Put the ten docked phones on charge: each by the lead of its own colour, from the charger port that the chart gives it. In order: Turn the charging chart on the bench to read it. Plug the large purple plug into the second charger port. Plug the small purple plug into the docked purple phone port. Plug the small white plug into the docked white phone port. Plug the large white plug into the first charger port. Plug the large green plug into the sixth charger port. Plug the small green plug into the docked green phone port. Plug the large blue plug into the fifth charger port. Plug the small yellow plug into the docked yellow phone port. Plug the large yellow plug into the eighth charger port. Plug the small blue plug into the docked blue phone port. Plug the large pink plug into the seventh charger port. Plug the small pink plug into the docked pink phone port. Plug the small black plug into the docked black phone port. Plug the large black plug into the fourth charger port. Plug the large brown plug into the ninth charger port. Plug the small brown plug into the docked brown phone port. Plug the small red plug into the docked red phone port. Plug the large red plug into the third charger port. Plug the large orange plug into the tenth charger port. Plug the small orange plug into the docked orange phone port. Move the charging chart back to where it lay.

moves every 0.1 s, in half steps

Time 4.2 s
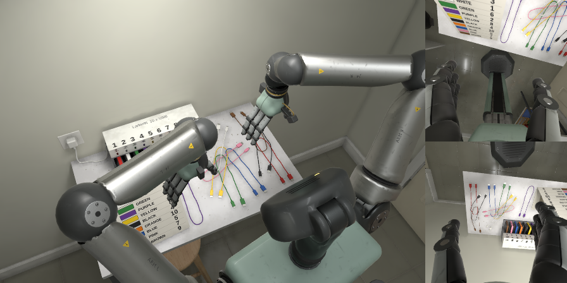C554 R546719427500600499417500444126t500425645i523574647m500574647r477574647e618638399 L488730382500600500582500557126t500576645i523426647m500426647r477426647e449646319

R499498497 L499498497
R501498498
R503498499500502500500
R506494501502504501500 L502500497
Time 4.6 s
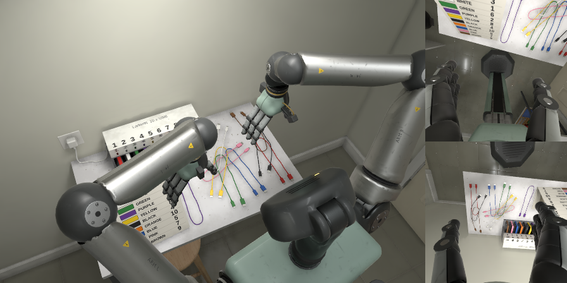C554 R546719427500600499417500445126t500425645i523574647m500574647r477574647e618638400 L488730382500600500582500557126t500576645i523426647m500426647r477426647e449646319

R511492504503506502500
R517490507502508504500
R519490511502510504500e517500491
R521488515502514504500e520498486
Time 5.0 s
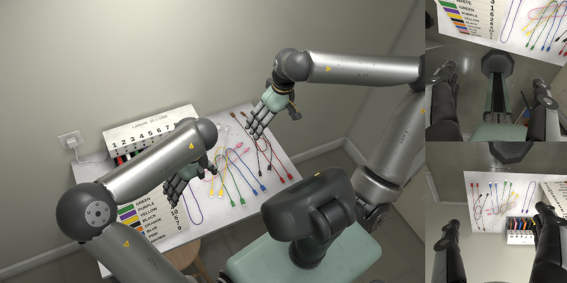C554 R550717430498600501413499451126t500425645i523574647m500574647r477574647e621639398 L488730382500600500583500556126t500576645i523426647m500426647r477426647e449646319

R526484515504516505500e524500486
R531482518505518507500e531504486
R536482518505520507500e534506485
R539482520502520508500e535508483
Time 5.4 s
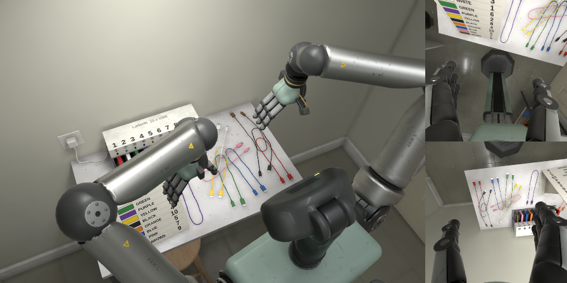C554 R556714434493600505407495463126t500425645i523574647m500574647r477574647e629640394 L488730382500600500583500556126t500576645i523426647m500426647r477426647e448646319

R542484520502522508500e539510481
R546484520503526511500e544512479
R549484519503526511500e547516479 L499498497
R552484518502526513500e547518479
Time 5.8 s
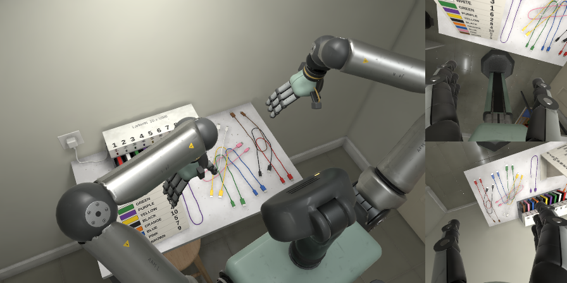C554 R565711439486599507403488479126t500425645i523574647m500574647r477574647e639643390 L488730382500600500583500556126t500576645i523426647m500426647r477426647e449646319

R552488518501528514500e549524480
R551492516500530516500e550528481
R552496514498528515500e550532481
R550498513497528517500e549536482
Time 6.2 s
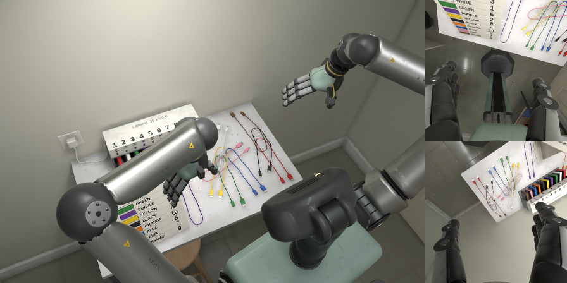C554 R578710443475596511403475503126t500425645i523574647m500574647r477574647e651649385 L488730382500600500583500556126t500576645i523426647m500426647r477426647e449646319

R549504512496528519500e551542483
R544508507493528519500e549546487
R541514505492528518500e547552490
R535518504491526520500e543556493
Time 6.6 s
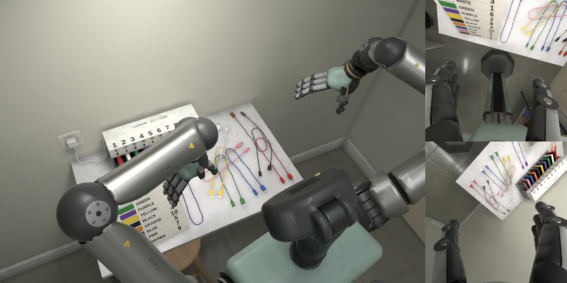C554 R587713446463592512411461524126t500425645i523574647m500574647r477574647e662660382 L488730382500600500583500556126t500576645i523426647m500426647r477426647e448646319

R528522504490524522500e541560496
R521526503488522521500
R512530503486520520500
R502532501486518520500
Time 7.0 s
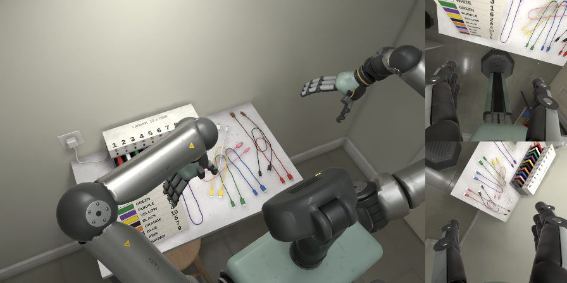C554 R590719447450586511424451542126t500425645i523574647m500574647r477574647e671674381 L488730382500600500583500556126t500576645i523426647m500426647r477426647e448645319

R494532499485516519500e520566516
R486530496484512516500e514564524
R476530498484510516500e508564530
R468530495484508516500e502562533
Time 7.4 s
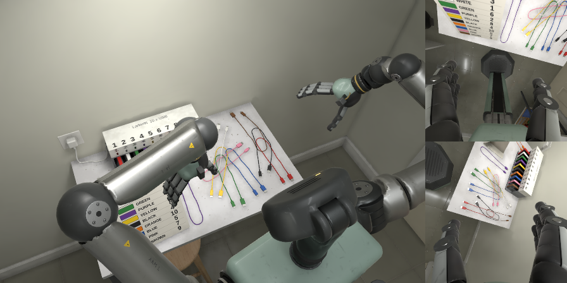C554 R586725447440580505435447555126t500425645i523574647m500574647r477574647e674688386 L488730382500600500583500556126t500576645i523426647m500426647r477426647e448646319

R458528492485506514500e494560538
R452524491485504510500e488552544
R448520491485502510500e484544544
R444516489486500508500e480540546
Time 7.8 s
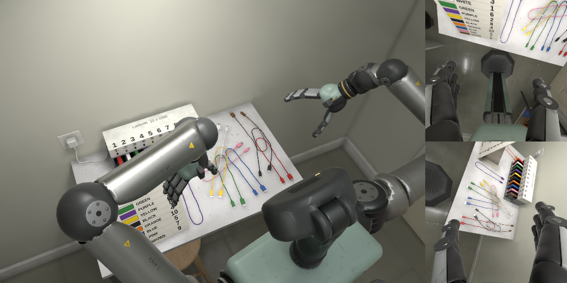C554 R575731446434575498440449562126t500425645i523574647m500574647r477574647e673700394 L488730382500600500583500556126t500576645i523426647m500426647r477426647e448646319

R444512486488498505500e473536551
R442508485487498502500e470524552
R443506483489498498500e467510548
R444504481492496498500
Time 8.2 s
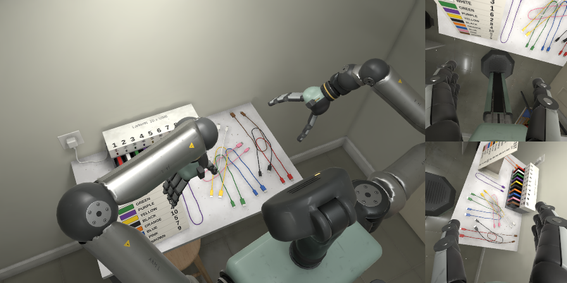C554 R562733443434574490439455565126t500425645i523574647m500574647r477574647e667705405 L488730382500600500583500556126t500576645i523426647m500426647r477426647e448646319

R445502480493496496500
R448500482495498493500e461498544
R453498482499498490500e461484540
R457494482502498489500e465472533
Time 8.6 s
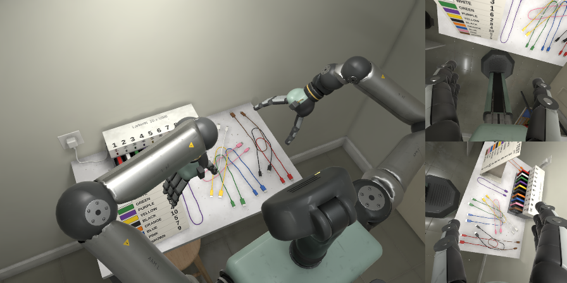C554 R553733440438577487436460565126t500425645i523574647m500574647r477574647e659704414 L488730382500600500583500556126t500576645i523426647m500426647r477426647e448645319

R462496482502500489500e463466527
R469494486503502488500e464464526
R474494489504502486500e465462524
R479494492506504485500e467456518
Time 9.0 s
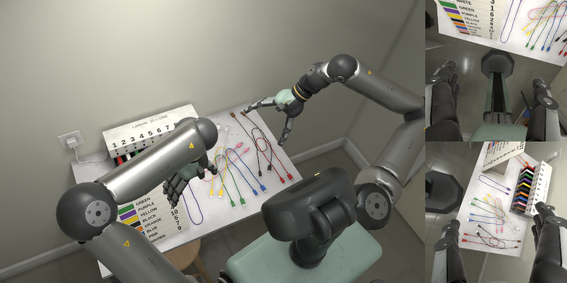C554 R546733437447584489433466565126t500425645i523574647m500574647r477574647e651696420 L488730382500600500583500556126t500576645i523426647m500426647r477426647e448645319

R484492495506506485500e470454512
R490490497508508486500e473454507
R494490499509508484500e475450504
R499490502511508485500e477452500
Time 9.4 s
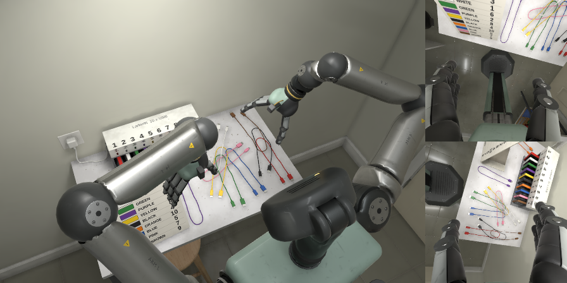C554 R544731438457590497433469567126t500425645i523574647m500574647r477574647e646686422 L488730382500600500583500556126t500576645i523426647m500426647r477426647e449646319

R501488505510510487500e480452495
R505488507510512487500e483454493
R508486509511512488500e483454490
R511486509511512488500e486456488
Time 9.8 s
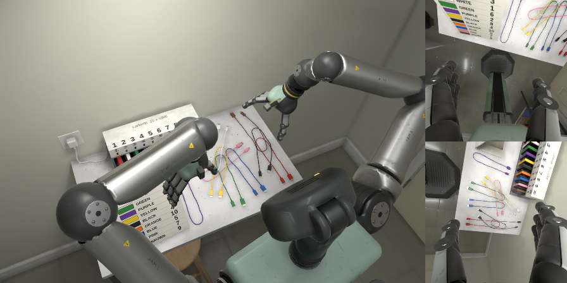C554 R546729441465593508436470571126t500425645i523574647m500574647r477574647e643676420 L488730382500600500583500556126t500576645i523426647m500426647r477426647e449646319

R513484510510512490500e487458486
R513484510509512492500e490462485
R516486509509512492500e490466485
R516486509509510492500e490468485
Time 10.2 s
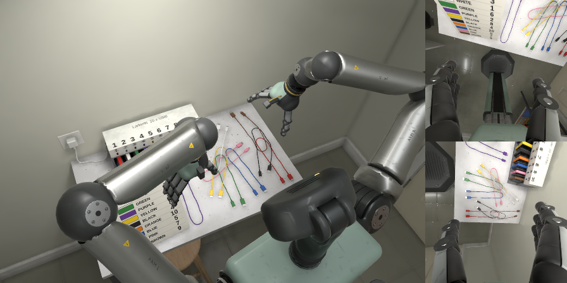C554 R550726444473595518441469574126t500425645i523574647m500574647r477574647e641668416 L488730382500600500583500556126t500576645i523426647m500426647r477426647e449645319

R516486509508510493500e493472484
R514486508508510493500e495474485
R513486505507510495500e494476487
R511488504505508496500e495480488
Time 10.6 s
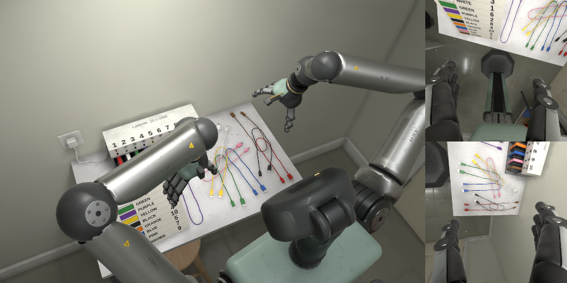C554 R553724447478594525445467577126t500425645i523574647m500574647r477574647e640663413 L488730382500600500583500556126t500576645i523426647m500426647r477426647e449645319

R510490503505506496500e494484490
R508492502504504498500e495488493
R506492501504504498500
R504494500
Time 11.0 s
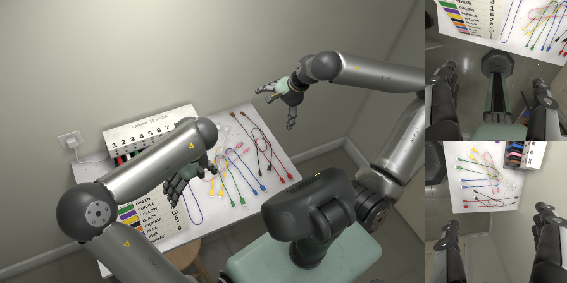C554 R555722448481594528447466578126t500425645i523574647m500574647r477574647e640660411 L488730382500600500583500556126t500576645i523426647m500426647r477426647e449646319

hold
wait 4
R498496492
hold
hold
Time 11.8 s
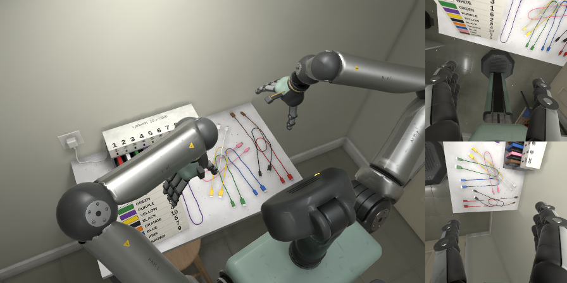C554 R555722447481594528447466578126t500425645i523574647m500574647r477574647e640660411 L488730382500600500583500556126t500576645i523426647m500426647r477426647e449646319

hold
B501503502
B505514507
B510528515
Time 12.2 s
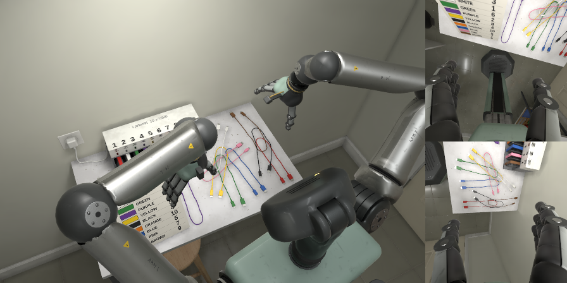C554 R554722447480594528446466577126t500425645i523574647m500574647r477574647e637660411 L487730382500600500582500557126t500576645i523426647m500426647r477426647e446646317

B514541522
B517549527
B518553529
B518553529
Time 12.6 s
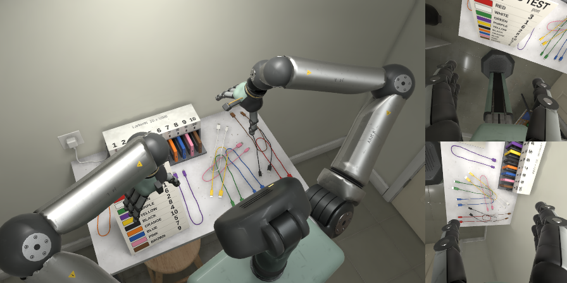C554 R518722440479594526440467573126t500425645i523574647m500574647r477574647e607659411 L458730369501600500577499563126t500576645i523426647m500426647r477426647e424646302

B515547525
B512538521
B508524514
B504510506
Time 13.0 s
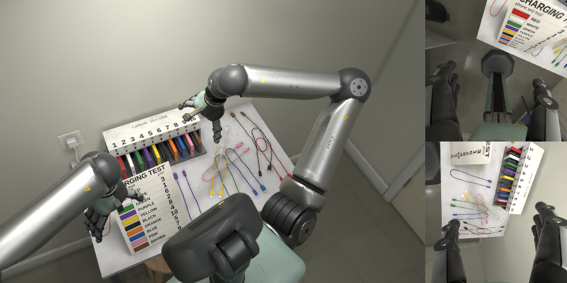C554 R493722431477594525436466569126t500425645i523574647m500574647r477574647e585660408 L437730357501600501573499568126t500576645i523426647m500426647r477426647e409645289

hold
hold
hold
hold
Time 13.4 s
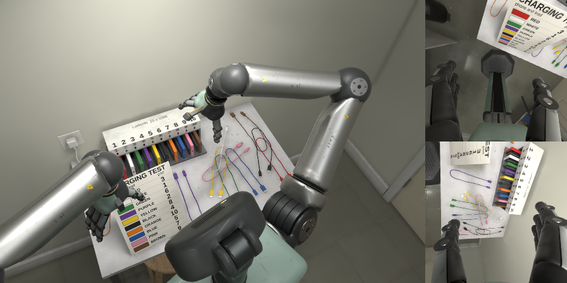C554 R495722433477594524436466569126t500425645i523574647m500574647r477574647e584660408 L439730358500600500573500568126t500576645i523426647m500426647r477426647e409646289

hold
hold
hold
hold
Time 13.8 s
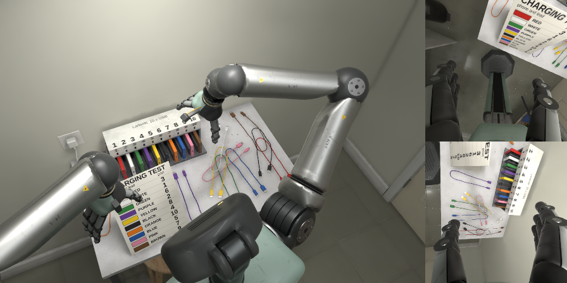C554 R494722432477594525436466569126t500425645i523574647m500574647r477574647e584660409 L438730357500600500573499568126t500576645i523426647m500426647r477426647e408646289

hold
hold
R498508496e496508502 L498508496e500510503
R498524496e496524502 L498526496e499528502
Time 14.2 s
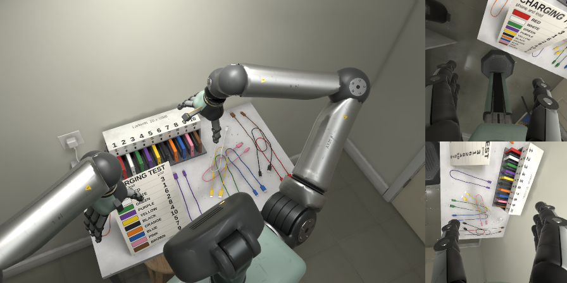C554 R494723432477594525436466569126t500425645i523574647m500574647r477574647e584661409 L438731358500600500573500568126t500576645i523426647m500426647r477426647e408646289

R500538497e496538502 L498540496e498542503
R500548497e498544503 L500548497e498546503
R500548497e498546503 L501548498e498546503
R501544496e498544503 L501546496e500546503
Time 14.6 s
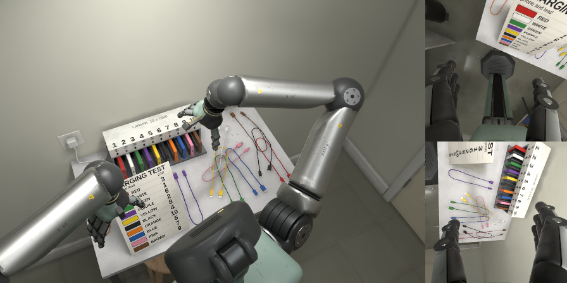C554 R494733432477594524436466569126t500425645i523574647m500574647r477574647e584670409 L438741358500600500573500568126t500576645i523426647m500426647r477426647e408656290

R501534496e497540500 L501536496e502540501
R501524496e497532498 L500524497e504534498
R500508497 L500508497
hold
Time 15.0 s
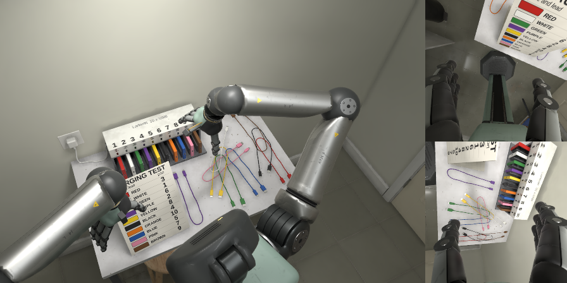C554 R494739432477594524436466569126t500425645i523574647m500574647r477574647e584677408 L438747357500600500573500568126t500576645i523426647m500426647r477426647e408662289

hold
hold
hold
E496500
E476498
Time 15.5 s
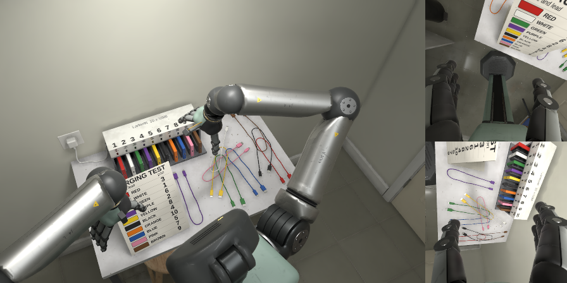C554 R494739432477594524436466569126t500425645i523574647m500574647r477574647e584677409 L438747358500600500573500568126t500576645i523426647m500426647r477426647e408662289

E447496
E420494
E411493
E424494
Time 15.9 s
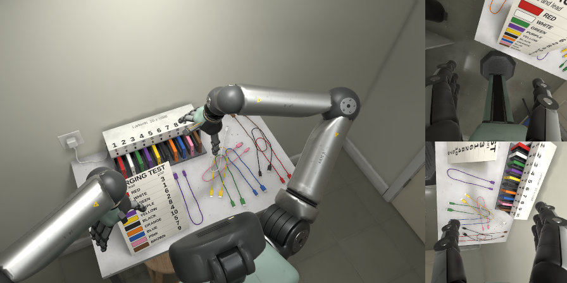C554 R494739432477594524436466569126t500425645i523574647m500574647r477574647e584677409 L438747357500600500573500568126t500576645i523426647m500426647r477426647e408662289

hold
hold
hold
hold
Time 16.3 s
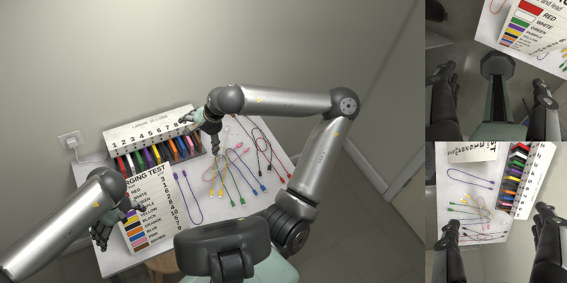C554 R494739432477594524436466569126t500425645i523574647m500574647r477574647e584677409 L438747357500600500573500568126t500576645i523426647m500426647r477426647e408662289

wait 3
Ri500501500r500501500
Ri500507497r500507497
Ri500516492r500516492
Ri500518490r500518490
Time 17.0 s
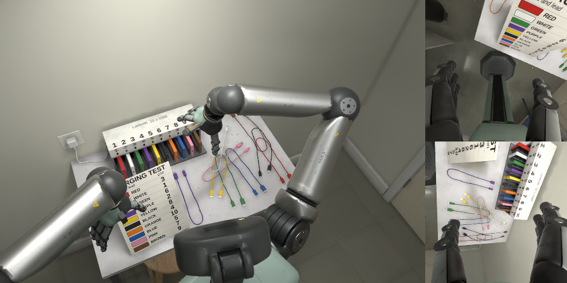C554 R494739432477594524436466569126t500425645i523583642m500574647r477583642e584677409 L438747357500600500573500568126t500576645i523426647m500426647r477426647e408662289

Ri500520487r500520487
Ri500515490r500515490
Ri500510492r500510492
Ri500506495r500506495
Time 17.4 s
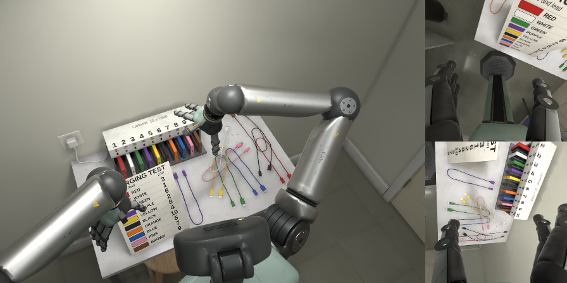C554 R494739432477594524436466569126t500424645i523600631m500574647r477600631e584677409 L438747357500600500573500568126t500576645i523426647m500426647r477426647e408662289

hold
L495504497
L482522500
L464542506500500502500
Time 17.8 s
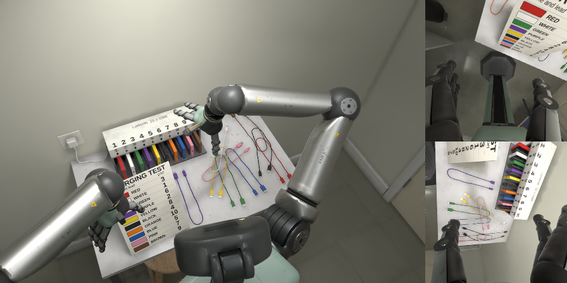C554 R494739432477594525436466569126t500424645i523603629m500574647r477603629e584677409 L437749358500600500573500568126t500576645i523426647m500426647r477426647e407663290

L438556512497498503500
L418562516
L405554519499500504500
L397546519499500504500
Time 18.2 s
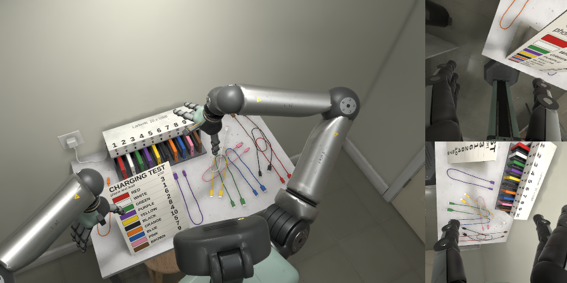C554 R494739432477594524436466569126t500424645i523603629m500574647r477603629e584677409 L417763362498600498573503568126t500576645i523426647m500426647r477426647e402670294

L397548517497498503500
L408560516497498505500
L431580515499500506500e488540534
L448598511499500506500e485550538
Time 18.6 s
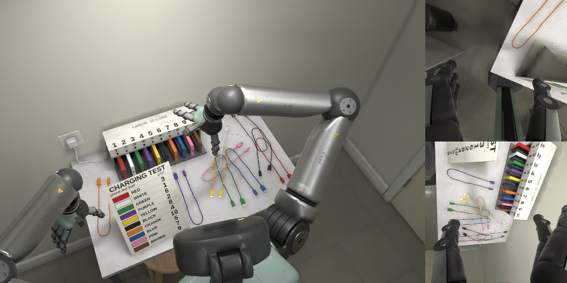C554 R494739432477594525436466569126t500424645i523603629m500574647r477603629e584677409 L401776366496600495572506569126t500576645i523426647m500426647r477426647e399678299

L464608506e475568537
L472608504499498504500e469580534
L477608503499498504500e476580533
L481598504499500504500e479580528
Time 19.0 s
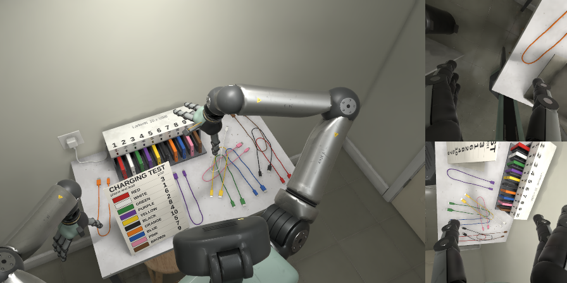C554 R494739432477594525436466569126t500424645i523603629m500574647r477603629e584677408 L393802367494600493571510569126t500576645i523426647m500426647r477426647e394693307

L492574500e485564519
L499550498
L500522498
hold
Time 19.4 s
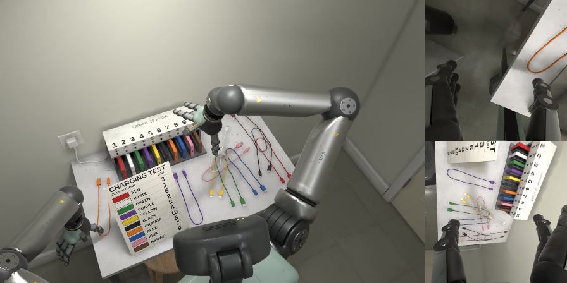C554 R494739432477594525436466569126t500424645i523603629m500574647r477603629e584677408 L392812368493599493571510569126t500576645i523426647m500426647r477426647e392703310

hold
hold
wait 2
L499498496
hold
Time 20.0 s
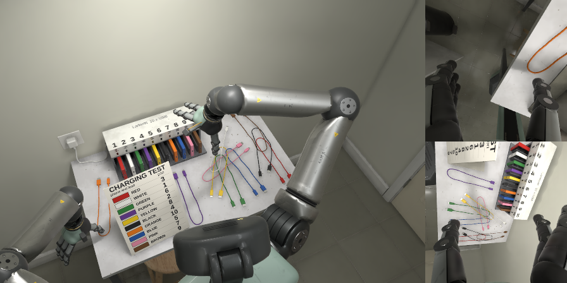C554 R494739432477594524436466569126t500424645i523603629m500574647r477603629e584677408 L392812368493599493571510569126t500576645i523426647m500426647r477426647e391703310

hold
L500520498
L500544498e495540511
L500546498e492550508
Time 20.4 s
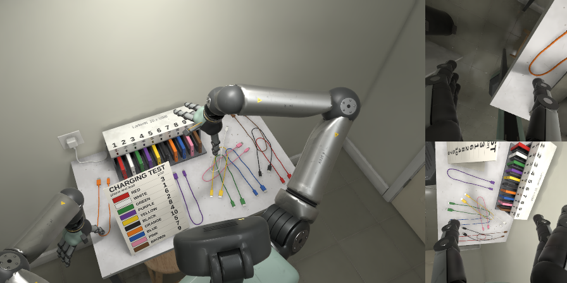C554 R494739432477594525436466569126t500424645i523603629m500574647r477603629e584677408 L392816368493599493571510569126t500576645i523426647m500426647r477426647e391706310

L500534498e495536505
L500516498e499516504
L501504496e501508504
hold
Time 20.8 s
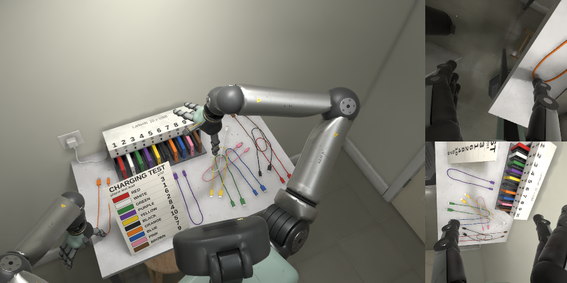C554 R494739432477594525436466569126t500424645i523603629m500574647r477603629e584677408 L392821368493599493571510570126t500576645i523426647m500426647r477426647e390711311

hold
hold
hold
hold
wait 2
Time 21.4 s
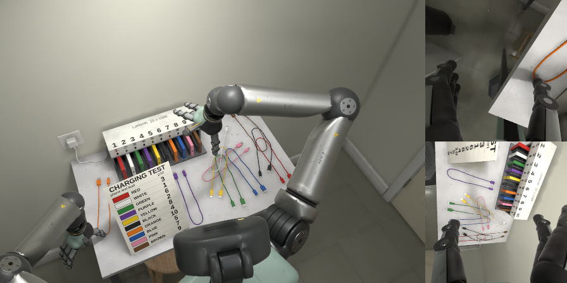C554 R494739432477594524436466569126t500424645i523603629m500574647r477603629e584677408 L392821368493600493571510570126t500576645i523426647m500426647r477426647e390711311

L500502510
L498504524
L496504534
L496502536
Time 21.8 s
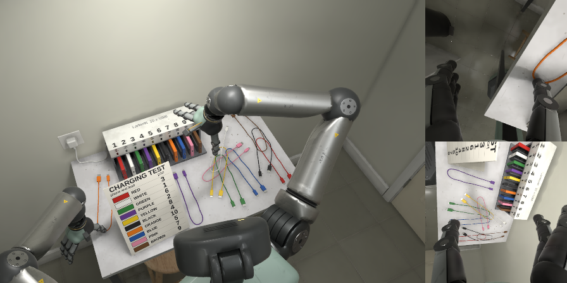C554 R494739432477594525436466569126t500424645i523603629m500574647r477603629e584677408 L391821373494600493571509569126t500576645i523426647m500426647r477426647e392712314

L494502536
L495500530
L498482518
L499466504
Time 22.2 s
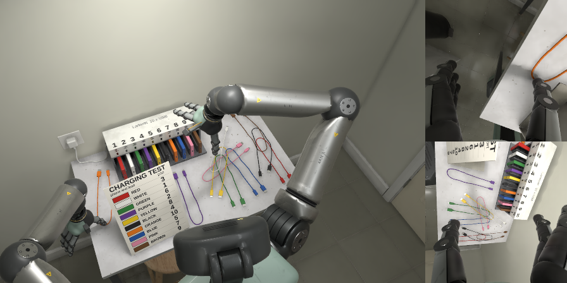C554 R494739432477594524436466569126t500424645i523603629m500574647r477603629e584677408 L390819379493600493571510569126t500576645i523426647m500426647r477426647e395713319

L500456498
L501460496
L499476498
hold
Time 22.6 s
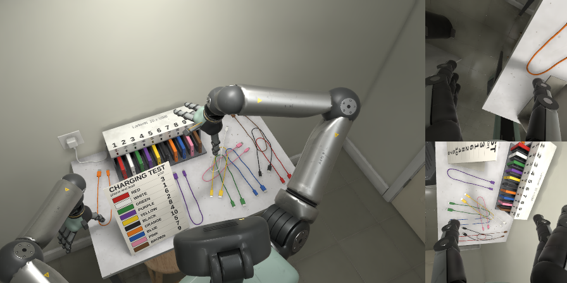C554 R494739432477594525436466569126t500424645i523603629m500574647r477603629e584677408 L390813378493599493571510569126t500576645i523426647m500426647r477426647e396708318

hold
hold
Rt500502500m500499500 L501474496500492498500t500498500i500502500m500502500r500502500
Rt500505500m500495500 L501444496499482494500t500495500i500505500m500505500r500505500
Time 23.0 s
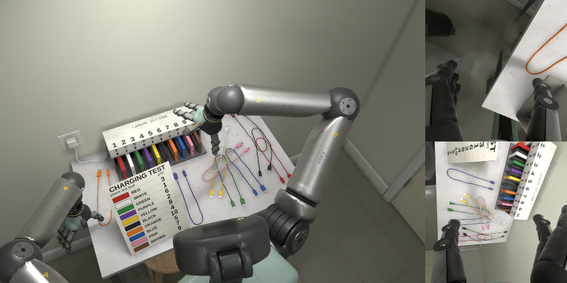C554 R494739432477594524436466569126t500426645i523603629m500573647r477603629e584677408 L390809378494600492568509572126t500575645i523427647m500427647r477427647e395707317

Rt500508500m500492500 L499414498497468487500t500492500i500508500m500508500r500508500
Rt500510500m500490500 L497396497494456482500t500490500i500510500m500510500r500510500e516454500
Rt500510500m500490500 L498384500492450480500t500490500i500511500m500511500r500511500e533436510
Rt500509500m500489500 L505386503490450479500t500491500i500511500m500511500r500511500e547434519
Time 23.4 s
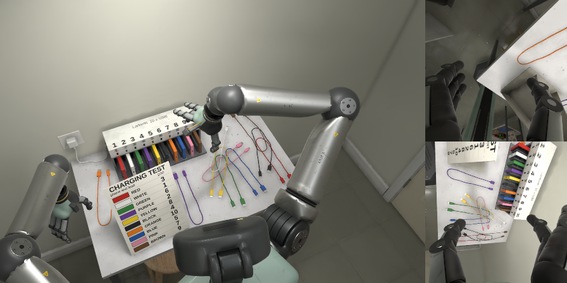C554 R494739432477594525436466569106t500437646i523603629m500561647r477603629e584677408 L390787379511599489542506591106t500564645i523440647m500440647r477440647e398697316

Rt500507499m500489499 L526390512488448481500t500493500i500511500m500511500r500511500e562440535
Rt500506499m500489499 L550402524486450482500t500494500i500511500m500511500r500511500e573452546
Rt500506500m500490500 L568416532484450482500t500494500i500511500m500511500r500511500e578466553
Rt500507500m500489497 L580428537482452481500t500493500i500511500m500511500r500511500e578480553
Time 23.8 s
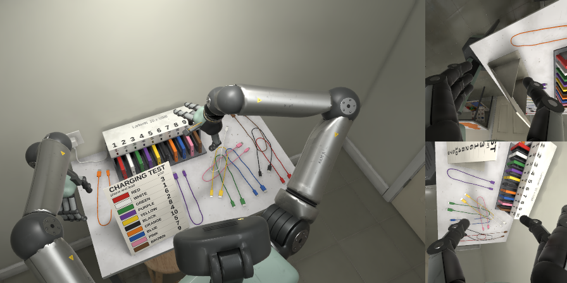C554 R494739432477594525436466569087t500443645i523603629m500548646r477603629e584677408 L402767385529595486506513599087t500557646i523452647m500452647r477452647e412685324

Rt500508500m500489493 L586434538478452480500t500492499i500511500m500511500r500511500e576490551
Rt500509500m500488488 L586436538477454482500t500491499i500512500m500512500r500512500e563494539
Rt500509498m500489487 L576442536477458484500t500490500i500512500m500512500r500512500e539492519
Rt500509496m500490491 L570446535477462484500t500490500i500505500m500505500r500505500e525500514
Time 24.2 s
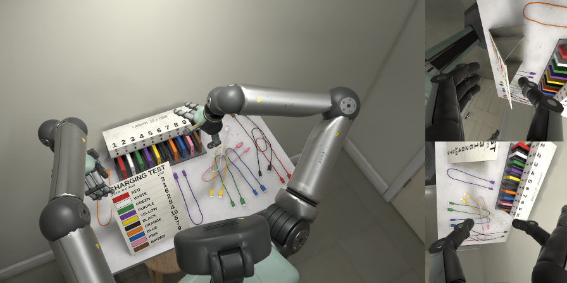C554 R494739432477594524436466569065t500451645i523603629m500534635r477603629e584677408 L418754394544588482479529593067t500549645i523464647m500464647r477464647e426682331

Rt500509492m500490495 L548460540478466487500t500490500i500505500m500505500r500505500e509518516
Rt500509489m500492498 L523480551482470488500t500490500i500504500m500504500r500504500e489542520
Rt500509487 L503492556482474488500t500490500e481570528
Rt500509490m500497500 L504506544486478491500t500498500e483568527
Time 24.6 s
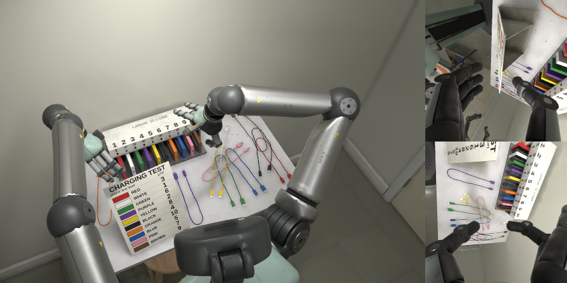C554 R494739432477594525436466569042t500464634i523603629m500524630r477603629e584677408 L425748405556581480463546581051t500538645i523469647m500469647r477469647e426689335

Rt500509494 L514526518491486496500t500492499i500505499m500505499r500505499e482536508
Rt500508498 L519530498497492497500t500498500i500500499m500500499r500500499
Rt500507500 L512516491
Lt500497500i500498500m500498500r500498500
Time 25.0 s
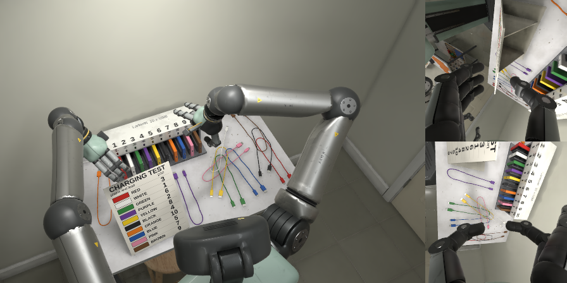C554 R494739432477594525436466569032t500473628i523603629m500523631r477603629e584677408 L428753407559578480458550576046t500534645i523471646m500471646r477471646e423692335

Rt500503501
hold
Lt500499500
L503500497t500499500i500501500m500501500r500501500
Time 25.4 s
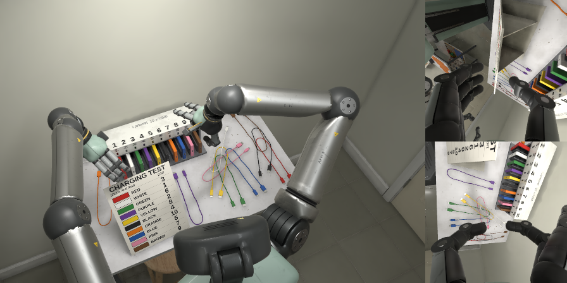C554 R494739432477594524436466569029t500475629i523603629m500523631r477603629e584677408 L428753407559578480458550576044t500532645i523470646m500470646r477470646e423692335

L516512491t500495500i500504500m500504500r500504500
L532530487
L545548484t500495500i500504500m500504500r500504500
L550560481502500500500t500495500i500504500m500504500r500504500
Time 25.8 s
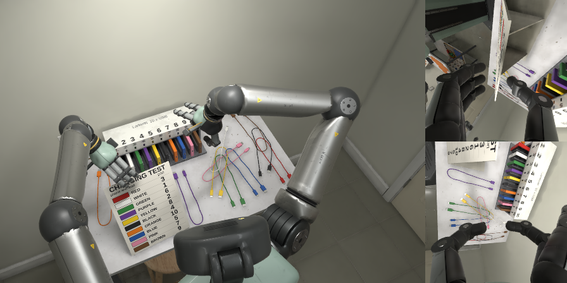C554 R494739432477594524436466569029t500476629i523603629m500523631r477603629e584677408 L435761405559579480459550576036t500527645i523474646m500474646r477474646e422691334

L539552482t500495500i500504500m500504500r500504500
L526534487t500495500i500504500m500504500r500504500
L514516493t500495500i500504500m500504500r500504500
L505504495t500495500i500504500m500504500r500504500
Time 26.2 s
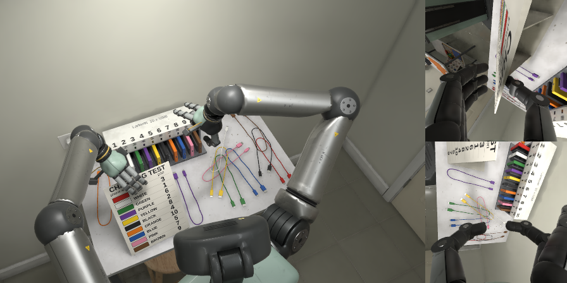C554 R494739432477594524436466569029t500476629i523603629m500523631r477603629e584677408 L440768403558579480459550576027t500523645i523478646m500478646r477478646e419691333

Lt500495500i500504500m500504500r500504500
Lt500495500i500504500m500504500r500504500
Lt500495500i500504500m500504500r500504500
Lt500495500i500504500m500504500r500504500
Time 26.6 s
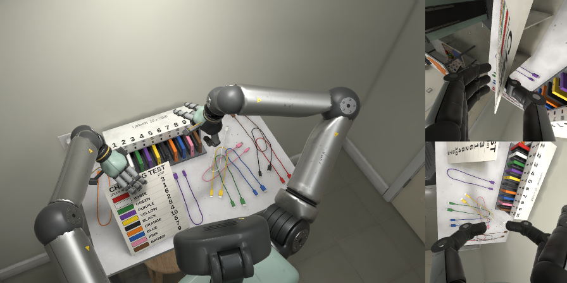C554 R494739432477594524436466569029t500476629i523603629m500523631r477603629e584677408 L440768403558579481458550576016t500517645i523483646m500483646r477483646e419691332

Lt500495500i500504500m500504500r500504500
Lt500499500i500504501m500504501r500504501
Lt500501500i500504501m500504501r500504501
Li500505500m500505500r500505500
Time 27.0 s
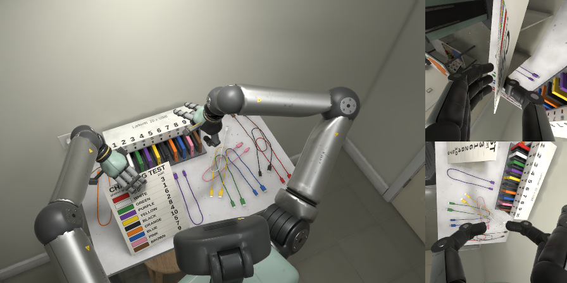C554 R494739432477594524436466569029t500476629i523603629m500523631r477603629e584677408 L440768403558579481458550576010t500516645i523488647m500488647r477488647e419691332

Li500506500m500506500r500506500
Li500506500m500506500r500506500
Li500506500m500506500r500506500
Lt500496499i500501499m500501499r500501499
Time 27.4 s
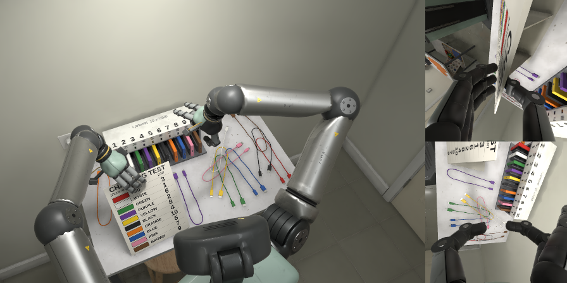C554 R494739432477594524436466569029t500476629i523603629m500523631r477603629e584677408 L440768403558579481458550576006t500517645i523493647m500493647r477493647e419691332

Lt500490496i500503498m500503498r500503498
Lt500483492i500505496m500505496r500505496
Lt500480490i500508496m500508496r500508496
L499490496t500483491i500508496
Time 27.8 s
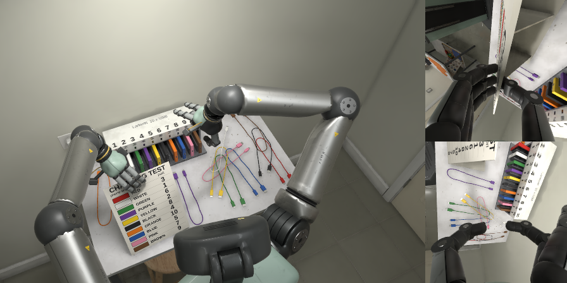C554 R494739432477594524436466569029t500476629i523603629m500523631r477603629e584677408 L440768403558579480459550576000t500511643i523495645m500495645r477495645e419691332

L499476496t500483492i500509496m500509496r500508496
L497456493t500484492
L491434486500498500500r500509496
L482436471500488498500
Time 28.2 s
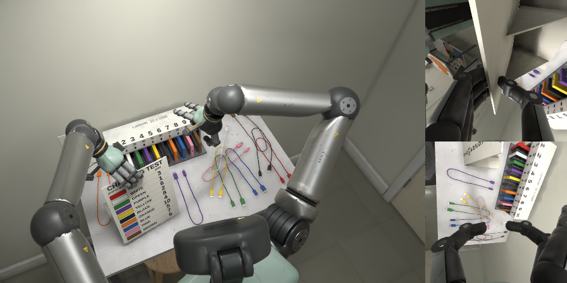C554 R494739432477594524436466569029t500476629i523603629m500523631r477603629e584677408 L440760402558579481458550576000t500510643i523495645m500495645r477495645e420687330

L469460456500472498500
L461484446500460500500
L460494443500456500500
L464498444500454498500
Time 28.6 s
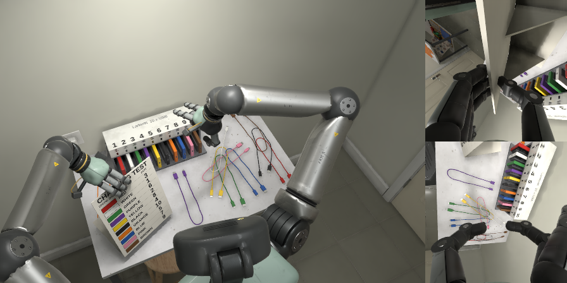C554 R494739432477594524436466569029t500476629i523603629m500523631r477603629e584677408 L432755391562579500437549560000t500510643i523495645m500495645r477495646e404681312

L466498445499454498500
L467498447498456500500
L469498448500456500500
L467498447500454500500
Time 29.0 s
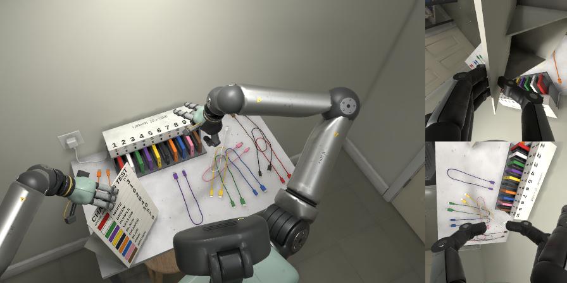C554 R494739432477594524436466569029t500476629i523603629m500523631r477603629e584677409 L424755381558579521421550535000t500510643i523495645m500495645r477495646e389686289

L467498447500454500500
L469500448500456500500
L469500448500456498500
L469498448500456498500e491520407
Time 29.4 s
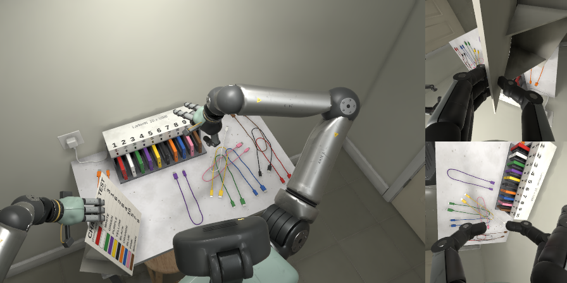C554 R494739432477594524436466569029t500476629i523603629m500523631r477603629e584677409 L417755370548578539414550506000t500510643i523495645m500495645r477495646e383692267

L471498448500456500500
L473498449498456500500t500485493r500510495
L473500450498456500500
L472512452500460500500
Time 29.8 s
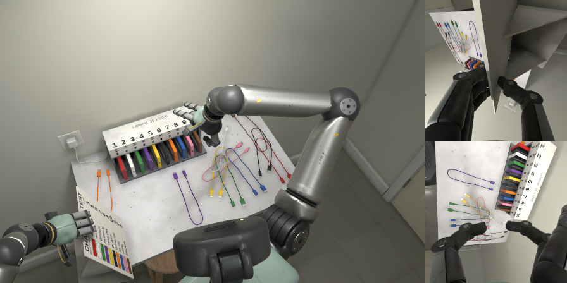C554 R494739432477594524436466569029t500476629i523603629m500523631r477603629e584677409 L410756360533578553417550477000t500510643i523495645m500495645r477495645e383697248

L474534455500470500500
L480550464500482500500
L490550483500492502500
L497540495
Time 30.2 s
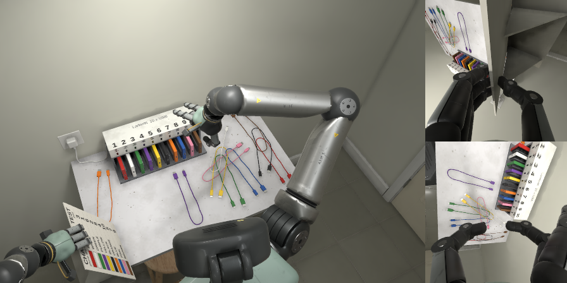C554 R494739432477594525436466569029t500476629i523603629m500523631r477603629e584677409 L406765354526578557420550467000t500510643i523495646m500495645r477495645e383705239

L502532499
L504518499e499500506
L502506499e501492504
Le499498504
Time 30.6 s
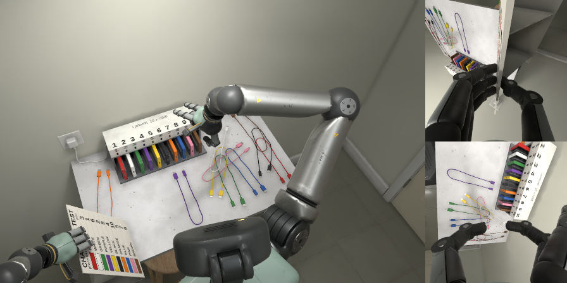C554 R494739432477594525436466569029t500476629i523603629m500523631r477603629e584677409 L406769354526578557420550467000t500511643i523495646m500495645r477496645e383705239

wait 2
Lt500492496i500506497m500505497r500504498
Lt500499500i500501500m500501500r500501500
Lt500501500i500499500m500499500r500499500
hold
Lt500501500i500499500m500499500r500499500
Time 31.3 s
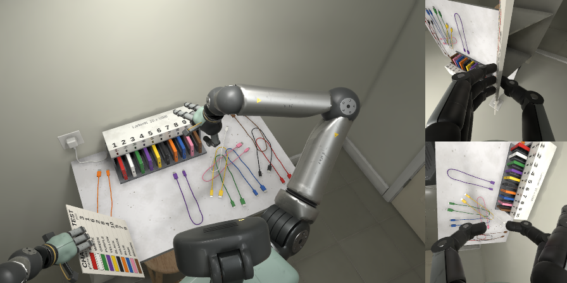C554 R494739432477594525436466569029t500476629i523603629m500523631r477603629e584677409 L406769354526578556420550467001t500512644i523493646m500493646r477494645e382705239

L501498496t500501500m500499500r500499500
L496486489t500505500i500496500m500496500r500496500
L493470478t500511500i500488500m500488500r500488500
L487446466t500513501i500485500m500485501r500485501
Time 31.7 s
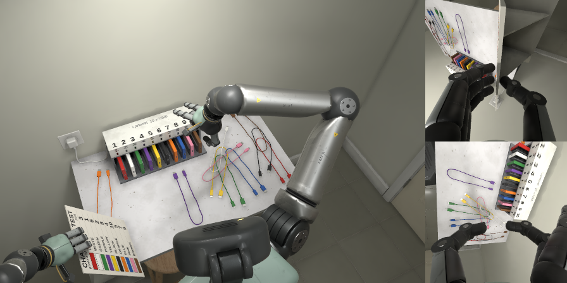C554 R494739432477594524436466569029t500476629i523603629m500523631r477603629e584677409 L405765351526579556420550467013t500518644i523486646m500487646r477488645e383706236

L483428457t500514501i500484501m500484501r500484501
L484416461t500514501i500486501m500486501r500485501
L490416473t500514500i500488500m500487500r500486500
L495430486t500514500i500488500m500488500r500487500e509474496
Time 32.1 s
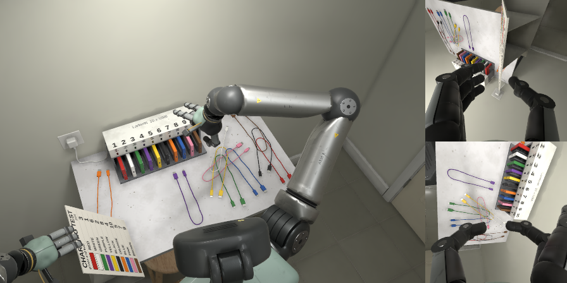C554 R494739432477594525436466569029t500476629i523603629m500523631r477603629e584677409 L402748344526578557420550467046t500533645i523470647m500470647r477470646e386705229

L499450496i500490500m500490500r500490500
L500474498t500506500
Lt500501500i500497500
hold
hold
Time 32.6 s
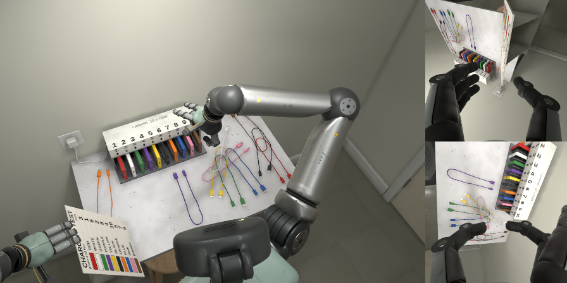C554 R494739432477594525436466569029t500476629i523603629m500523631r477603629e584677409 L401744344526579556420550467060t500540645i523462647m500462647r477462646e387702230

hold
hold
L504500501
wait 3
Lt500502501i500496501m500498500r500496501
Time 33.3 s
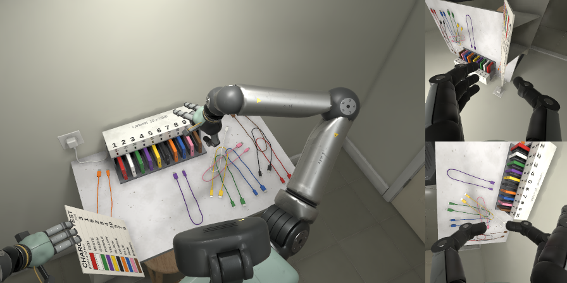C554 R494739432477594525436466569029t500476629i523603629m500523631r477603629e584677409 L402744344526579556420550467060t500540645i523462647m500462647r477462646e387702230

Lt500511503i500485501m500489502r500483501
Lt500520503i500456495m500477502r500463499
Lt500529501i500449488m500470500r500444485
Lt500525499i500458487m500474498r500457486
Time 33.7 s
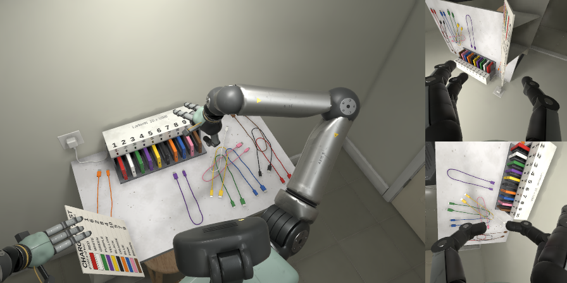C554 R494739432477594525436466569029t500476629i523603629m500523631r477603629e584677409 L402744344526579556420550467097t500556648i523426645m500442649r477428646e387702230

Li500477489r500475487
Lt500510497i500489492r500487490
Lt500507498i500492494
Lt500504499i500496497
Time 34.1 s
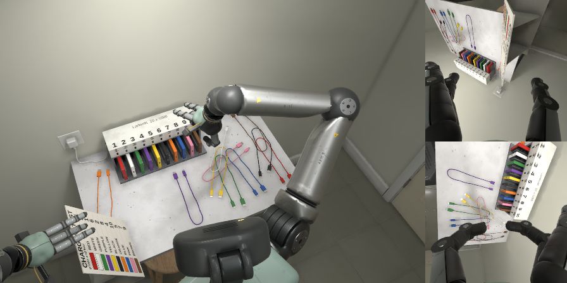C554 R494739432477594525436466569029t500476629i523603629m500523631r477603629e584677409 L402744344526579556420550467126t500575645i523402634m500427647r477399630e387702230

R499512498500496498500t500496500m500504500 L509492506503504505500t500498499i500494495m500503500
R493534494501488494500 L521484517511514513500t500493500m500506500
R487562493500476490500m500503500 L541484536518526527500t500490500m500509500
R480588489500464484500e462506524 L561490557525538541500t500490499m500510499
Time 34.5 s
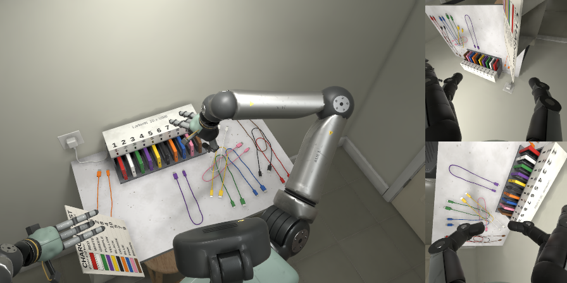C554 R491749431480596522425471559036t500472629i523603629m500526631r477603629e581678411 L408741350522576561409539484116t500568646i523398630m500434647r477398629e387700232

R476604490500456482500e447518535 L576496571531544550500t500491499m500510499
R473608492498454483500e441532544 L581500576534546557500t500492499m500510499
R469610501498452483500e433532540 L586502580533548561500t500494500m500510500
R464606514497452485500e425538540 L588504582532548565500t500494500m500511500e501446595
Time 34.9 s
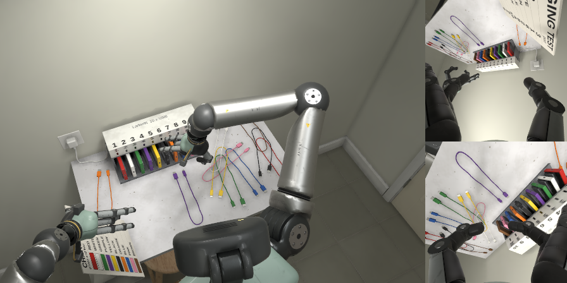C554 R485773430487598514406484529036t500472629i523603629m500526631r477603629e568682419 L425741367514569571403496523094t500559645i523398629m500447646r477398629e386691245

R458602529495452485500e421550541 L584518579530546566500t500493500m500512500e505448610
R455594543495452486500e417556538 L579538574527542568500t500492500m500512500e508462623
R452592548494452488500e419564532 L573556566527540570500t500492499m500512500e512478634
R452590548494452488500e414562523 L566570559524538571500t500492499m500512500e517494646
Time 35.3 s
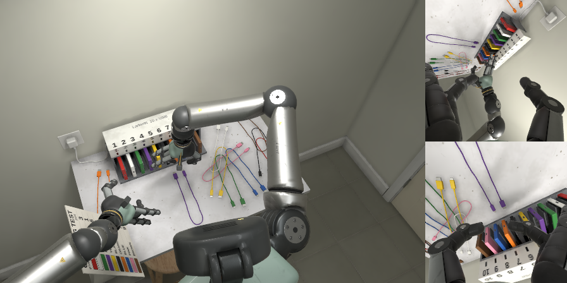C554 R474794439495600505400495493036t500472629i523603629m500526631r477603629e550694427 L441750384505558581430444544073t500551645i523398629m500461646r477398629e388682272

R457590543494452488500e414562517 L565580556522536575500t500492500m500512500e527510658
R463592536494454490500e420566510 L563582556521534577500t500491500m500512500e542524664
R476584525495466495500e437556504 L563582556519530578500t500491500m500512500e562532666
R491564510499484498500e466544504 L563582556516528580500t500491500m500505500e583538663
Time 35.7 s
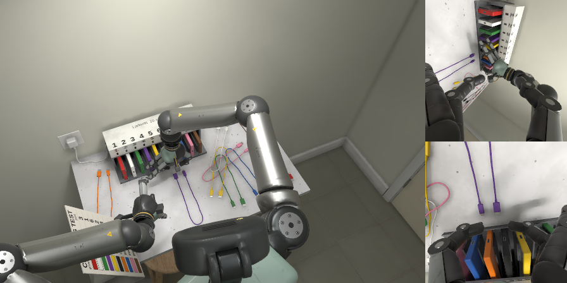C554 R467814446501600499406500465036t500472629i523603629m500526631r477603629e533708430 L454768397495547588485412545050t500542645i523398629m500474646r477398629e398685307

R500536500502496500500e489532504 L560578553513524577500t500490500m500505500e600542651
R503514497 L557572548512520573500t500489500
L548562540510516562500t500488500m500502500
L536546531506510545500
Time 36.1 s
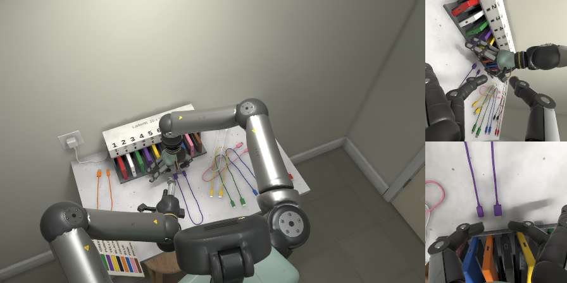C554 R468817446500600500406500465036t500472629i523603629m500526631r477603629e533711430 L465782408488535593535414537036t500531645i523398629m500477646r477398629e420695335

R499498498500500500500 L521526517504504526500t500496499i500501501m500509498r500501502e529546534
L509510504502502511500t500499500i500500499m500501500r500499500e509522512
Lt500497500m500499500
R501496496 Lt500496499i500500499m500503499r500501501
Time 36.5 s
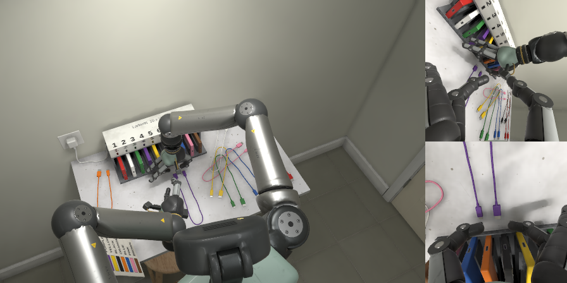C554 R467817446500600500407500464036t500472629i523603629m500526631r477603629e532712430 L466785410486534593542417536030t500527645i523400632m500479646r477397629e423702339

Lt500489497i500501501m500514495r500504503
Lt500498500i500496497m500498500r500499499
Lt500500501i500497498m500494502r500497497
R498498500 L499498496i500496496m500490503r500496496
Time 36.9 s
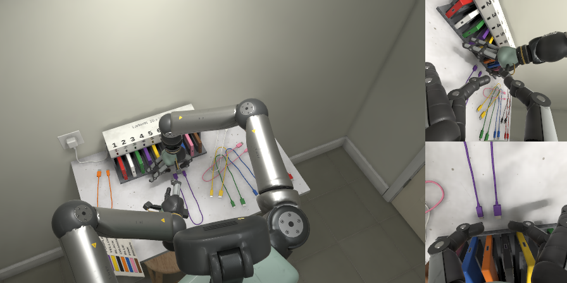C554 R468817446500600500406500465036t500472629i523603629m500526631r477603629e533712430 L467785410486534593542417536025t500523644i523400631m500481646r477400632e423702339

Lr500496496
Lr500497498
Lr500498498
Lr500496497
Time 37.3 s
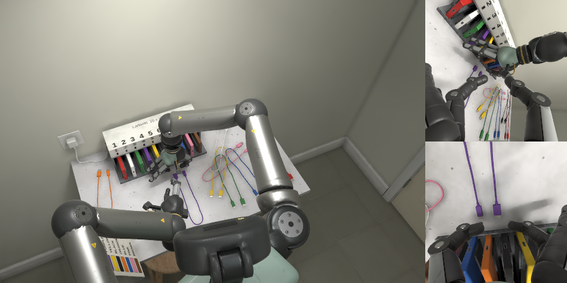C554 R467817447500600500407500465036t500472629i523603629m500526631r477603629e532712430 L466785410486534593542417536029t500524645i523398629m500478646r477399631e423702339

Lr500498498e496502499
Le469524491
L501498494e447544481
L501498494r500498498e444548477
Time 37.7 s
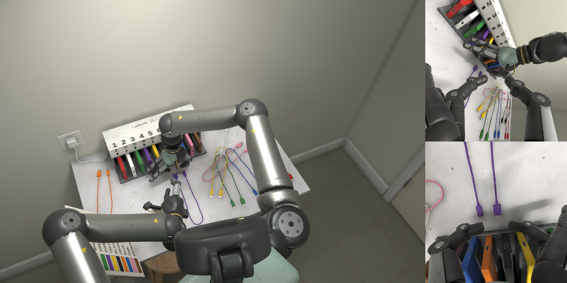C554 R467817447500600500407500465036t500472629i523603629m500526631r477603629e532712430 L466785410486534593542417537029t500524645i523398629m500478646r477400631e416708337

Le453542475
Le460536476
L505496497e467532476
Le472526479
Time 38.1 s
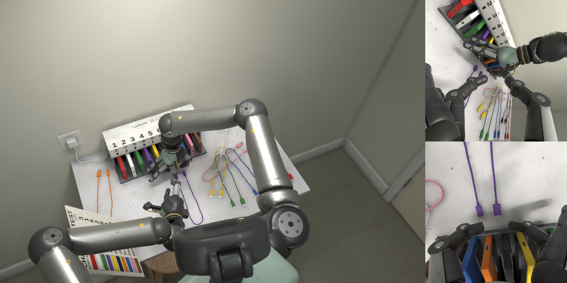C554 R467817447500600500406500465036t500472629i523603629m500526631r477603629e532712430 L466785410486534593542417537029t500524645i523398629m500478646r477400631e406720331

L503496497r500497497e476524480
Le482520481
Le483520484
Le485522484
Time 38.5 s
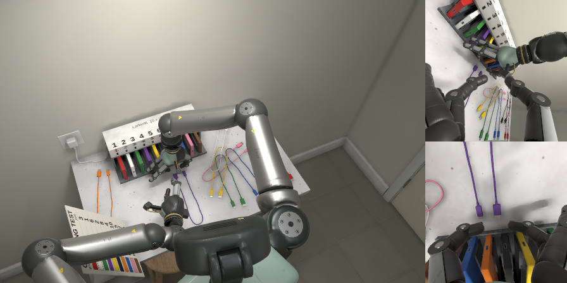C554 R467817447500600500407500465036t500472629i523603629m500526631r477603629e532712430 L466785409486534593542417537029t500524645i523398629m500478646r477400631e400728326

Le487524485
Le489524485
L500496498e493526488
R501492496 L500496498501504502500e491528486
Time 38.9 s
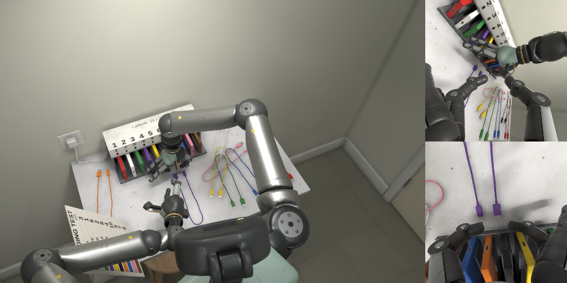C554 R467817447500600500407500465036t500472629i523603629m500526631r477603629e532712430 L466785409486534593542417537029t500524645i523398629m500478646r477400631e398735323

R501474496 L495496497499512506500
R499466498 L489496495496524509500
R498480501500502500500 L482494496494534515500
R500504502 L481496495494536517500
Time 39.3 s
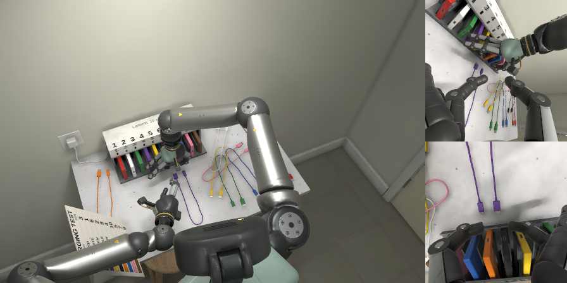C554 R467813447500600500406500465036t500472629i523603629m500526631r477603629e533710430 L464784409501537593556423530029t500524645i523398629m500478646r477400631e392735315

R500522502500502500500 L484498496495530513500
R500526500 L491498496496520507500
R500514498
L499498496
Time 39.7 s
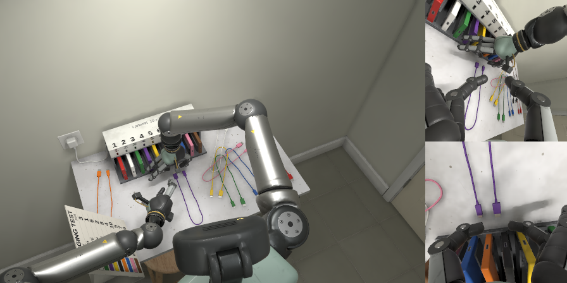C554 R467817447500600500406500466036t500472629i523603629m500526631r477603629e532712430 L463784409510539591563426525029t500524645i523398629m500478646r477400631e388730309

hold
hold
R500512492500498500500t500505500m500497500
R499526485500496500500t500507500m500495500
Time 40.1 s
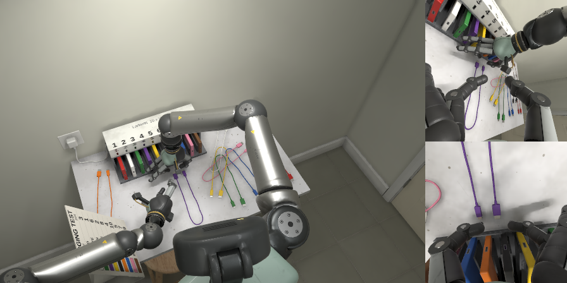C554 R467819446500600499406500465034t500473629i523603629m500525631r477603629e532713430 L463784409510539591563426525029t500524645i523398629m500478646r477400631e387730309

R499534487m500495500
R500534492m500495500
R501528496t500498499i500499501m500499499r500499501
R500518498t500501498i500497503m500494497r500497503e488508499
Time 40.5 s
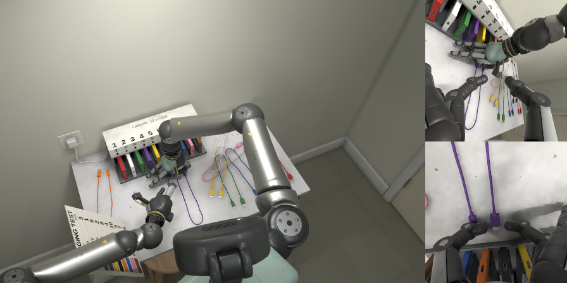C554 R467826445500600499407500464025t500477629i523603629m500521630r477603629e531717431 L463784409510539591563426525029t500524645i523398629m500478646r477400631e388730309

R500508498t500500499i500499500m500499500r500499500
Rm500498500
Rt500504499i500498502m500493498r500498502
Rt500500501i500503498m500500501r500502498
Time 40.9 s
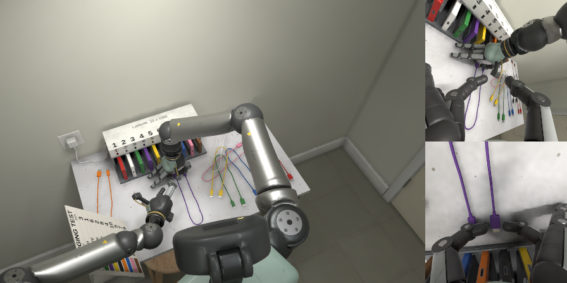C554 R467827445500600500407500464019t500479628i523599633m500516629r477599633e530717431 L463784409510539591563426525029t500524645i523398629m500478646r477400631e388730309

Rt500501501m500500501
Rt500503501m500499502
Rt500505501m500496501
Rt500505500r500504497
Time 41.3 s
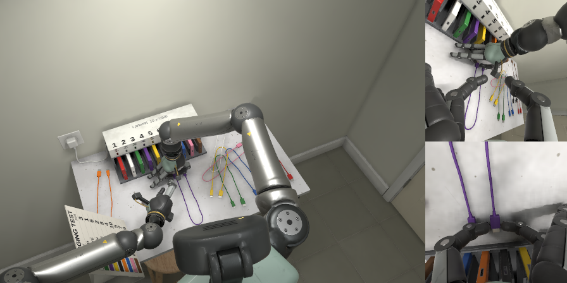C554 R467827445500600500407500464014t500482629i523601631m500514631r477599632e530717431 L463784409510539591563426525029t500524645i523398629m500478646r477400631e388730309

Rt500505500m500495500
Rt500504500m500495500
Rt500499499m500499499
Rt500502498i500501499m500495497r500499501
Ri500499501m500495496r500496503
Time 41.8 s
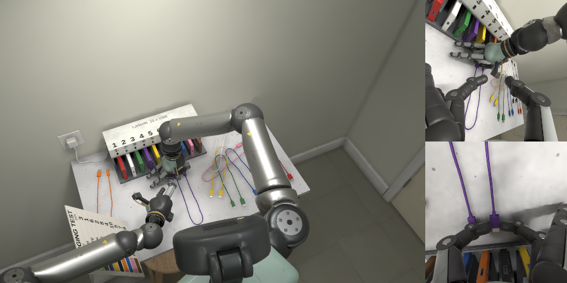C554 R467827445500600500407500464010t500484629i523601631m500512630r477602629e530717431 L463784409510539591563426525029t500524645i523398629m500478646r477400631e388730309

Rt500503498i500498502m500494497r500495504
Ri500498502
Rt500504498i500497502m500493497r500494505
Ri500497502r500494505
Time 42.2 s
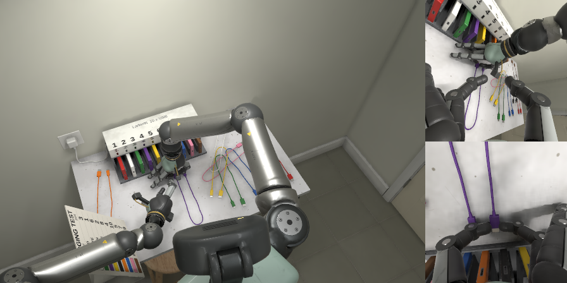C554 R467827445500600500407500464010t500484629i523598633m500512630r477597634e530717431 L463784409510539591563426525029t500524645i523398629m500478646r477400631e388730309

Rt500505498i500497502m500492497r500494505
Rm500491496r500497502
R500498498t500507497i500501500m500490495r500499501 L499498496
R500486498 L498492481
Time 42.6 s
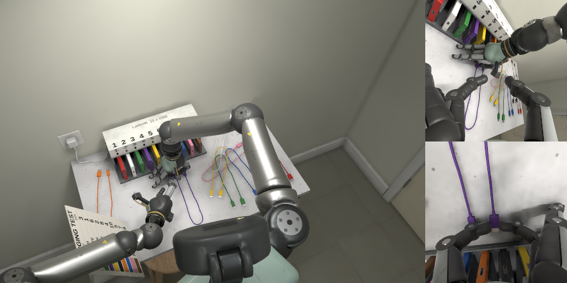C554 R466827445499600499407499464009t500484629i523593638m500511631r477592638e530717431 L462784409510539591563426525029t500524645i523398629m500478646r477400631e387730309

R503470497t500508496i500499500m500488494 L497486470
R499446494501500506500 L500494492
R501430488497502514500t500509495i500495503m500486492r500499501 L502506519
R500424473490504535500t500510495i500493504m500485491r500498501 L506508520
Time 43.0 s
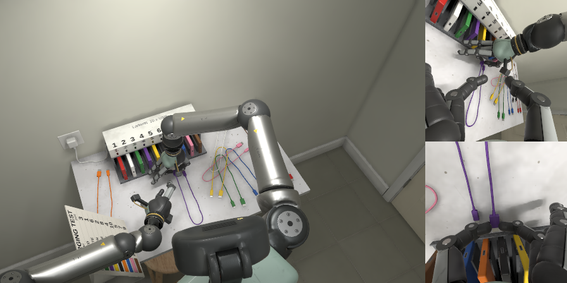C554 R466816444495600499407494465009t500484629i523591638m500511631r477592638e537712431 L462784408510539591563426525029t500524645i523398629m500478646r477400631e387730308

R498424456483506556500e653500505
R497426444481508565500t500510494i500493504r500498501
R494428437481508565500i500493504r500495503
R492434437479508563500
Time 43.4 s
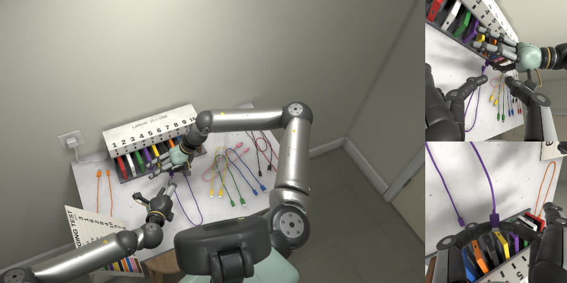C554 R464801433452587488417451473009t500484630i523583643m500511631r477589640e571716430 L463784409510539591563426525029t500524645i523398629m500478646r477400631e387730309

R489440440480506559500i500495502r500494503
R492452453483504547500
R496466466488502532500r500496502
R496482481494502517500r500496502
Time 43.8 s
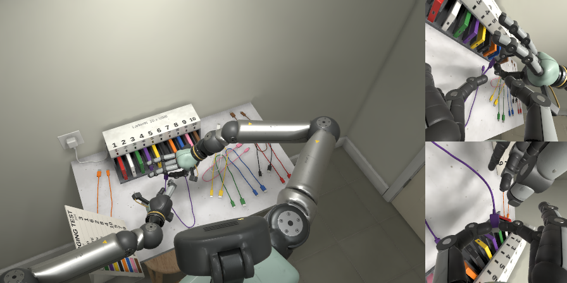C554 R462790423426564481438423484009t500484630i523578645m500511631r477583643e589724423 L463784409510539591563426525029t500524645i523398629m500478646r477400631e387730309

hold
hold
Rr500497501
hold
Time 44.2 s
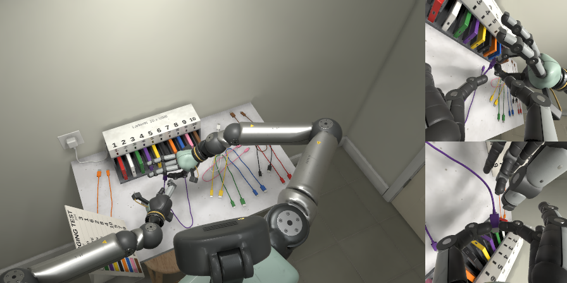C554 R462789422424562481440421485009t500484630i523578645m500511631r477579645e590724423 L462784409510539591563426525029t500524645i523398629m500478646r477400631e387730309

L500498498501502502500t500499500m500501500r500498498
L495502503504506507500t500495500m500504500
L490506508509512516500t500495499i500501501m500507498
L486510515513520526500t500499500i500499500m500500501
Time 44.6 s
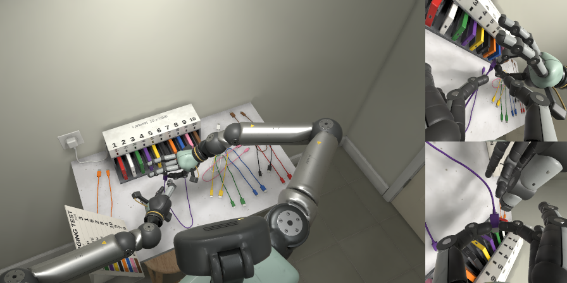C554 R462789422424562481440421485009t500484630i523578645m500511631r477577645e590724423 L461785410512537592569430520023t500521645i523398629m500481646r477400632e387730309

L483512519517526535500t500498500m500501500
L485512521519524533500t500493498i500503502m500510497r500498499
L491510522516520526500t500500501i500501501m500501500r500497497
L497510522509512516500t500497499m500505499
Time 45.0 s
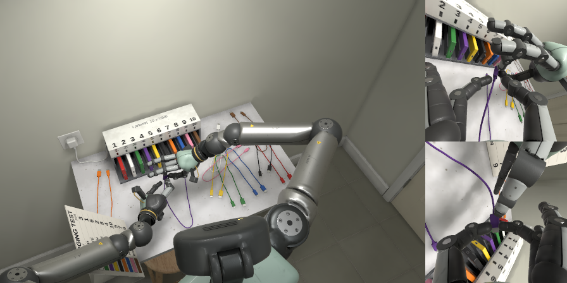C554 R462789422424562481440421485009t500484630i523578645m500511631r477577645e590724423 L459787415519531593583445501015t500518644i523400631m500486645r477400632e388730310

L502506519t500502501i500496496m500495502
L504502509i500498498
hold
L499498498i500497497
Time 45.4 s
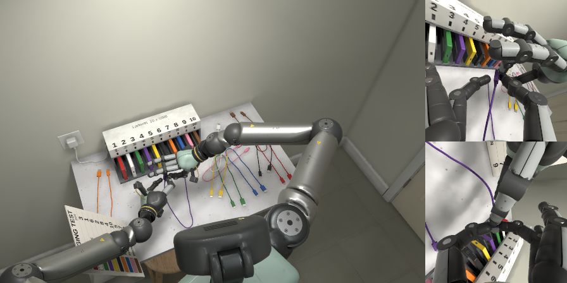C554 R462789422424562481440421485009t500484630i523578645m500511631r477577645e590724423 L459789418521530593586449497018t500519645i523400631m500483646r477398629e389730312

hold
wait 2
Lt500497500i500498498m500503500
Lt500495500m500505500
hold
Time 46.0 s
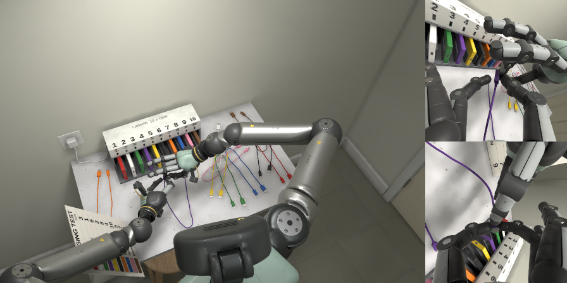C554 R462789422424562481440421485009t500484630i523578645m500511631r477577645e590724423 L459789418521530593586449497014t500517645i523400632m500485647r477398629e389731312

Lt500495500m500505500
Lt500495500i500497497m500505500
Lt500495500m500505500
Lt500495500m500505500
Lt500497499m500505498
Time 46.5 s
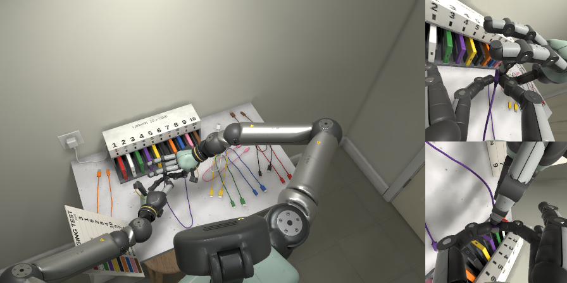C554 R462789422424562481440421485009t500484630i523578645m500511631r477577645e590724423 L459789418521530593586449497005t500512645i523401632m500489647r477398629e389731312

Lt500489495i500499499m500518491r500504503
Lt500481489i500502501m500530482r500506505
Lt500477487i500505504m500533478r500506505
Lt500477487i500505504m500533478r500506505
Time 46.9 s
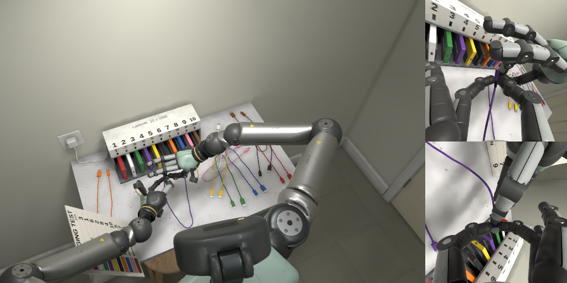C554 R462789422424562481440421485009t500484630i523578645m500511631r477577645e590724423 L459789418521530593586449497002t500511644i523405636m500491646r477402633e389731312

Lt500478488i500504503m500533479r500506505
Li500503502r500507505
Lr500507504
Lr500507504
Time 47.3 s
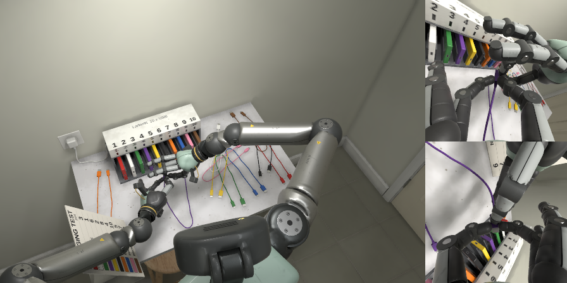C554 R462789422424562481440421485009t500484630i523578645m500511631r477577645e590724423 L459789418521530593586449497001t500510644i523410640m500491646r477410639e389731312

Li500502501r500507504
Rt500506497m500491495 Li500502501r500507504
Rt500501500m500499500 L499498498i500503502r500507504
R502496499t500499500m500501500 Li500504502r500506503
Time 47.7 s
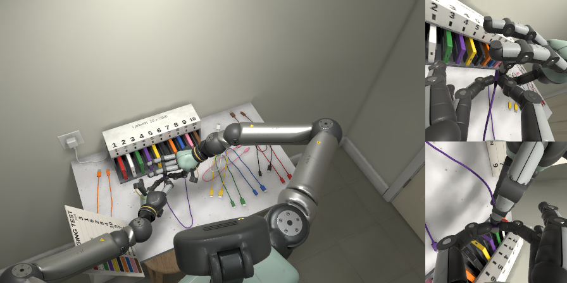C554 R462789422424562481440421485009t500484630i523578645m500511631r477577645e590724423 L459789419521530593586449497001t500510644i523413641m500491646r477418643e389731312

L499498498
Rt500498500m500502500
Rt500498500m500502500 Li500503501r500502501
R506492499t500496500i500512494m500506500r500512494
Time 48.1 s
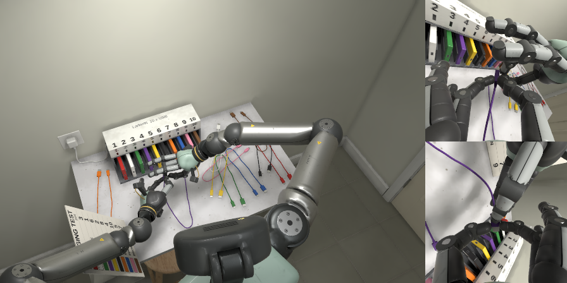C554 R462789422424562481440421485012t500483630i523578645m500513632r477577645e591724423 L459789419521530593586449497001t500510644i523417643m500491646r477421645e389731312

R521480507t500493499i500514492m500508499r500517491 Li500504502
R534474514508492500500t500490501i500514492m500510499r500519488 L491498504499496504500i500504502
R534478520530476497500t500493500i500513491m500508499 L472498516495488513500
R529486525547460492500i500510493m500505500r500508493 L449500533490476524500
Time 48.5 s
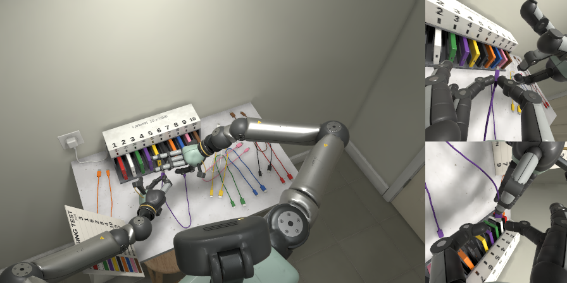C554 R468785425426564481441424473029t500475630i523593636m500522631r477595636e595724420 L456789420516532593588453501001t500510644i523421645m500491646r477423645e389729312

R519498525558450491500t500499499i500509493r500509493 L424502552484466535500
R513508524560444489500e465476517 L409502563478462542500
R509512523556442488500r500506495e462468520 L406500566474460543500
R507512522552442489500r500502498 L416506561474462539500
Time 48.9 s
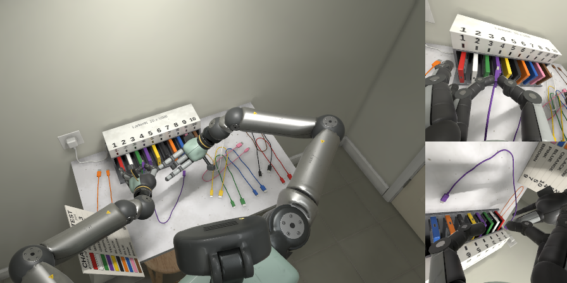C554 R472786431436575483456446428032t500474629i523601630m500524631r477602630e590719423 L439790432485543589594478526001t500510644i523422645m500491646r477423646e397725323

R506514520552440489500i500501499 L434524554476466533500
R506516520552434488500 L454536549480474526500
R505516522549432485500 L472528539
R503516521547430484500 L483512527
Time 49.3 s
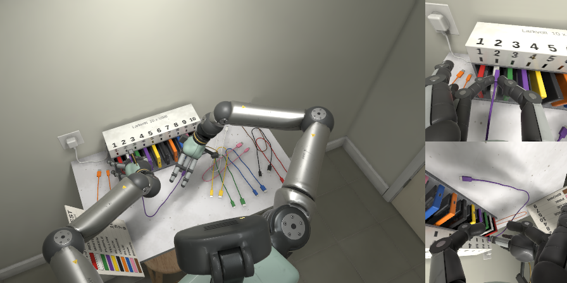C554 R474791437452587487501486401032t500474629i523602629m500524631r477602629e580714426 L425796445457550575588504548001t500510644i523422645m500491646r477423646e410730335

R502514519542426485500e443464513 L491504510500498500500
R504516517539426484500
R506516520537424484500
R506520520533424483500 L502498499
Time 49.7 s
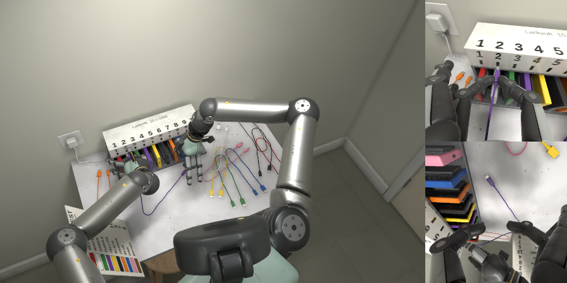C554 R475795442469595492555511417032t500474629i523603629m500524631r477603629e568707429 L424797446456550575587504548001t500510644i523422645m500491646r477423646e411731336

R503520521527422482500e432488509
R504520519525422479500e431488506
R505522515521420478500e431498506
R503524513517422479500e431502504
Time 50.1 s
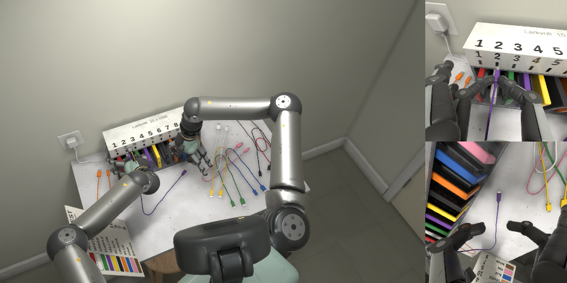C554 R477800448486599496593511465032t500474629i523603629m500524631r477603629e555705430 L424797447456550575587504548001t500510644i523422645m500491646r477423646e411731336

R502528509513426480500e430498500
R501530506510436482500e437498498
R501538502507460489500
R502540500503486497500
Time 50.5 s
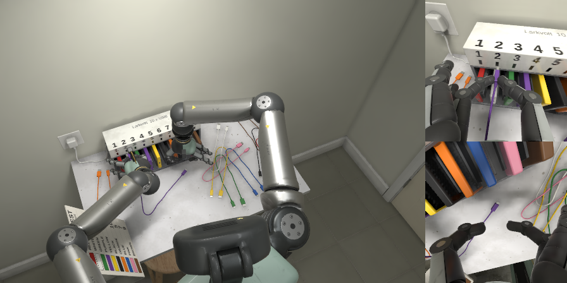C554 R477808450500600500600500510032t500474629i523603629m500524631r477603629e543705430 L424797447457550575587504548001t500510644i523422645m500491646r477423646e411731336

R502524499
R500504498500500500500
hold
R499498496
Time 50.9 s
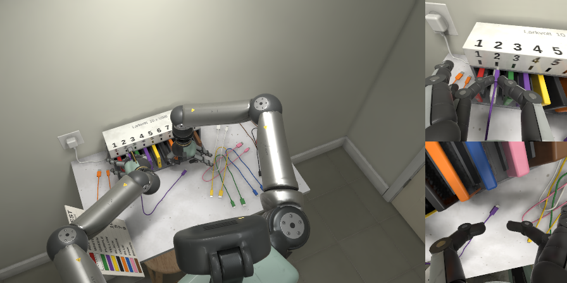C554 R477811450500600499599500511032t500474629i523603629m500524631r477603629e542707431 L424797447457550575587504548001t500510644i523422645m500491646r477423646e411731336

hold
hold
hold
hold
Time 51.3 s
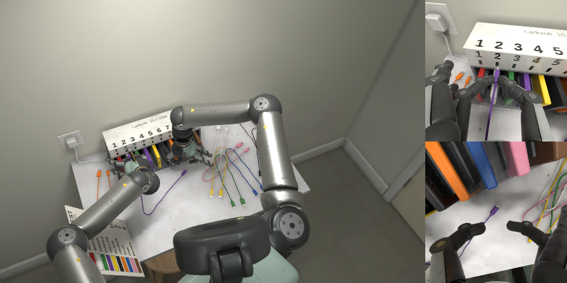C554 R477811450500600499599500511032t500474629i523603629m500524631r477603629e542707431 L424797447457550575587504548001t500510644i523422645m500491646r477423646e411731336

hold
hold
hold
hold
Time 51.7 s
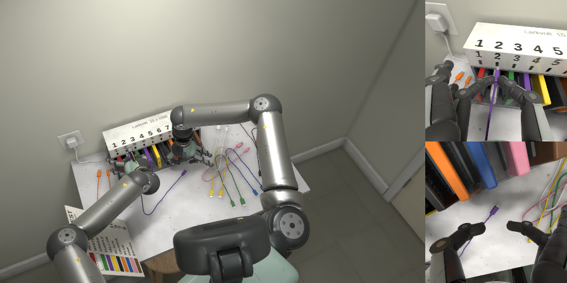C554 R477811450500600499599500511032t500474629i523603629m500524631r477603629e542707431 L424797447457550575587504548001t500510644i523422645m500491646r477423646e411731336

hold
hold
hold
R501510496502512500500t500502500m500498500 L496498499500498502500
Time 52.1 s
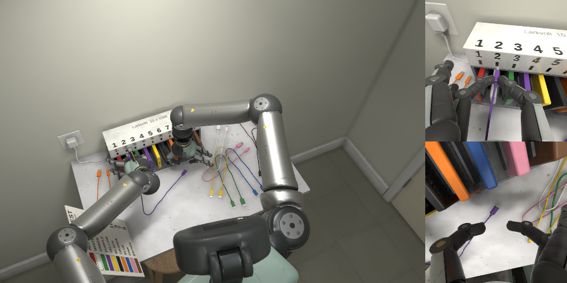C554 R477811450500600499599500511032t500474629i523603629m500524631r477603629e542707431 L424797447457550575587504548001t500510644i523422645m500491646r477423646e411731336

R502524499500526500500t500505500m500495500 L493500504
R502540499500542500500 L494500507501498502500
R502548499500552500500t500504500m500495500 L492500506
R503550497500544500500t500503500 L492498506
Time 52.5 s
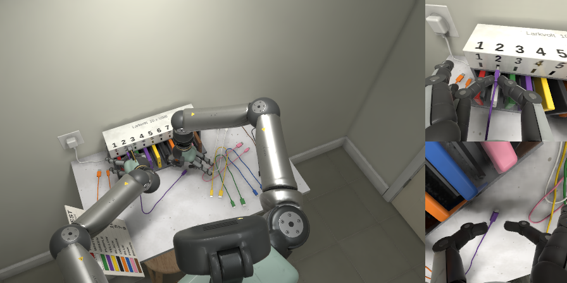C554 R478819450500600499598500482023t500478629i523603629m500520631r477603629e542713432 L423798448455550574587505550001t500510644i523422645m500491646r477423646e413731337

R500544498502530500500 L494496509
R500534498502516500500t500500499i500499501m500497499r500499501 L493496511
R500524498t500503498i500496504m500493497r500496504 L491496512
R500512498t500501500i500501500m500499500r500501500
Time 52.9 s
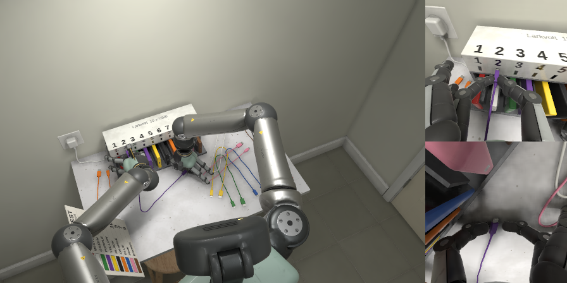C554 R478827450500600500595500468018t500480628i523602630m500516630r477602630e540718432 L422797450455550574587505549001t500510644i523422645m500491646r477423646e414731338

Rt500502499i500499501m500497499r500499500
Rt500500501i500501499m500504502r500502498
Ri500502498m500503501 L495498503
Rr500502498
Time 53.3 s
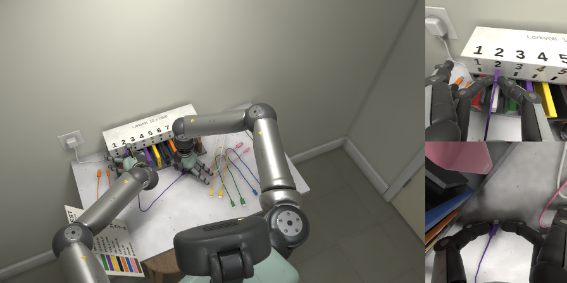C554 R478828450500600500595500468017t500481629i523601631m500516630r477601631e540718432 L421797451455550574587505549001t500510644i523422645m500491646r477423646e414731338

Ri500503497r500502498
Ri500503496r500503497
Rt500503500i500502498m500498500r500502498 L495498503
Rt500506500i500501499m500495500 L494498507
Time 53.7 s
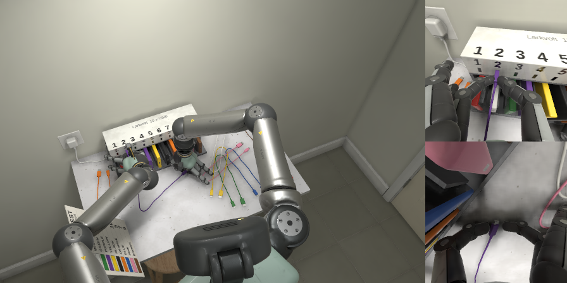C554 R478828450500600500595500468019t500481629i523601630m500517630r477600631e540718432 L421797451455550574587505549001t500510644i523422645m500491646r477423646e414731338

Rt500505500 L492498508
R500500498t500504500m500495500 L492498508
Rt500500499m500498499 L489496510
Rt500502498i500500499m500494497r500501499
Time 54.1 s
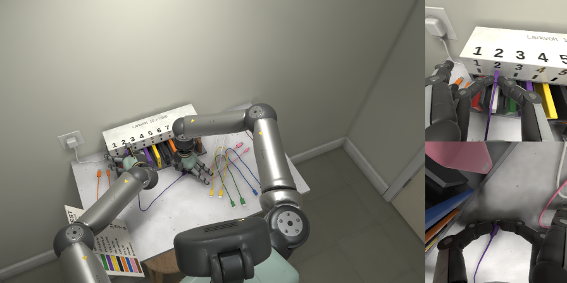C554 R478828450500600500595500468011t500485629i523601631m500514631r477600632e540718432 L421797451455550574587505549001t500510644i523422645m500491646r477423646e415731338

Rt500503498i500499501r500499500
Ri500498501r500499501
R498500500500500500500i500499501r500499501
Rt500503499i500498502m500495498r500499501
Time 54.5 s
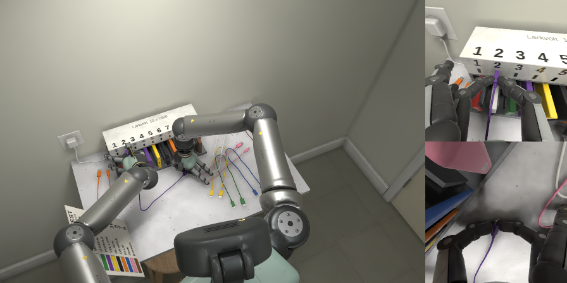C554 R478828450500600500595500468008t500486628i523599632m500512630r477599633e540718432 L421797451455550574587506549001t500510644i523422645m500491646r477423646e415731338

Ri500495504m500494497r500498502
Rt500504499i500496503m500493497r500497502
Rt500504498i500496503m500492496r500496503
Rt500505498i500495504m500491496r500496503
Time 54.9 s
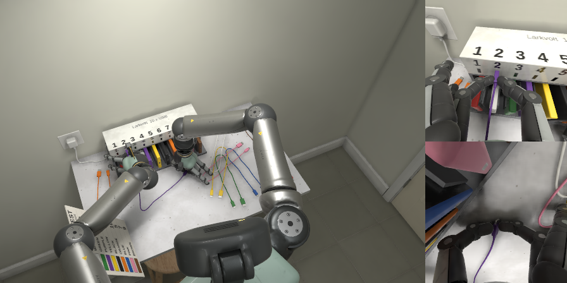C554 R478828449501600500595499468006t500487628i523598633m500511630r477598633e540718432 L421797451455550574587506549001t500510644i523422645m500491646r477423646e415731338

Rt500505498i500494505m500490495r500494505
Rt500505498m500490494
Rt500506498m500489493r500494505
L492496506t500488494m500520490
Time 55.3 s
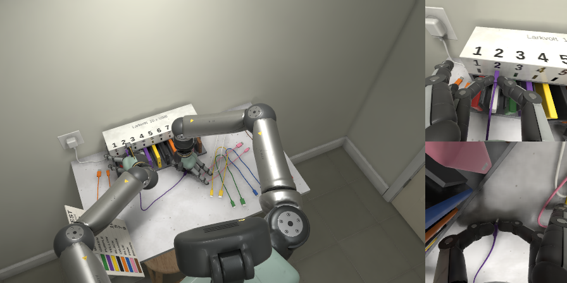C554 R478828449501600500595499468003t500489627i523596635m500510631r477596635e539718432 L421797451455550574587506549001t500510644i523422645m500491646r477423646e415731338

Rt500506498i500494504m500487492 L496496501t500499500m500502500
R498500501t500506498r500494504 L496496499t500501500m500500501
L496496499m500500499
Rt500506498i500493505m500486491r500493505 Lt500501499m500500499
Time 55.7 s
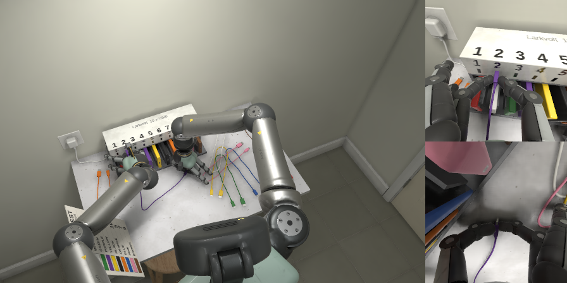C554 R478828450502600499595498468002t500490626i523596635m500510631r477595635e539718432 L421797452455550574587505549005t500512644i523422645m500489647r477423646e415731338

Lt500501500m500500499
R497494497 L502492490t500504500m500496500
R497484497 L509482479t500510500i500488494m500491500r500488493
R497466497i500493504r500494504 L523472462498504500500t500513500i500482489m500489500r500483490
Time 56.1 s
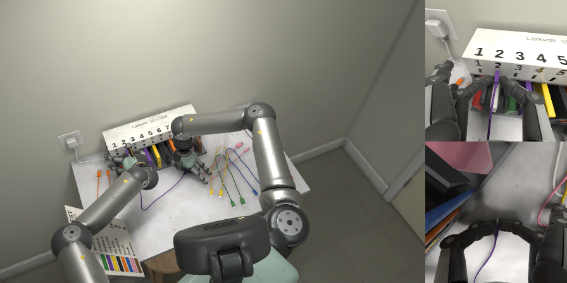C554 R478827450501600500595499468002t500490626i523593637m500510631r477593637e540717432 L421796451455549574587505550009t500514644i523422645m500487646r477423645e413730337

R497444493501498504500i500494504m500485491r500496503 L540464442495512495500t500509500i500483489r500483490
R492426480498496510500i500495503r500497502 L556460427494520490500t500505501i500487490r500488492
R481414457495490519500i500494503 L566462419494526488500i500491493r500491493
R473416438494486525500i500497502r500500499 L571468418493528488500i500494495r500493494
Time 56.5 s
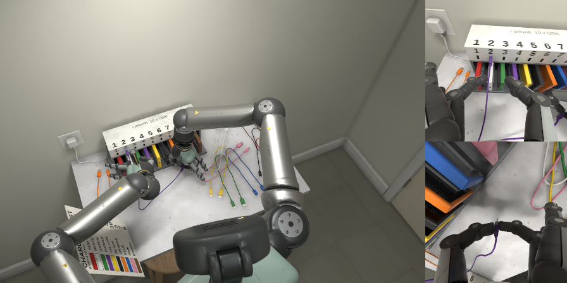C554 R475812445493600498596506471002t500490627i523585642m500510631r477587641e548711432 L433788436468554578593502537029t500524645i523401632m500478646r477403634e404725330

R465422428495484530500i500497501r500500499 L573472416491530488500r500494496
R462430425496484528500i500497501r500499501 L574472419493530488500
R462434427496486528500i500499500r500494503e536488494 L572472418493530488500i500499499
R467442437495488523500i500497501r500494503 L572472420495530486500
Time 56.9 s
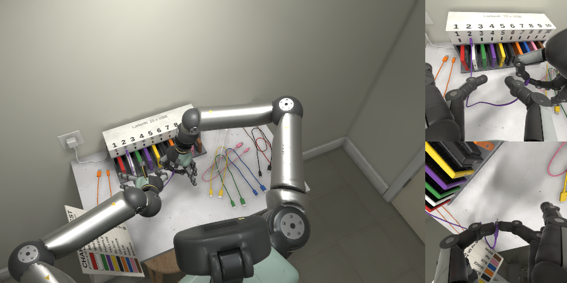C554 R467796430473596493595526482002t500490627i523581644m500510631r477586642e559708431 L449782419490560579599495516030t500524645i523398630m500477646r477398629e396720321

R476456451496490518500i500497501r500499501 L573476425495528486500
R485474468498494510500r500498501 L563488449496522491500
R495488486 L538508488497514495500
R499496496500500502500r500501499 L517516514
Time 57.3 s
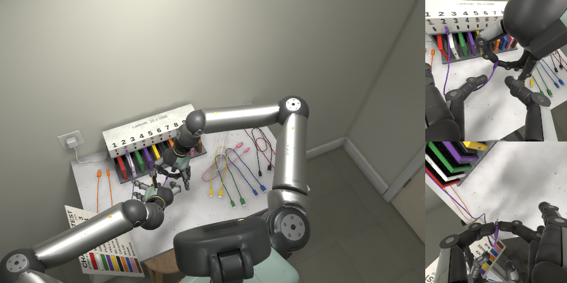C554 R464790423465593490593533486002t500490627i523578645m500510631r477581644e562708430 L462780409506562578599489501030t500524645i523398629m500477646r477398629e393719317

Rr500501499 L506510512
Rr500499500
hold
hold
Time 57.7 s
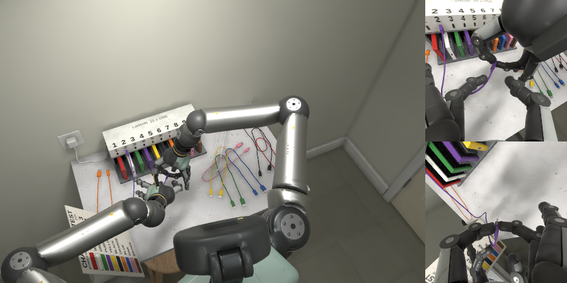C554 R464790423465593490593534486002t500490627i523578645m500510631r477581644e563708430 L463781411507562578599488500030t500524645i523398629m500477646r477398629e394721318

Rr500497501
L499500496500502500500
L494492482507512504500
L487486468512520509500e462520444
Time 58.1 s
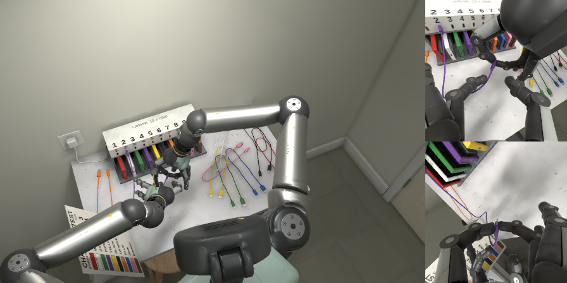C554 R464790423465593490593534486002t500490627i523578645m500510631r477578645e563708430 L463781410508562578599489498030t500524645i523398629m500477646r477398629e392721316

L489498485512518509500e473526459
L497514514509512506500
L504514519
hold
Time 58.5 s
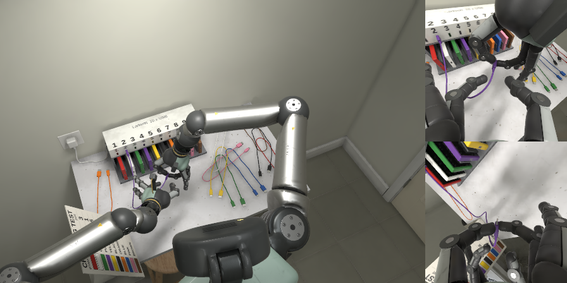C554 R463790423465593490593534486002t500490627i523578645m500510631r477578645e563708430 L461782410514557581599495486030t500524645i523398629m500477646r477398629e389726311

L500498500
hold
hold
L501504504507502514500t500498500
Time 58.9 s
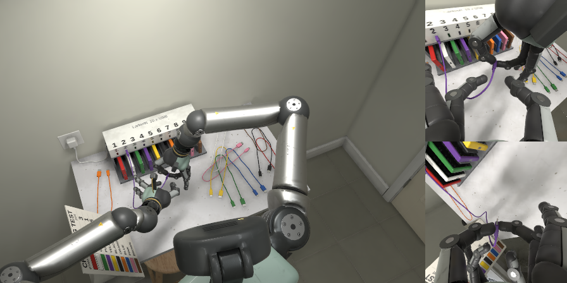C554 R464790423465593490593534486002t500490627i523578645m500510631r477578645e563708430 L461782410514557581599495486030t500524645i523398629m500477646r477398629e389726311

L503510515514504528500t500495500m500504501
L503514523520504538500t500495500e519500533
L500518527520504539500t500495500m500504500e529476542
L500516527514502528500t500495500m500506500e533462543
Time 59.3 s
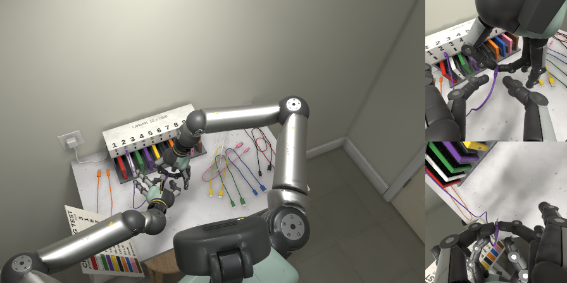C554 R464790423465593490593534486002t500490627i523578645m500510631r477578645e563708430 L461786415503549587596522484022t500520645i523398629m500481647r477398629e393724318

L501512523506500512500t500495500m500506500e529466533
L499506512501500502500t500495500e515480514
Lt500495500m500506500
Lt500494500m500506500
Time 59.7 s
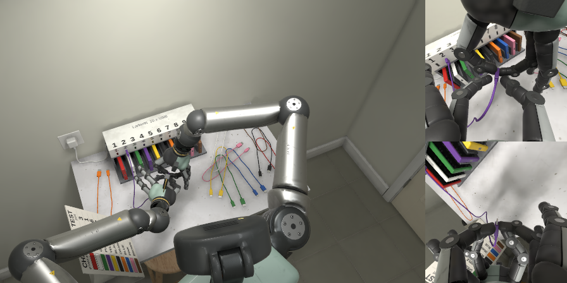C554 R464790423465593490593534486002t500490627i523578645m500510631r477578645e562708430 L461788419501547588595527484012t500516645i523398629m500486647r477398629e397719322

L500496498t500494500m500506500
Lt500494499m500506499
Lt500493499m500502499
Lt500495499m500503499
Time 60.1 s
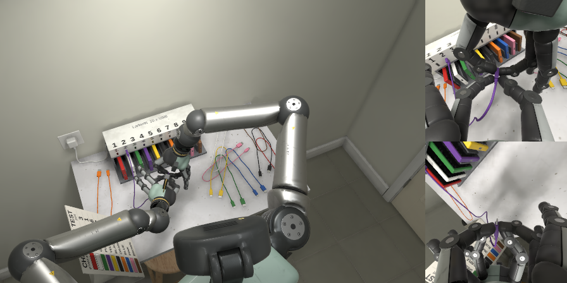C554 R463790423465593490593534486001t500490627i523578645m500510631r477578645e562708430 L461788419501547588595527484005t500513646i523398629m500490647r477398629e397719322

Lt500490495i500502502m500515493r500502502
Rt500505498m500489493 Lt500482490i500505504m500528484r500506505
R501498496t500502499m500496498 Lt500476486i500506505m500536476e503494503
Rt500499500m500500501 L500494498i500506505m500534478r500506505e507484506
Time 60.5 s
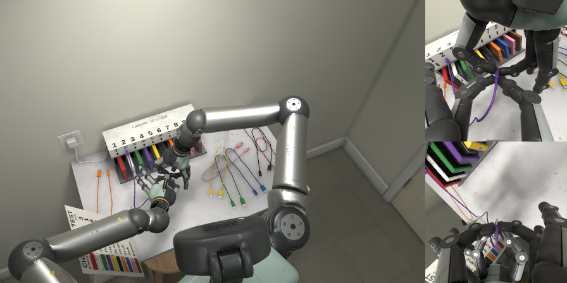C554 R463790423465593490593534486001t500490626i523578645m500510631r477578645e563708430 L461788419501547588595527484000t500510645i523400632m500493646r477401632e397719323

Rm500501500 Lt500480489i500506505m500530482r500506505
Rt500499500 Lt500483491i500507505m500523486r500507505
Rt500499500m500503501 Lt500481490i500507505m500526484r500507505
R503498497t500497500m500505501 Lt500483491i500507504m500523486r500506504
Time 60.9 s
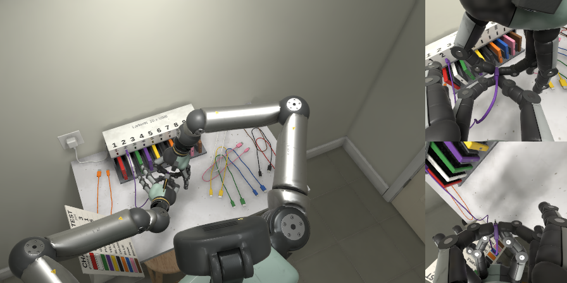C554 R463789423465593490593534486003t500488627i523578645m500509630r477578645e563708430 L461788419501547588595527484000t500509644i523409638m500497644r477409639e398717323

R508486500t500492501i500508496m500511501r500508496 L501496496t500488495i500507504m500516492r500507504
R517470506t500487501i500514492m500515500r500516491 L501494494t500491496i500507504m500512494
R531454516t500486501i500514492m500514499r500517490 L508480485499494498500i500507504
R543450520t500489502i500513492r500516489 L509464478497484493500t500488494i500507503m500516491r500504502
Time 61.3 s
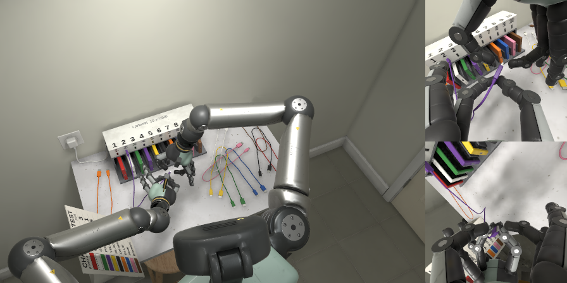C554 R467784425465593490593534486027t500478628i523589639m500523631r477590638e567706429 L462786418500547588596526486000t500509644i523417643m500496645r477416642e398717323

R545464519t500494502i500510493m500504500 L499456471496474491500t500486493m500520489r500504502
R536488513i500509494r500508494 L480464471496466489500t500483491i500503501m500524485
R521498507t500499500i500507495 L467506502499460487500t500481490m500527483r500503501
L465556543499458485500t500479488m500530480
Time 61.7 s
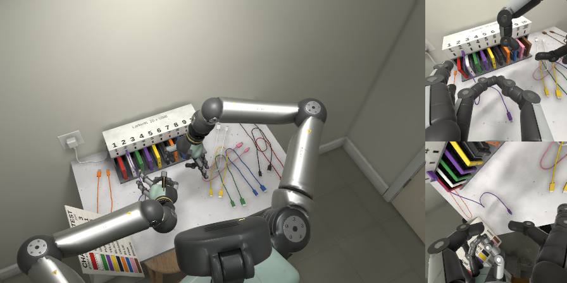C554 R475779428464593490593534486037t500472629i523601631m500527631r477602630e574707427 L458780415484549586598518508000t500508644i523422645m500497645r477419644e401722327

L467582564501458486500t500479488r500502501
Ri500501499 L473586563503458488500r500502501
L476590558505460489500
L479590553507464489500t500481489i500503501m500527482r500503501
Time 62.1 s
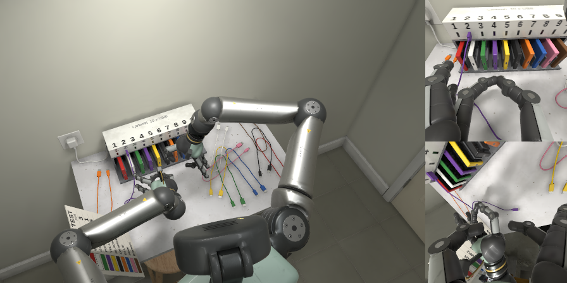C554 R475780429465593490593534486037t500472629i523601631m500527631r477602629e574707427 L451799429464551578592508538000t500508644i523422645m500497645r477422645e414737337

L481580545506476493500t500488493i500507503m500518489r500506503
L483568539502490499500t500494496i500507503m500509495r500507503
L484540533t500501499i500507503m500499500r500506502
L486516525t500494497i500495498m500510495r500496498
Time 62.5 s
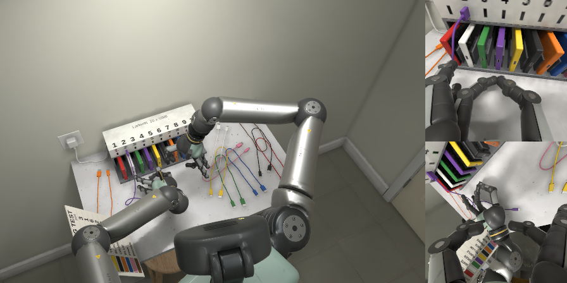C554 R475780429465593490593534486037t500472629i523601630m500527631r477602629e574707427 L447814439456550575587504548000t500509644i523428647m500496645r477428648e423742341

L491504512t500484492i500491496m500523486r500491496
Lt500479488m500530480
Lt500504501i500477487m500496502r500477487
Lt500501501i500476485m500499502r500476484
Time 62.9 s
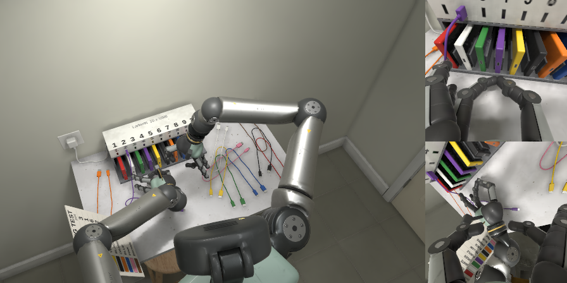C554 R475780429465593490593534486037t500472629i523601630m500527631r477602629e574707427 L446815440457550575588504548000t500508643i523417642m500496645r477417643e423741342

Lt500500502m500500502
Lt500498501m500503501
Lt500496500m500505500
Lt500495500m500505500
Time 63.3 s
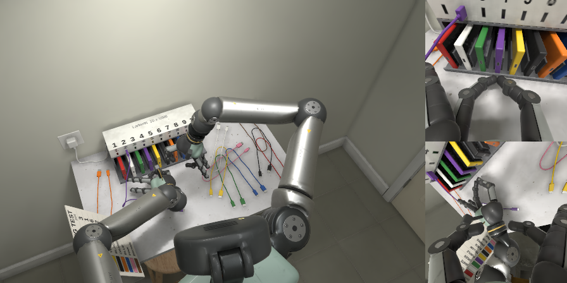C554 R475780429465593490593534486037t500472629i523601630m500527631r477602629e574707427 L446815440457550575588504548000t500510645i523399631m500495648r477398629e423741342

Lt500494500m500505499
Lt500494499
Lt500495498m500507497
Lt500487493i500501500m500522489r500504503
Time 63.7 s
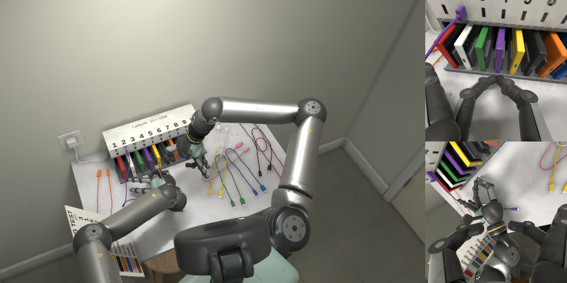C554 R475780429465593490593534486037t500472629i523601630m500527631r477602629e574707427 L446815440457550575588504548000t500508646i523399631m500495649r477397629e423741342

Lt500479488i500504503m500534479r500506505
Lt500475485i500507505m500539472r500506505
Li500506505r500506505
Li500504503r500506505
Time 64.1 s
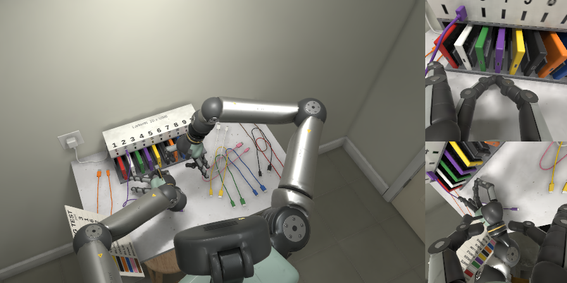C554 R475780429465593490593534486037t500472629i523601630m500527631r477602629e574707427 L446815440457550575588504548000t500506645i523408638m500496648r477404634e423741342

Li500502501r500507505
Li500502501r500507504
Lr500507504
Li500504502r500507504
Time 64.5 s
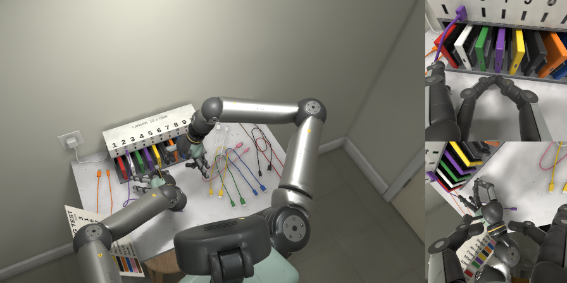C554 R475780429465593490593534486037t500472629i523601630m500527631r477602629e574707427 L446815440457550575588504548000t500506645i523411640m500496648r477411639e423741342

Li500505503r500507504
Li500505503r500507504
Li500505503r500507503
hold
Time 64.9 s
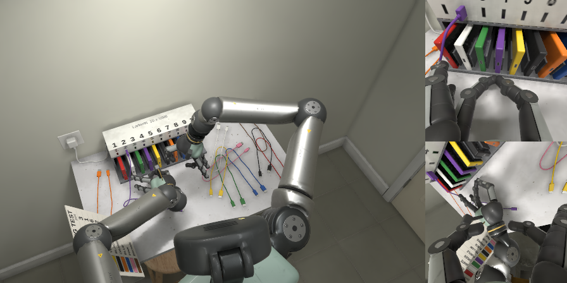C554 R475780429465593490593534486037t500472629i523601630m500527631r477602629e574707427 L446815440457550575588504548000t500506645i523415642m500496648r477419643e423741342

Li500502501
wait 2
Li500501500
hold
Li500502501
Li500503501
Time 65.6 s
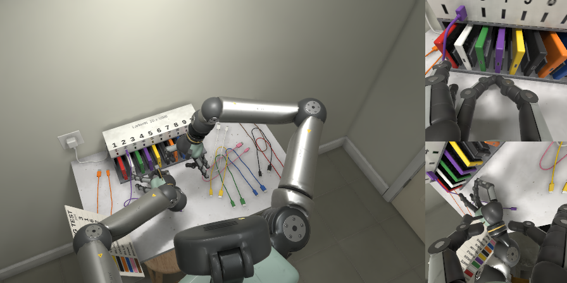C554 R475780429465593490593534486037t500472629i523601630m500527631r477602629e574707427 L446815440457550575588504548000t500506645i523419644m500496648r477423645e423741342

hold
hold
Li500501500
hold
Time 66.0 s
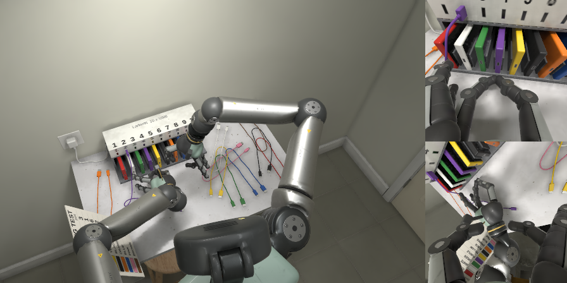C554 R475780429465593490593534486037t500472629i523601630m500527631r477602629e574707427 L446815440457550575588504548000t500506645i523422645m500496648r477423645e423741342

hold
hold
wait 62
Rt500502500m500499500 L500496498m500538473
R501500496i500501499m500498499 L501496496t500484490i500495498m500528481r500494498
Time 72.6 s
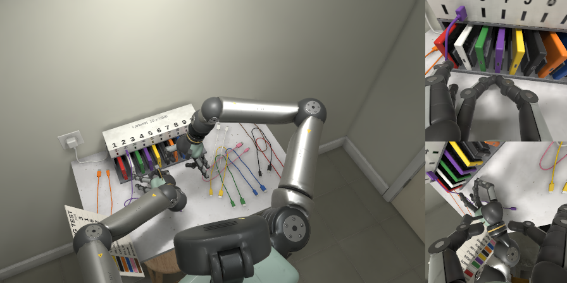C554 R475780429465593490593534486036t500472629i523601631m500526631r477602629e574707427 L446815440457550575588504548000t500506645i523422645m500496648r477423645e423741342

Rt500504499i500499501m500493498r500498502 Lt500502497i500487493m500504493r500484492
R499500494500502500500t500500501i500501499m500499500r500500499 Lt500515500i500482489m500485498r500481489
R498508489497512495500t500503499i500500499m500495498r500499501e489496504 Lt500516500i500484489m500482499r500485490
R498518481492526490500t500500501i500502498m500502501r500502498e480494506 L501496494t500514501i500488492r500490492
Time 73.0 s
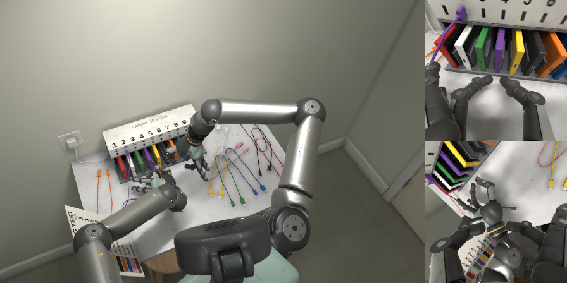C554 R475781427466594491593531479030t500474629i523599632m500522629r477600632e574707427 L446814440457550575588504548017t500518645i523405635m500484646r477404635e423741342

R499532471487546485500i500503497e470496507 L508484483i500493495r500492493
R501544461484562480500e463498510 L513466470503500497500i500495496
R500550455485570478500 L514448448511504478500t500502500i500498498
R498552454487574478500 L511436427522508460500i500496496r500499499
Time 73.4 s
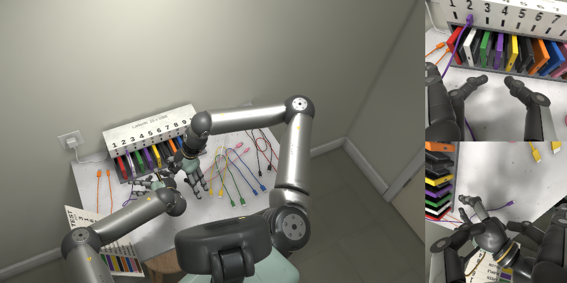C554 R475791420477597494576514436032t500474629i523600632m500524630r477601631e566706429 L449806432464550579589492546028t500524645i523401632m500478646r477398629e417739338

R496550454489574479500 L506432413527510447500i500496496e387442420
R498548456492570480500 L502436410525512438500e395426406
R499550459494572480500 L502436412521516435500e405422398
R501554459496576481500 L502436410519516435500e416444386
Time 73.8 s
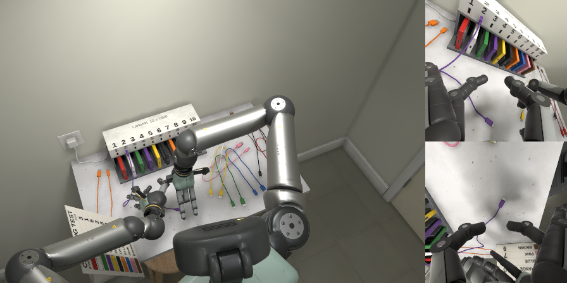C554 R475803411490599497531501405032t500474629i523600632m500524630r477601631e552709431 L451792414493545589578446533029t500524645i523401632m500478646r477398629e394725319

R500558463498576481500 L501442424515514444500e431476391
R499558471500570484500 L498456446509512461500
R500558482501548488500 L499476469505508479500
R502552492501520494500 L503490488
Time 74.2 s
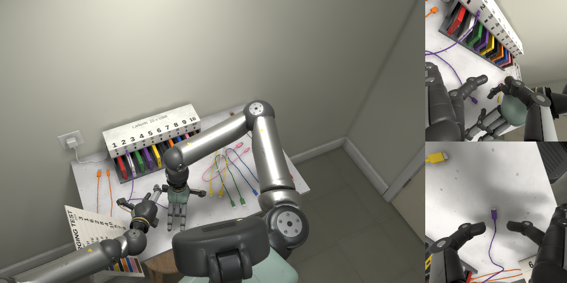C554 R475816406500600500489500401032t500474629i523600632m500524630r477601631e539714432 L451784404510539592564427525029t500524645i523401632m500478646r477398629e383722301

R502534499 L504498499500502498500
R504512499
hold
hold
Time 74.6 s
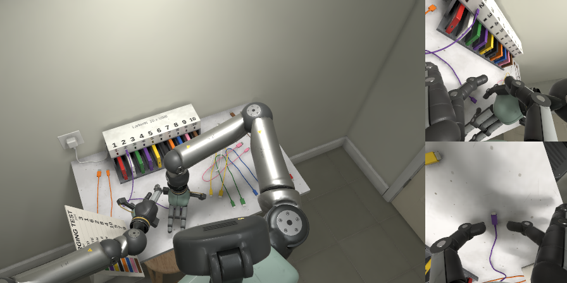C554 R476819406500600500489500401032t500474629i523600632m500524630r477601631e537717432 L452784404510539591563427524029t500524645i523401632m500478646r477398629e383722301

R496512501t500501499i500503497r500502498
R493526504500498500500t500504499m500496500
R493534504t500505500m500495500
R496532501
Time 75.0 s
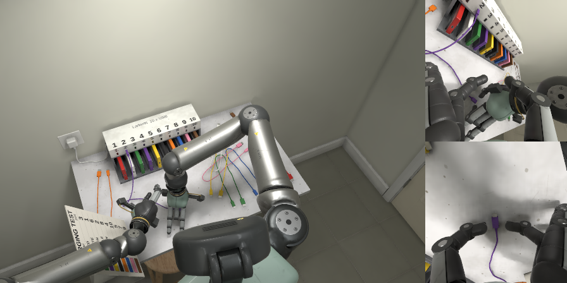C554 R474825407501600500490500401025t500477629i523599632m500521630r477600631e535720432 L451784404510539591563427524029t500524645i523401632m500478646r477398629e383722301

R500526498t500503500m500495500 L501498496
R500518498t500503500m500495500
R500510498m500495500
Rt500503500m500495500e494496499
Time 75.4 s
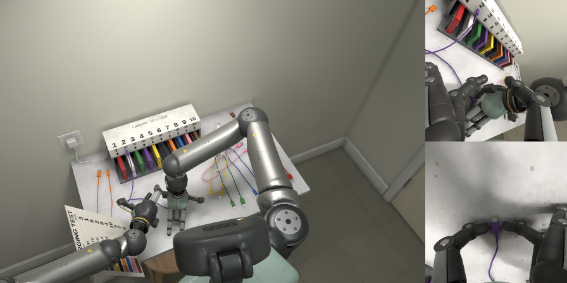C554 R474828407500600500490500401017t500480629i523600632m500516630r477601631e535723432 L452784404510539591563427524029t500524645i523401632m500478646r477398629e383722301

Rt500503500m500495500
Rt500503500m500495500
Rt500504500m500495500
Rm500496500
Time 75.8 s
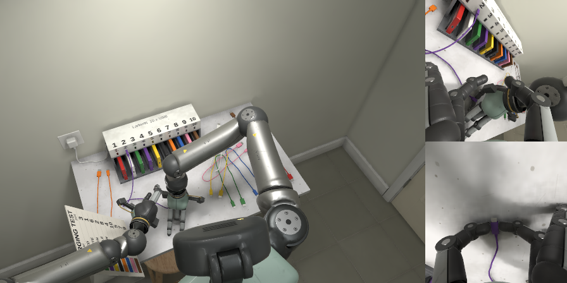C554 R474828407500600499490499401010t500483628i523600632m500511630r477601631e534722432 L451784404510539591563427524029t500524645i523401632m500478646r477398629e383722301

Rt500501500m500500501
Rt500502499i500502498m500496498r500501499
R502500499t500505497i500499501m500491494r500498502 L499498496
R502488499t500507496i500495504m500487492r500495504 L496490481
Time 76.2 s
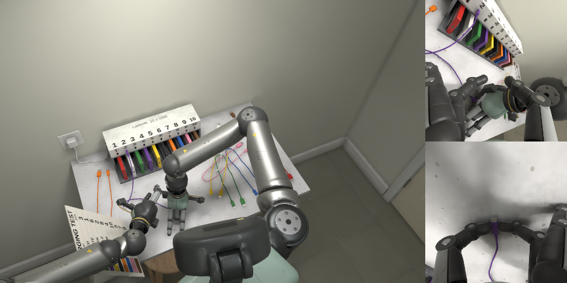C554 R474828407500600499490499401007t500484628i523600632m500509629r477600632e534722432 L451784403510539591563427524029t500524645i523401632m500478646r477398629e383722300

R500470498502498500500i500493506r500492506 L495486468
R497448497501490506500t500509496i500492506m500488494r500492506 L498496489
R496436499500478510500i500493505r500493505 L504508519
R492442506500460518500r500493504 L505508524
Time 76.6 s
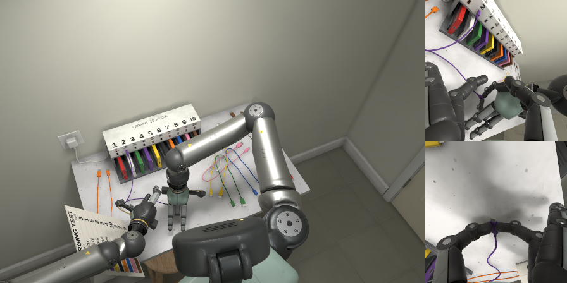C554 R473817407495600499502499400004t500485629i523591639m500507629r477591639e539717432 L451784403511539591563426524029t500524645i523401632m500478646r477398629e382722299

R488452509500444527500i500496503r500494504
R484460509501436531500t500509494i500496502m500489494r500494503
R479462510505436532500i500497501r500494503e568498499
R477464511511436533500e563498496 L501498496
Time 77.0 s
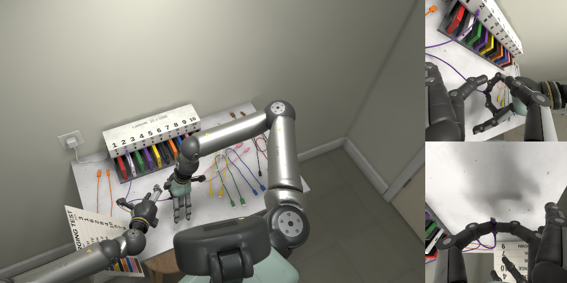C554 R468808410473596494547507412003t500485629i523586641m500507629r477583643e554715432 L451784404510539591563427524029t500524645i523401632m500478646r477398629e383722300

R475466511512436536500i500496502r500495502e561502494
R474468513516440537500i500494503m500490495r500495502e557512493
R474468513520442538500
R474468513524442538500
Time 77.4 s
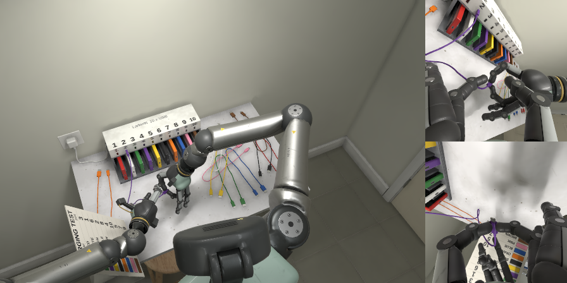C554 R462801412452587488575534444003t500485629i523581644m500507629r477578645e567717431 L451784404510539591563427524029t500524645i523401632m500478646r477398629e383722300

R474468513528444539500i500496502
R473468510530446538500
R473468510534448539500
R474470513534454539500
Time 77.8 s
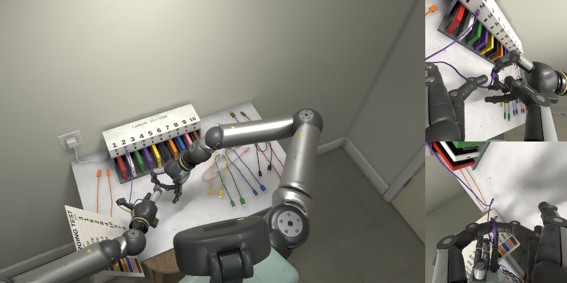C554 R456795415434573484575565486004t500485629i523578645m500507629r477578645e576720429 L451784404510539591563427524029t500524645i523401632m500478646r477398629e383722300

R477470511534458539500
R480476508530468532500
R485482505520478521500e504502499
R492488500510490511500e500496500
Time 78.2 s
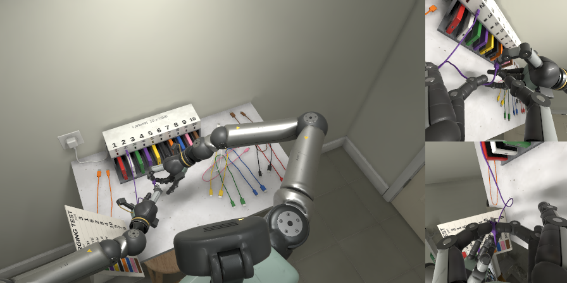C554 R451790417424562481560578514004t500485629i523578645m500507629r477578645e579722427 L451784404510539591563427524029t500524645i523401632m500478646r477398629e383723300

Le501496502
hold
R500500498
Rt500510493m500491496
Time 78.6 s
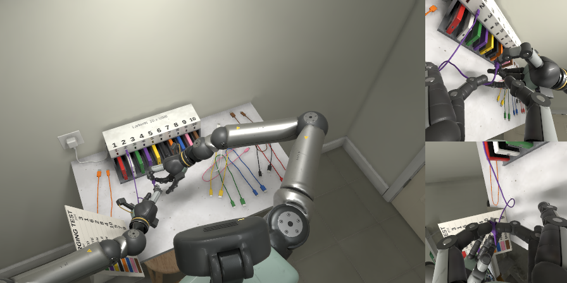C554 R451790417424562481560579515004t500485629i523578645m500507629r477578645e580722427 L451784404510539591563427524029t500524645i523401632m500478646r477398629e383722300

hold
L499498498
L499500498
hold
hold
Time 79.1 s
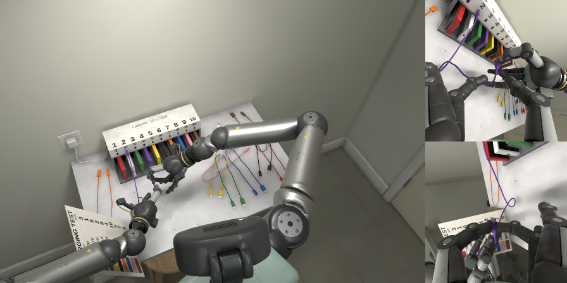C554 R451790417424562481560579514004t500485629i523578645m500507629r477578645e580722427 L451784404510539591563427524029t500524645i523401632m500478646r477398629e383722300

hold
hold
L496498489505498487500
L492498480508498473500
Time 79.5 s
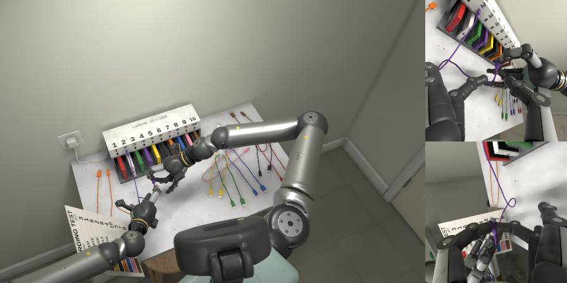C554 R451790417424562481560579514004t500485629i523578645m500507629r477578645e580722427 L451785403512537592558422523029t500524645i523401633m500478646r477398629e382724299

L487500474511500462500
L487500478512502456500
L494506501509502469500
L503508523503500486500e507518516
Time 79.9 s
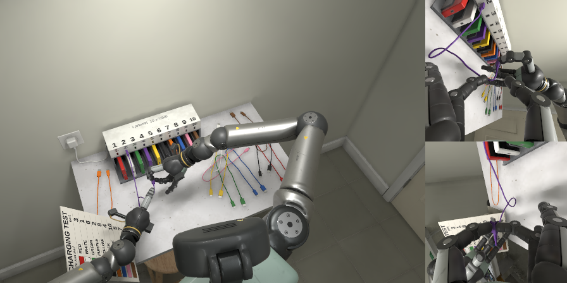C554 R451790417424562481560579515004t500485629i523578645m500507629r477578645e579722427 L449785401521526594537409517029t500524645i523401633m500478646r477398629e379734290

Rt500510492m500491497 L508504520501500496500e507502522
hold
L500498498
hold
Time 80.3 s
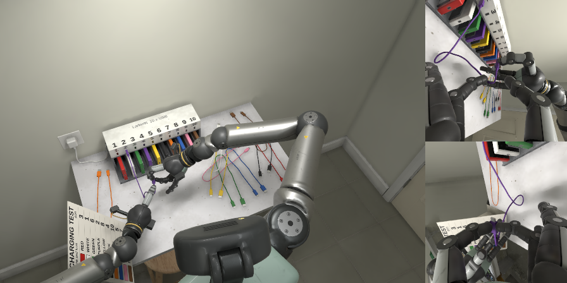C554 R451790417424562481560579514004t500485629i523578645m500507630r477578645e579721427 L450786403521526594536408517029t500524645i523401633m500477646r477398629e380734292

Lm500500501
Lt500499500i500496497
L500502510501502496500t500496500m500504500
L498504524502504490500t500495499i500497497m500508498r500501501
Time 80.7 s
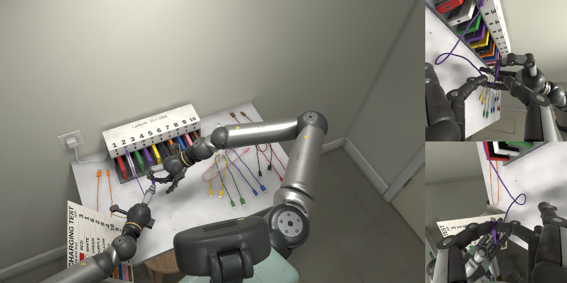C554 R451790417424562481560579514004t500485629i523578645m500507630r477578645e579721427 L449786405522525594534408517026t500522645i523399630m500478647r477398629e381734293

L498506534502506490500t500499500m500502499r500499500
L502506537500506490500t500498500i500499499m500502500
L503504530t500493498i500502501m500511497r500503502
L506502518500502498500t500500501i500499499m500500501r500501501
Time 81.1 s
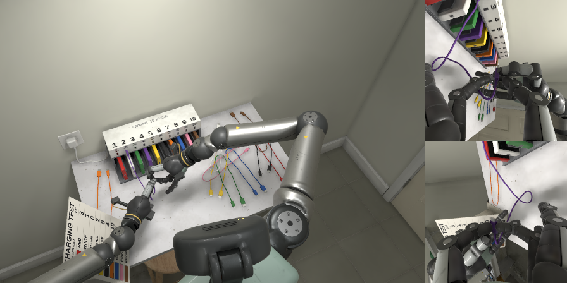C554 R451790417424562481560579514004t500485629i523578645m500507630r477578645e579721427 L450787413527523593529406515015t500518644i523399630m500485645r477400632e382736297

L504500507t500497499i500499500m500504499
Lt500502501m500495501r500496496
Rt500510491m500492497 Lt500502501m500497501r500498498
hold
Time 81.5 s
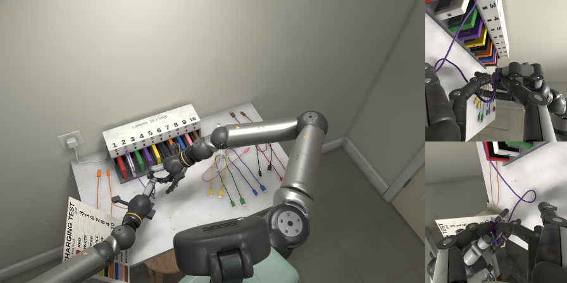C554 R451790417424562481560579514004t500485629i523578645m500507630r477578645e579721427 L450787413527523593529406515018t500519644i523399630m500483646r477400631e383737298

Li500499499r500497497
Lm500501500r500498498
L500500500t500497501m500504500
L501500502t500496500m500505500
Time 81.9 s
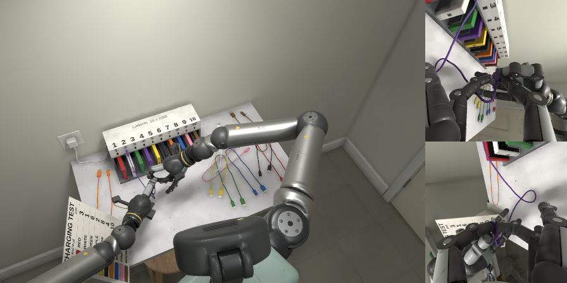C554 R451790417424562481560579514004t500485629i523578645m500507630r477578645e579721427 L450788414527523593529406515017t500518645i523399631m500484647r477401632e383737298

L501500502t500495500m500505500r500497497
R499496494502498500500 Lt500495500m500505500
R499496494 Lt500495500m500505500
Lt500495500m500505500
Lt500495500m500501500
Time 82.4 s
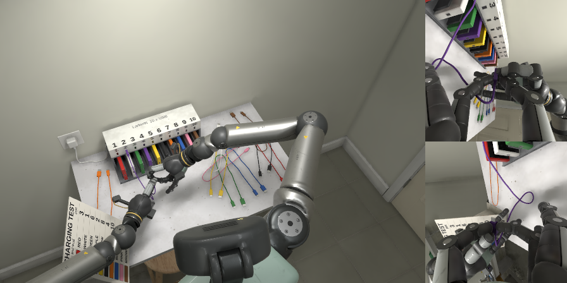C554 R451790417424562481560579515004t500485629i523578645m500507630r477578645e579721427 L450787414528523593529405515008t500515645i523399631m500489648r477401632e383737299

Lt500494499m500500499
Lt500493499
Lt500493499
Lt500497499m500502499
R499494494497498495500 Lt500492496i500500499m500513495r500498498
R499494494494496490500 Lt500484492i500502502m500525488r500501500
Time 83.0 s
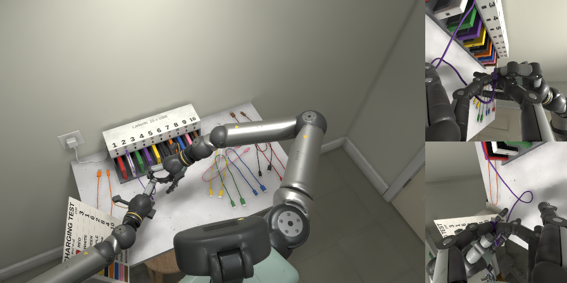C554 R451790417425563479562577514004t500485629i523578645m500507630r477578645e579721428 L451787414528523593529405515004t500511645i523400632m500490646r477402633e383737299

R497494493491496486500 Lt500476487i500505504m500535479r500503503
R499498496491496484500t500511491m500492498 Lt500477487i500506505r500505504
R499498496491496484500 Li500507505m500532480r500505503
R499498496493496484500 Lt500478488i500507505r500505503
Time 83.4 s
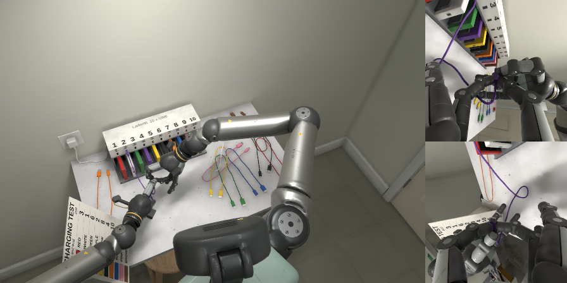C554 R451790417434570472570570511004t500485629i523578645m500508630r477578645e573718429 L450788414527523593529406515000t500510644i523407637m500491645r477408638e383737299

R499498496494496488500 Lr500504503
Li500505503r500507504
R501498496500500500500
Li500504502r500503502
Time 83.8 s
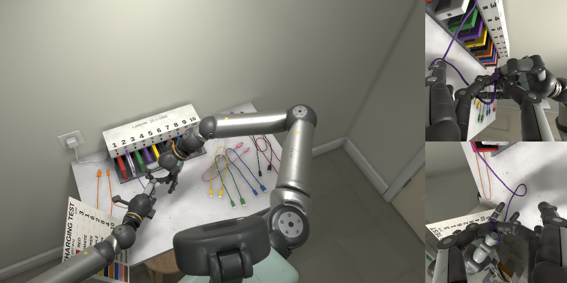C554 R451790417437572470572568511004t500486629i523578645m500508631r477578645e571717430 L450788414527523593529406515000t500510644i523413641m500491645r477415642e383737299

Li500504502r500503502
Li500504502r500503502
Li500505502r500501501
hold
Li500504502r500498499
Li500503501r500496497
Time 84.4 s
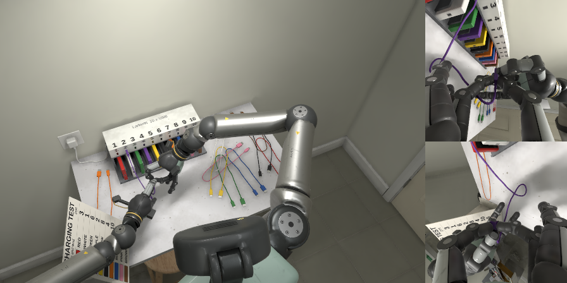C554 R451790417437572471572568511004t500486629i523578645m500508631r477578645e571717430 L450788414527523593529406515000t500510644i523420644m500491645r477415643e383737299

hold
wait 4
R501498496t500506496m500495498 L500498500
Rt500501500m500499500
R503498497t500499500m500501500 L500500502
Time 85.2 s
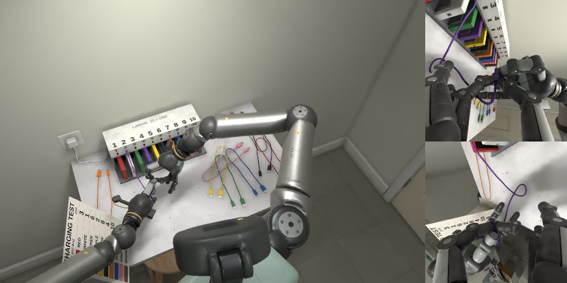C554 R451790417437572471572568511004t500486629i523578645m500508631r477578645e571717430 L450788414527523593529406515000t500510644i523422645m500491645r477416643e383737299

hold
Rt500499499m500501500 L500498500
R501496496t500498499m500502500
R508486502t500495499m500505500
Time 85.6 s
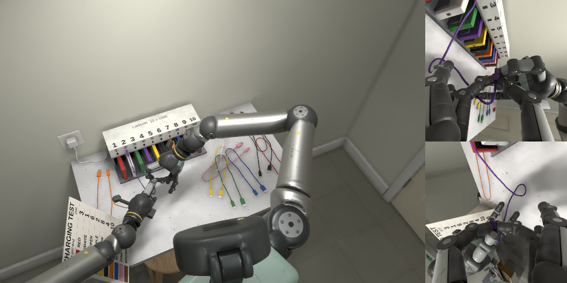C554 R451790417437572471572568511006t500485629i523578645m500509631r477578645e571717430 L450788414527523593529406515000t500510644i523422645m500491645r477416643e383737299

R520474511t500491500i500512493m500512500r500512494 L500500500500498502500
R540464522t500487500i500517490m500513500r500514492 L501504506499494514500
R557462530t500488501i500517490m500513500r500517490 L503510513499492529500t500483492i500501501m500525487r500496497
R566472532t500492501i500513491r500515490 L504518526495488546500t500489495i500502501m500516492r500496498e526478557
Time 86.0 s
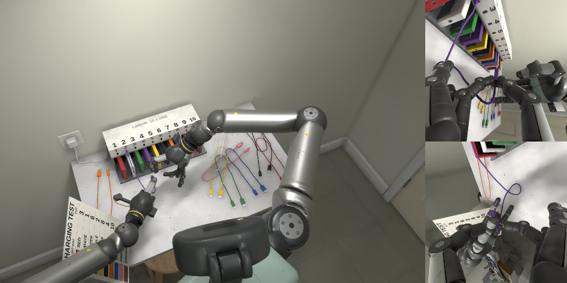C554 R457785421437572471572568511026t500475628i523589639m500520631r477588640e579716427 L450789416523525594535408516000t500510644i523422645m500491645r477416643e384736302

R569486528t500497501i500510493r500511492 L506524536490482561500e541470581
R557496521t500500501i500507494r500507494 L506528543486480571500t500489495i500501500r500495497e556470595
R540498513t500501500 L505532542480482576500t500487494i500499500m500520490e562492588
R519498506r500504497 L501532541474484576500t500484492m500524487e563542572
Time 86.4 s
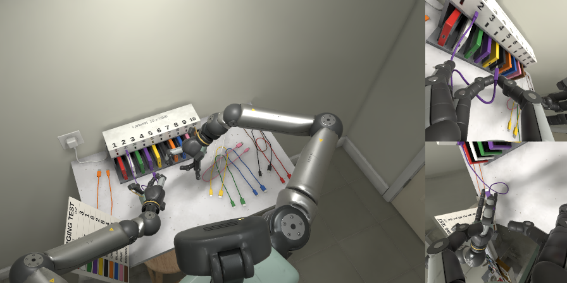C554 R470782427436571471572569511037t500471629i523601631m500526631r477600632e589718423 L451795424497538592570435529001t500510644i523424646m500491646r477413641e395731320

Rt500501500 L500536537469486573500t500482491m500527485e571576564
L497540532463486569500t500480489m500529482e589586566
R499498496r500501499 L497544530463488563500t500478488m500532480e598580562
L493556531474492541500
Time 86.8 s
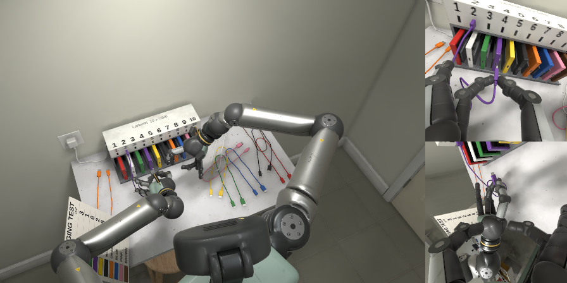C554 R472782427437572471572568511036t500472629i523602629m500526631r477603629e590718423 L449805433462549578588495547001t500509644i523422645m500491646r477412640e413747334

L486560534488496518500
L483538531
L486514524
L491504512t500481490m500529483
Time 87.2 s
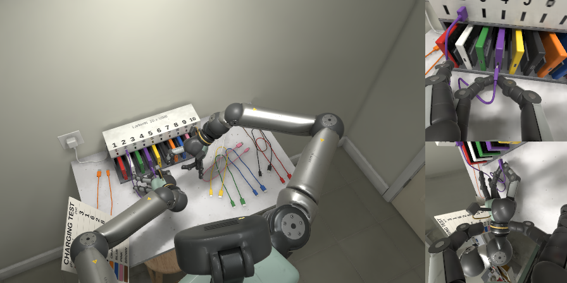C554 R472782427437572471572568511036t500472629i523602629m500526631r477603629e590718423 L446814440456550575587504548000t500509644i523422645m500491646r477412640e421747339

Lt500487493i500502500m500521489r500501500
L500498498t500491496m500515493
Li500501500
Li500499500r500503502
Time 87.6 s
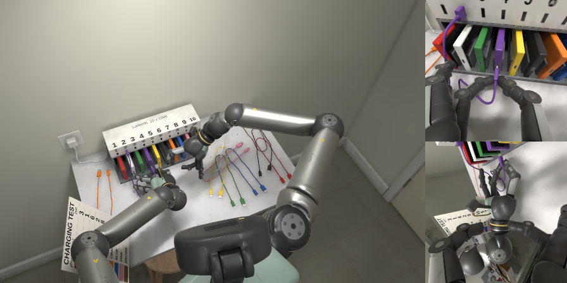C554 R472782427437572471572568511036t500472629i523602629m500526631r477603629e590718423 L446815441457550575588504548002t500510644i523424646m500491646r477413641e421747339

Lr500505503
L498502500498502501500
L498504501i500499500r500502501
L497502503498502501500
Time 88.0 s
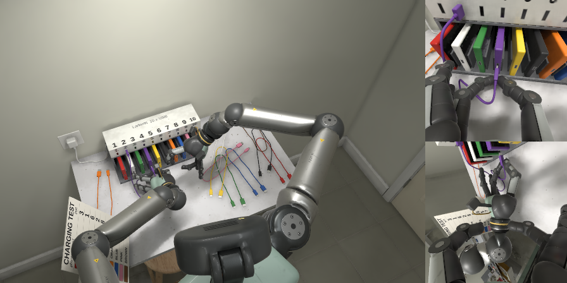C554 R472782427437572471572568511036t500472629i523602629m500526631r477603629e590718423 L445815442457551574588505547002t500510644i523423646m500491646r477417643e421747339

L497500505r500501500
L494498507
L494498507
L494498509r500503501
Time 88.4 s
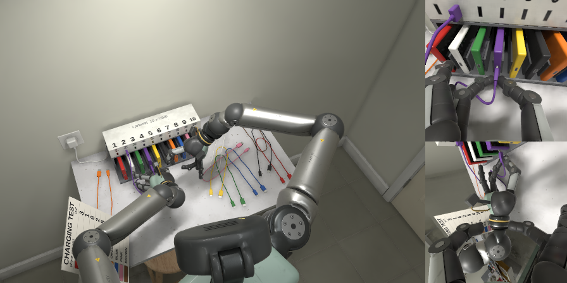C554 R472782427437572471572568511036t500472629i523602629m500526631r477603629e590718423 L445816444457552574588506547002t500510644i523422645m500491646r477418644e422746340

L491496512500500500500t500489495m500517492
Lt500487494m500520490r500503501
Lt500485493m500524488r500502501
Lt500483491m500527485
Lt500480490m500530483
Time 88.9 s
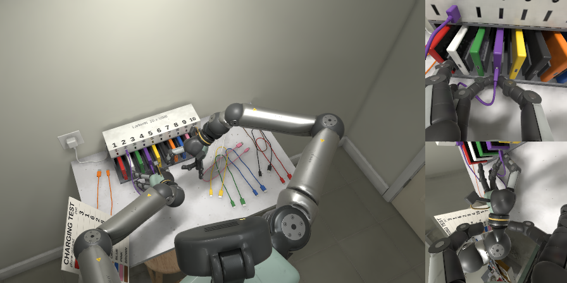C554 R472782427437572471572568511036t500472629i523602629m500526631r477603629e590718423 L444816444457552574588506546001t500509644i523422645m500491646r477422645e423746340

Lt500479488m500532480
L492496508
L491496510
L489496510
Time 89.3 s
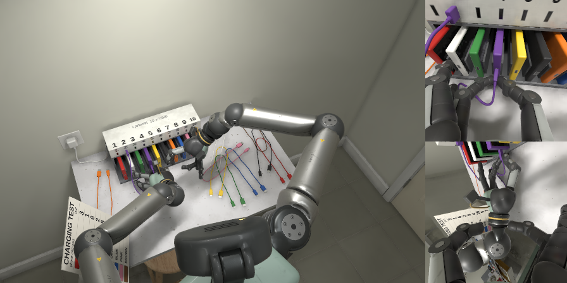C554 R472782427437572471572568511036t500472629i523602629m500526631r477603629e590718423 L444816445457552574588506546000t500509643i523422645m500491645r477422645e423746341

L490494508
L490494508
hold
hold
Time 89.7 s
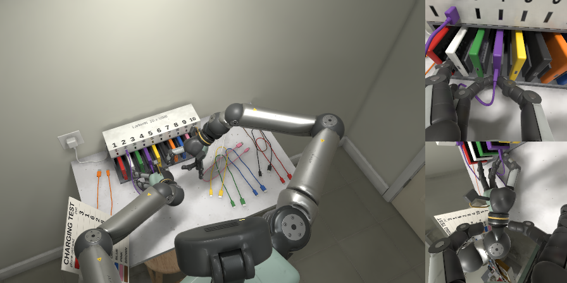C554 R472782427437572471572568511036t500472629i523602629m500526631r477603629e590718423 L444816445458552574588506546000t500508643i523422645m500491645r477422645e423746341

R511508507494508490500t500497500m500504500 L493496503t500483491i500498499m500529483r500498499
R525520516487518478500t500493502m500507502 L494496499t500495497i500488493m500513493r500488494
R539530526480530464500t500493503m500508504 Lt500510501i500484491m500494500r500486492
R550538532476540453500t500494503 L496496501t500515501i500480487m500487501r500483489
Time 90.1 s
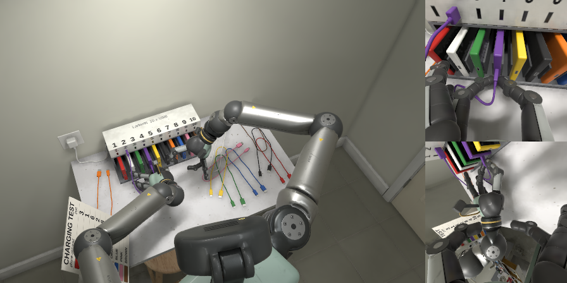C554 R476785430442576471580560499044t500468630i523602629m500531632r477603629e588718423 L444816445457552574588506546002t500510643i523417642m500491645r477416642e423746340

R555542537475548447500 Lt500516502i500485490m500485502r500487491
R559546538478552444500 L501494494t500511501i500490492r500489491
R561548539483556443500e446480518 L508486481t500505501m500496501r500493494
R561548539488560444500 L516476469t500501500
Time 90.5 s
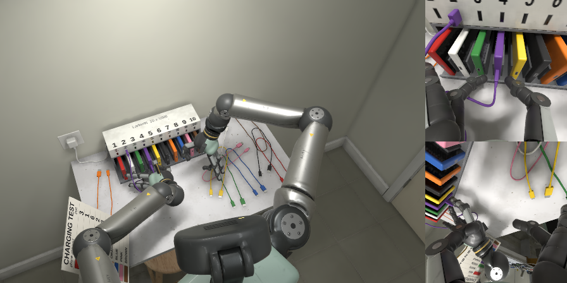C554 R490797440469591474587517454052t500464633i523602629m500535635r477603629e579714427 L444815444457552574588506547030t500525645i523399631m500477647r477400632e422745340

R561546539494562445500 L524460448501500496500m500501500r500497498
R561548539498562446500 L524442434505502489500r500498498
R555550536502558449500 L502426429514504475500r500496496e417496442
R545550529506550456500 L472420434522506460500r500498498e392468417
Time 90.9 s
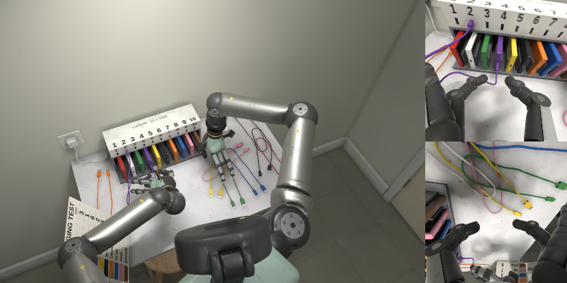C554 R504808450496598479558486420053t500464632i523602629m500535635r477603629e568714430 L448803432464551578589495545030t500525645i523399630m500477647r477399631e410746332

R527548517507536469500 L451416439524508452500e384444397
R513542505504518484500 L441414445522508452500e393444385
R506526501503506495500 L438410449520510449500
L440414451518512449500i500498498
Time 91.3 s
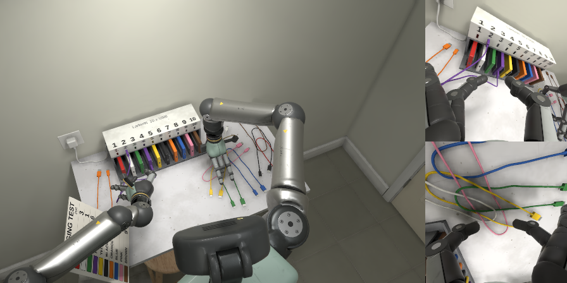C554 R508817452508598482540480411053t500464632i523602629m500535635r477603629e562717432 L438787421483548586584462538030t500525645i523399630m500477647r477397629e387735307

L439414455516512450500i500499499
R500498498500500500500 L440424466513510454500i500499499
R500498498 L453448491508508465500i500498498
L471476512505506479500i500498498
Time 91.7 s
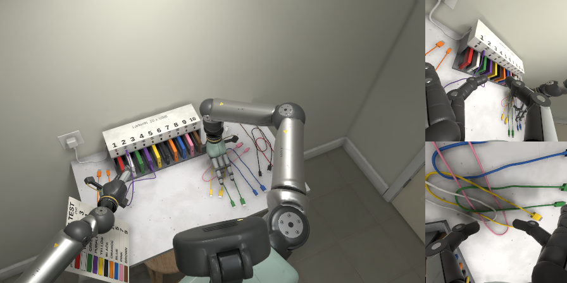C554 R508817452508598482540481410053t500464632i523602629m500535635r477603629e562717432 L426770413505541591568431527030t500525645i523399631m500477647r477397629e378733285

L487490513503504488500
L495496505
hold
hold
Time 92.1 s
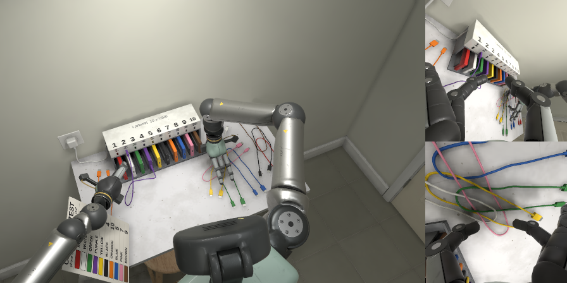C554 R508817453508598482540481411053t500464632i523602629m500535635r477603629e562717432 L424769416510539592563426524030t500525645i523399631m500477647r477397629e378734284

hold
hold
R496522501
R493544503
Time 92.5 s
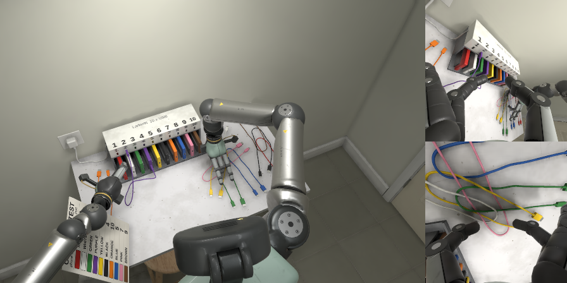C554 R508818453507598482540481410053t500464632i523602629m500535635r477603629e561717432 L423769416510539592563426524030t500525645i523399631m500477647r477397629e378734284

R493542503t500500501
R496530501
R499516498 L501496496
Rt500497502
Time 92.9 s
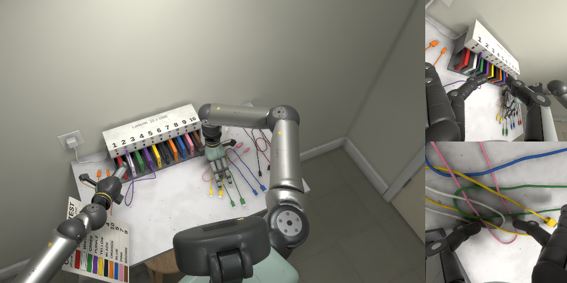C554 R507826454507598483540482410050t500466631i523602629m500535635r477603629e558720432 L424769416510539592563426524030t500525645i523399631m500477647r477397629e378733285

hold
Rt500496503
R499506494t500495504
R487506485
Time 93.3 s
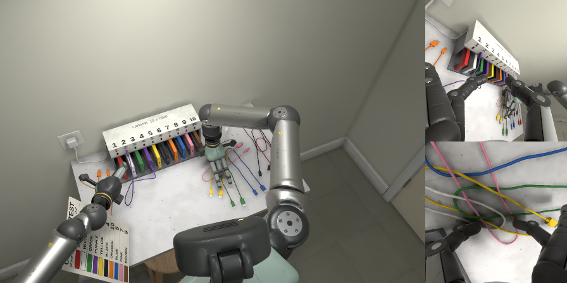C554 R506826454507598484540482410050t500466631i523602629m500535635r477603629e559721432 L423769416510539592563426524030t500525645i523399631m500477647r477397629e378734285

R475506474t500494504
R464508463t500494504e465500502
R457508457t500494504
R456508451
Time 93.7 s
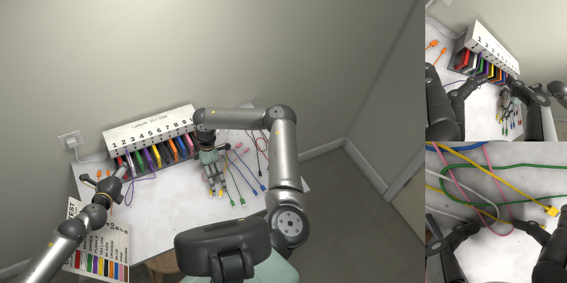C554 R500825448507598484540483410052t500465632i523602629m500535635r477603629e555720433 L424769416510539592563426524030t500525645i523399631m500477647r477397629e378734285

R461508446t500494503
R470510442
R478510437t500496502
R486510435t500498502
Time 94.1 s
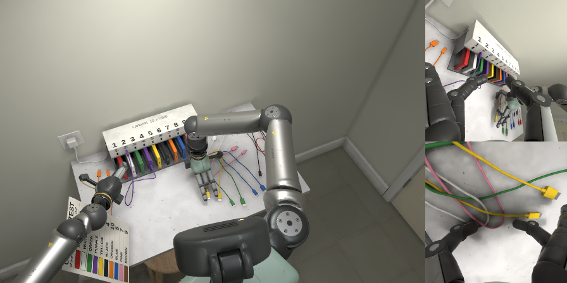C554 R493825440506599485540483410055t500461632i523602629m500535635r477603629e552720433 L424769416510539592563426524030t500525645i523399631m500477647r477397629e378734285

R491512432t500500502
R498512430495498497500t500502502
R502512431t500503502
R502512431t500504502
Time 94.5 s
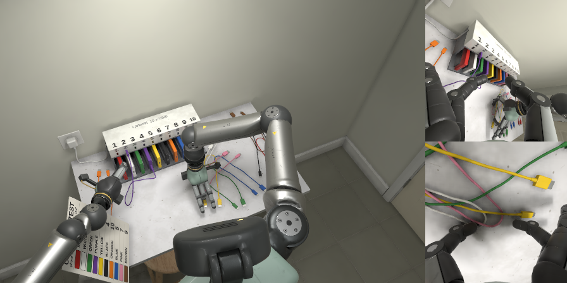C554 R491825426506599485540484410056t500460632i523602629m500535635r477603629e553721433 L423769416510539592563426524030t500525645i523399631m500477647r477397629e378734284

R502512431t500504502
R503512435t500504502e482506500
R505510444t500504502
R505510462t500504502
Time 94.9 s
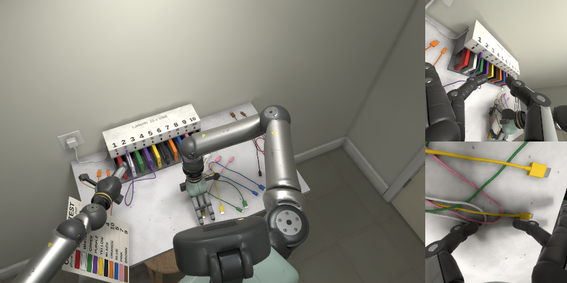C554 R490825414506599485540484410054t500462632i523602629m500535635r477603629e552721433 L423768416510539592563426524030t500525645i523399631m500477647r477397629e378733284

hold
Rt500503503
hold
hold
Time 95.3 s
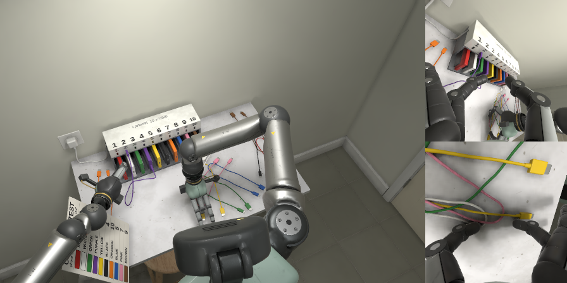C554 R490825413506599484540483410052t500465632i523602629m500535635r477603629e551721433 L423769416510539592563426524030t500525645i523399631m500477647r477397629e378733284

hold
hold
hold
Rt500501502
R508508492
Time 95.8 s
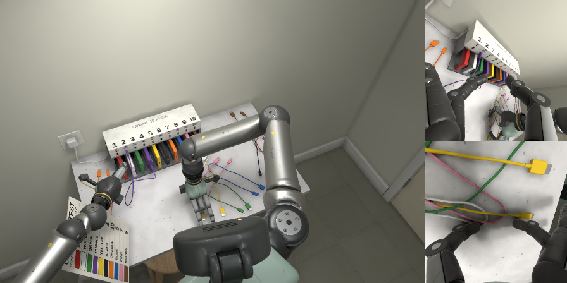C554 R490825413506599484540483410052t500465633i523602629m500535635r477603629e551721433 L423769416510539592563426524030t500525645i523399631m500477647r477397629e378733284

R508494492
R506474491t500501501
R503446495
R500420498t500499499e509452496
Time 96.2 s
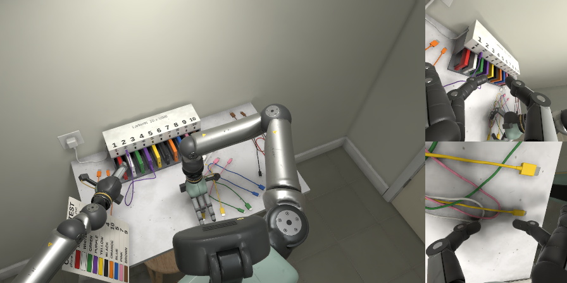C554 R491821412508598483540481410051t500465634i523602629m500535635r477603629e553719433 L423769416510539592563426524030t500525645i523399631m500477647r477397629e378733284

R501410496t500498499e506434491
R501412496e505432489
R499432498e500446490
R499454498e498462491
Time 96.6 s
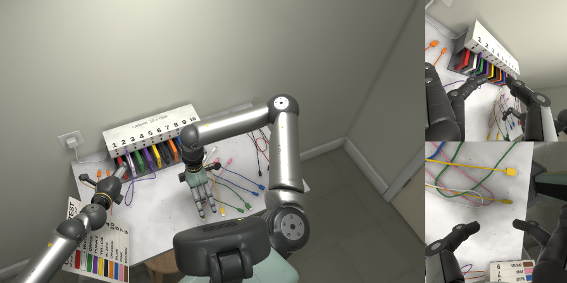C554 R491802412508598483540481410053t500464633i523602629m500535635r477603629e555705430 L423768416510539592563426524030t500525645i523399631m500477647r477397629e378733284

R500478498
R500492498
hold
hold
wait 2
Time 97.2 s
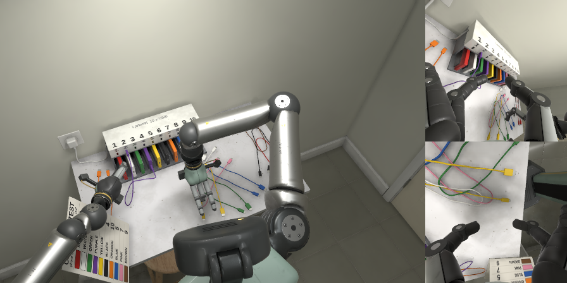C554 R491799412508598483540481410053t500464633i523602629m500535635r477603629e555703430 L423768416510539592563426524030t500525645i523399631m500477647r477397629e378733284

B499493499
B498480498
R506500501500500502500 B496466496
B494455494
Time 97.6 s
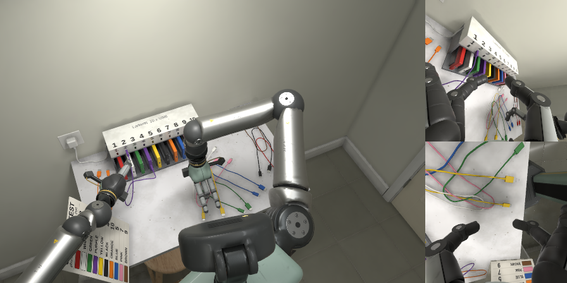C554 R497799416508598483540481410053t500464633i523602629m500535635r477603629e562703434 L429769420511539592563426524030t500525645i523399631m500477647r477397629e384734290

B493446493
B492441492
B492439492
B492443493
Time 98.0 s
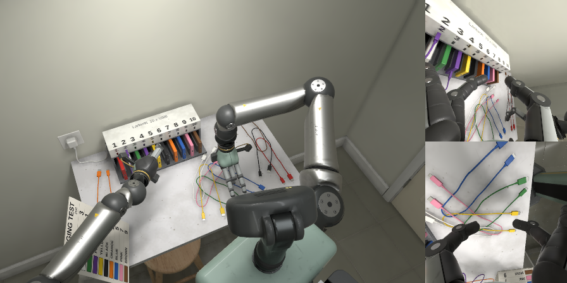C554 R522799432507598482538481409053t500464633i523602629m500535635r477603629e586703447 L454769437513539591564426522030t500525645i523399631m500477647r477397629e405734307

B493450494
B495459494
B497471496
B498483498
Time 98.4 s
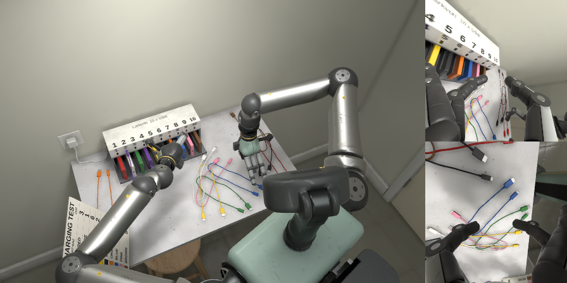C554 R539799443507598482536481409053t500464633i523602629m500535635r477603629e604703457 L472768450514539591564426522030t500525645i523399631m500477647r477397629e420734320

hold
hold
hold
hold
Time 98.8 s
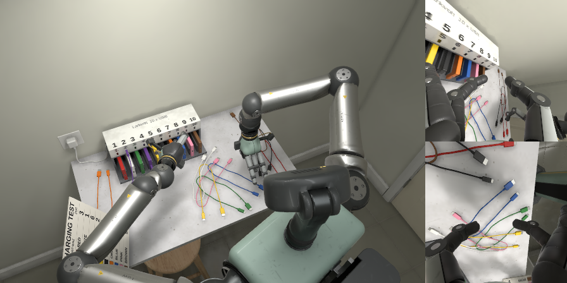C554 R539799443507598482536481409053t500464633i523602629m500535635r477603629e605703458 L472769449514539591564426521030t500525645i523399631m500477647r477397629e421734320

hold
hold
R500498498
hold
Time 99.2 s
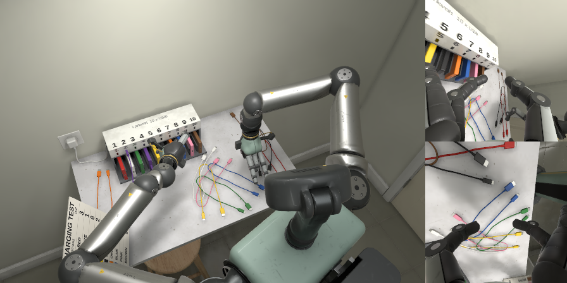C554 R540799443507598482536481409053t500464633i523602629m500535635r477603629e605703458 L473769450515539591564426521030t500525645i523399631m500477647r477397629e421734321

hold
hold
R480508496504494503500 L506512487489496492500t500497500i500498498m500504500
R454520496509486506500 L513526476475490483500t500497499m500505498
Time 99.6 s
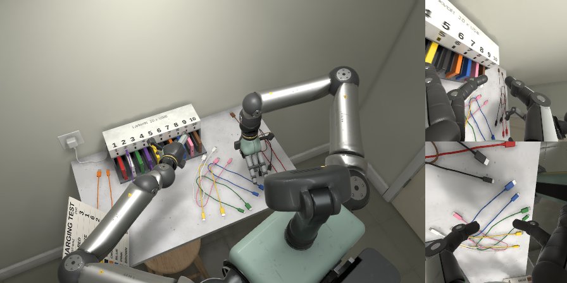C554 R539799443507598483536481409053t500464633i523602629m500535635r477603629e603704458 L473769450514540591563426522029t500525645i523399631m500477647r477397629e421733321

R426534494513476508500 L517540462460480474500t500489497i500501500m500516494r500504504
R406542493516470511500 L521552455447472466500t500498500i500498498m500502500r500499500
R400550492518468512500 L524560449439464464500t500496499i500498498m500506499r500501501
R412552492519470510500 L524564446435458468500t500490496i500499499m500514495r500502502e529464576
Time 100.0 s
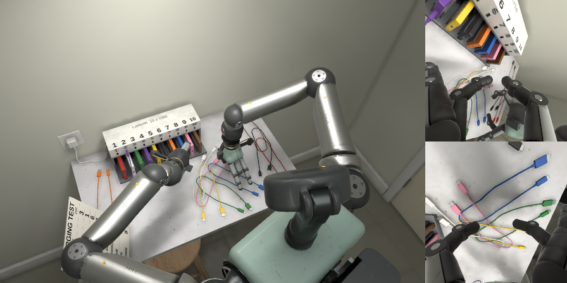C554 R519809442502600495557495418053t500464633i523602629m500535635r477603629e584706458 L477782440511568573536429561015t500519644i523401633m500486645r477398630e424728329

R444552494515478507500 L526564446436452472500t500501501i500497498m500496502r500499499e538468582
R478544496 L528566446435448476500m500492503e547478588
R498526500504496503500e486510499 L530566447436444482500t500506503e555470587
L528566448439442489500i500497497e565452589
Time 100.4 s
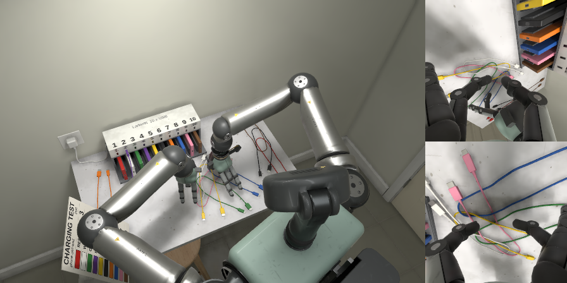C554 R511819442499600501565501424053t500464633i523602629m500535635r477603629e575710458 L482797428506593537494463593017t500518644i523400631m500484646r477399631e433722347

L523564453444444496500e572446584
L518564459449450501500e573462577
L511556476467466502500e559480556
L504548489483480503500e540494536
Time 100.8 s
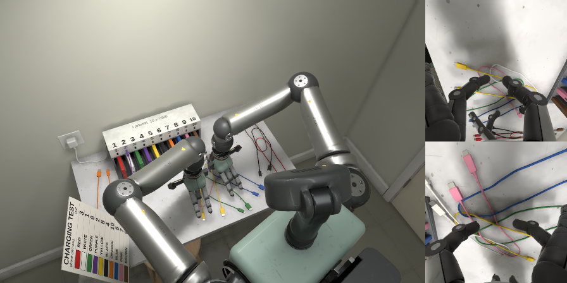C554 R512819442499600502565502424053t500464633i523602629m500535635r477603629e575710458 L487811419500600504459497591020t500520645i523398629m500482647r477399631e447714362

L499526494494492501500e521500518
Le505502505
hold
hold
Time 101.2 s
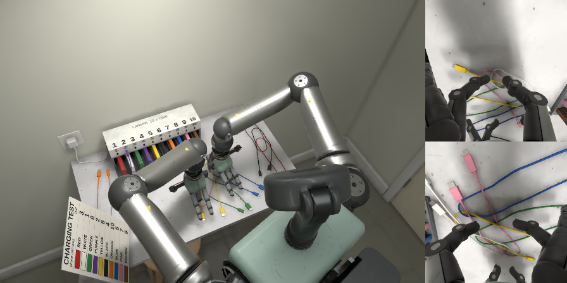C554 R512819442499600502565502424053t500464633i523602629m500535635r477603629e575710458 L486814419500600501456499590020t500520645i523398629m500482647r477399631e449713364

hold
hold
L502498498
hold
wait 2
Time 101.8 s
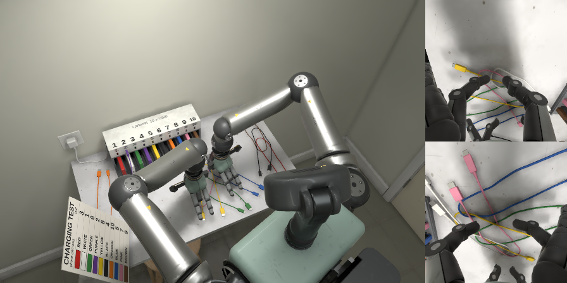C554 R512819442499600502565502424053t500464633i523602629m500535635r477603629e575710458 L487814419500600501456499590020t500520645i523398629m500482647r477399631e449714364

R499520496 L502522498498498500500
R497542495502498500500 L503544496498496500500
R498544498 L502544498498496500500
R498532498502498502500 L502532498
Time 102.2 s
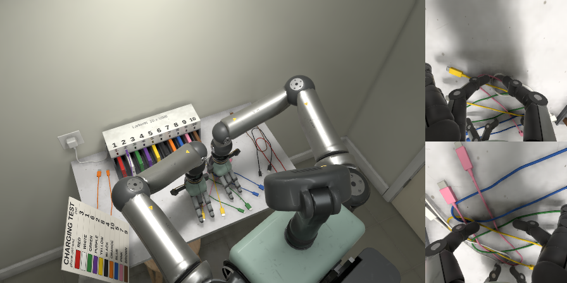C554 R511826442499600502566502425053t500464633i523602629m500535635r477603629e573714458 L487822419500600499454501589020t500520645i523398629m500482647r477399631e450718365

R501516496t500499501 L503516496
Rm500500502 L503510496500500498500
hold
Rm500502503
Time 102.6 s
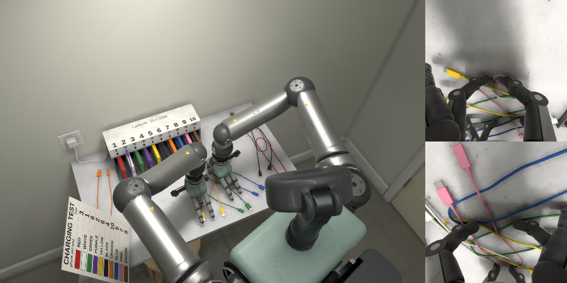C554 R511826441497600503566504425053t500463633i523602629m500534633r477603629e573715458 L487823419500600500454500589020t500520645i523398629m500482646r477399631e450719365

R500508500 L501510496498500500500
R505508507m500502504 L494508487m500499501
R510506514 L486504477
R515506519t500498502 L476504467
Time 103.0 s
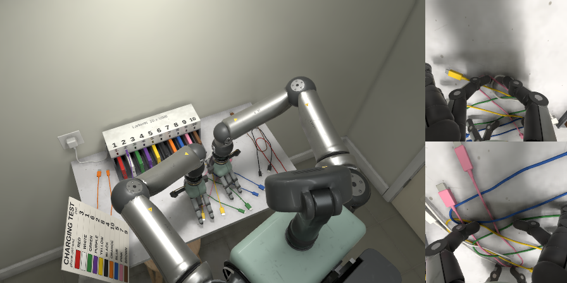C554 R511826443497600502566503425053t500464633i523602629m500535634r477603629e574715458 L486822417500600500454500589020t500520645i523398629m500483646r477399631e449719364

R516508521 L468506462m500497501
R516508521 L465506461
R518508522 L464506463
R518508524t500498500m500502503 L461506466m500496501
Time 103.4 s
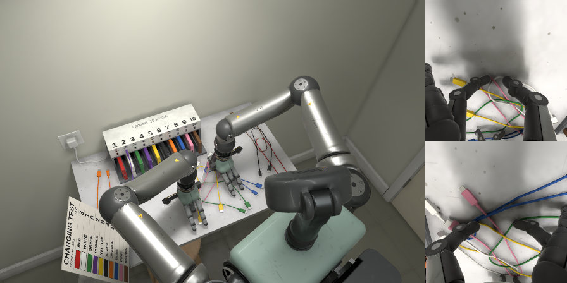C554 R514826446497600502566503425053t500463634i523602629m500535635r477603629e577715459 L480822410501600500454500589019t500520645i523398629m500483646r477399631e442718358

R518508524502500498500 L459506466
R518508524t500498500 L458506466m500495502
R518508524t500499500 L459506468m500495502
R516508521t500501500 L463506471t500501501
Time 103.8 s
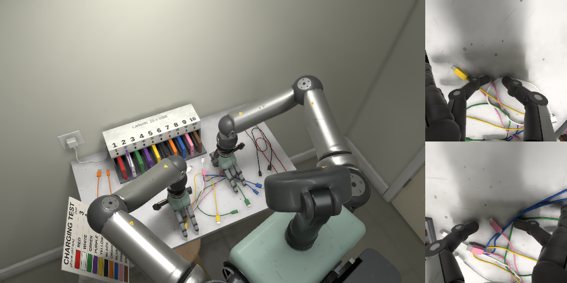C554 R516826450498600502566503425055t500462634i523602629m500535635r477603629e580715459 L473822405501600500454500589019t500519645i523398629m500482646r477399631e436718351

R517508519 L468506474e486494479
R514508515 L479506482m500495502
Lt500502501
L495506493
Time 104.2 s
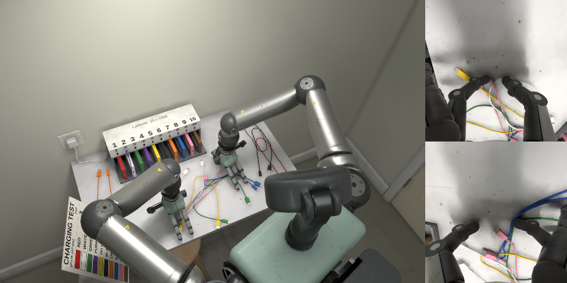C554 R517826453498600502566503425055t500463634i523602629m500536635r477603629e582715460 L468822402501600500454500589020t500519645i523398629m500482647r477399631e434716348

hold
hold
hold
hold
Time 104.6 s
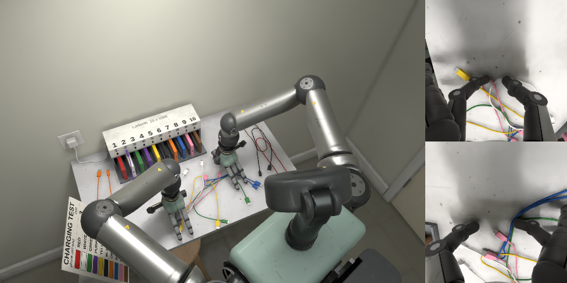C554 R517826453498600502566503425055t500463634i523602629m500536635r477603629e582715460 L468822402501600500454500589020t500519645i523398629m500482647r477399631e434716348

Lt500503501
hold
hold
hold
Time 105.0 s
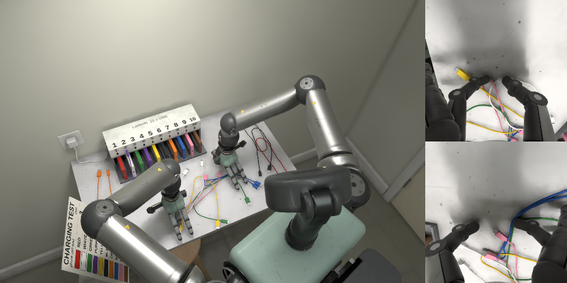C554 R517826453498600502566503425055t500463634i523602629m500536635r477603629e582715460 L468822402501600500454500589020t500520645i523398629m500482647r477399631e434716348

R507508505 L495506495
R512508514 L485506493m500495501
R520508526 L475506493
R528508538e520496502 L469506492
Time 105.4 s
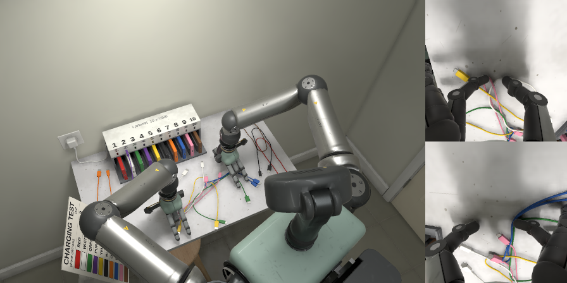C554 R519826455498600502566503425055t500463634i523602629m500536635r477603629e583715460 L466822402501600500454501589021t500519645i523398629m500480647r477399631e433716347

R530508546e524498502 L469506494t500504500
R533508551e531516506 L465506493
R534508549e535524507 L465506493t500504501
R534508549 L467506494m500498501
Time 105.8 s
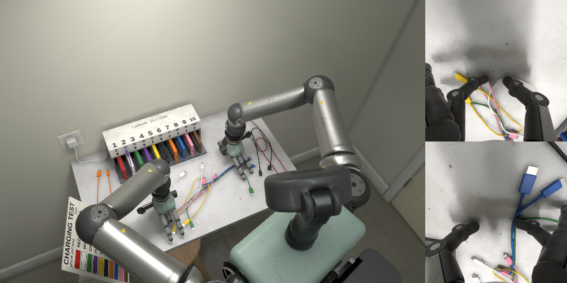C554 R524826466498600501566502425055t500463634i523602629m500536635r477603629e589716461 L459822401501600500454501589024t500521645i523398629m500479647r477399631e432716344

R534508549 L469506494m500499501
R532508549m500500502 L469506494m500500501
R530508546 L467506494t500502501
R529508542 L467506494m500501501
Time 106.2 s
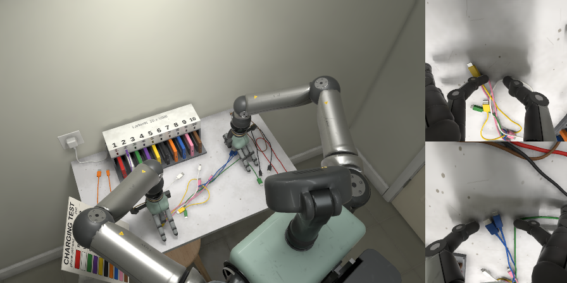C554 R529826474498600501566502425055t500463634i523602629m500536635r477603629e594716461 L454822401501600499454501589024t500521645i523398629m500480647r477399631e430716342

R526508537 L471506495
R516508523 L481506494t500502501
Lm500500501
R508508503m500499502 Lt500501501
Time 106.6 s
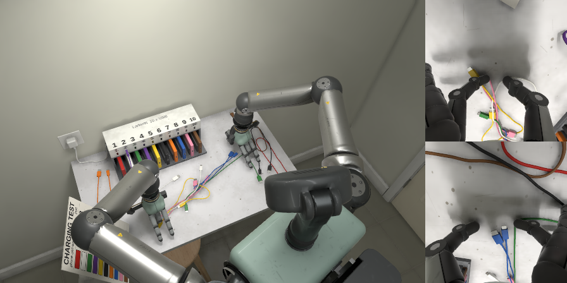C554 R532826479498600502566503425055t500463634i523602629m500536635r477603629e596717461 L451822401501600499454501589022t500521645i523398629m500481647r477399631e430716341

hold
Rm500499501
hold
Lm500499500
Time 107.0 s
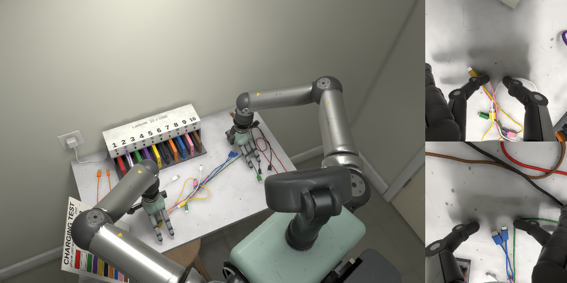C554 R532826479498600502566503425054t500463634i523602629m500536635r477603629e596717461 L451822401501600499454501589022t500520645i523398629m500481647r477399631e430716341

Lm500500499
Rt500500499m500499500 L495506495
R504488503t500504495m500495496 L495494495498502502500
R504462501t500507495m500492496 L497478493498504502500m500499501
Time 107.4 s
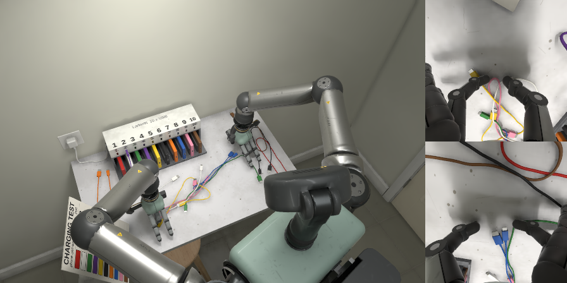C554 R532825479498600502566503425050t500465632i523602629m500533633r477603629e596716461 L450822401500600499455501589022t500521645i523398629m500482646r477399631e430715341

R496434479502490500500t500510496 L508470491498520500500t500501500
R489412449500478500500 L517472483496542499500t500499499
R482414423500468500500m500496500e494452491 L520482479494552499500m500501500
R476426408500464498500t500498502e481454490 L522492480494552499500
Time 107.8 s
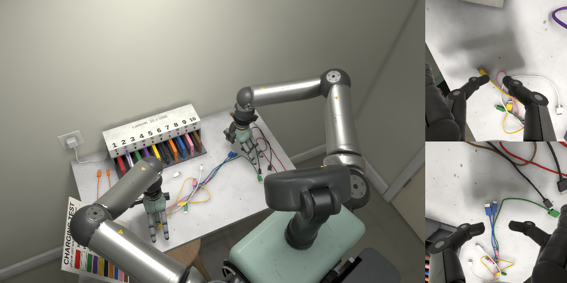C554 R530807468498600502579503438035t500473628i523602629m500527631r477603629e599707459 L454817397500600495484505599022t500520645i523398629m500481647r477399631e431711341

R470436401498462498500t500501501m500497500e471460491 L519498485494544499500
R466440400498462498500e465462490 L514500490496530499500
R447462423498462498500e437470488 L507500493498516500500
R419494456498462498500
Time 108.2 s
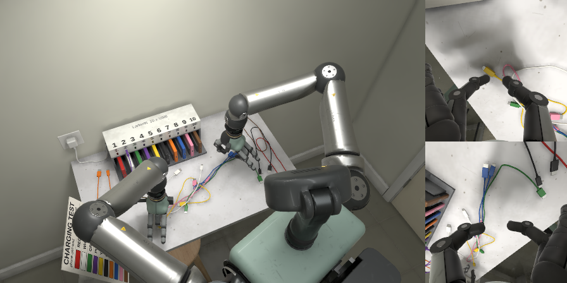C554 R520798450499600502593502463033t500473629i523602629m500525631r477603629e592699457 L456817396499600493504507600021t500520645i523398629m500481647r477399631e432709343

R400522492498460498500
R399544520498462498500
R409560530498464500500
R422570528500466500500
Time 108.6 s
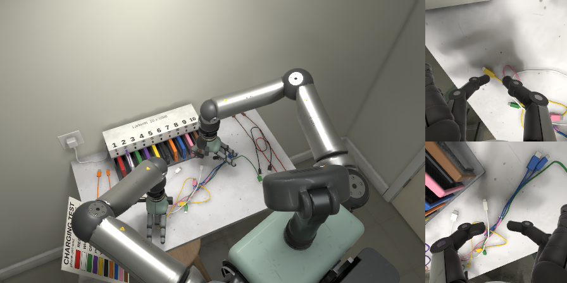C554 R501806453501600500599499487033t500474629i523602629m500525631r477603629e569703454 L456817396499600493504507600021t500520645i523398629m500481647r477399631e432709343

R450568519502476502500
R480558507502488502500
R502536502
hold
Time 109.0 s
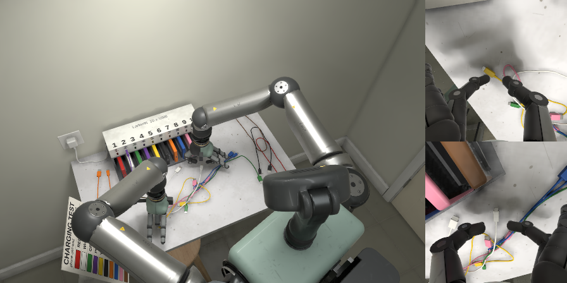C554 R494819455500600500600500499033t500474629i523602629m500525631r477603629e560710453 L456817396499600493504507600021t500520645i523398629m500481647r477399631e432709342

hold
hold
R500500498
hold
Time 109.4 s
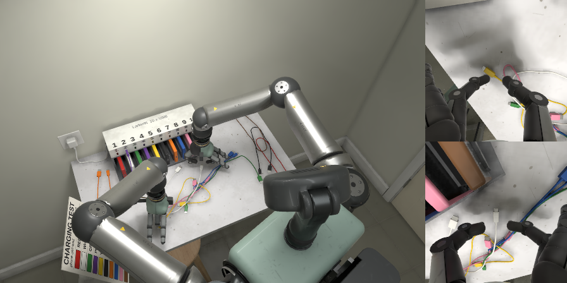C554 R494819455500600500600500499033t500474629i523602629m500525631r477603629e560711453 L456817396499600493504507600021t500520645i523398629m500481647r477399631e432709342

R502500498
R504500499
hold
hold
hold
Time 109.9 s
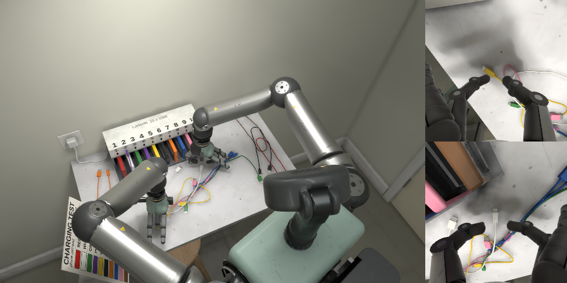C554 R495819456500600500600500499033t500474629i523602629m500525631r477603629e561711453 L456817396499600493504507600021t500520645i523398629m500481647r477399631e432709342

R502512500500508500500t500501500m500497500 L498506498498486500500
R502528500500514500500t500504500m500495500 L498514500498468498500
R502536500500510500500m500495500 L496520501496450497500
R500534500500506500500t500504500m500495500 L494524501494440499500
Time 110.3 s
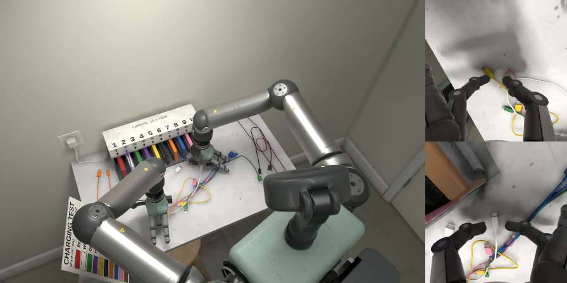C554 R495824456500600500600500492027t500476629i523602629m500521631r477603629e560715453 L455820396502600491482509598021t500520645i523398629m500481647r477399631e431712343

R502526498t500503500m500495500 L494522499494446499500e499524506
R502518498t500503499m500495500 L496514499496464499500
R502508498t500503499m500495500 L500510500498482500500
Rt500504500m500495500 L502510498500494500500
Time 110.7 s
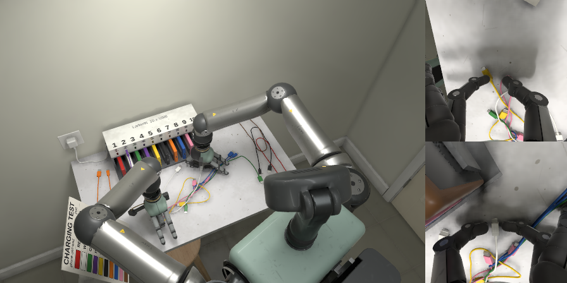C554 R495828456500600500600500491018t500479629i523602629m500515630r477603629e559717453 L454822396506599489454513588021t500520644i523398629m500482646r477399631e431716343

Rm500495500
Rt500504500m500495500 L500510498t500501501
Rt500504500m500495500
Rt500504500m500495500 Lm500500501
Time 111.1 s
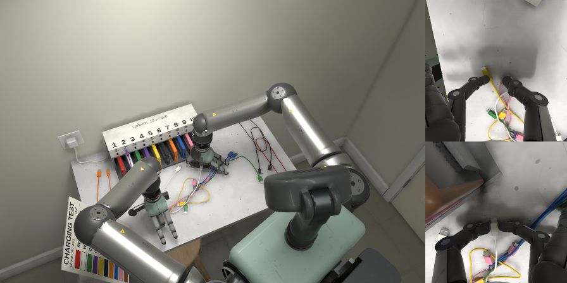C554 R495828456500600500600500491010t500482629i523602629m500511630r477603629e559717453 L454822396506599489454513588021t500520645i523398629m500481646r477399631e431716343

Rt500499500m500499500
Rt500502498i500498502m500495497r500497502
R502500498t500506496i500495504m500490493r500494505 Lm500500502
R502488500t500508495i500494505m500488492r500494505 L501508494
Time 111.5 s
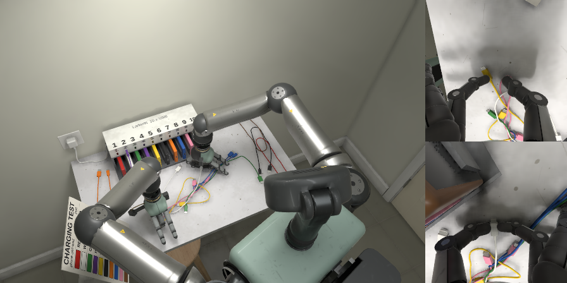C554 R495828456500600500600500491007t500483628i523601630m500508629r477601630e559717453 L454822396506599489454513588021t500519645i523398629m500481646r477399631e431716343

R506470501502502500500t500508496i500494505m500489493r500494505e504478499 L500506490
R524456504504506499500t500509496i500494505m500487493r500494505 L499506486
R541450510505512497500t500508497i500493505r500493505 L497506481
R552450514505514497500i500493505r500493505 L497508481m500497502
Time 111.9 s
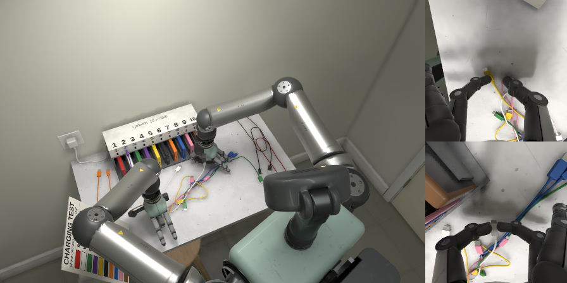C554 R500820457501600502599499486006t500484628i523594636m500508630r477594636e564711454 L454822395506599489454512588018t500520645i523398629m500485646r477399631e430716341

R556454514505514497500i500493504r500493504 L497508483
R560456519505514497500i500493504r500493504 L495508481m500494502
R559460521505514497500i500493504r500493504 L495508481m500493502
R559462523507514497500i500493504r500493504 L495508481m500492502
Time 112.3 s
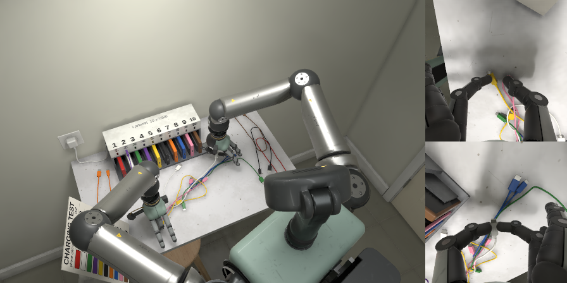C554 R512811462503600506597498476006t500484628i523585641m500508630r477585641e576705457 L454822393506599490454512588018t500521645i523398629m500485646r477399631e429715339

R556462527507514497500i500493504r500494503 L497508481m500492503
R557464531507516497500e544480502 L498508479m500492503
R557468533505514497500e545480500 L497506481m500494502
R557470535505514497500r500498501e543486500 L496506479t500499500m500501499
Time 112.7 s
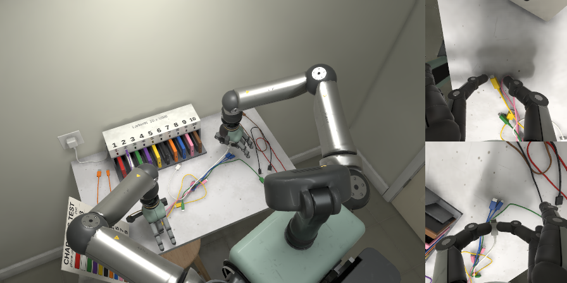C554 R525804469506599510594498465006t500484628i523579645m500508630r477580644e588700457 L453822390506599490454511588026t500521645i523398629m500478649r477399631e428715337

R555470535507514497500e545486498 L495506481m500504498
R556470537507514497500 L497506481
R554470536506514499500 L498506479t500498500
R549474531506512499500 L496506479
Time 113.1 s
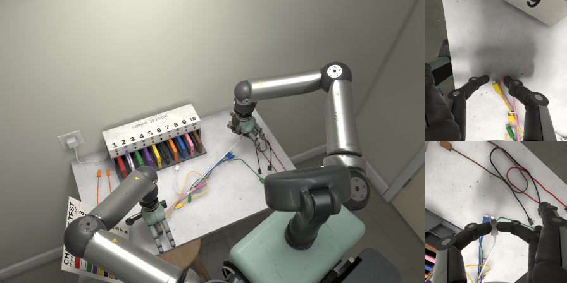C554 R537798477508599514589499455006t500484628i523579645m500508630r477578645e598698457 L453822388506599490454511588023t500522645i523398629m500481647r477399631e427715335

R540478526504510499500 L495506481
R522488512 L497506485
R506496503502502498500 Lt500498499
R498498498 Lt500498499
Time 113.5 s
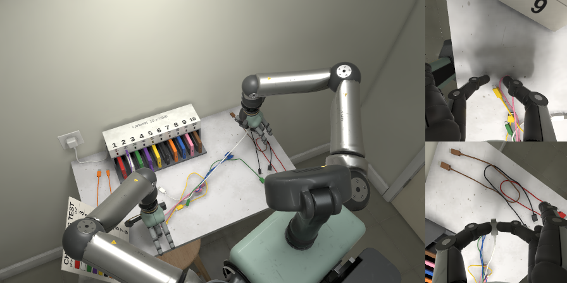C554 R543795481509598515587500451006t500484628i523579645m500508630r477578645e603698456 L453822386506599490454511588022t500521645i523398629m500481647r477399631e426715334

hold
hold
hold
R499496496
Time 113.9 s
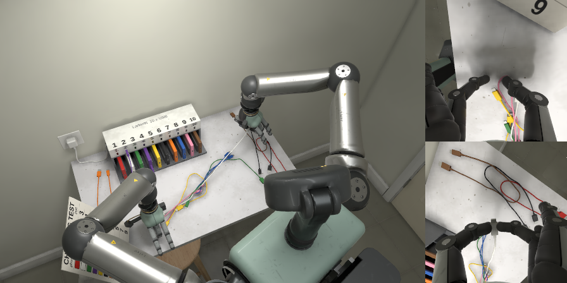C554 R542795481509598516587500451006t500484628i523579645m500508630r477578645e603698456 L452822386506599490454512588021t500519644i523398629m500481647r477399631e426715334

Lt500499501
hold
Lt500500501
hold
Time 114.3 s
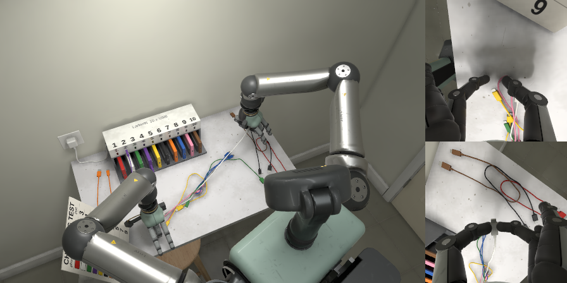C554 R542795481509598516587500451006t500484628i523579645m500508630r477578645e603698456 L452822386506599490453512588021t500519645i523398629m500481647r477399631e426715334

hold
R511492508 L498506489
R521486520 L497506485
R531480532 L497504481
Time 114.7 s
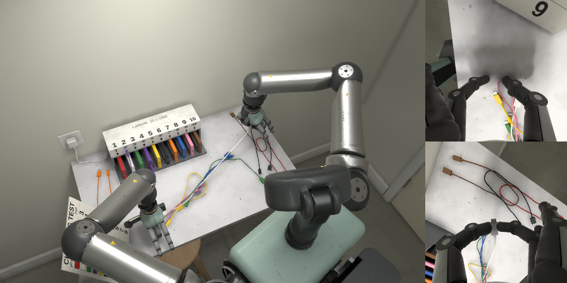C554 R545793484509598516587500451006t500484628i523579645m500508630r477578645e605697456 L452822385506599490454511588021t500519645i523398629m500481647r477399631e426715333

R539476540 L497506481t500501501
R541476542502498500500e525494495 L495506481
R541478544e521494494 L495506481
R541476544e521496494 L495506481
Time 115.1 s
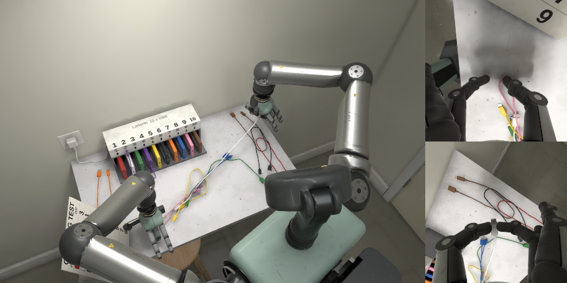C554 R554788494509598517587500452006t500484628i523579645m500508630r477578645e611697455 L452822383506599490454511588022t500520645i523398629m500481647r477399631e425715331

R541476542502500498500 L495506481
R541474542 L495506481
R541476542 L495506481
R541476542502500498500 L496506479
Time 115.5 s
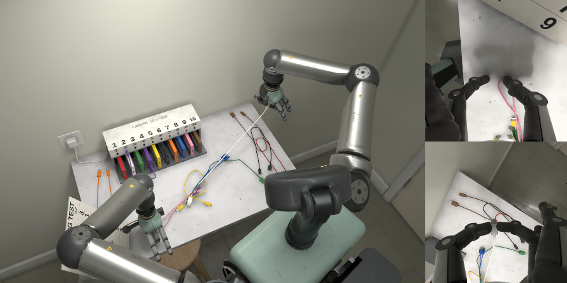C554 R563784504509598517588500452006t500484628i523579645m500508630r477578645e616696453 L451822381506599490454511588022t500521646i523398629m500481647r477399631e424715329

R541476542 L494506479t500499500
R541474542 L493506480t500499499
R539476542 L495506481
R536480537502498498500m500487491 L495506481
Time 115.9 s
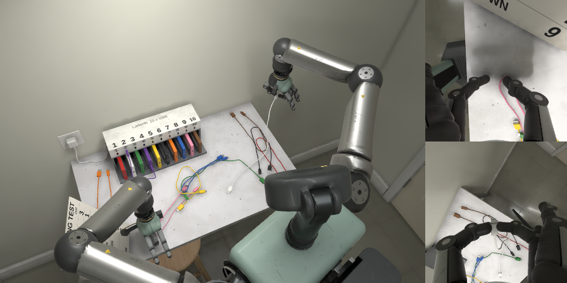C554 R572779514510598518588500452006t500484628i523579645m500508630r477578645e618696453 L450822378506599490454511588022t500520645i523398629m500481647r477399631e423715327

R529482528 L497506483
R516488515 L498504487
R504494503 L498504489t500499500
hold
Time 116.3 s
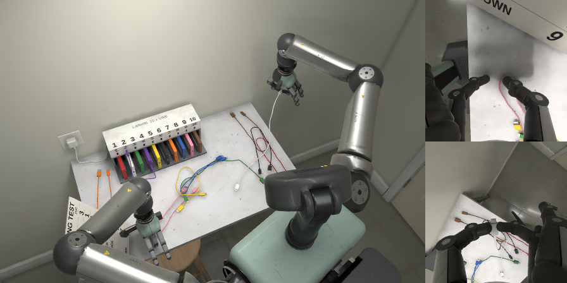C554 R575777518510598519588500453006t500484628i523579645m500508630r477578645e619696453 L450822377506599490454511588021t500520644i523398629m500481647r477399631e423715326

hold
Lt500499501
hold
hold
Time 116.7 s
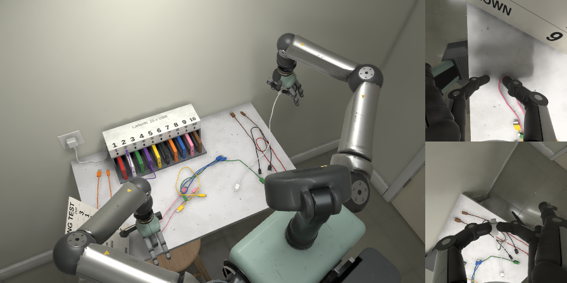C554 R575777518510598519588500453006t500484628i523579645m500508630r477578645e619696453 L450822377506599490454511588021t500520645i523398629m500481647r477399631e423715325

hold
hold
hold
hold
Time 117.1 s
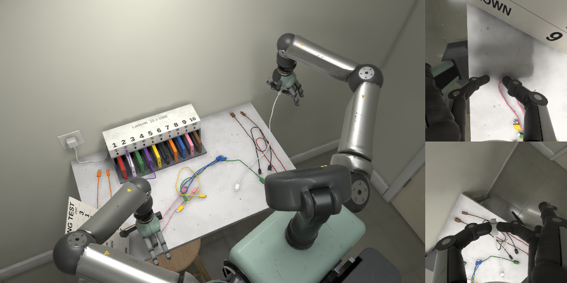C554 R575777518510598519588500453006t500484628i523579645m500508630r477578645e619696453 L450822377506599490454511588021t500520645i523398629m500481647r477399631e423715325

hold
R482500478497496506500 L499480492t500501500
R461504458496490511500e511498496 L503454494500504500500t500505500m500496500
R444506439493484517500 L522430514518518499500
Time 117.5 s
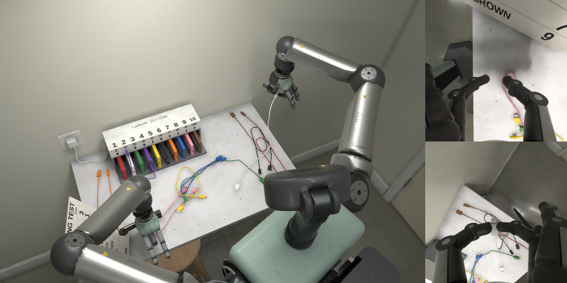C554 R569778512504598517590504457006t500484628i523579645m500508630r477578645e620696452 L451816378505600492456510589024t500522645i523398629m500480647r477399631e423712324

R433508423490478523500 L545420531537534499500
R426508417491476527500 L563430546548544503500e494470454
R422510416491476529500 L575442557556548506500
R420514416491476529500 L582448564557550511500
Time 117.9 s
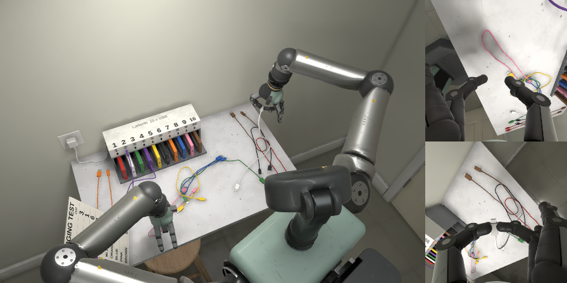C554 R552781494483598509594519472006t500484628i523578645m500508630r477578645e628700451 L465801389505596527488474596030t500524645i523398629m500477647r477399631e422706315

R420514416493476529500 L580452564558548517500
R420514414494476531500 L582452564559548523500
R420514414494476531500 L582450564560544527500e502516525
R422514416496476532500 L582452564559540531500e503522537
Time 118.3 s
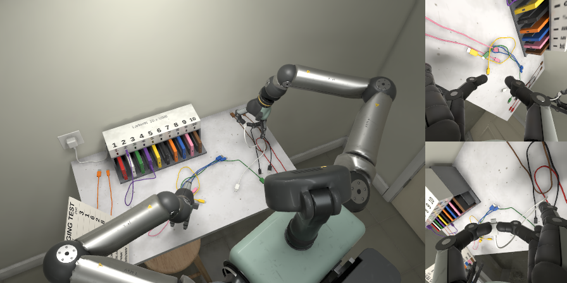C554 R534784476461592500591539488006t500484628i523578645m500508630r477578645e632707450 L482790405504577564527438573030t500525645i523398629m500477647r477399631e422708317

R423512419497478530500 L578454563557536535500
R427514421498478530500 L570464560551530534500
R432512430499480528500 L559472556545524531500e502568535
R432512430501482529500 L542486550534514525500e505560529
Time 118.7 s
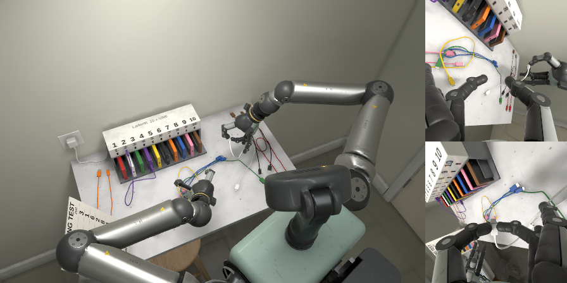C554 R518787460443582491582557501006t500484628i523578645m500508630r477578645e633712451 L496782419504552586556428541030t500525645i523398629m500477647r477399631e423717328

R425514421502482531500e481522513 L520502544521506516500e505552525
R422514416502482533500 L506510534511504508500
R424516419502482531500
R432512430503484529500
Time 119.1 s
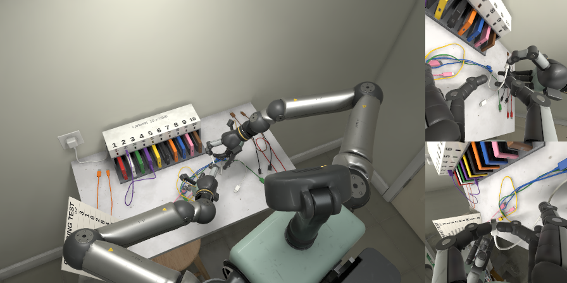C554 R501790442428567483566574512006t500484628i523578645m500508630r477578645e627717455 L498783425504546589561429535030t500525645i523398629m500477647r477399631e424724331

R451510446502490521500
R470506466502494513500
hold
R498500498
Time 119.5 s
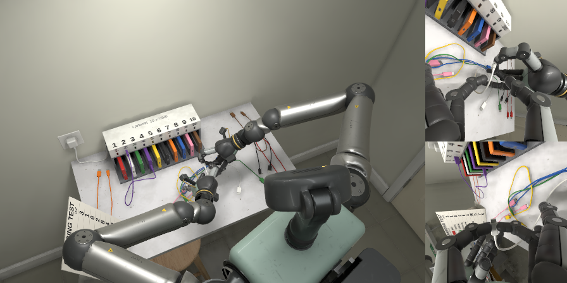C554 R496791436424562481560579515006t500484628i523578645m500508630r477578645e623720457 L498784425504546589561429534030t500525645i523398629m500477647r477399631e424725331

R500498498
hold
hold
hold
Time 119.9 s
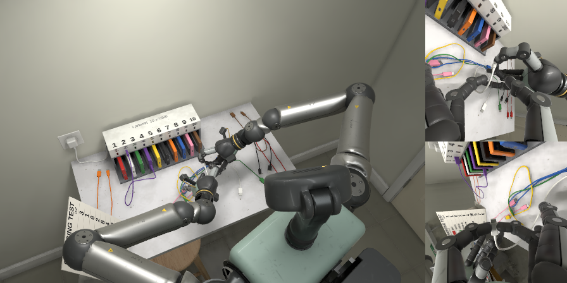C554 R496791436424562480560579515006t500484628i523578645m500508630r477578645e623720457 L498784425504546589561429534030t500525645i523398629m500477647r477399631e424725331

hold
hold
hold
hold
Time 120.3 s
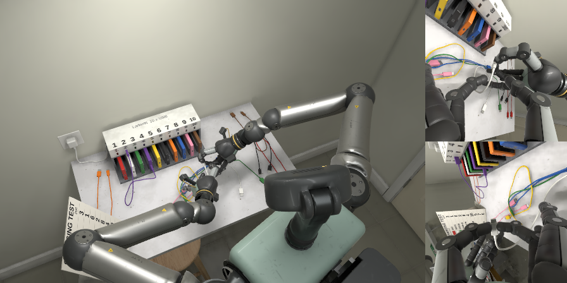C554 R496791436424562480560579515006t500484628i523578645m500508630r477578645e623720457 L498784425504546589561429534030t500525645i523398629m500477647r477399631e424725331

hold
hold
hold
hold
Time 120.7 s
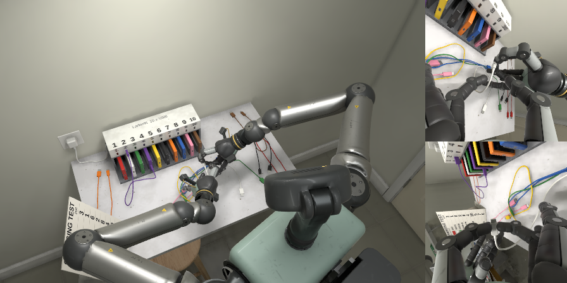C554 R496791436424562480560579515006t500484628i523578645m500508630r477578645e623720457 L498784425504546589561429534030t500525645i523398629m500477647r477399631e424725331

hold
hold
L499502508500502512500t500497500m500503500
L495506515497504526500t500495500m500505500
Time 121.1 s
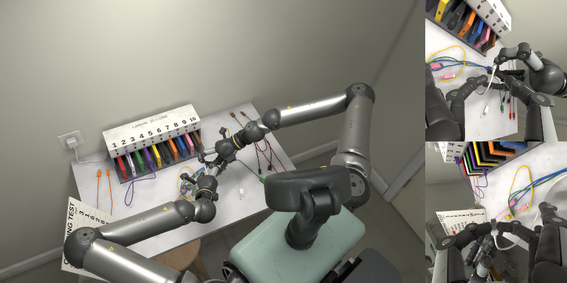C554 R496791436424562481560579515006t500484628i523578645m500508630r477578645e623720457 L497784426502546589566433534028t500524645i523398629m500478647r477399631e425724333

L494510523493504535500t500495500m500505500
L491512527493504537500t500495500m500505500
L493510527495502526500t500495500m500505500
L496510522t500495500m500505500
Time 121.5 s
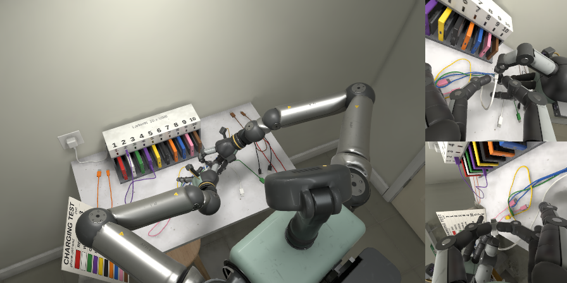C554 R496791436424562480560579515006t500484628i523578645m500508630r477578645e623720457 L496786431494549587579449534018t500519645i523398629m500483647r477399631e431720343

L498508510t500495500m500505500
Lt500495500m500505500
Rt500507497m500486490 L501498496t500495500m500505500
Lt500495500m500506500
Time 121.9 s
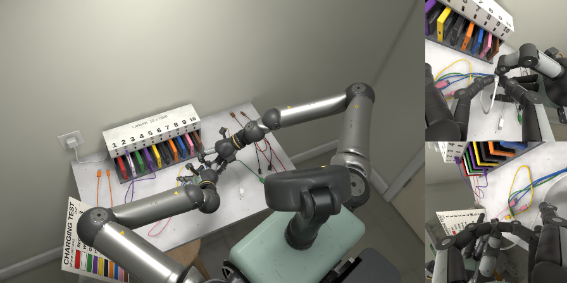C554 R496791436424562480560579515006t500484628i523578645m500508630r477578645e622720457 L496788433493550587579450535006t500513645i523398629m500490647r477399631e431721344

Lt500495500m500506500
Lt500499499m500502499
Lt500490495i500503502m500515492r500500499
Lt500482490i500506505m500527483r500503502
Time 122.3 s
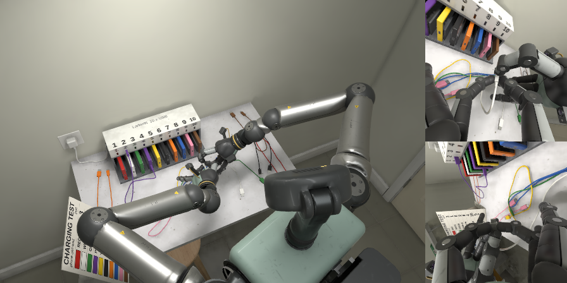C554 R496791436424562480560579515006t500484628i523578645m500508630r477578645e623720457 L496788433494550587579450535003t500512645i523398630m500491647r477400631e431721344

Lt500476487i500506505m500534478r500506505
Rt500506498m500489493 Li500506505r500506504
Rt500502499m500496498 L499498496i500506505r500504503
R502498500t500499500m500501500 Lt500478488i500507505r500503502
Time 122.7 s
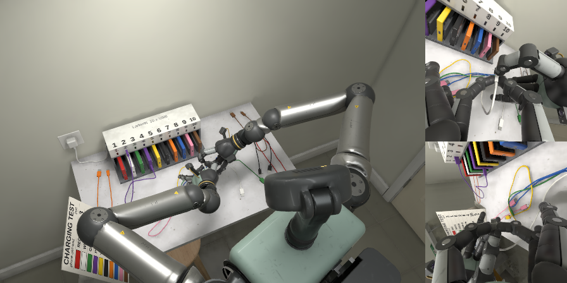C554 R496791436424562480560579515007t500483629i523578645m500508630r477578645e623720457 L495788433494550587579450535000t500511644i523406636m500493646r477410639e431721344

Li500507504r500501501
L499498496i500507504
Rt500499499m500501499 Li500507504
R502496498t500497499m500503499 Li500507504
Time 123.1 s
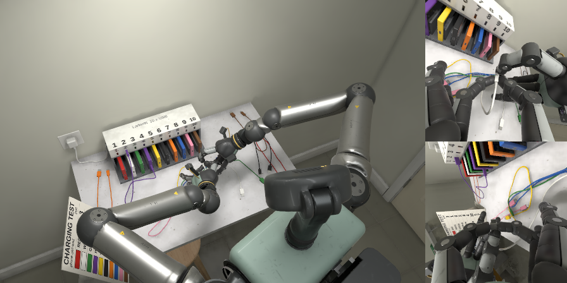C554 R496791437424562481560579515009t500482629i523578645m500510630r477578645e623720457 L495788433494550587579450535000t500511644i523415641m500493646r477411640e431721344

R516484503t500492501i500508496m500509500r500508496 Li500507504
R529474507501500496500t500490501i500514492m500512500r500514492 L496498497i500507503r500501500
R541476499504500476500t500489501i500517489m500514501r500514492e509460494 L479502494499500504500
R546486484508502455500t500493501i500515489r500513491 L453506489498498512500
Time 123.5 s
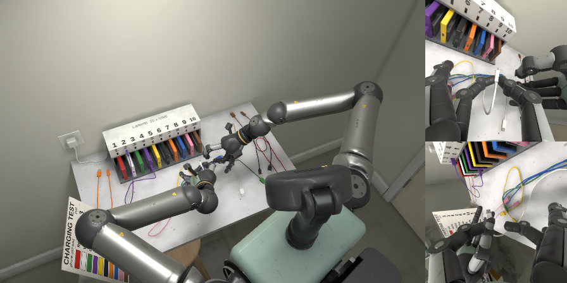C554 R504787437431570482568571517031t500472629i523592637m500522630r477591638e627716455 L492788433492550586580452535000t500511644i523422645m500492646r477412640e430720342

R540500469514502435500t500497501i500511491r500512491 L422512483499496518500r500504502e481480462
R534516458517502422500t500500501i500508494r500510493 L398516479496496524500r500506503
R526522456518504422500t500501499 L388518477493494527500
R524522460519504430500t500501499m500501500 L388520479493494527500r500505503
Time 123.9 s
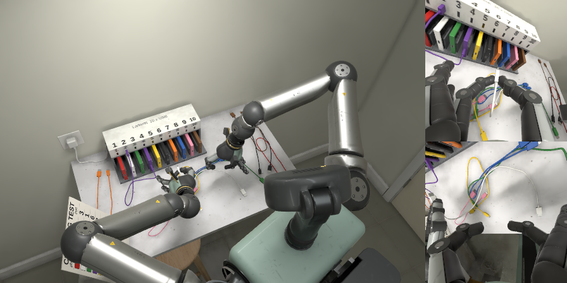C554 R512791430477597494595524521036t500471629i523603629m500526630r477602630e600697456 L470792428480551584586468540000t500511644i523423645m500492646r477417643e426716333

R522518469514502446500 L390518482493494527500r500505502e478508443
R517512477509502463500r500501499 L390518480493494527500e478516443
R509506485506502481500r500502498 L390520478491494527500e484506452
L395524485491494527500
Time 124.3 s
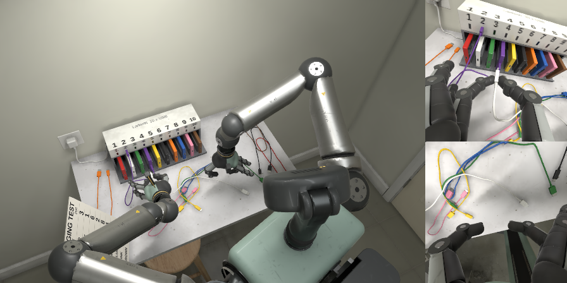C554 R515794427500600500598500520037t500472629i523602629m500526630r477601631e579690452 L446797424466551579589488545000t500511644i523423645m500492646r477422645e421717321

L408546501489494526500
L426566517489494524500
R502500500 L454572530493496515500
L475564536
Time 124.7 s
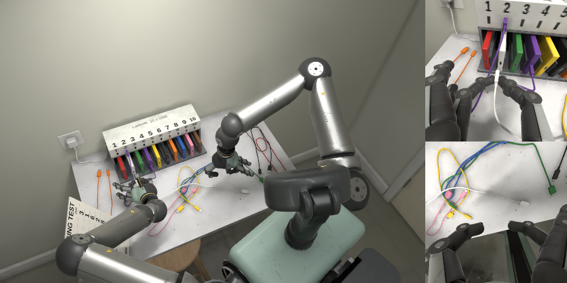C554 R515794427500600500598500520037t500472629i523602629m500526630r477601631e578690452 L431811429457550575588504548000t500511644i523423645m500492646r477422645e423721327

L488540532500500502500
L491516525
L495502513
hold
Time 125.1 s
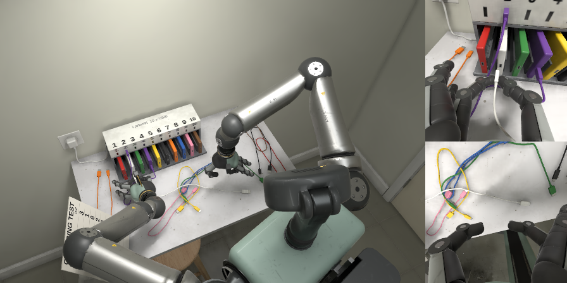C554 R515794427500600500598500520037t500472629i523602629m500526630r477601631e578690452 L429815433456550575588505548000t500511644i523423645m500492646r477422645e425725332

hold
hold
hold
hold
R504500501
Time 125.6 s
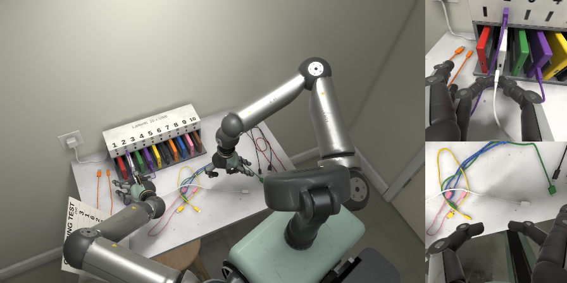C554 R515794427500600500598500520037t500472629i523602629m500526630r477601631e578690452 L429815434456550575588504548000t500511644i523423645m500492646r477422645e425725332

hold
R502500498
hold
hold
L504496503
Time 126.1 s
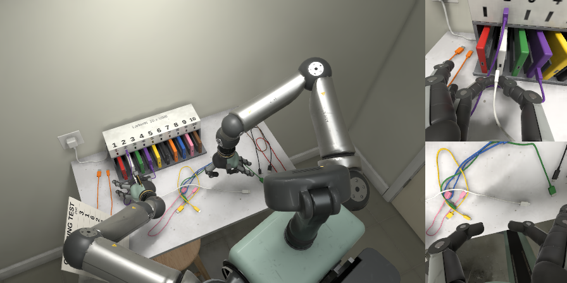C554 R516794427500600500598500520037t500472629i523602629m500526630r477601631e579690452 L429815434456550575588504548000t500511644i523423645m500492646r477422645e425725332

L505496507
L503496507
L501498504
L499498506
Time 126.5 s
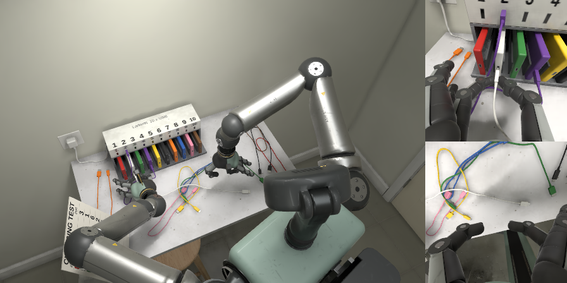C554 R516794427500600500598500520037t500472629i523602629m500526630r477601631e578690452 L429815435456550575588504548000t500510644i523423645m500492646r477422645e425725333

L496496509
L494496511
L494496513
L494496511502498500500
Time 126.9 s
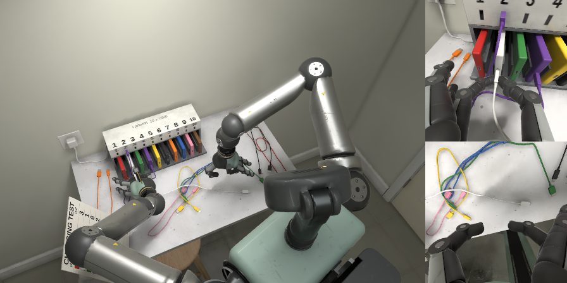C554 R516794427500600500598500520037t500472629i523602629m500526630r477601631e578690452 L429815437457551575588504548000t500510644i523423645m500492646r477422645e426725334

hold
hold
L494496509
L494496513
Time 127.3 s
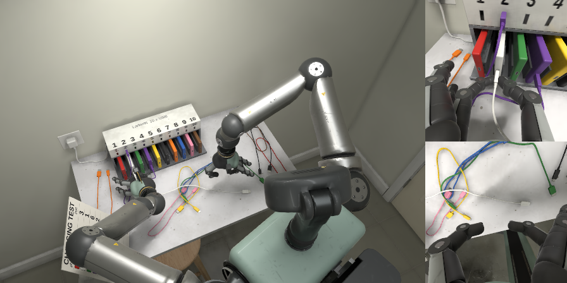C554 R516794427500600500598500520037t500472629i523602629m500526630r477601631e578690452 L428815437456550574587504549000t500510644i523423645m500492646r477422645e426726334

L494496513
L494496511
hold
hold
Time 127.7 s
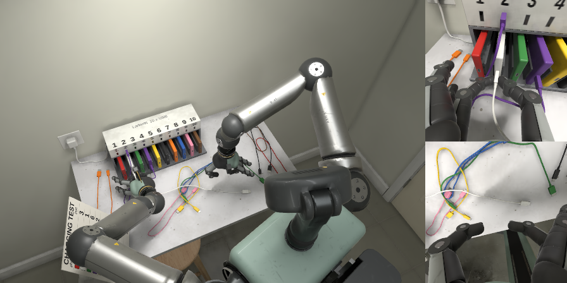C554 R516794427500600500598500520037t500472629i523602629m500526630r477601631e578690452 L428815437456550574587504549000t500510644i523423645m500492646r477422645e426726334

hold
R510506500500512500500 L497494504t500482490i500497499m500529482r500498499
R520510500500528500500 L500494498t500494496i500488494m500513492r500489495
R529514499498544500500 Lt500509500i500485492m500493499r500483490
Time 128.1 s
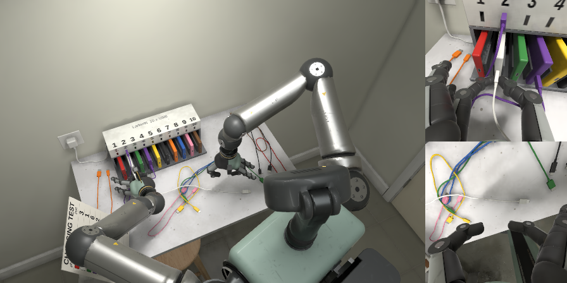C554 R518796427500600500600500506037t500472629i523602629m500526630r477601631e580691453 L428815437456550575587504549002t500511644i523416642m500492645r477416642e426726334

R535518498500558500500e523514510 Lt500513501i500482489m500485501r500482489
R541522497500568500500e524516511 Lt500515502i500484489m500483502r500487491
R545522498500574500500e532524514 L503496494t500511501m500488501r500490492
R545524498500576500500e530526514 L510488481t500505500m500496500
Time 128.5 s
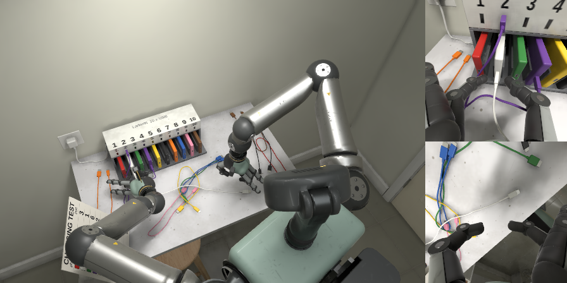C554 R527801427500600500589500455037t500472629i523602629m500526630r477601631e586695455 L428814437456550575587504549030t500524645i523399631m500477646r477400631e425725334

R543524498500578500500e528524511 L518476469t500501500i500498498
R543524496500578500500e529524509 L528458448r500497497
R543526496500578500500e531526510 L537444432
R541526497500576500500e529526509 L538430426
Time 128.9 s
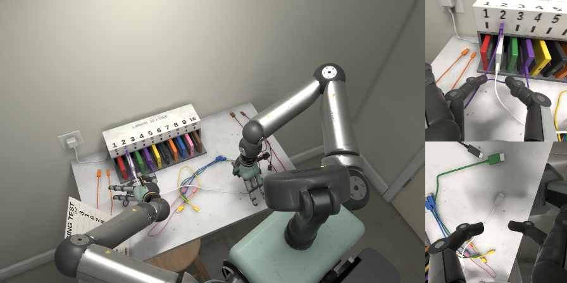C554 R536806427500600500550501413037t500472629i523602629m500526630r477601631e593700457 L435804425456550575587504549030t500525645i523398629m500477646r477400631e423720326

R537530497498574500500e525528509 L540422428501500496500
R529538499500568500500 L552424440510504481500
R522542500500558500500 L569434456518508467500e484508410
R511542498500534500500 L589456480522510455500e488532431
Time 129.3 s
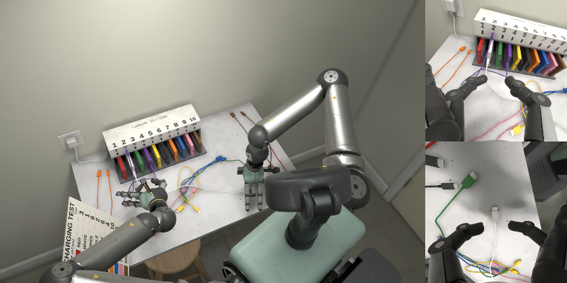C554 R542815426500600500505500400037t500472629i523602629m500526630r477601631e597707459 L448789414467549581588485545030t500525645i523398629m500477646r477400631e419716308

R504540499 L603474503524512449500
R502524500 L611484514522512447500
L612488519518512444500
L607488516516514448500
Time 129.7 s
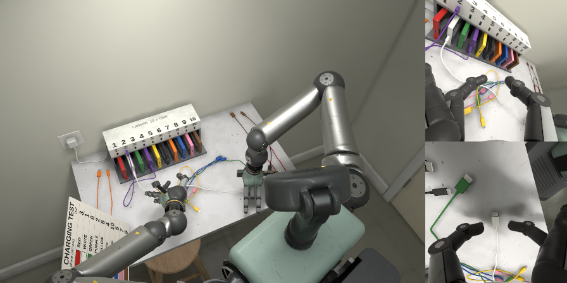C554 R542819427500600500503500400037t500472629i523602629m500526630r477601631e596711460 L472786417493545589577446533030t500525645i523398629m500477646r477400631e418724306

L599488512513514452500e502532525
L577492510509510463500e505522525
L551494507504506476500e504514521
L526496503502504488500
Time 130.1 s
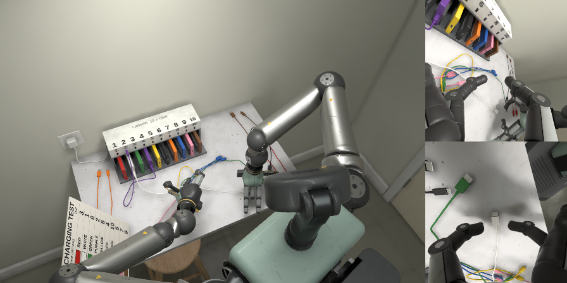C554 R542819427500600500503500400037t500472629i523602629m500526630r477601631e596711460 L487784420509539591564427525030t500525645i523398629m500477646r477400631e419730311

L510498500
hold
hold
R494512499t500502500m500498500r500502498
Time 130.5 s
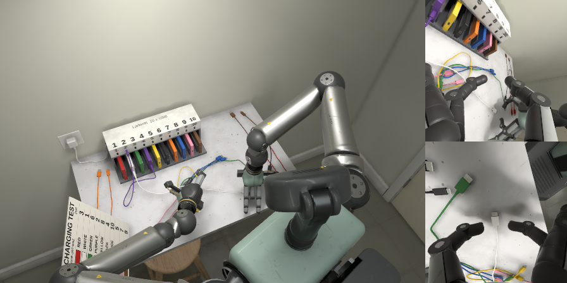C554 R542819426500600500503500400037t500472629i523602629m500526630r477601631e596711460 L487785420510539591563427525030t500525645i523398629m500477646r477400631e419730312

R488526500500498500500t500505500m500495500
R490534500
R496536499500498500500t500504500m500495500
R500528498t500503500m500495500e495534503
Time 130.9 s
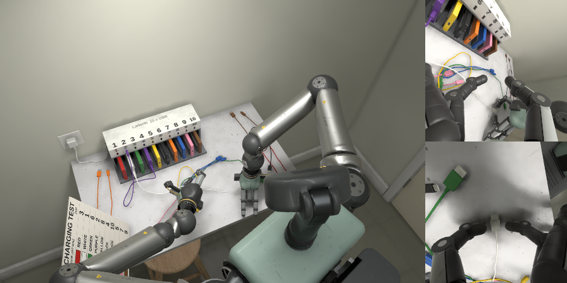C554 R539827427500600500505500400027t500476629i523602629m500521630r477600632e592715461 L487785420510539591563427525030t500525645i523398629m500477646r477400631e419730312

R500518498m500495500e500532502
R502510498t500503500m500495500e504516503
Rt500503500m500496500e498508500 L500498498
Rt500503501m500496501
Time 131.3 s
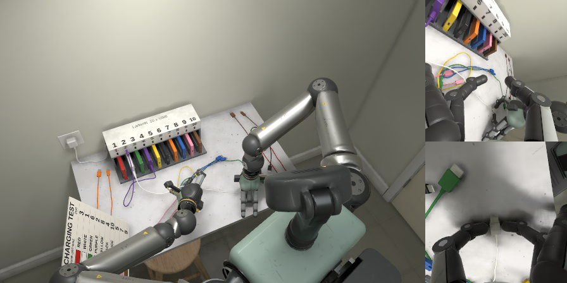C554 R539828426500600500505500400019t500479628i523602629m500516630r477601631e593719461 L487785420510539591563427525030t500525645i523398629m500477646r477400631e419730312

R502504498t500503501m500496501
Rt500504501m500496501
Rm500496501
Rt500504500m500496500
Rt500500499m500498499
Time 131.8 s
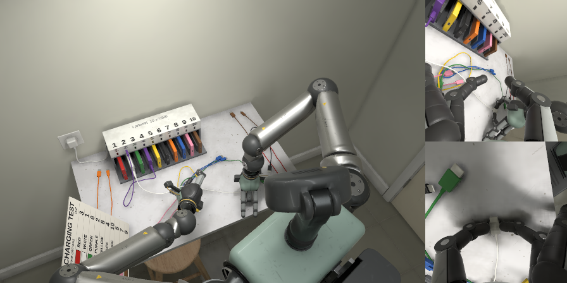C554 R539828426500600500505500400012t500482629i523602629m500512630r477601631e593719461 L487784420510539592563427524030t500525645i523398629m500477646r477400631e419730312

R502502498t500504498i500498502m500493496r500499501 L501498496
R502490498t500506496i500494505m500488493r500496503 L499492482
R500474500t500508496i500492506m500488493r500493506 L499486471
R496450499501494504500t500509496i500493506m500487493r500493506 L501494492
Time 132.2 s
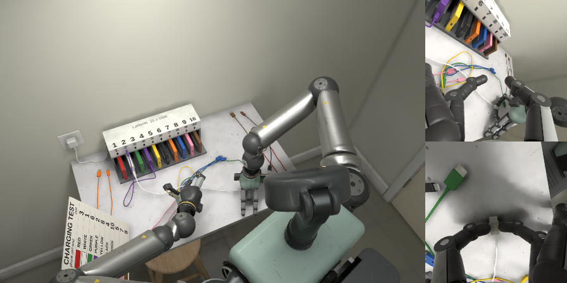C554 R539824427499600500505500400010t500482628i523596635m500511629r477596635e594717461 L487783416510539591563427525030t500525645i523398629m500477646r477400631e418730308

R490434498501484508500i500494505r500494505 L505508519
R475436504499464516500i500493504r500494504 L506508521
R458446507497448526500 L502502509
R448456507500440533500e550490493
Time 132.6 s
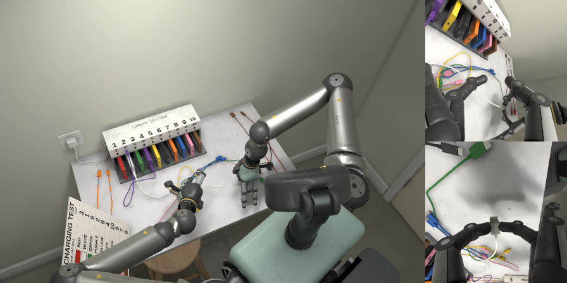C554 R532812428485599496535502406010t500483628i523586642m500511630r477589639e603712460 L487784420510539591563427525030t500525645i523398629m500477646r477400631e419731312

R444464504504440533500r500496503e542498495
R440466507508440534500r500495503
R438468507512442535500
R437468509516442535500r500499500
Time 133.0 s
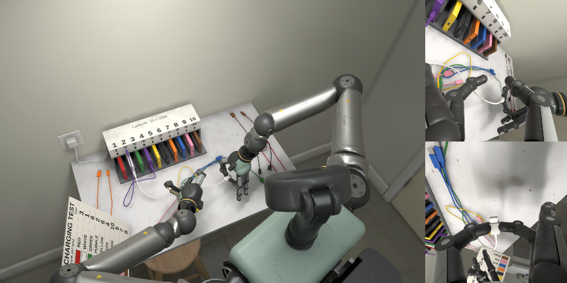C554 R520805429466593491566518427010t500483628i523584643m500511630r477585642e611713459 L487784420510539591563427525030t500525645i523398629m500477646r477400631e419730312

R440468507519444538500r500499500
R440468507521446539500r500498501
R440470507525446539500r500496502
R438470507527448540500e508514499
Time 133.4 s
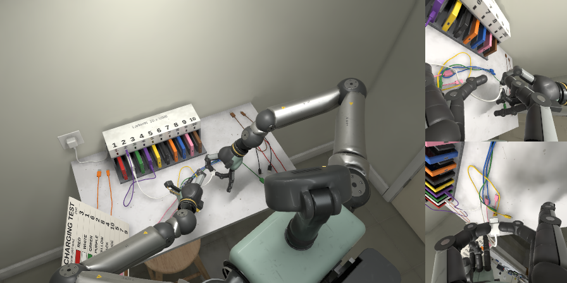C554 R505799430445582486580548464010t500483628i523584643m500511630r477583643e615716459 L487784420510539591563427525030t500525645i523398629m500477646r477400631e419730312

R440470507529452540500e502512500 L500500498
R442470508531456540500m500486492r500497501
R446472506532462538500
R457478502525472529500
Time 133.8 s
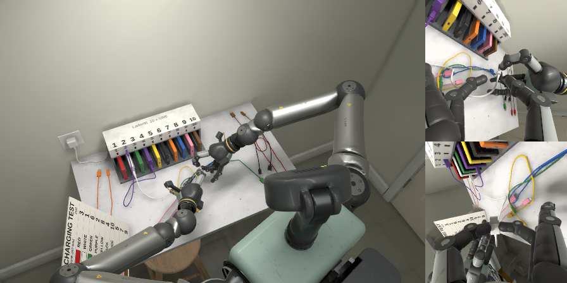C554 R491791432427566482566575507010t500483628i523584643m500511630r477579645e615719459 L487785420510539591563427525030t500525645i523398629m500477646r477400631e419731312

R467484502519482520500r500498501
R484492499510490510500
R496496497
R500496498500500502500
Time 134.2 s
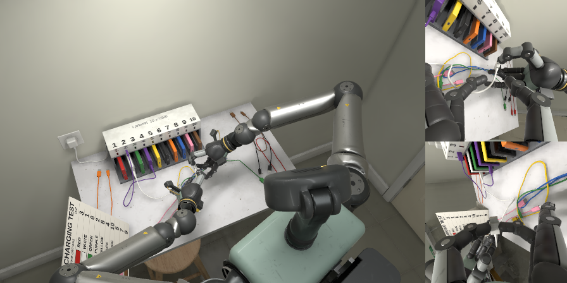C554 R487790433424562481560578516010t500483628i523584643m500511630r477578645e614720459 L487785420510539591563427525030t500525645i523398629m500477646r477400631e419731312

hold
L502498500500500502500t500499500m500501500r500497498
L501500508500502512500t500495500m500504500
L498502520500502522500
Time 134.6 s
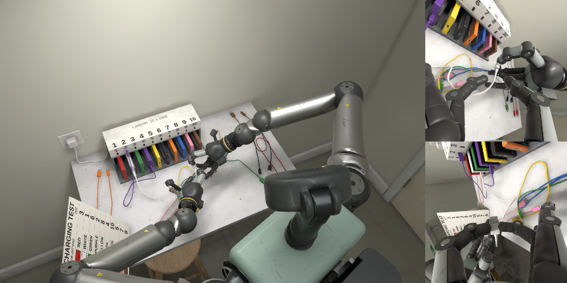C554 R487790433424562481560579516010t500483628i523584643m500511630r477577645e614721459 L487785421508540591568431524026t500523645i523398629m500479646r477398630e419730313

L499506528498502530500t500495500m500504500
L502508533498502532500t500495500m500504500e513482559
L503508529498502520500t500495500m500504500
L502508523t500495500m500504500
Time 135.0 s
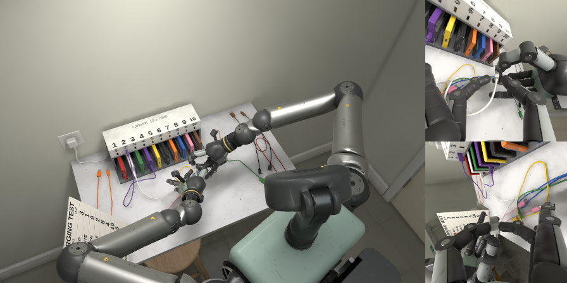C554 R487790433424562481560579515010t500483628i523584643m500511630r477577645e614721459 L487786428502542591579444524017t500518645i523398629m500483646r477397629e422727324

R501498496 L500504510t500495500m500504500
Lt500495500m500504500
Lt500495500m500504500
Lt500501500m500504500
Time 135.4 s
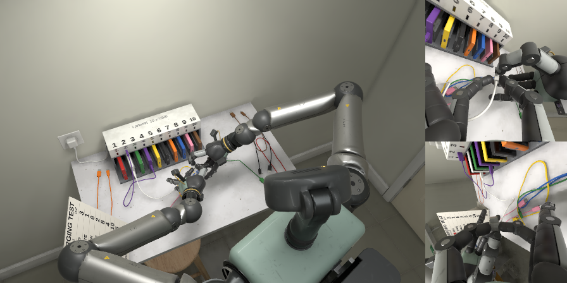C554 R487790433424562481560579516010t500483628i523584643m500511630r477577645e614721459 L487787429503542591579444524007t500513645i523398629m500488646r477397629e422727325

Lt500501500m500504500
Lm500504500
Lm500505500
Lt500495498m500506497r500501501
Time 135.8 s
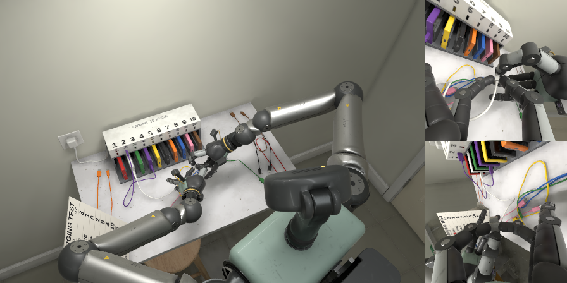C554 R487790433424562481560579515010t500483628i523584643m500511630r477577645e614721459 L487787429502542591579444524006t500514645i523398629m500490647r477397629e422727325

Lt500486494i500505504m500519490r500505504
Lt500478489i500506505m500529482r500506505
R498500498 Lt500477488i500506505m500531480r500506505
Lt500477488i500506505m500532480r500506505
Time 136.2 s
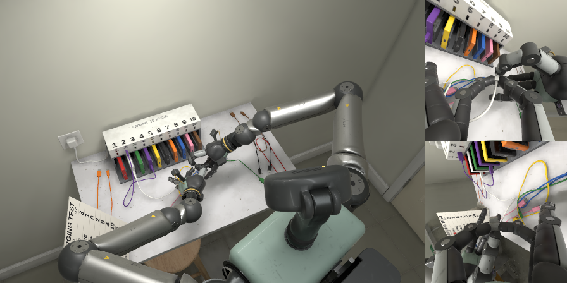C554 R487790433424562481560579516010t500483628i523584643m500511630r477577645e614721459 L487787429502542591579444524002t500511644i523403634m500492646r477403634e422727325

Li500506505r500506505
Li500507505r500507505
Li500507504r500507504
Li500505504r500506504
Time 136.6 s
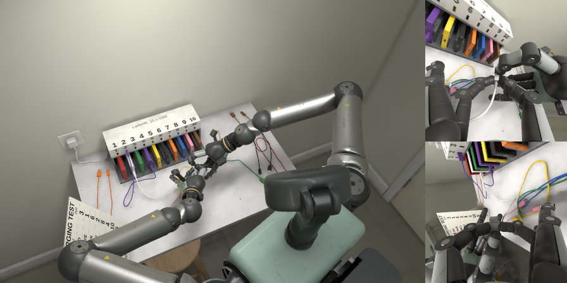C554 R487790433424562481560579516010t500483628i523584643m500511630r477577645e614721459 L487787429502542591579444524001t500511644i523412640m500492646r477412640e422727325

Li500506504r500506504
Rt500506498i500504497m500489494 Li500507504r500507504
R500498498t500502499i500502499m500496498 L501498496i500503501r500504502
R502498498t500499500i500501500m500500501
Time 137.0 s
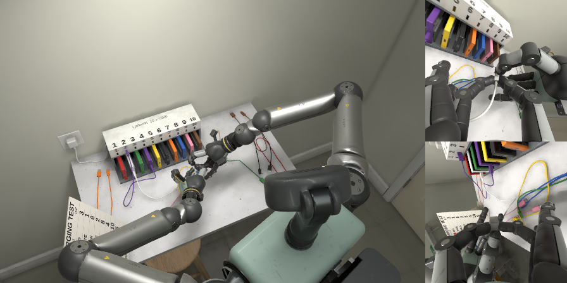C554 R487790433424562481560579515011t500482628i523583644m500511630r477577645e614721459 L487787429502542591579444524001t500511644i523417643m500492646r477418643e422727325

Rm500501500 L499498496i500502501r500501500
Rt500499500 Li500504502r500502501
R500498498m500501499
R502496498t500497500i500503498m500504500r500505498 Lr500503501
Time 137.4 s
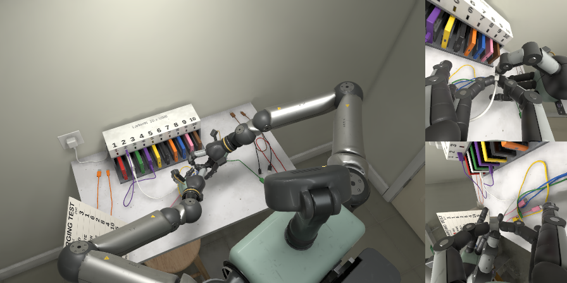C554 R487790433424562481560579516014t500481629i523584643m500513630r477577645e614721459 L487787429503542591579444524001t500511644i523420644m500492646r477419644e422727325

R517484505t500493500i500508495m500510500r500511494
R530472512t500489500i500513491m500512500r500514492 L497500495i500502501
R536466517t500490501i500513491m500511500r500517489 L480500486499498506500
R534470514t500495501i500509492r500513491 L458502476498494512500
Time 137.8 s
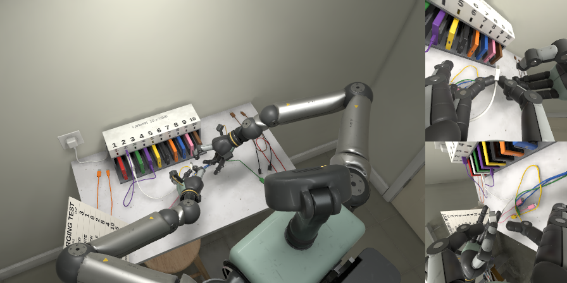C554 R493785435424562481560579516033t500473629i523595636m500523630r477591638e621720457 L485787428501542591580445524001t500511644i523421645m500492646r477422645e421727323

R521480508t500499500i500507494m500503500r500510492 L428504462497492518500
Rt500501500i500504497r500506495e502492498 L407506452494492523500e485480428
Ri500503498 L394506460491490527500e490474435
Ri500504496 L386506477491490527500e495476448
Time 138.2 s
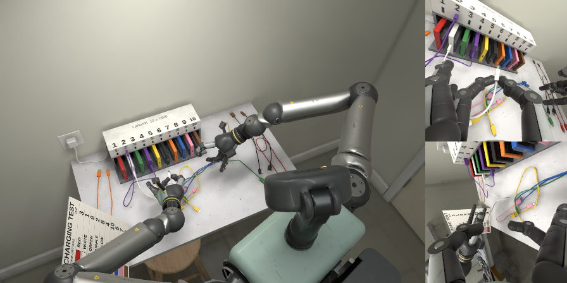C554 R495783436424562481560579516037t500472629i523600632m500526631r477602630e624718456 L463789419486546588587463533001t500511644i523422645m500492646r477421645e419723309

Rr500501499 L389506506491490527500e499472482
Ri500504496 L393504531489490526500e503476515
Ri500503498 L396502546487490526500e506478536
L395504550487490526500e508478544
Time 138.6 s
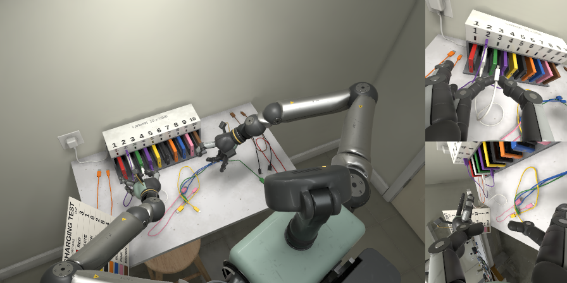C554 R495783437424562481560579516036t500472629i523600632m500526631r477602629e624718456 L438791427471549582589483541001t500511644i523422645m500492646r477421645e419718309

Ri500504496 L395504550487490526500
Ri500502498 L401510549487492526500
L426524549488492520500
L453538544492494513500
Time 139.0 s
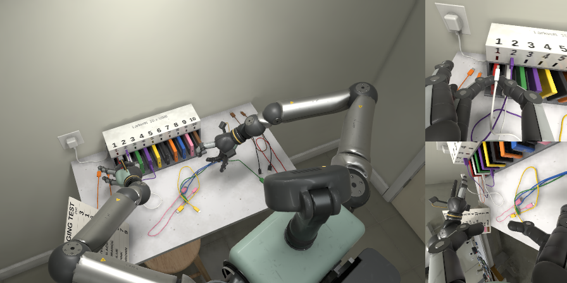C554 R495783437424562481560579516036t500472629i523602629m500526631r477602629e624718456 L419795438458550576588502547001t500511644i523422645m500492646r477421645e421717320

L475530536497496508500
L485514528
L495500513
L500498502
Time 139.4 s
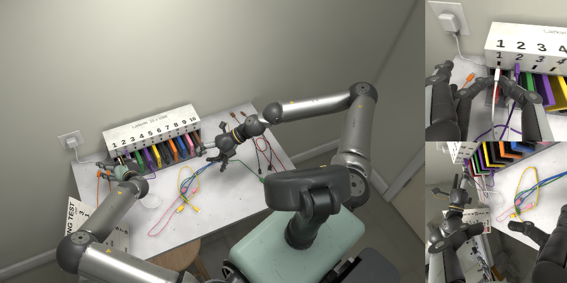C554 R495783437424562481560579516036t500472629i523602629m500526631r477602629e624718456 L416798443456550574587504548001t500511644i523422645m500492646r477421645e423720327

hold
hold
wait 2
L500498502
L499498506
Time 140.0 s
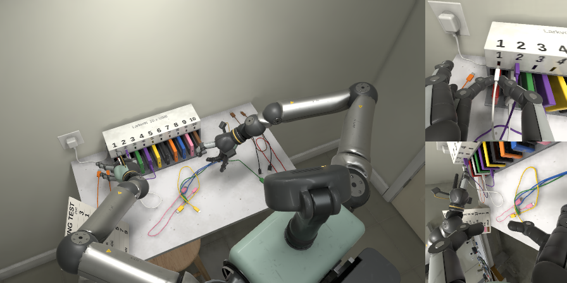C554 R495783437424562481560579516036t500472629i523602629m500526631r477602629e624718456 L416798443456550574587504549001t500511644i523422645m500492646r477421645e423720328

L499498508
L497498506
L495498507
L494498509
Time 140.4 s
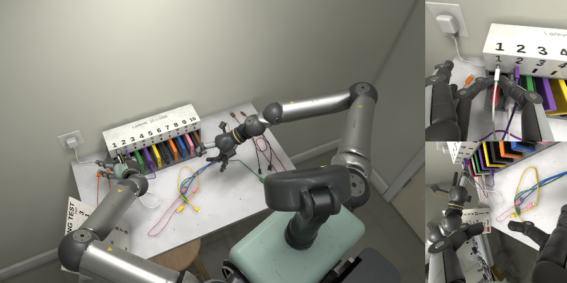C554 R495783437424562481560579516036t500472629i523602629m500526631r477602629e624718456 L415798445456550574587504549001t500511644i523422645m500492646r477421645e424720329

L494496511
L493496515
hold
hold
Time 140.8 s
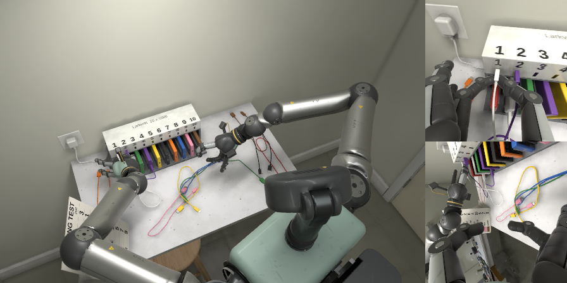C554 R495783436424562481560579516036t500472629i523602629m500526631r477602629e624718456 L414798446456550574587505548001t500511644i523422645m500492646r477421645e424720331

hold
L497498504
hold
L497498508
L494498511
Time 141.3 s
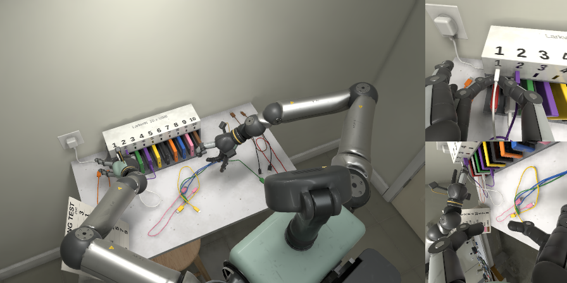C554 R495783436424562481560579516036t500472629i523602629m500526631r477602629e624718456 L414798447456550574587505548001t500511644i523422645m500492646r477421645e425720331

L494496511
L492496513
hold
hold
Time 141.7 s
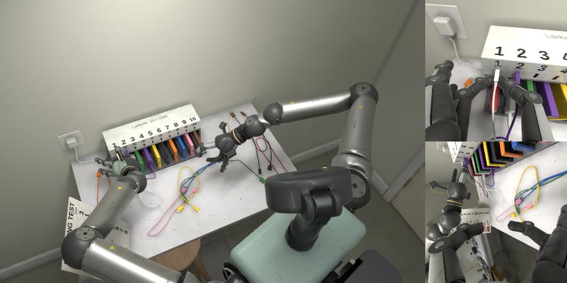C554 R495783436424562481560579516036t500472629i523602629m500526631r477602629e624718456 L414798447456551574587505548001t500510644i523422645m500492646r477421645e425721331

R504506501491508492500 L495496505t500489495m500518491
R509510498481518484500 L498494498t500501500m500501500
R513514496470530476500 Lm500500501
R517516495463540469500 Lm500499500
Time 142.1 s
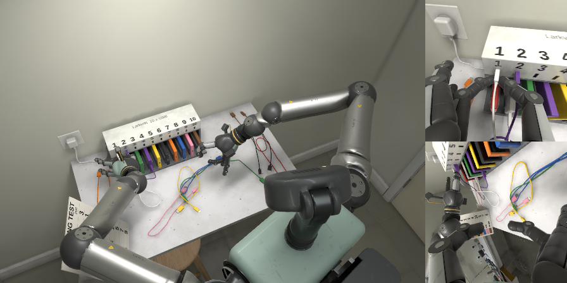C554 R497785437428567482569573497036t500472629i523602629m500526631r477602629e622717456 L414798447456551574587504548005t500512644i523422645m500490646r477421645e424720331

R520520491460550464500 Lt500500499
R518522491460554462500e458476508 L501496494t500501500m500500499
R518522491462558463500e452472507 L510486481t500505500i500498499m500496499r500498499
R518522493464560461500 L518476467t500508500i500487493m500492499r500488494
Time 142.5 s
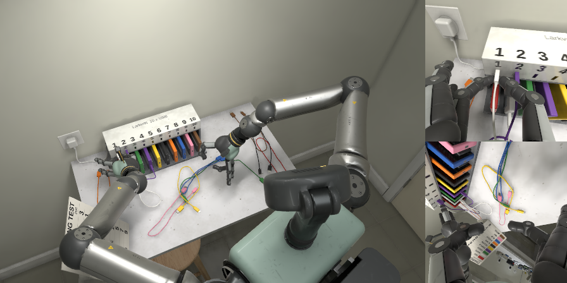C554 R501791436442580486574544450036t500472629i523602629m500526631r477602629e615713458 L414797446456550574587504548008t500514644i523422645m500489646r477421645e424720329

R520522491468564462500 L532462449495496495500t500508501i500483490m500493500r500483490
R520522493472566464500 L542454439488490486500t500504501i500483489m500495501r500484490e496458475
R518520493475562469500 L545460443477484471500i500489492r500488491e513434508
R518520493481558472500 L545472453466476461500i500491493r500491493e526434537
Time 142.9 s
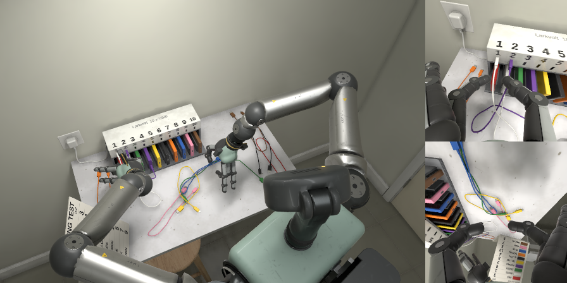C554 R506796434460591490548512413036t500472629i523602629m500526631r477602629e605710459 L422789434458561567585499553021t500520645i523404634m500482646r477404634e423710325

R517522495483560470500 L548478458457466456500i500494495e535444555
R517524495483566468500 L555484455451460454500e542458571
R520524493488572467500 L562486452447454456500e552460581
R520524491492572468500 L564490451445452457500i500498498r500499499e569448588
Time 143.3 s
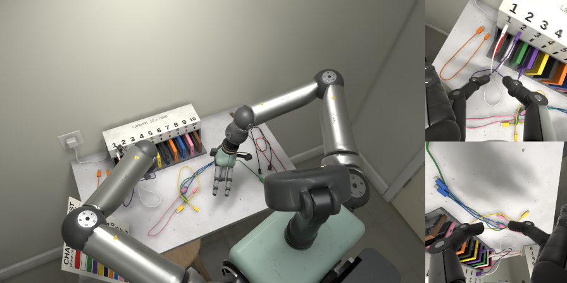C554 R509801434476597494509496401036t500472629i523602629m500526631r477602629e593708459 L432787426467587538569494572021t500520645i523399631m500481647r477398630e432700337

R518522493495570473500 L561490454446452464500e585440591
R518522493498566475500 L556490460449456470500e591452590
R516520493500556478500 L549492466455462477500e582472576
R511514494501540484500e461500493 L537494474468472484500e565486557
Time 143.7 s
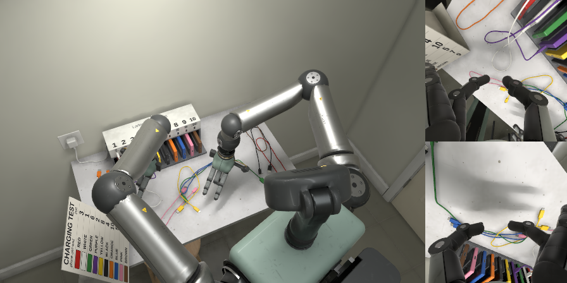C554 R514807433496600499455497411036t500472629i523602629m500526631r477602629e581708459 L446785415488599490539514591021t500520645i523399631m500481647r477398629e448690353

R507508495502524490500e475492493 L524496482479484490500e544494537
R503500496501510496500
R501498496
L501500496500500500500
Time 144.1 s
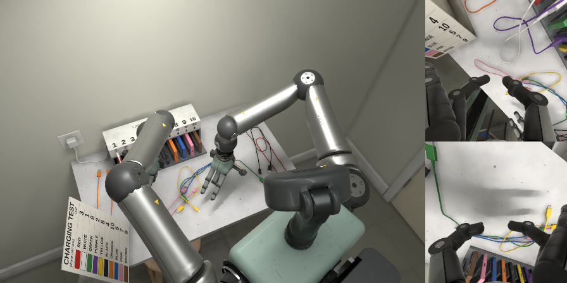C554 R515808433500600500445500417036t500472629i523602629m500526631r477602629e578707458 L449785413493598481533521592021t500520645i523399631m500481647r477397629e454688357

hold
hold
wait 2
R498498498
hold
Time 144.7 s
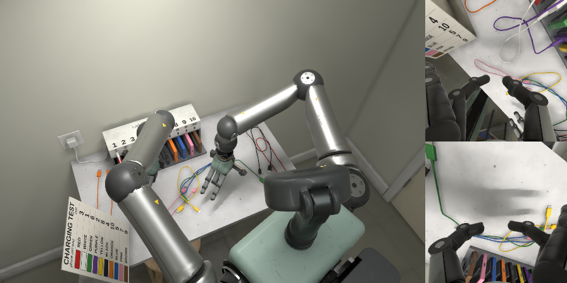C554 R515808433500600500445500417036t500472629i523602629m500526631r477602629e578707458 L449785413493598480533521592021t500520645i523399631m500481647r477397629e454688357

hold
hold
B499499495
B497497482
B493493464
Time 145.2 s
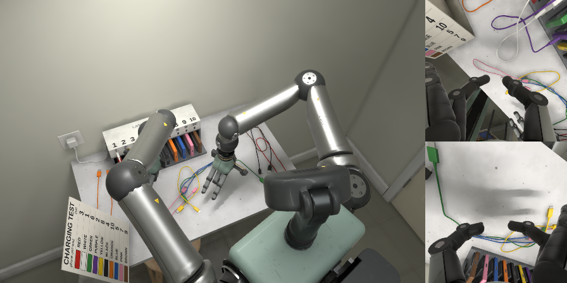C554 R518808434501600500443500418036t500472629i523602629m500526631r477602629e582707457 L451785415493598481535520591021t500520645i523399631m500481647r477397629e455688360

B490490449
B488489441
B488489439
B489490446
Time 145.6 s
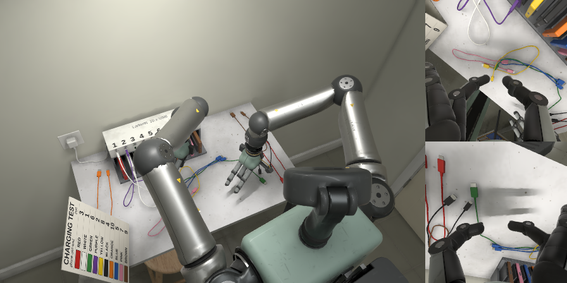C554 R544808439500600500430500428036t500472629i523602629m500526631r477602629e611707451 L476785432489598482550521584021t500520645i523399631m500481647r477397629e469688376

B492492458
B495496475
hold
hold
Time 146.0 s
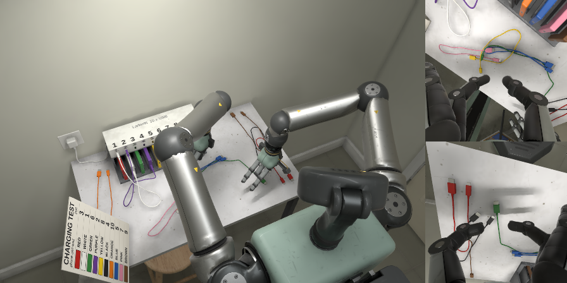C554 R558808439500600500424500435036t500472629i523602629m500526631r477602629e624707446 L489785438488598483557521580021t500520645i523399631m500481647r477397629e477688383

hold
hold
hold
hold
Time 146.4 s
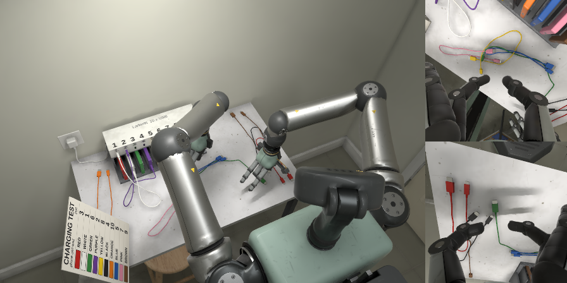C554 R557808439500600500424500435036t500472629i523602629m500526631r477602629e624707446 L488785438488598483557521580021t500520645i523399631m500481647r477397629e477688383

hold
hold
R502522496 L493518507
R503544494 L486538517
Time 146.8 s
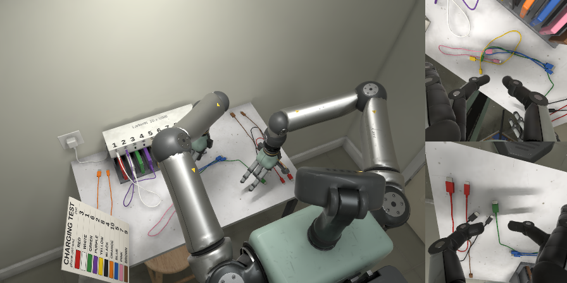C554 R557810439500600500424500435036t500472629i523602629m500526631r477602629e624708446 L487786438488598483557521580021t500520645i523399631m500481647r477397629e477689384

R503550494 L479560530
R502544498 L473578539
R500526498 L471586539502502500500
R500508496 L475584532
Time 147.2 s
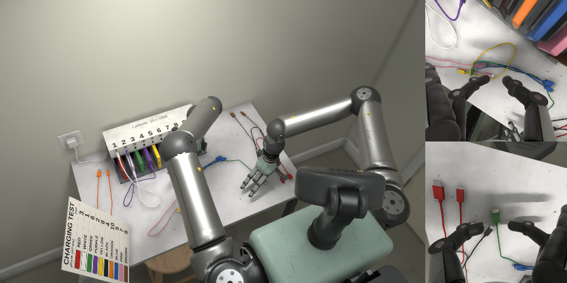C554 R557819439500600499424500434036t500472629i523602629m500526631r477602629e623714447 L482803446489598482557521580021t500520645i523399631m500481647r477397629e481702390

L486566517
L496546504
L500522500
L500506498
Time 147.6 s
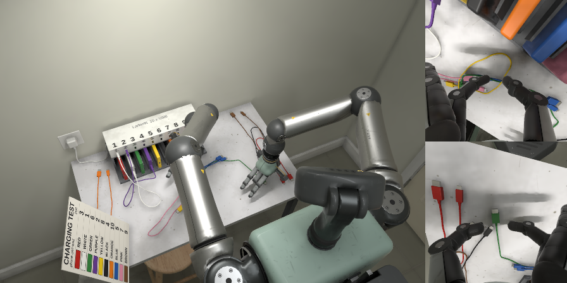C554 R557819438500600500424500434036t500472629i523602629m500526631r477602629e623714447 L480814449488598483557521580021t500520645i523399631m500481647r477397629e483711393

hold
hold
R498512500t500502500m500498500 L500520496
R498528500t500505500m500495500 L498542496e501548508
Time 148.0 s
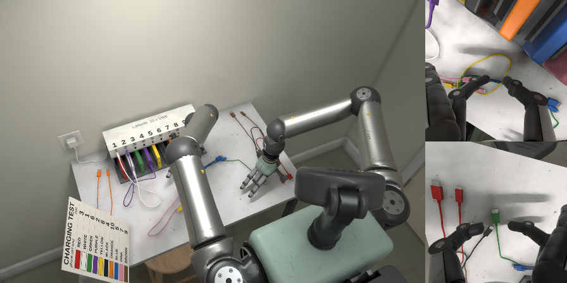C554 R557819439500600500424500434036t500472629i523602629m500526631r477602629e622715447 L480814449488598483557520580021t500520645i523399631m500481647r477397629e483712393

R500536500 L498546496
R500534500t500504500m500495500 L498534496
R500526498t500503500m500495500 L500516496
R500518496m500495500
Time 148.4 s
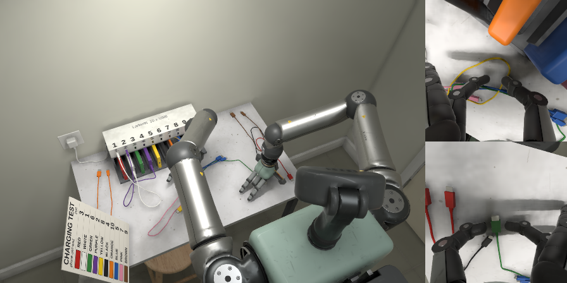C554 R557827439500600500424500435026t500476629i523602629m500520630r477602629e621719448 L480822450488598484557520580019t500518644i523399631m500481647r477397629e483718394

Rt500503500m500495500 Lt500502501
Rt500503500m500495500 Lt500503501
R500502498t500503500m500495500
Rt500504500m500495500 Lt500504502
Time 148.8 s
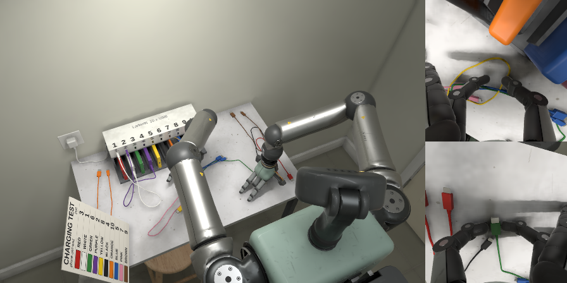C554 R557828439500600500424500435017t500479629i523602629m500515630r477602629e621720448 L480822450488598484557520580019t500518644i523399631m500481647r477397629e483718394

Rt500504500m500496500
Rt500504501m500496501
Rt500501500m500498500 Lt500504502
Rt500503498i500496503m500493496r500496503 Lt500505502
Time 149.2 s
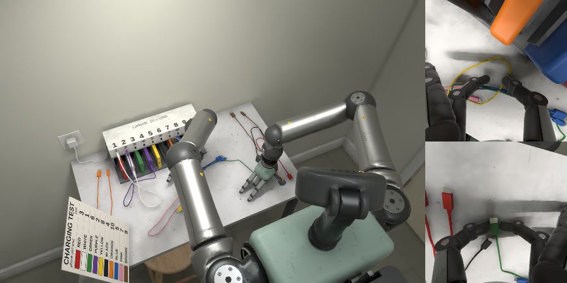C554 R557828439500600500424500434012t500481629i523602629m500512631r477602629e621720448 L480822449488598484557520580020t500519644i523399631m500481647r477397629e482718394

R500500498t500506496i500494505m500488493r500494505
R500488498500498500500t500507496i500494505m500487492r500494505
R502470500502496500500t500509496i500494505m500487493r500494505e502476498 Lt500505503
R510452501502482496500i500494505r500494505 Lt500506503
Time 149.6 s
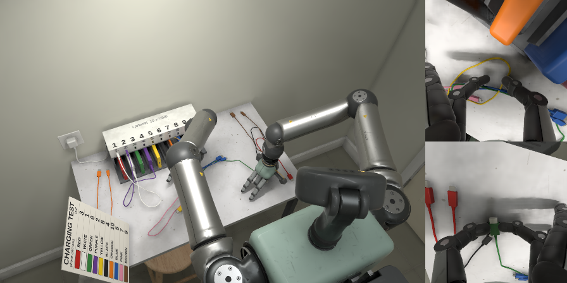C554 R557825439500600500425500433010t500482628i523597634m500510630r477596634e621718448 L480822450488598484557520580020t500519644i523399631m500481647r477397629e482718394

R522442502501466494500i500493505m500487493r500493505
R535444505501458492500i500493504r500493504
R545448510501454490500i500493504m500486492r500493504 Lt500506502
R550454518499452490500i500493504r500493504 Lt500506502
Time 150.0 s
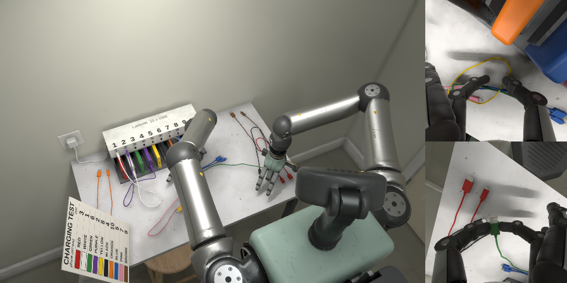C554 R565814441505600502449504414010t500483628i523588640m500511630r477588640e626709446 L480822449488598484557520580020t500519645i523399631m500481647r477397629e482718394

R550460524499452490500i500493504r500493504
R551464531499452488500i500493504r500493504e527466487 Lt500507502
R550468538499452488500i500493503r500493503e521468486
R550470542497452488500
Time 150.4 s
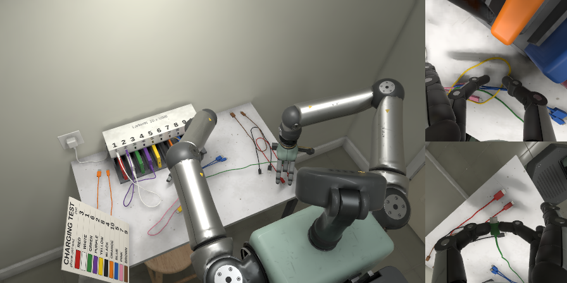C554 R578805449512599504488506401010t500483628i523579644m500511630r477579644e634702443 L480822449488598484557520580020t500519645i523399631m500481647r477397629e482718394

R548472542497452488500
R548474544497452488500
R546476542495454488500
R539478535495462490500 Lt500508502
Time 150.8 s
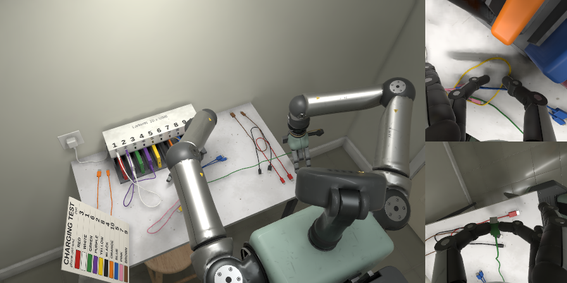C554 R587801457518598506519502402010t500483628i523578645m500511630r477577645e639698441 L480822449488598484557520580020t500519645i523399631m500481647r477397629e482718394

R528482526497472492500
R515490513500484496500
hold
hold
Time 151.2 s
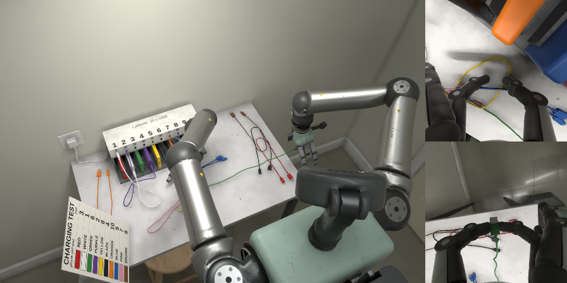C554 R592798461520598507533500406010t500483628i523578645m500511630r477577645e641697440 L480822449488598484557520580021t500520645i523399631m500481647r477397629e482718394

Lt500508502
hold
hold
hold
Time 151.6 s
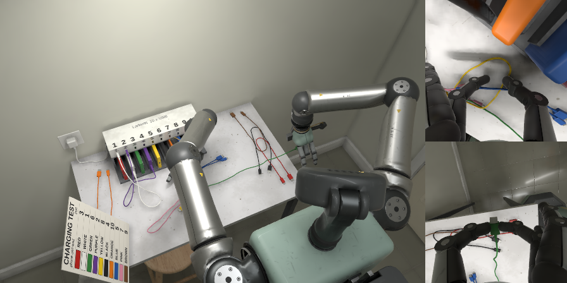C554 R592798461520598507533500405010t500483628i523578645m500511630r477577645e641697440 L480822449488598484557520580021t500520645i523399630m500481647r477397629e482718394

R511496509500498500500
R526492522500494500500
R539488531500490500500e527494489
R545488534500486500500
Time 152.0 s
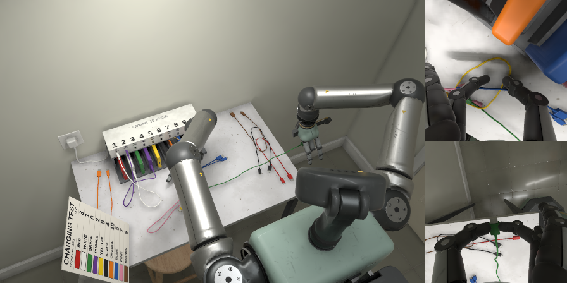C554 R597797465520598508536500407010t500483628i523578645m500511630r477577645e646696438 L480822449488598484557520580021t500520645i523399630m500481647r477397629e482718394

R548486538500484500500
R550486538500486500500 Lt500508503
R548486538500486500500
R548486538500486500500 Lt500509503
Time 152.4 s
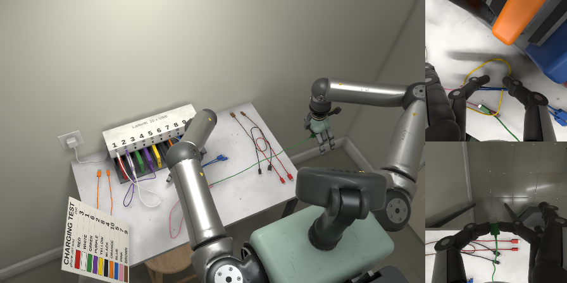C554 R607794474518598509547500412010t500483628i523578645m500511630r477577645e654697435 L480822449488598484557520580021t500520645i523399630m500481647r477397629e482718394

R548486538502486500500
R550484538502486500500e525498486
R550484538500486500500
R548484538500486500500
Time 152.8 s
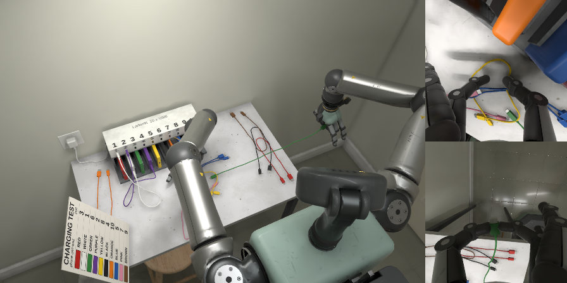C554 R618791483516598511556500417010t500483628i523578645m500511630r477577645e660697431 L479822449488598484557520580021t500520645i523399630m500481647r477397629e482718394

R543488534500488500500
R535490527502490500500 Lt500508502
R519492514502494498500
R506496503
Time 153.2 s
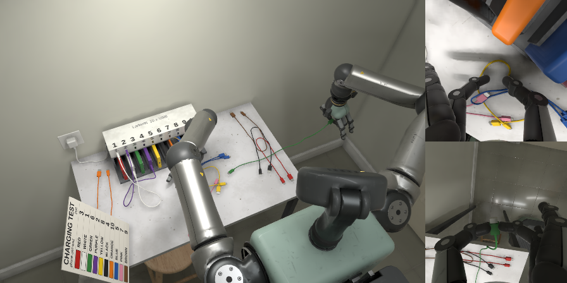C554 R626790489515598512562500422010t500483628i523578645m500511630r477577645e664698430 L480822449488598484557520580021t500520645i523399630m500481647r477397629e482718394

hold
R498498498500500500500
hold
hold
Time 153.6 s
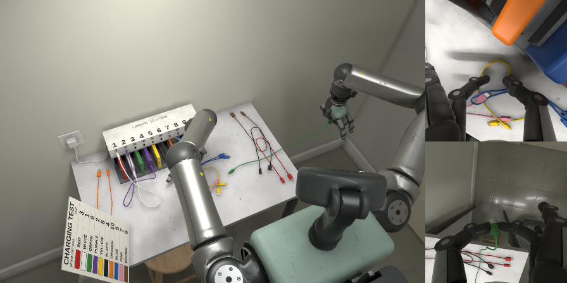C554 R626789489516598512562500422010t500483628i523578645m500511630r477577645e663698430 L480822449488598484557520580021t500520645i523399630m500481647r477397629e482718394

hold
hold
R475498490497492506500 L499484494t500509502m500498500
R450498482495484512500 L501460492500502500500t500512502m500496500
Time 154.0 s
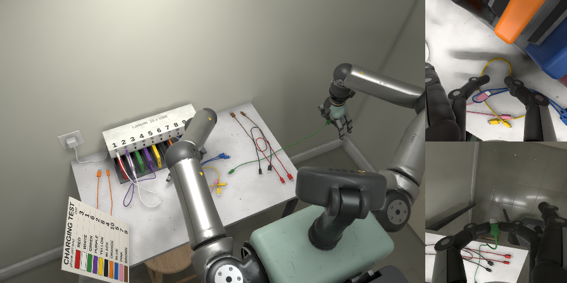C554 R622790488512599511565501424010t500483628i523578645m500511630r477577645e663698430 L480820449488598484557520580027t500525646i523399630m500481647r477397629e482717394

R436496476493478517500 L517444488514502499500t500506501e447456471
R431494472492476521500 L533438483532504495500t500499499e405456448
R427494470492474521500 L544436480539506492500t500496499e396468435
R421496469494470525500 L560442478547506492500t500495499e401492433
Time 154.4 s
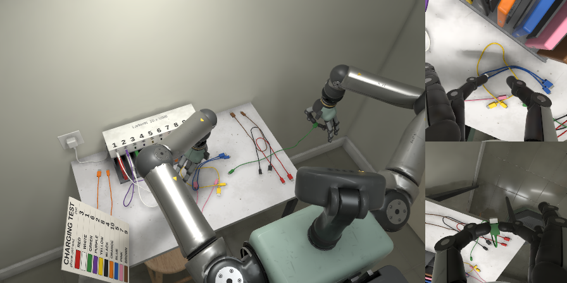C554 R609789483498600507576506435010t500483628i523578645m500511630r477577645e663699430 L486808447491599504560503580032t500527646i523399630m500478647r477397629e464708384

R417498469494468527500e501520506 L574450477555508491500t500497499e408518436
R411500468495466531500 L586450476561510490500e426522440
R401500467497464534500e501532510 L594446473567510490500
R394498463499462536500e499536512 L600446469571510489500
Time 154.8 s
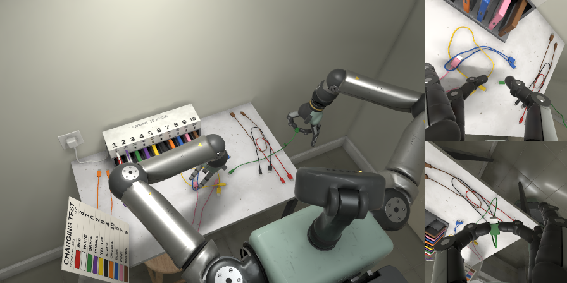C554 R588789477476597500587522456010t500483628i523578645m500511630r477577645e664704431 L504796444498588548564464568029t500525645i523399630m500478647r477397629e448710371

R392496462501460538500 L602446469573510489500
R409498468503468532500 L586454476561508490500
R436498478502478524500 L557470485542506494500
R454498484504484518500 L537482493528504497500
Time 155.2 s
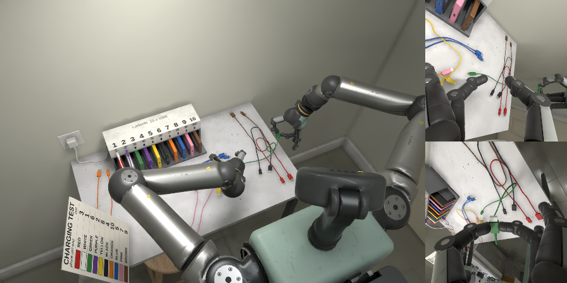C554 R568789470454589492588543479010t500483629i523578645m500510630r477577645e663709433 L523785440507557582564435540029t500524645i523398630m500477647r477397629e447715371

R459500486503486516500 L536484495526504496500e490542499
R460498484503488516500 L540484494526504496500e494534497
R448498481504484520500 L532490499524504498500e500500502
R421498473509476529500 L524500516518502498500e522466518
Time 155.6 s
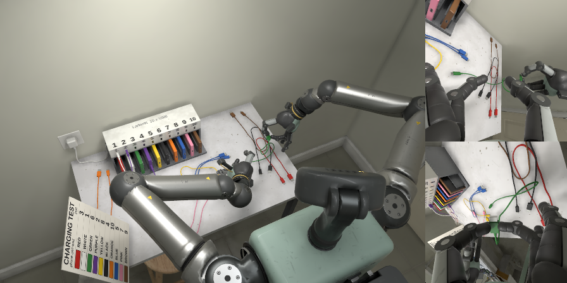C554 R557789466443582488582556491009t500483629i523578645m500510630r477578645e662711435 L530783440510542590563427527029t500524645i523398630m500477647r477397629e447721371

R402502465511472537500 L511504529510500499500e533456527
R398502463514470539500 L504500520e522470518
R407500466513474537500 L500498504502502500500e507488505
R425498473511482527500 Le502492500
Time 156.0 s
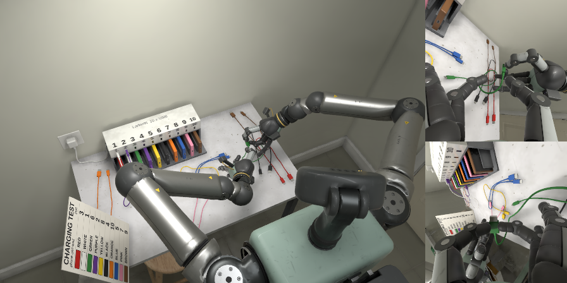C554 R536789459427565481564576512009t500483629i523578645m500510630r477578645e656718439 L531784444510539592563426524029t500524645i523398630m500477647r477397629e451715374

R452498480506490518500
R479498490
hold
R500496498502500502500
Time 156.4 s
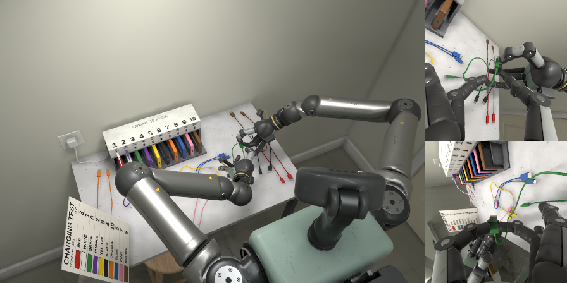C554 R531789457424562480560579515009t500483629i523578645m500510630r477578645e654720440 L531784444511539592563426524029t500524645i523398630m500477647r477397629e451715375

hold
hold
L500498498
hold
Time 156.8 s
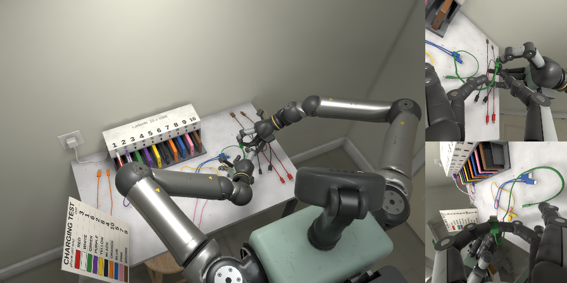C554 R531789457424562481559579516009t500483629i523578645m500510630r477578645e654720440 L531784444511539592563426524029t500524645i523398630m500477647r477397629e451715375

hold
hold
hold
hold
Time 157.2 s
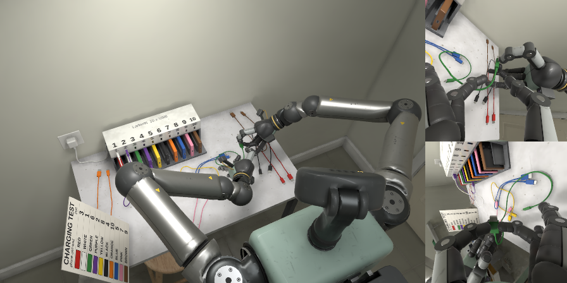C554 R531789457424562481560579516009t500483629i523578645m500510630r477578645e654720440 L531784444510539592563426524029t500524645i523398630m500477647r477397629e451715375

hold
hold
hold
hold
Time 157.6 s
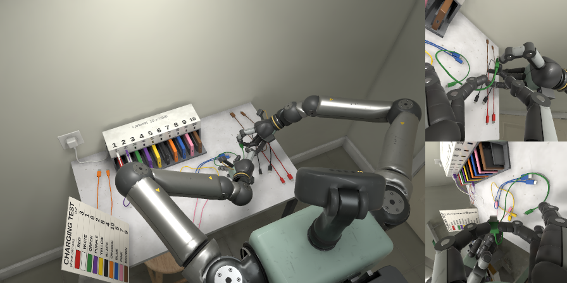C554 R531789457424562481560579516009t500483629i523578645m500510630r477578645e654720440 L531784444510539592563426524029t500524645i523398630m500477647r477397629e451715375

hold
hold
hold
hold
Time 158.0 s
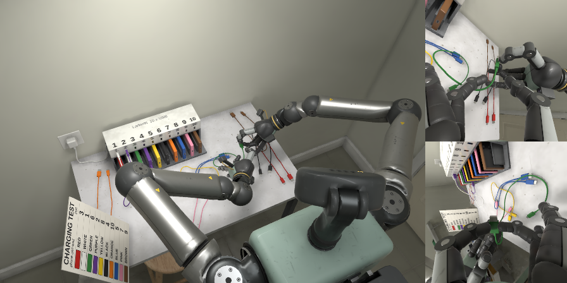C554 R531789457424562481560579516009t500483629i523578645m500510630r477578645e654720440 L531784444510539592563426524029t500524645i523398630m500477647r477397629e451715375

hold
hold
hold
L499500512499500506500t500498500i500499499m500502500
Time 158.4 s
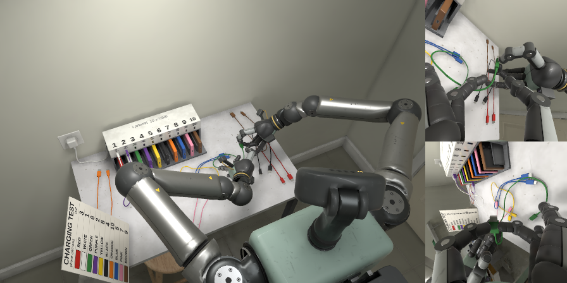C554 R531789457424562481560579516009t500483629i523578645m500510630r477578645e654720440 L531784444510539591564427524029t500524645i523398630m500478647r477397629e451715375

L496502526497500514500t500495500m500505500
L495506535497500514500
L497508534499500512500t500495500m500505500
L501506528499500508500t500495500m500505500
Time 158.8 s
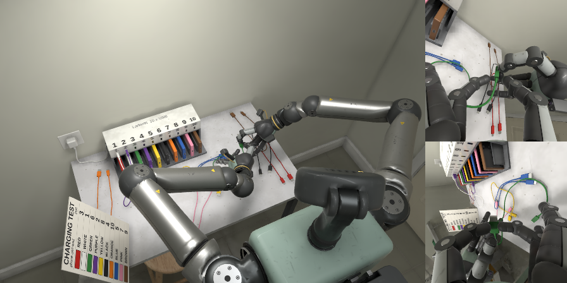C554 R531789457424562481560579516009t500483629i523578645m500510630r477578645e654720440 L530785451507541591570433525020t500520645i523399631m500482647r477397629e452720376

L500504518t500495500m500505500
L501502506t500495500m500505500
L500500500t500495500m500505500
Lt500495500m500505500
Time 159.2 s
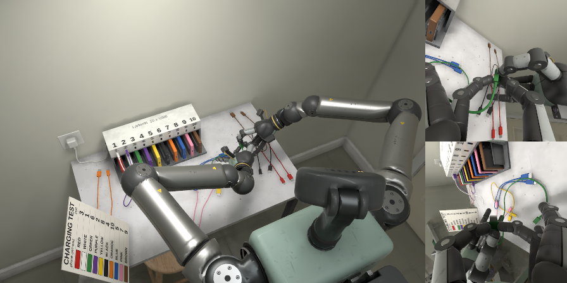C554 R531789457424562481560579516009t500482629i523578645m500510630r477578645e654720440 L531786454506542591571435525010t500515645i523399631m500488647r477397629e453721378

L498498498t500495500m500505500
Lt500495500m500505500
Lt500495498m500508497
Lt500485493i500501501m500522489r500505504
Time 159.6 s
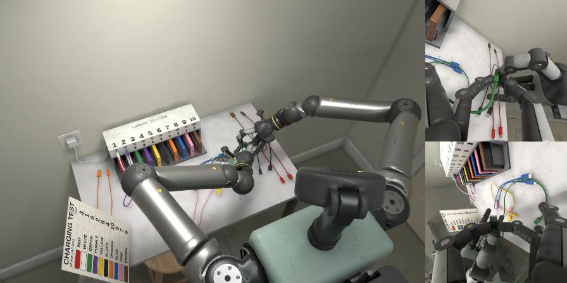C554 R531789457424562481560579516009t500482629i523578645m500510630r477578645e654720440 L531786454506542591571435525005t500512646i523399631m500490648r477397629e453721377

Lt500477488i500504503m500534479r500506505
Lt500475486i500507506m500536476r500506505
Lt500482491i500507506m500528484r500506505
Lt500488495i500506505m500519491r500506505
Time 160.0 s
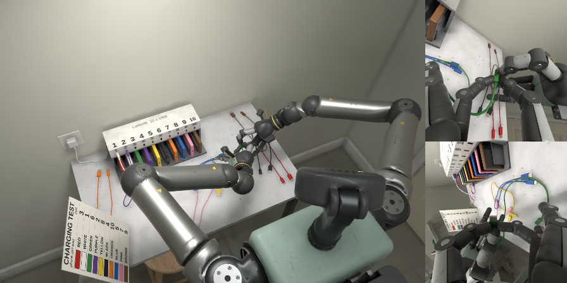C554 R531789457424561481559579516009t500482629i523578645m500510630r477578645e654720440 L531786454506542591571435525002t500511645i523405636m500491647r477404635e453721377

Lt500489495i500506504m500518491r500507505
Lr500507504
Lr500507504
Li500504502r500507504
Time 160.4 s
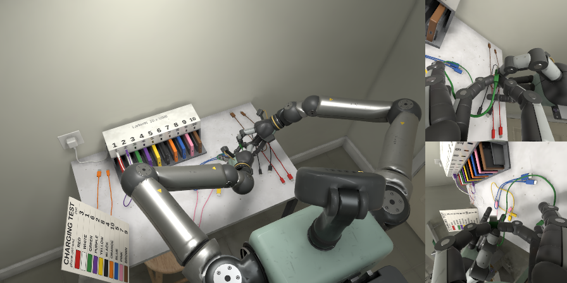C554 R531789457424561481559579516009t500482629i523578645m500510630r477578645e654720440 L531786454506542591571435525002t500511645i523411640m500491647r477412640e453720377

Li500505503r500507504
Li500505503r500507504
Li500505503
hold
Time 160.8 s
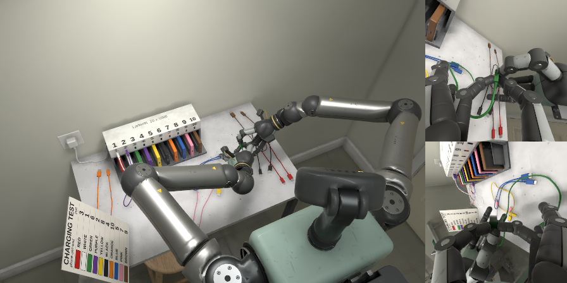C554 R531789457424562481560579516009t500482629i523578645m500510630r477578645e654720440 L531786454506542591571435525002t500511645i523417643m500491647r477419644e453721377

hold
hold
hold
hold
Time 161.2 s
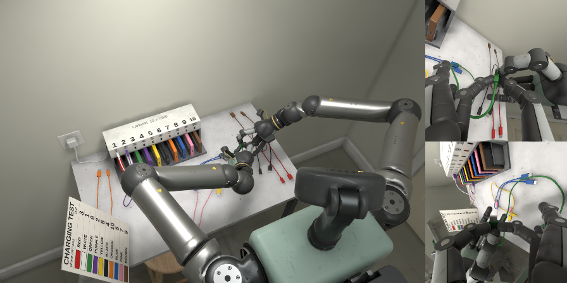C554 R531789457424562481560579516009t500482629i523578645m500510630r477578645e654720440 L531786454506542591571435525002t500511645i523418644m500491647r477420644e453721377

hold
hold
hold
hold
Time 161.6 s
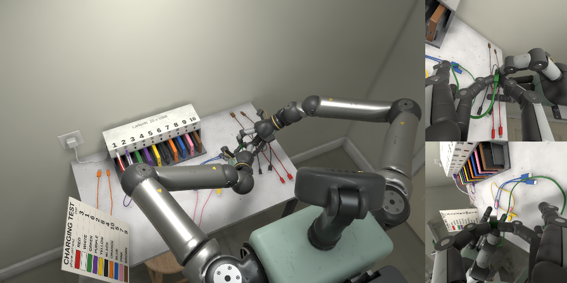C554 R531789457424562481560579516009t500482629i523578645m500510630r477578645e654720440 L531786454506542591571435525002t500511645i523418644m500491647r477420644e453721377

hold
hold
hold
hold
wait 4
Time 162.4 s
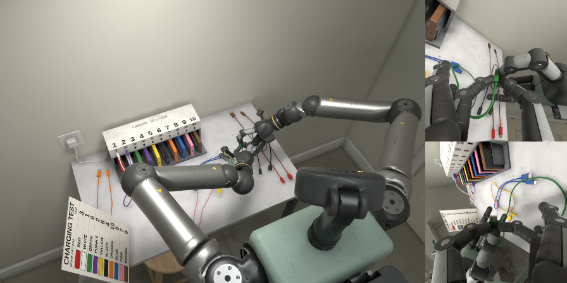C554 R531789457424562481560579516009t500482629i523578645m500510630r477578645e654720440 L531786454506542591571435525002t500511645i523418644m500491647r477420644e453721377

hold
hold
hold
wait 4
Rt500506497m500490494
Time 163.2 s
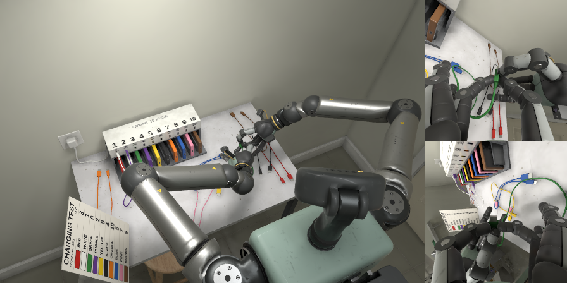C554 R531789457424562481560579516009t500482629i523578645m500510630r477578645e654720440 L531786454506542591571435525002t500511645i523418644m500491647r477420644e453721377

R500498498t500502499m500497498 L498498496
Rt500499500m500501500
hold
Rt500499500m500502500
R504496500t500498500m500502500
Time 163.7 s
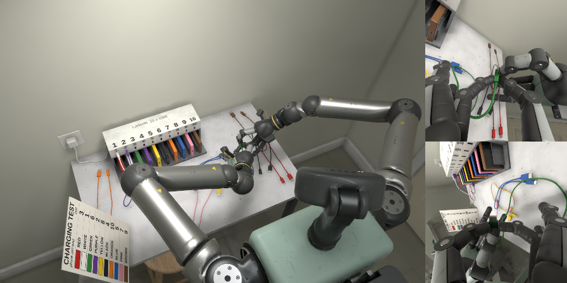C554 R531789457424562481560579516011t500481629i523578645m500511630r477578645e654720440 L530786454506542591571435525002t500511645i523418644m500491647r477420645e453720377

R514486505t500496500i500502499m500504500r500502499
R523476508500502496500t500492501i500510495m500509500r500510495 L496498496
R526478496494508482500t500491500i500517491m500512500r500517491 L477498488501498506500
R520488480491516465500t500494500i500514492 L452496478499498512500
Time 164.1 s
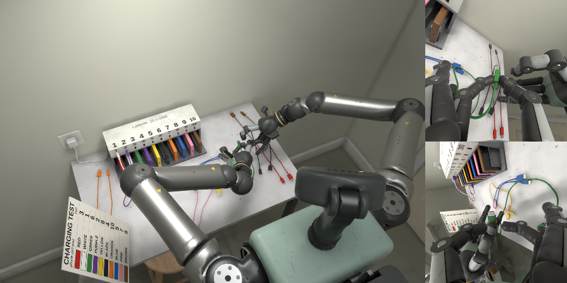C554 R536786458427565482564576512025t500475629i523586641m500518630r477586641e657717438 L528786454505542591572436526002t500511645i523418644m500491647r477420645e452720376

R503500468489524449500t500498500i500513491r500512492e443442517 L423496467496496518500
R488512459490532437500i500510492r500510492e400428525 L400496459494492525500
R482520455494538432500t500501500 L390496458494492527500t500487494m500520490r500501500
R482522457498540432500i500505496 L388498458492492527500t500485493m500523488
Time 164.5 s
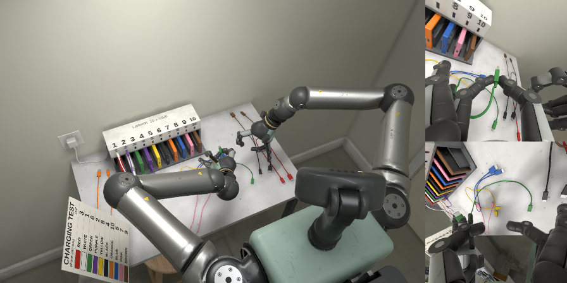C554 R536789451457590490590542490033t500473629i523600631m500524630r477600631e639704443 L508786446494545589581450531002t500511645i523418644m500491647r477420645e443716366

R482520461502540438500r500503498 L388496456492492527500t500486494m500522489r500502500
R485518465505536447500 L390498456490492527500t500485493m500523488
R489514471504528459500 L388496458491492529500t500486494m500521489r500502501
R494510478506518473500 L391498470491492529500t500487494m500520490e463502423
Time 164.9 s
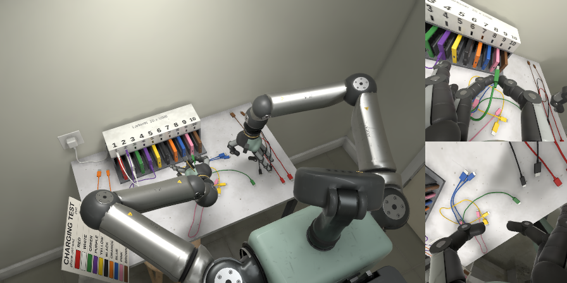C554 R534793445491600498594508468032t500474629i523602629m500524630r477603629e609696442 L487786438481548586587467537002t500511645i523418644m500491647r477423645e433711349

R499506488503508488500 L402506507488492527500t500488495m500518491e480512460
L412516546486492527500r500499500e503504514
L435526580486492527500t500487494m500520490r500499500e530500560
R504500502500500500500 L453532597488492525500e542508589
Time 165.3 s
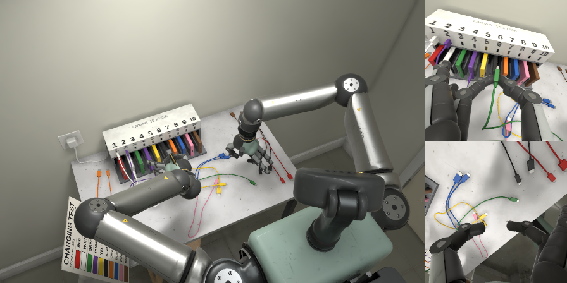C554 R534794443500600500593500462032t500474629i523602629m500524630r477603629e604696442 L464789444465550579589491545002t500511645i523418644m500491647r477422645e433712349

L468542585490494521500t500485493m500523488
L478546564493496515500t500482491m500527485
L484532544497498508500t500480490m500530482
L489512529t500478489m500533480
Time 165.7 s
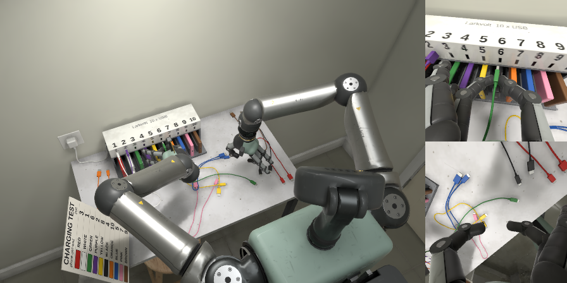C554 R534794444500600500593500462032t500474629i523602629m500524630r477603629e604695442 L457798460456550575588504548002t500511645i523418644m500491647r477422645e441716363

L495500514t500476487m500535477
Lt500482491m500529483r500501500
L504498500t500488495i500501500m500520490
Lt500489495m500519491r500501500
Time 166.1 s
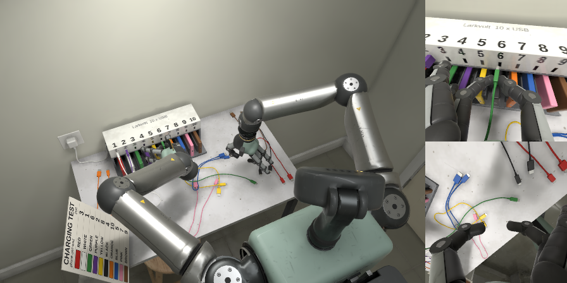C554 R534794444500600500593500462032t500474629i523602629m500524630r477603629e604695442 L456798462456550575588504548002t500510645i523418644m500491647r477423646e441716364

hold
Li500502501
R504498500
L504498498
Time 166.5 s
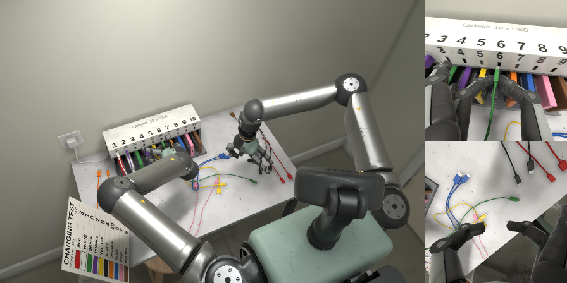C554 R534794444500600500593500462032t500474629i523602629m500524630r477603629e604695442 L456798462456550575588504548002t500511645i523420644m500491647r477423646e441716364

hold
R502500498
hold
hold
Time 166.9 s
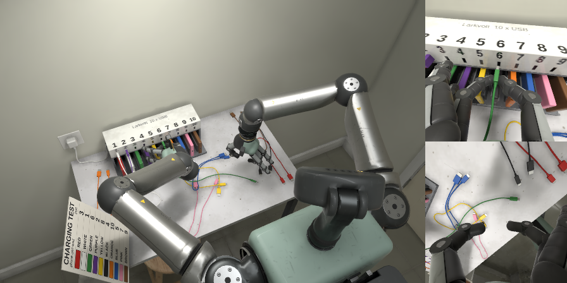C554 R534794444500600500593500462032t500474629i523602629m500524630r477603629e604696442 L456798462456550575588504548002t500511645i523421645m500491647r477423646e441716364

hold
hold
hold
hold
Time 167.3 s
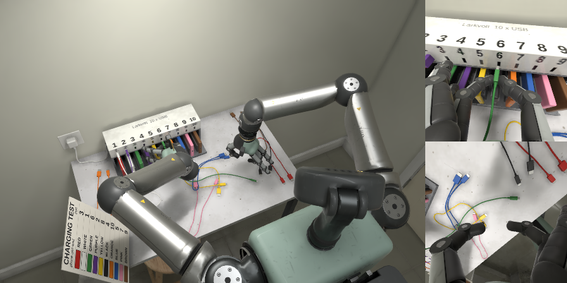C554 R534794444500600500593500462032t500474629i523602629m500524630r477603629e604696442 L456799462456550575588504548002t500511645i523421645m500491647r477423646e441716364

hold
hold
L502498504500498500500
L503498508498496502500
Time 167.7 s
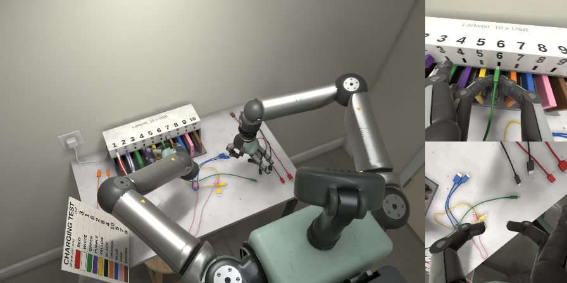C554 R534794444500600500593500462032t500474629i523602629m500524630r477603629e604696442 L456798462456550575587504549002t500511645i523421645m500491647r477423646e442716364

L501498508
L499498508498498502500
L497496508
L495496511
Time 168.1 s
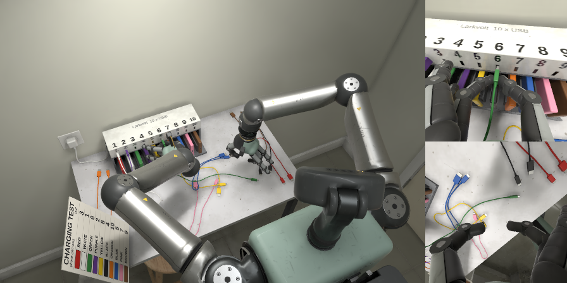C554 R534794444500600500593500462032t500474629i523602629m500524630r477603629e604696442 L456799464454550573586506550002t500511645i523421645m500491647r477423646e443717366

L493496513
L493496513t500487495m500520490r500499500
L495496511t500485493m500524487
Lt500483492m500527485
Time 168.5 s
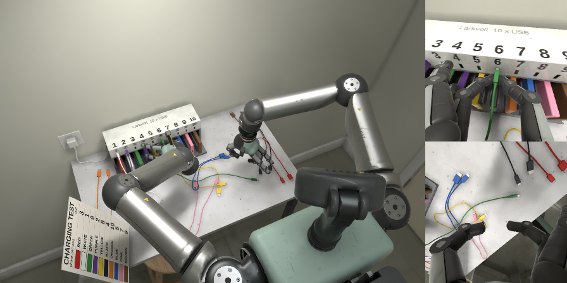C554 R534794443500600500593500462032t500474629i523602629m500524630r477603629e604696442 L455799466454550573587506550002t500511645i523421645m500491647r477422645e444717367

Lt500481490m500530482
Lt500479489m500533480
Lt500477488m500536477
hold
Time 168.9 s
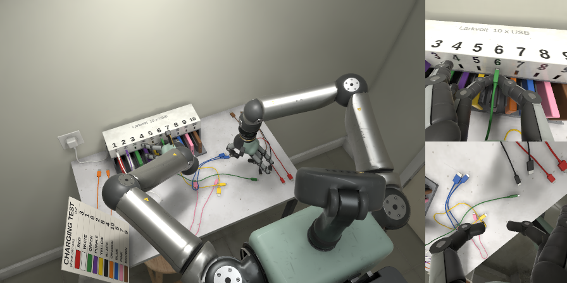C554 R534794444500600500593500462032t500474629i523602629m500524630r477603629e604696442 L455799466454550573587506550001t500510644i523421645m500491647r477422645e444717367

hold
L497496508
L495496511
L493496511
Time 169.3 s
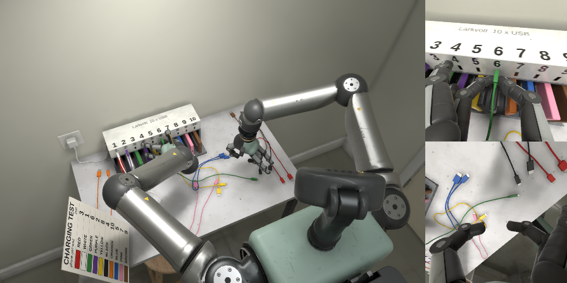C554 R534794444500600500593500462032t500474629i523602629m500524630r477603629e604696442 L455799467454550573587506550001t500510644i523421645m500491647r477422645e444717367

L493494511
hold
L493496511
hold
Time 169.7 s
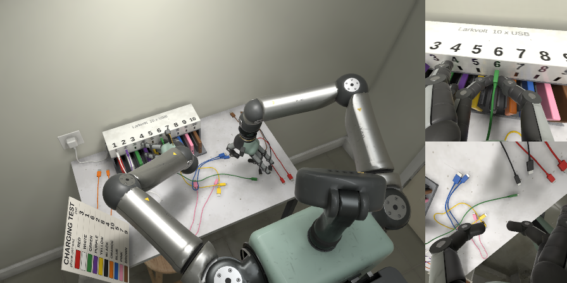C554 R534794443500600500593500462032t500474629i523602629m500524630r477603629e604696442 L455799467454551573587506550001t500510644i523421645m500491647r477422645e444717367

hold
hold
hold
hold
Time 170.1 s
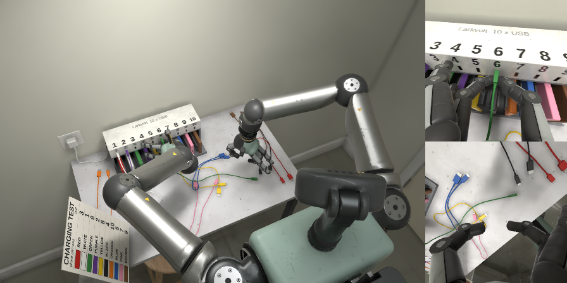C554 R534794443500600500593500462032t500474629i523602629m500524630r477603629e604696442 L455799467454551573587506550001t500510644i523421645m500491647r477422645e444717367

hold
hold
hold
hold
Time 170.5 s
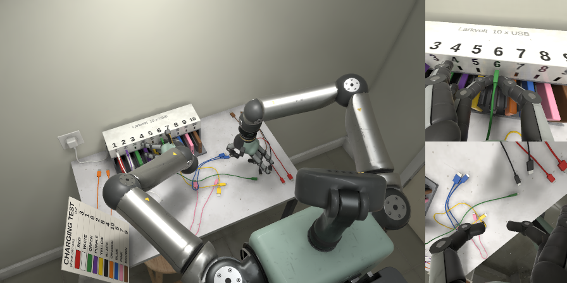C554 R534794443500600500593500462032t500474629i523602629m500524630r477603629e604696442 L455799467454551573587506550001t500510644i523421645m500491647r477422645e444717367

hold
hold
hold
hold
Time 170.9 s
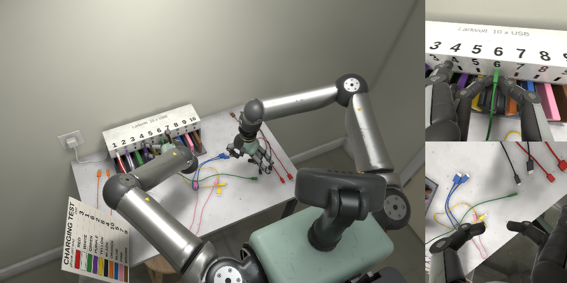C554 R534794443500600500593500462032t500474629i523602629m500524630r477603629e604696442 L455799467454551573587506550001t500510644i523421645m500491647r477422645e444717367

hold
hold
hold
hold
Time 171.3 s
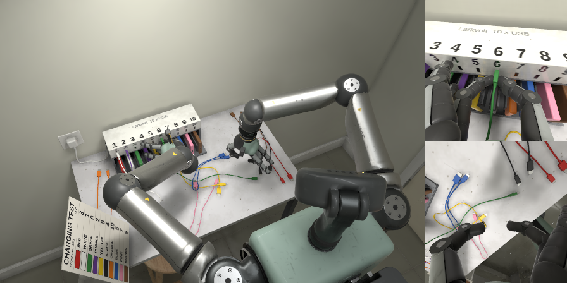C554 R534794443500600500593500462032t500474629i523602629m500524630r477603629e604696442 L455799467454551573587506550001t500510644i523421645m500491647r477422645e444717367

hold
hold
hold
hold
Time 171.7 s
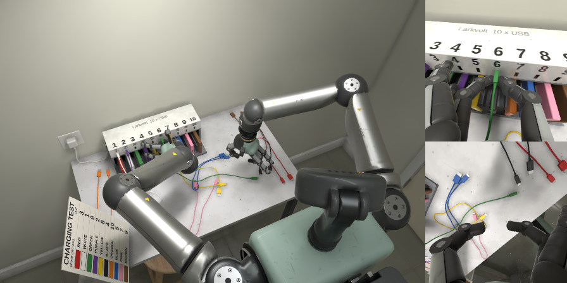C554 R534794443500600500593500462032t500474629i523602629m500524630r477603629e604696442 L455799467454551573587506550001t500510644i523421645m500491647r477422645e444717367

hold
hold
hold
hold
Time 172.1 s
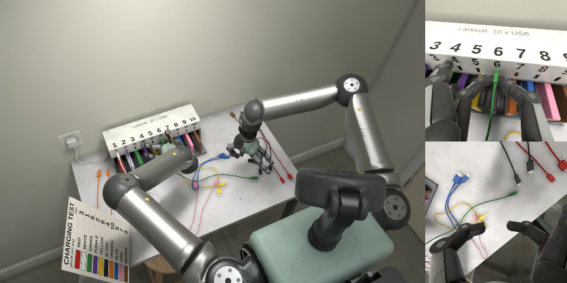C554 R534794443500600500593500462032t500474629i523602629m500524630r477603629e604696442 L455799467454551573587506550001t500510644i523421645m500491647r477422646e444717367

hold
hold
hold
hold
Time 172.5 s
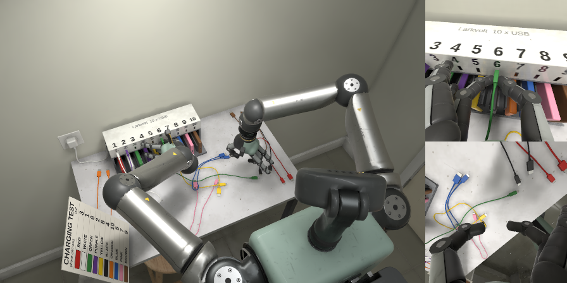C554 R534794443500600500593500462032t500474629i523602629m500524630r477603629e604696442 L455799467454551573587506550001t500510644i523421645m500491647r477422645e444717367

hold
hold
hold
hold
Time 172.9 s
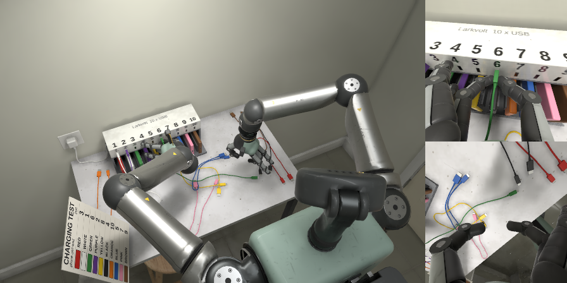C554 R534794443500600500593500462032t500474629i523602629m500524630r477603629e604696442 L455799467454551573587506550001t500510644i523421645m500491647r477422646e444717367

hold
hold
hold
hold
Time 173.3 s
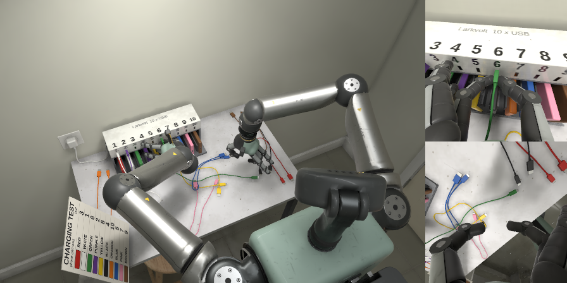C554 R534794443500600500593500462032t500474629i523602629m500524630r477603629e604696442 L455799467454551573587506550001t500510644i523421645m500491647r477422646e444717367

hold
hold
hold
hold
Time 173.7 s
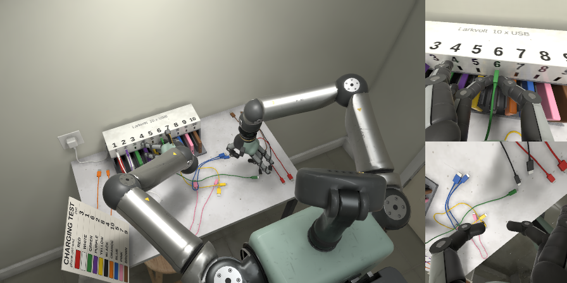C554 R534794443500600500593500462032t500474629i523602629m500524630r477603629e604696442 L455799467454551573587506550001t500510644i523421645m500491647r477422646e444717367

hold
hold
hold
hold
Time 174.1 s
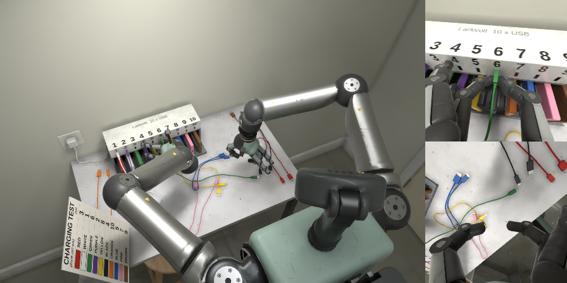C554 R534794443500600500593500462032t500474629i523602629m500524630r477603629e604696442 L455799467454551573587506550001t500510644i523421645m500491647r477422646e444717367

hold
hold
hold
hold
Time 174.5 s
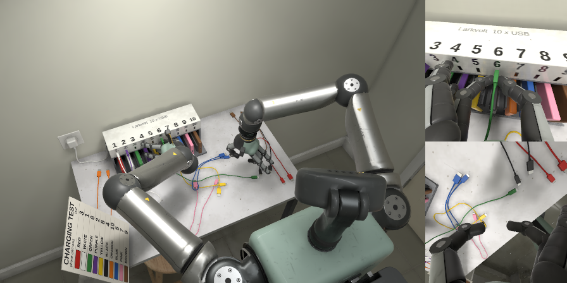C554 R534794443500600500593500462032t500474629i523602629m500524630r477603629e604696442 L455799467454551573587506550001t500510644i523421645m500491647r477422645e444717367

hold
hold
hold
hold
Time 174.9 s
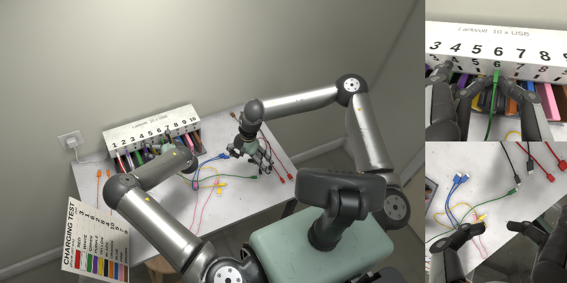C554 R534794443500600500593500462032t500474629i523602629m500524630r477603629e604696442 L455799467454551573587506550001t500510644i523421645m500491647r477422645e444717367

hold
hold
hold
hold
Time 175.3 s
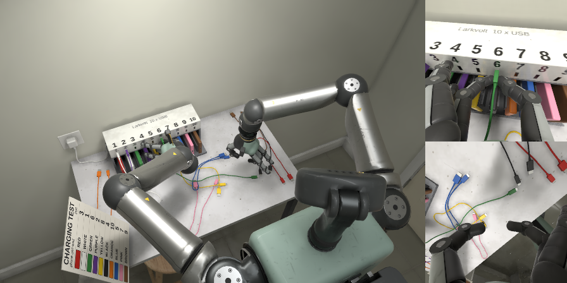C554 R534794443500600500593500462032t500474629i523602629m500524630r477603629e604696442 L455799467454551573587506550001t500510644i523421645m500491647r477422645e444717367

hold
hold
hold
hold
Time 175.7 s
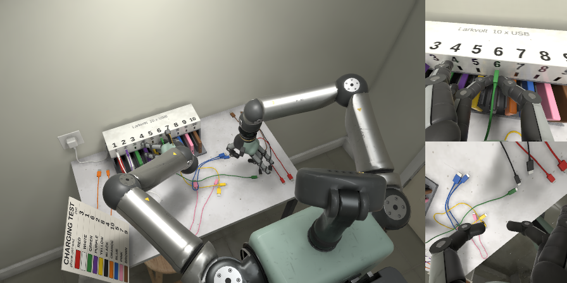C554 R534794443500600500593500462032t500474629i523602629m500524630r477603629e604696442 L455799467454551573587506550001t500510644i523421645m500491647r477422646e444717367

hold
hold
hold
hold
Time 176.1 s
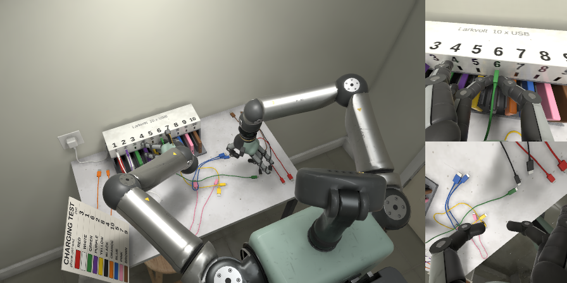C554 R534794443500600500593500462032t500474629i523602629m500524630r477603629e604696442 L455799467454551573587506550001t500510644i523421645m500491647r477422645e444717367

R502500500500502500500 Lt500479489m500535478
R508506501500512500500 L496494504t500490495m500518491
R518514500500526500500 L498494500t500501500m500501500
R528524499500544500500 Lm500499500
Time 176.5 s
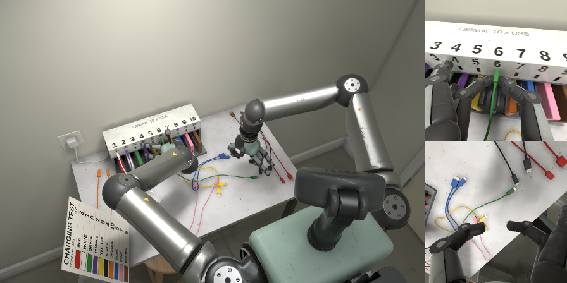C554 R535795444500600500590500457032t500474629i523602629m500524630r477603629e606697442 L455799467454551573587506550002t500510644i523421645m500491647r477422645e444717367

R534530499500560500500 L498494500
R540534498500570500500e527530512 Lt500501500
R542536498500576500500e533530511 L502494496m500499500
R542540496500578500500e531534511 L509486485t500505500i500497499m500495500r500497499
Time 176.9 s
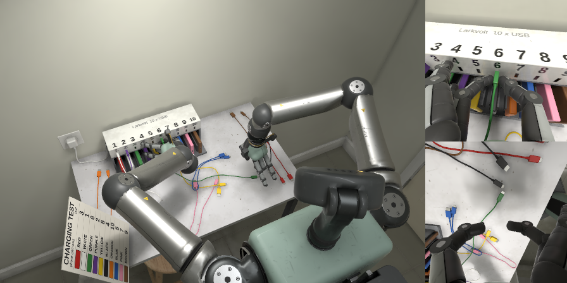C554 R544803444500600500555500416032t500474629i523602629m500524630r477603629e613703445 L454798467454550573586506550006t500513645i523421645m500489647r477422646e444717367

R538542499500574500500 L519476470502500500500t500510500i500487493m500491499r500486492
R530546497500570500500 L536464451502500498500t500513499i500486492m500489499r500486492
R522548498500558500500 L551456437505502491500t500509500i500489493r500486492
R512546499500534500500 L569460442512504479500i500493494r500487491
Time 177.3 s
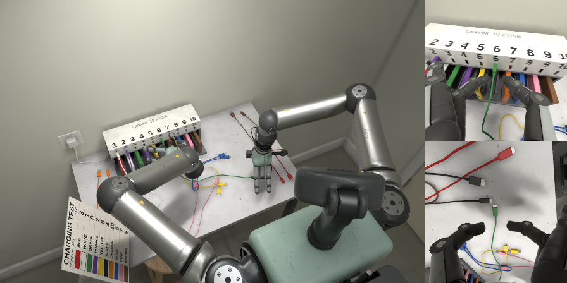C554 R550813444500600500507500400032t500474629i523602629m500524630r477603629e618712447 L461791458456549575587502549026t500523645i523408638m500479646r477409638e440715362

R504542498 L588470448517508468500t500501500i500494495m500498500r500489492
R500524498 L601482461519508462500i500492493e490504483
L608490470518510460500i500492494
L612492474516510460500r500497497
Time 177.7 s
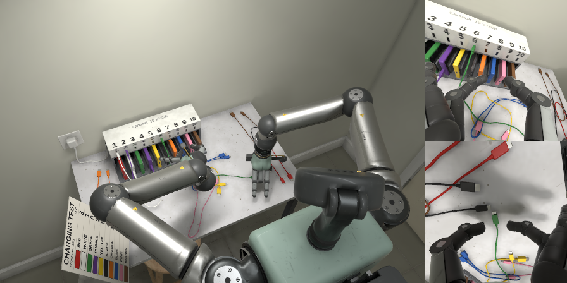C554 R550819443500600500501500400032t500474629i523602629m500524630r477603629e617716448 L479786450471548583587477543029t500524645i523402633m500477646r477400632e438716358

L612492474516510458500
L612492474514512459500
L608492474512512459500r500497497
L604492476510512459500
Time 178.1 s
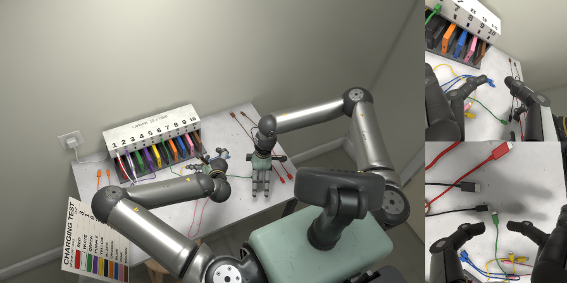C554 R550819444500600500502500400032t500474629i523602629m500524630r477603629e617716448 L507785444495544590576444532029t500524645i523398629m500477646r477400632e438720360

L595492479509512463500
L573492483506508473500r500496496
L549494489505506484500
L526496494503504490500
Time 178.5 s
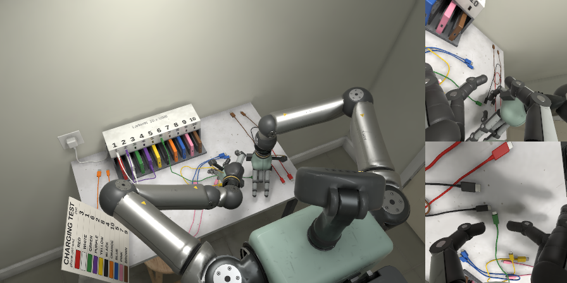C554 R551819444500600500502500400032t500474629i523602629m500524630r477603629e617716448 L523784441509540591564428525029t500524645i523398629m500477646r477400631e442720365

L508496497
hold
hold
hold
hold
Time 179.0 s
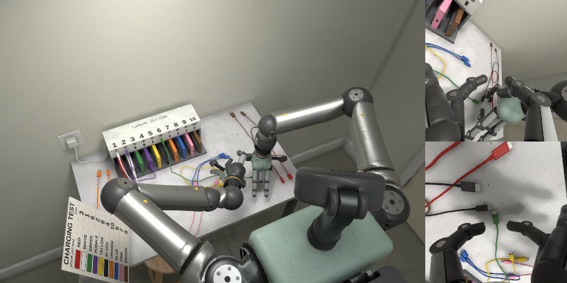C554 R550819444500600500502500400032t500474629i523602629m500524630r477603629e617716448 L524784440510539592563426524029t500524645i523398629m500477646r477400631e442720366

R498514500500494500500t500504500m500497500
R494528501500486500500t500505500m500495500
R494534499500488500500
R496534498500492500500t500504500m500495500
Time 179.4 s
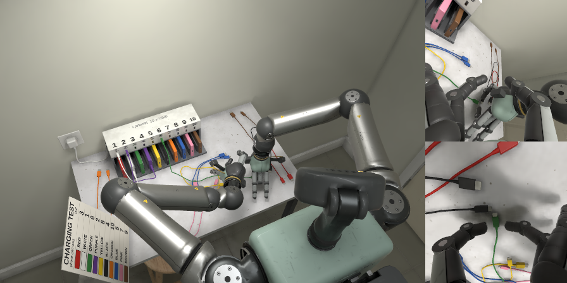C554 R549824444500600500509500400025t500477629i523602629m500521630r477603629e615718448 L524784441510539592563426524029t500524645i523398629m500477646r477400631e442720366

R500528498m500495500
R502520498t500503500m500495500
Rt500503500m500495500
R502502498t500503500m500495500
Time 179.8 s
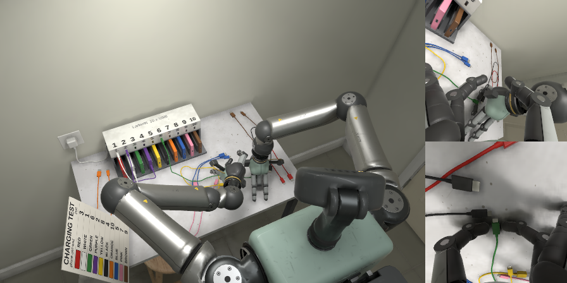C554 R549828444500600500510500401017t500480629i523602629m500515630r477603629e614721448 L524784440510539592563426524029t500524645i523398629m500477646r477400631e442720366

Rt500503500m500495500
Rt500504500m500495500
Rt500504500m500496500
Rt500504500m500496500
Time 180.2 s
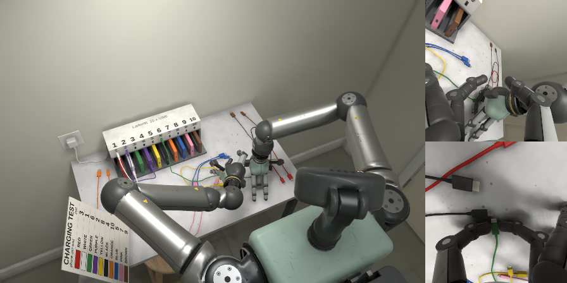C554 R549828444500600500510500401008t500484629i523602629m500510630r477603629e614721448 L524784441510539592563426524029t500524645i523398629m500477646r477400631e442720366

Rt500501499m500498499
Rt500503498i500495504m500493496r500497503
Rt500506496i500494505m500488493r500494505
R502498498t500507496i500494505m500488493r500494505 L502498496
R502486498t500508496i500494505m500487493r500493505 L498492482
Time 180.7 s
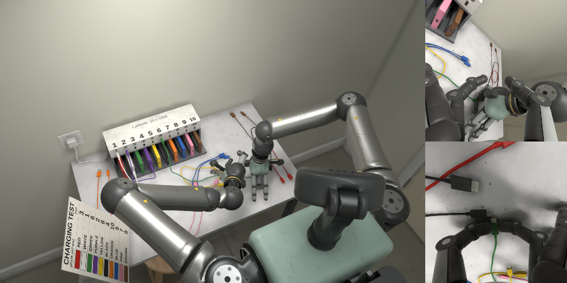C554 R549828444500600499510499401006t500484628i523599632m500509629r477599632e614721448 L524783440510539592563426524029t500524645i523398629m500477646r477400631e442720366

R500468500502498502500i500494505r500494505 L498486474
R496446498501488506500t500509496i500494505r500494505e520464498 L499494494
R494434501499476512500i500493505r500493505e536458497 L504508520
R487436507498458522500i500493505m500487492e554468495 L506510520
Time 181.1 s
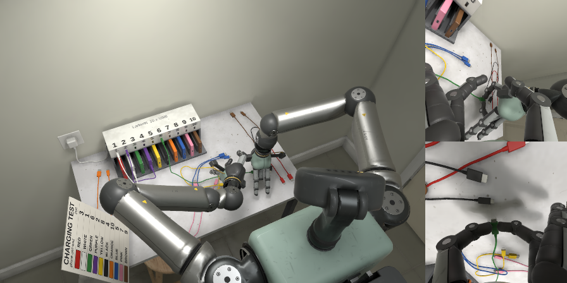C554 R548818444495600499519500402006t500485628i523593637m500509630r477593637e619715448 L524783440510539592563426524029t500524645i523398629m500477646r477400631e442720365

R481446510499442532500e568484494
R475452510503434536500i500495503r500495503e566490492
R473458513507436537500i500497502r500495503 L500498498
R469460513512436539500
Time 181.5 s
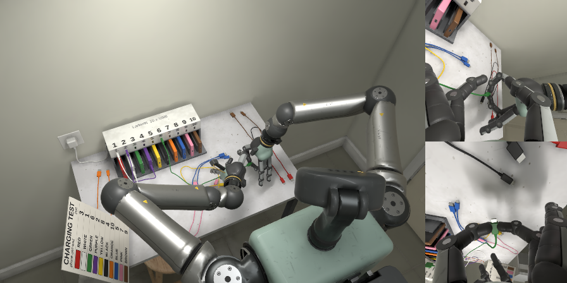C554 R542807447469595493564515424006t500485628i523586641m500509630r477585642e633712446 L524783441510539592563426524029t500524645i523398629m500477646r477400631e442720366

R467462515516436541500i500498501r500496502
R467462515520438540500i500499500
R467462515522442542500
R467462513526444544500t500508496i500498501r500498501
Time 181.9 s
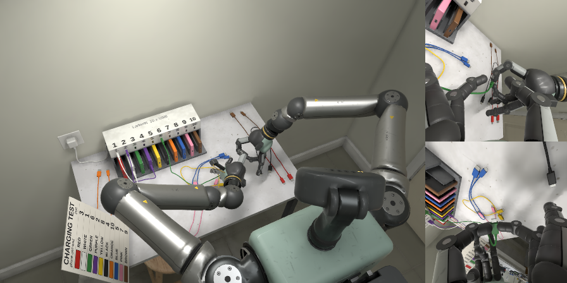C554 R534799450449585487580542458006t500485628i523585642m500509630r477582643e643714444 L524784441510539592563426524029t500524645i523398629m500477646r477400631e442720365

R467464513532446545500i500496502r500498501e530514493
R467464513534452543500
R469466513534456541500
R475474508527466534500
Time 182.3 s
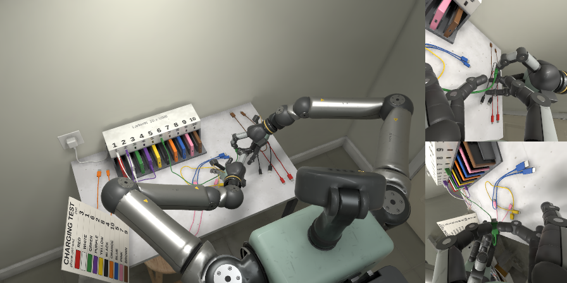C554 R526791453428567482567574505006t500485628i523581644m500509630r477581644e648717442 L524784441510539592563426524029t500524645i523398629m500477646r477400631e442720366

R481480508520478524500i500498501m500486491r500499500
R490488503511490513500
hold
Rr500498501
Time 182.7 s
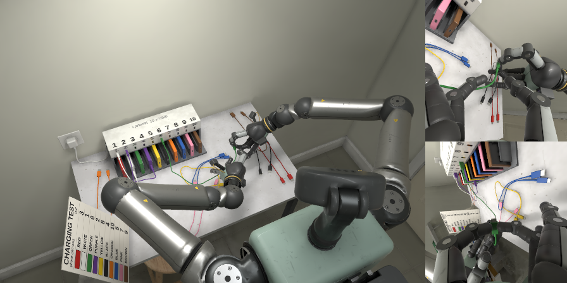C554 R524789454424561481560579515006t500485628i523580645m500509630r477579644e649719442 L524784441510539592563426524029t500524645i523398629m500477646r477400631e442720366

hold
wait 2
R500498496
R498498496 L498500496
hold
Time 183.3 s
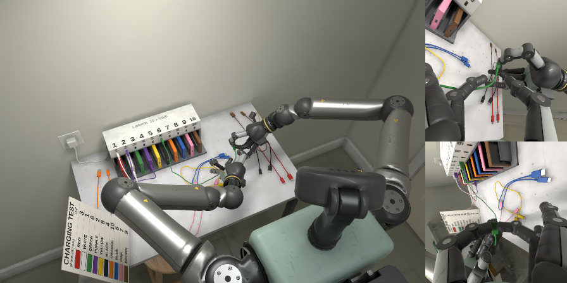C554 R524789454424562481560579515006t500485628i523580645m500509630r477578645e649719442 L524784441510539592563426524029t500524645i523398629m500477646r477400631e442720366

hold
hold
L503500508497500510500t500497500m500503500r500497498
L504502522496502522500t500496500m500504500
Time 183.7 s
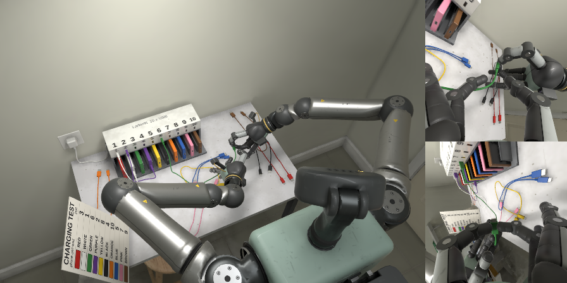C554 R524789454424562481560579515006t500485628i523580645m500509630r477578645e648719442 L524784443509540591567430525027t500523645i523398629m500478646r477399631e442721366

L501504532495502529500m500504500
L501506534493500529500t500496500m500504500
L499508530496498518500t500496500m500504500
L498508520t500496500m500504500
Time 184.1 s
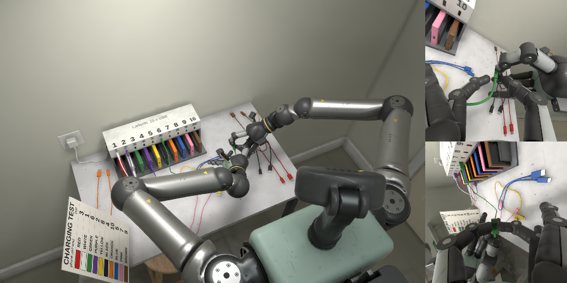C554 R524789454424562481560579515006t500485628i523580645m500509630r477578645e648719442 L524786450502544590578443527018t500519644i523398629m500483646r477397629e446728371

L499504510t500496500m500504500
Lt500496500m500504500
Lt500496500m500504500
Lt500496500m500505500
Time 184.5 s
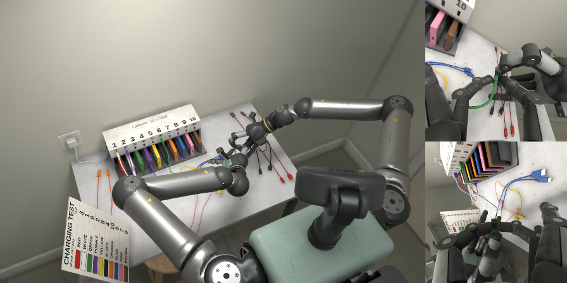C554 R524789454424562481560579515006t500485628i523580645m500509630r477578645e648719442 L524786451502544590578443527009t500514644i523398629m500487646r477397629e447727372

Lt500496500m500505500
Lt500496500m500505500
Lt500496500m500500499
Lt500497499m500507497
Lt500488494i500503502m500521490r500505504
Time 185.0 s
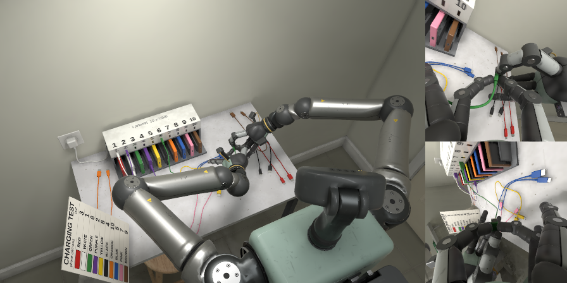C554 R524789454424562481560579515006t500485628i523580645m500509630r477578645e648719442 L524786451502544590578443527004t500511645i523398629m500489646r477397629e447727372

Lt500480489i500506505m500532481r500506505
Lt500478488i500506505m500534479r500506505
Li500506505r500506505
Li500506505m500533479r500506505
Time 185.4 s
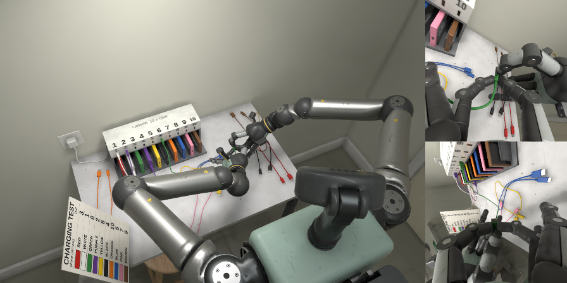C554 R524789454424562481560579515006t500485628i523580645m500509630r477578645e648719442 L524786451502544590578443527000t500510644i523404635m500492646r477404634e447727372

Li500507505r500507505
Li500507505r500507504
Li500504503r500507504
Li500504502r500507504
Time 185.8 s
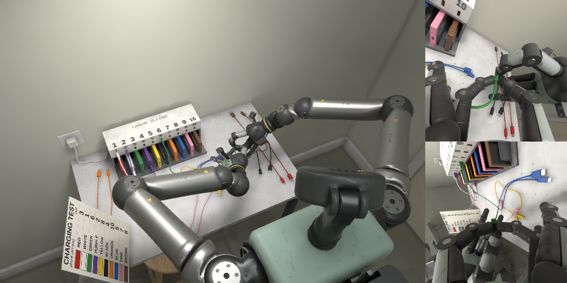C554 R524789454424562481560579515006t500485628i523580645m500509630r477578645e648719442 L524786451502544590578443527000t500510644i523410640m500492646r477411639e447727372

Li500501501r500507504
Lr500507504
L500496496i500502501
Li500501500r500504502
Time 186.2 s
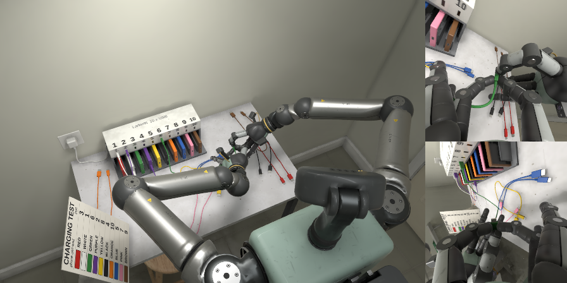C554 R524789454424562481560579515006t500485628i523580645m500509630r477578645e648719442 L524786451502544590578443527000t500510644i523412640m500492646r477419644e447727372

hold
Li500502501
Li500505502
hold
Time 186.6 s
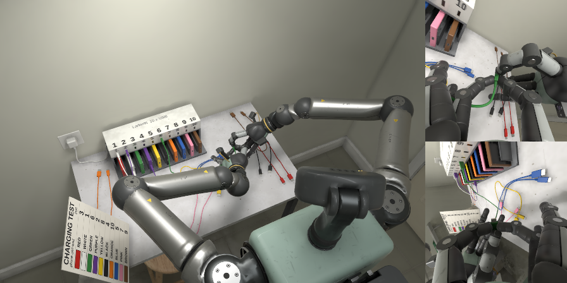C554 R524789454424562481560579515006t500485629i523580645m500509630r477578645e649719442 L524786451502544590578443527000t500510644i523417643m500492646r477421645e447727372

Rt500506497m500489493
Rt500502499m500496498 Li500504502r500501500
R502498498t500499500m500501500
L497498494
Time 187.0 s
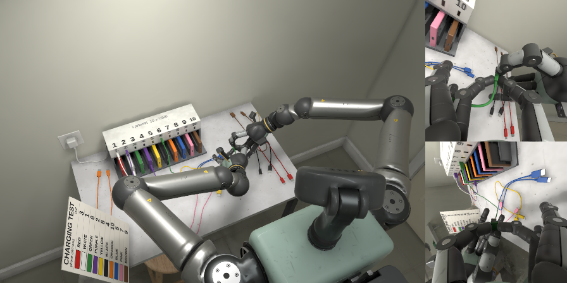C554 R524789454424562481560579515008t500484629i523580645m500509631r477578645e649719442 L524786451502544590578443527000t500510644i523421645m500492646r477422645e447727372

Rt500499500m500501500
Rm500501500
R500496498t500497500m500503500 L500496498
R508490503t500493500i500508496m500509500r500508496
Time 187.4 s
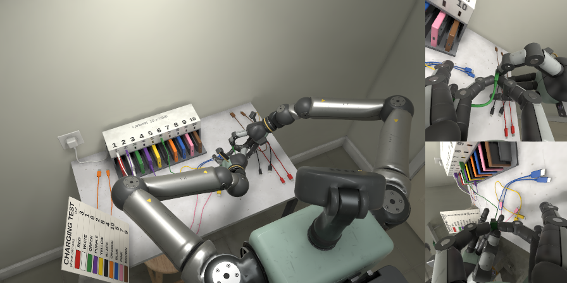C554 R524788454424562481560579515011t500482629i523580645m500511630r477578645e649719442 L523786451502544590578443527000t500510644i523422645m500492646r477422645e447727371

R521482508t500488500i500514492m500512500r500514492 L498498496500500502500
R533470509t500488500i500517489m500513500r500519488 L481502486498500504500
R539464509t500492500i500514490m500510500 L459504472499498508500
R532474497t500497500r500511492 L434508456497494514500
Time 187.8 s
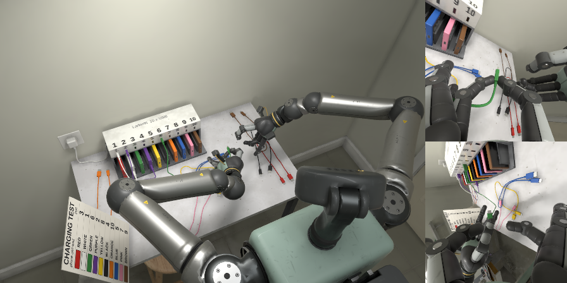C554 R531783457424562481560579515034t500472629i523596635m500524631r477595635e655717440 L519787448500545589579446528000t500510644i523422645m500492646r477422645e444726368

R519486484t500500501i500506495r500507494 L417514443496492520500
R509496485t500501500i500504497r500505496 L404516438494494523500
L400514439494494523500
L396516443494492523500e468448437
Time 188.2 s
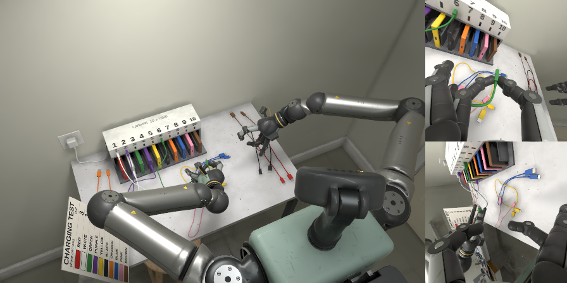C554 R533782455424562481560579515037t500471629i523602630m500526631r477602629e658717438 L497790434487548587586462534000t500510644i523422645m500492646r477422645e435719356

L395516451494492523500e467466425
L392516466494492523500e457506407
L387516476492492523500e458544395
Re494494503 L388516484492494521500e466554391
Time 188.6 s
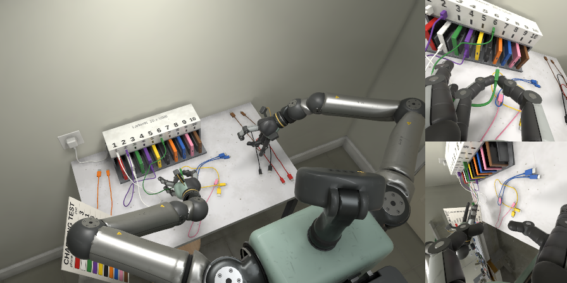C554 R533782455424562481560579515037t500472629i523602629m500526631r477602629e658717438 L473794427473549583589479541000t500510644i523422645m500492646r477422645e427719336

L389514490492494521500e477544406
L389516494492494523500
L391522498490494523500
L409542510490494521500
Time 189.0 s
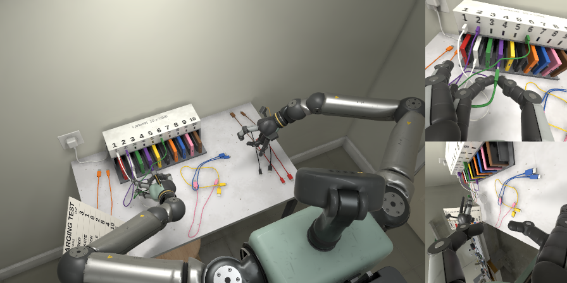C554 R533782455424562481560579515037t500472629i523602629m500526631r477602629e658716438 L449799427462550578589496546000t500510644i523422645m500492646r477422645e424725320

L428564523492494519500
L453572532495496511500
L475562536498498504500
L489538531
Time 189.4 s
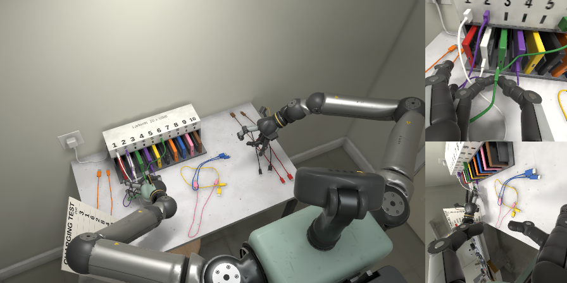C554 R533782455424562481560579515037t500472629i523602629m500526631r477602629e657716438 L439814434457550575588504548000t500510644i523422645m500492646r477422645e425729330

L492516525
L495502514
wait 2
L500498498
hold
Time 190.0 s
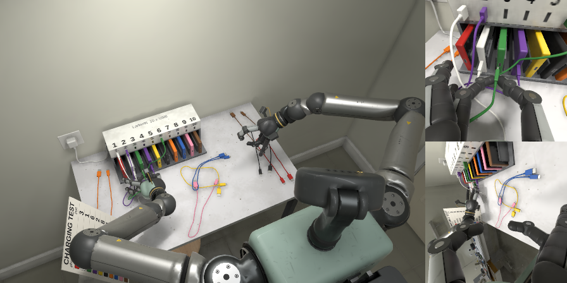C554 R533782455424562481560579515037t500472629i523602629m500526631r477602629e658716438 L438815437457550575588504548000t500510644i523422645m500492646r477422645e426730334

hold
R502498498 L500498500
hold
R502498500
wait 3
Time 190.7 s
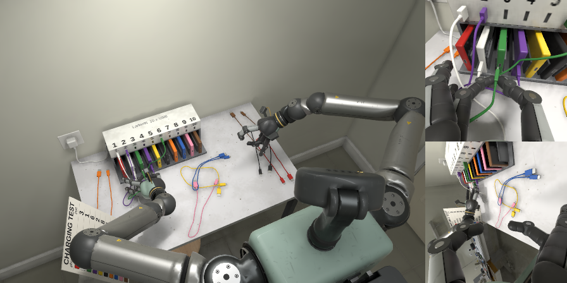C554 R533782455424562481560579515037t500472629i523602629m500526631r477602629e658716438 L438815437456550575588504548000t500510644i523422645m500492646r477422645e426730334

L502500502500498500500
L505500506500496500500
L505500508
L501498508500498500500
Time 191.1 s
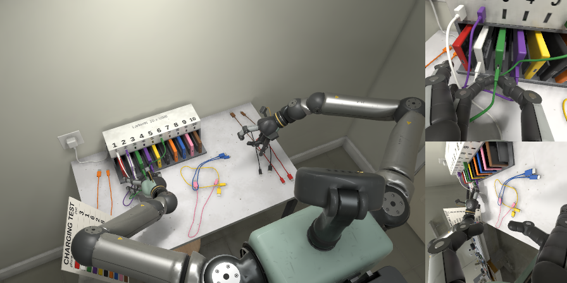C554 R533782455424562481560579515037t500472629i523602629m500526631r477602629e658716438 L438815438455550574587504550000t500510644i523422645m500492646r477422645e427731336

L497498508
L495498509
L495498511
L493498513
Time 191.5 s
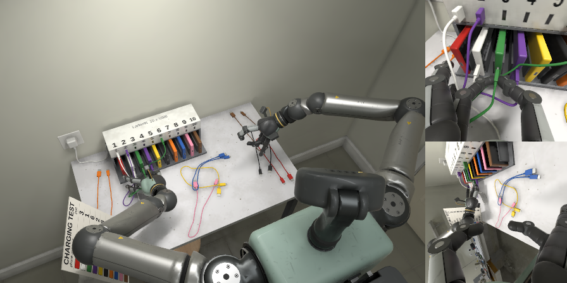C554 R533782455424562481560579515037t500472629i523602629m500526631r477602629e658716438 L437815440455550574586504550000t500510644i523422645m500492646r477422645e427731337

hold
hold
hold
L495496509
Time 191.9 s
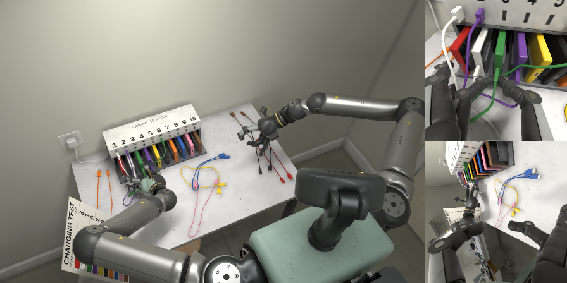C554 R533782455424562481560579515037t500472629i523602629m500526631r477602629e657716438 L437815440455550574586504550000t500510644i523422645m500492646r477422645e427731337

L493496513
L491496513
L493496511
hold
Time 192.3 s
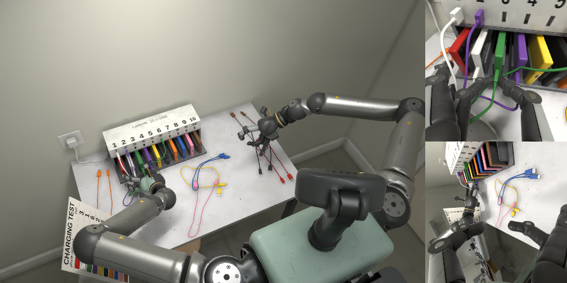C554 R533782455424562481560579515037t500472629i523602629m500526631r477602629e657716438 L437815441455550574587504550000t500509644i523422645m500492646r477422645e427731337

hold
hold
R494508505493508491500 L496496504t500483491i500498499m500530482r500498499
R487520511484518477500 L498496500t500495496i500488494m500514492r500488494
R478530518475530464500 L498496500t500509500i500483490m500494499r500482490
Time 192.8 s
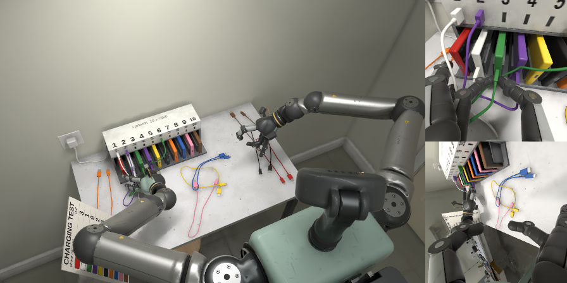C554 R532784456428567482567574506037t500472629i523602629m500526631r477602629e654715440 L437815441455550574586504550001t500510644i523419644m500492646r477419644e427731337

R472538523470542457500 Lt500514501i500483490m500486501r500483490
R468542525471552450500 Lt500515502i500488491m500484502r500487491
R468546525473558446500 L504496496t500514502i500490492r500492493
R468546525477562446500e361482517 L510486483t500512502m500491501
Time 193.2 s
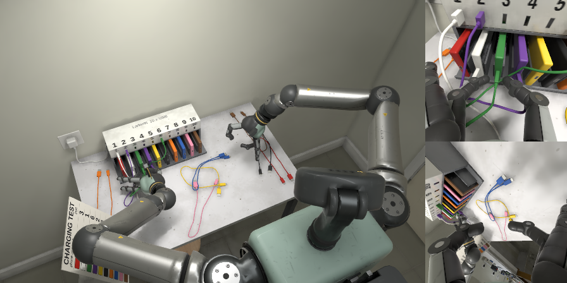C554 R526794462450586488583543465037t500472629i523602629m500526631r477602629e632711446 L437815441455550574586504550024t500521644i523401633m500480646r477401633e427731337

R466548525481564447500e350488506 L519474468t500510501r500496496
R468550525487568449500e343500494 L531456447m500498500r500496496
R472552523494568452500e344516482 L540440430t500501500m500502500r500493494
R478554518500566456500 L543424422t500496500
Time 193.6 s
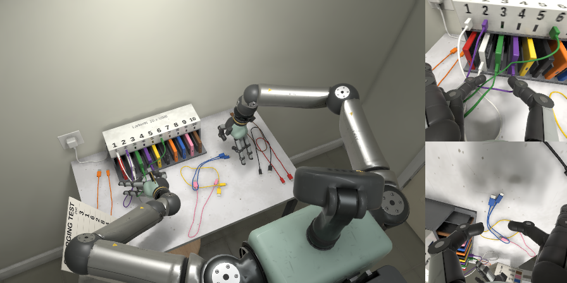C554 R520806469481598495564508424037t500472629i523602629m500526631r477602629e600711445 L443806431455550574587504550038t500530645i523398629m500475647r477402633e425727328

R481556512504560459500 L545418426502500498500t500494500r500495495
R492554505506536475500 L562426450507502487500r500497497
R500548502503514492500 L584436474514506477500r500496496
R506528501 L604460498515506470500e502496526
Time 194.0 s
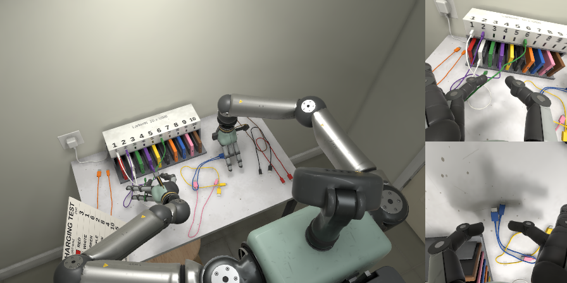C554 R517818471500600500540500408037t500472629i523602629m500526631r477602629e581719440 L456790420462549578588492547030t500525645i523398629m500477647r477400632e423725315

L613482524515508466500r500493493e502498562
R502502500 L616490538515508466500e509508579
L610494536515508466500r500497497e513510575
L612492534513510465500e515512573
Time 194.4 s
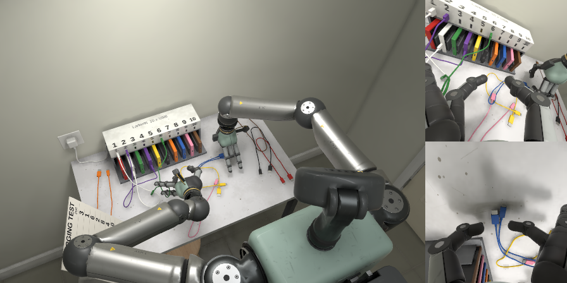C554 R517819471500600500540500408037t500472629i523602629m500526631r477602629e580720440 L478787426476548585586469541030t500524645i523398629m500477647r477397629e425726330

L614488534513510465500r500499499
L618488536513510465500
L614490536511510465500
L610490534509510465500
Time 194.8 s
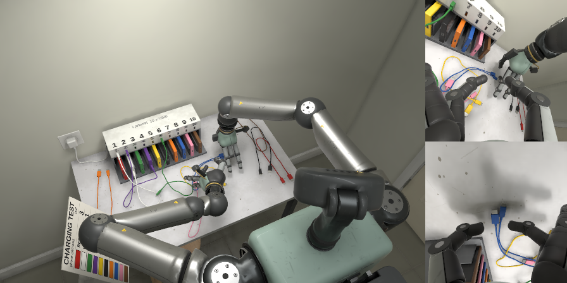C554 R517819471500600500540500408037t500472629i523602629m500526631r477602629e580720440 L502785433495544590576444532030t500524645i523398629m500477647r477398630e431731347

L599490531507510469500
L580492523506508477500
L556494515503506486500e522512538
L529496505501504492500e510504519
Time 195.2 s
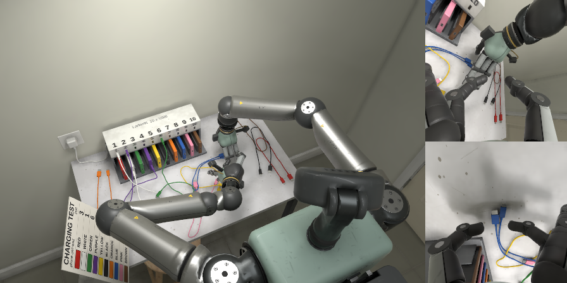C554 R517819471500600500540500408037t500472629i523602629m500526631r477602629e581720440 L522784440509539591565428525030t500524645i523398629m500477647r477398630e437736358

L508498501e502498504
L502500498
hold
hold
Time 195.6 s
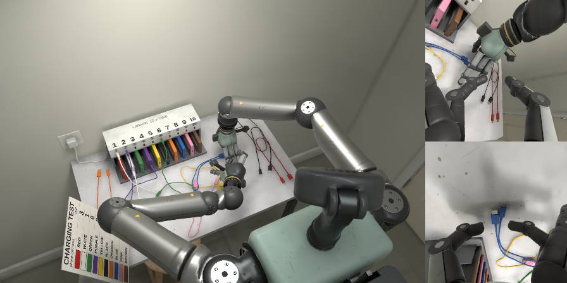C554 R517819471500600500540500408037t500472629i523602629m500526631r477602629e581720440 L524784441511539592563426524030t500524645i523398629m500477647r477398630e438735359

hold
hold
hold
L502500498
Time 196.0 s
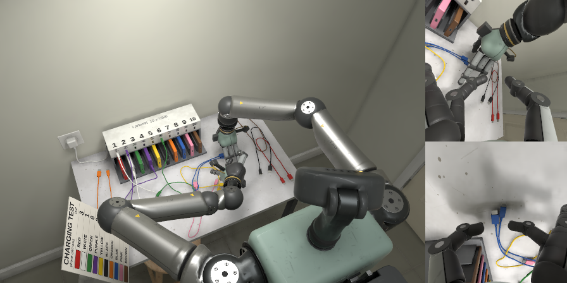C554 R517819471500600500540500408037t500472629i523602629m500526631r477602629e581720440 L524784441511539591563426524030t500524645i523398629m500477647r477398630e438735359

hold
hold
R496508496t500504500m500497500
R487520493t500505500m500495500
R487526493
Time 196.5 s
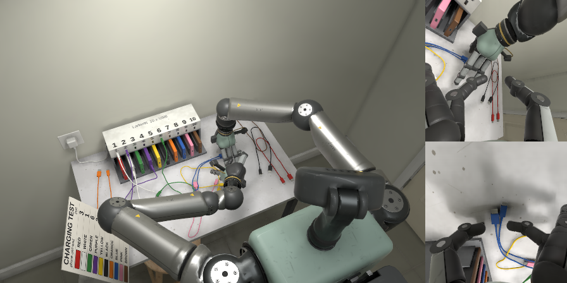C554 R515822470500600500540500408031t500475629i523602629m500523630r477602629e579721439 L524784441511539592563426524030t500524645i523398629m500477647r477398630e438735359

R493528495t500503500m500496500
R498524496t500498500m500499500
R500516500t500500499i500499501m500496498r500499501
R497508510500502500500t500499500i500500499m500499500r500501500
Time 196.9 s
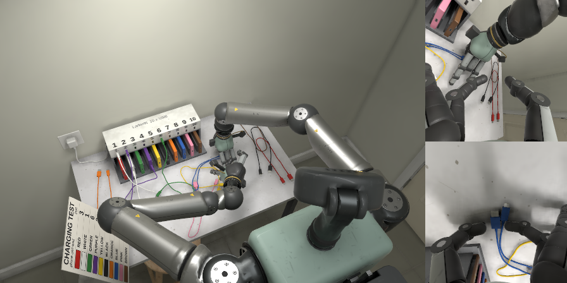C554 R514827470500600500540500408027t500475628i523602630m500520629r477602630e576725438 L524784441511539592563426524030t500524645i523398629m500477647r477398630e438735359

R492502521
R490498527t500504499i500498501m500495499r500498502
R492496525t500507498i500497503m500490496r500495504
R497480512t500508497i500495504m500489495r500492506
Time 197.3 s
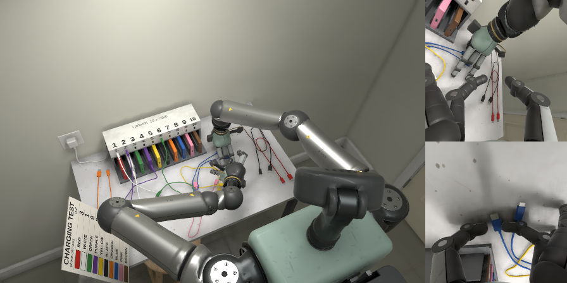C554 R512827476500600499539499408017t500479628i523600631m500514628r477599632e569728434 L524784441511539591563426524030t500524645i523398629m500477647r477398630e438735359

R504464500t500500501i500502499m500505502r500502498
R512460497
R514466497i500504497m500509504r500506495
R510480497
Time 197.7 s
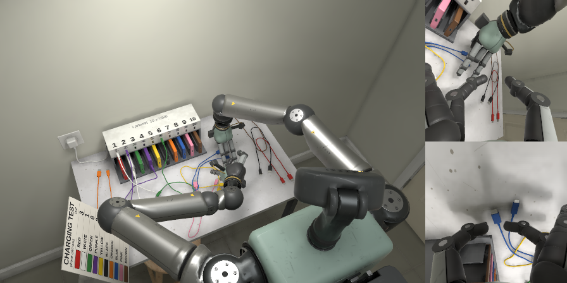C554 R513819476500600500539500408023t500478629i523602629m500520630r477602630e572723435 L524784440511539592563426524030t500524645i523398629m500477647r477398630e438735359

hold
hold
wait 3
R504498498
R506498497
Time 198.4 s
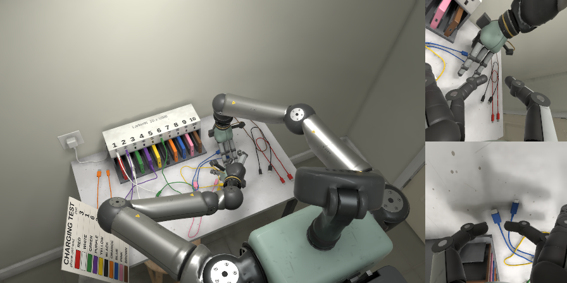C554 R513819476500600500539500408024t500478629i523603629m500520630r477602629e573722436 L524784441511539592563426524030t500524645i523398629m500477647r477398630e438735359

hold
hold
hold
R502508496500488500500t500501500m500499500
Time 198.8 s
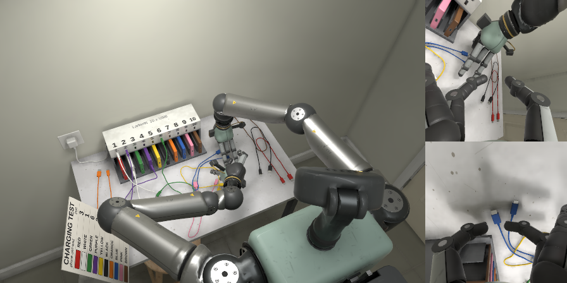C554 R514819476500600500539500408024t500478629i523603629m500520630r477602629e573722436 L524784441511539592563426524030t500524645i523398629m500477647r477398630e438735359

R500520496500476500500
R500532496502474500500
R502534498502478500500 L502500498
R504530500500488500500
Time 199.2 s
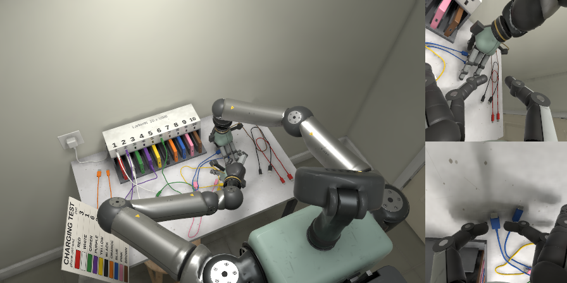C554 R513824475500600500553500415023t500479629i523603629m500519630r477602629e571725435 L524784441511539592563426524030t500524645i523398629m500477647r477398630e438735359

R504524498
R504512496
hold
hold
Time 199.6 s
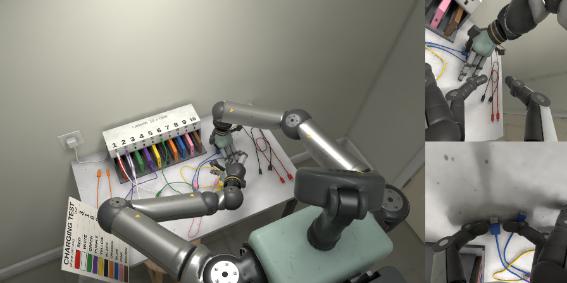C554 R513828476500600500556500417021t500479629i523603629m500518629r477602629e570727434 L524784440511539592563426524030t500524645i523398629m500477647r477398630e438735359

R502504498m500502502
hold
Rm500503503
Rt500501500m500501502
Rt500505500m500497502
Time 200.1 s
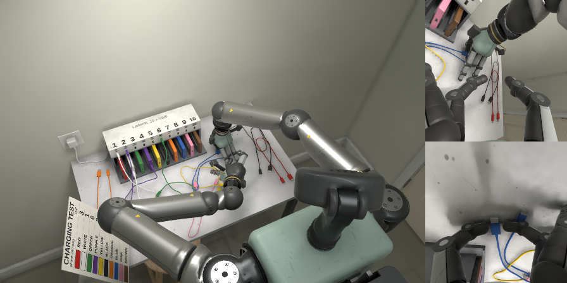C554 R513828476500600500556499417021t500479629i523603629m500518629r477602629e570727434 L524784440511539592563426524030t500524645i523398629m500477647r477398630e438736359

hold
Rt500505500m500496501
Rt500504500m500496501
Rt500503500m500496501
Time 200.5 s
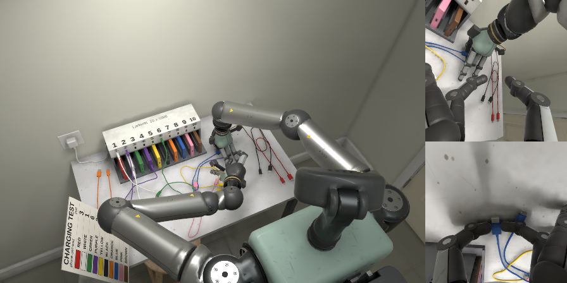C554 R513828476500600500556499417012t500484629i523603629m500514630r477602629e570727434 L524784440511539592563426524030t500524645i523398629m500477647r477398630e438736359

Rt500500499m500499500
Rt500501498i500498502m500497498r500497503
Rt500503498i500496503m500495498r500494505
hold
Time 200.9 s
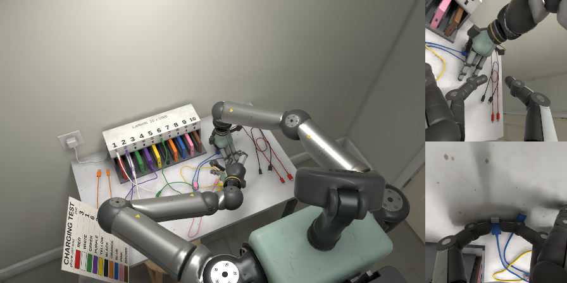C554 R513828476500600500556499417011t500484629i523602630m500513629r477602630e570727434 L524784440511539592563426524030t500524645i523398629m500477647r477398630e438736359

Ri500497503r500497503
Ri500495504m500496499r500496503
hold
Ri500497503r500497502
hold
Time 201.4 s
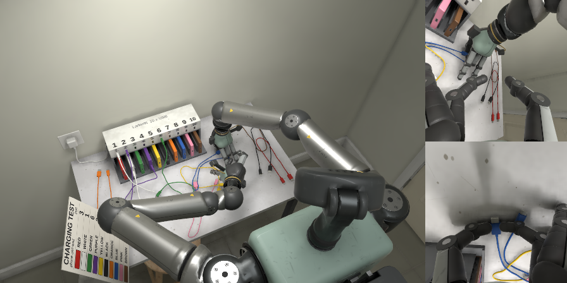C554 R513828476501600499556499417010t500484629i523597634m500513629r477597634e570728434 L524784440511539592563426524030t500524645i523398629m500477647r477398630e438736359

Rt500502499i500498501m500497499r500497502 L500498500
R504502498t500501500i500500499m500499500r500499501 L482494504
Rt500499500i500500499m500501500r500501500 L459486510
Ri500500501 L433478516
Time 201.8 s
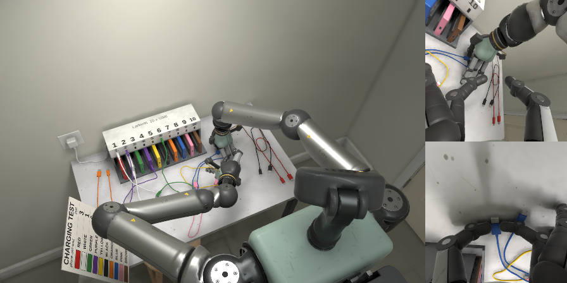C554 R513828476501600499556499417011t500484629i523597633m500513629r477598633e570727434 L517782442511539592563426524030t500524645i523398629m500477647r477398630e435734355

R502500498t500499500i500502499m500501500 L412470522
Rt500498500m500502500r500500499 L400466525
R504500498t500497500i500499501m500503500r500499500 L394464528
Rt500492500i500499500m500508501r500502498 L396464528
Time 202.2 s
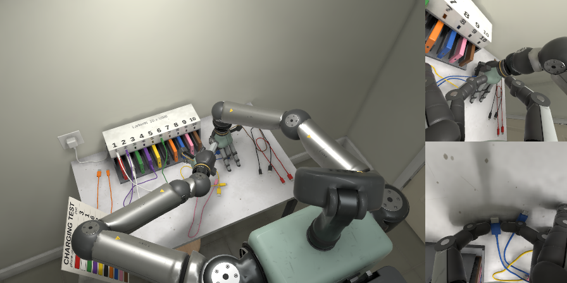C554 R513828475501600499556499417016t500481629i523599633m500515629r477597634e570727434 L495775448511539592563426524030t500524645i523398629m500477647r477398630e428727338

R504498500t500490501i500501499m500513501 L398464527
R504486500t500490501i500503497m500514501r500504497 L402466527e490478455
R502468498i500504497m500508501r500505496 L410468524e495478466
R501442490500504500500e507462507 L431474518
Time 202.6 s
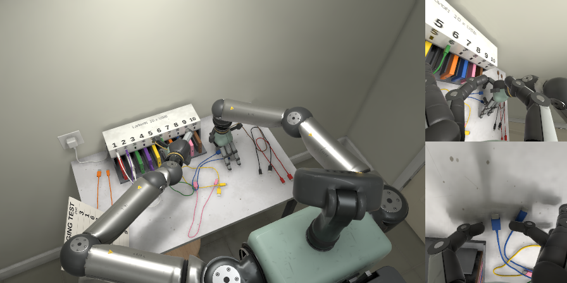C554 R513824475501600500556500417038t500472629i523602630m500528630r477599632e571725435 L474768454511539592563426524030t500524645i523398629m500477647r477398630e425722327

R500422474496510500500r500504496 L453480510
R497418450492520499500t500499500 L476486504
R495430422486528497500r500502498 L494496501
R492436408486532497500e506456497
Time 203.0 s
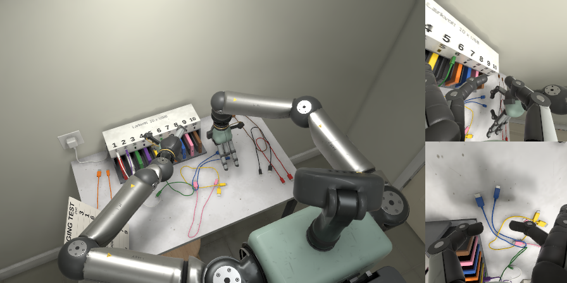C554 R512807463501600493541493409040t500470629i523602630m500528631r477599632e576714437 L469766455511539592563426524030t500524645i523398629m500477647r477398630e425721325

R491442404486532495500r500503498e503448492
R491444406485532493500i500500499r500504496e499452488
R492450414485530493500r500502498e499462488
R494462434489522495500i500501499e497468488
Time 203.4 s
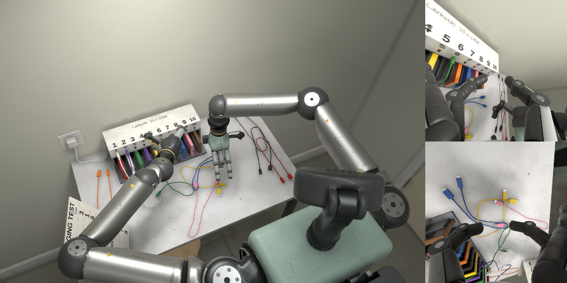C554 R509796444503599484519484403040t500470629i523601630m500528631r477602629e578703435 L469766455511539592563426524030t500524645i523398629m500477647r477398630e425721325

R498474454492514497500e495474488
R500486476
R501494490498502500500
R504498498
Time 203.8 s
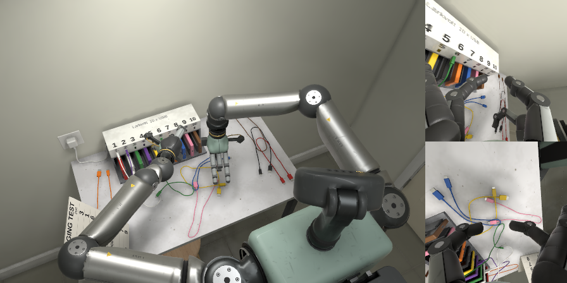C554 R509794439503598481515481403040t500470629i523603629m500528631r477602629e578700434 L469767455511539592563426524030t500524645i523398629m500477647r477398630e425721325

hold
hold
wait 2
L504496500
hold
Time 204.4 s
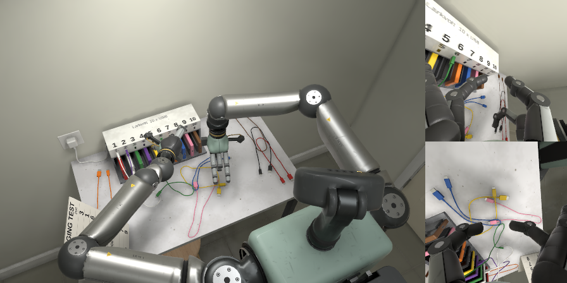C554 R509794440503598481515481403040t500470629i523603629m500528631r477602629e578700434 L470766455511539592563426524030t500524645i523398629m500477647r477398630e425721325

hold
hold
B501501503
B502503516
B505507534
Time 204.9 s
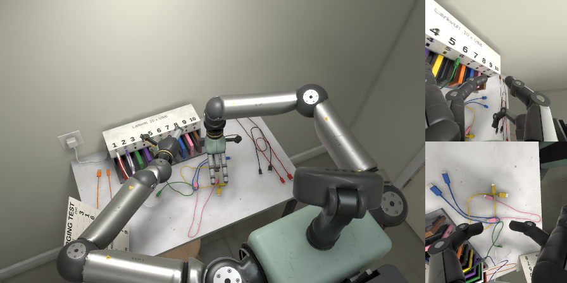C554 R505794438503598481518481404040t500470629i523603629m500528631r477602629e575700434 L465766452507539592563427526030t500524645i523398629m500477647r477398630e424721322

B507511549
B508513557
B508513560
B508512554
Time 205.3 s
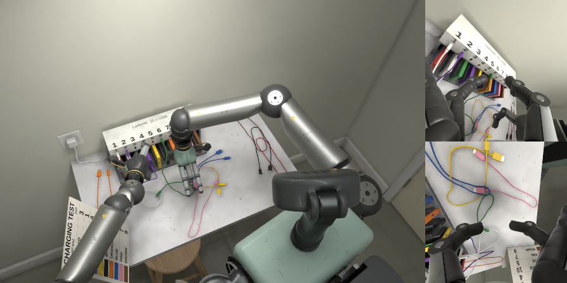C554 R481794427507598482532481407040t500470629i523603629m500528631r477602629e550700434 L440767435494539592558426535030t500524645i523398629m500477647r477398630e420721299

B506509544
B504505527
hold
hold
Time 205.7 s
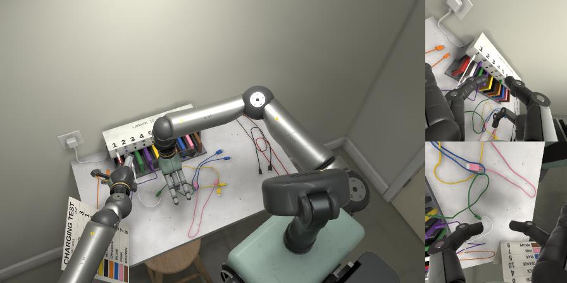C554 R470794419508598483540481410040t500470629i523603629m500528631r477602629e537699432 L428766423486539591554426540030t500524645i523398629m500477647r477398630e419720286

hold
hold
hold
hold
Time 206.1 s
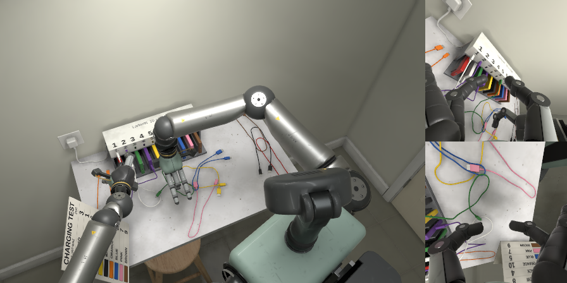C554 R470794419508598483540481410040t500470629i523603629m500528631r477602629e537700432 L427766423486539591554426540030t500524645i523398629m500477647r477398630e419721286

hold
hold
hold
hold
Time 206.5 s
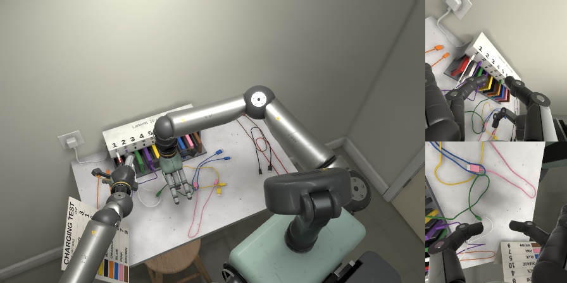C554 R470794419508598483540481410040t500470629i523603629m500528631r477602629e537700432 L428766424486539591554426540030t500524645i523398629m500477647r477398630e419721287

R491520504504500501500t500497500m500502500
R477546512506500503500t500494503m500506503
R466572520507500505500t500493504m500506504
R461586523511500506500t500495503
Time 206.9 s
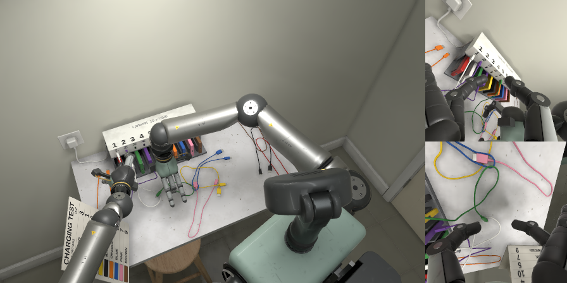C554 R464805423506599487540486410050t500465632i523603629m500534634r477602629e533706430 L428766423486539591554426540030t500524645i523398629m500477647r477398630e419721287

R472578517509500504500
R488554508506500503500
R500528502
R504506501
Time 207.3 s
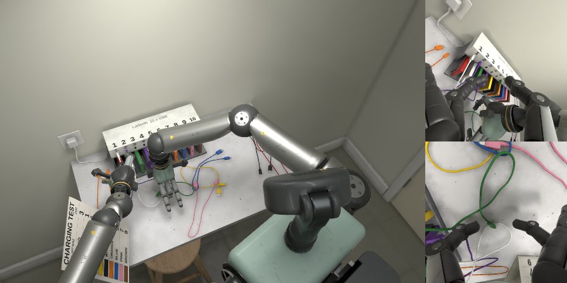C554 R461816424505599490541489409053t500464633i523603629m500535635r477602629e528714427 L428766424486539591554426540030t500524645i523398629m500477647r477398630e419720287

hold
hold
hold
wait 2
R502498500
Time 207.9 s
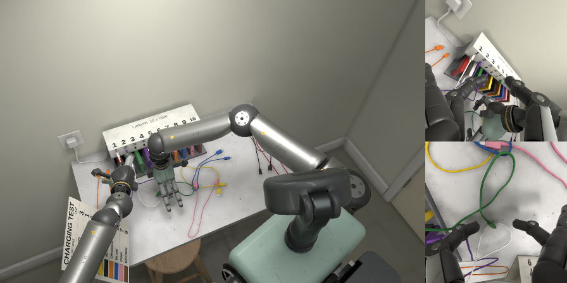C554 R461816424504599490541489409053t500464633i523603629m500535635r477602629e528714427 L428766424486539591554426540030t500524645i523398629m500477647r477398630e419721287

hold
hold
hold
R504514499
R504530499
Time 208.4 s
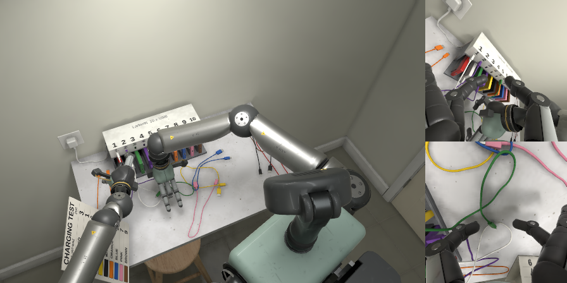C554 R460817425504599490541489409053t500464633i523603629m500535635r477602629e528715427 L428766423486539591554426540030t500524645i523398629m500477647r477398630e419720287

R504542501
R502542500
R502534498
R505522497
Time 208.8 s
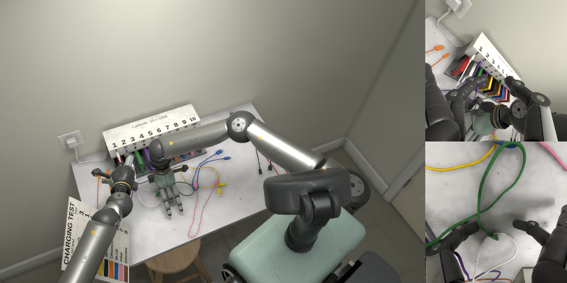C554 R460825425504599490541489409053t500464633i523603629m500535635r477602629e527721426 L428766424486539591554426540030t500524645i523398629m500477647r477398630e419721287

R512508488
R523504474
R531504461
R535502453
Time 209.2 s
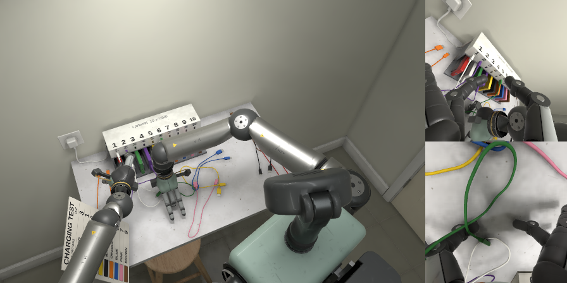C554 R464827420504600491541490409053t500464632i523603629m500535635r477602629e529720429 L428766423486539591554426540030t500524645i523398629m500477647r477398630e419720287

R536502450
R534504449t500500502e508492510
R532504447e504494503
R530504445e504502503
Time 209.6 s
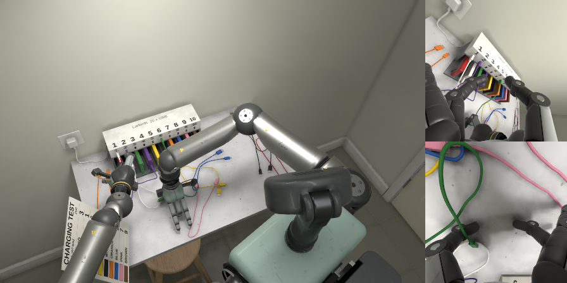C554 R469826411503600491541491409053t500464632i523603629m500535635r477602629e532718432 L428766424486539591554426540030t500524645i523398629m500477647r477398630e419720287

R531504443t500500502e503510505
R530504445
R527506450
R526504456t500500502
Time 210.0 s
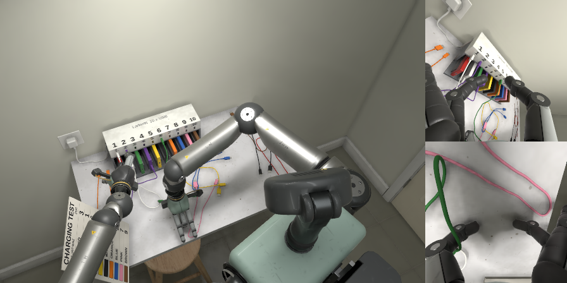C554 R475826399503600492541491409053t500463633i523603629m500535635r477602629e533718433 L428766424486539591554426540030t500524645i523398629m500477647r477398630e419720287

R517490473
R508470487
R504448499t500501500
R504436499t500501499
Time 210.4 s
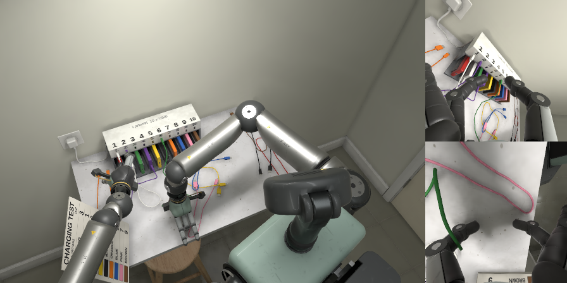C554 R477821396504599491541490409053t500463634i523603629m500535635r477602629e534715433 L427766424486539591554426540030t500524645i523398629m500477647r477398630e419721287

R504444499
R502460498t500500499
R502480500
hold
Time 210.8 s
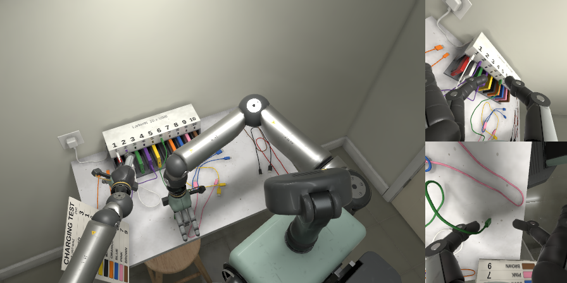C554 R477812395504599491541490409053t500464633i523603629m500535635r477602629e535710434 L428766423486539591554426540030t500524645i523398629m500477647r477398630e419720287

hold
hold
hold
hold
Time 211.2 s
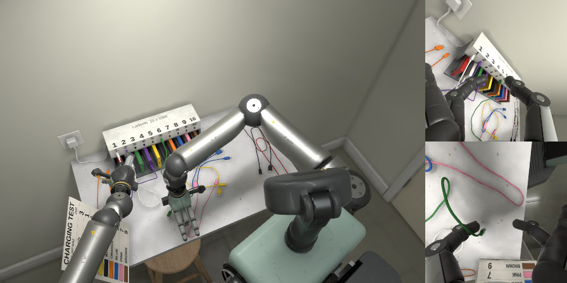C554 R477812396504599490541490409053t500464633i523603629m500535635r477602629e535710434 L428766424486539591554426540030t500524645i523398629m500477647r477398630e419720287

hold
hold
hold
hold
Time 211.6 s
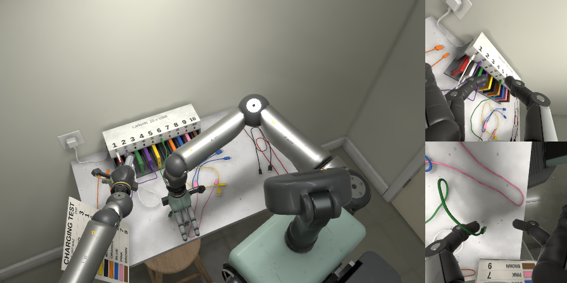C554 R477812396504599490541490409053t500464633i523603629m500535635r477602629e535710434 L428766424486539591554426540030t500524645i523398629m500477647r477398630e419720287

hold
hold
hold
R502508498t500498503m500503503
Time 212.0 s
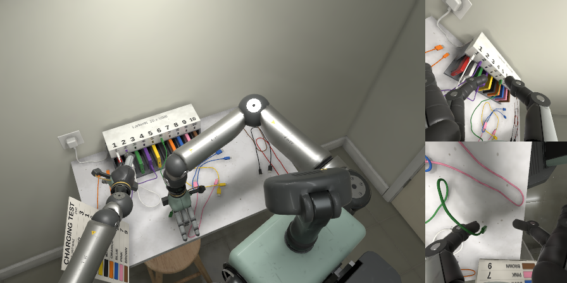C554 R477812396504599490541490409053t500464633i523603629m500535635r477602629e535710434 L428766424486539591554426540030t500524645i523398629m500477647r477398630e419720287

R502518498t500494507m500506507
R504528501t500493510m500505510
R504532501t500491509m500508509e491516494
R504532501t500490506m500511506
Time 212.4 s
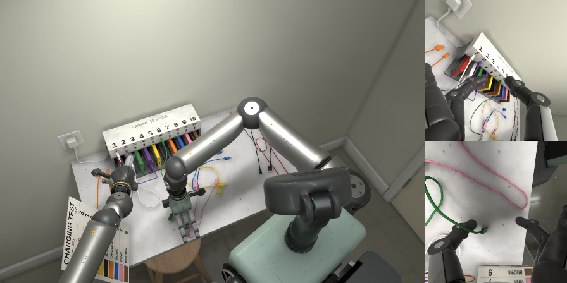C554 R477818396504599490541489409068t500456642i523603629m500542644r477602629e534713434 L428766424486539591554426540030t500524645i523398629m500477647r477398630e419720287

R502528500t500489502m500512502
R502522500t500488501m500512501
R502514500t500491500
R501506504m500505500
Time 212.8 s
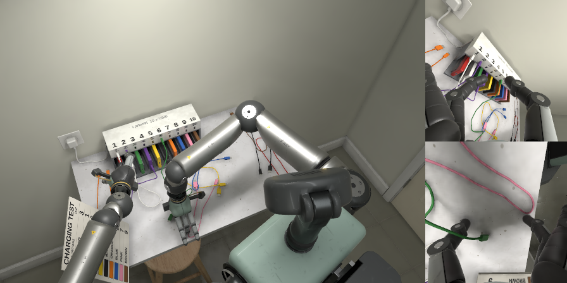C554 R477823396504599490541489409095t500443645i523603629m500556647r477602629e533716433 L428766424486539591554426540030t500524645i523398629m500477647r477398630e419720287

R498500510t500496500
R495498517
R494498521
R494498519t500497499
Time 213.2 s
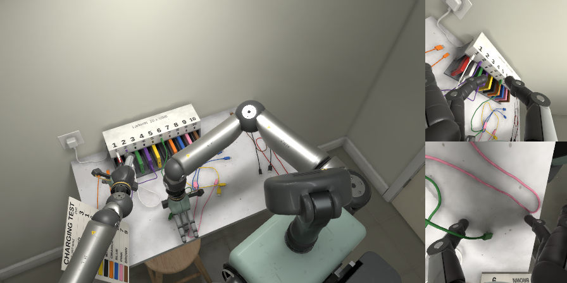C554 R475823399504599491541490409099t500441645i523603629m500558647r477602629e533716433 L428766424486539591554426540030t500524645i523398629m500477647r477398630e419720287

R498496514
R499488508
R501478504t500500499
R501468504t500501500
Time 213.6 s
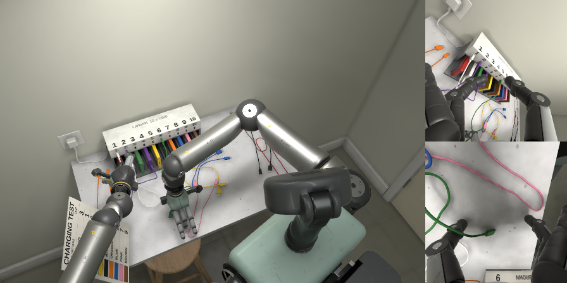C554 R475821401504599490541490409101t500439645i523603629m500558647r477602629e534715434 L428766424486539591554426540030t500524645i523398629m500477647r477398630e419720287

R501462504
R499464504
R502474502
R502486500
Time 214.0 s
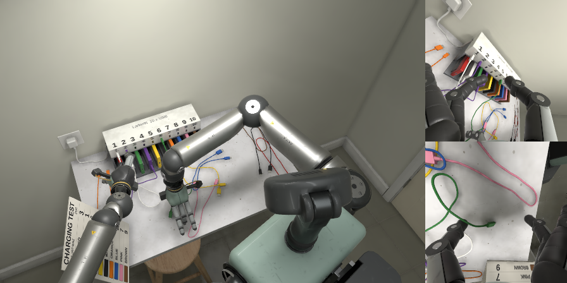C554 R474814402504599490541490409100t500440644i523603629m500558647r477602629e535711434 L428766424486539591554426540030t500524645i523398629m500477647r477398630e419720287

hold
hold
R486498508
R471498513
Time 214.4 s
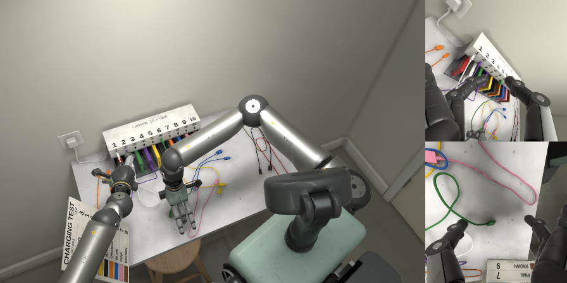C554 R474813402504599490541489409100t500440645i523603629m500558647r477602629e534711433 L428766424486539591554426540030t500524645i523398629m500477647r477398630e419720287

R467498514
R474498511
R486498508
hold
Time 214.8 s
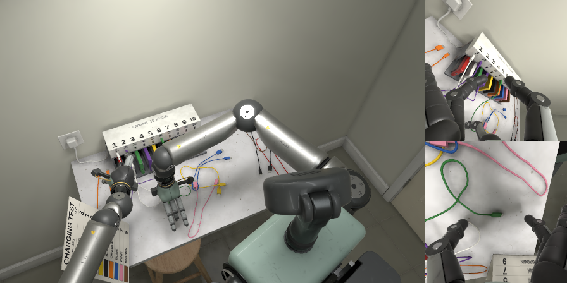C554 R467813405505599490541489409100t500440645i523603629m500558647r477602629e531711430 L427766423486539591554426540030t500524645i523398629m500477647r477398630e419720287

hold
hold
hold
hold
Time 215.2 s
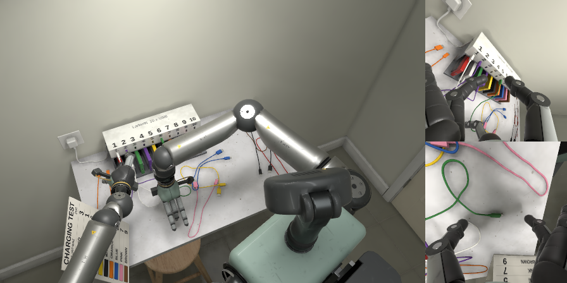C554 R467813405504599490541489409100t500440645i523603629m500558647r477602629e531711430 L428766424486539591554426540030t500524645i523398629m500477647r477398630e419720287

hold
hold
hold
hold
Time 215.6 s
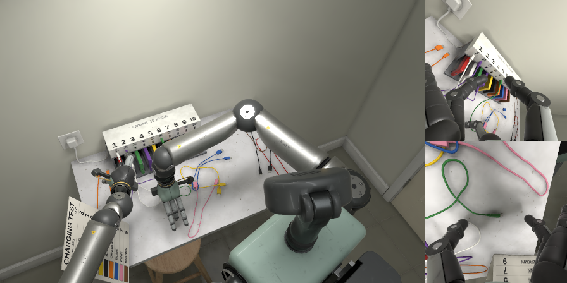C554 R467813405504599490541490409100t500440645i523603629m500558647r477602629e531711430 L428766424486539591554426540030t500524645i523398629m500477647r477398630e419720287

hold
hold
hold
hold
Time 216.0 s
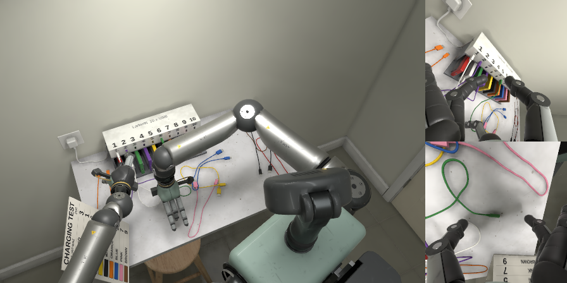C554 R467813405504599490541490409100t500440645i523603629m500558647r477602629e531711430 L428766424486539591554426540030t500524645i523398629m500477647r477398630e419720287

hold
hold
hold
hold
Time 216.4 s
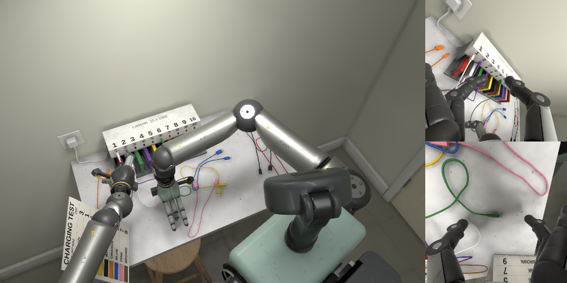C554 R467813405504599490541490409100t500440645i523603629m500558647r477602629e531711430 L428766424486539591554426540030t500524645i523398629m500477647r477398630e419720287

hold
hold
hold
hold
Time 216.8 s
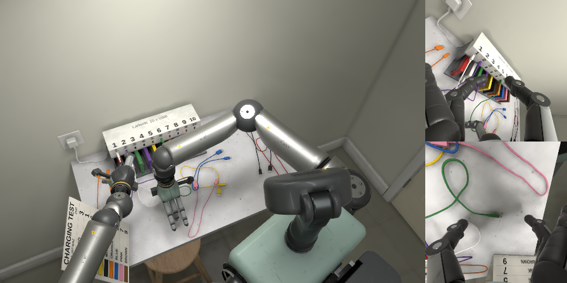C554 R467813405504599490541490409100t500440645i523603629m500558647r477602629e531711430 L428766424486539591554426540030t500524645i523398629m500477647r477398630e419720287

hold
hold
R500490498502490502500t500501501 L502484488508500487500
R501484496502478502500t500505501m500496500 L502466476517502473500
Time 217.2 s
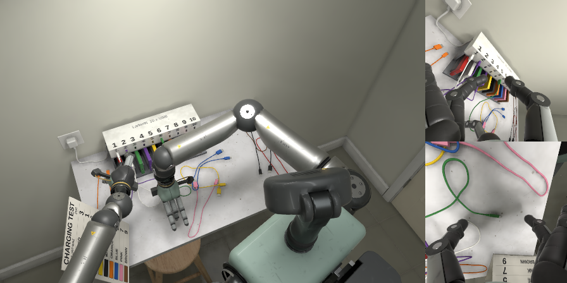C554 R467813405504599491542490410100t500440645i523603629m500558647r477602629e531711429 L428766423486538591554425539030t500524645i523398629m500477647r477398630e419721285

R497482491501460504500t500508500m500493500 L503448462526506456500
R496488489503444507500t500511500m500490500e491472480 L502434454533510441500
R494492489504432509500t500509500m500489499 L503426450535514429500
R494494489504426509500t500507500m500488495 L503422448536518425500
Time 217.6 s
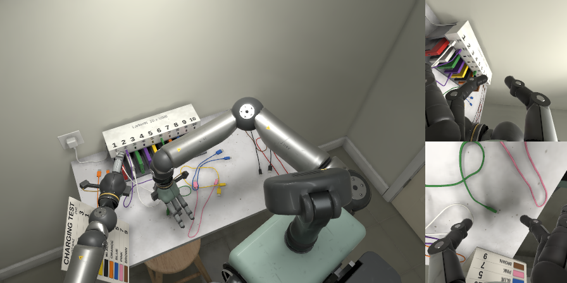C554 R465810404503600494570493429084t500448645i523603629m500550647r477602629e530705426 L428754415502521598523405520030t500524645i523398629m500477647r477398630e423725269

R494502489505422507500t500505500m500488491 L503426450531524428500
R497510493507424505500t500506497m500489487 L504432454524526435500
R499518496505432505500t500507494m500490488 L502448464517522450500
R500522498506444503500t500508491m500490492 L502464476512516468500
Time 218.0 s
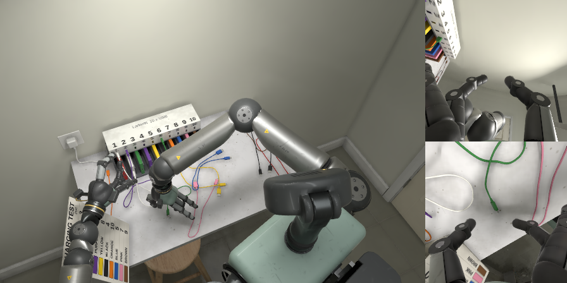C554 R464812402501600499599499484059t500456643i523603629m500533634r477602629e527701421 L429737404523492597470405500030t500524645i523398629m500477647r477398630e426728260

R502532498504468503500t500509489m500492497e490526498 L504480489505508485500
R504534501t500509488m500497499e493538507
R504522501500500500500t500509492m500497500 L504498501502502500500
Rt500507496
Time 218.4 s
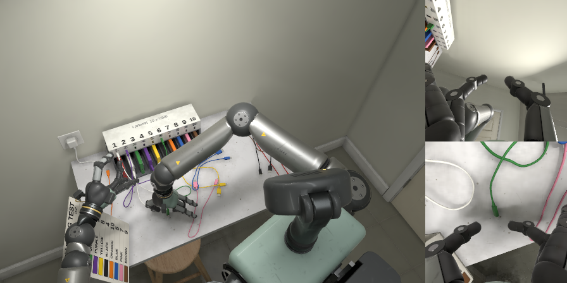C554 R464819402500600500600500498042t500466632i523603629m500526631r477602629e526706421 L429735402526488596463407499030t500524645i523398629m500477647r477398630e426729260

Rt500506499 L502498498500500500500
Rt500496505i500499501m500496499r500499501
Rt500494502i500499500m500499500r500501500
R504500501500498500500t500498500m500498500
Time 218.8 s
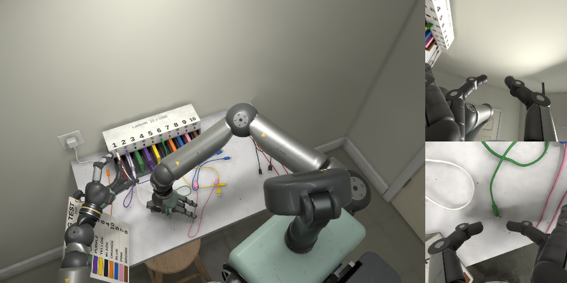C554 R464819402500600500600500498036t500470631i523603629m500524630r477602629e526706421 L429735402527488596463407499030t500524645i523398629m500477647r477398630e426729260

R504512501500490500500t500502497i500501500m500496500e497518504
R506524499500484500500t500503498m500495500e497532508 L504498501
R506532499500484500500m500495500e497532506
R506534499500488500500t500504500m500495500e495536503
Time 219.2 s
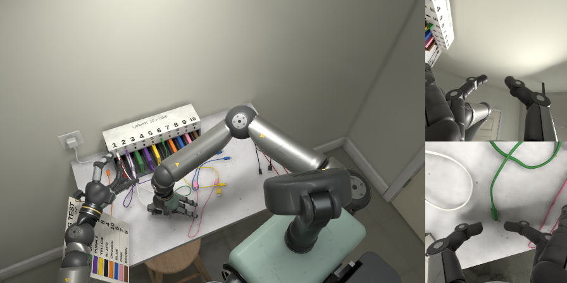C554 R464823402500600500600500508032t500470629i523603629m500519630r477602630e525711422 L429735402527488596463407499030t500524645i523398629m500477647r477398630e426729260

R504528501t500506500m500495500e495536503
R504522501500498502500t500506500m500495500e497530504
Rt500506500m500495500e498516500
R504502499t500505500m500495500
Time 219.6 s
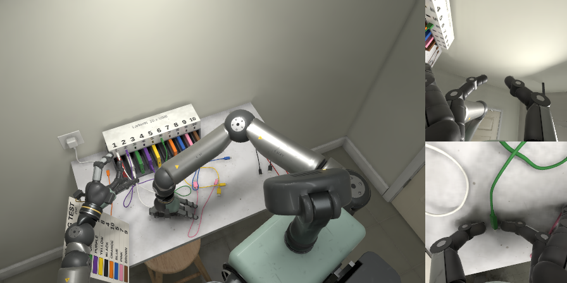C554 R464828402500600500599500511021t500475629i523603628m500514630r477602630e525716423 L429735402527488596463407499030t500524645i523398629m500477647r477398630e426729260

Rt500505500m500495500
R502500500500500500500t500505499m500495500
Rt500505499m500495500
Rt500505500m500495500
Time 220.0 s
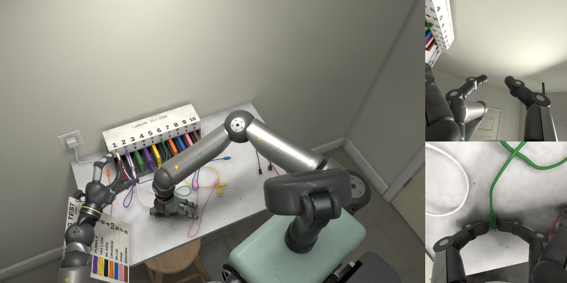C554 R464828402500600500599500511010t500480629i523604628m500508630r477602630e525716423 L429735402527488596463407499030t500524645i523398629m500477647r477398630e426729260

Rt500505500m500495500
Rt500505500m500495500
Rt500503499i500498502m500496498
Rt500507496i500495504m500491494r500498502
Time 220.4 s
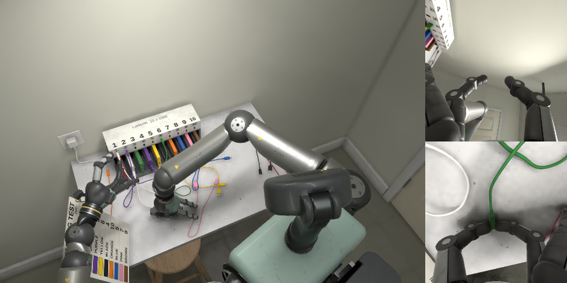C554 R464828402500600500599500511003t500483630i523603628m500505631r477602630e525716423 L429735402527488596463407499030t500524645i523398629m500477647r477398630e426729260

R504500499t500510494i500494505m500486490r500494505
R502488498i500494505m500486491r500492507
R502474498i500494505 L504500501
R504456503499506506500i500494505r500493505
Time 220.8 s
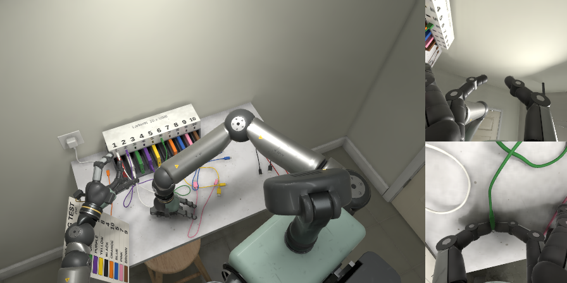C554 R464826402500600500599500511001t500485628i523598632m500504630r477595635e525714423 L429735402527488596463407499030t500524645i523398629m500477647r477398630e426729260

R507440505496516509500i500494505r500494504
R514442511493534517500i500493505
R520458516489552525500i500493504
R523468520483560527500i500493504 L506498501
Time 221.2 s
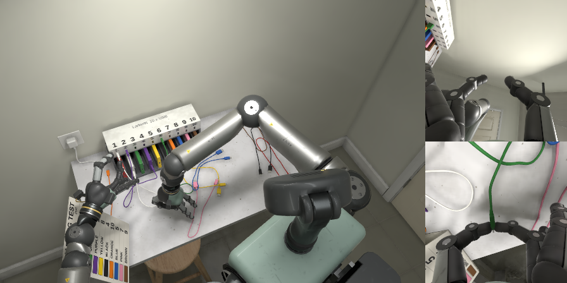C554 R466816403490599498599510492001t500485628i523592637m500504630r477586642e536710435 L429735402527488596463407499030t500524645i523398629m500477647r477398630e426729260

R524472525479560527500i500493504r500503498
R526476527477560526500i500493504
R526478525473560528500i500493504m500486491
R528480525469558525500i500493503
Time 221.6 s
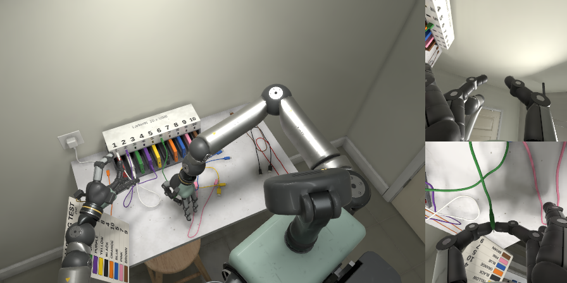C554 R471809409465593491577524441001t500485628i523583643m500504630r477585643e557715450 L429735402527488596463407499030t500524645i523398629m500477647r477398630e426729260

R528480527467554525500e600534544
R529482530463554524500
R529482530459552523500
R528482527457550523500
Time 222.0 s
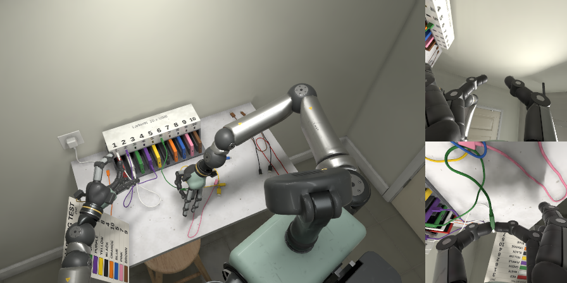C554 R476805414445582486543513411001t500485628i523578644m500504630r477585642e580723458 L429735402527488596463407499030t500524645i523398629m500477647r477398630e426728260

R530482528453548522500 L504500499
R528484527451544522500 L518512501500500498500
R527484529449544521500 L535530506501500496500
R528484527447540521500e592534488 L561550513501500494500e487510528
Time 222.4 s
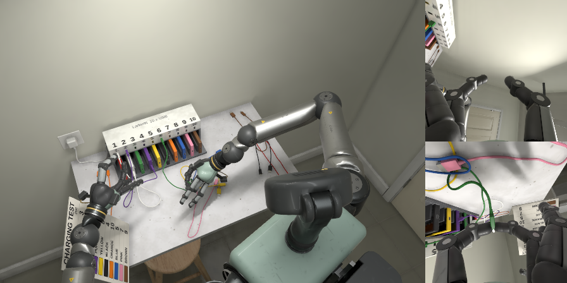C554 R480801419429568482512487402001t500485628i523578644m500504630r477585642e603734459 L432737403527488596462408499030t500524645i523398629m500477647r477398630e426729261

R528482527445536521500 L578570516502498490500
R528484527442534520500 L590578518504498489500
R528484527440530520500 L594582519504500489500
R526484525440526518500 L590580518504500491500
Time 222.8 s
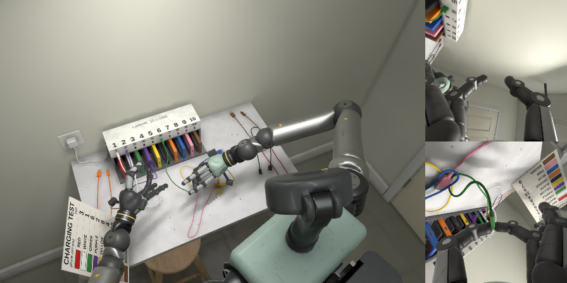C554 R485797425415548479491447416001t500485628i523578644m500504630r477585642e620740455 L448752407525484596455411497030t500524645i523398629m500477647r477398630e423736271

R526484525438524517500 L592582519502500490500e490558577
R524484525436520519500 L592580519502500488500e496566581
R526482525434518518500 L594582517504500489500e505578584
R524484525436514517500 L591580516504500491500
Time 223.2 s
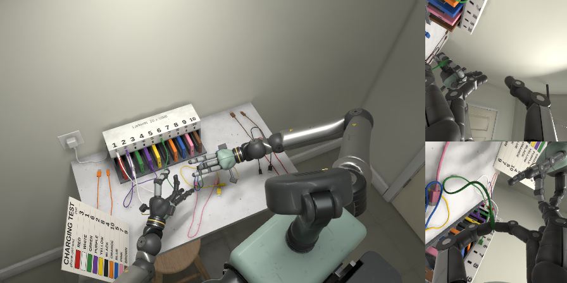C554 R491792432406523476488410459001t500485628i523578644m500504630r477585642e630745451 L470773412524480595448415495030t500524645i523398629m500477647r477398630e422751288

R522484522438510515500 L592580519504500491500
R519486518451504513500 L589576522504500489500
R514488513466502510500 L584568527502500488500
R507492507481502507500 L563542534501500492500e538558562
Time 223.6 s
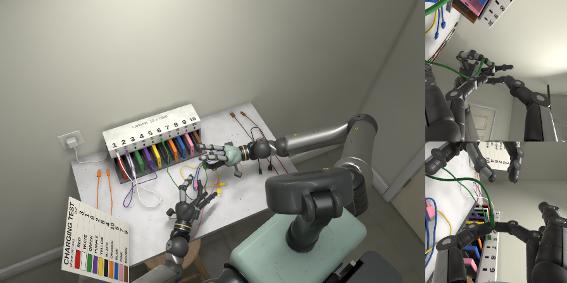C554 R495789437403505475496400496001t500485628i523578644m500504630r477586642e633748448 L489789417522476594441420493030t500524645i523398629m500477647r477398630e430771303

L538514539
R500498498 L513496529
L504496511
hold
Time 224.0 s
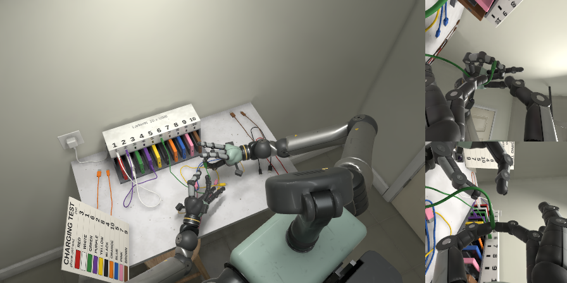C554 R495789437403503476497400499001t500485628i523578644m500504630r477586642e633749448 L494792424522475594440420493030t500524645i523398629m500477647r477398630e434774310

hold
hold
hold
L498498498
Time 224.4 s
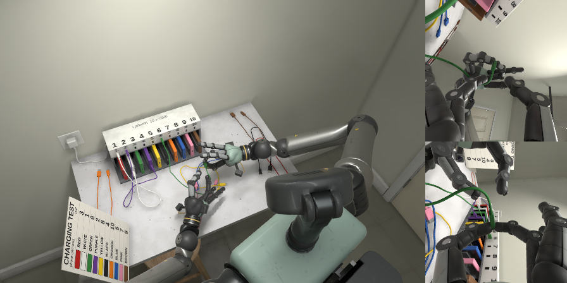C554 R495789437403503476497400499001t500485628i523578644m500504630r477586642e633749448 L494791423522475594440420493030t500524645i523398629m500477647r477398630e434774310

R497498495t500508497i500500501m500486490 L497498495
hold
hold
hold
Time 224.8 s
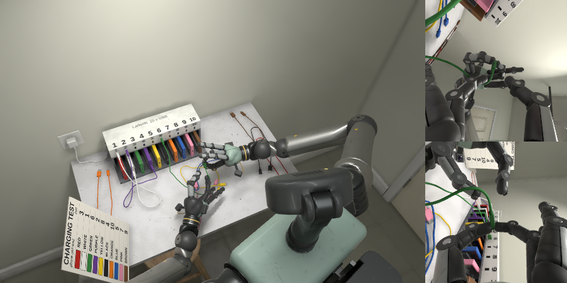C554 R494789437403503476497400499001t500485629i523578645m500504630r477586642e633749448 L494791423522475594440420493030t500524645i523398629m500477647r477398630e433774310

hold
R502498498497496508500 L495498493498502512500
R504496499495494515500 L490494488495504526500
R504496501495494517500 L484490485493508541500
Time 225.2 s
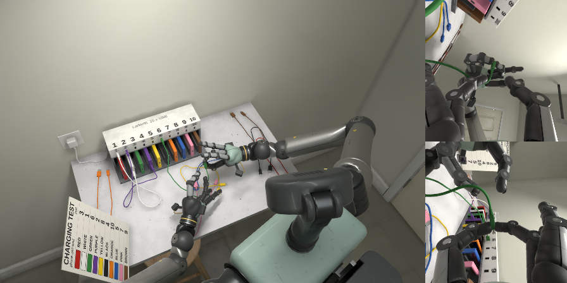C554 R495788437404495473504400501001t500485629i523578645m500504630r477586642e632751448 L492791422527481594451413496029t500524645i523398629m500477647r477398630e431770308

R502496500495494515500e481516503 L485488483490514553500
R502496498498496510500 L486488487492518555500
L489488496493518552500
L502492513496512532500
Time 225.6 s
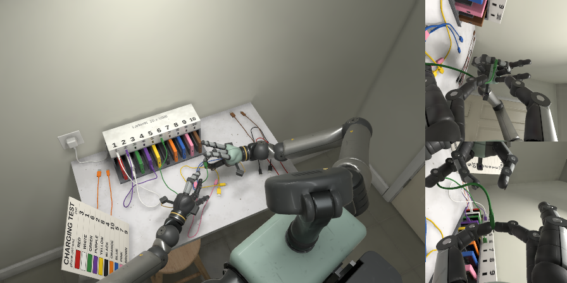C554 R495788437405489471510401503001t500485629i523578645m500504630r477586642e630753448 L490789420541499591487401505029t500524645i523398629m500477647r477398630e422753304

L510494524499504514500
L511498518e501496527
L505498507
hold
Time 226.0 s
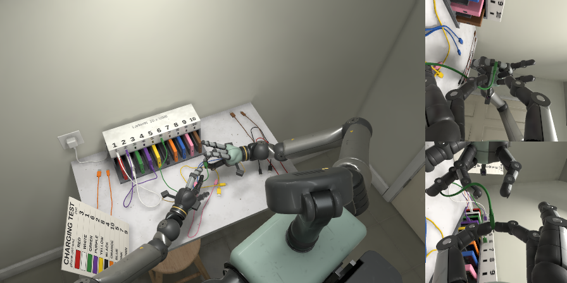C554 R496788438405489471510401503001t500485629i523578645m500504630r477586642e630753448 L492789424542500591490401505029t500524645i523398629m500477647r477398630e422751308

hold
hold
L504500509499502508500t500497500m500502500r500499499
L508500522499504516500t500498500
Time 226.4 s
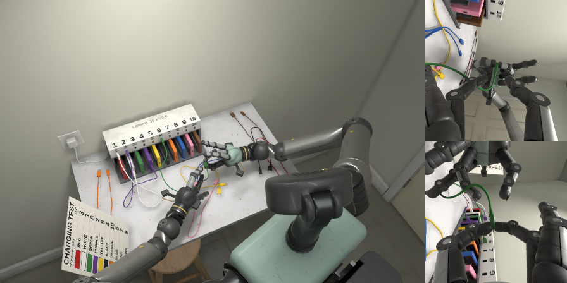C554 R495788437405489471510401503001t500485629i523578645m500504630r477586642e630753448 L492789425542501591492400505029t500524645i523398629m500477647r477398630e422750309

L511500530500504520500t500493498i500502501m500510497r500501500
L514500533501504518500t500498500i500500499m500501500r500499499
L513500527500502510500t500497499i500499500m500503499
L511498518t500490497i500502502m500513496r500499499
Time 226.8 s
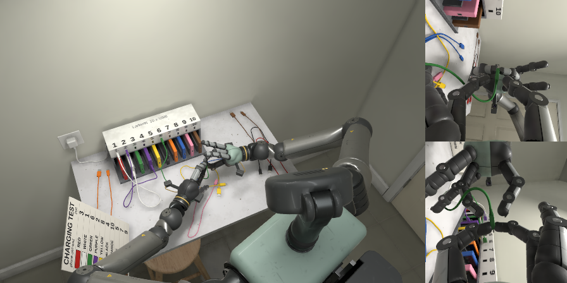C554 R496788438405489471510401503001t500485629i523578645m500504630r477586642e630753448 L495790432544507589504400505020t500520644i523398629m500482646r477400632e423748316

L505498507t500500501i500499500m500500501r500497497
Lt500496499i500501501m500505499r500498498
Lt500504502i500499499m500493503r500496496
Lt500503501r500497498
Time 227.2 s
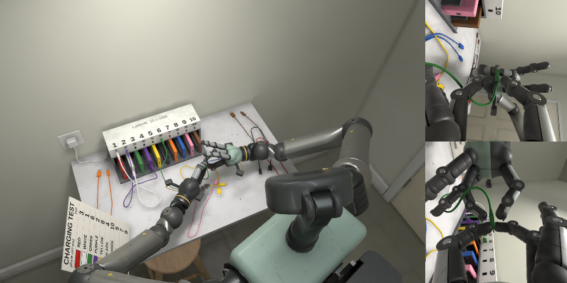C554 R496788437405489471510401503001t500485629i523578645m500504630r477586642e630753448 L495790433544507589504400505014t500517644i523399630m500485646r477401633e423748317

L500498498t500500501m500499502r500496496
Lt500496500i500499499m500504500
L500498500t500495500
Lt500495500m500506500
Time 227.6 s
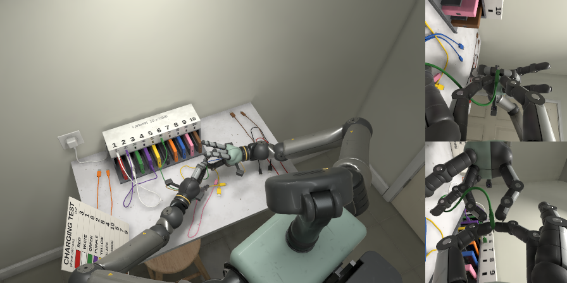C554 R496788438405489471510401503001t500485629i523578645m500504630r477586642e630753448 L495790433544507589504400506010t500515645i523398629m500487647r477398629e423748317

Lt500495500m500505500
Lt500495500m500505500
Lt500499500m500506500
Lt500501500m500503500
Lt500490496i500502502m500514493r500502502
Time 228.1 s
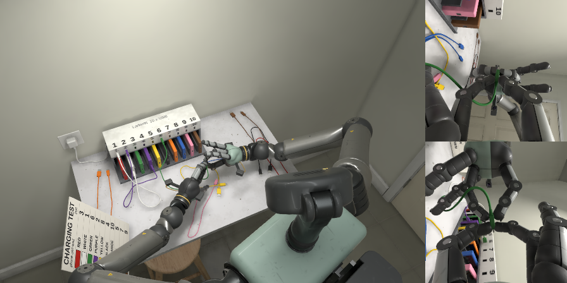C554 R496788438405489471510401503001t500485629i523578645m500504630r477586642e630753448 L495790433544507589504400506005t500513645i523397629m500490648r477397629e423748317

Lt500481491i500505504m500527485r500504504
Lt500474486i500506505m500535477r500506505
Li500506505m500534478r500506505
Lt500482491i500506505m500526485r500506505
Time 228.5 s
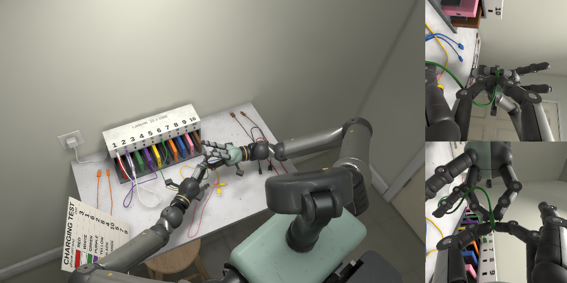C554 R496788438405489471510401503001t500485629i523578645m500504630r477586642e630753448 L495790433544507589504400505000t500511644i523402633m500492646r477402633e423748317

Lt500488495i500506505m500517491r500506505
Lt500489496i500507505m500517492r500507505
Li500507504r500507505
Li500507504
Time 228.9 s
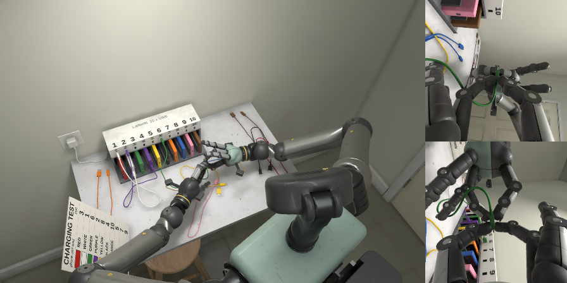C554 R496788438405489471510401503001t500485629i523578645m500504630r477586642e630753448 L495790433544507589504400505001t500511645i523410639m500492647r477410639e423748317

Li500507504r500505503
Li500507504r500503502
hold
Li500505502r500502501
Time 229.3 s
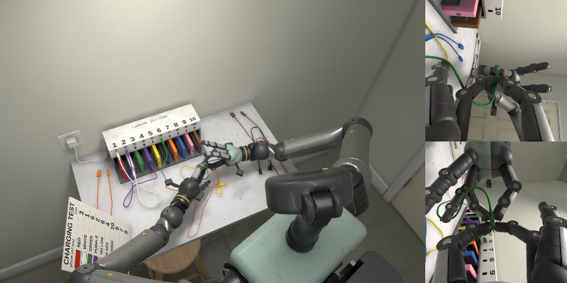C554 R496788438405489471510401503001t500485629i523578645m500504630r477586642e630753448 L495790433544507589504400505001t500511645i523418643m500492647r477414642e423748317

Lr500501500
hold
Li500502501r500501501
Rt500507497m500488491 Lr500504502
Rt500502499m500495497r500501500 Lt500487494m500519490r500503501
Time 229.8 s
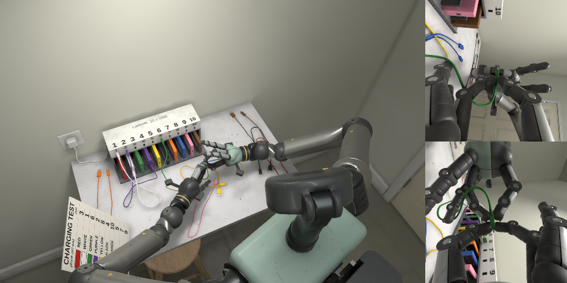C554 R496788438405489471510401503001t500485629i523578645m500504630r477586642e630753448 L495790433544507589504400505001t500511645i523422645m500492647r477415643e423748317

R502498498t500499500m500499500 L498498498r500499499
Rm500501500 Lt500485493m500522488r500501500
Rt500499500 Lt500489495m500517492r500503501
Rm500501499
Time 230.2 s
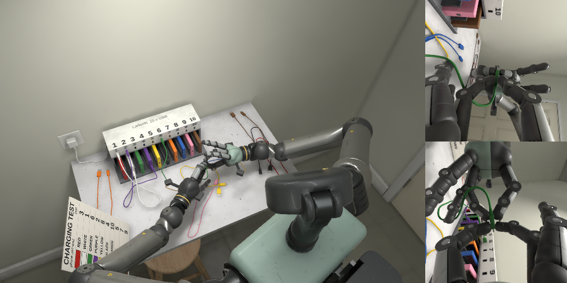C554 R496788438405489471510401503004t500483629i523578645m500505631r477587641e630753448 L495790433544507589504400505001t500511645i523422645m500492647r477419644e423748317

R502500498t500498499i500502499m500503499r500501500 Lr500504501
R519502506t500494499i500508496m500509499r500505497 Lr500502501
R538502517502500498500t500490500i500514492m500515500r500510493 L499498496500500502500
R546504529522500490500t500489500i500514492m500515500r500506496 L486498487500494512500
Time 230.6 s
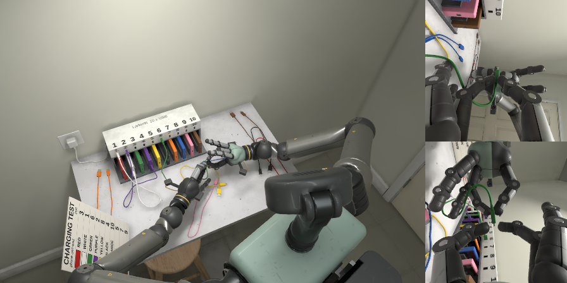C554 R498788439405490471510401503012t500480628i523582643m500510630r477590640e633751447 L495790433544507589504400506002t500511645i523422645m500492647r477422645e423748317

R542508536547500478500t500489501i500513491m500514501r500509492 L468498476502488525500
R533512541565496469500t500493500i500511492r500508494 L446496460500480543500e483464456
R523514539573492465500t500497500i500509493r500507494 L426496448498474558500e482454444
R517516542576484463500i500506495m500502500r500505496 L415496442493472570500t500487494m500519490e485452438
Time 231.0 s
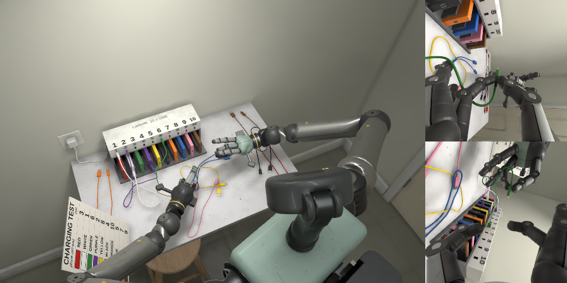C554 R507792448407522471491409459038t500469628i523600632m500526631r477600631e641739446 L483789426527518594533406509001t500511645i523422645m500492647r477422645e420741308

R513518541574478463500t500502501 L411496441489472573500t500485493m500522488
R511518543570472460500 L409496441482476576500t500483492m500526486
R509520540566466459500i500502498 L411498443476478575500t500481490m500529483
R507518542564460459500e428462538 L407506461470480576500t500479488m500532480e497456485
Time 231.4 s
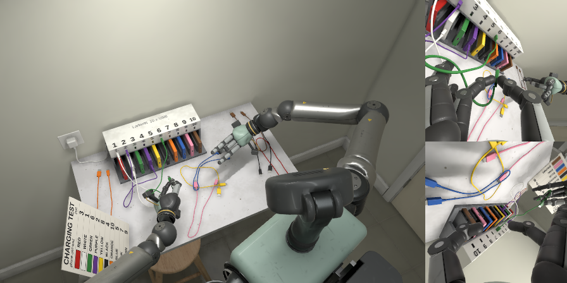C554 R510798458424561476484448416037t500471629i523601631m500527631r477603629e635732450 L463789413494536593575440528001t500510645i523422645m500492647r477422645e418732294

R507520540558456458500t500501500e415456542 L409516488467484571500t500477487m500534477e497452526
R505518538550458460500 L431522522467488561500
R505518531539460464500 L455530547468488551500
R506518525533462465500 L471532560472490544500
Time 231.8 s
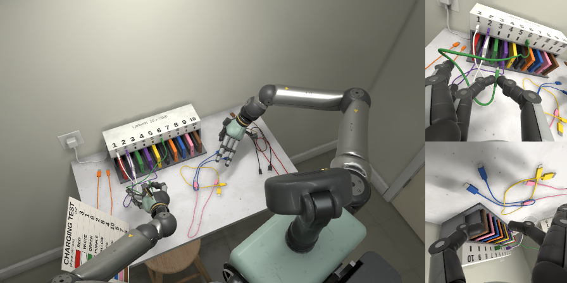C554 R512802466448584484502482402037t500471629i523601631m500527631r477603629e619724457 L448793414469547583588482543000t500510644i523422645m500492646r477422645e419724307

R505522527534454459500 L474548566481494529500
R503526529535446453500 L471570568489496514500
R500534524531444453500 L471578558t500480489m500531480
R498540520524446456500 L479572547t500477488m500534478
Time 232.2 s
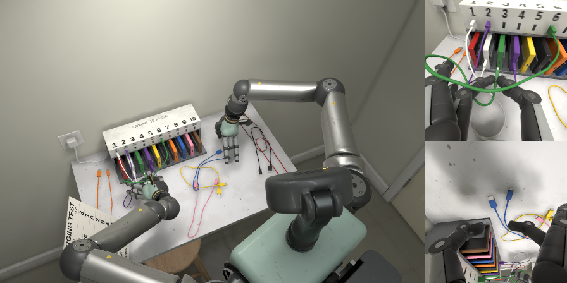C554 R514809474484599495541502409037t500472629i523601631m500527631r477603629e595717459 L441808430456550575588505548000t500510644i523422645m500492646r477422645e423728327

R500546510514464468500e396492489 L487546536
R500548500507484485500e440510493 L493518529e513510529
R503534496 L497504516t500482491i500501500m500528484r500501500
Lt500488494i500502501m500520490r500502501
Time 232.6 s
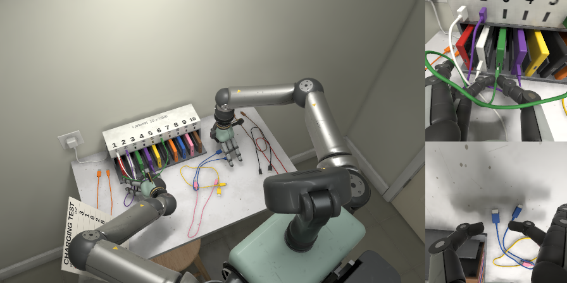C554 R514818476500600500556500417037t500472629i523601631m500527631r477603629e581717458 L438815436456550575588505548000t500510644i523423645m500492647r477422645e426731333

Lt500490496m500517492
Li500499500
R498500498t500501500i500502498m500499500 L498498500t500489495r500499500
R495512495t500505500m500495500 L499500504498500498500
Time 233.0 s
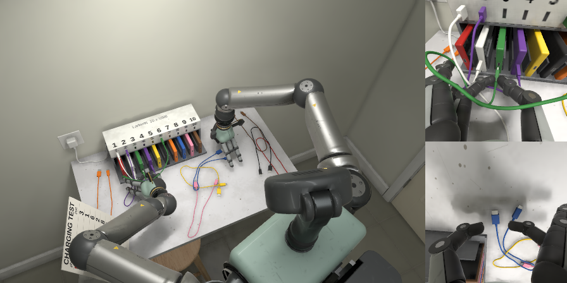C554 R514819476499600500556501417037t500472629i523601631m500527631r477603629e581717458 L438815436456550575588505548001t500511645i523423646m500492647r477424646e426731333

R493524493500498500500 L499500506
R495532495m500495500 L497500508496498497500
R496534497t500503499m500495500 L496498509
R499528496t500503499m500495500 L496498509
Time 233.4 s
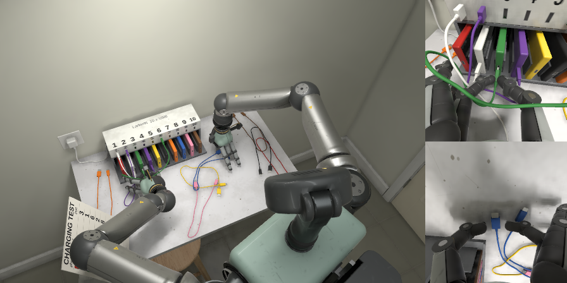C554 R513826475500600500557500418027t500476629i523600631m500521631r477603629e579721458 L437815438457552573587504549001t500511645i523422645m500492647r477422646e426732334

R501520496m500495500 L496496509500500498500
Rt500503500m500495500 L494496511t500488494m500519490r500500499
R502506500t500503500m500496500 L491498517t500486493m500523488
Rt500504500m500496501 L491500517t500484492m500526485
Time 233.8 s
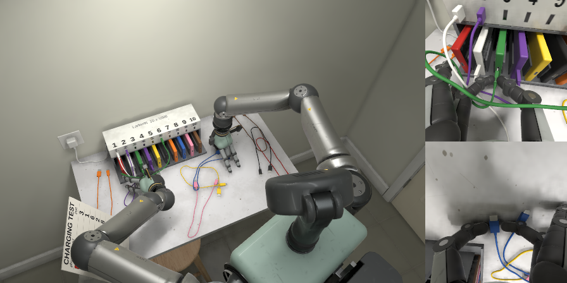C554 R513828475499600500557500418019t500478629i523600631m500515630r477603629e578723458 L437815439457553573587503549001t500509644i523422645m500491646r477423646e427732334

Rt500504500m500496501 Lt500483491m500530483
Rt500504500m500496501 Lt500481490m500533481
Rt500505500m500496501 Lt500479489m500535478
Rt500500499m500499500
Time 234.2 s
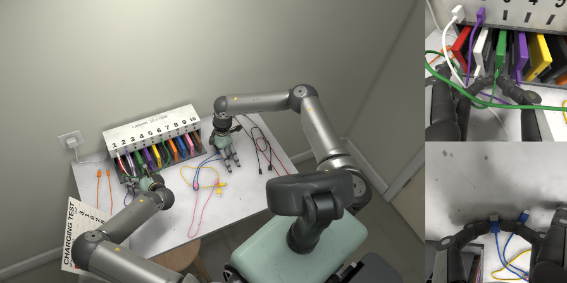C554 R513828475500600500557500418012t500483630i523600631m500513631r477603629e577723458 L437815440457553573587503549000t500508643i523422645m500491646r477423645e427732334

Rt500502498i500501499m500495497r500499501
Rt500505496i500498501m500490494r500496503
Rt500508495i500495504m500486492r500493506
Rt500507496i500494505m500489494 L497500506
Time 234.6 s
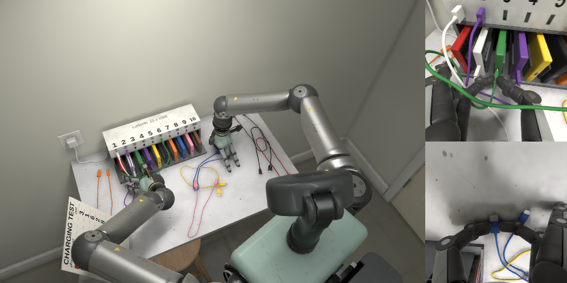C554 R513828475500600500557500418010t500483628i523597634m500511629r477598633e577723458 L437815439457553573587503549000t500508643i523422645m500491646r477423645e427732334

Rt500507497i500494505m500489495r500494505 L502500500
R500506500502498500500i500494505r500494505 L502502498
Rr500493505
Rt500507497m500488494
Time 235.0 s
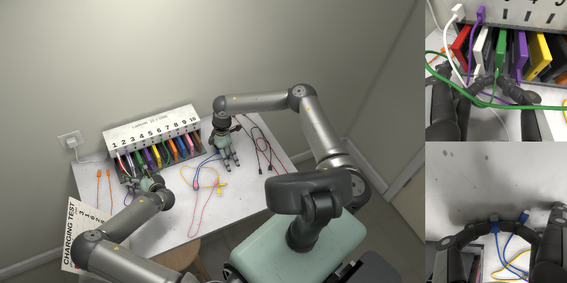C554 R513828475501600499557499418010t500484628i523596635m500511630r477595635e577722458 L437815439457553573587503549000t500509644i523422645m500491646r477423645e426732334

hold
R502506502
hold
L502500498
L503500494
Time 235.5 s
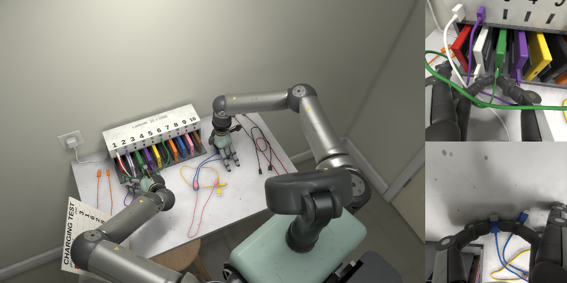C554 R513828475501600498557498418010t500483629i523595636m500511630r477594636e577722458 L437815439457553573587503549000t500509644i523422645m500491646r477423645e427732334

L503500492t500483492i500501500m500529484r500501501
L504498491t500489495i500502500m500521490r500502501
Lt500490496i500501500m500518492r500501501
L503498496t500490496
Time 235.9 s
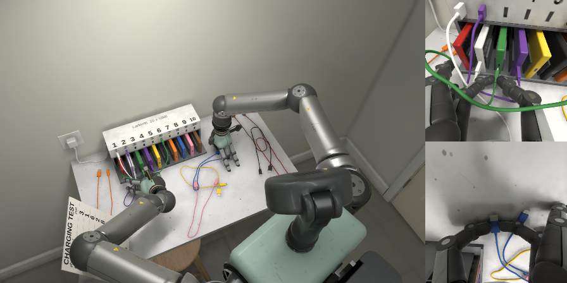C554 R513828475501600498557498418010t500483629i523595636m500511630r477594636e577722458 L438815438457553573587503549001t500510644i523424646m500491647r477424646e426732333

Li500499500r500499500
hold
hold
L502496502500498502500
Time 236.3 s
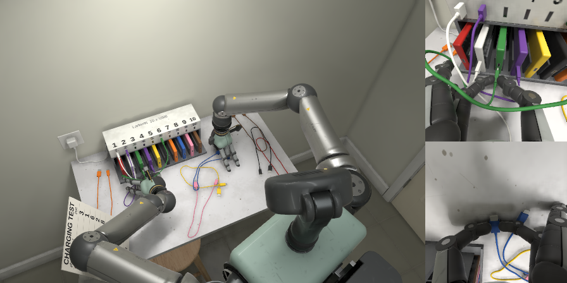C554 R513828475501600498557498418010t500483629i523595636m500511630r477594636e577722458 L438815437457553573587503549002t500510644i523423645m500491647r477423645e426732333

L501494506498494502500
L503494507
L501496506498498500500
L497496508
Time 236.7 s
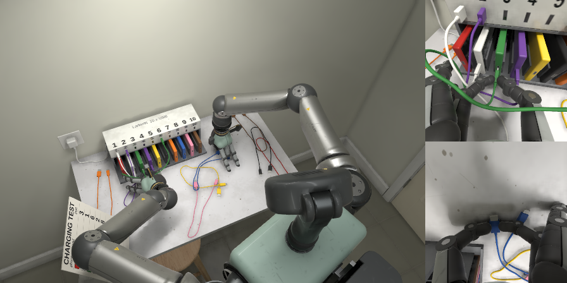C554 R513828475501600498557498418010t500483629i523595636m500511630r477594636e577722458 L437814439455553571586504551002t500510644i523423646m500491647r477423645e427733334

L496496511500498500500
L494498511
L493498515t500487494i500499500m500522489
Lt500485493m500525487
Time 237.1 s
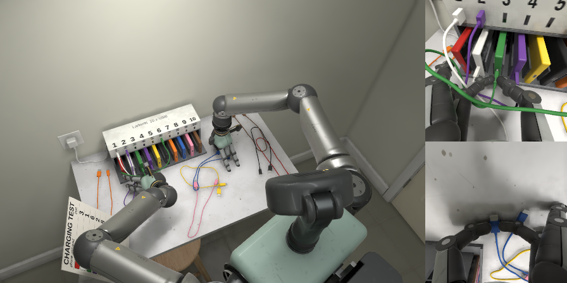C554 R513827475501600498557498418010t500483629i523594636m500511630r477594637e577722458 L437814440454554571585504552001t500509644i523423645m500491647r477423645e427734335

Lt500483492m500528485
L494500509t500481491m500531482
Lt500480489m500534479
Ri500496503m500487492 Lt500479488i500500499m500536477
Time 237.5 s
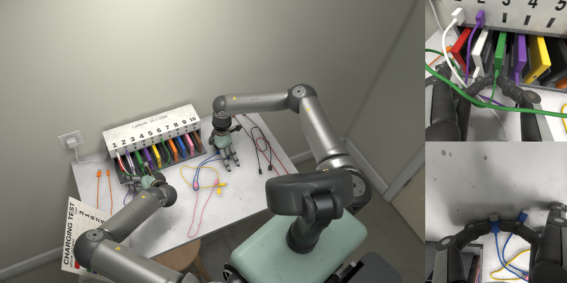C554 R513827475501600498557498418010t500483629i523594636m500511630r477594637e577723458 L437814440454554571585504552000t500508644i523422645m500491646r477423645e428734336

L492498511
L492498513
L492498513
L492498511
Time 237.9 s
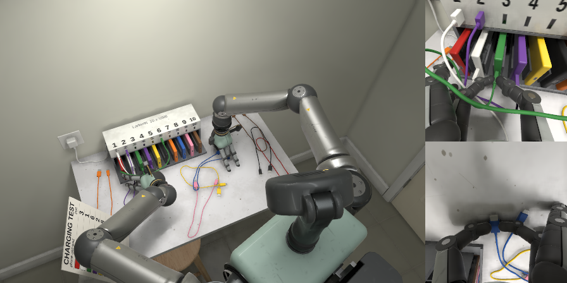C554 R513827475501600498557498418010t500483629i523594636m500511630r477594637e577723458 L436814441454554571585504552000t500508643i523422644m500491646r477423645e428734336

L492498513
hold
hold
L495498505t500482490i500499500m500533480r500498499
L498496500t500494496i500491496m500518490r500489494
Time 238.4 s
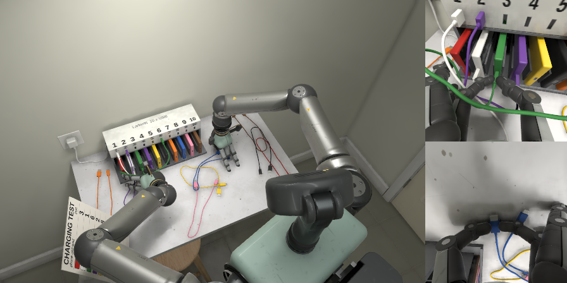C554 R513828475501600498557498418010t500483629i523595636m500511630r477594637e576723458 L436814441454554571585504552000t500508643i523421644m500491646r477422645e428734336

Lt500509500i500482490m500497498r500486492
Lt500515501i500482489m500487500r500478486
Lt500516502i500487491m500485501r500484489
L502496498i500491492m500487502r500489491
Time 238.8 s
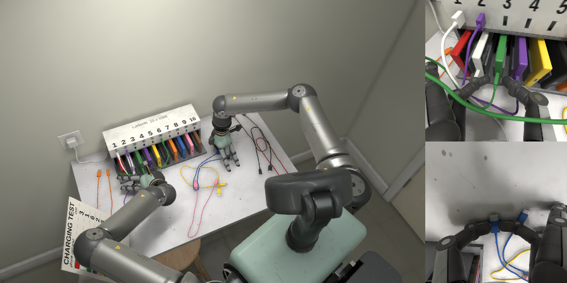C554 R513828475501600498557498418010t500483629i523595636m500511630r477594637e577722458 L436813442454553571585504552023t500521644i523402633m500480646r477400632e428734336

L508490487t500506501i500494495m500495501
L514482478t500504500m500497500r500497497
L517474471t500502500m500499500r500498498
L522472467t500499500m500501500
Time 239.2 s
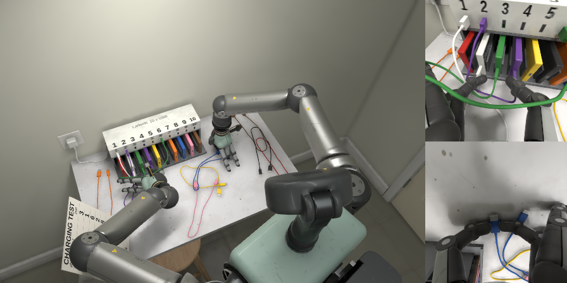C554 R513828475501600498557498418010t500483629i523595636m500511630r477594637e577722458 L439809436454553571585504552032t500526645i523397629m500476647r477401633e426732333

L523472465t500499500m500501500
L522470467
L520474469r500497498
L519478473
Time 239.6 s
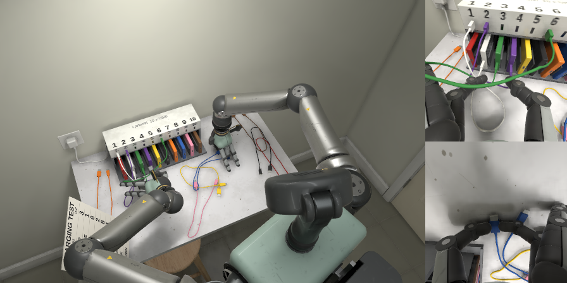C554 R513828475501600498557498418010t500483629i523595636m500511630r477594637e577722458 L444803429454553571585504552030t500525645i523397629m500477647r477401633e424731328

L511486484r500496496
Lr500497497
hold
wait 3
L502500500
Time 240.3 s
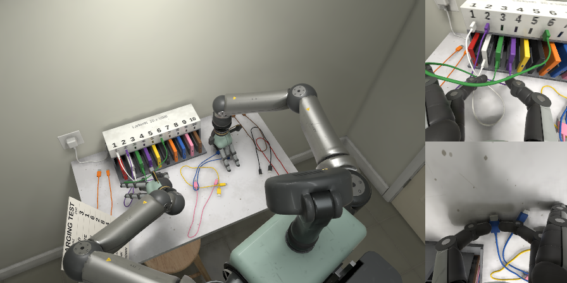C554 R513828475501600498557498418010t500483629i523595636m500511630r477594637e577722458 L444802428454553571585504552030t500525645i523397629m500477647r477398629e424732327

L504500501
hold
hold
hold
L512500490
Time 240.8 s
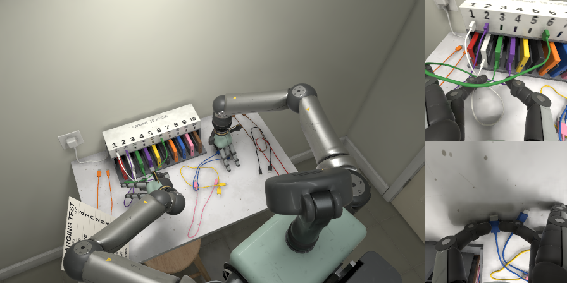C554 R513828475501600498557498418010t500483629i523595636m500511630r477594637e577722458 L445802428454553571585504552030t500525645i523397629m500477647r477398629e424732327

L526500480
L533500475
L535500474
L538500472498500500500
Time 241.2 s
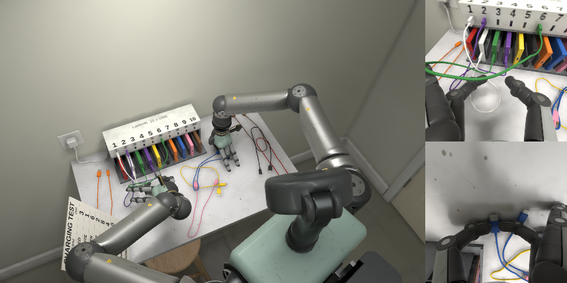C554 R513828475501600498557498418010t500483629i523595636m500511630r477594637e577722458 L451802424454553571585505552030t500525645i523397629m500477647r477398629e424736327

L538500470
L533498473
L528498481
L516500489
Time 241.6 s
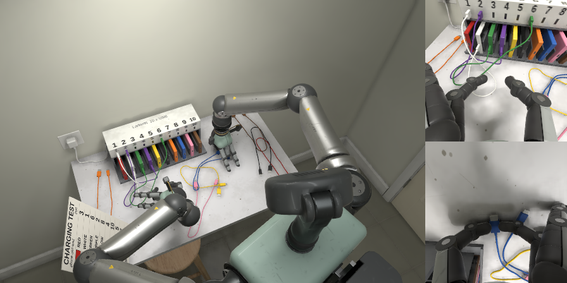C554 R513828475501600498557498418010t500483629i523595636m500511630r477594637e577722458 L457802418455554571586505551030t500525645i523397629m500477647r477398629e426747327

hold
L502498500
hold
hold
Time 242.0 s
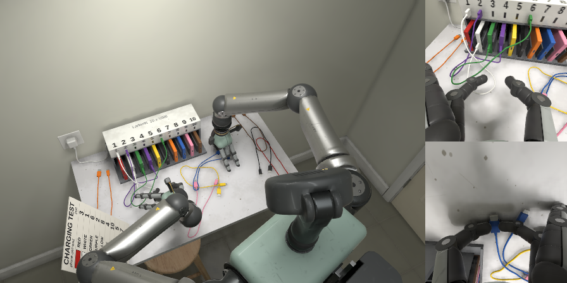C554 R513828475501600498557498418010t500483629i523595636m500511630r477594637e577722458 L458802418454554571586505552030t500525645i523397629m500477647r477398629e427750327

R500492502 L524486500508502489500
R500476502 L549474501516504477500
R501460496503496507500 L563466499520508469500
R500446490501490508500 L574462497521510463500e482402499
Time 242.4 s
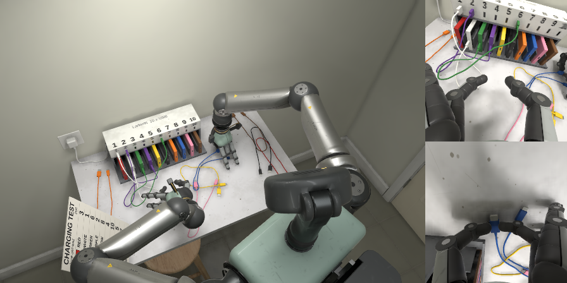C554 R513823475499600499558500419010t500483629i523591639m500511630r477588641e579720458 L467799419464552577586487549030t500525645i523397629m500477647r477398629e424741326

R499440484499482514500t500508497i500499501m500486491r500502499 L582458498522512457500
R493440470499466526500t500509496m500485490 L593452501523514449500
R489444457499450538500 L601446504524516443500
R487450447502444543500 L604446511523518439500e497506493
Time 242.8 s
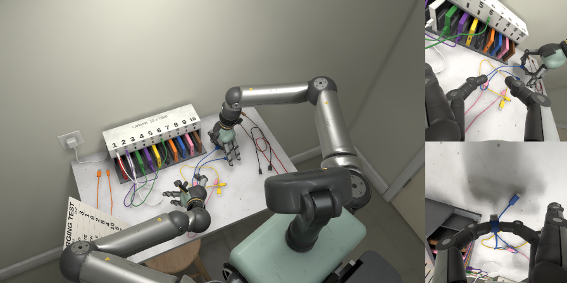C554 R511811469481598496575512435009t500483629i523590640m500511630r477589640e594715459 L487789419490547588578449536030t500525645i523397629m500477647r477398629e423729325

R484454440506444546500 L594456519518518444500e501524504
R483456438508446546500 L561482531510512465500e507528516
R482458440512450547500 L526504535505506485500e510518524
R480460440518450548500 L510506522e507508518
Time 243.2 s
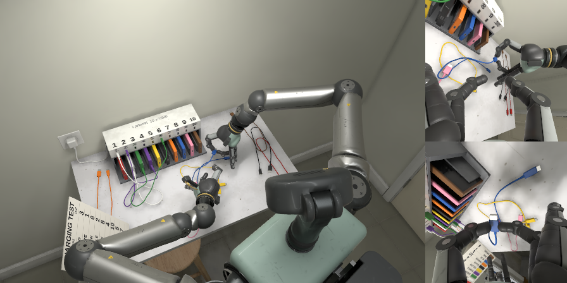C554 R507801456452587489585544471009t500483630i523590640m500510629r477590640e614717457 L501785425509540591564427525030t500525645i523397629m500477647r477398629e424733328

R482462440520454548500t500510494i500499501m500487492r500499500
R484460440522458547500m500488494
R486464445524464545500m500491497r500499500 L498498498
R487472457520474534500t500512492m500494501r500495503
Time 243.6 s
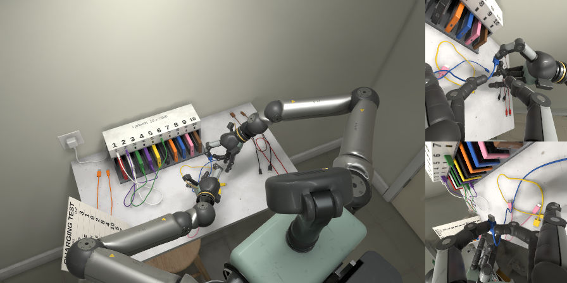C554 R503793444431571483571570503004t500482632i523588640m500504624r477588640e627723454 L502785426510539591564427524030t500525645i523397629m500477647r477398629e424733329

R491482470512484523500t500512491m500499504r500494503
R495490485506492511500t500511493i500502499m500498504
Rt500508494i500504497m500501505r500499500
Rt500507495i500506496m500502506r500504498
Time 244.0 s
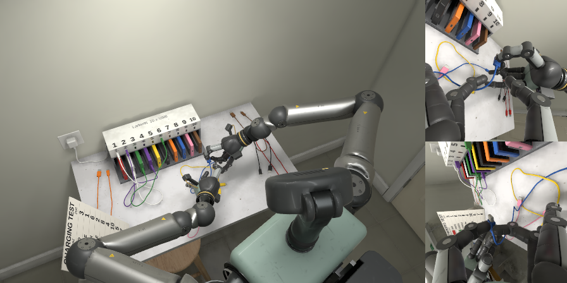C554 R501790439424562481560579516002t500482632i523589640m500503623r477582643e630724453 L501785427510539591564427524030t500525645i523397629m500477647r477398629e424733329

Ri500506495r500507496
Rt500508494i500504497m500499503r500507496
Ri500502498m500495499r500504497
Ri500503498m500491495r500501499 L499498494
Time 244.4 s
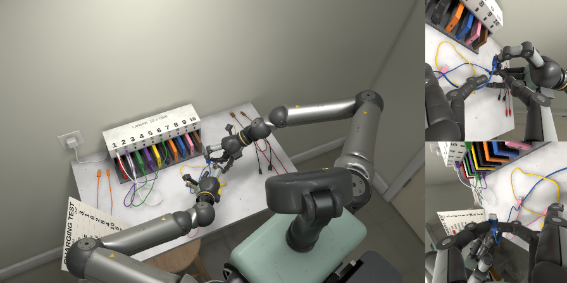C554 R501790440424562481560579516008t500482632i523591638m500509630r477589639e630724453 L501785427510539591564427524030t500525645i523397629m500477647r477398629e424733329

Rt500508495i500503498m500489493r500499501
hold
Rt500509495i500501499m500488492r500497502
Rt500510494i500499501m500488492
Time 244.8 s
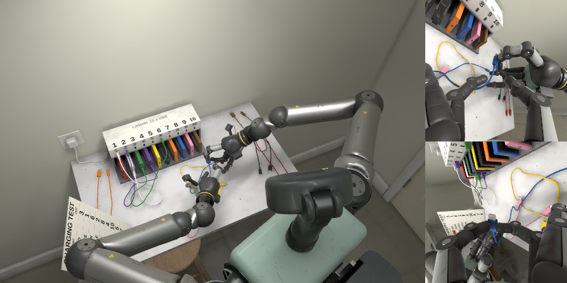C554 R501790440424562481560579515007t500481632i523594637m500506627r477588640e630724453 L501785426510539591564427524030t500525645i523397629m500477647r477398629e424733328

hold
Rt500512492i500497502m500493498r500497502
Rt500511492m500500505r500496502
hold
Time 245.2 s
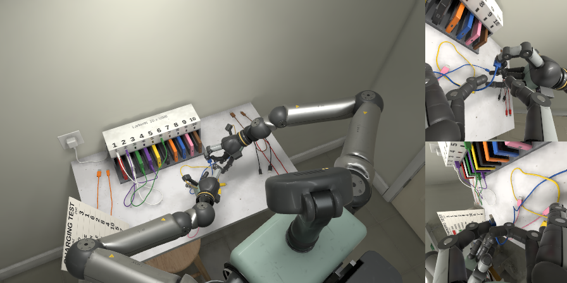C554 R501790440424562481560579515000t500484632i523591639m500497619r477585642e630724453 L501785426510539591564427524030t500525645i523397629m500477647r477398629e424733328

Rt500511492i500498501m500500506r500498501
Rt500512492i500497502m500499506r500499501
R506504499495504495500e494492501
R517514505489512484500i500497502m500499505r500498500
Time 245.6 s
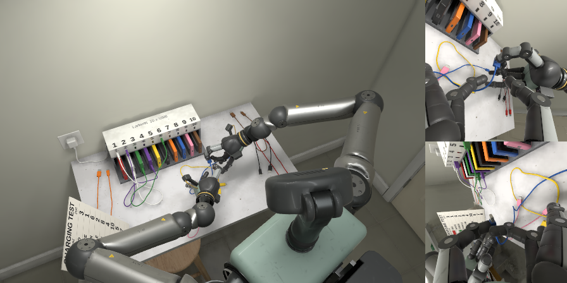C554 R502790440424562481561578514000t500484633i523588640m500497621r477583643e630724453 L501785426510539591564427524030t500525645i523397629m500477647r477398629e424733328

R530528512481524470500t500513491i500498501m500498505r500500499
R542540516475534457500i500499500r500500499
R551548519475544449500
R555552520475552445500t500514490i500498501m500498504r500499501
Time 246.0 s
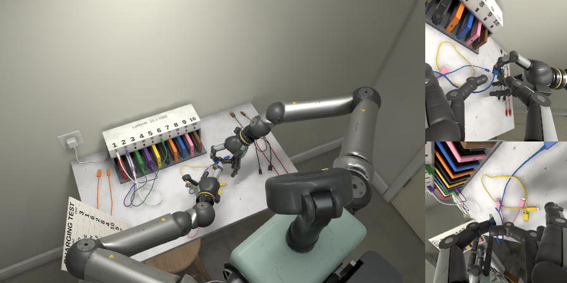C554 R511799444441580485581557485000t500485633i523586641m500497621r477582643e626721454 L501785426510539591564427524030t500525645i523397629m500477647r477398629e424733328

R557554521480558443500i500496502
R557556522484562444500e430478518
R555556520490562445500m500497504
R553556520495562448500t500515489i500497501m500496503
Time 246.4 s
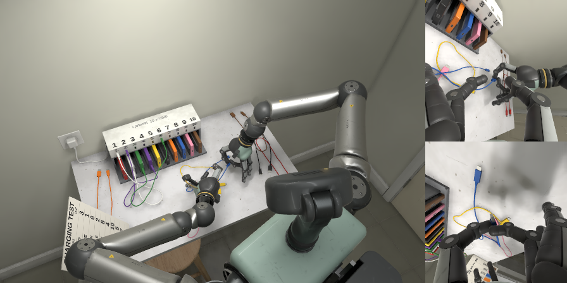C554 R524812449473596494580518442000t500485634i523583643m500496621r477581644e613717457 L501785426510539591564427524030t500525645i523397629m500477647r477398629e424733328

R544554516500556455500
R532550512504546464500t500515489i500497501r500498501
R519542506504530476500
R508534499502514488500
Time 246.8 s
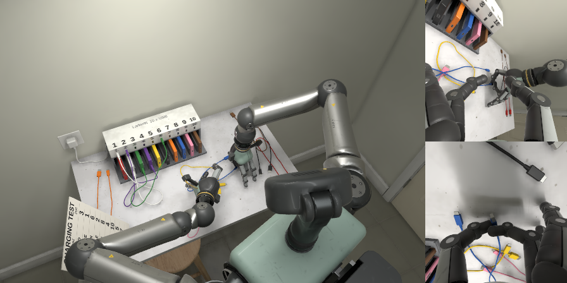C554 R531822453497600499559501419000t500486634i523580644m500495621r477580644e599719459 L501785426510539591564427524030t500525645i523397629m500477647r477398629e424733328

R504522499t500515489i500498501m500497503r500498501
hold
L500500498
hold
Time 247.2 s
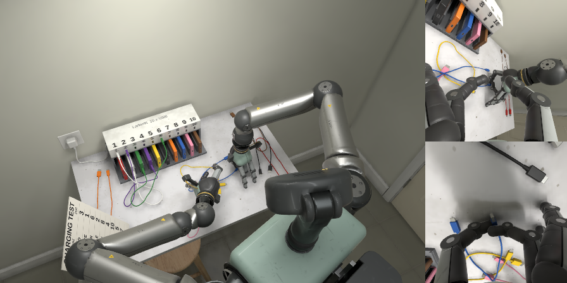C554 R532825453501600499556499417000t500486634i523580644m500495621r477580644e597720460 L501785426510539591564427524030t500525645i523397629m500477647r477398629e424733328

Rm500496503
Rt500511490i500501500m500500505r500501500
Rt500501494i500508496m500514509r500505497
R501504496t500490496i500513492m500527510r500517490
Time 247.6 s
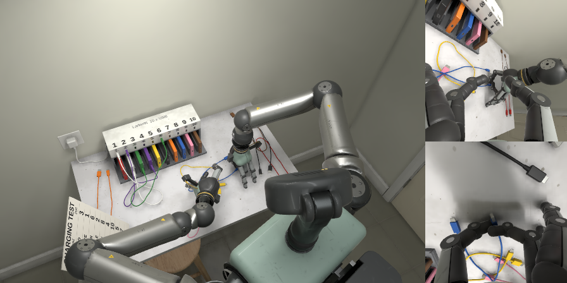C554 R532825453501600499556498417000t500487633i523581644m500496621r477581644e597720460 L501785426510539591564427524030t500525645i523397629m500477647r477398629e424733328

Rt500485496i500519488m500525509r500514491
R503500496i500517488m500524505r500512492
Ri500512491m500512502r500510492
Rt500496500m500507501
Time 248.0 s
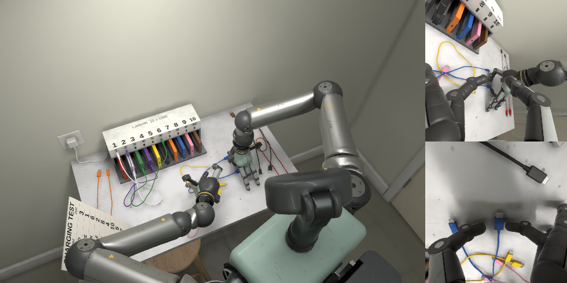C554 R532826453500600500556499417029t500474629i523599632m500522630r477595635e597721460 L501785426510539591564427524030t500525645i523397629m500477647r477398629e424733328

Ri500502498
R498490498t500499500
R498478498
R500470498
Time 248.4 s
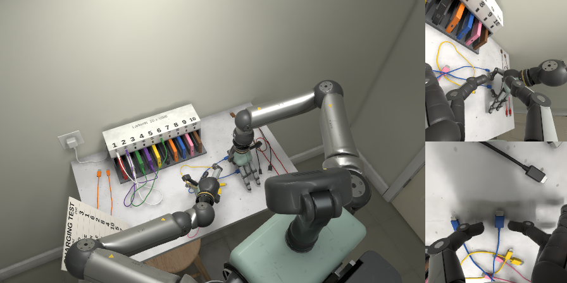C554 R532824453500600500556500417036t500472629i523602629m500526631r477602630e598720460 L501785426510539591564427524030t500525645i523397629m500477647r477398629e424733328

R501468496e500480498
R501474496
R500488498
hold
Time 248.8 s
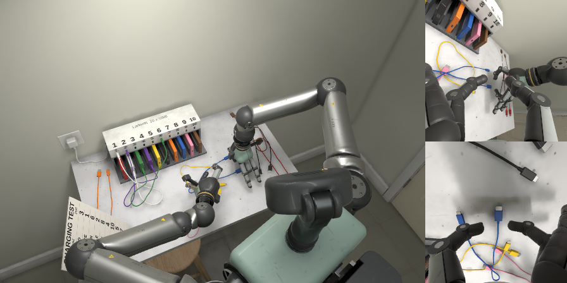C554 R532819453500600500556500417036t500472629i523603629m500526631r477602630e599717459 L501785426510539591564427524030t500525645i523397629m500477647r477398629e424733328

hold
R500496498 L498498498
R500478498 L489498492
R501462496500502500500 L480498486
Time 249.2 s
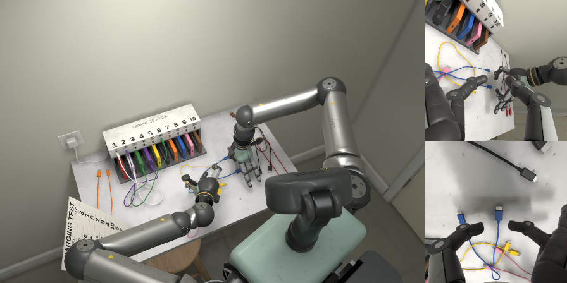C554 R532818453500600500556500417036t500472629i523603629m500526631r477602630e599716459 L500785426510539591564427524030t500525645i523397629m500477647r477398629e424733327

R508474491500510500500 L478498486
R514494490500518500500 L480500488
R511518496500514500500 L489500494
R504530499 L496500497
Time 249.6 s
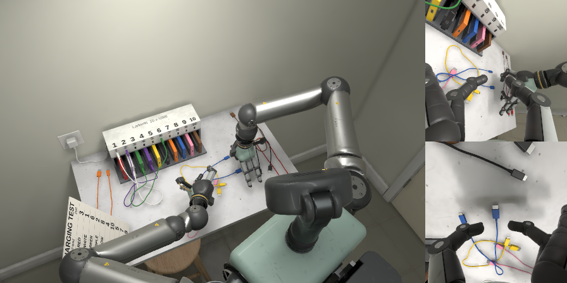C554 R534816452500600500549500413036t500472629i523603629m500526631r477602630e601716459 L496785424510539591564427524030t500525645i523397629m500477647r477398629e422732322

R500524498
hold
L501498496
hold
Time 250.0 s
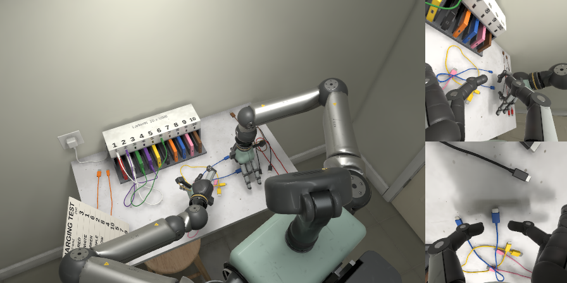C554 R534819452500600500548500413036t500472629i523603629m500526631r477602630e601717459 L496785424510539591564427524030t500525645i523397629m500477647r477398629e422732322

hold
hold
R502512498t500504500m500496500
R502528498t500506500m500495500
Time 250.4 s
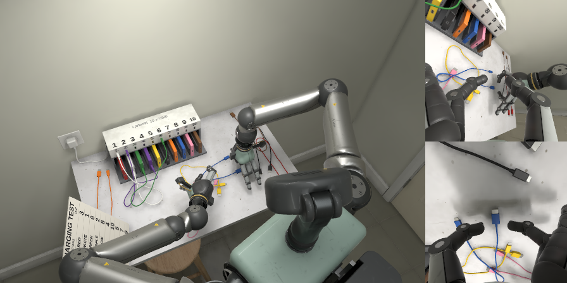C554 R534821452500600500548500412034t500473629i523603629m500525631r477602630e601718459 L496785424510539591564427524030t500525645i523397629m500477647r477398629e422732322

R502534498m500495500
R502532498m500495500
R502528498t500502500m500495500e491510503
R500518498t500502500m500495500
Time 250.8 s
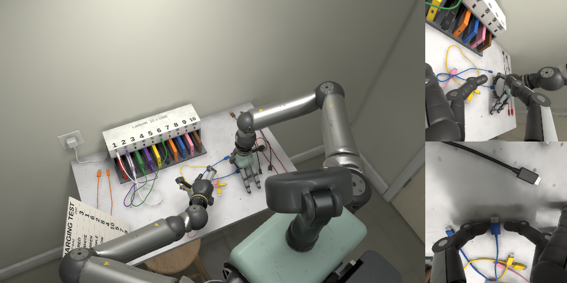C554 R534828452500600500548500412023t500477629i523603629m500519631r477602630e599721460 L496785424510539591564427524030t500525645i523397629m500477647r477398629e422732322

R500508498t500503500m500495500
Rt500504500m500495500
hold
Rt500504500m500496500
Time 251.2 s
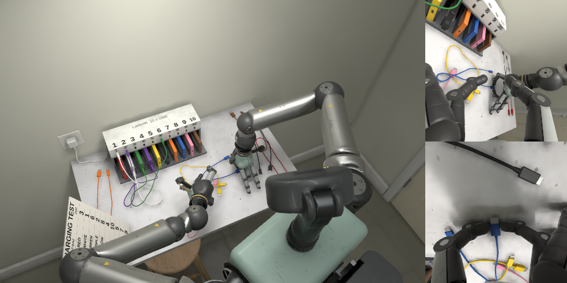C554 R534828452500600500548500413015t500480628i523603629m500514630r477602629e599721460 L496785424510539591564427524030t500525645i523397629m500477647r477398629e422732322

Rm500496501
Rt500504501m500496501
Rt500500499i500499501m500498499
Rt500503498i500496503m500493496r500497502
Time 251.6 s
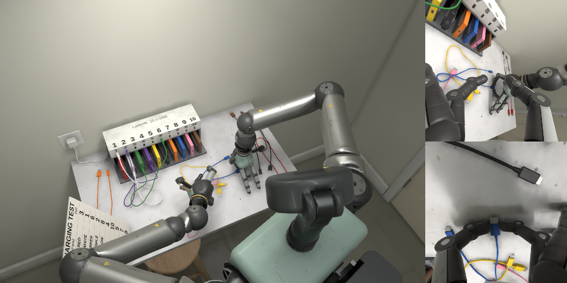C554 R534828452500600500548500413012t500482629i523602629m500512630r477602629e599721460 L496785424510539591564427524030t500525645i523397629m500477647r477398629e422732322

R502500498t500506496i500494505m500488493r500494505 L503498496
R500486498t500507496i500494505m500488493r500494505 L516492489
R500468498t500509496i500494505m500488493r500494505 L531486485
R497446495501492506500i500494505m500488494r500494505 L528496505
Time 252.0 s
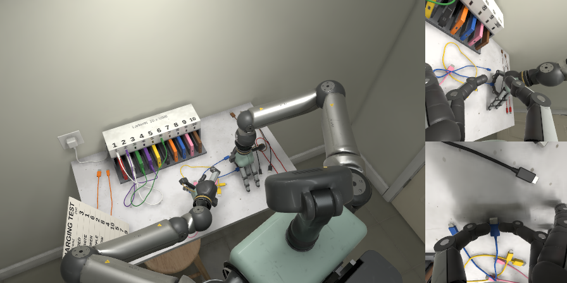C554 R534824452500600500549500413010t500482628i523596634m500511629r477596634e600720460 L500783422510539591564427524030t500525645i523397629m500477647r477398629e423733323

R491430492499480514500i500493505r500494505 L516508523
R475430489497462528500i500493504m500487493r500493505 L506508521
R464440485498448536500i500493504 L503502507
R457448482503442541500i500493504
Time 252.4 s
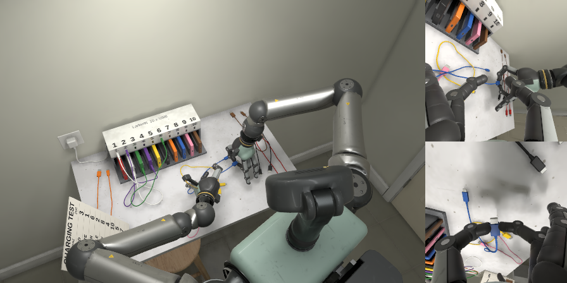C554 R527810449478597495572513432010t500483628i523588639m500511630r477587641e611716458 L501785426510539591564427524030t500525645i523397629m500477647r477398629e424734328

R451452479506440544500i500493504e555504488
R449456479510442545500e549506489
R447458478516444548500i500494503e543512487
R447460478519446550500i500494503
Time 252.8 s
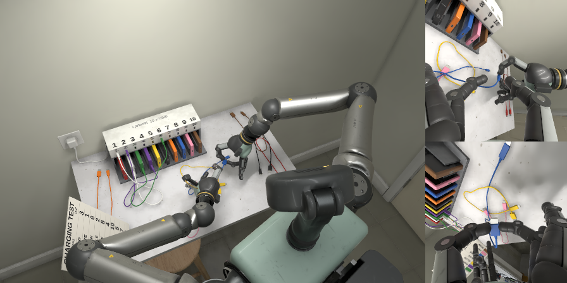C554 R515800445450586488584545470010t500483628i523581643m500511630r477585642e623718455 L501785426510539591564427524030t500525645i523397629m500477647r477398629e424734328

R449460479522450549500
R449460479526454547500
R451462479528460548500
R462472483522470536500
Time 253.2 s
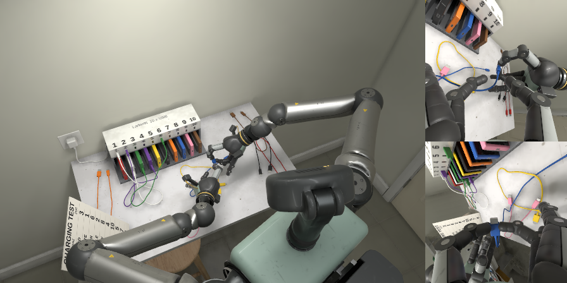C554 R504792440428567482567574507010t500483628i523578645m500511630r477585642e629722453 L501785426510539591564427524030t500525645i523397629m500477647r477398629e424734328

R474478489518480526500
R485488493510490514500
hold
R498498498500500502500
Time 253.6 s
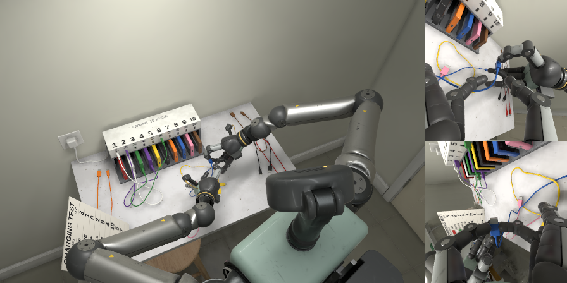C554 R501790439424562481560579516010t500483628i523577645m500511630r477585642e630723453 L501785426510539591564427524030t500525645i523397629m500477647r477398629e424734328

R500498498
L500498500500500502500t500498500m500502500
L502500511496498511500t500495500m500505500
L504502523494498523500m500505500
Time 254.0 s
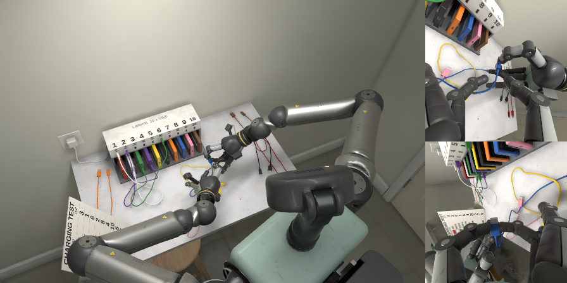C554 R501790439423561481559579515010t500483628i523577645m500511630r477585642e630724453 L501785428507541591568431526025t500522645i523397629m500480647r477398629e425732330

L504504533490498531500t500495500m500505500
L503506537490496533500t500495500m500505500e538476572
Re496498501 L502506533494496523500t500495500m500505500e530490558
L500508524t500495500m500505500
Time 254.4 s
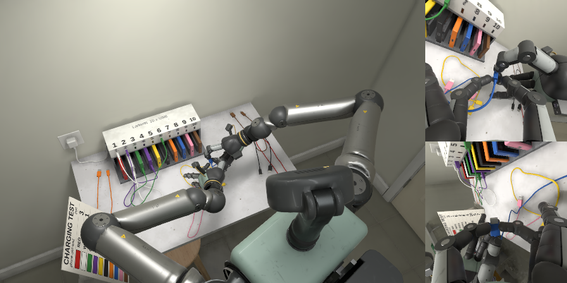C554 R501790440423561481559579515010t500483628i523577645m500511630r477585642e630724453 L502787436497546589579447531014t500517645i523397629m500485647r477398629e432728344

L496506509t500495500m500505500
L498502500t500495500m500505500
Lt500495500m500505500
Lt500495500m500505500
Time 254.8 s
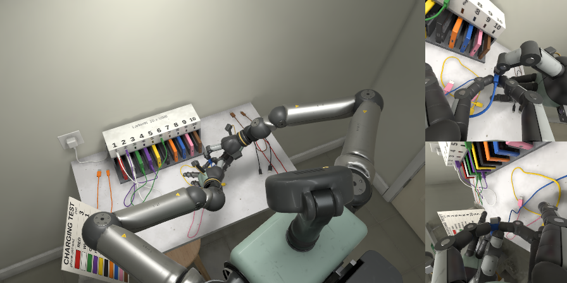C554 R501790439423561481559579515010t500483628i523577645m500511630r477585642e630723453 L501787437497547588579447531006t500513645i523397629m500489647r477398629e432728345

Lt500497498m500507497
Rt500507497m500486491 Lt500488494i500503502m500520489r500504504
Lt500480489i500506505m500531480r500506505
Lt500477487i500506505m500534478r500506505
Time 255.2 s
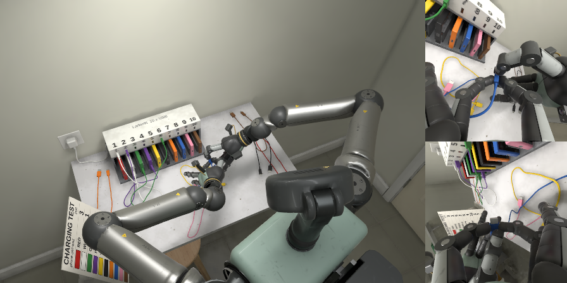C554 R501790439423561481559579515010t500483628i523577645m500511630r477585642e630723453 L501788437497547588579447531002t500511644i523401632m500492646r477401633e432728345

Rt500506498m500489494r500503498 Li500506505r500506505
R500498498t500502499m500496498r500501499 L499498496t500478488i500506505r500506505
Rt500499500m500500501r500501500 Li500507505r500507505
Rm500501500 Li500507505
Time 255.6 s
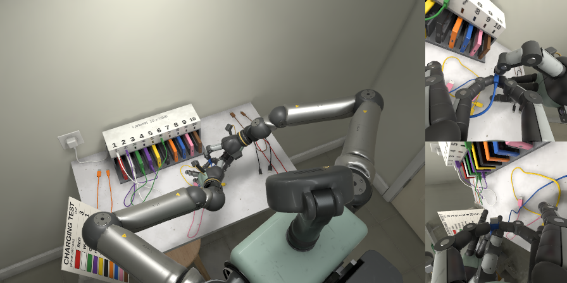C554 R501790439423561481559579515011t500482628i523577645m500512631r477583644e630723453 L501788437497547588579447531001t500511644i523407637m500492646r477407637e432728345

Rr500502499 L499498496
Rt500499499m500501499 Li500505503r500505503
R504496499t500497500i500503499m500504499r500502499 Li500503502r500506503
R517484505t500493500i500510495m500510499r500507496 L498498498
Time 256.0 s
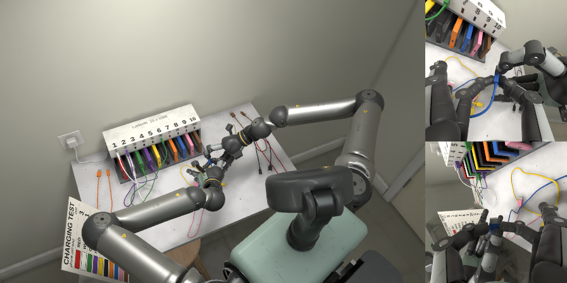C554 R501790440423561481559579515015t500480628i523578645m500514630r477586642e630723453 L501788437497547588579447531001t500511644i523413641m500492646r477414641e432728344

R531476510496502497500t500490501i500516491m500513500r500507495 L494496497i500502501r500504502
R539484507485516483500t500493501i500515491r500511492 L475496491499498506500i500501500r500505502
R538504501473530467500t500497501i500513491m500505501r500508494 L450496485498498514500
R528522493467544455500i500510492m500501500 L417494477494496521500i500502501r500505502
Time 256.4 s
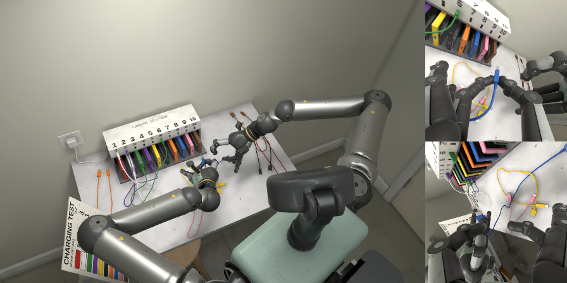C554 R510789442432571483573568494035t500473629i523596635m500526630r477595635e634721451 L493787435492548588582453533001t500511644i523415642m500492646r477420644e430726341

R517534487464552451500t500501500i500508494m500499500r500505496 L393492473493492527500i500504502
R513540482466558449500r500506495e424470527 L383492471493492529500
R511544482471564448500r500505495 L382494479490492531500
R511542484477566449500 L391502509490492531500i500502501
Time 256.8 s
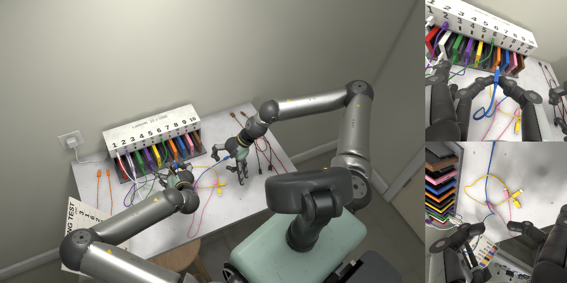C554 R513797439453588489580536452033t500473629i523602629m500525630r477601631e620716456 L471786430479550584588471539001t500511644i523419644m500492646r477422645e425719329

R511542484482568452500r500502498 L402510545490492531500e508480524
R509546483488570453500r500504496 L423522580488490530500
R509546485492572456500r500504496 L446530596486492530500
R506546489497570459500 L466544587488494524500
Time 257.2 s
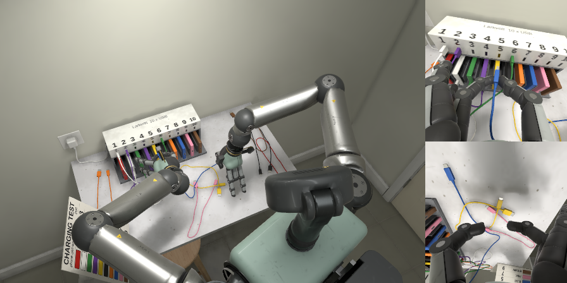C554 R517809437486599497545504411033t500473629i523602629m500525630r477599632e596713459 L452792448461550577589498546001t500511644i523420644m500492646r477422645e430718340

R504544491502562464500r500504496 L475548569493494519500
R502546490504540476500r500504496 L481534547
R501546494502516490500r500504496 L488514530
R503528496 L496502513500500500500
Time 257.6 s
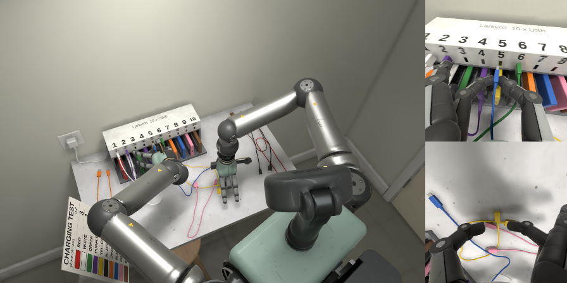C554 R517818436500600500523500403033t500473629i523602629m500525630r477599633e581717458 L447798457456550575588504548001t500511644i523420644m500492646r477422645e437722350

L503498505
Rr500504496
hold
R500502498t500502500m500499500
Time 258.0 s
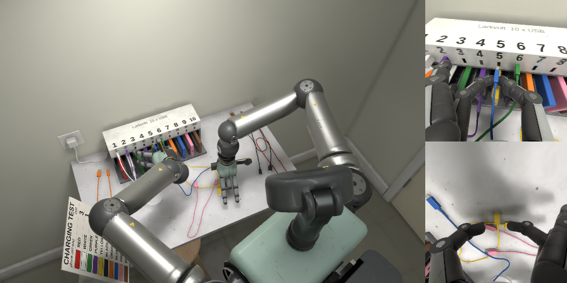C554 R517819436500600500523500403033t500473629i523602629m500525630r477598633e581718458 L448798458456550575588505548001t500511644i523420644m500492646r477422645e437722351

R499514496t500505500m500495500 L500502502498498502500
R497526491 L499502506
R499532494t500504500m500495500 L498500510498498502500
R499532496t500503500m500495500 L496500509
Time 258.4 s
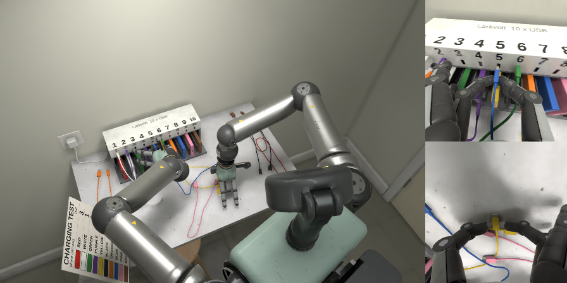C554 R517825435500600500523500403024t500478629i523602629m500520630r477598633e579721458 L447799460455551573587507549001t500511644i523420644m500492646r477422645e438723353

R499528496m500495500 L496498509
R500518498t500503500m500495500 L496496509500500500500
R500508498t500503500m500495500 L494496511
Rt500504500m500495500 L494496513
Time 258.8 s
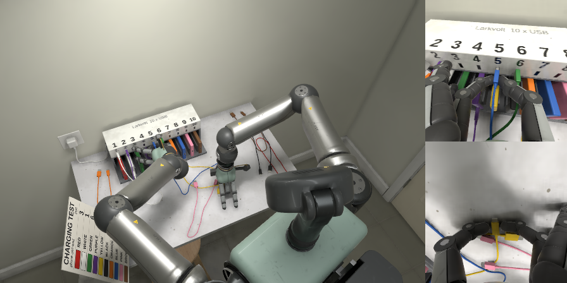C554 R517828435500600500523500403016t500480629i523602629m500515630r477599632e579723458 L446799462455551573587507549001t500510644i523420644m500492646r477422645e439723354

Rt500504500m500495500 L494496511
Rt500504500m500495500
Rt500504500m500495500
Rt500499500m500499500
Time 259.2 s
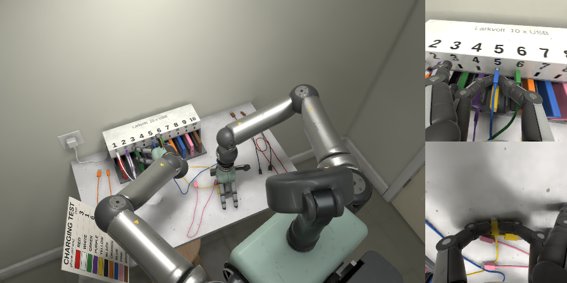C554 R517828435500600499523499403008t500484629i523602629m500510631r477599632e579724458 L446799462455551573587507549001t500510644i523420644m500491646r477422645e440723354

Rt500502498i500499501m500495497r500502498
Rt500506496i500496504m500490493r500499501
Rt500508496i500494505m500487492r500496504 L495496507
Ri500493506m500489493r500493505 L492496509
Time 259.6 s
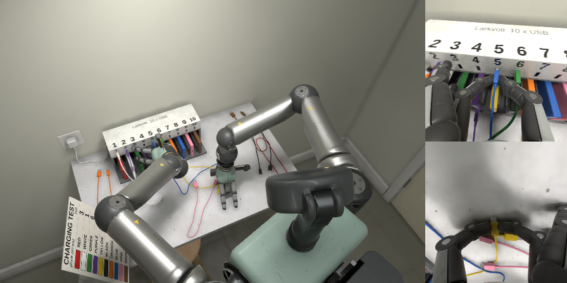C554 R517828434500600499523499403006t500484628i523600632m500509629r477599633e579724458 L446799462455551573587507549001t500510644i523420644m500491646r477422645e440723354

Rt500509496m500487493r500492506 L492496513
Ri500494505r500494505 L491496515
Ri500492506r500494505 L492496513
Ri500491506
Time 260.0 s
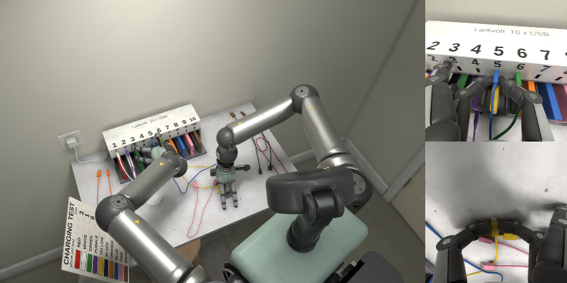C554 R517828434500600498523498403006t500485628i523598633m500509630r477597634e579724458 L446799463455551573587507548001t500510643i523420644m500491646r477422645e440723355

R502504502r500492506
Ri500494505r500492506
hold
R499502504 Lt500480489i500501500m500533479
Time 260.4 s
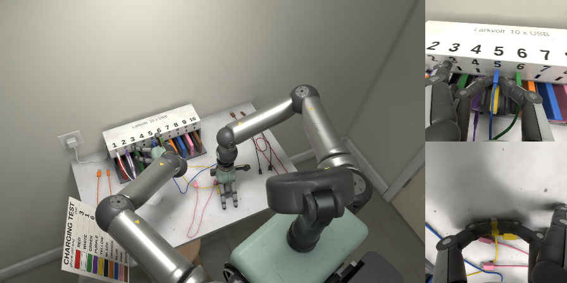C554 R517828434500600498523498403006t500485628i523597634m500509630r477596635e579724458 L446799463455551573587507548001t500510643i523420644m500491646r477422645e440723355

R496496511 L495496503t500487493i500495497m500523486r500494497
R492484523i500493505 L498494500t500502499i500487492m500503497r500486492
R485468540 L498494498t500512501i500483490m500488500r500481489
R479452549504498503500i500495503 Lt500514502i500484489m500485501r500485490
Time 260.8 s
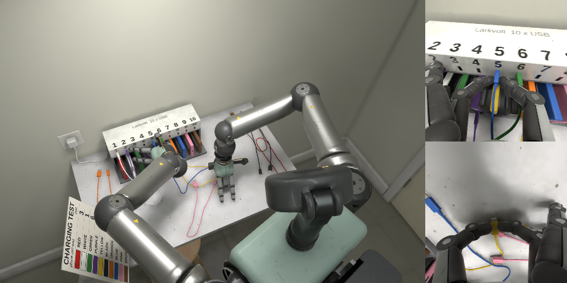C554 R514823441500600499523499403006t500485628i523590639m500509630r477590640e579721458 L445799463455551573587507549010t500514643i523406636m500487645r477407637e440723354

R474440552503488509500i500495503 Lt500515502i500488491m500484502r500489492
R473436550501474516500 L504494499t500514502m500492501r500492494
R477444537500458524500i500495503m500486491 L512486488t500512501m500498500
R481454517503446531500 L523472472t500510501m500501500
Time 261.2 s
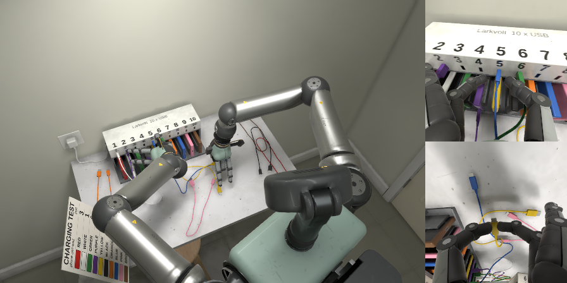C554 R508811450486599498546504411006t500485628i523585642m500509630r477589640e586715459 L446797461455551573587507549032t500526645i523398630m500476647r477398630e439722354

R484460499506442536500e568494504 L536456448r500499499
R482462489508442536500e567498502 L544446427
R479464480512444537500e563502499 L546442413t500498500
R480468474516444537500 L545442407498498498500t500495500
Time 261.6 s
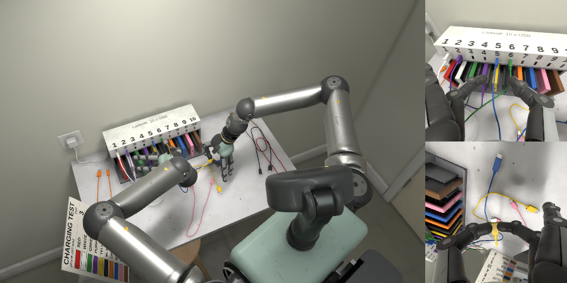C554 R503803447462592493575526439006t500485628i523584643m500509630r477589640e601715459 L456786445455551574587506548035t500530645i523398629m500477647r477398629e435719348

R481468472520446538500 L544440404t500494500e499476492
R481470472523448541500 L546444405503500492500e509428497
R483472471525448541500 L559460411515506472500e485436461
R485472471527452540500 L571482421525510450500
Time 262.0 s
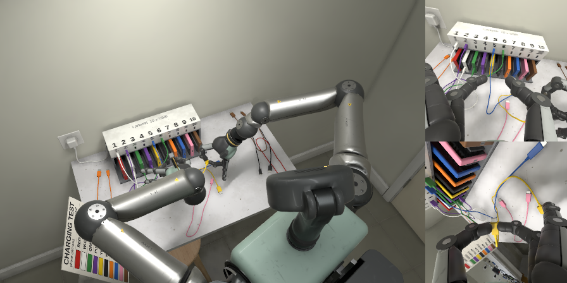C554 R499797441440579488579557478006t500485628i523583643m500509630r477589640e613718458 L468776427465551579589490545030t500525645i523398629m500477647r477397629e433709343

R482474474527462533500 L573500442524512443500e431572386
R484480479524472527500 L570510464519512449500e443618388
R489486484520476524500 L567516478519512453500e463632388
R492486486516480521500 L574518485517512450500e484634398
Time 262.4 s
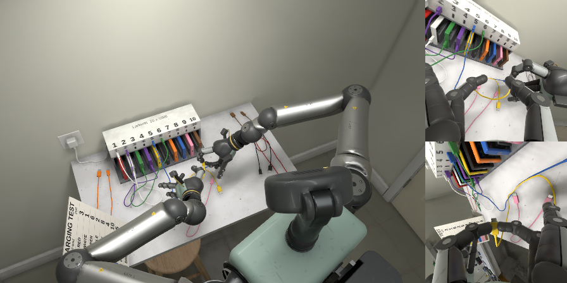C554 R495793438429569487569572502006t500485628i523583643m500509630r477589640e620721456 L481779420488548587582456536030t500525645i523398629m500477647r477397629e421730321

R493486484515482519500 L581522488516514444500e501622417
R494488489512488512500 L564520505514512454500
L534520524509508473500
R500498498500498502500 L513514527504504487500
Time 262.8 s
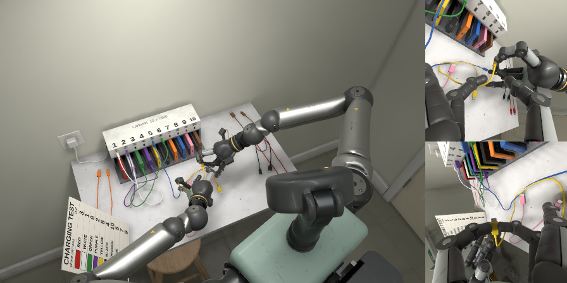C554 R494791435424563485561578515006t500485628i523583643m500509630r477589640e622723456 L495784423509541591566429525030t500525645i523397629m500477647r477397629e423748312

L506508513503502494500
hold
hold
hold
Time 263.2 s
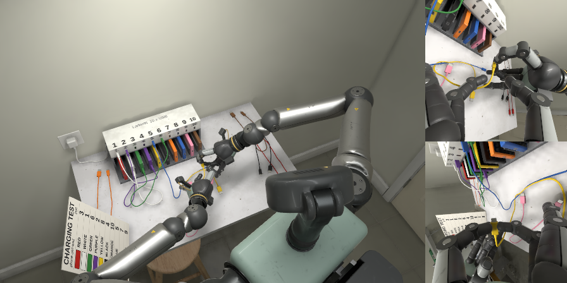C554 R494791436423562485561578514006t500485628i523583643m500509630r477589640e622723456 L495785424510540591565428525030t500525645i523397629m500477647r477397629e423750312

hold
L498502510496500511500t500497500m500502500
L496506520492498521500t500494500m500505500
L495508528491496527500m500505500
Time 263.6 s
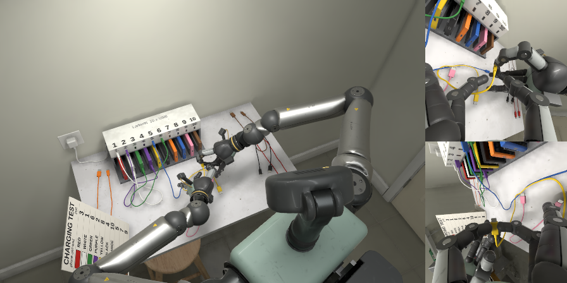C554 R494791435423562485561578514006t500485628i523583643m500509630r477589640e622723456 L495786426507543590570434527026t500523645i523397629m500479647r477397629e424748317

L494510531491496529500t500494500m500505500
R500498498 L497510528493498519500t500494500m500505500
L500508520t500494500m500505500
L501506508t500494500m500505500
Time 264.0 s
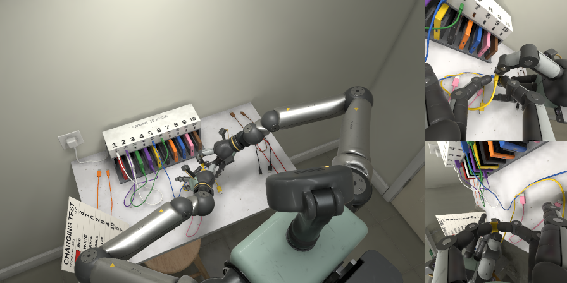C554 R494791436423562485561578514006t500485628i523583643m500509630r477589640e622723456 L494788433499548588578446531012t500515645i523397629m500485647r477397629e426746327

Lt500494500m500505500
Lt500494500m500505500
Lt500494500m500505500
Lt500500499m500505500
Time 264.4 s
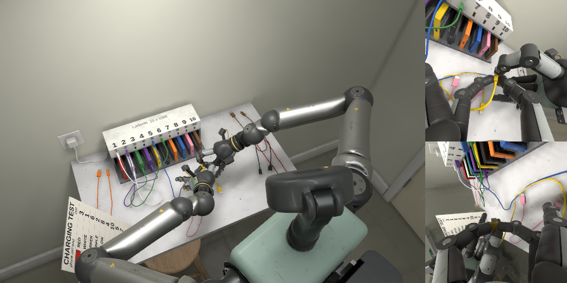C554 R494791436423562485561578514006t500485628i523583643m500509630r477589640e622723456 L494788432499548588578445531004t500511646i523397629m500489647r477397629e426746327

Lt500494497m500508496r500501501
L498498498t500485493i500503502m500521489r500505504
Lt500477487i500506505m500531480r500506505
Rt500506497i500499500m500489493 Lt500475486i500506505m500532479r500506505
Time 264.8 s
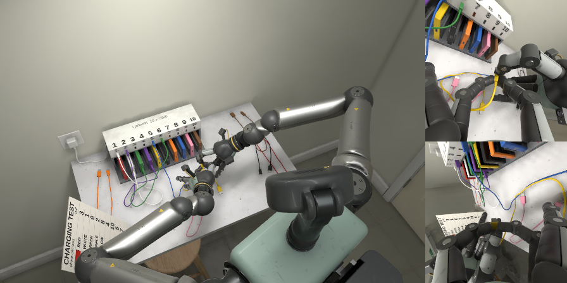C554 R494791435423562485561578514006t500485628i523583643m500509630r477589640e622723456 L494788433499548588578445531001t500510645i523401632m500492646r477402633e426746327

R502498498t500502499m500496498 Li500506505m500533479r500506505
Rt500499500i500501500m500501500 L498498498i500506505r500506505
Ri500501500 Lt500477487i500507505r500507505
Rt500499500 Li500507505r500507505
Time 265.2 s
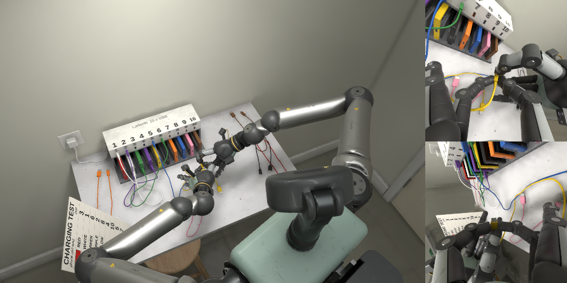C554 R494791436423562485561578514009t500483629i523584643m500510631r477589640e622723456 L494788433499548588578445531000t500510644i523408638m500492646r477409638e426746327

R502498498m500501499 Li500504503r500504503
R504494499t500497499m500503499 L498498498i500504502r500504502
R517484505t500493499i500507496m500510499r500504497 Li500501501r500501500
R533474508501500496500t500490500i500513491m500514499r500509493 L494498497500500502500
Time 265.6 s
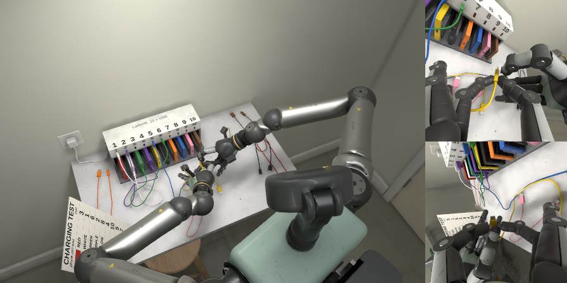C554 R497789437424563485561578514018t500479628i523587642m500516630r477590639e624722455 L493788433499548588578446531000t500509644i523412641m500491646r477413641e426746327

R547488496507498473500t500489500m500515499 L478496496498498512500i500502501r500503502
R555512479514494446500m500509500r500506495 L456492496498494522500i500501500r500506503
R545534467519492430500t500497501i500506495m500504501r500504497e386428524 L434488496495492530500
R533552461520492422500i500505496r500504497e333430523 L423490496492490533500i500502501r500502501
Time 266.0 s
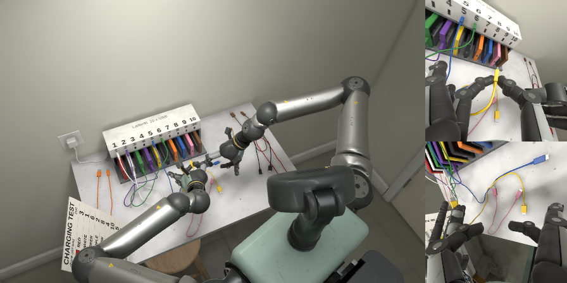C554 R507792434448585489582553523037t500471628i523592638m500527630r477594637e615713457 L485787432489549586584458535000t500509644i523414641m500491646r477418643e425742327

R523562463521490420500i500512490 L428504503490490535500i500505502r500503501e504474523
R518566467520490422500r500504496 L437522513487490538500e511486539
R512564480514494448500r500504496 L455544524485490540500e527510556
R508558489507498475500i500504496 L476564532485490538500i500505502r500502501e541526568
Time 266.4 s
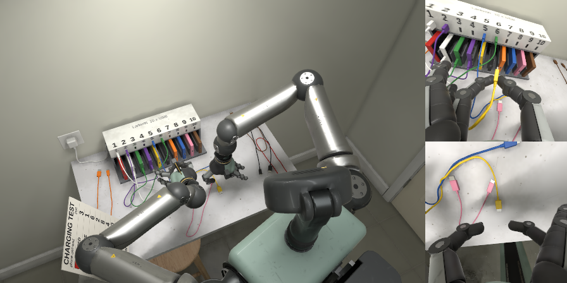C554 R512808428499600500595501532037t500472629i523601630m500527631r477596634e578705456 L469794436466551579589490544000t500509644i523419643m500491646r477421645e428740334

R507536497i500502498 L489572537488492530500
R504514499i500502498 L490576533490494523500
Ri500502498 L477574524494496513500
Ri500503497 L465570514
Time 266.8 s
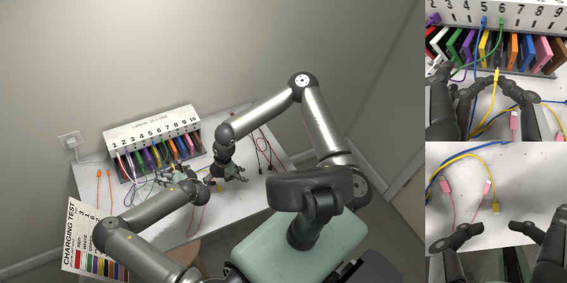C554 R513811428500600500595500532037t500472629i523600631m500527631r477596634e574708455 L465810443456550574587505548000t500509644i523423645m500491646r477422645e435740347

L451544503
L445520492
Ri500503497 L454504496
L475500506
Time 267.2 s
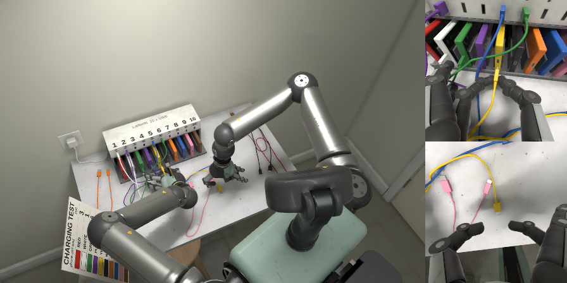C554 R513811428500600500595500532037t500472629i523600632m500527631r477596634e574708455 L455815443456550575587504548000t500509644i523423645m500491646r477422645e434733347

L490498508
Ri500503498 L497498504
hold
Ri500503497
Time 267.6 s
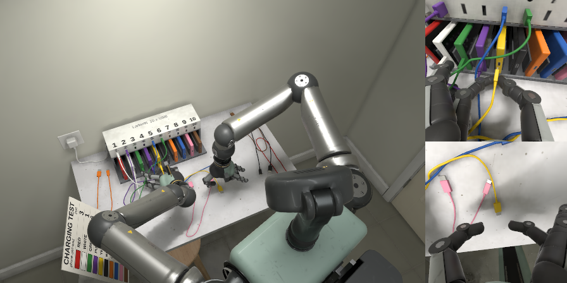C554 R513811428500600500595500532037t500472629i523601630m500527631r477596634e574708455 L454815444456551574588504548000t500509644i523423645m500491646r477422645e434732347

hold
Ri500501499
hold
Rt500501500m500499500r500506495
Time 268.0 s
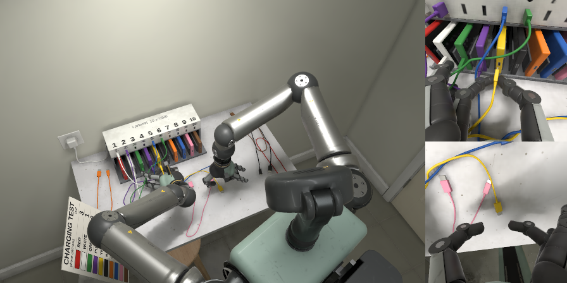C554 R513811428500600500595500532037t500472629i523603629m500527631r477596634e574708455 L454815444456551574588504548000t500509644i523423645m500491646r477422645e434732347

R504516499500494500500t500504500m500496500 L502498502502498502500
R509540497500484500500t500505500m500495500 L503498507501496504500
R511558498500480500500m500495500r500503497 L503498509500496502500
R511566498500480500500t500503500m500495500 L501498508
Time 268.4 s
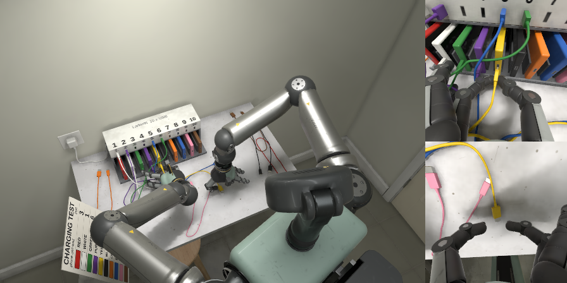C554 R514819428500600500591500541029t500475629i523603629m500523631r477602630e573712456 L454815445454550574586506550000t500509644i523423645m500491646r477422645e436734348

R509556497502486500500t500503500m500495500 L497498508500498502500
R505538497m500495500 L496498509
R502520498t500503499m500495500 L496496511
Rt500504499m500495500 L494496513
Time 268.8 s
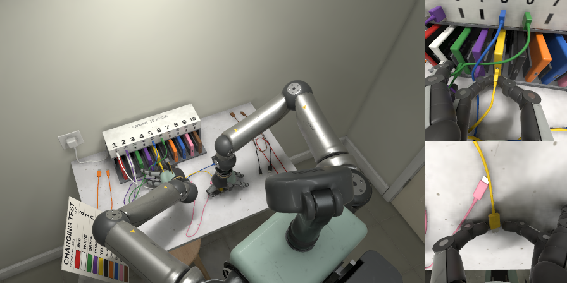C554 R515828428500600501589500547020t500478629i523603629m500517630r477600631e572718456 L453815448453550573586507551000t500509644i523423645m500491646r477422645e436735350

Rm500495500 L494496511
Rt500504500m500495500 L494496509
Rt500504500m500495500
Rt500499500m500499500
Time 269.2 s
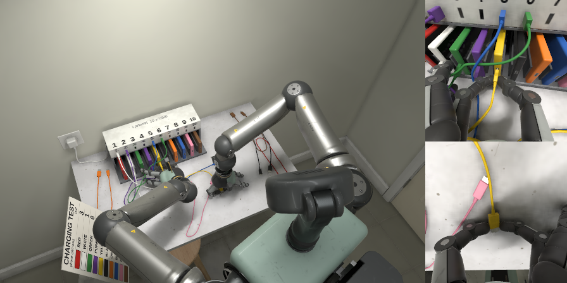C554 R515828428500600501589500547013t500481629i523603629m500513631r477600631e571718456 L453815448453550573586507551000t500509644i523423645m500491646r477422645e437735350

Rt500502498i500497503m500494497r500501499
Rt500506496i500494505m500490493r500498502
Rt500508496m500487493r500494505
R500502498i500494505m500489494r500492506 L494494509
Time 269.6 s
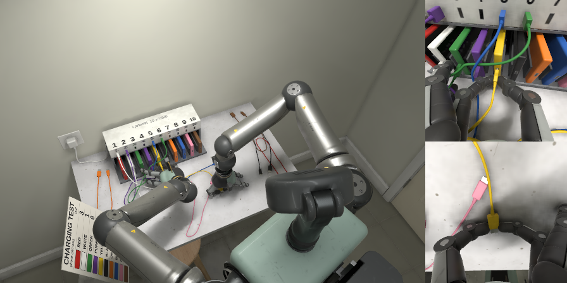C554 R515828428500600501589499546011t500481628i523600632m500510629r477600632e571718456 L453815448453550573586507551000t500509644i523423645m500491646r477422645e437735350

Rt500509496i500494505m500488495r500491507 L494494511
Ri500494505r500492506 L492494513
Ri500494505r500494505 L492496513
Rt500509496i500494505r500493505
Ri500493505
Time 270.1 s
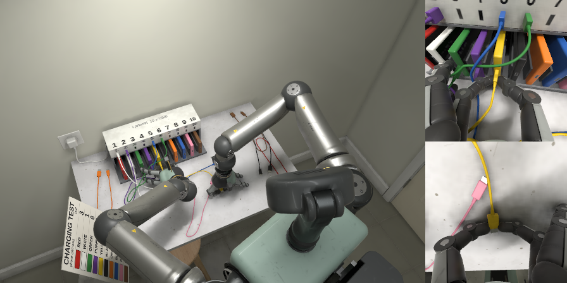C554 R516828428501600501589498546010t500482628i523598633m500510629r477598633e571718456 L453815449453550573586507551000t500509644i523423645m500491646r477422645e437735350

Ri500491506r500493506
hold
Ri500494505
L497496506
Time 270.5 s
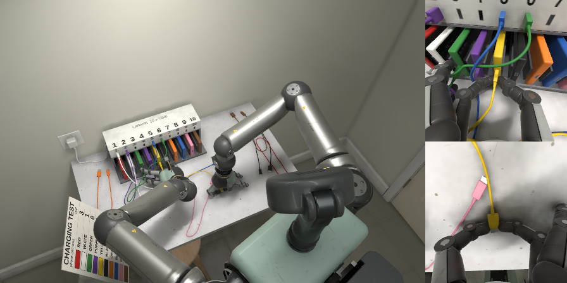C554 R516828428501600502589498547010t500482628i523597634m500510630r477598633e571717456 L453815449453550573586507551000t500509644i523423645m500491646r477422645e437735350

L500496500
L500496498
Ri500492506
hold
hold
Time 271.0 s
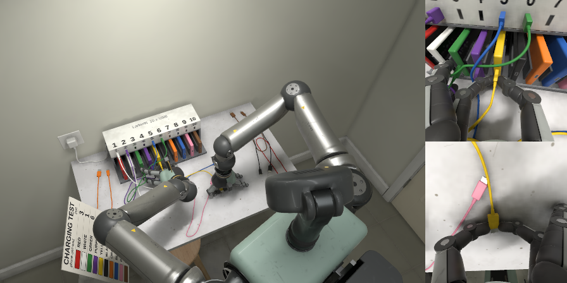C554 R516828428502600502589498546010t500482628i523596635m500510630r477598634e570717456 L453815449453550573586507551000t500509644i523423645m500491646r477422645e437735350

L503498496
L503498492
L504498489
L504498489
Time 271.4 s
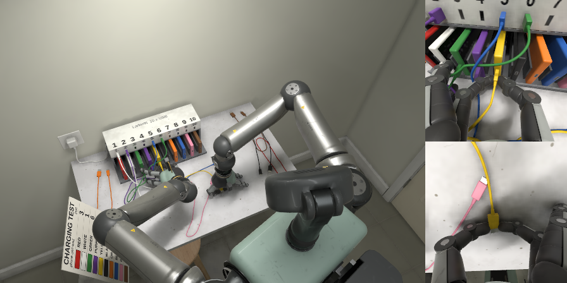C554 R516828428502600502589498546010t500482628i523596635m500510630r477597634e570717456 L453815448453549573586506551000t500509644i523423645m500491646r477422645e437734350

hold
hold
hold
L503500496
L502500500
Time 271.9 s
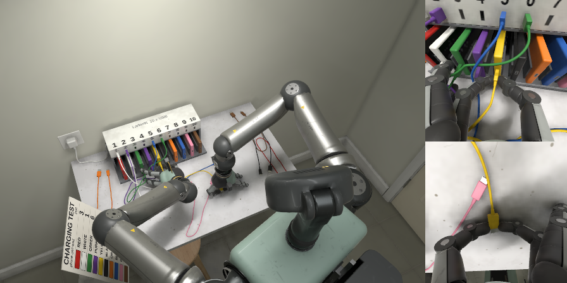C554 R516828428502600502589498546010t500482628i523596635m500510630r477597634e570717456 L453815448453549573586506551000t500509644i523423645m500491646r477422645e437734350

L500498502
L499498504
hold
hold
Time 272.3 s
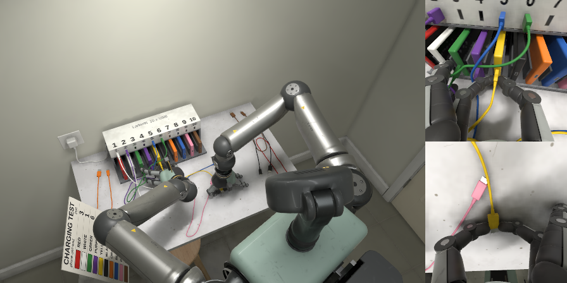C554 R516828428502600502589498546010t500482628i523596635m500510630r477597634e570717456 L453815449453550573586507551000t500509644i523423645m500491646r477422645e437735350

hold
Lt500480490i500497499m500530482r500498499
L500496498t500494496i500489495m500514492r500488494
Lt500509500i500480488m500494499r500481488
Lt500515500i500482488m500486500
Lt500515501i500487491m500484501r500485489
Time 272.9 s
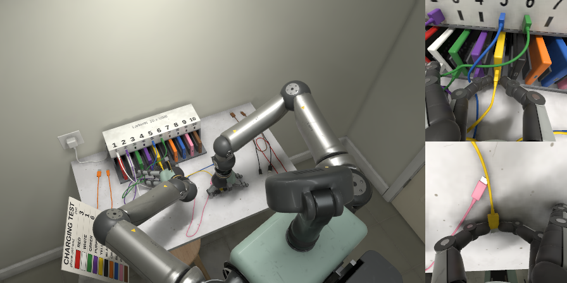C554 R516828428502600502589498546010t500482628i523596635m500510630r477597634e570717456 L453815449453549573586506551010t500515644i523406636m500487645r477408637e437734350

L501498496t500511501i500491493r500485488
L506492489t500505501m500491501r500487488
L512484478t500501500r500490490
L517480471i500498498r500494494
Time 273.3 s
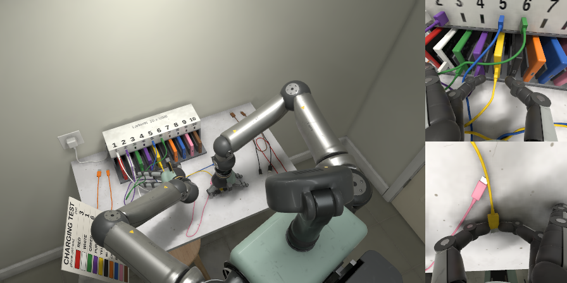C554 R516828428502600502589498546010t500482628i523596635m500510630r477597634e570717456 L454813447453549573586506551033t500525645i523399631m500474647r477394625e436734349

L518478469m500502500r500497497
L520476469m500504500r500500501
L520476467r500505505
L522478467r500506506
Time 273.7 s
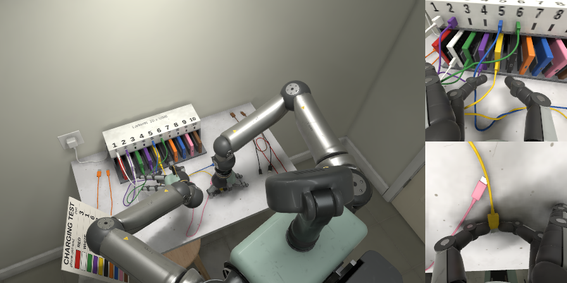C554 R516828428502600502589498546010t500482628i523596635m500510630r477597634e570717456 L458808440453549573586507551030t500524645i523399631m500477647r477393624e433736344

L522478469500500498500
L519478471
L515480474r500498498
L511488486
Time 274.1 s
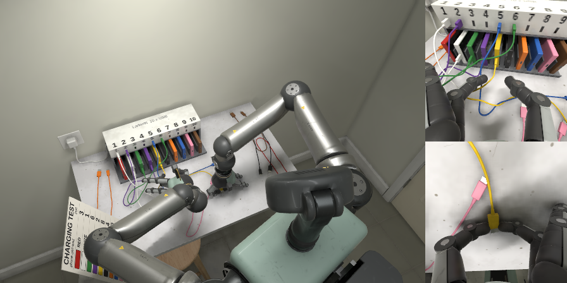C554 R516828428502600502589498546010t500482628i523596635m500510630r477597634e570717456 L462803433454549574586506550029t500524645i523399631m500477647r477399631e431742340

hold
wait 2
L500498498
R498500498t500509495m500489495
R498488498 L502498498
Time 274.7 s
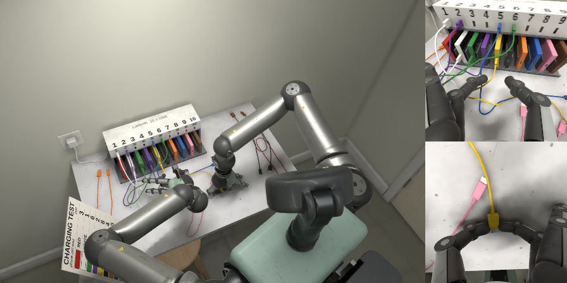C554 R516828428502600502589498546010t500482628i523596635m500511630r477597634e570717456 L463803433453549573586506551029t500524645i523399631m500477647r477399631e431743339

R498472498495502505500
R498452498495510507500m500488494r500493505
R500442498494524509500r500494504 L503496496
R500450500489544514500
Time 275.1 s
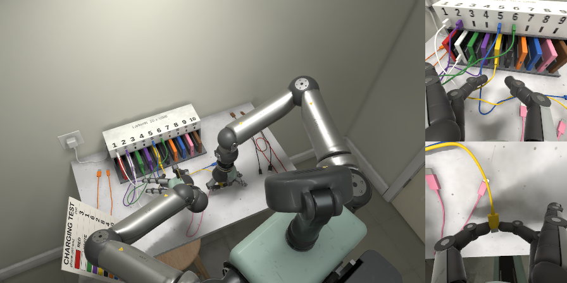C554 R515819428497600499592503538010t500482628i523590640m500511630r477589640e576713457 L463803433453549573586506550029t500524645i523399631m500477647r477399631e431743339

R501464504483560517500e573500513
R501472506479566516500 Le501508496
R499472506477566514500
R497472506473566513500
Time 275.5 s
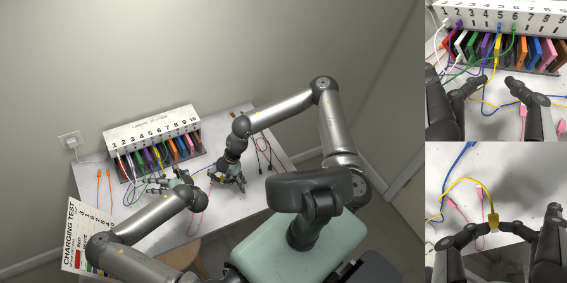C554 R514812429483598489598516490010t500482628i523589640m500511630r477587641e593715459 L463803433453550573586506551029t500524645i523399631m500477647r477399631e431745338

R495472505471564513500r500498501 L502496498
R497474506470564511500e565516500
R497474506466564508500e560512497
R495474507462562507500r500498501
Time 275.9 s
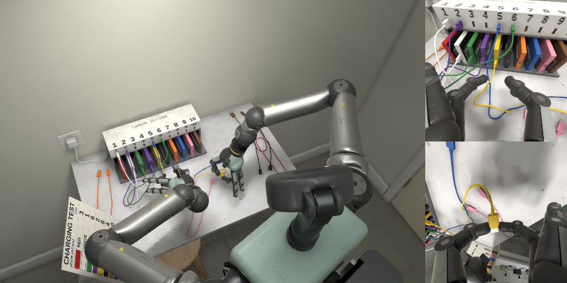C554 R513806430467592479579515441010t500482628i523589640m500511630r477585642e607718459 L463803433453549573586506551029t500524645i523399631m500477647r477399631e431743339

R495476507460560505500
R495474507459560505500
R495476507457558502500
R495476507455556502500r500498501
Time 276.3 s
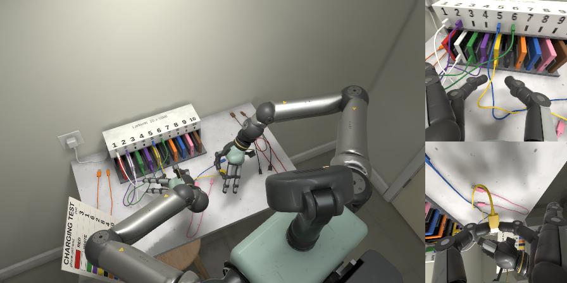C554 R511801432453583470544493411010t500482628i523589640m500511630r477584643e619723457 L463803433453549573586506551029t500524645i523399631m500477647r477399631e431744339

R492476509453554500500
R492476509449552499500
R492476509445552498500 L503496496
R490478508446548496500 L518490493508498491500
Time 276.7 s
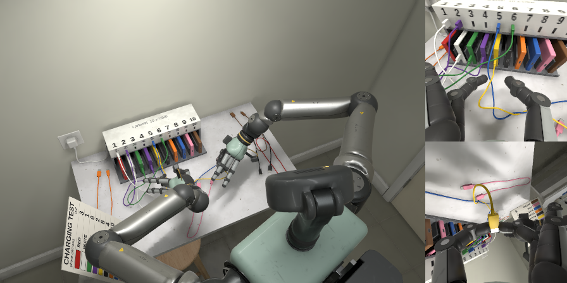C554 R509796434440571462506457410010t500482628i523589640m500511630r477582644e627727454 L463803433453549573586506550029t500524645i523399631m500477647r477399631e431744339

R488480510444544494500e513510494 L535484486516496480500
R486482512442542494500 L555474479526494466500
R485484514440542493500 L574466475534494455500
R485486514440538493500 L589458471538494446500
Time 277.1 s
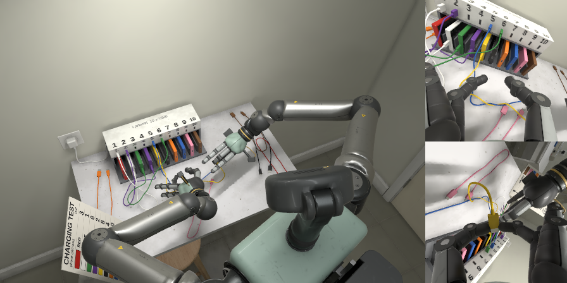C554 R506792437430556456477424439010t500482628i523589640m500511630r477582644e630730452 L475798430462545581582477552029t500524645i523399631m500477647r477399631e430740339

R487488514442532494500 L597458471537496440500
R488490512454524494500 L595458470536498437500
R490494508469516494500 L590458472532498437500
R495494503482508497500 L585462479527500440500
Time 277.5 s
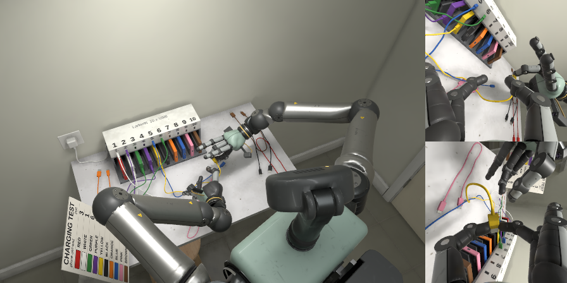C554 R503790440424544452464410476010t500482628i523589640m500511630r477582644e630734452 L499788424481535592554425539029t500524645i523399631m500477647r477399631e441713354

L573472489522500447500
L543486510512500468500
L514502525504500487500
L498506520
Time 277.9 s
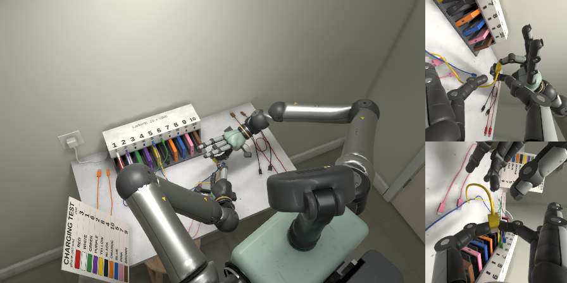C554 R503789440424543452464410477010t500482628i523589640m500511630r477582644e630734452 L507786427488530595537413533029t500524645i523399631m500477647r477399631e455701364

hold
L500498498500500500500
hold
hold
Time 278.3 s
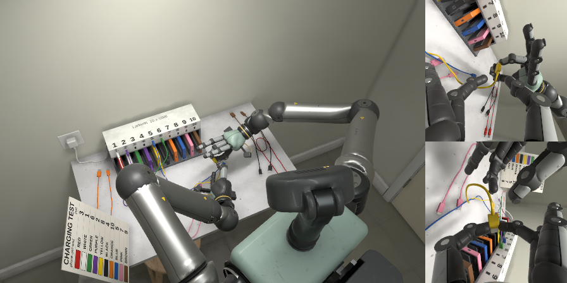C554 R503789440424543452464410477010t500482628i523589640m500511630r477582644e630734452 L507786427488530595537413533029t500524645i523399631m500477647r477399631e456701365

hold
hold
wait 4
L503498505494502509500t500497500i500498498m500503500r500498498
L506498511491502519500t500498499m500503499
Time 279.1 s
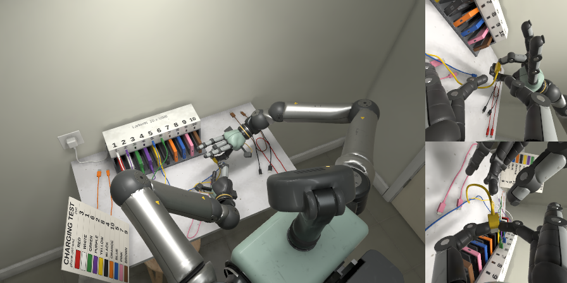C554 R503789440424543452464410477010t500482628i523589640m500511630r477582644e630734452 L508786429487532594542416535027t500523645i523399631m500479647r477399631e451705363

L502500513488502524500t500490497i500501500m500515495r500501500
L505498515485502528500t500498500i500498498m500502500r500498498
L503496517483502529500t500496500i500498498m500505499
L502498521483504529500t500503501i500496496m500495502
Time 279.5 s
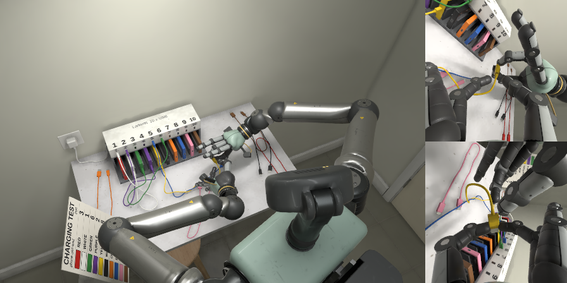C554 R503789440424543452463410477010t500482628i523589640m500511630r477582644e630734452 L507787432480541589559432544016t500519644i523401632m500485645r477401632e438745349

L502498523485504526500t500499500m500502500
L502500523491502517500t500501501m500497502r500496496
L496506520m500498501
L496502511
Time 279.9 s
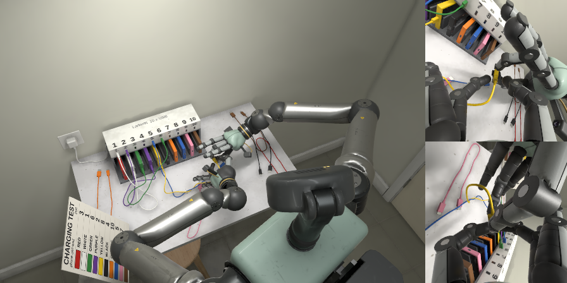C554 R503789440424543452464410477010t500482628i523589640m500511630r477582644e630734452 L506788438477544587566442548020t500520645i523402633m500483647r477401632e443762346

L498500502i500496496
R499498496
hold
Li500494494
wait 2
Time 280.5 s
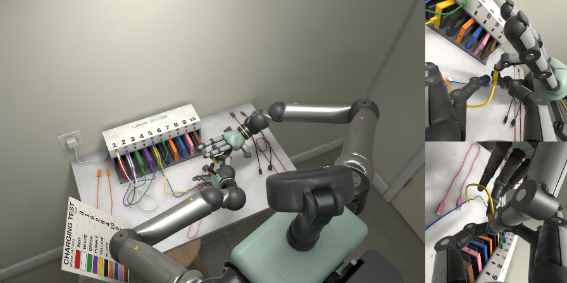C554 R503789440424543452464410477010t500482628i523589640m500511630r477582644e630734452 L506788438477544587566441547020t500520645i523401632m500482647r477401632e443760346

Lt500497500i500496496m500503500r500497497
Lt500495500m500505500
Lt500495500m500505500
Lt500495500m500505500
Lt500495500m500505500
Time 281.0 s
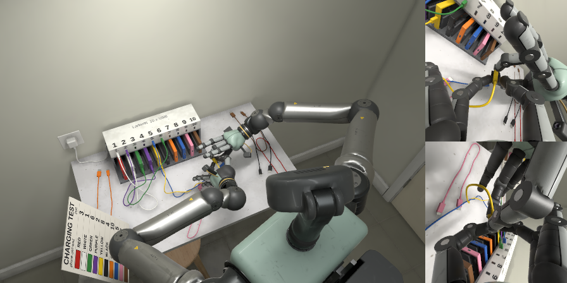C554 R503789440424543452464410477010t500482628i523589640m500511630r477582644e630734452 L506788438477544587566441547010t500515645i523402633m500487647r477402633e443760346

Lt500495500i500496496m500505500r500496496
Lt500495500m500501500
Lt500495500
Lt500494497i500496497m500512495r500496497
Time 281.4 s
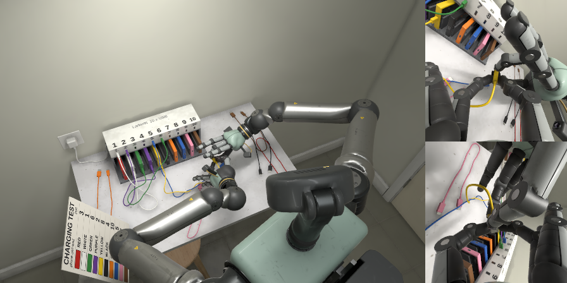C554 R503789440424543452464410477010t500482628i523589640m500511630r477582644e630734452 L506788438477544587566441547006t500511645i523402633m500488647r477402633e443760346

Lt500487493i500499499m500526487r500499499
Lt500479487i500503502m500537477r500503502
Li500507505r500507505
Lt500479488i500506505r500506505
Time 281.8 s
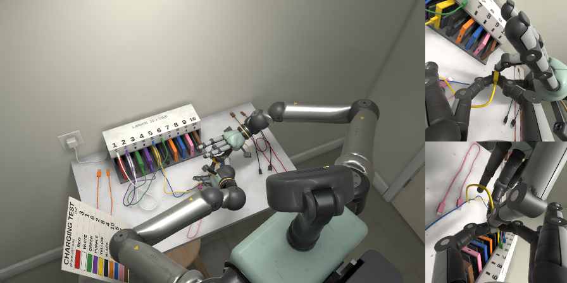C554 R503789440424543452464410477010t500482628i523589640m500511630r477582644e630734452 L506788438477544587566441547001t500509644i523405635m500490646r477405635e443760346

Li500507505r500507505
Li500507504r500507504
Li500506504r500506504
Li500507504r500507504
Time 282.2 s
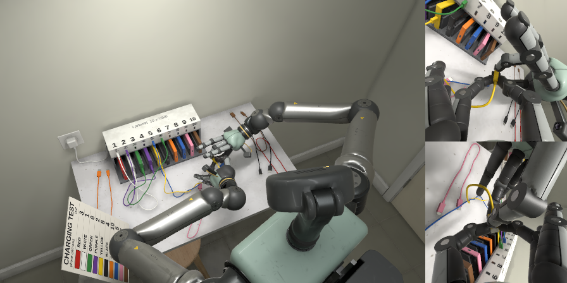C554 R503789440424543452464410477010t500482628i523589640m500511630r477582644e630734452 L506788438477544587566441547001t500509644i523412640m500490646r477412640e443760346

Li500507504r500507504
hold
hold
Li500503501r500503501
L503496496
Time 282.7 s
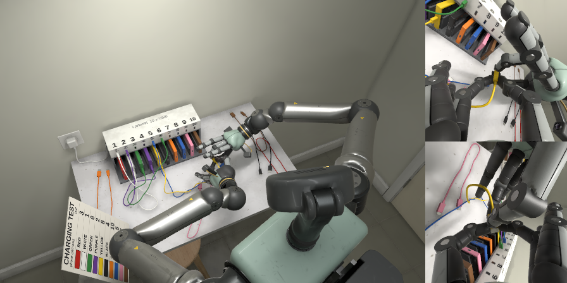C554 R503789440424543452464410477010t500482628i523589640m500511630r477582644e630734452 L506788438477544587566441547001t500509644i523419644m500490646r477419644e443760346

Li500503501r500503501
hold
hold
Rt500505497m500492497r500499500
R500498498t500501500m500498500r500499500 L499498496
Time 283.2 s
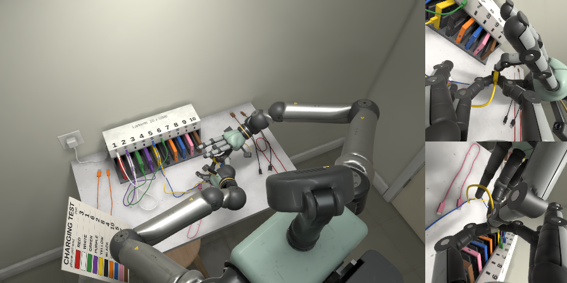C554 R503789440424543452464410477010t500483628i523589640m500511630r477582644e630734452 L506788438477544587566441547001t500509644i523421645m500490646r477421645e443760346

Rt500499500m500500501r500501500
Rm500500499r500501500
Rt500499499m500500499
Rt500499499m500501499
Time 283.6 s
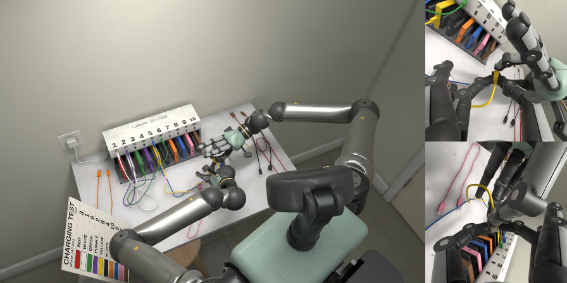C554 R503789440424543452464410477014t500481628i523589640m500513631r477583644e630734452 L506788438477544587566441547001t500509644i523421645m500490646r477422645e443760346

Rt500496500m500504499
R502498500t500491502i500506496m500510500r500509494 L495498495500500502500
R513490508t500491501m500513500r500511493 L473498493496502509500
R525482521504500501500t500494501i500511492m500509500r500512492 L447500490493502517500e477510461
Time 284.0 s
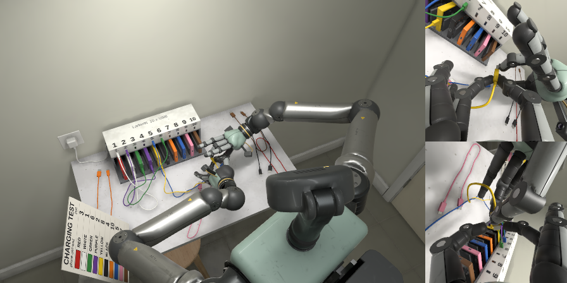C554 R504789441424543452464410477028t500475629i523592638m500521630r477588640e631734452 L503788437476545586568444548001t500509644i523421645m500490646r477422645e442760345

R530486528520492500500t500499500m500504500r500512491 L417502487489504526500e470512444
R530496528539482499500i500507494r500510492 L398502492486506534500e470506442
R522506526555472498500i500505496 L402504527483506538500e488498477
R516518521564464495500r500504496 L424508570481506539500
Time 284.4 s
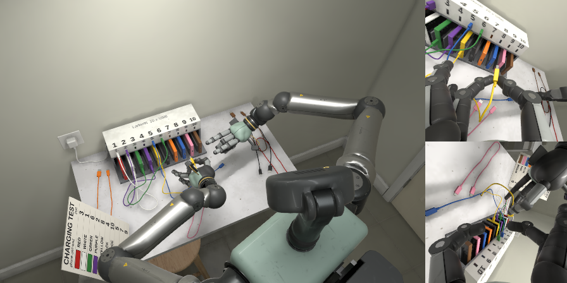C554 R510788448429556456468420450033t500473629i523601631m500525630r477600631e632729451 L484789438468547582580467550001t500509644i523421645m500490646r477422645e436762335

R513526521564458493500i500502498r500502498e460466521 L453512601479506539500
R511528518563454491500 L477518614479506537500
R508528514561448489500 L486530599482504531500e549460586
R506530509557446488500 L485540572486504524500e542458569
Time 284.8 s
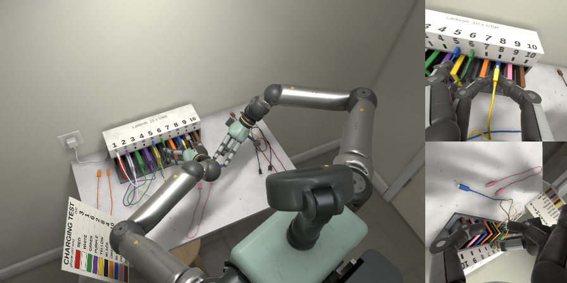C554 R513795453447577466490454412033t500474629i523602629m500525630r477602629e623723455 L476794461458549576587498549001t500509644i523422645m500490646r477422645e444754352

R503528509553444485500 L483530550492502513500e530458550
R503528509550442483500 L486510532
R504530509548438480500 L493502515
R504532509542438479500
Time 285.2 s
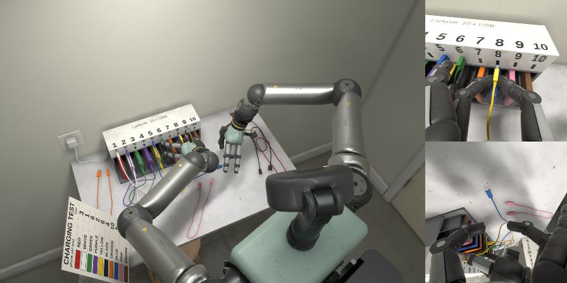C554 R515803456469593480530490405033t500474629i523603629m500525630r477602629e609716458 L473799469456550574587504549001t500509644i523422645m500490646r477421645e449748359

R503532509537436476500e412470504
R503536509535436474500e402474501
R499536504529440475500e407480495
R500538500523446476500
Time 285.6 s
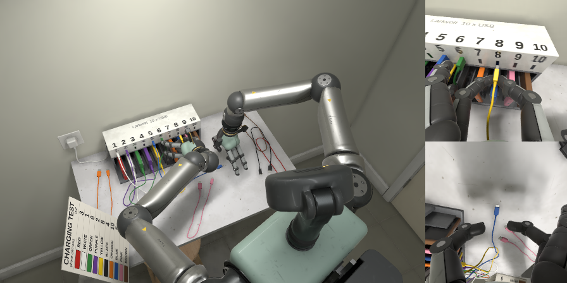C554 R516811459492600495570502429033t500474629i523603629m500525630r477602629e590711459 L473798469456550575587504549001t500509644i523422645m500490646r477421645e449748359

R502542500513468484500
R500540498
R502526498
R500506498500500500500
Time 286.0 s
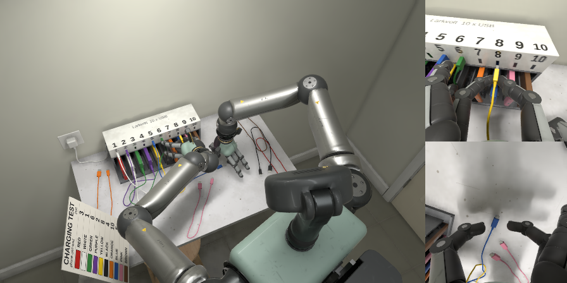C554 R516819460500600500580500440033t500474629i523603629m500525630r477602629e583713458 L473799469456550575587504548001t500509644i523422645m500490646r477421645e449749359

hold
hold
hold
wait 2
L498498498
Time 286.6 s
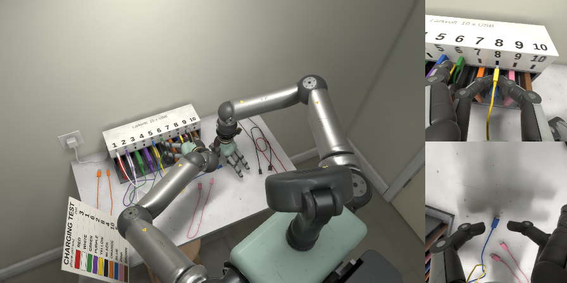C554 R516819460500600500580500440033t500474629i523603629m500525630r477602629e583713458 L473799469456550575587504548001t500509644i523422645m500490646r477421645e449749359

hold
L498498498
hold
L500498498
R499500494500506500500t500503500m500497500 L500498500500500502500
R497506491500516500500t500505500m500495500 L497498504
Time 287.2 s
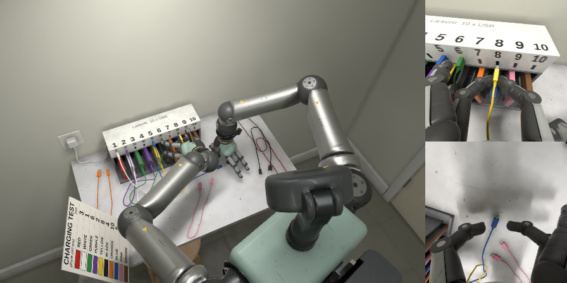C554 R516819459500600500578500437031t500475629i523603629m500524630r477602629e583713458 L473799470456550574587505549001t500509644i523422645m500490646r477421645e449748359

R496512489500530500500 L495498505499498504500
R494516487500542500500t500504500m500495500 L495498505
R494522487500540500500 L495498507
R496526491502528500500t500503500 L494496509
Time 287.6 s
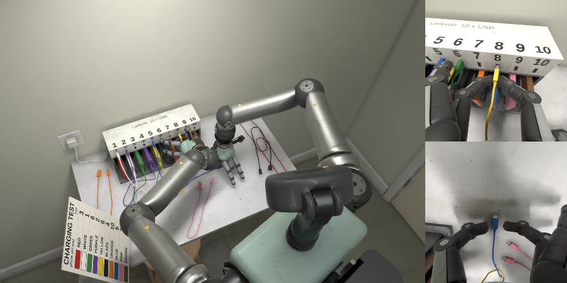C554 R515824457500600500558500419021t500479629i523603629m500518630r477602629e581717458 L471799472454550574587506549001t500509644i523422645m500490646r477421645e450748361

R497528493502516500500t500499499m500498499 L492494511
R499524496t500503498i500496503m500493497r500498502 L492496513
R500516498500502500500t500501500i500501500m500500501r500501500 L492496511
Rt500503499i500499501m500497499r500499501 L492496509
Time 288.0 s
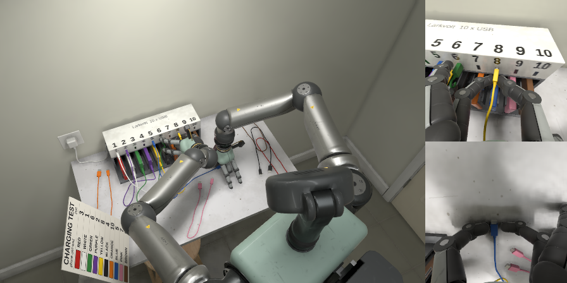C554 R515828456500600500554500416016t500480628i523602630m500515630r477602629e580721458 L471799473454550574587506549001t500509644i523422645m500490646r477421645e451747361

R500502500t500501501m500503502r500501499
Ri500501500
hold
Rt500499501
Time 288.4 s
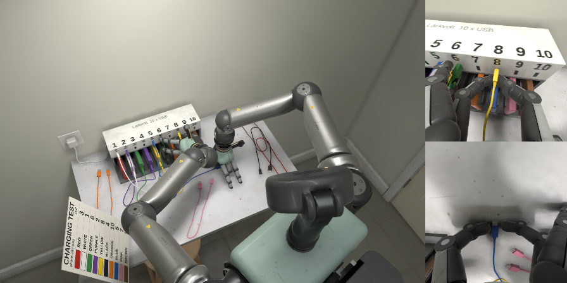C554 R515828457500600500554500416016t500482628i523603629m500516630r477603629e580721458 L471799474454550574587506549001t500509644i523422645m500490646r477421645e451747362

Rm500503501
Rt500502501m500498501 L495496505
Rt500505501m500496501 L492496509
Rt500505500 L492496511
Rm500495500 L492496511
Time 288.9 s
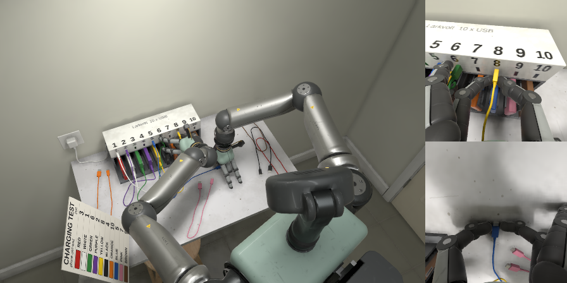C554 R515828457500600500554501416010t500485629i523602630m500513630r477603629e580721458 L470799474454550574587506549001t500509644i523422645m500490646r477421645e452747362

Rt500504500m500495500 L490496510
Rt500500499m500498499r500500501
Rt500503497i500499501m500493496r500496503 L490496510
Rt500506496i500495504m500489493r500494505
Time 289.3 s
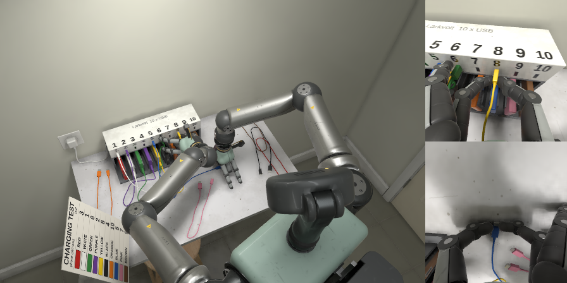C554 R515828456500600500554500416008t500486629i523602630m500512630r477603628e580721458 L470799474454550574587506549001t500509643i523422645m500490646r477421645e452747362

Rt500507496i500492506m500488493r500491507
Rt500508496m500487493r500491507
Rr500491507
Rt500506497i500497502m500491496r500498502
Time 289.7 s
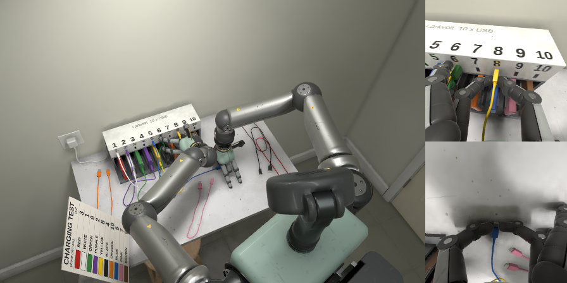C554 R515828456500600499554499416006t500486629i523598633m500511630r477597634e580721458 L470799474455550574587506549001t500509643i523422645m500490646r477421645e452747362

R497502504t500501499i500501500m500498499r500501500
R500498502t500499500m500500499r500502498
R500496500m500501500r500501500
R498496500t500498500
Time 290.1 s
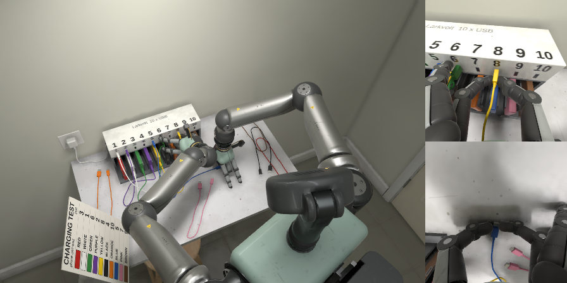C554 R515828456500600500554500416008t500485629i523599632m500512630r477598633e580721458 L470799474455550574587506549001t500509643i523422645m500490646r477421645e452747362

R494498499m500502500
R493500495t500495500m500504499
R491502492t500494500i500502498m500506500r500502498
R491502494t500496500i500503497r500503498
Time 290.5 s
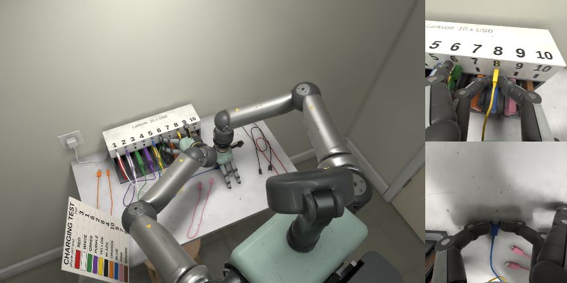C554 R513828456500600500554500416015t500482629i523599632m500515630r477599632e579721458 L470799474455550574587506549001t500509643i523422645m500490646r477421645e452747362

R496504497i500502498m500504501r500501499
R500506500t500499500i500502498r500502498
hold
R500502500i500501499r500502499
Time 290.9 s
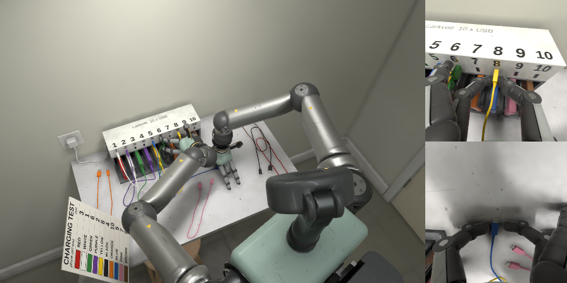C554 R513828455500600500554500416021t500479628i523602629m500518630r477603629e578721458 L470799474455550574587506549001t500509643i523422645m500490646r477422645e452747362

Ri500501499
hold
Rt500503501m500498501
Rt500505501m500496501
Rt500505500
Rt500504500m500495500
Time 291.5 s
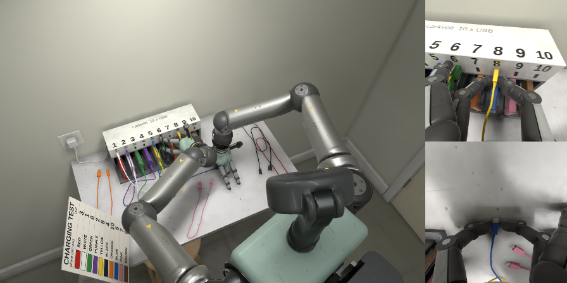C554 R513828455500600500554501416014t500483629i523603629m500515630r477603629e578721458 L470799474455550574587506549001t500509643i523422645m500490646r477422645e452747362

Rt500503500m500495500
Rt500503500m500495500
Rt500503500m500495500
Rt500501499i500499501m500497499r500499501
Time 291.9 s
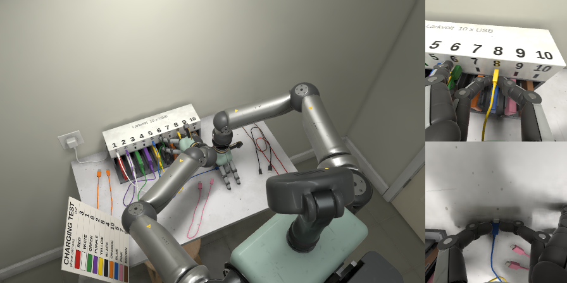C554 R513828455500600501554501416008t500485629i523603629m500512631r477603629e578721458 L470799474455550574587506549001t500509643i523422645m500490646r477422645e452747362

Rt500504497i500496503m500492495r500495504
Rt500507495i500494505m500488492r500494505
Ri500494505r500494505
Rt500508496i500494505m500487493r500494505
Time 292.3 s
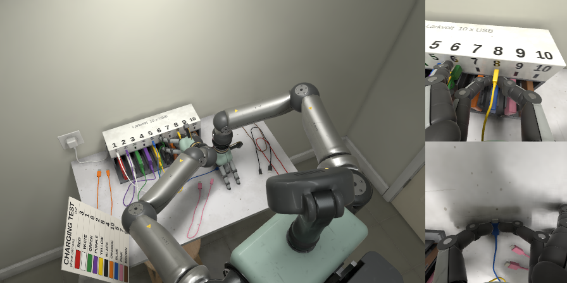C554 R513828455500600500554500416006t500486628i523600631m500511629r477601631e578721458 L470799474455550574587506549001t500509643i523422645m500490646r477422645e452747362

Ri500494505r500494505
Ri500494505r500494505
Rt500508496i500494505r500494505
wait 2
Ri500494505r500493505 L493494505t500481490m500533480
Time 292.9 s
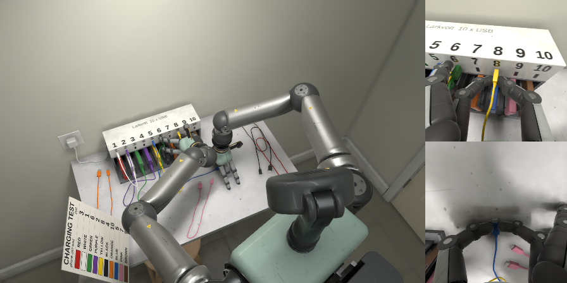C554 R513828455500600499554499416006t500486628i523599632m500510630r477599632e578721458 L470799474455550574587506549001t500509643i523422645m500490646r477422645e452747362

R500500502 L496494499t500491495i500492496m500521489r500492496
L496494499t500506500i500483490m500500498r500483490
R500498500 Lt500514501m500488500r500484491
R500488498i500492506r500494505 L498494500t500515502i500484489m500486501r500481487
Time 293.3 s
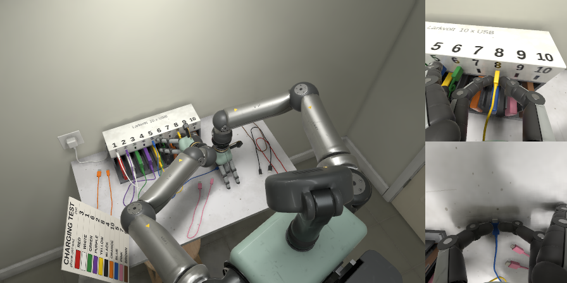C554 R513828455501600499554499416006t500486628i523598634m500510630r477597634e578721458 L470798474454550574587506549013t500516644i523407636m500486646r477407637e451746362

R500472498504498503500 L503496494t500514501i500489491m500486501
R499450496501492506500i500493505r500493505e518472501 L509490483t500506501m500494501
R496432491499482514500i500494504e534460502 L518478469t500502500i500496497
R491432484497466526500e564470505 L530464446503500496500m500501500
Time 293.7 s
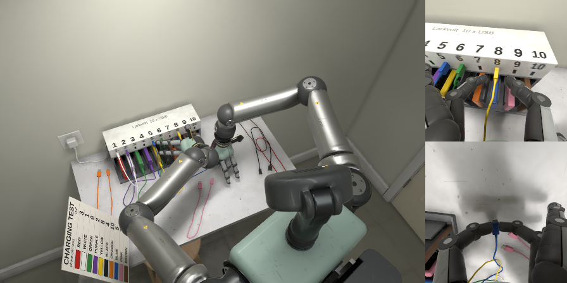C554 R512819455495600499559502419006t500486628i523590639m500510630r477590639e583715459 L472796472455550574587506549031t500525645i523398629m500476647r477398630e450747360

R486440477498450536500m500487492r500496503 L539454430506502491500t500499500
R482448474502444543500i500498501r500495503 L541458418513506474500
R476452473506444546500r500496502 L539464407522508457500
R473456469510446545500i500498501r500500499 L537476399525510450500
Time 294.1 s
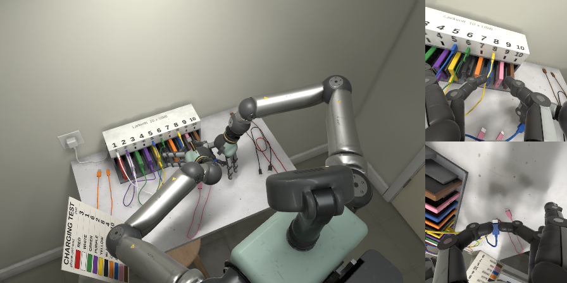C554 R507806449463593492583529453006t500486628i523586642m500510630r477584643e602714459 L482786452469548582588480544030t500524645i523397629m500477647r477398629e441755348

R473456467514446545500i500498501r500499500 L538484393524512447500e425486389
R475456467518448548500i500497501r500497502 L538486391520514445500e437488379
R475458467522452549500r500494503 L540486393516514444500
R475460469524456547500i500497501r500496502 L540488402514514446500
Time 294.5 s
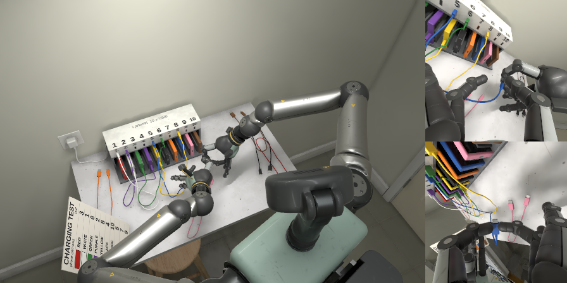C554 R500796442437577485578562491006t500486628i523583643m500510630r477581644e617718457 L491784429496544590575442531029t500524645i523397629m500477647r477398629e427753323

R477462471524460545500i500496502 L538492415511514451500
R482470478522470536500i500495502r500498500 L528502460508510469500
R489478484515482527500 L515510505505504485500
R493488493508492514500 L507510518
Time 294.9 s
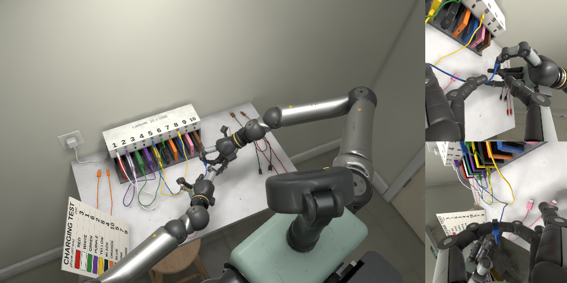C554 R496790437424562481560578515006t500486628i523578645m500510630r477578645e624722455 L497785424510539592563427525029t500524645i523397629m500477647r477398629e425757310

hold
hold
hold
hold
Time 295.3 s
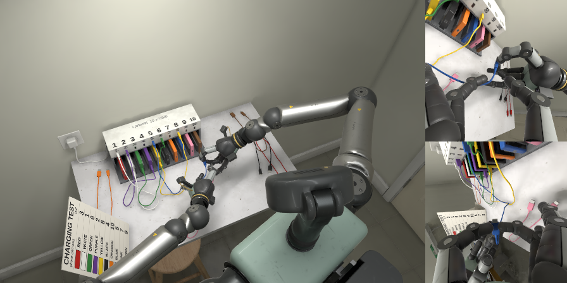C554 R496790437424562481560579515006t500486628i523577645m500510630r477578644e625722455 L497785424510539592563427524029t500524645i523397629m500477647r477398629e426758310

hold
L500500510498502512500t500496500m500503500
L498504522495504526500t500495500m500505500
L498506532492504533500t500495500m500505500
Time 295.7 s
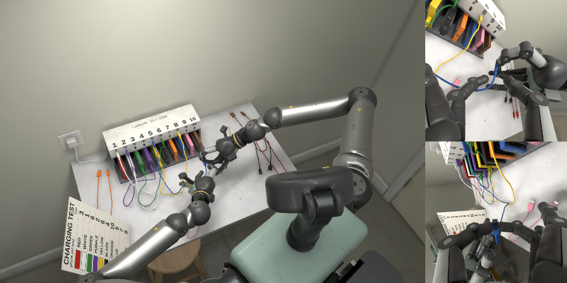C554 R496790437424562481560579515006t500486628i523577645m500510630r477578644e625722455 L496786427506542590572435525023t500521645i523397629m500480647r477398629e426756315

L500508535490504533500t500495500m500505500
L500508533494502521500t500495500m500505500
L500510522t500495500m500505500
L500506510t500495500m500505500
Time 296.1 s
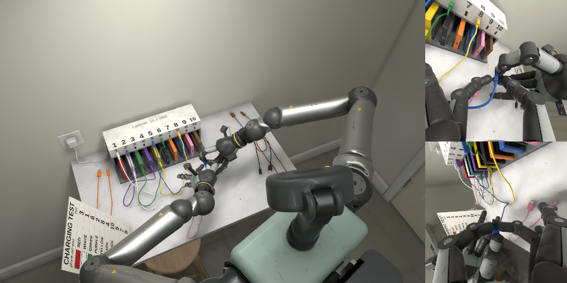C554 R496790438424562481560579515006t500486628i523577645m500510630r477578644e625722455 L496788434502546589580446526013t500516645i523397629m500486647r477398629e428754325

Lt500495500m500505500
Lt500495500m500505500
Lt500495500m500505500
Lt500495500m500505500
Lt500495498m500508497
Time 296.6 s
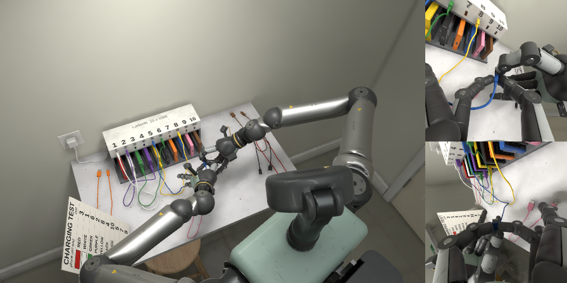C554 R496790437424562481560579515006t500486628i523577645m500510630r477578644e625722455 L496788434502546589580446526004t500512646i523397629m500490647r477398629e428754325

Lt500487493i500503503m500521489r500503502
R501498496 Lt500479488i500506505m500532479r500506505
Rt500506497m500490494 Lt500476487i500508506m500535477r500506505
Rt500502499m500496498 Li500507505r500506505
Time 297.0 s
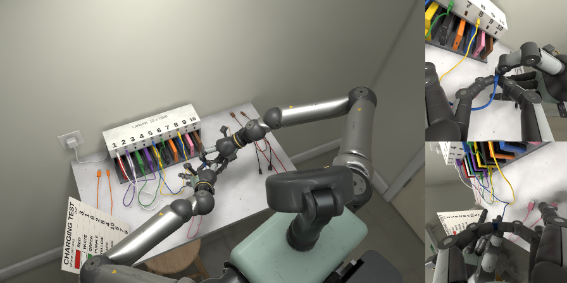C554 R496790437424562481560579515006t500486628i523577645m500510630r477578644e625722455 L496788434502546589580446526001t500510644i523403634m500492646r477402633e428754325

R502498498t500499500m500501500 L501500496i500506505r500506505
Li500507504r500507505
Rt500499500 Li500507504r500507505
Rt500499500m500501500 Li500507504r500504503
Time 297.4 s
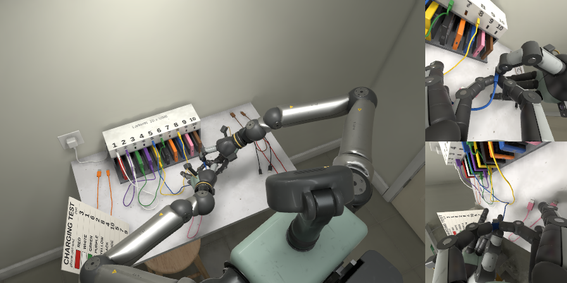C554 R497790437424562481560579515009t500485629i523577645m500512631r477578644e625722455 L496788434502546589580446526000t500510644i523411639m500492646r477409639e428754325

R502494500t500496500i500502499m500503499r500502499 L500498498i500507504r500504503
R515484505t500492501i500510495m500508499r500509496 Li500507504r500502501
R534474512t500490500i500517491m500512499r500513493 L503500496500500502500i500507504r500501500
R560468525t500489502i500516490m500514500r500517490 L513504494498496514500
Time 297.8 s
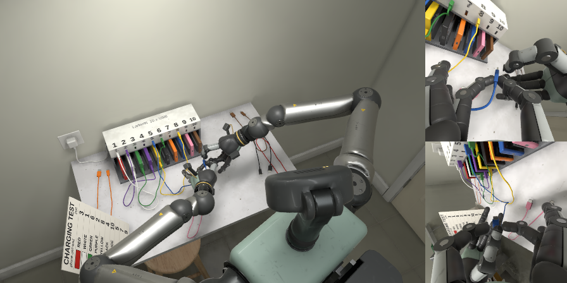C554 R500787439424562482560579515021t500479629i523586641m500519630r477585641e629722453 L496788434502546589580446526000t500510644i523419643m500492646r477413641e428754325

R576468532t500492501i500515490m500508501r500515490 L521512496495490528500i500504502r500502501
R568480529498498502500i500510492r500511492 L508522524491486539500r500505503
R551494521t500498500i500507494r500507495 L488532555487484548500
R524500512t500499499 L477538569483482552500
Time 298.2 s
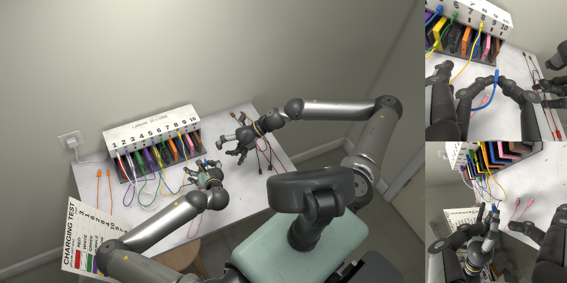C554 R514783445423561481559579515037t500472629i523599632m500527631r477601631e643723445 L497793440481549585589472536000t500510644i523422645m500492646r477416643e437757340

R506500503r500502498 L476544567481482549500
R499498496i500502498 L478554553483486538500
Rr500502498 L478562541487490526500
Ri500502498r500503497 L471566527494494513500
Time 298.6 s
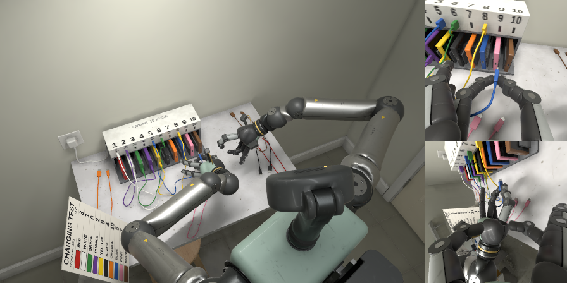C554 R515783446423561480559579515037t500472629i523597634m500527631r477600632e644723445 L492803451459550576589501546000t500510644i523422645m500492646r477418644e450760354

L463564516499498504500e499464518
L449544503
L445518492
Rr500504496 L460504499
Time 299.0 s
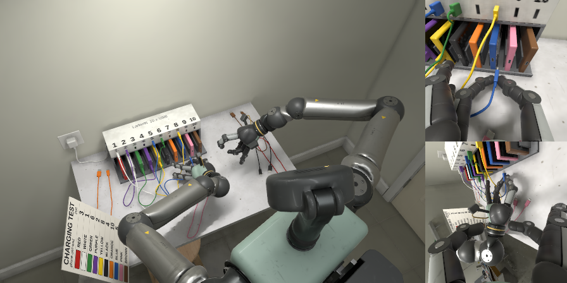C554 R515783446423561480559579515037t500472629i523595635m500527631r477600632e644723445 L481815454456550575588505548000t500510644i523422645m500492646r477418644e447753356

L479500506
L493498507
hold
hold
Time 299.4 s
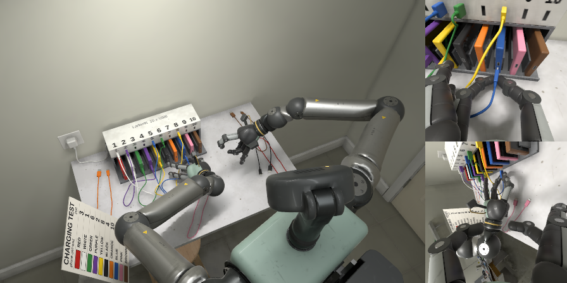C554 R515783446423561480559579515037t500472629i523595635m500527631r477600631e644723445 L478815456456550575588505548000t500510644i523422645m500492646r477418644e447751356

hold
hold
hold
L500498502500498502500
L499498506500496502500
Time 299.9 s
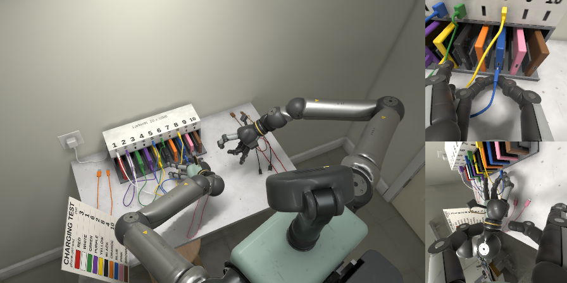C554 R515783446423561480559579515037t500472629i523595635m500527631r477600631e644723445 L478815456456550574587505548000t500510644i523422645m500492646r477418644e447752356

L499498508500496502500
L497500508
L495498507500498500500
L494496509
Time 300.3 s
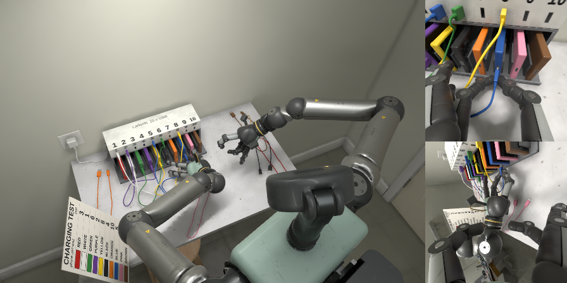C554 R515783446423561480559579515037t500472629i523595635m500527631r477600631e644723445 L478815458454550573586506550000t500510644i523422645m500492646r477418644e449753357

L494498511
L492496511
L492494509
hold
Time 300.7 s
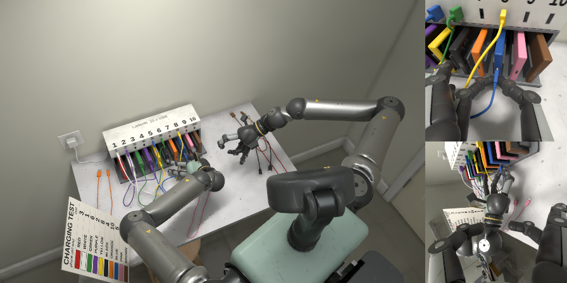C554 R515783446423561480559579515037t500472629i523595635m500527631r477600631e644723445 L477815459454550573586506550000t500509644i523422645m500492646r477418644e449753357

hold
Re500510500 L496496501e498510500
L498496498
L501498496
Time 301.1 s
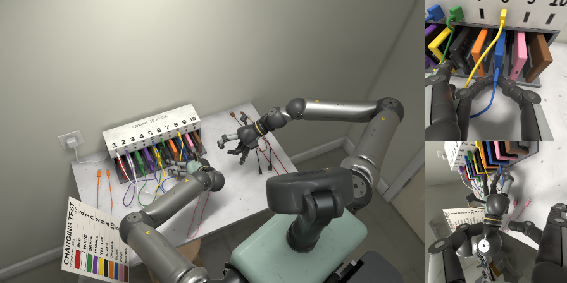C554 R515783446423561480559579515037t500472629i523595635m500527631r477600631e644724445 L477816459454550573586506550000t500509644i523422645m500492646r477418644e449754357

hold
hold
hold
L501498494
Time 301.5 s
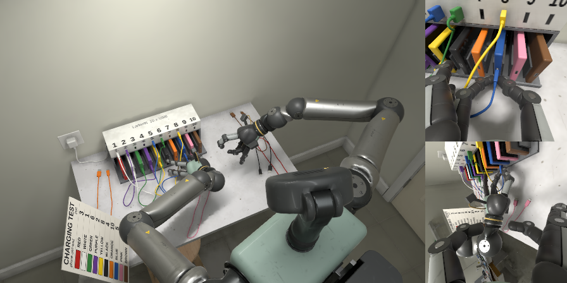C554 R515783446423561480559579515037t500472629i523595635m500527631r477600631e644724445 L477815459454550573586506551000t500509644i523422645m500492646r477418644e449754357

L502498490
L504498489
L504498489
L504498489
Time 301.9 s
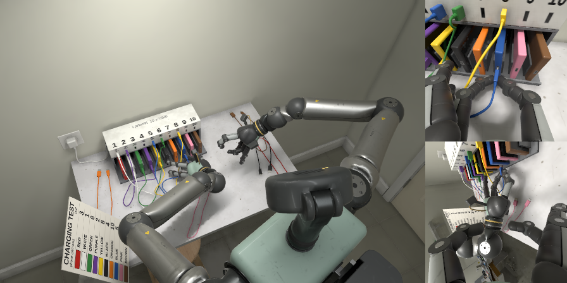C554 R515783446423561480559579515037t500472629i523595635m500527631r477600631e644724445 L478815458454550573586506551000t500510644i523422645m500492646r477418644e448755357

hold
hold
hold
L498502500
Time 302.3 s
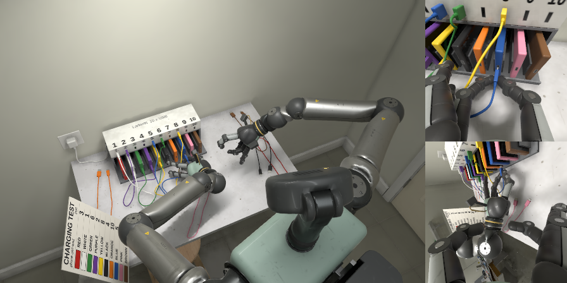C554 R515783446423561480559579515037t500472629i523595635m500527631r477600631e644724445 L478815457454550573586506551000t500510644i523422645m500492646r477418644e448755356

L498504500500502498500
L498502502
L498500502
L495498503
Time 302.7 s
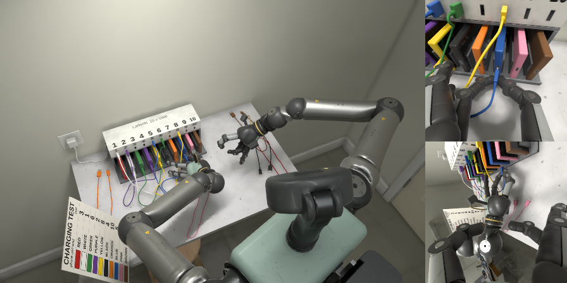C554 R515783446423561480559579515037t500472629i523595635m500527631r477600631e644724445 L478816458455550574587505550000t500510644i523422645m500492646r477418644e448754357

L493498507
L492498511
L491496515
hold
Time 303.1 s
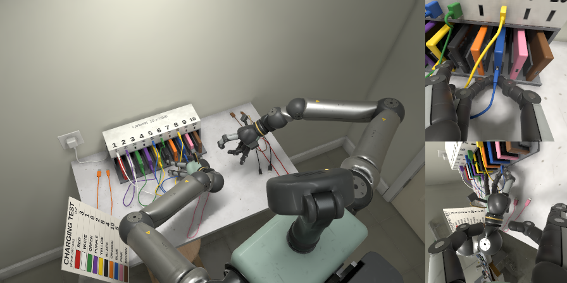C554 R515783445423561480559579515037t500472629i523595635m500527631r477600631e644724445 L477816459455551574587505549000t500509644i523422645m500491646r477418644e449753357

L490496512
hold
hold
L493498503
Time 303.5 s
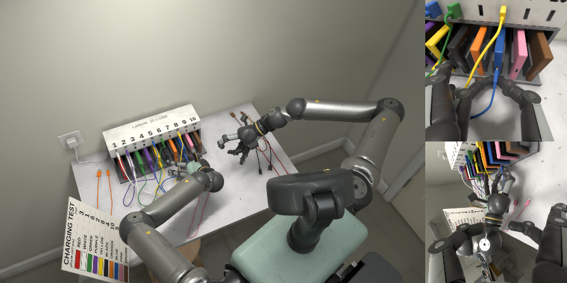C554 R515783446423561480559579515037t500472629i523595635m500527631r477600631e644724445 L477816459455551573587505549000t500509644i523422645m500491646r477418644e449754357

L498498498
L500498498
hold
hold
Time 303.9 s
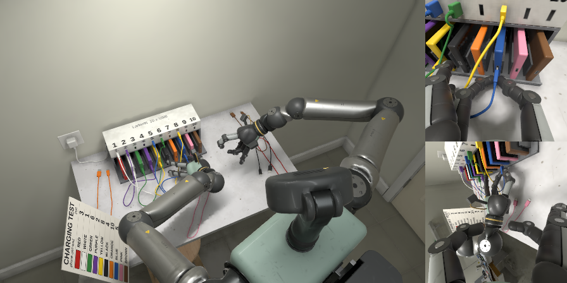C554 R515783446423561480559579515037t500472629i523595635m500527631r477600631e644724445 L477816459455550573587505550000t500509644i523422645m500491646r477418644e449754357

L501498496
L501498492
L504498487
L505498485
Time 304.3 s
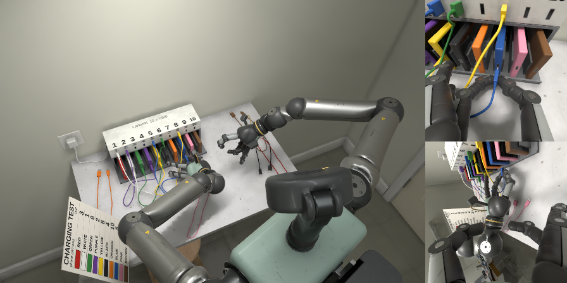C554 R515783446423561480559579515037t500472629i523595635m500527631r477600631e644724445 L478816457455550574587505550000t500509644i523422645m500492646r477418644e448754357

L504498489
hold
hold
hold
L498496500
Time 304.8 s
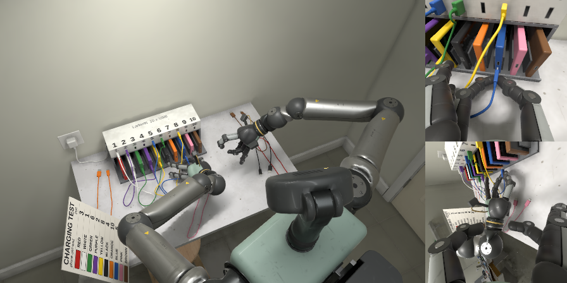C554 R515783446423561480559579515037t500472629i523595635m500527631r477600631e644724445 L478816456455550574587505550000t500509644i523422645m500492646r477418644e448754356

L497494504502500500500
L497494506
L497494506
L495496507
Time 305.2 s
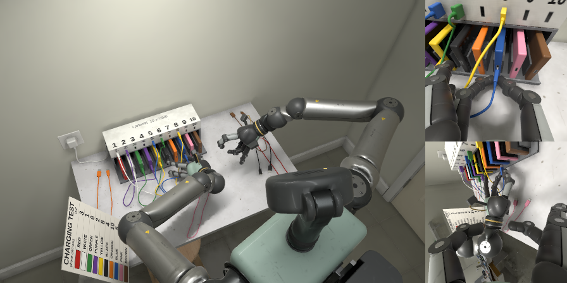C554 R515783446423561480559579515037t500472629i523595635m500527631r477600631e644724445 L478816458455550574587505550000t500509644i523422645m500492646r477418644e448753357

L492496509
L492496509
L492496511
L492496511502498498500
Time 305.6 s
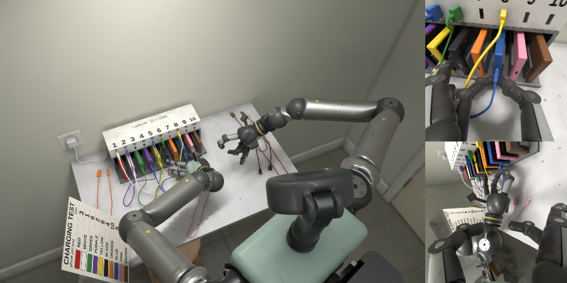C554 R515783446423561480559579515037t500472629i523595635m500527631r477600631e644724445 L477816460455550574587505550000t500509644i523422645m500491646r477418644e449753358

hold
hold
hold
L495496505
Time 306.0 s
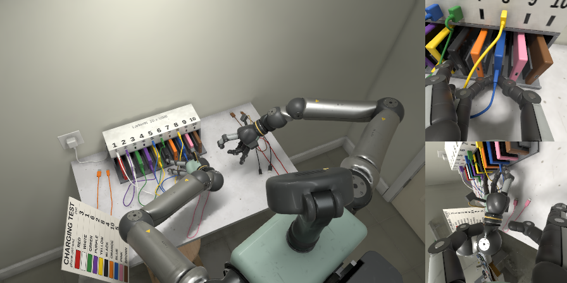C554 R515783446423561480559579515037t500472629i523595635m500527631r477600631e644724445 L477816460455550574586504550000t500509644i523422645m500491646r477418644e449753358

L492496509
L492496509
L490496510
hold
hold
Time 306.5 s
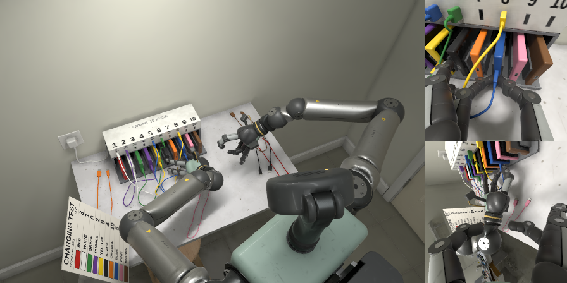C554 R515783446423561480559579515037t500472629i523595635m500527631r477600631e644724445 L477816460455550574586504550000t500509644i523422645m500491646r477418644e449752358

R498500500 L493496505m500534478
L496496499t500487493i500494497m500524486r500495497
R498500498 L496496499t500502498i500484490m500504496r500489493
Lt500514501i500482489m500488500r500482487
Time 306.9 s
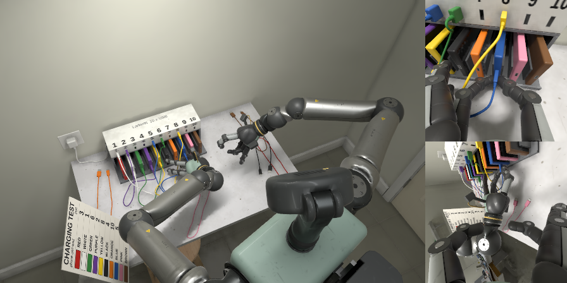C554 R515783446423561480559579515037t500472629i523595635m500527631r477600631e644724445 L477815460455550574586504550001t500510644i523420644m500491646r477416643e449753358

Lt500515501m500485501r500485489
L501494496t500515501i500490493m500484501r500489491
L509488481t500508501i500492494m500492501
L518476467t500502500i500494495m500498500
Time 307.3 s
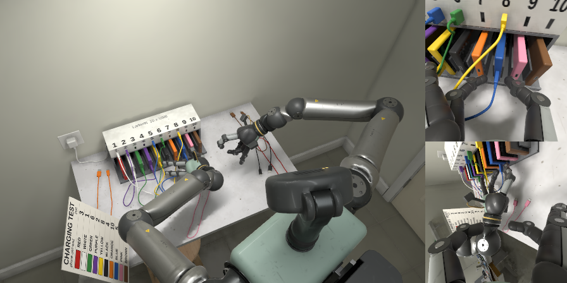C554 R515783446423561480559579515037t500472629i523595635m500527631r477600631e644724445 L477814459454550574586504550031t500525645i523401632m500476646r477399630e448753357

R499498496 L530462446e487536469
R497500495503500496500 L537450429503502494500
R486512489502502486500 L521442418515506474500i500499499m500501500
R471524483503504474500 L502436411527512454500
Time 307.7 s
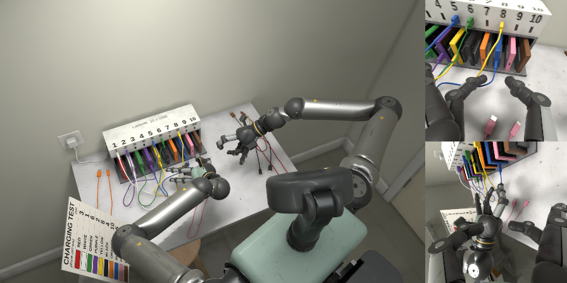C554 R514785445426565481563576515037t500472629i523595635m500527631r477600631e641723447 L484804446460549577587495548030t500525645i523398629m500477646r477398629e441758347

R454540473504506458500 L477442413527514442500e395378396
R443552467506508446500 L460448416523516439500e407392363
R439556465508510443500 L456452427519514442500e435438354
R442558463510512443500e294466524 L460454438515514450500e458466360
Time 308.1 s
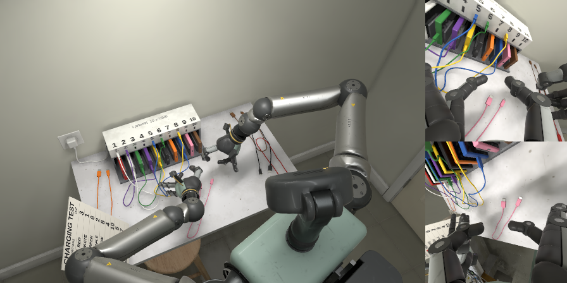C554 R503796440453587487586548514037t500472629i523595635m500527631r477600631e610715458 L478793429489546588580451535029t500524645i523398629m500477646r477398629e422737320

R445558466512512443500 L467460445512514455500e475482369
R451566469512510443500 L474466455510510465500e488488396
R455576469512512443500 L478474462507508473500
R473568479509508463500 L488486477503506484500
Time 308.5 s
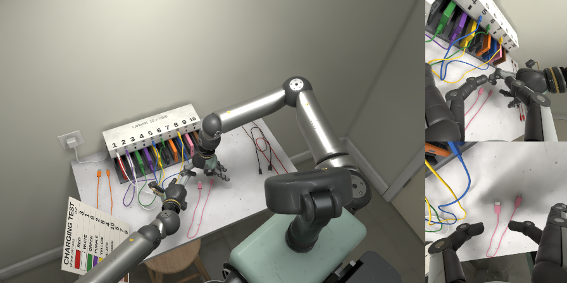C554 R493811434493600498599507508037t500472629i523595635m500527631r477600631e565712453 L472786419508540591565429525029t500524645i523398629m500477646r477398629e418734297

R492554490505502485500
R504532501
R506512501
L502498500500500500500
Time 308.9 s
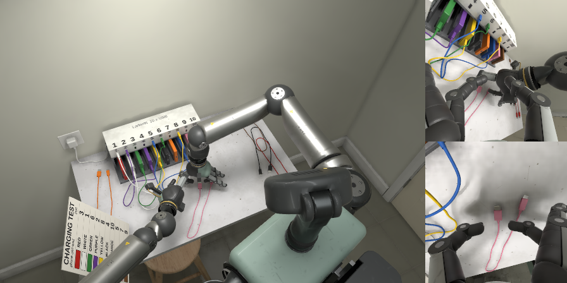C554 R492819433500600500600500507037t500472629i523595635m500527631r477600631e557716450 L472785418510539591564427524029t500524645i523398629m500477646r477398629e418734295

R500498498
hold
hold
L504498501
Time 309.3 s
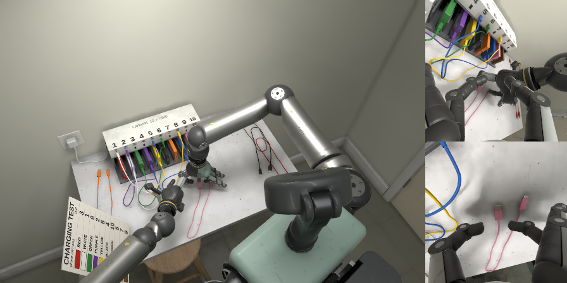C554 R492819433500600500600500507037t500472629i523595635m500527631r477600631e557716450 L472785418510539591563427524029t500524645i523398629m500477646r477398629e418734295

R504496503 L506500501
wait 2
L502498500
hold
R504504501t500503500i500507494m500497500r500502498
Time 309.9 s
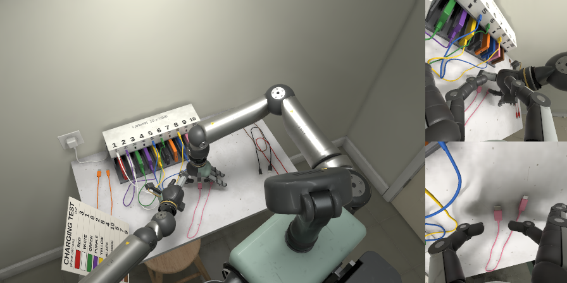C554 R492819433500600500600500507037t500472629i523595635m500527631r477600631e557716450 L472785418510539591564427524029t500524645i523398629m500477646r477398629e418734295

R509518504500502500500t500505500m500495500
R511530506m500495500
R509534506m500495500r500503497
R506532501t500503500m500495500
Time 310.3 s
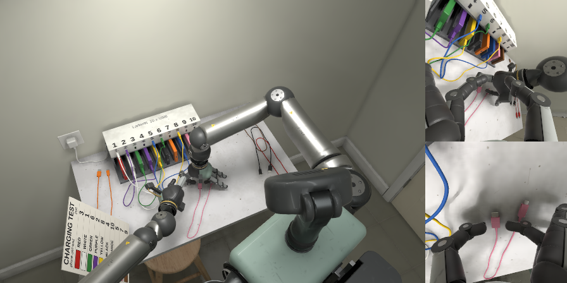C554 R493825434500600500600500506028t500476629i523600632m500522631r477599632e557720451 L472785418510539591564427524029t500524645i523398629m500477646r477398629e418734295

R502524498m500495500
R502516498t500503500m500495500
Rt500503500m500495500
R502504500t500504500m500495500
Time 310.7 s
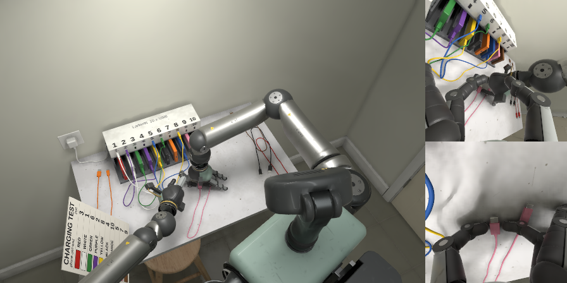C554 R493828434501600500600499506020t500478629i523600631m500516631r477600632e557722451 L472785418510539591564427524029t500524645i523398629m500477646r477398629e418734295

Rt500504500m500495500
Rt500504500m500495500
Rt500504500m500495500
Rt500500499m500498499
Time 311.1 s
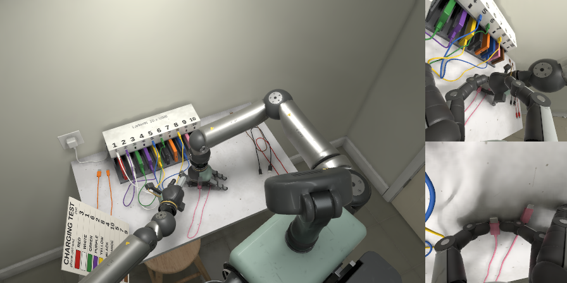C554 R493828434501600500600499506012t500482629i523601631m500512631r477600632e557722451 L472785418510539591564427524029t500524645i523398629m500477646r477398629e418734295

Rt500503498i500499500m500494496r500501499
Rt500506496i500497503m500489493r500497502
R504498499t500508496i500494505m500488493r500494505
R502484498t500509496i500492506m500487493r500492506 L504498499
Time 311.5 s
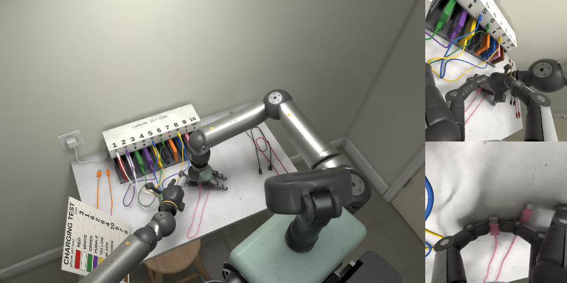C554 R493828434501600500600499506010t500482628i523599632m500511629r477598633e556722451 L472785418510539591564427524029t500524645i523398629m500477646r477398629e418734295

R500466498499500506500i500492506r500492506 L514496499
R502444498498498512500i500494505 L537494497
R506428501496496524500i500493504r500499501 L567490498
R509424506490490543500 L599488502
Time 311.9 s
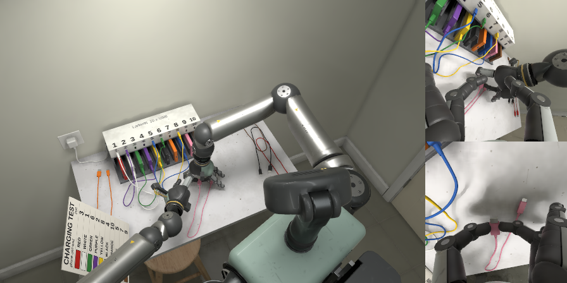C554 R493819434495600499600505507010t500483628i523592638m500511630r477588641e565716454 L477784418510539591564427524029t500524645i523398629m500477646r477398629e419735300

R511424508487486561500i500498501 L604494511e512524592
R512426510488486567500 L572506527e514518582
R511428508490488567500 L532510534e512510557
R507430505490488565500 L509508520
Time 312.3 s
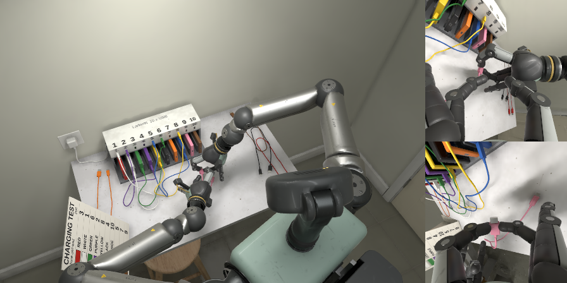C554 R494803436454588489587547514010t500483628i523583643m500511630r477589640e602720459 L494784422510539591564427524029t500524645i523398629m500477646r477398629e421739316

R505438505494490558500
R504452503496494546500
R502470500497496530500 L499498496
R500486500
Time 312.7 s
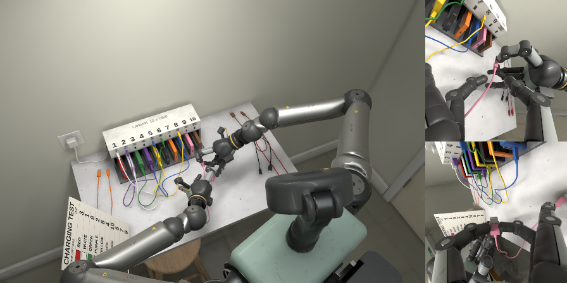C554 R494791436425564482562577515010t500483628i523584643m500511630r477589640e623726455 L495785423510539591564427524029t500524645i523398629m500477646r477398629e421739317

R500496500499498504500
hold
hold
hold
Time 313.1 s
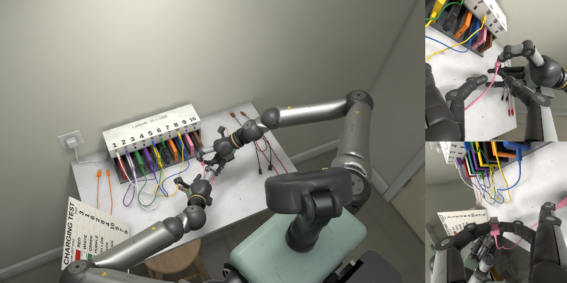C554 R494790437423561481559579515010t500483628i523584643m500511630r477589640e624727455 L495785423510539591564427524029t500524645i523398629m500477646r477398629e421739317

hold
R501500496e496492501 L499498496
R499500494
L499498496
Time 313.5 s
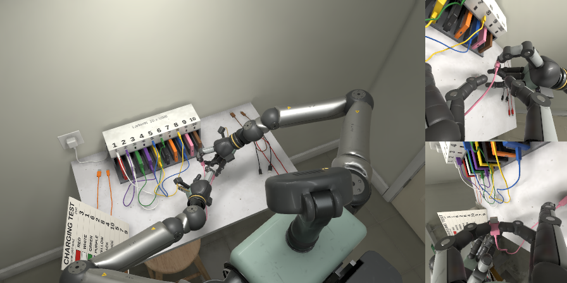C554 R494790436423561481559579515010t500483628i523584643m500511630r477589640e623726455 L494785423510539591564427524029t500524645i523398629m500477646r477398629e421739316

hold
hold
hold
hold
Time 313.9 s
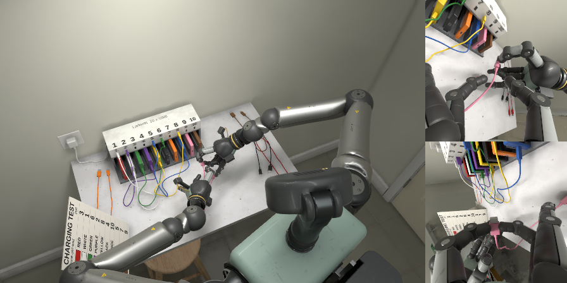C554 R494790436423561480559579515010t500483628i523584643m500511630r477589640e623726455 L494785423510539591564427524029t500524645i523398629m500477646r477398629e421739316

hold
hold
hold
hold
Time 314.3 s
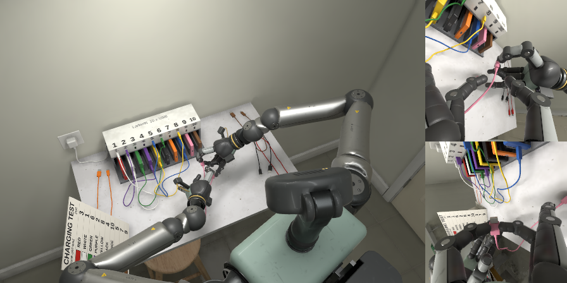C554 R494790436423561480559579515010t500483628i523584643m500511630r477589640e623726455 L494785423510539591564427524029t500524645i523398629m500477646r477398629e421739316

hold
hold
L500500500500500502500
L500502510498500512500t500496500m500503500
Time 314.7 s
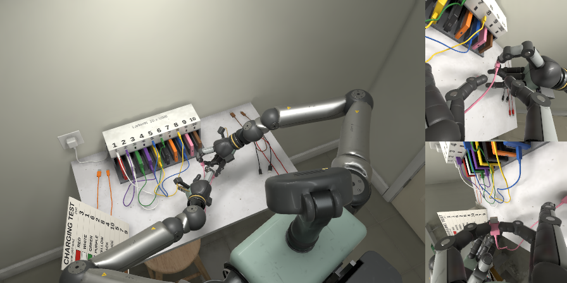C554 R494790436423561480559579515010t500483628i523584643m500511630r477589640e623726455 L494785423509540591565428525029t500524645i523398629m500477646r477398629e421739317

L500502522496500522500t500495500m500505500
L500504533493500529500
L500506536493498529500t500495500m500505500
L501506531496498520500t500495500m500505500
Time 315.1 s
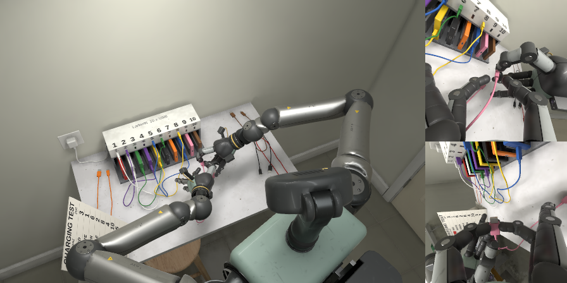C554 R494790436423561481559579515010t500483628i523584643m500511630r477589640e623726455 L494786430502544590577442527020t500520645i523398629m500482646r477398629e424734328

L500508520t500495500m500505500
L500504510t500495500m500505500
Lt500495500m500505500
R500498498 Lt500495500m500505500
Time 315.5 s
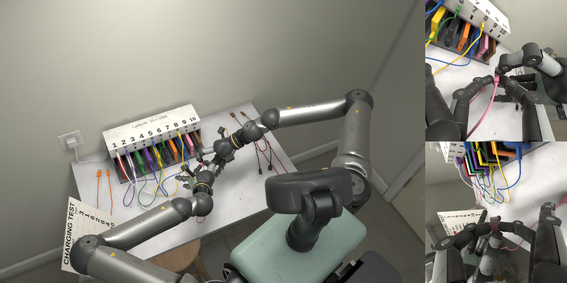C554 R494790436423561480559579515010t500483628i523584643m500511630r477589640e623726455 L494788433500545589578444528008t500514645i523398629m500488647r477398629e426735332

Lt500495500m500505500
Lt500501500m500505500
Lt500495498i500501501m500508497r500501501
Rt500507497m500486492r500499500 Lt500486493i500505504m500520489r500504503
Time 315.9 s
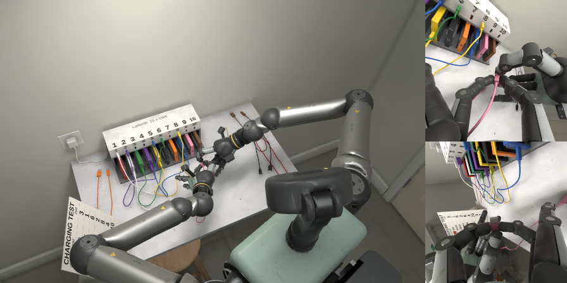C554 R494790436423561480559579515010t500483628i523584643m500511630r477589640e623726455 L494788433500545589578444528004t500513645i523398630m500491647r477398629e426735331

Lt500477488i500506505m500530480r500506505
Rt500506498i500504498m500489494 Lt500477487i500506505m500532479r500506505
Rt500502499i500501499m500496498 L499498496t500477487i500506505m500532479r500506505
R502496498t500500499i500499500m500501500r500501500 Lt500477488i500506505r500506505
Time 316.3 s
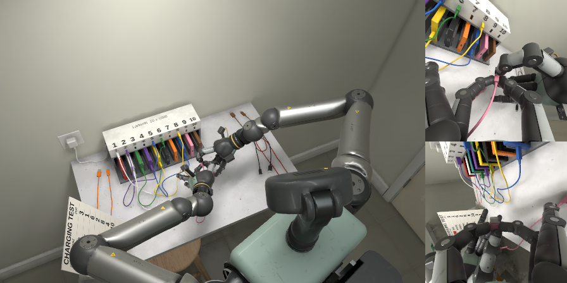C554 R494790436423561480559579515011t500482629i523585643m500511630r477588640e623726455 L494788433500545589578444528001t500511644i523405635m500492646r477405635e426735331

Rt500499500i500499501r500501500 L499498496i500507505r500507505
Ri500497502 Li500507504r500507504
Rt500499499m500501499 Li500506504r500507504
R502496500t500497500i500503499m500504500r500502499 Li500506504r500507504
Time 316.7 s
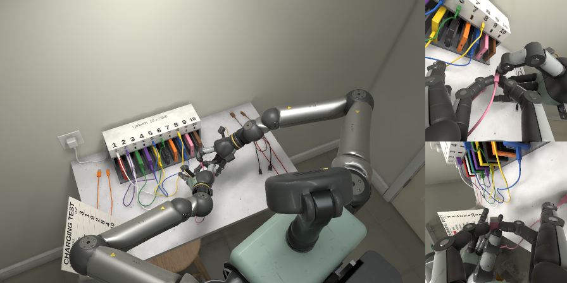C554 R494790436423561481559579515013t500481628i523583644m500513631r477589640e623726455 L494788433500545589578444528001t500511644i523412640m500492646r477412640e426735331

R513488504t500492501i500510494m500510499r500506496 Li500507504r500507504
R529480509501502496500t500491500i500514490m500512500r500509493 L497498495i500503502r500507504
R547488511499506482500t500494501i500510493m500509500r500507495 L487498492
R558506506499510463500t500498500i500513490r500506495 L480498488i500501500r500504502
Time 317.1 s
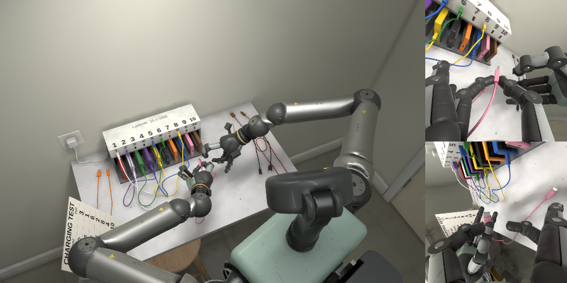C554 R502788439429568483567573513032t500474629i523592638m500524630r477597634e628724453 L492788432500545589578444528001t500511644i523416643m500492646r477420644e425734330

R554534495498516445500m500501500r500506495 L483498491i500499499
R546560490498522433500i500507494 L493500495
R543574487503526427500i500504496r500504497e367454527 Li500502501
R541578487507526426500e344462521
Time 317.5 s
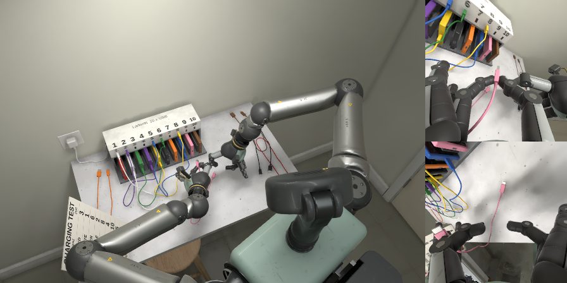C554 R514802438467594492594533500033t500474629i523601630m500525630r477602630e612716458 L490788432500545589578444528001t500511644i523417643m500492646r477422645e424734328

R532576490510526433500e338480509
R523574488512524445500
R512564492508514467500r500502498
R505550497
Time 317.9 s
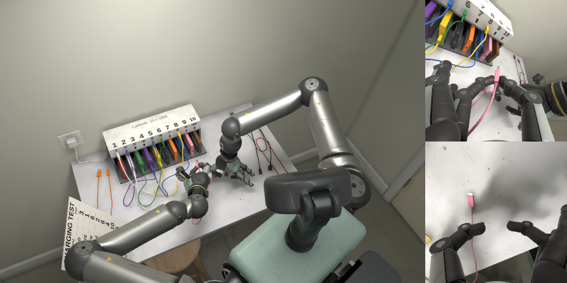C554 R518816437499600500599501487032t500474629i523602629m500525630r477601631e584715459 L490788432500545589578444528001t500511644i523419644m500492646r477422645e424734328

R504526499
hold
hold
hold
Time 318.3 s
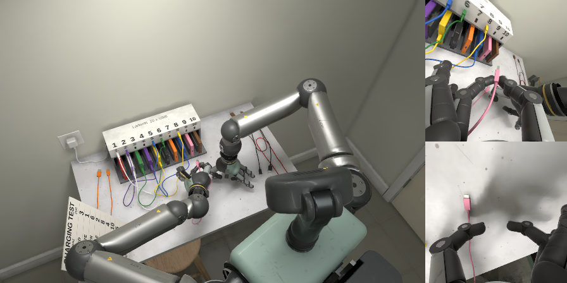C554 R519819437499600500599501487032t500474629i523602629m500525630r477601631e583717459 L490788432500545589578444528001t500511644i523419644m500492646r477422645e424734328

hold
hold
hold
R500498500
hold
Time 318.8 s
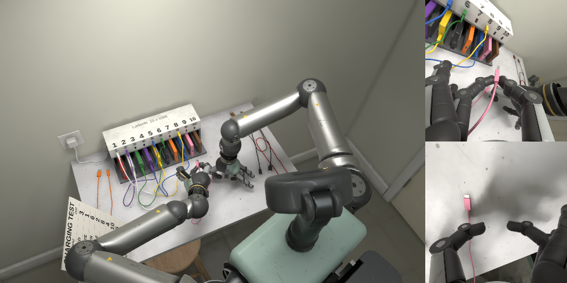C554 R519819437499600500599501487032t500474629i523602629m500525630r477601631e583717459 L490788432500545589578444528001t500511644i523419644m500492646r477422645e424734328

hold
hold
R486504508500504498500t500503500m500497500r500502498
R472508521500508498500t500505500m500495500
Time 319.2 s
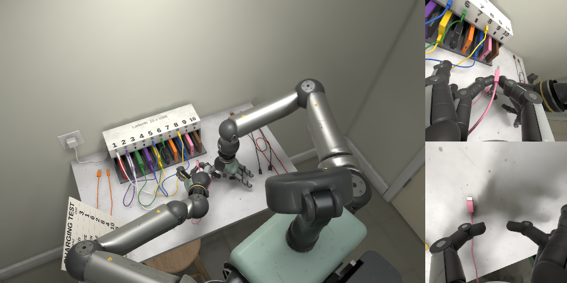C554 R517820439500600500599500485030t500475629i523602629m500523630r477600631e582718458 L490788432500545589578444528001t500511644i523419644m500492646r477422645e424734328

R457512533500514500500
R450518540502516502500m500495500 L500498498
R462526532502512500500t500503500
R478530518500508500500
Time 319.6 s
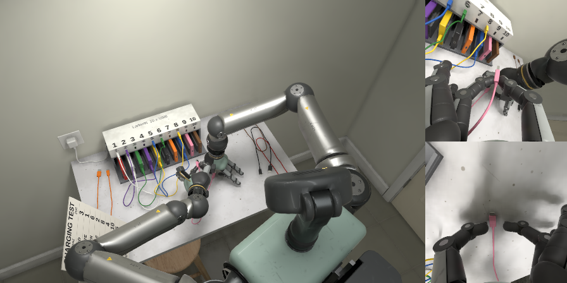C554 R508825446500600500597500476021t500479629i523602629m500518630r477600631e574721457 L490788432500545589578444528001t500511644i523419644m500492646r477422645e424734328

R493526507t500500499m500498499r500502498
R500520500t500502498i500497503m500493497r500500499
R500510498t500501500i500501500m500500501r500503497
Rt500502499i500499501m500497499r500502498
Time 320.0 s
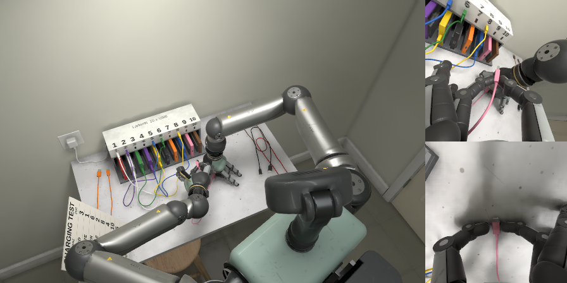C554 R507828447500600500597500475016t500480628i523603629m500515629r477601631e572724457 L490787432500545589578444528001t500511644i523419644m500492646r477422645e424734328

Rt500501501i500501499m500503502r500498502
Rm500503501r500499501
Ri500501499m500500501r500502498
Rt500504501m500496501
Rt500505501m500496501
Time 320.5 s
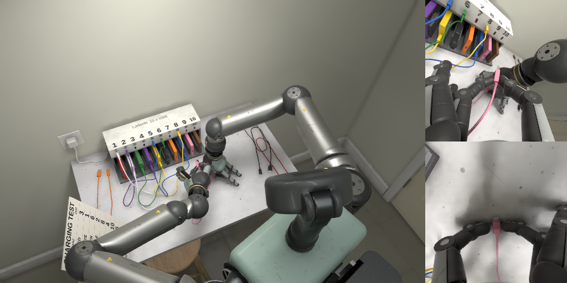C554 R507828447500600500597500475013t500482628i523601630m500514630r477601631e572723457 L490788432500545589578444528001t500511644i523419644m500492646r477422645e424734328

Rm500496501
Rt500504501m500496501
Rt500499500m500500501
Rt500501498i500500499m500495497r500500499
Rt500505496i500497502m500490494r500497502
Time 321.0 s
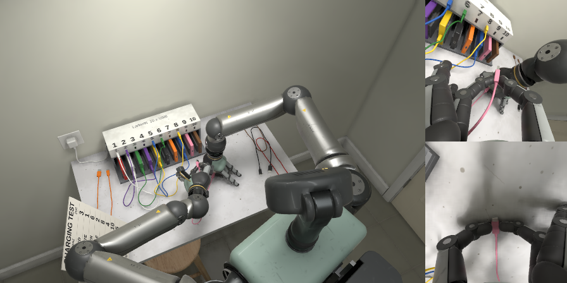C554 R507828447500600500597500475009t500485628i523601631m500512630r477601631e572723457 L490788432500545589578444528001t500511644i523419644m500492646r477422645e424734328

Rt500507496i500494505m500487493r500494505
Ri500492506m500489494r500492506
Rt500508497i500492507m500488494r500492507
Ri500492506r500492506
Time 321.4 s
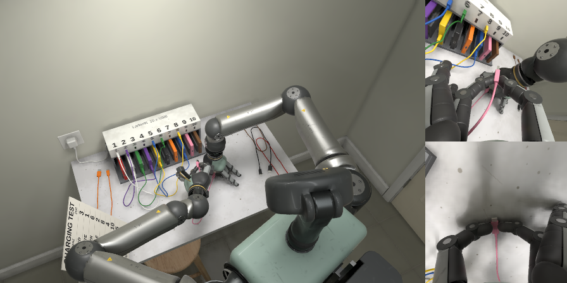C554 R507828447502600499597498475006t500486628i523597634m500510630r477597634e572723457 L490788432500545589578444528001t500511644i523419644m500492646r477422645e424734328

R498504500t500509496i500492506r500492506
Rm500487493r500492506
Ri500493505r500493505
R498502500 L498500498500500502500
R498490500m500486492r500492506 L485506491499498508500
R498472498501500506500r500494505 L469512490497496516500
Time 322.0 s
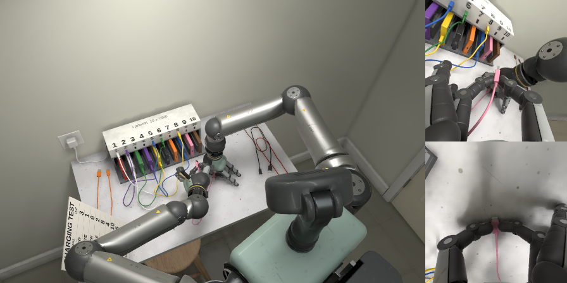C554 R507827447501600499597498475006t500486628i523595636m500510630r477595636e572723457 L489788431498545589579447529001t500511644i523419644m500492646r477422645e424734327

R499446496499494514500i500493505r500493505e535468506 L458512521493492527500
R501426496498488524500i500493504 L447508557489488537500e525480565
R503422494494478542500 L449504582488488543500
R501424492492468557500i500495503 L449504592486486544500
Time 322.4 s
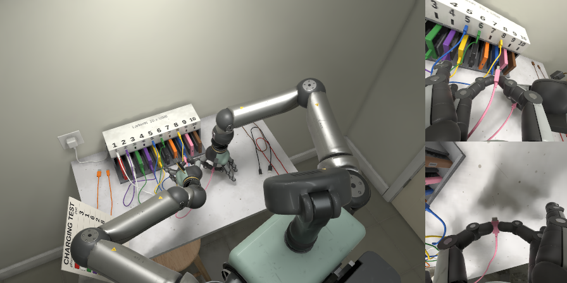C554 R506816446489599498598511481006t500486628i523587641m500510630r477587641e587717459 L479791439483548586587465536001t500511644i523419644m500492646r477422645e428731338

R498428487495466564500i500495503 L449510592482486543500
R495430485498468565500 L452516585481488539500
R491432480502468565500 L459528568484490530500
R491438480505472564500 L473536548491492519500
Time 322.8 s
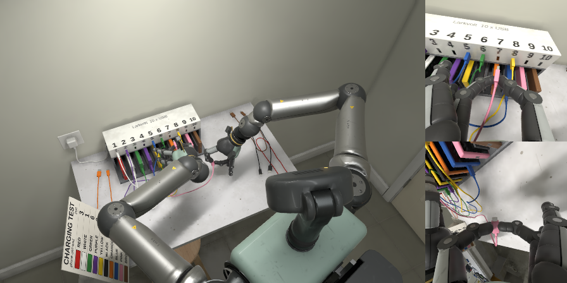C554 R504798442442580486581559506006t500486628i523582644m500510630r477586642e619722457 L467795460460550577588500547001t500511644i523419644m500492646r477422645e441732355

R491450484507480552500 L482528533496496509500
R494464491506488536500 L487510524
R495480493503494519500 L492500513
hold
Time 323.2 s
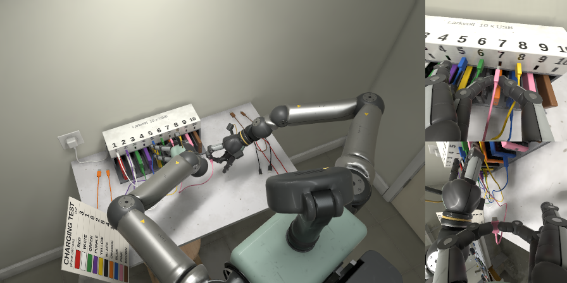C554 R502790440424562481560578516006t500486628i523581644m500510630r477586642e631726452 L463799466456550575587504549001t500511644i523419644m500492646r477421645e445732359

hold
L500498498
hold
hold
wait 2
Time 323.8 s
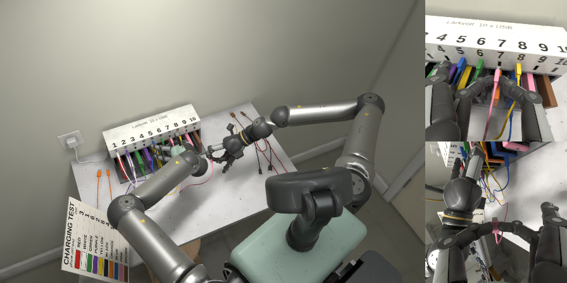C554 R502790440423562481560579515005t500486628i523581644m500510630r477586642e632727452 L464799466456550575587504548001t500511644i523419644m500492646r477421645e445732359

hold
L502496502500498502500
L501496506497496504500
R501498496 L501496506497496504500
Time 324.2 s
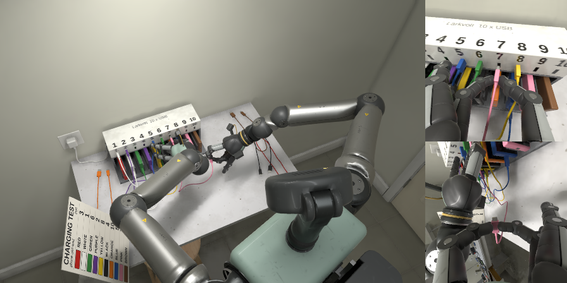C554 R502790440423562481560579515005t500486628i523581644m500510630r477586642e632727452 L463799467454550573586506550001t500511644i523419644m500492646r477421645e446733361

L499496506
L495496507
L492496509
L492496513
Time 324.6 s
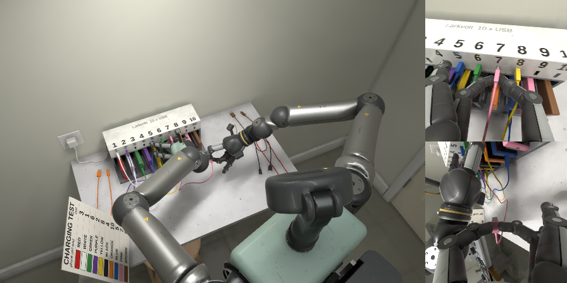C554 R502790440423562481560579515005t500486628i523581644m500510630r477586642e632727452 L463799468453550573586506550001t500511644i523419644m500492646r477421645e448733362

L491496515
hold
hold
hold
L492496511
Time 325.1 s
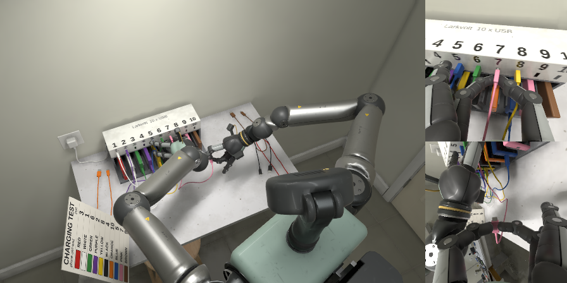C554 R502790440423562481560579515005t500486628i523581644m500510630r477586642e632727452 L462799469454550573586506550001t500511644i523419644m500492646r477420644e448733362

L490496512
L490496512
L492494511
L490494510
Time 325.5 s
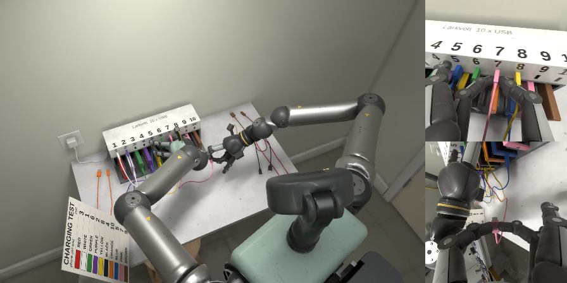C554 R502790440423562481560579515005t500486628i523581644m500510630r477586642e632727452 L462799470454550573586506550001t500510644i523419644m500492646r477420644e449733363

hold
hold
L493494505t500481490i500498499m500529482r500500499
L496494499t500494496i500490494m500513492r500491495
L496494499t500508500i500486492m500493499r500484490
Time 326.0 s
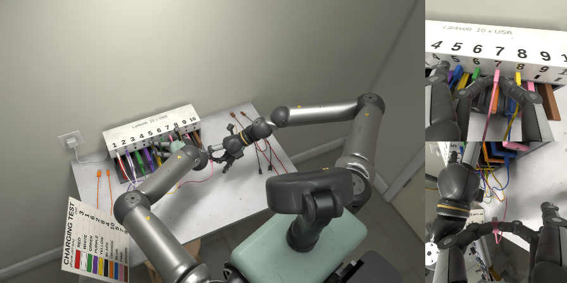C554 R502790440423562481560579515006t500486629i523581644m500510630r477586642e632727452 L462799470454550573586506550003t500511644i523415642m500491645r477415641e448733363

L496494499t500513501i500482488m500486501r500481488
Lt500515502i500486489m500485502r500483487
L501494496t500515502i500492493m500484502r500488490
L509486483t500513502i500495496m500486502r500497497
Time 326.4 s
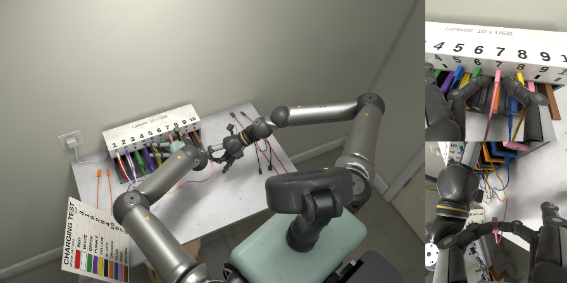C554 R502790440423562481560579515006t500486629i523581644m500510631r477586642e632727452 L462798470453550573586507550024t500521644i523399631m500480646r477398629e448733362

L520474467t500512501m500488501r500498498
L533458439503500494500m500493501r500499499
L540448412509502485500t500504500m500503500
L528454391517506471500t500497500m500506500e426512414
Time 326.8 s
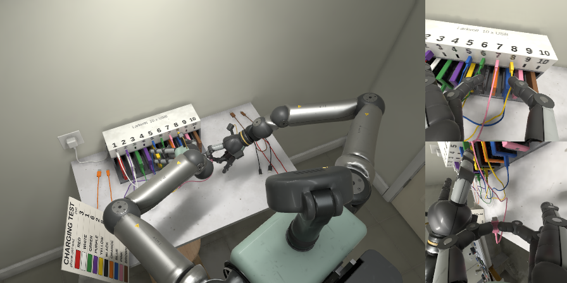C554 R503790440423561481560579515006t500486629i523581644m500510631r477586642e632727452 L470789456459549577587497549040t500531645i523397629m500473647r477398630e442734357

L516466379522510459500t500494500
L518480375523512453500
L537484383521512449500
L572486407519514449500m500501500
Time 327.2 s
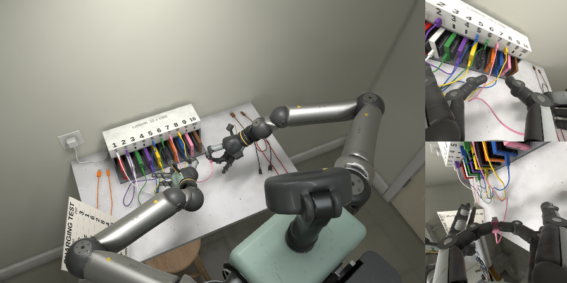C554 R502790440423562481560579515006t500486629i523581644m500510631r477586642e632727452 L476784431482547587583460539031t500525645i523397629m500477647r477398630e424733329

L604488433517514448500
L614490454514514448500
L607494471511514451500
L575502499508510467500
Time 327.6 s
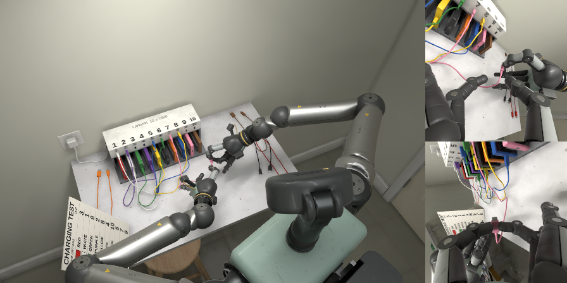C554 R502790440423562481560579515006t500486629i523581644m500510631r477586642e632727452 L500783423506541591566430527030t500525645i523397629m500477647r477398630e423742321

L541510522505506483500
L515510521
L505504507500502498500
hold
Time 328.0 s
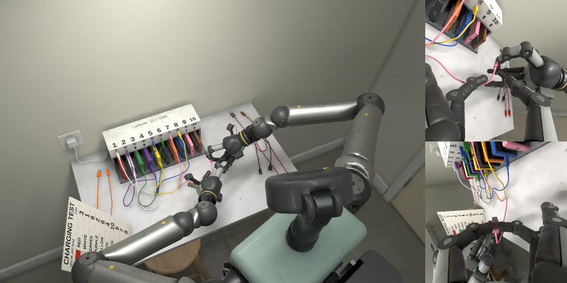C554 R502790440423562481560579515006t500486629i523581644m500510631r477586642e632727452 L503785427510539591564427525030t500525645i523397629m500477647r477398630e425746324

hold
hold
hold
L496504513503504507500t500496500m500504500r500499499
L495508530504506513500t500495500m500505500
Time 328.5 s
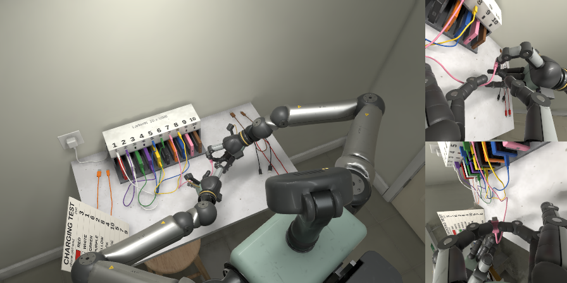C554 R502790440423562481560579515006t500486629i523581644m500510631r477586642e632727452 L502785428510539592565428523029t500524645i523397629m500478647r477398630e425746325

L495510540503506515500t500495500m500505500
Rt500508496m500486490 L496512542503506515500t500495500m500505500
L498512534502504511500t500495500m500505500
L502508521t500495500m500505500
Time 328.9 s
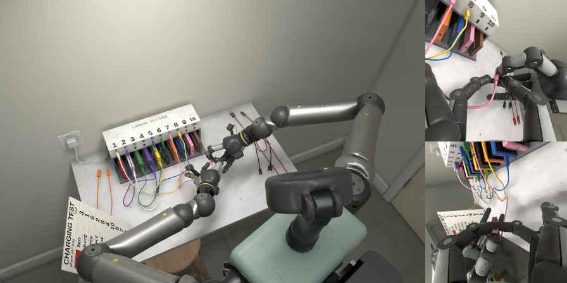C554 R502790440423562481560579515006t500486629i523581644m500510630r477586642e632727452 L501788436510538592572434519018t500519645i523397629m500483647r477399631e427746330

L503502507t500495500m500506500
L500500500t500497500m500506500
Lt500501500m500506500
Lt500499499m500502499
Lt500493498i500501501m500509496r500500499
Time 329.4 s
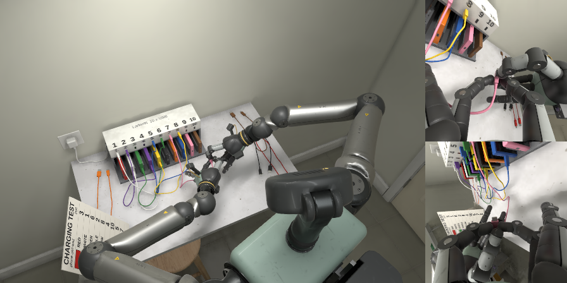C554 R502790440423562481560579515006t500486629i523581644m500510630r477586642e632727452 L502789438510538592573434519009t500516645i523397629m500490647r477399631e428746332

Lt500491497i500503502m500510495r500501501
Lt500492498i500504503m500509496r500501501
Lt500494498i500503503m500508497r500501500
Li500504503
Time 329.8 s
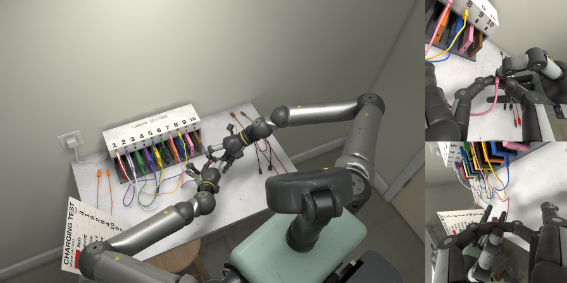C554 R502790440423562481560579515006t500486629i523581644m500510630r477586642e632727452 L502789439510538592573434519005t500514645i523401632m500491646r477401633e428746332

Li500504503
Lr500502502
hold
hold
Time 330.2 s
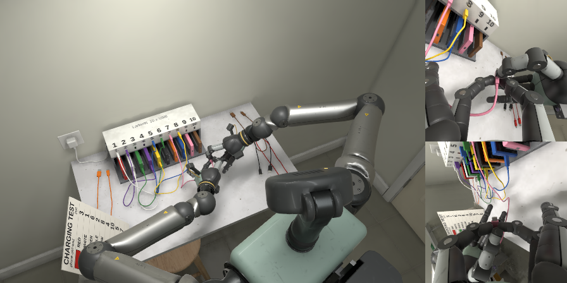C554 R502790440423562481560579515006t500486629i523581644m500510630r477586642e632727452 L502789439510538592573434519005t500514645i523405635m500491646r477403634e428746332

R498498498494494499500
R498500498490488498500 Lr500500499
R498500500491484496500 Lt500494498r500499499
R498500498491486496500 L500498498t500493498i500501501m500510496r500501500
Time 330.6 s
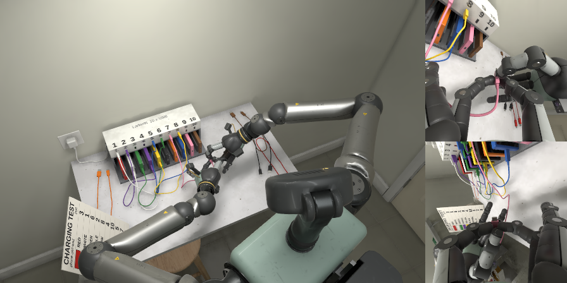C554 R502790440426561472560579516006t500486629i523581644m500510630r477586642e630726453 L502789439510538592573434519005t500514645i523405635m500491646r477404635e428746332

R498498498494492499500 Lt500492497i500502501m500511495r500502502
Lt500492497i500502502m500512495r500503502
Lt500491496i500503502m500514494r500503502
Lt500490496m500515493
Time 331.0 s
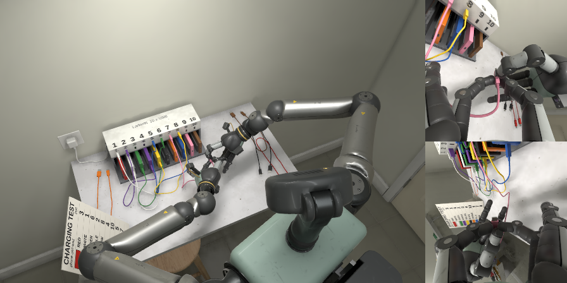C554 R502790440428561467559579516006t500486629i523581644m500510630r477586642e628726453 L502789439510538592573434519004t500513645i523406636m500491646r477407637e428746332

Li500503502m500516493r500502502
Lt500489495i500502501m500517492r500502502
Rt500507496m500488492 Lt500488495i500502502m500518491r500503502
Rt500503499m500494497r500501499 Lt500487494i500503502m500519490r500501500
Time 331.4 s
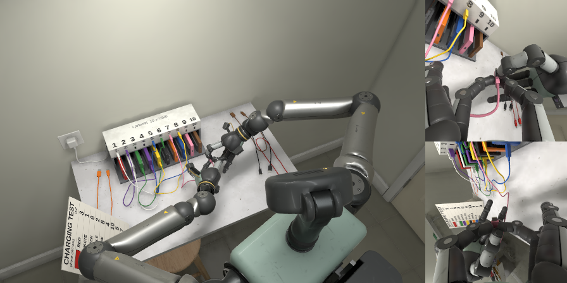C554 R502790440428561468559579516006t500486629i523581644m500510630r477586642e629726453 L502789439510538592573434519003t500512644i523409638m500492646r477408638e428746332

R500498498t500499500m500499500r500501500 L498500498m500520489
Rm500501500 Lt500486494m500522489r500502501
R500498498t500499500r500501499 Lt500485493i500502501m500523488r500504502
Rt500499499m500501499 Li500502501m500523487r500505503
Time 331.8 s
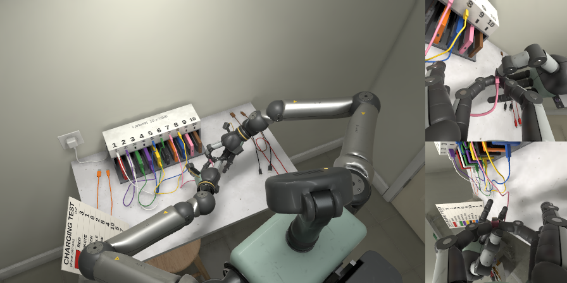C554 R502790440428561468559579516009t500485629i523581644m500512631r477586642e629726453 L501789439510538592573434519002t500512644i523412640m500492646r477411639e428746331

R502496498t500498499i500501499m500502499 Lt500484492i500503502m500525486
R511488504t500493500i500506497m500507499r500505497
R524478512500500498500t500490501i500512492m500511499r500511493 L498500500t500483492i500503502m500526485r500503502
R551478519501504486500t500490501i500512492m500513498r500512492 L493508505498496512500t500482491m500527484
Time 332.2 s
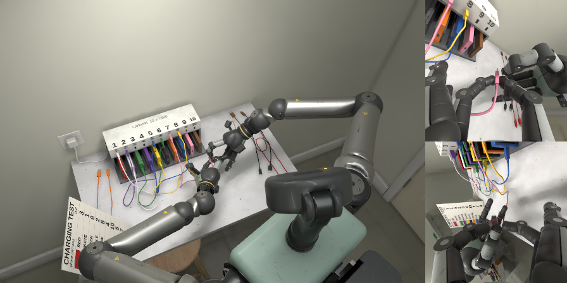C554 R505788442428561468560579516020t500480629i523587641m500518631r477590639e631726452 L501789439510538592573434519001t500511644i523415642m500493646r477415641e428746331

R577488524499510471500t500494501i500509493m500508500r500511491 L485516514495490526500t500481491m500528483r500503502
R590510520500518457500t500497500i500511492m500503500r500506495e524474490 L473530526488484545500t500481490i500502501m500529482r500503501
R594536509501522447500i500509493r500504497e503474496 L463544538481478560500t500480490m500530481r500503501
R595550505504524444500 L463554546473474568500t500480489i500502501m500532480r500503501
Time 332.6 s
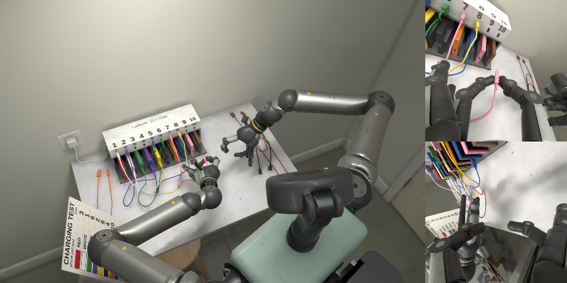C554 R523791446445580476581558507034t500474629i523600631m500526630r477597634e637721449 L495796445487545588586461532001t500511644i523417643m500493646r477419643e434747342

R593554503508526445500m500499500r500504496 L469564545469474570500
R593554503510528445500i500502498r500503497 L476568540474482552500t500479489i500503501m500532479r500502501
R595556501512530445500 L481572539483488529500
R584562499516528448500r500502498 L479554535492494513500
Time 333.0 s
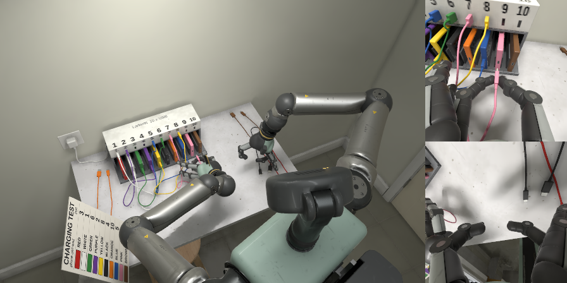C554 R544803448476597490597523491033t500474629i523600631m500525630r477601630e634719451 L488811455458550576588503548000t500510644i523420644m500492646r477421644e450758356

R571572501517528452500i500503497 L484528530i500502501r500501501
R545570500512520468500e441504522 L489508518
R518558499507508485500 L497502506
R505534497
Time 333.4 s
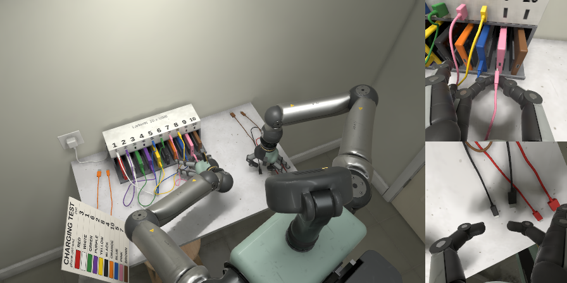C554 R555818449499600500598501478033t500474629i523600631m500525630r477602629e624720455 L486815459456550575587505548000t500510644i523422645m500492646r477421645e453756360

R503512494
R501500496
L498498498
hold
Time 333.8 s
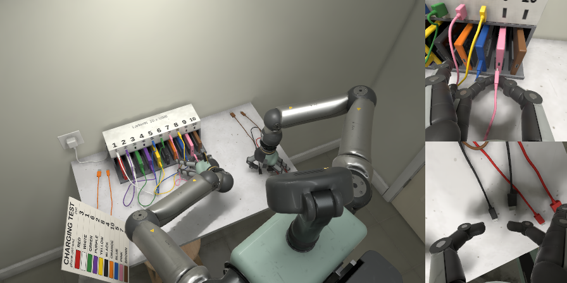C554 R556820449499600500598501478033t500474629i523600631m500525630r477602629e624721455 L486815459456550575588505548000t500510644i523422645m500492646r477421645e453756360

hold
hold
R498496498
hold
hold
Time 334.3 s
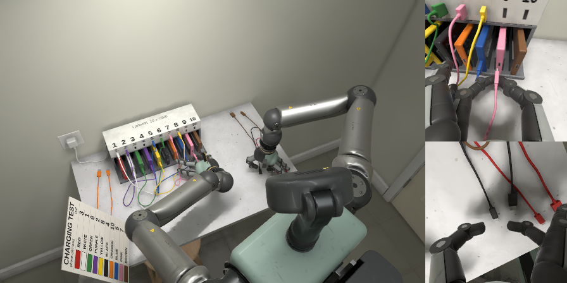C554 R555819449499600500598501478033t500474629i523600631m500525630r477602629e623721455 L486815459456550575588505548000t500510644i523422645m500492646r477421645e453756360

R499508496500486500500t500501500i500502498 L497500504500504498500
R497518493500470500500t500504500m500496501 L497500508498508498500
R497526491500464498500t500505500 L494500511
R497532493502466498500m500495500 L494500511500504498500
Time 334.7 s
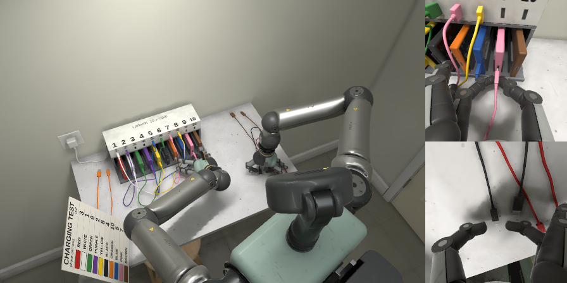C554 R555824448500600500600500499027t500477629i523600632m500522631r477602629e622722456 L485816462459551576589504545000t500510644i523422645m500492646r477421645e452754360

R497532495502480500500t500503500m500495500 L494498509
R501526496t500503500m500495500 L492496509500502500500
R501514496m500495500 L494496509
R503508496t500503500m500495500 L494496511
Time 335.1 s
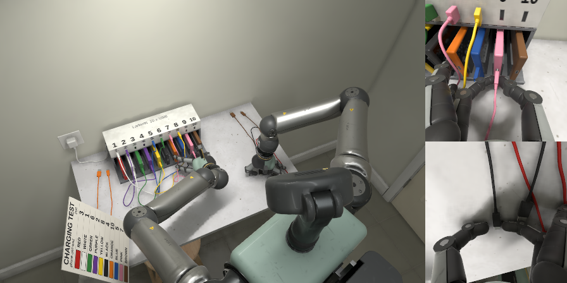C554 R554828448500600501600500505019t500480629i523602630m500516630r477602629e619724456 L485816463461552576590504544000t500510644i523422645m500492646r477421645e452752361

Rt500503500m500495500 L492496511
Rt500503500m500495500 L492496509
Rt500504500m500495500
Rm500496501
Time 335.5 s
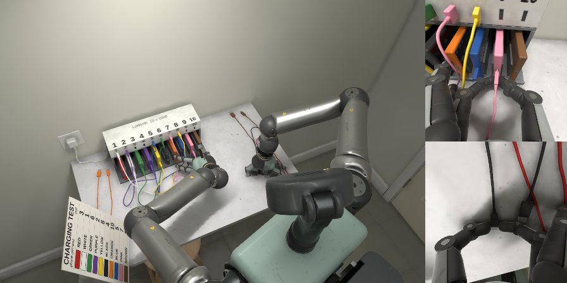C554 R554828448500600501600499505010t500483628i523602630m500511630r477602629e619724456 L485816464461552576590504543000t500510644i523422645m500492646r477421645e452752361

Rt500504501m500496501
Rt500501500m500499499
Rt500504498i500499501m500493496r500497503
Rt500507496i500495504m500488493r500495504 L490494510
Rt500508496i500492507m500486492r500494505 L490494512
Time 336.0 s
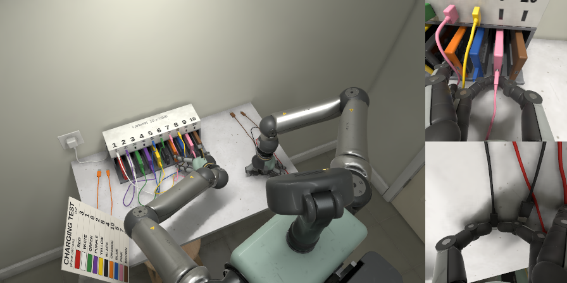C554 R554828448501600501600499505007t500484628i523602630m500509629r477602630e619724457 L485816464461552576590504543000t500510644i523422645m500492646r477421645e452752361

Ri500491508m500487493r500494505 L490494512
Ri500490508r500494505 L490494512
Rt500508496m500487492r500494505
Rt500509496i500490508r500494505
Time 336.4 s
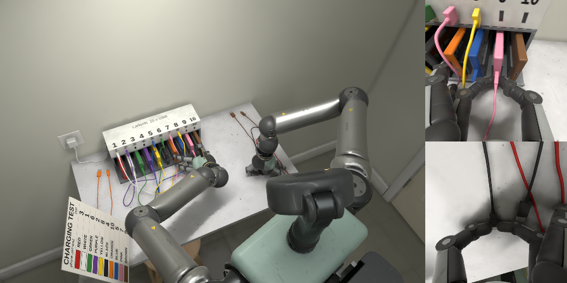C554 R555828448502600502600498505006t500484628i523599632m500509630r477598633e618724457 L484816465460552576590504544000t500510644i523420644m500492646r477421645e453752361

hold
Ri500490508m500486492r500494505
R500504498 Lt500480489
R498492498r500492506 L491494503t500487494i500496498m500522487r500494497
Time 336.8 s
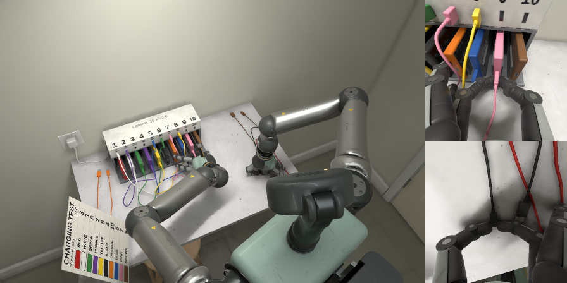C554 R555828448502600501600498505006t500485628i523596635m500509630r477597635e618724457 L484816465460552576589504545000t500510644i523420644m500492646r477421645e453753361

R498474498497502508500 L494494499t500502499i500485491m500502497r500486492
R498452500496514509500 L494494497t500513501i500486492m500487500r500480487
R500436500498528512500 L496494497t500514501i500481487m500484501r500483488
R500438502495548515500 Lt500514502i500488491m500483502r500488490
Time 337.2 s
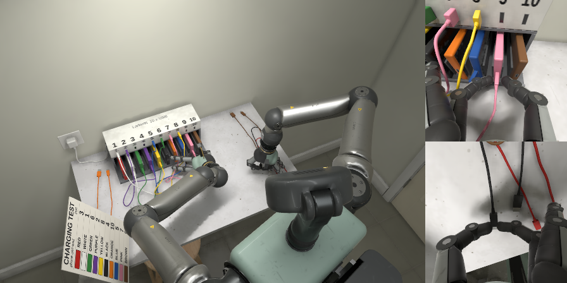C554 R554818449495600499599504490006t500485628i523589640m500509630r477589640e625722455 L484815465461551576590504544018t500520644i523403634m500485645r477402633e452752361

R503448507491564519500e564492473 Lt500507501i500492493m500484502
R501456514486570520500e564498471 Lt500502500m500486501
R497460516484568520500e556506471 Lm500488501r500499499
R493460517480570519500e548506472 Lm500489502r500500501
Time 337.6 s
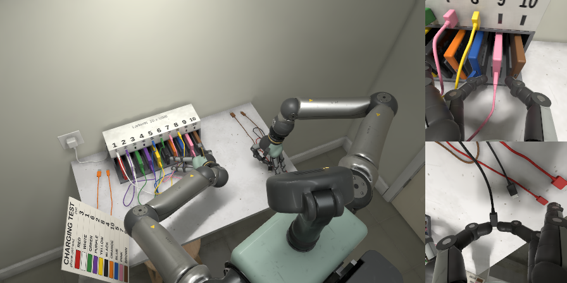C554 R554808452479598495579514440006t500485628i523589640m500509630r477589640e639721448 L484815465461551576590504544030t500524645i523398629m500477646r477398629e452752361

R487462514479568516500e538504478
R478464508475568516500 Lr500500501
R471468503473566515500
R468474498471566515500 Lm500493501
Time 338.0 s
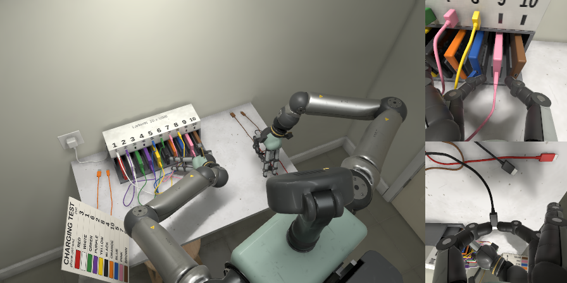C554 R549801454464593491537505407006t500485628i523589640m500509630r477589640e645723444 L484815465461551576590504544031t500524645i523398629m500475647r477399630e452752361

R464476496467566516500 Lm500494501r500499499
R463480493465564516500
R461482491463562514500 Lm500495501
R461482489459562513500
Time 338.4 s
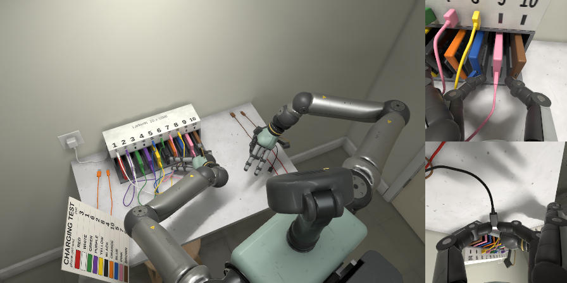C554 R541797453451587488496484401006t500485628i523589640m500509630r477589640e648724442 L484815465461551576590504544031t500524645i523398629m500475647r477399631e452752361

R461482491457560513500 L495498493m500496501
R463484491455558512500 L504488480m500496501
R463484489453556512500 L515474462500500498500m500496501
R461484489449554511500 L531456439503500494500m500498500
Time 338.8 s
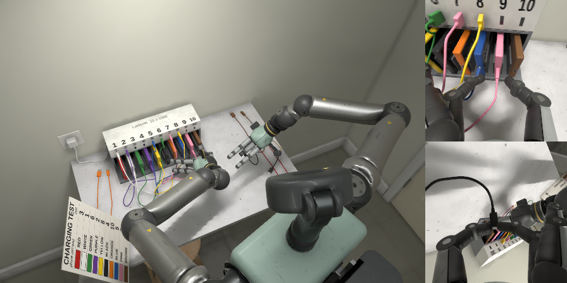C554 R531793451437576484455447428006t500485628i523589640m500509630r477589640e649726441 L486811459461552576590503544034t500524645i523398629m500472648r477399631e450753359

R461484489447552511500 L547438421506502487500m500503499
R463484489450548509500 L557432419516504466500m500505499
R465484490450544509500 L567432423526506448500
R469486490458536509500 L578432429527508438500e447466456
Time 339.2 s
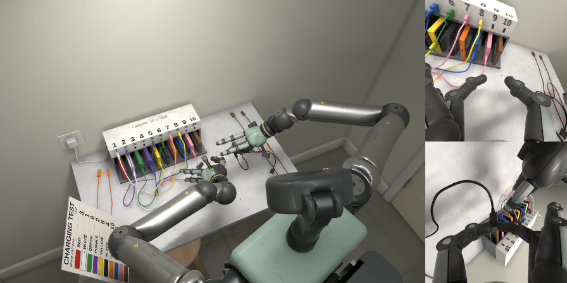C554 R524790449427566481442426467006t500485628i523589640m500509630r477589640e649727442 L498799444475550583589477540031t500524645i523398629m500476647r477399631e442758348

R479490494471524505500 L585436436524510435500e457452468
R489494496483512503500 L590438441520512433500e465452477
R496498497496504501500 L584444452515512438500
L562468485510510457500
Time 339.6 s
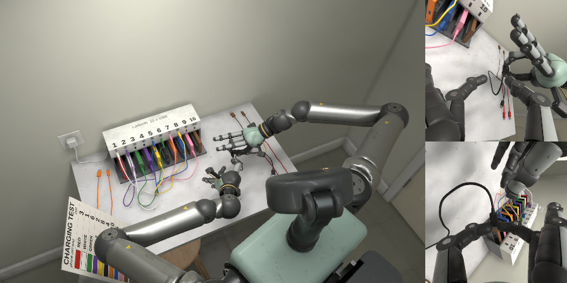C554 R521789448423561481440421485006t500485628i523589640m500509631r477589640e648727442 L519785432506541591567431526030t500524645i523398629m500477647r477399631e435750343

L534492516506506479500
L513502521
hold
hold
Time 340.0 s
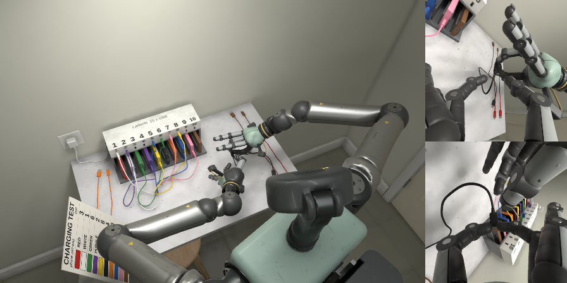C554 R521789449423561481441421485006t500485628i523589640m500509631r477589640e648727442 L522785436510539592564427524030t500524645i523398629m500477647r477399631e436749345

hold
hold
L500506510498500510500t500499500m500502500
L500510524499502518500t500496500m500505500
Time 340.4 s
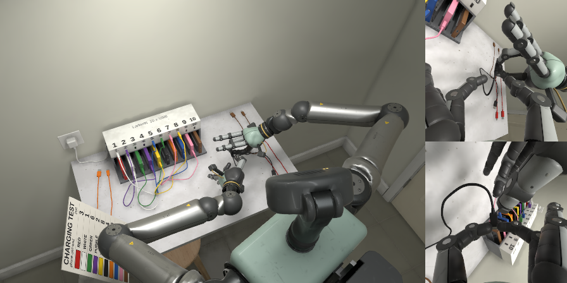C554 R521789448423561481441421485006t500485628i523589640m500509631r477589640e648727442 L522785436509540591566429525029t500524645i523398629m500477647r477399631e437749346

L502512535498502522500m500505500
L501514537498502524500t500496500m500505500
L501514529t500496500m500505500
L501508518t500496500m500505500
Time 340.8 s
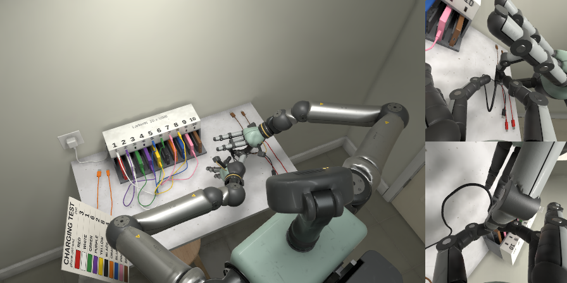C554 R521789449423561481441421485006t500485628i523589640m500509631r477589640e648727442 L522789445504542591576439524018t500519645i523398629m500484647r477399631e442749352

L499502506t500496501m500505500
L498500500500500502500t500496501m500506500
Lt500496500m500506500
Lt500501500m500506500
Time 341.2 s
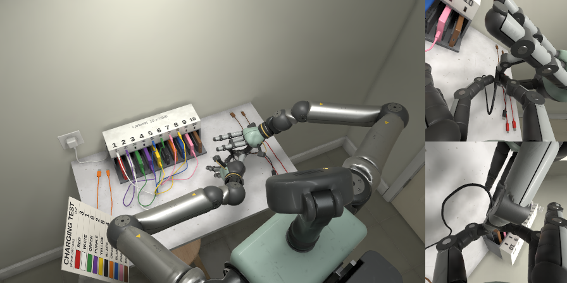C554 R521789449423561481441421485006t500485629i523589640m500509630r477589640e648727442 L522789446504542591576440524009t500516645i523398629m500490647r477399631e442749352

Lm500506500
Lt500498499m500502499
L500498498t500491497i500502502m500510495r500500499
Lt500483493i500503503m500521488r500503502
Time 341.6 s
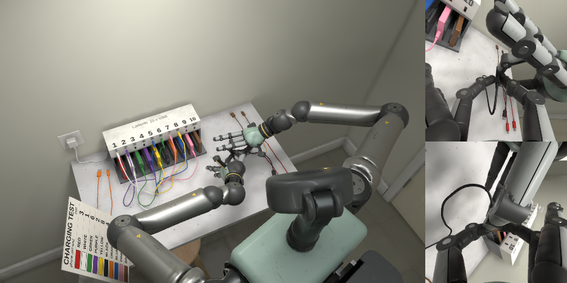C554 R521789449423561481441421485006t500485629i523589640m500509630r477589640e648727442 L522789446504542591576440525004t500515645i523398630m500493646r477400632e442749352

Lt500476489i500506505m500531480r500505504
Lt500477488i500506505m500531479r500506504
Li500506505r500504503
Li500506505r500503502
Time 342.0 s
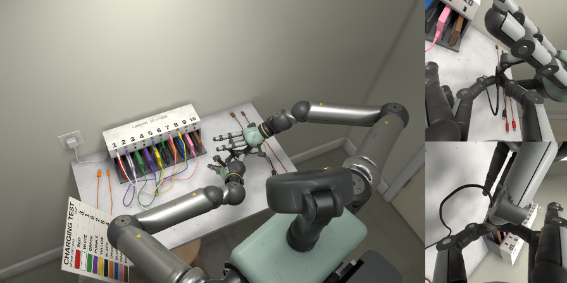C554 R521789449423561481441421485006t500485629i523589640m500509630r477589640e648727442 L522789446504542591576440524001t500513644i523405635m500494645r477410640e442749352

Li500507505m500531479
Li500507504
Li500507504r500499499
Li500507504
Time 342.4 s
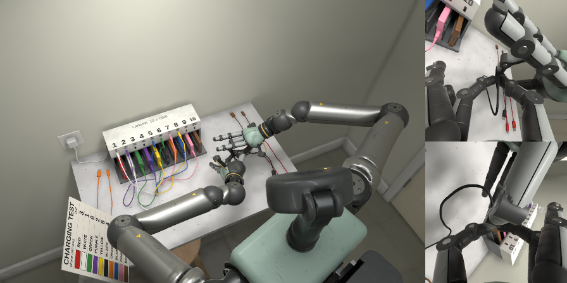C554 R521789449423561481441421485006t500485629i523589640m500509630r477589640e648727442 L522789446504542591576440524001t500513644i523413640m500494645r477414642e442749352

Rt500508496m500488493r500500499 Li500507504
Rt500503498m500495497 Li500507504
R500496498t500499500m500499500 L499498496
Rm500501500
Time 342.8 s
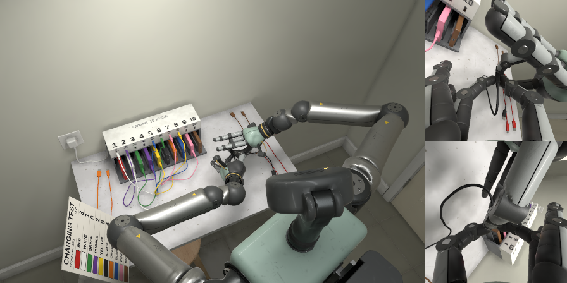C554 R521789449423561481441421485007t500484629i523589640m500509631r477585643e648727442 L522789446504542591576440524001t500513644i523420644m500494645r477416643e442749352

Rt500499500r500504498
Rt500499499m500501499 L498498498
R502496498t500498499m500502499
R512488502t500494499i500503498m500508499r500505496
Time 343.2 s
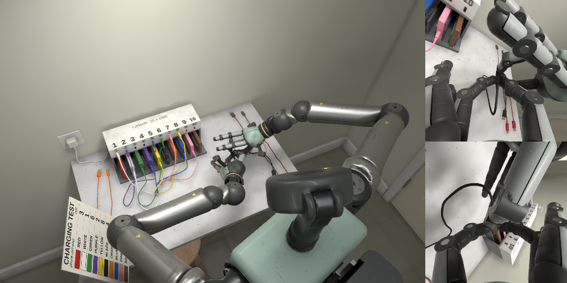C554 R521789449423561481441421485012t500482629i523589640m500511630r477588641e648727442 L522789446504542591576440524000t500512644i523421645m500494645r477416643e442749352

R527478509t500490501i500507495m500512500r500509494 L497498495
R539480529503498492500t500486501m500513501r500511491 L488494490501496504500
R549492556507496481500t500488501i500505496m500512500r500511492 L479490482500492512500
R543516575511494472500t500489502i500505496m500511500 L467488478497484526500
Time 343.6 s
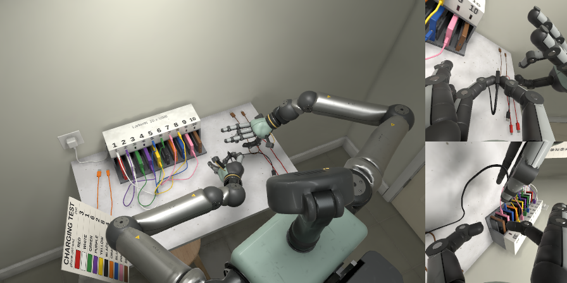C554 R530787458429569482434427481038t500469630i523595636m500525630r477599632e651726440 L518788443497542591579445528000t500512644i523421645m500494645r477416643e441749352

R533538585513492464500t500491505m500511504r500505496e442480540 L460484472497476540500
R527552588513492460500t500495504e426476552 L456480472495472548500
R525556588513492460500t500498502i500504496e414476549 L457480470491470547500
R525558586513490460500i500504496 L459480468489468547500e553568508
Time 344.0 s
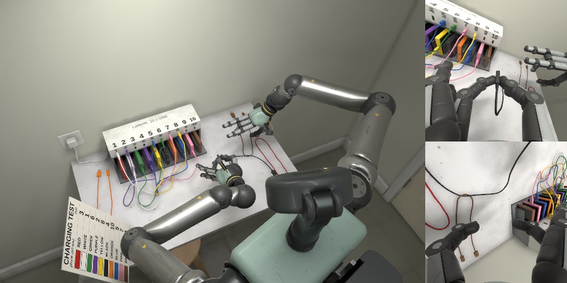C554 R537799478452587485419450470053t500463633i523598633m500534634r477602629e638722449 L508784438465540585585476547000t500512644i523421645m500494645r477416643e449766350

R527556588515490460500t500501499 L459480470488468547500e548538517
R525560584513492460500 L464482475487472540500e538518517
R521562573511492463500t500500499 L471490479489478528500
R513558549509494473500 L482492487493488517500
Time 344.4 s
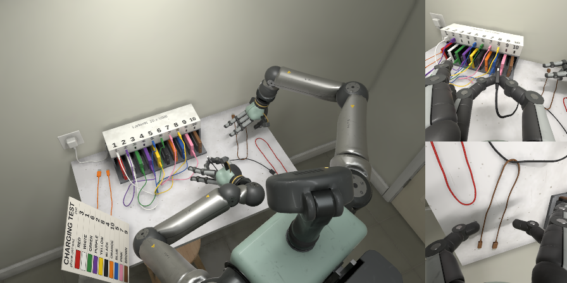C554 R543812496478597490411476461053t500464633i523598633m500534635r477602629e617719457 L500781433441535573578502562000t500512644i523421645m500494645r477416643e457772353

R506550521507496485500 L493496493
R503530505505498493500 L501496494502498502500
L503496496502498500500
R500500498 L502498498
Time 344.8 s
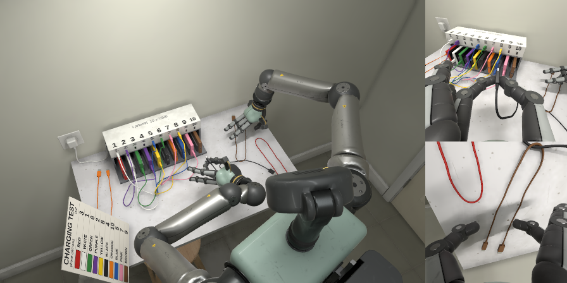C554 R543818497482598492411481460053t500463633i523598633m500534635r477602629e611721458 L500781433440534572577503563000t500512644i523421645m500494645r477416643e457772353

hold
hold
hold
hold
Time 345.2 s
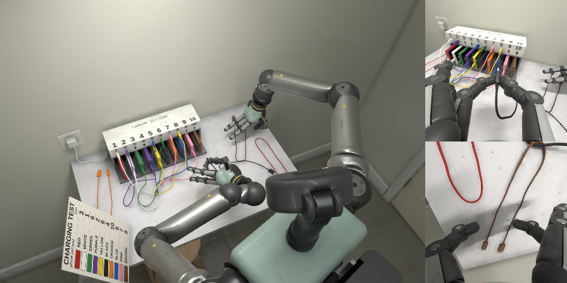C554 R543818498482598492411481460053t500463633i523598633m500534635r477602629e611721458 L500781433440534572577503563000t500512644i523421645m500494645r477416643e458772353

R487502481
R474506465
R459512448
R450516440
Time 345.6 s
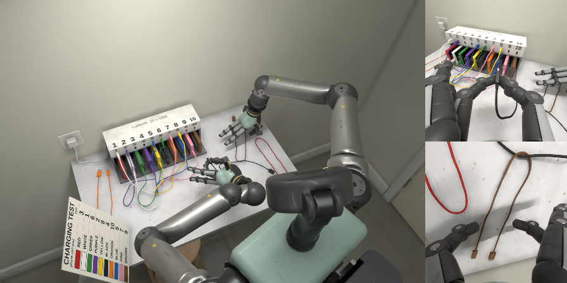C554 R537820489482598493411481460053t500463633i523598633m500534635r477602629e610722459 L500781433440534572577503563000t500512644i523421645m500494645r477416643e458772353

R459524448
R474528465
R489526484
R495522493
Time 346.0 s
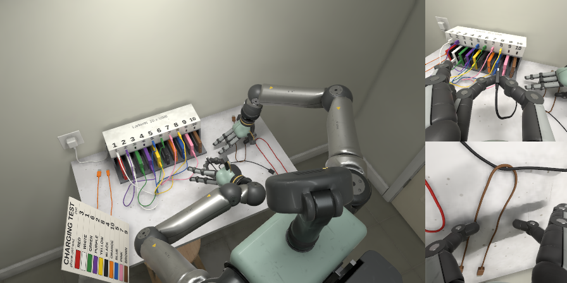C554 R532825484483598493410481460053t500464631i523598633m500534635r477602629e607725459 L500781433440534572577503563000t500512644i523421645m500494645r477416643e458772353

Rt500500501
R499512496t500499503
R499512496
Rt500499504
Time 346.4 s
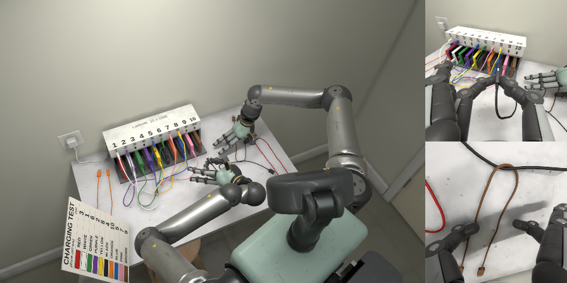C554 R532826484483598493410482460053t500464630i523598633m500534635r477602629e606725459 L500781432440534572577503563000t500512644i523421645m500494645r477416643e458772353

Rt500499505 L496496497
L479492492500500502500
L460486485501500506500
Rt500499504 L443482479502498511500
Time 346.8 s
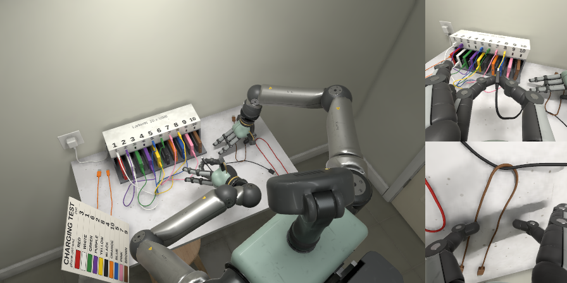C554 R532825484484598494410483460053t500464632i523598633m500534635r477602629e606725459 L494779430438532572577506563000t500512644i523421645m500494645r477416643e454772351

Rt500499504 L435478478502498513500
Rt500499504 L433476478501496514500
Rt500499504 L431476475503496517500
L431478475503496517500
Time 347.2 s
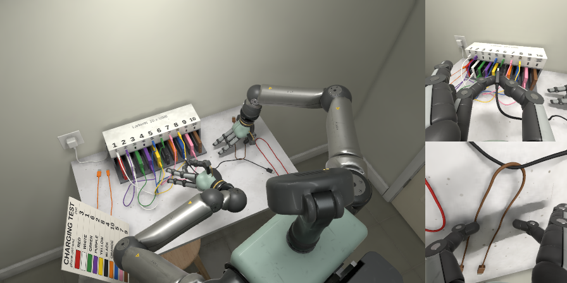C554 R532825484484599494410483460053t500464633i523598633m500534635r477602629e605725459 L479774425434523571575513565000t500512644i523421645m500494645r477416643e444767344

L429476477501496516500
Rt500500503 L431476477501494514500
L431476475501494514500e458458464
L433478476501496516500e458454462
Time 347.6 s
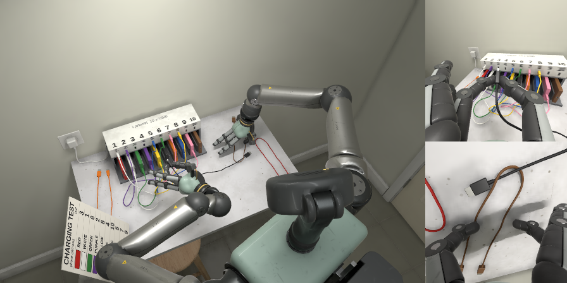C554 R532825484484599494410483460053t500464633i523598633m500534635r477602629e605725459 L464768420429514569570521568000t500512644i523421645m500494645r477416643e435759336

Rt500500502 L431478477501496516500
L431478477501494514500
L431476477501494514500
L433478476501494514500
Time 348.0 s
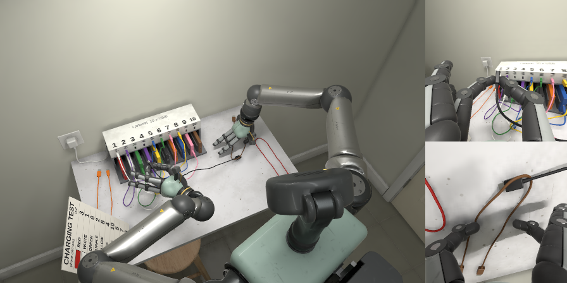C554 R532825484484599494410483460053t500464632i523598633m500534635r477602629e606725459 L450763415425505566565528571000t500512644i523421645m500494645r477416643e427750327

Rt500500502 L431478475501494516500
L431476477501494516500
L433476478501494514500
Ri500502498 L441480479500494512500
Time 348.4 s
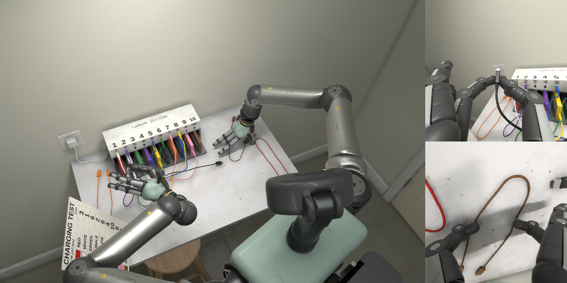C554 R532825484484599494410483460053t500464632i523598633m500534635r477602629e606725459 L437759411423496564559534573000t500512644i523421645m500494645r477416643e422740320

Rt500501502i500504496 L452484483501496508500
Ri500504496 L473490491499496504500
Ri500504497 L491496496500498502500
hold
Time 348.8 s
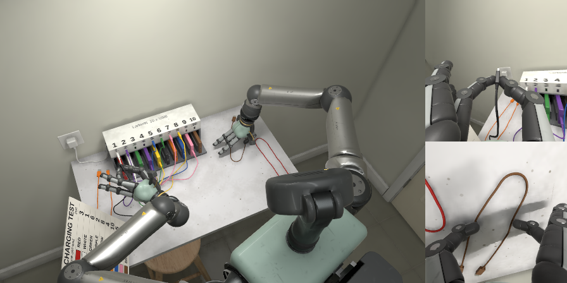C554 R532825484484599494410483460052t500464632i523598633m500534635r477602629e606725459 L430756408422493562556536574000t500512644i523421645m500494645r477416643e421737316

hold
Ri500504496
Rt500501502
Ri500504497 L500500500
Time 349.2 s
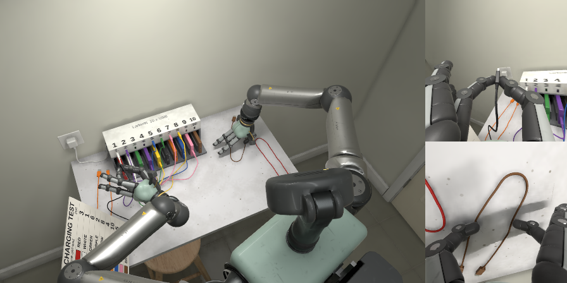C554 R532825484484599494410483460052t500464632i523599632m500534635r477602629e606725459 L430756408422493562556536575000t500512644i523421645m500494645r477416643e421737316

Rt500502502 L502502502
hold
L500500500
hold
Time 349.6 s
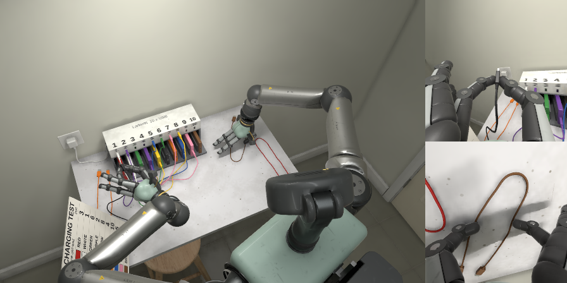C554 R532826484484599494410483460052t500464631i523603629m500534635r477602629e606725459 L430757409422493562556536575000t500512644i523421645m500494645r477416643e421737317

Rt500502502
R498514487
R503514474
R508514457
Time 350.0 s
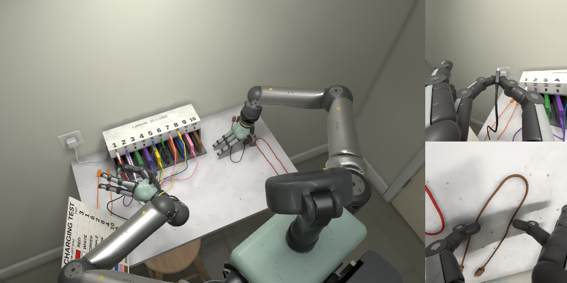C554 R532826481483598494410482459050t500466631i523603629m500534635r477602629e607725459 L430757409422493562556536575000t500512644i523421645m500494645r477416643e421737317

R514512444t500501502
R518512436t500499502e531502497
R520512436
R519510438t500496503 Lt500480490i500501500m500532478
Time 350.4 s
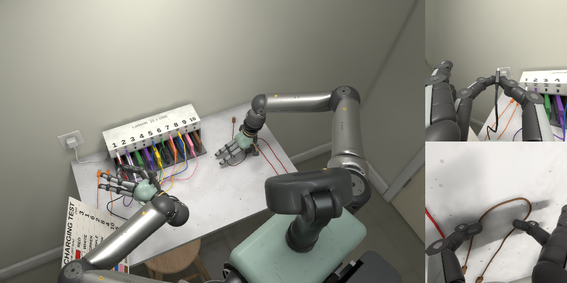C554 R534826470483598494411482459047t500469630i523603629m500534635r477602629e613725458 L430757409422493562556536575000t500512644i523421645m500494645r477416643e421737317

R519510440t500495502
R519510440
R518510446t500494502
R513502460
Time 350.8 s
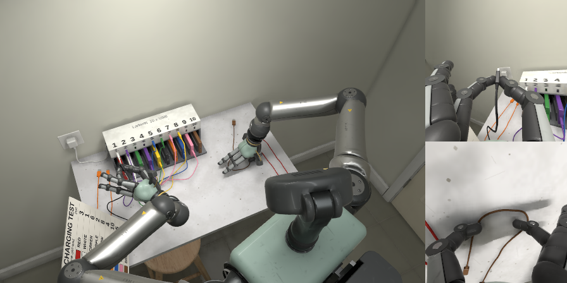C554 R537826459483598494411482459049t500468629i523603629m500534635r477602629e618726457 L430757409422493562556536575000t500512644i523422645m500494645r477416643e421737317

R508486477t500494502
R503468492
R500448498
R500444498t500500501
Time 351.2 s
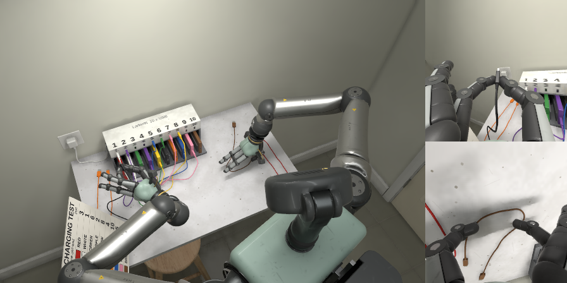C554 R538818457482598493411481459054t500463631i523603629m500534635r477602629e620724456 L430757409422493562556536574000t500512644i523422645m500494645r477416643e421737317

R500454498t500501501e502480498
R500472498t500501501e498486500
Re496492501 Le499490504
Rt500500501
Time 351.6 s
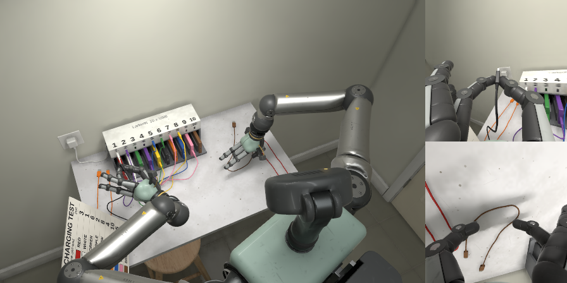C554 R538813458482598493411481460053t500463632i523603629m500534635r477602629e621721456 L430757409422493562556536574000t500512644i523422645m500494645r477416643e421736317

hold
hold
R501498496
hold
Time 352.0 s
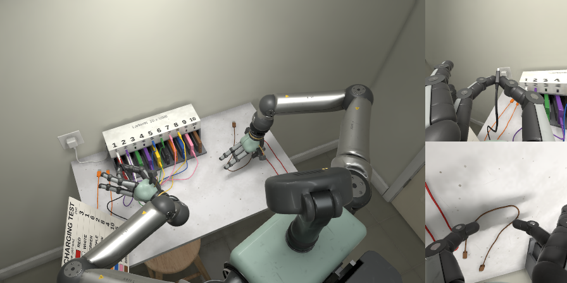C554 R538813457482598492411481460053t500463633i523603629m500534635r477602629e621721456 L430757409422493562556536575000t500512644i523422645m500494645r477416643e421736317

hold
hold
R498498498t500501499 L500500498500502498500
R484490487502492500500t500504496m500497496 L498502502496506491500
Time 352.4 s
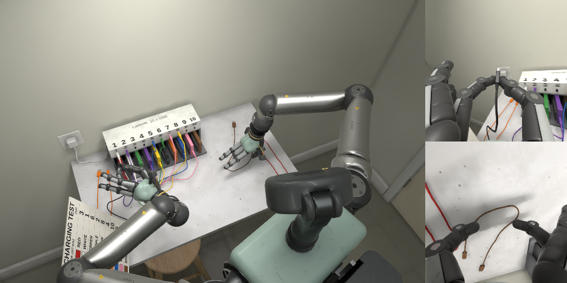C554 R538813457482598493411481460053t500463633i523603629m500534635r477602629e621721456 L430757409422493563557536574000t500512644i523422645m500494645r477416643e421735317

R468482474504482499500t500505496m500495496 L493504505489512484500
R448484462506472499500 L489506506484516475500
R435492454507466497500m500496499 L488508508479520470500
R428496448509460497500t500502499m500496499 L486510510476522465500
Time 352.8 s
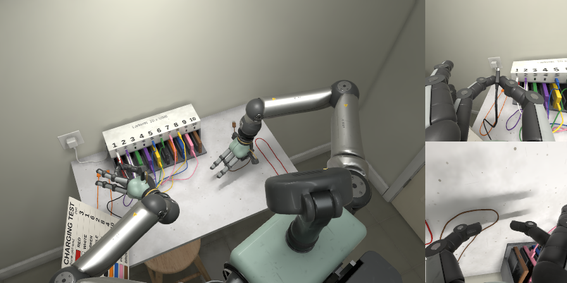C554 R526811449485599493422484439043t500468629i523603629m500529631r477602629e610719458 L428760412432518572573532561000t500512644i523422645m500494645r477416643e419730310

R421496443509456497500m500497500e395484509 L481512513471526456500e496406434
R416496438509452497500t500502500e384480499 L483512515468528452500e501432429
R407494432511448498500t500503500i500499501 L487510516468530452500e503456448
R405496432509446497500t500505499i500497503m500496498r500499501 L487510514471526458500
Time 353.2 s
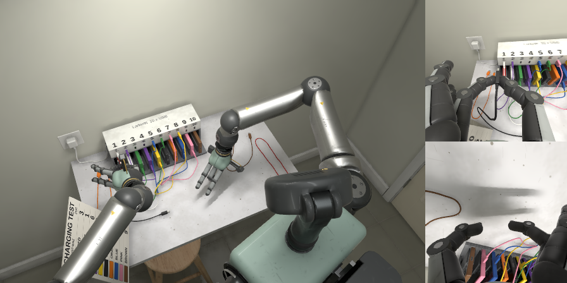C554 R507810436490599496450491414038t500470628i523603629m500527631r477602629e585715459 L425764415459553574591515539000t500512644i523422645m500494645r477416643e419714297

R403496432509444497500t500501500i500499500m500498499r500500499 L490506512477520467500
R405496432509446496500t500501500m500500501 L495504507485512479500
R407496432507446495500t500500501m500502501 L500502502494506489500
R407494430505444497500i500504496r500504497e383486438
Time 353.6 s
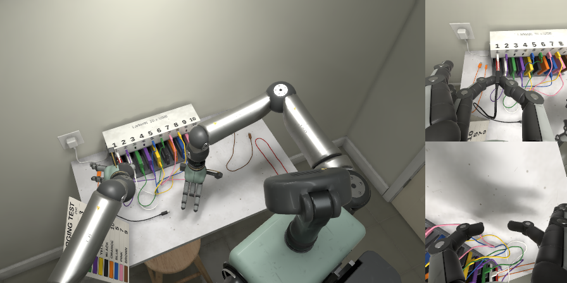C554 R488810423494600497484497401036t500472629i523599633m500526631r477599632e557713450 L423765417472564572595506531000t500512644i523422645m500494645r477416643e419713296

R407494430505446497500i500504496r500504496e387484427 L502498498
R409500433507446497500i500504496
R417516440505450497500i500504496r500501499
R432530451503456496500i500504496
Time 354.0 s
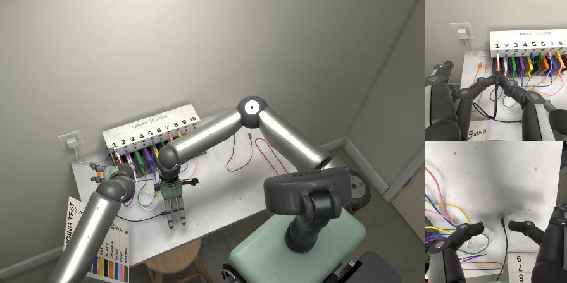C554 R466812407499600499528500404037t500472629i523599633m500527631r477603629e534711433 L423765416473564572595505531000t500512644i523422645m500494645r477416643e419713296

R464542473502474498500i500504496
R491542492
R504526503
R504506501500500502500
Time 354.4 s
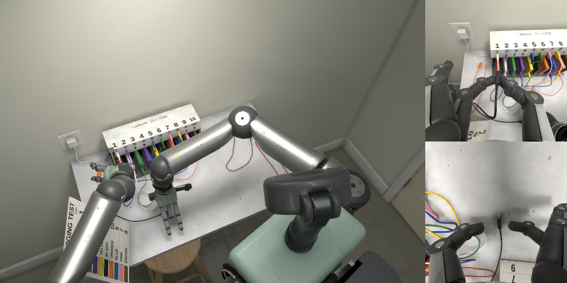C554 R463819406500600500536500407037t500472629i523598633m500527631r477603629e528716427 L423765417473564572595505531000t500512644i523422645m500494645r477416643e419713296

Ri500504496
R502498498
hold
hold
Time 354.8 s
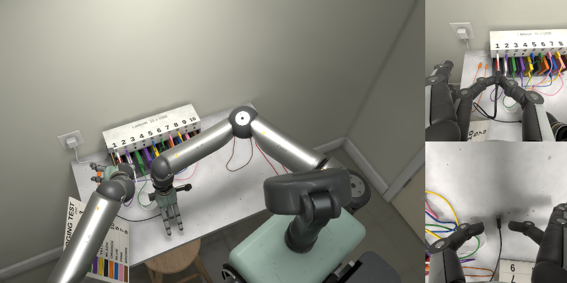C554 R463819405500600500536500407037t500472629i523598633m500527631r477603629e528716427 L423765417473564572595505531000t500512644i523422645m500494645r477416643e419713296

R506498503i500504496 L504498501
R508500503 L506498501
Ri500506494
hold
hold
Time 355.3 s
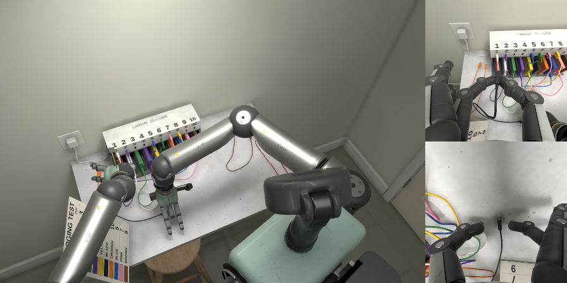C554 R464820406500600500536500407037t500472629i523599633m500527631r477603629e528716428 L424765417473564572595505531000t500512644i523422645m500494645r477416643e419713296

R497510491500498500500t500503500i500504496m500497500
R493524484500496500500t500505500m500495500
R493532484m500495500
R497534491t500504500m500495500
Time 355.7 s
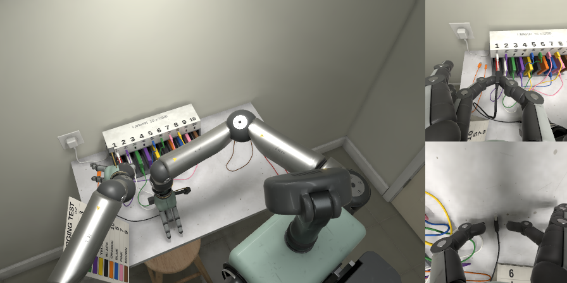C554 R462824403500600500537500407030t500475629i523599633m500523631r477603629e526720425 L424765417473564572595505531000t500512644i523422645m500494645r477416643e419713296

R500528498m500495500
R502520500t500502500i500504496m500495500
R504510499t500503500m500495500
Rt500503500m500495500
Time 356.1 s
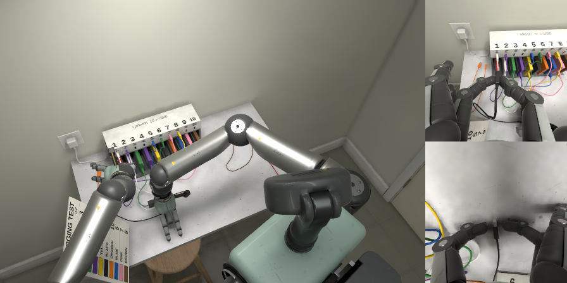C554 R462828403500600500537500407023t500478629i523599632m500518630r477603629e525722425 L424765417473564572595505531000t500512644i523422645m500494645r477416643e419713296

Rt500503500m500495500
Rt500504500m500495500
R504504499502498500500t500504500m500495500
Rt500504500m500496500
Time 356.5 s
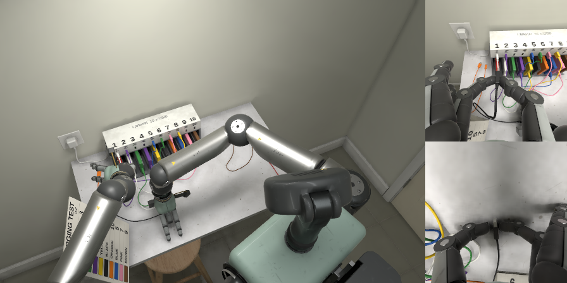C554 R462828403500600500538500407013t500481628i523600632m500512630r477603629e525722424 L424765417473564572595505531000t500512644i523422645m500494645r477416643e419713296

Rt500504500m500496500
Rt500504501m500496501
R505504497t500504501m500496501
Rt500504501m500496501
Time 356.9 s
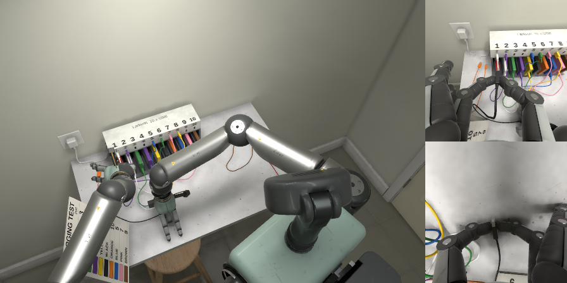C554 R462828403500600500538500407005t500485629i523600632m500508630r477603629e525722424 L424765417473564572595505531000t500512644i523422645m500494645r477416643e419713296

Rt500501499i500503498m500497498r500499501
Rt500504497i500500501m500492495r500495504
R504506499t500507495i500496503m500487491r500494505
Ri500492506m500488492r500494505
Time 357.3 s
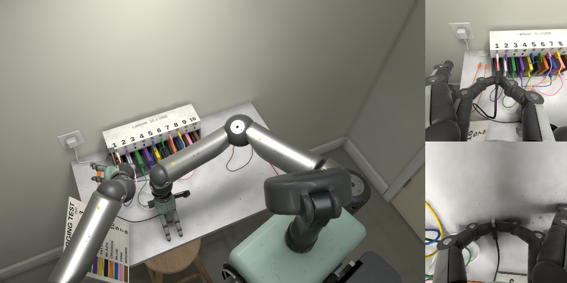C554 R462828403500600500538500408003t500486628i523600631m500507629r477601631e525723424 L424765417473564572595505531000t500512644i523422645m500494645r477416643e419713296

Rt500508496i500491507m500487492r500494505
Ri500491507m500487493r500494505
Rr500494505
R502492502
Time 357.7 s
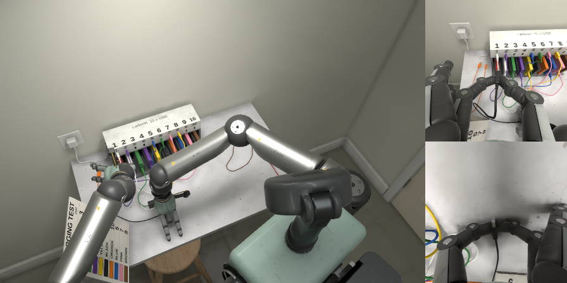C554 R462828402501600498538498408002t500486628i523597634m500506630r477598633e525723424 L424765417473564572595505531000t500512644i523422645m500494645r477416643e419713296

R501478504i500492506r500494505 L506500499
R505454507503496505500m500487492r500492505 L521508496
R513432508501490504500e521450520 L542518493502498502500
R535422531499474508500e549434545 L561530491504496503500
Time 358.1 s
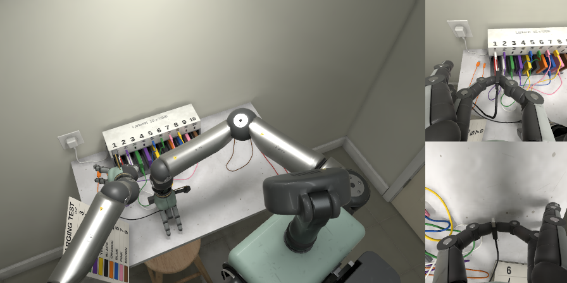C554 R463819404499600499541500409002t500486628i523588641m500506630r477589640e528716427 L427768416472564572595506532000t500512644i523422645m500494645r477416643e419713297

R557426553498454514500r500494504 L571536488506494503500
R573434570497444516500r500493504 L577542488506494501500
R578442573497444516500 L577540490506496501500
R578448573497444516500r500497501 L572542495504496503500
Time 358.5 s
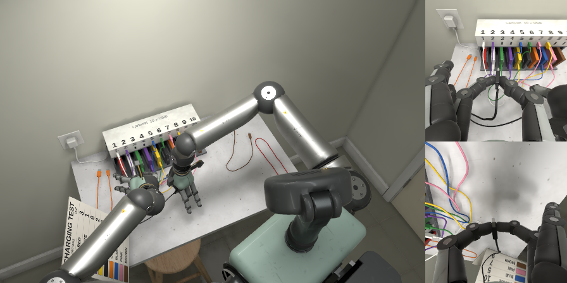C554 R477805417489599495572505431002t500486628i523588641m500506630r477583643e549703443 L443776414468560573593505536000t500512644i523422645m500494645r477416643e419716305

R578448573499444516500r500498501 L569544502504494503500
R578450573503446517500r500497501e623466538 L558540527506494501500e516516590
R577450571503448519500e621472528 L545538553506494501500
R561460556501458514500e596482517 L535536567506494503500
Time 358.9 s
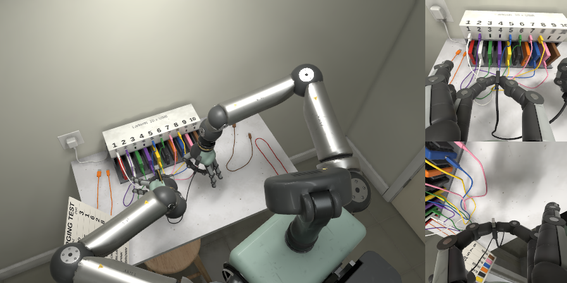C554 R491796431480598491591514461002t500486628i523588641m500506630r477580644e577695452 L454784418465557574592505539000t500512644i523422645m500494645r477416643e422720323

R544472540503472509500 L530536568506496503500
R523484520503484505500 L527538566506496501500
L527536566506496501500
R500498498 L525538562508496501500
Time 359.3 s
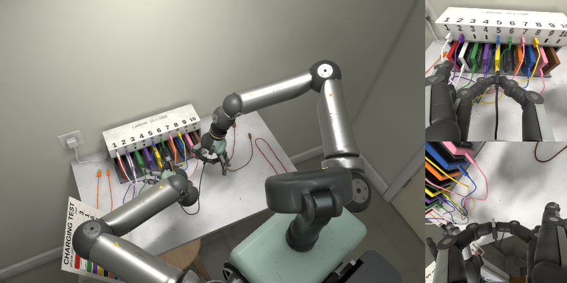C554 R499791439476596488595521478002t500486628i523588641m500506630r477578645e587694453 L461794435461554575590505543000t500512644i523422645m500494645r477416643e429727340

L522544559508496503500
L511558543
L499568528502500500500
L493566517502500500500
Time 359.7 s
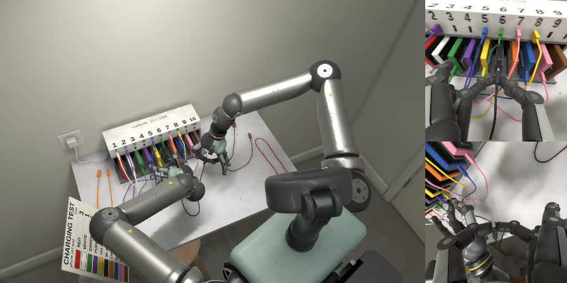C554 R499791439476596488595521478002t500486628i523588641m500506630r477578645e587694453 L463807446459551576589505545000t500512644i523422645m500494645r477416643e436731350

L492556513
L492540511t500479489i500501500m500531479
L492522511
L495508507
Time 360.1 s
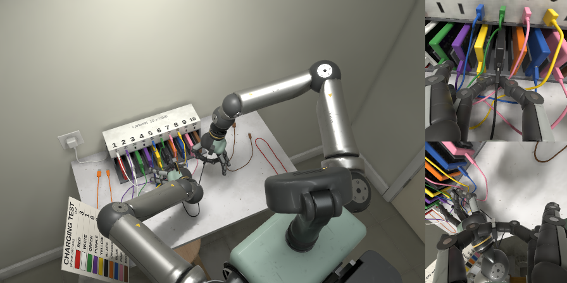C554 R499791439476596488595521478002t500486628i523588641m500506630r477578645e587694453 L461816449459550576589505546000t500512644i523423645m500494645r477416643e440732354

hold
hold
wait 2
R499498496
R497498495
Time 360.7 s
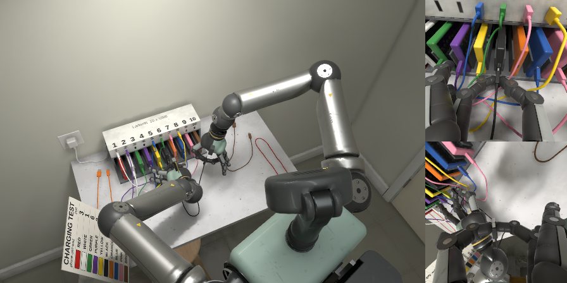C554 R498791439476596488595521478002t500486628i523588641m500506630r477578645e587694453 L461817449459551576589505545000t500512644i523423645m500494645r477416643e440732354

hold
hold
hold
L500498500
L499496504
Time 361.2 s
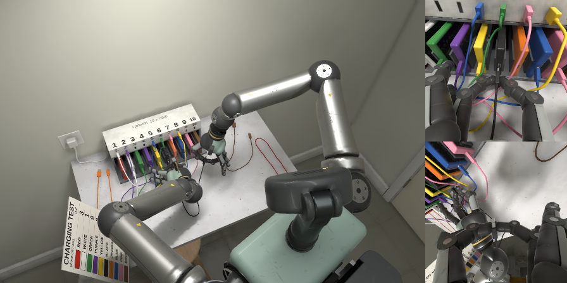C554 R498791439476596488595521478002t500486628i523588641m500506630r477578645e586694453 L461816450459551576589505545000t500512644i523423645m500494645r477416643e440732354

L499496506
L499496506
L497496506502500500500
L496496509
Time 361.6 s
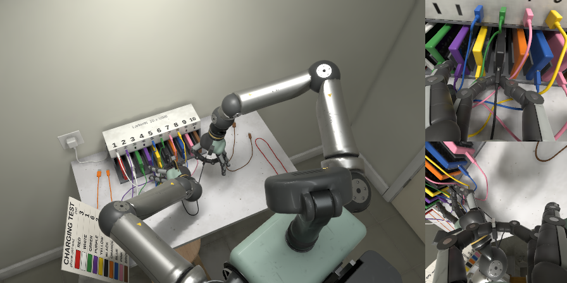C554 R498791439476596488595521478002t500486628i523588641m500506630r477578645e586694453 L460816451458550576589504546000t500512644i523423645m500494645r477415643e440732355

L494496511
L494496513
L494496511
hold
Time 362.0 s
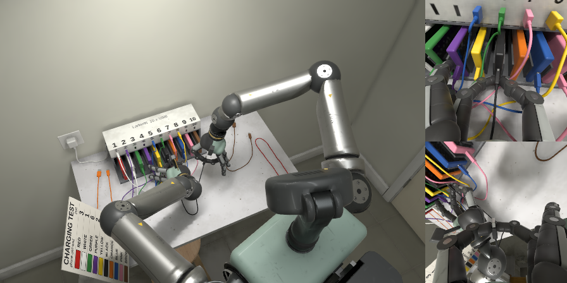C554 R498790438476596488595521478002t500486628i523588641m500506630r477578645e586694453 L460816452459551576589504546000t500512643i523423645m500494645r477415642e441732355

hold
L495496503
L498496500
L500496498
hold
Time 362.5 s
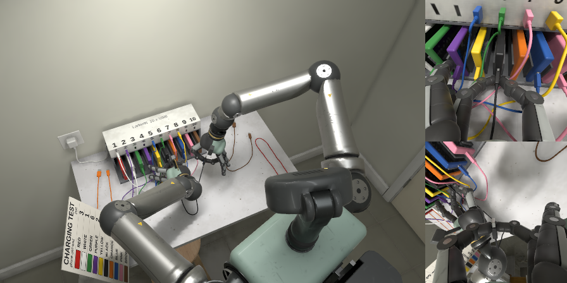C554 R498791439476596488595521478002t500486628i523588641m500506630r477578645e586694453 L460816452458550576589504546000t500512643i523423645m500494645r477415642e441732355

hold
hold
L501498496
L501498494
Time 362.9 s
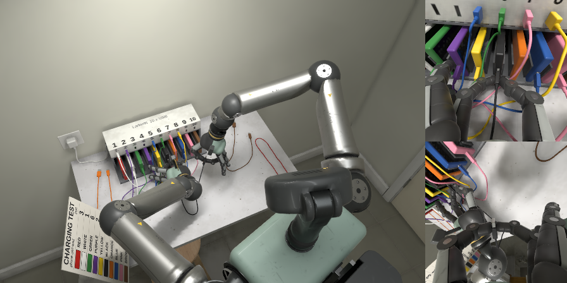C554 R498791439476596488595521478002t500486628i523588641m500506630r477578645e586694453 L460816452458550576589504546000t500512643i523423645m500494645r477415642e441732355

L504498491500500500500
L504498489
hold
hold
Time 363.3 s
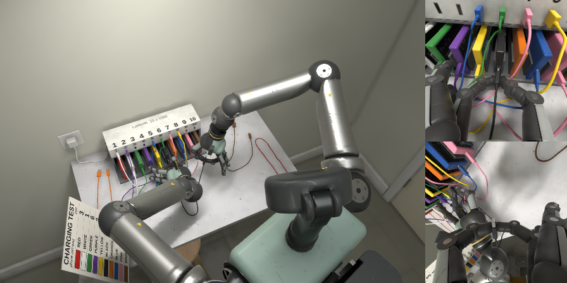C554 R498791439476596488595521478002t500486628i523588641m500506630r477578645e586694453 L461816451458550576589504546000t500512643i523423645m500494645r477415643e440732355

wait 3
L501498496
Rt500508497m500487491r500499500 L499498496
hold
hold
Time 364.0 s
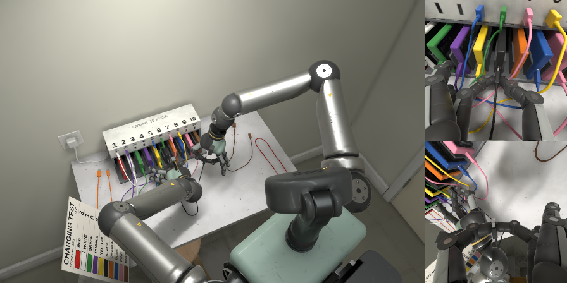C554 R498791439476596488595521478002t500486628i523588641m500506630r477577645e586694453 L461816450458550576589504546000t500512643i523423645m500494645r477415643e440732354

hold
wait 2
L502500500506500501500
L502504502510500502500
L502502502508500501500
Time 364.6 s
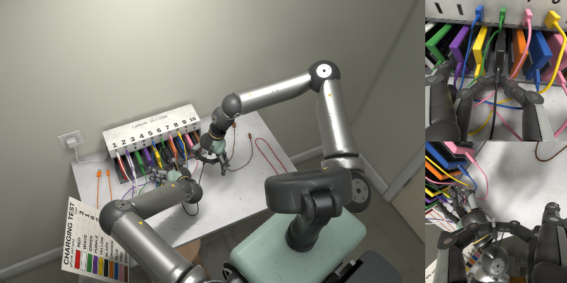C554 R498791438476596488595521478002t500486629i523588641m500506630r477577645e586694453 L461817451458547577589503546000t500512643i523423645m500494645r477415643e441731356

L500500502506498501500
L497498506
L494498509
L494498511
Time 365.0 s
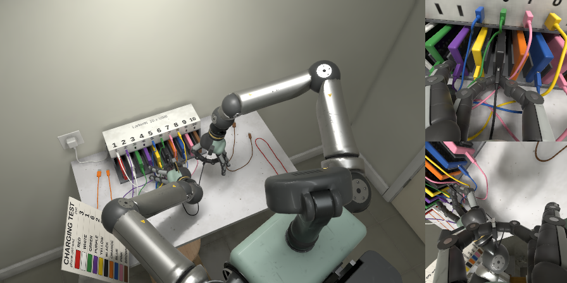C554 R498791438476596488595521478002t500486629i523588641m500506630r477577645e586694453 L460817452457545578588503547000t500512643i523423645m500494645r477415642e442732357

L492496513
L492496513
hold
hold
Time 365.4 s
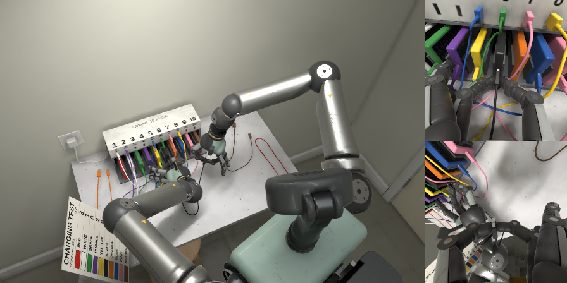C554 R498791438476596488595521478002t500486629i523588641m500506630r477577645e586694453 L460817453457546578588503547000t500512643i523423645m500494645r477415642e442732357

L497496504
L500496498
hold
hold
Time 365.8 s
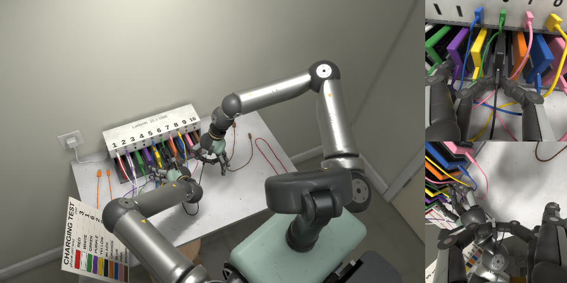C554 R498791439476596488595521478002t500486629i523588641m500506630r477577645e586694453 L460817453457545578588503547000t500512643i523423645m500494645r477415642e442732357

hold
L501498496
L503498492
L504500487
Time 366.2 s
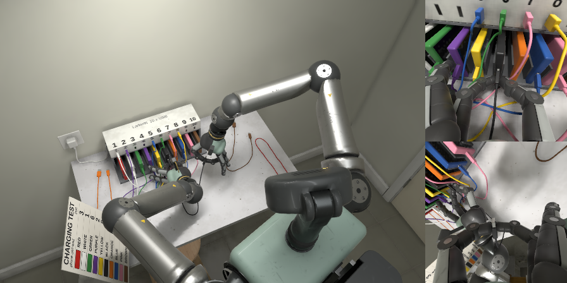C554 R498791439476596488595521478002t500486629i523588641m500506630r477577645e586694453 L460817452457545578588503547000t500512643i523423645m500494645r477415642e442732357

L507500485
L506500487
hold
hold
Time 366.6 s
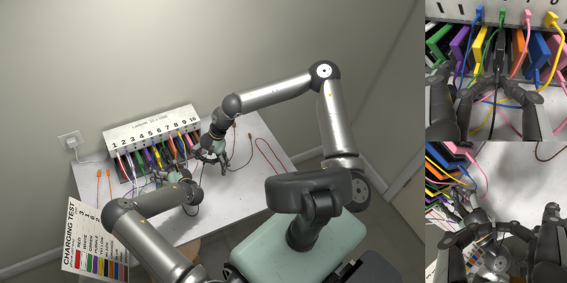C554 R498791439476596488595521478002t500486629i523588641m500506630r477577645e586694453 L461817450457545578588503547000t500512643i523423645m500494645r477415643e442731356

hold
L498500500
L498502502498498502500
L498502502
L497500504500500502500
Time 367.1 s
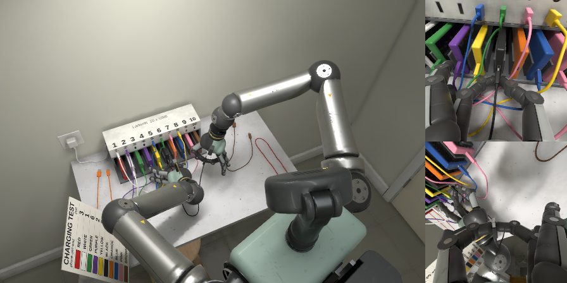C554 R498791439476596488595521478002t500486629i523588641m500506630r477577645e586694453 L461817451456546577588504547000t500512643i523423645m500494645r477415643e442732356

L497500506
L494498509
L492498511
L491496515
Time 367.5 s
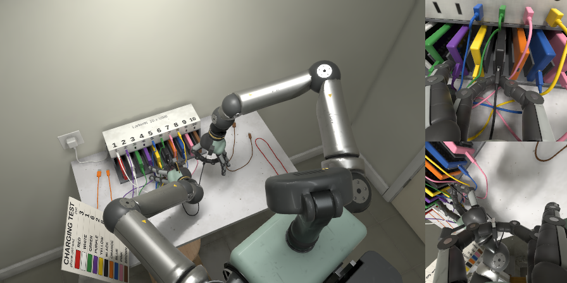C554 R498791438476596488595521478002t500486629i523588641m500506630r477577645e586694453 L460818452456546577588505547000t500512643i523423645m500494645r477415642e443732357

L491496515
hold
hold
L495496503
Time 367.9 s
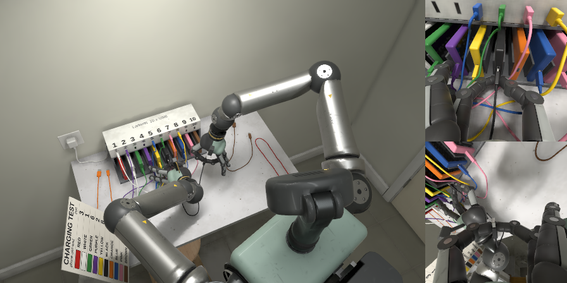C554 R498790438476596488595521478002t500486629i523588641m500506630r477577645e586694453 L460818452456546577588505547000t500511643i523423645m500494645r477415642e443733357

L501496496
L501498496
hold
hold
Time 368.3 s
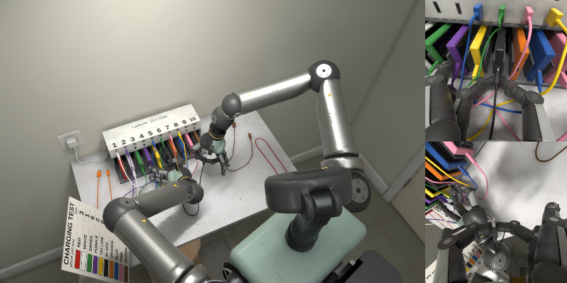C554 R498791439476596488595521478002t500486629i523588641m500506630r477577645e586694453 L461818452456546577588505547000t500512643i523423645m500494645r477415642e443732357

L503498496
L503498492
L506498487
L505498485
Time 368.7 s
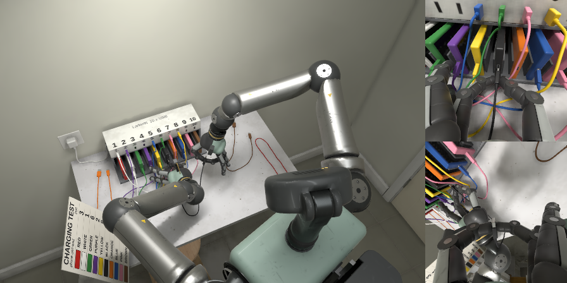C554 R498791439476596488595521478002t500486629i523588641m500506630r477577645e586694453 L461818451456546578588505547000t500512643i523423645m500494645r477415642e442732357

L504498489
hold
L501500496
hold
hold
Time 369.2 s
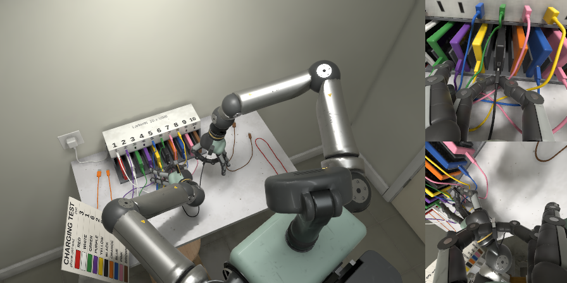C554 R498791439476596488595521478002t500486629i523588641m500506630r477577645e586694453 L462818449456545578588505547000t500512643i523423645m500494645r477415643e442732357

L500496502496498497500e493514493
L497492506494498497500e492518488
L495492505496498497500
L497492504498500498500
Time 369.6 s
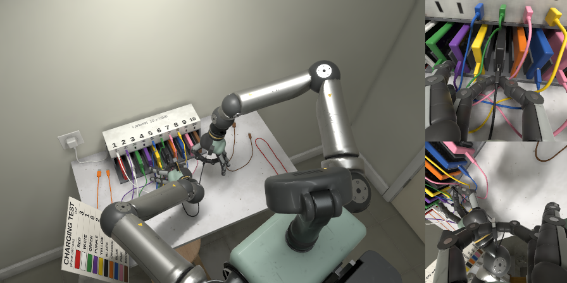C554 R498791439476596488595521478002t500486629i523588641m500506630r477577645e586694453 L461817451456548576588505547000t500512643i523423645m500494645r477415643e441734355

L500494500498500500500
hold
hold
hold
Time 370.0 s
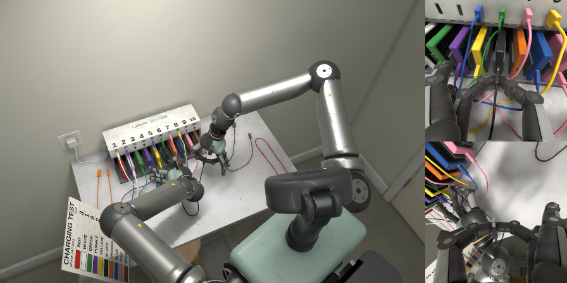C554 R498791439476596488595521478002t500486629i523588641m500506630r477577645e586694453 L461816451456549575588505547000t500512643i523423645m500494645r477415643e440734355

L500498500498498502500
L500496502495498503500
L499496506
L497496508
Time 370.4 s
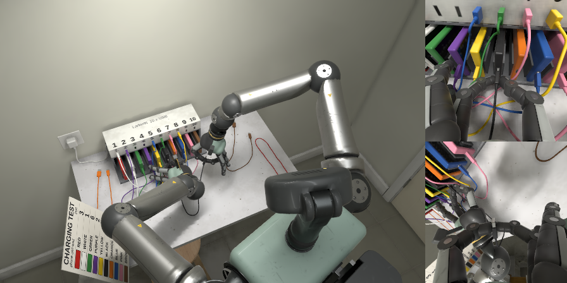C554 R498791439476596488595521478002t500486629i523588641m500506630r477577645e586694453 L461816452455550574587508548000t500512643i523423645m500494645r477415643e441736355

L494496509
L494496511
hold
hold
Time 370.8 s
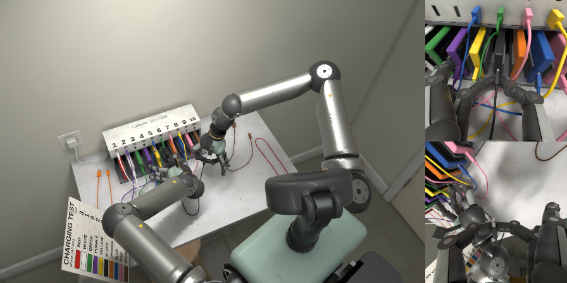C554 R498790438476596488595521478002t500486629i523588641m500506630r477577645e586694453 L460816452455551574587508548000t500512643i523423645m500494645r477415642e441736355

L492494509
hold
L493492507497500504500
L493492507495500505500
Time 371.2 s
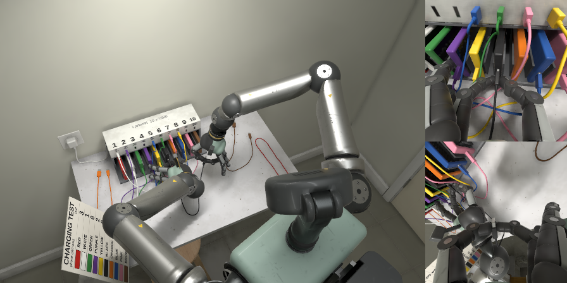C554 R498791438476596488595521478002t500486629i523588641m500506630r477577645e586694453 L460816452455551573587510548000t500512643i523423645m500494645r477414642e442736356

L492492509496502499500
L493492507501504494500
L493492507507502493500
L493494507511500494500
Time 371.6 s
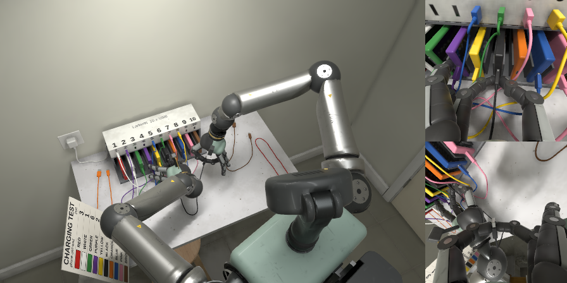C554 R498791438476596488595521478002t500486629i523588641m500506630r477577645e586694453 L460816453457552574588506547000t500512643i523423645m500494645r477414642e441735355

L495494507506498499500
L495494507497498506500
hold
L495494507500498502500
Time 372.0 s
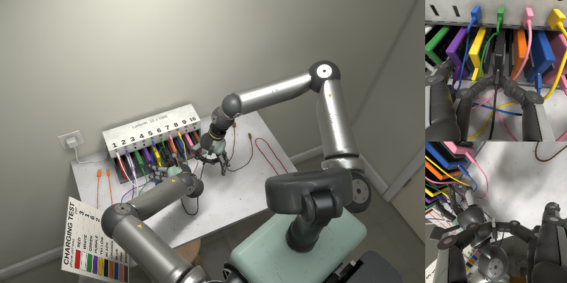C554 R498791438476596488595521478002t500486629i523588641m500506630r477577645e586694453 L460816453456552573588508548000t500512643i523423645m500494645r477414642e441736355

hold
hold
L493494507502504500500
L490494508502506502500
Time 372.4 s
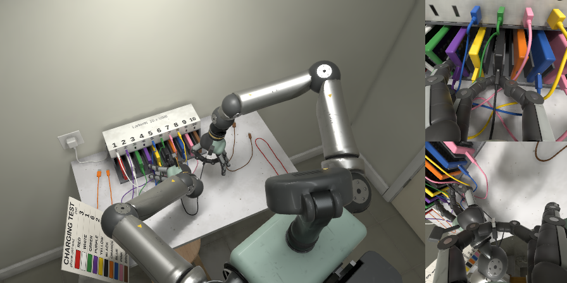C554 R498791438476596488595521478002t500486629i523588641m500506630r477577645e586694453 L460816453457552574588508547000t500512643i523423645m500494645r477414642e441736355

L490492508503504507500
L490494508503502509500
L490494510500502500500
L490492510497502491500
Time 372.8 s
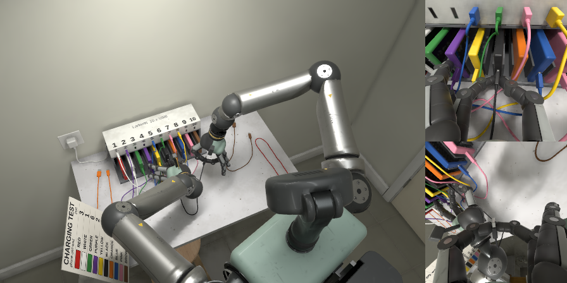C554 R498791438476596488595521478002t500486629i523588641m500506630r477577645e586694453 L460816453457552574589509545000t500512643i523422645m500494645r477414642e441734355

L490492510499500492500
L490492510507498495500
L490494510508500501500
L490494510503504507500
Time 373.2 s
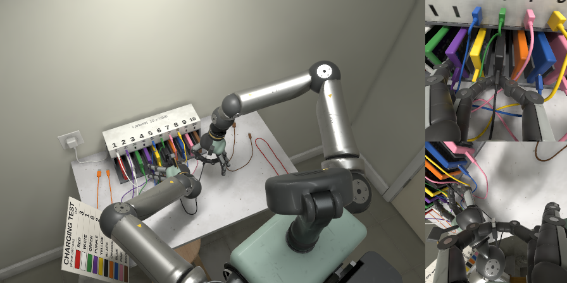C554 R498791438476596488595521478002t500486629i523588641m500506630r477577645e586694453 L460816453458552575589506546000t500512643i523422645m500494645r477413642e440734355

L492494511499502504500
L492492511500498502500
hold
hold
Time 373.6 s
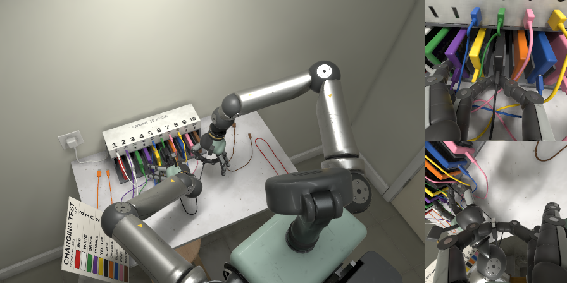C554 R498791438476596488595521478002t500486629i523588641m500506630r477577645e586694453 L459816453457552574588508546000t500512643i523422644m500494645r477413642e441735355

L492492509500502500500
hold
hold
L495494503t500480490i500501501m500531480r500496498
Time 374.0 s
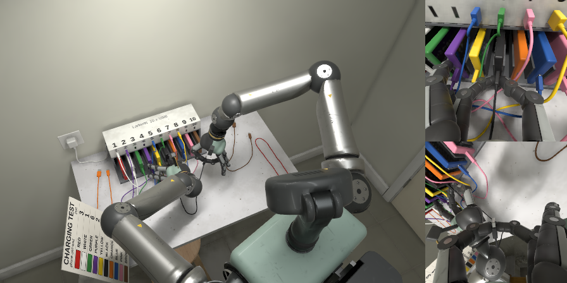C554 R498791438476596488595521478002t500486629i523588641m500506630r477577645e586694453 L460816453457552574588507546000t500512643i523421644m500494645r477413642e441735355

L496492497t500487494i500497499m500521487r500493495
Lt500501499i500487493m500501497
L498494500t500511501i500484491m500486501r500491493
Lt500513502i500486491m500483502r500491493
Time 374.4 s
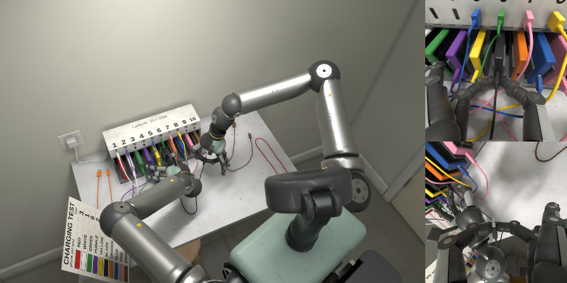C554 R498791439476596488595521478002t500486629i523588641m500506630r477577645e586694453 L459816453457552574589507546009t500516643i523409638m500490645r477405635e440734355

L501494496t500513502i500487491m500482502r500491493
L504490487t500507501i500490492m500484502r500494495
L509482475t500502500m500486501
L512476468m500489501e487506479
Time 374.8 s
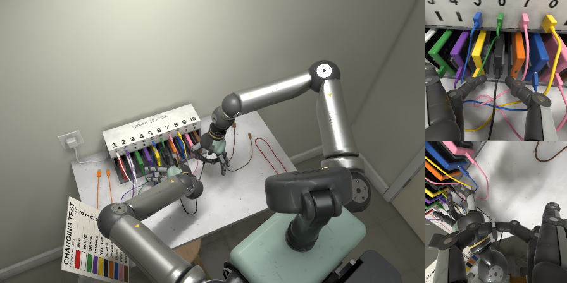C554 R498791439476596488595521478002t500486629i523588641m500506630r477577645e586694453 L461814451458552574589508545032t500525645i523399631m500475646r477399631e439733354

L516472466i500497498r500497497
L521474463m500500501r500498498
L521476463i500498498m500506500
L521474465m500507500
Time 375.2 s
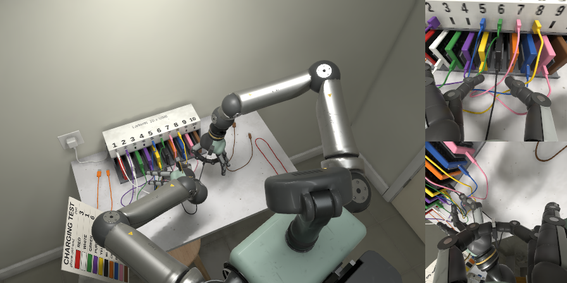C554 R498791438476596488595521478002t500486629i523588641m500506630r477577645e586694453 L465807443457551574589508545034t500525645i523397629m500473647r477399630e436736349

L520474467m500506499
L520476469
L515478472
L509486483
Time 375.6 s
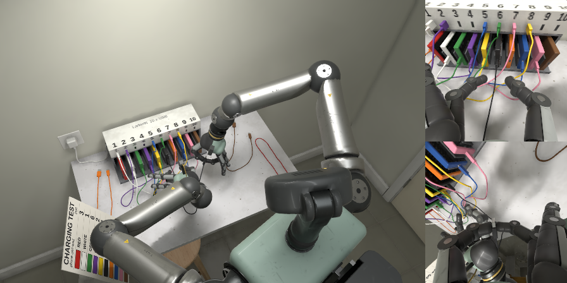C554 R498791439476596488595521478002t500486629i523588641m500506630r477577645e586694453 L468803437458551575589508545030t500525645i523397629m500477646r477399630e434742345

L505494493
hold
hold
L514484490496508499500
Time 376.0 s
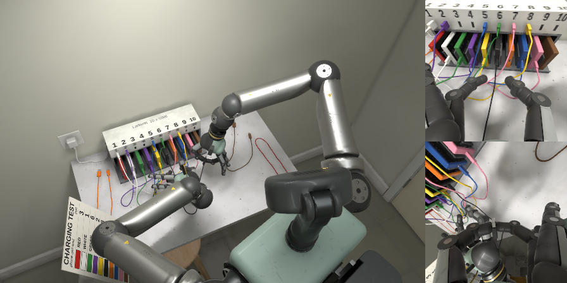C554 R498791439476596488595521478002t500486629i523588641m500506630r477577645e586694453 L469803437458552575589508545030t500525645i523397629m500477646r477399630e435743345

L532468479492516497500
L550452468491528496500
L564442461489538496500
L571432458487544496500
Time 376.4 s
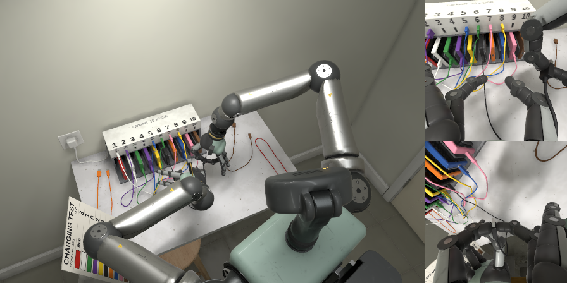C554 R498791438476596488595521478002t500486629i523588641m500506630r477577645e586694453 L481792430477558578597508522030t500524645i523397629m500477646r477399630e431738342

L573432458487546496500
L574434463491546496500
L570446472492542497500
L547476496494526497500
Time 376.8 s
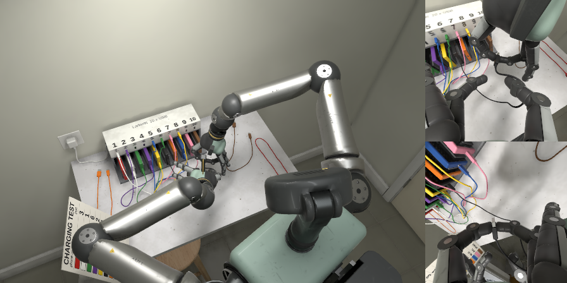C554 R498791438476596488595521478002t500486629i523588641m500506630r477577645e586694453 L496780423503564577599507491029t500524645i523397629m500477646r477399630e428728337

L521504518498512498500
L507512518
hold
hold
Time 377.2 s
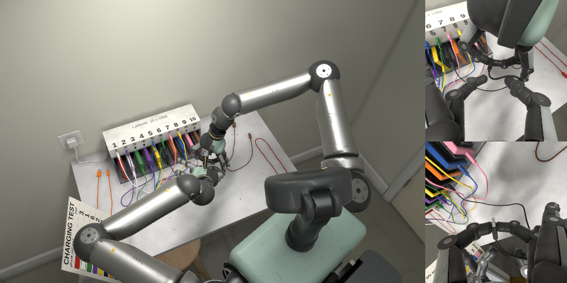C554 R498791439476596488595521478002t500486629i523588641m500506630r477577645e586694453 L497782427505564576599506488029t500524645i523397629m500477646r477399630e428730337

hold
Lt500500501
hold
hold
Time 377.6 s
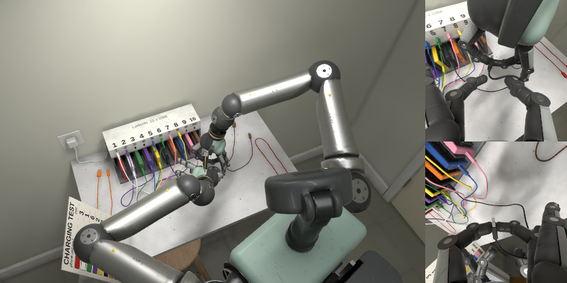C554 R498791439476596488595521478002t500486629i523588641m500506630r477577645e586694453 L497782426505564576599506488029t500524645i523397629m500477646r477399630e428730337

hold
hold
L497502506506502511500t500498499r500499499
L493506515514504525500t500496499m500504500
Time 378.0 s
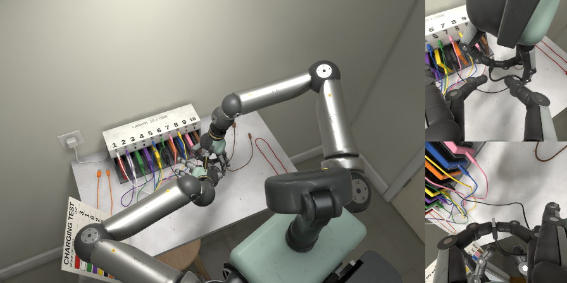C554 R498791438476596488595521478002t500486629i523588641m500506630r477577645e586694453 L497783428503562578598512487029t500524645i523397629m500477646r477399631e428731338

L492510523518506536500
L491514527519506540500t500499500m500501500r500498498
L493514525513502527500t500493498i500502502m500509497r500499499
L496512522t500499500i500499500m500501500r500498498e504502509
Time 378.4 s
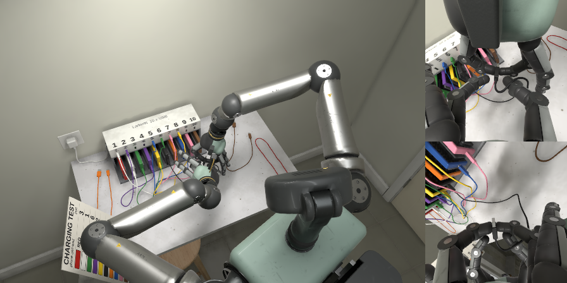C554 R498791439476596488595521478002t500486629i523588641m500506630r477577645e586694453 L495785433492553584593534487022t500521645i523398629m500481646r477400631e431734341

L498506512t500496499i500501500m500505499e501490504
Rt500508495m500487492 L501498504t500491497i500503502m500512496r500501500
Lt500499500i500500499m500500501r500497497
Lt500502501i500498498m500496502
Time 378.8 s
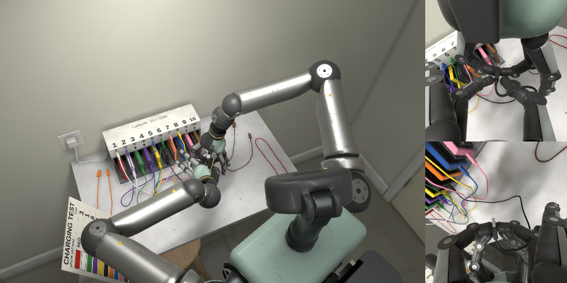C554 R498790439476596488595521478002t500486628i523588641m500506630r477577645e586694453 L495787435492553584593535487010t500516643i523403634m500489644r477402634e431733342

Lt500505502i500495495m500491504r500496496
Lm500491504r500496496
Lt500504501m500493502
Lt500503501m500495501
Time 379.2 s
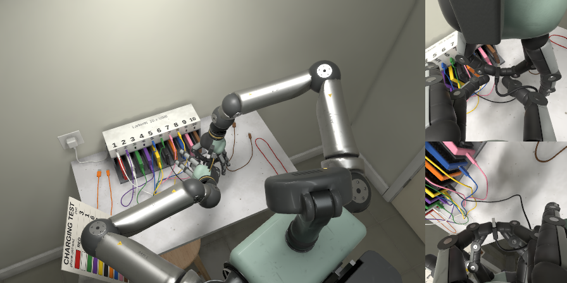C554 R498790439476596488595521478002t500487628i523588641m500506630r477577645e586694453 L495786435492553584593535487022t500519645i523402634m500480647r477402633e431733342

Lr500496496
Lt500498501m500505500r500495496
L504494501t500495500m500507499
Lm500508499
L504492503t500494500m500508499
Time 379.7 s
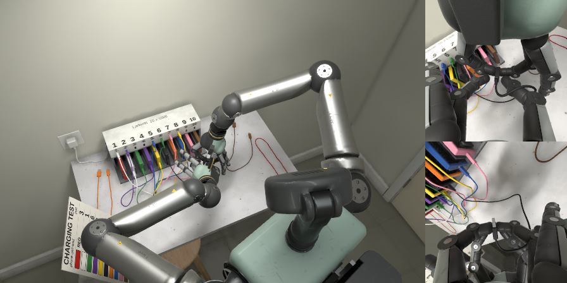C554 R498790439476596488595521478002t500487628i523588641m500506630r477577645e586694453 L495786435492553584593535487018t500518645i523402634m500482648r477399631e431733342

Lt500494500m500508499
Lt500494500m500508499
Lt500493499m500509498
Lt500493499m500509498
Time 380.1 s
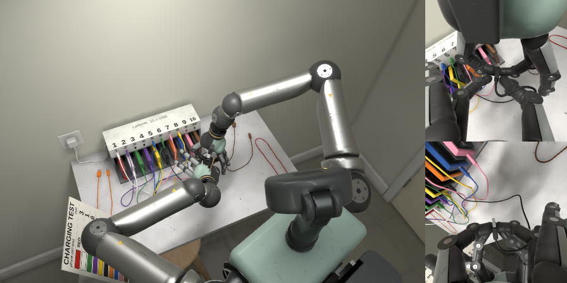C554 R498790439476596488595521478001t500487628i523588641m500506630r477577645e587694453 L495786435492553584593535487011t500514646i523402634m500486648r477398630e431733342

Lt500492499m500509499
Lt500498499m500508499
Lm500508499
Rt500504498i500501500m500493496 Lt500493497m500511495
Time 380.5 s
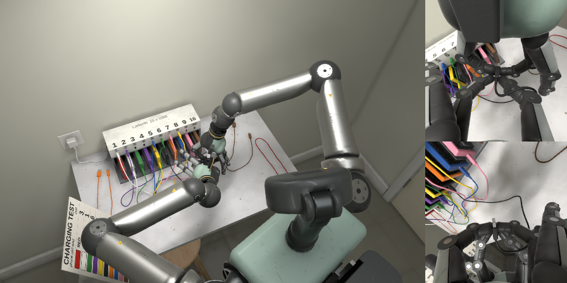C554 R498790439476596488595521478001t500487628i523588641m500506630r477577645e587694453 L495786435492553584593535487006t500513646i523402634m500489649r477398630e431733342

R499500492t500501500m500499500 L504494501t500483493i500498498m500523488r500502501
Rt500499500m500500501 Lt500475487i500501501m500534478r500505504
Rm500501500 Lt500473485i500504503m500538474r500507506
R501498492t500498500i500498501 Li500505503r500506505
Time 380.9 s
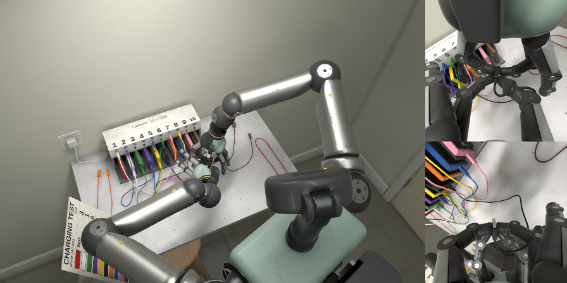C554 R498790439476596488595521478002t500486627i523588641m500507629r477577645e587694453 L494786435492553584593535487002t500510645i523406636m500490648r477406636e431733342

R501494494t500498501m500502501 Li500505504r500504503
R501494494t500494501i500499501m500506501r500502499 Lt500476487i500506504r500504503
Rt500490501i500508495m500513501r500512494 Li500507504m500537475
Rt500484501i500512492m500518501r500514492 Li500505503
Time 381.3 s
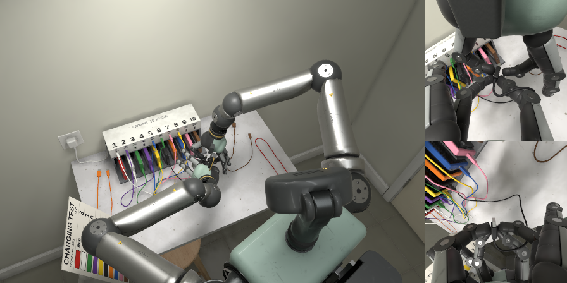C554 R498789439476596488595521478015t500481627i523590639m500515630r477583642e587693453 L495786435492553585593535487001t500509644i523413641m500490648r477410639e431733342

Rt500481500i500511491m500521500r500517490 Li500504502
Rt500482501i500508493m500513500r500512492 Li500505502r500501501
Rt500485501i500507494m500504500r500509494 L504496499500502500500
Rt500499502m500498501r500507494 Lt500480490i500505502m500532481
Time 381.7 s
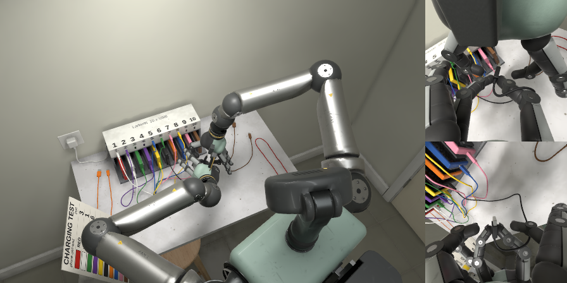C554 R498789439476596488595521478048t500463628i523597634m500529630r477598633e587693453 L495786435492553585593535487001t500509644i523419643m500490648r477411640e431733343

Rt500506501r500505496 Lt500486494i500506503m500524488r500501500
Rt500509501m500498500 Lt500488495i500504502m500520490
Ri500504496 Lr500501501
Lr500504502
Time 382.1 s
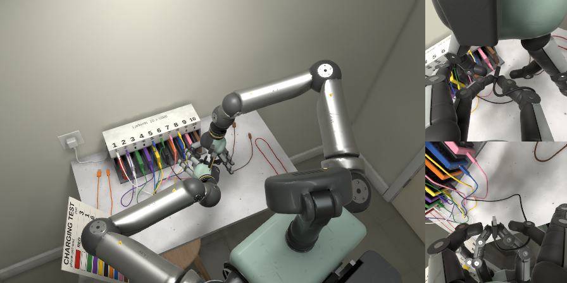C554 R498789439476596488595521478038t500471629i523600632m500527631r477602629e587693453 L495786435492553585593535487002t500510645i523423645m500490648r477412641e431733342

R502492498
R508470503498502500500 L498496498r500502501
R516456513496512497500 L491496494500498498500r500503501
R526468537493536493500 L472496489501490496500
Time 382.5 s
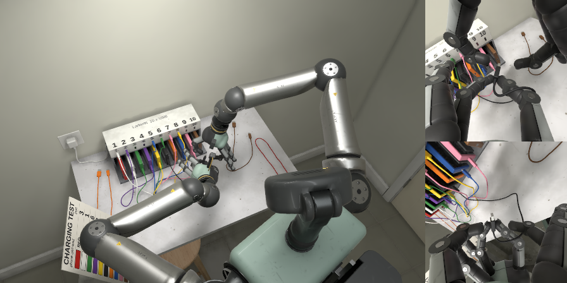C554 R501783441477596488594519471037t500472629i523599632m500527630r477602629e590691452 L493786435492553584593534488002t500510645i523423645m500490648r477417643e431733342

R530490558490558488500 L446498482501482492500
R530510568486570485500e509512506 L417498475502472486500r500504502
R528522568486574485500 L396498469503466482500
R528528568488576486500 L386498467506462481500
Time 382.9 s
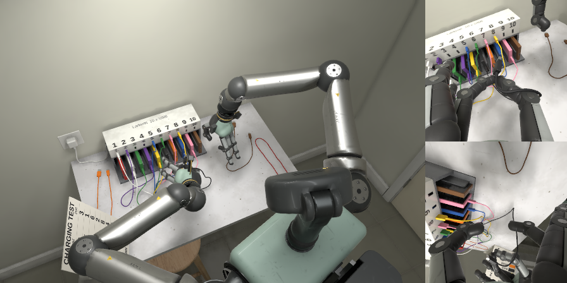C554 R506785455480597489572507431037t500472629i523599632m500527630r477602629e593694454 L477786430481553583597525506000t500508644i523423645m500493647r477421645e425734331

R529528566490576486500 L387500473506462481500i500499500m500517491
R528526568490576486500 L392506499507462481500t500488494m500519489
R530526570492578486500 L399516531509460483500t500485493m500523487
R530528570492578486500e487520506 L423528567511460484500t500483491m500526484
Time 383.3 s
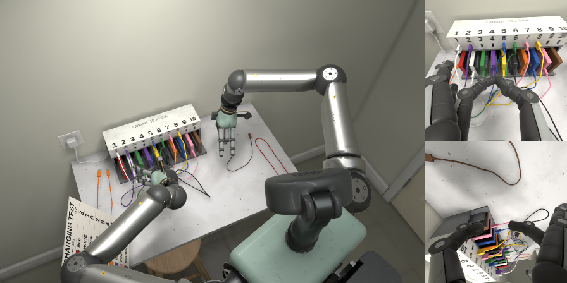C554 R513792472486599492514495401037t500472629i523599632m500527630r477602629e593700456 L450788432463552577592509538000t500506644i523422645m500495646r477422645e422736321

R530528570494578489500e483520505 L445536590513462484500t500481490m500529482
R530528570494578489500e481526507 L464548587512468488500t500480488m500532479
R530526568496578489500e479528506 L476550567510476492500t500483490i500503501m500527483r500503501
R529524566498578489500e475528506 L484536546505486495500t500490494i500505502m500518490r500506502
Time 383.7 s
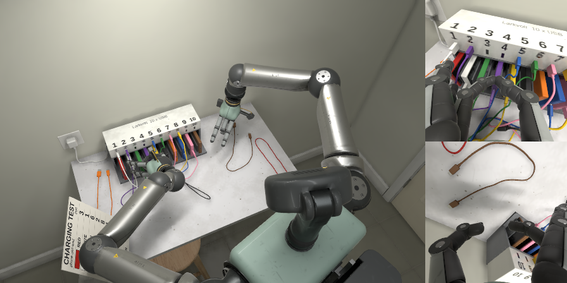C554 R519799488491599495455491411037t500472629i523599632m500527630r477602629e591705457 L442799449452551571582497558000t500506644i523423646m500495646r477423646e428743334

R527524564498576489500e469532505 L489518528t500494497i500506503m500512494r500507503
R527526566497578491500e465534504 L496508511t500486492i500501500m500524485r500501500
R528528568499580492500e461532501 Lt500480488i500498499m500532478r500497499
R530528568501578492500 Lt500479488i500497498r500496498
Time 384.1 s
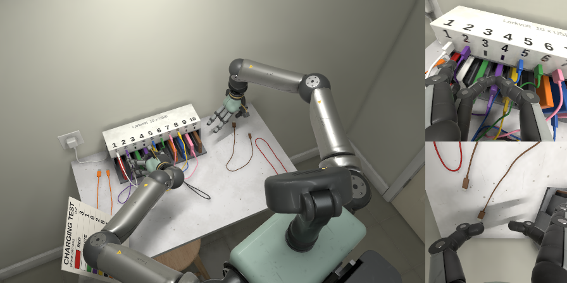C554 R525805503495600497413495451037t500472629i523599632m500527630r477602629e585711458 L441801452451551571581497558000t500506643i523425647m500495645r477425646e430744338

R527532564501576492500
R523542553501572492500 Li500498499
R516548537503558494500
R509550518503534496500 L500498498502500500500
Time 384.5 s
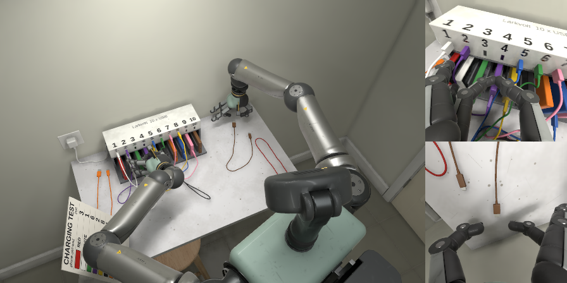C554 R529814514499600499400499495037t500472629i523599632m500527630r477602629e575721457 L441801452451551571581497558000t500506643i523423645m500495646r477423645e430744338

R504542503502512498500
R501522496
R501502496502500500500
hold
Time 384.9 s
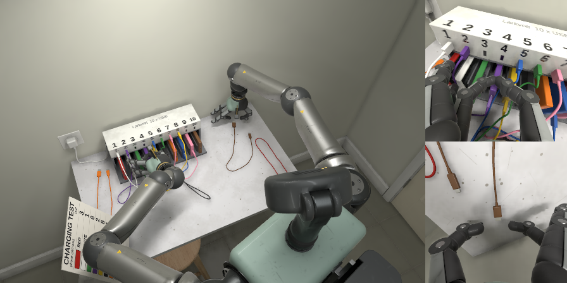C554 R530819515500600500400500500037t500472629i523599632m500527630r477602629e573725457 L441800452451550571581496558000t500506643i523423645m500495646r477423645e430744338

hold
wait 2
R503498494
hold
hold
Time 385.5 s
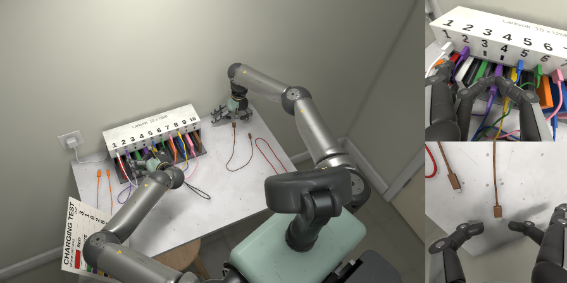C554 R530819515500600500400500500037t500472629i523599632m500527630r477602629e573725457 L441801452451550571581496558000t500506643i523423645m500495646r477423645e430744338

hold
R500472490 L512484480t500481489i500499499m500531480r500499500
R498448479500496500500 L526468460500502498500t500492495i500491495m500518489r500491496
R493442448500488502500 L533456439508506487500t500508500i500481489m500496498r500486492
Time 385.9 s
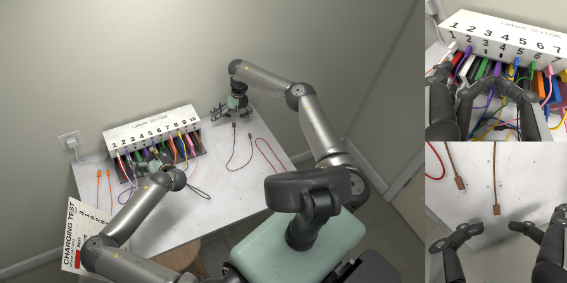C554 R529814513500600500400500499037t500472629i523599632m500527630r477602629e576721458 L443797448452550572582496558000t500506643i523421644m500495646r477420644e429744335

R489454417498480502500e558456506 L536454425514510476500t500518502i500482489m500484501r500482489
R482460399498476502500e546454502 L528460414522516459500i500483488m500483502r500485490e455474378
R479468391498476502500e535462498 L517468404529522440500i500489492m500486502r500487490e458474330
R476470384498474502500 L510472400531526432500i500494496
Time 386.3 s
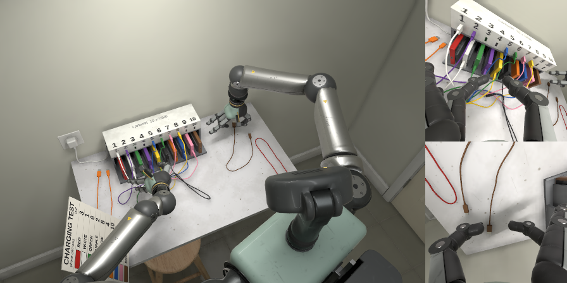C554 R526806493498600499402498482037t500472629i523599632m500527630r477602629e589711458 L451789430475549584581463546023t500521645i523400631m500480646r477402633e420740308

R478472384498472502500e519472495 L509476406526526436500i500497498
R478470384497472504500e509466494 L508478422520524447500
R482472385495474503500e501472494 L506484444511518463500
R480472385495474503500 L503492470506510479500
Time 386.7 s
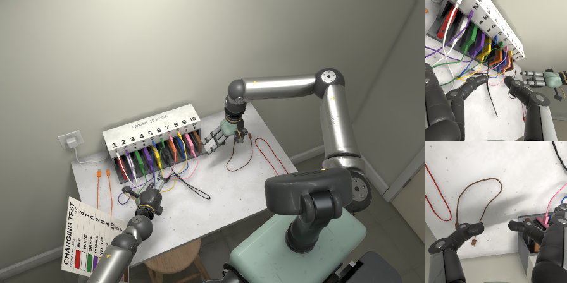C554 R522799468497600498407496463037t500472629i523599632m500527630r477602629e594705457 L453785414507541591566429526029t500524645i523397629m500477646r477397629e421739280

R478474386496472501500 L502498490
R467482388498472502500
R452494394497472504500e447492492
R433514411497472504500e423500490 L500498498
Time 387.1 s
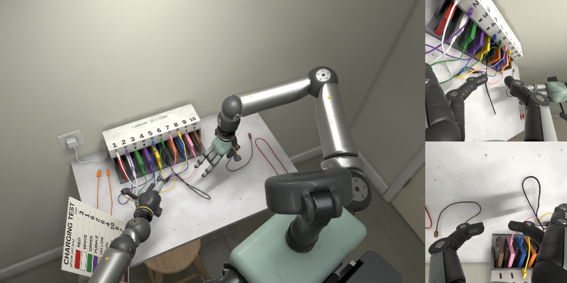C554 R512796441496600495419494442037t500472629i523599632m500527630r477602629e588702456 L453785413510539591563427525029t500524645i523397629m500477646r477397629e421739278

R415534430497474504500e401514486
R406546444497474504500
R405548450497472504500
R407550453499474506500
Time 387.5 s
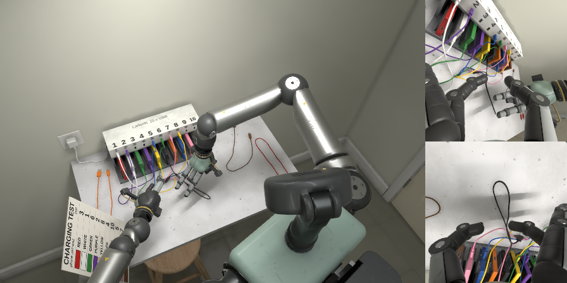C554 R492807429495600492432491427037t500472629i523599632m500527630r477602629e566706452 L453785413510539591563427525029t500524645i523397629m500477646r477397629e421739278

R413552454499476506500
R439554465501480504500
R471550483501488504500
R494534497
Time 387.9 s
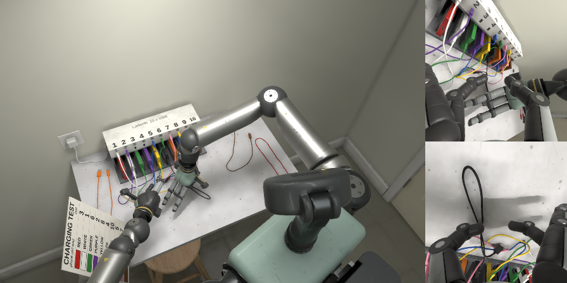C554 R480818423494599492442490419037t500472629i523599632m500527630r477602629e551714447 L453785412510539592563427525029t500524645i523397629m500477646r477397629e421739278

hold
R504500501
R502498498500500500500
hold
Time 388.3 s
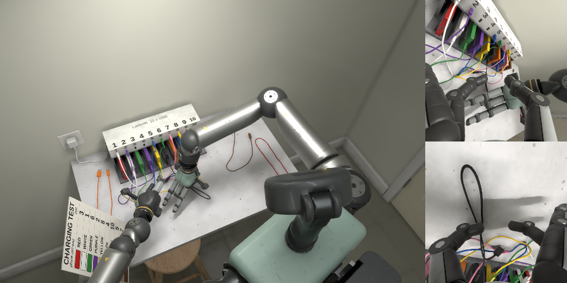C554 R480819423494599492442490419037t500472629i523599632m500527630r477602629e551716447 L453785413510539592564427524029t500524645i523397629m500477646r477397629e421739277

hold
hold
R504498503
R505498505 L506500503
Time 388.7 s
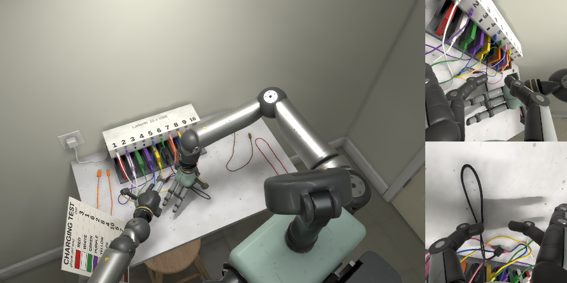C554 R480819423494599492442490419037t500472629i523599632m500527630r477602629e551716447 L453785413510539592563427525029t500524645i523397629m500477646r477397629e421739277

hold
hold
hold
R503514496
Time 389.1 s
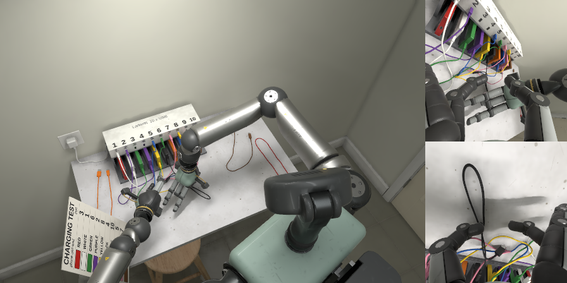C554 R480819424494599492442490419037t500472629i523599632m500527630r477602629e551716447 L453785413510539592563427525029t500524645i523397629m500477646r477397629e421739278

R503532492
R503540492
R501536494
R503530492
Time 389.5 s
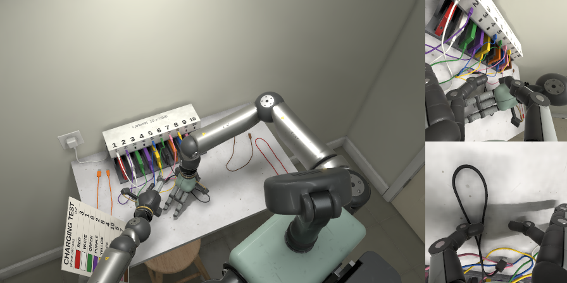C554 R481827422494599492442490419037t500472628i523599632m500527630r477602629e549721447 L453785413510539591563427525029t500524645i523397629m500477646r477397629e421739278

R503520494
R503514494
hold
Rt500500503
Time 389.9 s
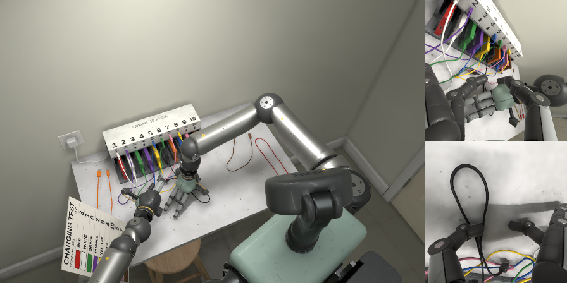C554 R481828422494600493442491419036t500472626i523599632m500527630r477602629e549722446 L454785413510539592564427524029t500524645i523397629m500477646r477397629e421739278

Rt500499504
Rt500499505
R504510491
R506510481498506500500t500499505
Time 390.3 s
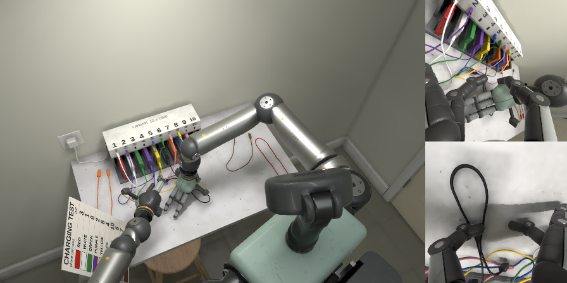C554 R481828422494600493441491420036t500472627i523599632m500527630r477602629e549722446 L454785413510539592564427525029t500524645i523397629m500477646r477397629e421739278

R510512465496514499500t500499505
R515512452496520501500t500498505
R519512442498524502500t500498506
R521512441498526500500
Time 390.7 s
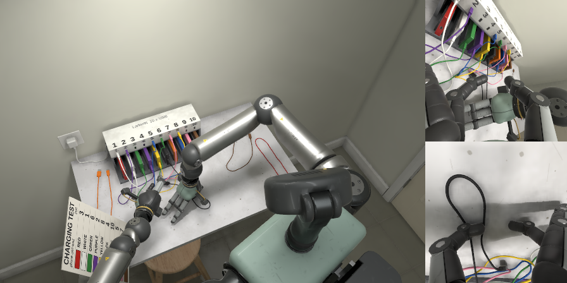C554 R482828414492600495429491430035t500473628i523599632m500527630r477602629e549723446 L453785413510539592563427525029t500524645i523397629m500477646r477397629e421739278

R521514439496526499500t500497506
R521514441496526501500t500496506
R523514441496526501500t500495506e492518497
R524514443496526501500t500494506
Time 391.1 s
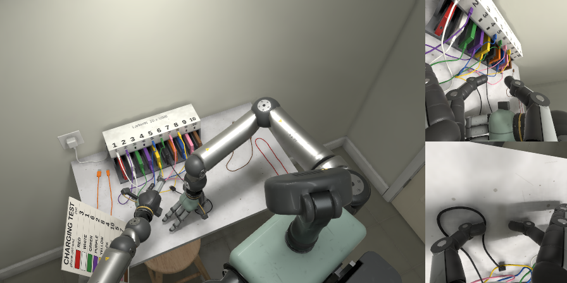C554 R485828404491600496419490443034t500475628i523599632m500527630r477602629e547726445 L453785413510539592563427525029t500524645i523397629m500477646r477397629e421739278

R526514444496526501500t500493506
R526514448496524499500t500492506
R522510455498520500500t500491506
R516494470498512502500
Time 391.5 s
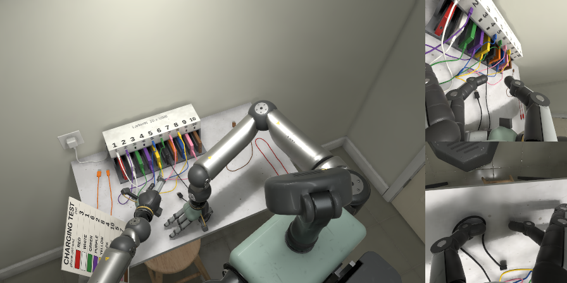C554 R489827395491600497410490457034t500475628i523599632m500527630r477602629e545728444 L453785413510539592563427525029t500524645i523397629m500477646r477397629e421739278

R511476484t500490506
R507466495
R504462499t500499499
R502476500t500504496
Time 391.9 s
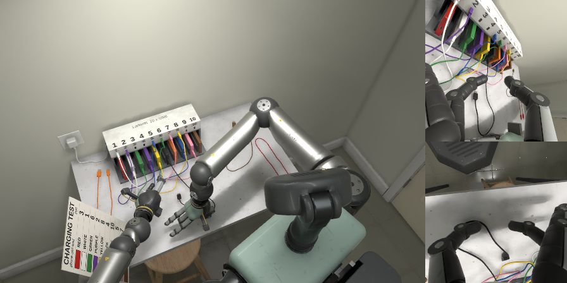C554 R490821393490599496409489459042t500466633i523599632m500527630r477602629e546725445 L453785413510539592563427525029t500524645i523397629m500477646r477397629e421739278

Rt500505496
R502498500t500504497
hold
hold
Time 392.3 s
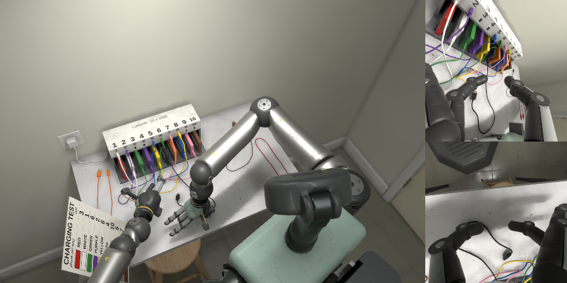C554 R490820393490599496409489459038t500471629i523599632m500527630r477602629e546724445 L453785413510539592563427525029t500524645i523397629m500477646r477397629e421739278

hold
hold
hold
R490486512500504500500 L487498492
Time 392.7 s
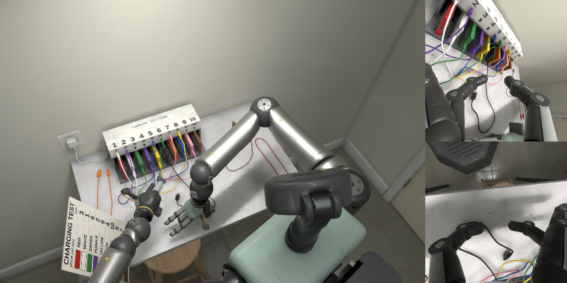C554 R489820393490599496409489459037t500471629i523599632m500527630r477602629e546724445 L453785413510539592563427524029t500524645i523397629m500477646r477397629e421739278

R472474530500512500500 L472498485
R446480553500520500500e493484495 L466498484
R426492574500528500500e482492487 L472498487
R415500586500532500500e471502479 L485498493
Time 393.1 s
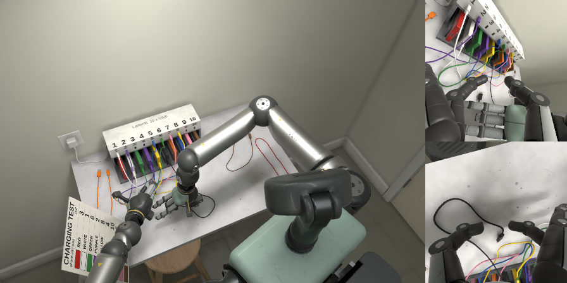C554 R476817406490599498404490476037t500471629i523599632m500527630r477602629e544721443 L446785410510539592563427525029t500524645i523397629m500477646r477397629e422738273

R420506585500534500500e469510478
R442528563500526502500e471520479
R467546537502516502500e477536484
R487544516502508502500e486534489 L504498499
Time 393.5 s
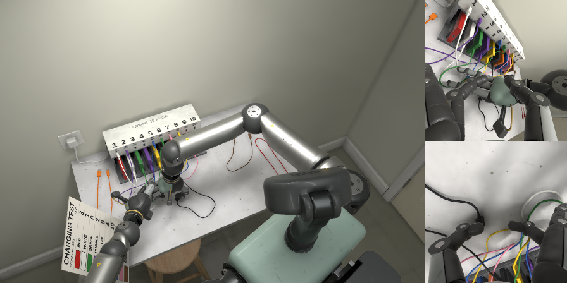C554 R464824418490599499401490492037t500471629i523599632m500527630r477602629e538725439 L446785410510539591563427525029t500524645i523397629m500477646r477397629e422737273

R499532504e493520495
R502516500e494512497
Re498508498
hold
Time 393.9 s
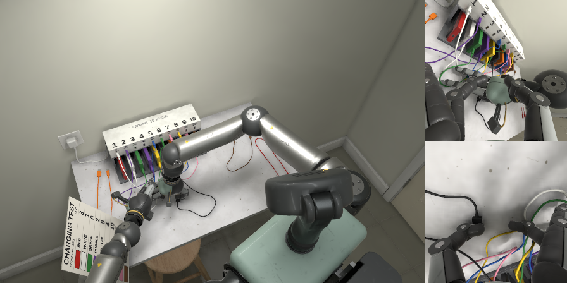C554 R464826419490599499401490493036t500473627i523599632m500527630r477602629e538728438 L446785409510539592563427525029t500524645i523397629m500477646r477397629e422737273

hold
Rt500499503
hold
R504494499500502498500t500499504 L502498500
R510470502499504492500
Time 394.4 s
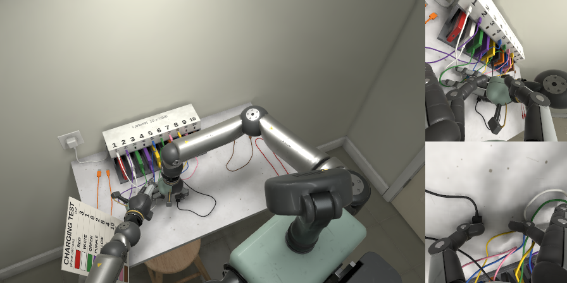C554 R464826419491600500401491493036t500472628i523599632m500527630r477602629e537727437 L446785410510539591563427525029t500524645i523397629m500477646r477397629e422738273

R524458504500504490500t500498503e497464495
R543466510500504488500t500499500e507458505
R545484512502504490500t500500498e507474505
R523494506t500501498
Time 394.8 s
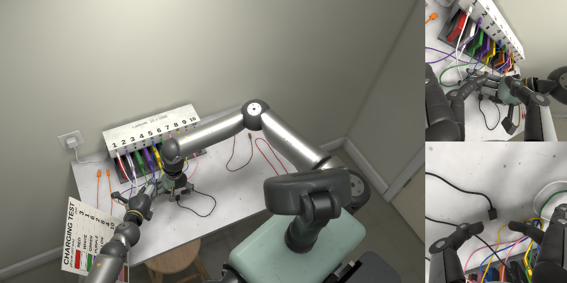C554 R471819421499600500400499497038t500471630i523599632m500527630r477602629e538720438 L446785409510539592563427525029t500524645i523397629m500477646r477397629e422737273

hold
hold
R502500498
hold
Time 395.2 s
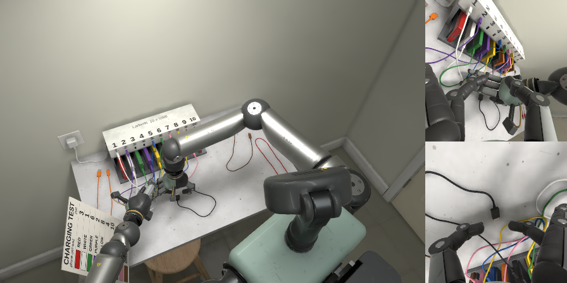C554 R471819421500600501400500497037t500472629i523599632m500527630r477602629e538720438 L446785410510539592563427525029t500524645i523397629m500477646r477397629e422737273

hold
R504498499
hold
hold
hold
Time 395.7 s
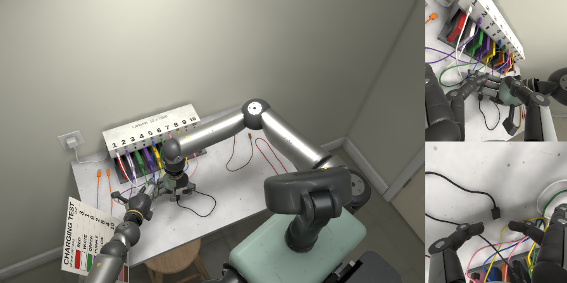C554 R471819421500600501400500497037t500472629i523599632m500527630r477602629e538720438 L446785410510539592563427525029t500524645i523397629m500477646r477397629e422737273

R502512500500496500500t500503500m500497500
R502524502500494500500t500505500m500495500
R502528502
R500524502500498502500m500495500
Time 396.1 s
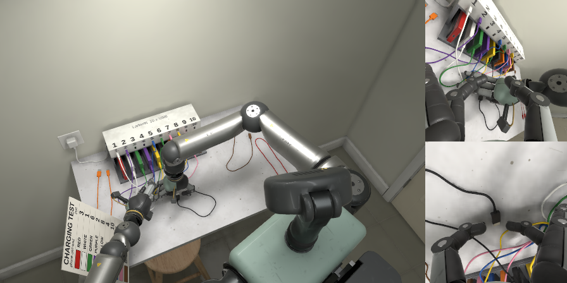C554 R471824421500600500400500494029t500475629i523599632m500523630r477602629e537722438 L446785410510539591563427525029t500524645i523397629m500477646r477397629e422737273

R502522500t500503500
R504516501
Rt500498500i500503497
Rt500501498i500502498m500495498r500498502
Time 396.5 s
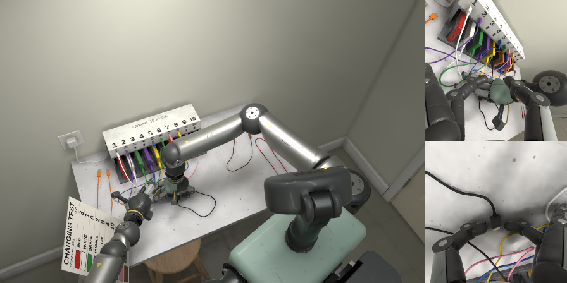C554 R471827421499600500400499494025t500477629i523599633m500520630r477603629e537725438 L446785410510539592563427525029t500524645i523397629m500477646r477397629e422737273

R502500498t500500499i500504497m500499500r500500501
Rt500501499m500499499
Rt500504499i500502498m500495498r500497502
Rt500502501i500502498m500501501r500499500
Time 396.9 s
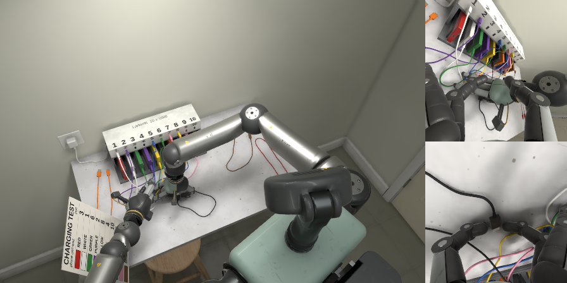C554 R471827421499600500400499494020t500478628i523601630m500516629r477601631e537725438 L446785410510539592563427525029t500524645i523397629m500477646r477397629e422737273

Rt500503501m500498502
Rt500504501m500497502
Rt500505500
Rt500505500m500495500
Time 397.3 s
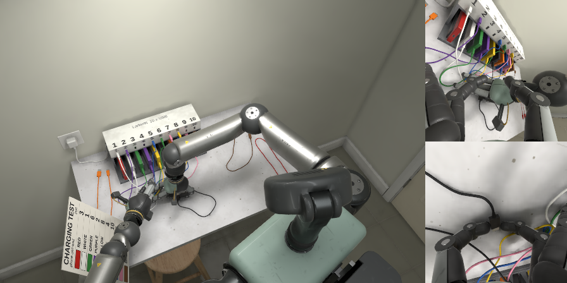C554 R471827421499600500400499494015t500482629i523602629m500514631r477600632e537725438 L446785410510539592563427525029t500524645i523397629m500477646r477397629e422737273

Rt500504500m500495500
Rt500501499m500496498
Rt500505497i500495504m500490495r500500499
Rt500509495i500494505m500485491r500497503
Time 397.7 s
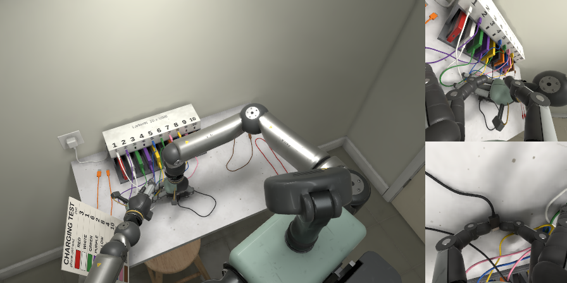C554 R471827421499600500400499494011t500483629i523600631m500512631r477598633e537725438 L446785410510539592563427525029t500524645i523397629m500477646r477397629e422737273

Rt500509495i500494505r500494505
Rt500506497i500494505m500490495r500495504
Rt500505498i500494505m500492496
Ri500493505m500491495
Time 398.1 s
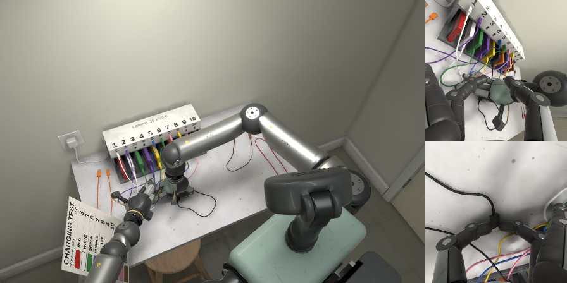C554 R471827421499600500400499494009t500485628i523594636m500511631r477594636e537725438 L446785409510539592563427525029t500524645i523397629m500477646r477397629e422737273

Rt500505498i500496503m500490495r500499501
hold
Rt500507497i500497502m500488493r500498501
hold
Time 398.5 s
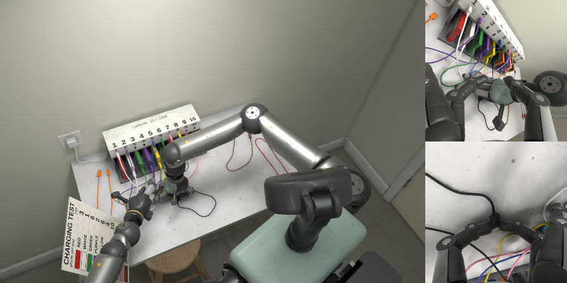C554 R471827421499600500400499494008t500485628i523593637m500511631r477593637e537725438 L446785410510539592563427525029t500524645i523397629m500477646r477397629e422737273

R504498501m500487492r500498502
R504486501t500508496i500495503m500486491r500498501 L504498501
R506468501500498500500i500495503m500485490r500498501
R508444501499498506500i500495503m500484490r500498501
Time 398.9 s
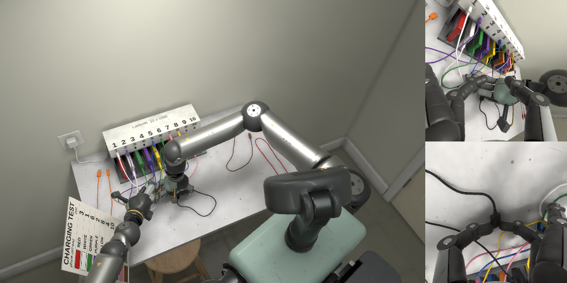C554 R471823421498600500400498493007t500486627i523588640m500512632r477590639e538723439 L446785410510539591563427525029t500524645i523397629m500477646r477397629e422737273

R513430506495498517500i500494503r500495503e556456541
R525434517491494537500i500495503r500494504e609462571
R537440523488490555500i500495502e655490585 L508498501
R544444528487490561500i500496502e689514581 L528498505501500496500
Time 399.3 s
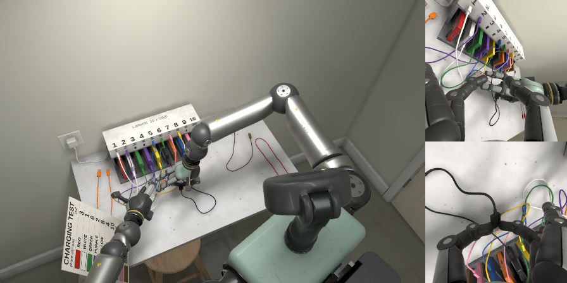C554 R476809424469595493406468489007t500487627i523582643m500512632r477585643e561716452 L447785410510539592563426524029t500524645i523397629m500477646r477397629e422737273

R547448531487492563500r500499500e691534555 L548496507501500492500
R549450531488492565500i500496501r500501499 L574498507504500487500
R551452532490490567500 L601496512505500483500
R551454534490492567500i500498501r500498501 L619496515506500481500e496532558
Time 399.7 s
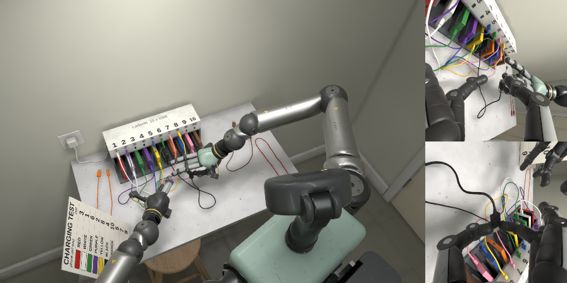C554 R485797431429568482433427488007t500487627i523577645m500512632r477585642e603725460 L465784412514535593555419522029t500524645i523397629m500477646r477397629e421742278

R549458533493494564500 L623498516506500479500e498540565
R540466528495496552500 L616500519506500479500e503550572
R529476518495496538500 L608502524506500479500
R515486509498498522500 L576504532505500485500
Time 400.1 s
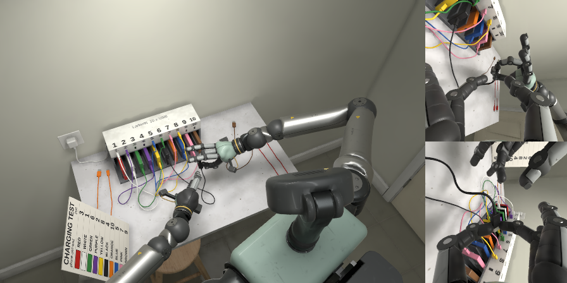C554 R492789436411540478461408490007t500487627i523578645m500512632r477582644e628733453 L490785418519529594542411519029t500524645i523397629m500477646r477397629e422752293

R506496503 L540508538
L515506527
hold
hold
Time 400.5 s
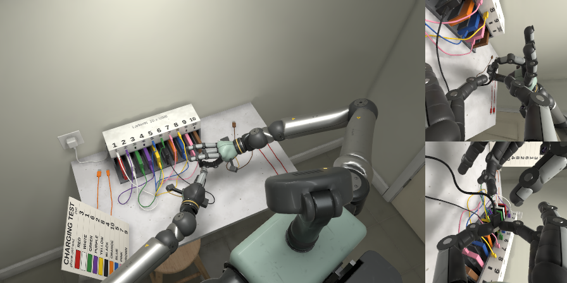C554 R492789436410538478463408490007t500487627i523578645m500512632r477582644e629734453 L492786423519528594541410518029t500524645i523397629m500477646r477397629e424757301

hold
R500498498
L500500498
R498498500 L498500498
R496498497 L497500495
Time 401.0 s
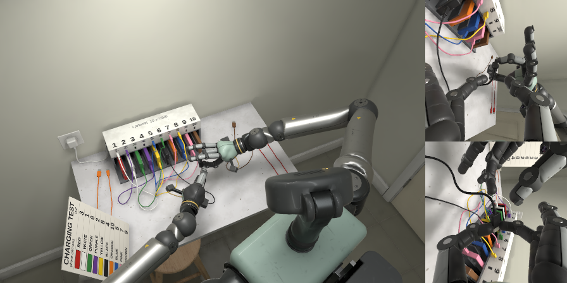C554 R492789436410538478463408490007t500487627i523578645m500512632r477582644e629734453 L492786423520528594541410518029t500524645i523397629m500477646r477397629e424757301

hold
hold
R500498498
hold
L500500502t500497500m500502500
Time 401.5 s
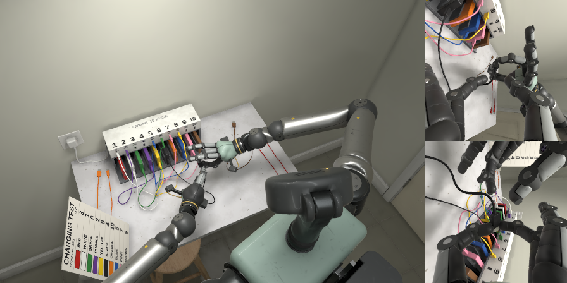C554 R492789436410538478463408490007t500487627i523578645m500512632r477582644e629734453 L492786422519528594541410518029t500524645i523397629m500477646r477397629e424757301

L498502514500500502500t500498500m500501500
L497506526499502504500t500492498i500501501m500511497r500502502
L500508533499502506500t500498500i500500499m500501500r500500501
L503506531t500497499m500503499
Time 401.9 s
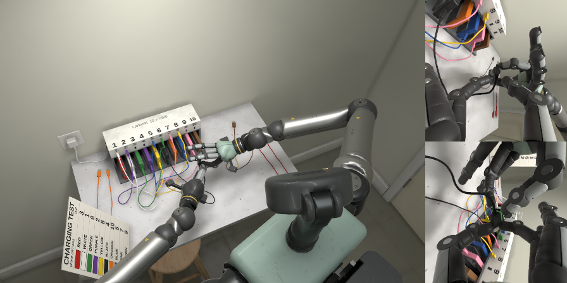C554 R492789436410538478463408490007t500487627i523578645m500512632r477582644e629734453 L492788428520529594543412518019t500519645i523399630m500483645r477397629e424757305

L504504523502500502500t500490497i500502502m500512496r500504503
L503502515t500501500i500498498m500500501r500501500
Li500496496m500497502r500497497
Li500496496m500493503r500493494
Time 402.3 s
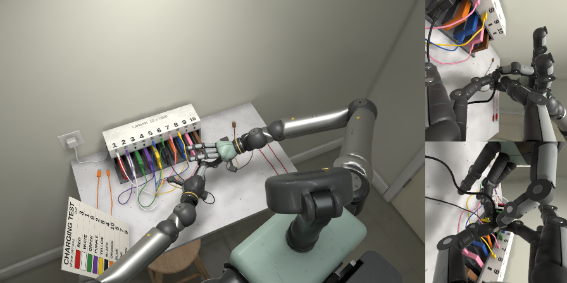C554 R492789436410538478463408490007t500487627i523578645m500512632r477582644e629734453 L492789432519529594544412518017t500518644i523400632m500484646r477402633e425758309

Lt500503501m500497501
L500500498i500497498r500496496
Lt500499500i500497497m500502500r500499499
Lt500496500m500505500
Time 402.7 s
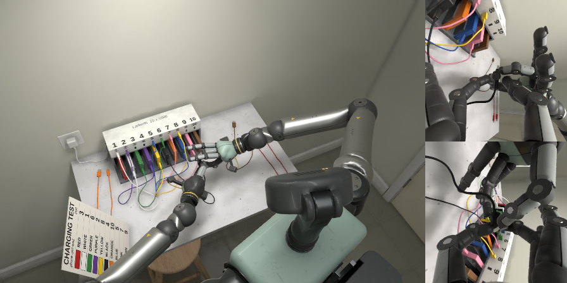C554 R492789436410538478463408490007t500487627i523578645m500512632r477582644e629734453 L492789432519529594544412518019t500519645i523399630m500483647r477397629e425758309

hold
Lt500496500m500505500
Lt500496500m500505500
Lt500496500m500505500
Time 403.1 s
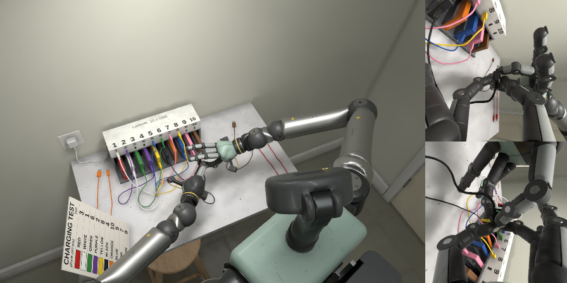C554 R492789436410538478463408490007t500487627i523578645m500512632r477582644e629734453 L492789432519529594544412518008t500515645i523398629m500489647r477397629e425758309

Lt500496500m500505500
Lt500496500m500505500
Lt500495498i500501501m500509496r500502501
Lt500487494i500504504m500522488r500505504
Lt500479488i500506505m500532478r500506505
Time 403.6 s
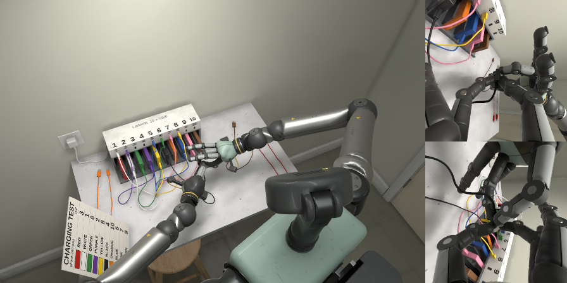C554 R492789436410538477463408490007t500487627i523578645m500512632r477582644e629734453 L492789432519529594544412518002t500512645i523399631m500492646r477400631e425758309

Lt500478488i500506505m500533478r500506505
Lt500478488i500506505r500506505
Li500506505m500533479r500506505
Li500507505r500507505
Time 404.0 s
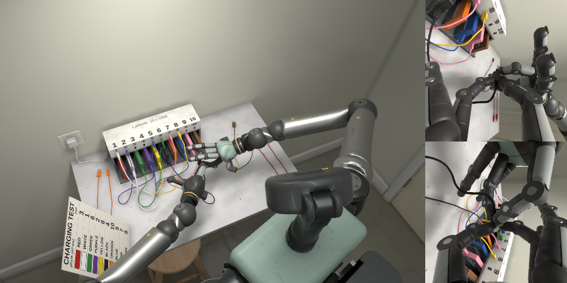C554 R492789436410538478463408490007t500487627i523578645m500512632r477582644e629734453 L492789432519529594544412518001t500512644i523405636m500492646r477406636e425758309

Lr500507504
Lr500506504
Li500504503r500507504
Li500505503r500507504
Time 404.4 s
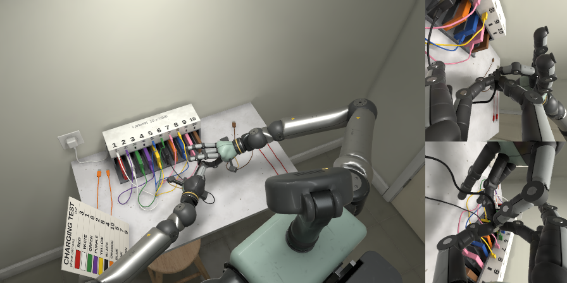C554 R492789436410538478463408490007t500487627i523578645m500512632r477582644e629734453 L492789432519529594544412518001t500512644i523411640m500492646r477415642e425758309

Li500504502r500504502
Li500501500r500503502
L501496496i500501501r500503501
Li500504502
Li500503502r500501500
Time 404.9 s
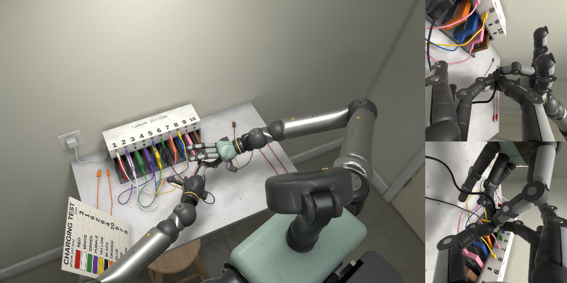C554 R492789436410538478463408490007t500487627i523578645m500512632r477582644e629734453 L492789432519529594544412518001t500511644i523415642m500492646r477420644e425758309

Li500499499r500502501
Li500500499
Rt500506498m500485490r500499500
Rt500503499m500493496 L499498496i500502501
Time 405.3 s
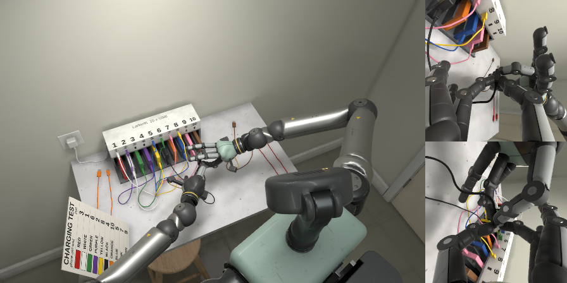C554 R492789436410538478463408490007t500487627i523578645m500512632r477581644e629734453 L492789432519529594544412518001t500511644i523418643m500492646r477422645e425758309

R502498500t500499500m500499500r500501500 Li500505502
Rm500501500r500501500 L499496496
Rt500498500
Rm500501500 L499498496
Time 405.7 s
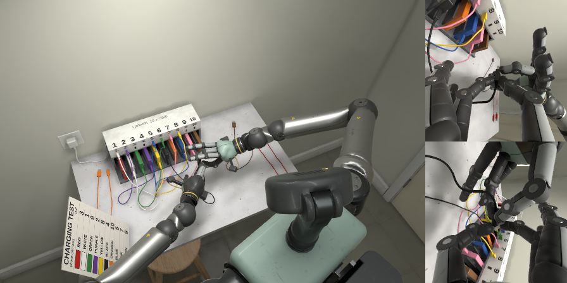C554 R492789436410538478463408490010t500486627i523578645m500514633r477582644e629734453 L492788432519529594544412518001t500511644i523422645m500492646r477422645e425758309

Rt500497500m500502499
R514492502t500494500i500505498m500506498r500504498
R533484510t500490501i500514492m500511497r500510493
R560484519499500492500t500488503i500519489m500512498r500514490 L483496493499498508500
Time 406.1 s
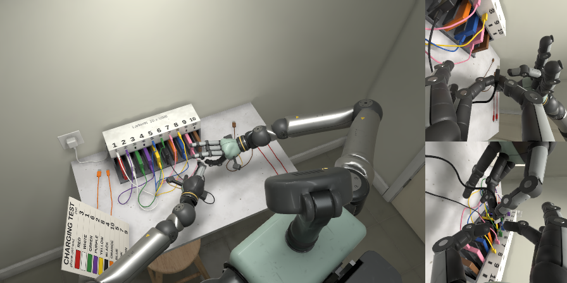C554 R495788438410539478463408490020t500481627i523582643m500519631r477586642e633733451 L491788431519529594544412518001t500511644i523422645m500492646r477422645e425758309

R584490527502502478500t500490501i500517489m500508499r500513490 L459494489496494520500
R600504530502504468500t500494501i500512491m500504500r500511492 L430492483496490536500e484460479
R606520529501504462500r500507495 L402492478491488547500
R598530540501504460500i500504496r500505496 L387490475488486555500
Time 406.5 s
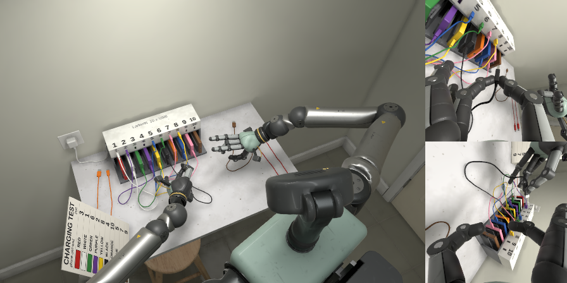C554 R519790445422560481441420490037t500472628i523599632m500527630r477601631e647728443 L474787428502537593566429526001t500511644i523422645m500492646r477422645e422750303

R585532560504504458500 L384490479484486556500
R558532584504506456500i500504496 L387498506479488557500
R524528602504506458500i500502498e433478547 L401508541478490557500
R506526615504508456500e404470560 L419520575476490557500
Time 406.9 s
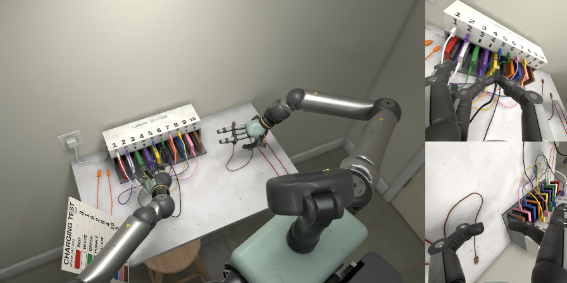C554 R529798465443581486419441492037t500471629i523598633m500527631r477602629e642726446 L450788432477545586586468540001t500511644i523422645m500492646r477422645e420741305

R497524615506508456500e386470557 L442528597472490554500
R496524613505508458500i500502498e377470551 L463538593473492546500
R498522613507508459500 L475546573478492535500e539500613
R498520611510508457500 L483538550486496522500e533502577
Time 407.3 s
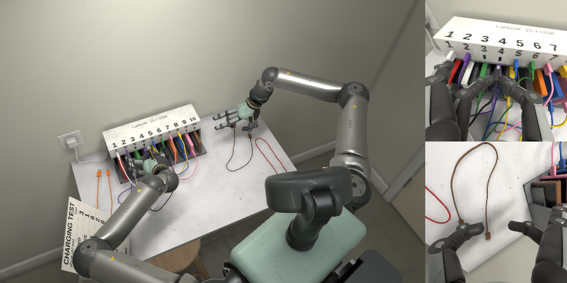C554 R530804491469595492405469495037t500471629i523596635m500527631r477602629e618719457 L441797450457550575588503548001t500511644i523422645m500492646r477422645e426740331

R497524609510508457500 L486518534
R495528593509508463500 L491508519
R494534576510506469500
R497540562509506475500 L502500500500500500500
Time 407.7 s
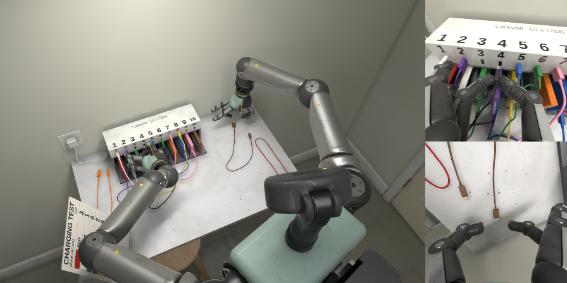C554 R530810509491600497400491499037t500471629i523596635m500527631r477602629e586719459 L439799454456550575588505548001t500511644i523422645m500492646r477420644e429740336

R497544538507504483500
R496544511506502491500
R500530498
R501510496
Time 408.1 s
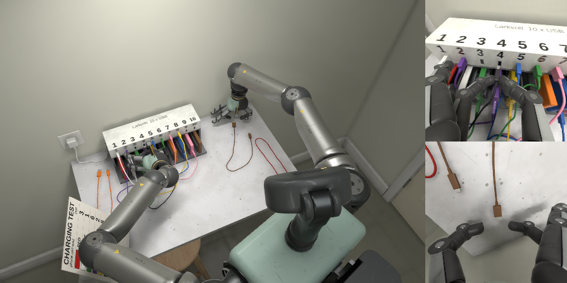C554 R530819515500600500400500501037t500471629i523596635m500527631r477602629e573725457 L439799454456550574587505548001t500511644i523422645m500492646r477420644e429740336

hold
hold
hold
hold
hold
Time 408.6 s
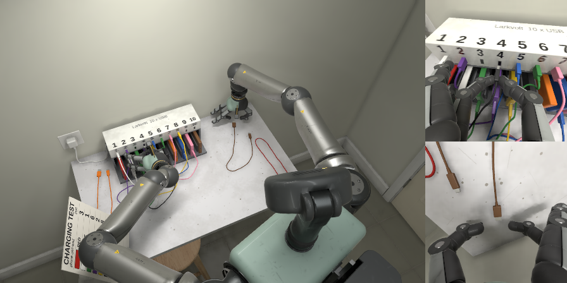C554 R530820515500600500400500501037t500471629i523596635m500527631r477602629e573725457 L439799454456550574587505548001t500511644i523422645m500492646r477420645e429740336

R503498492
hold
hold
hold
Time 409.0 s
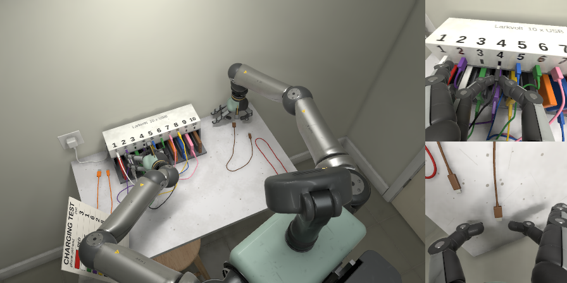C554 R530820515500600500400500501037t500471629i523596635m500527631r477602629e574725457 L439799454456550574587505548001t500511644i523422645m500492646r477420645e429740336

R494510497500498500500t500503500i500507494m500497500 L500498502
R492524499500496500500t500505500m500495500 L501498506502498502500e511488520
R494534499500496500500 L499498508e512484523
R498532500t500504500m500495500e475522491 L497498508500498502500e509488518
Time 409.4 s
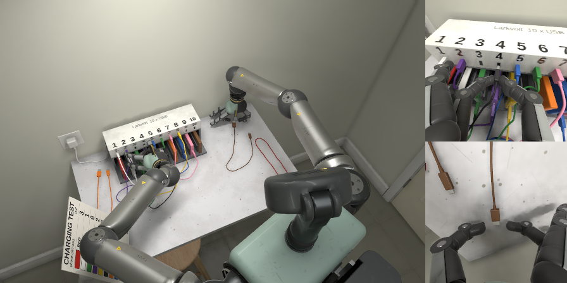C554 R528824515500600500400500499030t500475629i523601631m500523630r477602629e570729456 L439799455455549574587506549001t500511644i523422645m500492646r477420644e430738339

R501526496m500495500 L496496509
R499516496502498500500t500502500m500495500 L494496511
R501508494t500503500m500495500 L492498511
R503504494500500500500t500503500m500495500 L492498513
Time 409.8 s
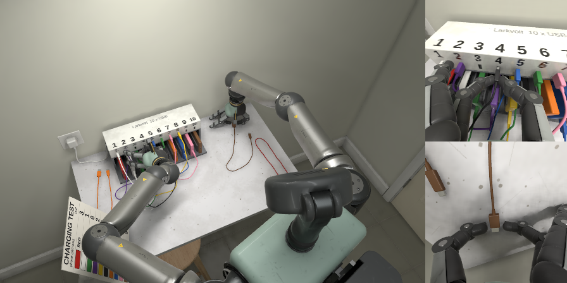C554 R528828515500600501400500498022t500478629i523601630m500518630r477602629e569730456 L438799457454550574587507550001t500511644i523422645m500492646r477420645e431737341

R503504496t500503500m500495500 L492498513
Rt500503500m500495500
Rt500504500m500495500
Rt500504501m500496501
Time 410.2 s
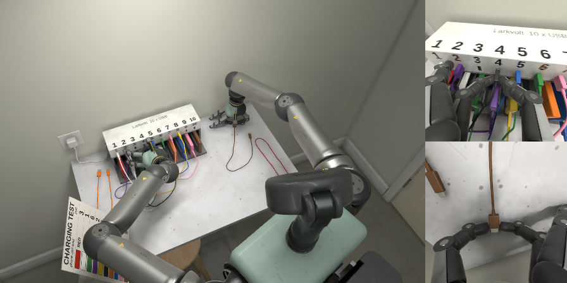C554 R528828515500600500400500498013t500481628i523601630m500512630r477602629e568731455 L438799458454550574587506550001t500511644i523422645m500492646r477420645e431737341

Rt500499500m500499500
Rt500502499i500499500m500495497r500498502
Rt500505497i500497503m500490494r500494505
Rt500508496i500494505m500488492 L495496507
Ri500492506m500489494r500494505 L492496511
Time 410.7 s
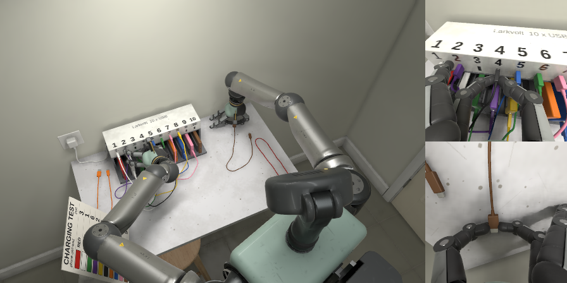C554 R528829515499600500400499498011t500482628i523600632m500510629r477599632e568731455 L438799458454550574586506550001t500511644i523422645m500492646r477420645e431737342

Rt500509497i500492506m500487494r500494505 L492496513
Ri500493505m500487493r500494505 L490496512
Rr500494505
Ri500494505m500486492r500494505
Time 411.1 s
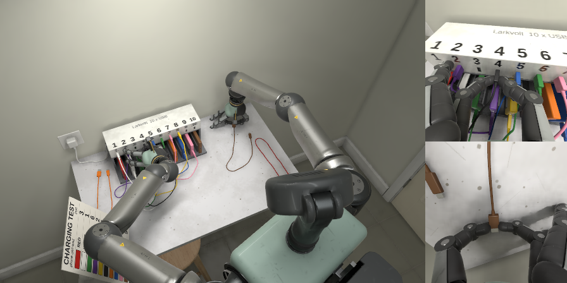C554 R528828515498600500400498498010t500483628i523597634m500511630r477597634e569731456 L438799459454550574587506550001t500511643i523422645m500492646r477420645e432737342

hold
Rt500508496r500492506
Ri500493505 Lm500533479
R505504497i500492506 L493496505t500487494i500493497m500523487r500495497
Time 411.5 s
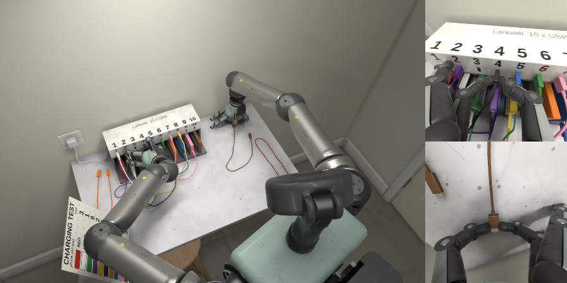C554 R528828515498600500400498498010t500483628i523596635m500511630r477596635e569731456 L438799459454550574587506550001t500511643i523422645m500492646r477420645e432737342

R507504497 L496496499t500502499i500486492m500503496r500486492
L498496500t500512501i500481489m500487500r500481488
L498496500t500513502m500485501r500481487
Lt500514502i500488491m500483502r500489491
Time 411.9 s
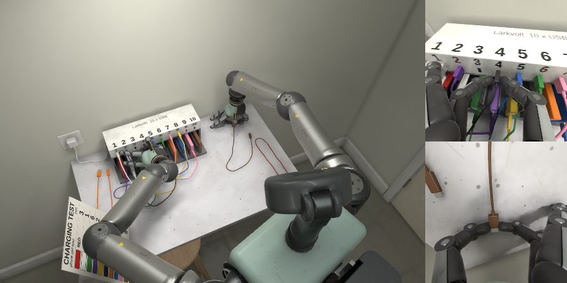C554 R527828515497600500400497497010t500483628i523595636m500511630r477594636e570730456 L437798459454550574587506550016t500517644i523405635m500484646r477403634e431737342

R509502496 L503496496t500512501i500493494m500492501r500494495
R509490496 L513488486t500510501m500498500
R509476494 L524474470t500508501r500498498
R508450487500500500500 L538458446
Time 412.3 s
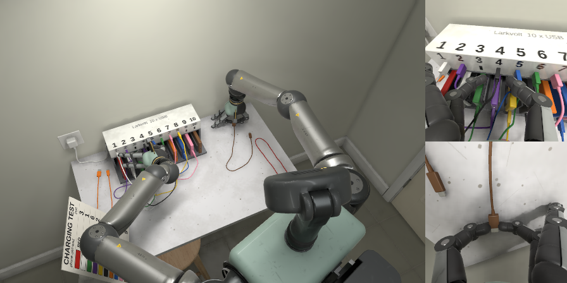C554 R528826515499600500400499498010t500483628i523590639m500511630r477590639e571728456 L439796456454549574587506549033t500527645i523398630m500476646r477398630e430736339

R503428474499498508500 L551448430503500496500i500499499m500501500
R500430445494496519500e600468520 L565454432509502485500t500497500
R496444422493492529500e626492512 L575466444512504476500t500495499
R494450411491490537500 L589478457513506472500r500497498
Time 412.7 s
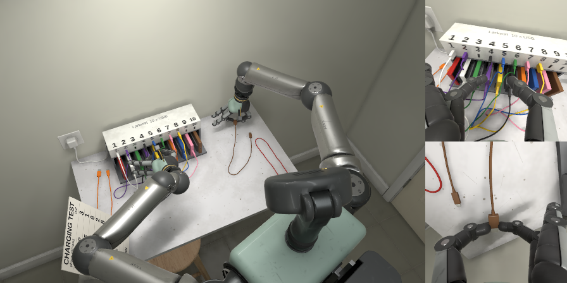C554 R528812505486599497401485494010t500483628i523589640m500511630r477589640e593721460 L453786442460549578588495548033t500528645i523398629m500477646r477401632e426738332

R490452399491490541500 L605486468516508468500
R492454389492490543500 L614492474517508464500t500498500r500496497
R490454386492490543500 L616494474515508462500r500498498
R490456386492490543500 L616492474515508464500
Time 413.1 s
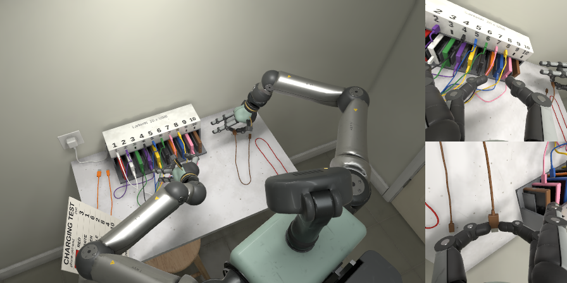C554 R525802482457590490411456489010t500483628i523589640m500511630r477589640e622724456 L477785437477547585586468541030t500525645i523397629m500477646r477397629e427745331

R488456386494490546500 L616492474513510464500
R487458390494490544500 L614492474511510463500r500498498
R487460392496490544500 L614492474511510463500
R488466406497492538500 L613494480509510463500
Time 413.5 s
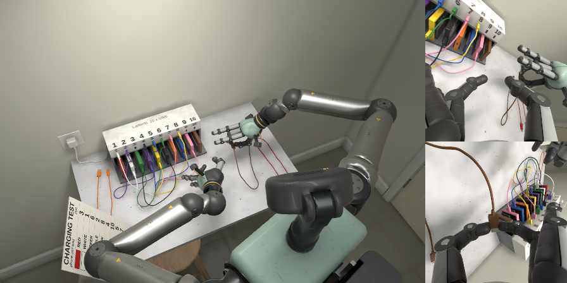C554 R522793458432571484430430485010t500483628i523589640m500511630r477589640e643728446 L503783432496543590575442531029t500524645i523397629m500477646r477400631e430751335

R494476430497494526500 L608496487508510465500
R495486459497496516500 L581502502507508473500
L542510524503506484500e522510526
L515510527
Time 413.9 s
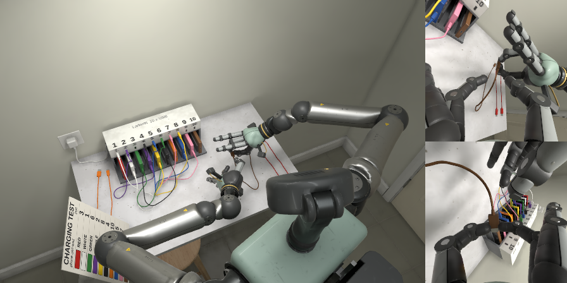C554 R521789448424562481440421484010t500483628i523589640m500511630r477589640e648729442 L520784432509540591564428525029t500524645i523397629m500477646r477399631e435753342

L504504511
hold
hold
hold
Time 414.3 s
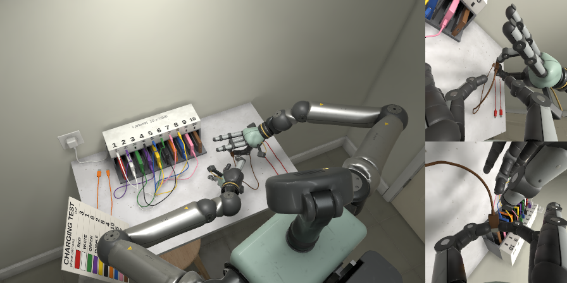C554 R521789448423561481441421485010t500483628i523589640m500511630r477589640e648729442 L521785435510540591564427525029t500524645i523397629m500477646r477399631e436753343

hold
hold
R498498500 L498500500
hold
hold
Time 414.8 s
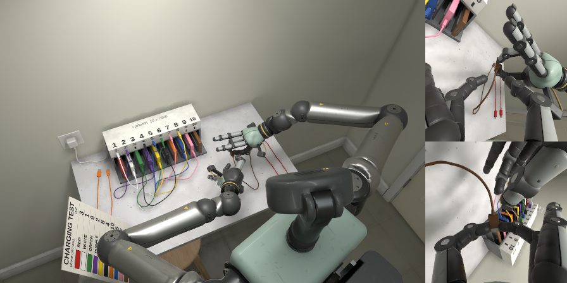C554 R520789448423561480441421485010t500483628i523589640m500511630r477589640e648729442 L521785436510540591564427525029t500524645i523397629m500477646r477399631e436753343

L500498498r500498498
L501502508498500510500t500496500m500503500
L500504520496500520500t500495500m500505500
L503506529495500526500
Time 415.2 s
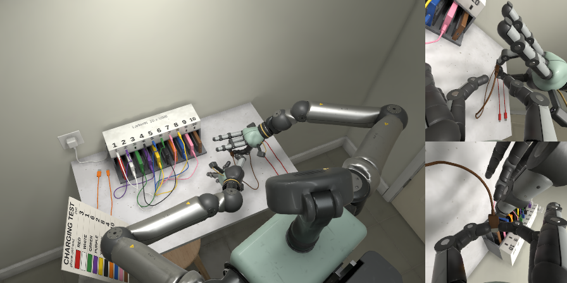C554 R520789448423561481441421485010t500483628i523589640m500511630r477589640e648729442 L521786439506542591571434526023t500521645i523397629m500480646r477400632e438754345

L500508533495500526500t500495500m500505500
L501510529497500516500t500495500m500505500
L498508520t500495500m500505500
R499498496 L498504510t500495500m500505500
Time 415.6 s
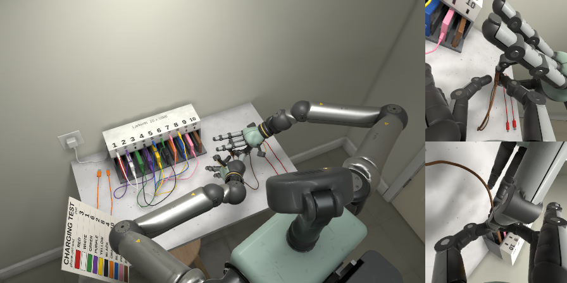C554 R521789449423561481441421485010t500483628i523589640m500511630r477589640e648729442 L521788445502544590577442527013t500516645i523397629m500486646r477400632e443755351

L500500500t500495500m500505500
Lt500495500m500505500
Lt500495500m500505500
Lt500501500m500505500
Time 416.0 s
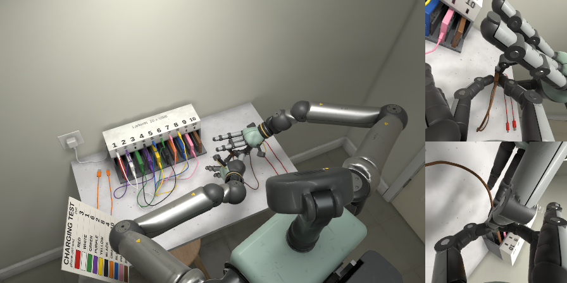C554 R520789448423561481441421485010t500483628i523589640m500511630r477589640e648729442 L521788445502544590576441527005t500512645i523397629m500490647r477400632e443754351

Lt500492496i500502502m500512494r500499499
Lt500484492i500505504m500525486r500501501
Lt500476487i500506505m500533478r500505504
Li500506505r500506505
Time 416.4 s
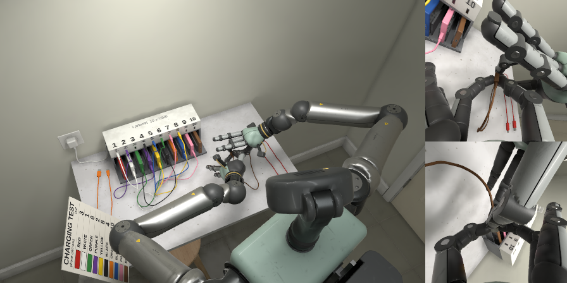C554 R520789448423561481441421485010t500483628i523589640m500511630r477589640e648729442 L521788445502544590576441527002t500511644i523402633m500492646r477403634e443754351

Li500506505r500507505
Li500506505r500506504
L501498494i500507505r500505503
Li500507504r500506504
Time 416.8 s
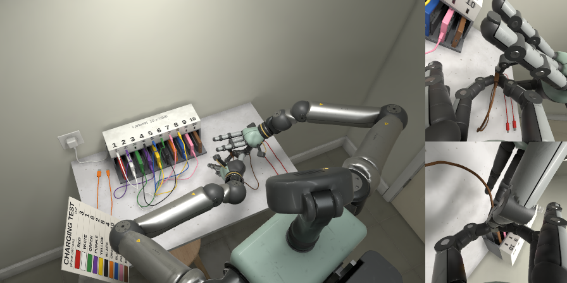C554 R520789448423561481441421485010t500483628i523589640m500511630r477589640e648729442 L521788445502544590576441527001t500511644i523408638m500492646r477410639e443754351

Li500506504r500506504
L501496496i500506504r500506503
Li500507504r500503501
Rt500504499m500492496 Li500503502r500501501
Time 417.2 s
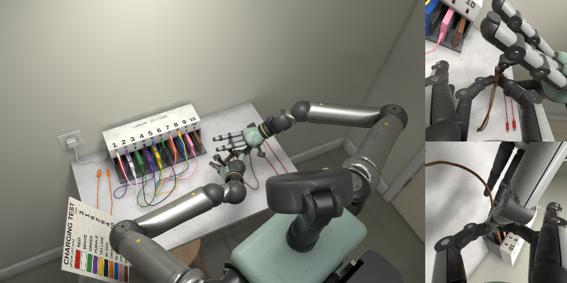C554 R521789448423561481441421485010t500483628i523589640m500511630r477589640e648729442 L521788445502544590576441527001t500511644i523417643m500492646r477417643e443755351

R500498498t500499500m500499500 L499498496r500503502
Rm500501500 Li500501500r500503501
R500498498 Li500499499r500499499
Rt500499499m500500499 L499498496i500500499r500499499
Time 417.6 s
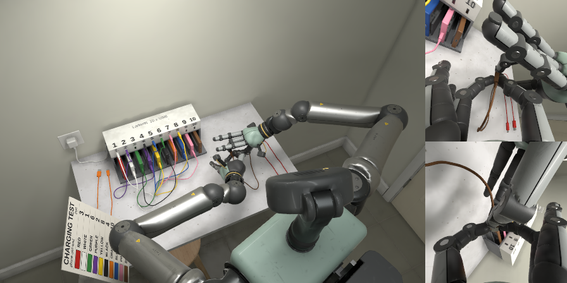C554 R521789448423561481441421485013t500481629i523589640m500512631r477589640e648729442 L521788445502544590576441527001t500511644i523418643m500492646r477419644e443754351

R500498498m500501499 Li500502501r500502501
R508492501t500495499i500501499m500505499r500501499
R519482507t500492501i500507495m500511499r500507495 Li500504502r500503501
R535476523499502492500t500491502i500509493m500512500r500506496 L487496496499498506500
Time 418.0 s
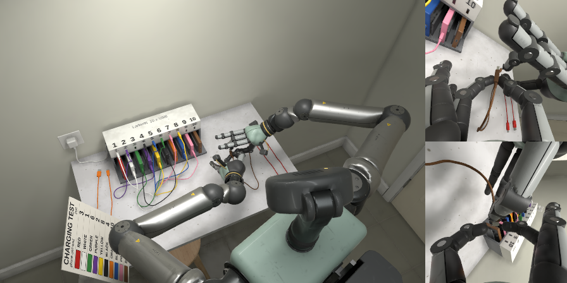C554 R523788450424562481440421485021t500478628i523588640m500517630r477589640e650729441 L521788445502544590576441527001t500511644i523419644m500492646r477420645e443754351

R547478543500506480500t500495501i500508494m500508500r500511491 L463494493498496514500
R549494564500510464500t500498500 L432490492496494524500i500502500r500502501
R542516581501512451500t500501500i500504497m500501500r500507494 L404490491492490533500e488528467
R535532588500514445500t500501500i500510492r500505496 L391494507489488539500
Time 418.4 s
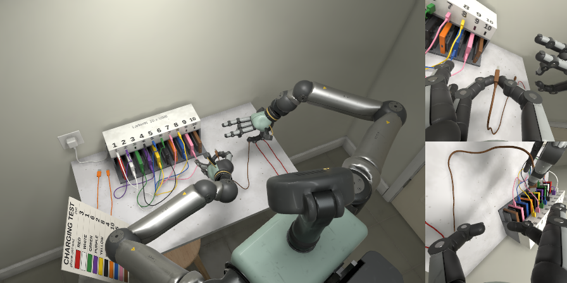C554 R534789466443581486419442490033t500473629i523595636m500525630r477600631e646726444 L504787444487547587585460534001t500511644i523423645m500492646r477422645e440757346

R533540589502516443500 L394504536487488540500
R533542587504518444500i500506494r500502499e395476552 L415514568484488542500
R535542588508518445500e388460545 L436524594482486542500
R532548581510518445500i500503497e383456538 L454536595483488538500
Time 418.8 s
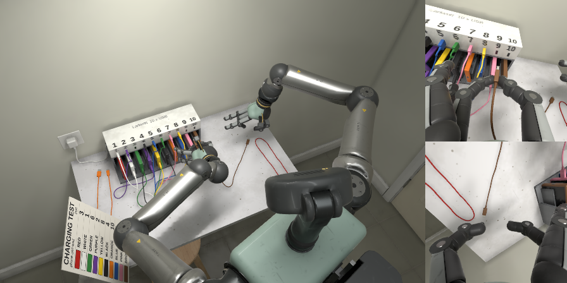C554 R541798484474596493404474499033t500474629i523599632m500525630r477602630e625721454 L487790457468550580589488544001t500511644i523423645m500492646r477423646e445756353

R527558566511518451500r500501499e377460529 L468546577486490530500
R516560546511514463500i500504496e397470518 L473540558492494521500
R507550519507506481500i500504496e437492509 L481524539
R504534503e471506505 L490504523500500502500
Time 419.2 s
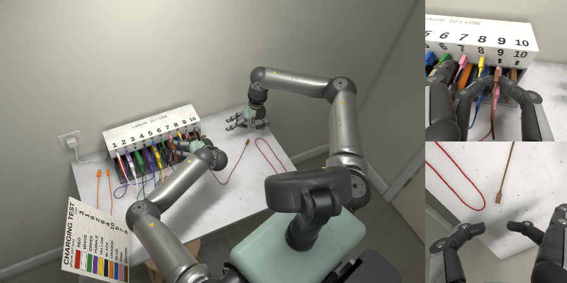C554 R546811495500600499400500508033t500474629i523599632m500525630r477601630e607715458 L480799472456550575587505548001t500511644i523423645m500492646r477422645e454749364

R503514496 L499498508
hold
hold
hold
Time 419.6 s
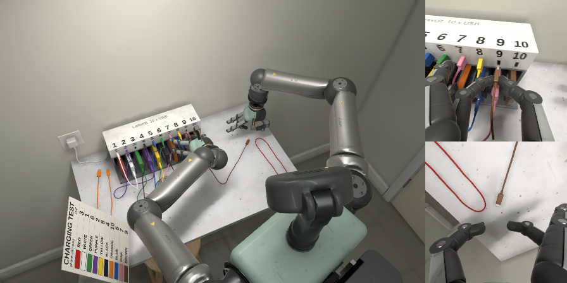C554 R546812495499600500400499508033t500474629i523599632m500525630r477601630e607716459 L480799473456550575587505548001t500511644i523423645m500492646r477422645e455748364

hold
hold
hold
R501496496
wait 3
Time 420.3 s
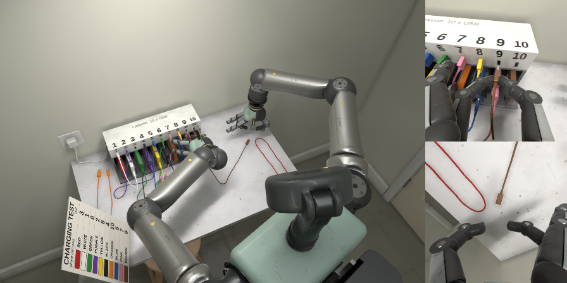C554 R546812495499600500400499508033t500474629i523599632m500525630r477601630e607716459 L480799473456550575588505548001t500511644i523423645m500492646r477422645e455748364

R497510493500510500500t500503500i500503497m500497500 L498496502
R494526489500524500500t500505500m500495500 L497494506500498502500
R491544484500536500500 L497496508
R491552482500542500500m500495500 L497498508
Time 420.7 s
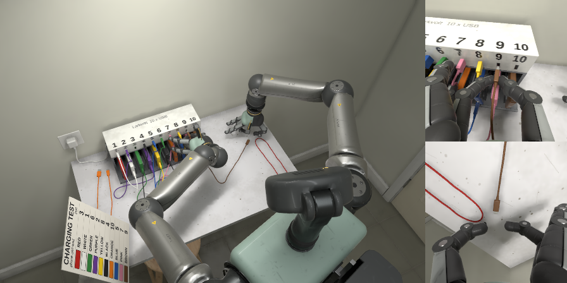C554 R544819492500600500404500528024t500478629i523599633m500520630r477601630e606719459 L480799474455550574587505549001t500511644i523423645m500492646r477422645e456748365

R493550484500534500500t500503500 L492496509
R496542491502520500500 L492494511
R499530496502510500500t500499500r500501499 L492496511
R501520496t500502498i500502498m500494497r500499500 L492496513
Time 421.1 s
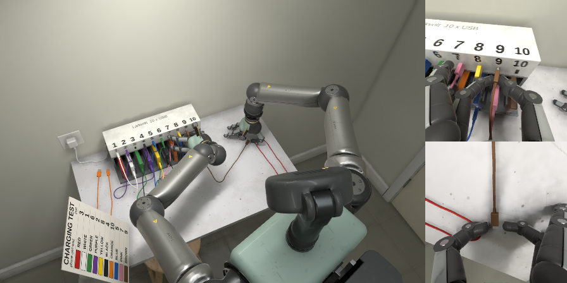C554 R544828491500600500409500541020t500479629i523599633m500518630r477601631e604725459 L479799477455550574587505549001t500510644i523423645m500492646r477420644e457747366

R498510498t500501500i500504496m500500501r500501498
Rt500502499i500503497m500496499r500502499
Rt500501501i500501499m500502502r500501500
Ri500503497r500502498
Ri500504496m500499501r500502498 L495496507
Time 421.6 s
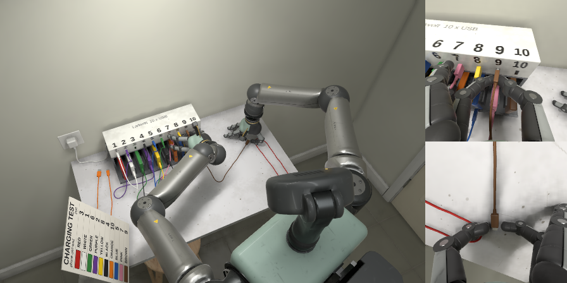C554 R544828491499600501409499541017t500480628i523599633m500515630r477601631e604725459 L478798477455550574587505549001t500510644i523423645m500492646r477420644e457747366

Rt500504501m500496501 L492496509
Rt500505501 L492496513
R500504498m500495500 L490496512
Rt500504500m500495500 L490494510
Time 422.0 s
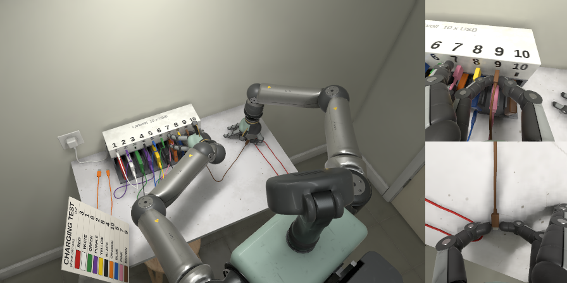C554 R543828491499600501409499541010t500484628i523599632m500512630r477600632e604725459 L478799478455550574587505549001t500510644i523423645m500492646r477420644e458746367

Rt500499500m500499500
Rt500502499i500503498m500495498r500502498
Rt500506497i500499500m500490494r500499501
Rt500509496i500496503m500486492r500495504
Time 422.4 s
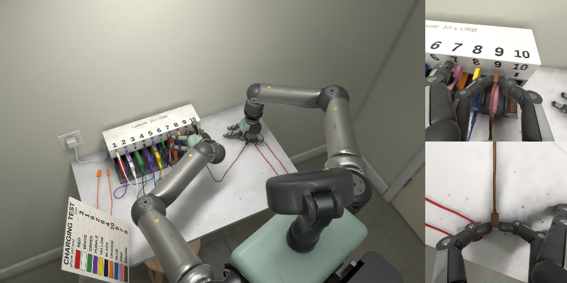C554 R543828491499600501409499541007t500485628i523600632m500510630r477600632e604725459 L478798478455550574587505549001t500510644i523423645m500491646r477420644e458746367

Ri500494505r500493506 Lt500479489r500502501
Ri500494505r500492506 L493494503t500487493i500493497m500523487r500496498
R503502496i500494505 L496494499t500502499i500484492m500503497r500486492
R503502496t500508496i500494505m500487493r500492506 L496494497t500512501i500480488m500488500r500483489
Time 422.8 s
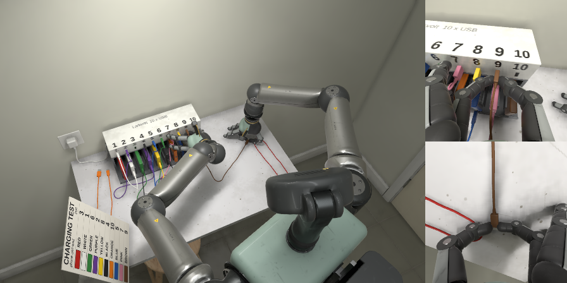C554 R543828491498600501409498541005t500485628i523597634m500509629r477596635e604725459 L478798478455550574587505549003t500511644i523416642m500491646r477415642e457746367

Ri500494505 Lt500514501i500484490m500485501r500483487
Ri500493505 Lt500514502i500488491m500484502r500486488
R507502495 L499496496t500507501m500485502
R507492495m500488493 L505488483t500502500m500487501r500497498
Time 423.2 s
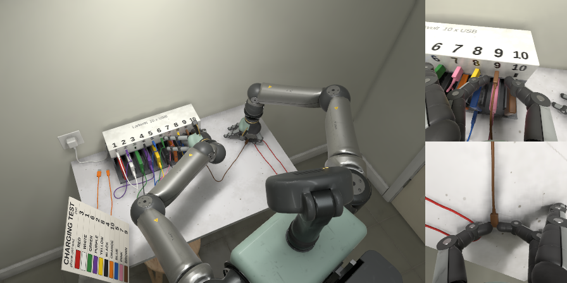C554 R543828491497600501409497541004t500486628i523593637m500508630r477593637e605725459 L478798478455550574587505549027t500525645i523399630m500480646r477397628e457746367

R505478495t500505498i500497502m500492496r500497502 L514478468m500489501
R502452490496496499500e504476499 L530462445500500498500e495506493
R495428481496490509500t500507496i500502498m500493496r500502499e525468494 L546452427503500492500m500502500e490556474
R483422456495478528500e565476487 L556450417512504476500m500506500r500501501e477580449
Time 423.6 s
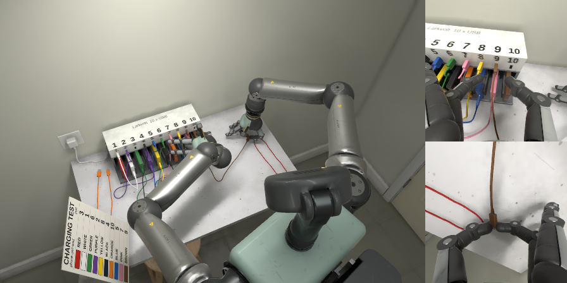C554 R543819490495600499408496538003t500485629i523587641m500507629r477588641e609720459 L485790468457550575587503548036t500524645i523398629m500470647r477397628e455752363

R468426431494468544500t500508495m500491495r500503498 L563460410522508459500m500507500e461562436
R462434418497464550500 L571472411525510452500e453532437
R456442415499462553500t500509494i500503498m500490494r500499501 L576486414523512449500e448508440
R455446413502462555500 L580492415520514447500e445484443
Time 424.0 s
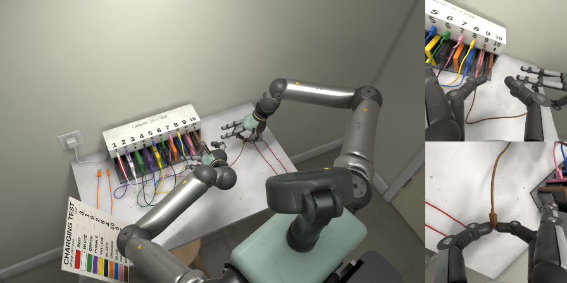C554 R534804473462592491408463514003t500485629i523586642m500507629r477591639e630721453 L500784449479547586585466540030t500524645i523398629m500477647r477397629e445762349

R455448413504466556500 L580492417516514444500
R458450417508470554500 L579494423514514448500
R461454422509474550500 L573496432511514453500
R469464437509480542500 L551504466506510467500
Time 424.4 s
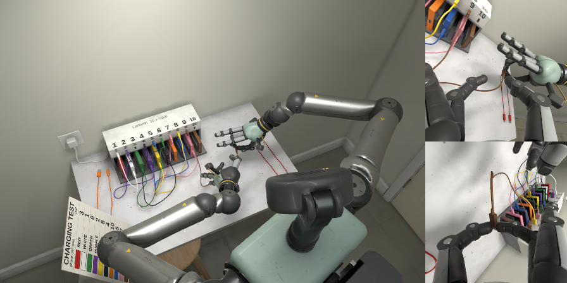C554 R524793455433572484428431492003t500486629i523586642m500507629r477590639e645725445 L518783433505541591569433527029t500524645i523398629m500477647r477397629e436752342

R476472453506486532500 L527512507503504482500
R485484471503492519500 L513512521501502492500
R494494489
hold
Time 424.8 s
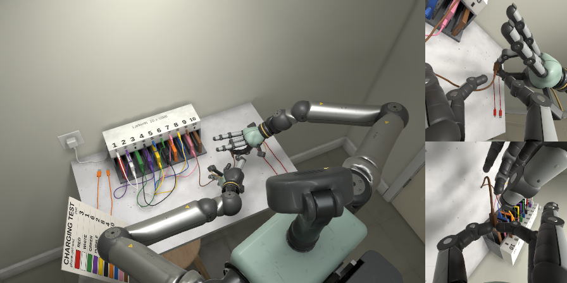C554 R521789449424562481440421485003t500485629i523587642m500507629r477590639e648727442 L522785436510540591563427525029t500524645i523398629m500477647r477397629e436751344

hold
R501498496i500502499m500491495r500499501
L500500498
hold
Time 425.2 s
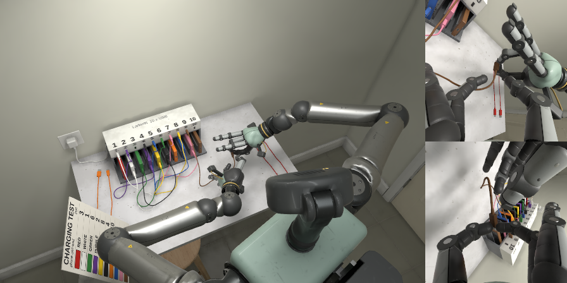C554 R521789448424561481440421485003t500486629i523588641m500507629r477589640e648727442 L521785435510539591563427525029t500524645i523398629m500477647r477397629e436751344

R500500498
hold
hold
L496490491497510504500
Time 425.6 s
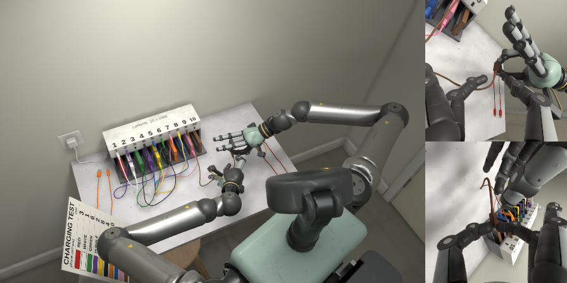C554 R521789449424561481440421485003t500486629i523588641m500507629r477588641e648727442 L522785435510539591563427525029t500524645i523398629m500477647r477397629e436751344

L490484486492520509500
R499498496502500500500 L482482487487528514500
L479484490485532516500
L489496504488522510500
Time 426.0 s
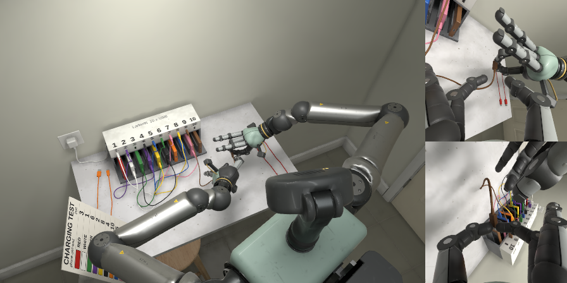C554 R521789448423561481440421485003t500486629i523588641m500507629r477588641e648727442 L519782433521546586572433518029t500524645i523398629m500477647r477397629e431746339

L501508518
L505508515
hold
Rt500510493m500491496
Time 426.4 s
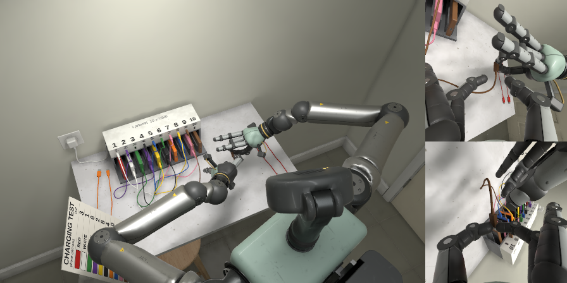C554 R521790449423561481440421485003t500486629i523588641m500507629r477588641e648727442 L519784436525550583575436516029t500524645i523398629m500477647r477397629e432745341

hold
L500498498e502506500
R500498498 Le507532495
L502498498e510556488
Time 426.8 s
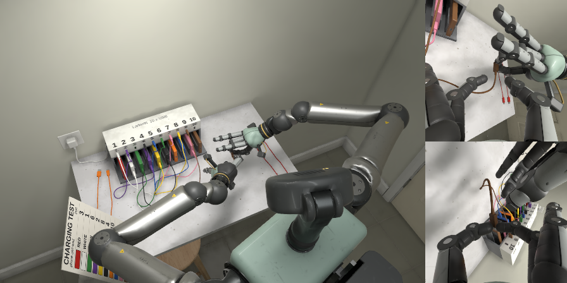C554 R521789448423561481441421485003t500486629i523588641m500507629r477588641e648727442 L519783436525550583575436516029t500524645i523398629m500477647r477397629e433748340

L501498496e515566484
Le519566485
L500498498e523566488
Le527566487
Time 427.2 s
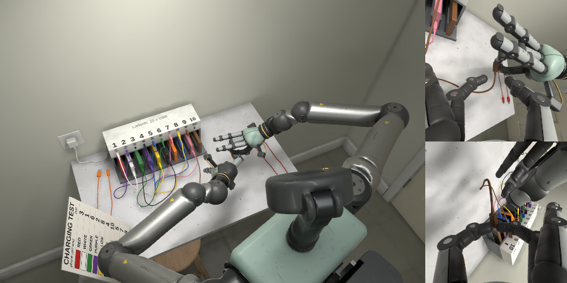C554 R521789448423561481440421485003t500486629i523588641m500507629r477588641e648727442 L519783436525550583576436516029t500524645i523398629m500477647r477397629e437762337

L500496498e531564487
Le533562488
L502498498501498506500t500497500m500504500e531548499
L504500501503494517500t500498500m500504499
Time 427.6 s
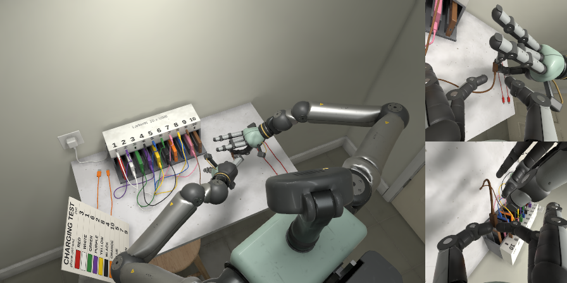C554 R521789448423561481440421485003t500486629i523588641m500507629r477588641e648727442 L519784436524551583577438516028t500524645i523398629m500478647r477397629e444774335

L509504506505490531500t500490497i500502502m500515495r500502502
Rt500510492m500492497 L513508508505486550500t500498500i500500499m500502500r500501500
L516506511503484562500t500497499m500504499e600532579
L518504513500482565500t500491497i500502501m500513495r500502502e649582555
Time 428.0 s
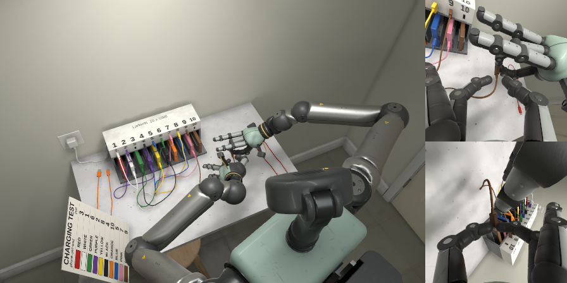C554 R521789449423561481440421485003t500486629i523588641m500507629r477588641e648727442 L521785439499552586591466522016t500519644i523400632m500485645r477400632e455776348

L516504513497482560500t500501501i500497498m500499501r500497497e638572535
L510506510495486550500i500498498m500494503r500497497e594532529
L502506513496490532500i500495495m500490504r500496496e544498528
L495510515499494514500
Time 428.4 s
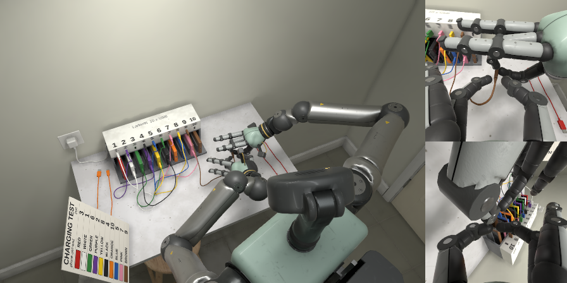C554 R521789448423561481441421485003t500486629i523588641m500507629r477588641e648727442 L523787442473549583595500531017t500519644i523402633m500484646r477402633e476785354

L494508513i500497498
L497504506m500499500
Li500496496
Li500497497
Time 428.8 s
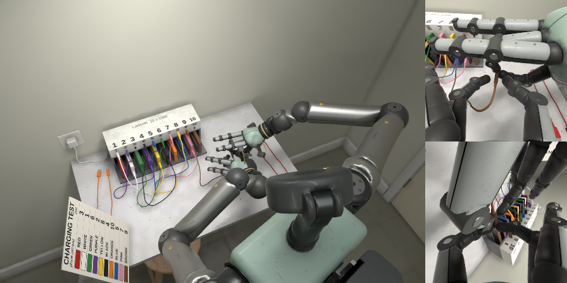C554 R521789449423561481440421485003t500486629i523588641m500507629r477588641e648727442 L521788445471548583595502533020t500520645i523400632m500482647r477402633e474782357

hold
Lt500497500m500503500
Lt500496500m500505500
Lt500496500
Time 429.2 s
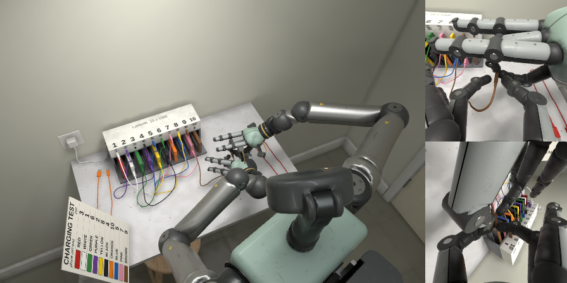C554 R521789448423561481440421485003t500486629i523588641m500507629r477588641e648727442 L522788444471548583595502532015t500517645i523398629m500485647r477402633e474782357

Lt500496500m500505500
Lt500496500m500505500
Lt500496500m500505500
Lt500496500m500505500
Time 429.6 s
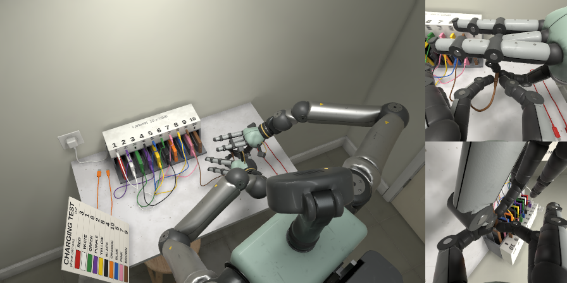C554 R521789448423561481440421485003t500486629i523588641m500507629r477588641e648727442 L522788444471548583595502532006t500514645i523398629m500490647r477402633e474782357

Lt500495500m500501500
Lt500495500
Lt500497499m500508497
Lt500489494i500504504m500522489r500498499
Lt500481489i500506505m500533480r500502501
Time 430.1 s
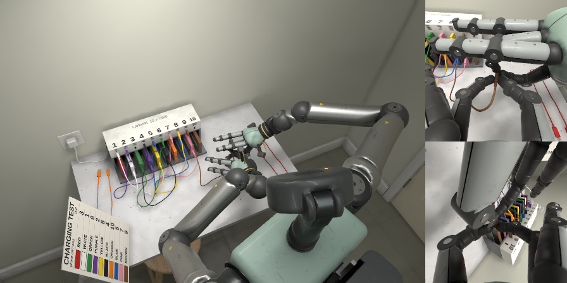C554 R521789448423561481440421485003t500486629i523588641m500507629r477588641e648727442 L522788444471548583595502532002t500511645i523399631m500492647r477401632e474782356

Lt500478487m500535477r500505504
Li500506505r500506505
Li500506505r500507505
Li500507505r500507505
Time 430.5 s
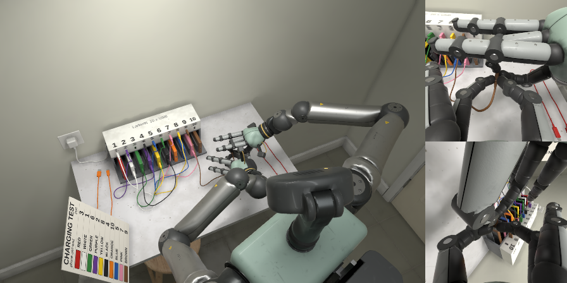C554 R521789448423561481440421485003t500486629i523588641m500507629r477588641e648727442 L522788444471548583595502533000t500510644i523406637m500492646r477408638e474782357

Lt500479489
Lr500505503
Li500505503r500503502
R500498498t500505496m500496499
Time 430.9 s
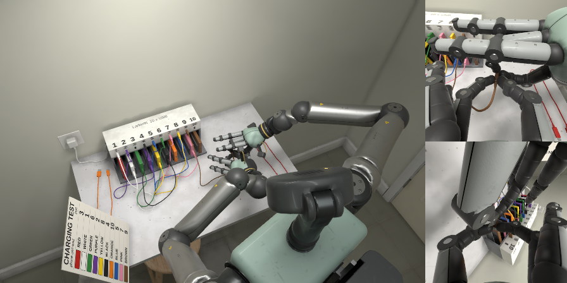C554 R521789448423561481440421485003t500486629i523588641m500507629r477588641e648727442 L522788444471548583595502533000t500510644i523412641m500492646r477413641e474782357

Rt500501500m500499500r500501500 Li500505503r500503501
R502496498t500499500m500501500 L499498496i500504502r500501501
hold
Rt500498500m500501500 L498498498i500502501r500502501
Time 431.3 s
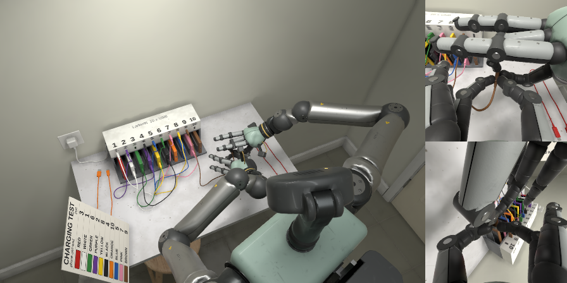C554 R521789449423561481441421485006t500485629i523588641m500509630r477588641e649727442 L522788444471548583595502532000t500510644i523417643m500492646r477414642e474782356

Rm500501500r500499501 Li500503501r500499499
Rt500495500i500501499m500506500r500499501
Rt500493500i500507495m500511500r500507495 Li500503501r500500499
R508492501t500490500m500513500 L488504500500498500500i500503501r500502501
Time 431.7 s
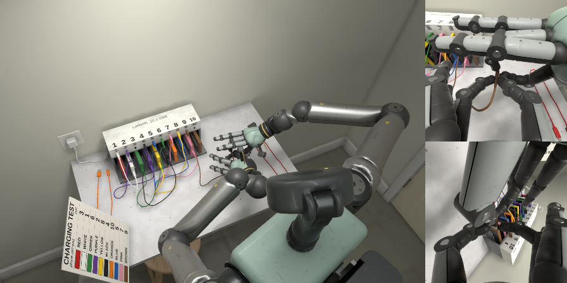C554 R521789449423561481440421485017t500480629i523591638m500515630r477590640e649727442 L521788445471548583595502533000t500510644i523420644m500492646r477415642e474781357

R521480508t500491501i500508494m500511501r500512491 L468514506498494500500r500504502
R543478508503498492500t500495501i500506495 L444528516498490502500r500505502
R573486503510496479500t500498500 L420542524498486502500
R589508494514492466500i500504497 L415556531498484502500
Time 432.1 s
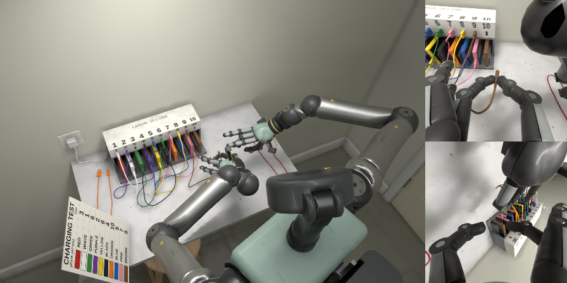C554 R534786451430570483433428480032t500474630i523596635m500524631r477599632e654726437 L508796449463549579591503541000t500510644i523422645m500492646r477420644e465774358

R595534481518490457500t500500499r500504496 L422574541497482504500r500503501
R594550472521488451500i500504497 L441580544498486502500
R592554472521486449500i500504496 L464574542498494500500
R595556470520486447500i500504497r500503498 L475556536500498500500
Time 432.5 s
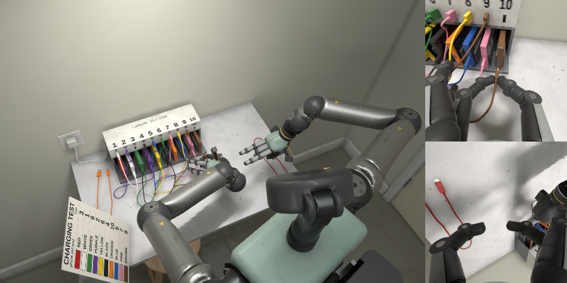C554 R555798446460591490416459464032t500474629i523599632m500524631r477599633e656726436 L496812459456550575587505549000t500510644i523422645m500492646r477422645e460755366

R593558468517486448500r500502498 L484528530
R585562471515486450500i500504496r500504496 L493510519
R572572474513486452500i500502498r500502498e445494545 L499500508e507492505
R550570483511490463500 Le498502498
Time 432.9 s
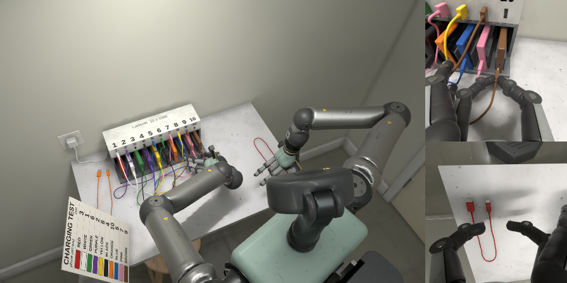C554 R571811441491600497412491454032t500474629i523603629m500524631r477602630e649726442 L494815463456550575587504549000t500510644i523422645m500492646r477421644e462751369

R524558492507494481500
R507540493501498492500
R503518496
hold
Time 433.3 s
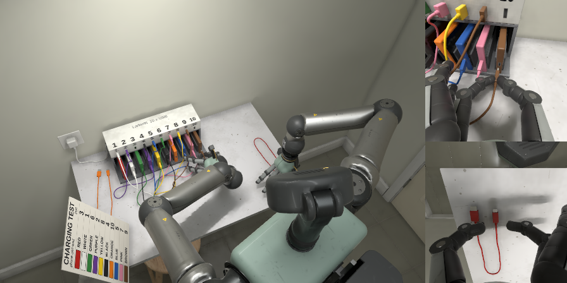C554 R575820441500600500413500451032t500474629i523603629m500524631r477602629e644726445 L494815463456550575587504549000t500510644i523422645m500492646r477421644e462751368

hold
R498498498
L498498498
hold
R498498498 L498498498
R496496497
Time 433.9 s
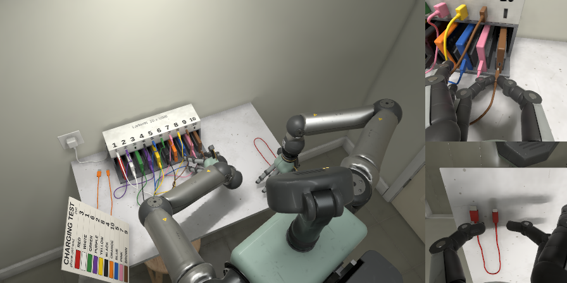C554 R574820441500600500413500451032t500474629i523603629m500524631r477602629e643726445 L494815463456550575587504548000t500510644i523422645m500492646r477421644e462751368

hold
hold
hold
R505512495500504500500t500504500m500496500 L500496502502498500500
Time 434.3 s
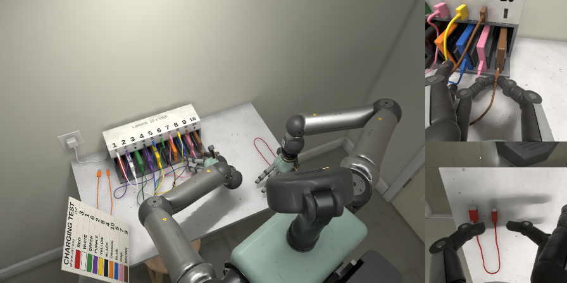C554 R574820441500600500412500452032t500474629i523603629m500524631r477602629e643726446 L494815463456550575587504549000t500510644i523422645m500492646r477422644e462751368

R508528491500508500500t500505500m500495500 L501494506504496503500
R508534491m500495500 L501496508
R503534494502504500500t500504500m500495500 L499496508504498501500
R500526498m500495500 L495496507
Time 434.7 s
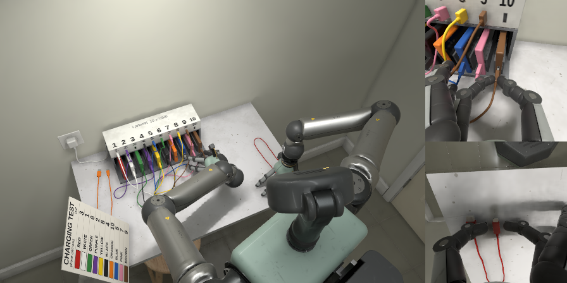C554 R575827440500600501410500456021t500479628i523603629m500518631r477602629e643728446 L494815465454548575586504551000t500510644i523422645m500492646r477421644e464751369

R500518498t500502500m500495500 L494496509
R501518496t500502502m500495500 L494498513
Rt500502502m500495500 L493498515
Rt500503503m500495500 L492498511
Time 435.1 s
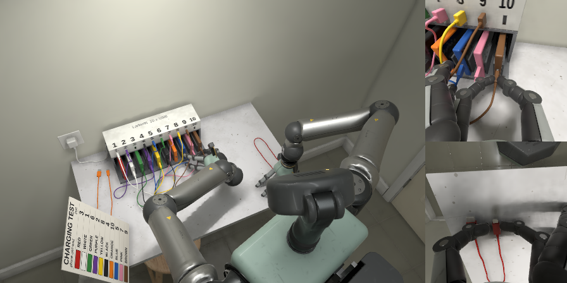C554 R576827440501600502410502455013t500481627i523603629m500512631r477602629e642729446 L493814466454548575586504551000t500510644i523422645m500492646r477421644e465750370

Rt500503502m500495500
R499514496t500504503m500495500
R499514496t500504502m500495500
Rt500499502m500499499
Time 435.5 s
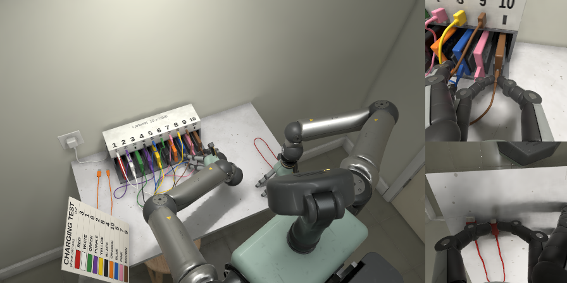C554 R576827440501600502410502455007t500484627i523603629m500509632r477602629e641729447 L493815466454548575586504551000t500510644i523422645m500492646r477421644e465750370

Rt500502500i500498502m500495496r500498502
Ri500495505r500495504
Ri500494505m500495497r500494505
Ri500496504
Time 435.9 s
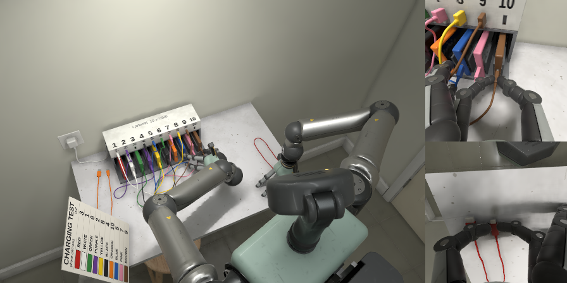C554 R575828440500600501410501455007t500483626i523600631m500508630r477600631e642729446 L493815466454548575586504551000t500510644i523422645m500492646r477421644e465750370

Rr500494505
Rr500494505
hold
L492496511
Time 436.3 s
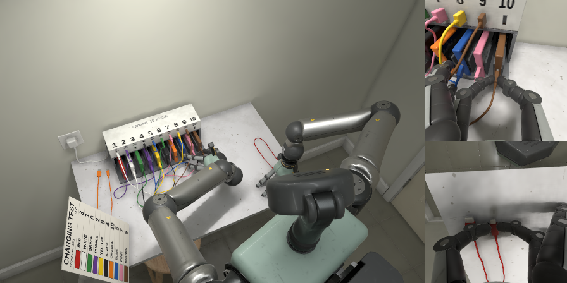C554 R575828440500600501410500456007t500483626i523600632m500508630r477599633e643729446 L493814467454548575586504551000t500510644i523422645m500492646r477421644e465750370

Ri500498502r500497503 L490496512
L490498512
Rr500498501 L490498510
hold
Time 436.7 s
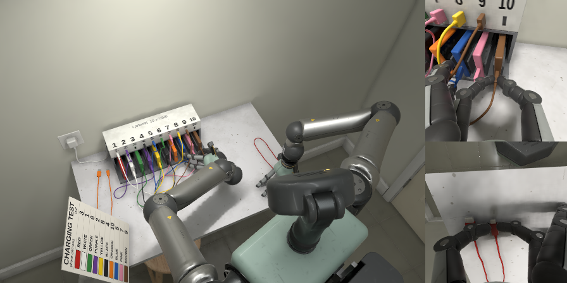C554 R575828440499600501410500455007t500483627i523600632m500508630r477598633e643729446 L493814467454548575586504551000t500510644i523422645m500492646r477421644e465750370

hold
R500498498 L493496505t500482490i500498499m500531481r500499500
R500480498498498500500 L494496499t500495496i500489494m500514492r500491496
R494454497497488504500 Lt500509500i500483490m500494499r500482489
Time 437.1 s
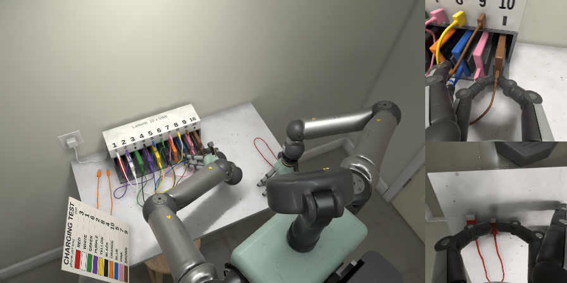C554 R575825440499600500411499454006t500483628i523598633m500507630r477594637e643728445 L493814467454548575586504551001t500511643i523417642m500492646r477415642e465750370

R486434498499474508500t500504499i500499501m500495498 L496496499t500514501i500481488m500486500r500486491
R476438500499454514500t500505498i500498501m500494497r500503498 Lt500515502i500484489m500484501r500486490
R467454502501438518500i500498502m500493497r500503498 L501496494i500487490r500491493
R459464503504430523500t500506497i500498502m500492496r500502498 L509488481t500505501i500491492m500492501
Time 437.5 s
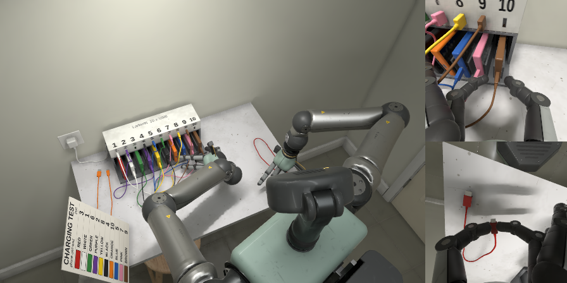C554 R569813441488599497435490424006t500484628i523596635m500507630r477595636e648726442 L493814467454547575586504551029t500524645i523398630m500478646r477398630e464749370

R455472504506430523500t500507497i500495503m500491495 L519478465t500501500i500494495m500494501
R450474505508428524500i500497502m500490494r500499501 L533462443500500498500m500499501r500498498
R450476505512430524500t500508496m500489494r500495503 L544448427504502491500i500498498m500502500
R453478504515432527500i500502499m500488493r500493504 L545440421516508468500i500502502
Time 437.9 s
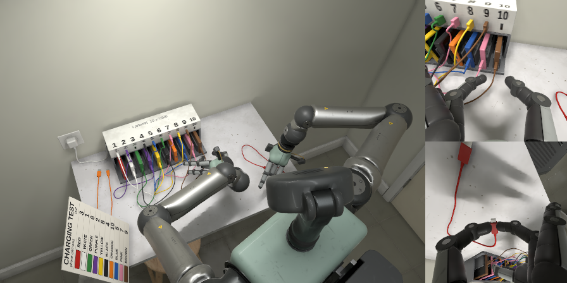C554 R558808442472596493485489402005t500484629i523589640m500508631r477592638e650726440 L501805455458548577587497549031t500525645i523395626m500476647r477400631e461758364

R453476504517434528500t500509495i500502498m500487492r500496503 L543436418528514446500
R455478504518436526500i500501499m500486492r500494503 L541436418527516438500e405418454
R459480505520442524500t500510494m500485491r500494504 L540440424524516437500e417382463
R460480505520446524500i500495503r500496502 L539446432517516440500i500501501e438362471
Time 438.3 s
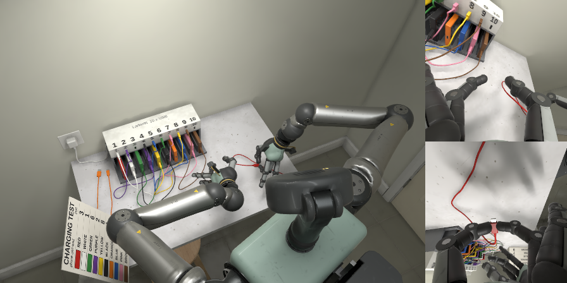C554 R549804443460591490527501404005t500484629i523590639m500507631r477586642e651726440 L509793440485545588582456536030t500525645i523397628m500477647r477399631e443744355

R462480505522448524500i500494504r500495502 L535450439512516445500e458364474
R462482505524448525500 L531458451509516453500
R459480503528448527500i500496502r500496502 L523476486506510469500
R453478504531444530500i500499501r500496502 L514496515503506484500
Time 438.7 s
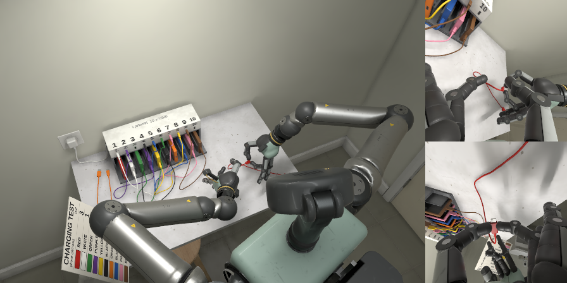C554 R539799444446583487563530428005t500484629i523584643m500507631r477580644e651727440 L517784432509539592564428525030t500525645i523397629m500477647r477399631e437723351

R452478506535442531500 L507504516
R452478506537444531500i500499500e493496507 L501500506
R453478504541446532500i500503498e493494507
R453476504543448534500
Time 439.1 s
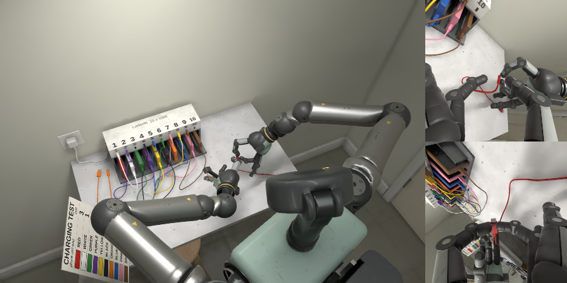C554 R528794446433573484574561471005t500484629i523585642m500507631r477578645e649726441 L518785434510539591564427524030t500525645i523397629m500477647r477399631e438723352

R453478504543452532500i500499500
R457480504541456530500i500499501
R465484504534466524500
R473488501523478518500i500498501m500486491
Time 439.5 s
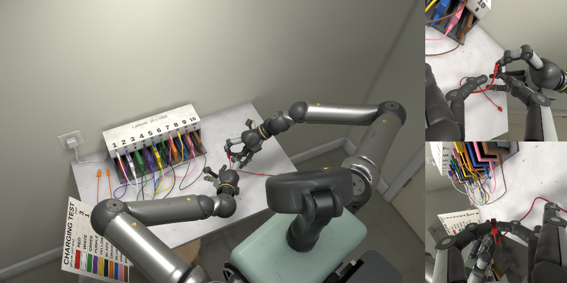C554 R519790447424563481562578511005t500484629i523586642m500507631r477578645e646727443 L518785434510539591564427524030t500525645i523397629m500477647r477399631e437723352

R486492498513490508500i500502499
R496496497504498503500 L501498496
Ri500502499
Ri500502499
hold
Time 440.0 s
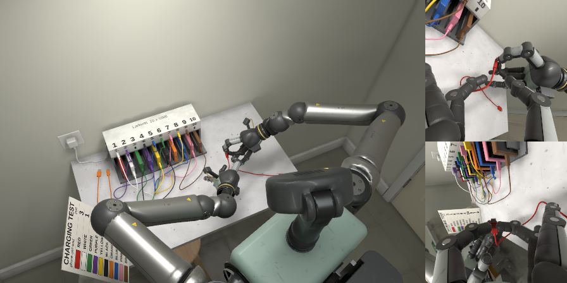C554 R518790447423561481559579515005t500484629i523587641m500508631r477578645e646727444 L518785434510539591564427524030t500525645i523397629m500477647r477399631e437723352

hold
R501498496
hold
R501498496
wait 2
L499502508498500510500t500498500m500502500r500498498
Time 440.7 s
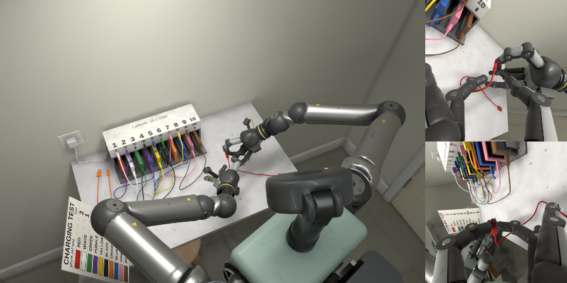C554 R518790447423561481559579515005t500484629i523588641m500508631r477578645e646727444 L518785434510539591564427524030t500525645i523397629m500477647r477399631e437723352

L497504518496500524500t500495500m500505500
L497506526494500531500
L497508530494502531500t500495500m500505500
L495508528496502520500t500495500m500505500
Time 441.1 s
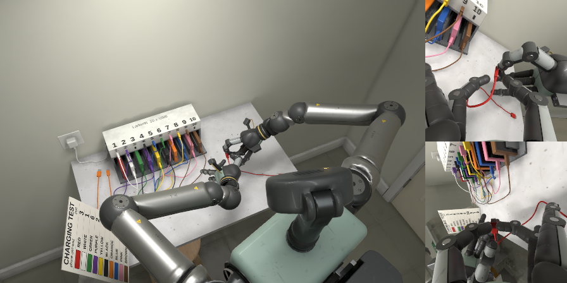C554 R518790447423561481559579515005t500484629i523588641m500508631r477578645e646727444 L517787441502544590579444526020t500520645i523397629m500482647r477400632e441726356

L496506520t500495500m500505500
L498504510t500495500m500505500
Lt500495500m500505500
Lt500495500m500505500
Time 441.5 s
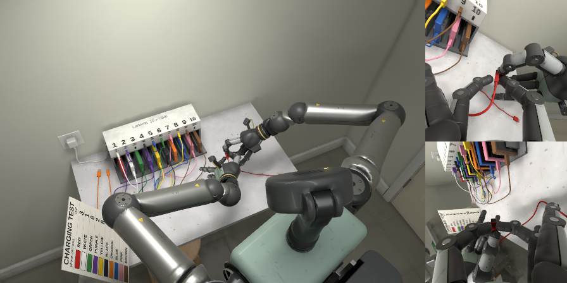C554 R518790447423561481560579515005t500484629i523588641m500508631r477578645e646727444 L517788443501544590579445526009t500514645i523397629m500488647r477400632e443726358

Lt500495500m500505500
Rt500511493m500486492 Lt500495500m500505500
Lt500499500m500501500
Lt500492496i500503502m500514493r500499499
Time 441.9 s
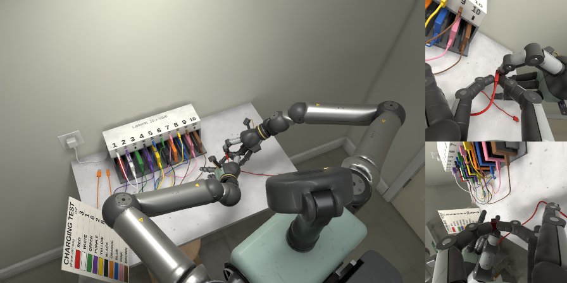C554 R518790447423561481559579515005t500485629i523588641m500508632r477578645e646727444 L517788443501544590579445526004t500512645i523397629m500490647r477400632e443726358

Lt500483491i500506505m500526484r500502501
Lt500477487i500506505m500534477r500505504
Li500506505m500533479r500506505
Li500506505r500505503
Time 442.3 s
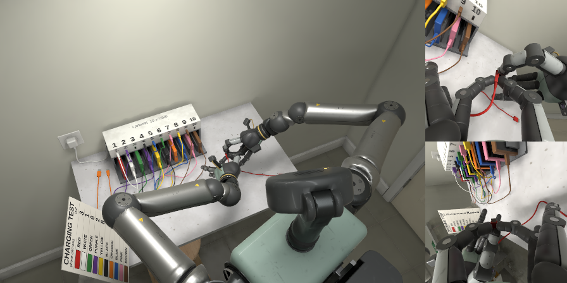C554 R518790447423561481559579515005t500485629i523588641m500508632r477578645e646727444 L517788443501544590579445526001t500510644i523403634m500492646r477407637e443726358

Li500507505r500503502
Li500507504r500502502
Li500507504r500506503
Li500507504r500504503
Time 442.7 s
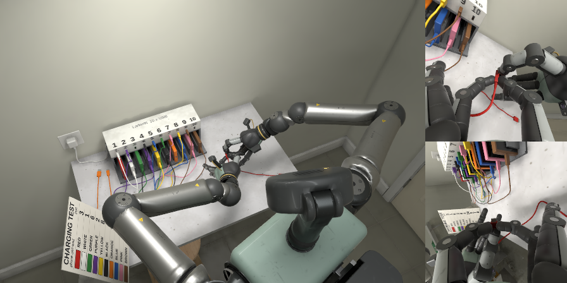C554 R518790447423561481560579515005t500485629i523588641m500508632r477578645e646727444 L517788443501544590579445526000t500510644i523413640m500492646r477413641e443726358

Rt500508495m500489494 Li500507504r500501501
Rt500503498i500501500m500496498 L499496496i500507504
R502498498t500499500m500501500
hold
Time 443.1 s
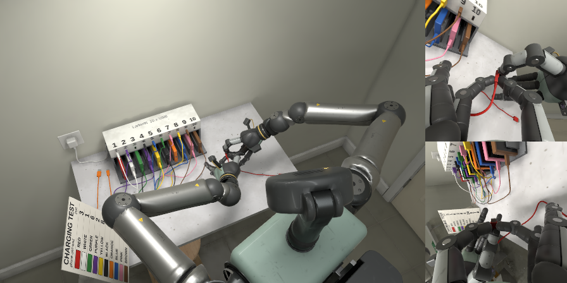C554 R518790447423561481560579515005t500484629i523587641m500508632r477578645e646727443 L517788443501544590579445526000t500510644i523419644m500492646r477413641e443726358

Rt500499500m500502500 Li500503501
Rt500499500i500499501m500502500
R502496498t500497500i500500501m500504500
R515484505t500493499i500504497m500508499r500508496
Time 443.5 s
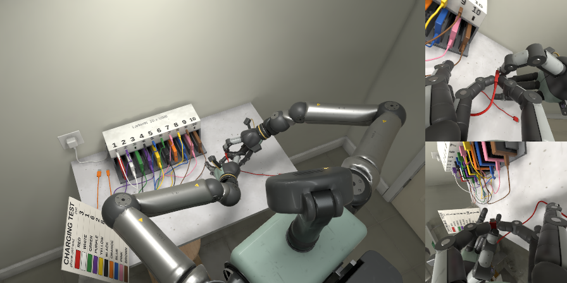C554 R519789447424561481560579515011t500482629i523588641m500511632r477578645e646727443 L516788443501544590579445526000t500510644i523422645m500492646r477413641e443726358

R530472512t500490499i500507495m500511499r500515491 L496494497500498502500
R536466515t500489500i500509493m500512499r500519488 L483480493499498504500
R532468512t500490501m500511499r500515490 L464464487499498506500
R519480506t500495501i500511491m500508500r500511492 L448450486499498508500
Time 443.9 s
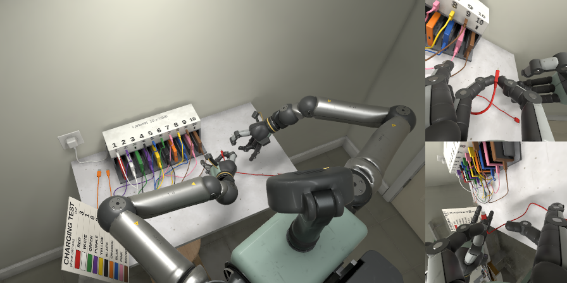C554 R526784451423561481559579515032t500472629i523592638m500522631r477595635e652726439 L512784442499545589580447527000t500510644i523422645m500492646r477413641e440726355

Rt500498501i500511491r500506495 L442444485498496510500
Rt500501500m500502500r500504497 L438442485496494511500e482460474
Rt500502500i500504497r500503498 L436446484496496513500e481456470
Ri500502498 L430460483496496513500e476466455
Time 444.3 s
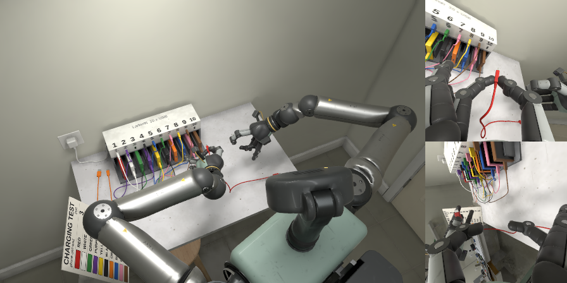C554 R526783451423561481560579515037t500471629i523602630m500527631r477603629e653726438 L497771439492546588584456531000t500510644i523422645m500492646r477413641e435718348

L422478480496496511500e469476448
R498496498 L418486479498496512500
L414494480498494512500
L414498480496494511500
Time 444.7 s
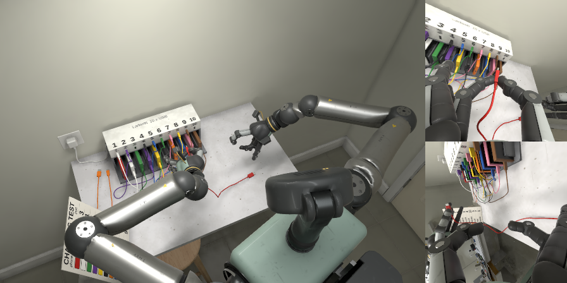C554 R526783451423561481560579515037t500472629i523602629m500527631r477603629e653726438 L479769435485548587587464535000t500510644i523422645m500492646r477413641e428714335

L416498481496496511500
L418498479496498511500
L414498478496496511500
L414498478496496511500
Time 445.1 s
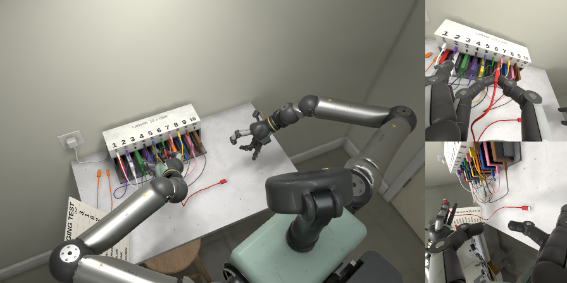C554 R526783451423561481560579515037t500472629i523602629m500527631r477603629e653726438 L460769431478549584588473538000t500510644i523422645m500492646r477413641e422715320

L416498479496496511500
L416498479496496511500e490498443
L418500479496496511500
L420506481496496511500
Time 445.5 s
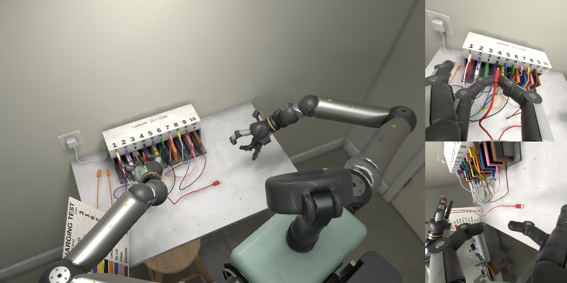C554 R526783451423561481560579515037t500472629i523602629m500527631r477603629e653727438 L442769427472550582589482542000t500510644i523422645m500492646r477413641e420715308

L420518481496496511500
L432538482496496511500
L446558484496496511500
L453568488496496511500
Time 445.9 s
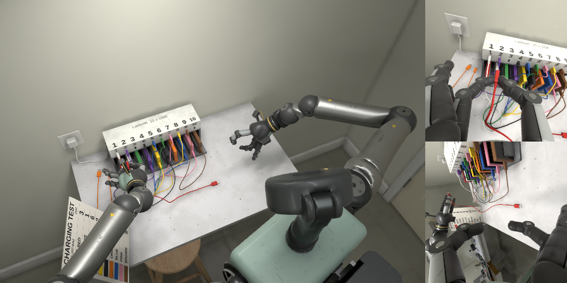C554 R526783451423561481560579515037t500472629i523602629m500527631r477603629e653727438 L428779424465550579589491545000t500510644i523422645m500492646r477413641e418720301

L453572488494496511500
L455568488496496511500e498528502
L455570488496496511500e499526506
L459572491496498511500e502526513
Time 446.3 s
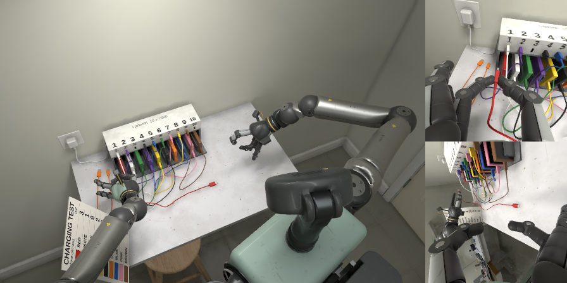C554 R526783451423561481560579515037t500472629i523602629m500527631r477603629e653727438 L418795422459550576588501547000t500510644i523422645m500492646r477413641e418726301

L466576498494498509500e502532523
L478578508497498506500e504538533
L494572519e508538548
L518556526
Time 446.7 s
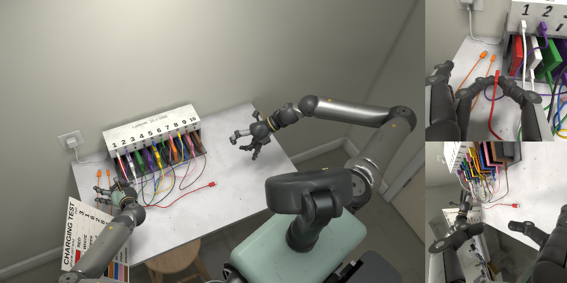C554 R526783451423562481560579515037t500472629i523602629m500527631r477603629e653726438 L414812425456551574588505548000t500510644i523422645m500492646r477413641e419733307

L535534529
L532514524
L520504516
L511500508
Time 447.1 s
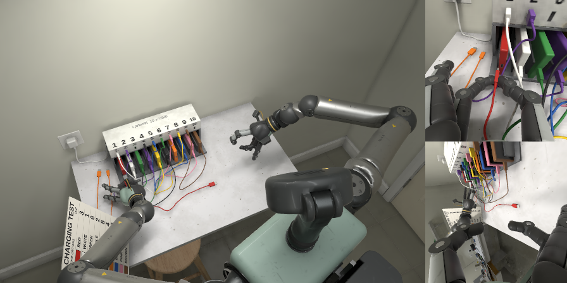C554 R526783451423561481560579515037t500472629i523602629m500527631r477603629e653727438 L420815430456551574588505548000t500510644i523422645m500492646r477413641e421737315

hold
hold
hold
L502496502500498500500
L505494505502498498500
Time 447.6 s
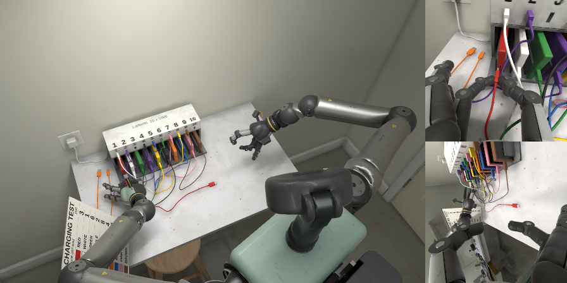C554 R526783451423561481560579515037t500472629i523602629m500527631r477603629e653727438 L420815430456551574587505549000t500510644i523422645m500492646r477413641e421737316

L503496505502498498500
L501498504500498498500
L497498506
L495498507
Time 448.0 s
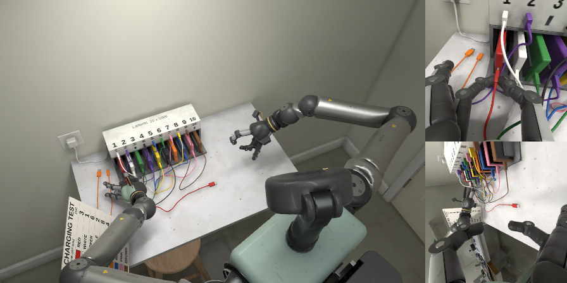C554 R526783451423561481560579515037t500472629i523602629m500527631r477603629e653727438 L420815432456551574587503550000t500510644i523422645m500492646r477413641e421738317

L494496511
L492496513
hold
hold
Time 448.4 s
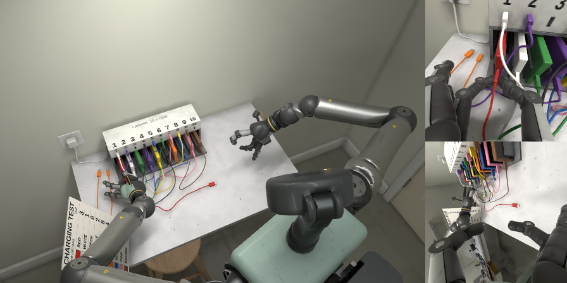C554 R526783451423561481560579515037t500472629i523602629m500527631r477603629e653727438 L420815433456551574587503550000t500510644i523422645m500492646r477413641e422738318

hold
L494496509
L492496513
L492496513
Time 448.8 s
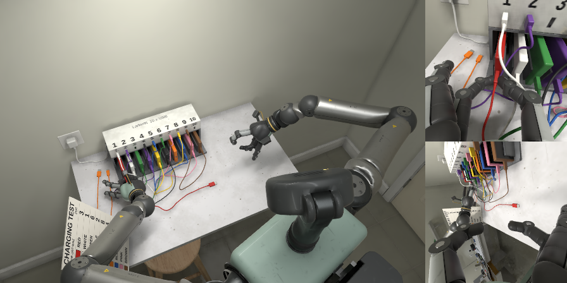C554 R526783451423561481560579515037t500472629i523602629m500527631r477603629e653727438 L420815434456551574587503549000t500509643i523422645m500492646r477413641e422738319

hold
L492496511
hold
hold
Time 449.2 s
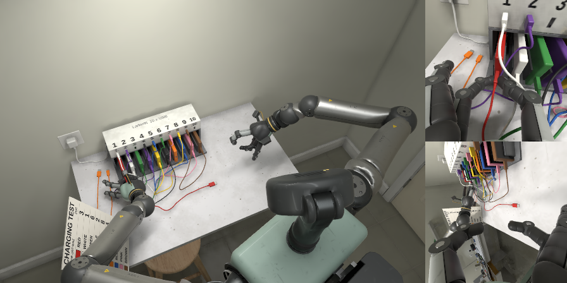C554 R526783451423561481560579515037t500472629i523602629m500527631r477603629e653727438 L420815434456551574587503549000t500509643i523422645m500492646r477413641e422738319

R491508494492508490500 L495494505t500480489
R482520487484518479500 L498494500t500488494i500494497m500523487r500496497
R473530479476532465500 Lt500503499i500484491m500503497r500489492
R467536472470542454500e418476558 Lt500513501i500483490m500488500
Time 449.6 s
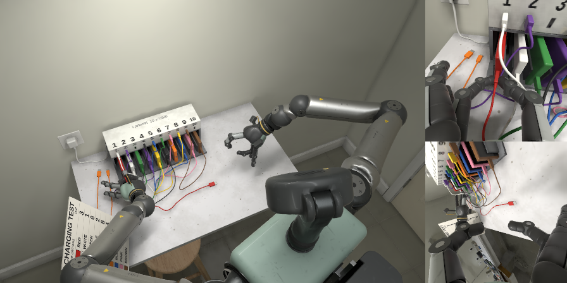C554 R522789448434573484574566493037t500472629i523603629m500527631r477603629e646725443 L419815434456551574587503550003t500512643i523413640m500491645r477409638e422738319

R461542469469552448500e387466565 Lt500514501i500487491m500485501
R459544468471560446500e369468564 L501496496t500515502i500488491m500483502
R459544466477564447500e352470553 L509488481t500512501m500492501r500496496
R460546464481566450500 L520476467t500510501m500498500r500496496
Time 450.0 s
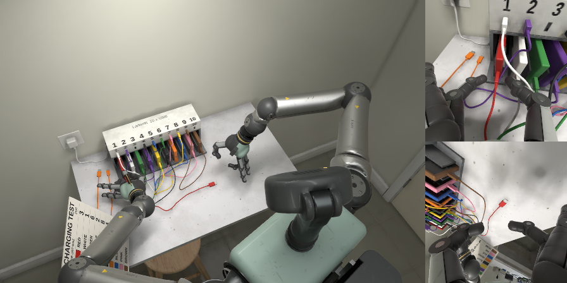C554 R514800442461592491580528447037t500472629i523603629m500527631r477603629e619719456 L421813432456551574587503550032t500526645i523399631m500476647r477402633e421737317

R463548467487568451500 L532462445t500505501i500497498m500501500
R463546469492568452500 L542444434502500498500t500500501
R468552472498568455500e331488490 L557444431508502487500t500496500
R476554477503560462500e350478475 L572444440515506474500r500496497
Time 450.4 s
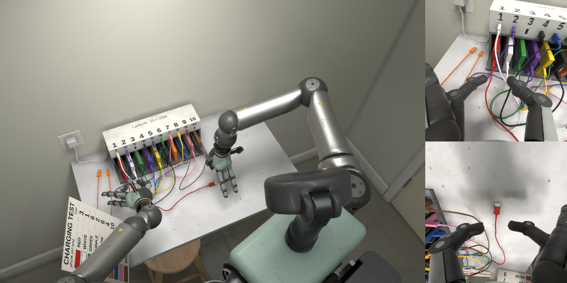C554 R508811436493600498548502412037t500472629i523603629m500527631r477603629e584716458 L431802418460550577587495549032t500527645i523398630m500477646r477403634e419733305

R488554490504538476500e402488478 L590452463519508465500
R496548497504516491500e455508490 L604462488519510461500
R504532501e482512497 L613466506518510458500r500496496
L614470510518510458500t500499500
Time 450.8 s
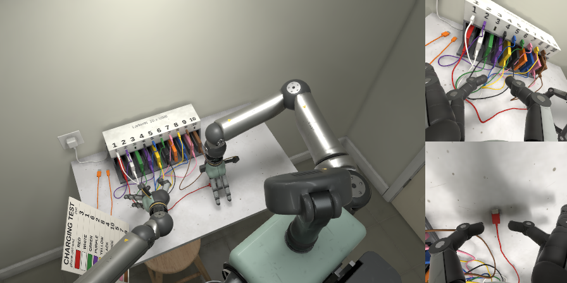C554 R507820436500600501537500407037t500472629i523603629m500527631r477603629e570715455 L454793416480548586584463540030t500525645i523398630m500477646r477400632e418733298

L614470510516512458500r500496497
L610470510514512458500
L604472509511512459500
L594476509509512463500r500499499e503512529
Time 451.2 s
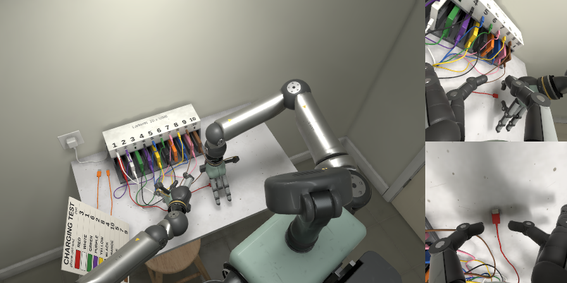C554 R507820436500600501537500407037t500472629i523603629m500527631r477603629e570715455 L477787419502542591571436529030t500525645i523398630m500477646r477397629e419737302

L576478508507510471500e503506529
L552484505504506480500e502506521
L528492501e502504513
hold
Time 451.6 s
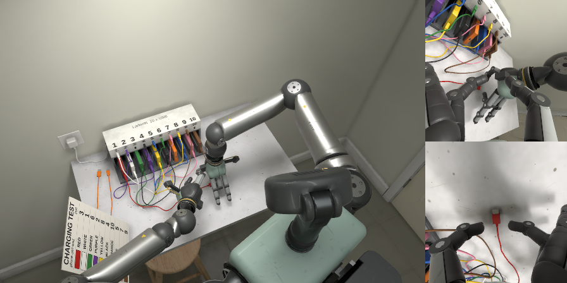C554 R507820436500600501537500407037t500472629i523603629m500527631r477603629e570715455 L487785420510539591564427525030t500525645i523398630m500477646r477398629e419739307

hold
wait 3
R502498500 L502500500
L504500501
R502498500
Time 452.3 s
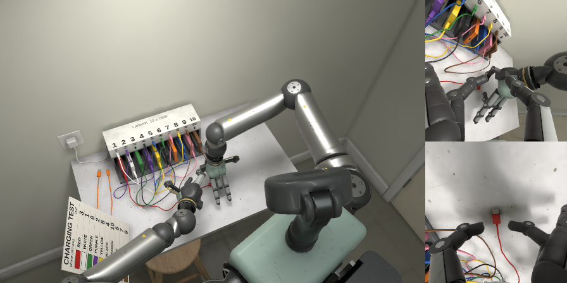C554 R507820436500600501537500407037t500472629i523603629m500527631r477603629e570715455 L487785420510539591564427525030t500525645i523398630m500477646r477398629e420739307

hold
L502498498
hold
R502506498t500503500m500497500
R501520496t500505500m500495500
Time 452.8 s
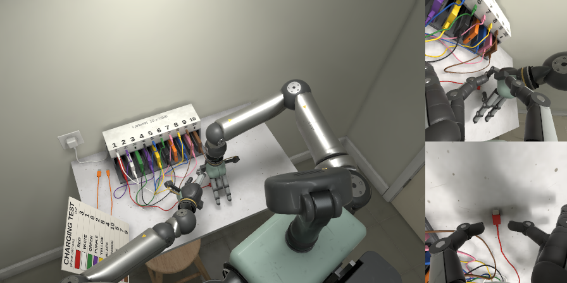C554 R507821436500600501537501407035t500473629i523603629m500525631r477603629e570716456 L487785420510539591564427525030t500525645i523398630m500477646r477398629e420739307

R501530494
R503536496m500495500
R502532498t500503500m500495500
R500524498m500495500
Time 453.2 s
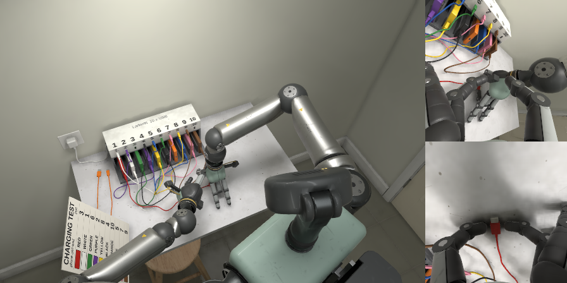C554 R507828435500600500537500407025t500477629i523603629m500520630r477603629e569720455 L487785420510539591564427525030t500525645i523398630m500477646r477398629e420739307

R500512498t500503499m500495500
Rt500503500m500495500
Rt500503500
Rt500504501m500496501
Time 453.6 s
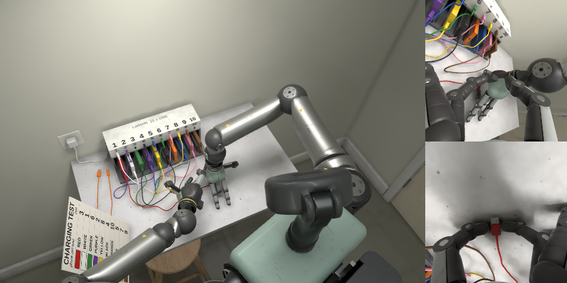C554 R506828435500600501537501407017t500479628i523603629m500514630r477603629e568721455 L487785420510539591564427525030t500525645i523398630m500477646r477398629e420739307

Rm500496501
Rt500504501m500496501
R505506497t500501501m500499501
Rt500502499i500498502m500496498r500499501
Rt500505497i500494505m500491495r500496504
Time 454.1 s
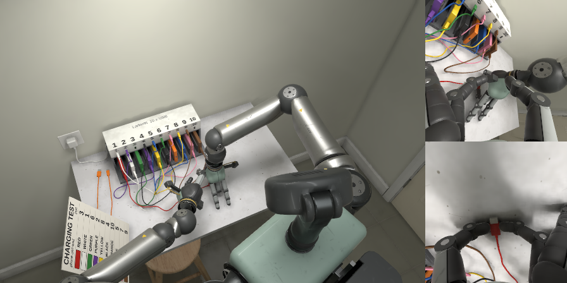C554 R506828435500600501537501407012t500482628i523603629m500512630r477603629e568721455 L487785420510539591564427525030t500525645i523398630m500477646r477398629e420739307

R505500497t500508496m500487493r500492506 L500494490
R505484497i500494505m500488494r500492506 L497488471
R502464498500496502500t500509496i500494505m500487493r500494505 L498490477
R498442498499490506500i500494505r500494505 L503502509
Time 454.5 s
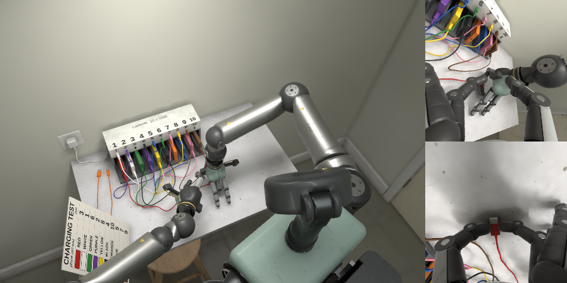C554 R506823435499600500539500408010t500483628i523596634m500511630r477596635e570719456 L486784417510539591564427525030t500525645i523398630m500477646r477398629e419738303

R494436499499478516500i500494505r500493504e539464507 L506508525
R490444500497458526500i500493505r500493505e559468511 L505506517
R488452500500446535500i500494504r500493504
R482454499503444539500i500497502r500493504
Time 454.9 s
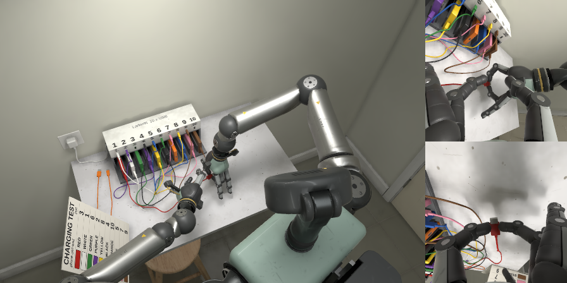C554 R503812435479598496566511425010t500483628i523589640m500511630r477588640e582713458 L487785420510539591564427525030t500525645i523398630m500477646r477398629e420739307

R478456496505446538500i500497502
R476460498509444538500i500497502r500494503 L500500498
R474462497513446541500m500486492r500494503
R474462497517448542500
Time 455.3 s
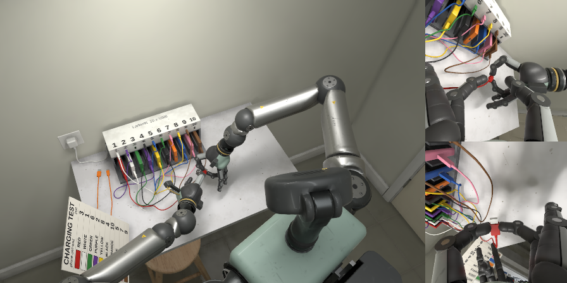C554 R498804434457590490582534454010t500483628i523587641m500511630r477581644e597714459 L487785420510539591564427525030t500525645i523398630m500477646r477398629e420739307

R474460497520450544500e559514499
R474462497522452545500
R474464497527456543500
R476466496527462541500
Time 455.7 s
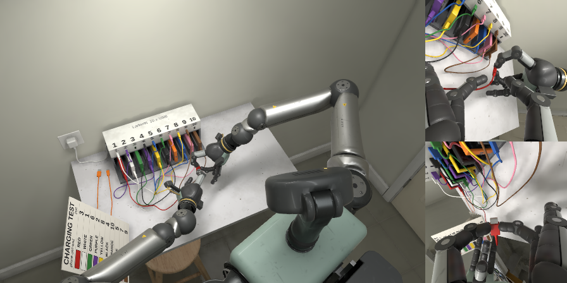C554 R490794434433572484573568496010t500483628i523586642m500511630r477579645e609718458 L487785420510540591564427525030t500525645i523398630m500477646r477398629e420739307

R480470496524468535500
R484476497519476528500
R488484498513486517500
R496492497
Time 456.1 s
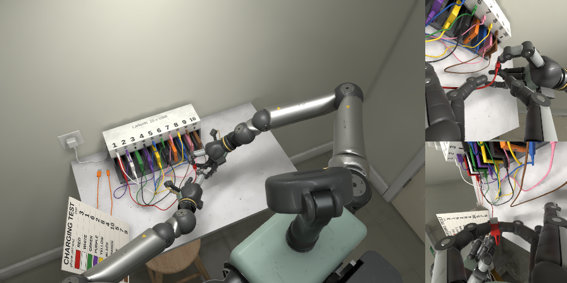C554 R487790433424562481560578516010t500483628i523586642m500511630r477579645e614721458 L487785420510540591564427525030t500525645i523398630m500477646r477398629e420739307

R500496498500500502500
R500498498
hold
hold
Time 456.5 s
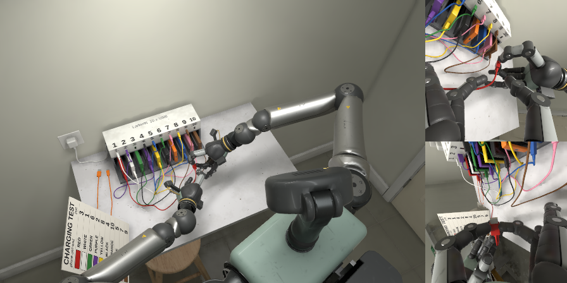C554 R487790433423562481560579515010t500483628i523586642m500511630r477579645e614721458 L487785420510539591564427525030t500525645i523398630m500477646r477398629e420739307

hold
hold
L500500510500500510500t500499500
L500502522500502522500t500495500m500504500
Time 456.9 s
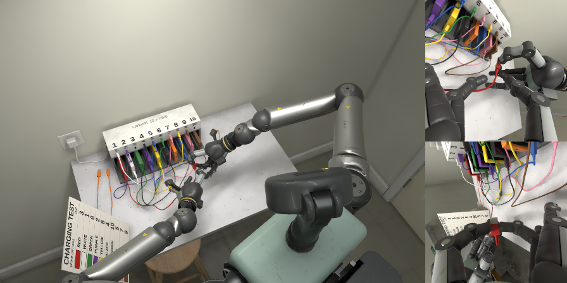C554 R487790433424562481560579515010t500483628i523586642m500511630r477579645e614721458 L487785421509540591566429525030t500524645i523398630m500477646r477398629e420739308

L500504533499502530500m500505500
L502504535498502532500t500494500
L501506531500502522500t500494500m500505500
L502508523501500508500t500495500m500505500
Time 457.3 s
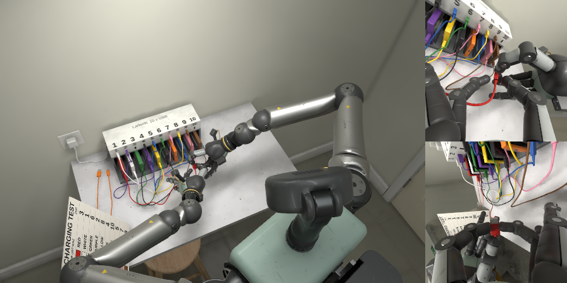C554 R487790433424562481560579515010t500483628i523586642m500511630r477579645e614721458 L486786429502541591580444524019t500519645i523398630m500482647r477398629e422737318

L500506510t500495500m500505500
Lt500495500m500505500
Lt500495500m500505500
Lt500495500m500505500
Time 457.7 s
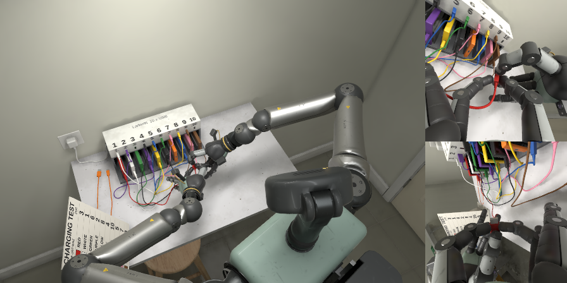C554 R487790433424562481560579515010t500483628i523586642m500511630r477579645e614721458 L486787430502541591580444524008t500514645i523398630m500488647r477398629e422738320

Lt500499500m500505500
Lt500499500m500501500
Lt500489496i500501500m500514494r500502502
Lt500480490i500503503m500527485r500506505
Lt500474486i500506505m500535478
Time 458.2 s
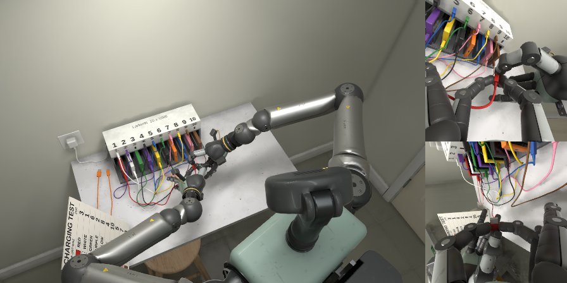C554 R487790433424562481560579515010t500483628i523586642m500511630r477579645e614721458 L486787430502541591580444524003t500512645i523400631m500491647r477398630e422738320

Li500507505m500534478r500506505
Li500507505r500506505
L499498496i500507505r500506505
Li500507504r500507505
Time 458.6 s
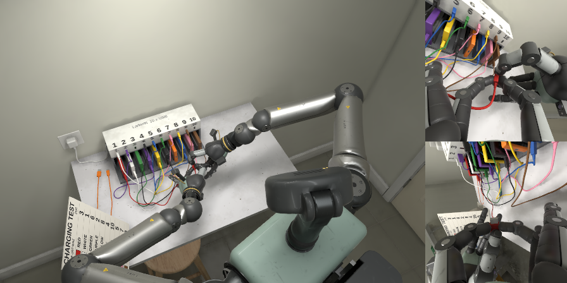C554 R487790433424562481560579515010t500483628i523586642m500511630r477579645e614721458 L486787430502541591579444524001t500510645i523409638m500491646r477406637e422738320

Li500507504
hold
Li500506503r500503501
hold
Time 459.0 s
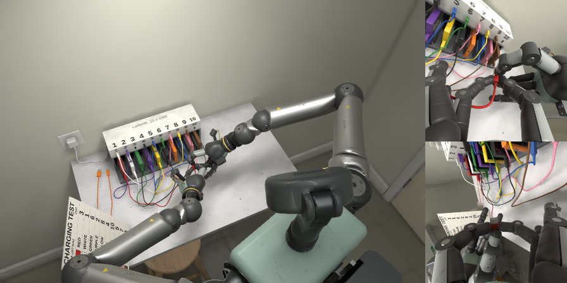C554 R487790433424562481560579515010t500483628i523586642m500511630r477579645e614721458 L486787430502541591580444524001t500510645i523416642m500491646r477412640e422738320

Rt500506498m500490494 Li500505503r500504502
R502498498t500502499m500497498 Li500504502r500506503
Rt500499500m500501500 L499498496r500507504
R502498498
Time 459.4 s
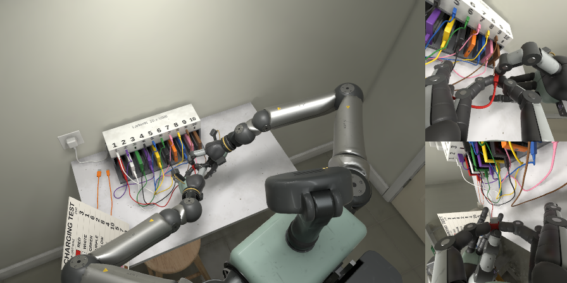C554 R487790433423562481560579515012t500482629i523586642m500512630r477579645e614721458 L486787430502542591580444524001t500510645i523421645m500491646r477418643e422738320

Rm500501500
R502498498t500499499 L498498498
R506494501t500497500m500503500
R519482506t500492501i500506496m500509500r500509495
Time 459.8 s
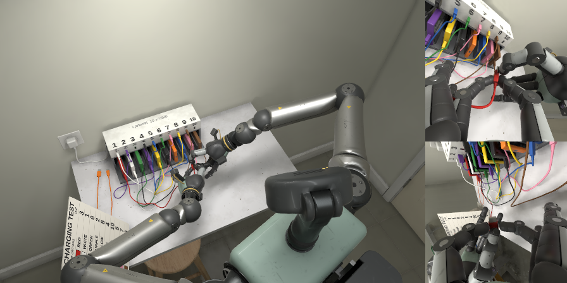C554 R488789434424562481560579515016t500480629i523586642m500514630r477579645e615721458 L486787430502542591579444524001t500510645i523422645m500491646r477420645e422738319

R530472512t500489501i500509494m500512500r500514492 L497498495500500502500
R538468515t500491500m500511500r500516490 L475496491499498508500
R534470514t500496500i500508494r500515490 L446496484498494514500e490476474
R519482507r500511492e519490493 L413494476494492521500
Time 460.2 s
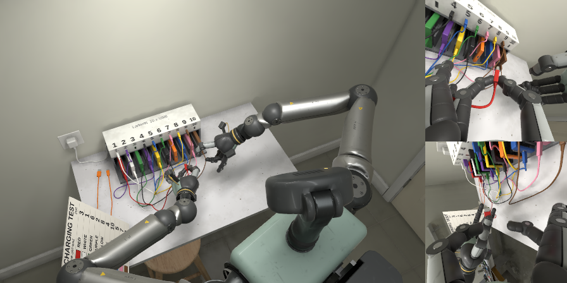C554 R495783437423561481560579515036t500471629i523596635m500525631r477597634e624720455 L477787428496543590583451527001t500510645i523422645m500491646r477421645e421735316

Ri500505496r500508494 L389494472491490529500
Ri500504496m500501500 L379494470488488530500
Ri500504496 L380496478488488530500
Ri500504496 L390502511488490530500
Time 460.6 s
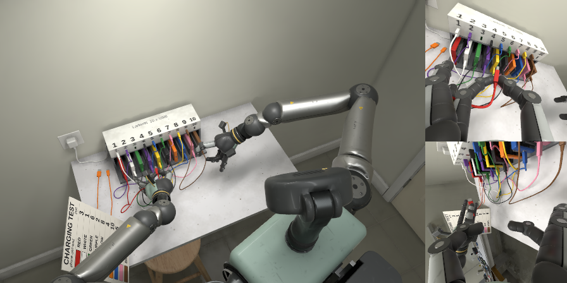C554 R495783437424562481560579515037t500471629i523598634m500526631r477602629e624719455 L451786423478547586589473537001t500510645i523422645m500491646r477421645e418728304

Ri500504496 L402512545486490532500
R502498500i500504496 L427520580484488530500e515486598
L445530600484488530500
L466542589488490524500
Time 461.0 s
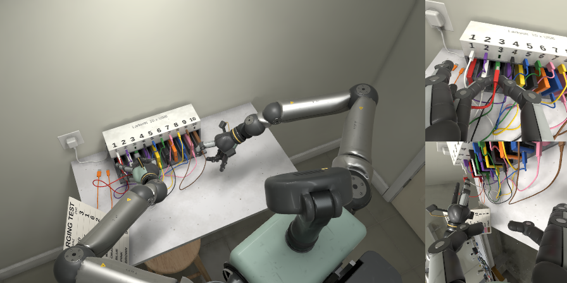C554 R495783437424562481560579515037t500471629i523597634m500526631r477602629e624719455 L435792441461549578589498546001t500510645i523422645m500491646r477421645e421726321

L475548569491492519500
L481534547494496511500
Ri500504497 L488514530
L496504513
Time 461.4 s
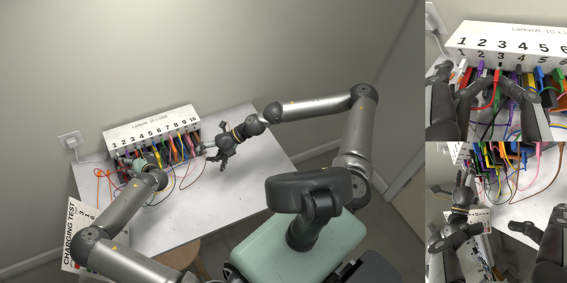C554 R495783437424562481560579515037t500471629i523598633m500526631r477602629e624719455 L431799451456550575587505548001t500510645i523422645m500491646r477420645e427729334

hold
Ri500504496
hold
Ri500504497
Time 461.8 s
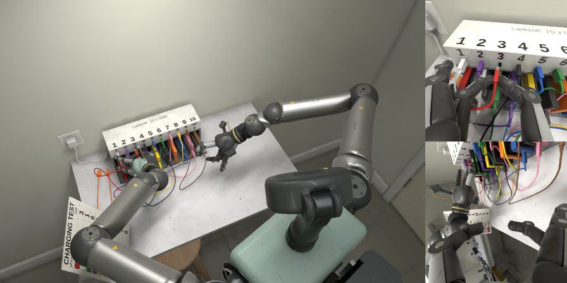C554 R495783437424562481560579515037t500471629i523599632m500526631r477602629e624719455 L431799451456550575587505548001t500510645i523422645m500491646r477420645e427729335

hold
hold
Ri500501499
hold
L502496502500498500500
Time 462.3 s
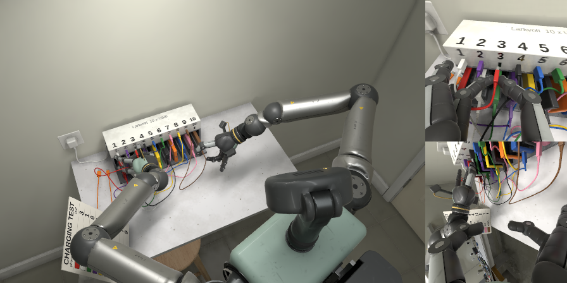C554 R495783437424562481560579515037t500471629i523603629m500526631r477602629e624719455 L431799451456550575587505548001t500510645i523422645m500491646r477420645e427729335

L503494507500496500500
L503496507500496500500
L501498506
L499496508
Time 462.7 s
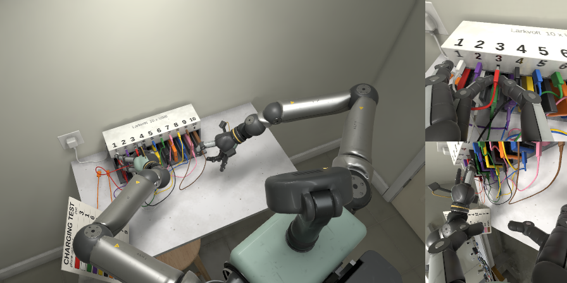C554 R495783437424562481560579515037t500471629i523602629m500526631r477602629e624719455 L431798452454550573586505550001t500510645i523422645m500491646r477420645e428730337

L494496509500500502500
L492496511
L492496513
L492496511
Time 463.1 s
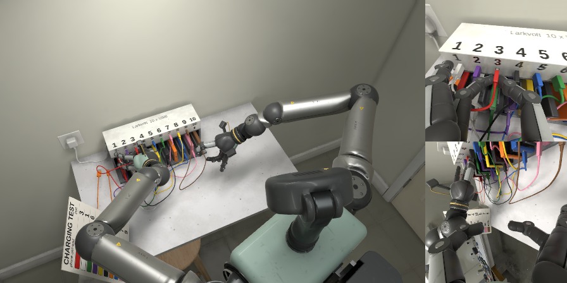C554 R495783437424562481560579515037t500471629i523602629m500526631r477602629e624719455 L430798454454550573586506550001t500510645i523422645m500491646r477420645e429730339

hold
hold
hold
L492496511
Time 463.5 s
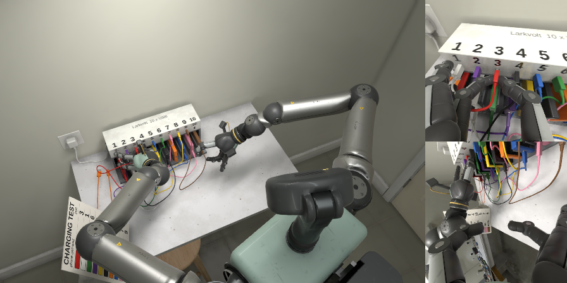C554 R495783437424562481560579515037t500471629i523602629m500526631r477602629e624719455 L430798455454550573586506551001t500510645i523422645m500491646r477420645e429730339

L492496513
L492496511
L492494511
hold
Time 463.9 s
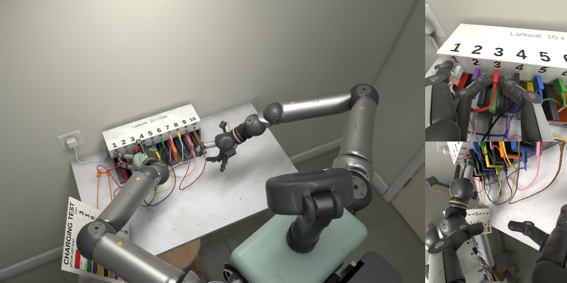C554 R495783437424562481560579515037t500471629i523602629m500526631r477602629e624719455 L430798455454550573586506550001t500510644i523422645m500491646r477420645e429730340

hold
L493494505t500478488
L496494499t500486492i500494497m500524486r500495497
Lt500502498i500486492m500504496r500487492
Lt500513500i500477485m500488500r500481487
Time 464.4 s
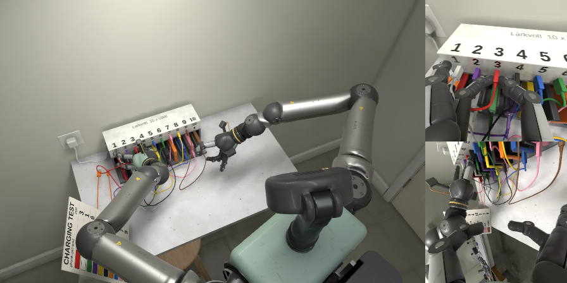C554 R495783437424562481560579515037t500471629i523602629m500526631r477602629e624719455 L430798455454550573586506550002t500511644i523417643m500491646r477416642e429730339

L498494500t500514501m500486501r500483488
L500492498t500515501i500488491m500484501r500488491
L508486489t500514501m500486501
L516478479t500512501m500488501
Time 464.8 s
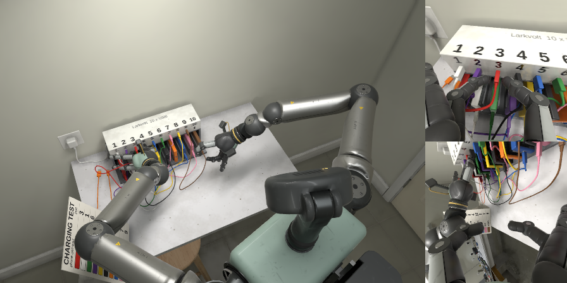C554 R495783437424562481560579515037t500471629i523602629m500526631r477602629e624719455 L430797454454550573586506550027t500522644i523398630m500478646r477398630e428729338

L523474465t500510501m500492501
L526468456m500501501
L527466452500498498500t500500501m500505500
L527466454t500495500m500506500
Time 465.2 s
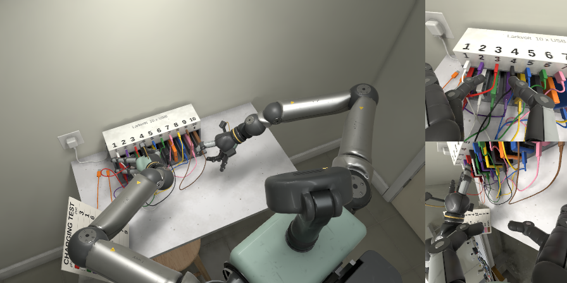C554 R495783437423562481560579515037t500471629i523602629m500526631r477602629e624719455 L435791446454550573586505551040t500531645i523398629m500474647r477398629e426727333

L526466456t500494500
L526466456t500495500
L526470460
L521476465
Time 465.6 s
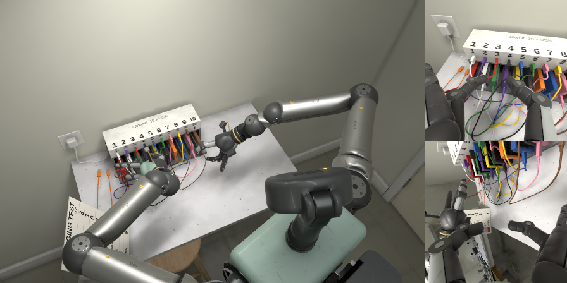C554 R495783437424562481560579515037t500471629i523602629m500526631r477602629e624719455 L440784438454550573586505551031t500526645i523398629m500477647r477398629e424726329

L512486480
Lr500499499
L500498498
hold
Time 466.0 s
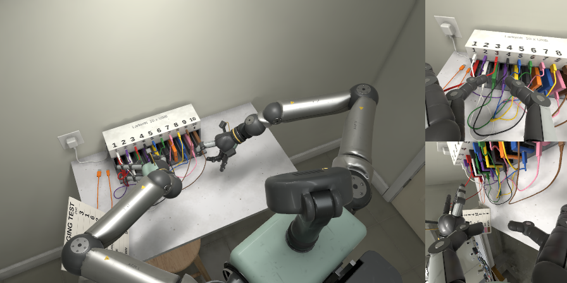C554 R495783437424562481560579515037t500471629i523602629m500526631r477602629e624719455 L443782435454550573586505551030t500525645i523398629m500477647r477398630e424726328

R502498498502500502500 L505498497
R507498505511500506500 L524500504
R514500515520500512500 L545502510496500499500
R524500527533502520500 L551502511484498489500r500499499
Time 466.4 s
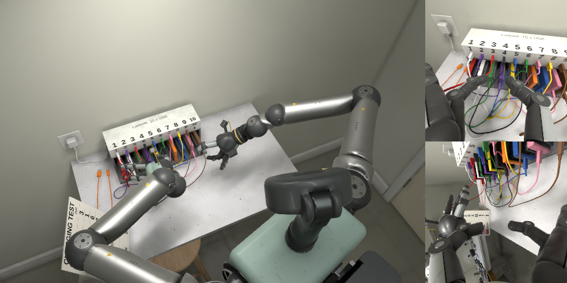C554 R496783438422560484557580519037t500471629i523602629m500526631r477602629e628720453 L446782436454550573586505551030t500524645i523398629m500477647r477398629e426727334

R530500538544504526500 L545498508470496476500r500499499e535470565
R531502540550504525500 L537492499457492466500e538424560
R530502536549506523500 L528486489448490462500e542400550
R522500526538506517500 L519484483446488462500e544402538
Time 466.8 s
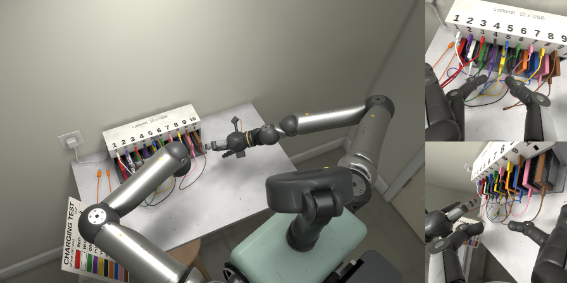C554 R502783448411545506542578547037t500471629i523602629m500526631r477602629e639726448 L455783436466578552584501554030t500524645i523398629m500477647r477397629e434714346

R515500517526506511500 L514482480448488462500e549414535
R507498507513502504500 L509484481459490470500r500499499e543438530
L509486485471494479500e536458525
R499498496502500500500 L506490489484496489500r500496496
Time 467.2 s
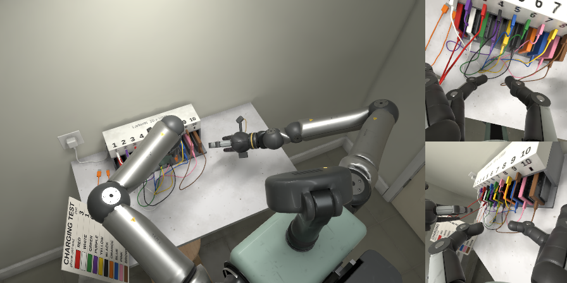C554 R504783451409539513539573555037t500471629i523602629m500526631r477602629e642728446 L458780433484596524580499559030t500524645i523398629m500477647r477401632e442700351

Lr500495496
Lr500499499
hold
hold
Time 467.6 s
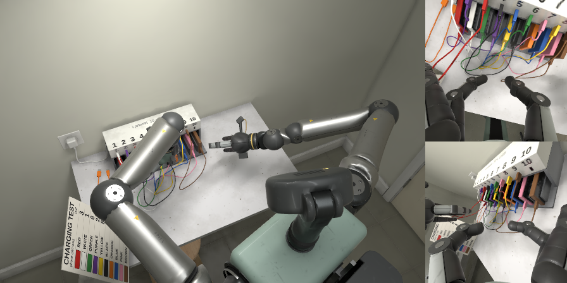C554 R504783451409539513539573556037t500471629i523602629m500526631r477602629e642728446 L459780432484596521580500560030t500524645i523398629m500477647r477397629e443699352

hold
R499498496
hold
R499496496
hold
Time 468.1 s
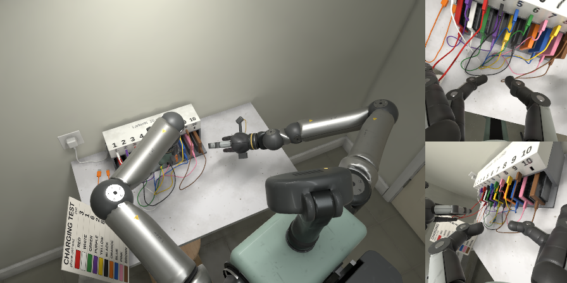C554 R504783451409539513539573556037t500471629i523602629m500526631r477602629e642728446 L459780432484596521580500560030t500524645i523398629m500477647r477397629e443699352

hold
hold
L509488504e515484509
L521474510e530466516
L525456511e538450513
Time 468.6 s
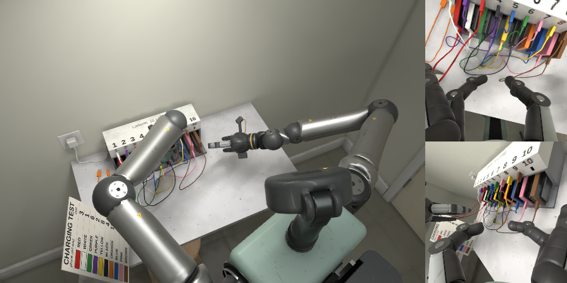C554 R503783451409539513539573556037t500471629i523602629m500526631r477602629e642728446 L461777434484596521580500560030t500524645i523398629m500477647r477397629e446695353

L521446510e542442506
L513448506500500500500e538446503
R499498496 L506462501e530460501
L500480498e516480501
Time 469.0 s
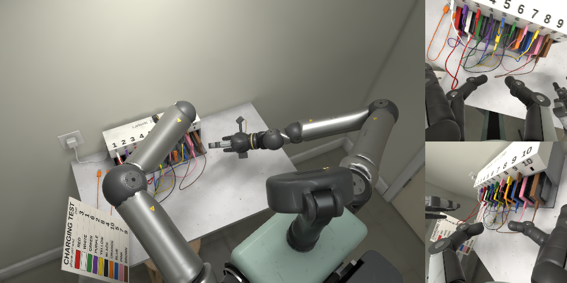C554 R504783451409539513539573556037t500471629i523602629m500526631r477602629e642728447 L464768436484597521580500560030t500524645i523398629m500477647r477397629e453684353

R498500498
hold
L500498498
hold
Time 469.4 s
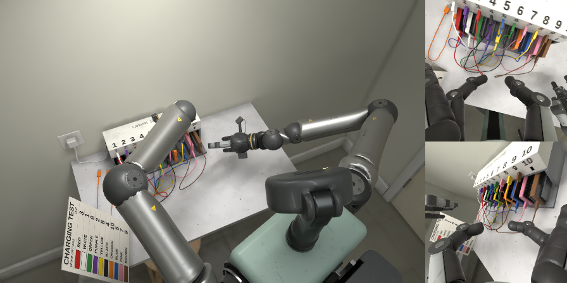C554 R503783451409539513539573556037t500471629i523602629m500526631r477602629e642728447 L464767436485597521580500560030t500524645i523398629m500477647r477397629e454683352

hold
hold
hold
B500502498
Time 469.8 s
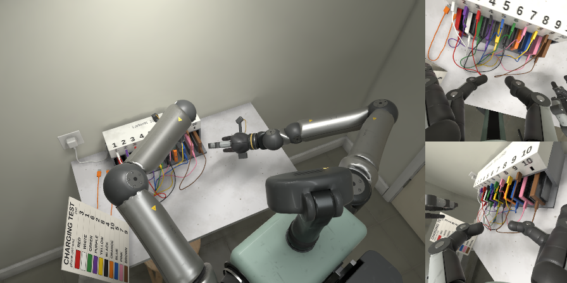C554 R504783451409539513539573556037t500471629i523602629m500526631r477602629e642728447 L464767436485597521580500560030t500524645i523398629m500477647r477397629e454683353

B501509489
B502520474
R497496493500500500500 B504531459
R495496493 B506541446
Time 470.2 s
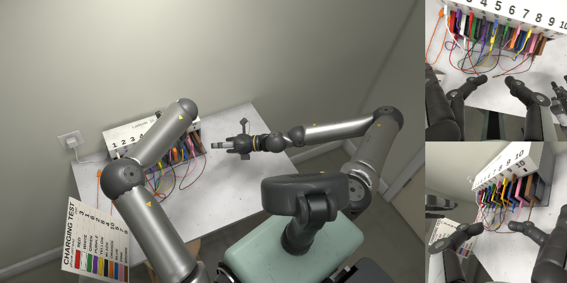C554 R507783451410539520543573552037t500471629i523602629m500526631r477602629e644728436 L467767439486597522584500554030t500524645i523398629m500477647r477397629e450683356

B507547438
B508552432
B509554429
B509552431
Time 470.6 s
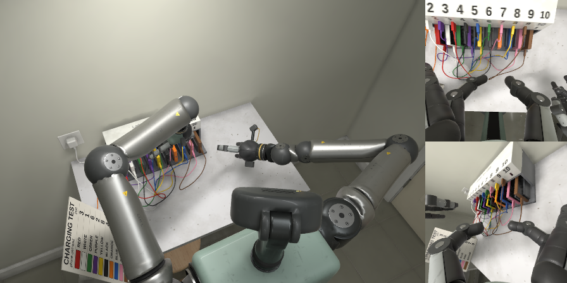C554 R514783448416539538553573543037t500471629i523602629m500526631r477602629e645728407 L472767444491597524593500536030t500524645i523398629m500477647r477397629e440683367

B508548437
B506543443
B504533456
B503522470
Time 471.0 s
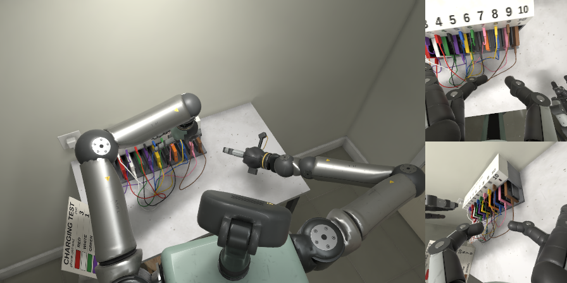C554 R519783445424539551560573533037t500471629i523602629m500526631r477602629e643728381 L478767448495597525598500520030t500524645i523398629m500477647r477397629e433683378

B502511486
hold
hold
hold
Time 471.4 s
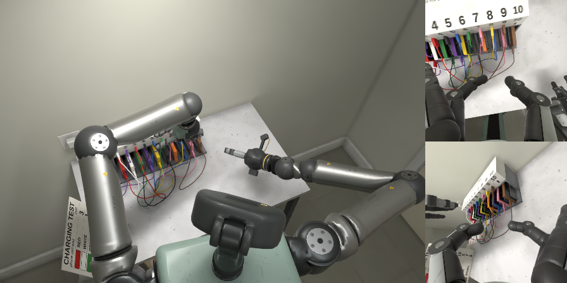C554 R521783445425539553560573531037t500471629i523602629m500526631r477602629e642728378 L479767449496597526598500517030t500524645i523398629m500477647r477397629e432683380

hold
hold
hold
hold
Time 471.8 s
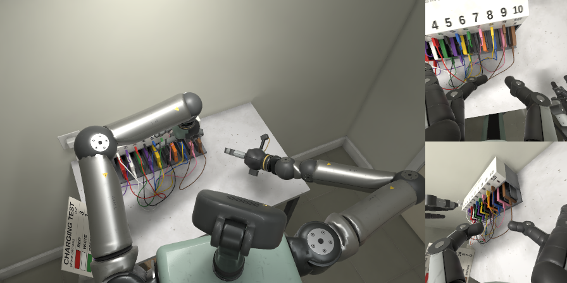C554 R520783445425539553560573532037t500471629i523602629m500526631r477602629e642728378 L479767449496597526598500517030t500524645i523398629m500477647r477397629e432683379

hold
hold
hold
Lt500504501m500496501
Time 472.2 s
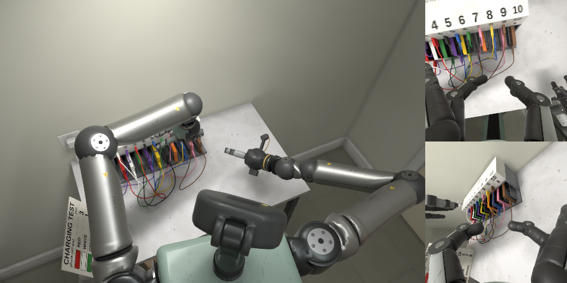C554 R521783445425539553560573531037t500471629i523602629m500526631r477602629e642728378 L479767449496597526598500517030t500525645i523398629m500477647r477397629e432683379

Lt500518505m500482504
Lt500534504m500464503
Lt500545499m500457499
Lm500465496
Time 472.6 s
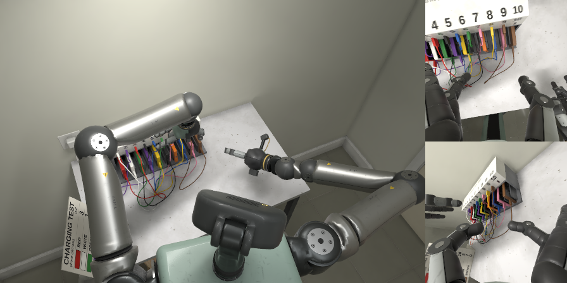C554 R521783445425539553560573532037t500471629i523602629m500526631r477602629e642728378 L479767449496597526598500517100t500558650i523398629m500440650r477397629e432683379

hold
Lt500513496
hold
hold
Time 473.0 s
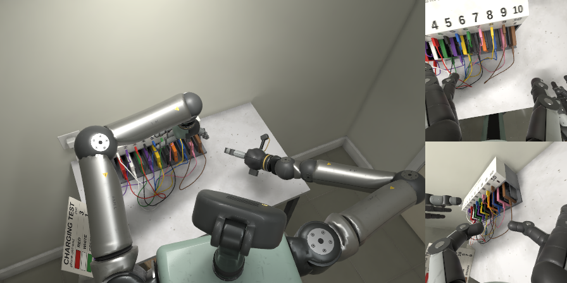C554 R520783445425539553560573531037t500471629i523602629m500526631r477602629e642728378 L479767449496597526598500517126t500574645i523398629m500427647r477397629e432683379

Rt500498503m500503503 Lt500502499m500499500
Rt500486513m500515512
Rt500468517m500532516
Rt500461513m500541512
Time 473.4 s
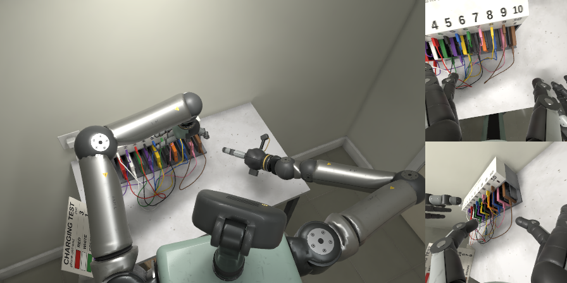C554 R521783445425539553560573532077t500453644i523602629m500548645r477602629e642728378 L479767449496597526598500517126t500575645i523398629m500426647r477397629e432683379

Rt500465504m500529505
Rm500518500
hold
Rt500496499
Rt500501500m500499500 L497498497t500499500m500501500
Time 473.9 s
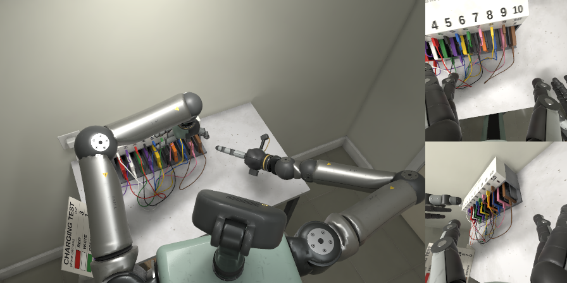C554 R521783445425539553560573532126t500425645i523602629m500574647r477602629e642728378 L479767449496597526598500517126t500575645i523398629m500426647r477397629e432683379

Rt500506500m500495500 L481500491t500495500m500504500
Rt500510500m500492500 L457502482496500501500t500492500m500508500
Rt500512500m500490500 L427504472494500502500t500490500m500510500
Rt500510500m500490500 L403504462492500502500t500489500m500510500
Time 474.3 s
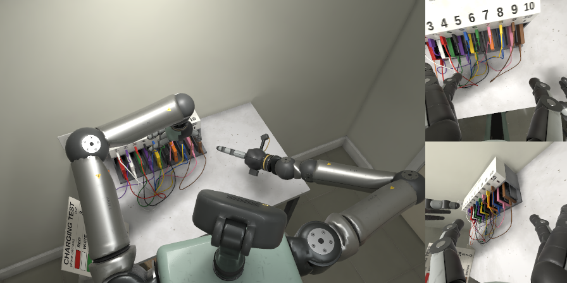C554 R521783445425539553560573532113t500434645i523602629m500566647r477602629e642728378 L471768446495597524599501517116t500568645i523398629m500434647r477397629e425683377

Rt500508500m500489500 L389504456490500501500t500491500m500510500
Rt500506500m500489500 L389506456488500502500t500493500m500510500
Rt500505500m500489500 L389508456489500503500t500494500m500510500e448486457
Rt500506500m500489500 L389506458489500503500t500494500m500510500e455480453
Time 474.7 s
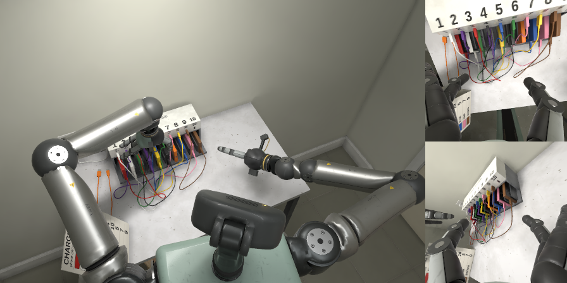C554 R520783445425539553560573532092t500442646i523602629m500553647r477602629e642728378 L447770437494599516599504517095t500559645i523398629m500446647r477397629e409682368

Rt500507500m500489500 L387504457489498503500t500493500m500511499e451492454
Rt500508500m500489500 L387506457489498503500t500493499m500511495
Rt500508500m500489500 L385510459490500503500t500492499m500511490
Rt500508500m500488500 L387518463490500503500t500492499m500510487
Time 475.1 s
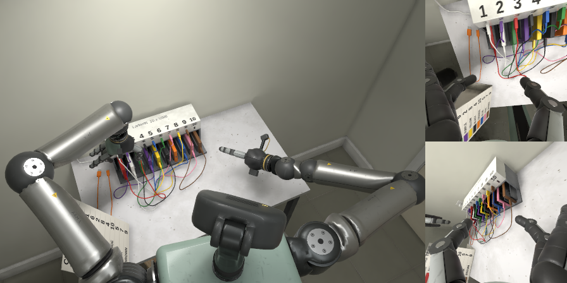C554 R521783445425539553560573532075t500448646i523602629m500541647r477602629e642728378 L425771429492599509598507517077t500552645i523398629m500458644r477397629e398682358

Rt500508499m500488499 L393534476489500503500t500492496m500510488
Rt500509499m500488499 L397552491489500503500t500491493m500510492
Rt500509500m500490500 L404568506490500503500t500491491m500504497
Rt500509500m500496500 L412574514494500502500t500490488m500503499
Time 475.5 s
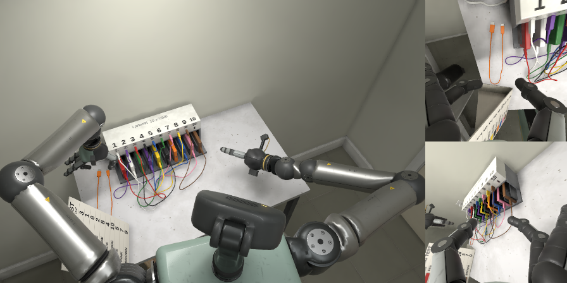C554 R520783444425539553560573532053t500457645i523602629m500528646r477602629e642728378 L402781425491600501598509516054t500542641i523398629m500471631r477397629e392688357

Rt500510500m500496500 L421582515t500490490m500502500
Rt500511500 L430588517501500502500t500491493e492564528
Rt500512500m500498500 L447596518t500498502m500505499r500501501e490582530
Rt500502499m500496499 L468604518t500506505m500501500r500500501e497584532
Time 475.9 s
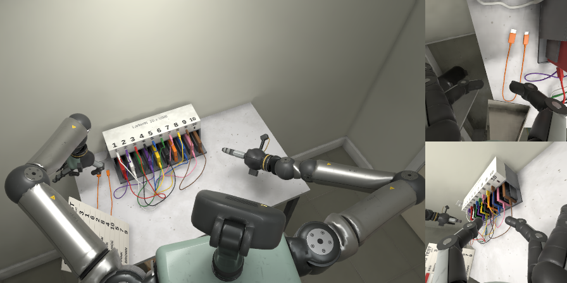C554 R520783444425539553560573532036t500469645i523602629m500523646r477602629e642728378 L385802429490600498598510516039t500530629i523398629m500474631r477397629e390702363

Rt500501499m500500501 L484592511t500503500e502570527
Rt500502500 L497568505t500498497e501556516
Rt500502500m500499500 L502534501e498536507
Rt500508499i500497503m500489497r500498501 L501512498
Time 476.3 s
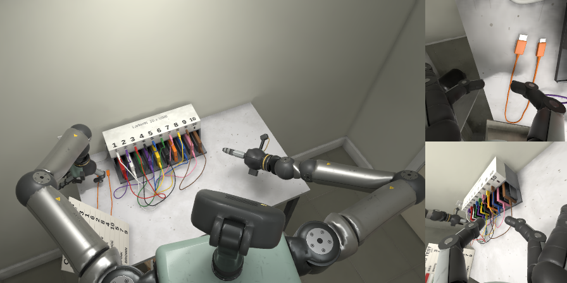C554 R520783445425539553560573531033t500472645i523602629m500523647r477602629e642728378 L382818431490599498598510516040t500532630i523398629m500474631r477397629e390714366

Rt500501500i500500499m500500499r500500499 Lt500497499
Rt500503500m500502500r500501499 Lt500497500
Ri500501499
Ri500504496m500503501
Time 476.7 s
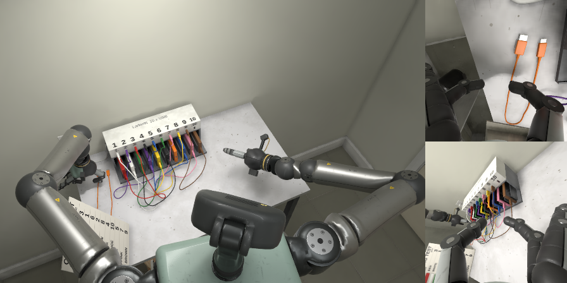C554 R520783445425539553560573532028t500475645i523600632m500521646r477603629e642728378 L382818431490599498598510516037t500529629i523398629m500474631r477398629e389714366

Ri500504496 L501498498
R501498498
Ri500504497
L502498499
Ri500503497
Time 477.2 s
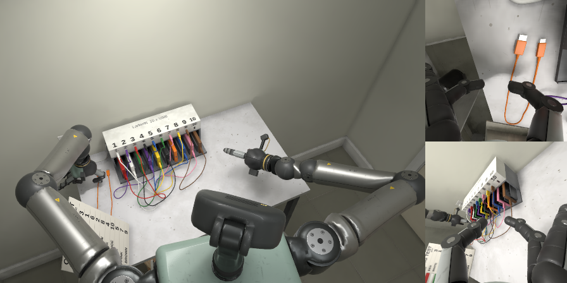C554 R520783445425539553560573532028t500476645i523602630m500522647r477603629e642728378 L383818431490599499598510516036t500528629i523398629m500474631r477398629e390714366

Ri500501499 L501498498
L501504496
R501498498 L501526498
L502544499
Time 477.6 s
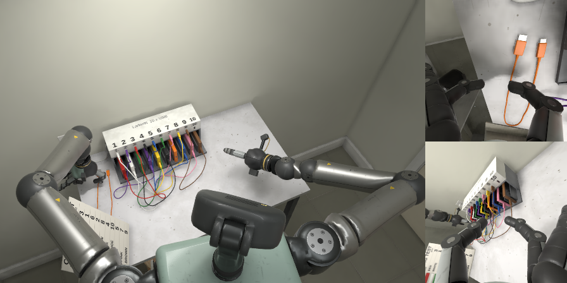C554 R521783444425539553560573532028t500476645i523603629m500522647r477603629e642728378 L383820431490599499598510516036t500528629i523398629m500474631r477398629e390716367

L502542499
L502532499
hold
L501504496
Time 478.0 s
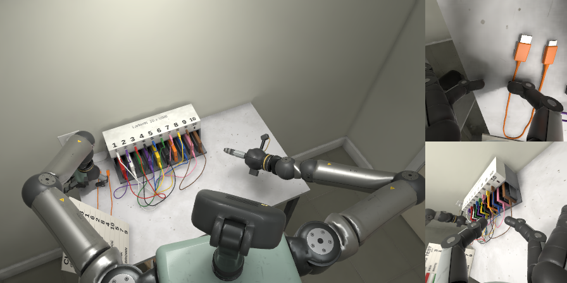C554 R521783445425539553560573532028t500476645i523603629m500522647r477603629e642728378 L383827432490599499598510516035t500527628i523398629m500474631r477398629e391720368

hold
Lt500502501
L500504492t500502502
L502504479
L504504463t500503502
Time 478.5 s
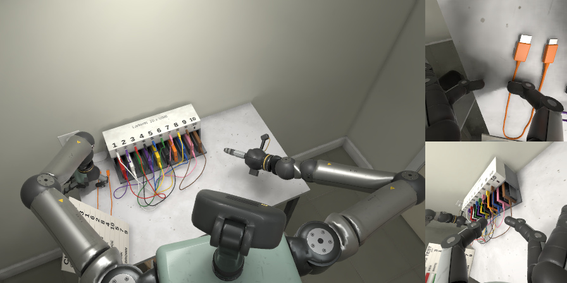C554 R521783445425539553560573531028t500476645i523603629m500522647r477603629e642728378 L384827431490599499598510516035t500527628i523398629m500474631r477398629e389719367

L506504450t500503503
L509504445
L506504450t500503503
L504498459t500504503
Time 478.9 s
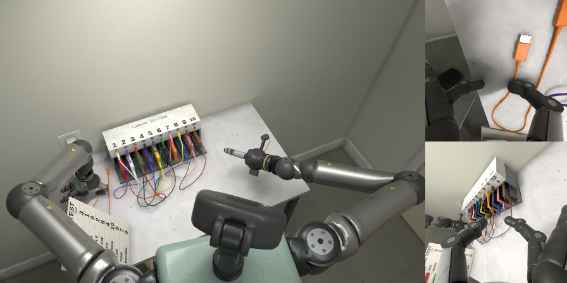C554 R521783444425539553560573532028t500476645i523603629m500522647r477603629e642728378 L385827421490599500598510516036t500527628i523398629m500474631r477398629e383718359

L503476476499500496500
L504458505500500494500
L513456550501500489500t500500499
L523468577500500487500t500498499
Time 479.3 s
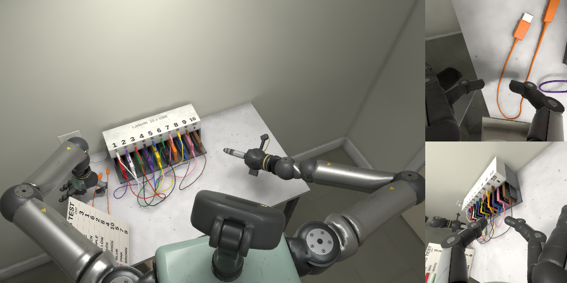C554 R520783444425539553560573532028t500476645i523603629m500522647r477603629e642728378 L387820424495600500598505517039t500530631i523398629m500474631r477398629e383715359

L524482572502500491500t500498498
L517490549501500496500
L508494520501500498500
hold
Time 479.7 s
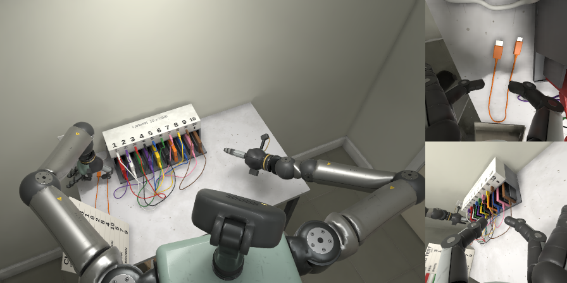C554 R521783445425539553560573531028t500476645i523603629m500522647r477603629e642728378 L391818435500600500599501517037t500529629i523398629m500474631r477398629e391716367

hold
hold
L494506523500512500500t500498500m500502500
L491516547500524500500t500495500m500505500
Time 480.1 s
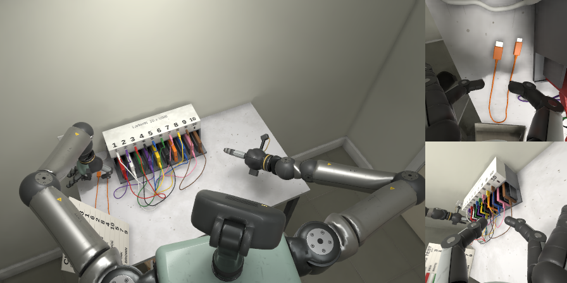C554 R521783444425539553560573532028t500476645i523603629m500522647r477603629e642728378 L390818437500600500599500513037t500528629i523398629m500474631r477398629e392716369

L492528557500528500500
L493536552500526500500t500496500m500505500
L494534529501516502500t500497500
L498526507502506501500t500497500
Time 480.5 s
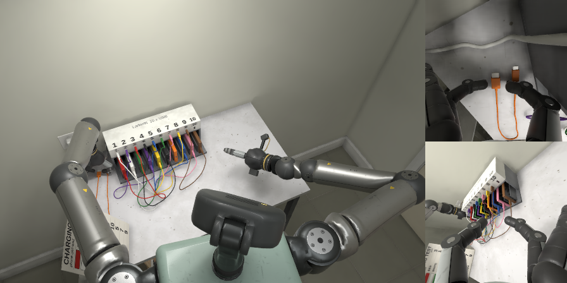C554 R521783445425539553560573531028t500476645i523603629m500522647r477603629e642728378 L388826447500600499600500496027t500524629i523398629m500480631r477398629e405724380

L499512496t500501500
Lt500500499i500501501m500505498r500502501
L499506496t500497499i500504503m500510496r500505504
Lt500494497i500507506m500512494r500506505
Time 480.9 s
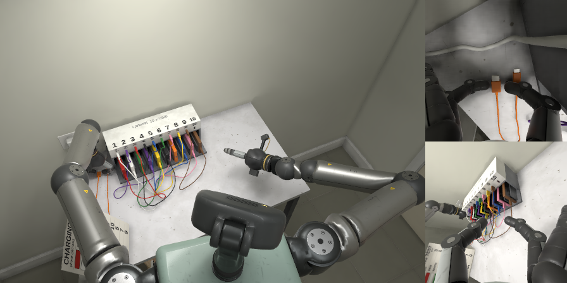C554 R521783444425539553560573532028t500476645i523603629m500522647r477603629e642728378 L388827448501600500600500496020t500522627i523399631m500484629r477400631e405725380

Lt500499502i500498498m500496502r500498498
Lm500497503r500496497
Lt500501502i500496497m500498503
L501500496t500498500i500500499m500508498r500502502
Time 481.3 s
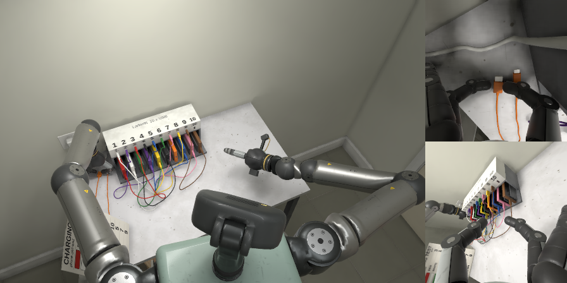C554 R521783444425539553560573532028t500476645i523603629m500522647r477603629e642728378 L388827448500600500600500495017t500519628i523399631m500485630r477397629e404725380

Lt500494498i500504503m500514494r500506505
Lt500492497i500506505m500514493r500507506
Li500506505m500511495r500506505
Lt500492497i500506505m500512494r500506505
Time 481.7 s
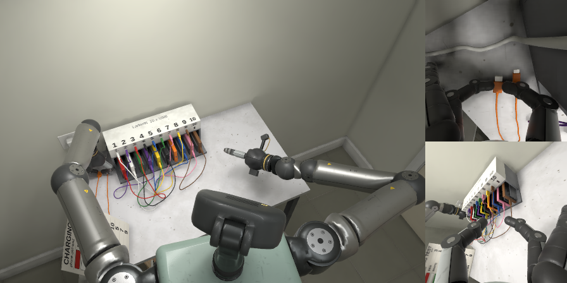C554 R521783445425539553560573532028t500476645i523603629m500522647r477603629e642728378 L388827448500600500600500496011t500518628i523404635m500490629r477404635e404725380

Lt500491497i500507505r500507505
Lt500491496i500507504m500513493
Li500507504
Li500507504r500505503
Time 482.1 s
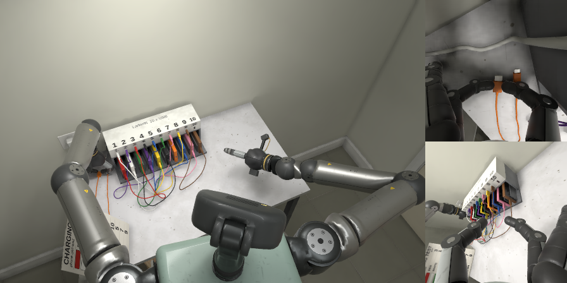C554 R521783445425539553560573532028t500476645i523603629m500522647r477603629e642728378 L388827448499600500600501496010t500518628i523409638m500490630r477407637e405725380

hold
Li500507504r500506504
R497498497 L502502493r500507504
R481494487 L504494486
R460490472 L506480477i500507504m500513492r500507504
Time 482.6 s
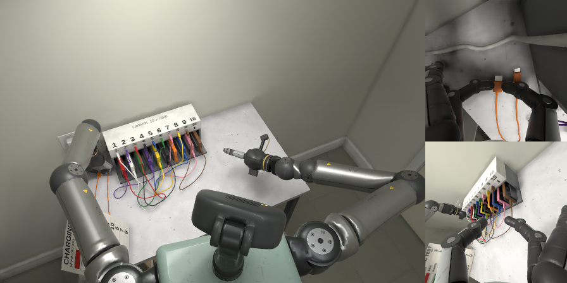C554 R519782444425539553560573531028t500476645i523603629m500522647r477603629e641728379 L388826447499600500600501495010t500518629i523412640m500490630r477411639e403724379

R436484454 L507458462i500507504r500507504
R420480443 L514438448501496496500i500507504r500506503
R412478437 L530426439507486483500
R407478434e427492583 L550420437516476470500i500504502r500504502
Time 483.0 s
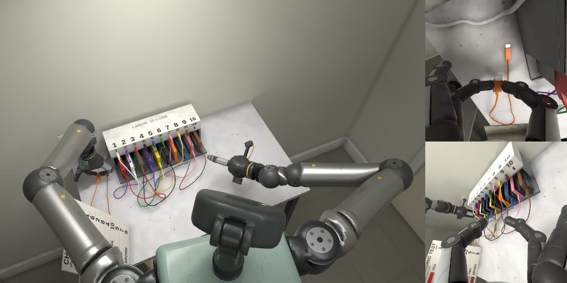C554 R504779433425539553560573531028t500476645i523603629m500522647r477603629e633728390 L393814437504600503600496500010t500518629i523420644m500490630r477419644e390714366

R405476434 L568424442520472461500r500504502e416482385
R405476434 L583428448518470457500
R405476435 L593432453515470454500
R410478435 L591436456513470454500
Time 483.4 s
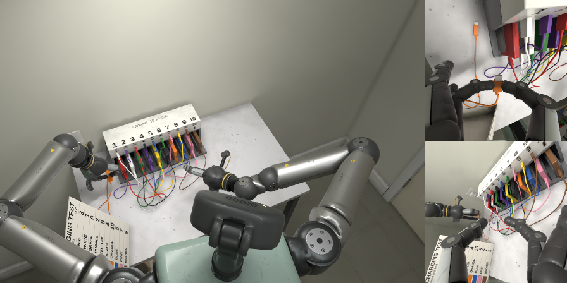C554 R483774419425539553561573531028t500476645i523603629m500522647r477603629e612726408 L410799427530593521592466518010t500518629i523422645m500490630r477422645e373713342

R418478441e363456558 L584440460512474457500
R431482450e366446540 L569448467509480462500
R436484453498500501500e357448531 L567454467507482462500
R432486456e344464516 L571452466505482461500
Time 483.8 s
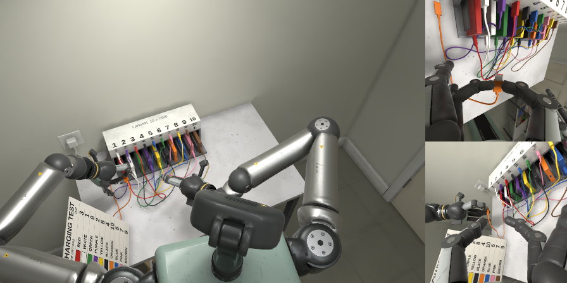C554 R467771407425539553560573532028t500476645i523603629m500522647r477603629e581716419 L426787419550579535575440529010t500518629i523422645m500490630r477422645e367718324

R426488462e339480505 L575448465504482459500
R435496480500502500500 L567452467506484463500
R453508504 L553464474504490472500
R479510513 L533478486502494485500
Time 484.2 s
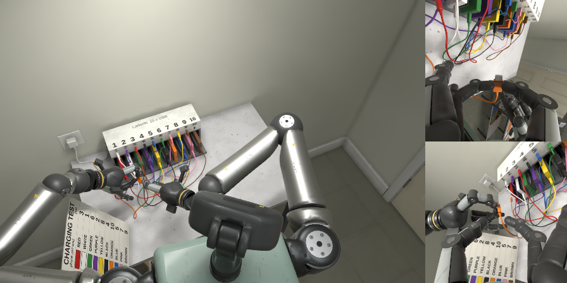C554 R453770402424539553560573532028t500476645i523603629m500522647r477603629e558714419 L439778413563565543555424534010t500518629i523422645m500490630r477422645e365723313

R496504507 L517490495500498494500
hold
hold
L499500498
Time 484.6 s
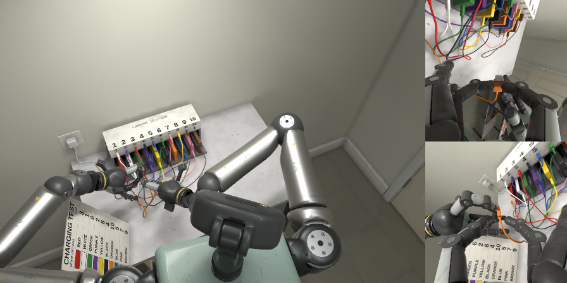C554 R451771404425539553560573532028t500476645i523603629m500522647r477603629e558715419 L442776412565561544551421535010t500517629i523422645m500490630r477422645e365723311

hold
hold
R507498496 L506500500
hold
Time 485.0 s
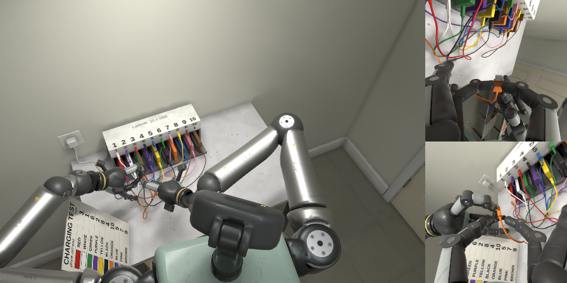C554 R452771404425539553560573532028t500476645i523603629m500522647r477603629e558715419 L442776413565561544551421535009t500517629i523422645m500490630r477422645e365723312

hold
hold
hold
hold
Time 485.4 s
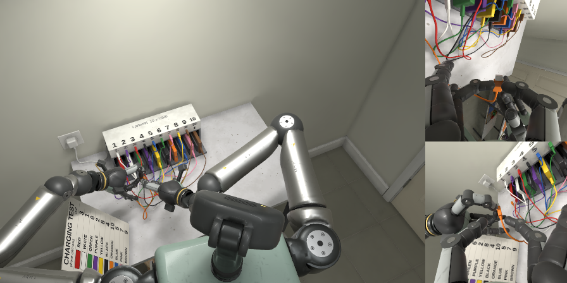C554 R452771404425539553560573532028t500476645i523603629m500522647r477603629e558715419 L442776413565561544551421535009t500517629i523422645m500490630r477422645e365723312

hold
hold
hold
hold
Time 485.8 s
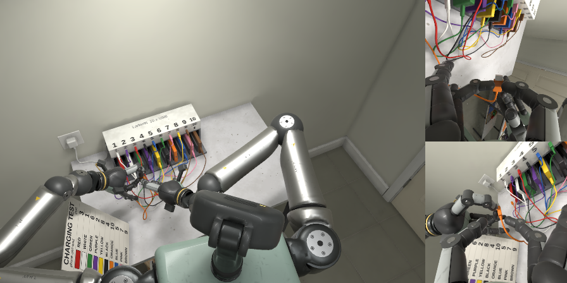C554 R452771404425539553560573532028t500476645i523603629m500522647r477603629e558715419 L442776413565561544551421535010t500518629i523422645m500490630r477422645e365723312

hold
hold
hold
hold
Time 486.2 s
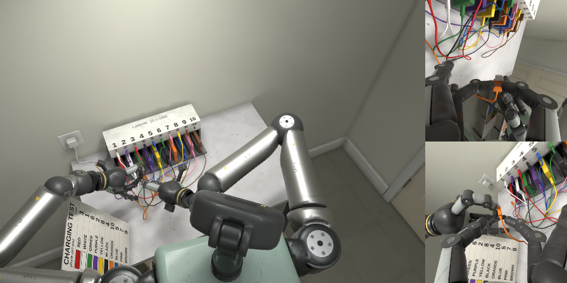C554 R452771404425539553560573532028t500476645i523603629m500522647r477603629e558715419 L442776413565561544551421535010t500518629i523422645m500490630r477422645e365723312

hold
hold
hold
hold
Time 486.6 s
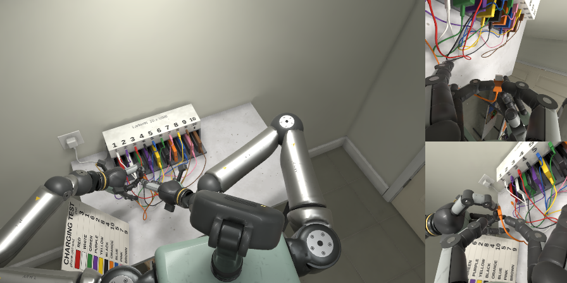C554 R452771404425539553560573532028t500476645i523603629m500522647r477603629e558715419 L442776413565561544551421535010t500518629i523422645m500490630r477422645e365723312

hold
hold
hold
R498504501507500494500t500502500m500497500
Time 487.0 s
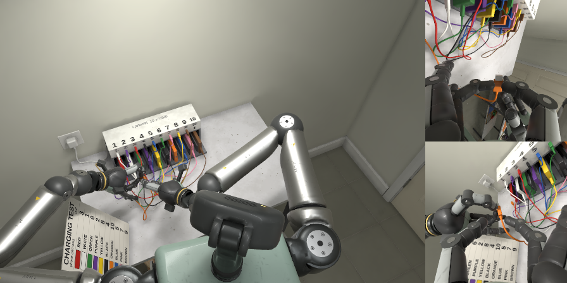C554 R452771404425539553560573532028t500476645i523603629m500522647r477603629e558715419 L442776413565561544551421535010t500518629i523422645m500490630r477422645e365723312

R495512506513498488500t500504500m500495500
R490516509516498485500
R487516512516500485500t500504500m500495500
R486514510510500491500t500504500m500495500
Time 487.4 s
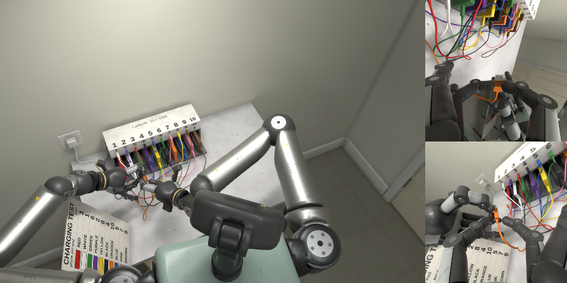C554 R449774406428541556567563540020t500479645i523603629m500518647r477603629e551715418 L442776413565561544551421535010t500518629i523422645m500490630r477422645e365723312

R488510510t500504500m500495500
R495502506t500504500m500495500
Rt500504500m500495500
Rt500504500m500495500
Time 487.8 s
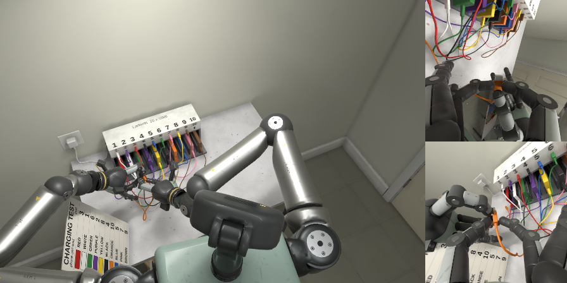C554 R448776408429541557568561541010t500484644i523603629m500512647r477603629e550714418 L442776413565561544551421535010t500518629i523422645m500490630r477422645e365723312

Rt500504501m500495500
R501498498t500504501m500495500
Rt500504500m500500499
Rt500504498i500499501m500492496r500499501
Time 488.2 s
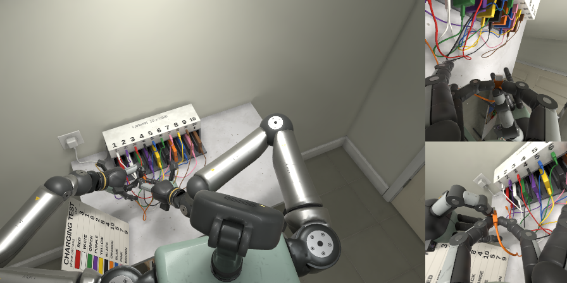C554 R447776408429541557568561541005t500487646i523603629m500510647r477603629e550714418 L442776413565561544551421535010t500518629i523422645m500490630r477422645e365723312

Rt500512494i500495504m500479489r500496504
Rt500520489i500494505m500467480r500494505
Rt500522488i500494505m500465478r500494505
Ri500494505r500494505
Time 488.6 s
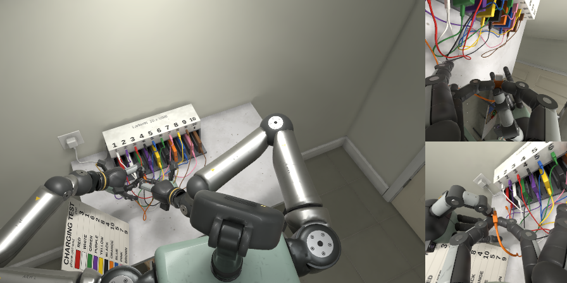C554 R447776408429541557568561541001t500488644i523598633m500508646r477598633e550714418 L442776413565561544551421535010t500518629i523422645m500490630r477422645e365723312

Ri500494505r500494505
Ri500493505r500494505
Ri500493505r500494504
hold
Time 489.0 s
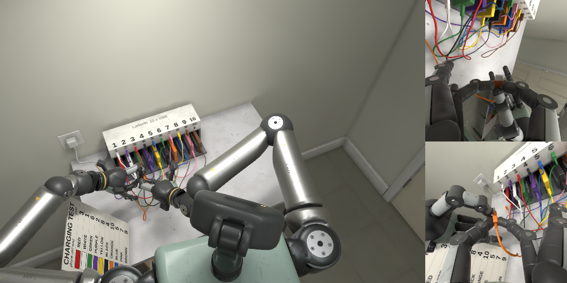C554 R447776408429541557568561541001t500489644i523592638m500508646r477592638e550714418 L442776413565561544551421535010t500518629i523422645m500490630r477422645e365723312

Ri500495503r500497502
Rr500496502
hold
Ri500497501r500497502 Lt500490494m500512493
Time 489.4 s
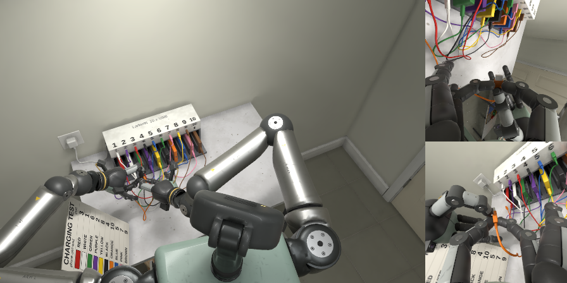C554 R447776408429541557568561541001t500489644i523586642m500508646r477586641e550714418 L442776413565561544551421535010t500518629i523422645m500490630r477422645e365723312

Ri500497502r500496502
Lt500495497m500506497
R503496497i500496502r500498501 L499498498t500501500m500501500
Ri500499500m500467479r500498501 Lm500499500
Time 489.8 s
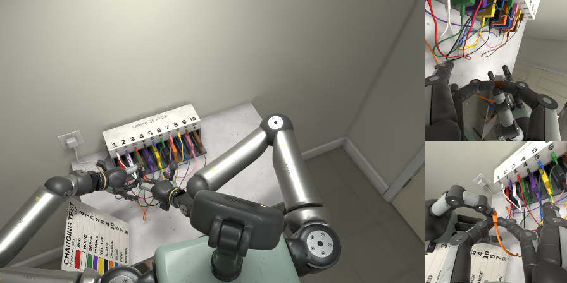C554 R447776408429541557568561541001t500488644i523583643m500508646r477582643e550714418 L442776413565561544551421535010t500518629i523422645m500490630r477422645e365723312

R501496498 Lt500501500
Ri500499500 Lt500501500m500498500
Lt500502500m500498500
Ri500497501r500499500 L496492495t500506500i500498499m500494500r500498499
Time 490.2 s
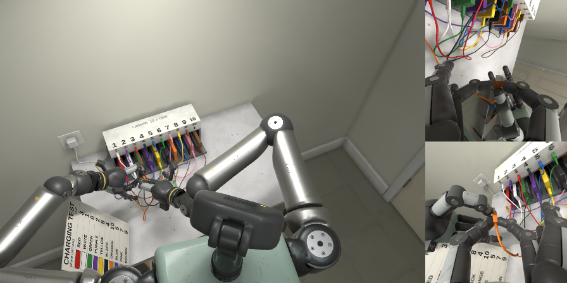C554 R447776408429541557568561541001t500489644i523581644m500508646r477581644e550714418 L442776413565561544551421535013t500519629i523422645m500489630r477422645e365723312

L483480491t500508500i500487493m500489500r500487493
L461466489t500508500i500486492m500488500r500484491
Ri500499501r500497501 L438452496t500504500i500486492m500491501r500485491
L421448507t500501500i500487491r500488491
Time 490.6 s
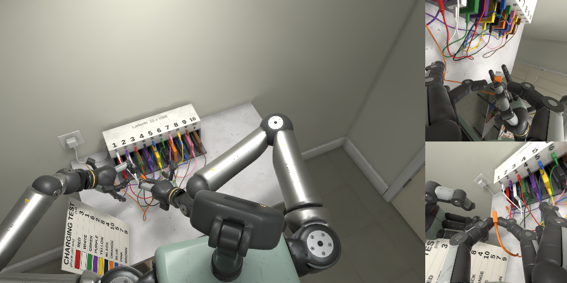C554 R447776408429541557568561541001t500489644i523579645m500508646r477580644e550714418 L433770411565561545551421535031t500527629i523409638m500478630r477408638e365723306

L411450525i500489492r500490492
L406452535m500499500
L407452538i500496496e502474533
R498486501502500499500 L409454538501500502500r500498498
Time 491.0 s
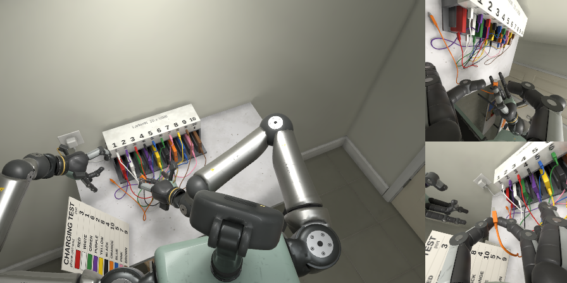C554 R447776408429541557568561541001t500489644i523578645m500508646r477578645e550714418 L415761417566561544550421535033t500526629i523400632m500476631r477399631e365720309

R490470503 L409452538i500497497
R478448509506500498500 L410456535i500497498r500499499
R467428516510500497500 L414458534
R462416520514500498500 L429464528i500497497
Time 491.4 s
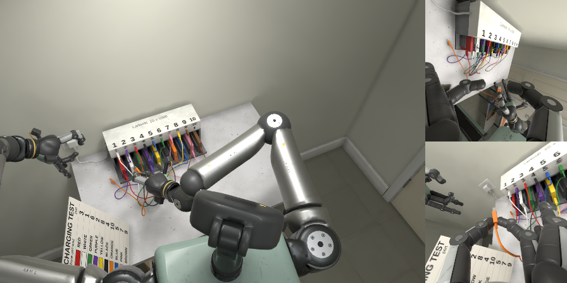C554 R442766411429539559568558543001t500489644i523578645m500508646r477578645e547709417 L392750426566561544550421534033t500526629i523399631m500476631r477398629e367713320

R460410520516502497500 L452472521
R460408520516502497500 L474482510
R460410518514502498500 L490492503
R462410520514500498500
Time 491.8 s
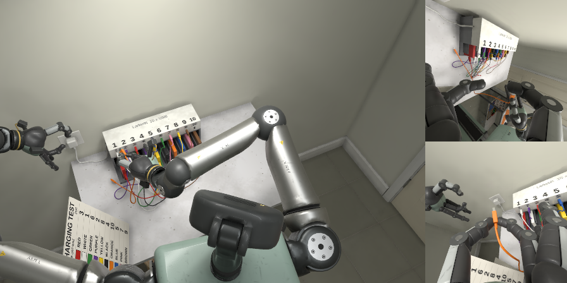C554 R432747416431534564570552549001t500489644i523578645m500508646r477578645e542699412 L384746429566561544550421534033t500526629i523398629m500476631r477397629e369708327

R464408519514500498500
R465404517516502497500
R471406513516502497500
R474402512516502497500
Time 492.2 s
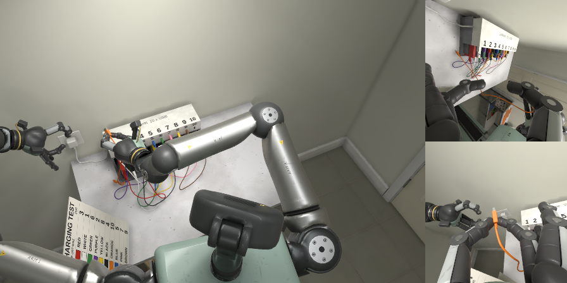C554 R424727421432528568572544554001t500489644i523578645m500508646r477578645e538689407 L384747429566561544550421534033t500526629i523397629m500476631r477397629e369708327

R478400511513502496500
R483400507513502496500
R487398504516502497500
R489400503516502497500
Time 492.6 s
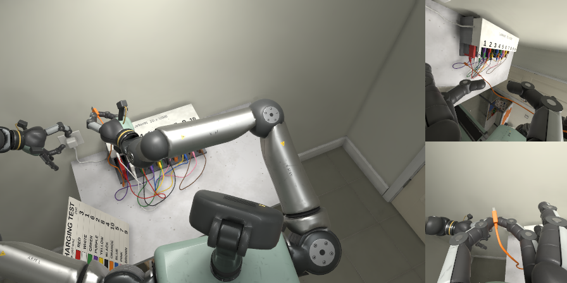C554 R419705423434523571574535557001t500489644i523578645m500508646r477578645e536679400 L384747429566561544550421534033t500526629i523397629m500476631r477397629e369708327

R491398505513502496500
R503402497513502496500
R527408486513502496500
R553424476516504497500e533454471
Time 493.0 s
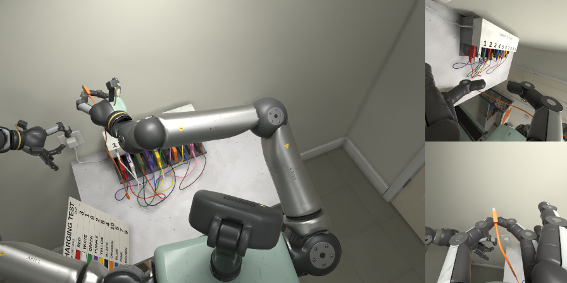C554 R420684423436518575576527559001t500489644i523578645m500508646r477578645e537670393 L384747429566561544550421534033t500526629i523397629m500476631r477397629e369708327

R577450464516504497500e551440462 L505496496501500502500
R591472456513504496500e567428446
R594484453513504496500e572426433
R587494457513504496500e566436428
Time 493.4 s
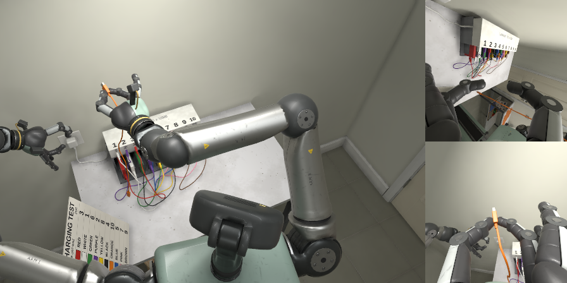C554 R437677415438511578578518560001t500489644i523578645m500508646r477578645e551655382 L385746429565561544551421534033t500526629i523397629m500476631r477397629e369708327

R557498475507502496500e540462452 L502498499
R522500491501502498500
hold
hold
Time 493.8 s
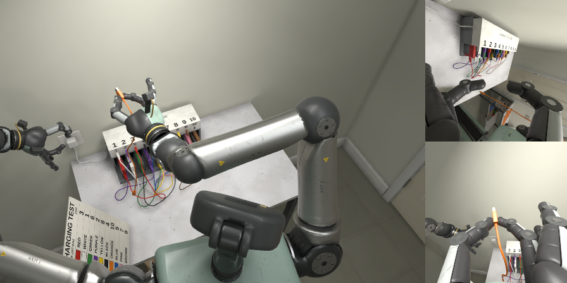C554 R445677412439509579579515559001t500489644i523578645m500508646r477578645e556650375 L384746429565561545551421534033t500526629i523397629m500476631r477397629e370708328

hold
hold
hold
hold
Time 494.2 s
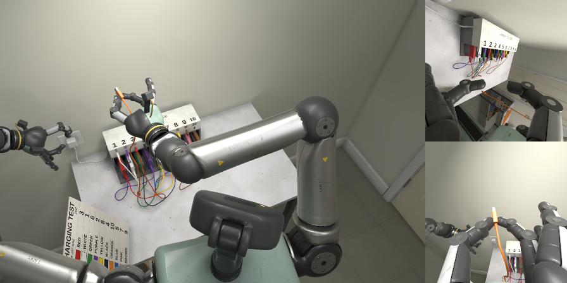C554 R445677412439509579579515559001t500489644i523578645m500508646r477578645e556650375 L384746429565561544551421534033t500526629i523397629m500476631r477397629e369708327

L503498497
R504498499
L503496497
hold
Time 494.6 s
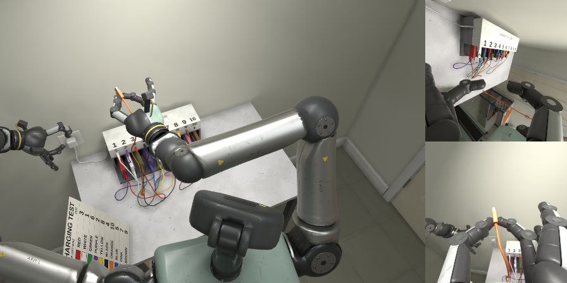C554 R445677412439509579579515559001t500489644i523578645m500508646r477578645e557650375 L384746429565561544551421534033t500526629i523397629m500476631r477397629e369708327

hold
hold
hold
hold
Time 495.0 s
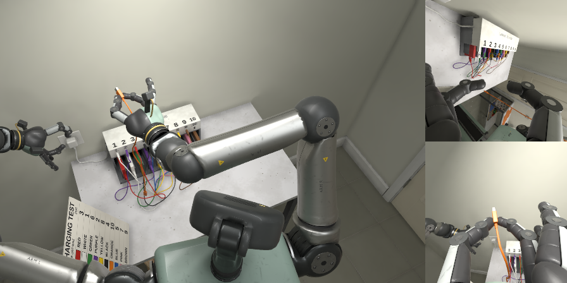C554 R445677412439509579579515559001t500489644i523578645m500508646r477578645e557650375 L384746429565561544551421534033t500526629i523397629m500476631r477397629e369708327

hold
hold
hold
hold
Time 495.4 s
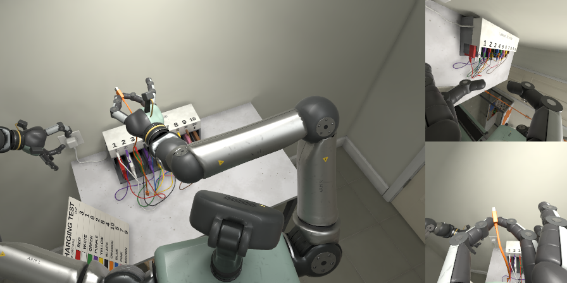C554 R445677412439509579579515559001t500489644i523578645m500508646r477578645e557650375 L384746429565561544551421534033t500526629i523397629m500476631r477397629e369708327

hold
hold
hold
hold
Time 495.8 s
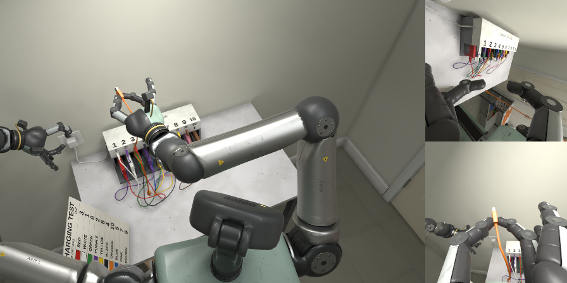C554 R445677412439509579579515559001t500489644i523578645m500508646r477578645e557650375 L384746429565561544551421534033t500526629i523397629m500476631r477397629e369708327

hold
hold
hold
hold
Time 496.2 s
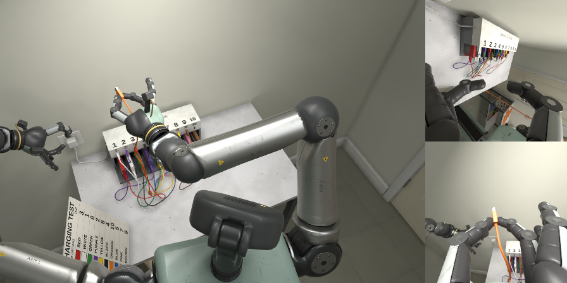C554 R445677412439509579579515559001t500489644i523578645m500508646r477578645e557650375 L384746429565561544551421534033t500526629i523397629m500476631r477397629e369708327

hold
hold
hold
hold
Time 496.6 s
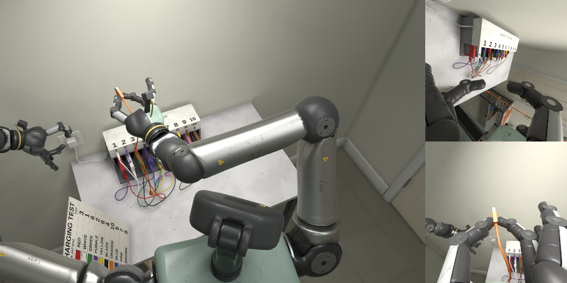C554 R445677412439509579579515559001t500489644i523578645m500508646r477578645e557650375 L384746429565561544551421534033t500526629i523397629m500476631r477397629e369708327

hold
hold
hold
hold
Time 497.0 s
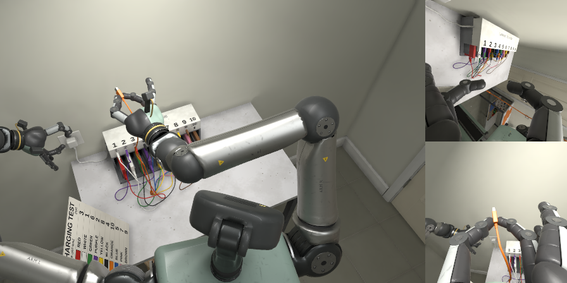C554 R445677412439509579579515559001t500489644i523578645m500508646r477578645e557650375 L384746429565561544551421534033t500526629i523397629m500476631r477397629e369708327

Rt500522487m500468480
hold
hold
hold
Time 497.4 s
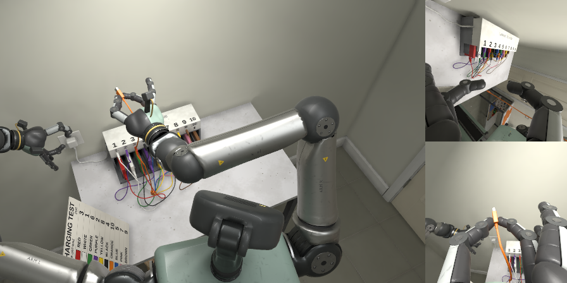C554 R445677412439509579579515559001t500489644i523578645m500508646r477578645e557650375 L384746429565561544551421534033t500526629i523397629m500476631r477397629e369708327

hold
hold
hold
hold
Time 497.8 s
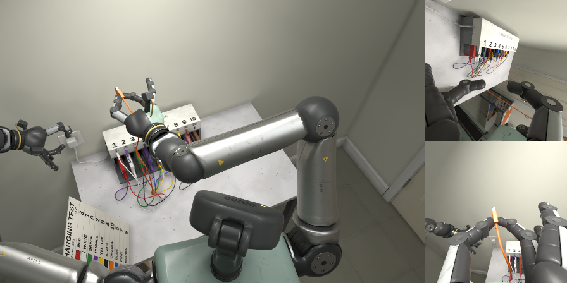C554 R445677412439509579579515559001t500489644i523578645m500508646r477578645e557650375 L384746429565561544551421534033t500526629i523397629m500476631r477397629e369708327

hold
hold
hold
Re494512516
Re490520530
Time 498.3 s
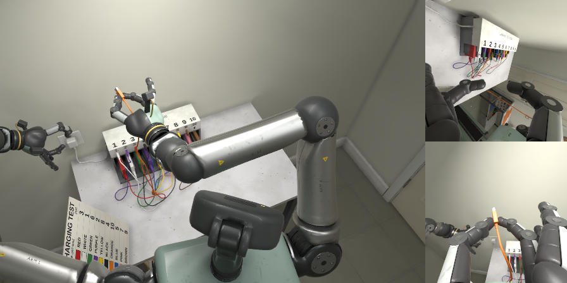C554 R445677412439509579579514559001t500489644i523578645m500508646r477578645e556651376 L384746429565561544551421534033t500526629i523397629m500476631r477397629e369708327

R502500499e488524535
R511510501e491526538
R526526503
R545546503e526498503
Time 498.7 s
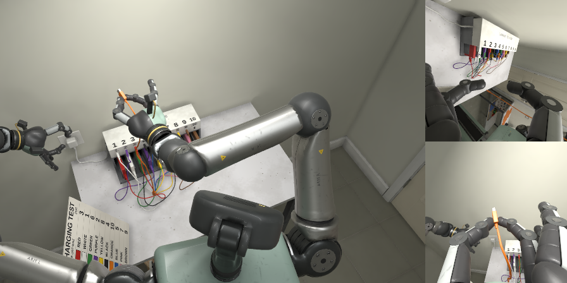C554 R446679412439509579579515559001t500489644i523578645m500508646r477578645e556656383 L384746429565561544551421534033t500526629i523397629m500476631r477397629e369708327

R564566504e543478475
R576580504499502498500e545468455
R580588507496504495500e533476465
R577592514493506492500e517494493
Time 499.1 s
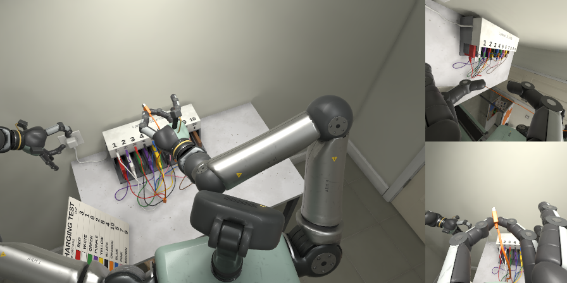C554 R460694414440510579580514559001t500489644i523578645m500508646r477578645e565650376 L385746429565561544551421534033t500526629i523397629m500476631r477397629e369708327

R570594523491508490500e505496494
R561598536490510488500e492502502
R547598546492510488500e484516532
R538600556492508488500e481536556
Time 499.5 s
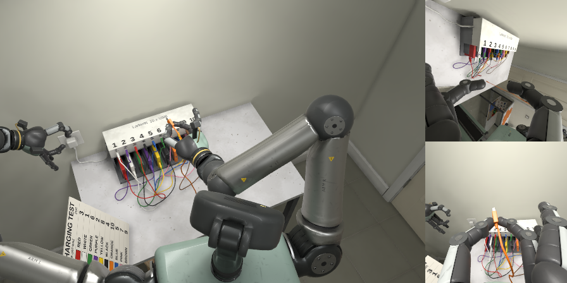C554 R475718422447520582585511552001t500489644i523578645m500508646r477578645e564651378 L384746429565561544551421534033t500526629i523397629m500476631r477397629e369708327

R532600564490508488500e484546565
R530598566490510488500
R530596566492510488500
R530596564492508488500e513574578
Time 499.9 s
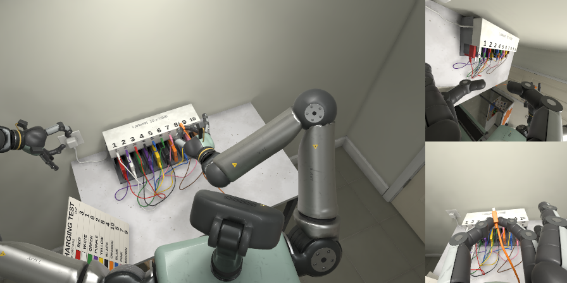C554 R481738434453529583588507547001t500489644i523578645m500508646r477578645e561662392 L384746429565561544551421534033t500526629i523397629m500476631r477397629e369708327

R530598564490508488500
R532598564491508490500
R530598566493508490500
R530598564492508488500 L503498497
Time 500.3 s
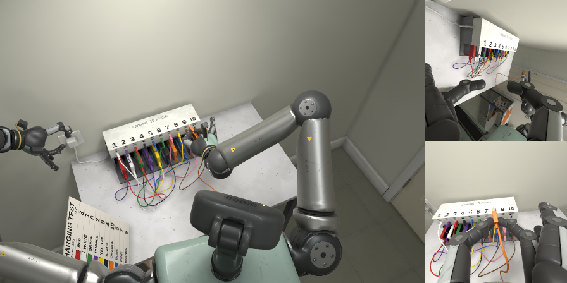C554 R488762451462539584591502540001t500489644i523578645m500508646r477578645e566678406 L385746429565561545551421534033t500526629i523397629m500476631r477397629e369708327

R529596562490508488500e535582546
R530598564491508490500e550602548
R530600566491506490500e548608542
R521592563493504492500e536600531
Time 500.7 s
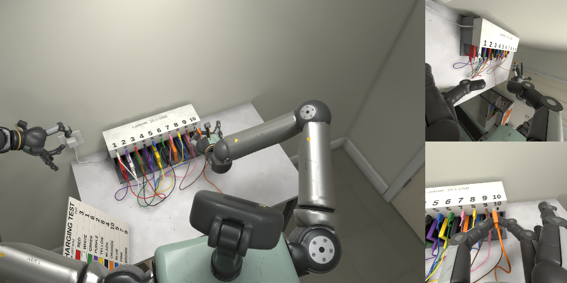C554 R492782464470547583593497536001t500489644i523578645m500508646r477578645e574699416 L384746429565561545551421534033t500526629i523397629m500476631r477397629e369708327

R507580552496502495500e515580521
R496556541t500521489m500467479e500556513
R487526533e496536507
R490506522e499522504
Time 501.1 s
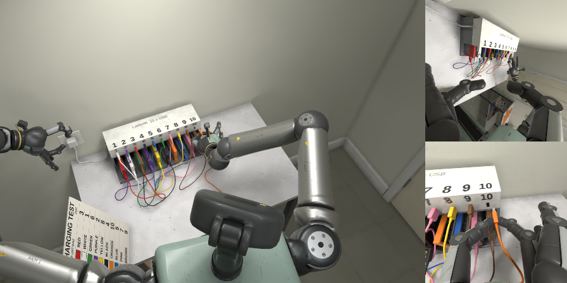C554 R493798476473550582594495534001t500489644i523578645m500508646r477578645e576712419 L384746429565561544551421534033t500526629i523397629m500476631r477397629e369708327

R497498509e503516503
Re501508502
hold
hold
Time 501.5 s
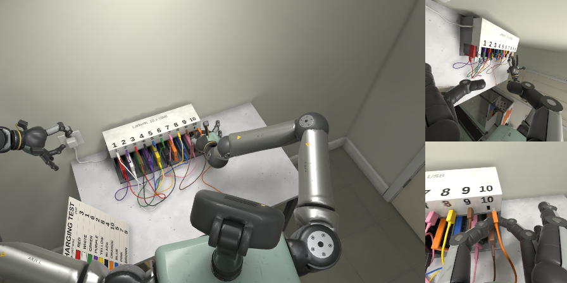C554 R492798477473550582594495534001t500489644i523578645m500508646r477578645e577714419 L385746429565561544551421534033t500526629i523397629m500476631r477397629e369708327

hold
hold
R500498500 L502498499
hold
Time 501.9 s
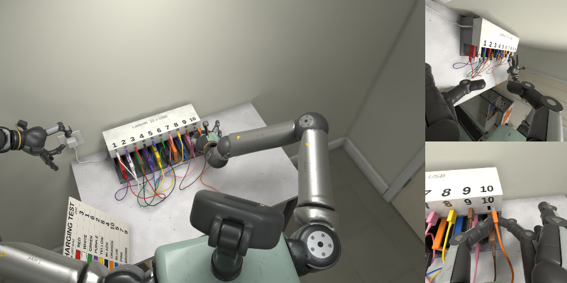C554 R492798477472550582594495534001t500489644i523578645m500508646r477578645e576713419 L384746429565561544551421534033t500526629i523397629m500476631r477397629e369708327

hold
L503498497
R501498498
hold
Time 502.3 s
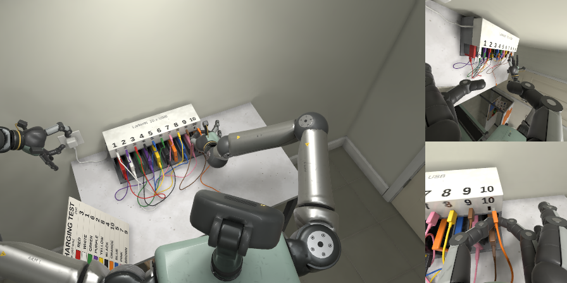C554 R492798477472550582594495534001t500489644i523578645m500508646r477578645e576713419 L384746429565561544551421534033t500526629i523397629m500476631r477397629e369708327

hold
hold
hold
hold
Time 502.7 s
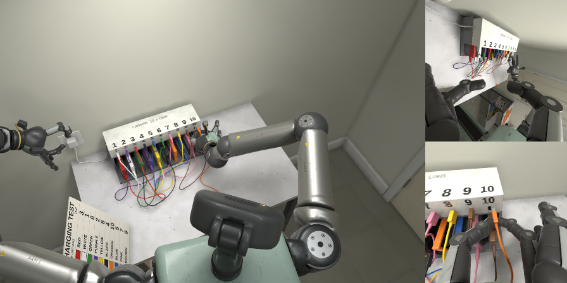C554 R492798477472550582594495534001t500489644i523578645m500508646r477578645e576714419 L384746429565561544551421534033t500526629i523397629m500476631r477397629e369708327

hold
R496502493499504498500
R490504488499508498500
R491504492501508498500
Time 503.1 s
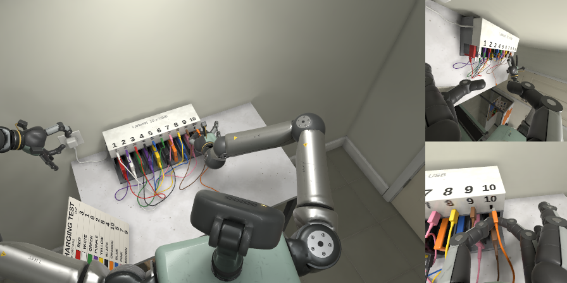C554 R491798476474550583594495533001t500489644i523578645m500508646r477578645e574716420 L384746429565561544551421534033t500526629i523397629m500476631r477397629e369708327

R493502498501508498500
hold
hold
hold
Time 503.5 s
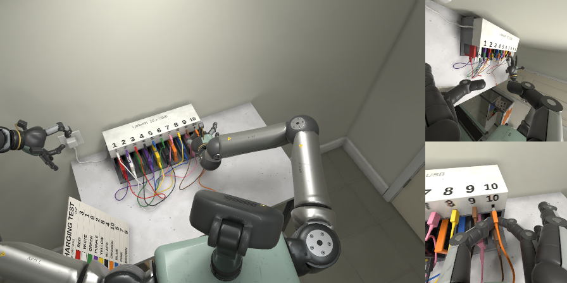C554 R489799476479550584596493529001t500489644i523578645m500508646r477578645e571718420 L384746429565561544551421534033t500526629i523397629m500476631r477397629e369708327

hold
R500498500502500499500
R499498502
R501498504501500498500
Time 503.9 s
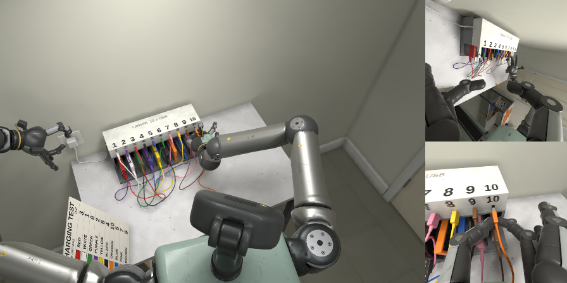C554 R489799477479549584596492528001t500489644i523578645m500508646r477578645e570718420 L384746429565561544551421534033t500526629i523397629m500476631r477397629e369708327

R502498506
R500496506
R497496509
R495498512
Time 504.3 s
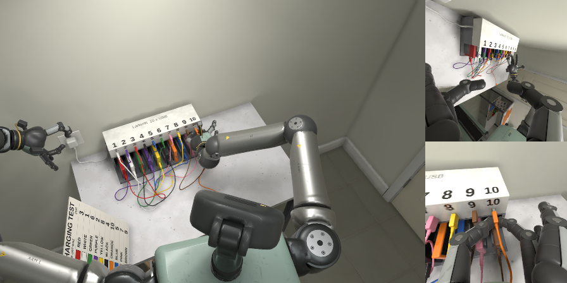C554 R488799478479549584595491529001t500489644i523578645m500508646r477578645e569718420 L384746429565561544551421534033t500526629i523397629m500476631r477397629e369708327

R498496515
R500496513
hold
hold
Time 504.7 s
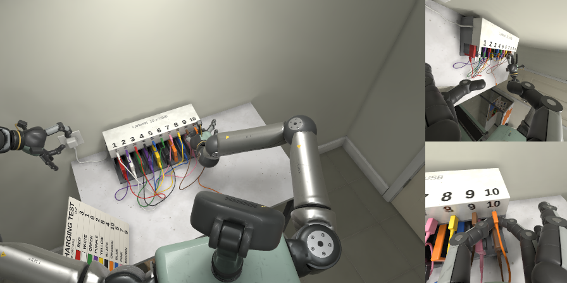C554 R488799479479550584595491529001t500489644i523578645m500508646r477578645e569718420 L384746429565561545551421534033t500526629i523397629m500476631r477397629e369708327

R499498511
R498498515
R498496515
R500494513502500501500
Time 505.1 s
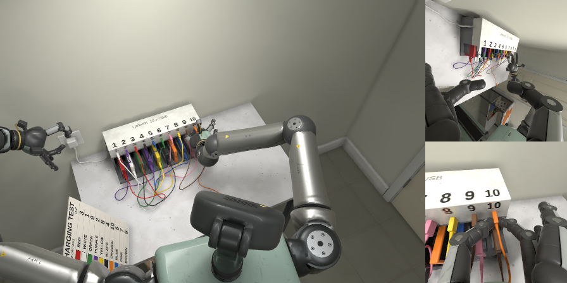C554 R487799480479550584595491529001t500489644i523578645m500508646r477578645e568718420 L384746429565561544551421534033t500526629i523397629m500476631r477397629e370708327

R500494513t500520489m500466478
hold
hold
R500494508t500517491i500503498m500470481r500503499 L530510495496500501500
R503494503t500506497i500511494m500486492r500512494 L560522492493498504500
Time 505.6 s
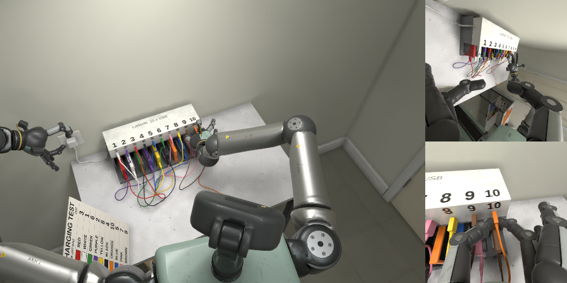C554 R487799480479549584595491529001t500489643i523578645m500508646r477578645e568718420 L387747428565562544551422535033t500526629i523397629m500476631r477397629e369709326

Rt500492501i500518489m500507499r500518490 L588532486490496509500
Rt500487502i500517489m500514501r500514492 L607536482487496512500
Rt500486502i500513491m500516501r500513491 L617540479485496513500e499504496
R502492499t500486501i500510492r500508494 L620542481484494511500
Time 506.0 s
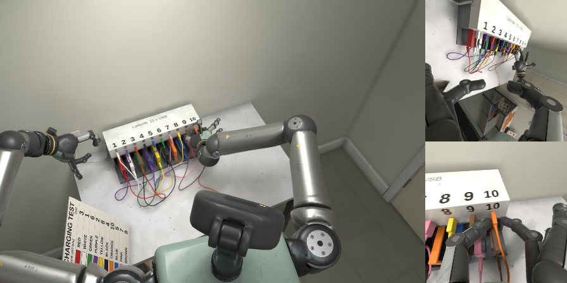C554 R488799481479549585595491529018t500483644i523597634m500518646r477596635e569717420 L408756425558571539557430544033t500526629i523397629m500476631r477397629e368712322

R502484485t500487501m500505500 L620542481486494510500
R506474465t500489501r500504496 L615542480487496512500
R516460437499500502500m500499500 L617542479485496513500
R528450420497498509500i500503497 L617540479485494513500e522480566
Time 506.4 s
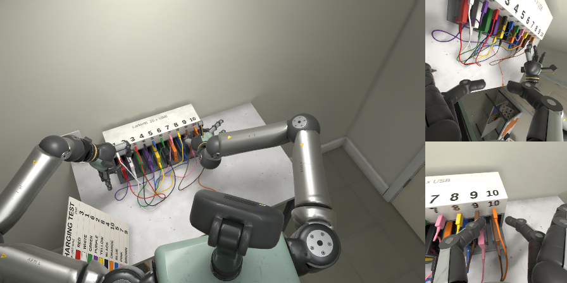C554 R489795476478549585595492529033t500472645i523600631m500524646r477601631e572716420 L429764422550579534560439552033t500526629i523397629m500476631r477397629e369712329

R546458430492494523500t500503500 L605536481487494512500
R559470440487490539500t500506500e643482470 L593532485491496511500
R570482448483488547500e681514448 L586530487490496509500
R575486457481488548500e684532424 L583528485490496509500
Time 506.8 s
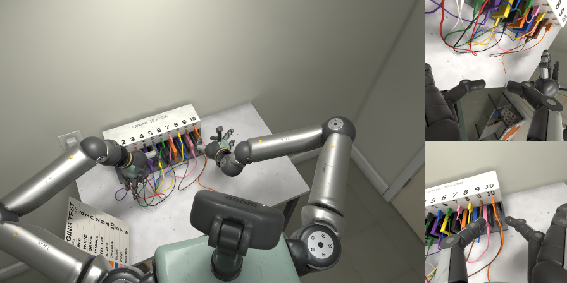C554 R500787460461549578592519534031t500474645i523601631m500523646r477602629e600714413 L453773418541587528563451561033t500526629i523397629m500476631r477397629e375708343

R579490464478486546500 L581528486490496509500
R584492466476484547500 L583530485491496511500
R593494464471482550500 L597538481489496512500e574480593
R595494463469482551500e617550362 L613542481488494514500e594480603
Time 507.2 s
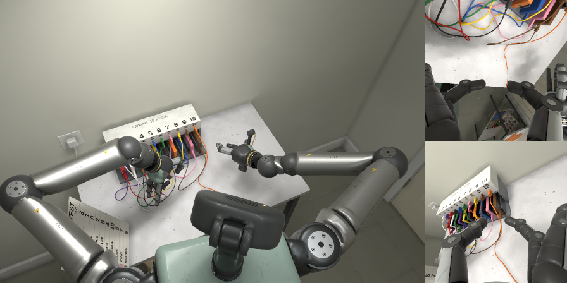C554 R517786452437545563576555535029t500476645i523601631m500523646r477602629e633722390 L472781415533592522564461566033t500526629i523397629m500476631r477397629e388705361

R576494469476486539500e577540389 L618542481488494514500
R552498478484492524500e539524430 L615544480488494514500
R522498489 L613546479488492514500
R503498497497498503500 L609544480490492516500
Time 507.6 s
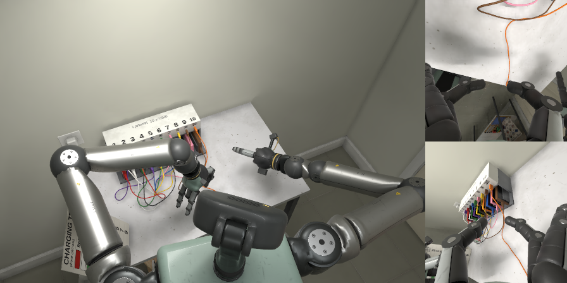C554 R529785447425539554561573531029t500476645i523601631m500523646r477602629e645728373 L494789412523596515565474572033t500526629i523397629m500476631r477397629e414703382

R498498499 L615544478490494516500
L617542479490494516500
L615542478489494514500
L611546479489494514500
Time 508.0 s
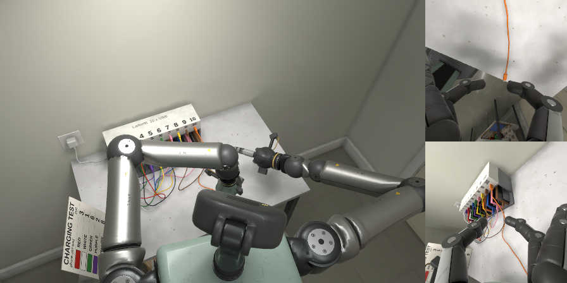C554 R529785447425539553560574531029t500476645i523601631m500523646r477602629e645728373 L523801408509599506562489577033t500526629i523397629m500476631r477397629e448708392

L601556482491494513500
L583562483493494512500
L545560491496496507500
L513550496
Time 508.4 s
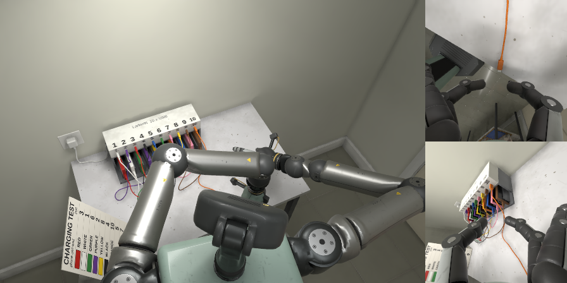C554 R529785447425539553560574531029t500476645i523601631m500523646r477602629e645728373 L540814405500600500560500580033t500526629i523397629m500476631r477397629e474716390

L497528497
hold
L499498498
hold
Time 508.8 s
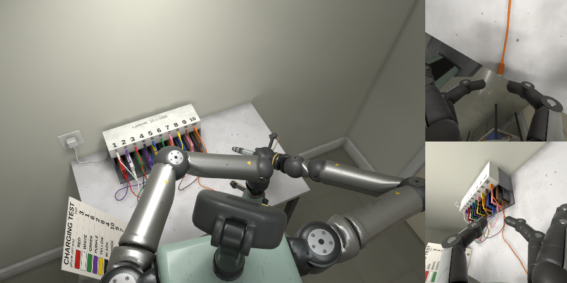C554 R529785447425539553560574531029t500476645i523601631m500523646r477602629e645728373 L540818405500600500559500580033t500526629i523397629m500476631r477397629e474719391

hold
hold
hold
R495498497 L495498497
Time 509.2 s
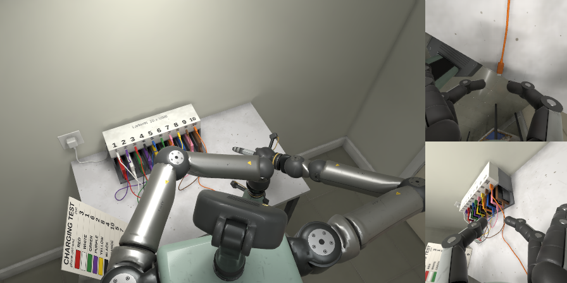C554 R529785447425539553560574531029t500476645i523601631m500523646r477602629e645728373 L540818405500600500560500580033t500526629i523397629m500476631r477397629e474719391

R495500497 L493498498
hold
hold
hold
L502512501500504500500t500497500m500503500
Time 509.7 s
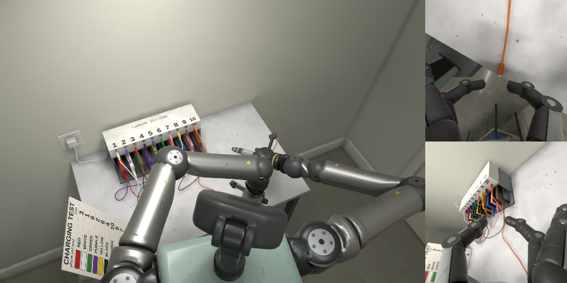C554 R528785447425539553560574531029t500476645i523601631m500523646r477602629e644728373 L539818405500600500560500580033t500526629i523397629m500476631r477397629e473719391

L506526507500508500500t500495500m500505500
L506532507500508500500m500505500
L502532501t500496500m500505500
L499528498t500497500m500505500
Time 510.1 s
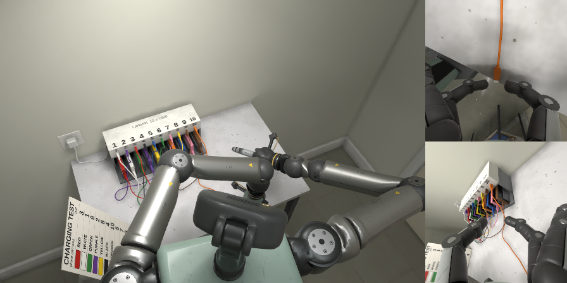C554 R529785447425539553560574531029t500476645i523601631m500523646r477602629e644728373 L541824406500600499563501578024t500522629i523397629m500481631r477397629e476723390

L499518498m500505500
L498508499t500497500m500505500
Lt500496500m500505500
L499498496500502500500t500496500m500505500
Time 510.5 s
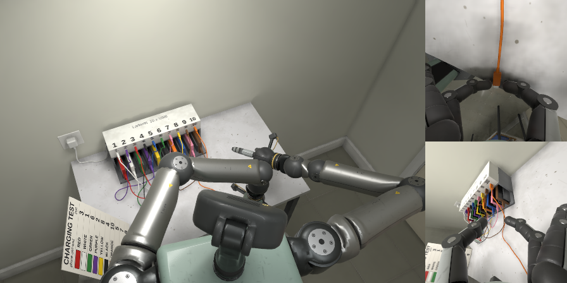C554 R528785447425539553560574531029t500476645i523601631m500523646r477602629e644728373 L540827407500600499563500578015t500519629i523397629m500486631r477397629e476726390

Lt500496500m500505500
Lt500496500m500505500
Lt500495500m500505500
Lt500499498i500501501m500503498r500501501
Lt500496496i500505504m500508494r500505504
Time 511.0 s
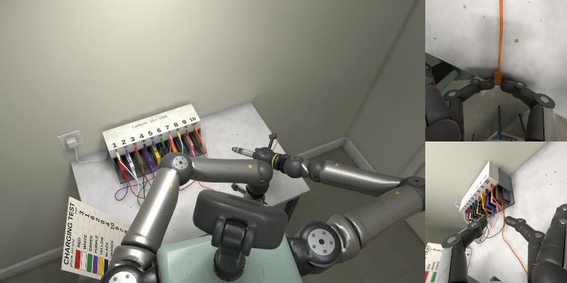C554 R528785447425539553560574531029t500476645i523601631m500523646r477602629e644728373 L541827406500600499564500577008t500516630i523397629m500490632r477398629e476726390

Lt500493494i500506505m500513490r500506505
Re499506498 Lt500492495i500506505r500506505
Re501512496 Lt500491496i500506505m500513493r500506505
Re500516494 Li500506505r500506505
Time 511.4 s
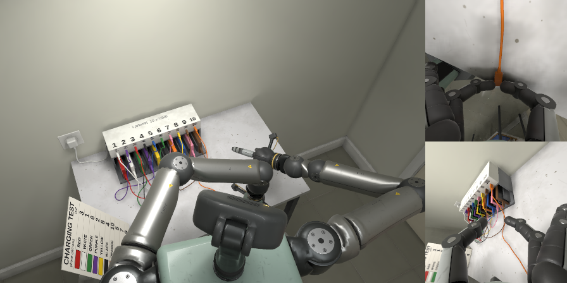C554 R528785447425539553560574531029t500476645i523601631m500523646r477602629e645729373 L541827406500600499564500577006t500515628i523404634m500491630r477404634e476726390

Li500507505m500514492r500507505
R499498498e501514496 Li500507504r500507504e506502498
Re499514496 Li500507504r500507504
Re499514496 Li500507504r500507504
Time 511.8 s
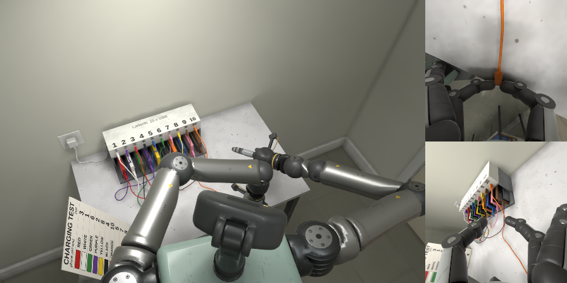C554 R528785447425539553560574531029t500476645i523601631m500523646r477602629e645732371 L541827406500600499564500577006t500515629i523412640m500491630r477412640e476726390

R499496498502500499500e500516494 Li500507504r500507504
Re502516493 Li500507503r500507504
hold
Re501512496 Li500504502
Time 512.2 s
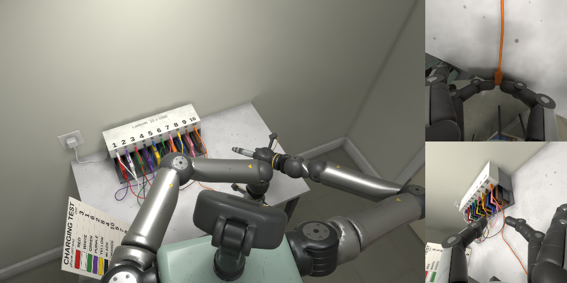C554 R528785447425539553560574532029t500476645i523601631m500523646r477602629e645735370 L541827406500600499564500577006t500515629i523420644m500491630r477420644e476726390

R498498499
R499502498499500498500e499518496
Re502518493
R499500496
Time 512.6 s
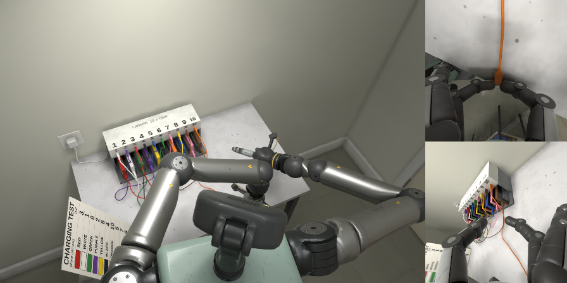C554 R529785447425539553560573531029t500476645i523601631m500523646r477602629e646738369 L541827406500600499564501577006t500515629i523421645m500491630r477421645e476726390

Re499516496
hold
Re498520494
R498496499e498526492
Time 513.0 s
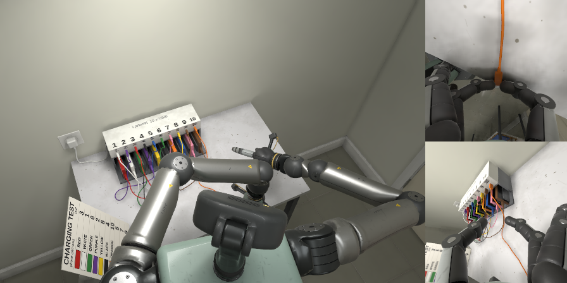C554 R528785448425539553560573532029t500476645i523601631m500523646r477602629e645741368 L541827406500600499564501577006t500515629i523421645m500491630r477421645e476726390

Re496528493
Re498526492
R497498497e496528493
Re495532491
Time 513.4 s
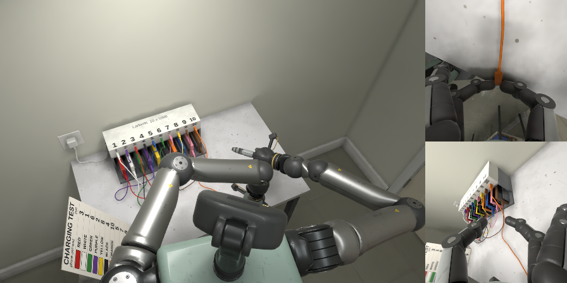C554 R528785447425539553560573532029t500476645i523601631m500523646r477602629e645747366 L541827406500600499564501577006t500515629i523421645m500491630r477421645e476726390

R497498497500498500500e493538490
Re490542488
Re488548487
Re485554484
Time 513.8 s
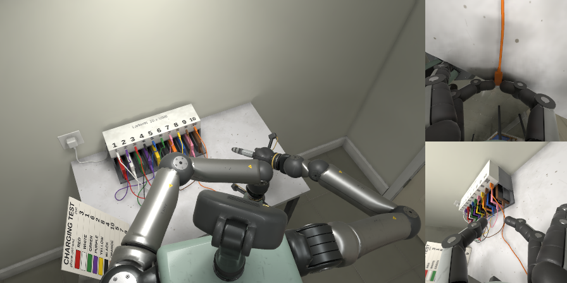C554 R528785447424539553560573532029t500476645i523601631m500523646r477602629e643756363 L541827406500600499564500577006t500515629i523421645m500491630r477421645e476726390

Re481556485
R497500497e475562485
Re470566484
R497498497498500501500e464568486
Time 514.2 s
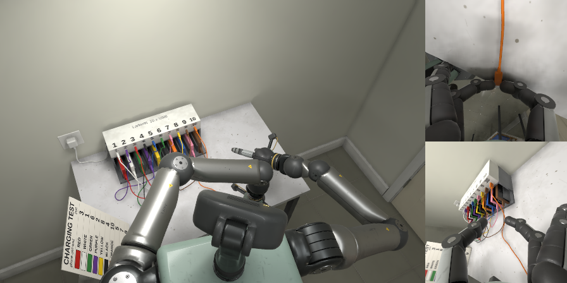C554 R528785447424539553560573532029t500476645i523601631m500523646r477602629e638769359 L541827406500600499564500577006t500515629i523421645m500491630r477421645e476726390

Re461566489
Re464556490 L498494499
R499498496 L498482499
Re502496501 L496464499502496499500
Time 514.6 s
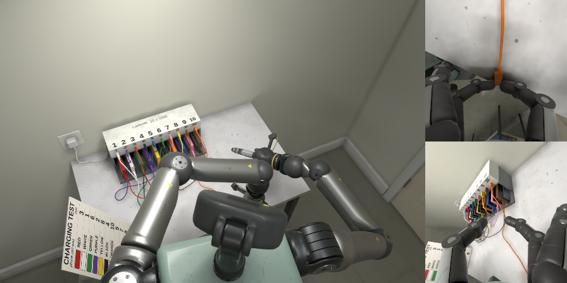C554 R528785447424539553560574532029t500476645i523601631m500523646r477602629e632779357 L540826406500600499564500577006t500515629i523421645m500491630r477421645e476725390

R497498497 L492444500501488498500
L484434501503474495500
L466438504503452491500e444462508
L452450506503436489500e421466509
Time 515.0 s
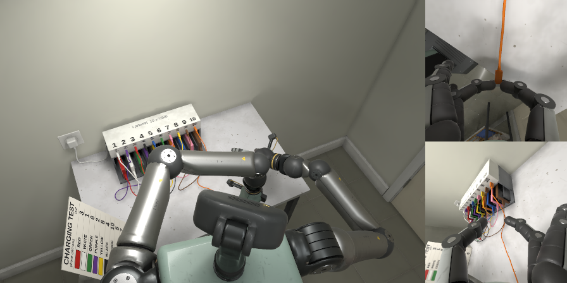C554 R528785447424539553560574532029t500476645i523601631m500523646r477602629e632778358 L538814407503600502552497586006t500515629i523422645m500492630r477421645e467718392

L443460511502430487500e412468506
L441466512502430485500e411480502
L441468512499430484500e408494498
R499498496 L438470510499430482500e408504494
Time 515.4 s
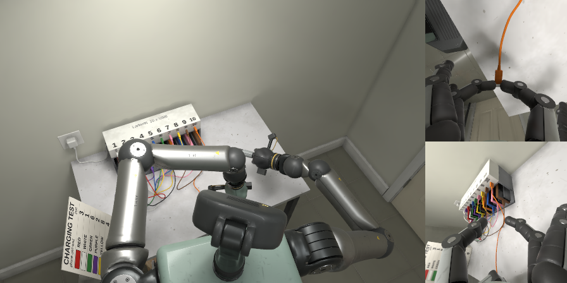C554 R528785447424539553560574532029t500476645i523601631m500523646r477602629e632778358 L525805410513599508494492600006t500516630i523422645m500492630r477421645e447714393

L438470510496432480500
L440470510494432481500
L439470512494432481500
L439468512492432480500t500490493m500510495
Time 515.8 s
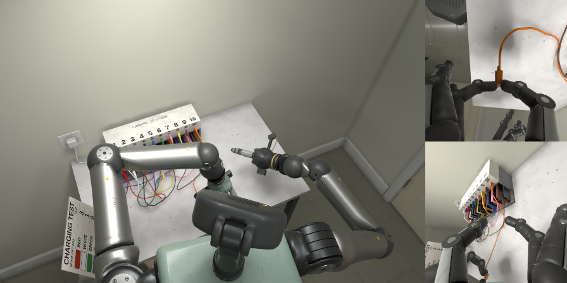C554 R528785447424539553560574532029t500476645i523601631m500523646r477602629e632778358 L511799413522596515444500583004t500516631i523422645m500495627r477421645e427716389

L440468510491434476500
L439468512489434476500t500489492m500506500
L438470510486436475500t500491494i500499499m500502503r500500499
L438470510486434473500t500493496i500496498m500499505r500497498e421510453
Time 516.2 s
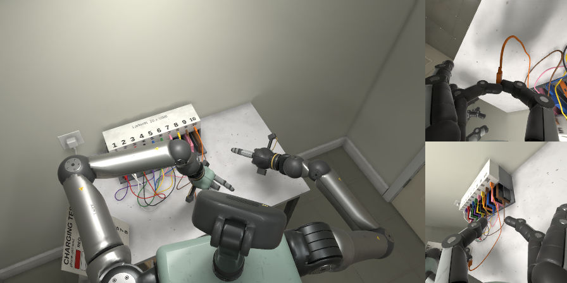C554 R528785447424539553560574532029t500476645i523601631m500523646r477602629e633778357 L498792416531593520413519545000t500515631i523422645m500502622r477421645e408720381

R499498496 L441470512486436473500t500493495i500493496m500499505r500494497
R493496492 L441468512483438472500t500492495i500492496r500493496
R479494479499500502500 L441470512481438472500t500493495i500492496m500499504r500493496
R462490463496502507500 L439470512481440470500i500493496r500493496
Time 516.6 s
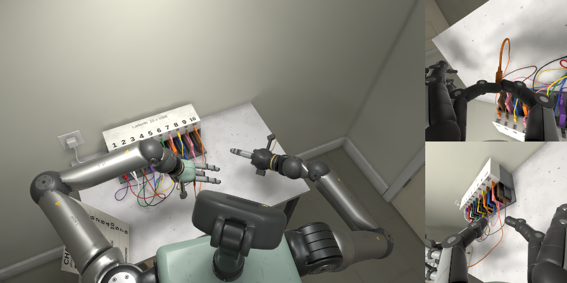C554 R526784445424539552559574531029t500476645i523601631m500523646r477602629e632779357 L486786419539588526409541497000t500515632i523414641m500501625r477415641e393722370

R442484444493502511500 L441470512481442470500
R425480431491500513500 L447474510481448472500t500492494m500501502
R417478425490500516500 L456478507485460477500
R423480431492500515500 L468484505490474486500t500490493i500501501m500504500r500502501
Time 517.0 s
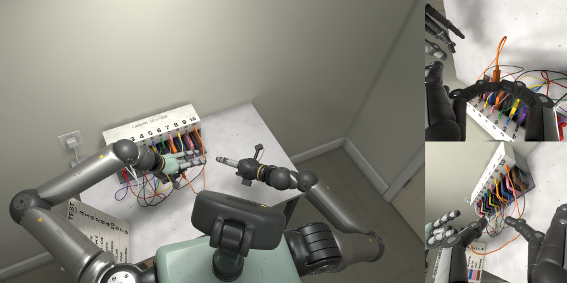C554 R514781434421535551553580527029t500476645i523601631m500523646r477602629e626786357 L475780421545584530425554461000t500515631i523410639m500499626r477409638e382726359

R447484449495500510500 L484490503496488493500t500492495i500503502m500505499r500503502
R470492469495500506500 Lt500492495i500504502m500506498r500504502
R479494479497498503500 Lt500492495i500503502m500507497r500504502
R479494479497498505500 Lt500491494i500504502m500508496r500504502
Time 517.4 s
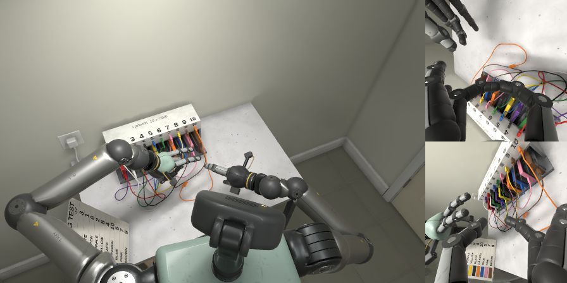C554 R502778424419532549547585523029t500476645i523601631m500523646r477602629e621790358 L472779422547583531432556453000t500512630i523413641m500499628r477414641e381726357

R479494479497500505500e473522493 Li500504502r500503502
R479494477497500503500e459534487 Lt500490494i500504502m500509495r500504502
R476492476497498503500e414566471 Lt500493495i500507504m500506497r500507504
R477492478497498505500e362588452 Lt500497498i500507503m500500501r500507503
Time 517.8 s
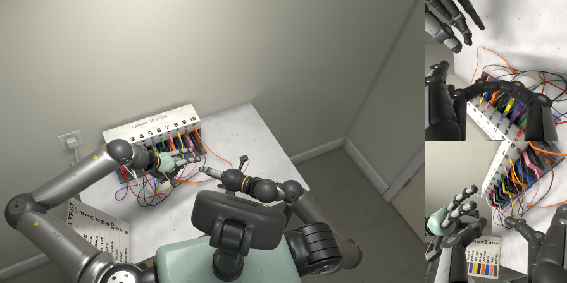C554 R498776419418530548544587521029t500476645i523601631m500523646r477602629e610799354 L472779422547583531432556453000t500512630i523418643m500499628r477418643e381726357

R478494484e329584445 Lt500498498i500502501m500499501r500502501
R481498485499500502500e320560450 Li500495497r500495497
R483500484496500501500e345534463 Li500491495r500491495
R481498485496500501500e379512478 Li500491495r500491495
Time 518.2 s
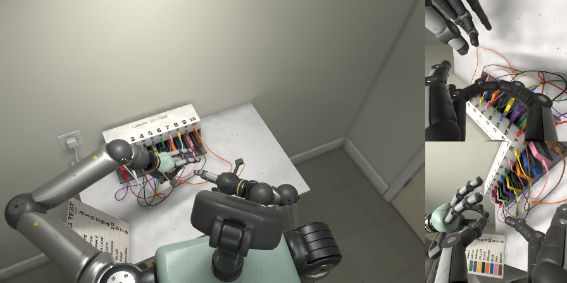C554 R493776417417529548542588520029t500476645i523601631m500523646r477602629e574813342 L472779422547583531432556453000t500512630i523417643m500497628r477417643e381726357

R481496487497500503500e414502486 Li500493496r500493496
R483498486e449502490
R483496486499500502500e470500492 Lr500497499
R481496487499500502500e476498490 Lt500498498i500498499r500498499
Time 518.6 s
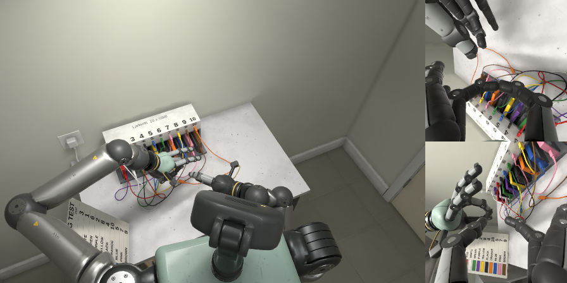C554 R489775414417528548540590518029t500476645i523601631m500523646r477602629e561813338 L472779422547583531432556453000t500512630i523411639m500497628r477410639e381726357

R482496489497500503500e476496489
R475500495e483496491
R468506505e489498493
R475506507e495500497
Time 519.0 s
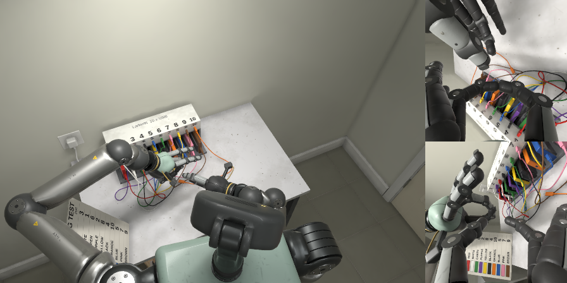C554 R484776414416528547539590517029t500476645i523601631m500523646r477602629e557813336 L472779422547583531432556454000t500512630i523409638m500497628r477409638e381726357

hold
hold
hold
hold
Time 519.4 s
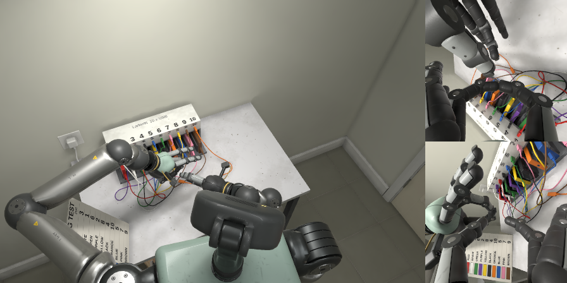C554 R482776414416528547539590517029t500476645i523601631m500523646r477602629e557813336 L472779422547583531432556454000t500512630i523409638m500497628r477409638e381726357

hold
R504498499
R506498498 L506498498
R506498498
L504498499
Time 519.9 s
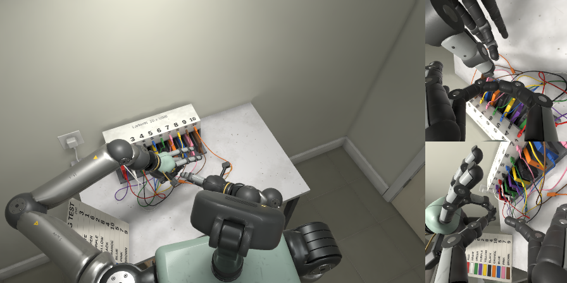C554 R483776414416528547539590517029t500476645i523601631m500523646r477602629e557813336 L473779422547583531432556454000t500512630i523409638m500497628r477409638e381726357

hold
hold
R528488508e556500542 L502500499m500500501
R554476521499500502500e618496581 L504500499t500502499i500497498m500494502r500497498
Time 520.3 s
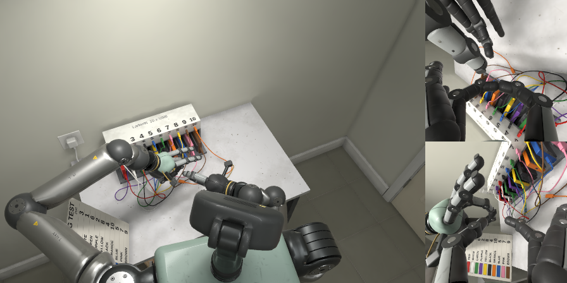C554 R486774415416528547539590517029t500476645i523601631m500523646r477602629e562813339 L472779422547583531432556454000t500512630i523409638m500497628r477409638e381726357

R575468542495502504500e656476603 Lt500510500i500492494m500484503r500492494
R582464559491502505500e669452604 L506500500t500515500i500489492m500478502r500489492
R576464579490504507500e655432591 L511510501500508508500i500491493r500490493
R565470597488506510500e595442572 L520522504503520516500
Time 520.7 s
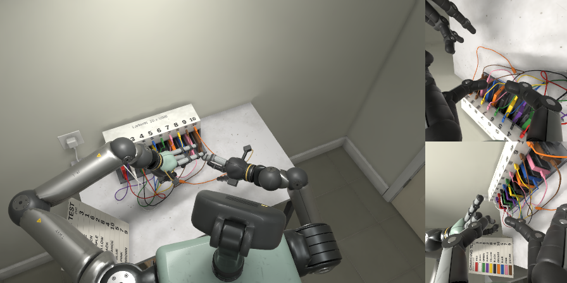C554 R502768429416528546536593510025t500479644i523601631m500523646r477602629e596804360 L474780424545584530429554455030t500524630i523392624m500477631r477398630e383725359

R564470616484508511500e543456566 L535542506504540526500i500501501e549486560
R555476613482506510500 L546556515506556534500i500504504
R556478611484506509500 L556564521505566538500t500500499m500501500
R557478608486506508500e527450557 L561568521503570539500t500499500m500501500
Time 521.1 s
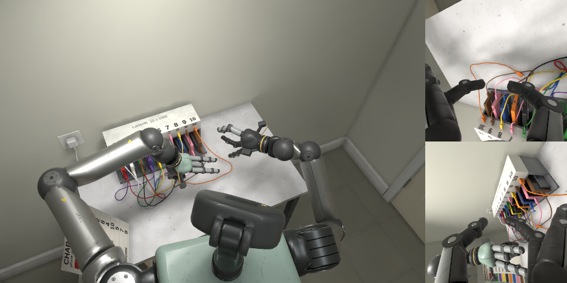C554 R514763455416527546529596496028t500476645i523601631m500523646r477602629e603794374 L484794427532593515406534494034t500527629i523397629m500475631r477398630e398723375

R557476606484506509500e529444556 L561568521500572535500t500499500e628472579
R556476604484506509500 L559566522497574532500e635468568
R552476603486506508500 L552566522495572526500e644478555
R548480598486506508500 L545564518494564521500e633502539
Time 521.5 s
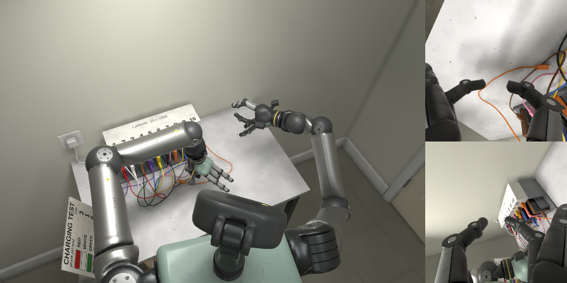C554 R525759476416527546523596486028t500476645i523601631m500523646r477602629e607782387 L496807432516599500409515539033t500526629i523397629m500476631r477398630e427717390

R538482578490506507500 L528556510494544514500e601516524
R527484555493504504500 L513548502498524507500
R512492526 L501528498501510502500
R502494506
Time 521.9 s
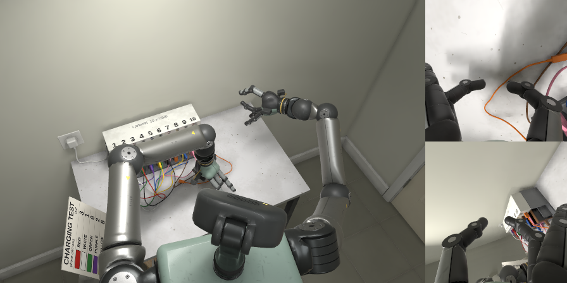C554 R532757489416527546519596479028t500476645i523601631m500523646r477602629e606774394 L500818433509599493419511558033t500526629i523397629m500476631r477398630e441721393

hold
R499498496500502500500 L499498498
hold
hold
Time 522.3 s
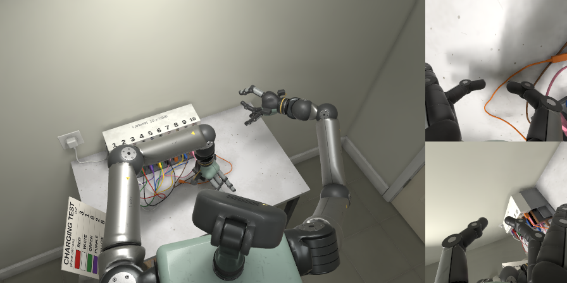C554 R532757489416527547519596479028t500476645i523601631m500523646r477602629e606774394 L500818433509599494419511558033t500526629i523397629m500476631r477398630e441721393

hold
R497498497 L497498497
R494498495 L494498495
R494498495
hold
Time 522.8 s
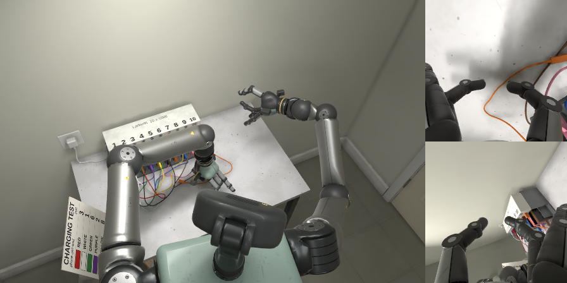C554 R531757489416527547519596479028t500476645i523601631m500523646r477602629e606775394 L499818433509599494419511558033t500526629i523397629m500476631r477398630e441721393

hold
hold
Re520486498
R499496498e544470493
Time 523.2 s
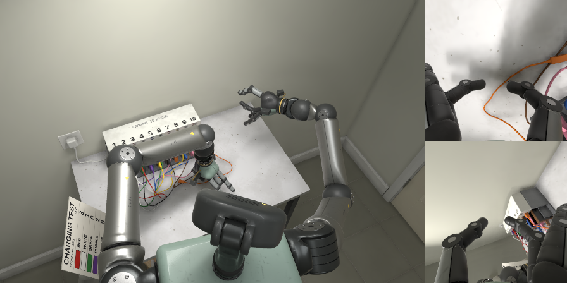C554 R531757489416527547519596479028t500476645i523601631m500523646r477602629e608774394 L499818433509599494419511558033t500526629i523397629m500476631r477398630e441721393

Re552460493
Re550458491
R499496498e546454493
Re540452494
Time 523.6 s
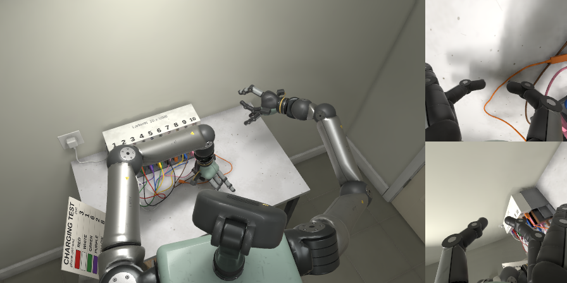C554 R531757489416527547519596478028t500476645i523601631m500523646r477602629e619764392 L499818433509599494419511558033t500526629i523397629m500476631r477398630e441721393

Re536454493
R499496496502500499500e532454495
Re528454496
R499496498e522456498
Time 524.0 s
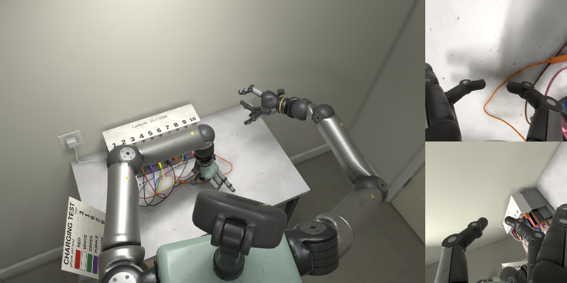C554 R531757489416527547519596479028t500476645i523601631m500523646r477602629e627754390 L499818433509599494419511558033t500526629i523397629m500476631r477398630e441721393

Re518458499
Re516456499
Re513460500
R501496498e509464502
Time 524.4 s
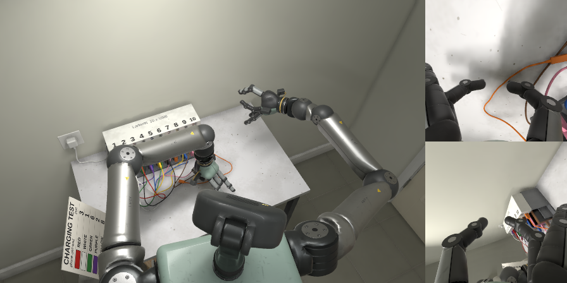C554 R531757489416527546519596479028t500476645i523601631m500523646r477602629e631744389 L499818433509599494419511558033t500526629i523397629m500476631r477398630e441721393

Re507464502
Re506464500
Re504466501
R497496497e501468504
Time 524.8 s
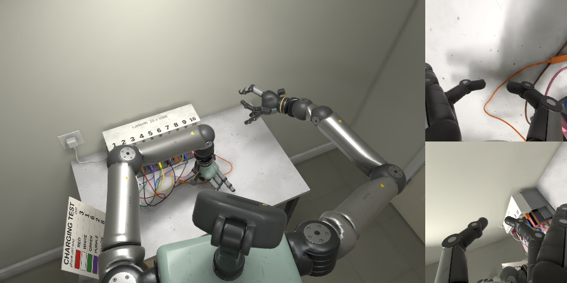C554 R531757489416527546519596479028t500476645i523601631m500523646r477602629e633736389 L499818433509599494419511558033t500526629i523397629m500476631r477398630e441721393

Re501470502
Re499468504
Re499468502
Re497468505
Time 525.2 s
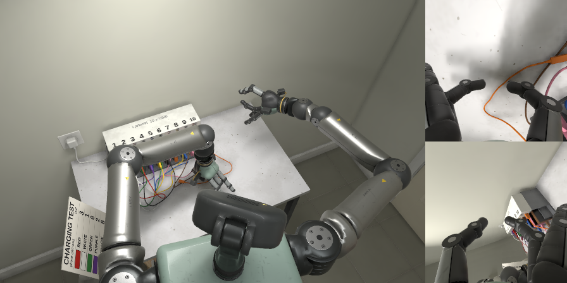C554 R531757489416528546519596478028t500476645i523601631m500523646r477602629e634729389 L499818433509599494419511558033t500526629i523397629m500476631r477398630e441721393

Re495468506
Re493468506 Le506500500
R498496499502502501500e493472506
Re493484506
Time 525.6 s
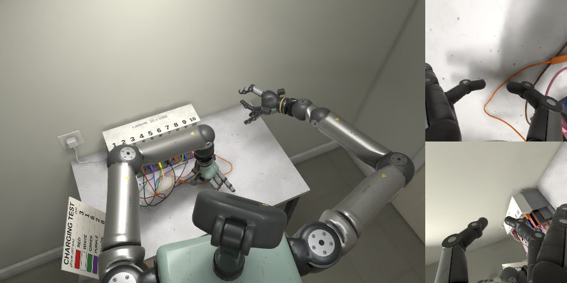C554 R531756489416527547519596479028t500476645i523601631m500523646r477602629e633722390 L499818433509599494419511558033t500526629i523397629m500476631r477398630e441721393

R499496496500500500500
R499500496
hold
hold
L498514499
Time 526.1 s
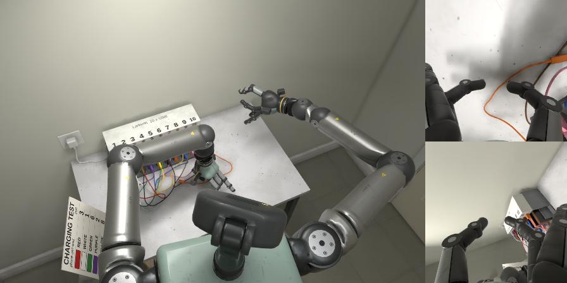C554 R531757489416527547519596479028t500476645i523601631m500523646r477602629e633721390 L499818433509599494419511558033t500526629i523397629m500476631r477398630e441720393

L494528502
L495536504
L495536504
L496530501
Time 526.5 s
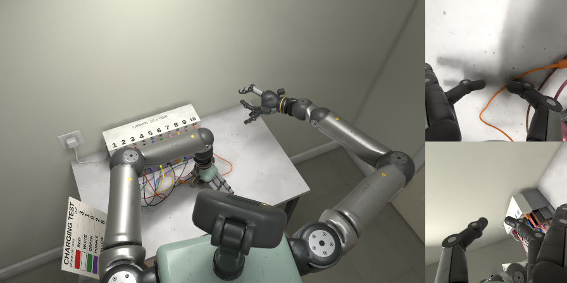C554 R531757489416527547519596479028t500476645i523601631m500523646r477602629e633721390 L498825434509599493419511558033t500526629i523397629m500476631r477398630e442725393

L496518501
L499510498t500501501
Lt500502502
hold
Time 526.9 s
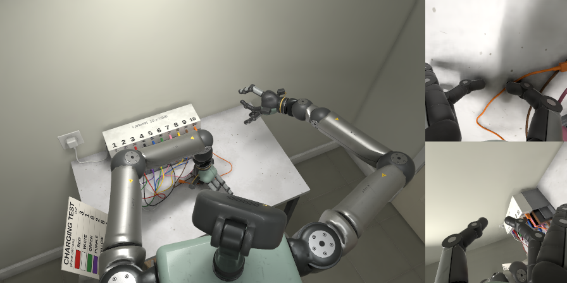C554 R531756489416527547519596479028t500476645i523601631m500523646r477602629e633721390 L498827435508599494419510558031t500524626i523397629m500476631r477398630e442726393

Lt500503504
L503506497t500504504
L516506497t500504505
L530508497
L545508497t500504505
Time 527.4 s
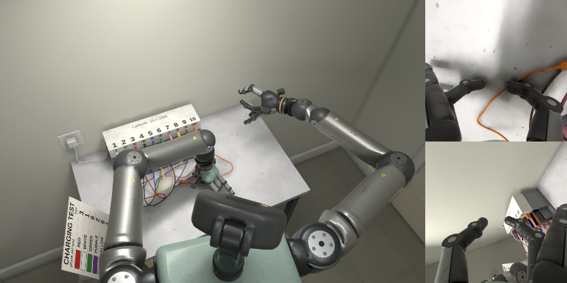C554 R531756489416527547519596479028t500476645i523601631m500523646r477602629e633721390 L499827435508600494419510558032t500526627i523397629m500476631r477398630e445726393

L555510496
L560510490
L558510485
L556512479t500501504
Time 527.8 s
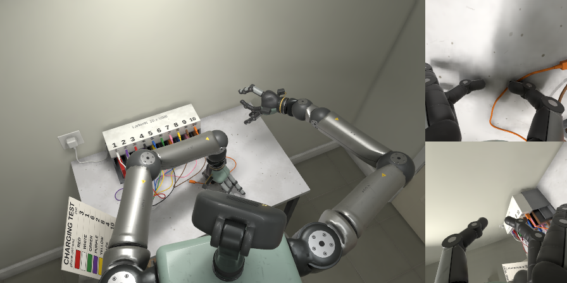C554 R531757489416527547519596479028t500476645i523601631m500523646r477602629e633721390 L511827434507600495419509557035t500529629i523397629m500476631r477398630e454727394

L555512473t500500504
L553512469t500499504
R499498498 L553512467497502497500t500498503
L551514468t500497503
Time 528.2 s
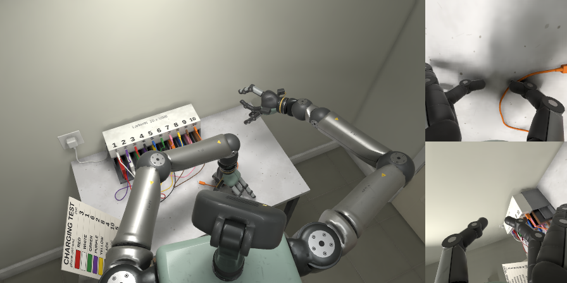C554 R531756489416527547519596479028t500476645i523601631m500523646r477602629e633721390 L519826431507600495419508558037t500530630i523397629m500476631r477398630e461728393

L543510470t500496502
L529494479t500495502
L512478486t500495502
L500464494t500496501
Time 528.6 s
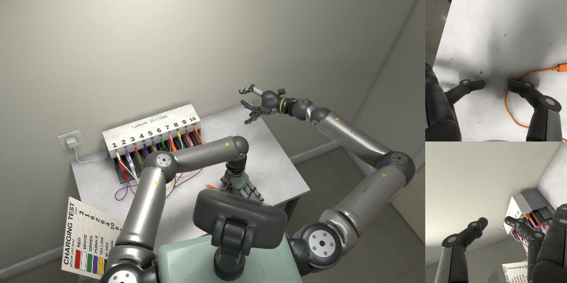C554 R532757489416527547519596479028t500476645i523601631m500523646r477602629e633721390 L527825427508600494419510558033t500526631i523397629m500476631r477398630e464728393

L497460497t500499499
L497476497t500501497
L499490496
hold
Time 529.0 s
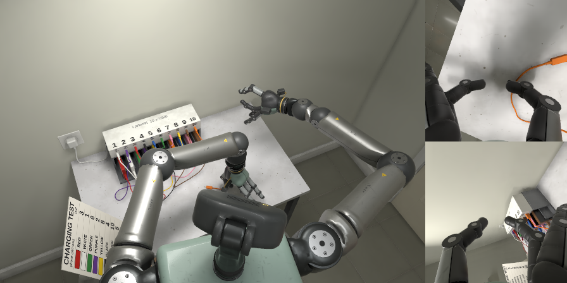C554 R531756489416527547519596479028t500476645i523601631m500523646r477602629e633721390 L527819427509599494419510558032t500525630i523397629m500476631r477398630e463725393

hold
hold
hold
hold
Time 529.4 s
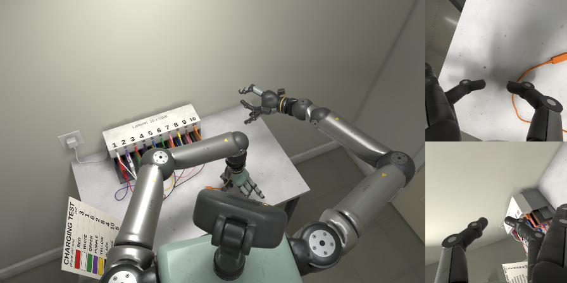C554 R531757489416527547519596479028t500476645i523601631m500523646r477602629e633721390 L527819427509599494419511558033t500526629i523397629m500476631r477398630e463725393

hold
hold
L487490500502512501500
L471482502504526501500
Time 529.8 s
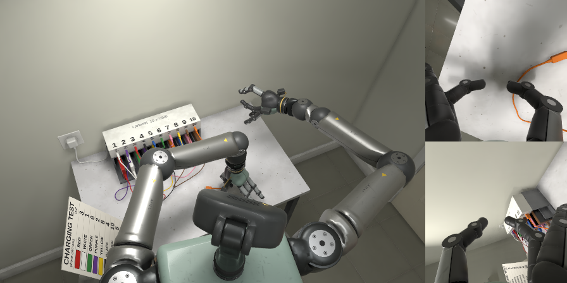C554 R531757489416527547519596479028t500476645i523601631m500523646r477602629e633721390 L526819427508600494421510561033t500526629i523397629m500476631r477398630e463724393

L451482504506546500500
L435488507507564502500e466462500
L423492508507576504500
L421494509507580504500
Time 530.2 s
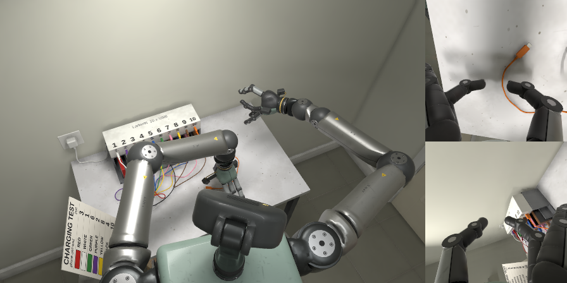C554 R531757489416527547519596479028t500476645i523601631m500523646r477602629e633722390 L513816429504600497456505589033t500526629i523397629m500476631r477398630e454716393

L423496508507576504500
L431498508506570505500
L449506505504552505500
L471514502503530503500
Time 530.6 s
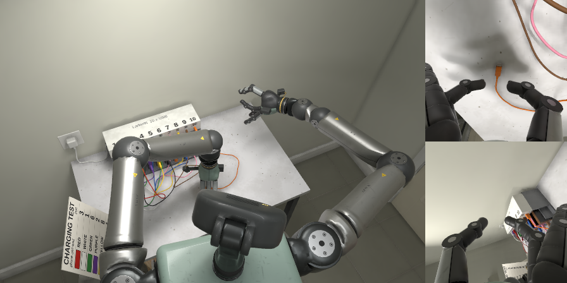C554 R531756489416527547519596479028t500476645i523601631m500523646r477602629e633721390 L499816431500600499504501600033t500526629i523397629m500476631r477398630e447710392

L487512500502514501500
L496504499500504500500
hold
hold
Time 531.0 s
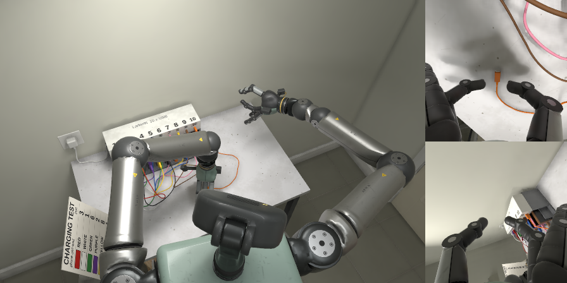C554 R531757489416527547519596479028t500476645i523601631m500523646r477602629e633722390 L498818432500600500511500599033t500526629i523397629m500476631r477398630e446710392

L501512498500496500500t500498500m500502500
L504526499500494500500t500495500m500505500
L504534499
L502534499502498499500t500496500m500505500
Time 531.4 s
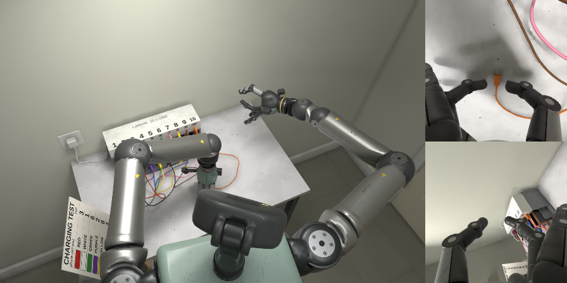C554 R531757489416527547519596479028t500476645i523601631m500523646r477602629e633722390 L498823432500600499508501600026t500523629i523397629m500479631r477398630e448714393

L499526498t500497500m500505500
L497516497m500505500
L499508496t500497500m500505500
Lt500497500m500505500
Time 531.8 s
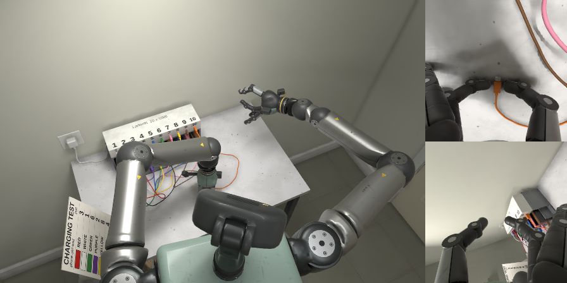C554 R531757489416527547519596479028t500476645i523601631m500523646r477602629e633721390 L498827432500600500507500600018t500520629i523397629m500485630r477398630e448717393

L499500498t500496500m500505500
Lt500496500m500505500
Lt500496500m500505500
Lt500496500m500505500
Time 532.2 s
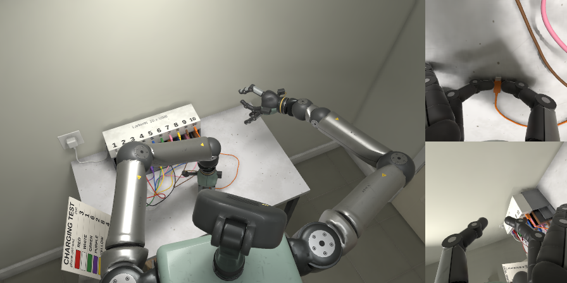C554 R531757489416527547519596479028t500476645i523601631m500523646r477602629e633722390 L498827432500600500507500600009t500516629i523397629m500490631r477398630e448717393

Lt500499499m500502499
Lt500496497i500503502m500507495r500502501
R496498495 L498498499t500493495i500506505m500512492r500505504
R485500479505498496500 L498486499i500506505m500512492r500508506
R471504459510494493500 L498472499t500492496i500506505m500513493r500508506
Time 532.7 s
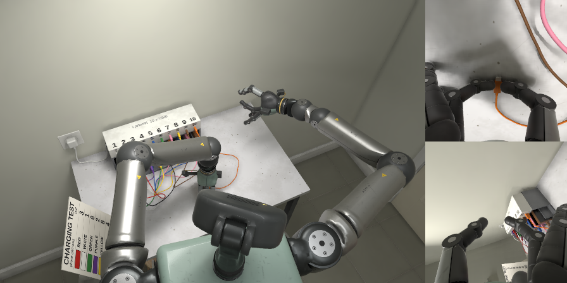C554 R530757488416527547520596480028t500476645i523601631m500523646r477602629e633722390 L498826432500600500507500600007t500516628i523402633m500491630r477404635e448716393

R454506437515490487500 L497452497503502497500t500492496i500506505r500506504
R440508420520486484500 L491432497507506494500i500507505e467450489
R431510410523484480500 L468416499521518485500i500507505m500513492r500499499
R431512408523484480500e493492506 L449410498536532475500
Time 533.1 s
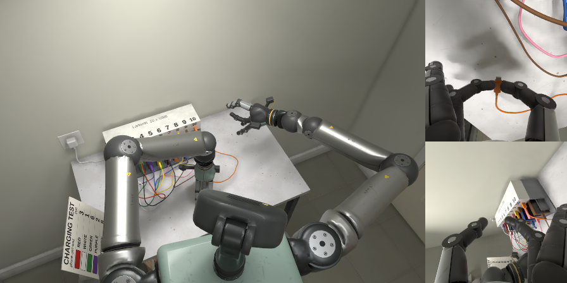C554 R520759474415530543530595494028t500476645i523601631m500523646r477602629e635721388 L497815432504600505511495599006t500515628i523408638m500492630r477414642e438706390

R428512407524484482500e492490509 L435408499545538470500i500505503r500497498
R428512407524484482500 L429408500548538471500
R433514407522482483500 L430412502551536474500
R436512411523482485500 L432414504552532478500i500503501
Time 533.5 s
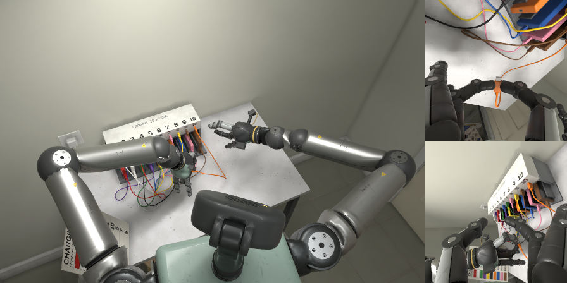C554 R504762452414535538543588517028t500476645i523601631m500523646r477602629e633719390 L482793433532587537534453582006t500515628i523414642m500491630r477415643e402698372

R433514409525482484500 L434416503553530482500
R431512410525482484500e461486537 L438426502550526485500i500503502
R428514415523482485500 L449442503541518490500i500505502e427530411
R429516431519484488500 L465460502527512494500e461518445
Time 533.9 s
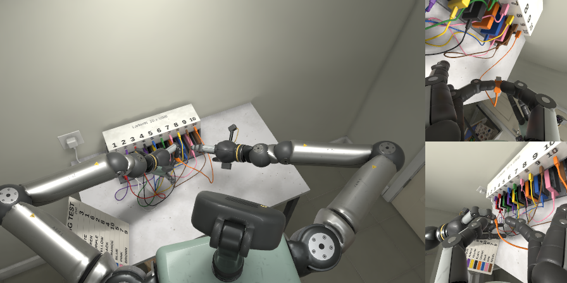C554 R489766433414538533549578539028t500476645i523601631m500523646r477602629e625717398 L470777434549566557540425552006t500515628i523417643m500491630r477415643e380704349

R442518465512490492500 L485480500513506496500i500502501
R458520494505496496500 L498496499i500502501
R478508504502498499500
hold
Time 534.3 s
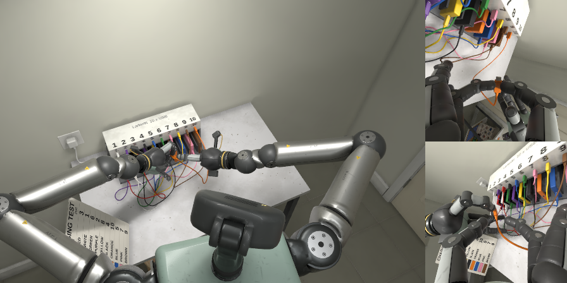C554 R480769429414540532550573546028t500476645i523601631m500523646r477602629e615717405 L468774435552561560540421546006t500515628i523421645m500491630r477415643e377705345

hold
hold
hold
hold
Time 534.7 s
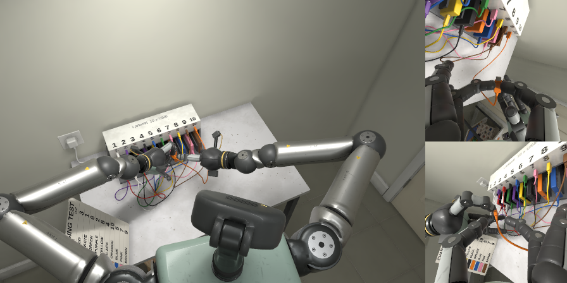C554 R479769429414539531550573546028t500476645i523601631m500523646r477602629e615717405 L468774435551561560540421546006t500515628i523422645m500491630r477415643e377705345

R502500499 L502500499
R504500501 L504500499
hold
hold
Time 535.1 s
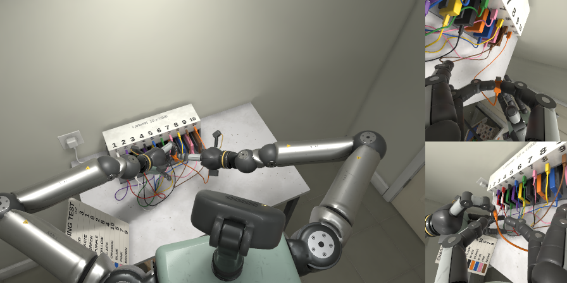C554 R480770429414539531550573546028t500476645i523601631m500523646r477602629e616717405 L468774435551561560540421547006t500515628i523422645m500491630r477415642e377705346

hold
hold
R493502496508500493500t500503500i500502498m500498500
R484506496519500486500t500505500m500496500
R475508499522500483500t500505500m500496500
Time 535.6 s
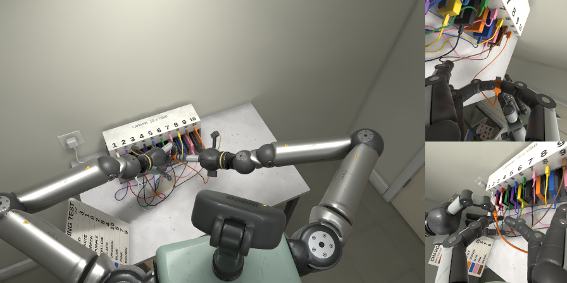C554 R479770429415541533552570549027t500477645i523600631m500522646r477602629e613716407 L468774435551561560540421547006t500515628i523422645m500491630r477415642e377705346

R471510500522498483500t500505500m500496500
R473512502516498489500t500505500m500496500
R480510504505500496500t500505500m500496500
Rt500505500m500496500
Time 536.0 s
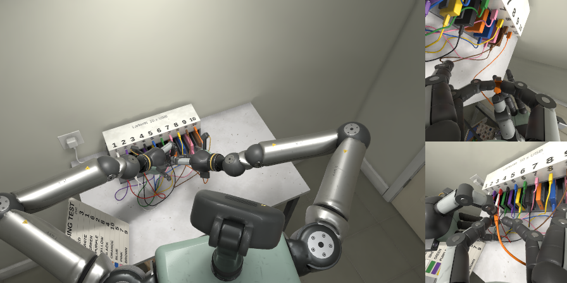C554 R473773430419544538558557558016t500483645i523600632m500517646r477602629e604714411 L468774435551561560540421547006t500515628i523422645m500491630r477415642e377705346

R500500500t500505500m500495500
Rt500505500
Rt500505500m500495500
Rt500505500m500495500
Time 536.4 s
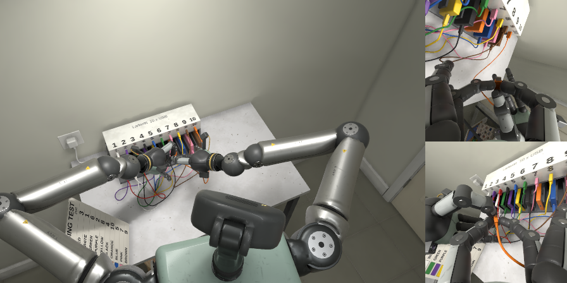C554 R473773430419544538558557558006t500488645i523600632m500512646r477602629e604714411 L468774435551561560540421547006t500515628i523422645m500491630r477415642e377705346

Rt500500499m500495500
Rt500505498m500494498
Rt500514493i500500499m500481490r500497503
Rt500522488i500497502m500471481r500494505
Rt500524487i500494504m500468479r500494505
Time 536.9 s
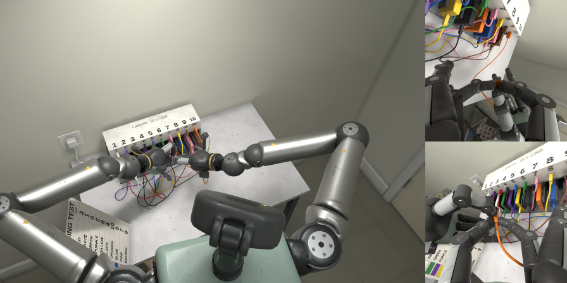C554 R473773430419544538558557558001t500490645i523598633m500509646r477601630e604714411 L468774435552561560540421547006t500515628i523422645m500492630r477415642e377705346

Ri500495504r500494505 Lt500492496m500514491
Ri500497502r500494505
Ri500499501m500468480r500493505
Ri500499501r500493505
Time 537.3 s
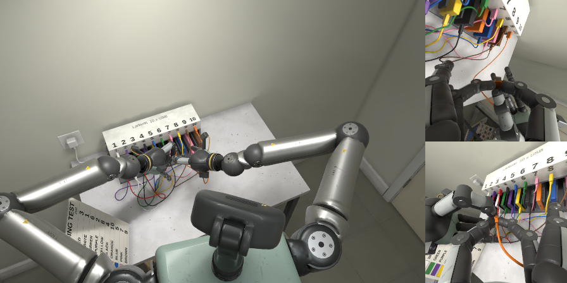C554 R472773430419544538558557558000t500491644i523590639m500509646r477593637e604714411 L468774435551561560540421547006t500515628i523422645m500492630r477414642e377705346

Ri500498502r500493504
Ri500498501r500493504
Lt500496498m500507496r500498499
Ri500499501r500494503 L499496498t500500499m500501500r500499500
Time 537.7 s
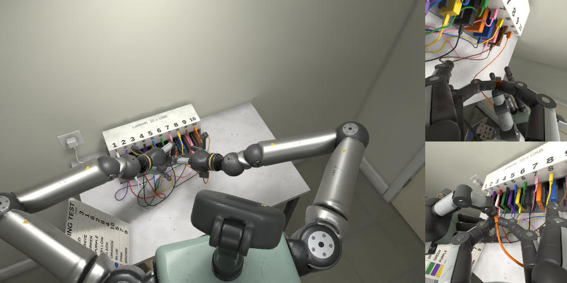C554 R472773430419544538558557558000t500491644i523588641m500509646r477585642e604714411 L468774435551561560540421547006t500516628i523422645m500492630r477414642e377705346

R503500497i500497502r500495503 Lt500501500m500499500
Lt500501500
Ri500499500r500496502 L499498498t500501500m500499499
Rr500499500 Lt500502500i500498499m500498500r500498499
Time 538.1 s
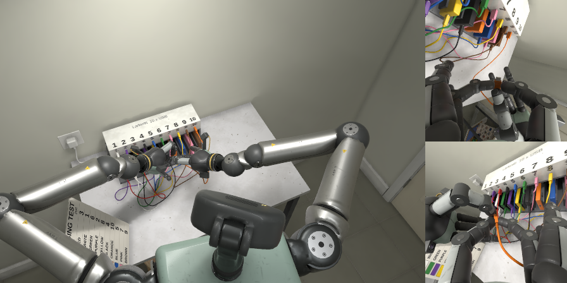C554 R473774430419544538558557558000t500491644i523586642m500509646r477581644e604715411 L468774435551561560540421547009t500517628i523422645m500490631r477415643e377705345

Ri500500499 L496494493t500505500i500496498m500494500r500496498
Ri500497502r500499500 L485484486t500508501i500486492m500490500r500490493
R502506501505504496500i500495503 L477472473t500510500i500484491m500488500r500492494
R504522505512510490500 L473464458t500510501i500485490m500488500r500488491
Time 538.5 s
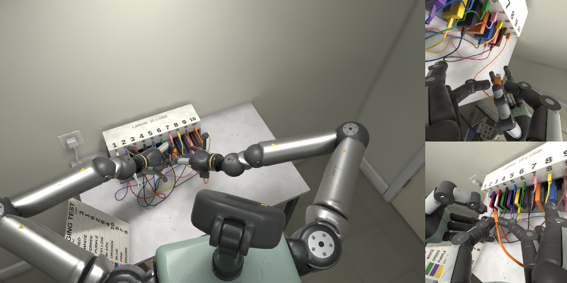C554 R473774431420545539559556558000t500491644i523584643m500509646r477579645e604715412 L465771432551561560540421546024t500523629i523411639m500482630r477410639e375705341

R505548511517518480500i500498501 L481470451t500507501i500488491r500490492
R508572520524528470500 L498484457t500503501i500495496
R508580527527532465500 L508496472r500496497
R508578527525530465500 L507500489t500499500i500496497r500496497
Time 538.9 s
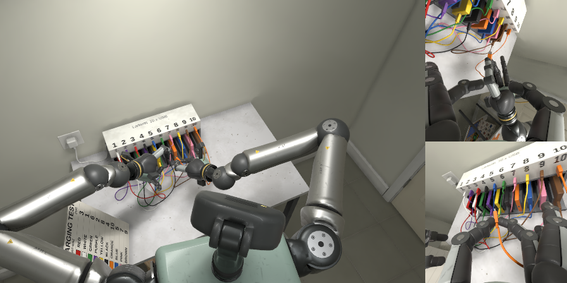C554 R475788435438551560578533553000t500491644i523582644m500509646r477578645e589717417 L463767424552561560540421546038t500529629i523402633m500474631r477404635e372705333

R506574525525528465500e388566523 L503500497i500496496
R501570525523526466500e405624510 Lr500496496
R495572526519526467500e410656494 Li500496496r500496496
R494574529516524470500e415638480 Li500498498
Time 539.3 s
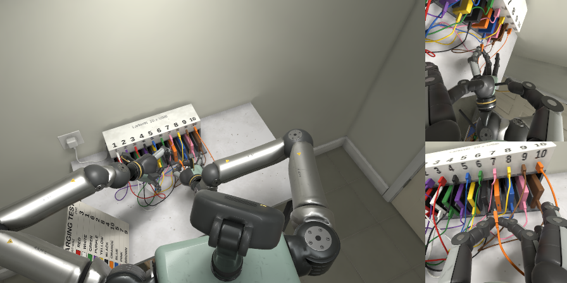C554 R475802441460551576590507543000t500491644i523582644m500509646r477578645e568739420 L463768423552561560540421546037t500528629i523401633m500473631r477401633e372705332

R490566530509516483500e431550487 Lr500498498
R488554531
R491528532
R492510523 Li500495496r500498498
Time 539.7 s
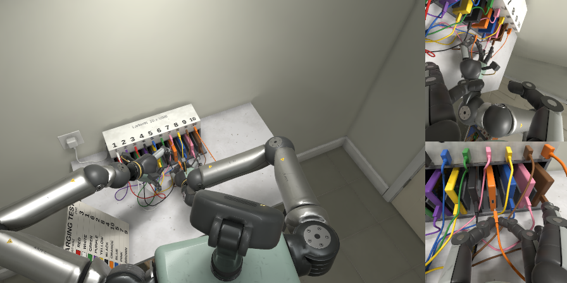C554 R472816449473550582594495534000t500491644i523582644m500509646r477578645e557741419 L463767423552561560540421546037t500528629i523402634m500473631r477403634e372705333

R495500512
Li500497497
Li500497497r500496497
R504498499 Li500497497
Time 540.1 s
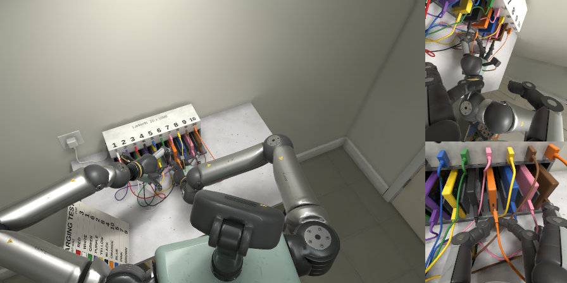C554 R471816451473550582594495534000t500491644i523582644m500509646r477578645e556740419 L463767423552561560540421546037t500528629i523401632m500473631r477405635e372705333

hold
Lr500496496
R501498498 Lr500496496
L503498497i500496496
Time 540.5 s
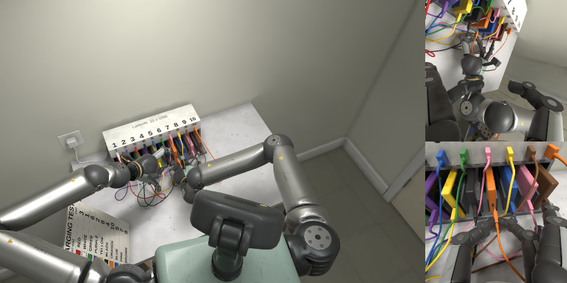C554 R471816451473551582594495534000t500491644i523582644m500509646r477578645e556740419 L463767423552561560540421546037t500528629i523400632m500473631r477401633e372705333

L505496496
hold
L504498499
hold
hold
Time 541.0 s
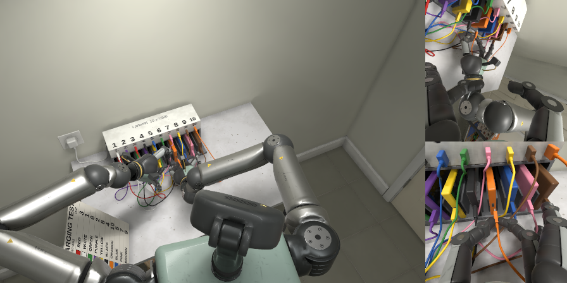C554 R471816451473551582594495534000t500491644i523582644m500509646r477578645e556740419 L464767423552561560540421546037t500528629i523400631m500473631r477402633e372705333

R500496500
R498492501
R497490503501502502500
R497494503
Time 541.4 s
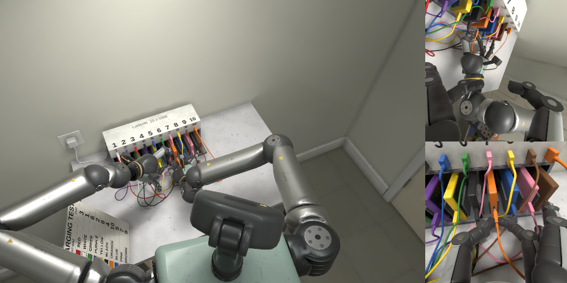C554 R470815452473550582594496533000t500491644i523582644m500509646r477578645e555740419 L464767423552561560540421546037t500528629i523400631m500473631r477402633e372705333

R497496505
R498496509
R498496513
R498496513
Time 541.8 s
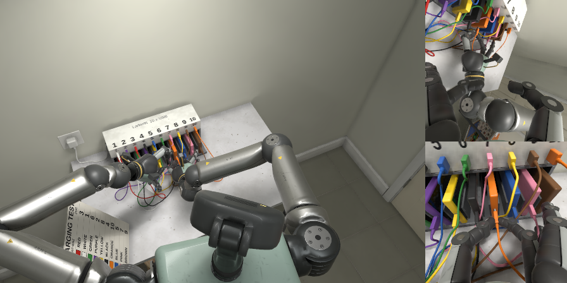C554 R470815453473551582594496533000t500491644i523582644m500509646r477578645e555739419 L464767423552561560540421546037t500528629i523400631m500473631r477402633e372705333

R498494513
hold
hold
R499496504
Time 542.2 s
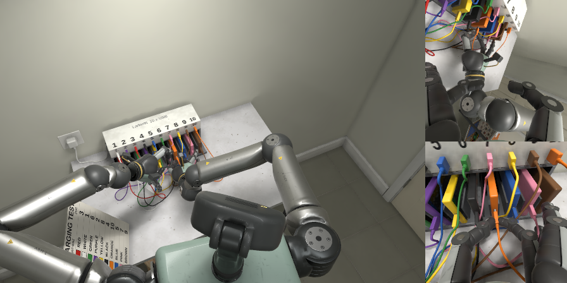C554 R470815453473551582594496533000t500491644i523582644m500509646r477578645e554738419 L464767423552561560540421546037t500528629i523400631m500473631r477402633e372705333

R501496498
hold
hold
R502496499
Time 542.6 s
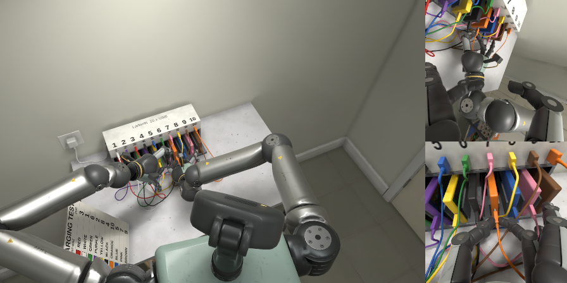C554 R470815453473550582594496533000t500491644i523582644m500509646r477578645e554739419 L464767423552561560540421546037t500528629i523400631m500473631r477402633e372705333

hold
hold
R503498495
R504498493
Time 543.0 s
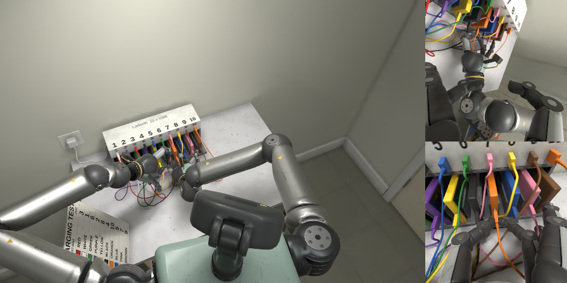C554 R470815453473550582594496533000t500491644i523582644m500509646r477578645e555739419 L464767423552561560540421546037t500528629i523400631m500473631r477402633e372705333

R505498490
R505498490
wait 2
R503498497
hold
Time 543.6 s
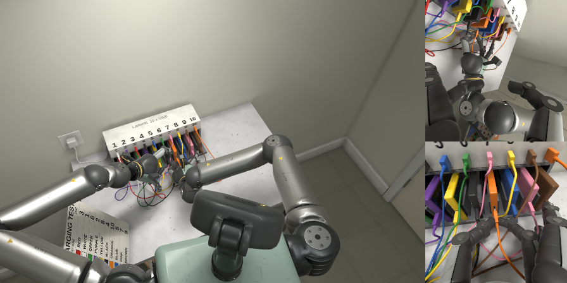C554 R470815451473550582594496533000t500491644i523582644m500509646r477578645e555740419 L464767423552561560540421546037t500528629i523400631m500473631r477402633e372705333

hold
R500500500
R501500502502500499500
R501500502
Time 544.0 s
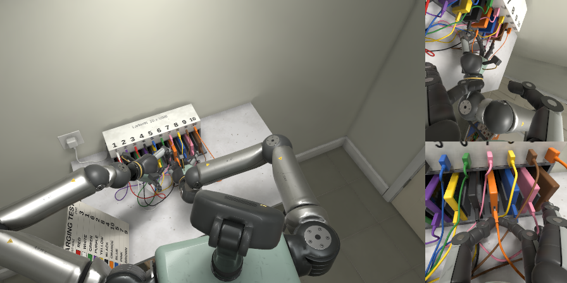C554 R470815452473550583594495533000t500491644i523582644m500509646r477578645e555740419 L464767423552561560540421546037t500528629i523400631m500473631r477402633e372705333

R501500502502500499500
R500498506
R497496511
R495496512
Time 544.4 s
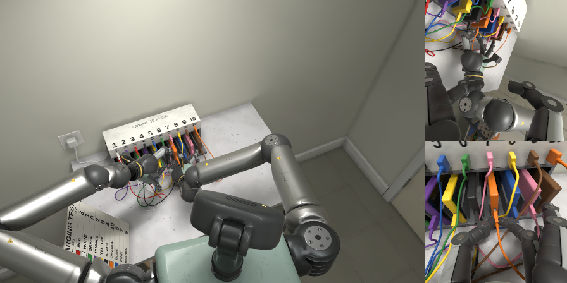C554 R470816453474549583594495533000t500491644i523582644m500509646r477578645e554739419 L464767423552561560540421546037t500528629i523400631m500473631r477402633e372705333

R495496512
R497496511
hold
hold
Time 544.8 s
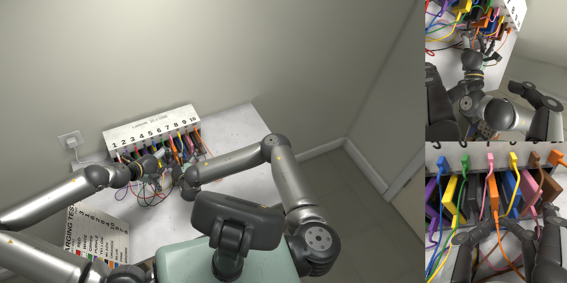C554 R469816454474550583594495533000t500491644i523582644m500509646r477578645e553738419 L464767423552561560540421546037t500528629i523400631m500473631r477402633e372705333

hold
R499496511
R498496513
R496496516
R498496513
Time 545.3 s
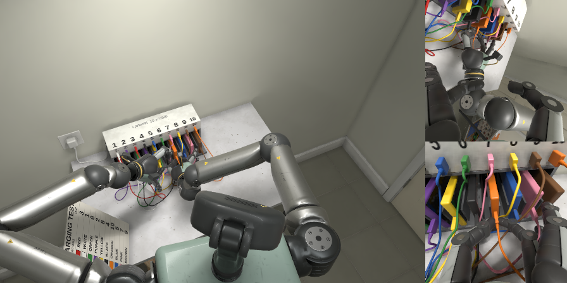C554 R469816455474550583594495533000t500491644i523582644m500509646r477578645e553738419 L464767423552561560540421546037t500528629i523400631m500473631r477402633e372705333

hold
hold
R502496506i500499500m500468480
R502494501t500515492i500505497m500476486r500506497
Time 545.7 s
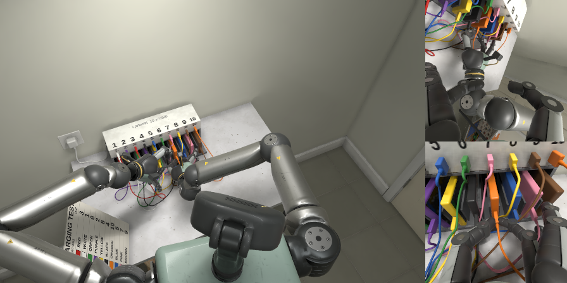C554 R469815455474550583594495533000t500491644i523581644m500509646r477578645e553737419 L464767423552561560540421546037t500528629i523400631m500473631r477402633e372705333

R502496501t500501498i500512492m500494496r500514492
Rt500491501i500514492m500507501r500521487
Rt500489501i500513491m500509501r500517489
R503494497t500489501i500512491m500509501r500513490
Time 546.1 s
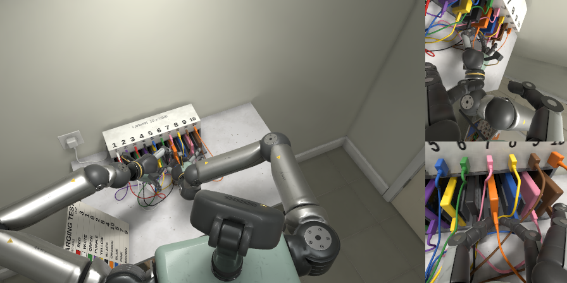C554 R469815455474549583594495533012t500484644i523596635m500515646r477599632e553737419 L464767423552561560540421546037t500528629i523400631m500473631r477402633e372705333

R507486481t500491501m500507501r500506495
R512476465t500493501m500505501
R515474460t500499500m500501500
R516476464t500502500m500499500r500502497
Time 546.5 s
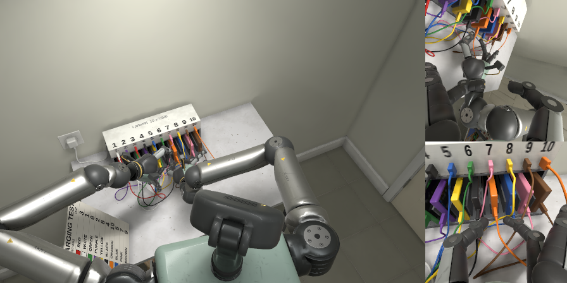C554 R471811448473549583594495534024t500478645i523602629m500520647r477602629e557742419 L464767423552561560540421546037t500528629i523400631m500473631r477402633e372705333

R515478466m500498500r500501499
R516480468
R511480466500500500500r500503498e519600467
R510478464m500499500r500502498e533636444
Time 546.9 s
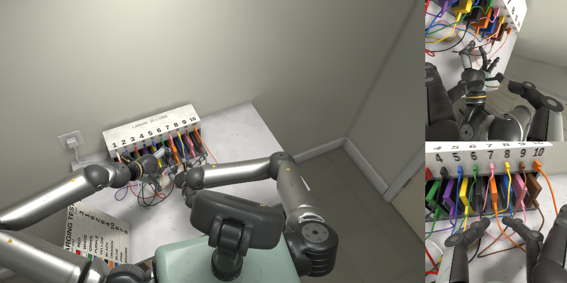C554 R473806442472550582594496534020t500480645i523602629m500518647r477602630e561758414 L464767423552561560540421546037t500528629i523400631m500473631r477402633e372705333

R523478464499500498500r500501499e543648422
R534474461e542624418
R535468458e537588428
R532466459e531558445
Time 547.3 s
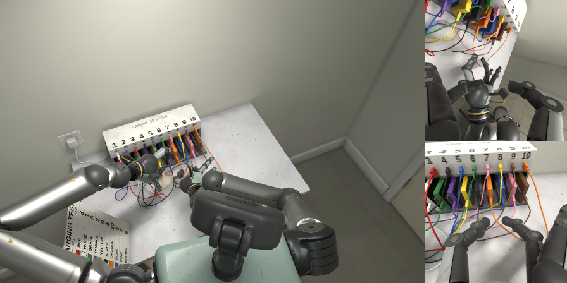C554 R480800434473550582594495534019t500480645i523602629m500517647r477603629e570786396 L464767423552561560540421546037t500528629i523400631m500473631r477402633e372705333

R526484488e536500495
R520510532e542420569
R511524557e530362606
R500530556e505344601
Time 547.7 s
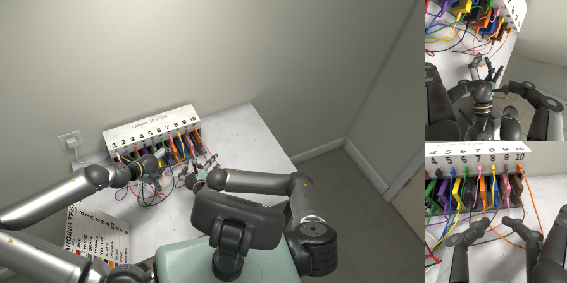C554 R483803441473549583594495534019t500480645i523602629m500517647r477603629e577774405 L464767424552561560540421546037t500528629i523400631m500473631r477402633e372705333

R493530548e484352580
R492530542e478378552
R493528538e478406532
R492526536e475432520
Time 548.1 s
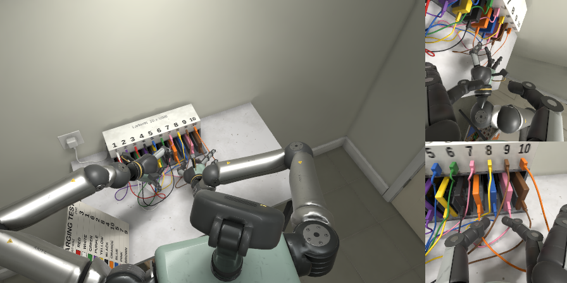C554 R481810450473550583594495533019t500480645i523602629m500517647r477603629e573748417 L464767423552561560540421546037t500528629i523400631m500473631r477402633e372705333

R495516525
hold
R501500498
R501498498501500502500
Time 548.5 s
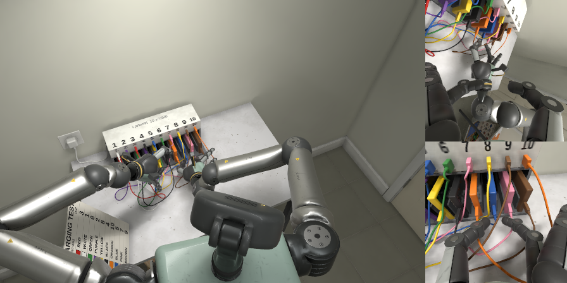C554 R480812452473550582594495534019t500480645i523602629m500517647r477603629e571743419 L464767423552561560540421546037t500528629i523400631m500473631r477402633e372705333

R501498498
hold
Rt500501500m500499500
R499502502t500504500m500496500
R497506509t500505500m500495500
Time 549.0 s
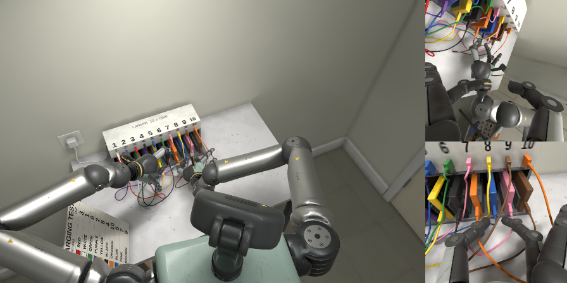C554 R480812453473550582594495534017t500481645i523602629m500517647r477603629e570742419 L464767423552561560540421546037t500528629i523400631m500473631r477402633e372705333

R494510516t500505500m500495500
R493512519t500505500m500495500
R494508516t500505500m500495500
R498506513t500505500m500495500
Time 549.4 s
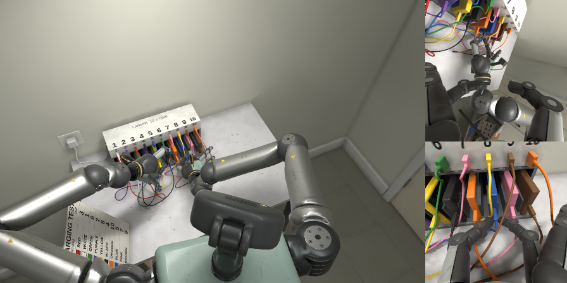C554 R478815457473550582594495534006t500487645i523602629m500511647r477603629e567739420 L464767423552561560540421546037t500528629i523400631m500473631r477402633e372705333

R500502506t500505500m500497500
Rt500503499m500495498
R501498502t500512495i500498502m500481491r500497503
Rt500520489i500495504m500469481r500494505
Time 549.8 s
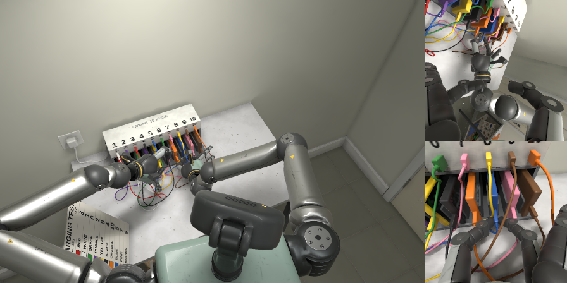C554 R478816458473550582594495534002t500489645i523602630m500509647r477602629e566739420 L464767423552561560540421546037t500528629i523400631m500473631r477402633e372705333

Rt500524487i500492506m500464477r500494505
Rt500523487i500493505r500494505
Ri500494505r500494505
Ri500493504r500494505
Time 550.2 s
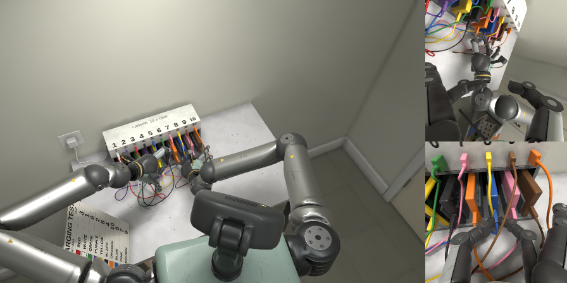C554 R478816458473550582594495534000t500490644i523594636m500508646r477596635e566739420 L464767423552561560540421546037t500528629i523400631m500473631r477402633e372705333

R502496499i500493504r500493505
R502494501i500493504
R502492506i500493504
R498492509i500493504r500497502
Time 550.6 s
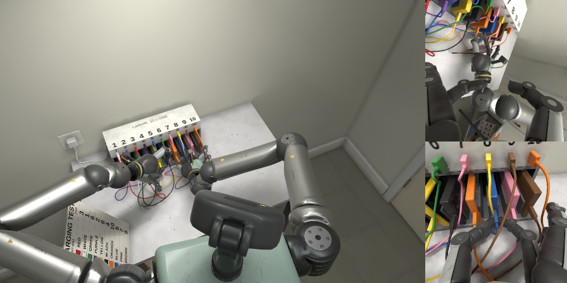C554 R478815458473550582594495534000t500491644i523586641m500509646r477590639e567738420 L464767423552561560540421546037t500528629i523400631m500473631r477402633e372705333

R499494511i500493504r500497502
R497498511
R497500511i500496502
R499496511
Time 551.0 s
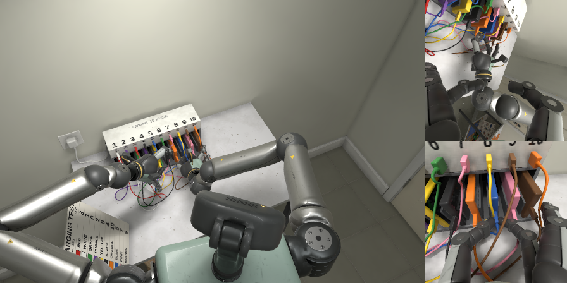C554 R478815458473550582594495534000t500491644i523580645m500509646r477588640e566738420 L464767423552561560540421546037t500528629i523400631m500473631r477402633e372705333

R499494511
hold
hold
R502496506t500519490i500501499m500469481r500500499 L478494496
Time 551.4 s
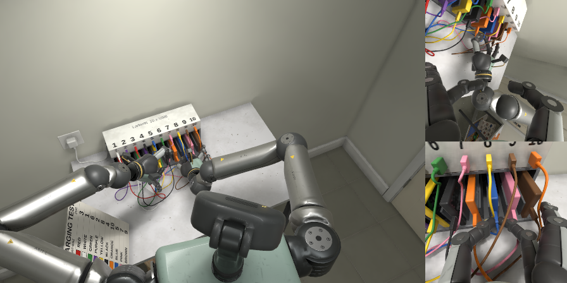C554 R478815459473550582594495534000t500491644i523579645m500509646r477588641e566738420 L464767423552561560540421546037t500528629i523400631m500473631r477402633e372705333

R502494501t500506496i500511494m500485491r500506495 L455486495
R502494499t500491500i500514492m500506499r500512491 L439482491e483512444
Rt500485501i500518489m500514500r500513491 L434482490e485512444
Rt500484501i500515489m500516501r500510492 L434480489
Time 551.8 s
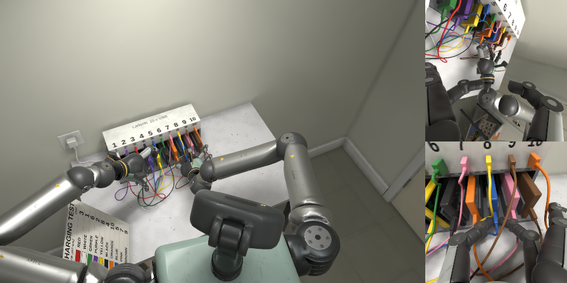C554 R478815459473550582594495534009t500485644i523592638m500513645r477598633e566738420 L451764422552561560540421546037t500528629i523400631m500473631r477402633e368708321

R503498495t500488501i500511491m500512501 L436480488
R508490485m500507501r500502498 L434480490
R510484472m500505501 L435480492
R515478460m500501500 L443482492
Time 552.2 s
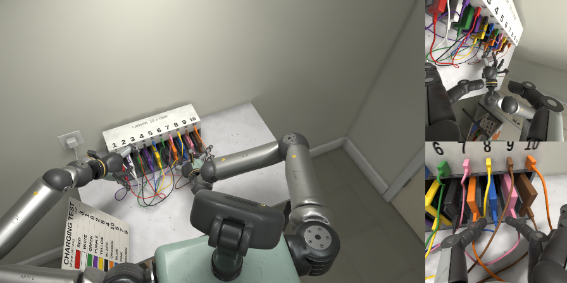C554 R479813456473550582594495534032t500474645i523602629m500524647r477600632e568739420 L437760420552561560540421546037t500528629i523400631m500473631r477402633e366714310

R517474453t500501500m500498500r500504496 L456486492
R519472451500500500500 L478490496
R517472451t500502500
R516476456499500498500r500502498
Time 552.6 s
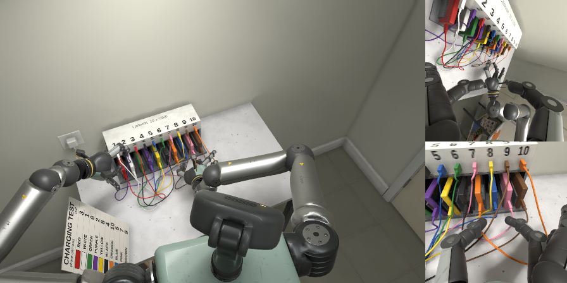C554 R482807445472550582594496534030t500475645i523602629m500523647r477600631e575753416 L430759419552561560540421546037t500528629i523400631m500473631r477402633e366716306

R514480464
R510488478
hold
hold
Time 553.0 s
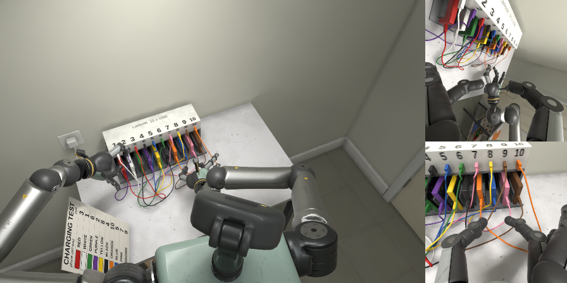C554 R484804441473550582594495534029t500476645i523602629m500523647r477599632e578768409 L430759419552561560540421546037t500528629i523400631m500473631r477402633e366715306

hold
R482498489t500501500m500498500
R461498480t500505500m500495500
R440500474
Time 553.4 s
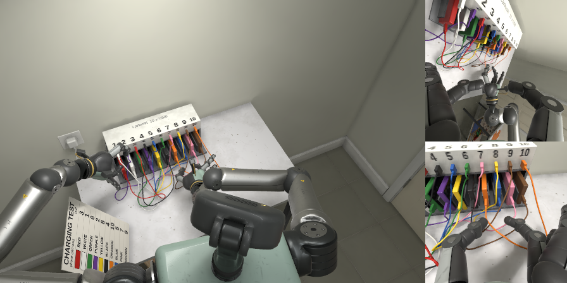C554 R481804440473550582594495534028t500476645i523602629m500522647r477599632e574772407 L431759419552561560540421547037t500528629i523400631m500473631r477402633e366715306

R431500471t500502500m500496499
R426500468t500509497i500498502m500485495r500501499
R426500468t500501500i500500501m500498500r500503497
R424502471t500507498i500498502m500491497r500502499
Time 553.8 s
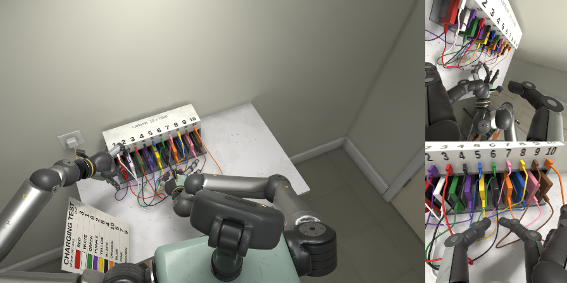C554 R463804433473550582594495534010t500483644i523602630m500511644r477599633e557777403 L430759419552561560540421547037t500528629i523400631m500473631r477402633e366715306

R426506476t500498501i500501499m500507502r500504496
R440518501
R456528526
R475528537e472426533
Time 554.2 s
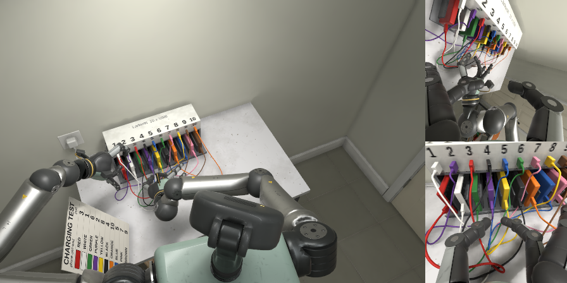C554 R449809433473550582594495534016t500482644i523602629m500516646r477602629e543767406 L430759419552561560540421546037t500528629i523400631m500473631r477402633e366715307

R488520531
R498510515
hold
hold
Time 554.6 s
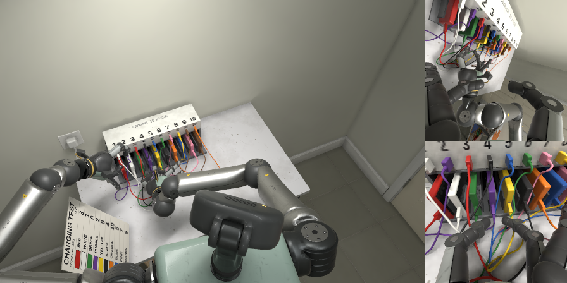C554 R447812438473550582594495534018t500481644i523603629m500517646r477602629e541761409 L430759419552561560540421546037t500528629i523400631m500473631r477402633e366715307

hold
R502498499
R500498500t500501500m500499500
R497502505t500504500m500496500
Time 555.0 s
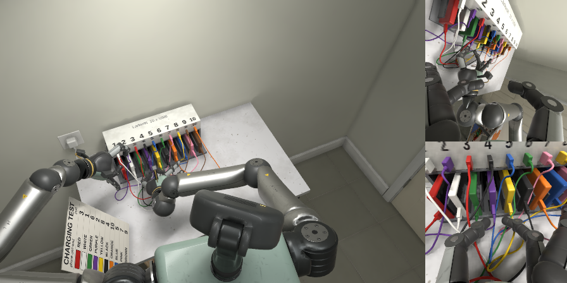C554 R447812438473550582594495534017t500482644i523603629m500517646r477602629e541761409 L430759419552561560540421546037t500528629i523400631m500473631r477402633e366715307

R493506512501500502500
R491510517t500504500m500496500
R491508519t500504500m500496500
R497506518t500504500m500496500
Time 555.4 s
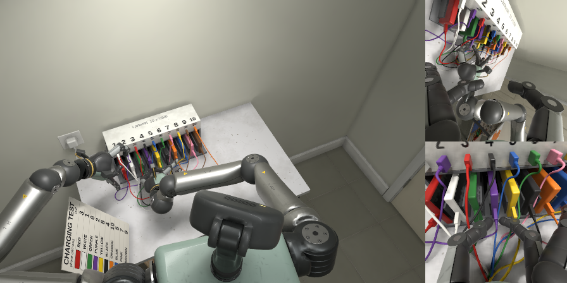C554 R445815442473550582594495534008t500486644i523603629m500512646r477603629e539756410 L430759419552561560540421546037t500528629i523400631m500473631r477402633e366715307

R499504511t500504500m500496500
R500502506t500504500m500496500
Rt500498500m500496500
R502498499t500507497i500498502m500488495r500498502
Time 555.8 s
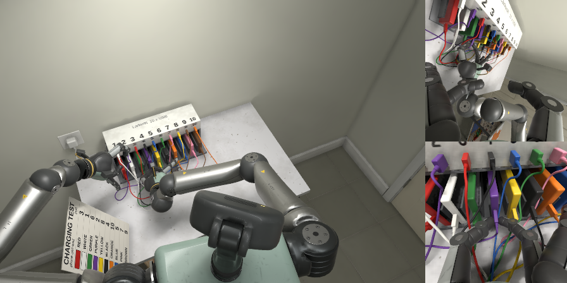C554 R444816443473550582594495534004t500488645i523603629m500510647r477603629e538754411 L430759419552561560540421546037t500528629i523400631m500473631r477402633e366715307

Rt500516492i500495504m500475486r500496504
Rt500524487i500494505m500467478r500494505
Rt500523488i500494505m500468479r500494505
Ri500494505r500494505
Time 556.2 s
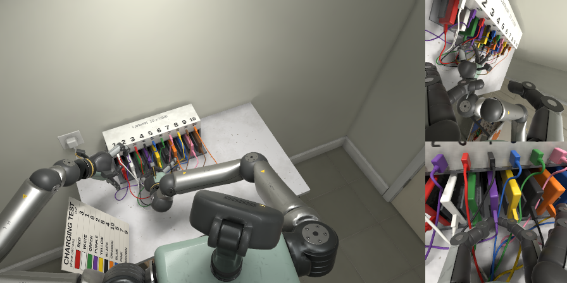C554 R444816443473550582594495534000t500490644i523597634m500508646r477597634e538754411 L430759419552561560540421546037t500528629i523400631m500473631r477402633e366715307

R504496501i500494505r500494505
R503494503i500493505r500493505
R502492506i500493504r500493505
R498492509i500493504r500494504
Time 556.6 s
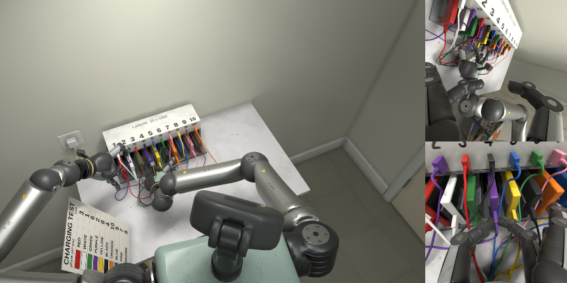C554 R445815443472550582594495535000t500490644i523588640m500508646r477590639e538754411 L430759419552561560540421546037t500528629i523400631m500473631r477402633e366715307

R498496509i500493504r500494504
R498500509i500493504r500496502
R499500511i500493504
R499496511 L502500499
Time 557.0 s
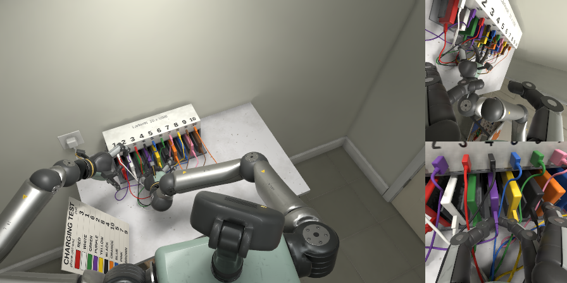C554 R444815444472550582594495535000t500491643i523581644m500508646r477585642e538753411 L431759419552561560540421546037t500528629i523400631m500473631r477402633e366715307

Ri500497501r500496502
hold
hold
Ri500499500r500496502
R500496508t500518490i500501499m500471482r500499500
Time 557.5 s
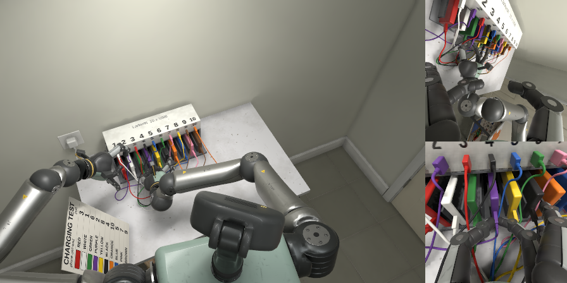C554 R444815444472550582594495535000t500491643i523579645m500508646r477583643e538753411 L430759419552561560540421546037t500528629i523400631m500473631r477402633e366715307

R503496503t500508496i500511494m500485492r500508495
R505496503t500495500i500519489m500502499r500515491
Rt500491501i500518489m500509501r500517489
R502496501t500490501i500513491m500510501r500513490
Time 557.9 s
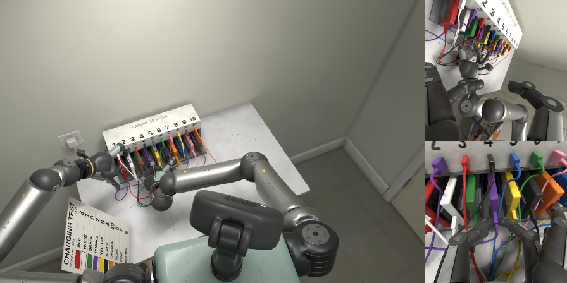C554 R444815444473550582594495534006t500487644i523594636m500511645r477595636e538754411 L430759419552561560540421547037t500528629i523400631m500473631r477402633e366715307

Rt500491502i500509493
R503494491t500492502r500504496
R508486479
R512480469m500500501r500504496
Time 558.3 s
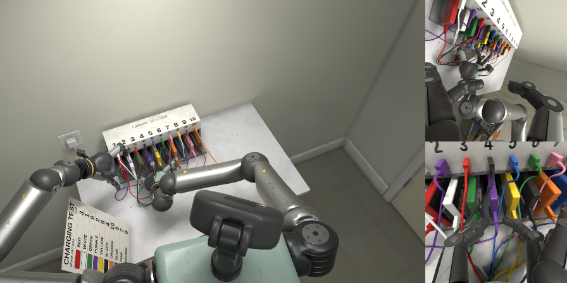C554 R445814442472550582594495534022t500478645i523602630m500519646r477598633e539755411 L430759419552561560540421546037t500528629i523400631m500473631r477402633e366716307

R514476464t500501499m500499500
R524476468t500503499
R536482481r500506494
R543492496
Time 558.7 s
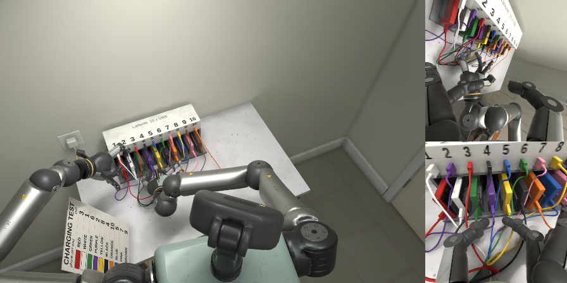C554 R450809436472550582594496534021t500479645i523602629m500518646r477598633e544764409 L430759419552561560540421546037t500528629i523400631m500473631r477402633e366716306

R543502510
R531508520t500501500r500504496
R511514524
R502514520
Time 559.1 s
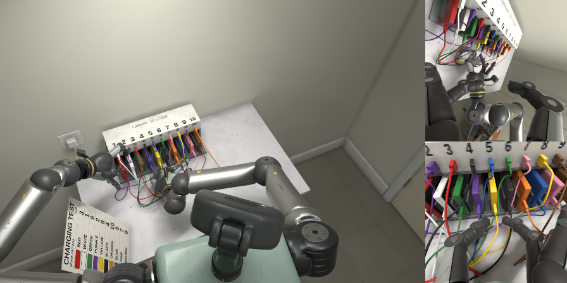C554 R456811440473550582594495534019t500480645i523602629m500518646r477599633e549760412 L431759419552561560540421546037t500528629i523400631m500473631r477402633e366716306

R500506508
hold
hold
Rr500504496
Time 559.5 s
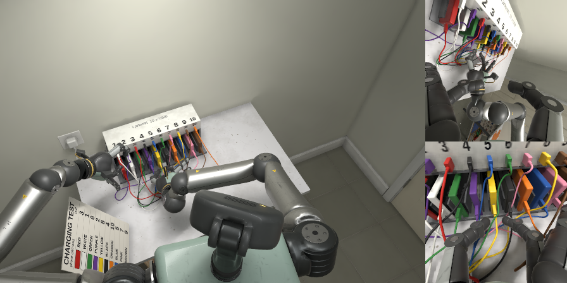C554 R456812441473550582594495534019t500481645i523602629m500518646r477598633e549757413 L430759419552561560540421546037t500528629i523400631m500473631r477402633e366716306

hold
R499500502t500503500m500497500
R495504512t500505500m500495500
R494508516
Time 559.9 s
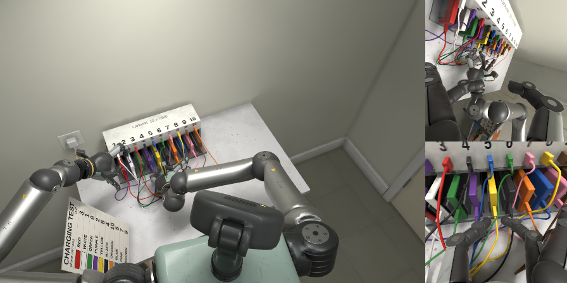C554 R455813443473550582594495534014t500483645i523602629m500515646r477598633e548756413 L430759419552561560540421546037t500528629i523400631m500473631r477402633e366716306

R495510518t500505500m500495500
R496510520t500505500m500495500
R498506515t500505500m500495500
R498502509t500505500m500495500
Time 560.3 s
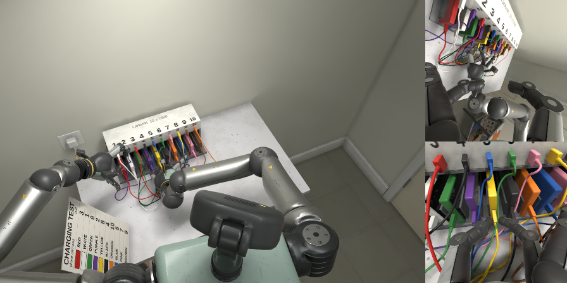C554 R454815447473550582594495534006t500487645i523602629m500511647r477598633e545751414 L430759419552561560540421546037t500528629i523400631m500473631r477402633e366716306

Rt500499500m500495500
R502500501t500503499m500495498r500504496
Rt500512495i500496503m500481491r500502498
Rt500521490i500494505m500470482r500499501
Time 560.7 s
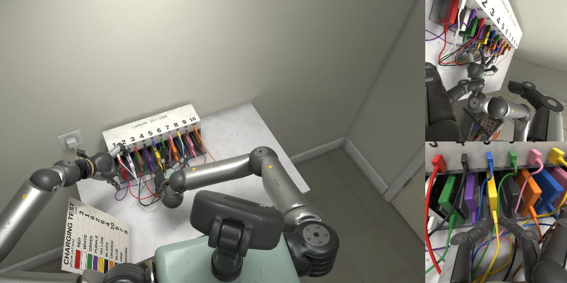C554 R453816447473550582594495534002t500489645i523600631m500509647r477598634e545751414 L430759419552561560540421546037t500528629i523400631m500473631r477402633e366716306

Rt500525486i500494505m500465477r500496503
Rt500523487i500494505r500495504
Ri500494505r500494504
R502496499i500493505r500494504
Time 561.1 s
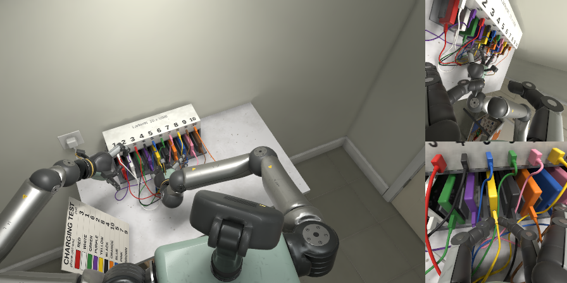C554 R453816447473550582594495534001t500490644i523595636m500509647r477593637e545750414 L430759419552561560540421546037t500528629i523400631m500473631r477402633e366716306

R502494501i500493505
R501492504m500466478r500494503
R500492506i500495503r500494503
R498494509i500497502r500494503
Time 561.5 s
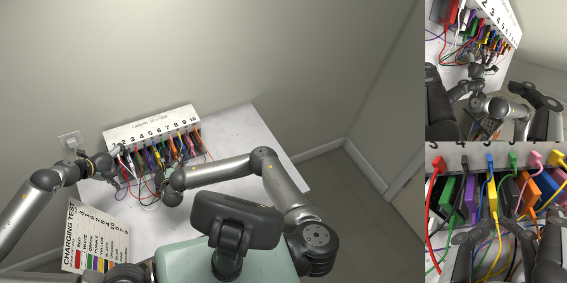C554 R453815447473551582594495534000t500491644i523587641m500509647r477586641e545750414 L430759419552561560540421546037t500528629i523400631m500473631r477402633e366716306

R497498509r500493503
Ri500498501r500493503
R499496511
hold
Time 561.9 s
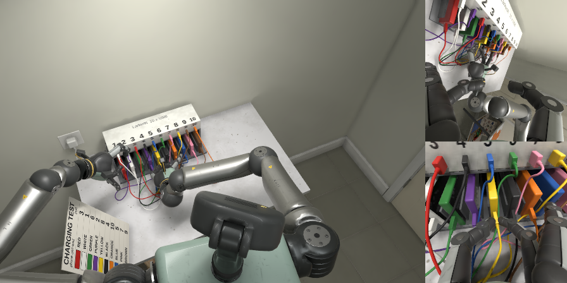C554 R453815448473551582594495534000t500491644i523585642m500509647r477580643e545750414 L431759419552561560540421546037t500528629i523400631m500473631r477402633e366715307

R500496513i500498501r500497502
hold
R499496511
hold
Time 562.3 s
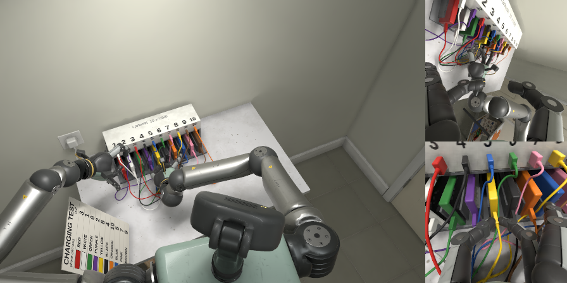C554 R453815448473551582594495534000t500491644i523584643m500509647r477579645e545750414 L430759419552561560540421546037t500528629i523400631m500473631r477402633e366715307

Ri500498501
R500496508t500520489i500499500m500467479r500500499
R501496504t500510495i500506496m500480489r500508496
R502496501t500497500i500513492m500498498r500517490
R502496501t500490501i500515490m500508500r500518489
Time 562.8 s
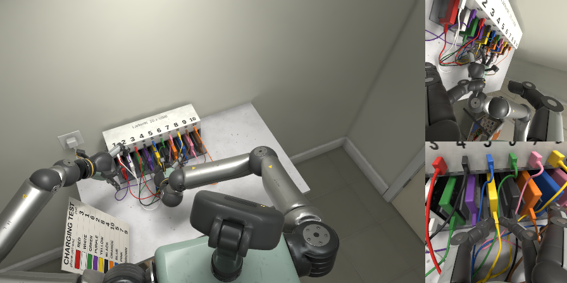C554 R453815448473550582594495534003t500489644i523592638m500510646r477590639e545750414 L430759419552561560540421547037t500528629i523400631m500473631r477402633e366715307

Rt500489501i500512491m500509500r500513491
Rt500490501m500509500r500510492
R505494494t500495501
R507488483t500496501i500504496m500505501
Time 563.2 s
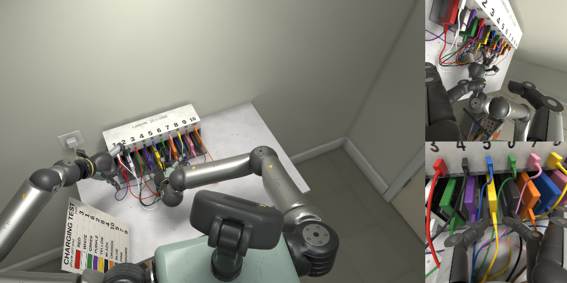C554 R454814447473550582594495534021t500480645i523598633m500519646r477601630e545750414 L430759419552561560540421546037t500528629i523400631m500473631r477402633e366716307

R510482472t500499501m500504501
R512476463t500501500i500503498m500499500
R519476465i500505496
R533482478i500504496m500497500
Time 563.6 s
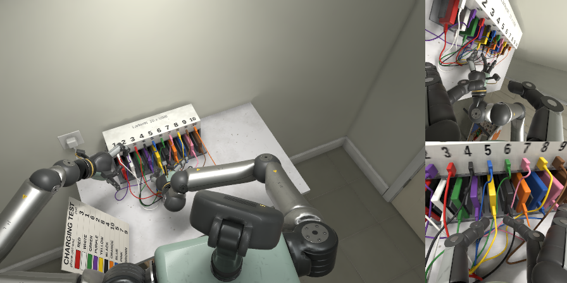C554 R457809441472550582594496534021t500480645i523601631m500519646r477602629e549758412 L430759419552561560540421546037t500528629i523400631m500473631r477402633e366716306

R539490492i500503497
R542498508i500502498
R534508517i500503498
R515514523
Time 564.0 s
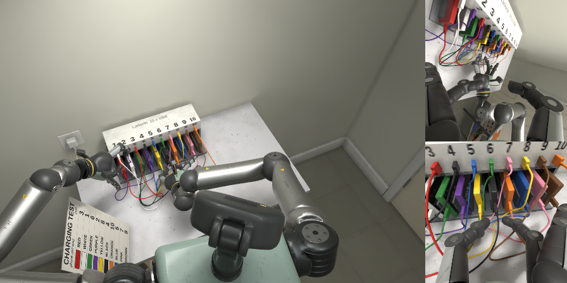C554 R464810443472550582594495534019t500480645i523601631m500518647r477602629e556758414 L431759419552561560540421546037t500528629i523400631m500473631r477402633e366716306

R502514520i500503497
R499506511
Ri500501499
hold
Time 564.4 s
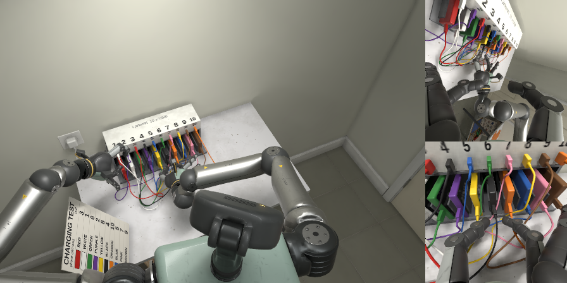C554 R464812445473550582594495534019t500480645i523603629m500518647r477602629e555752416 L430759419552561560540421546037t500528629i523400631m500473631r477402633e366716306

hold
hold
R497502505t500501500m500499500
R494508514t500505500m500495500
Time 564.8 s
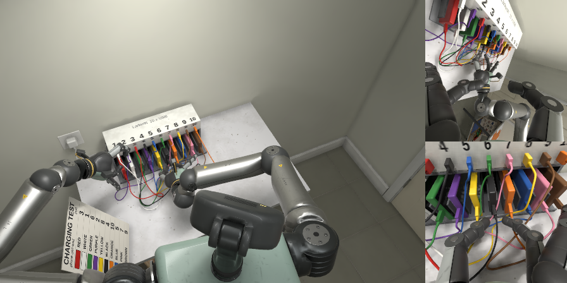C554 R463813446473550582594495534019t500481645i523603629m500517647r477602629e555752416 L430759419552561560540421546037t500528629i523400631m500473631r477402633e366716306

R493510519
R493510519t500505500m500495500
R496506516t500505500m500495500
R499504511t500505500m500495500
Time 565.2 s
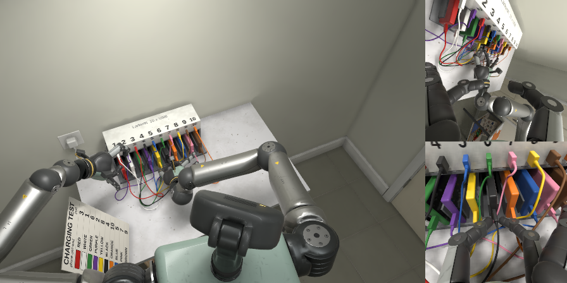C554 R462815450473550582594495534007t500486645i523603629m500511647r477603629e552747417 L430759419552561560540421546037t500528629i523400631m500473631r477402633e366716306

R500502506t500505500m500495500
Rt500503500m500494500
Rt500505498i500499501m500492497r500499501
Rt500514494i500495504m500478489r500496504
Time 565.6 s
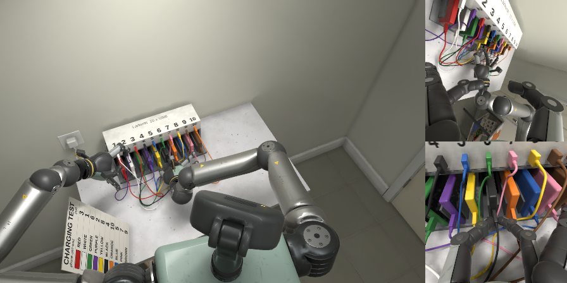C554 R461816451473550582594495534002t500488645i523602629m500509647r477603629e551746417 L430759419552561560540421546037t500528629i523400631m500473631r477402633e366716306

R502498499t500523488i500494505m500467479r500494505
Rt500525486i500494505m500465476r500494505
Ri500494505m500465477r500494505
Ri500494505r500494505
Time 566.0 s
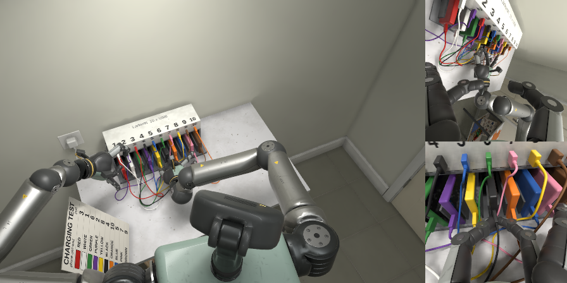C554 R461816451473550582594495534000t500490645i523595635m500508647r477597634e551746417 L430759419552561560540421546037t500528629i523400631m500473631r477402633e366716306

R502496499i500493505r500494505
R501494502t500523487i500493504r500493505
R499492504i500494504r500494504
R498492507i500493504
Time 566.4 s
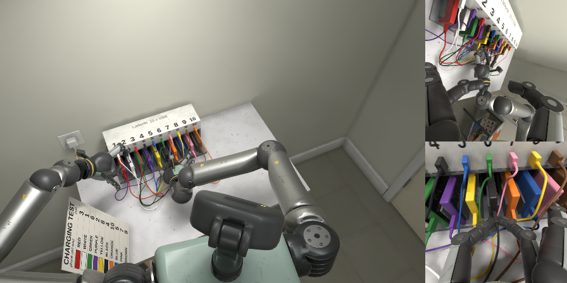C554 R461815451473551582594495534000t500490644i523588640m500508647r477589640e551746417 L430759419552561560540421546037t500528629i523400631m500473631r477402633e366716306

R498496509i500493504r500496502
R498500509i500495502r500496502
R499498511i500496502r500496502
R497496511i500497501r500495503
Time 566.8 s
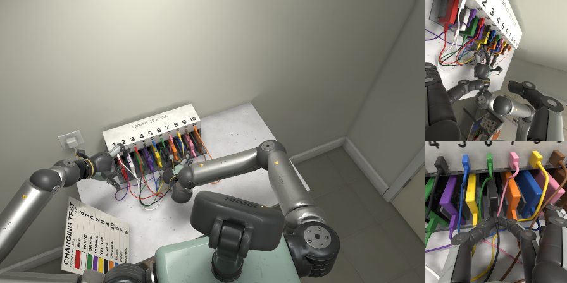C554 R461815451473551582594495535000t500491644i523582643m500508647r477585642e551745417 L431759419552561560540421546037t500528629i523400631m500473631r477402633e366716307

Ri500496502r500495502
R499494511
hold
Rr500497501
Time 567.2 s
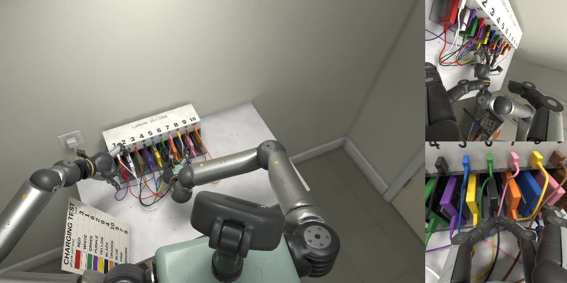C554 R461815451473551582594495535000t500491644i523579645m500508647r477580644e551745417 L430759419552561560540421546037t500528629i523400631m500473631r477402633e366716307

Rm500465477
R502496506t500515492i500505498m500474484r500503498
R502494501t500500498i500514492m500494495r500515492
Rt500487501i500514492m500511500r500518490
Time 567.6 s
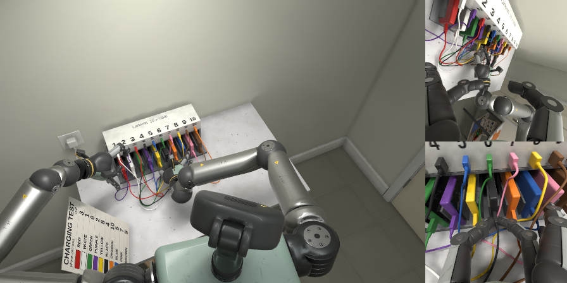C554 R461815451473551582594495534002t500489644i523586641m500509646r477587640e551745417 L430759419552561560540421547037t500528629i523400631m500473631r477402633e366716307

R502496501t500485501i500518487m500515501r500518488
R502496499t500485501m500516501r500511491
R503496495t500488501i500510492r500507494
R506490484t500491500i500505496m500508500e510518497
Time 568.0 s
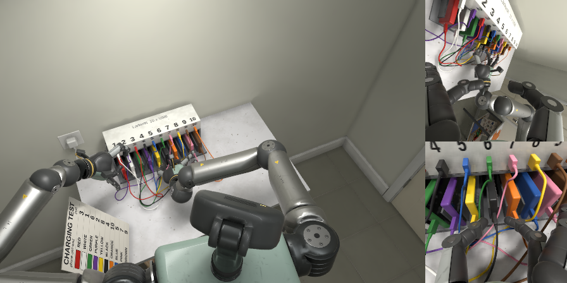C554 R461814451473550582594495534029t500476645i523602630m500523646r477601630e551745417 L430759419552561560540421546037t500528629i523400631m500473631r477402633e366716306

R510482472t500493500
R515474458m500501500
R518466449t500499500m500497500r500502498
R519466446t500504500r500501499e529608458
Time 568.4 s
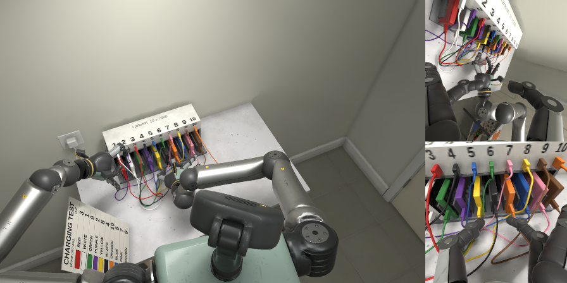C554 R464808442472550582594496535036t500471645i523603629m500525646r477603629e556757414 L430759419552561560540421546037t500528629i523400631m500473631r477402633e366716306

R518466449t500505500e529622443
R519470452e523606439
R516474462e512570450
R510482476502500499500e504536472
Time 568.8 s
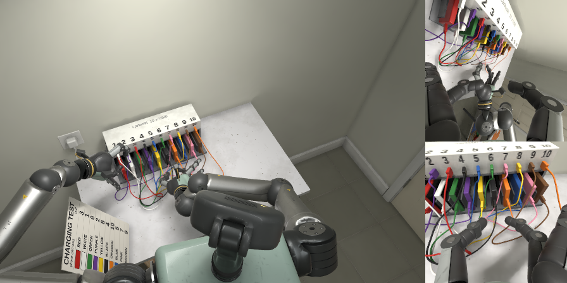C554 R467802433472550582594496534030t500475645i523603629m500523646r477603629e562780402 L430759419552561560540421546037t500528629i523400631m500473631r477402633e366716306

Re500508492
R503498497
hold
hold
Lt500505505i500499499m500495505r500499499
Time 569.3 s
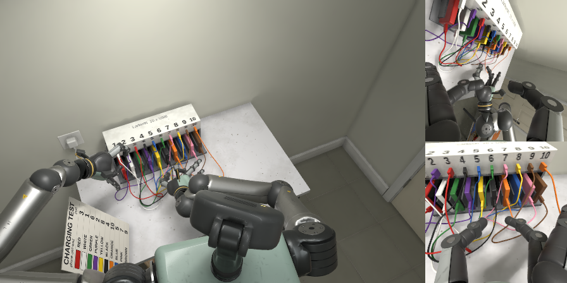C554 R467801433472550582594495534029t500475645i523603629m500523646r477603629e562781401 L430759419552561560540421546037t500528629i523400631m500473631r477402633e366716307

Lt500517513i500508506m500482513r500508505
Lt500534517i500519512m500465516r500518511
Lt500540512i500518511m500461511r500517510
Li500512506m500474504r500510505
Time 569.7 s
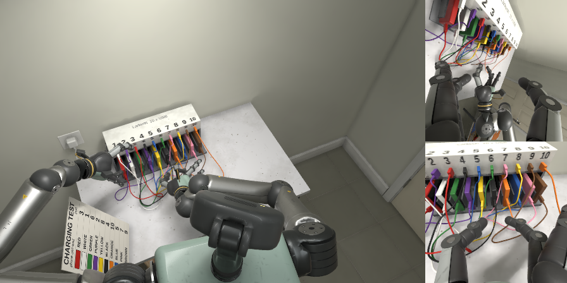C554 R467801433472550582594495534029t500475645i523603629m500523646r477603629e562781401 L430759419552561560540421546097t500556646i523418644m500441647r477419645e366716306

Lr500502500
Lt500509498i500498498m500494499
Li500496497r500496497
R502494499 Lt500501499i500501498m500501500r500501498
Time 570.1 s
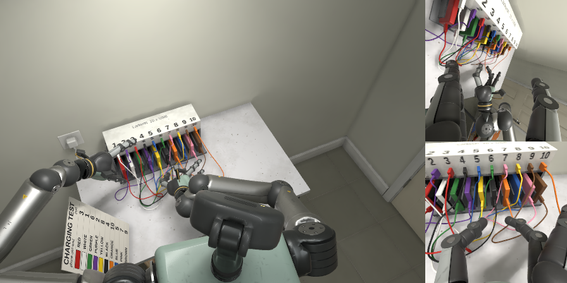C554 R467801433472550582594495534029t500475645i523603629m500523646r477603629e562781401 L430759419552561560540421546126t500575645i523426648m500427647r477426648e366716306

R506476500499502502500 L501494498492494494500t500495499i500505498m500507500r500505498
R513452502498504509500 L500492494483486486500t500491500i500509498m500510500r500509498
R532438509500504515500 L500488492474476475500t500490500i500509498m500510500r500509498
R551434518501504516500e545510491 L499486490465468467500t500490500i500508499m500510500r500508499
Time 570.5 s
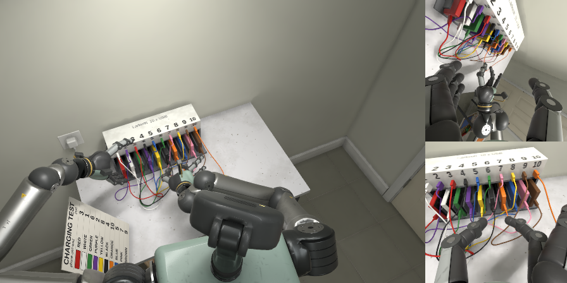C554 R470793434471549582595501532029t500475645i523603629m500523646r477603629e564786396 L430758418552562558526424559113t500567645i523435647m500437647r477435647e366715307

R568442525501504518500e566502497 L498484488457462463500t500492500i500509500m500511500r500509500
R578454529499504519500e582492502 L499482490454458459500t500493500i500510500m500511500r500510500e501488504
R583462532499504519500e590478508 L497482489452456460500t500494500i500511500m500511500r500511500e501488504
R583464532500504521500e597458517 L497482489453456462500t500494499i500511500m500511500r500511500e501488504
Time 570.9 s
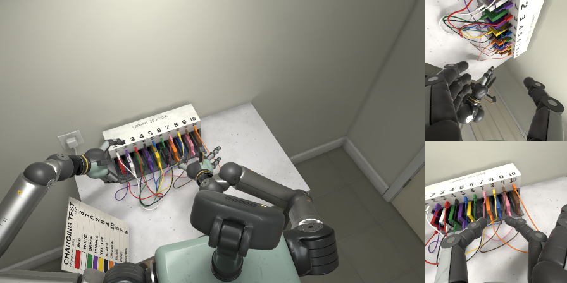C554 R486783440467545583594514529029t500475645i523603629m500523646r477603629e581786395 L429754416555565553484446583091t500558646i523447647m500449647r477447647e366713307

R583464532501502518500 L497484489453456462500t500493499i500511500m500511500r500511500
R576466529501502516500 L497484490456458465500t500492499i500512500m500512500r500512500
R573468528499504517500e634350531 L497484489457460467500t500491500i500512500m500512500r500512500
R576470529499502517500e641348495 L497484489457460469500t500491500i500512500m500511500r500512500
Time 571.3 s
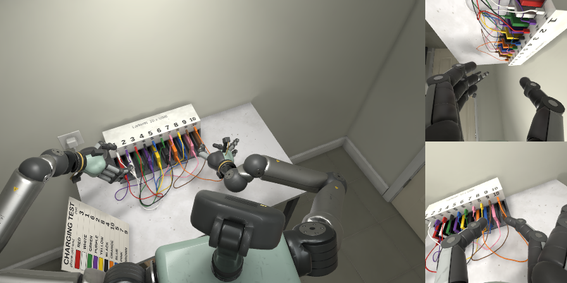C554 R500777446464541584593525528029t500476645i523603629m500523646r477603629e607763402 L428752414556567549450481584073t500552645i523458647m500461647r477458647e366712307

R580470528499502517500e626388460 L497484489455460470500t500490500i500506500m500505500r500506500
R582466530498502520500 L498482488453456468500t500490500i500505500m500504500r500505500
R584464531498500520500 L498482488453456468500t500490500i500504500r500504500
R587464532499500519500 L497486489454458472500t500489500
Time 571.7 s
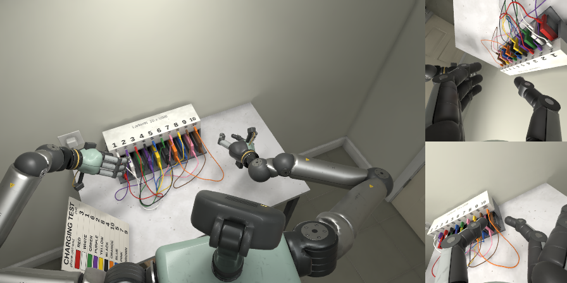C554 R520770454460537584588540525029t500476645i523603629m500523646r477603629e631744389 L427748412559569543424528559054t500540645i523467647m500469647r477467647e366711308

R584466531499500519500 L497488490460464477500t500498500m500503500
R583466532499502519500 L498490492472474483500t500499500m500501500
R584466531498502520500 L496494495482484489500t500498500
R584466529498500520500 L499496496492492494500i500501500r500501500
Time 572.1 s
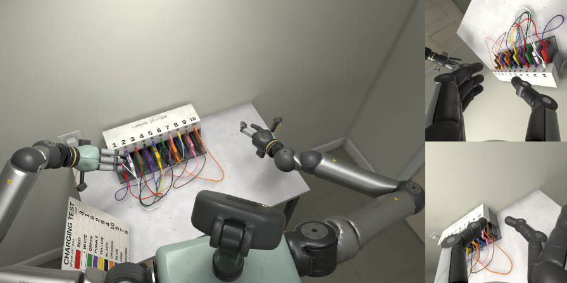C554 R535763460456532584583551524029t500476645i523603629m500523646r477603629e644735373 L426746410559570539420548536048t500536645i523469647m500471647r477469647e367710310

R584466531498500520500 L501498498t500492499i500504499m500503499r500504499
R582468530498500520500 Lt500498500i500501500m500499500r500501500
R575470528499500517500 Lt500498500m500499500
R558476520499500511500
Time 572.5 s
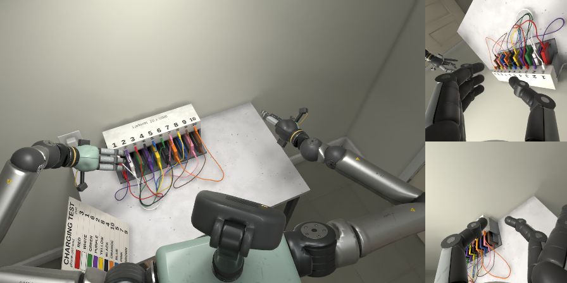C554 R553756467452528583574563522029t500476645i523603629m500523646r477603629e650726360 L426746410560570539420550533043t500532645i523471647m500471647r477471647e367710310

R539484513498500507500 Li500499500r500499500
R518492505
hold
R499498498
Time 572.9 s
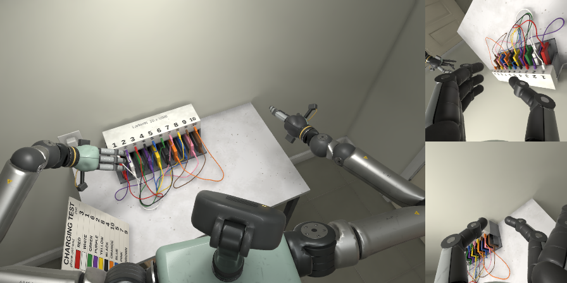C554 R560754470450527583572567521029t500476645i523603629m500523646r477603629e651724357 L426746410560570539420550533044t500532645i523470647m500470647r477470647e367710310

hold
hold
hold
L499498496
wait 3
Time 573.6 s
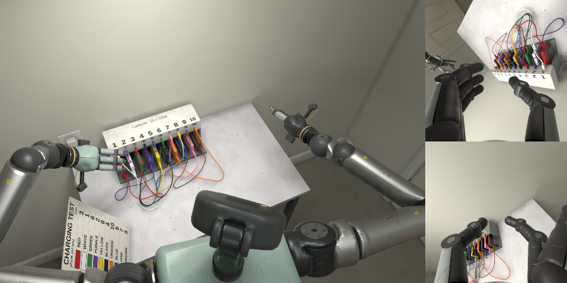C554 R560754470451527583572566521029t500476645i523603629m500523646r477603629e651724357 L426746410560570539420550533044t500532645i523470647m500470647r477470647e367710309

B499500506
B498500518
B496500532
B493499545
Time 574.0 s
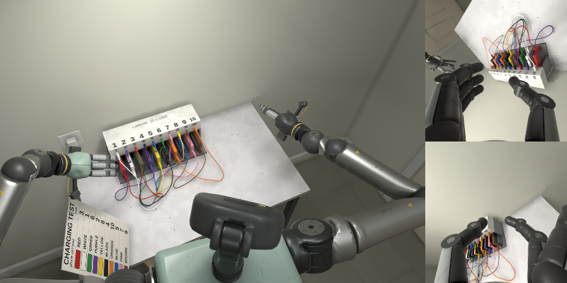C554 R549754472445527579570567526029t500476645i523603629m500523646r477603629e648724363 L419746403557570543418550527044t500532645i523470647m500470647r477470647e367710301

B492499556
B491499566
B490499570
B490499573
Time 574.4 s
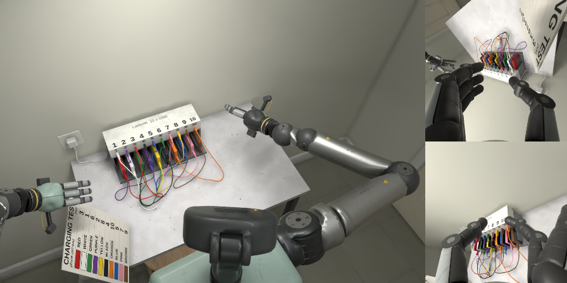C554 R521754472432527568564566538029t500476645i523603629m500523646r477603629e636724384 L405746381549570552414550513044t500532645i523470647m500470647r477470647e371710270

B490499572
B491499568
B492499560
B493499549
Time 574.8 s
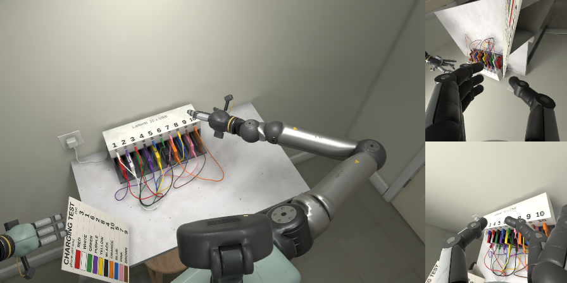C554 R487754466420527553555566550029t500476645i523603629m500523646r477603629e618725403 L392746353537570561414550495044t500532645i523470647m500470647r477470647e382710237

B494499536
B497500524
hold
hold
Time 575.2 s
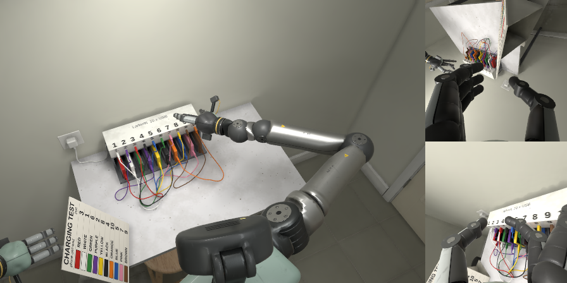C554 R476754462416527547551566554029t500476645i523603629m500523646r477603629e611725410 L389746343532570564414550488044t500532645i523470647m500470647r477470647e388710226

hold
L502498499
hold
hold
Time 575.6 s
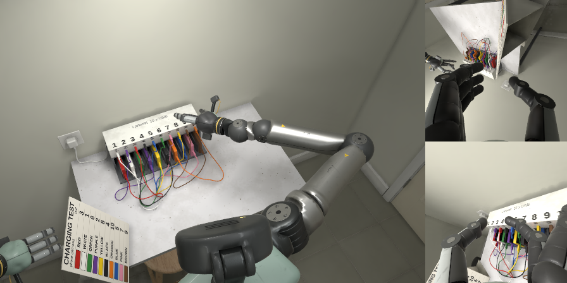C554 R476754462416526547551566554029t500476645i523603629m500523646r477603629e611724409 L389746343532570563414550488044t500532645i523470647m500470647r477470647e388710226

hold
hold
L509518504t500498500i500502500m500502500r500502500
L518542512t500494500i500505500m500505500r500505500
L525566524t500495500
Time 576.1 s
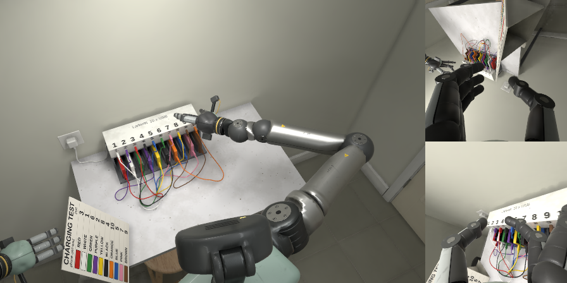C554 R476754462416527547551566554029t500476645i523603629m500523646r477603629e611724409 L391751345532570563414550488041t500530645i523472647m500472647r477472647e388711227

L531578534t500495500i500505500m500505500r500505500
L533574543t500495500i500505500m500505500r500505500
L530560546t500495500i500505500m500505500r500505500
L522542536t500497500i500501500m500501500r500501500e486492534
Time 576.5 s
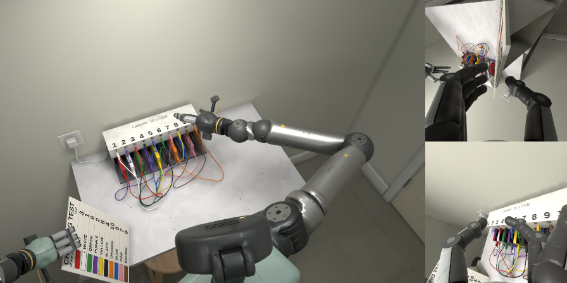C554 R476754462416527547551566554029t500476645i523603629m500523646r477603629e611724409 L397766354533570563414550488029t500525645i523478647m500478647r477478647e384713233

L515528524t500491498i500505499m500505499r500505499
L508512510t500499500i500501500m500501500r500501500
Lt500493498i500504499m500504499r500504499
Lt500502500i500500501m500499500r500500501
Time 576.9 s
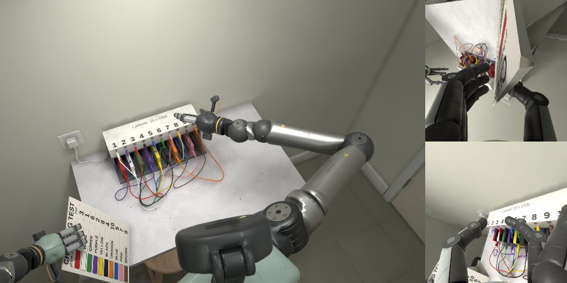C554 R476754462416527547551566554029t500476645i523603629m500523646r477603629e611724409 L399770357532570563414550488022t500520644i523480646m500480646r477480646e383712237

hold
Lt500503501i500499500r500499500
hold
Lt500498501i500504500m500503501r500504500
Lt500496500i500505500m500504500r500505500
Lm500505500
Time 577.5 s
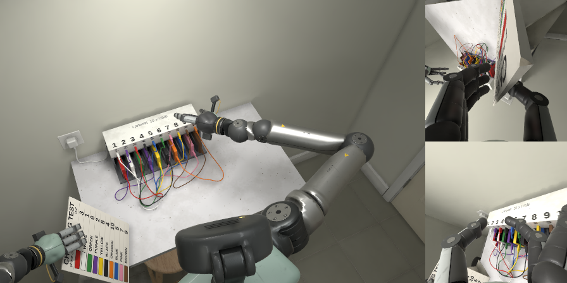C554 R476754462416527547551566554029t500476645i523603629m500523646r477603629e611724409 L399770357532570563414550488021t500520645i523483647m500482647r477483647e383712237

Lt500495500i500505500m500506500r500505500
Lt500496500i500505500m500505500r500505500
Lt500496500i500505500m500505500r500505500
Lt500496500i500505500m500505500r500505500
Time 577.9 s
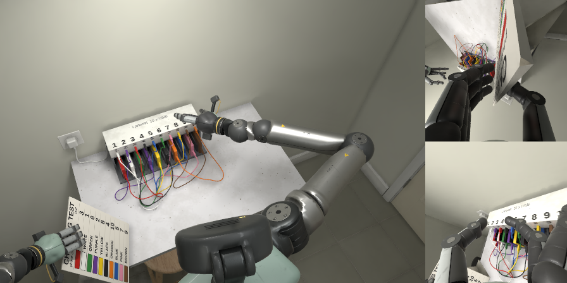C554 R476754462416527547551566554029t500476645i523603629m500523646r477603629e611724409 L399770357532570563414550488011t500516645i523488647m500487647r477488647e383712237

Lt500496500i500505500m500505500r500505500
Lt500496500i500505500m500505500r500505500
Lt500496500i500505500m500505500r500505500
Lt500496500m500505500
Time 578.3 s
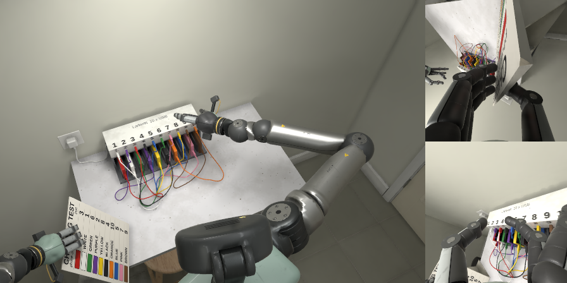C554 R476754462416527547551566554029t500476645i523603629m500523646r477603629e611724409 L399770357532570563414550488002t500512645i523493647m500493647r477493647e383712237

Lt500496499i500502499m500502499r500502499
Lt500489495i500506497m500505497r500506497
Lt500482490i500510495m500509495r500510495
Lt500481489i500510495r500510495
Lt500480490i500511495m500510496r500511495
Lt500481490
hold
Lr500511495
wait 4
L500498498
hold
hold
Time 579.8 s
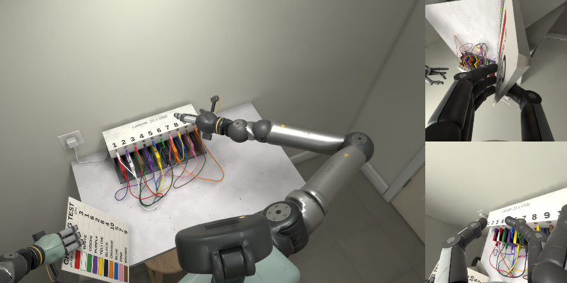C554 R476754462416527547551566554029t500476645i523603629m500523646r477603629e611724409 L399770357532570563414550488000t500510644i523495646m500495646r477495646e383712237

L500480498
L502462500
L509440504500502500500
L522432511500508500500
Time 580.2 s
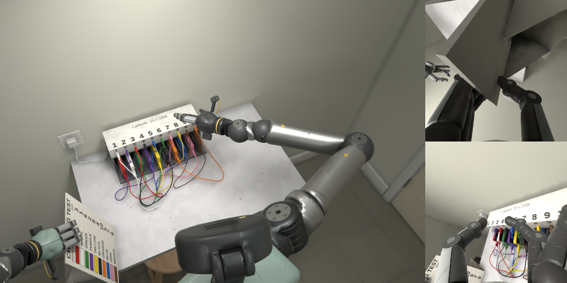C554 R476754462416527547551566554029t500476645i523603629m500523646r477603629e611724409 L400761358533570563414550490000t500509644i523495646m500494647r477494647e383710237

L535448525500522500500
L547476536500538500500e488464567
L552494541500546500500e489464582
L550498541500546500500
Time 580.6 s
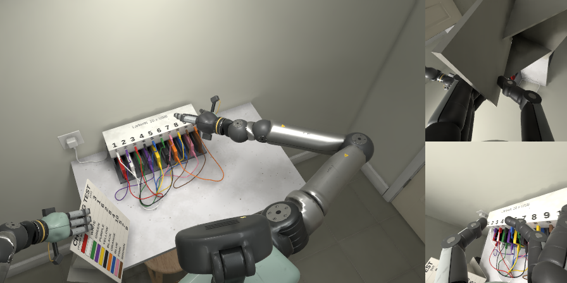C554 R476754463416527547551566554029t500476645i523603629m500523646r477603629e611725409 L409756365547570553414550510000t500509644i523495647m500494647r477494647e382702249

L551498539500546500500
L552498539502546499500
L552498539502546499500
L552498541500548500500
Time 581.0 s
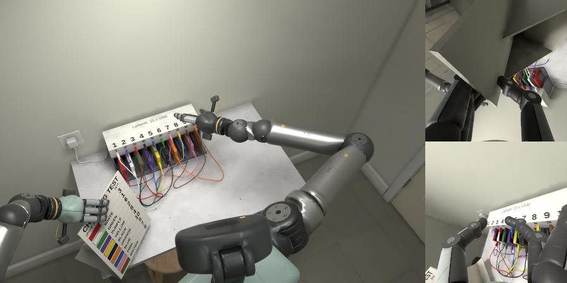C554 R476754462416527547551566554029t500476645i523603629m500523646r477603629e611725409 L422756375564570531425550543000t500509644i523495647m500494647r477494647e382697270

L552498541500546500500
L554498540500546500500
L554498540500546500500
L554498540502544500500
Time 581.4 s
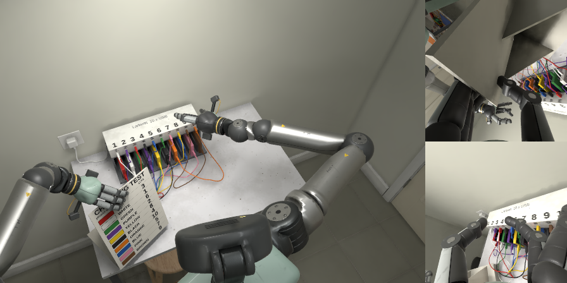C554 R476754463416527547551567554029t500476645i523603629m500523646r477603629e611725409 L433756384571570506444550566000t500509644i523495647m500494647r477494647e389691295

L560504543502540500500
L560506541500532500500
L540504524500518500500
L513500505t500482491m500511495r500513494
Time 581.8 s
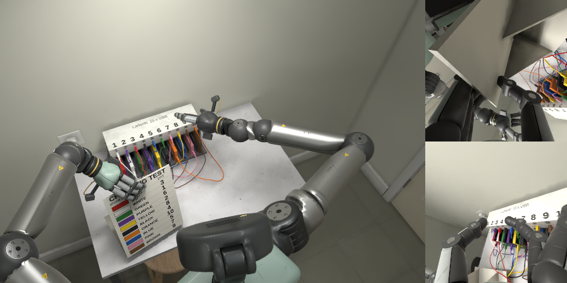C554 R476754463416527547551567554029t500476645i523603629m500523646r477603629e611725409 L444757391571570492459550576000t500509644i523495647m500494647r477494647e400689313

L499498496
hold
hold
hold
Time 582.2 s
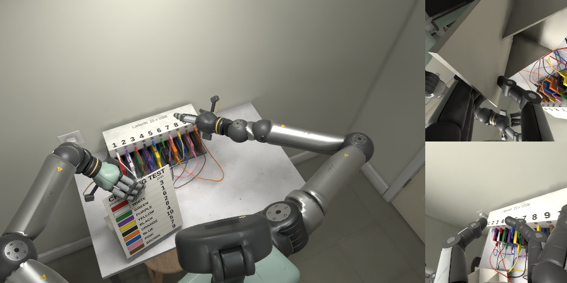C554 R476754462416526547551566554029t500476645i523603629m500523646r477603629e611725409 L443757391571570493458550576000t500509644i523495647m500494647r477494647e400689313

hold
hold
L505498487
L513498480
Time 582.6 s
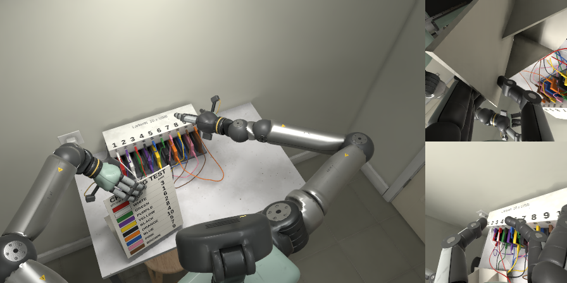C554 R476754463416527547551567554029t500476645i523603629m500523646r477603629e611725409 L444757390571570493458550576000t500509644i523495647m500494647r477494647e400689313

L515498479
L518498477
L520500476
L520500476
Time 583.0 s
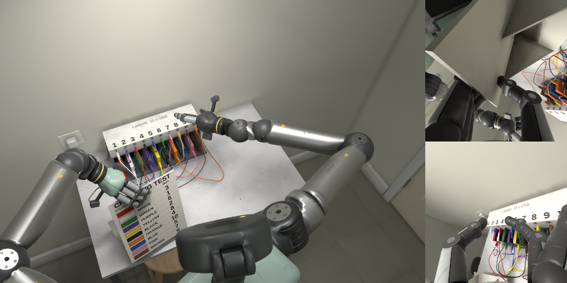C554 R476754463416527547551567554029t500476645i523603629m500523646r477603629e611725409 L448758386571570493458550576000t500509644i523495647m500494647r477494647e397689309

L518500477e495496488
L518500477
L515498481
L512498484
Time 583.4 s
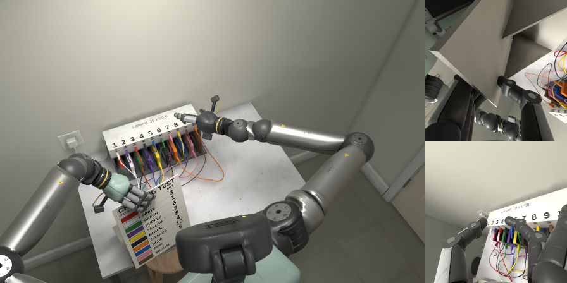C554 R476754463416526547551567554029t500476645i523603629m500523646r477603629e611724409 L452758382571570493458550576000t500509644i523495647m500494647r477495647e395689306

hold
hold
hold
L501508496
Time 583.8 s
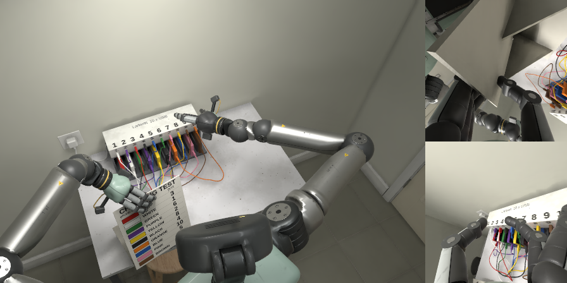C554 R476754463416527547551567554029t500476645i523603629m500523646r477603629e611724409 L452758381571570493458550576000t500509644i523495647m500494647r477495647e395689305

L499520498
L495522505
L489518512
L486512517
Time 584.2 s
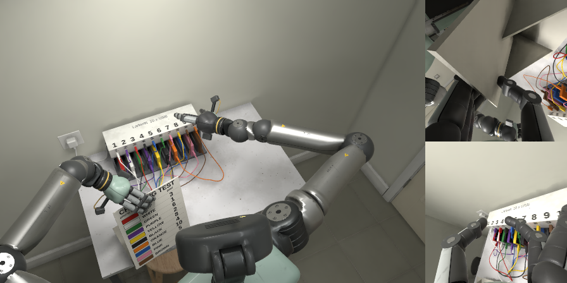C554 R476754463416527547551567554029t500476645i523603629m500523646r477603629e611724409 L451762383571570493458550576000t500509644i523495647m500494647r477495647e395691308

L485508519
L485506521t500483492i500512494
L485508521
L485508521
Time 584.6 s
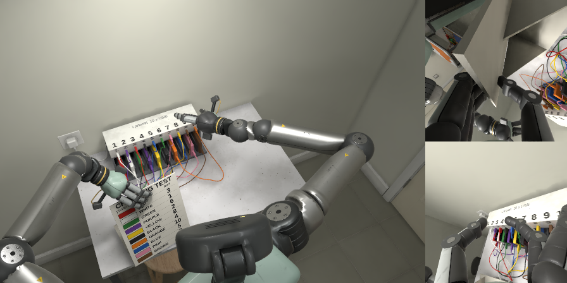C554 R476754463416527547551567554029t500476645i523603629m500523646r477603629e611724409 L448765388571570493458550576000t500510644i523495647m500495647r477495647e398692312

L485510519
L485510519
L485510519
L485510519
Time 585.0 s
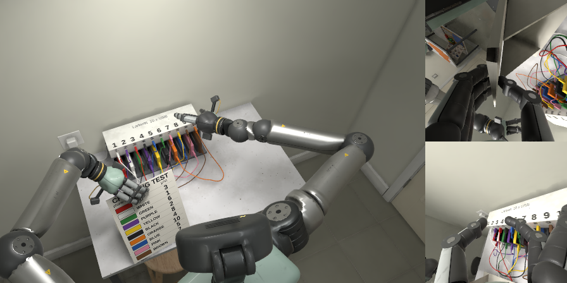C554 R476754463416527547551567554029t500476645i523603629m500523646r477603629e611724409 L444767393571570493459550576000t500510644i523495646m500495646r477495646e400694317

L485510519
L487506520
L487504522
L490502518
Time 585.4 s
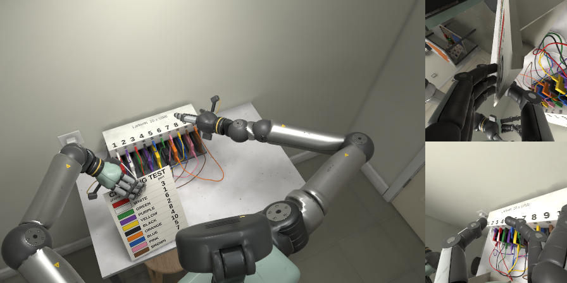C554 R476754463416527547551566554029t500476645i523603629m500523646r477603629e611724409 L441769399571570493459550576000t500510644i523495646m500495646r477495646e403696322

L492502515501500502500
hold
hold
L502504499500500500500
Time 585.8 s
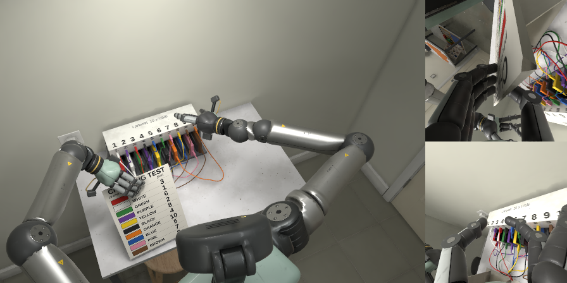C554 R476754462416526547551567554029t500476645i523603629m500523646r477603629e611724409 L440769401571570493458550576000t500510644i523495646m500495646r477495646e405696324

hold
hold
hold
L501504494
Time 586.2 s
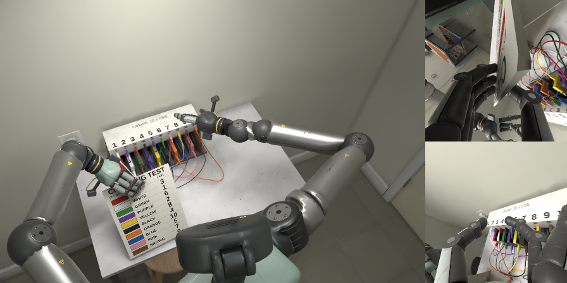C554 R476754462416527547551567554029t500476645i523603629m500523646r477603629e611724409 L440769401571570492459550576000t500510644i523495646m500495646r477495646e406696324

L504504491
L505504489
L505504489
hold
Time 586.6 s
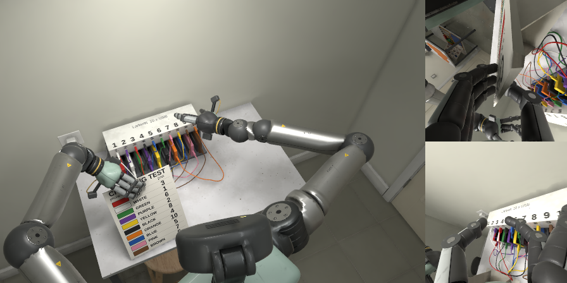C554 R476754462416526547551567554029t500476645i523603629m500523646r477603629e611724409 L441769399571570493459550576000t500510644i523495646m500495646r477495646e404696323

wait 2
L501500496t500490496i500506498m500505498r500506498
L499498498t500501500i500501500m500501500r500501500
Li500499500m500499500r500499500
hold
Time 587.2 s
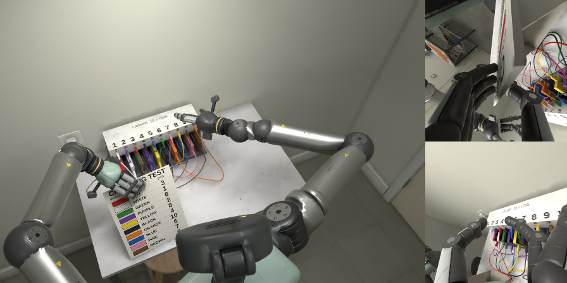C554 R476754463416527547551567554029t500476645i523603629m500523646r477603629e611724409 L441769399571570493458550576001t500512645i523494647m500494647r477494647e404696323

Lt500500499i500499499m500499499r500499499
Lt500501500i500499500m500499500
Lt500505500i500495500m500495500r500495500
L497496497t500510500i500489500m500488500r500488500
L484482498t500512500i500487500m500486500r500485500
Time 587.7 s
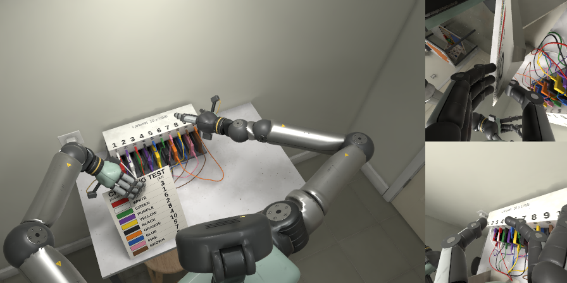C554 R476754463416527547551567554029t500476645i523603629m500523646r477603629e611724409 L440769399571570493458550576009t500516645i523489646m500489647r477489647e404696323

L469466499t500513500i500487500m500486500r500486500
L451452499t500512500i500488500m500488500r500488500
L437442497t500512500i500488500m500489500r500489500
L429442487t500513500i500488500m500489500r500489500
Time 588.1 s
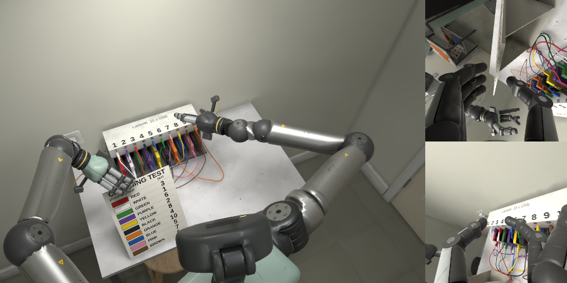C554 R476754463416526547551567554029t500476645i523603629m500523646r477603629e611724409 L431760400571570493458550576038t500529645i523474646m500474647r477473647e406692322

L426446474t500513500i500488500m500488500r500489500
L426452466t500508500
L426456464t500504500m500495500
L439464469t500501500
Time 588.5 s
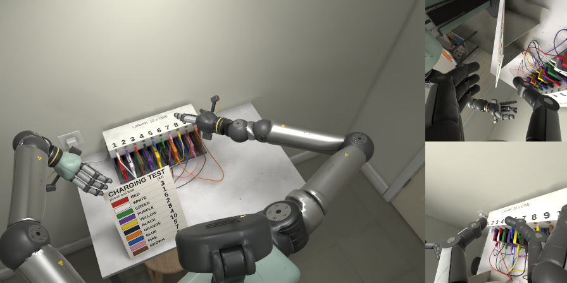C554 R476754462416526547551567554029t500476645i523603629m500523646r477603629e611724409 L414749394571570493458550576059t500540645i523463646m500463647r477463647e406687319

L454472477
L475484486
hold
hold
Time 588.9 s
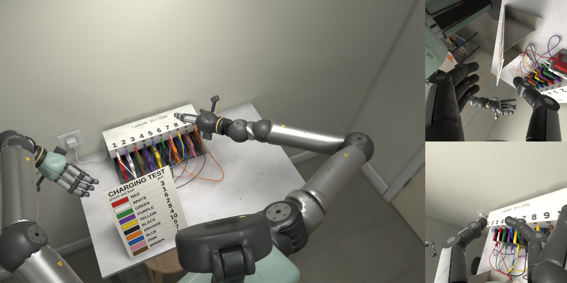C554 R476754463416527547551567554029t500476645i523603629m500523646r477603629e611724409 L408745391571570493458550576060t500540645i523463646m500462647r477463647e406686318

hold
hold
hold
hold
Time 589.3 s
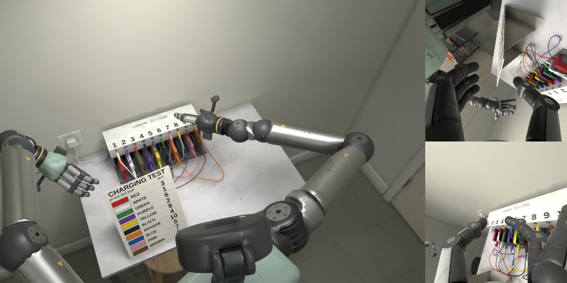C554 R476754463416527547551567554029t500476645i523603629m500523646r477603629e611724409 L408746391571570493458550576060t500540645i523463646m500462647r477463647e406686318

L499500496
hold
hold
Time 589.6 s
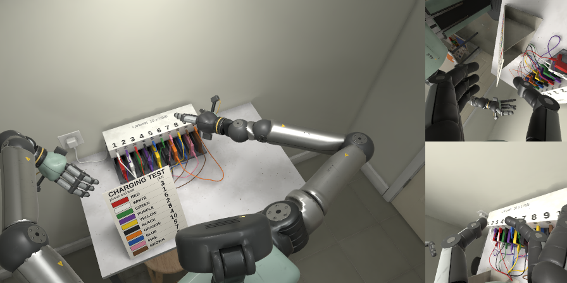C554 R476754463416527547551567554029t500476645i523603629m500523646r477603629e611724409 L408746391571570493459550576060t500540645i523463646m500462647r477463647e406686318

L501500496
hold
hold
hold
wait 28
done
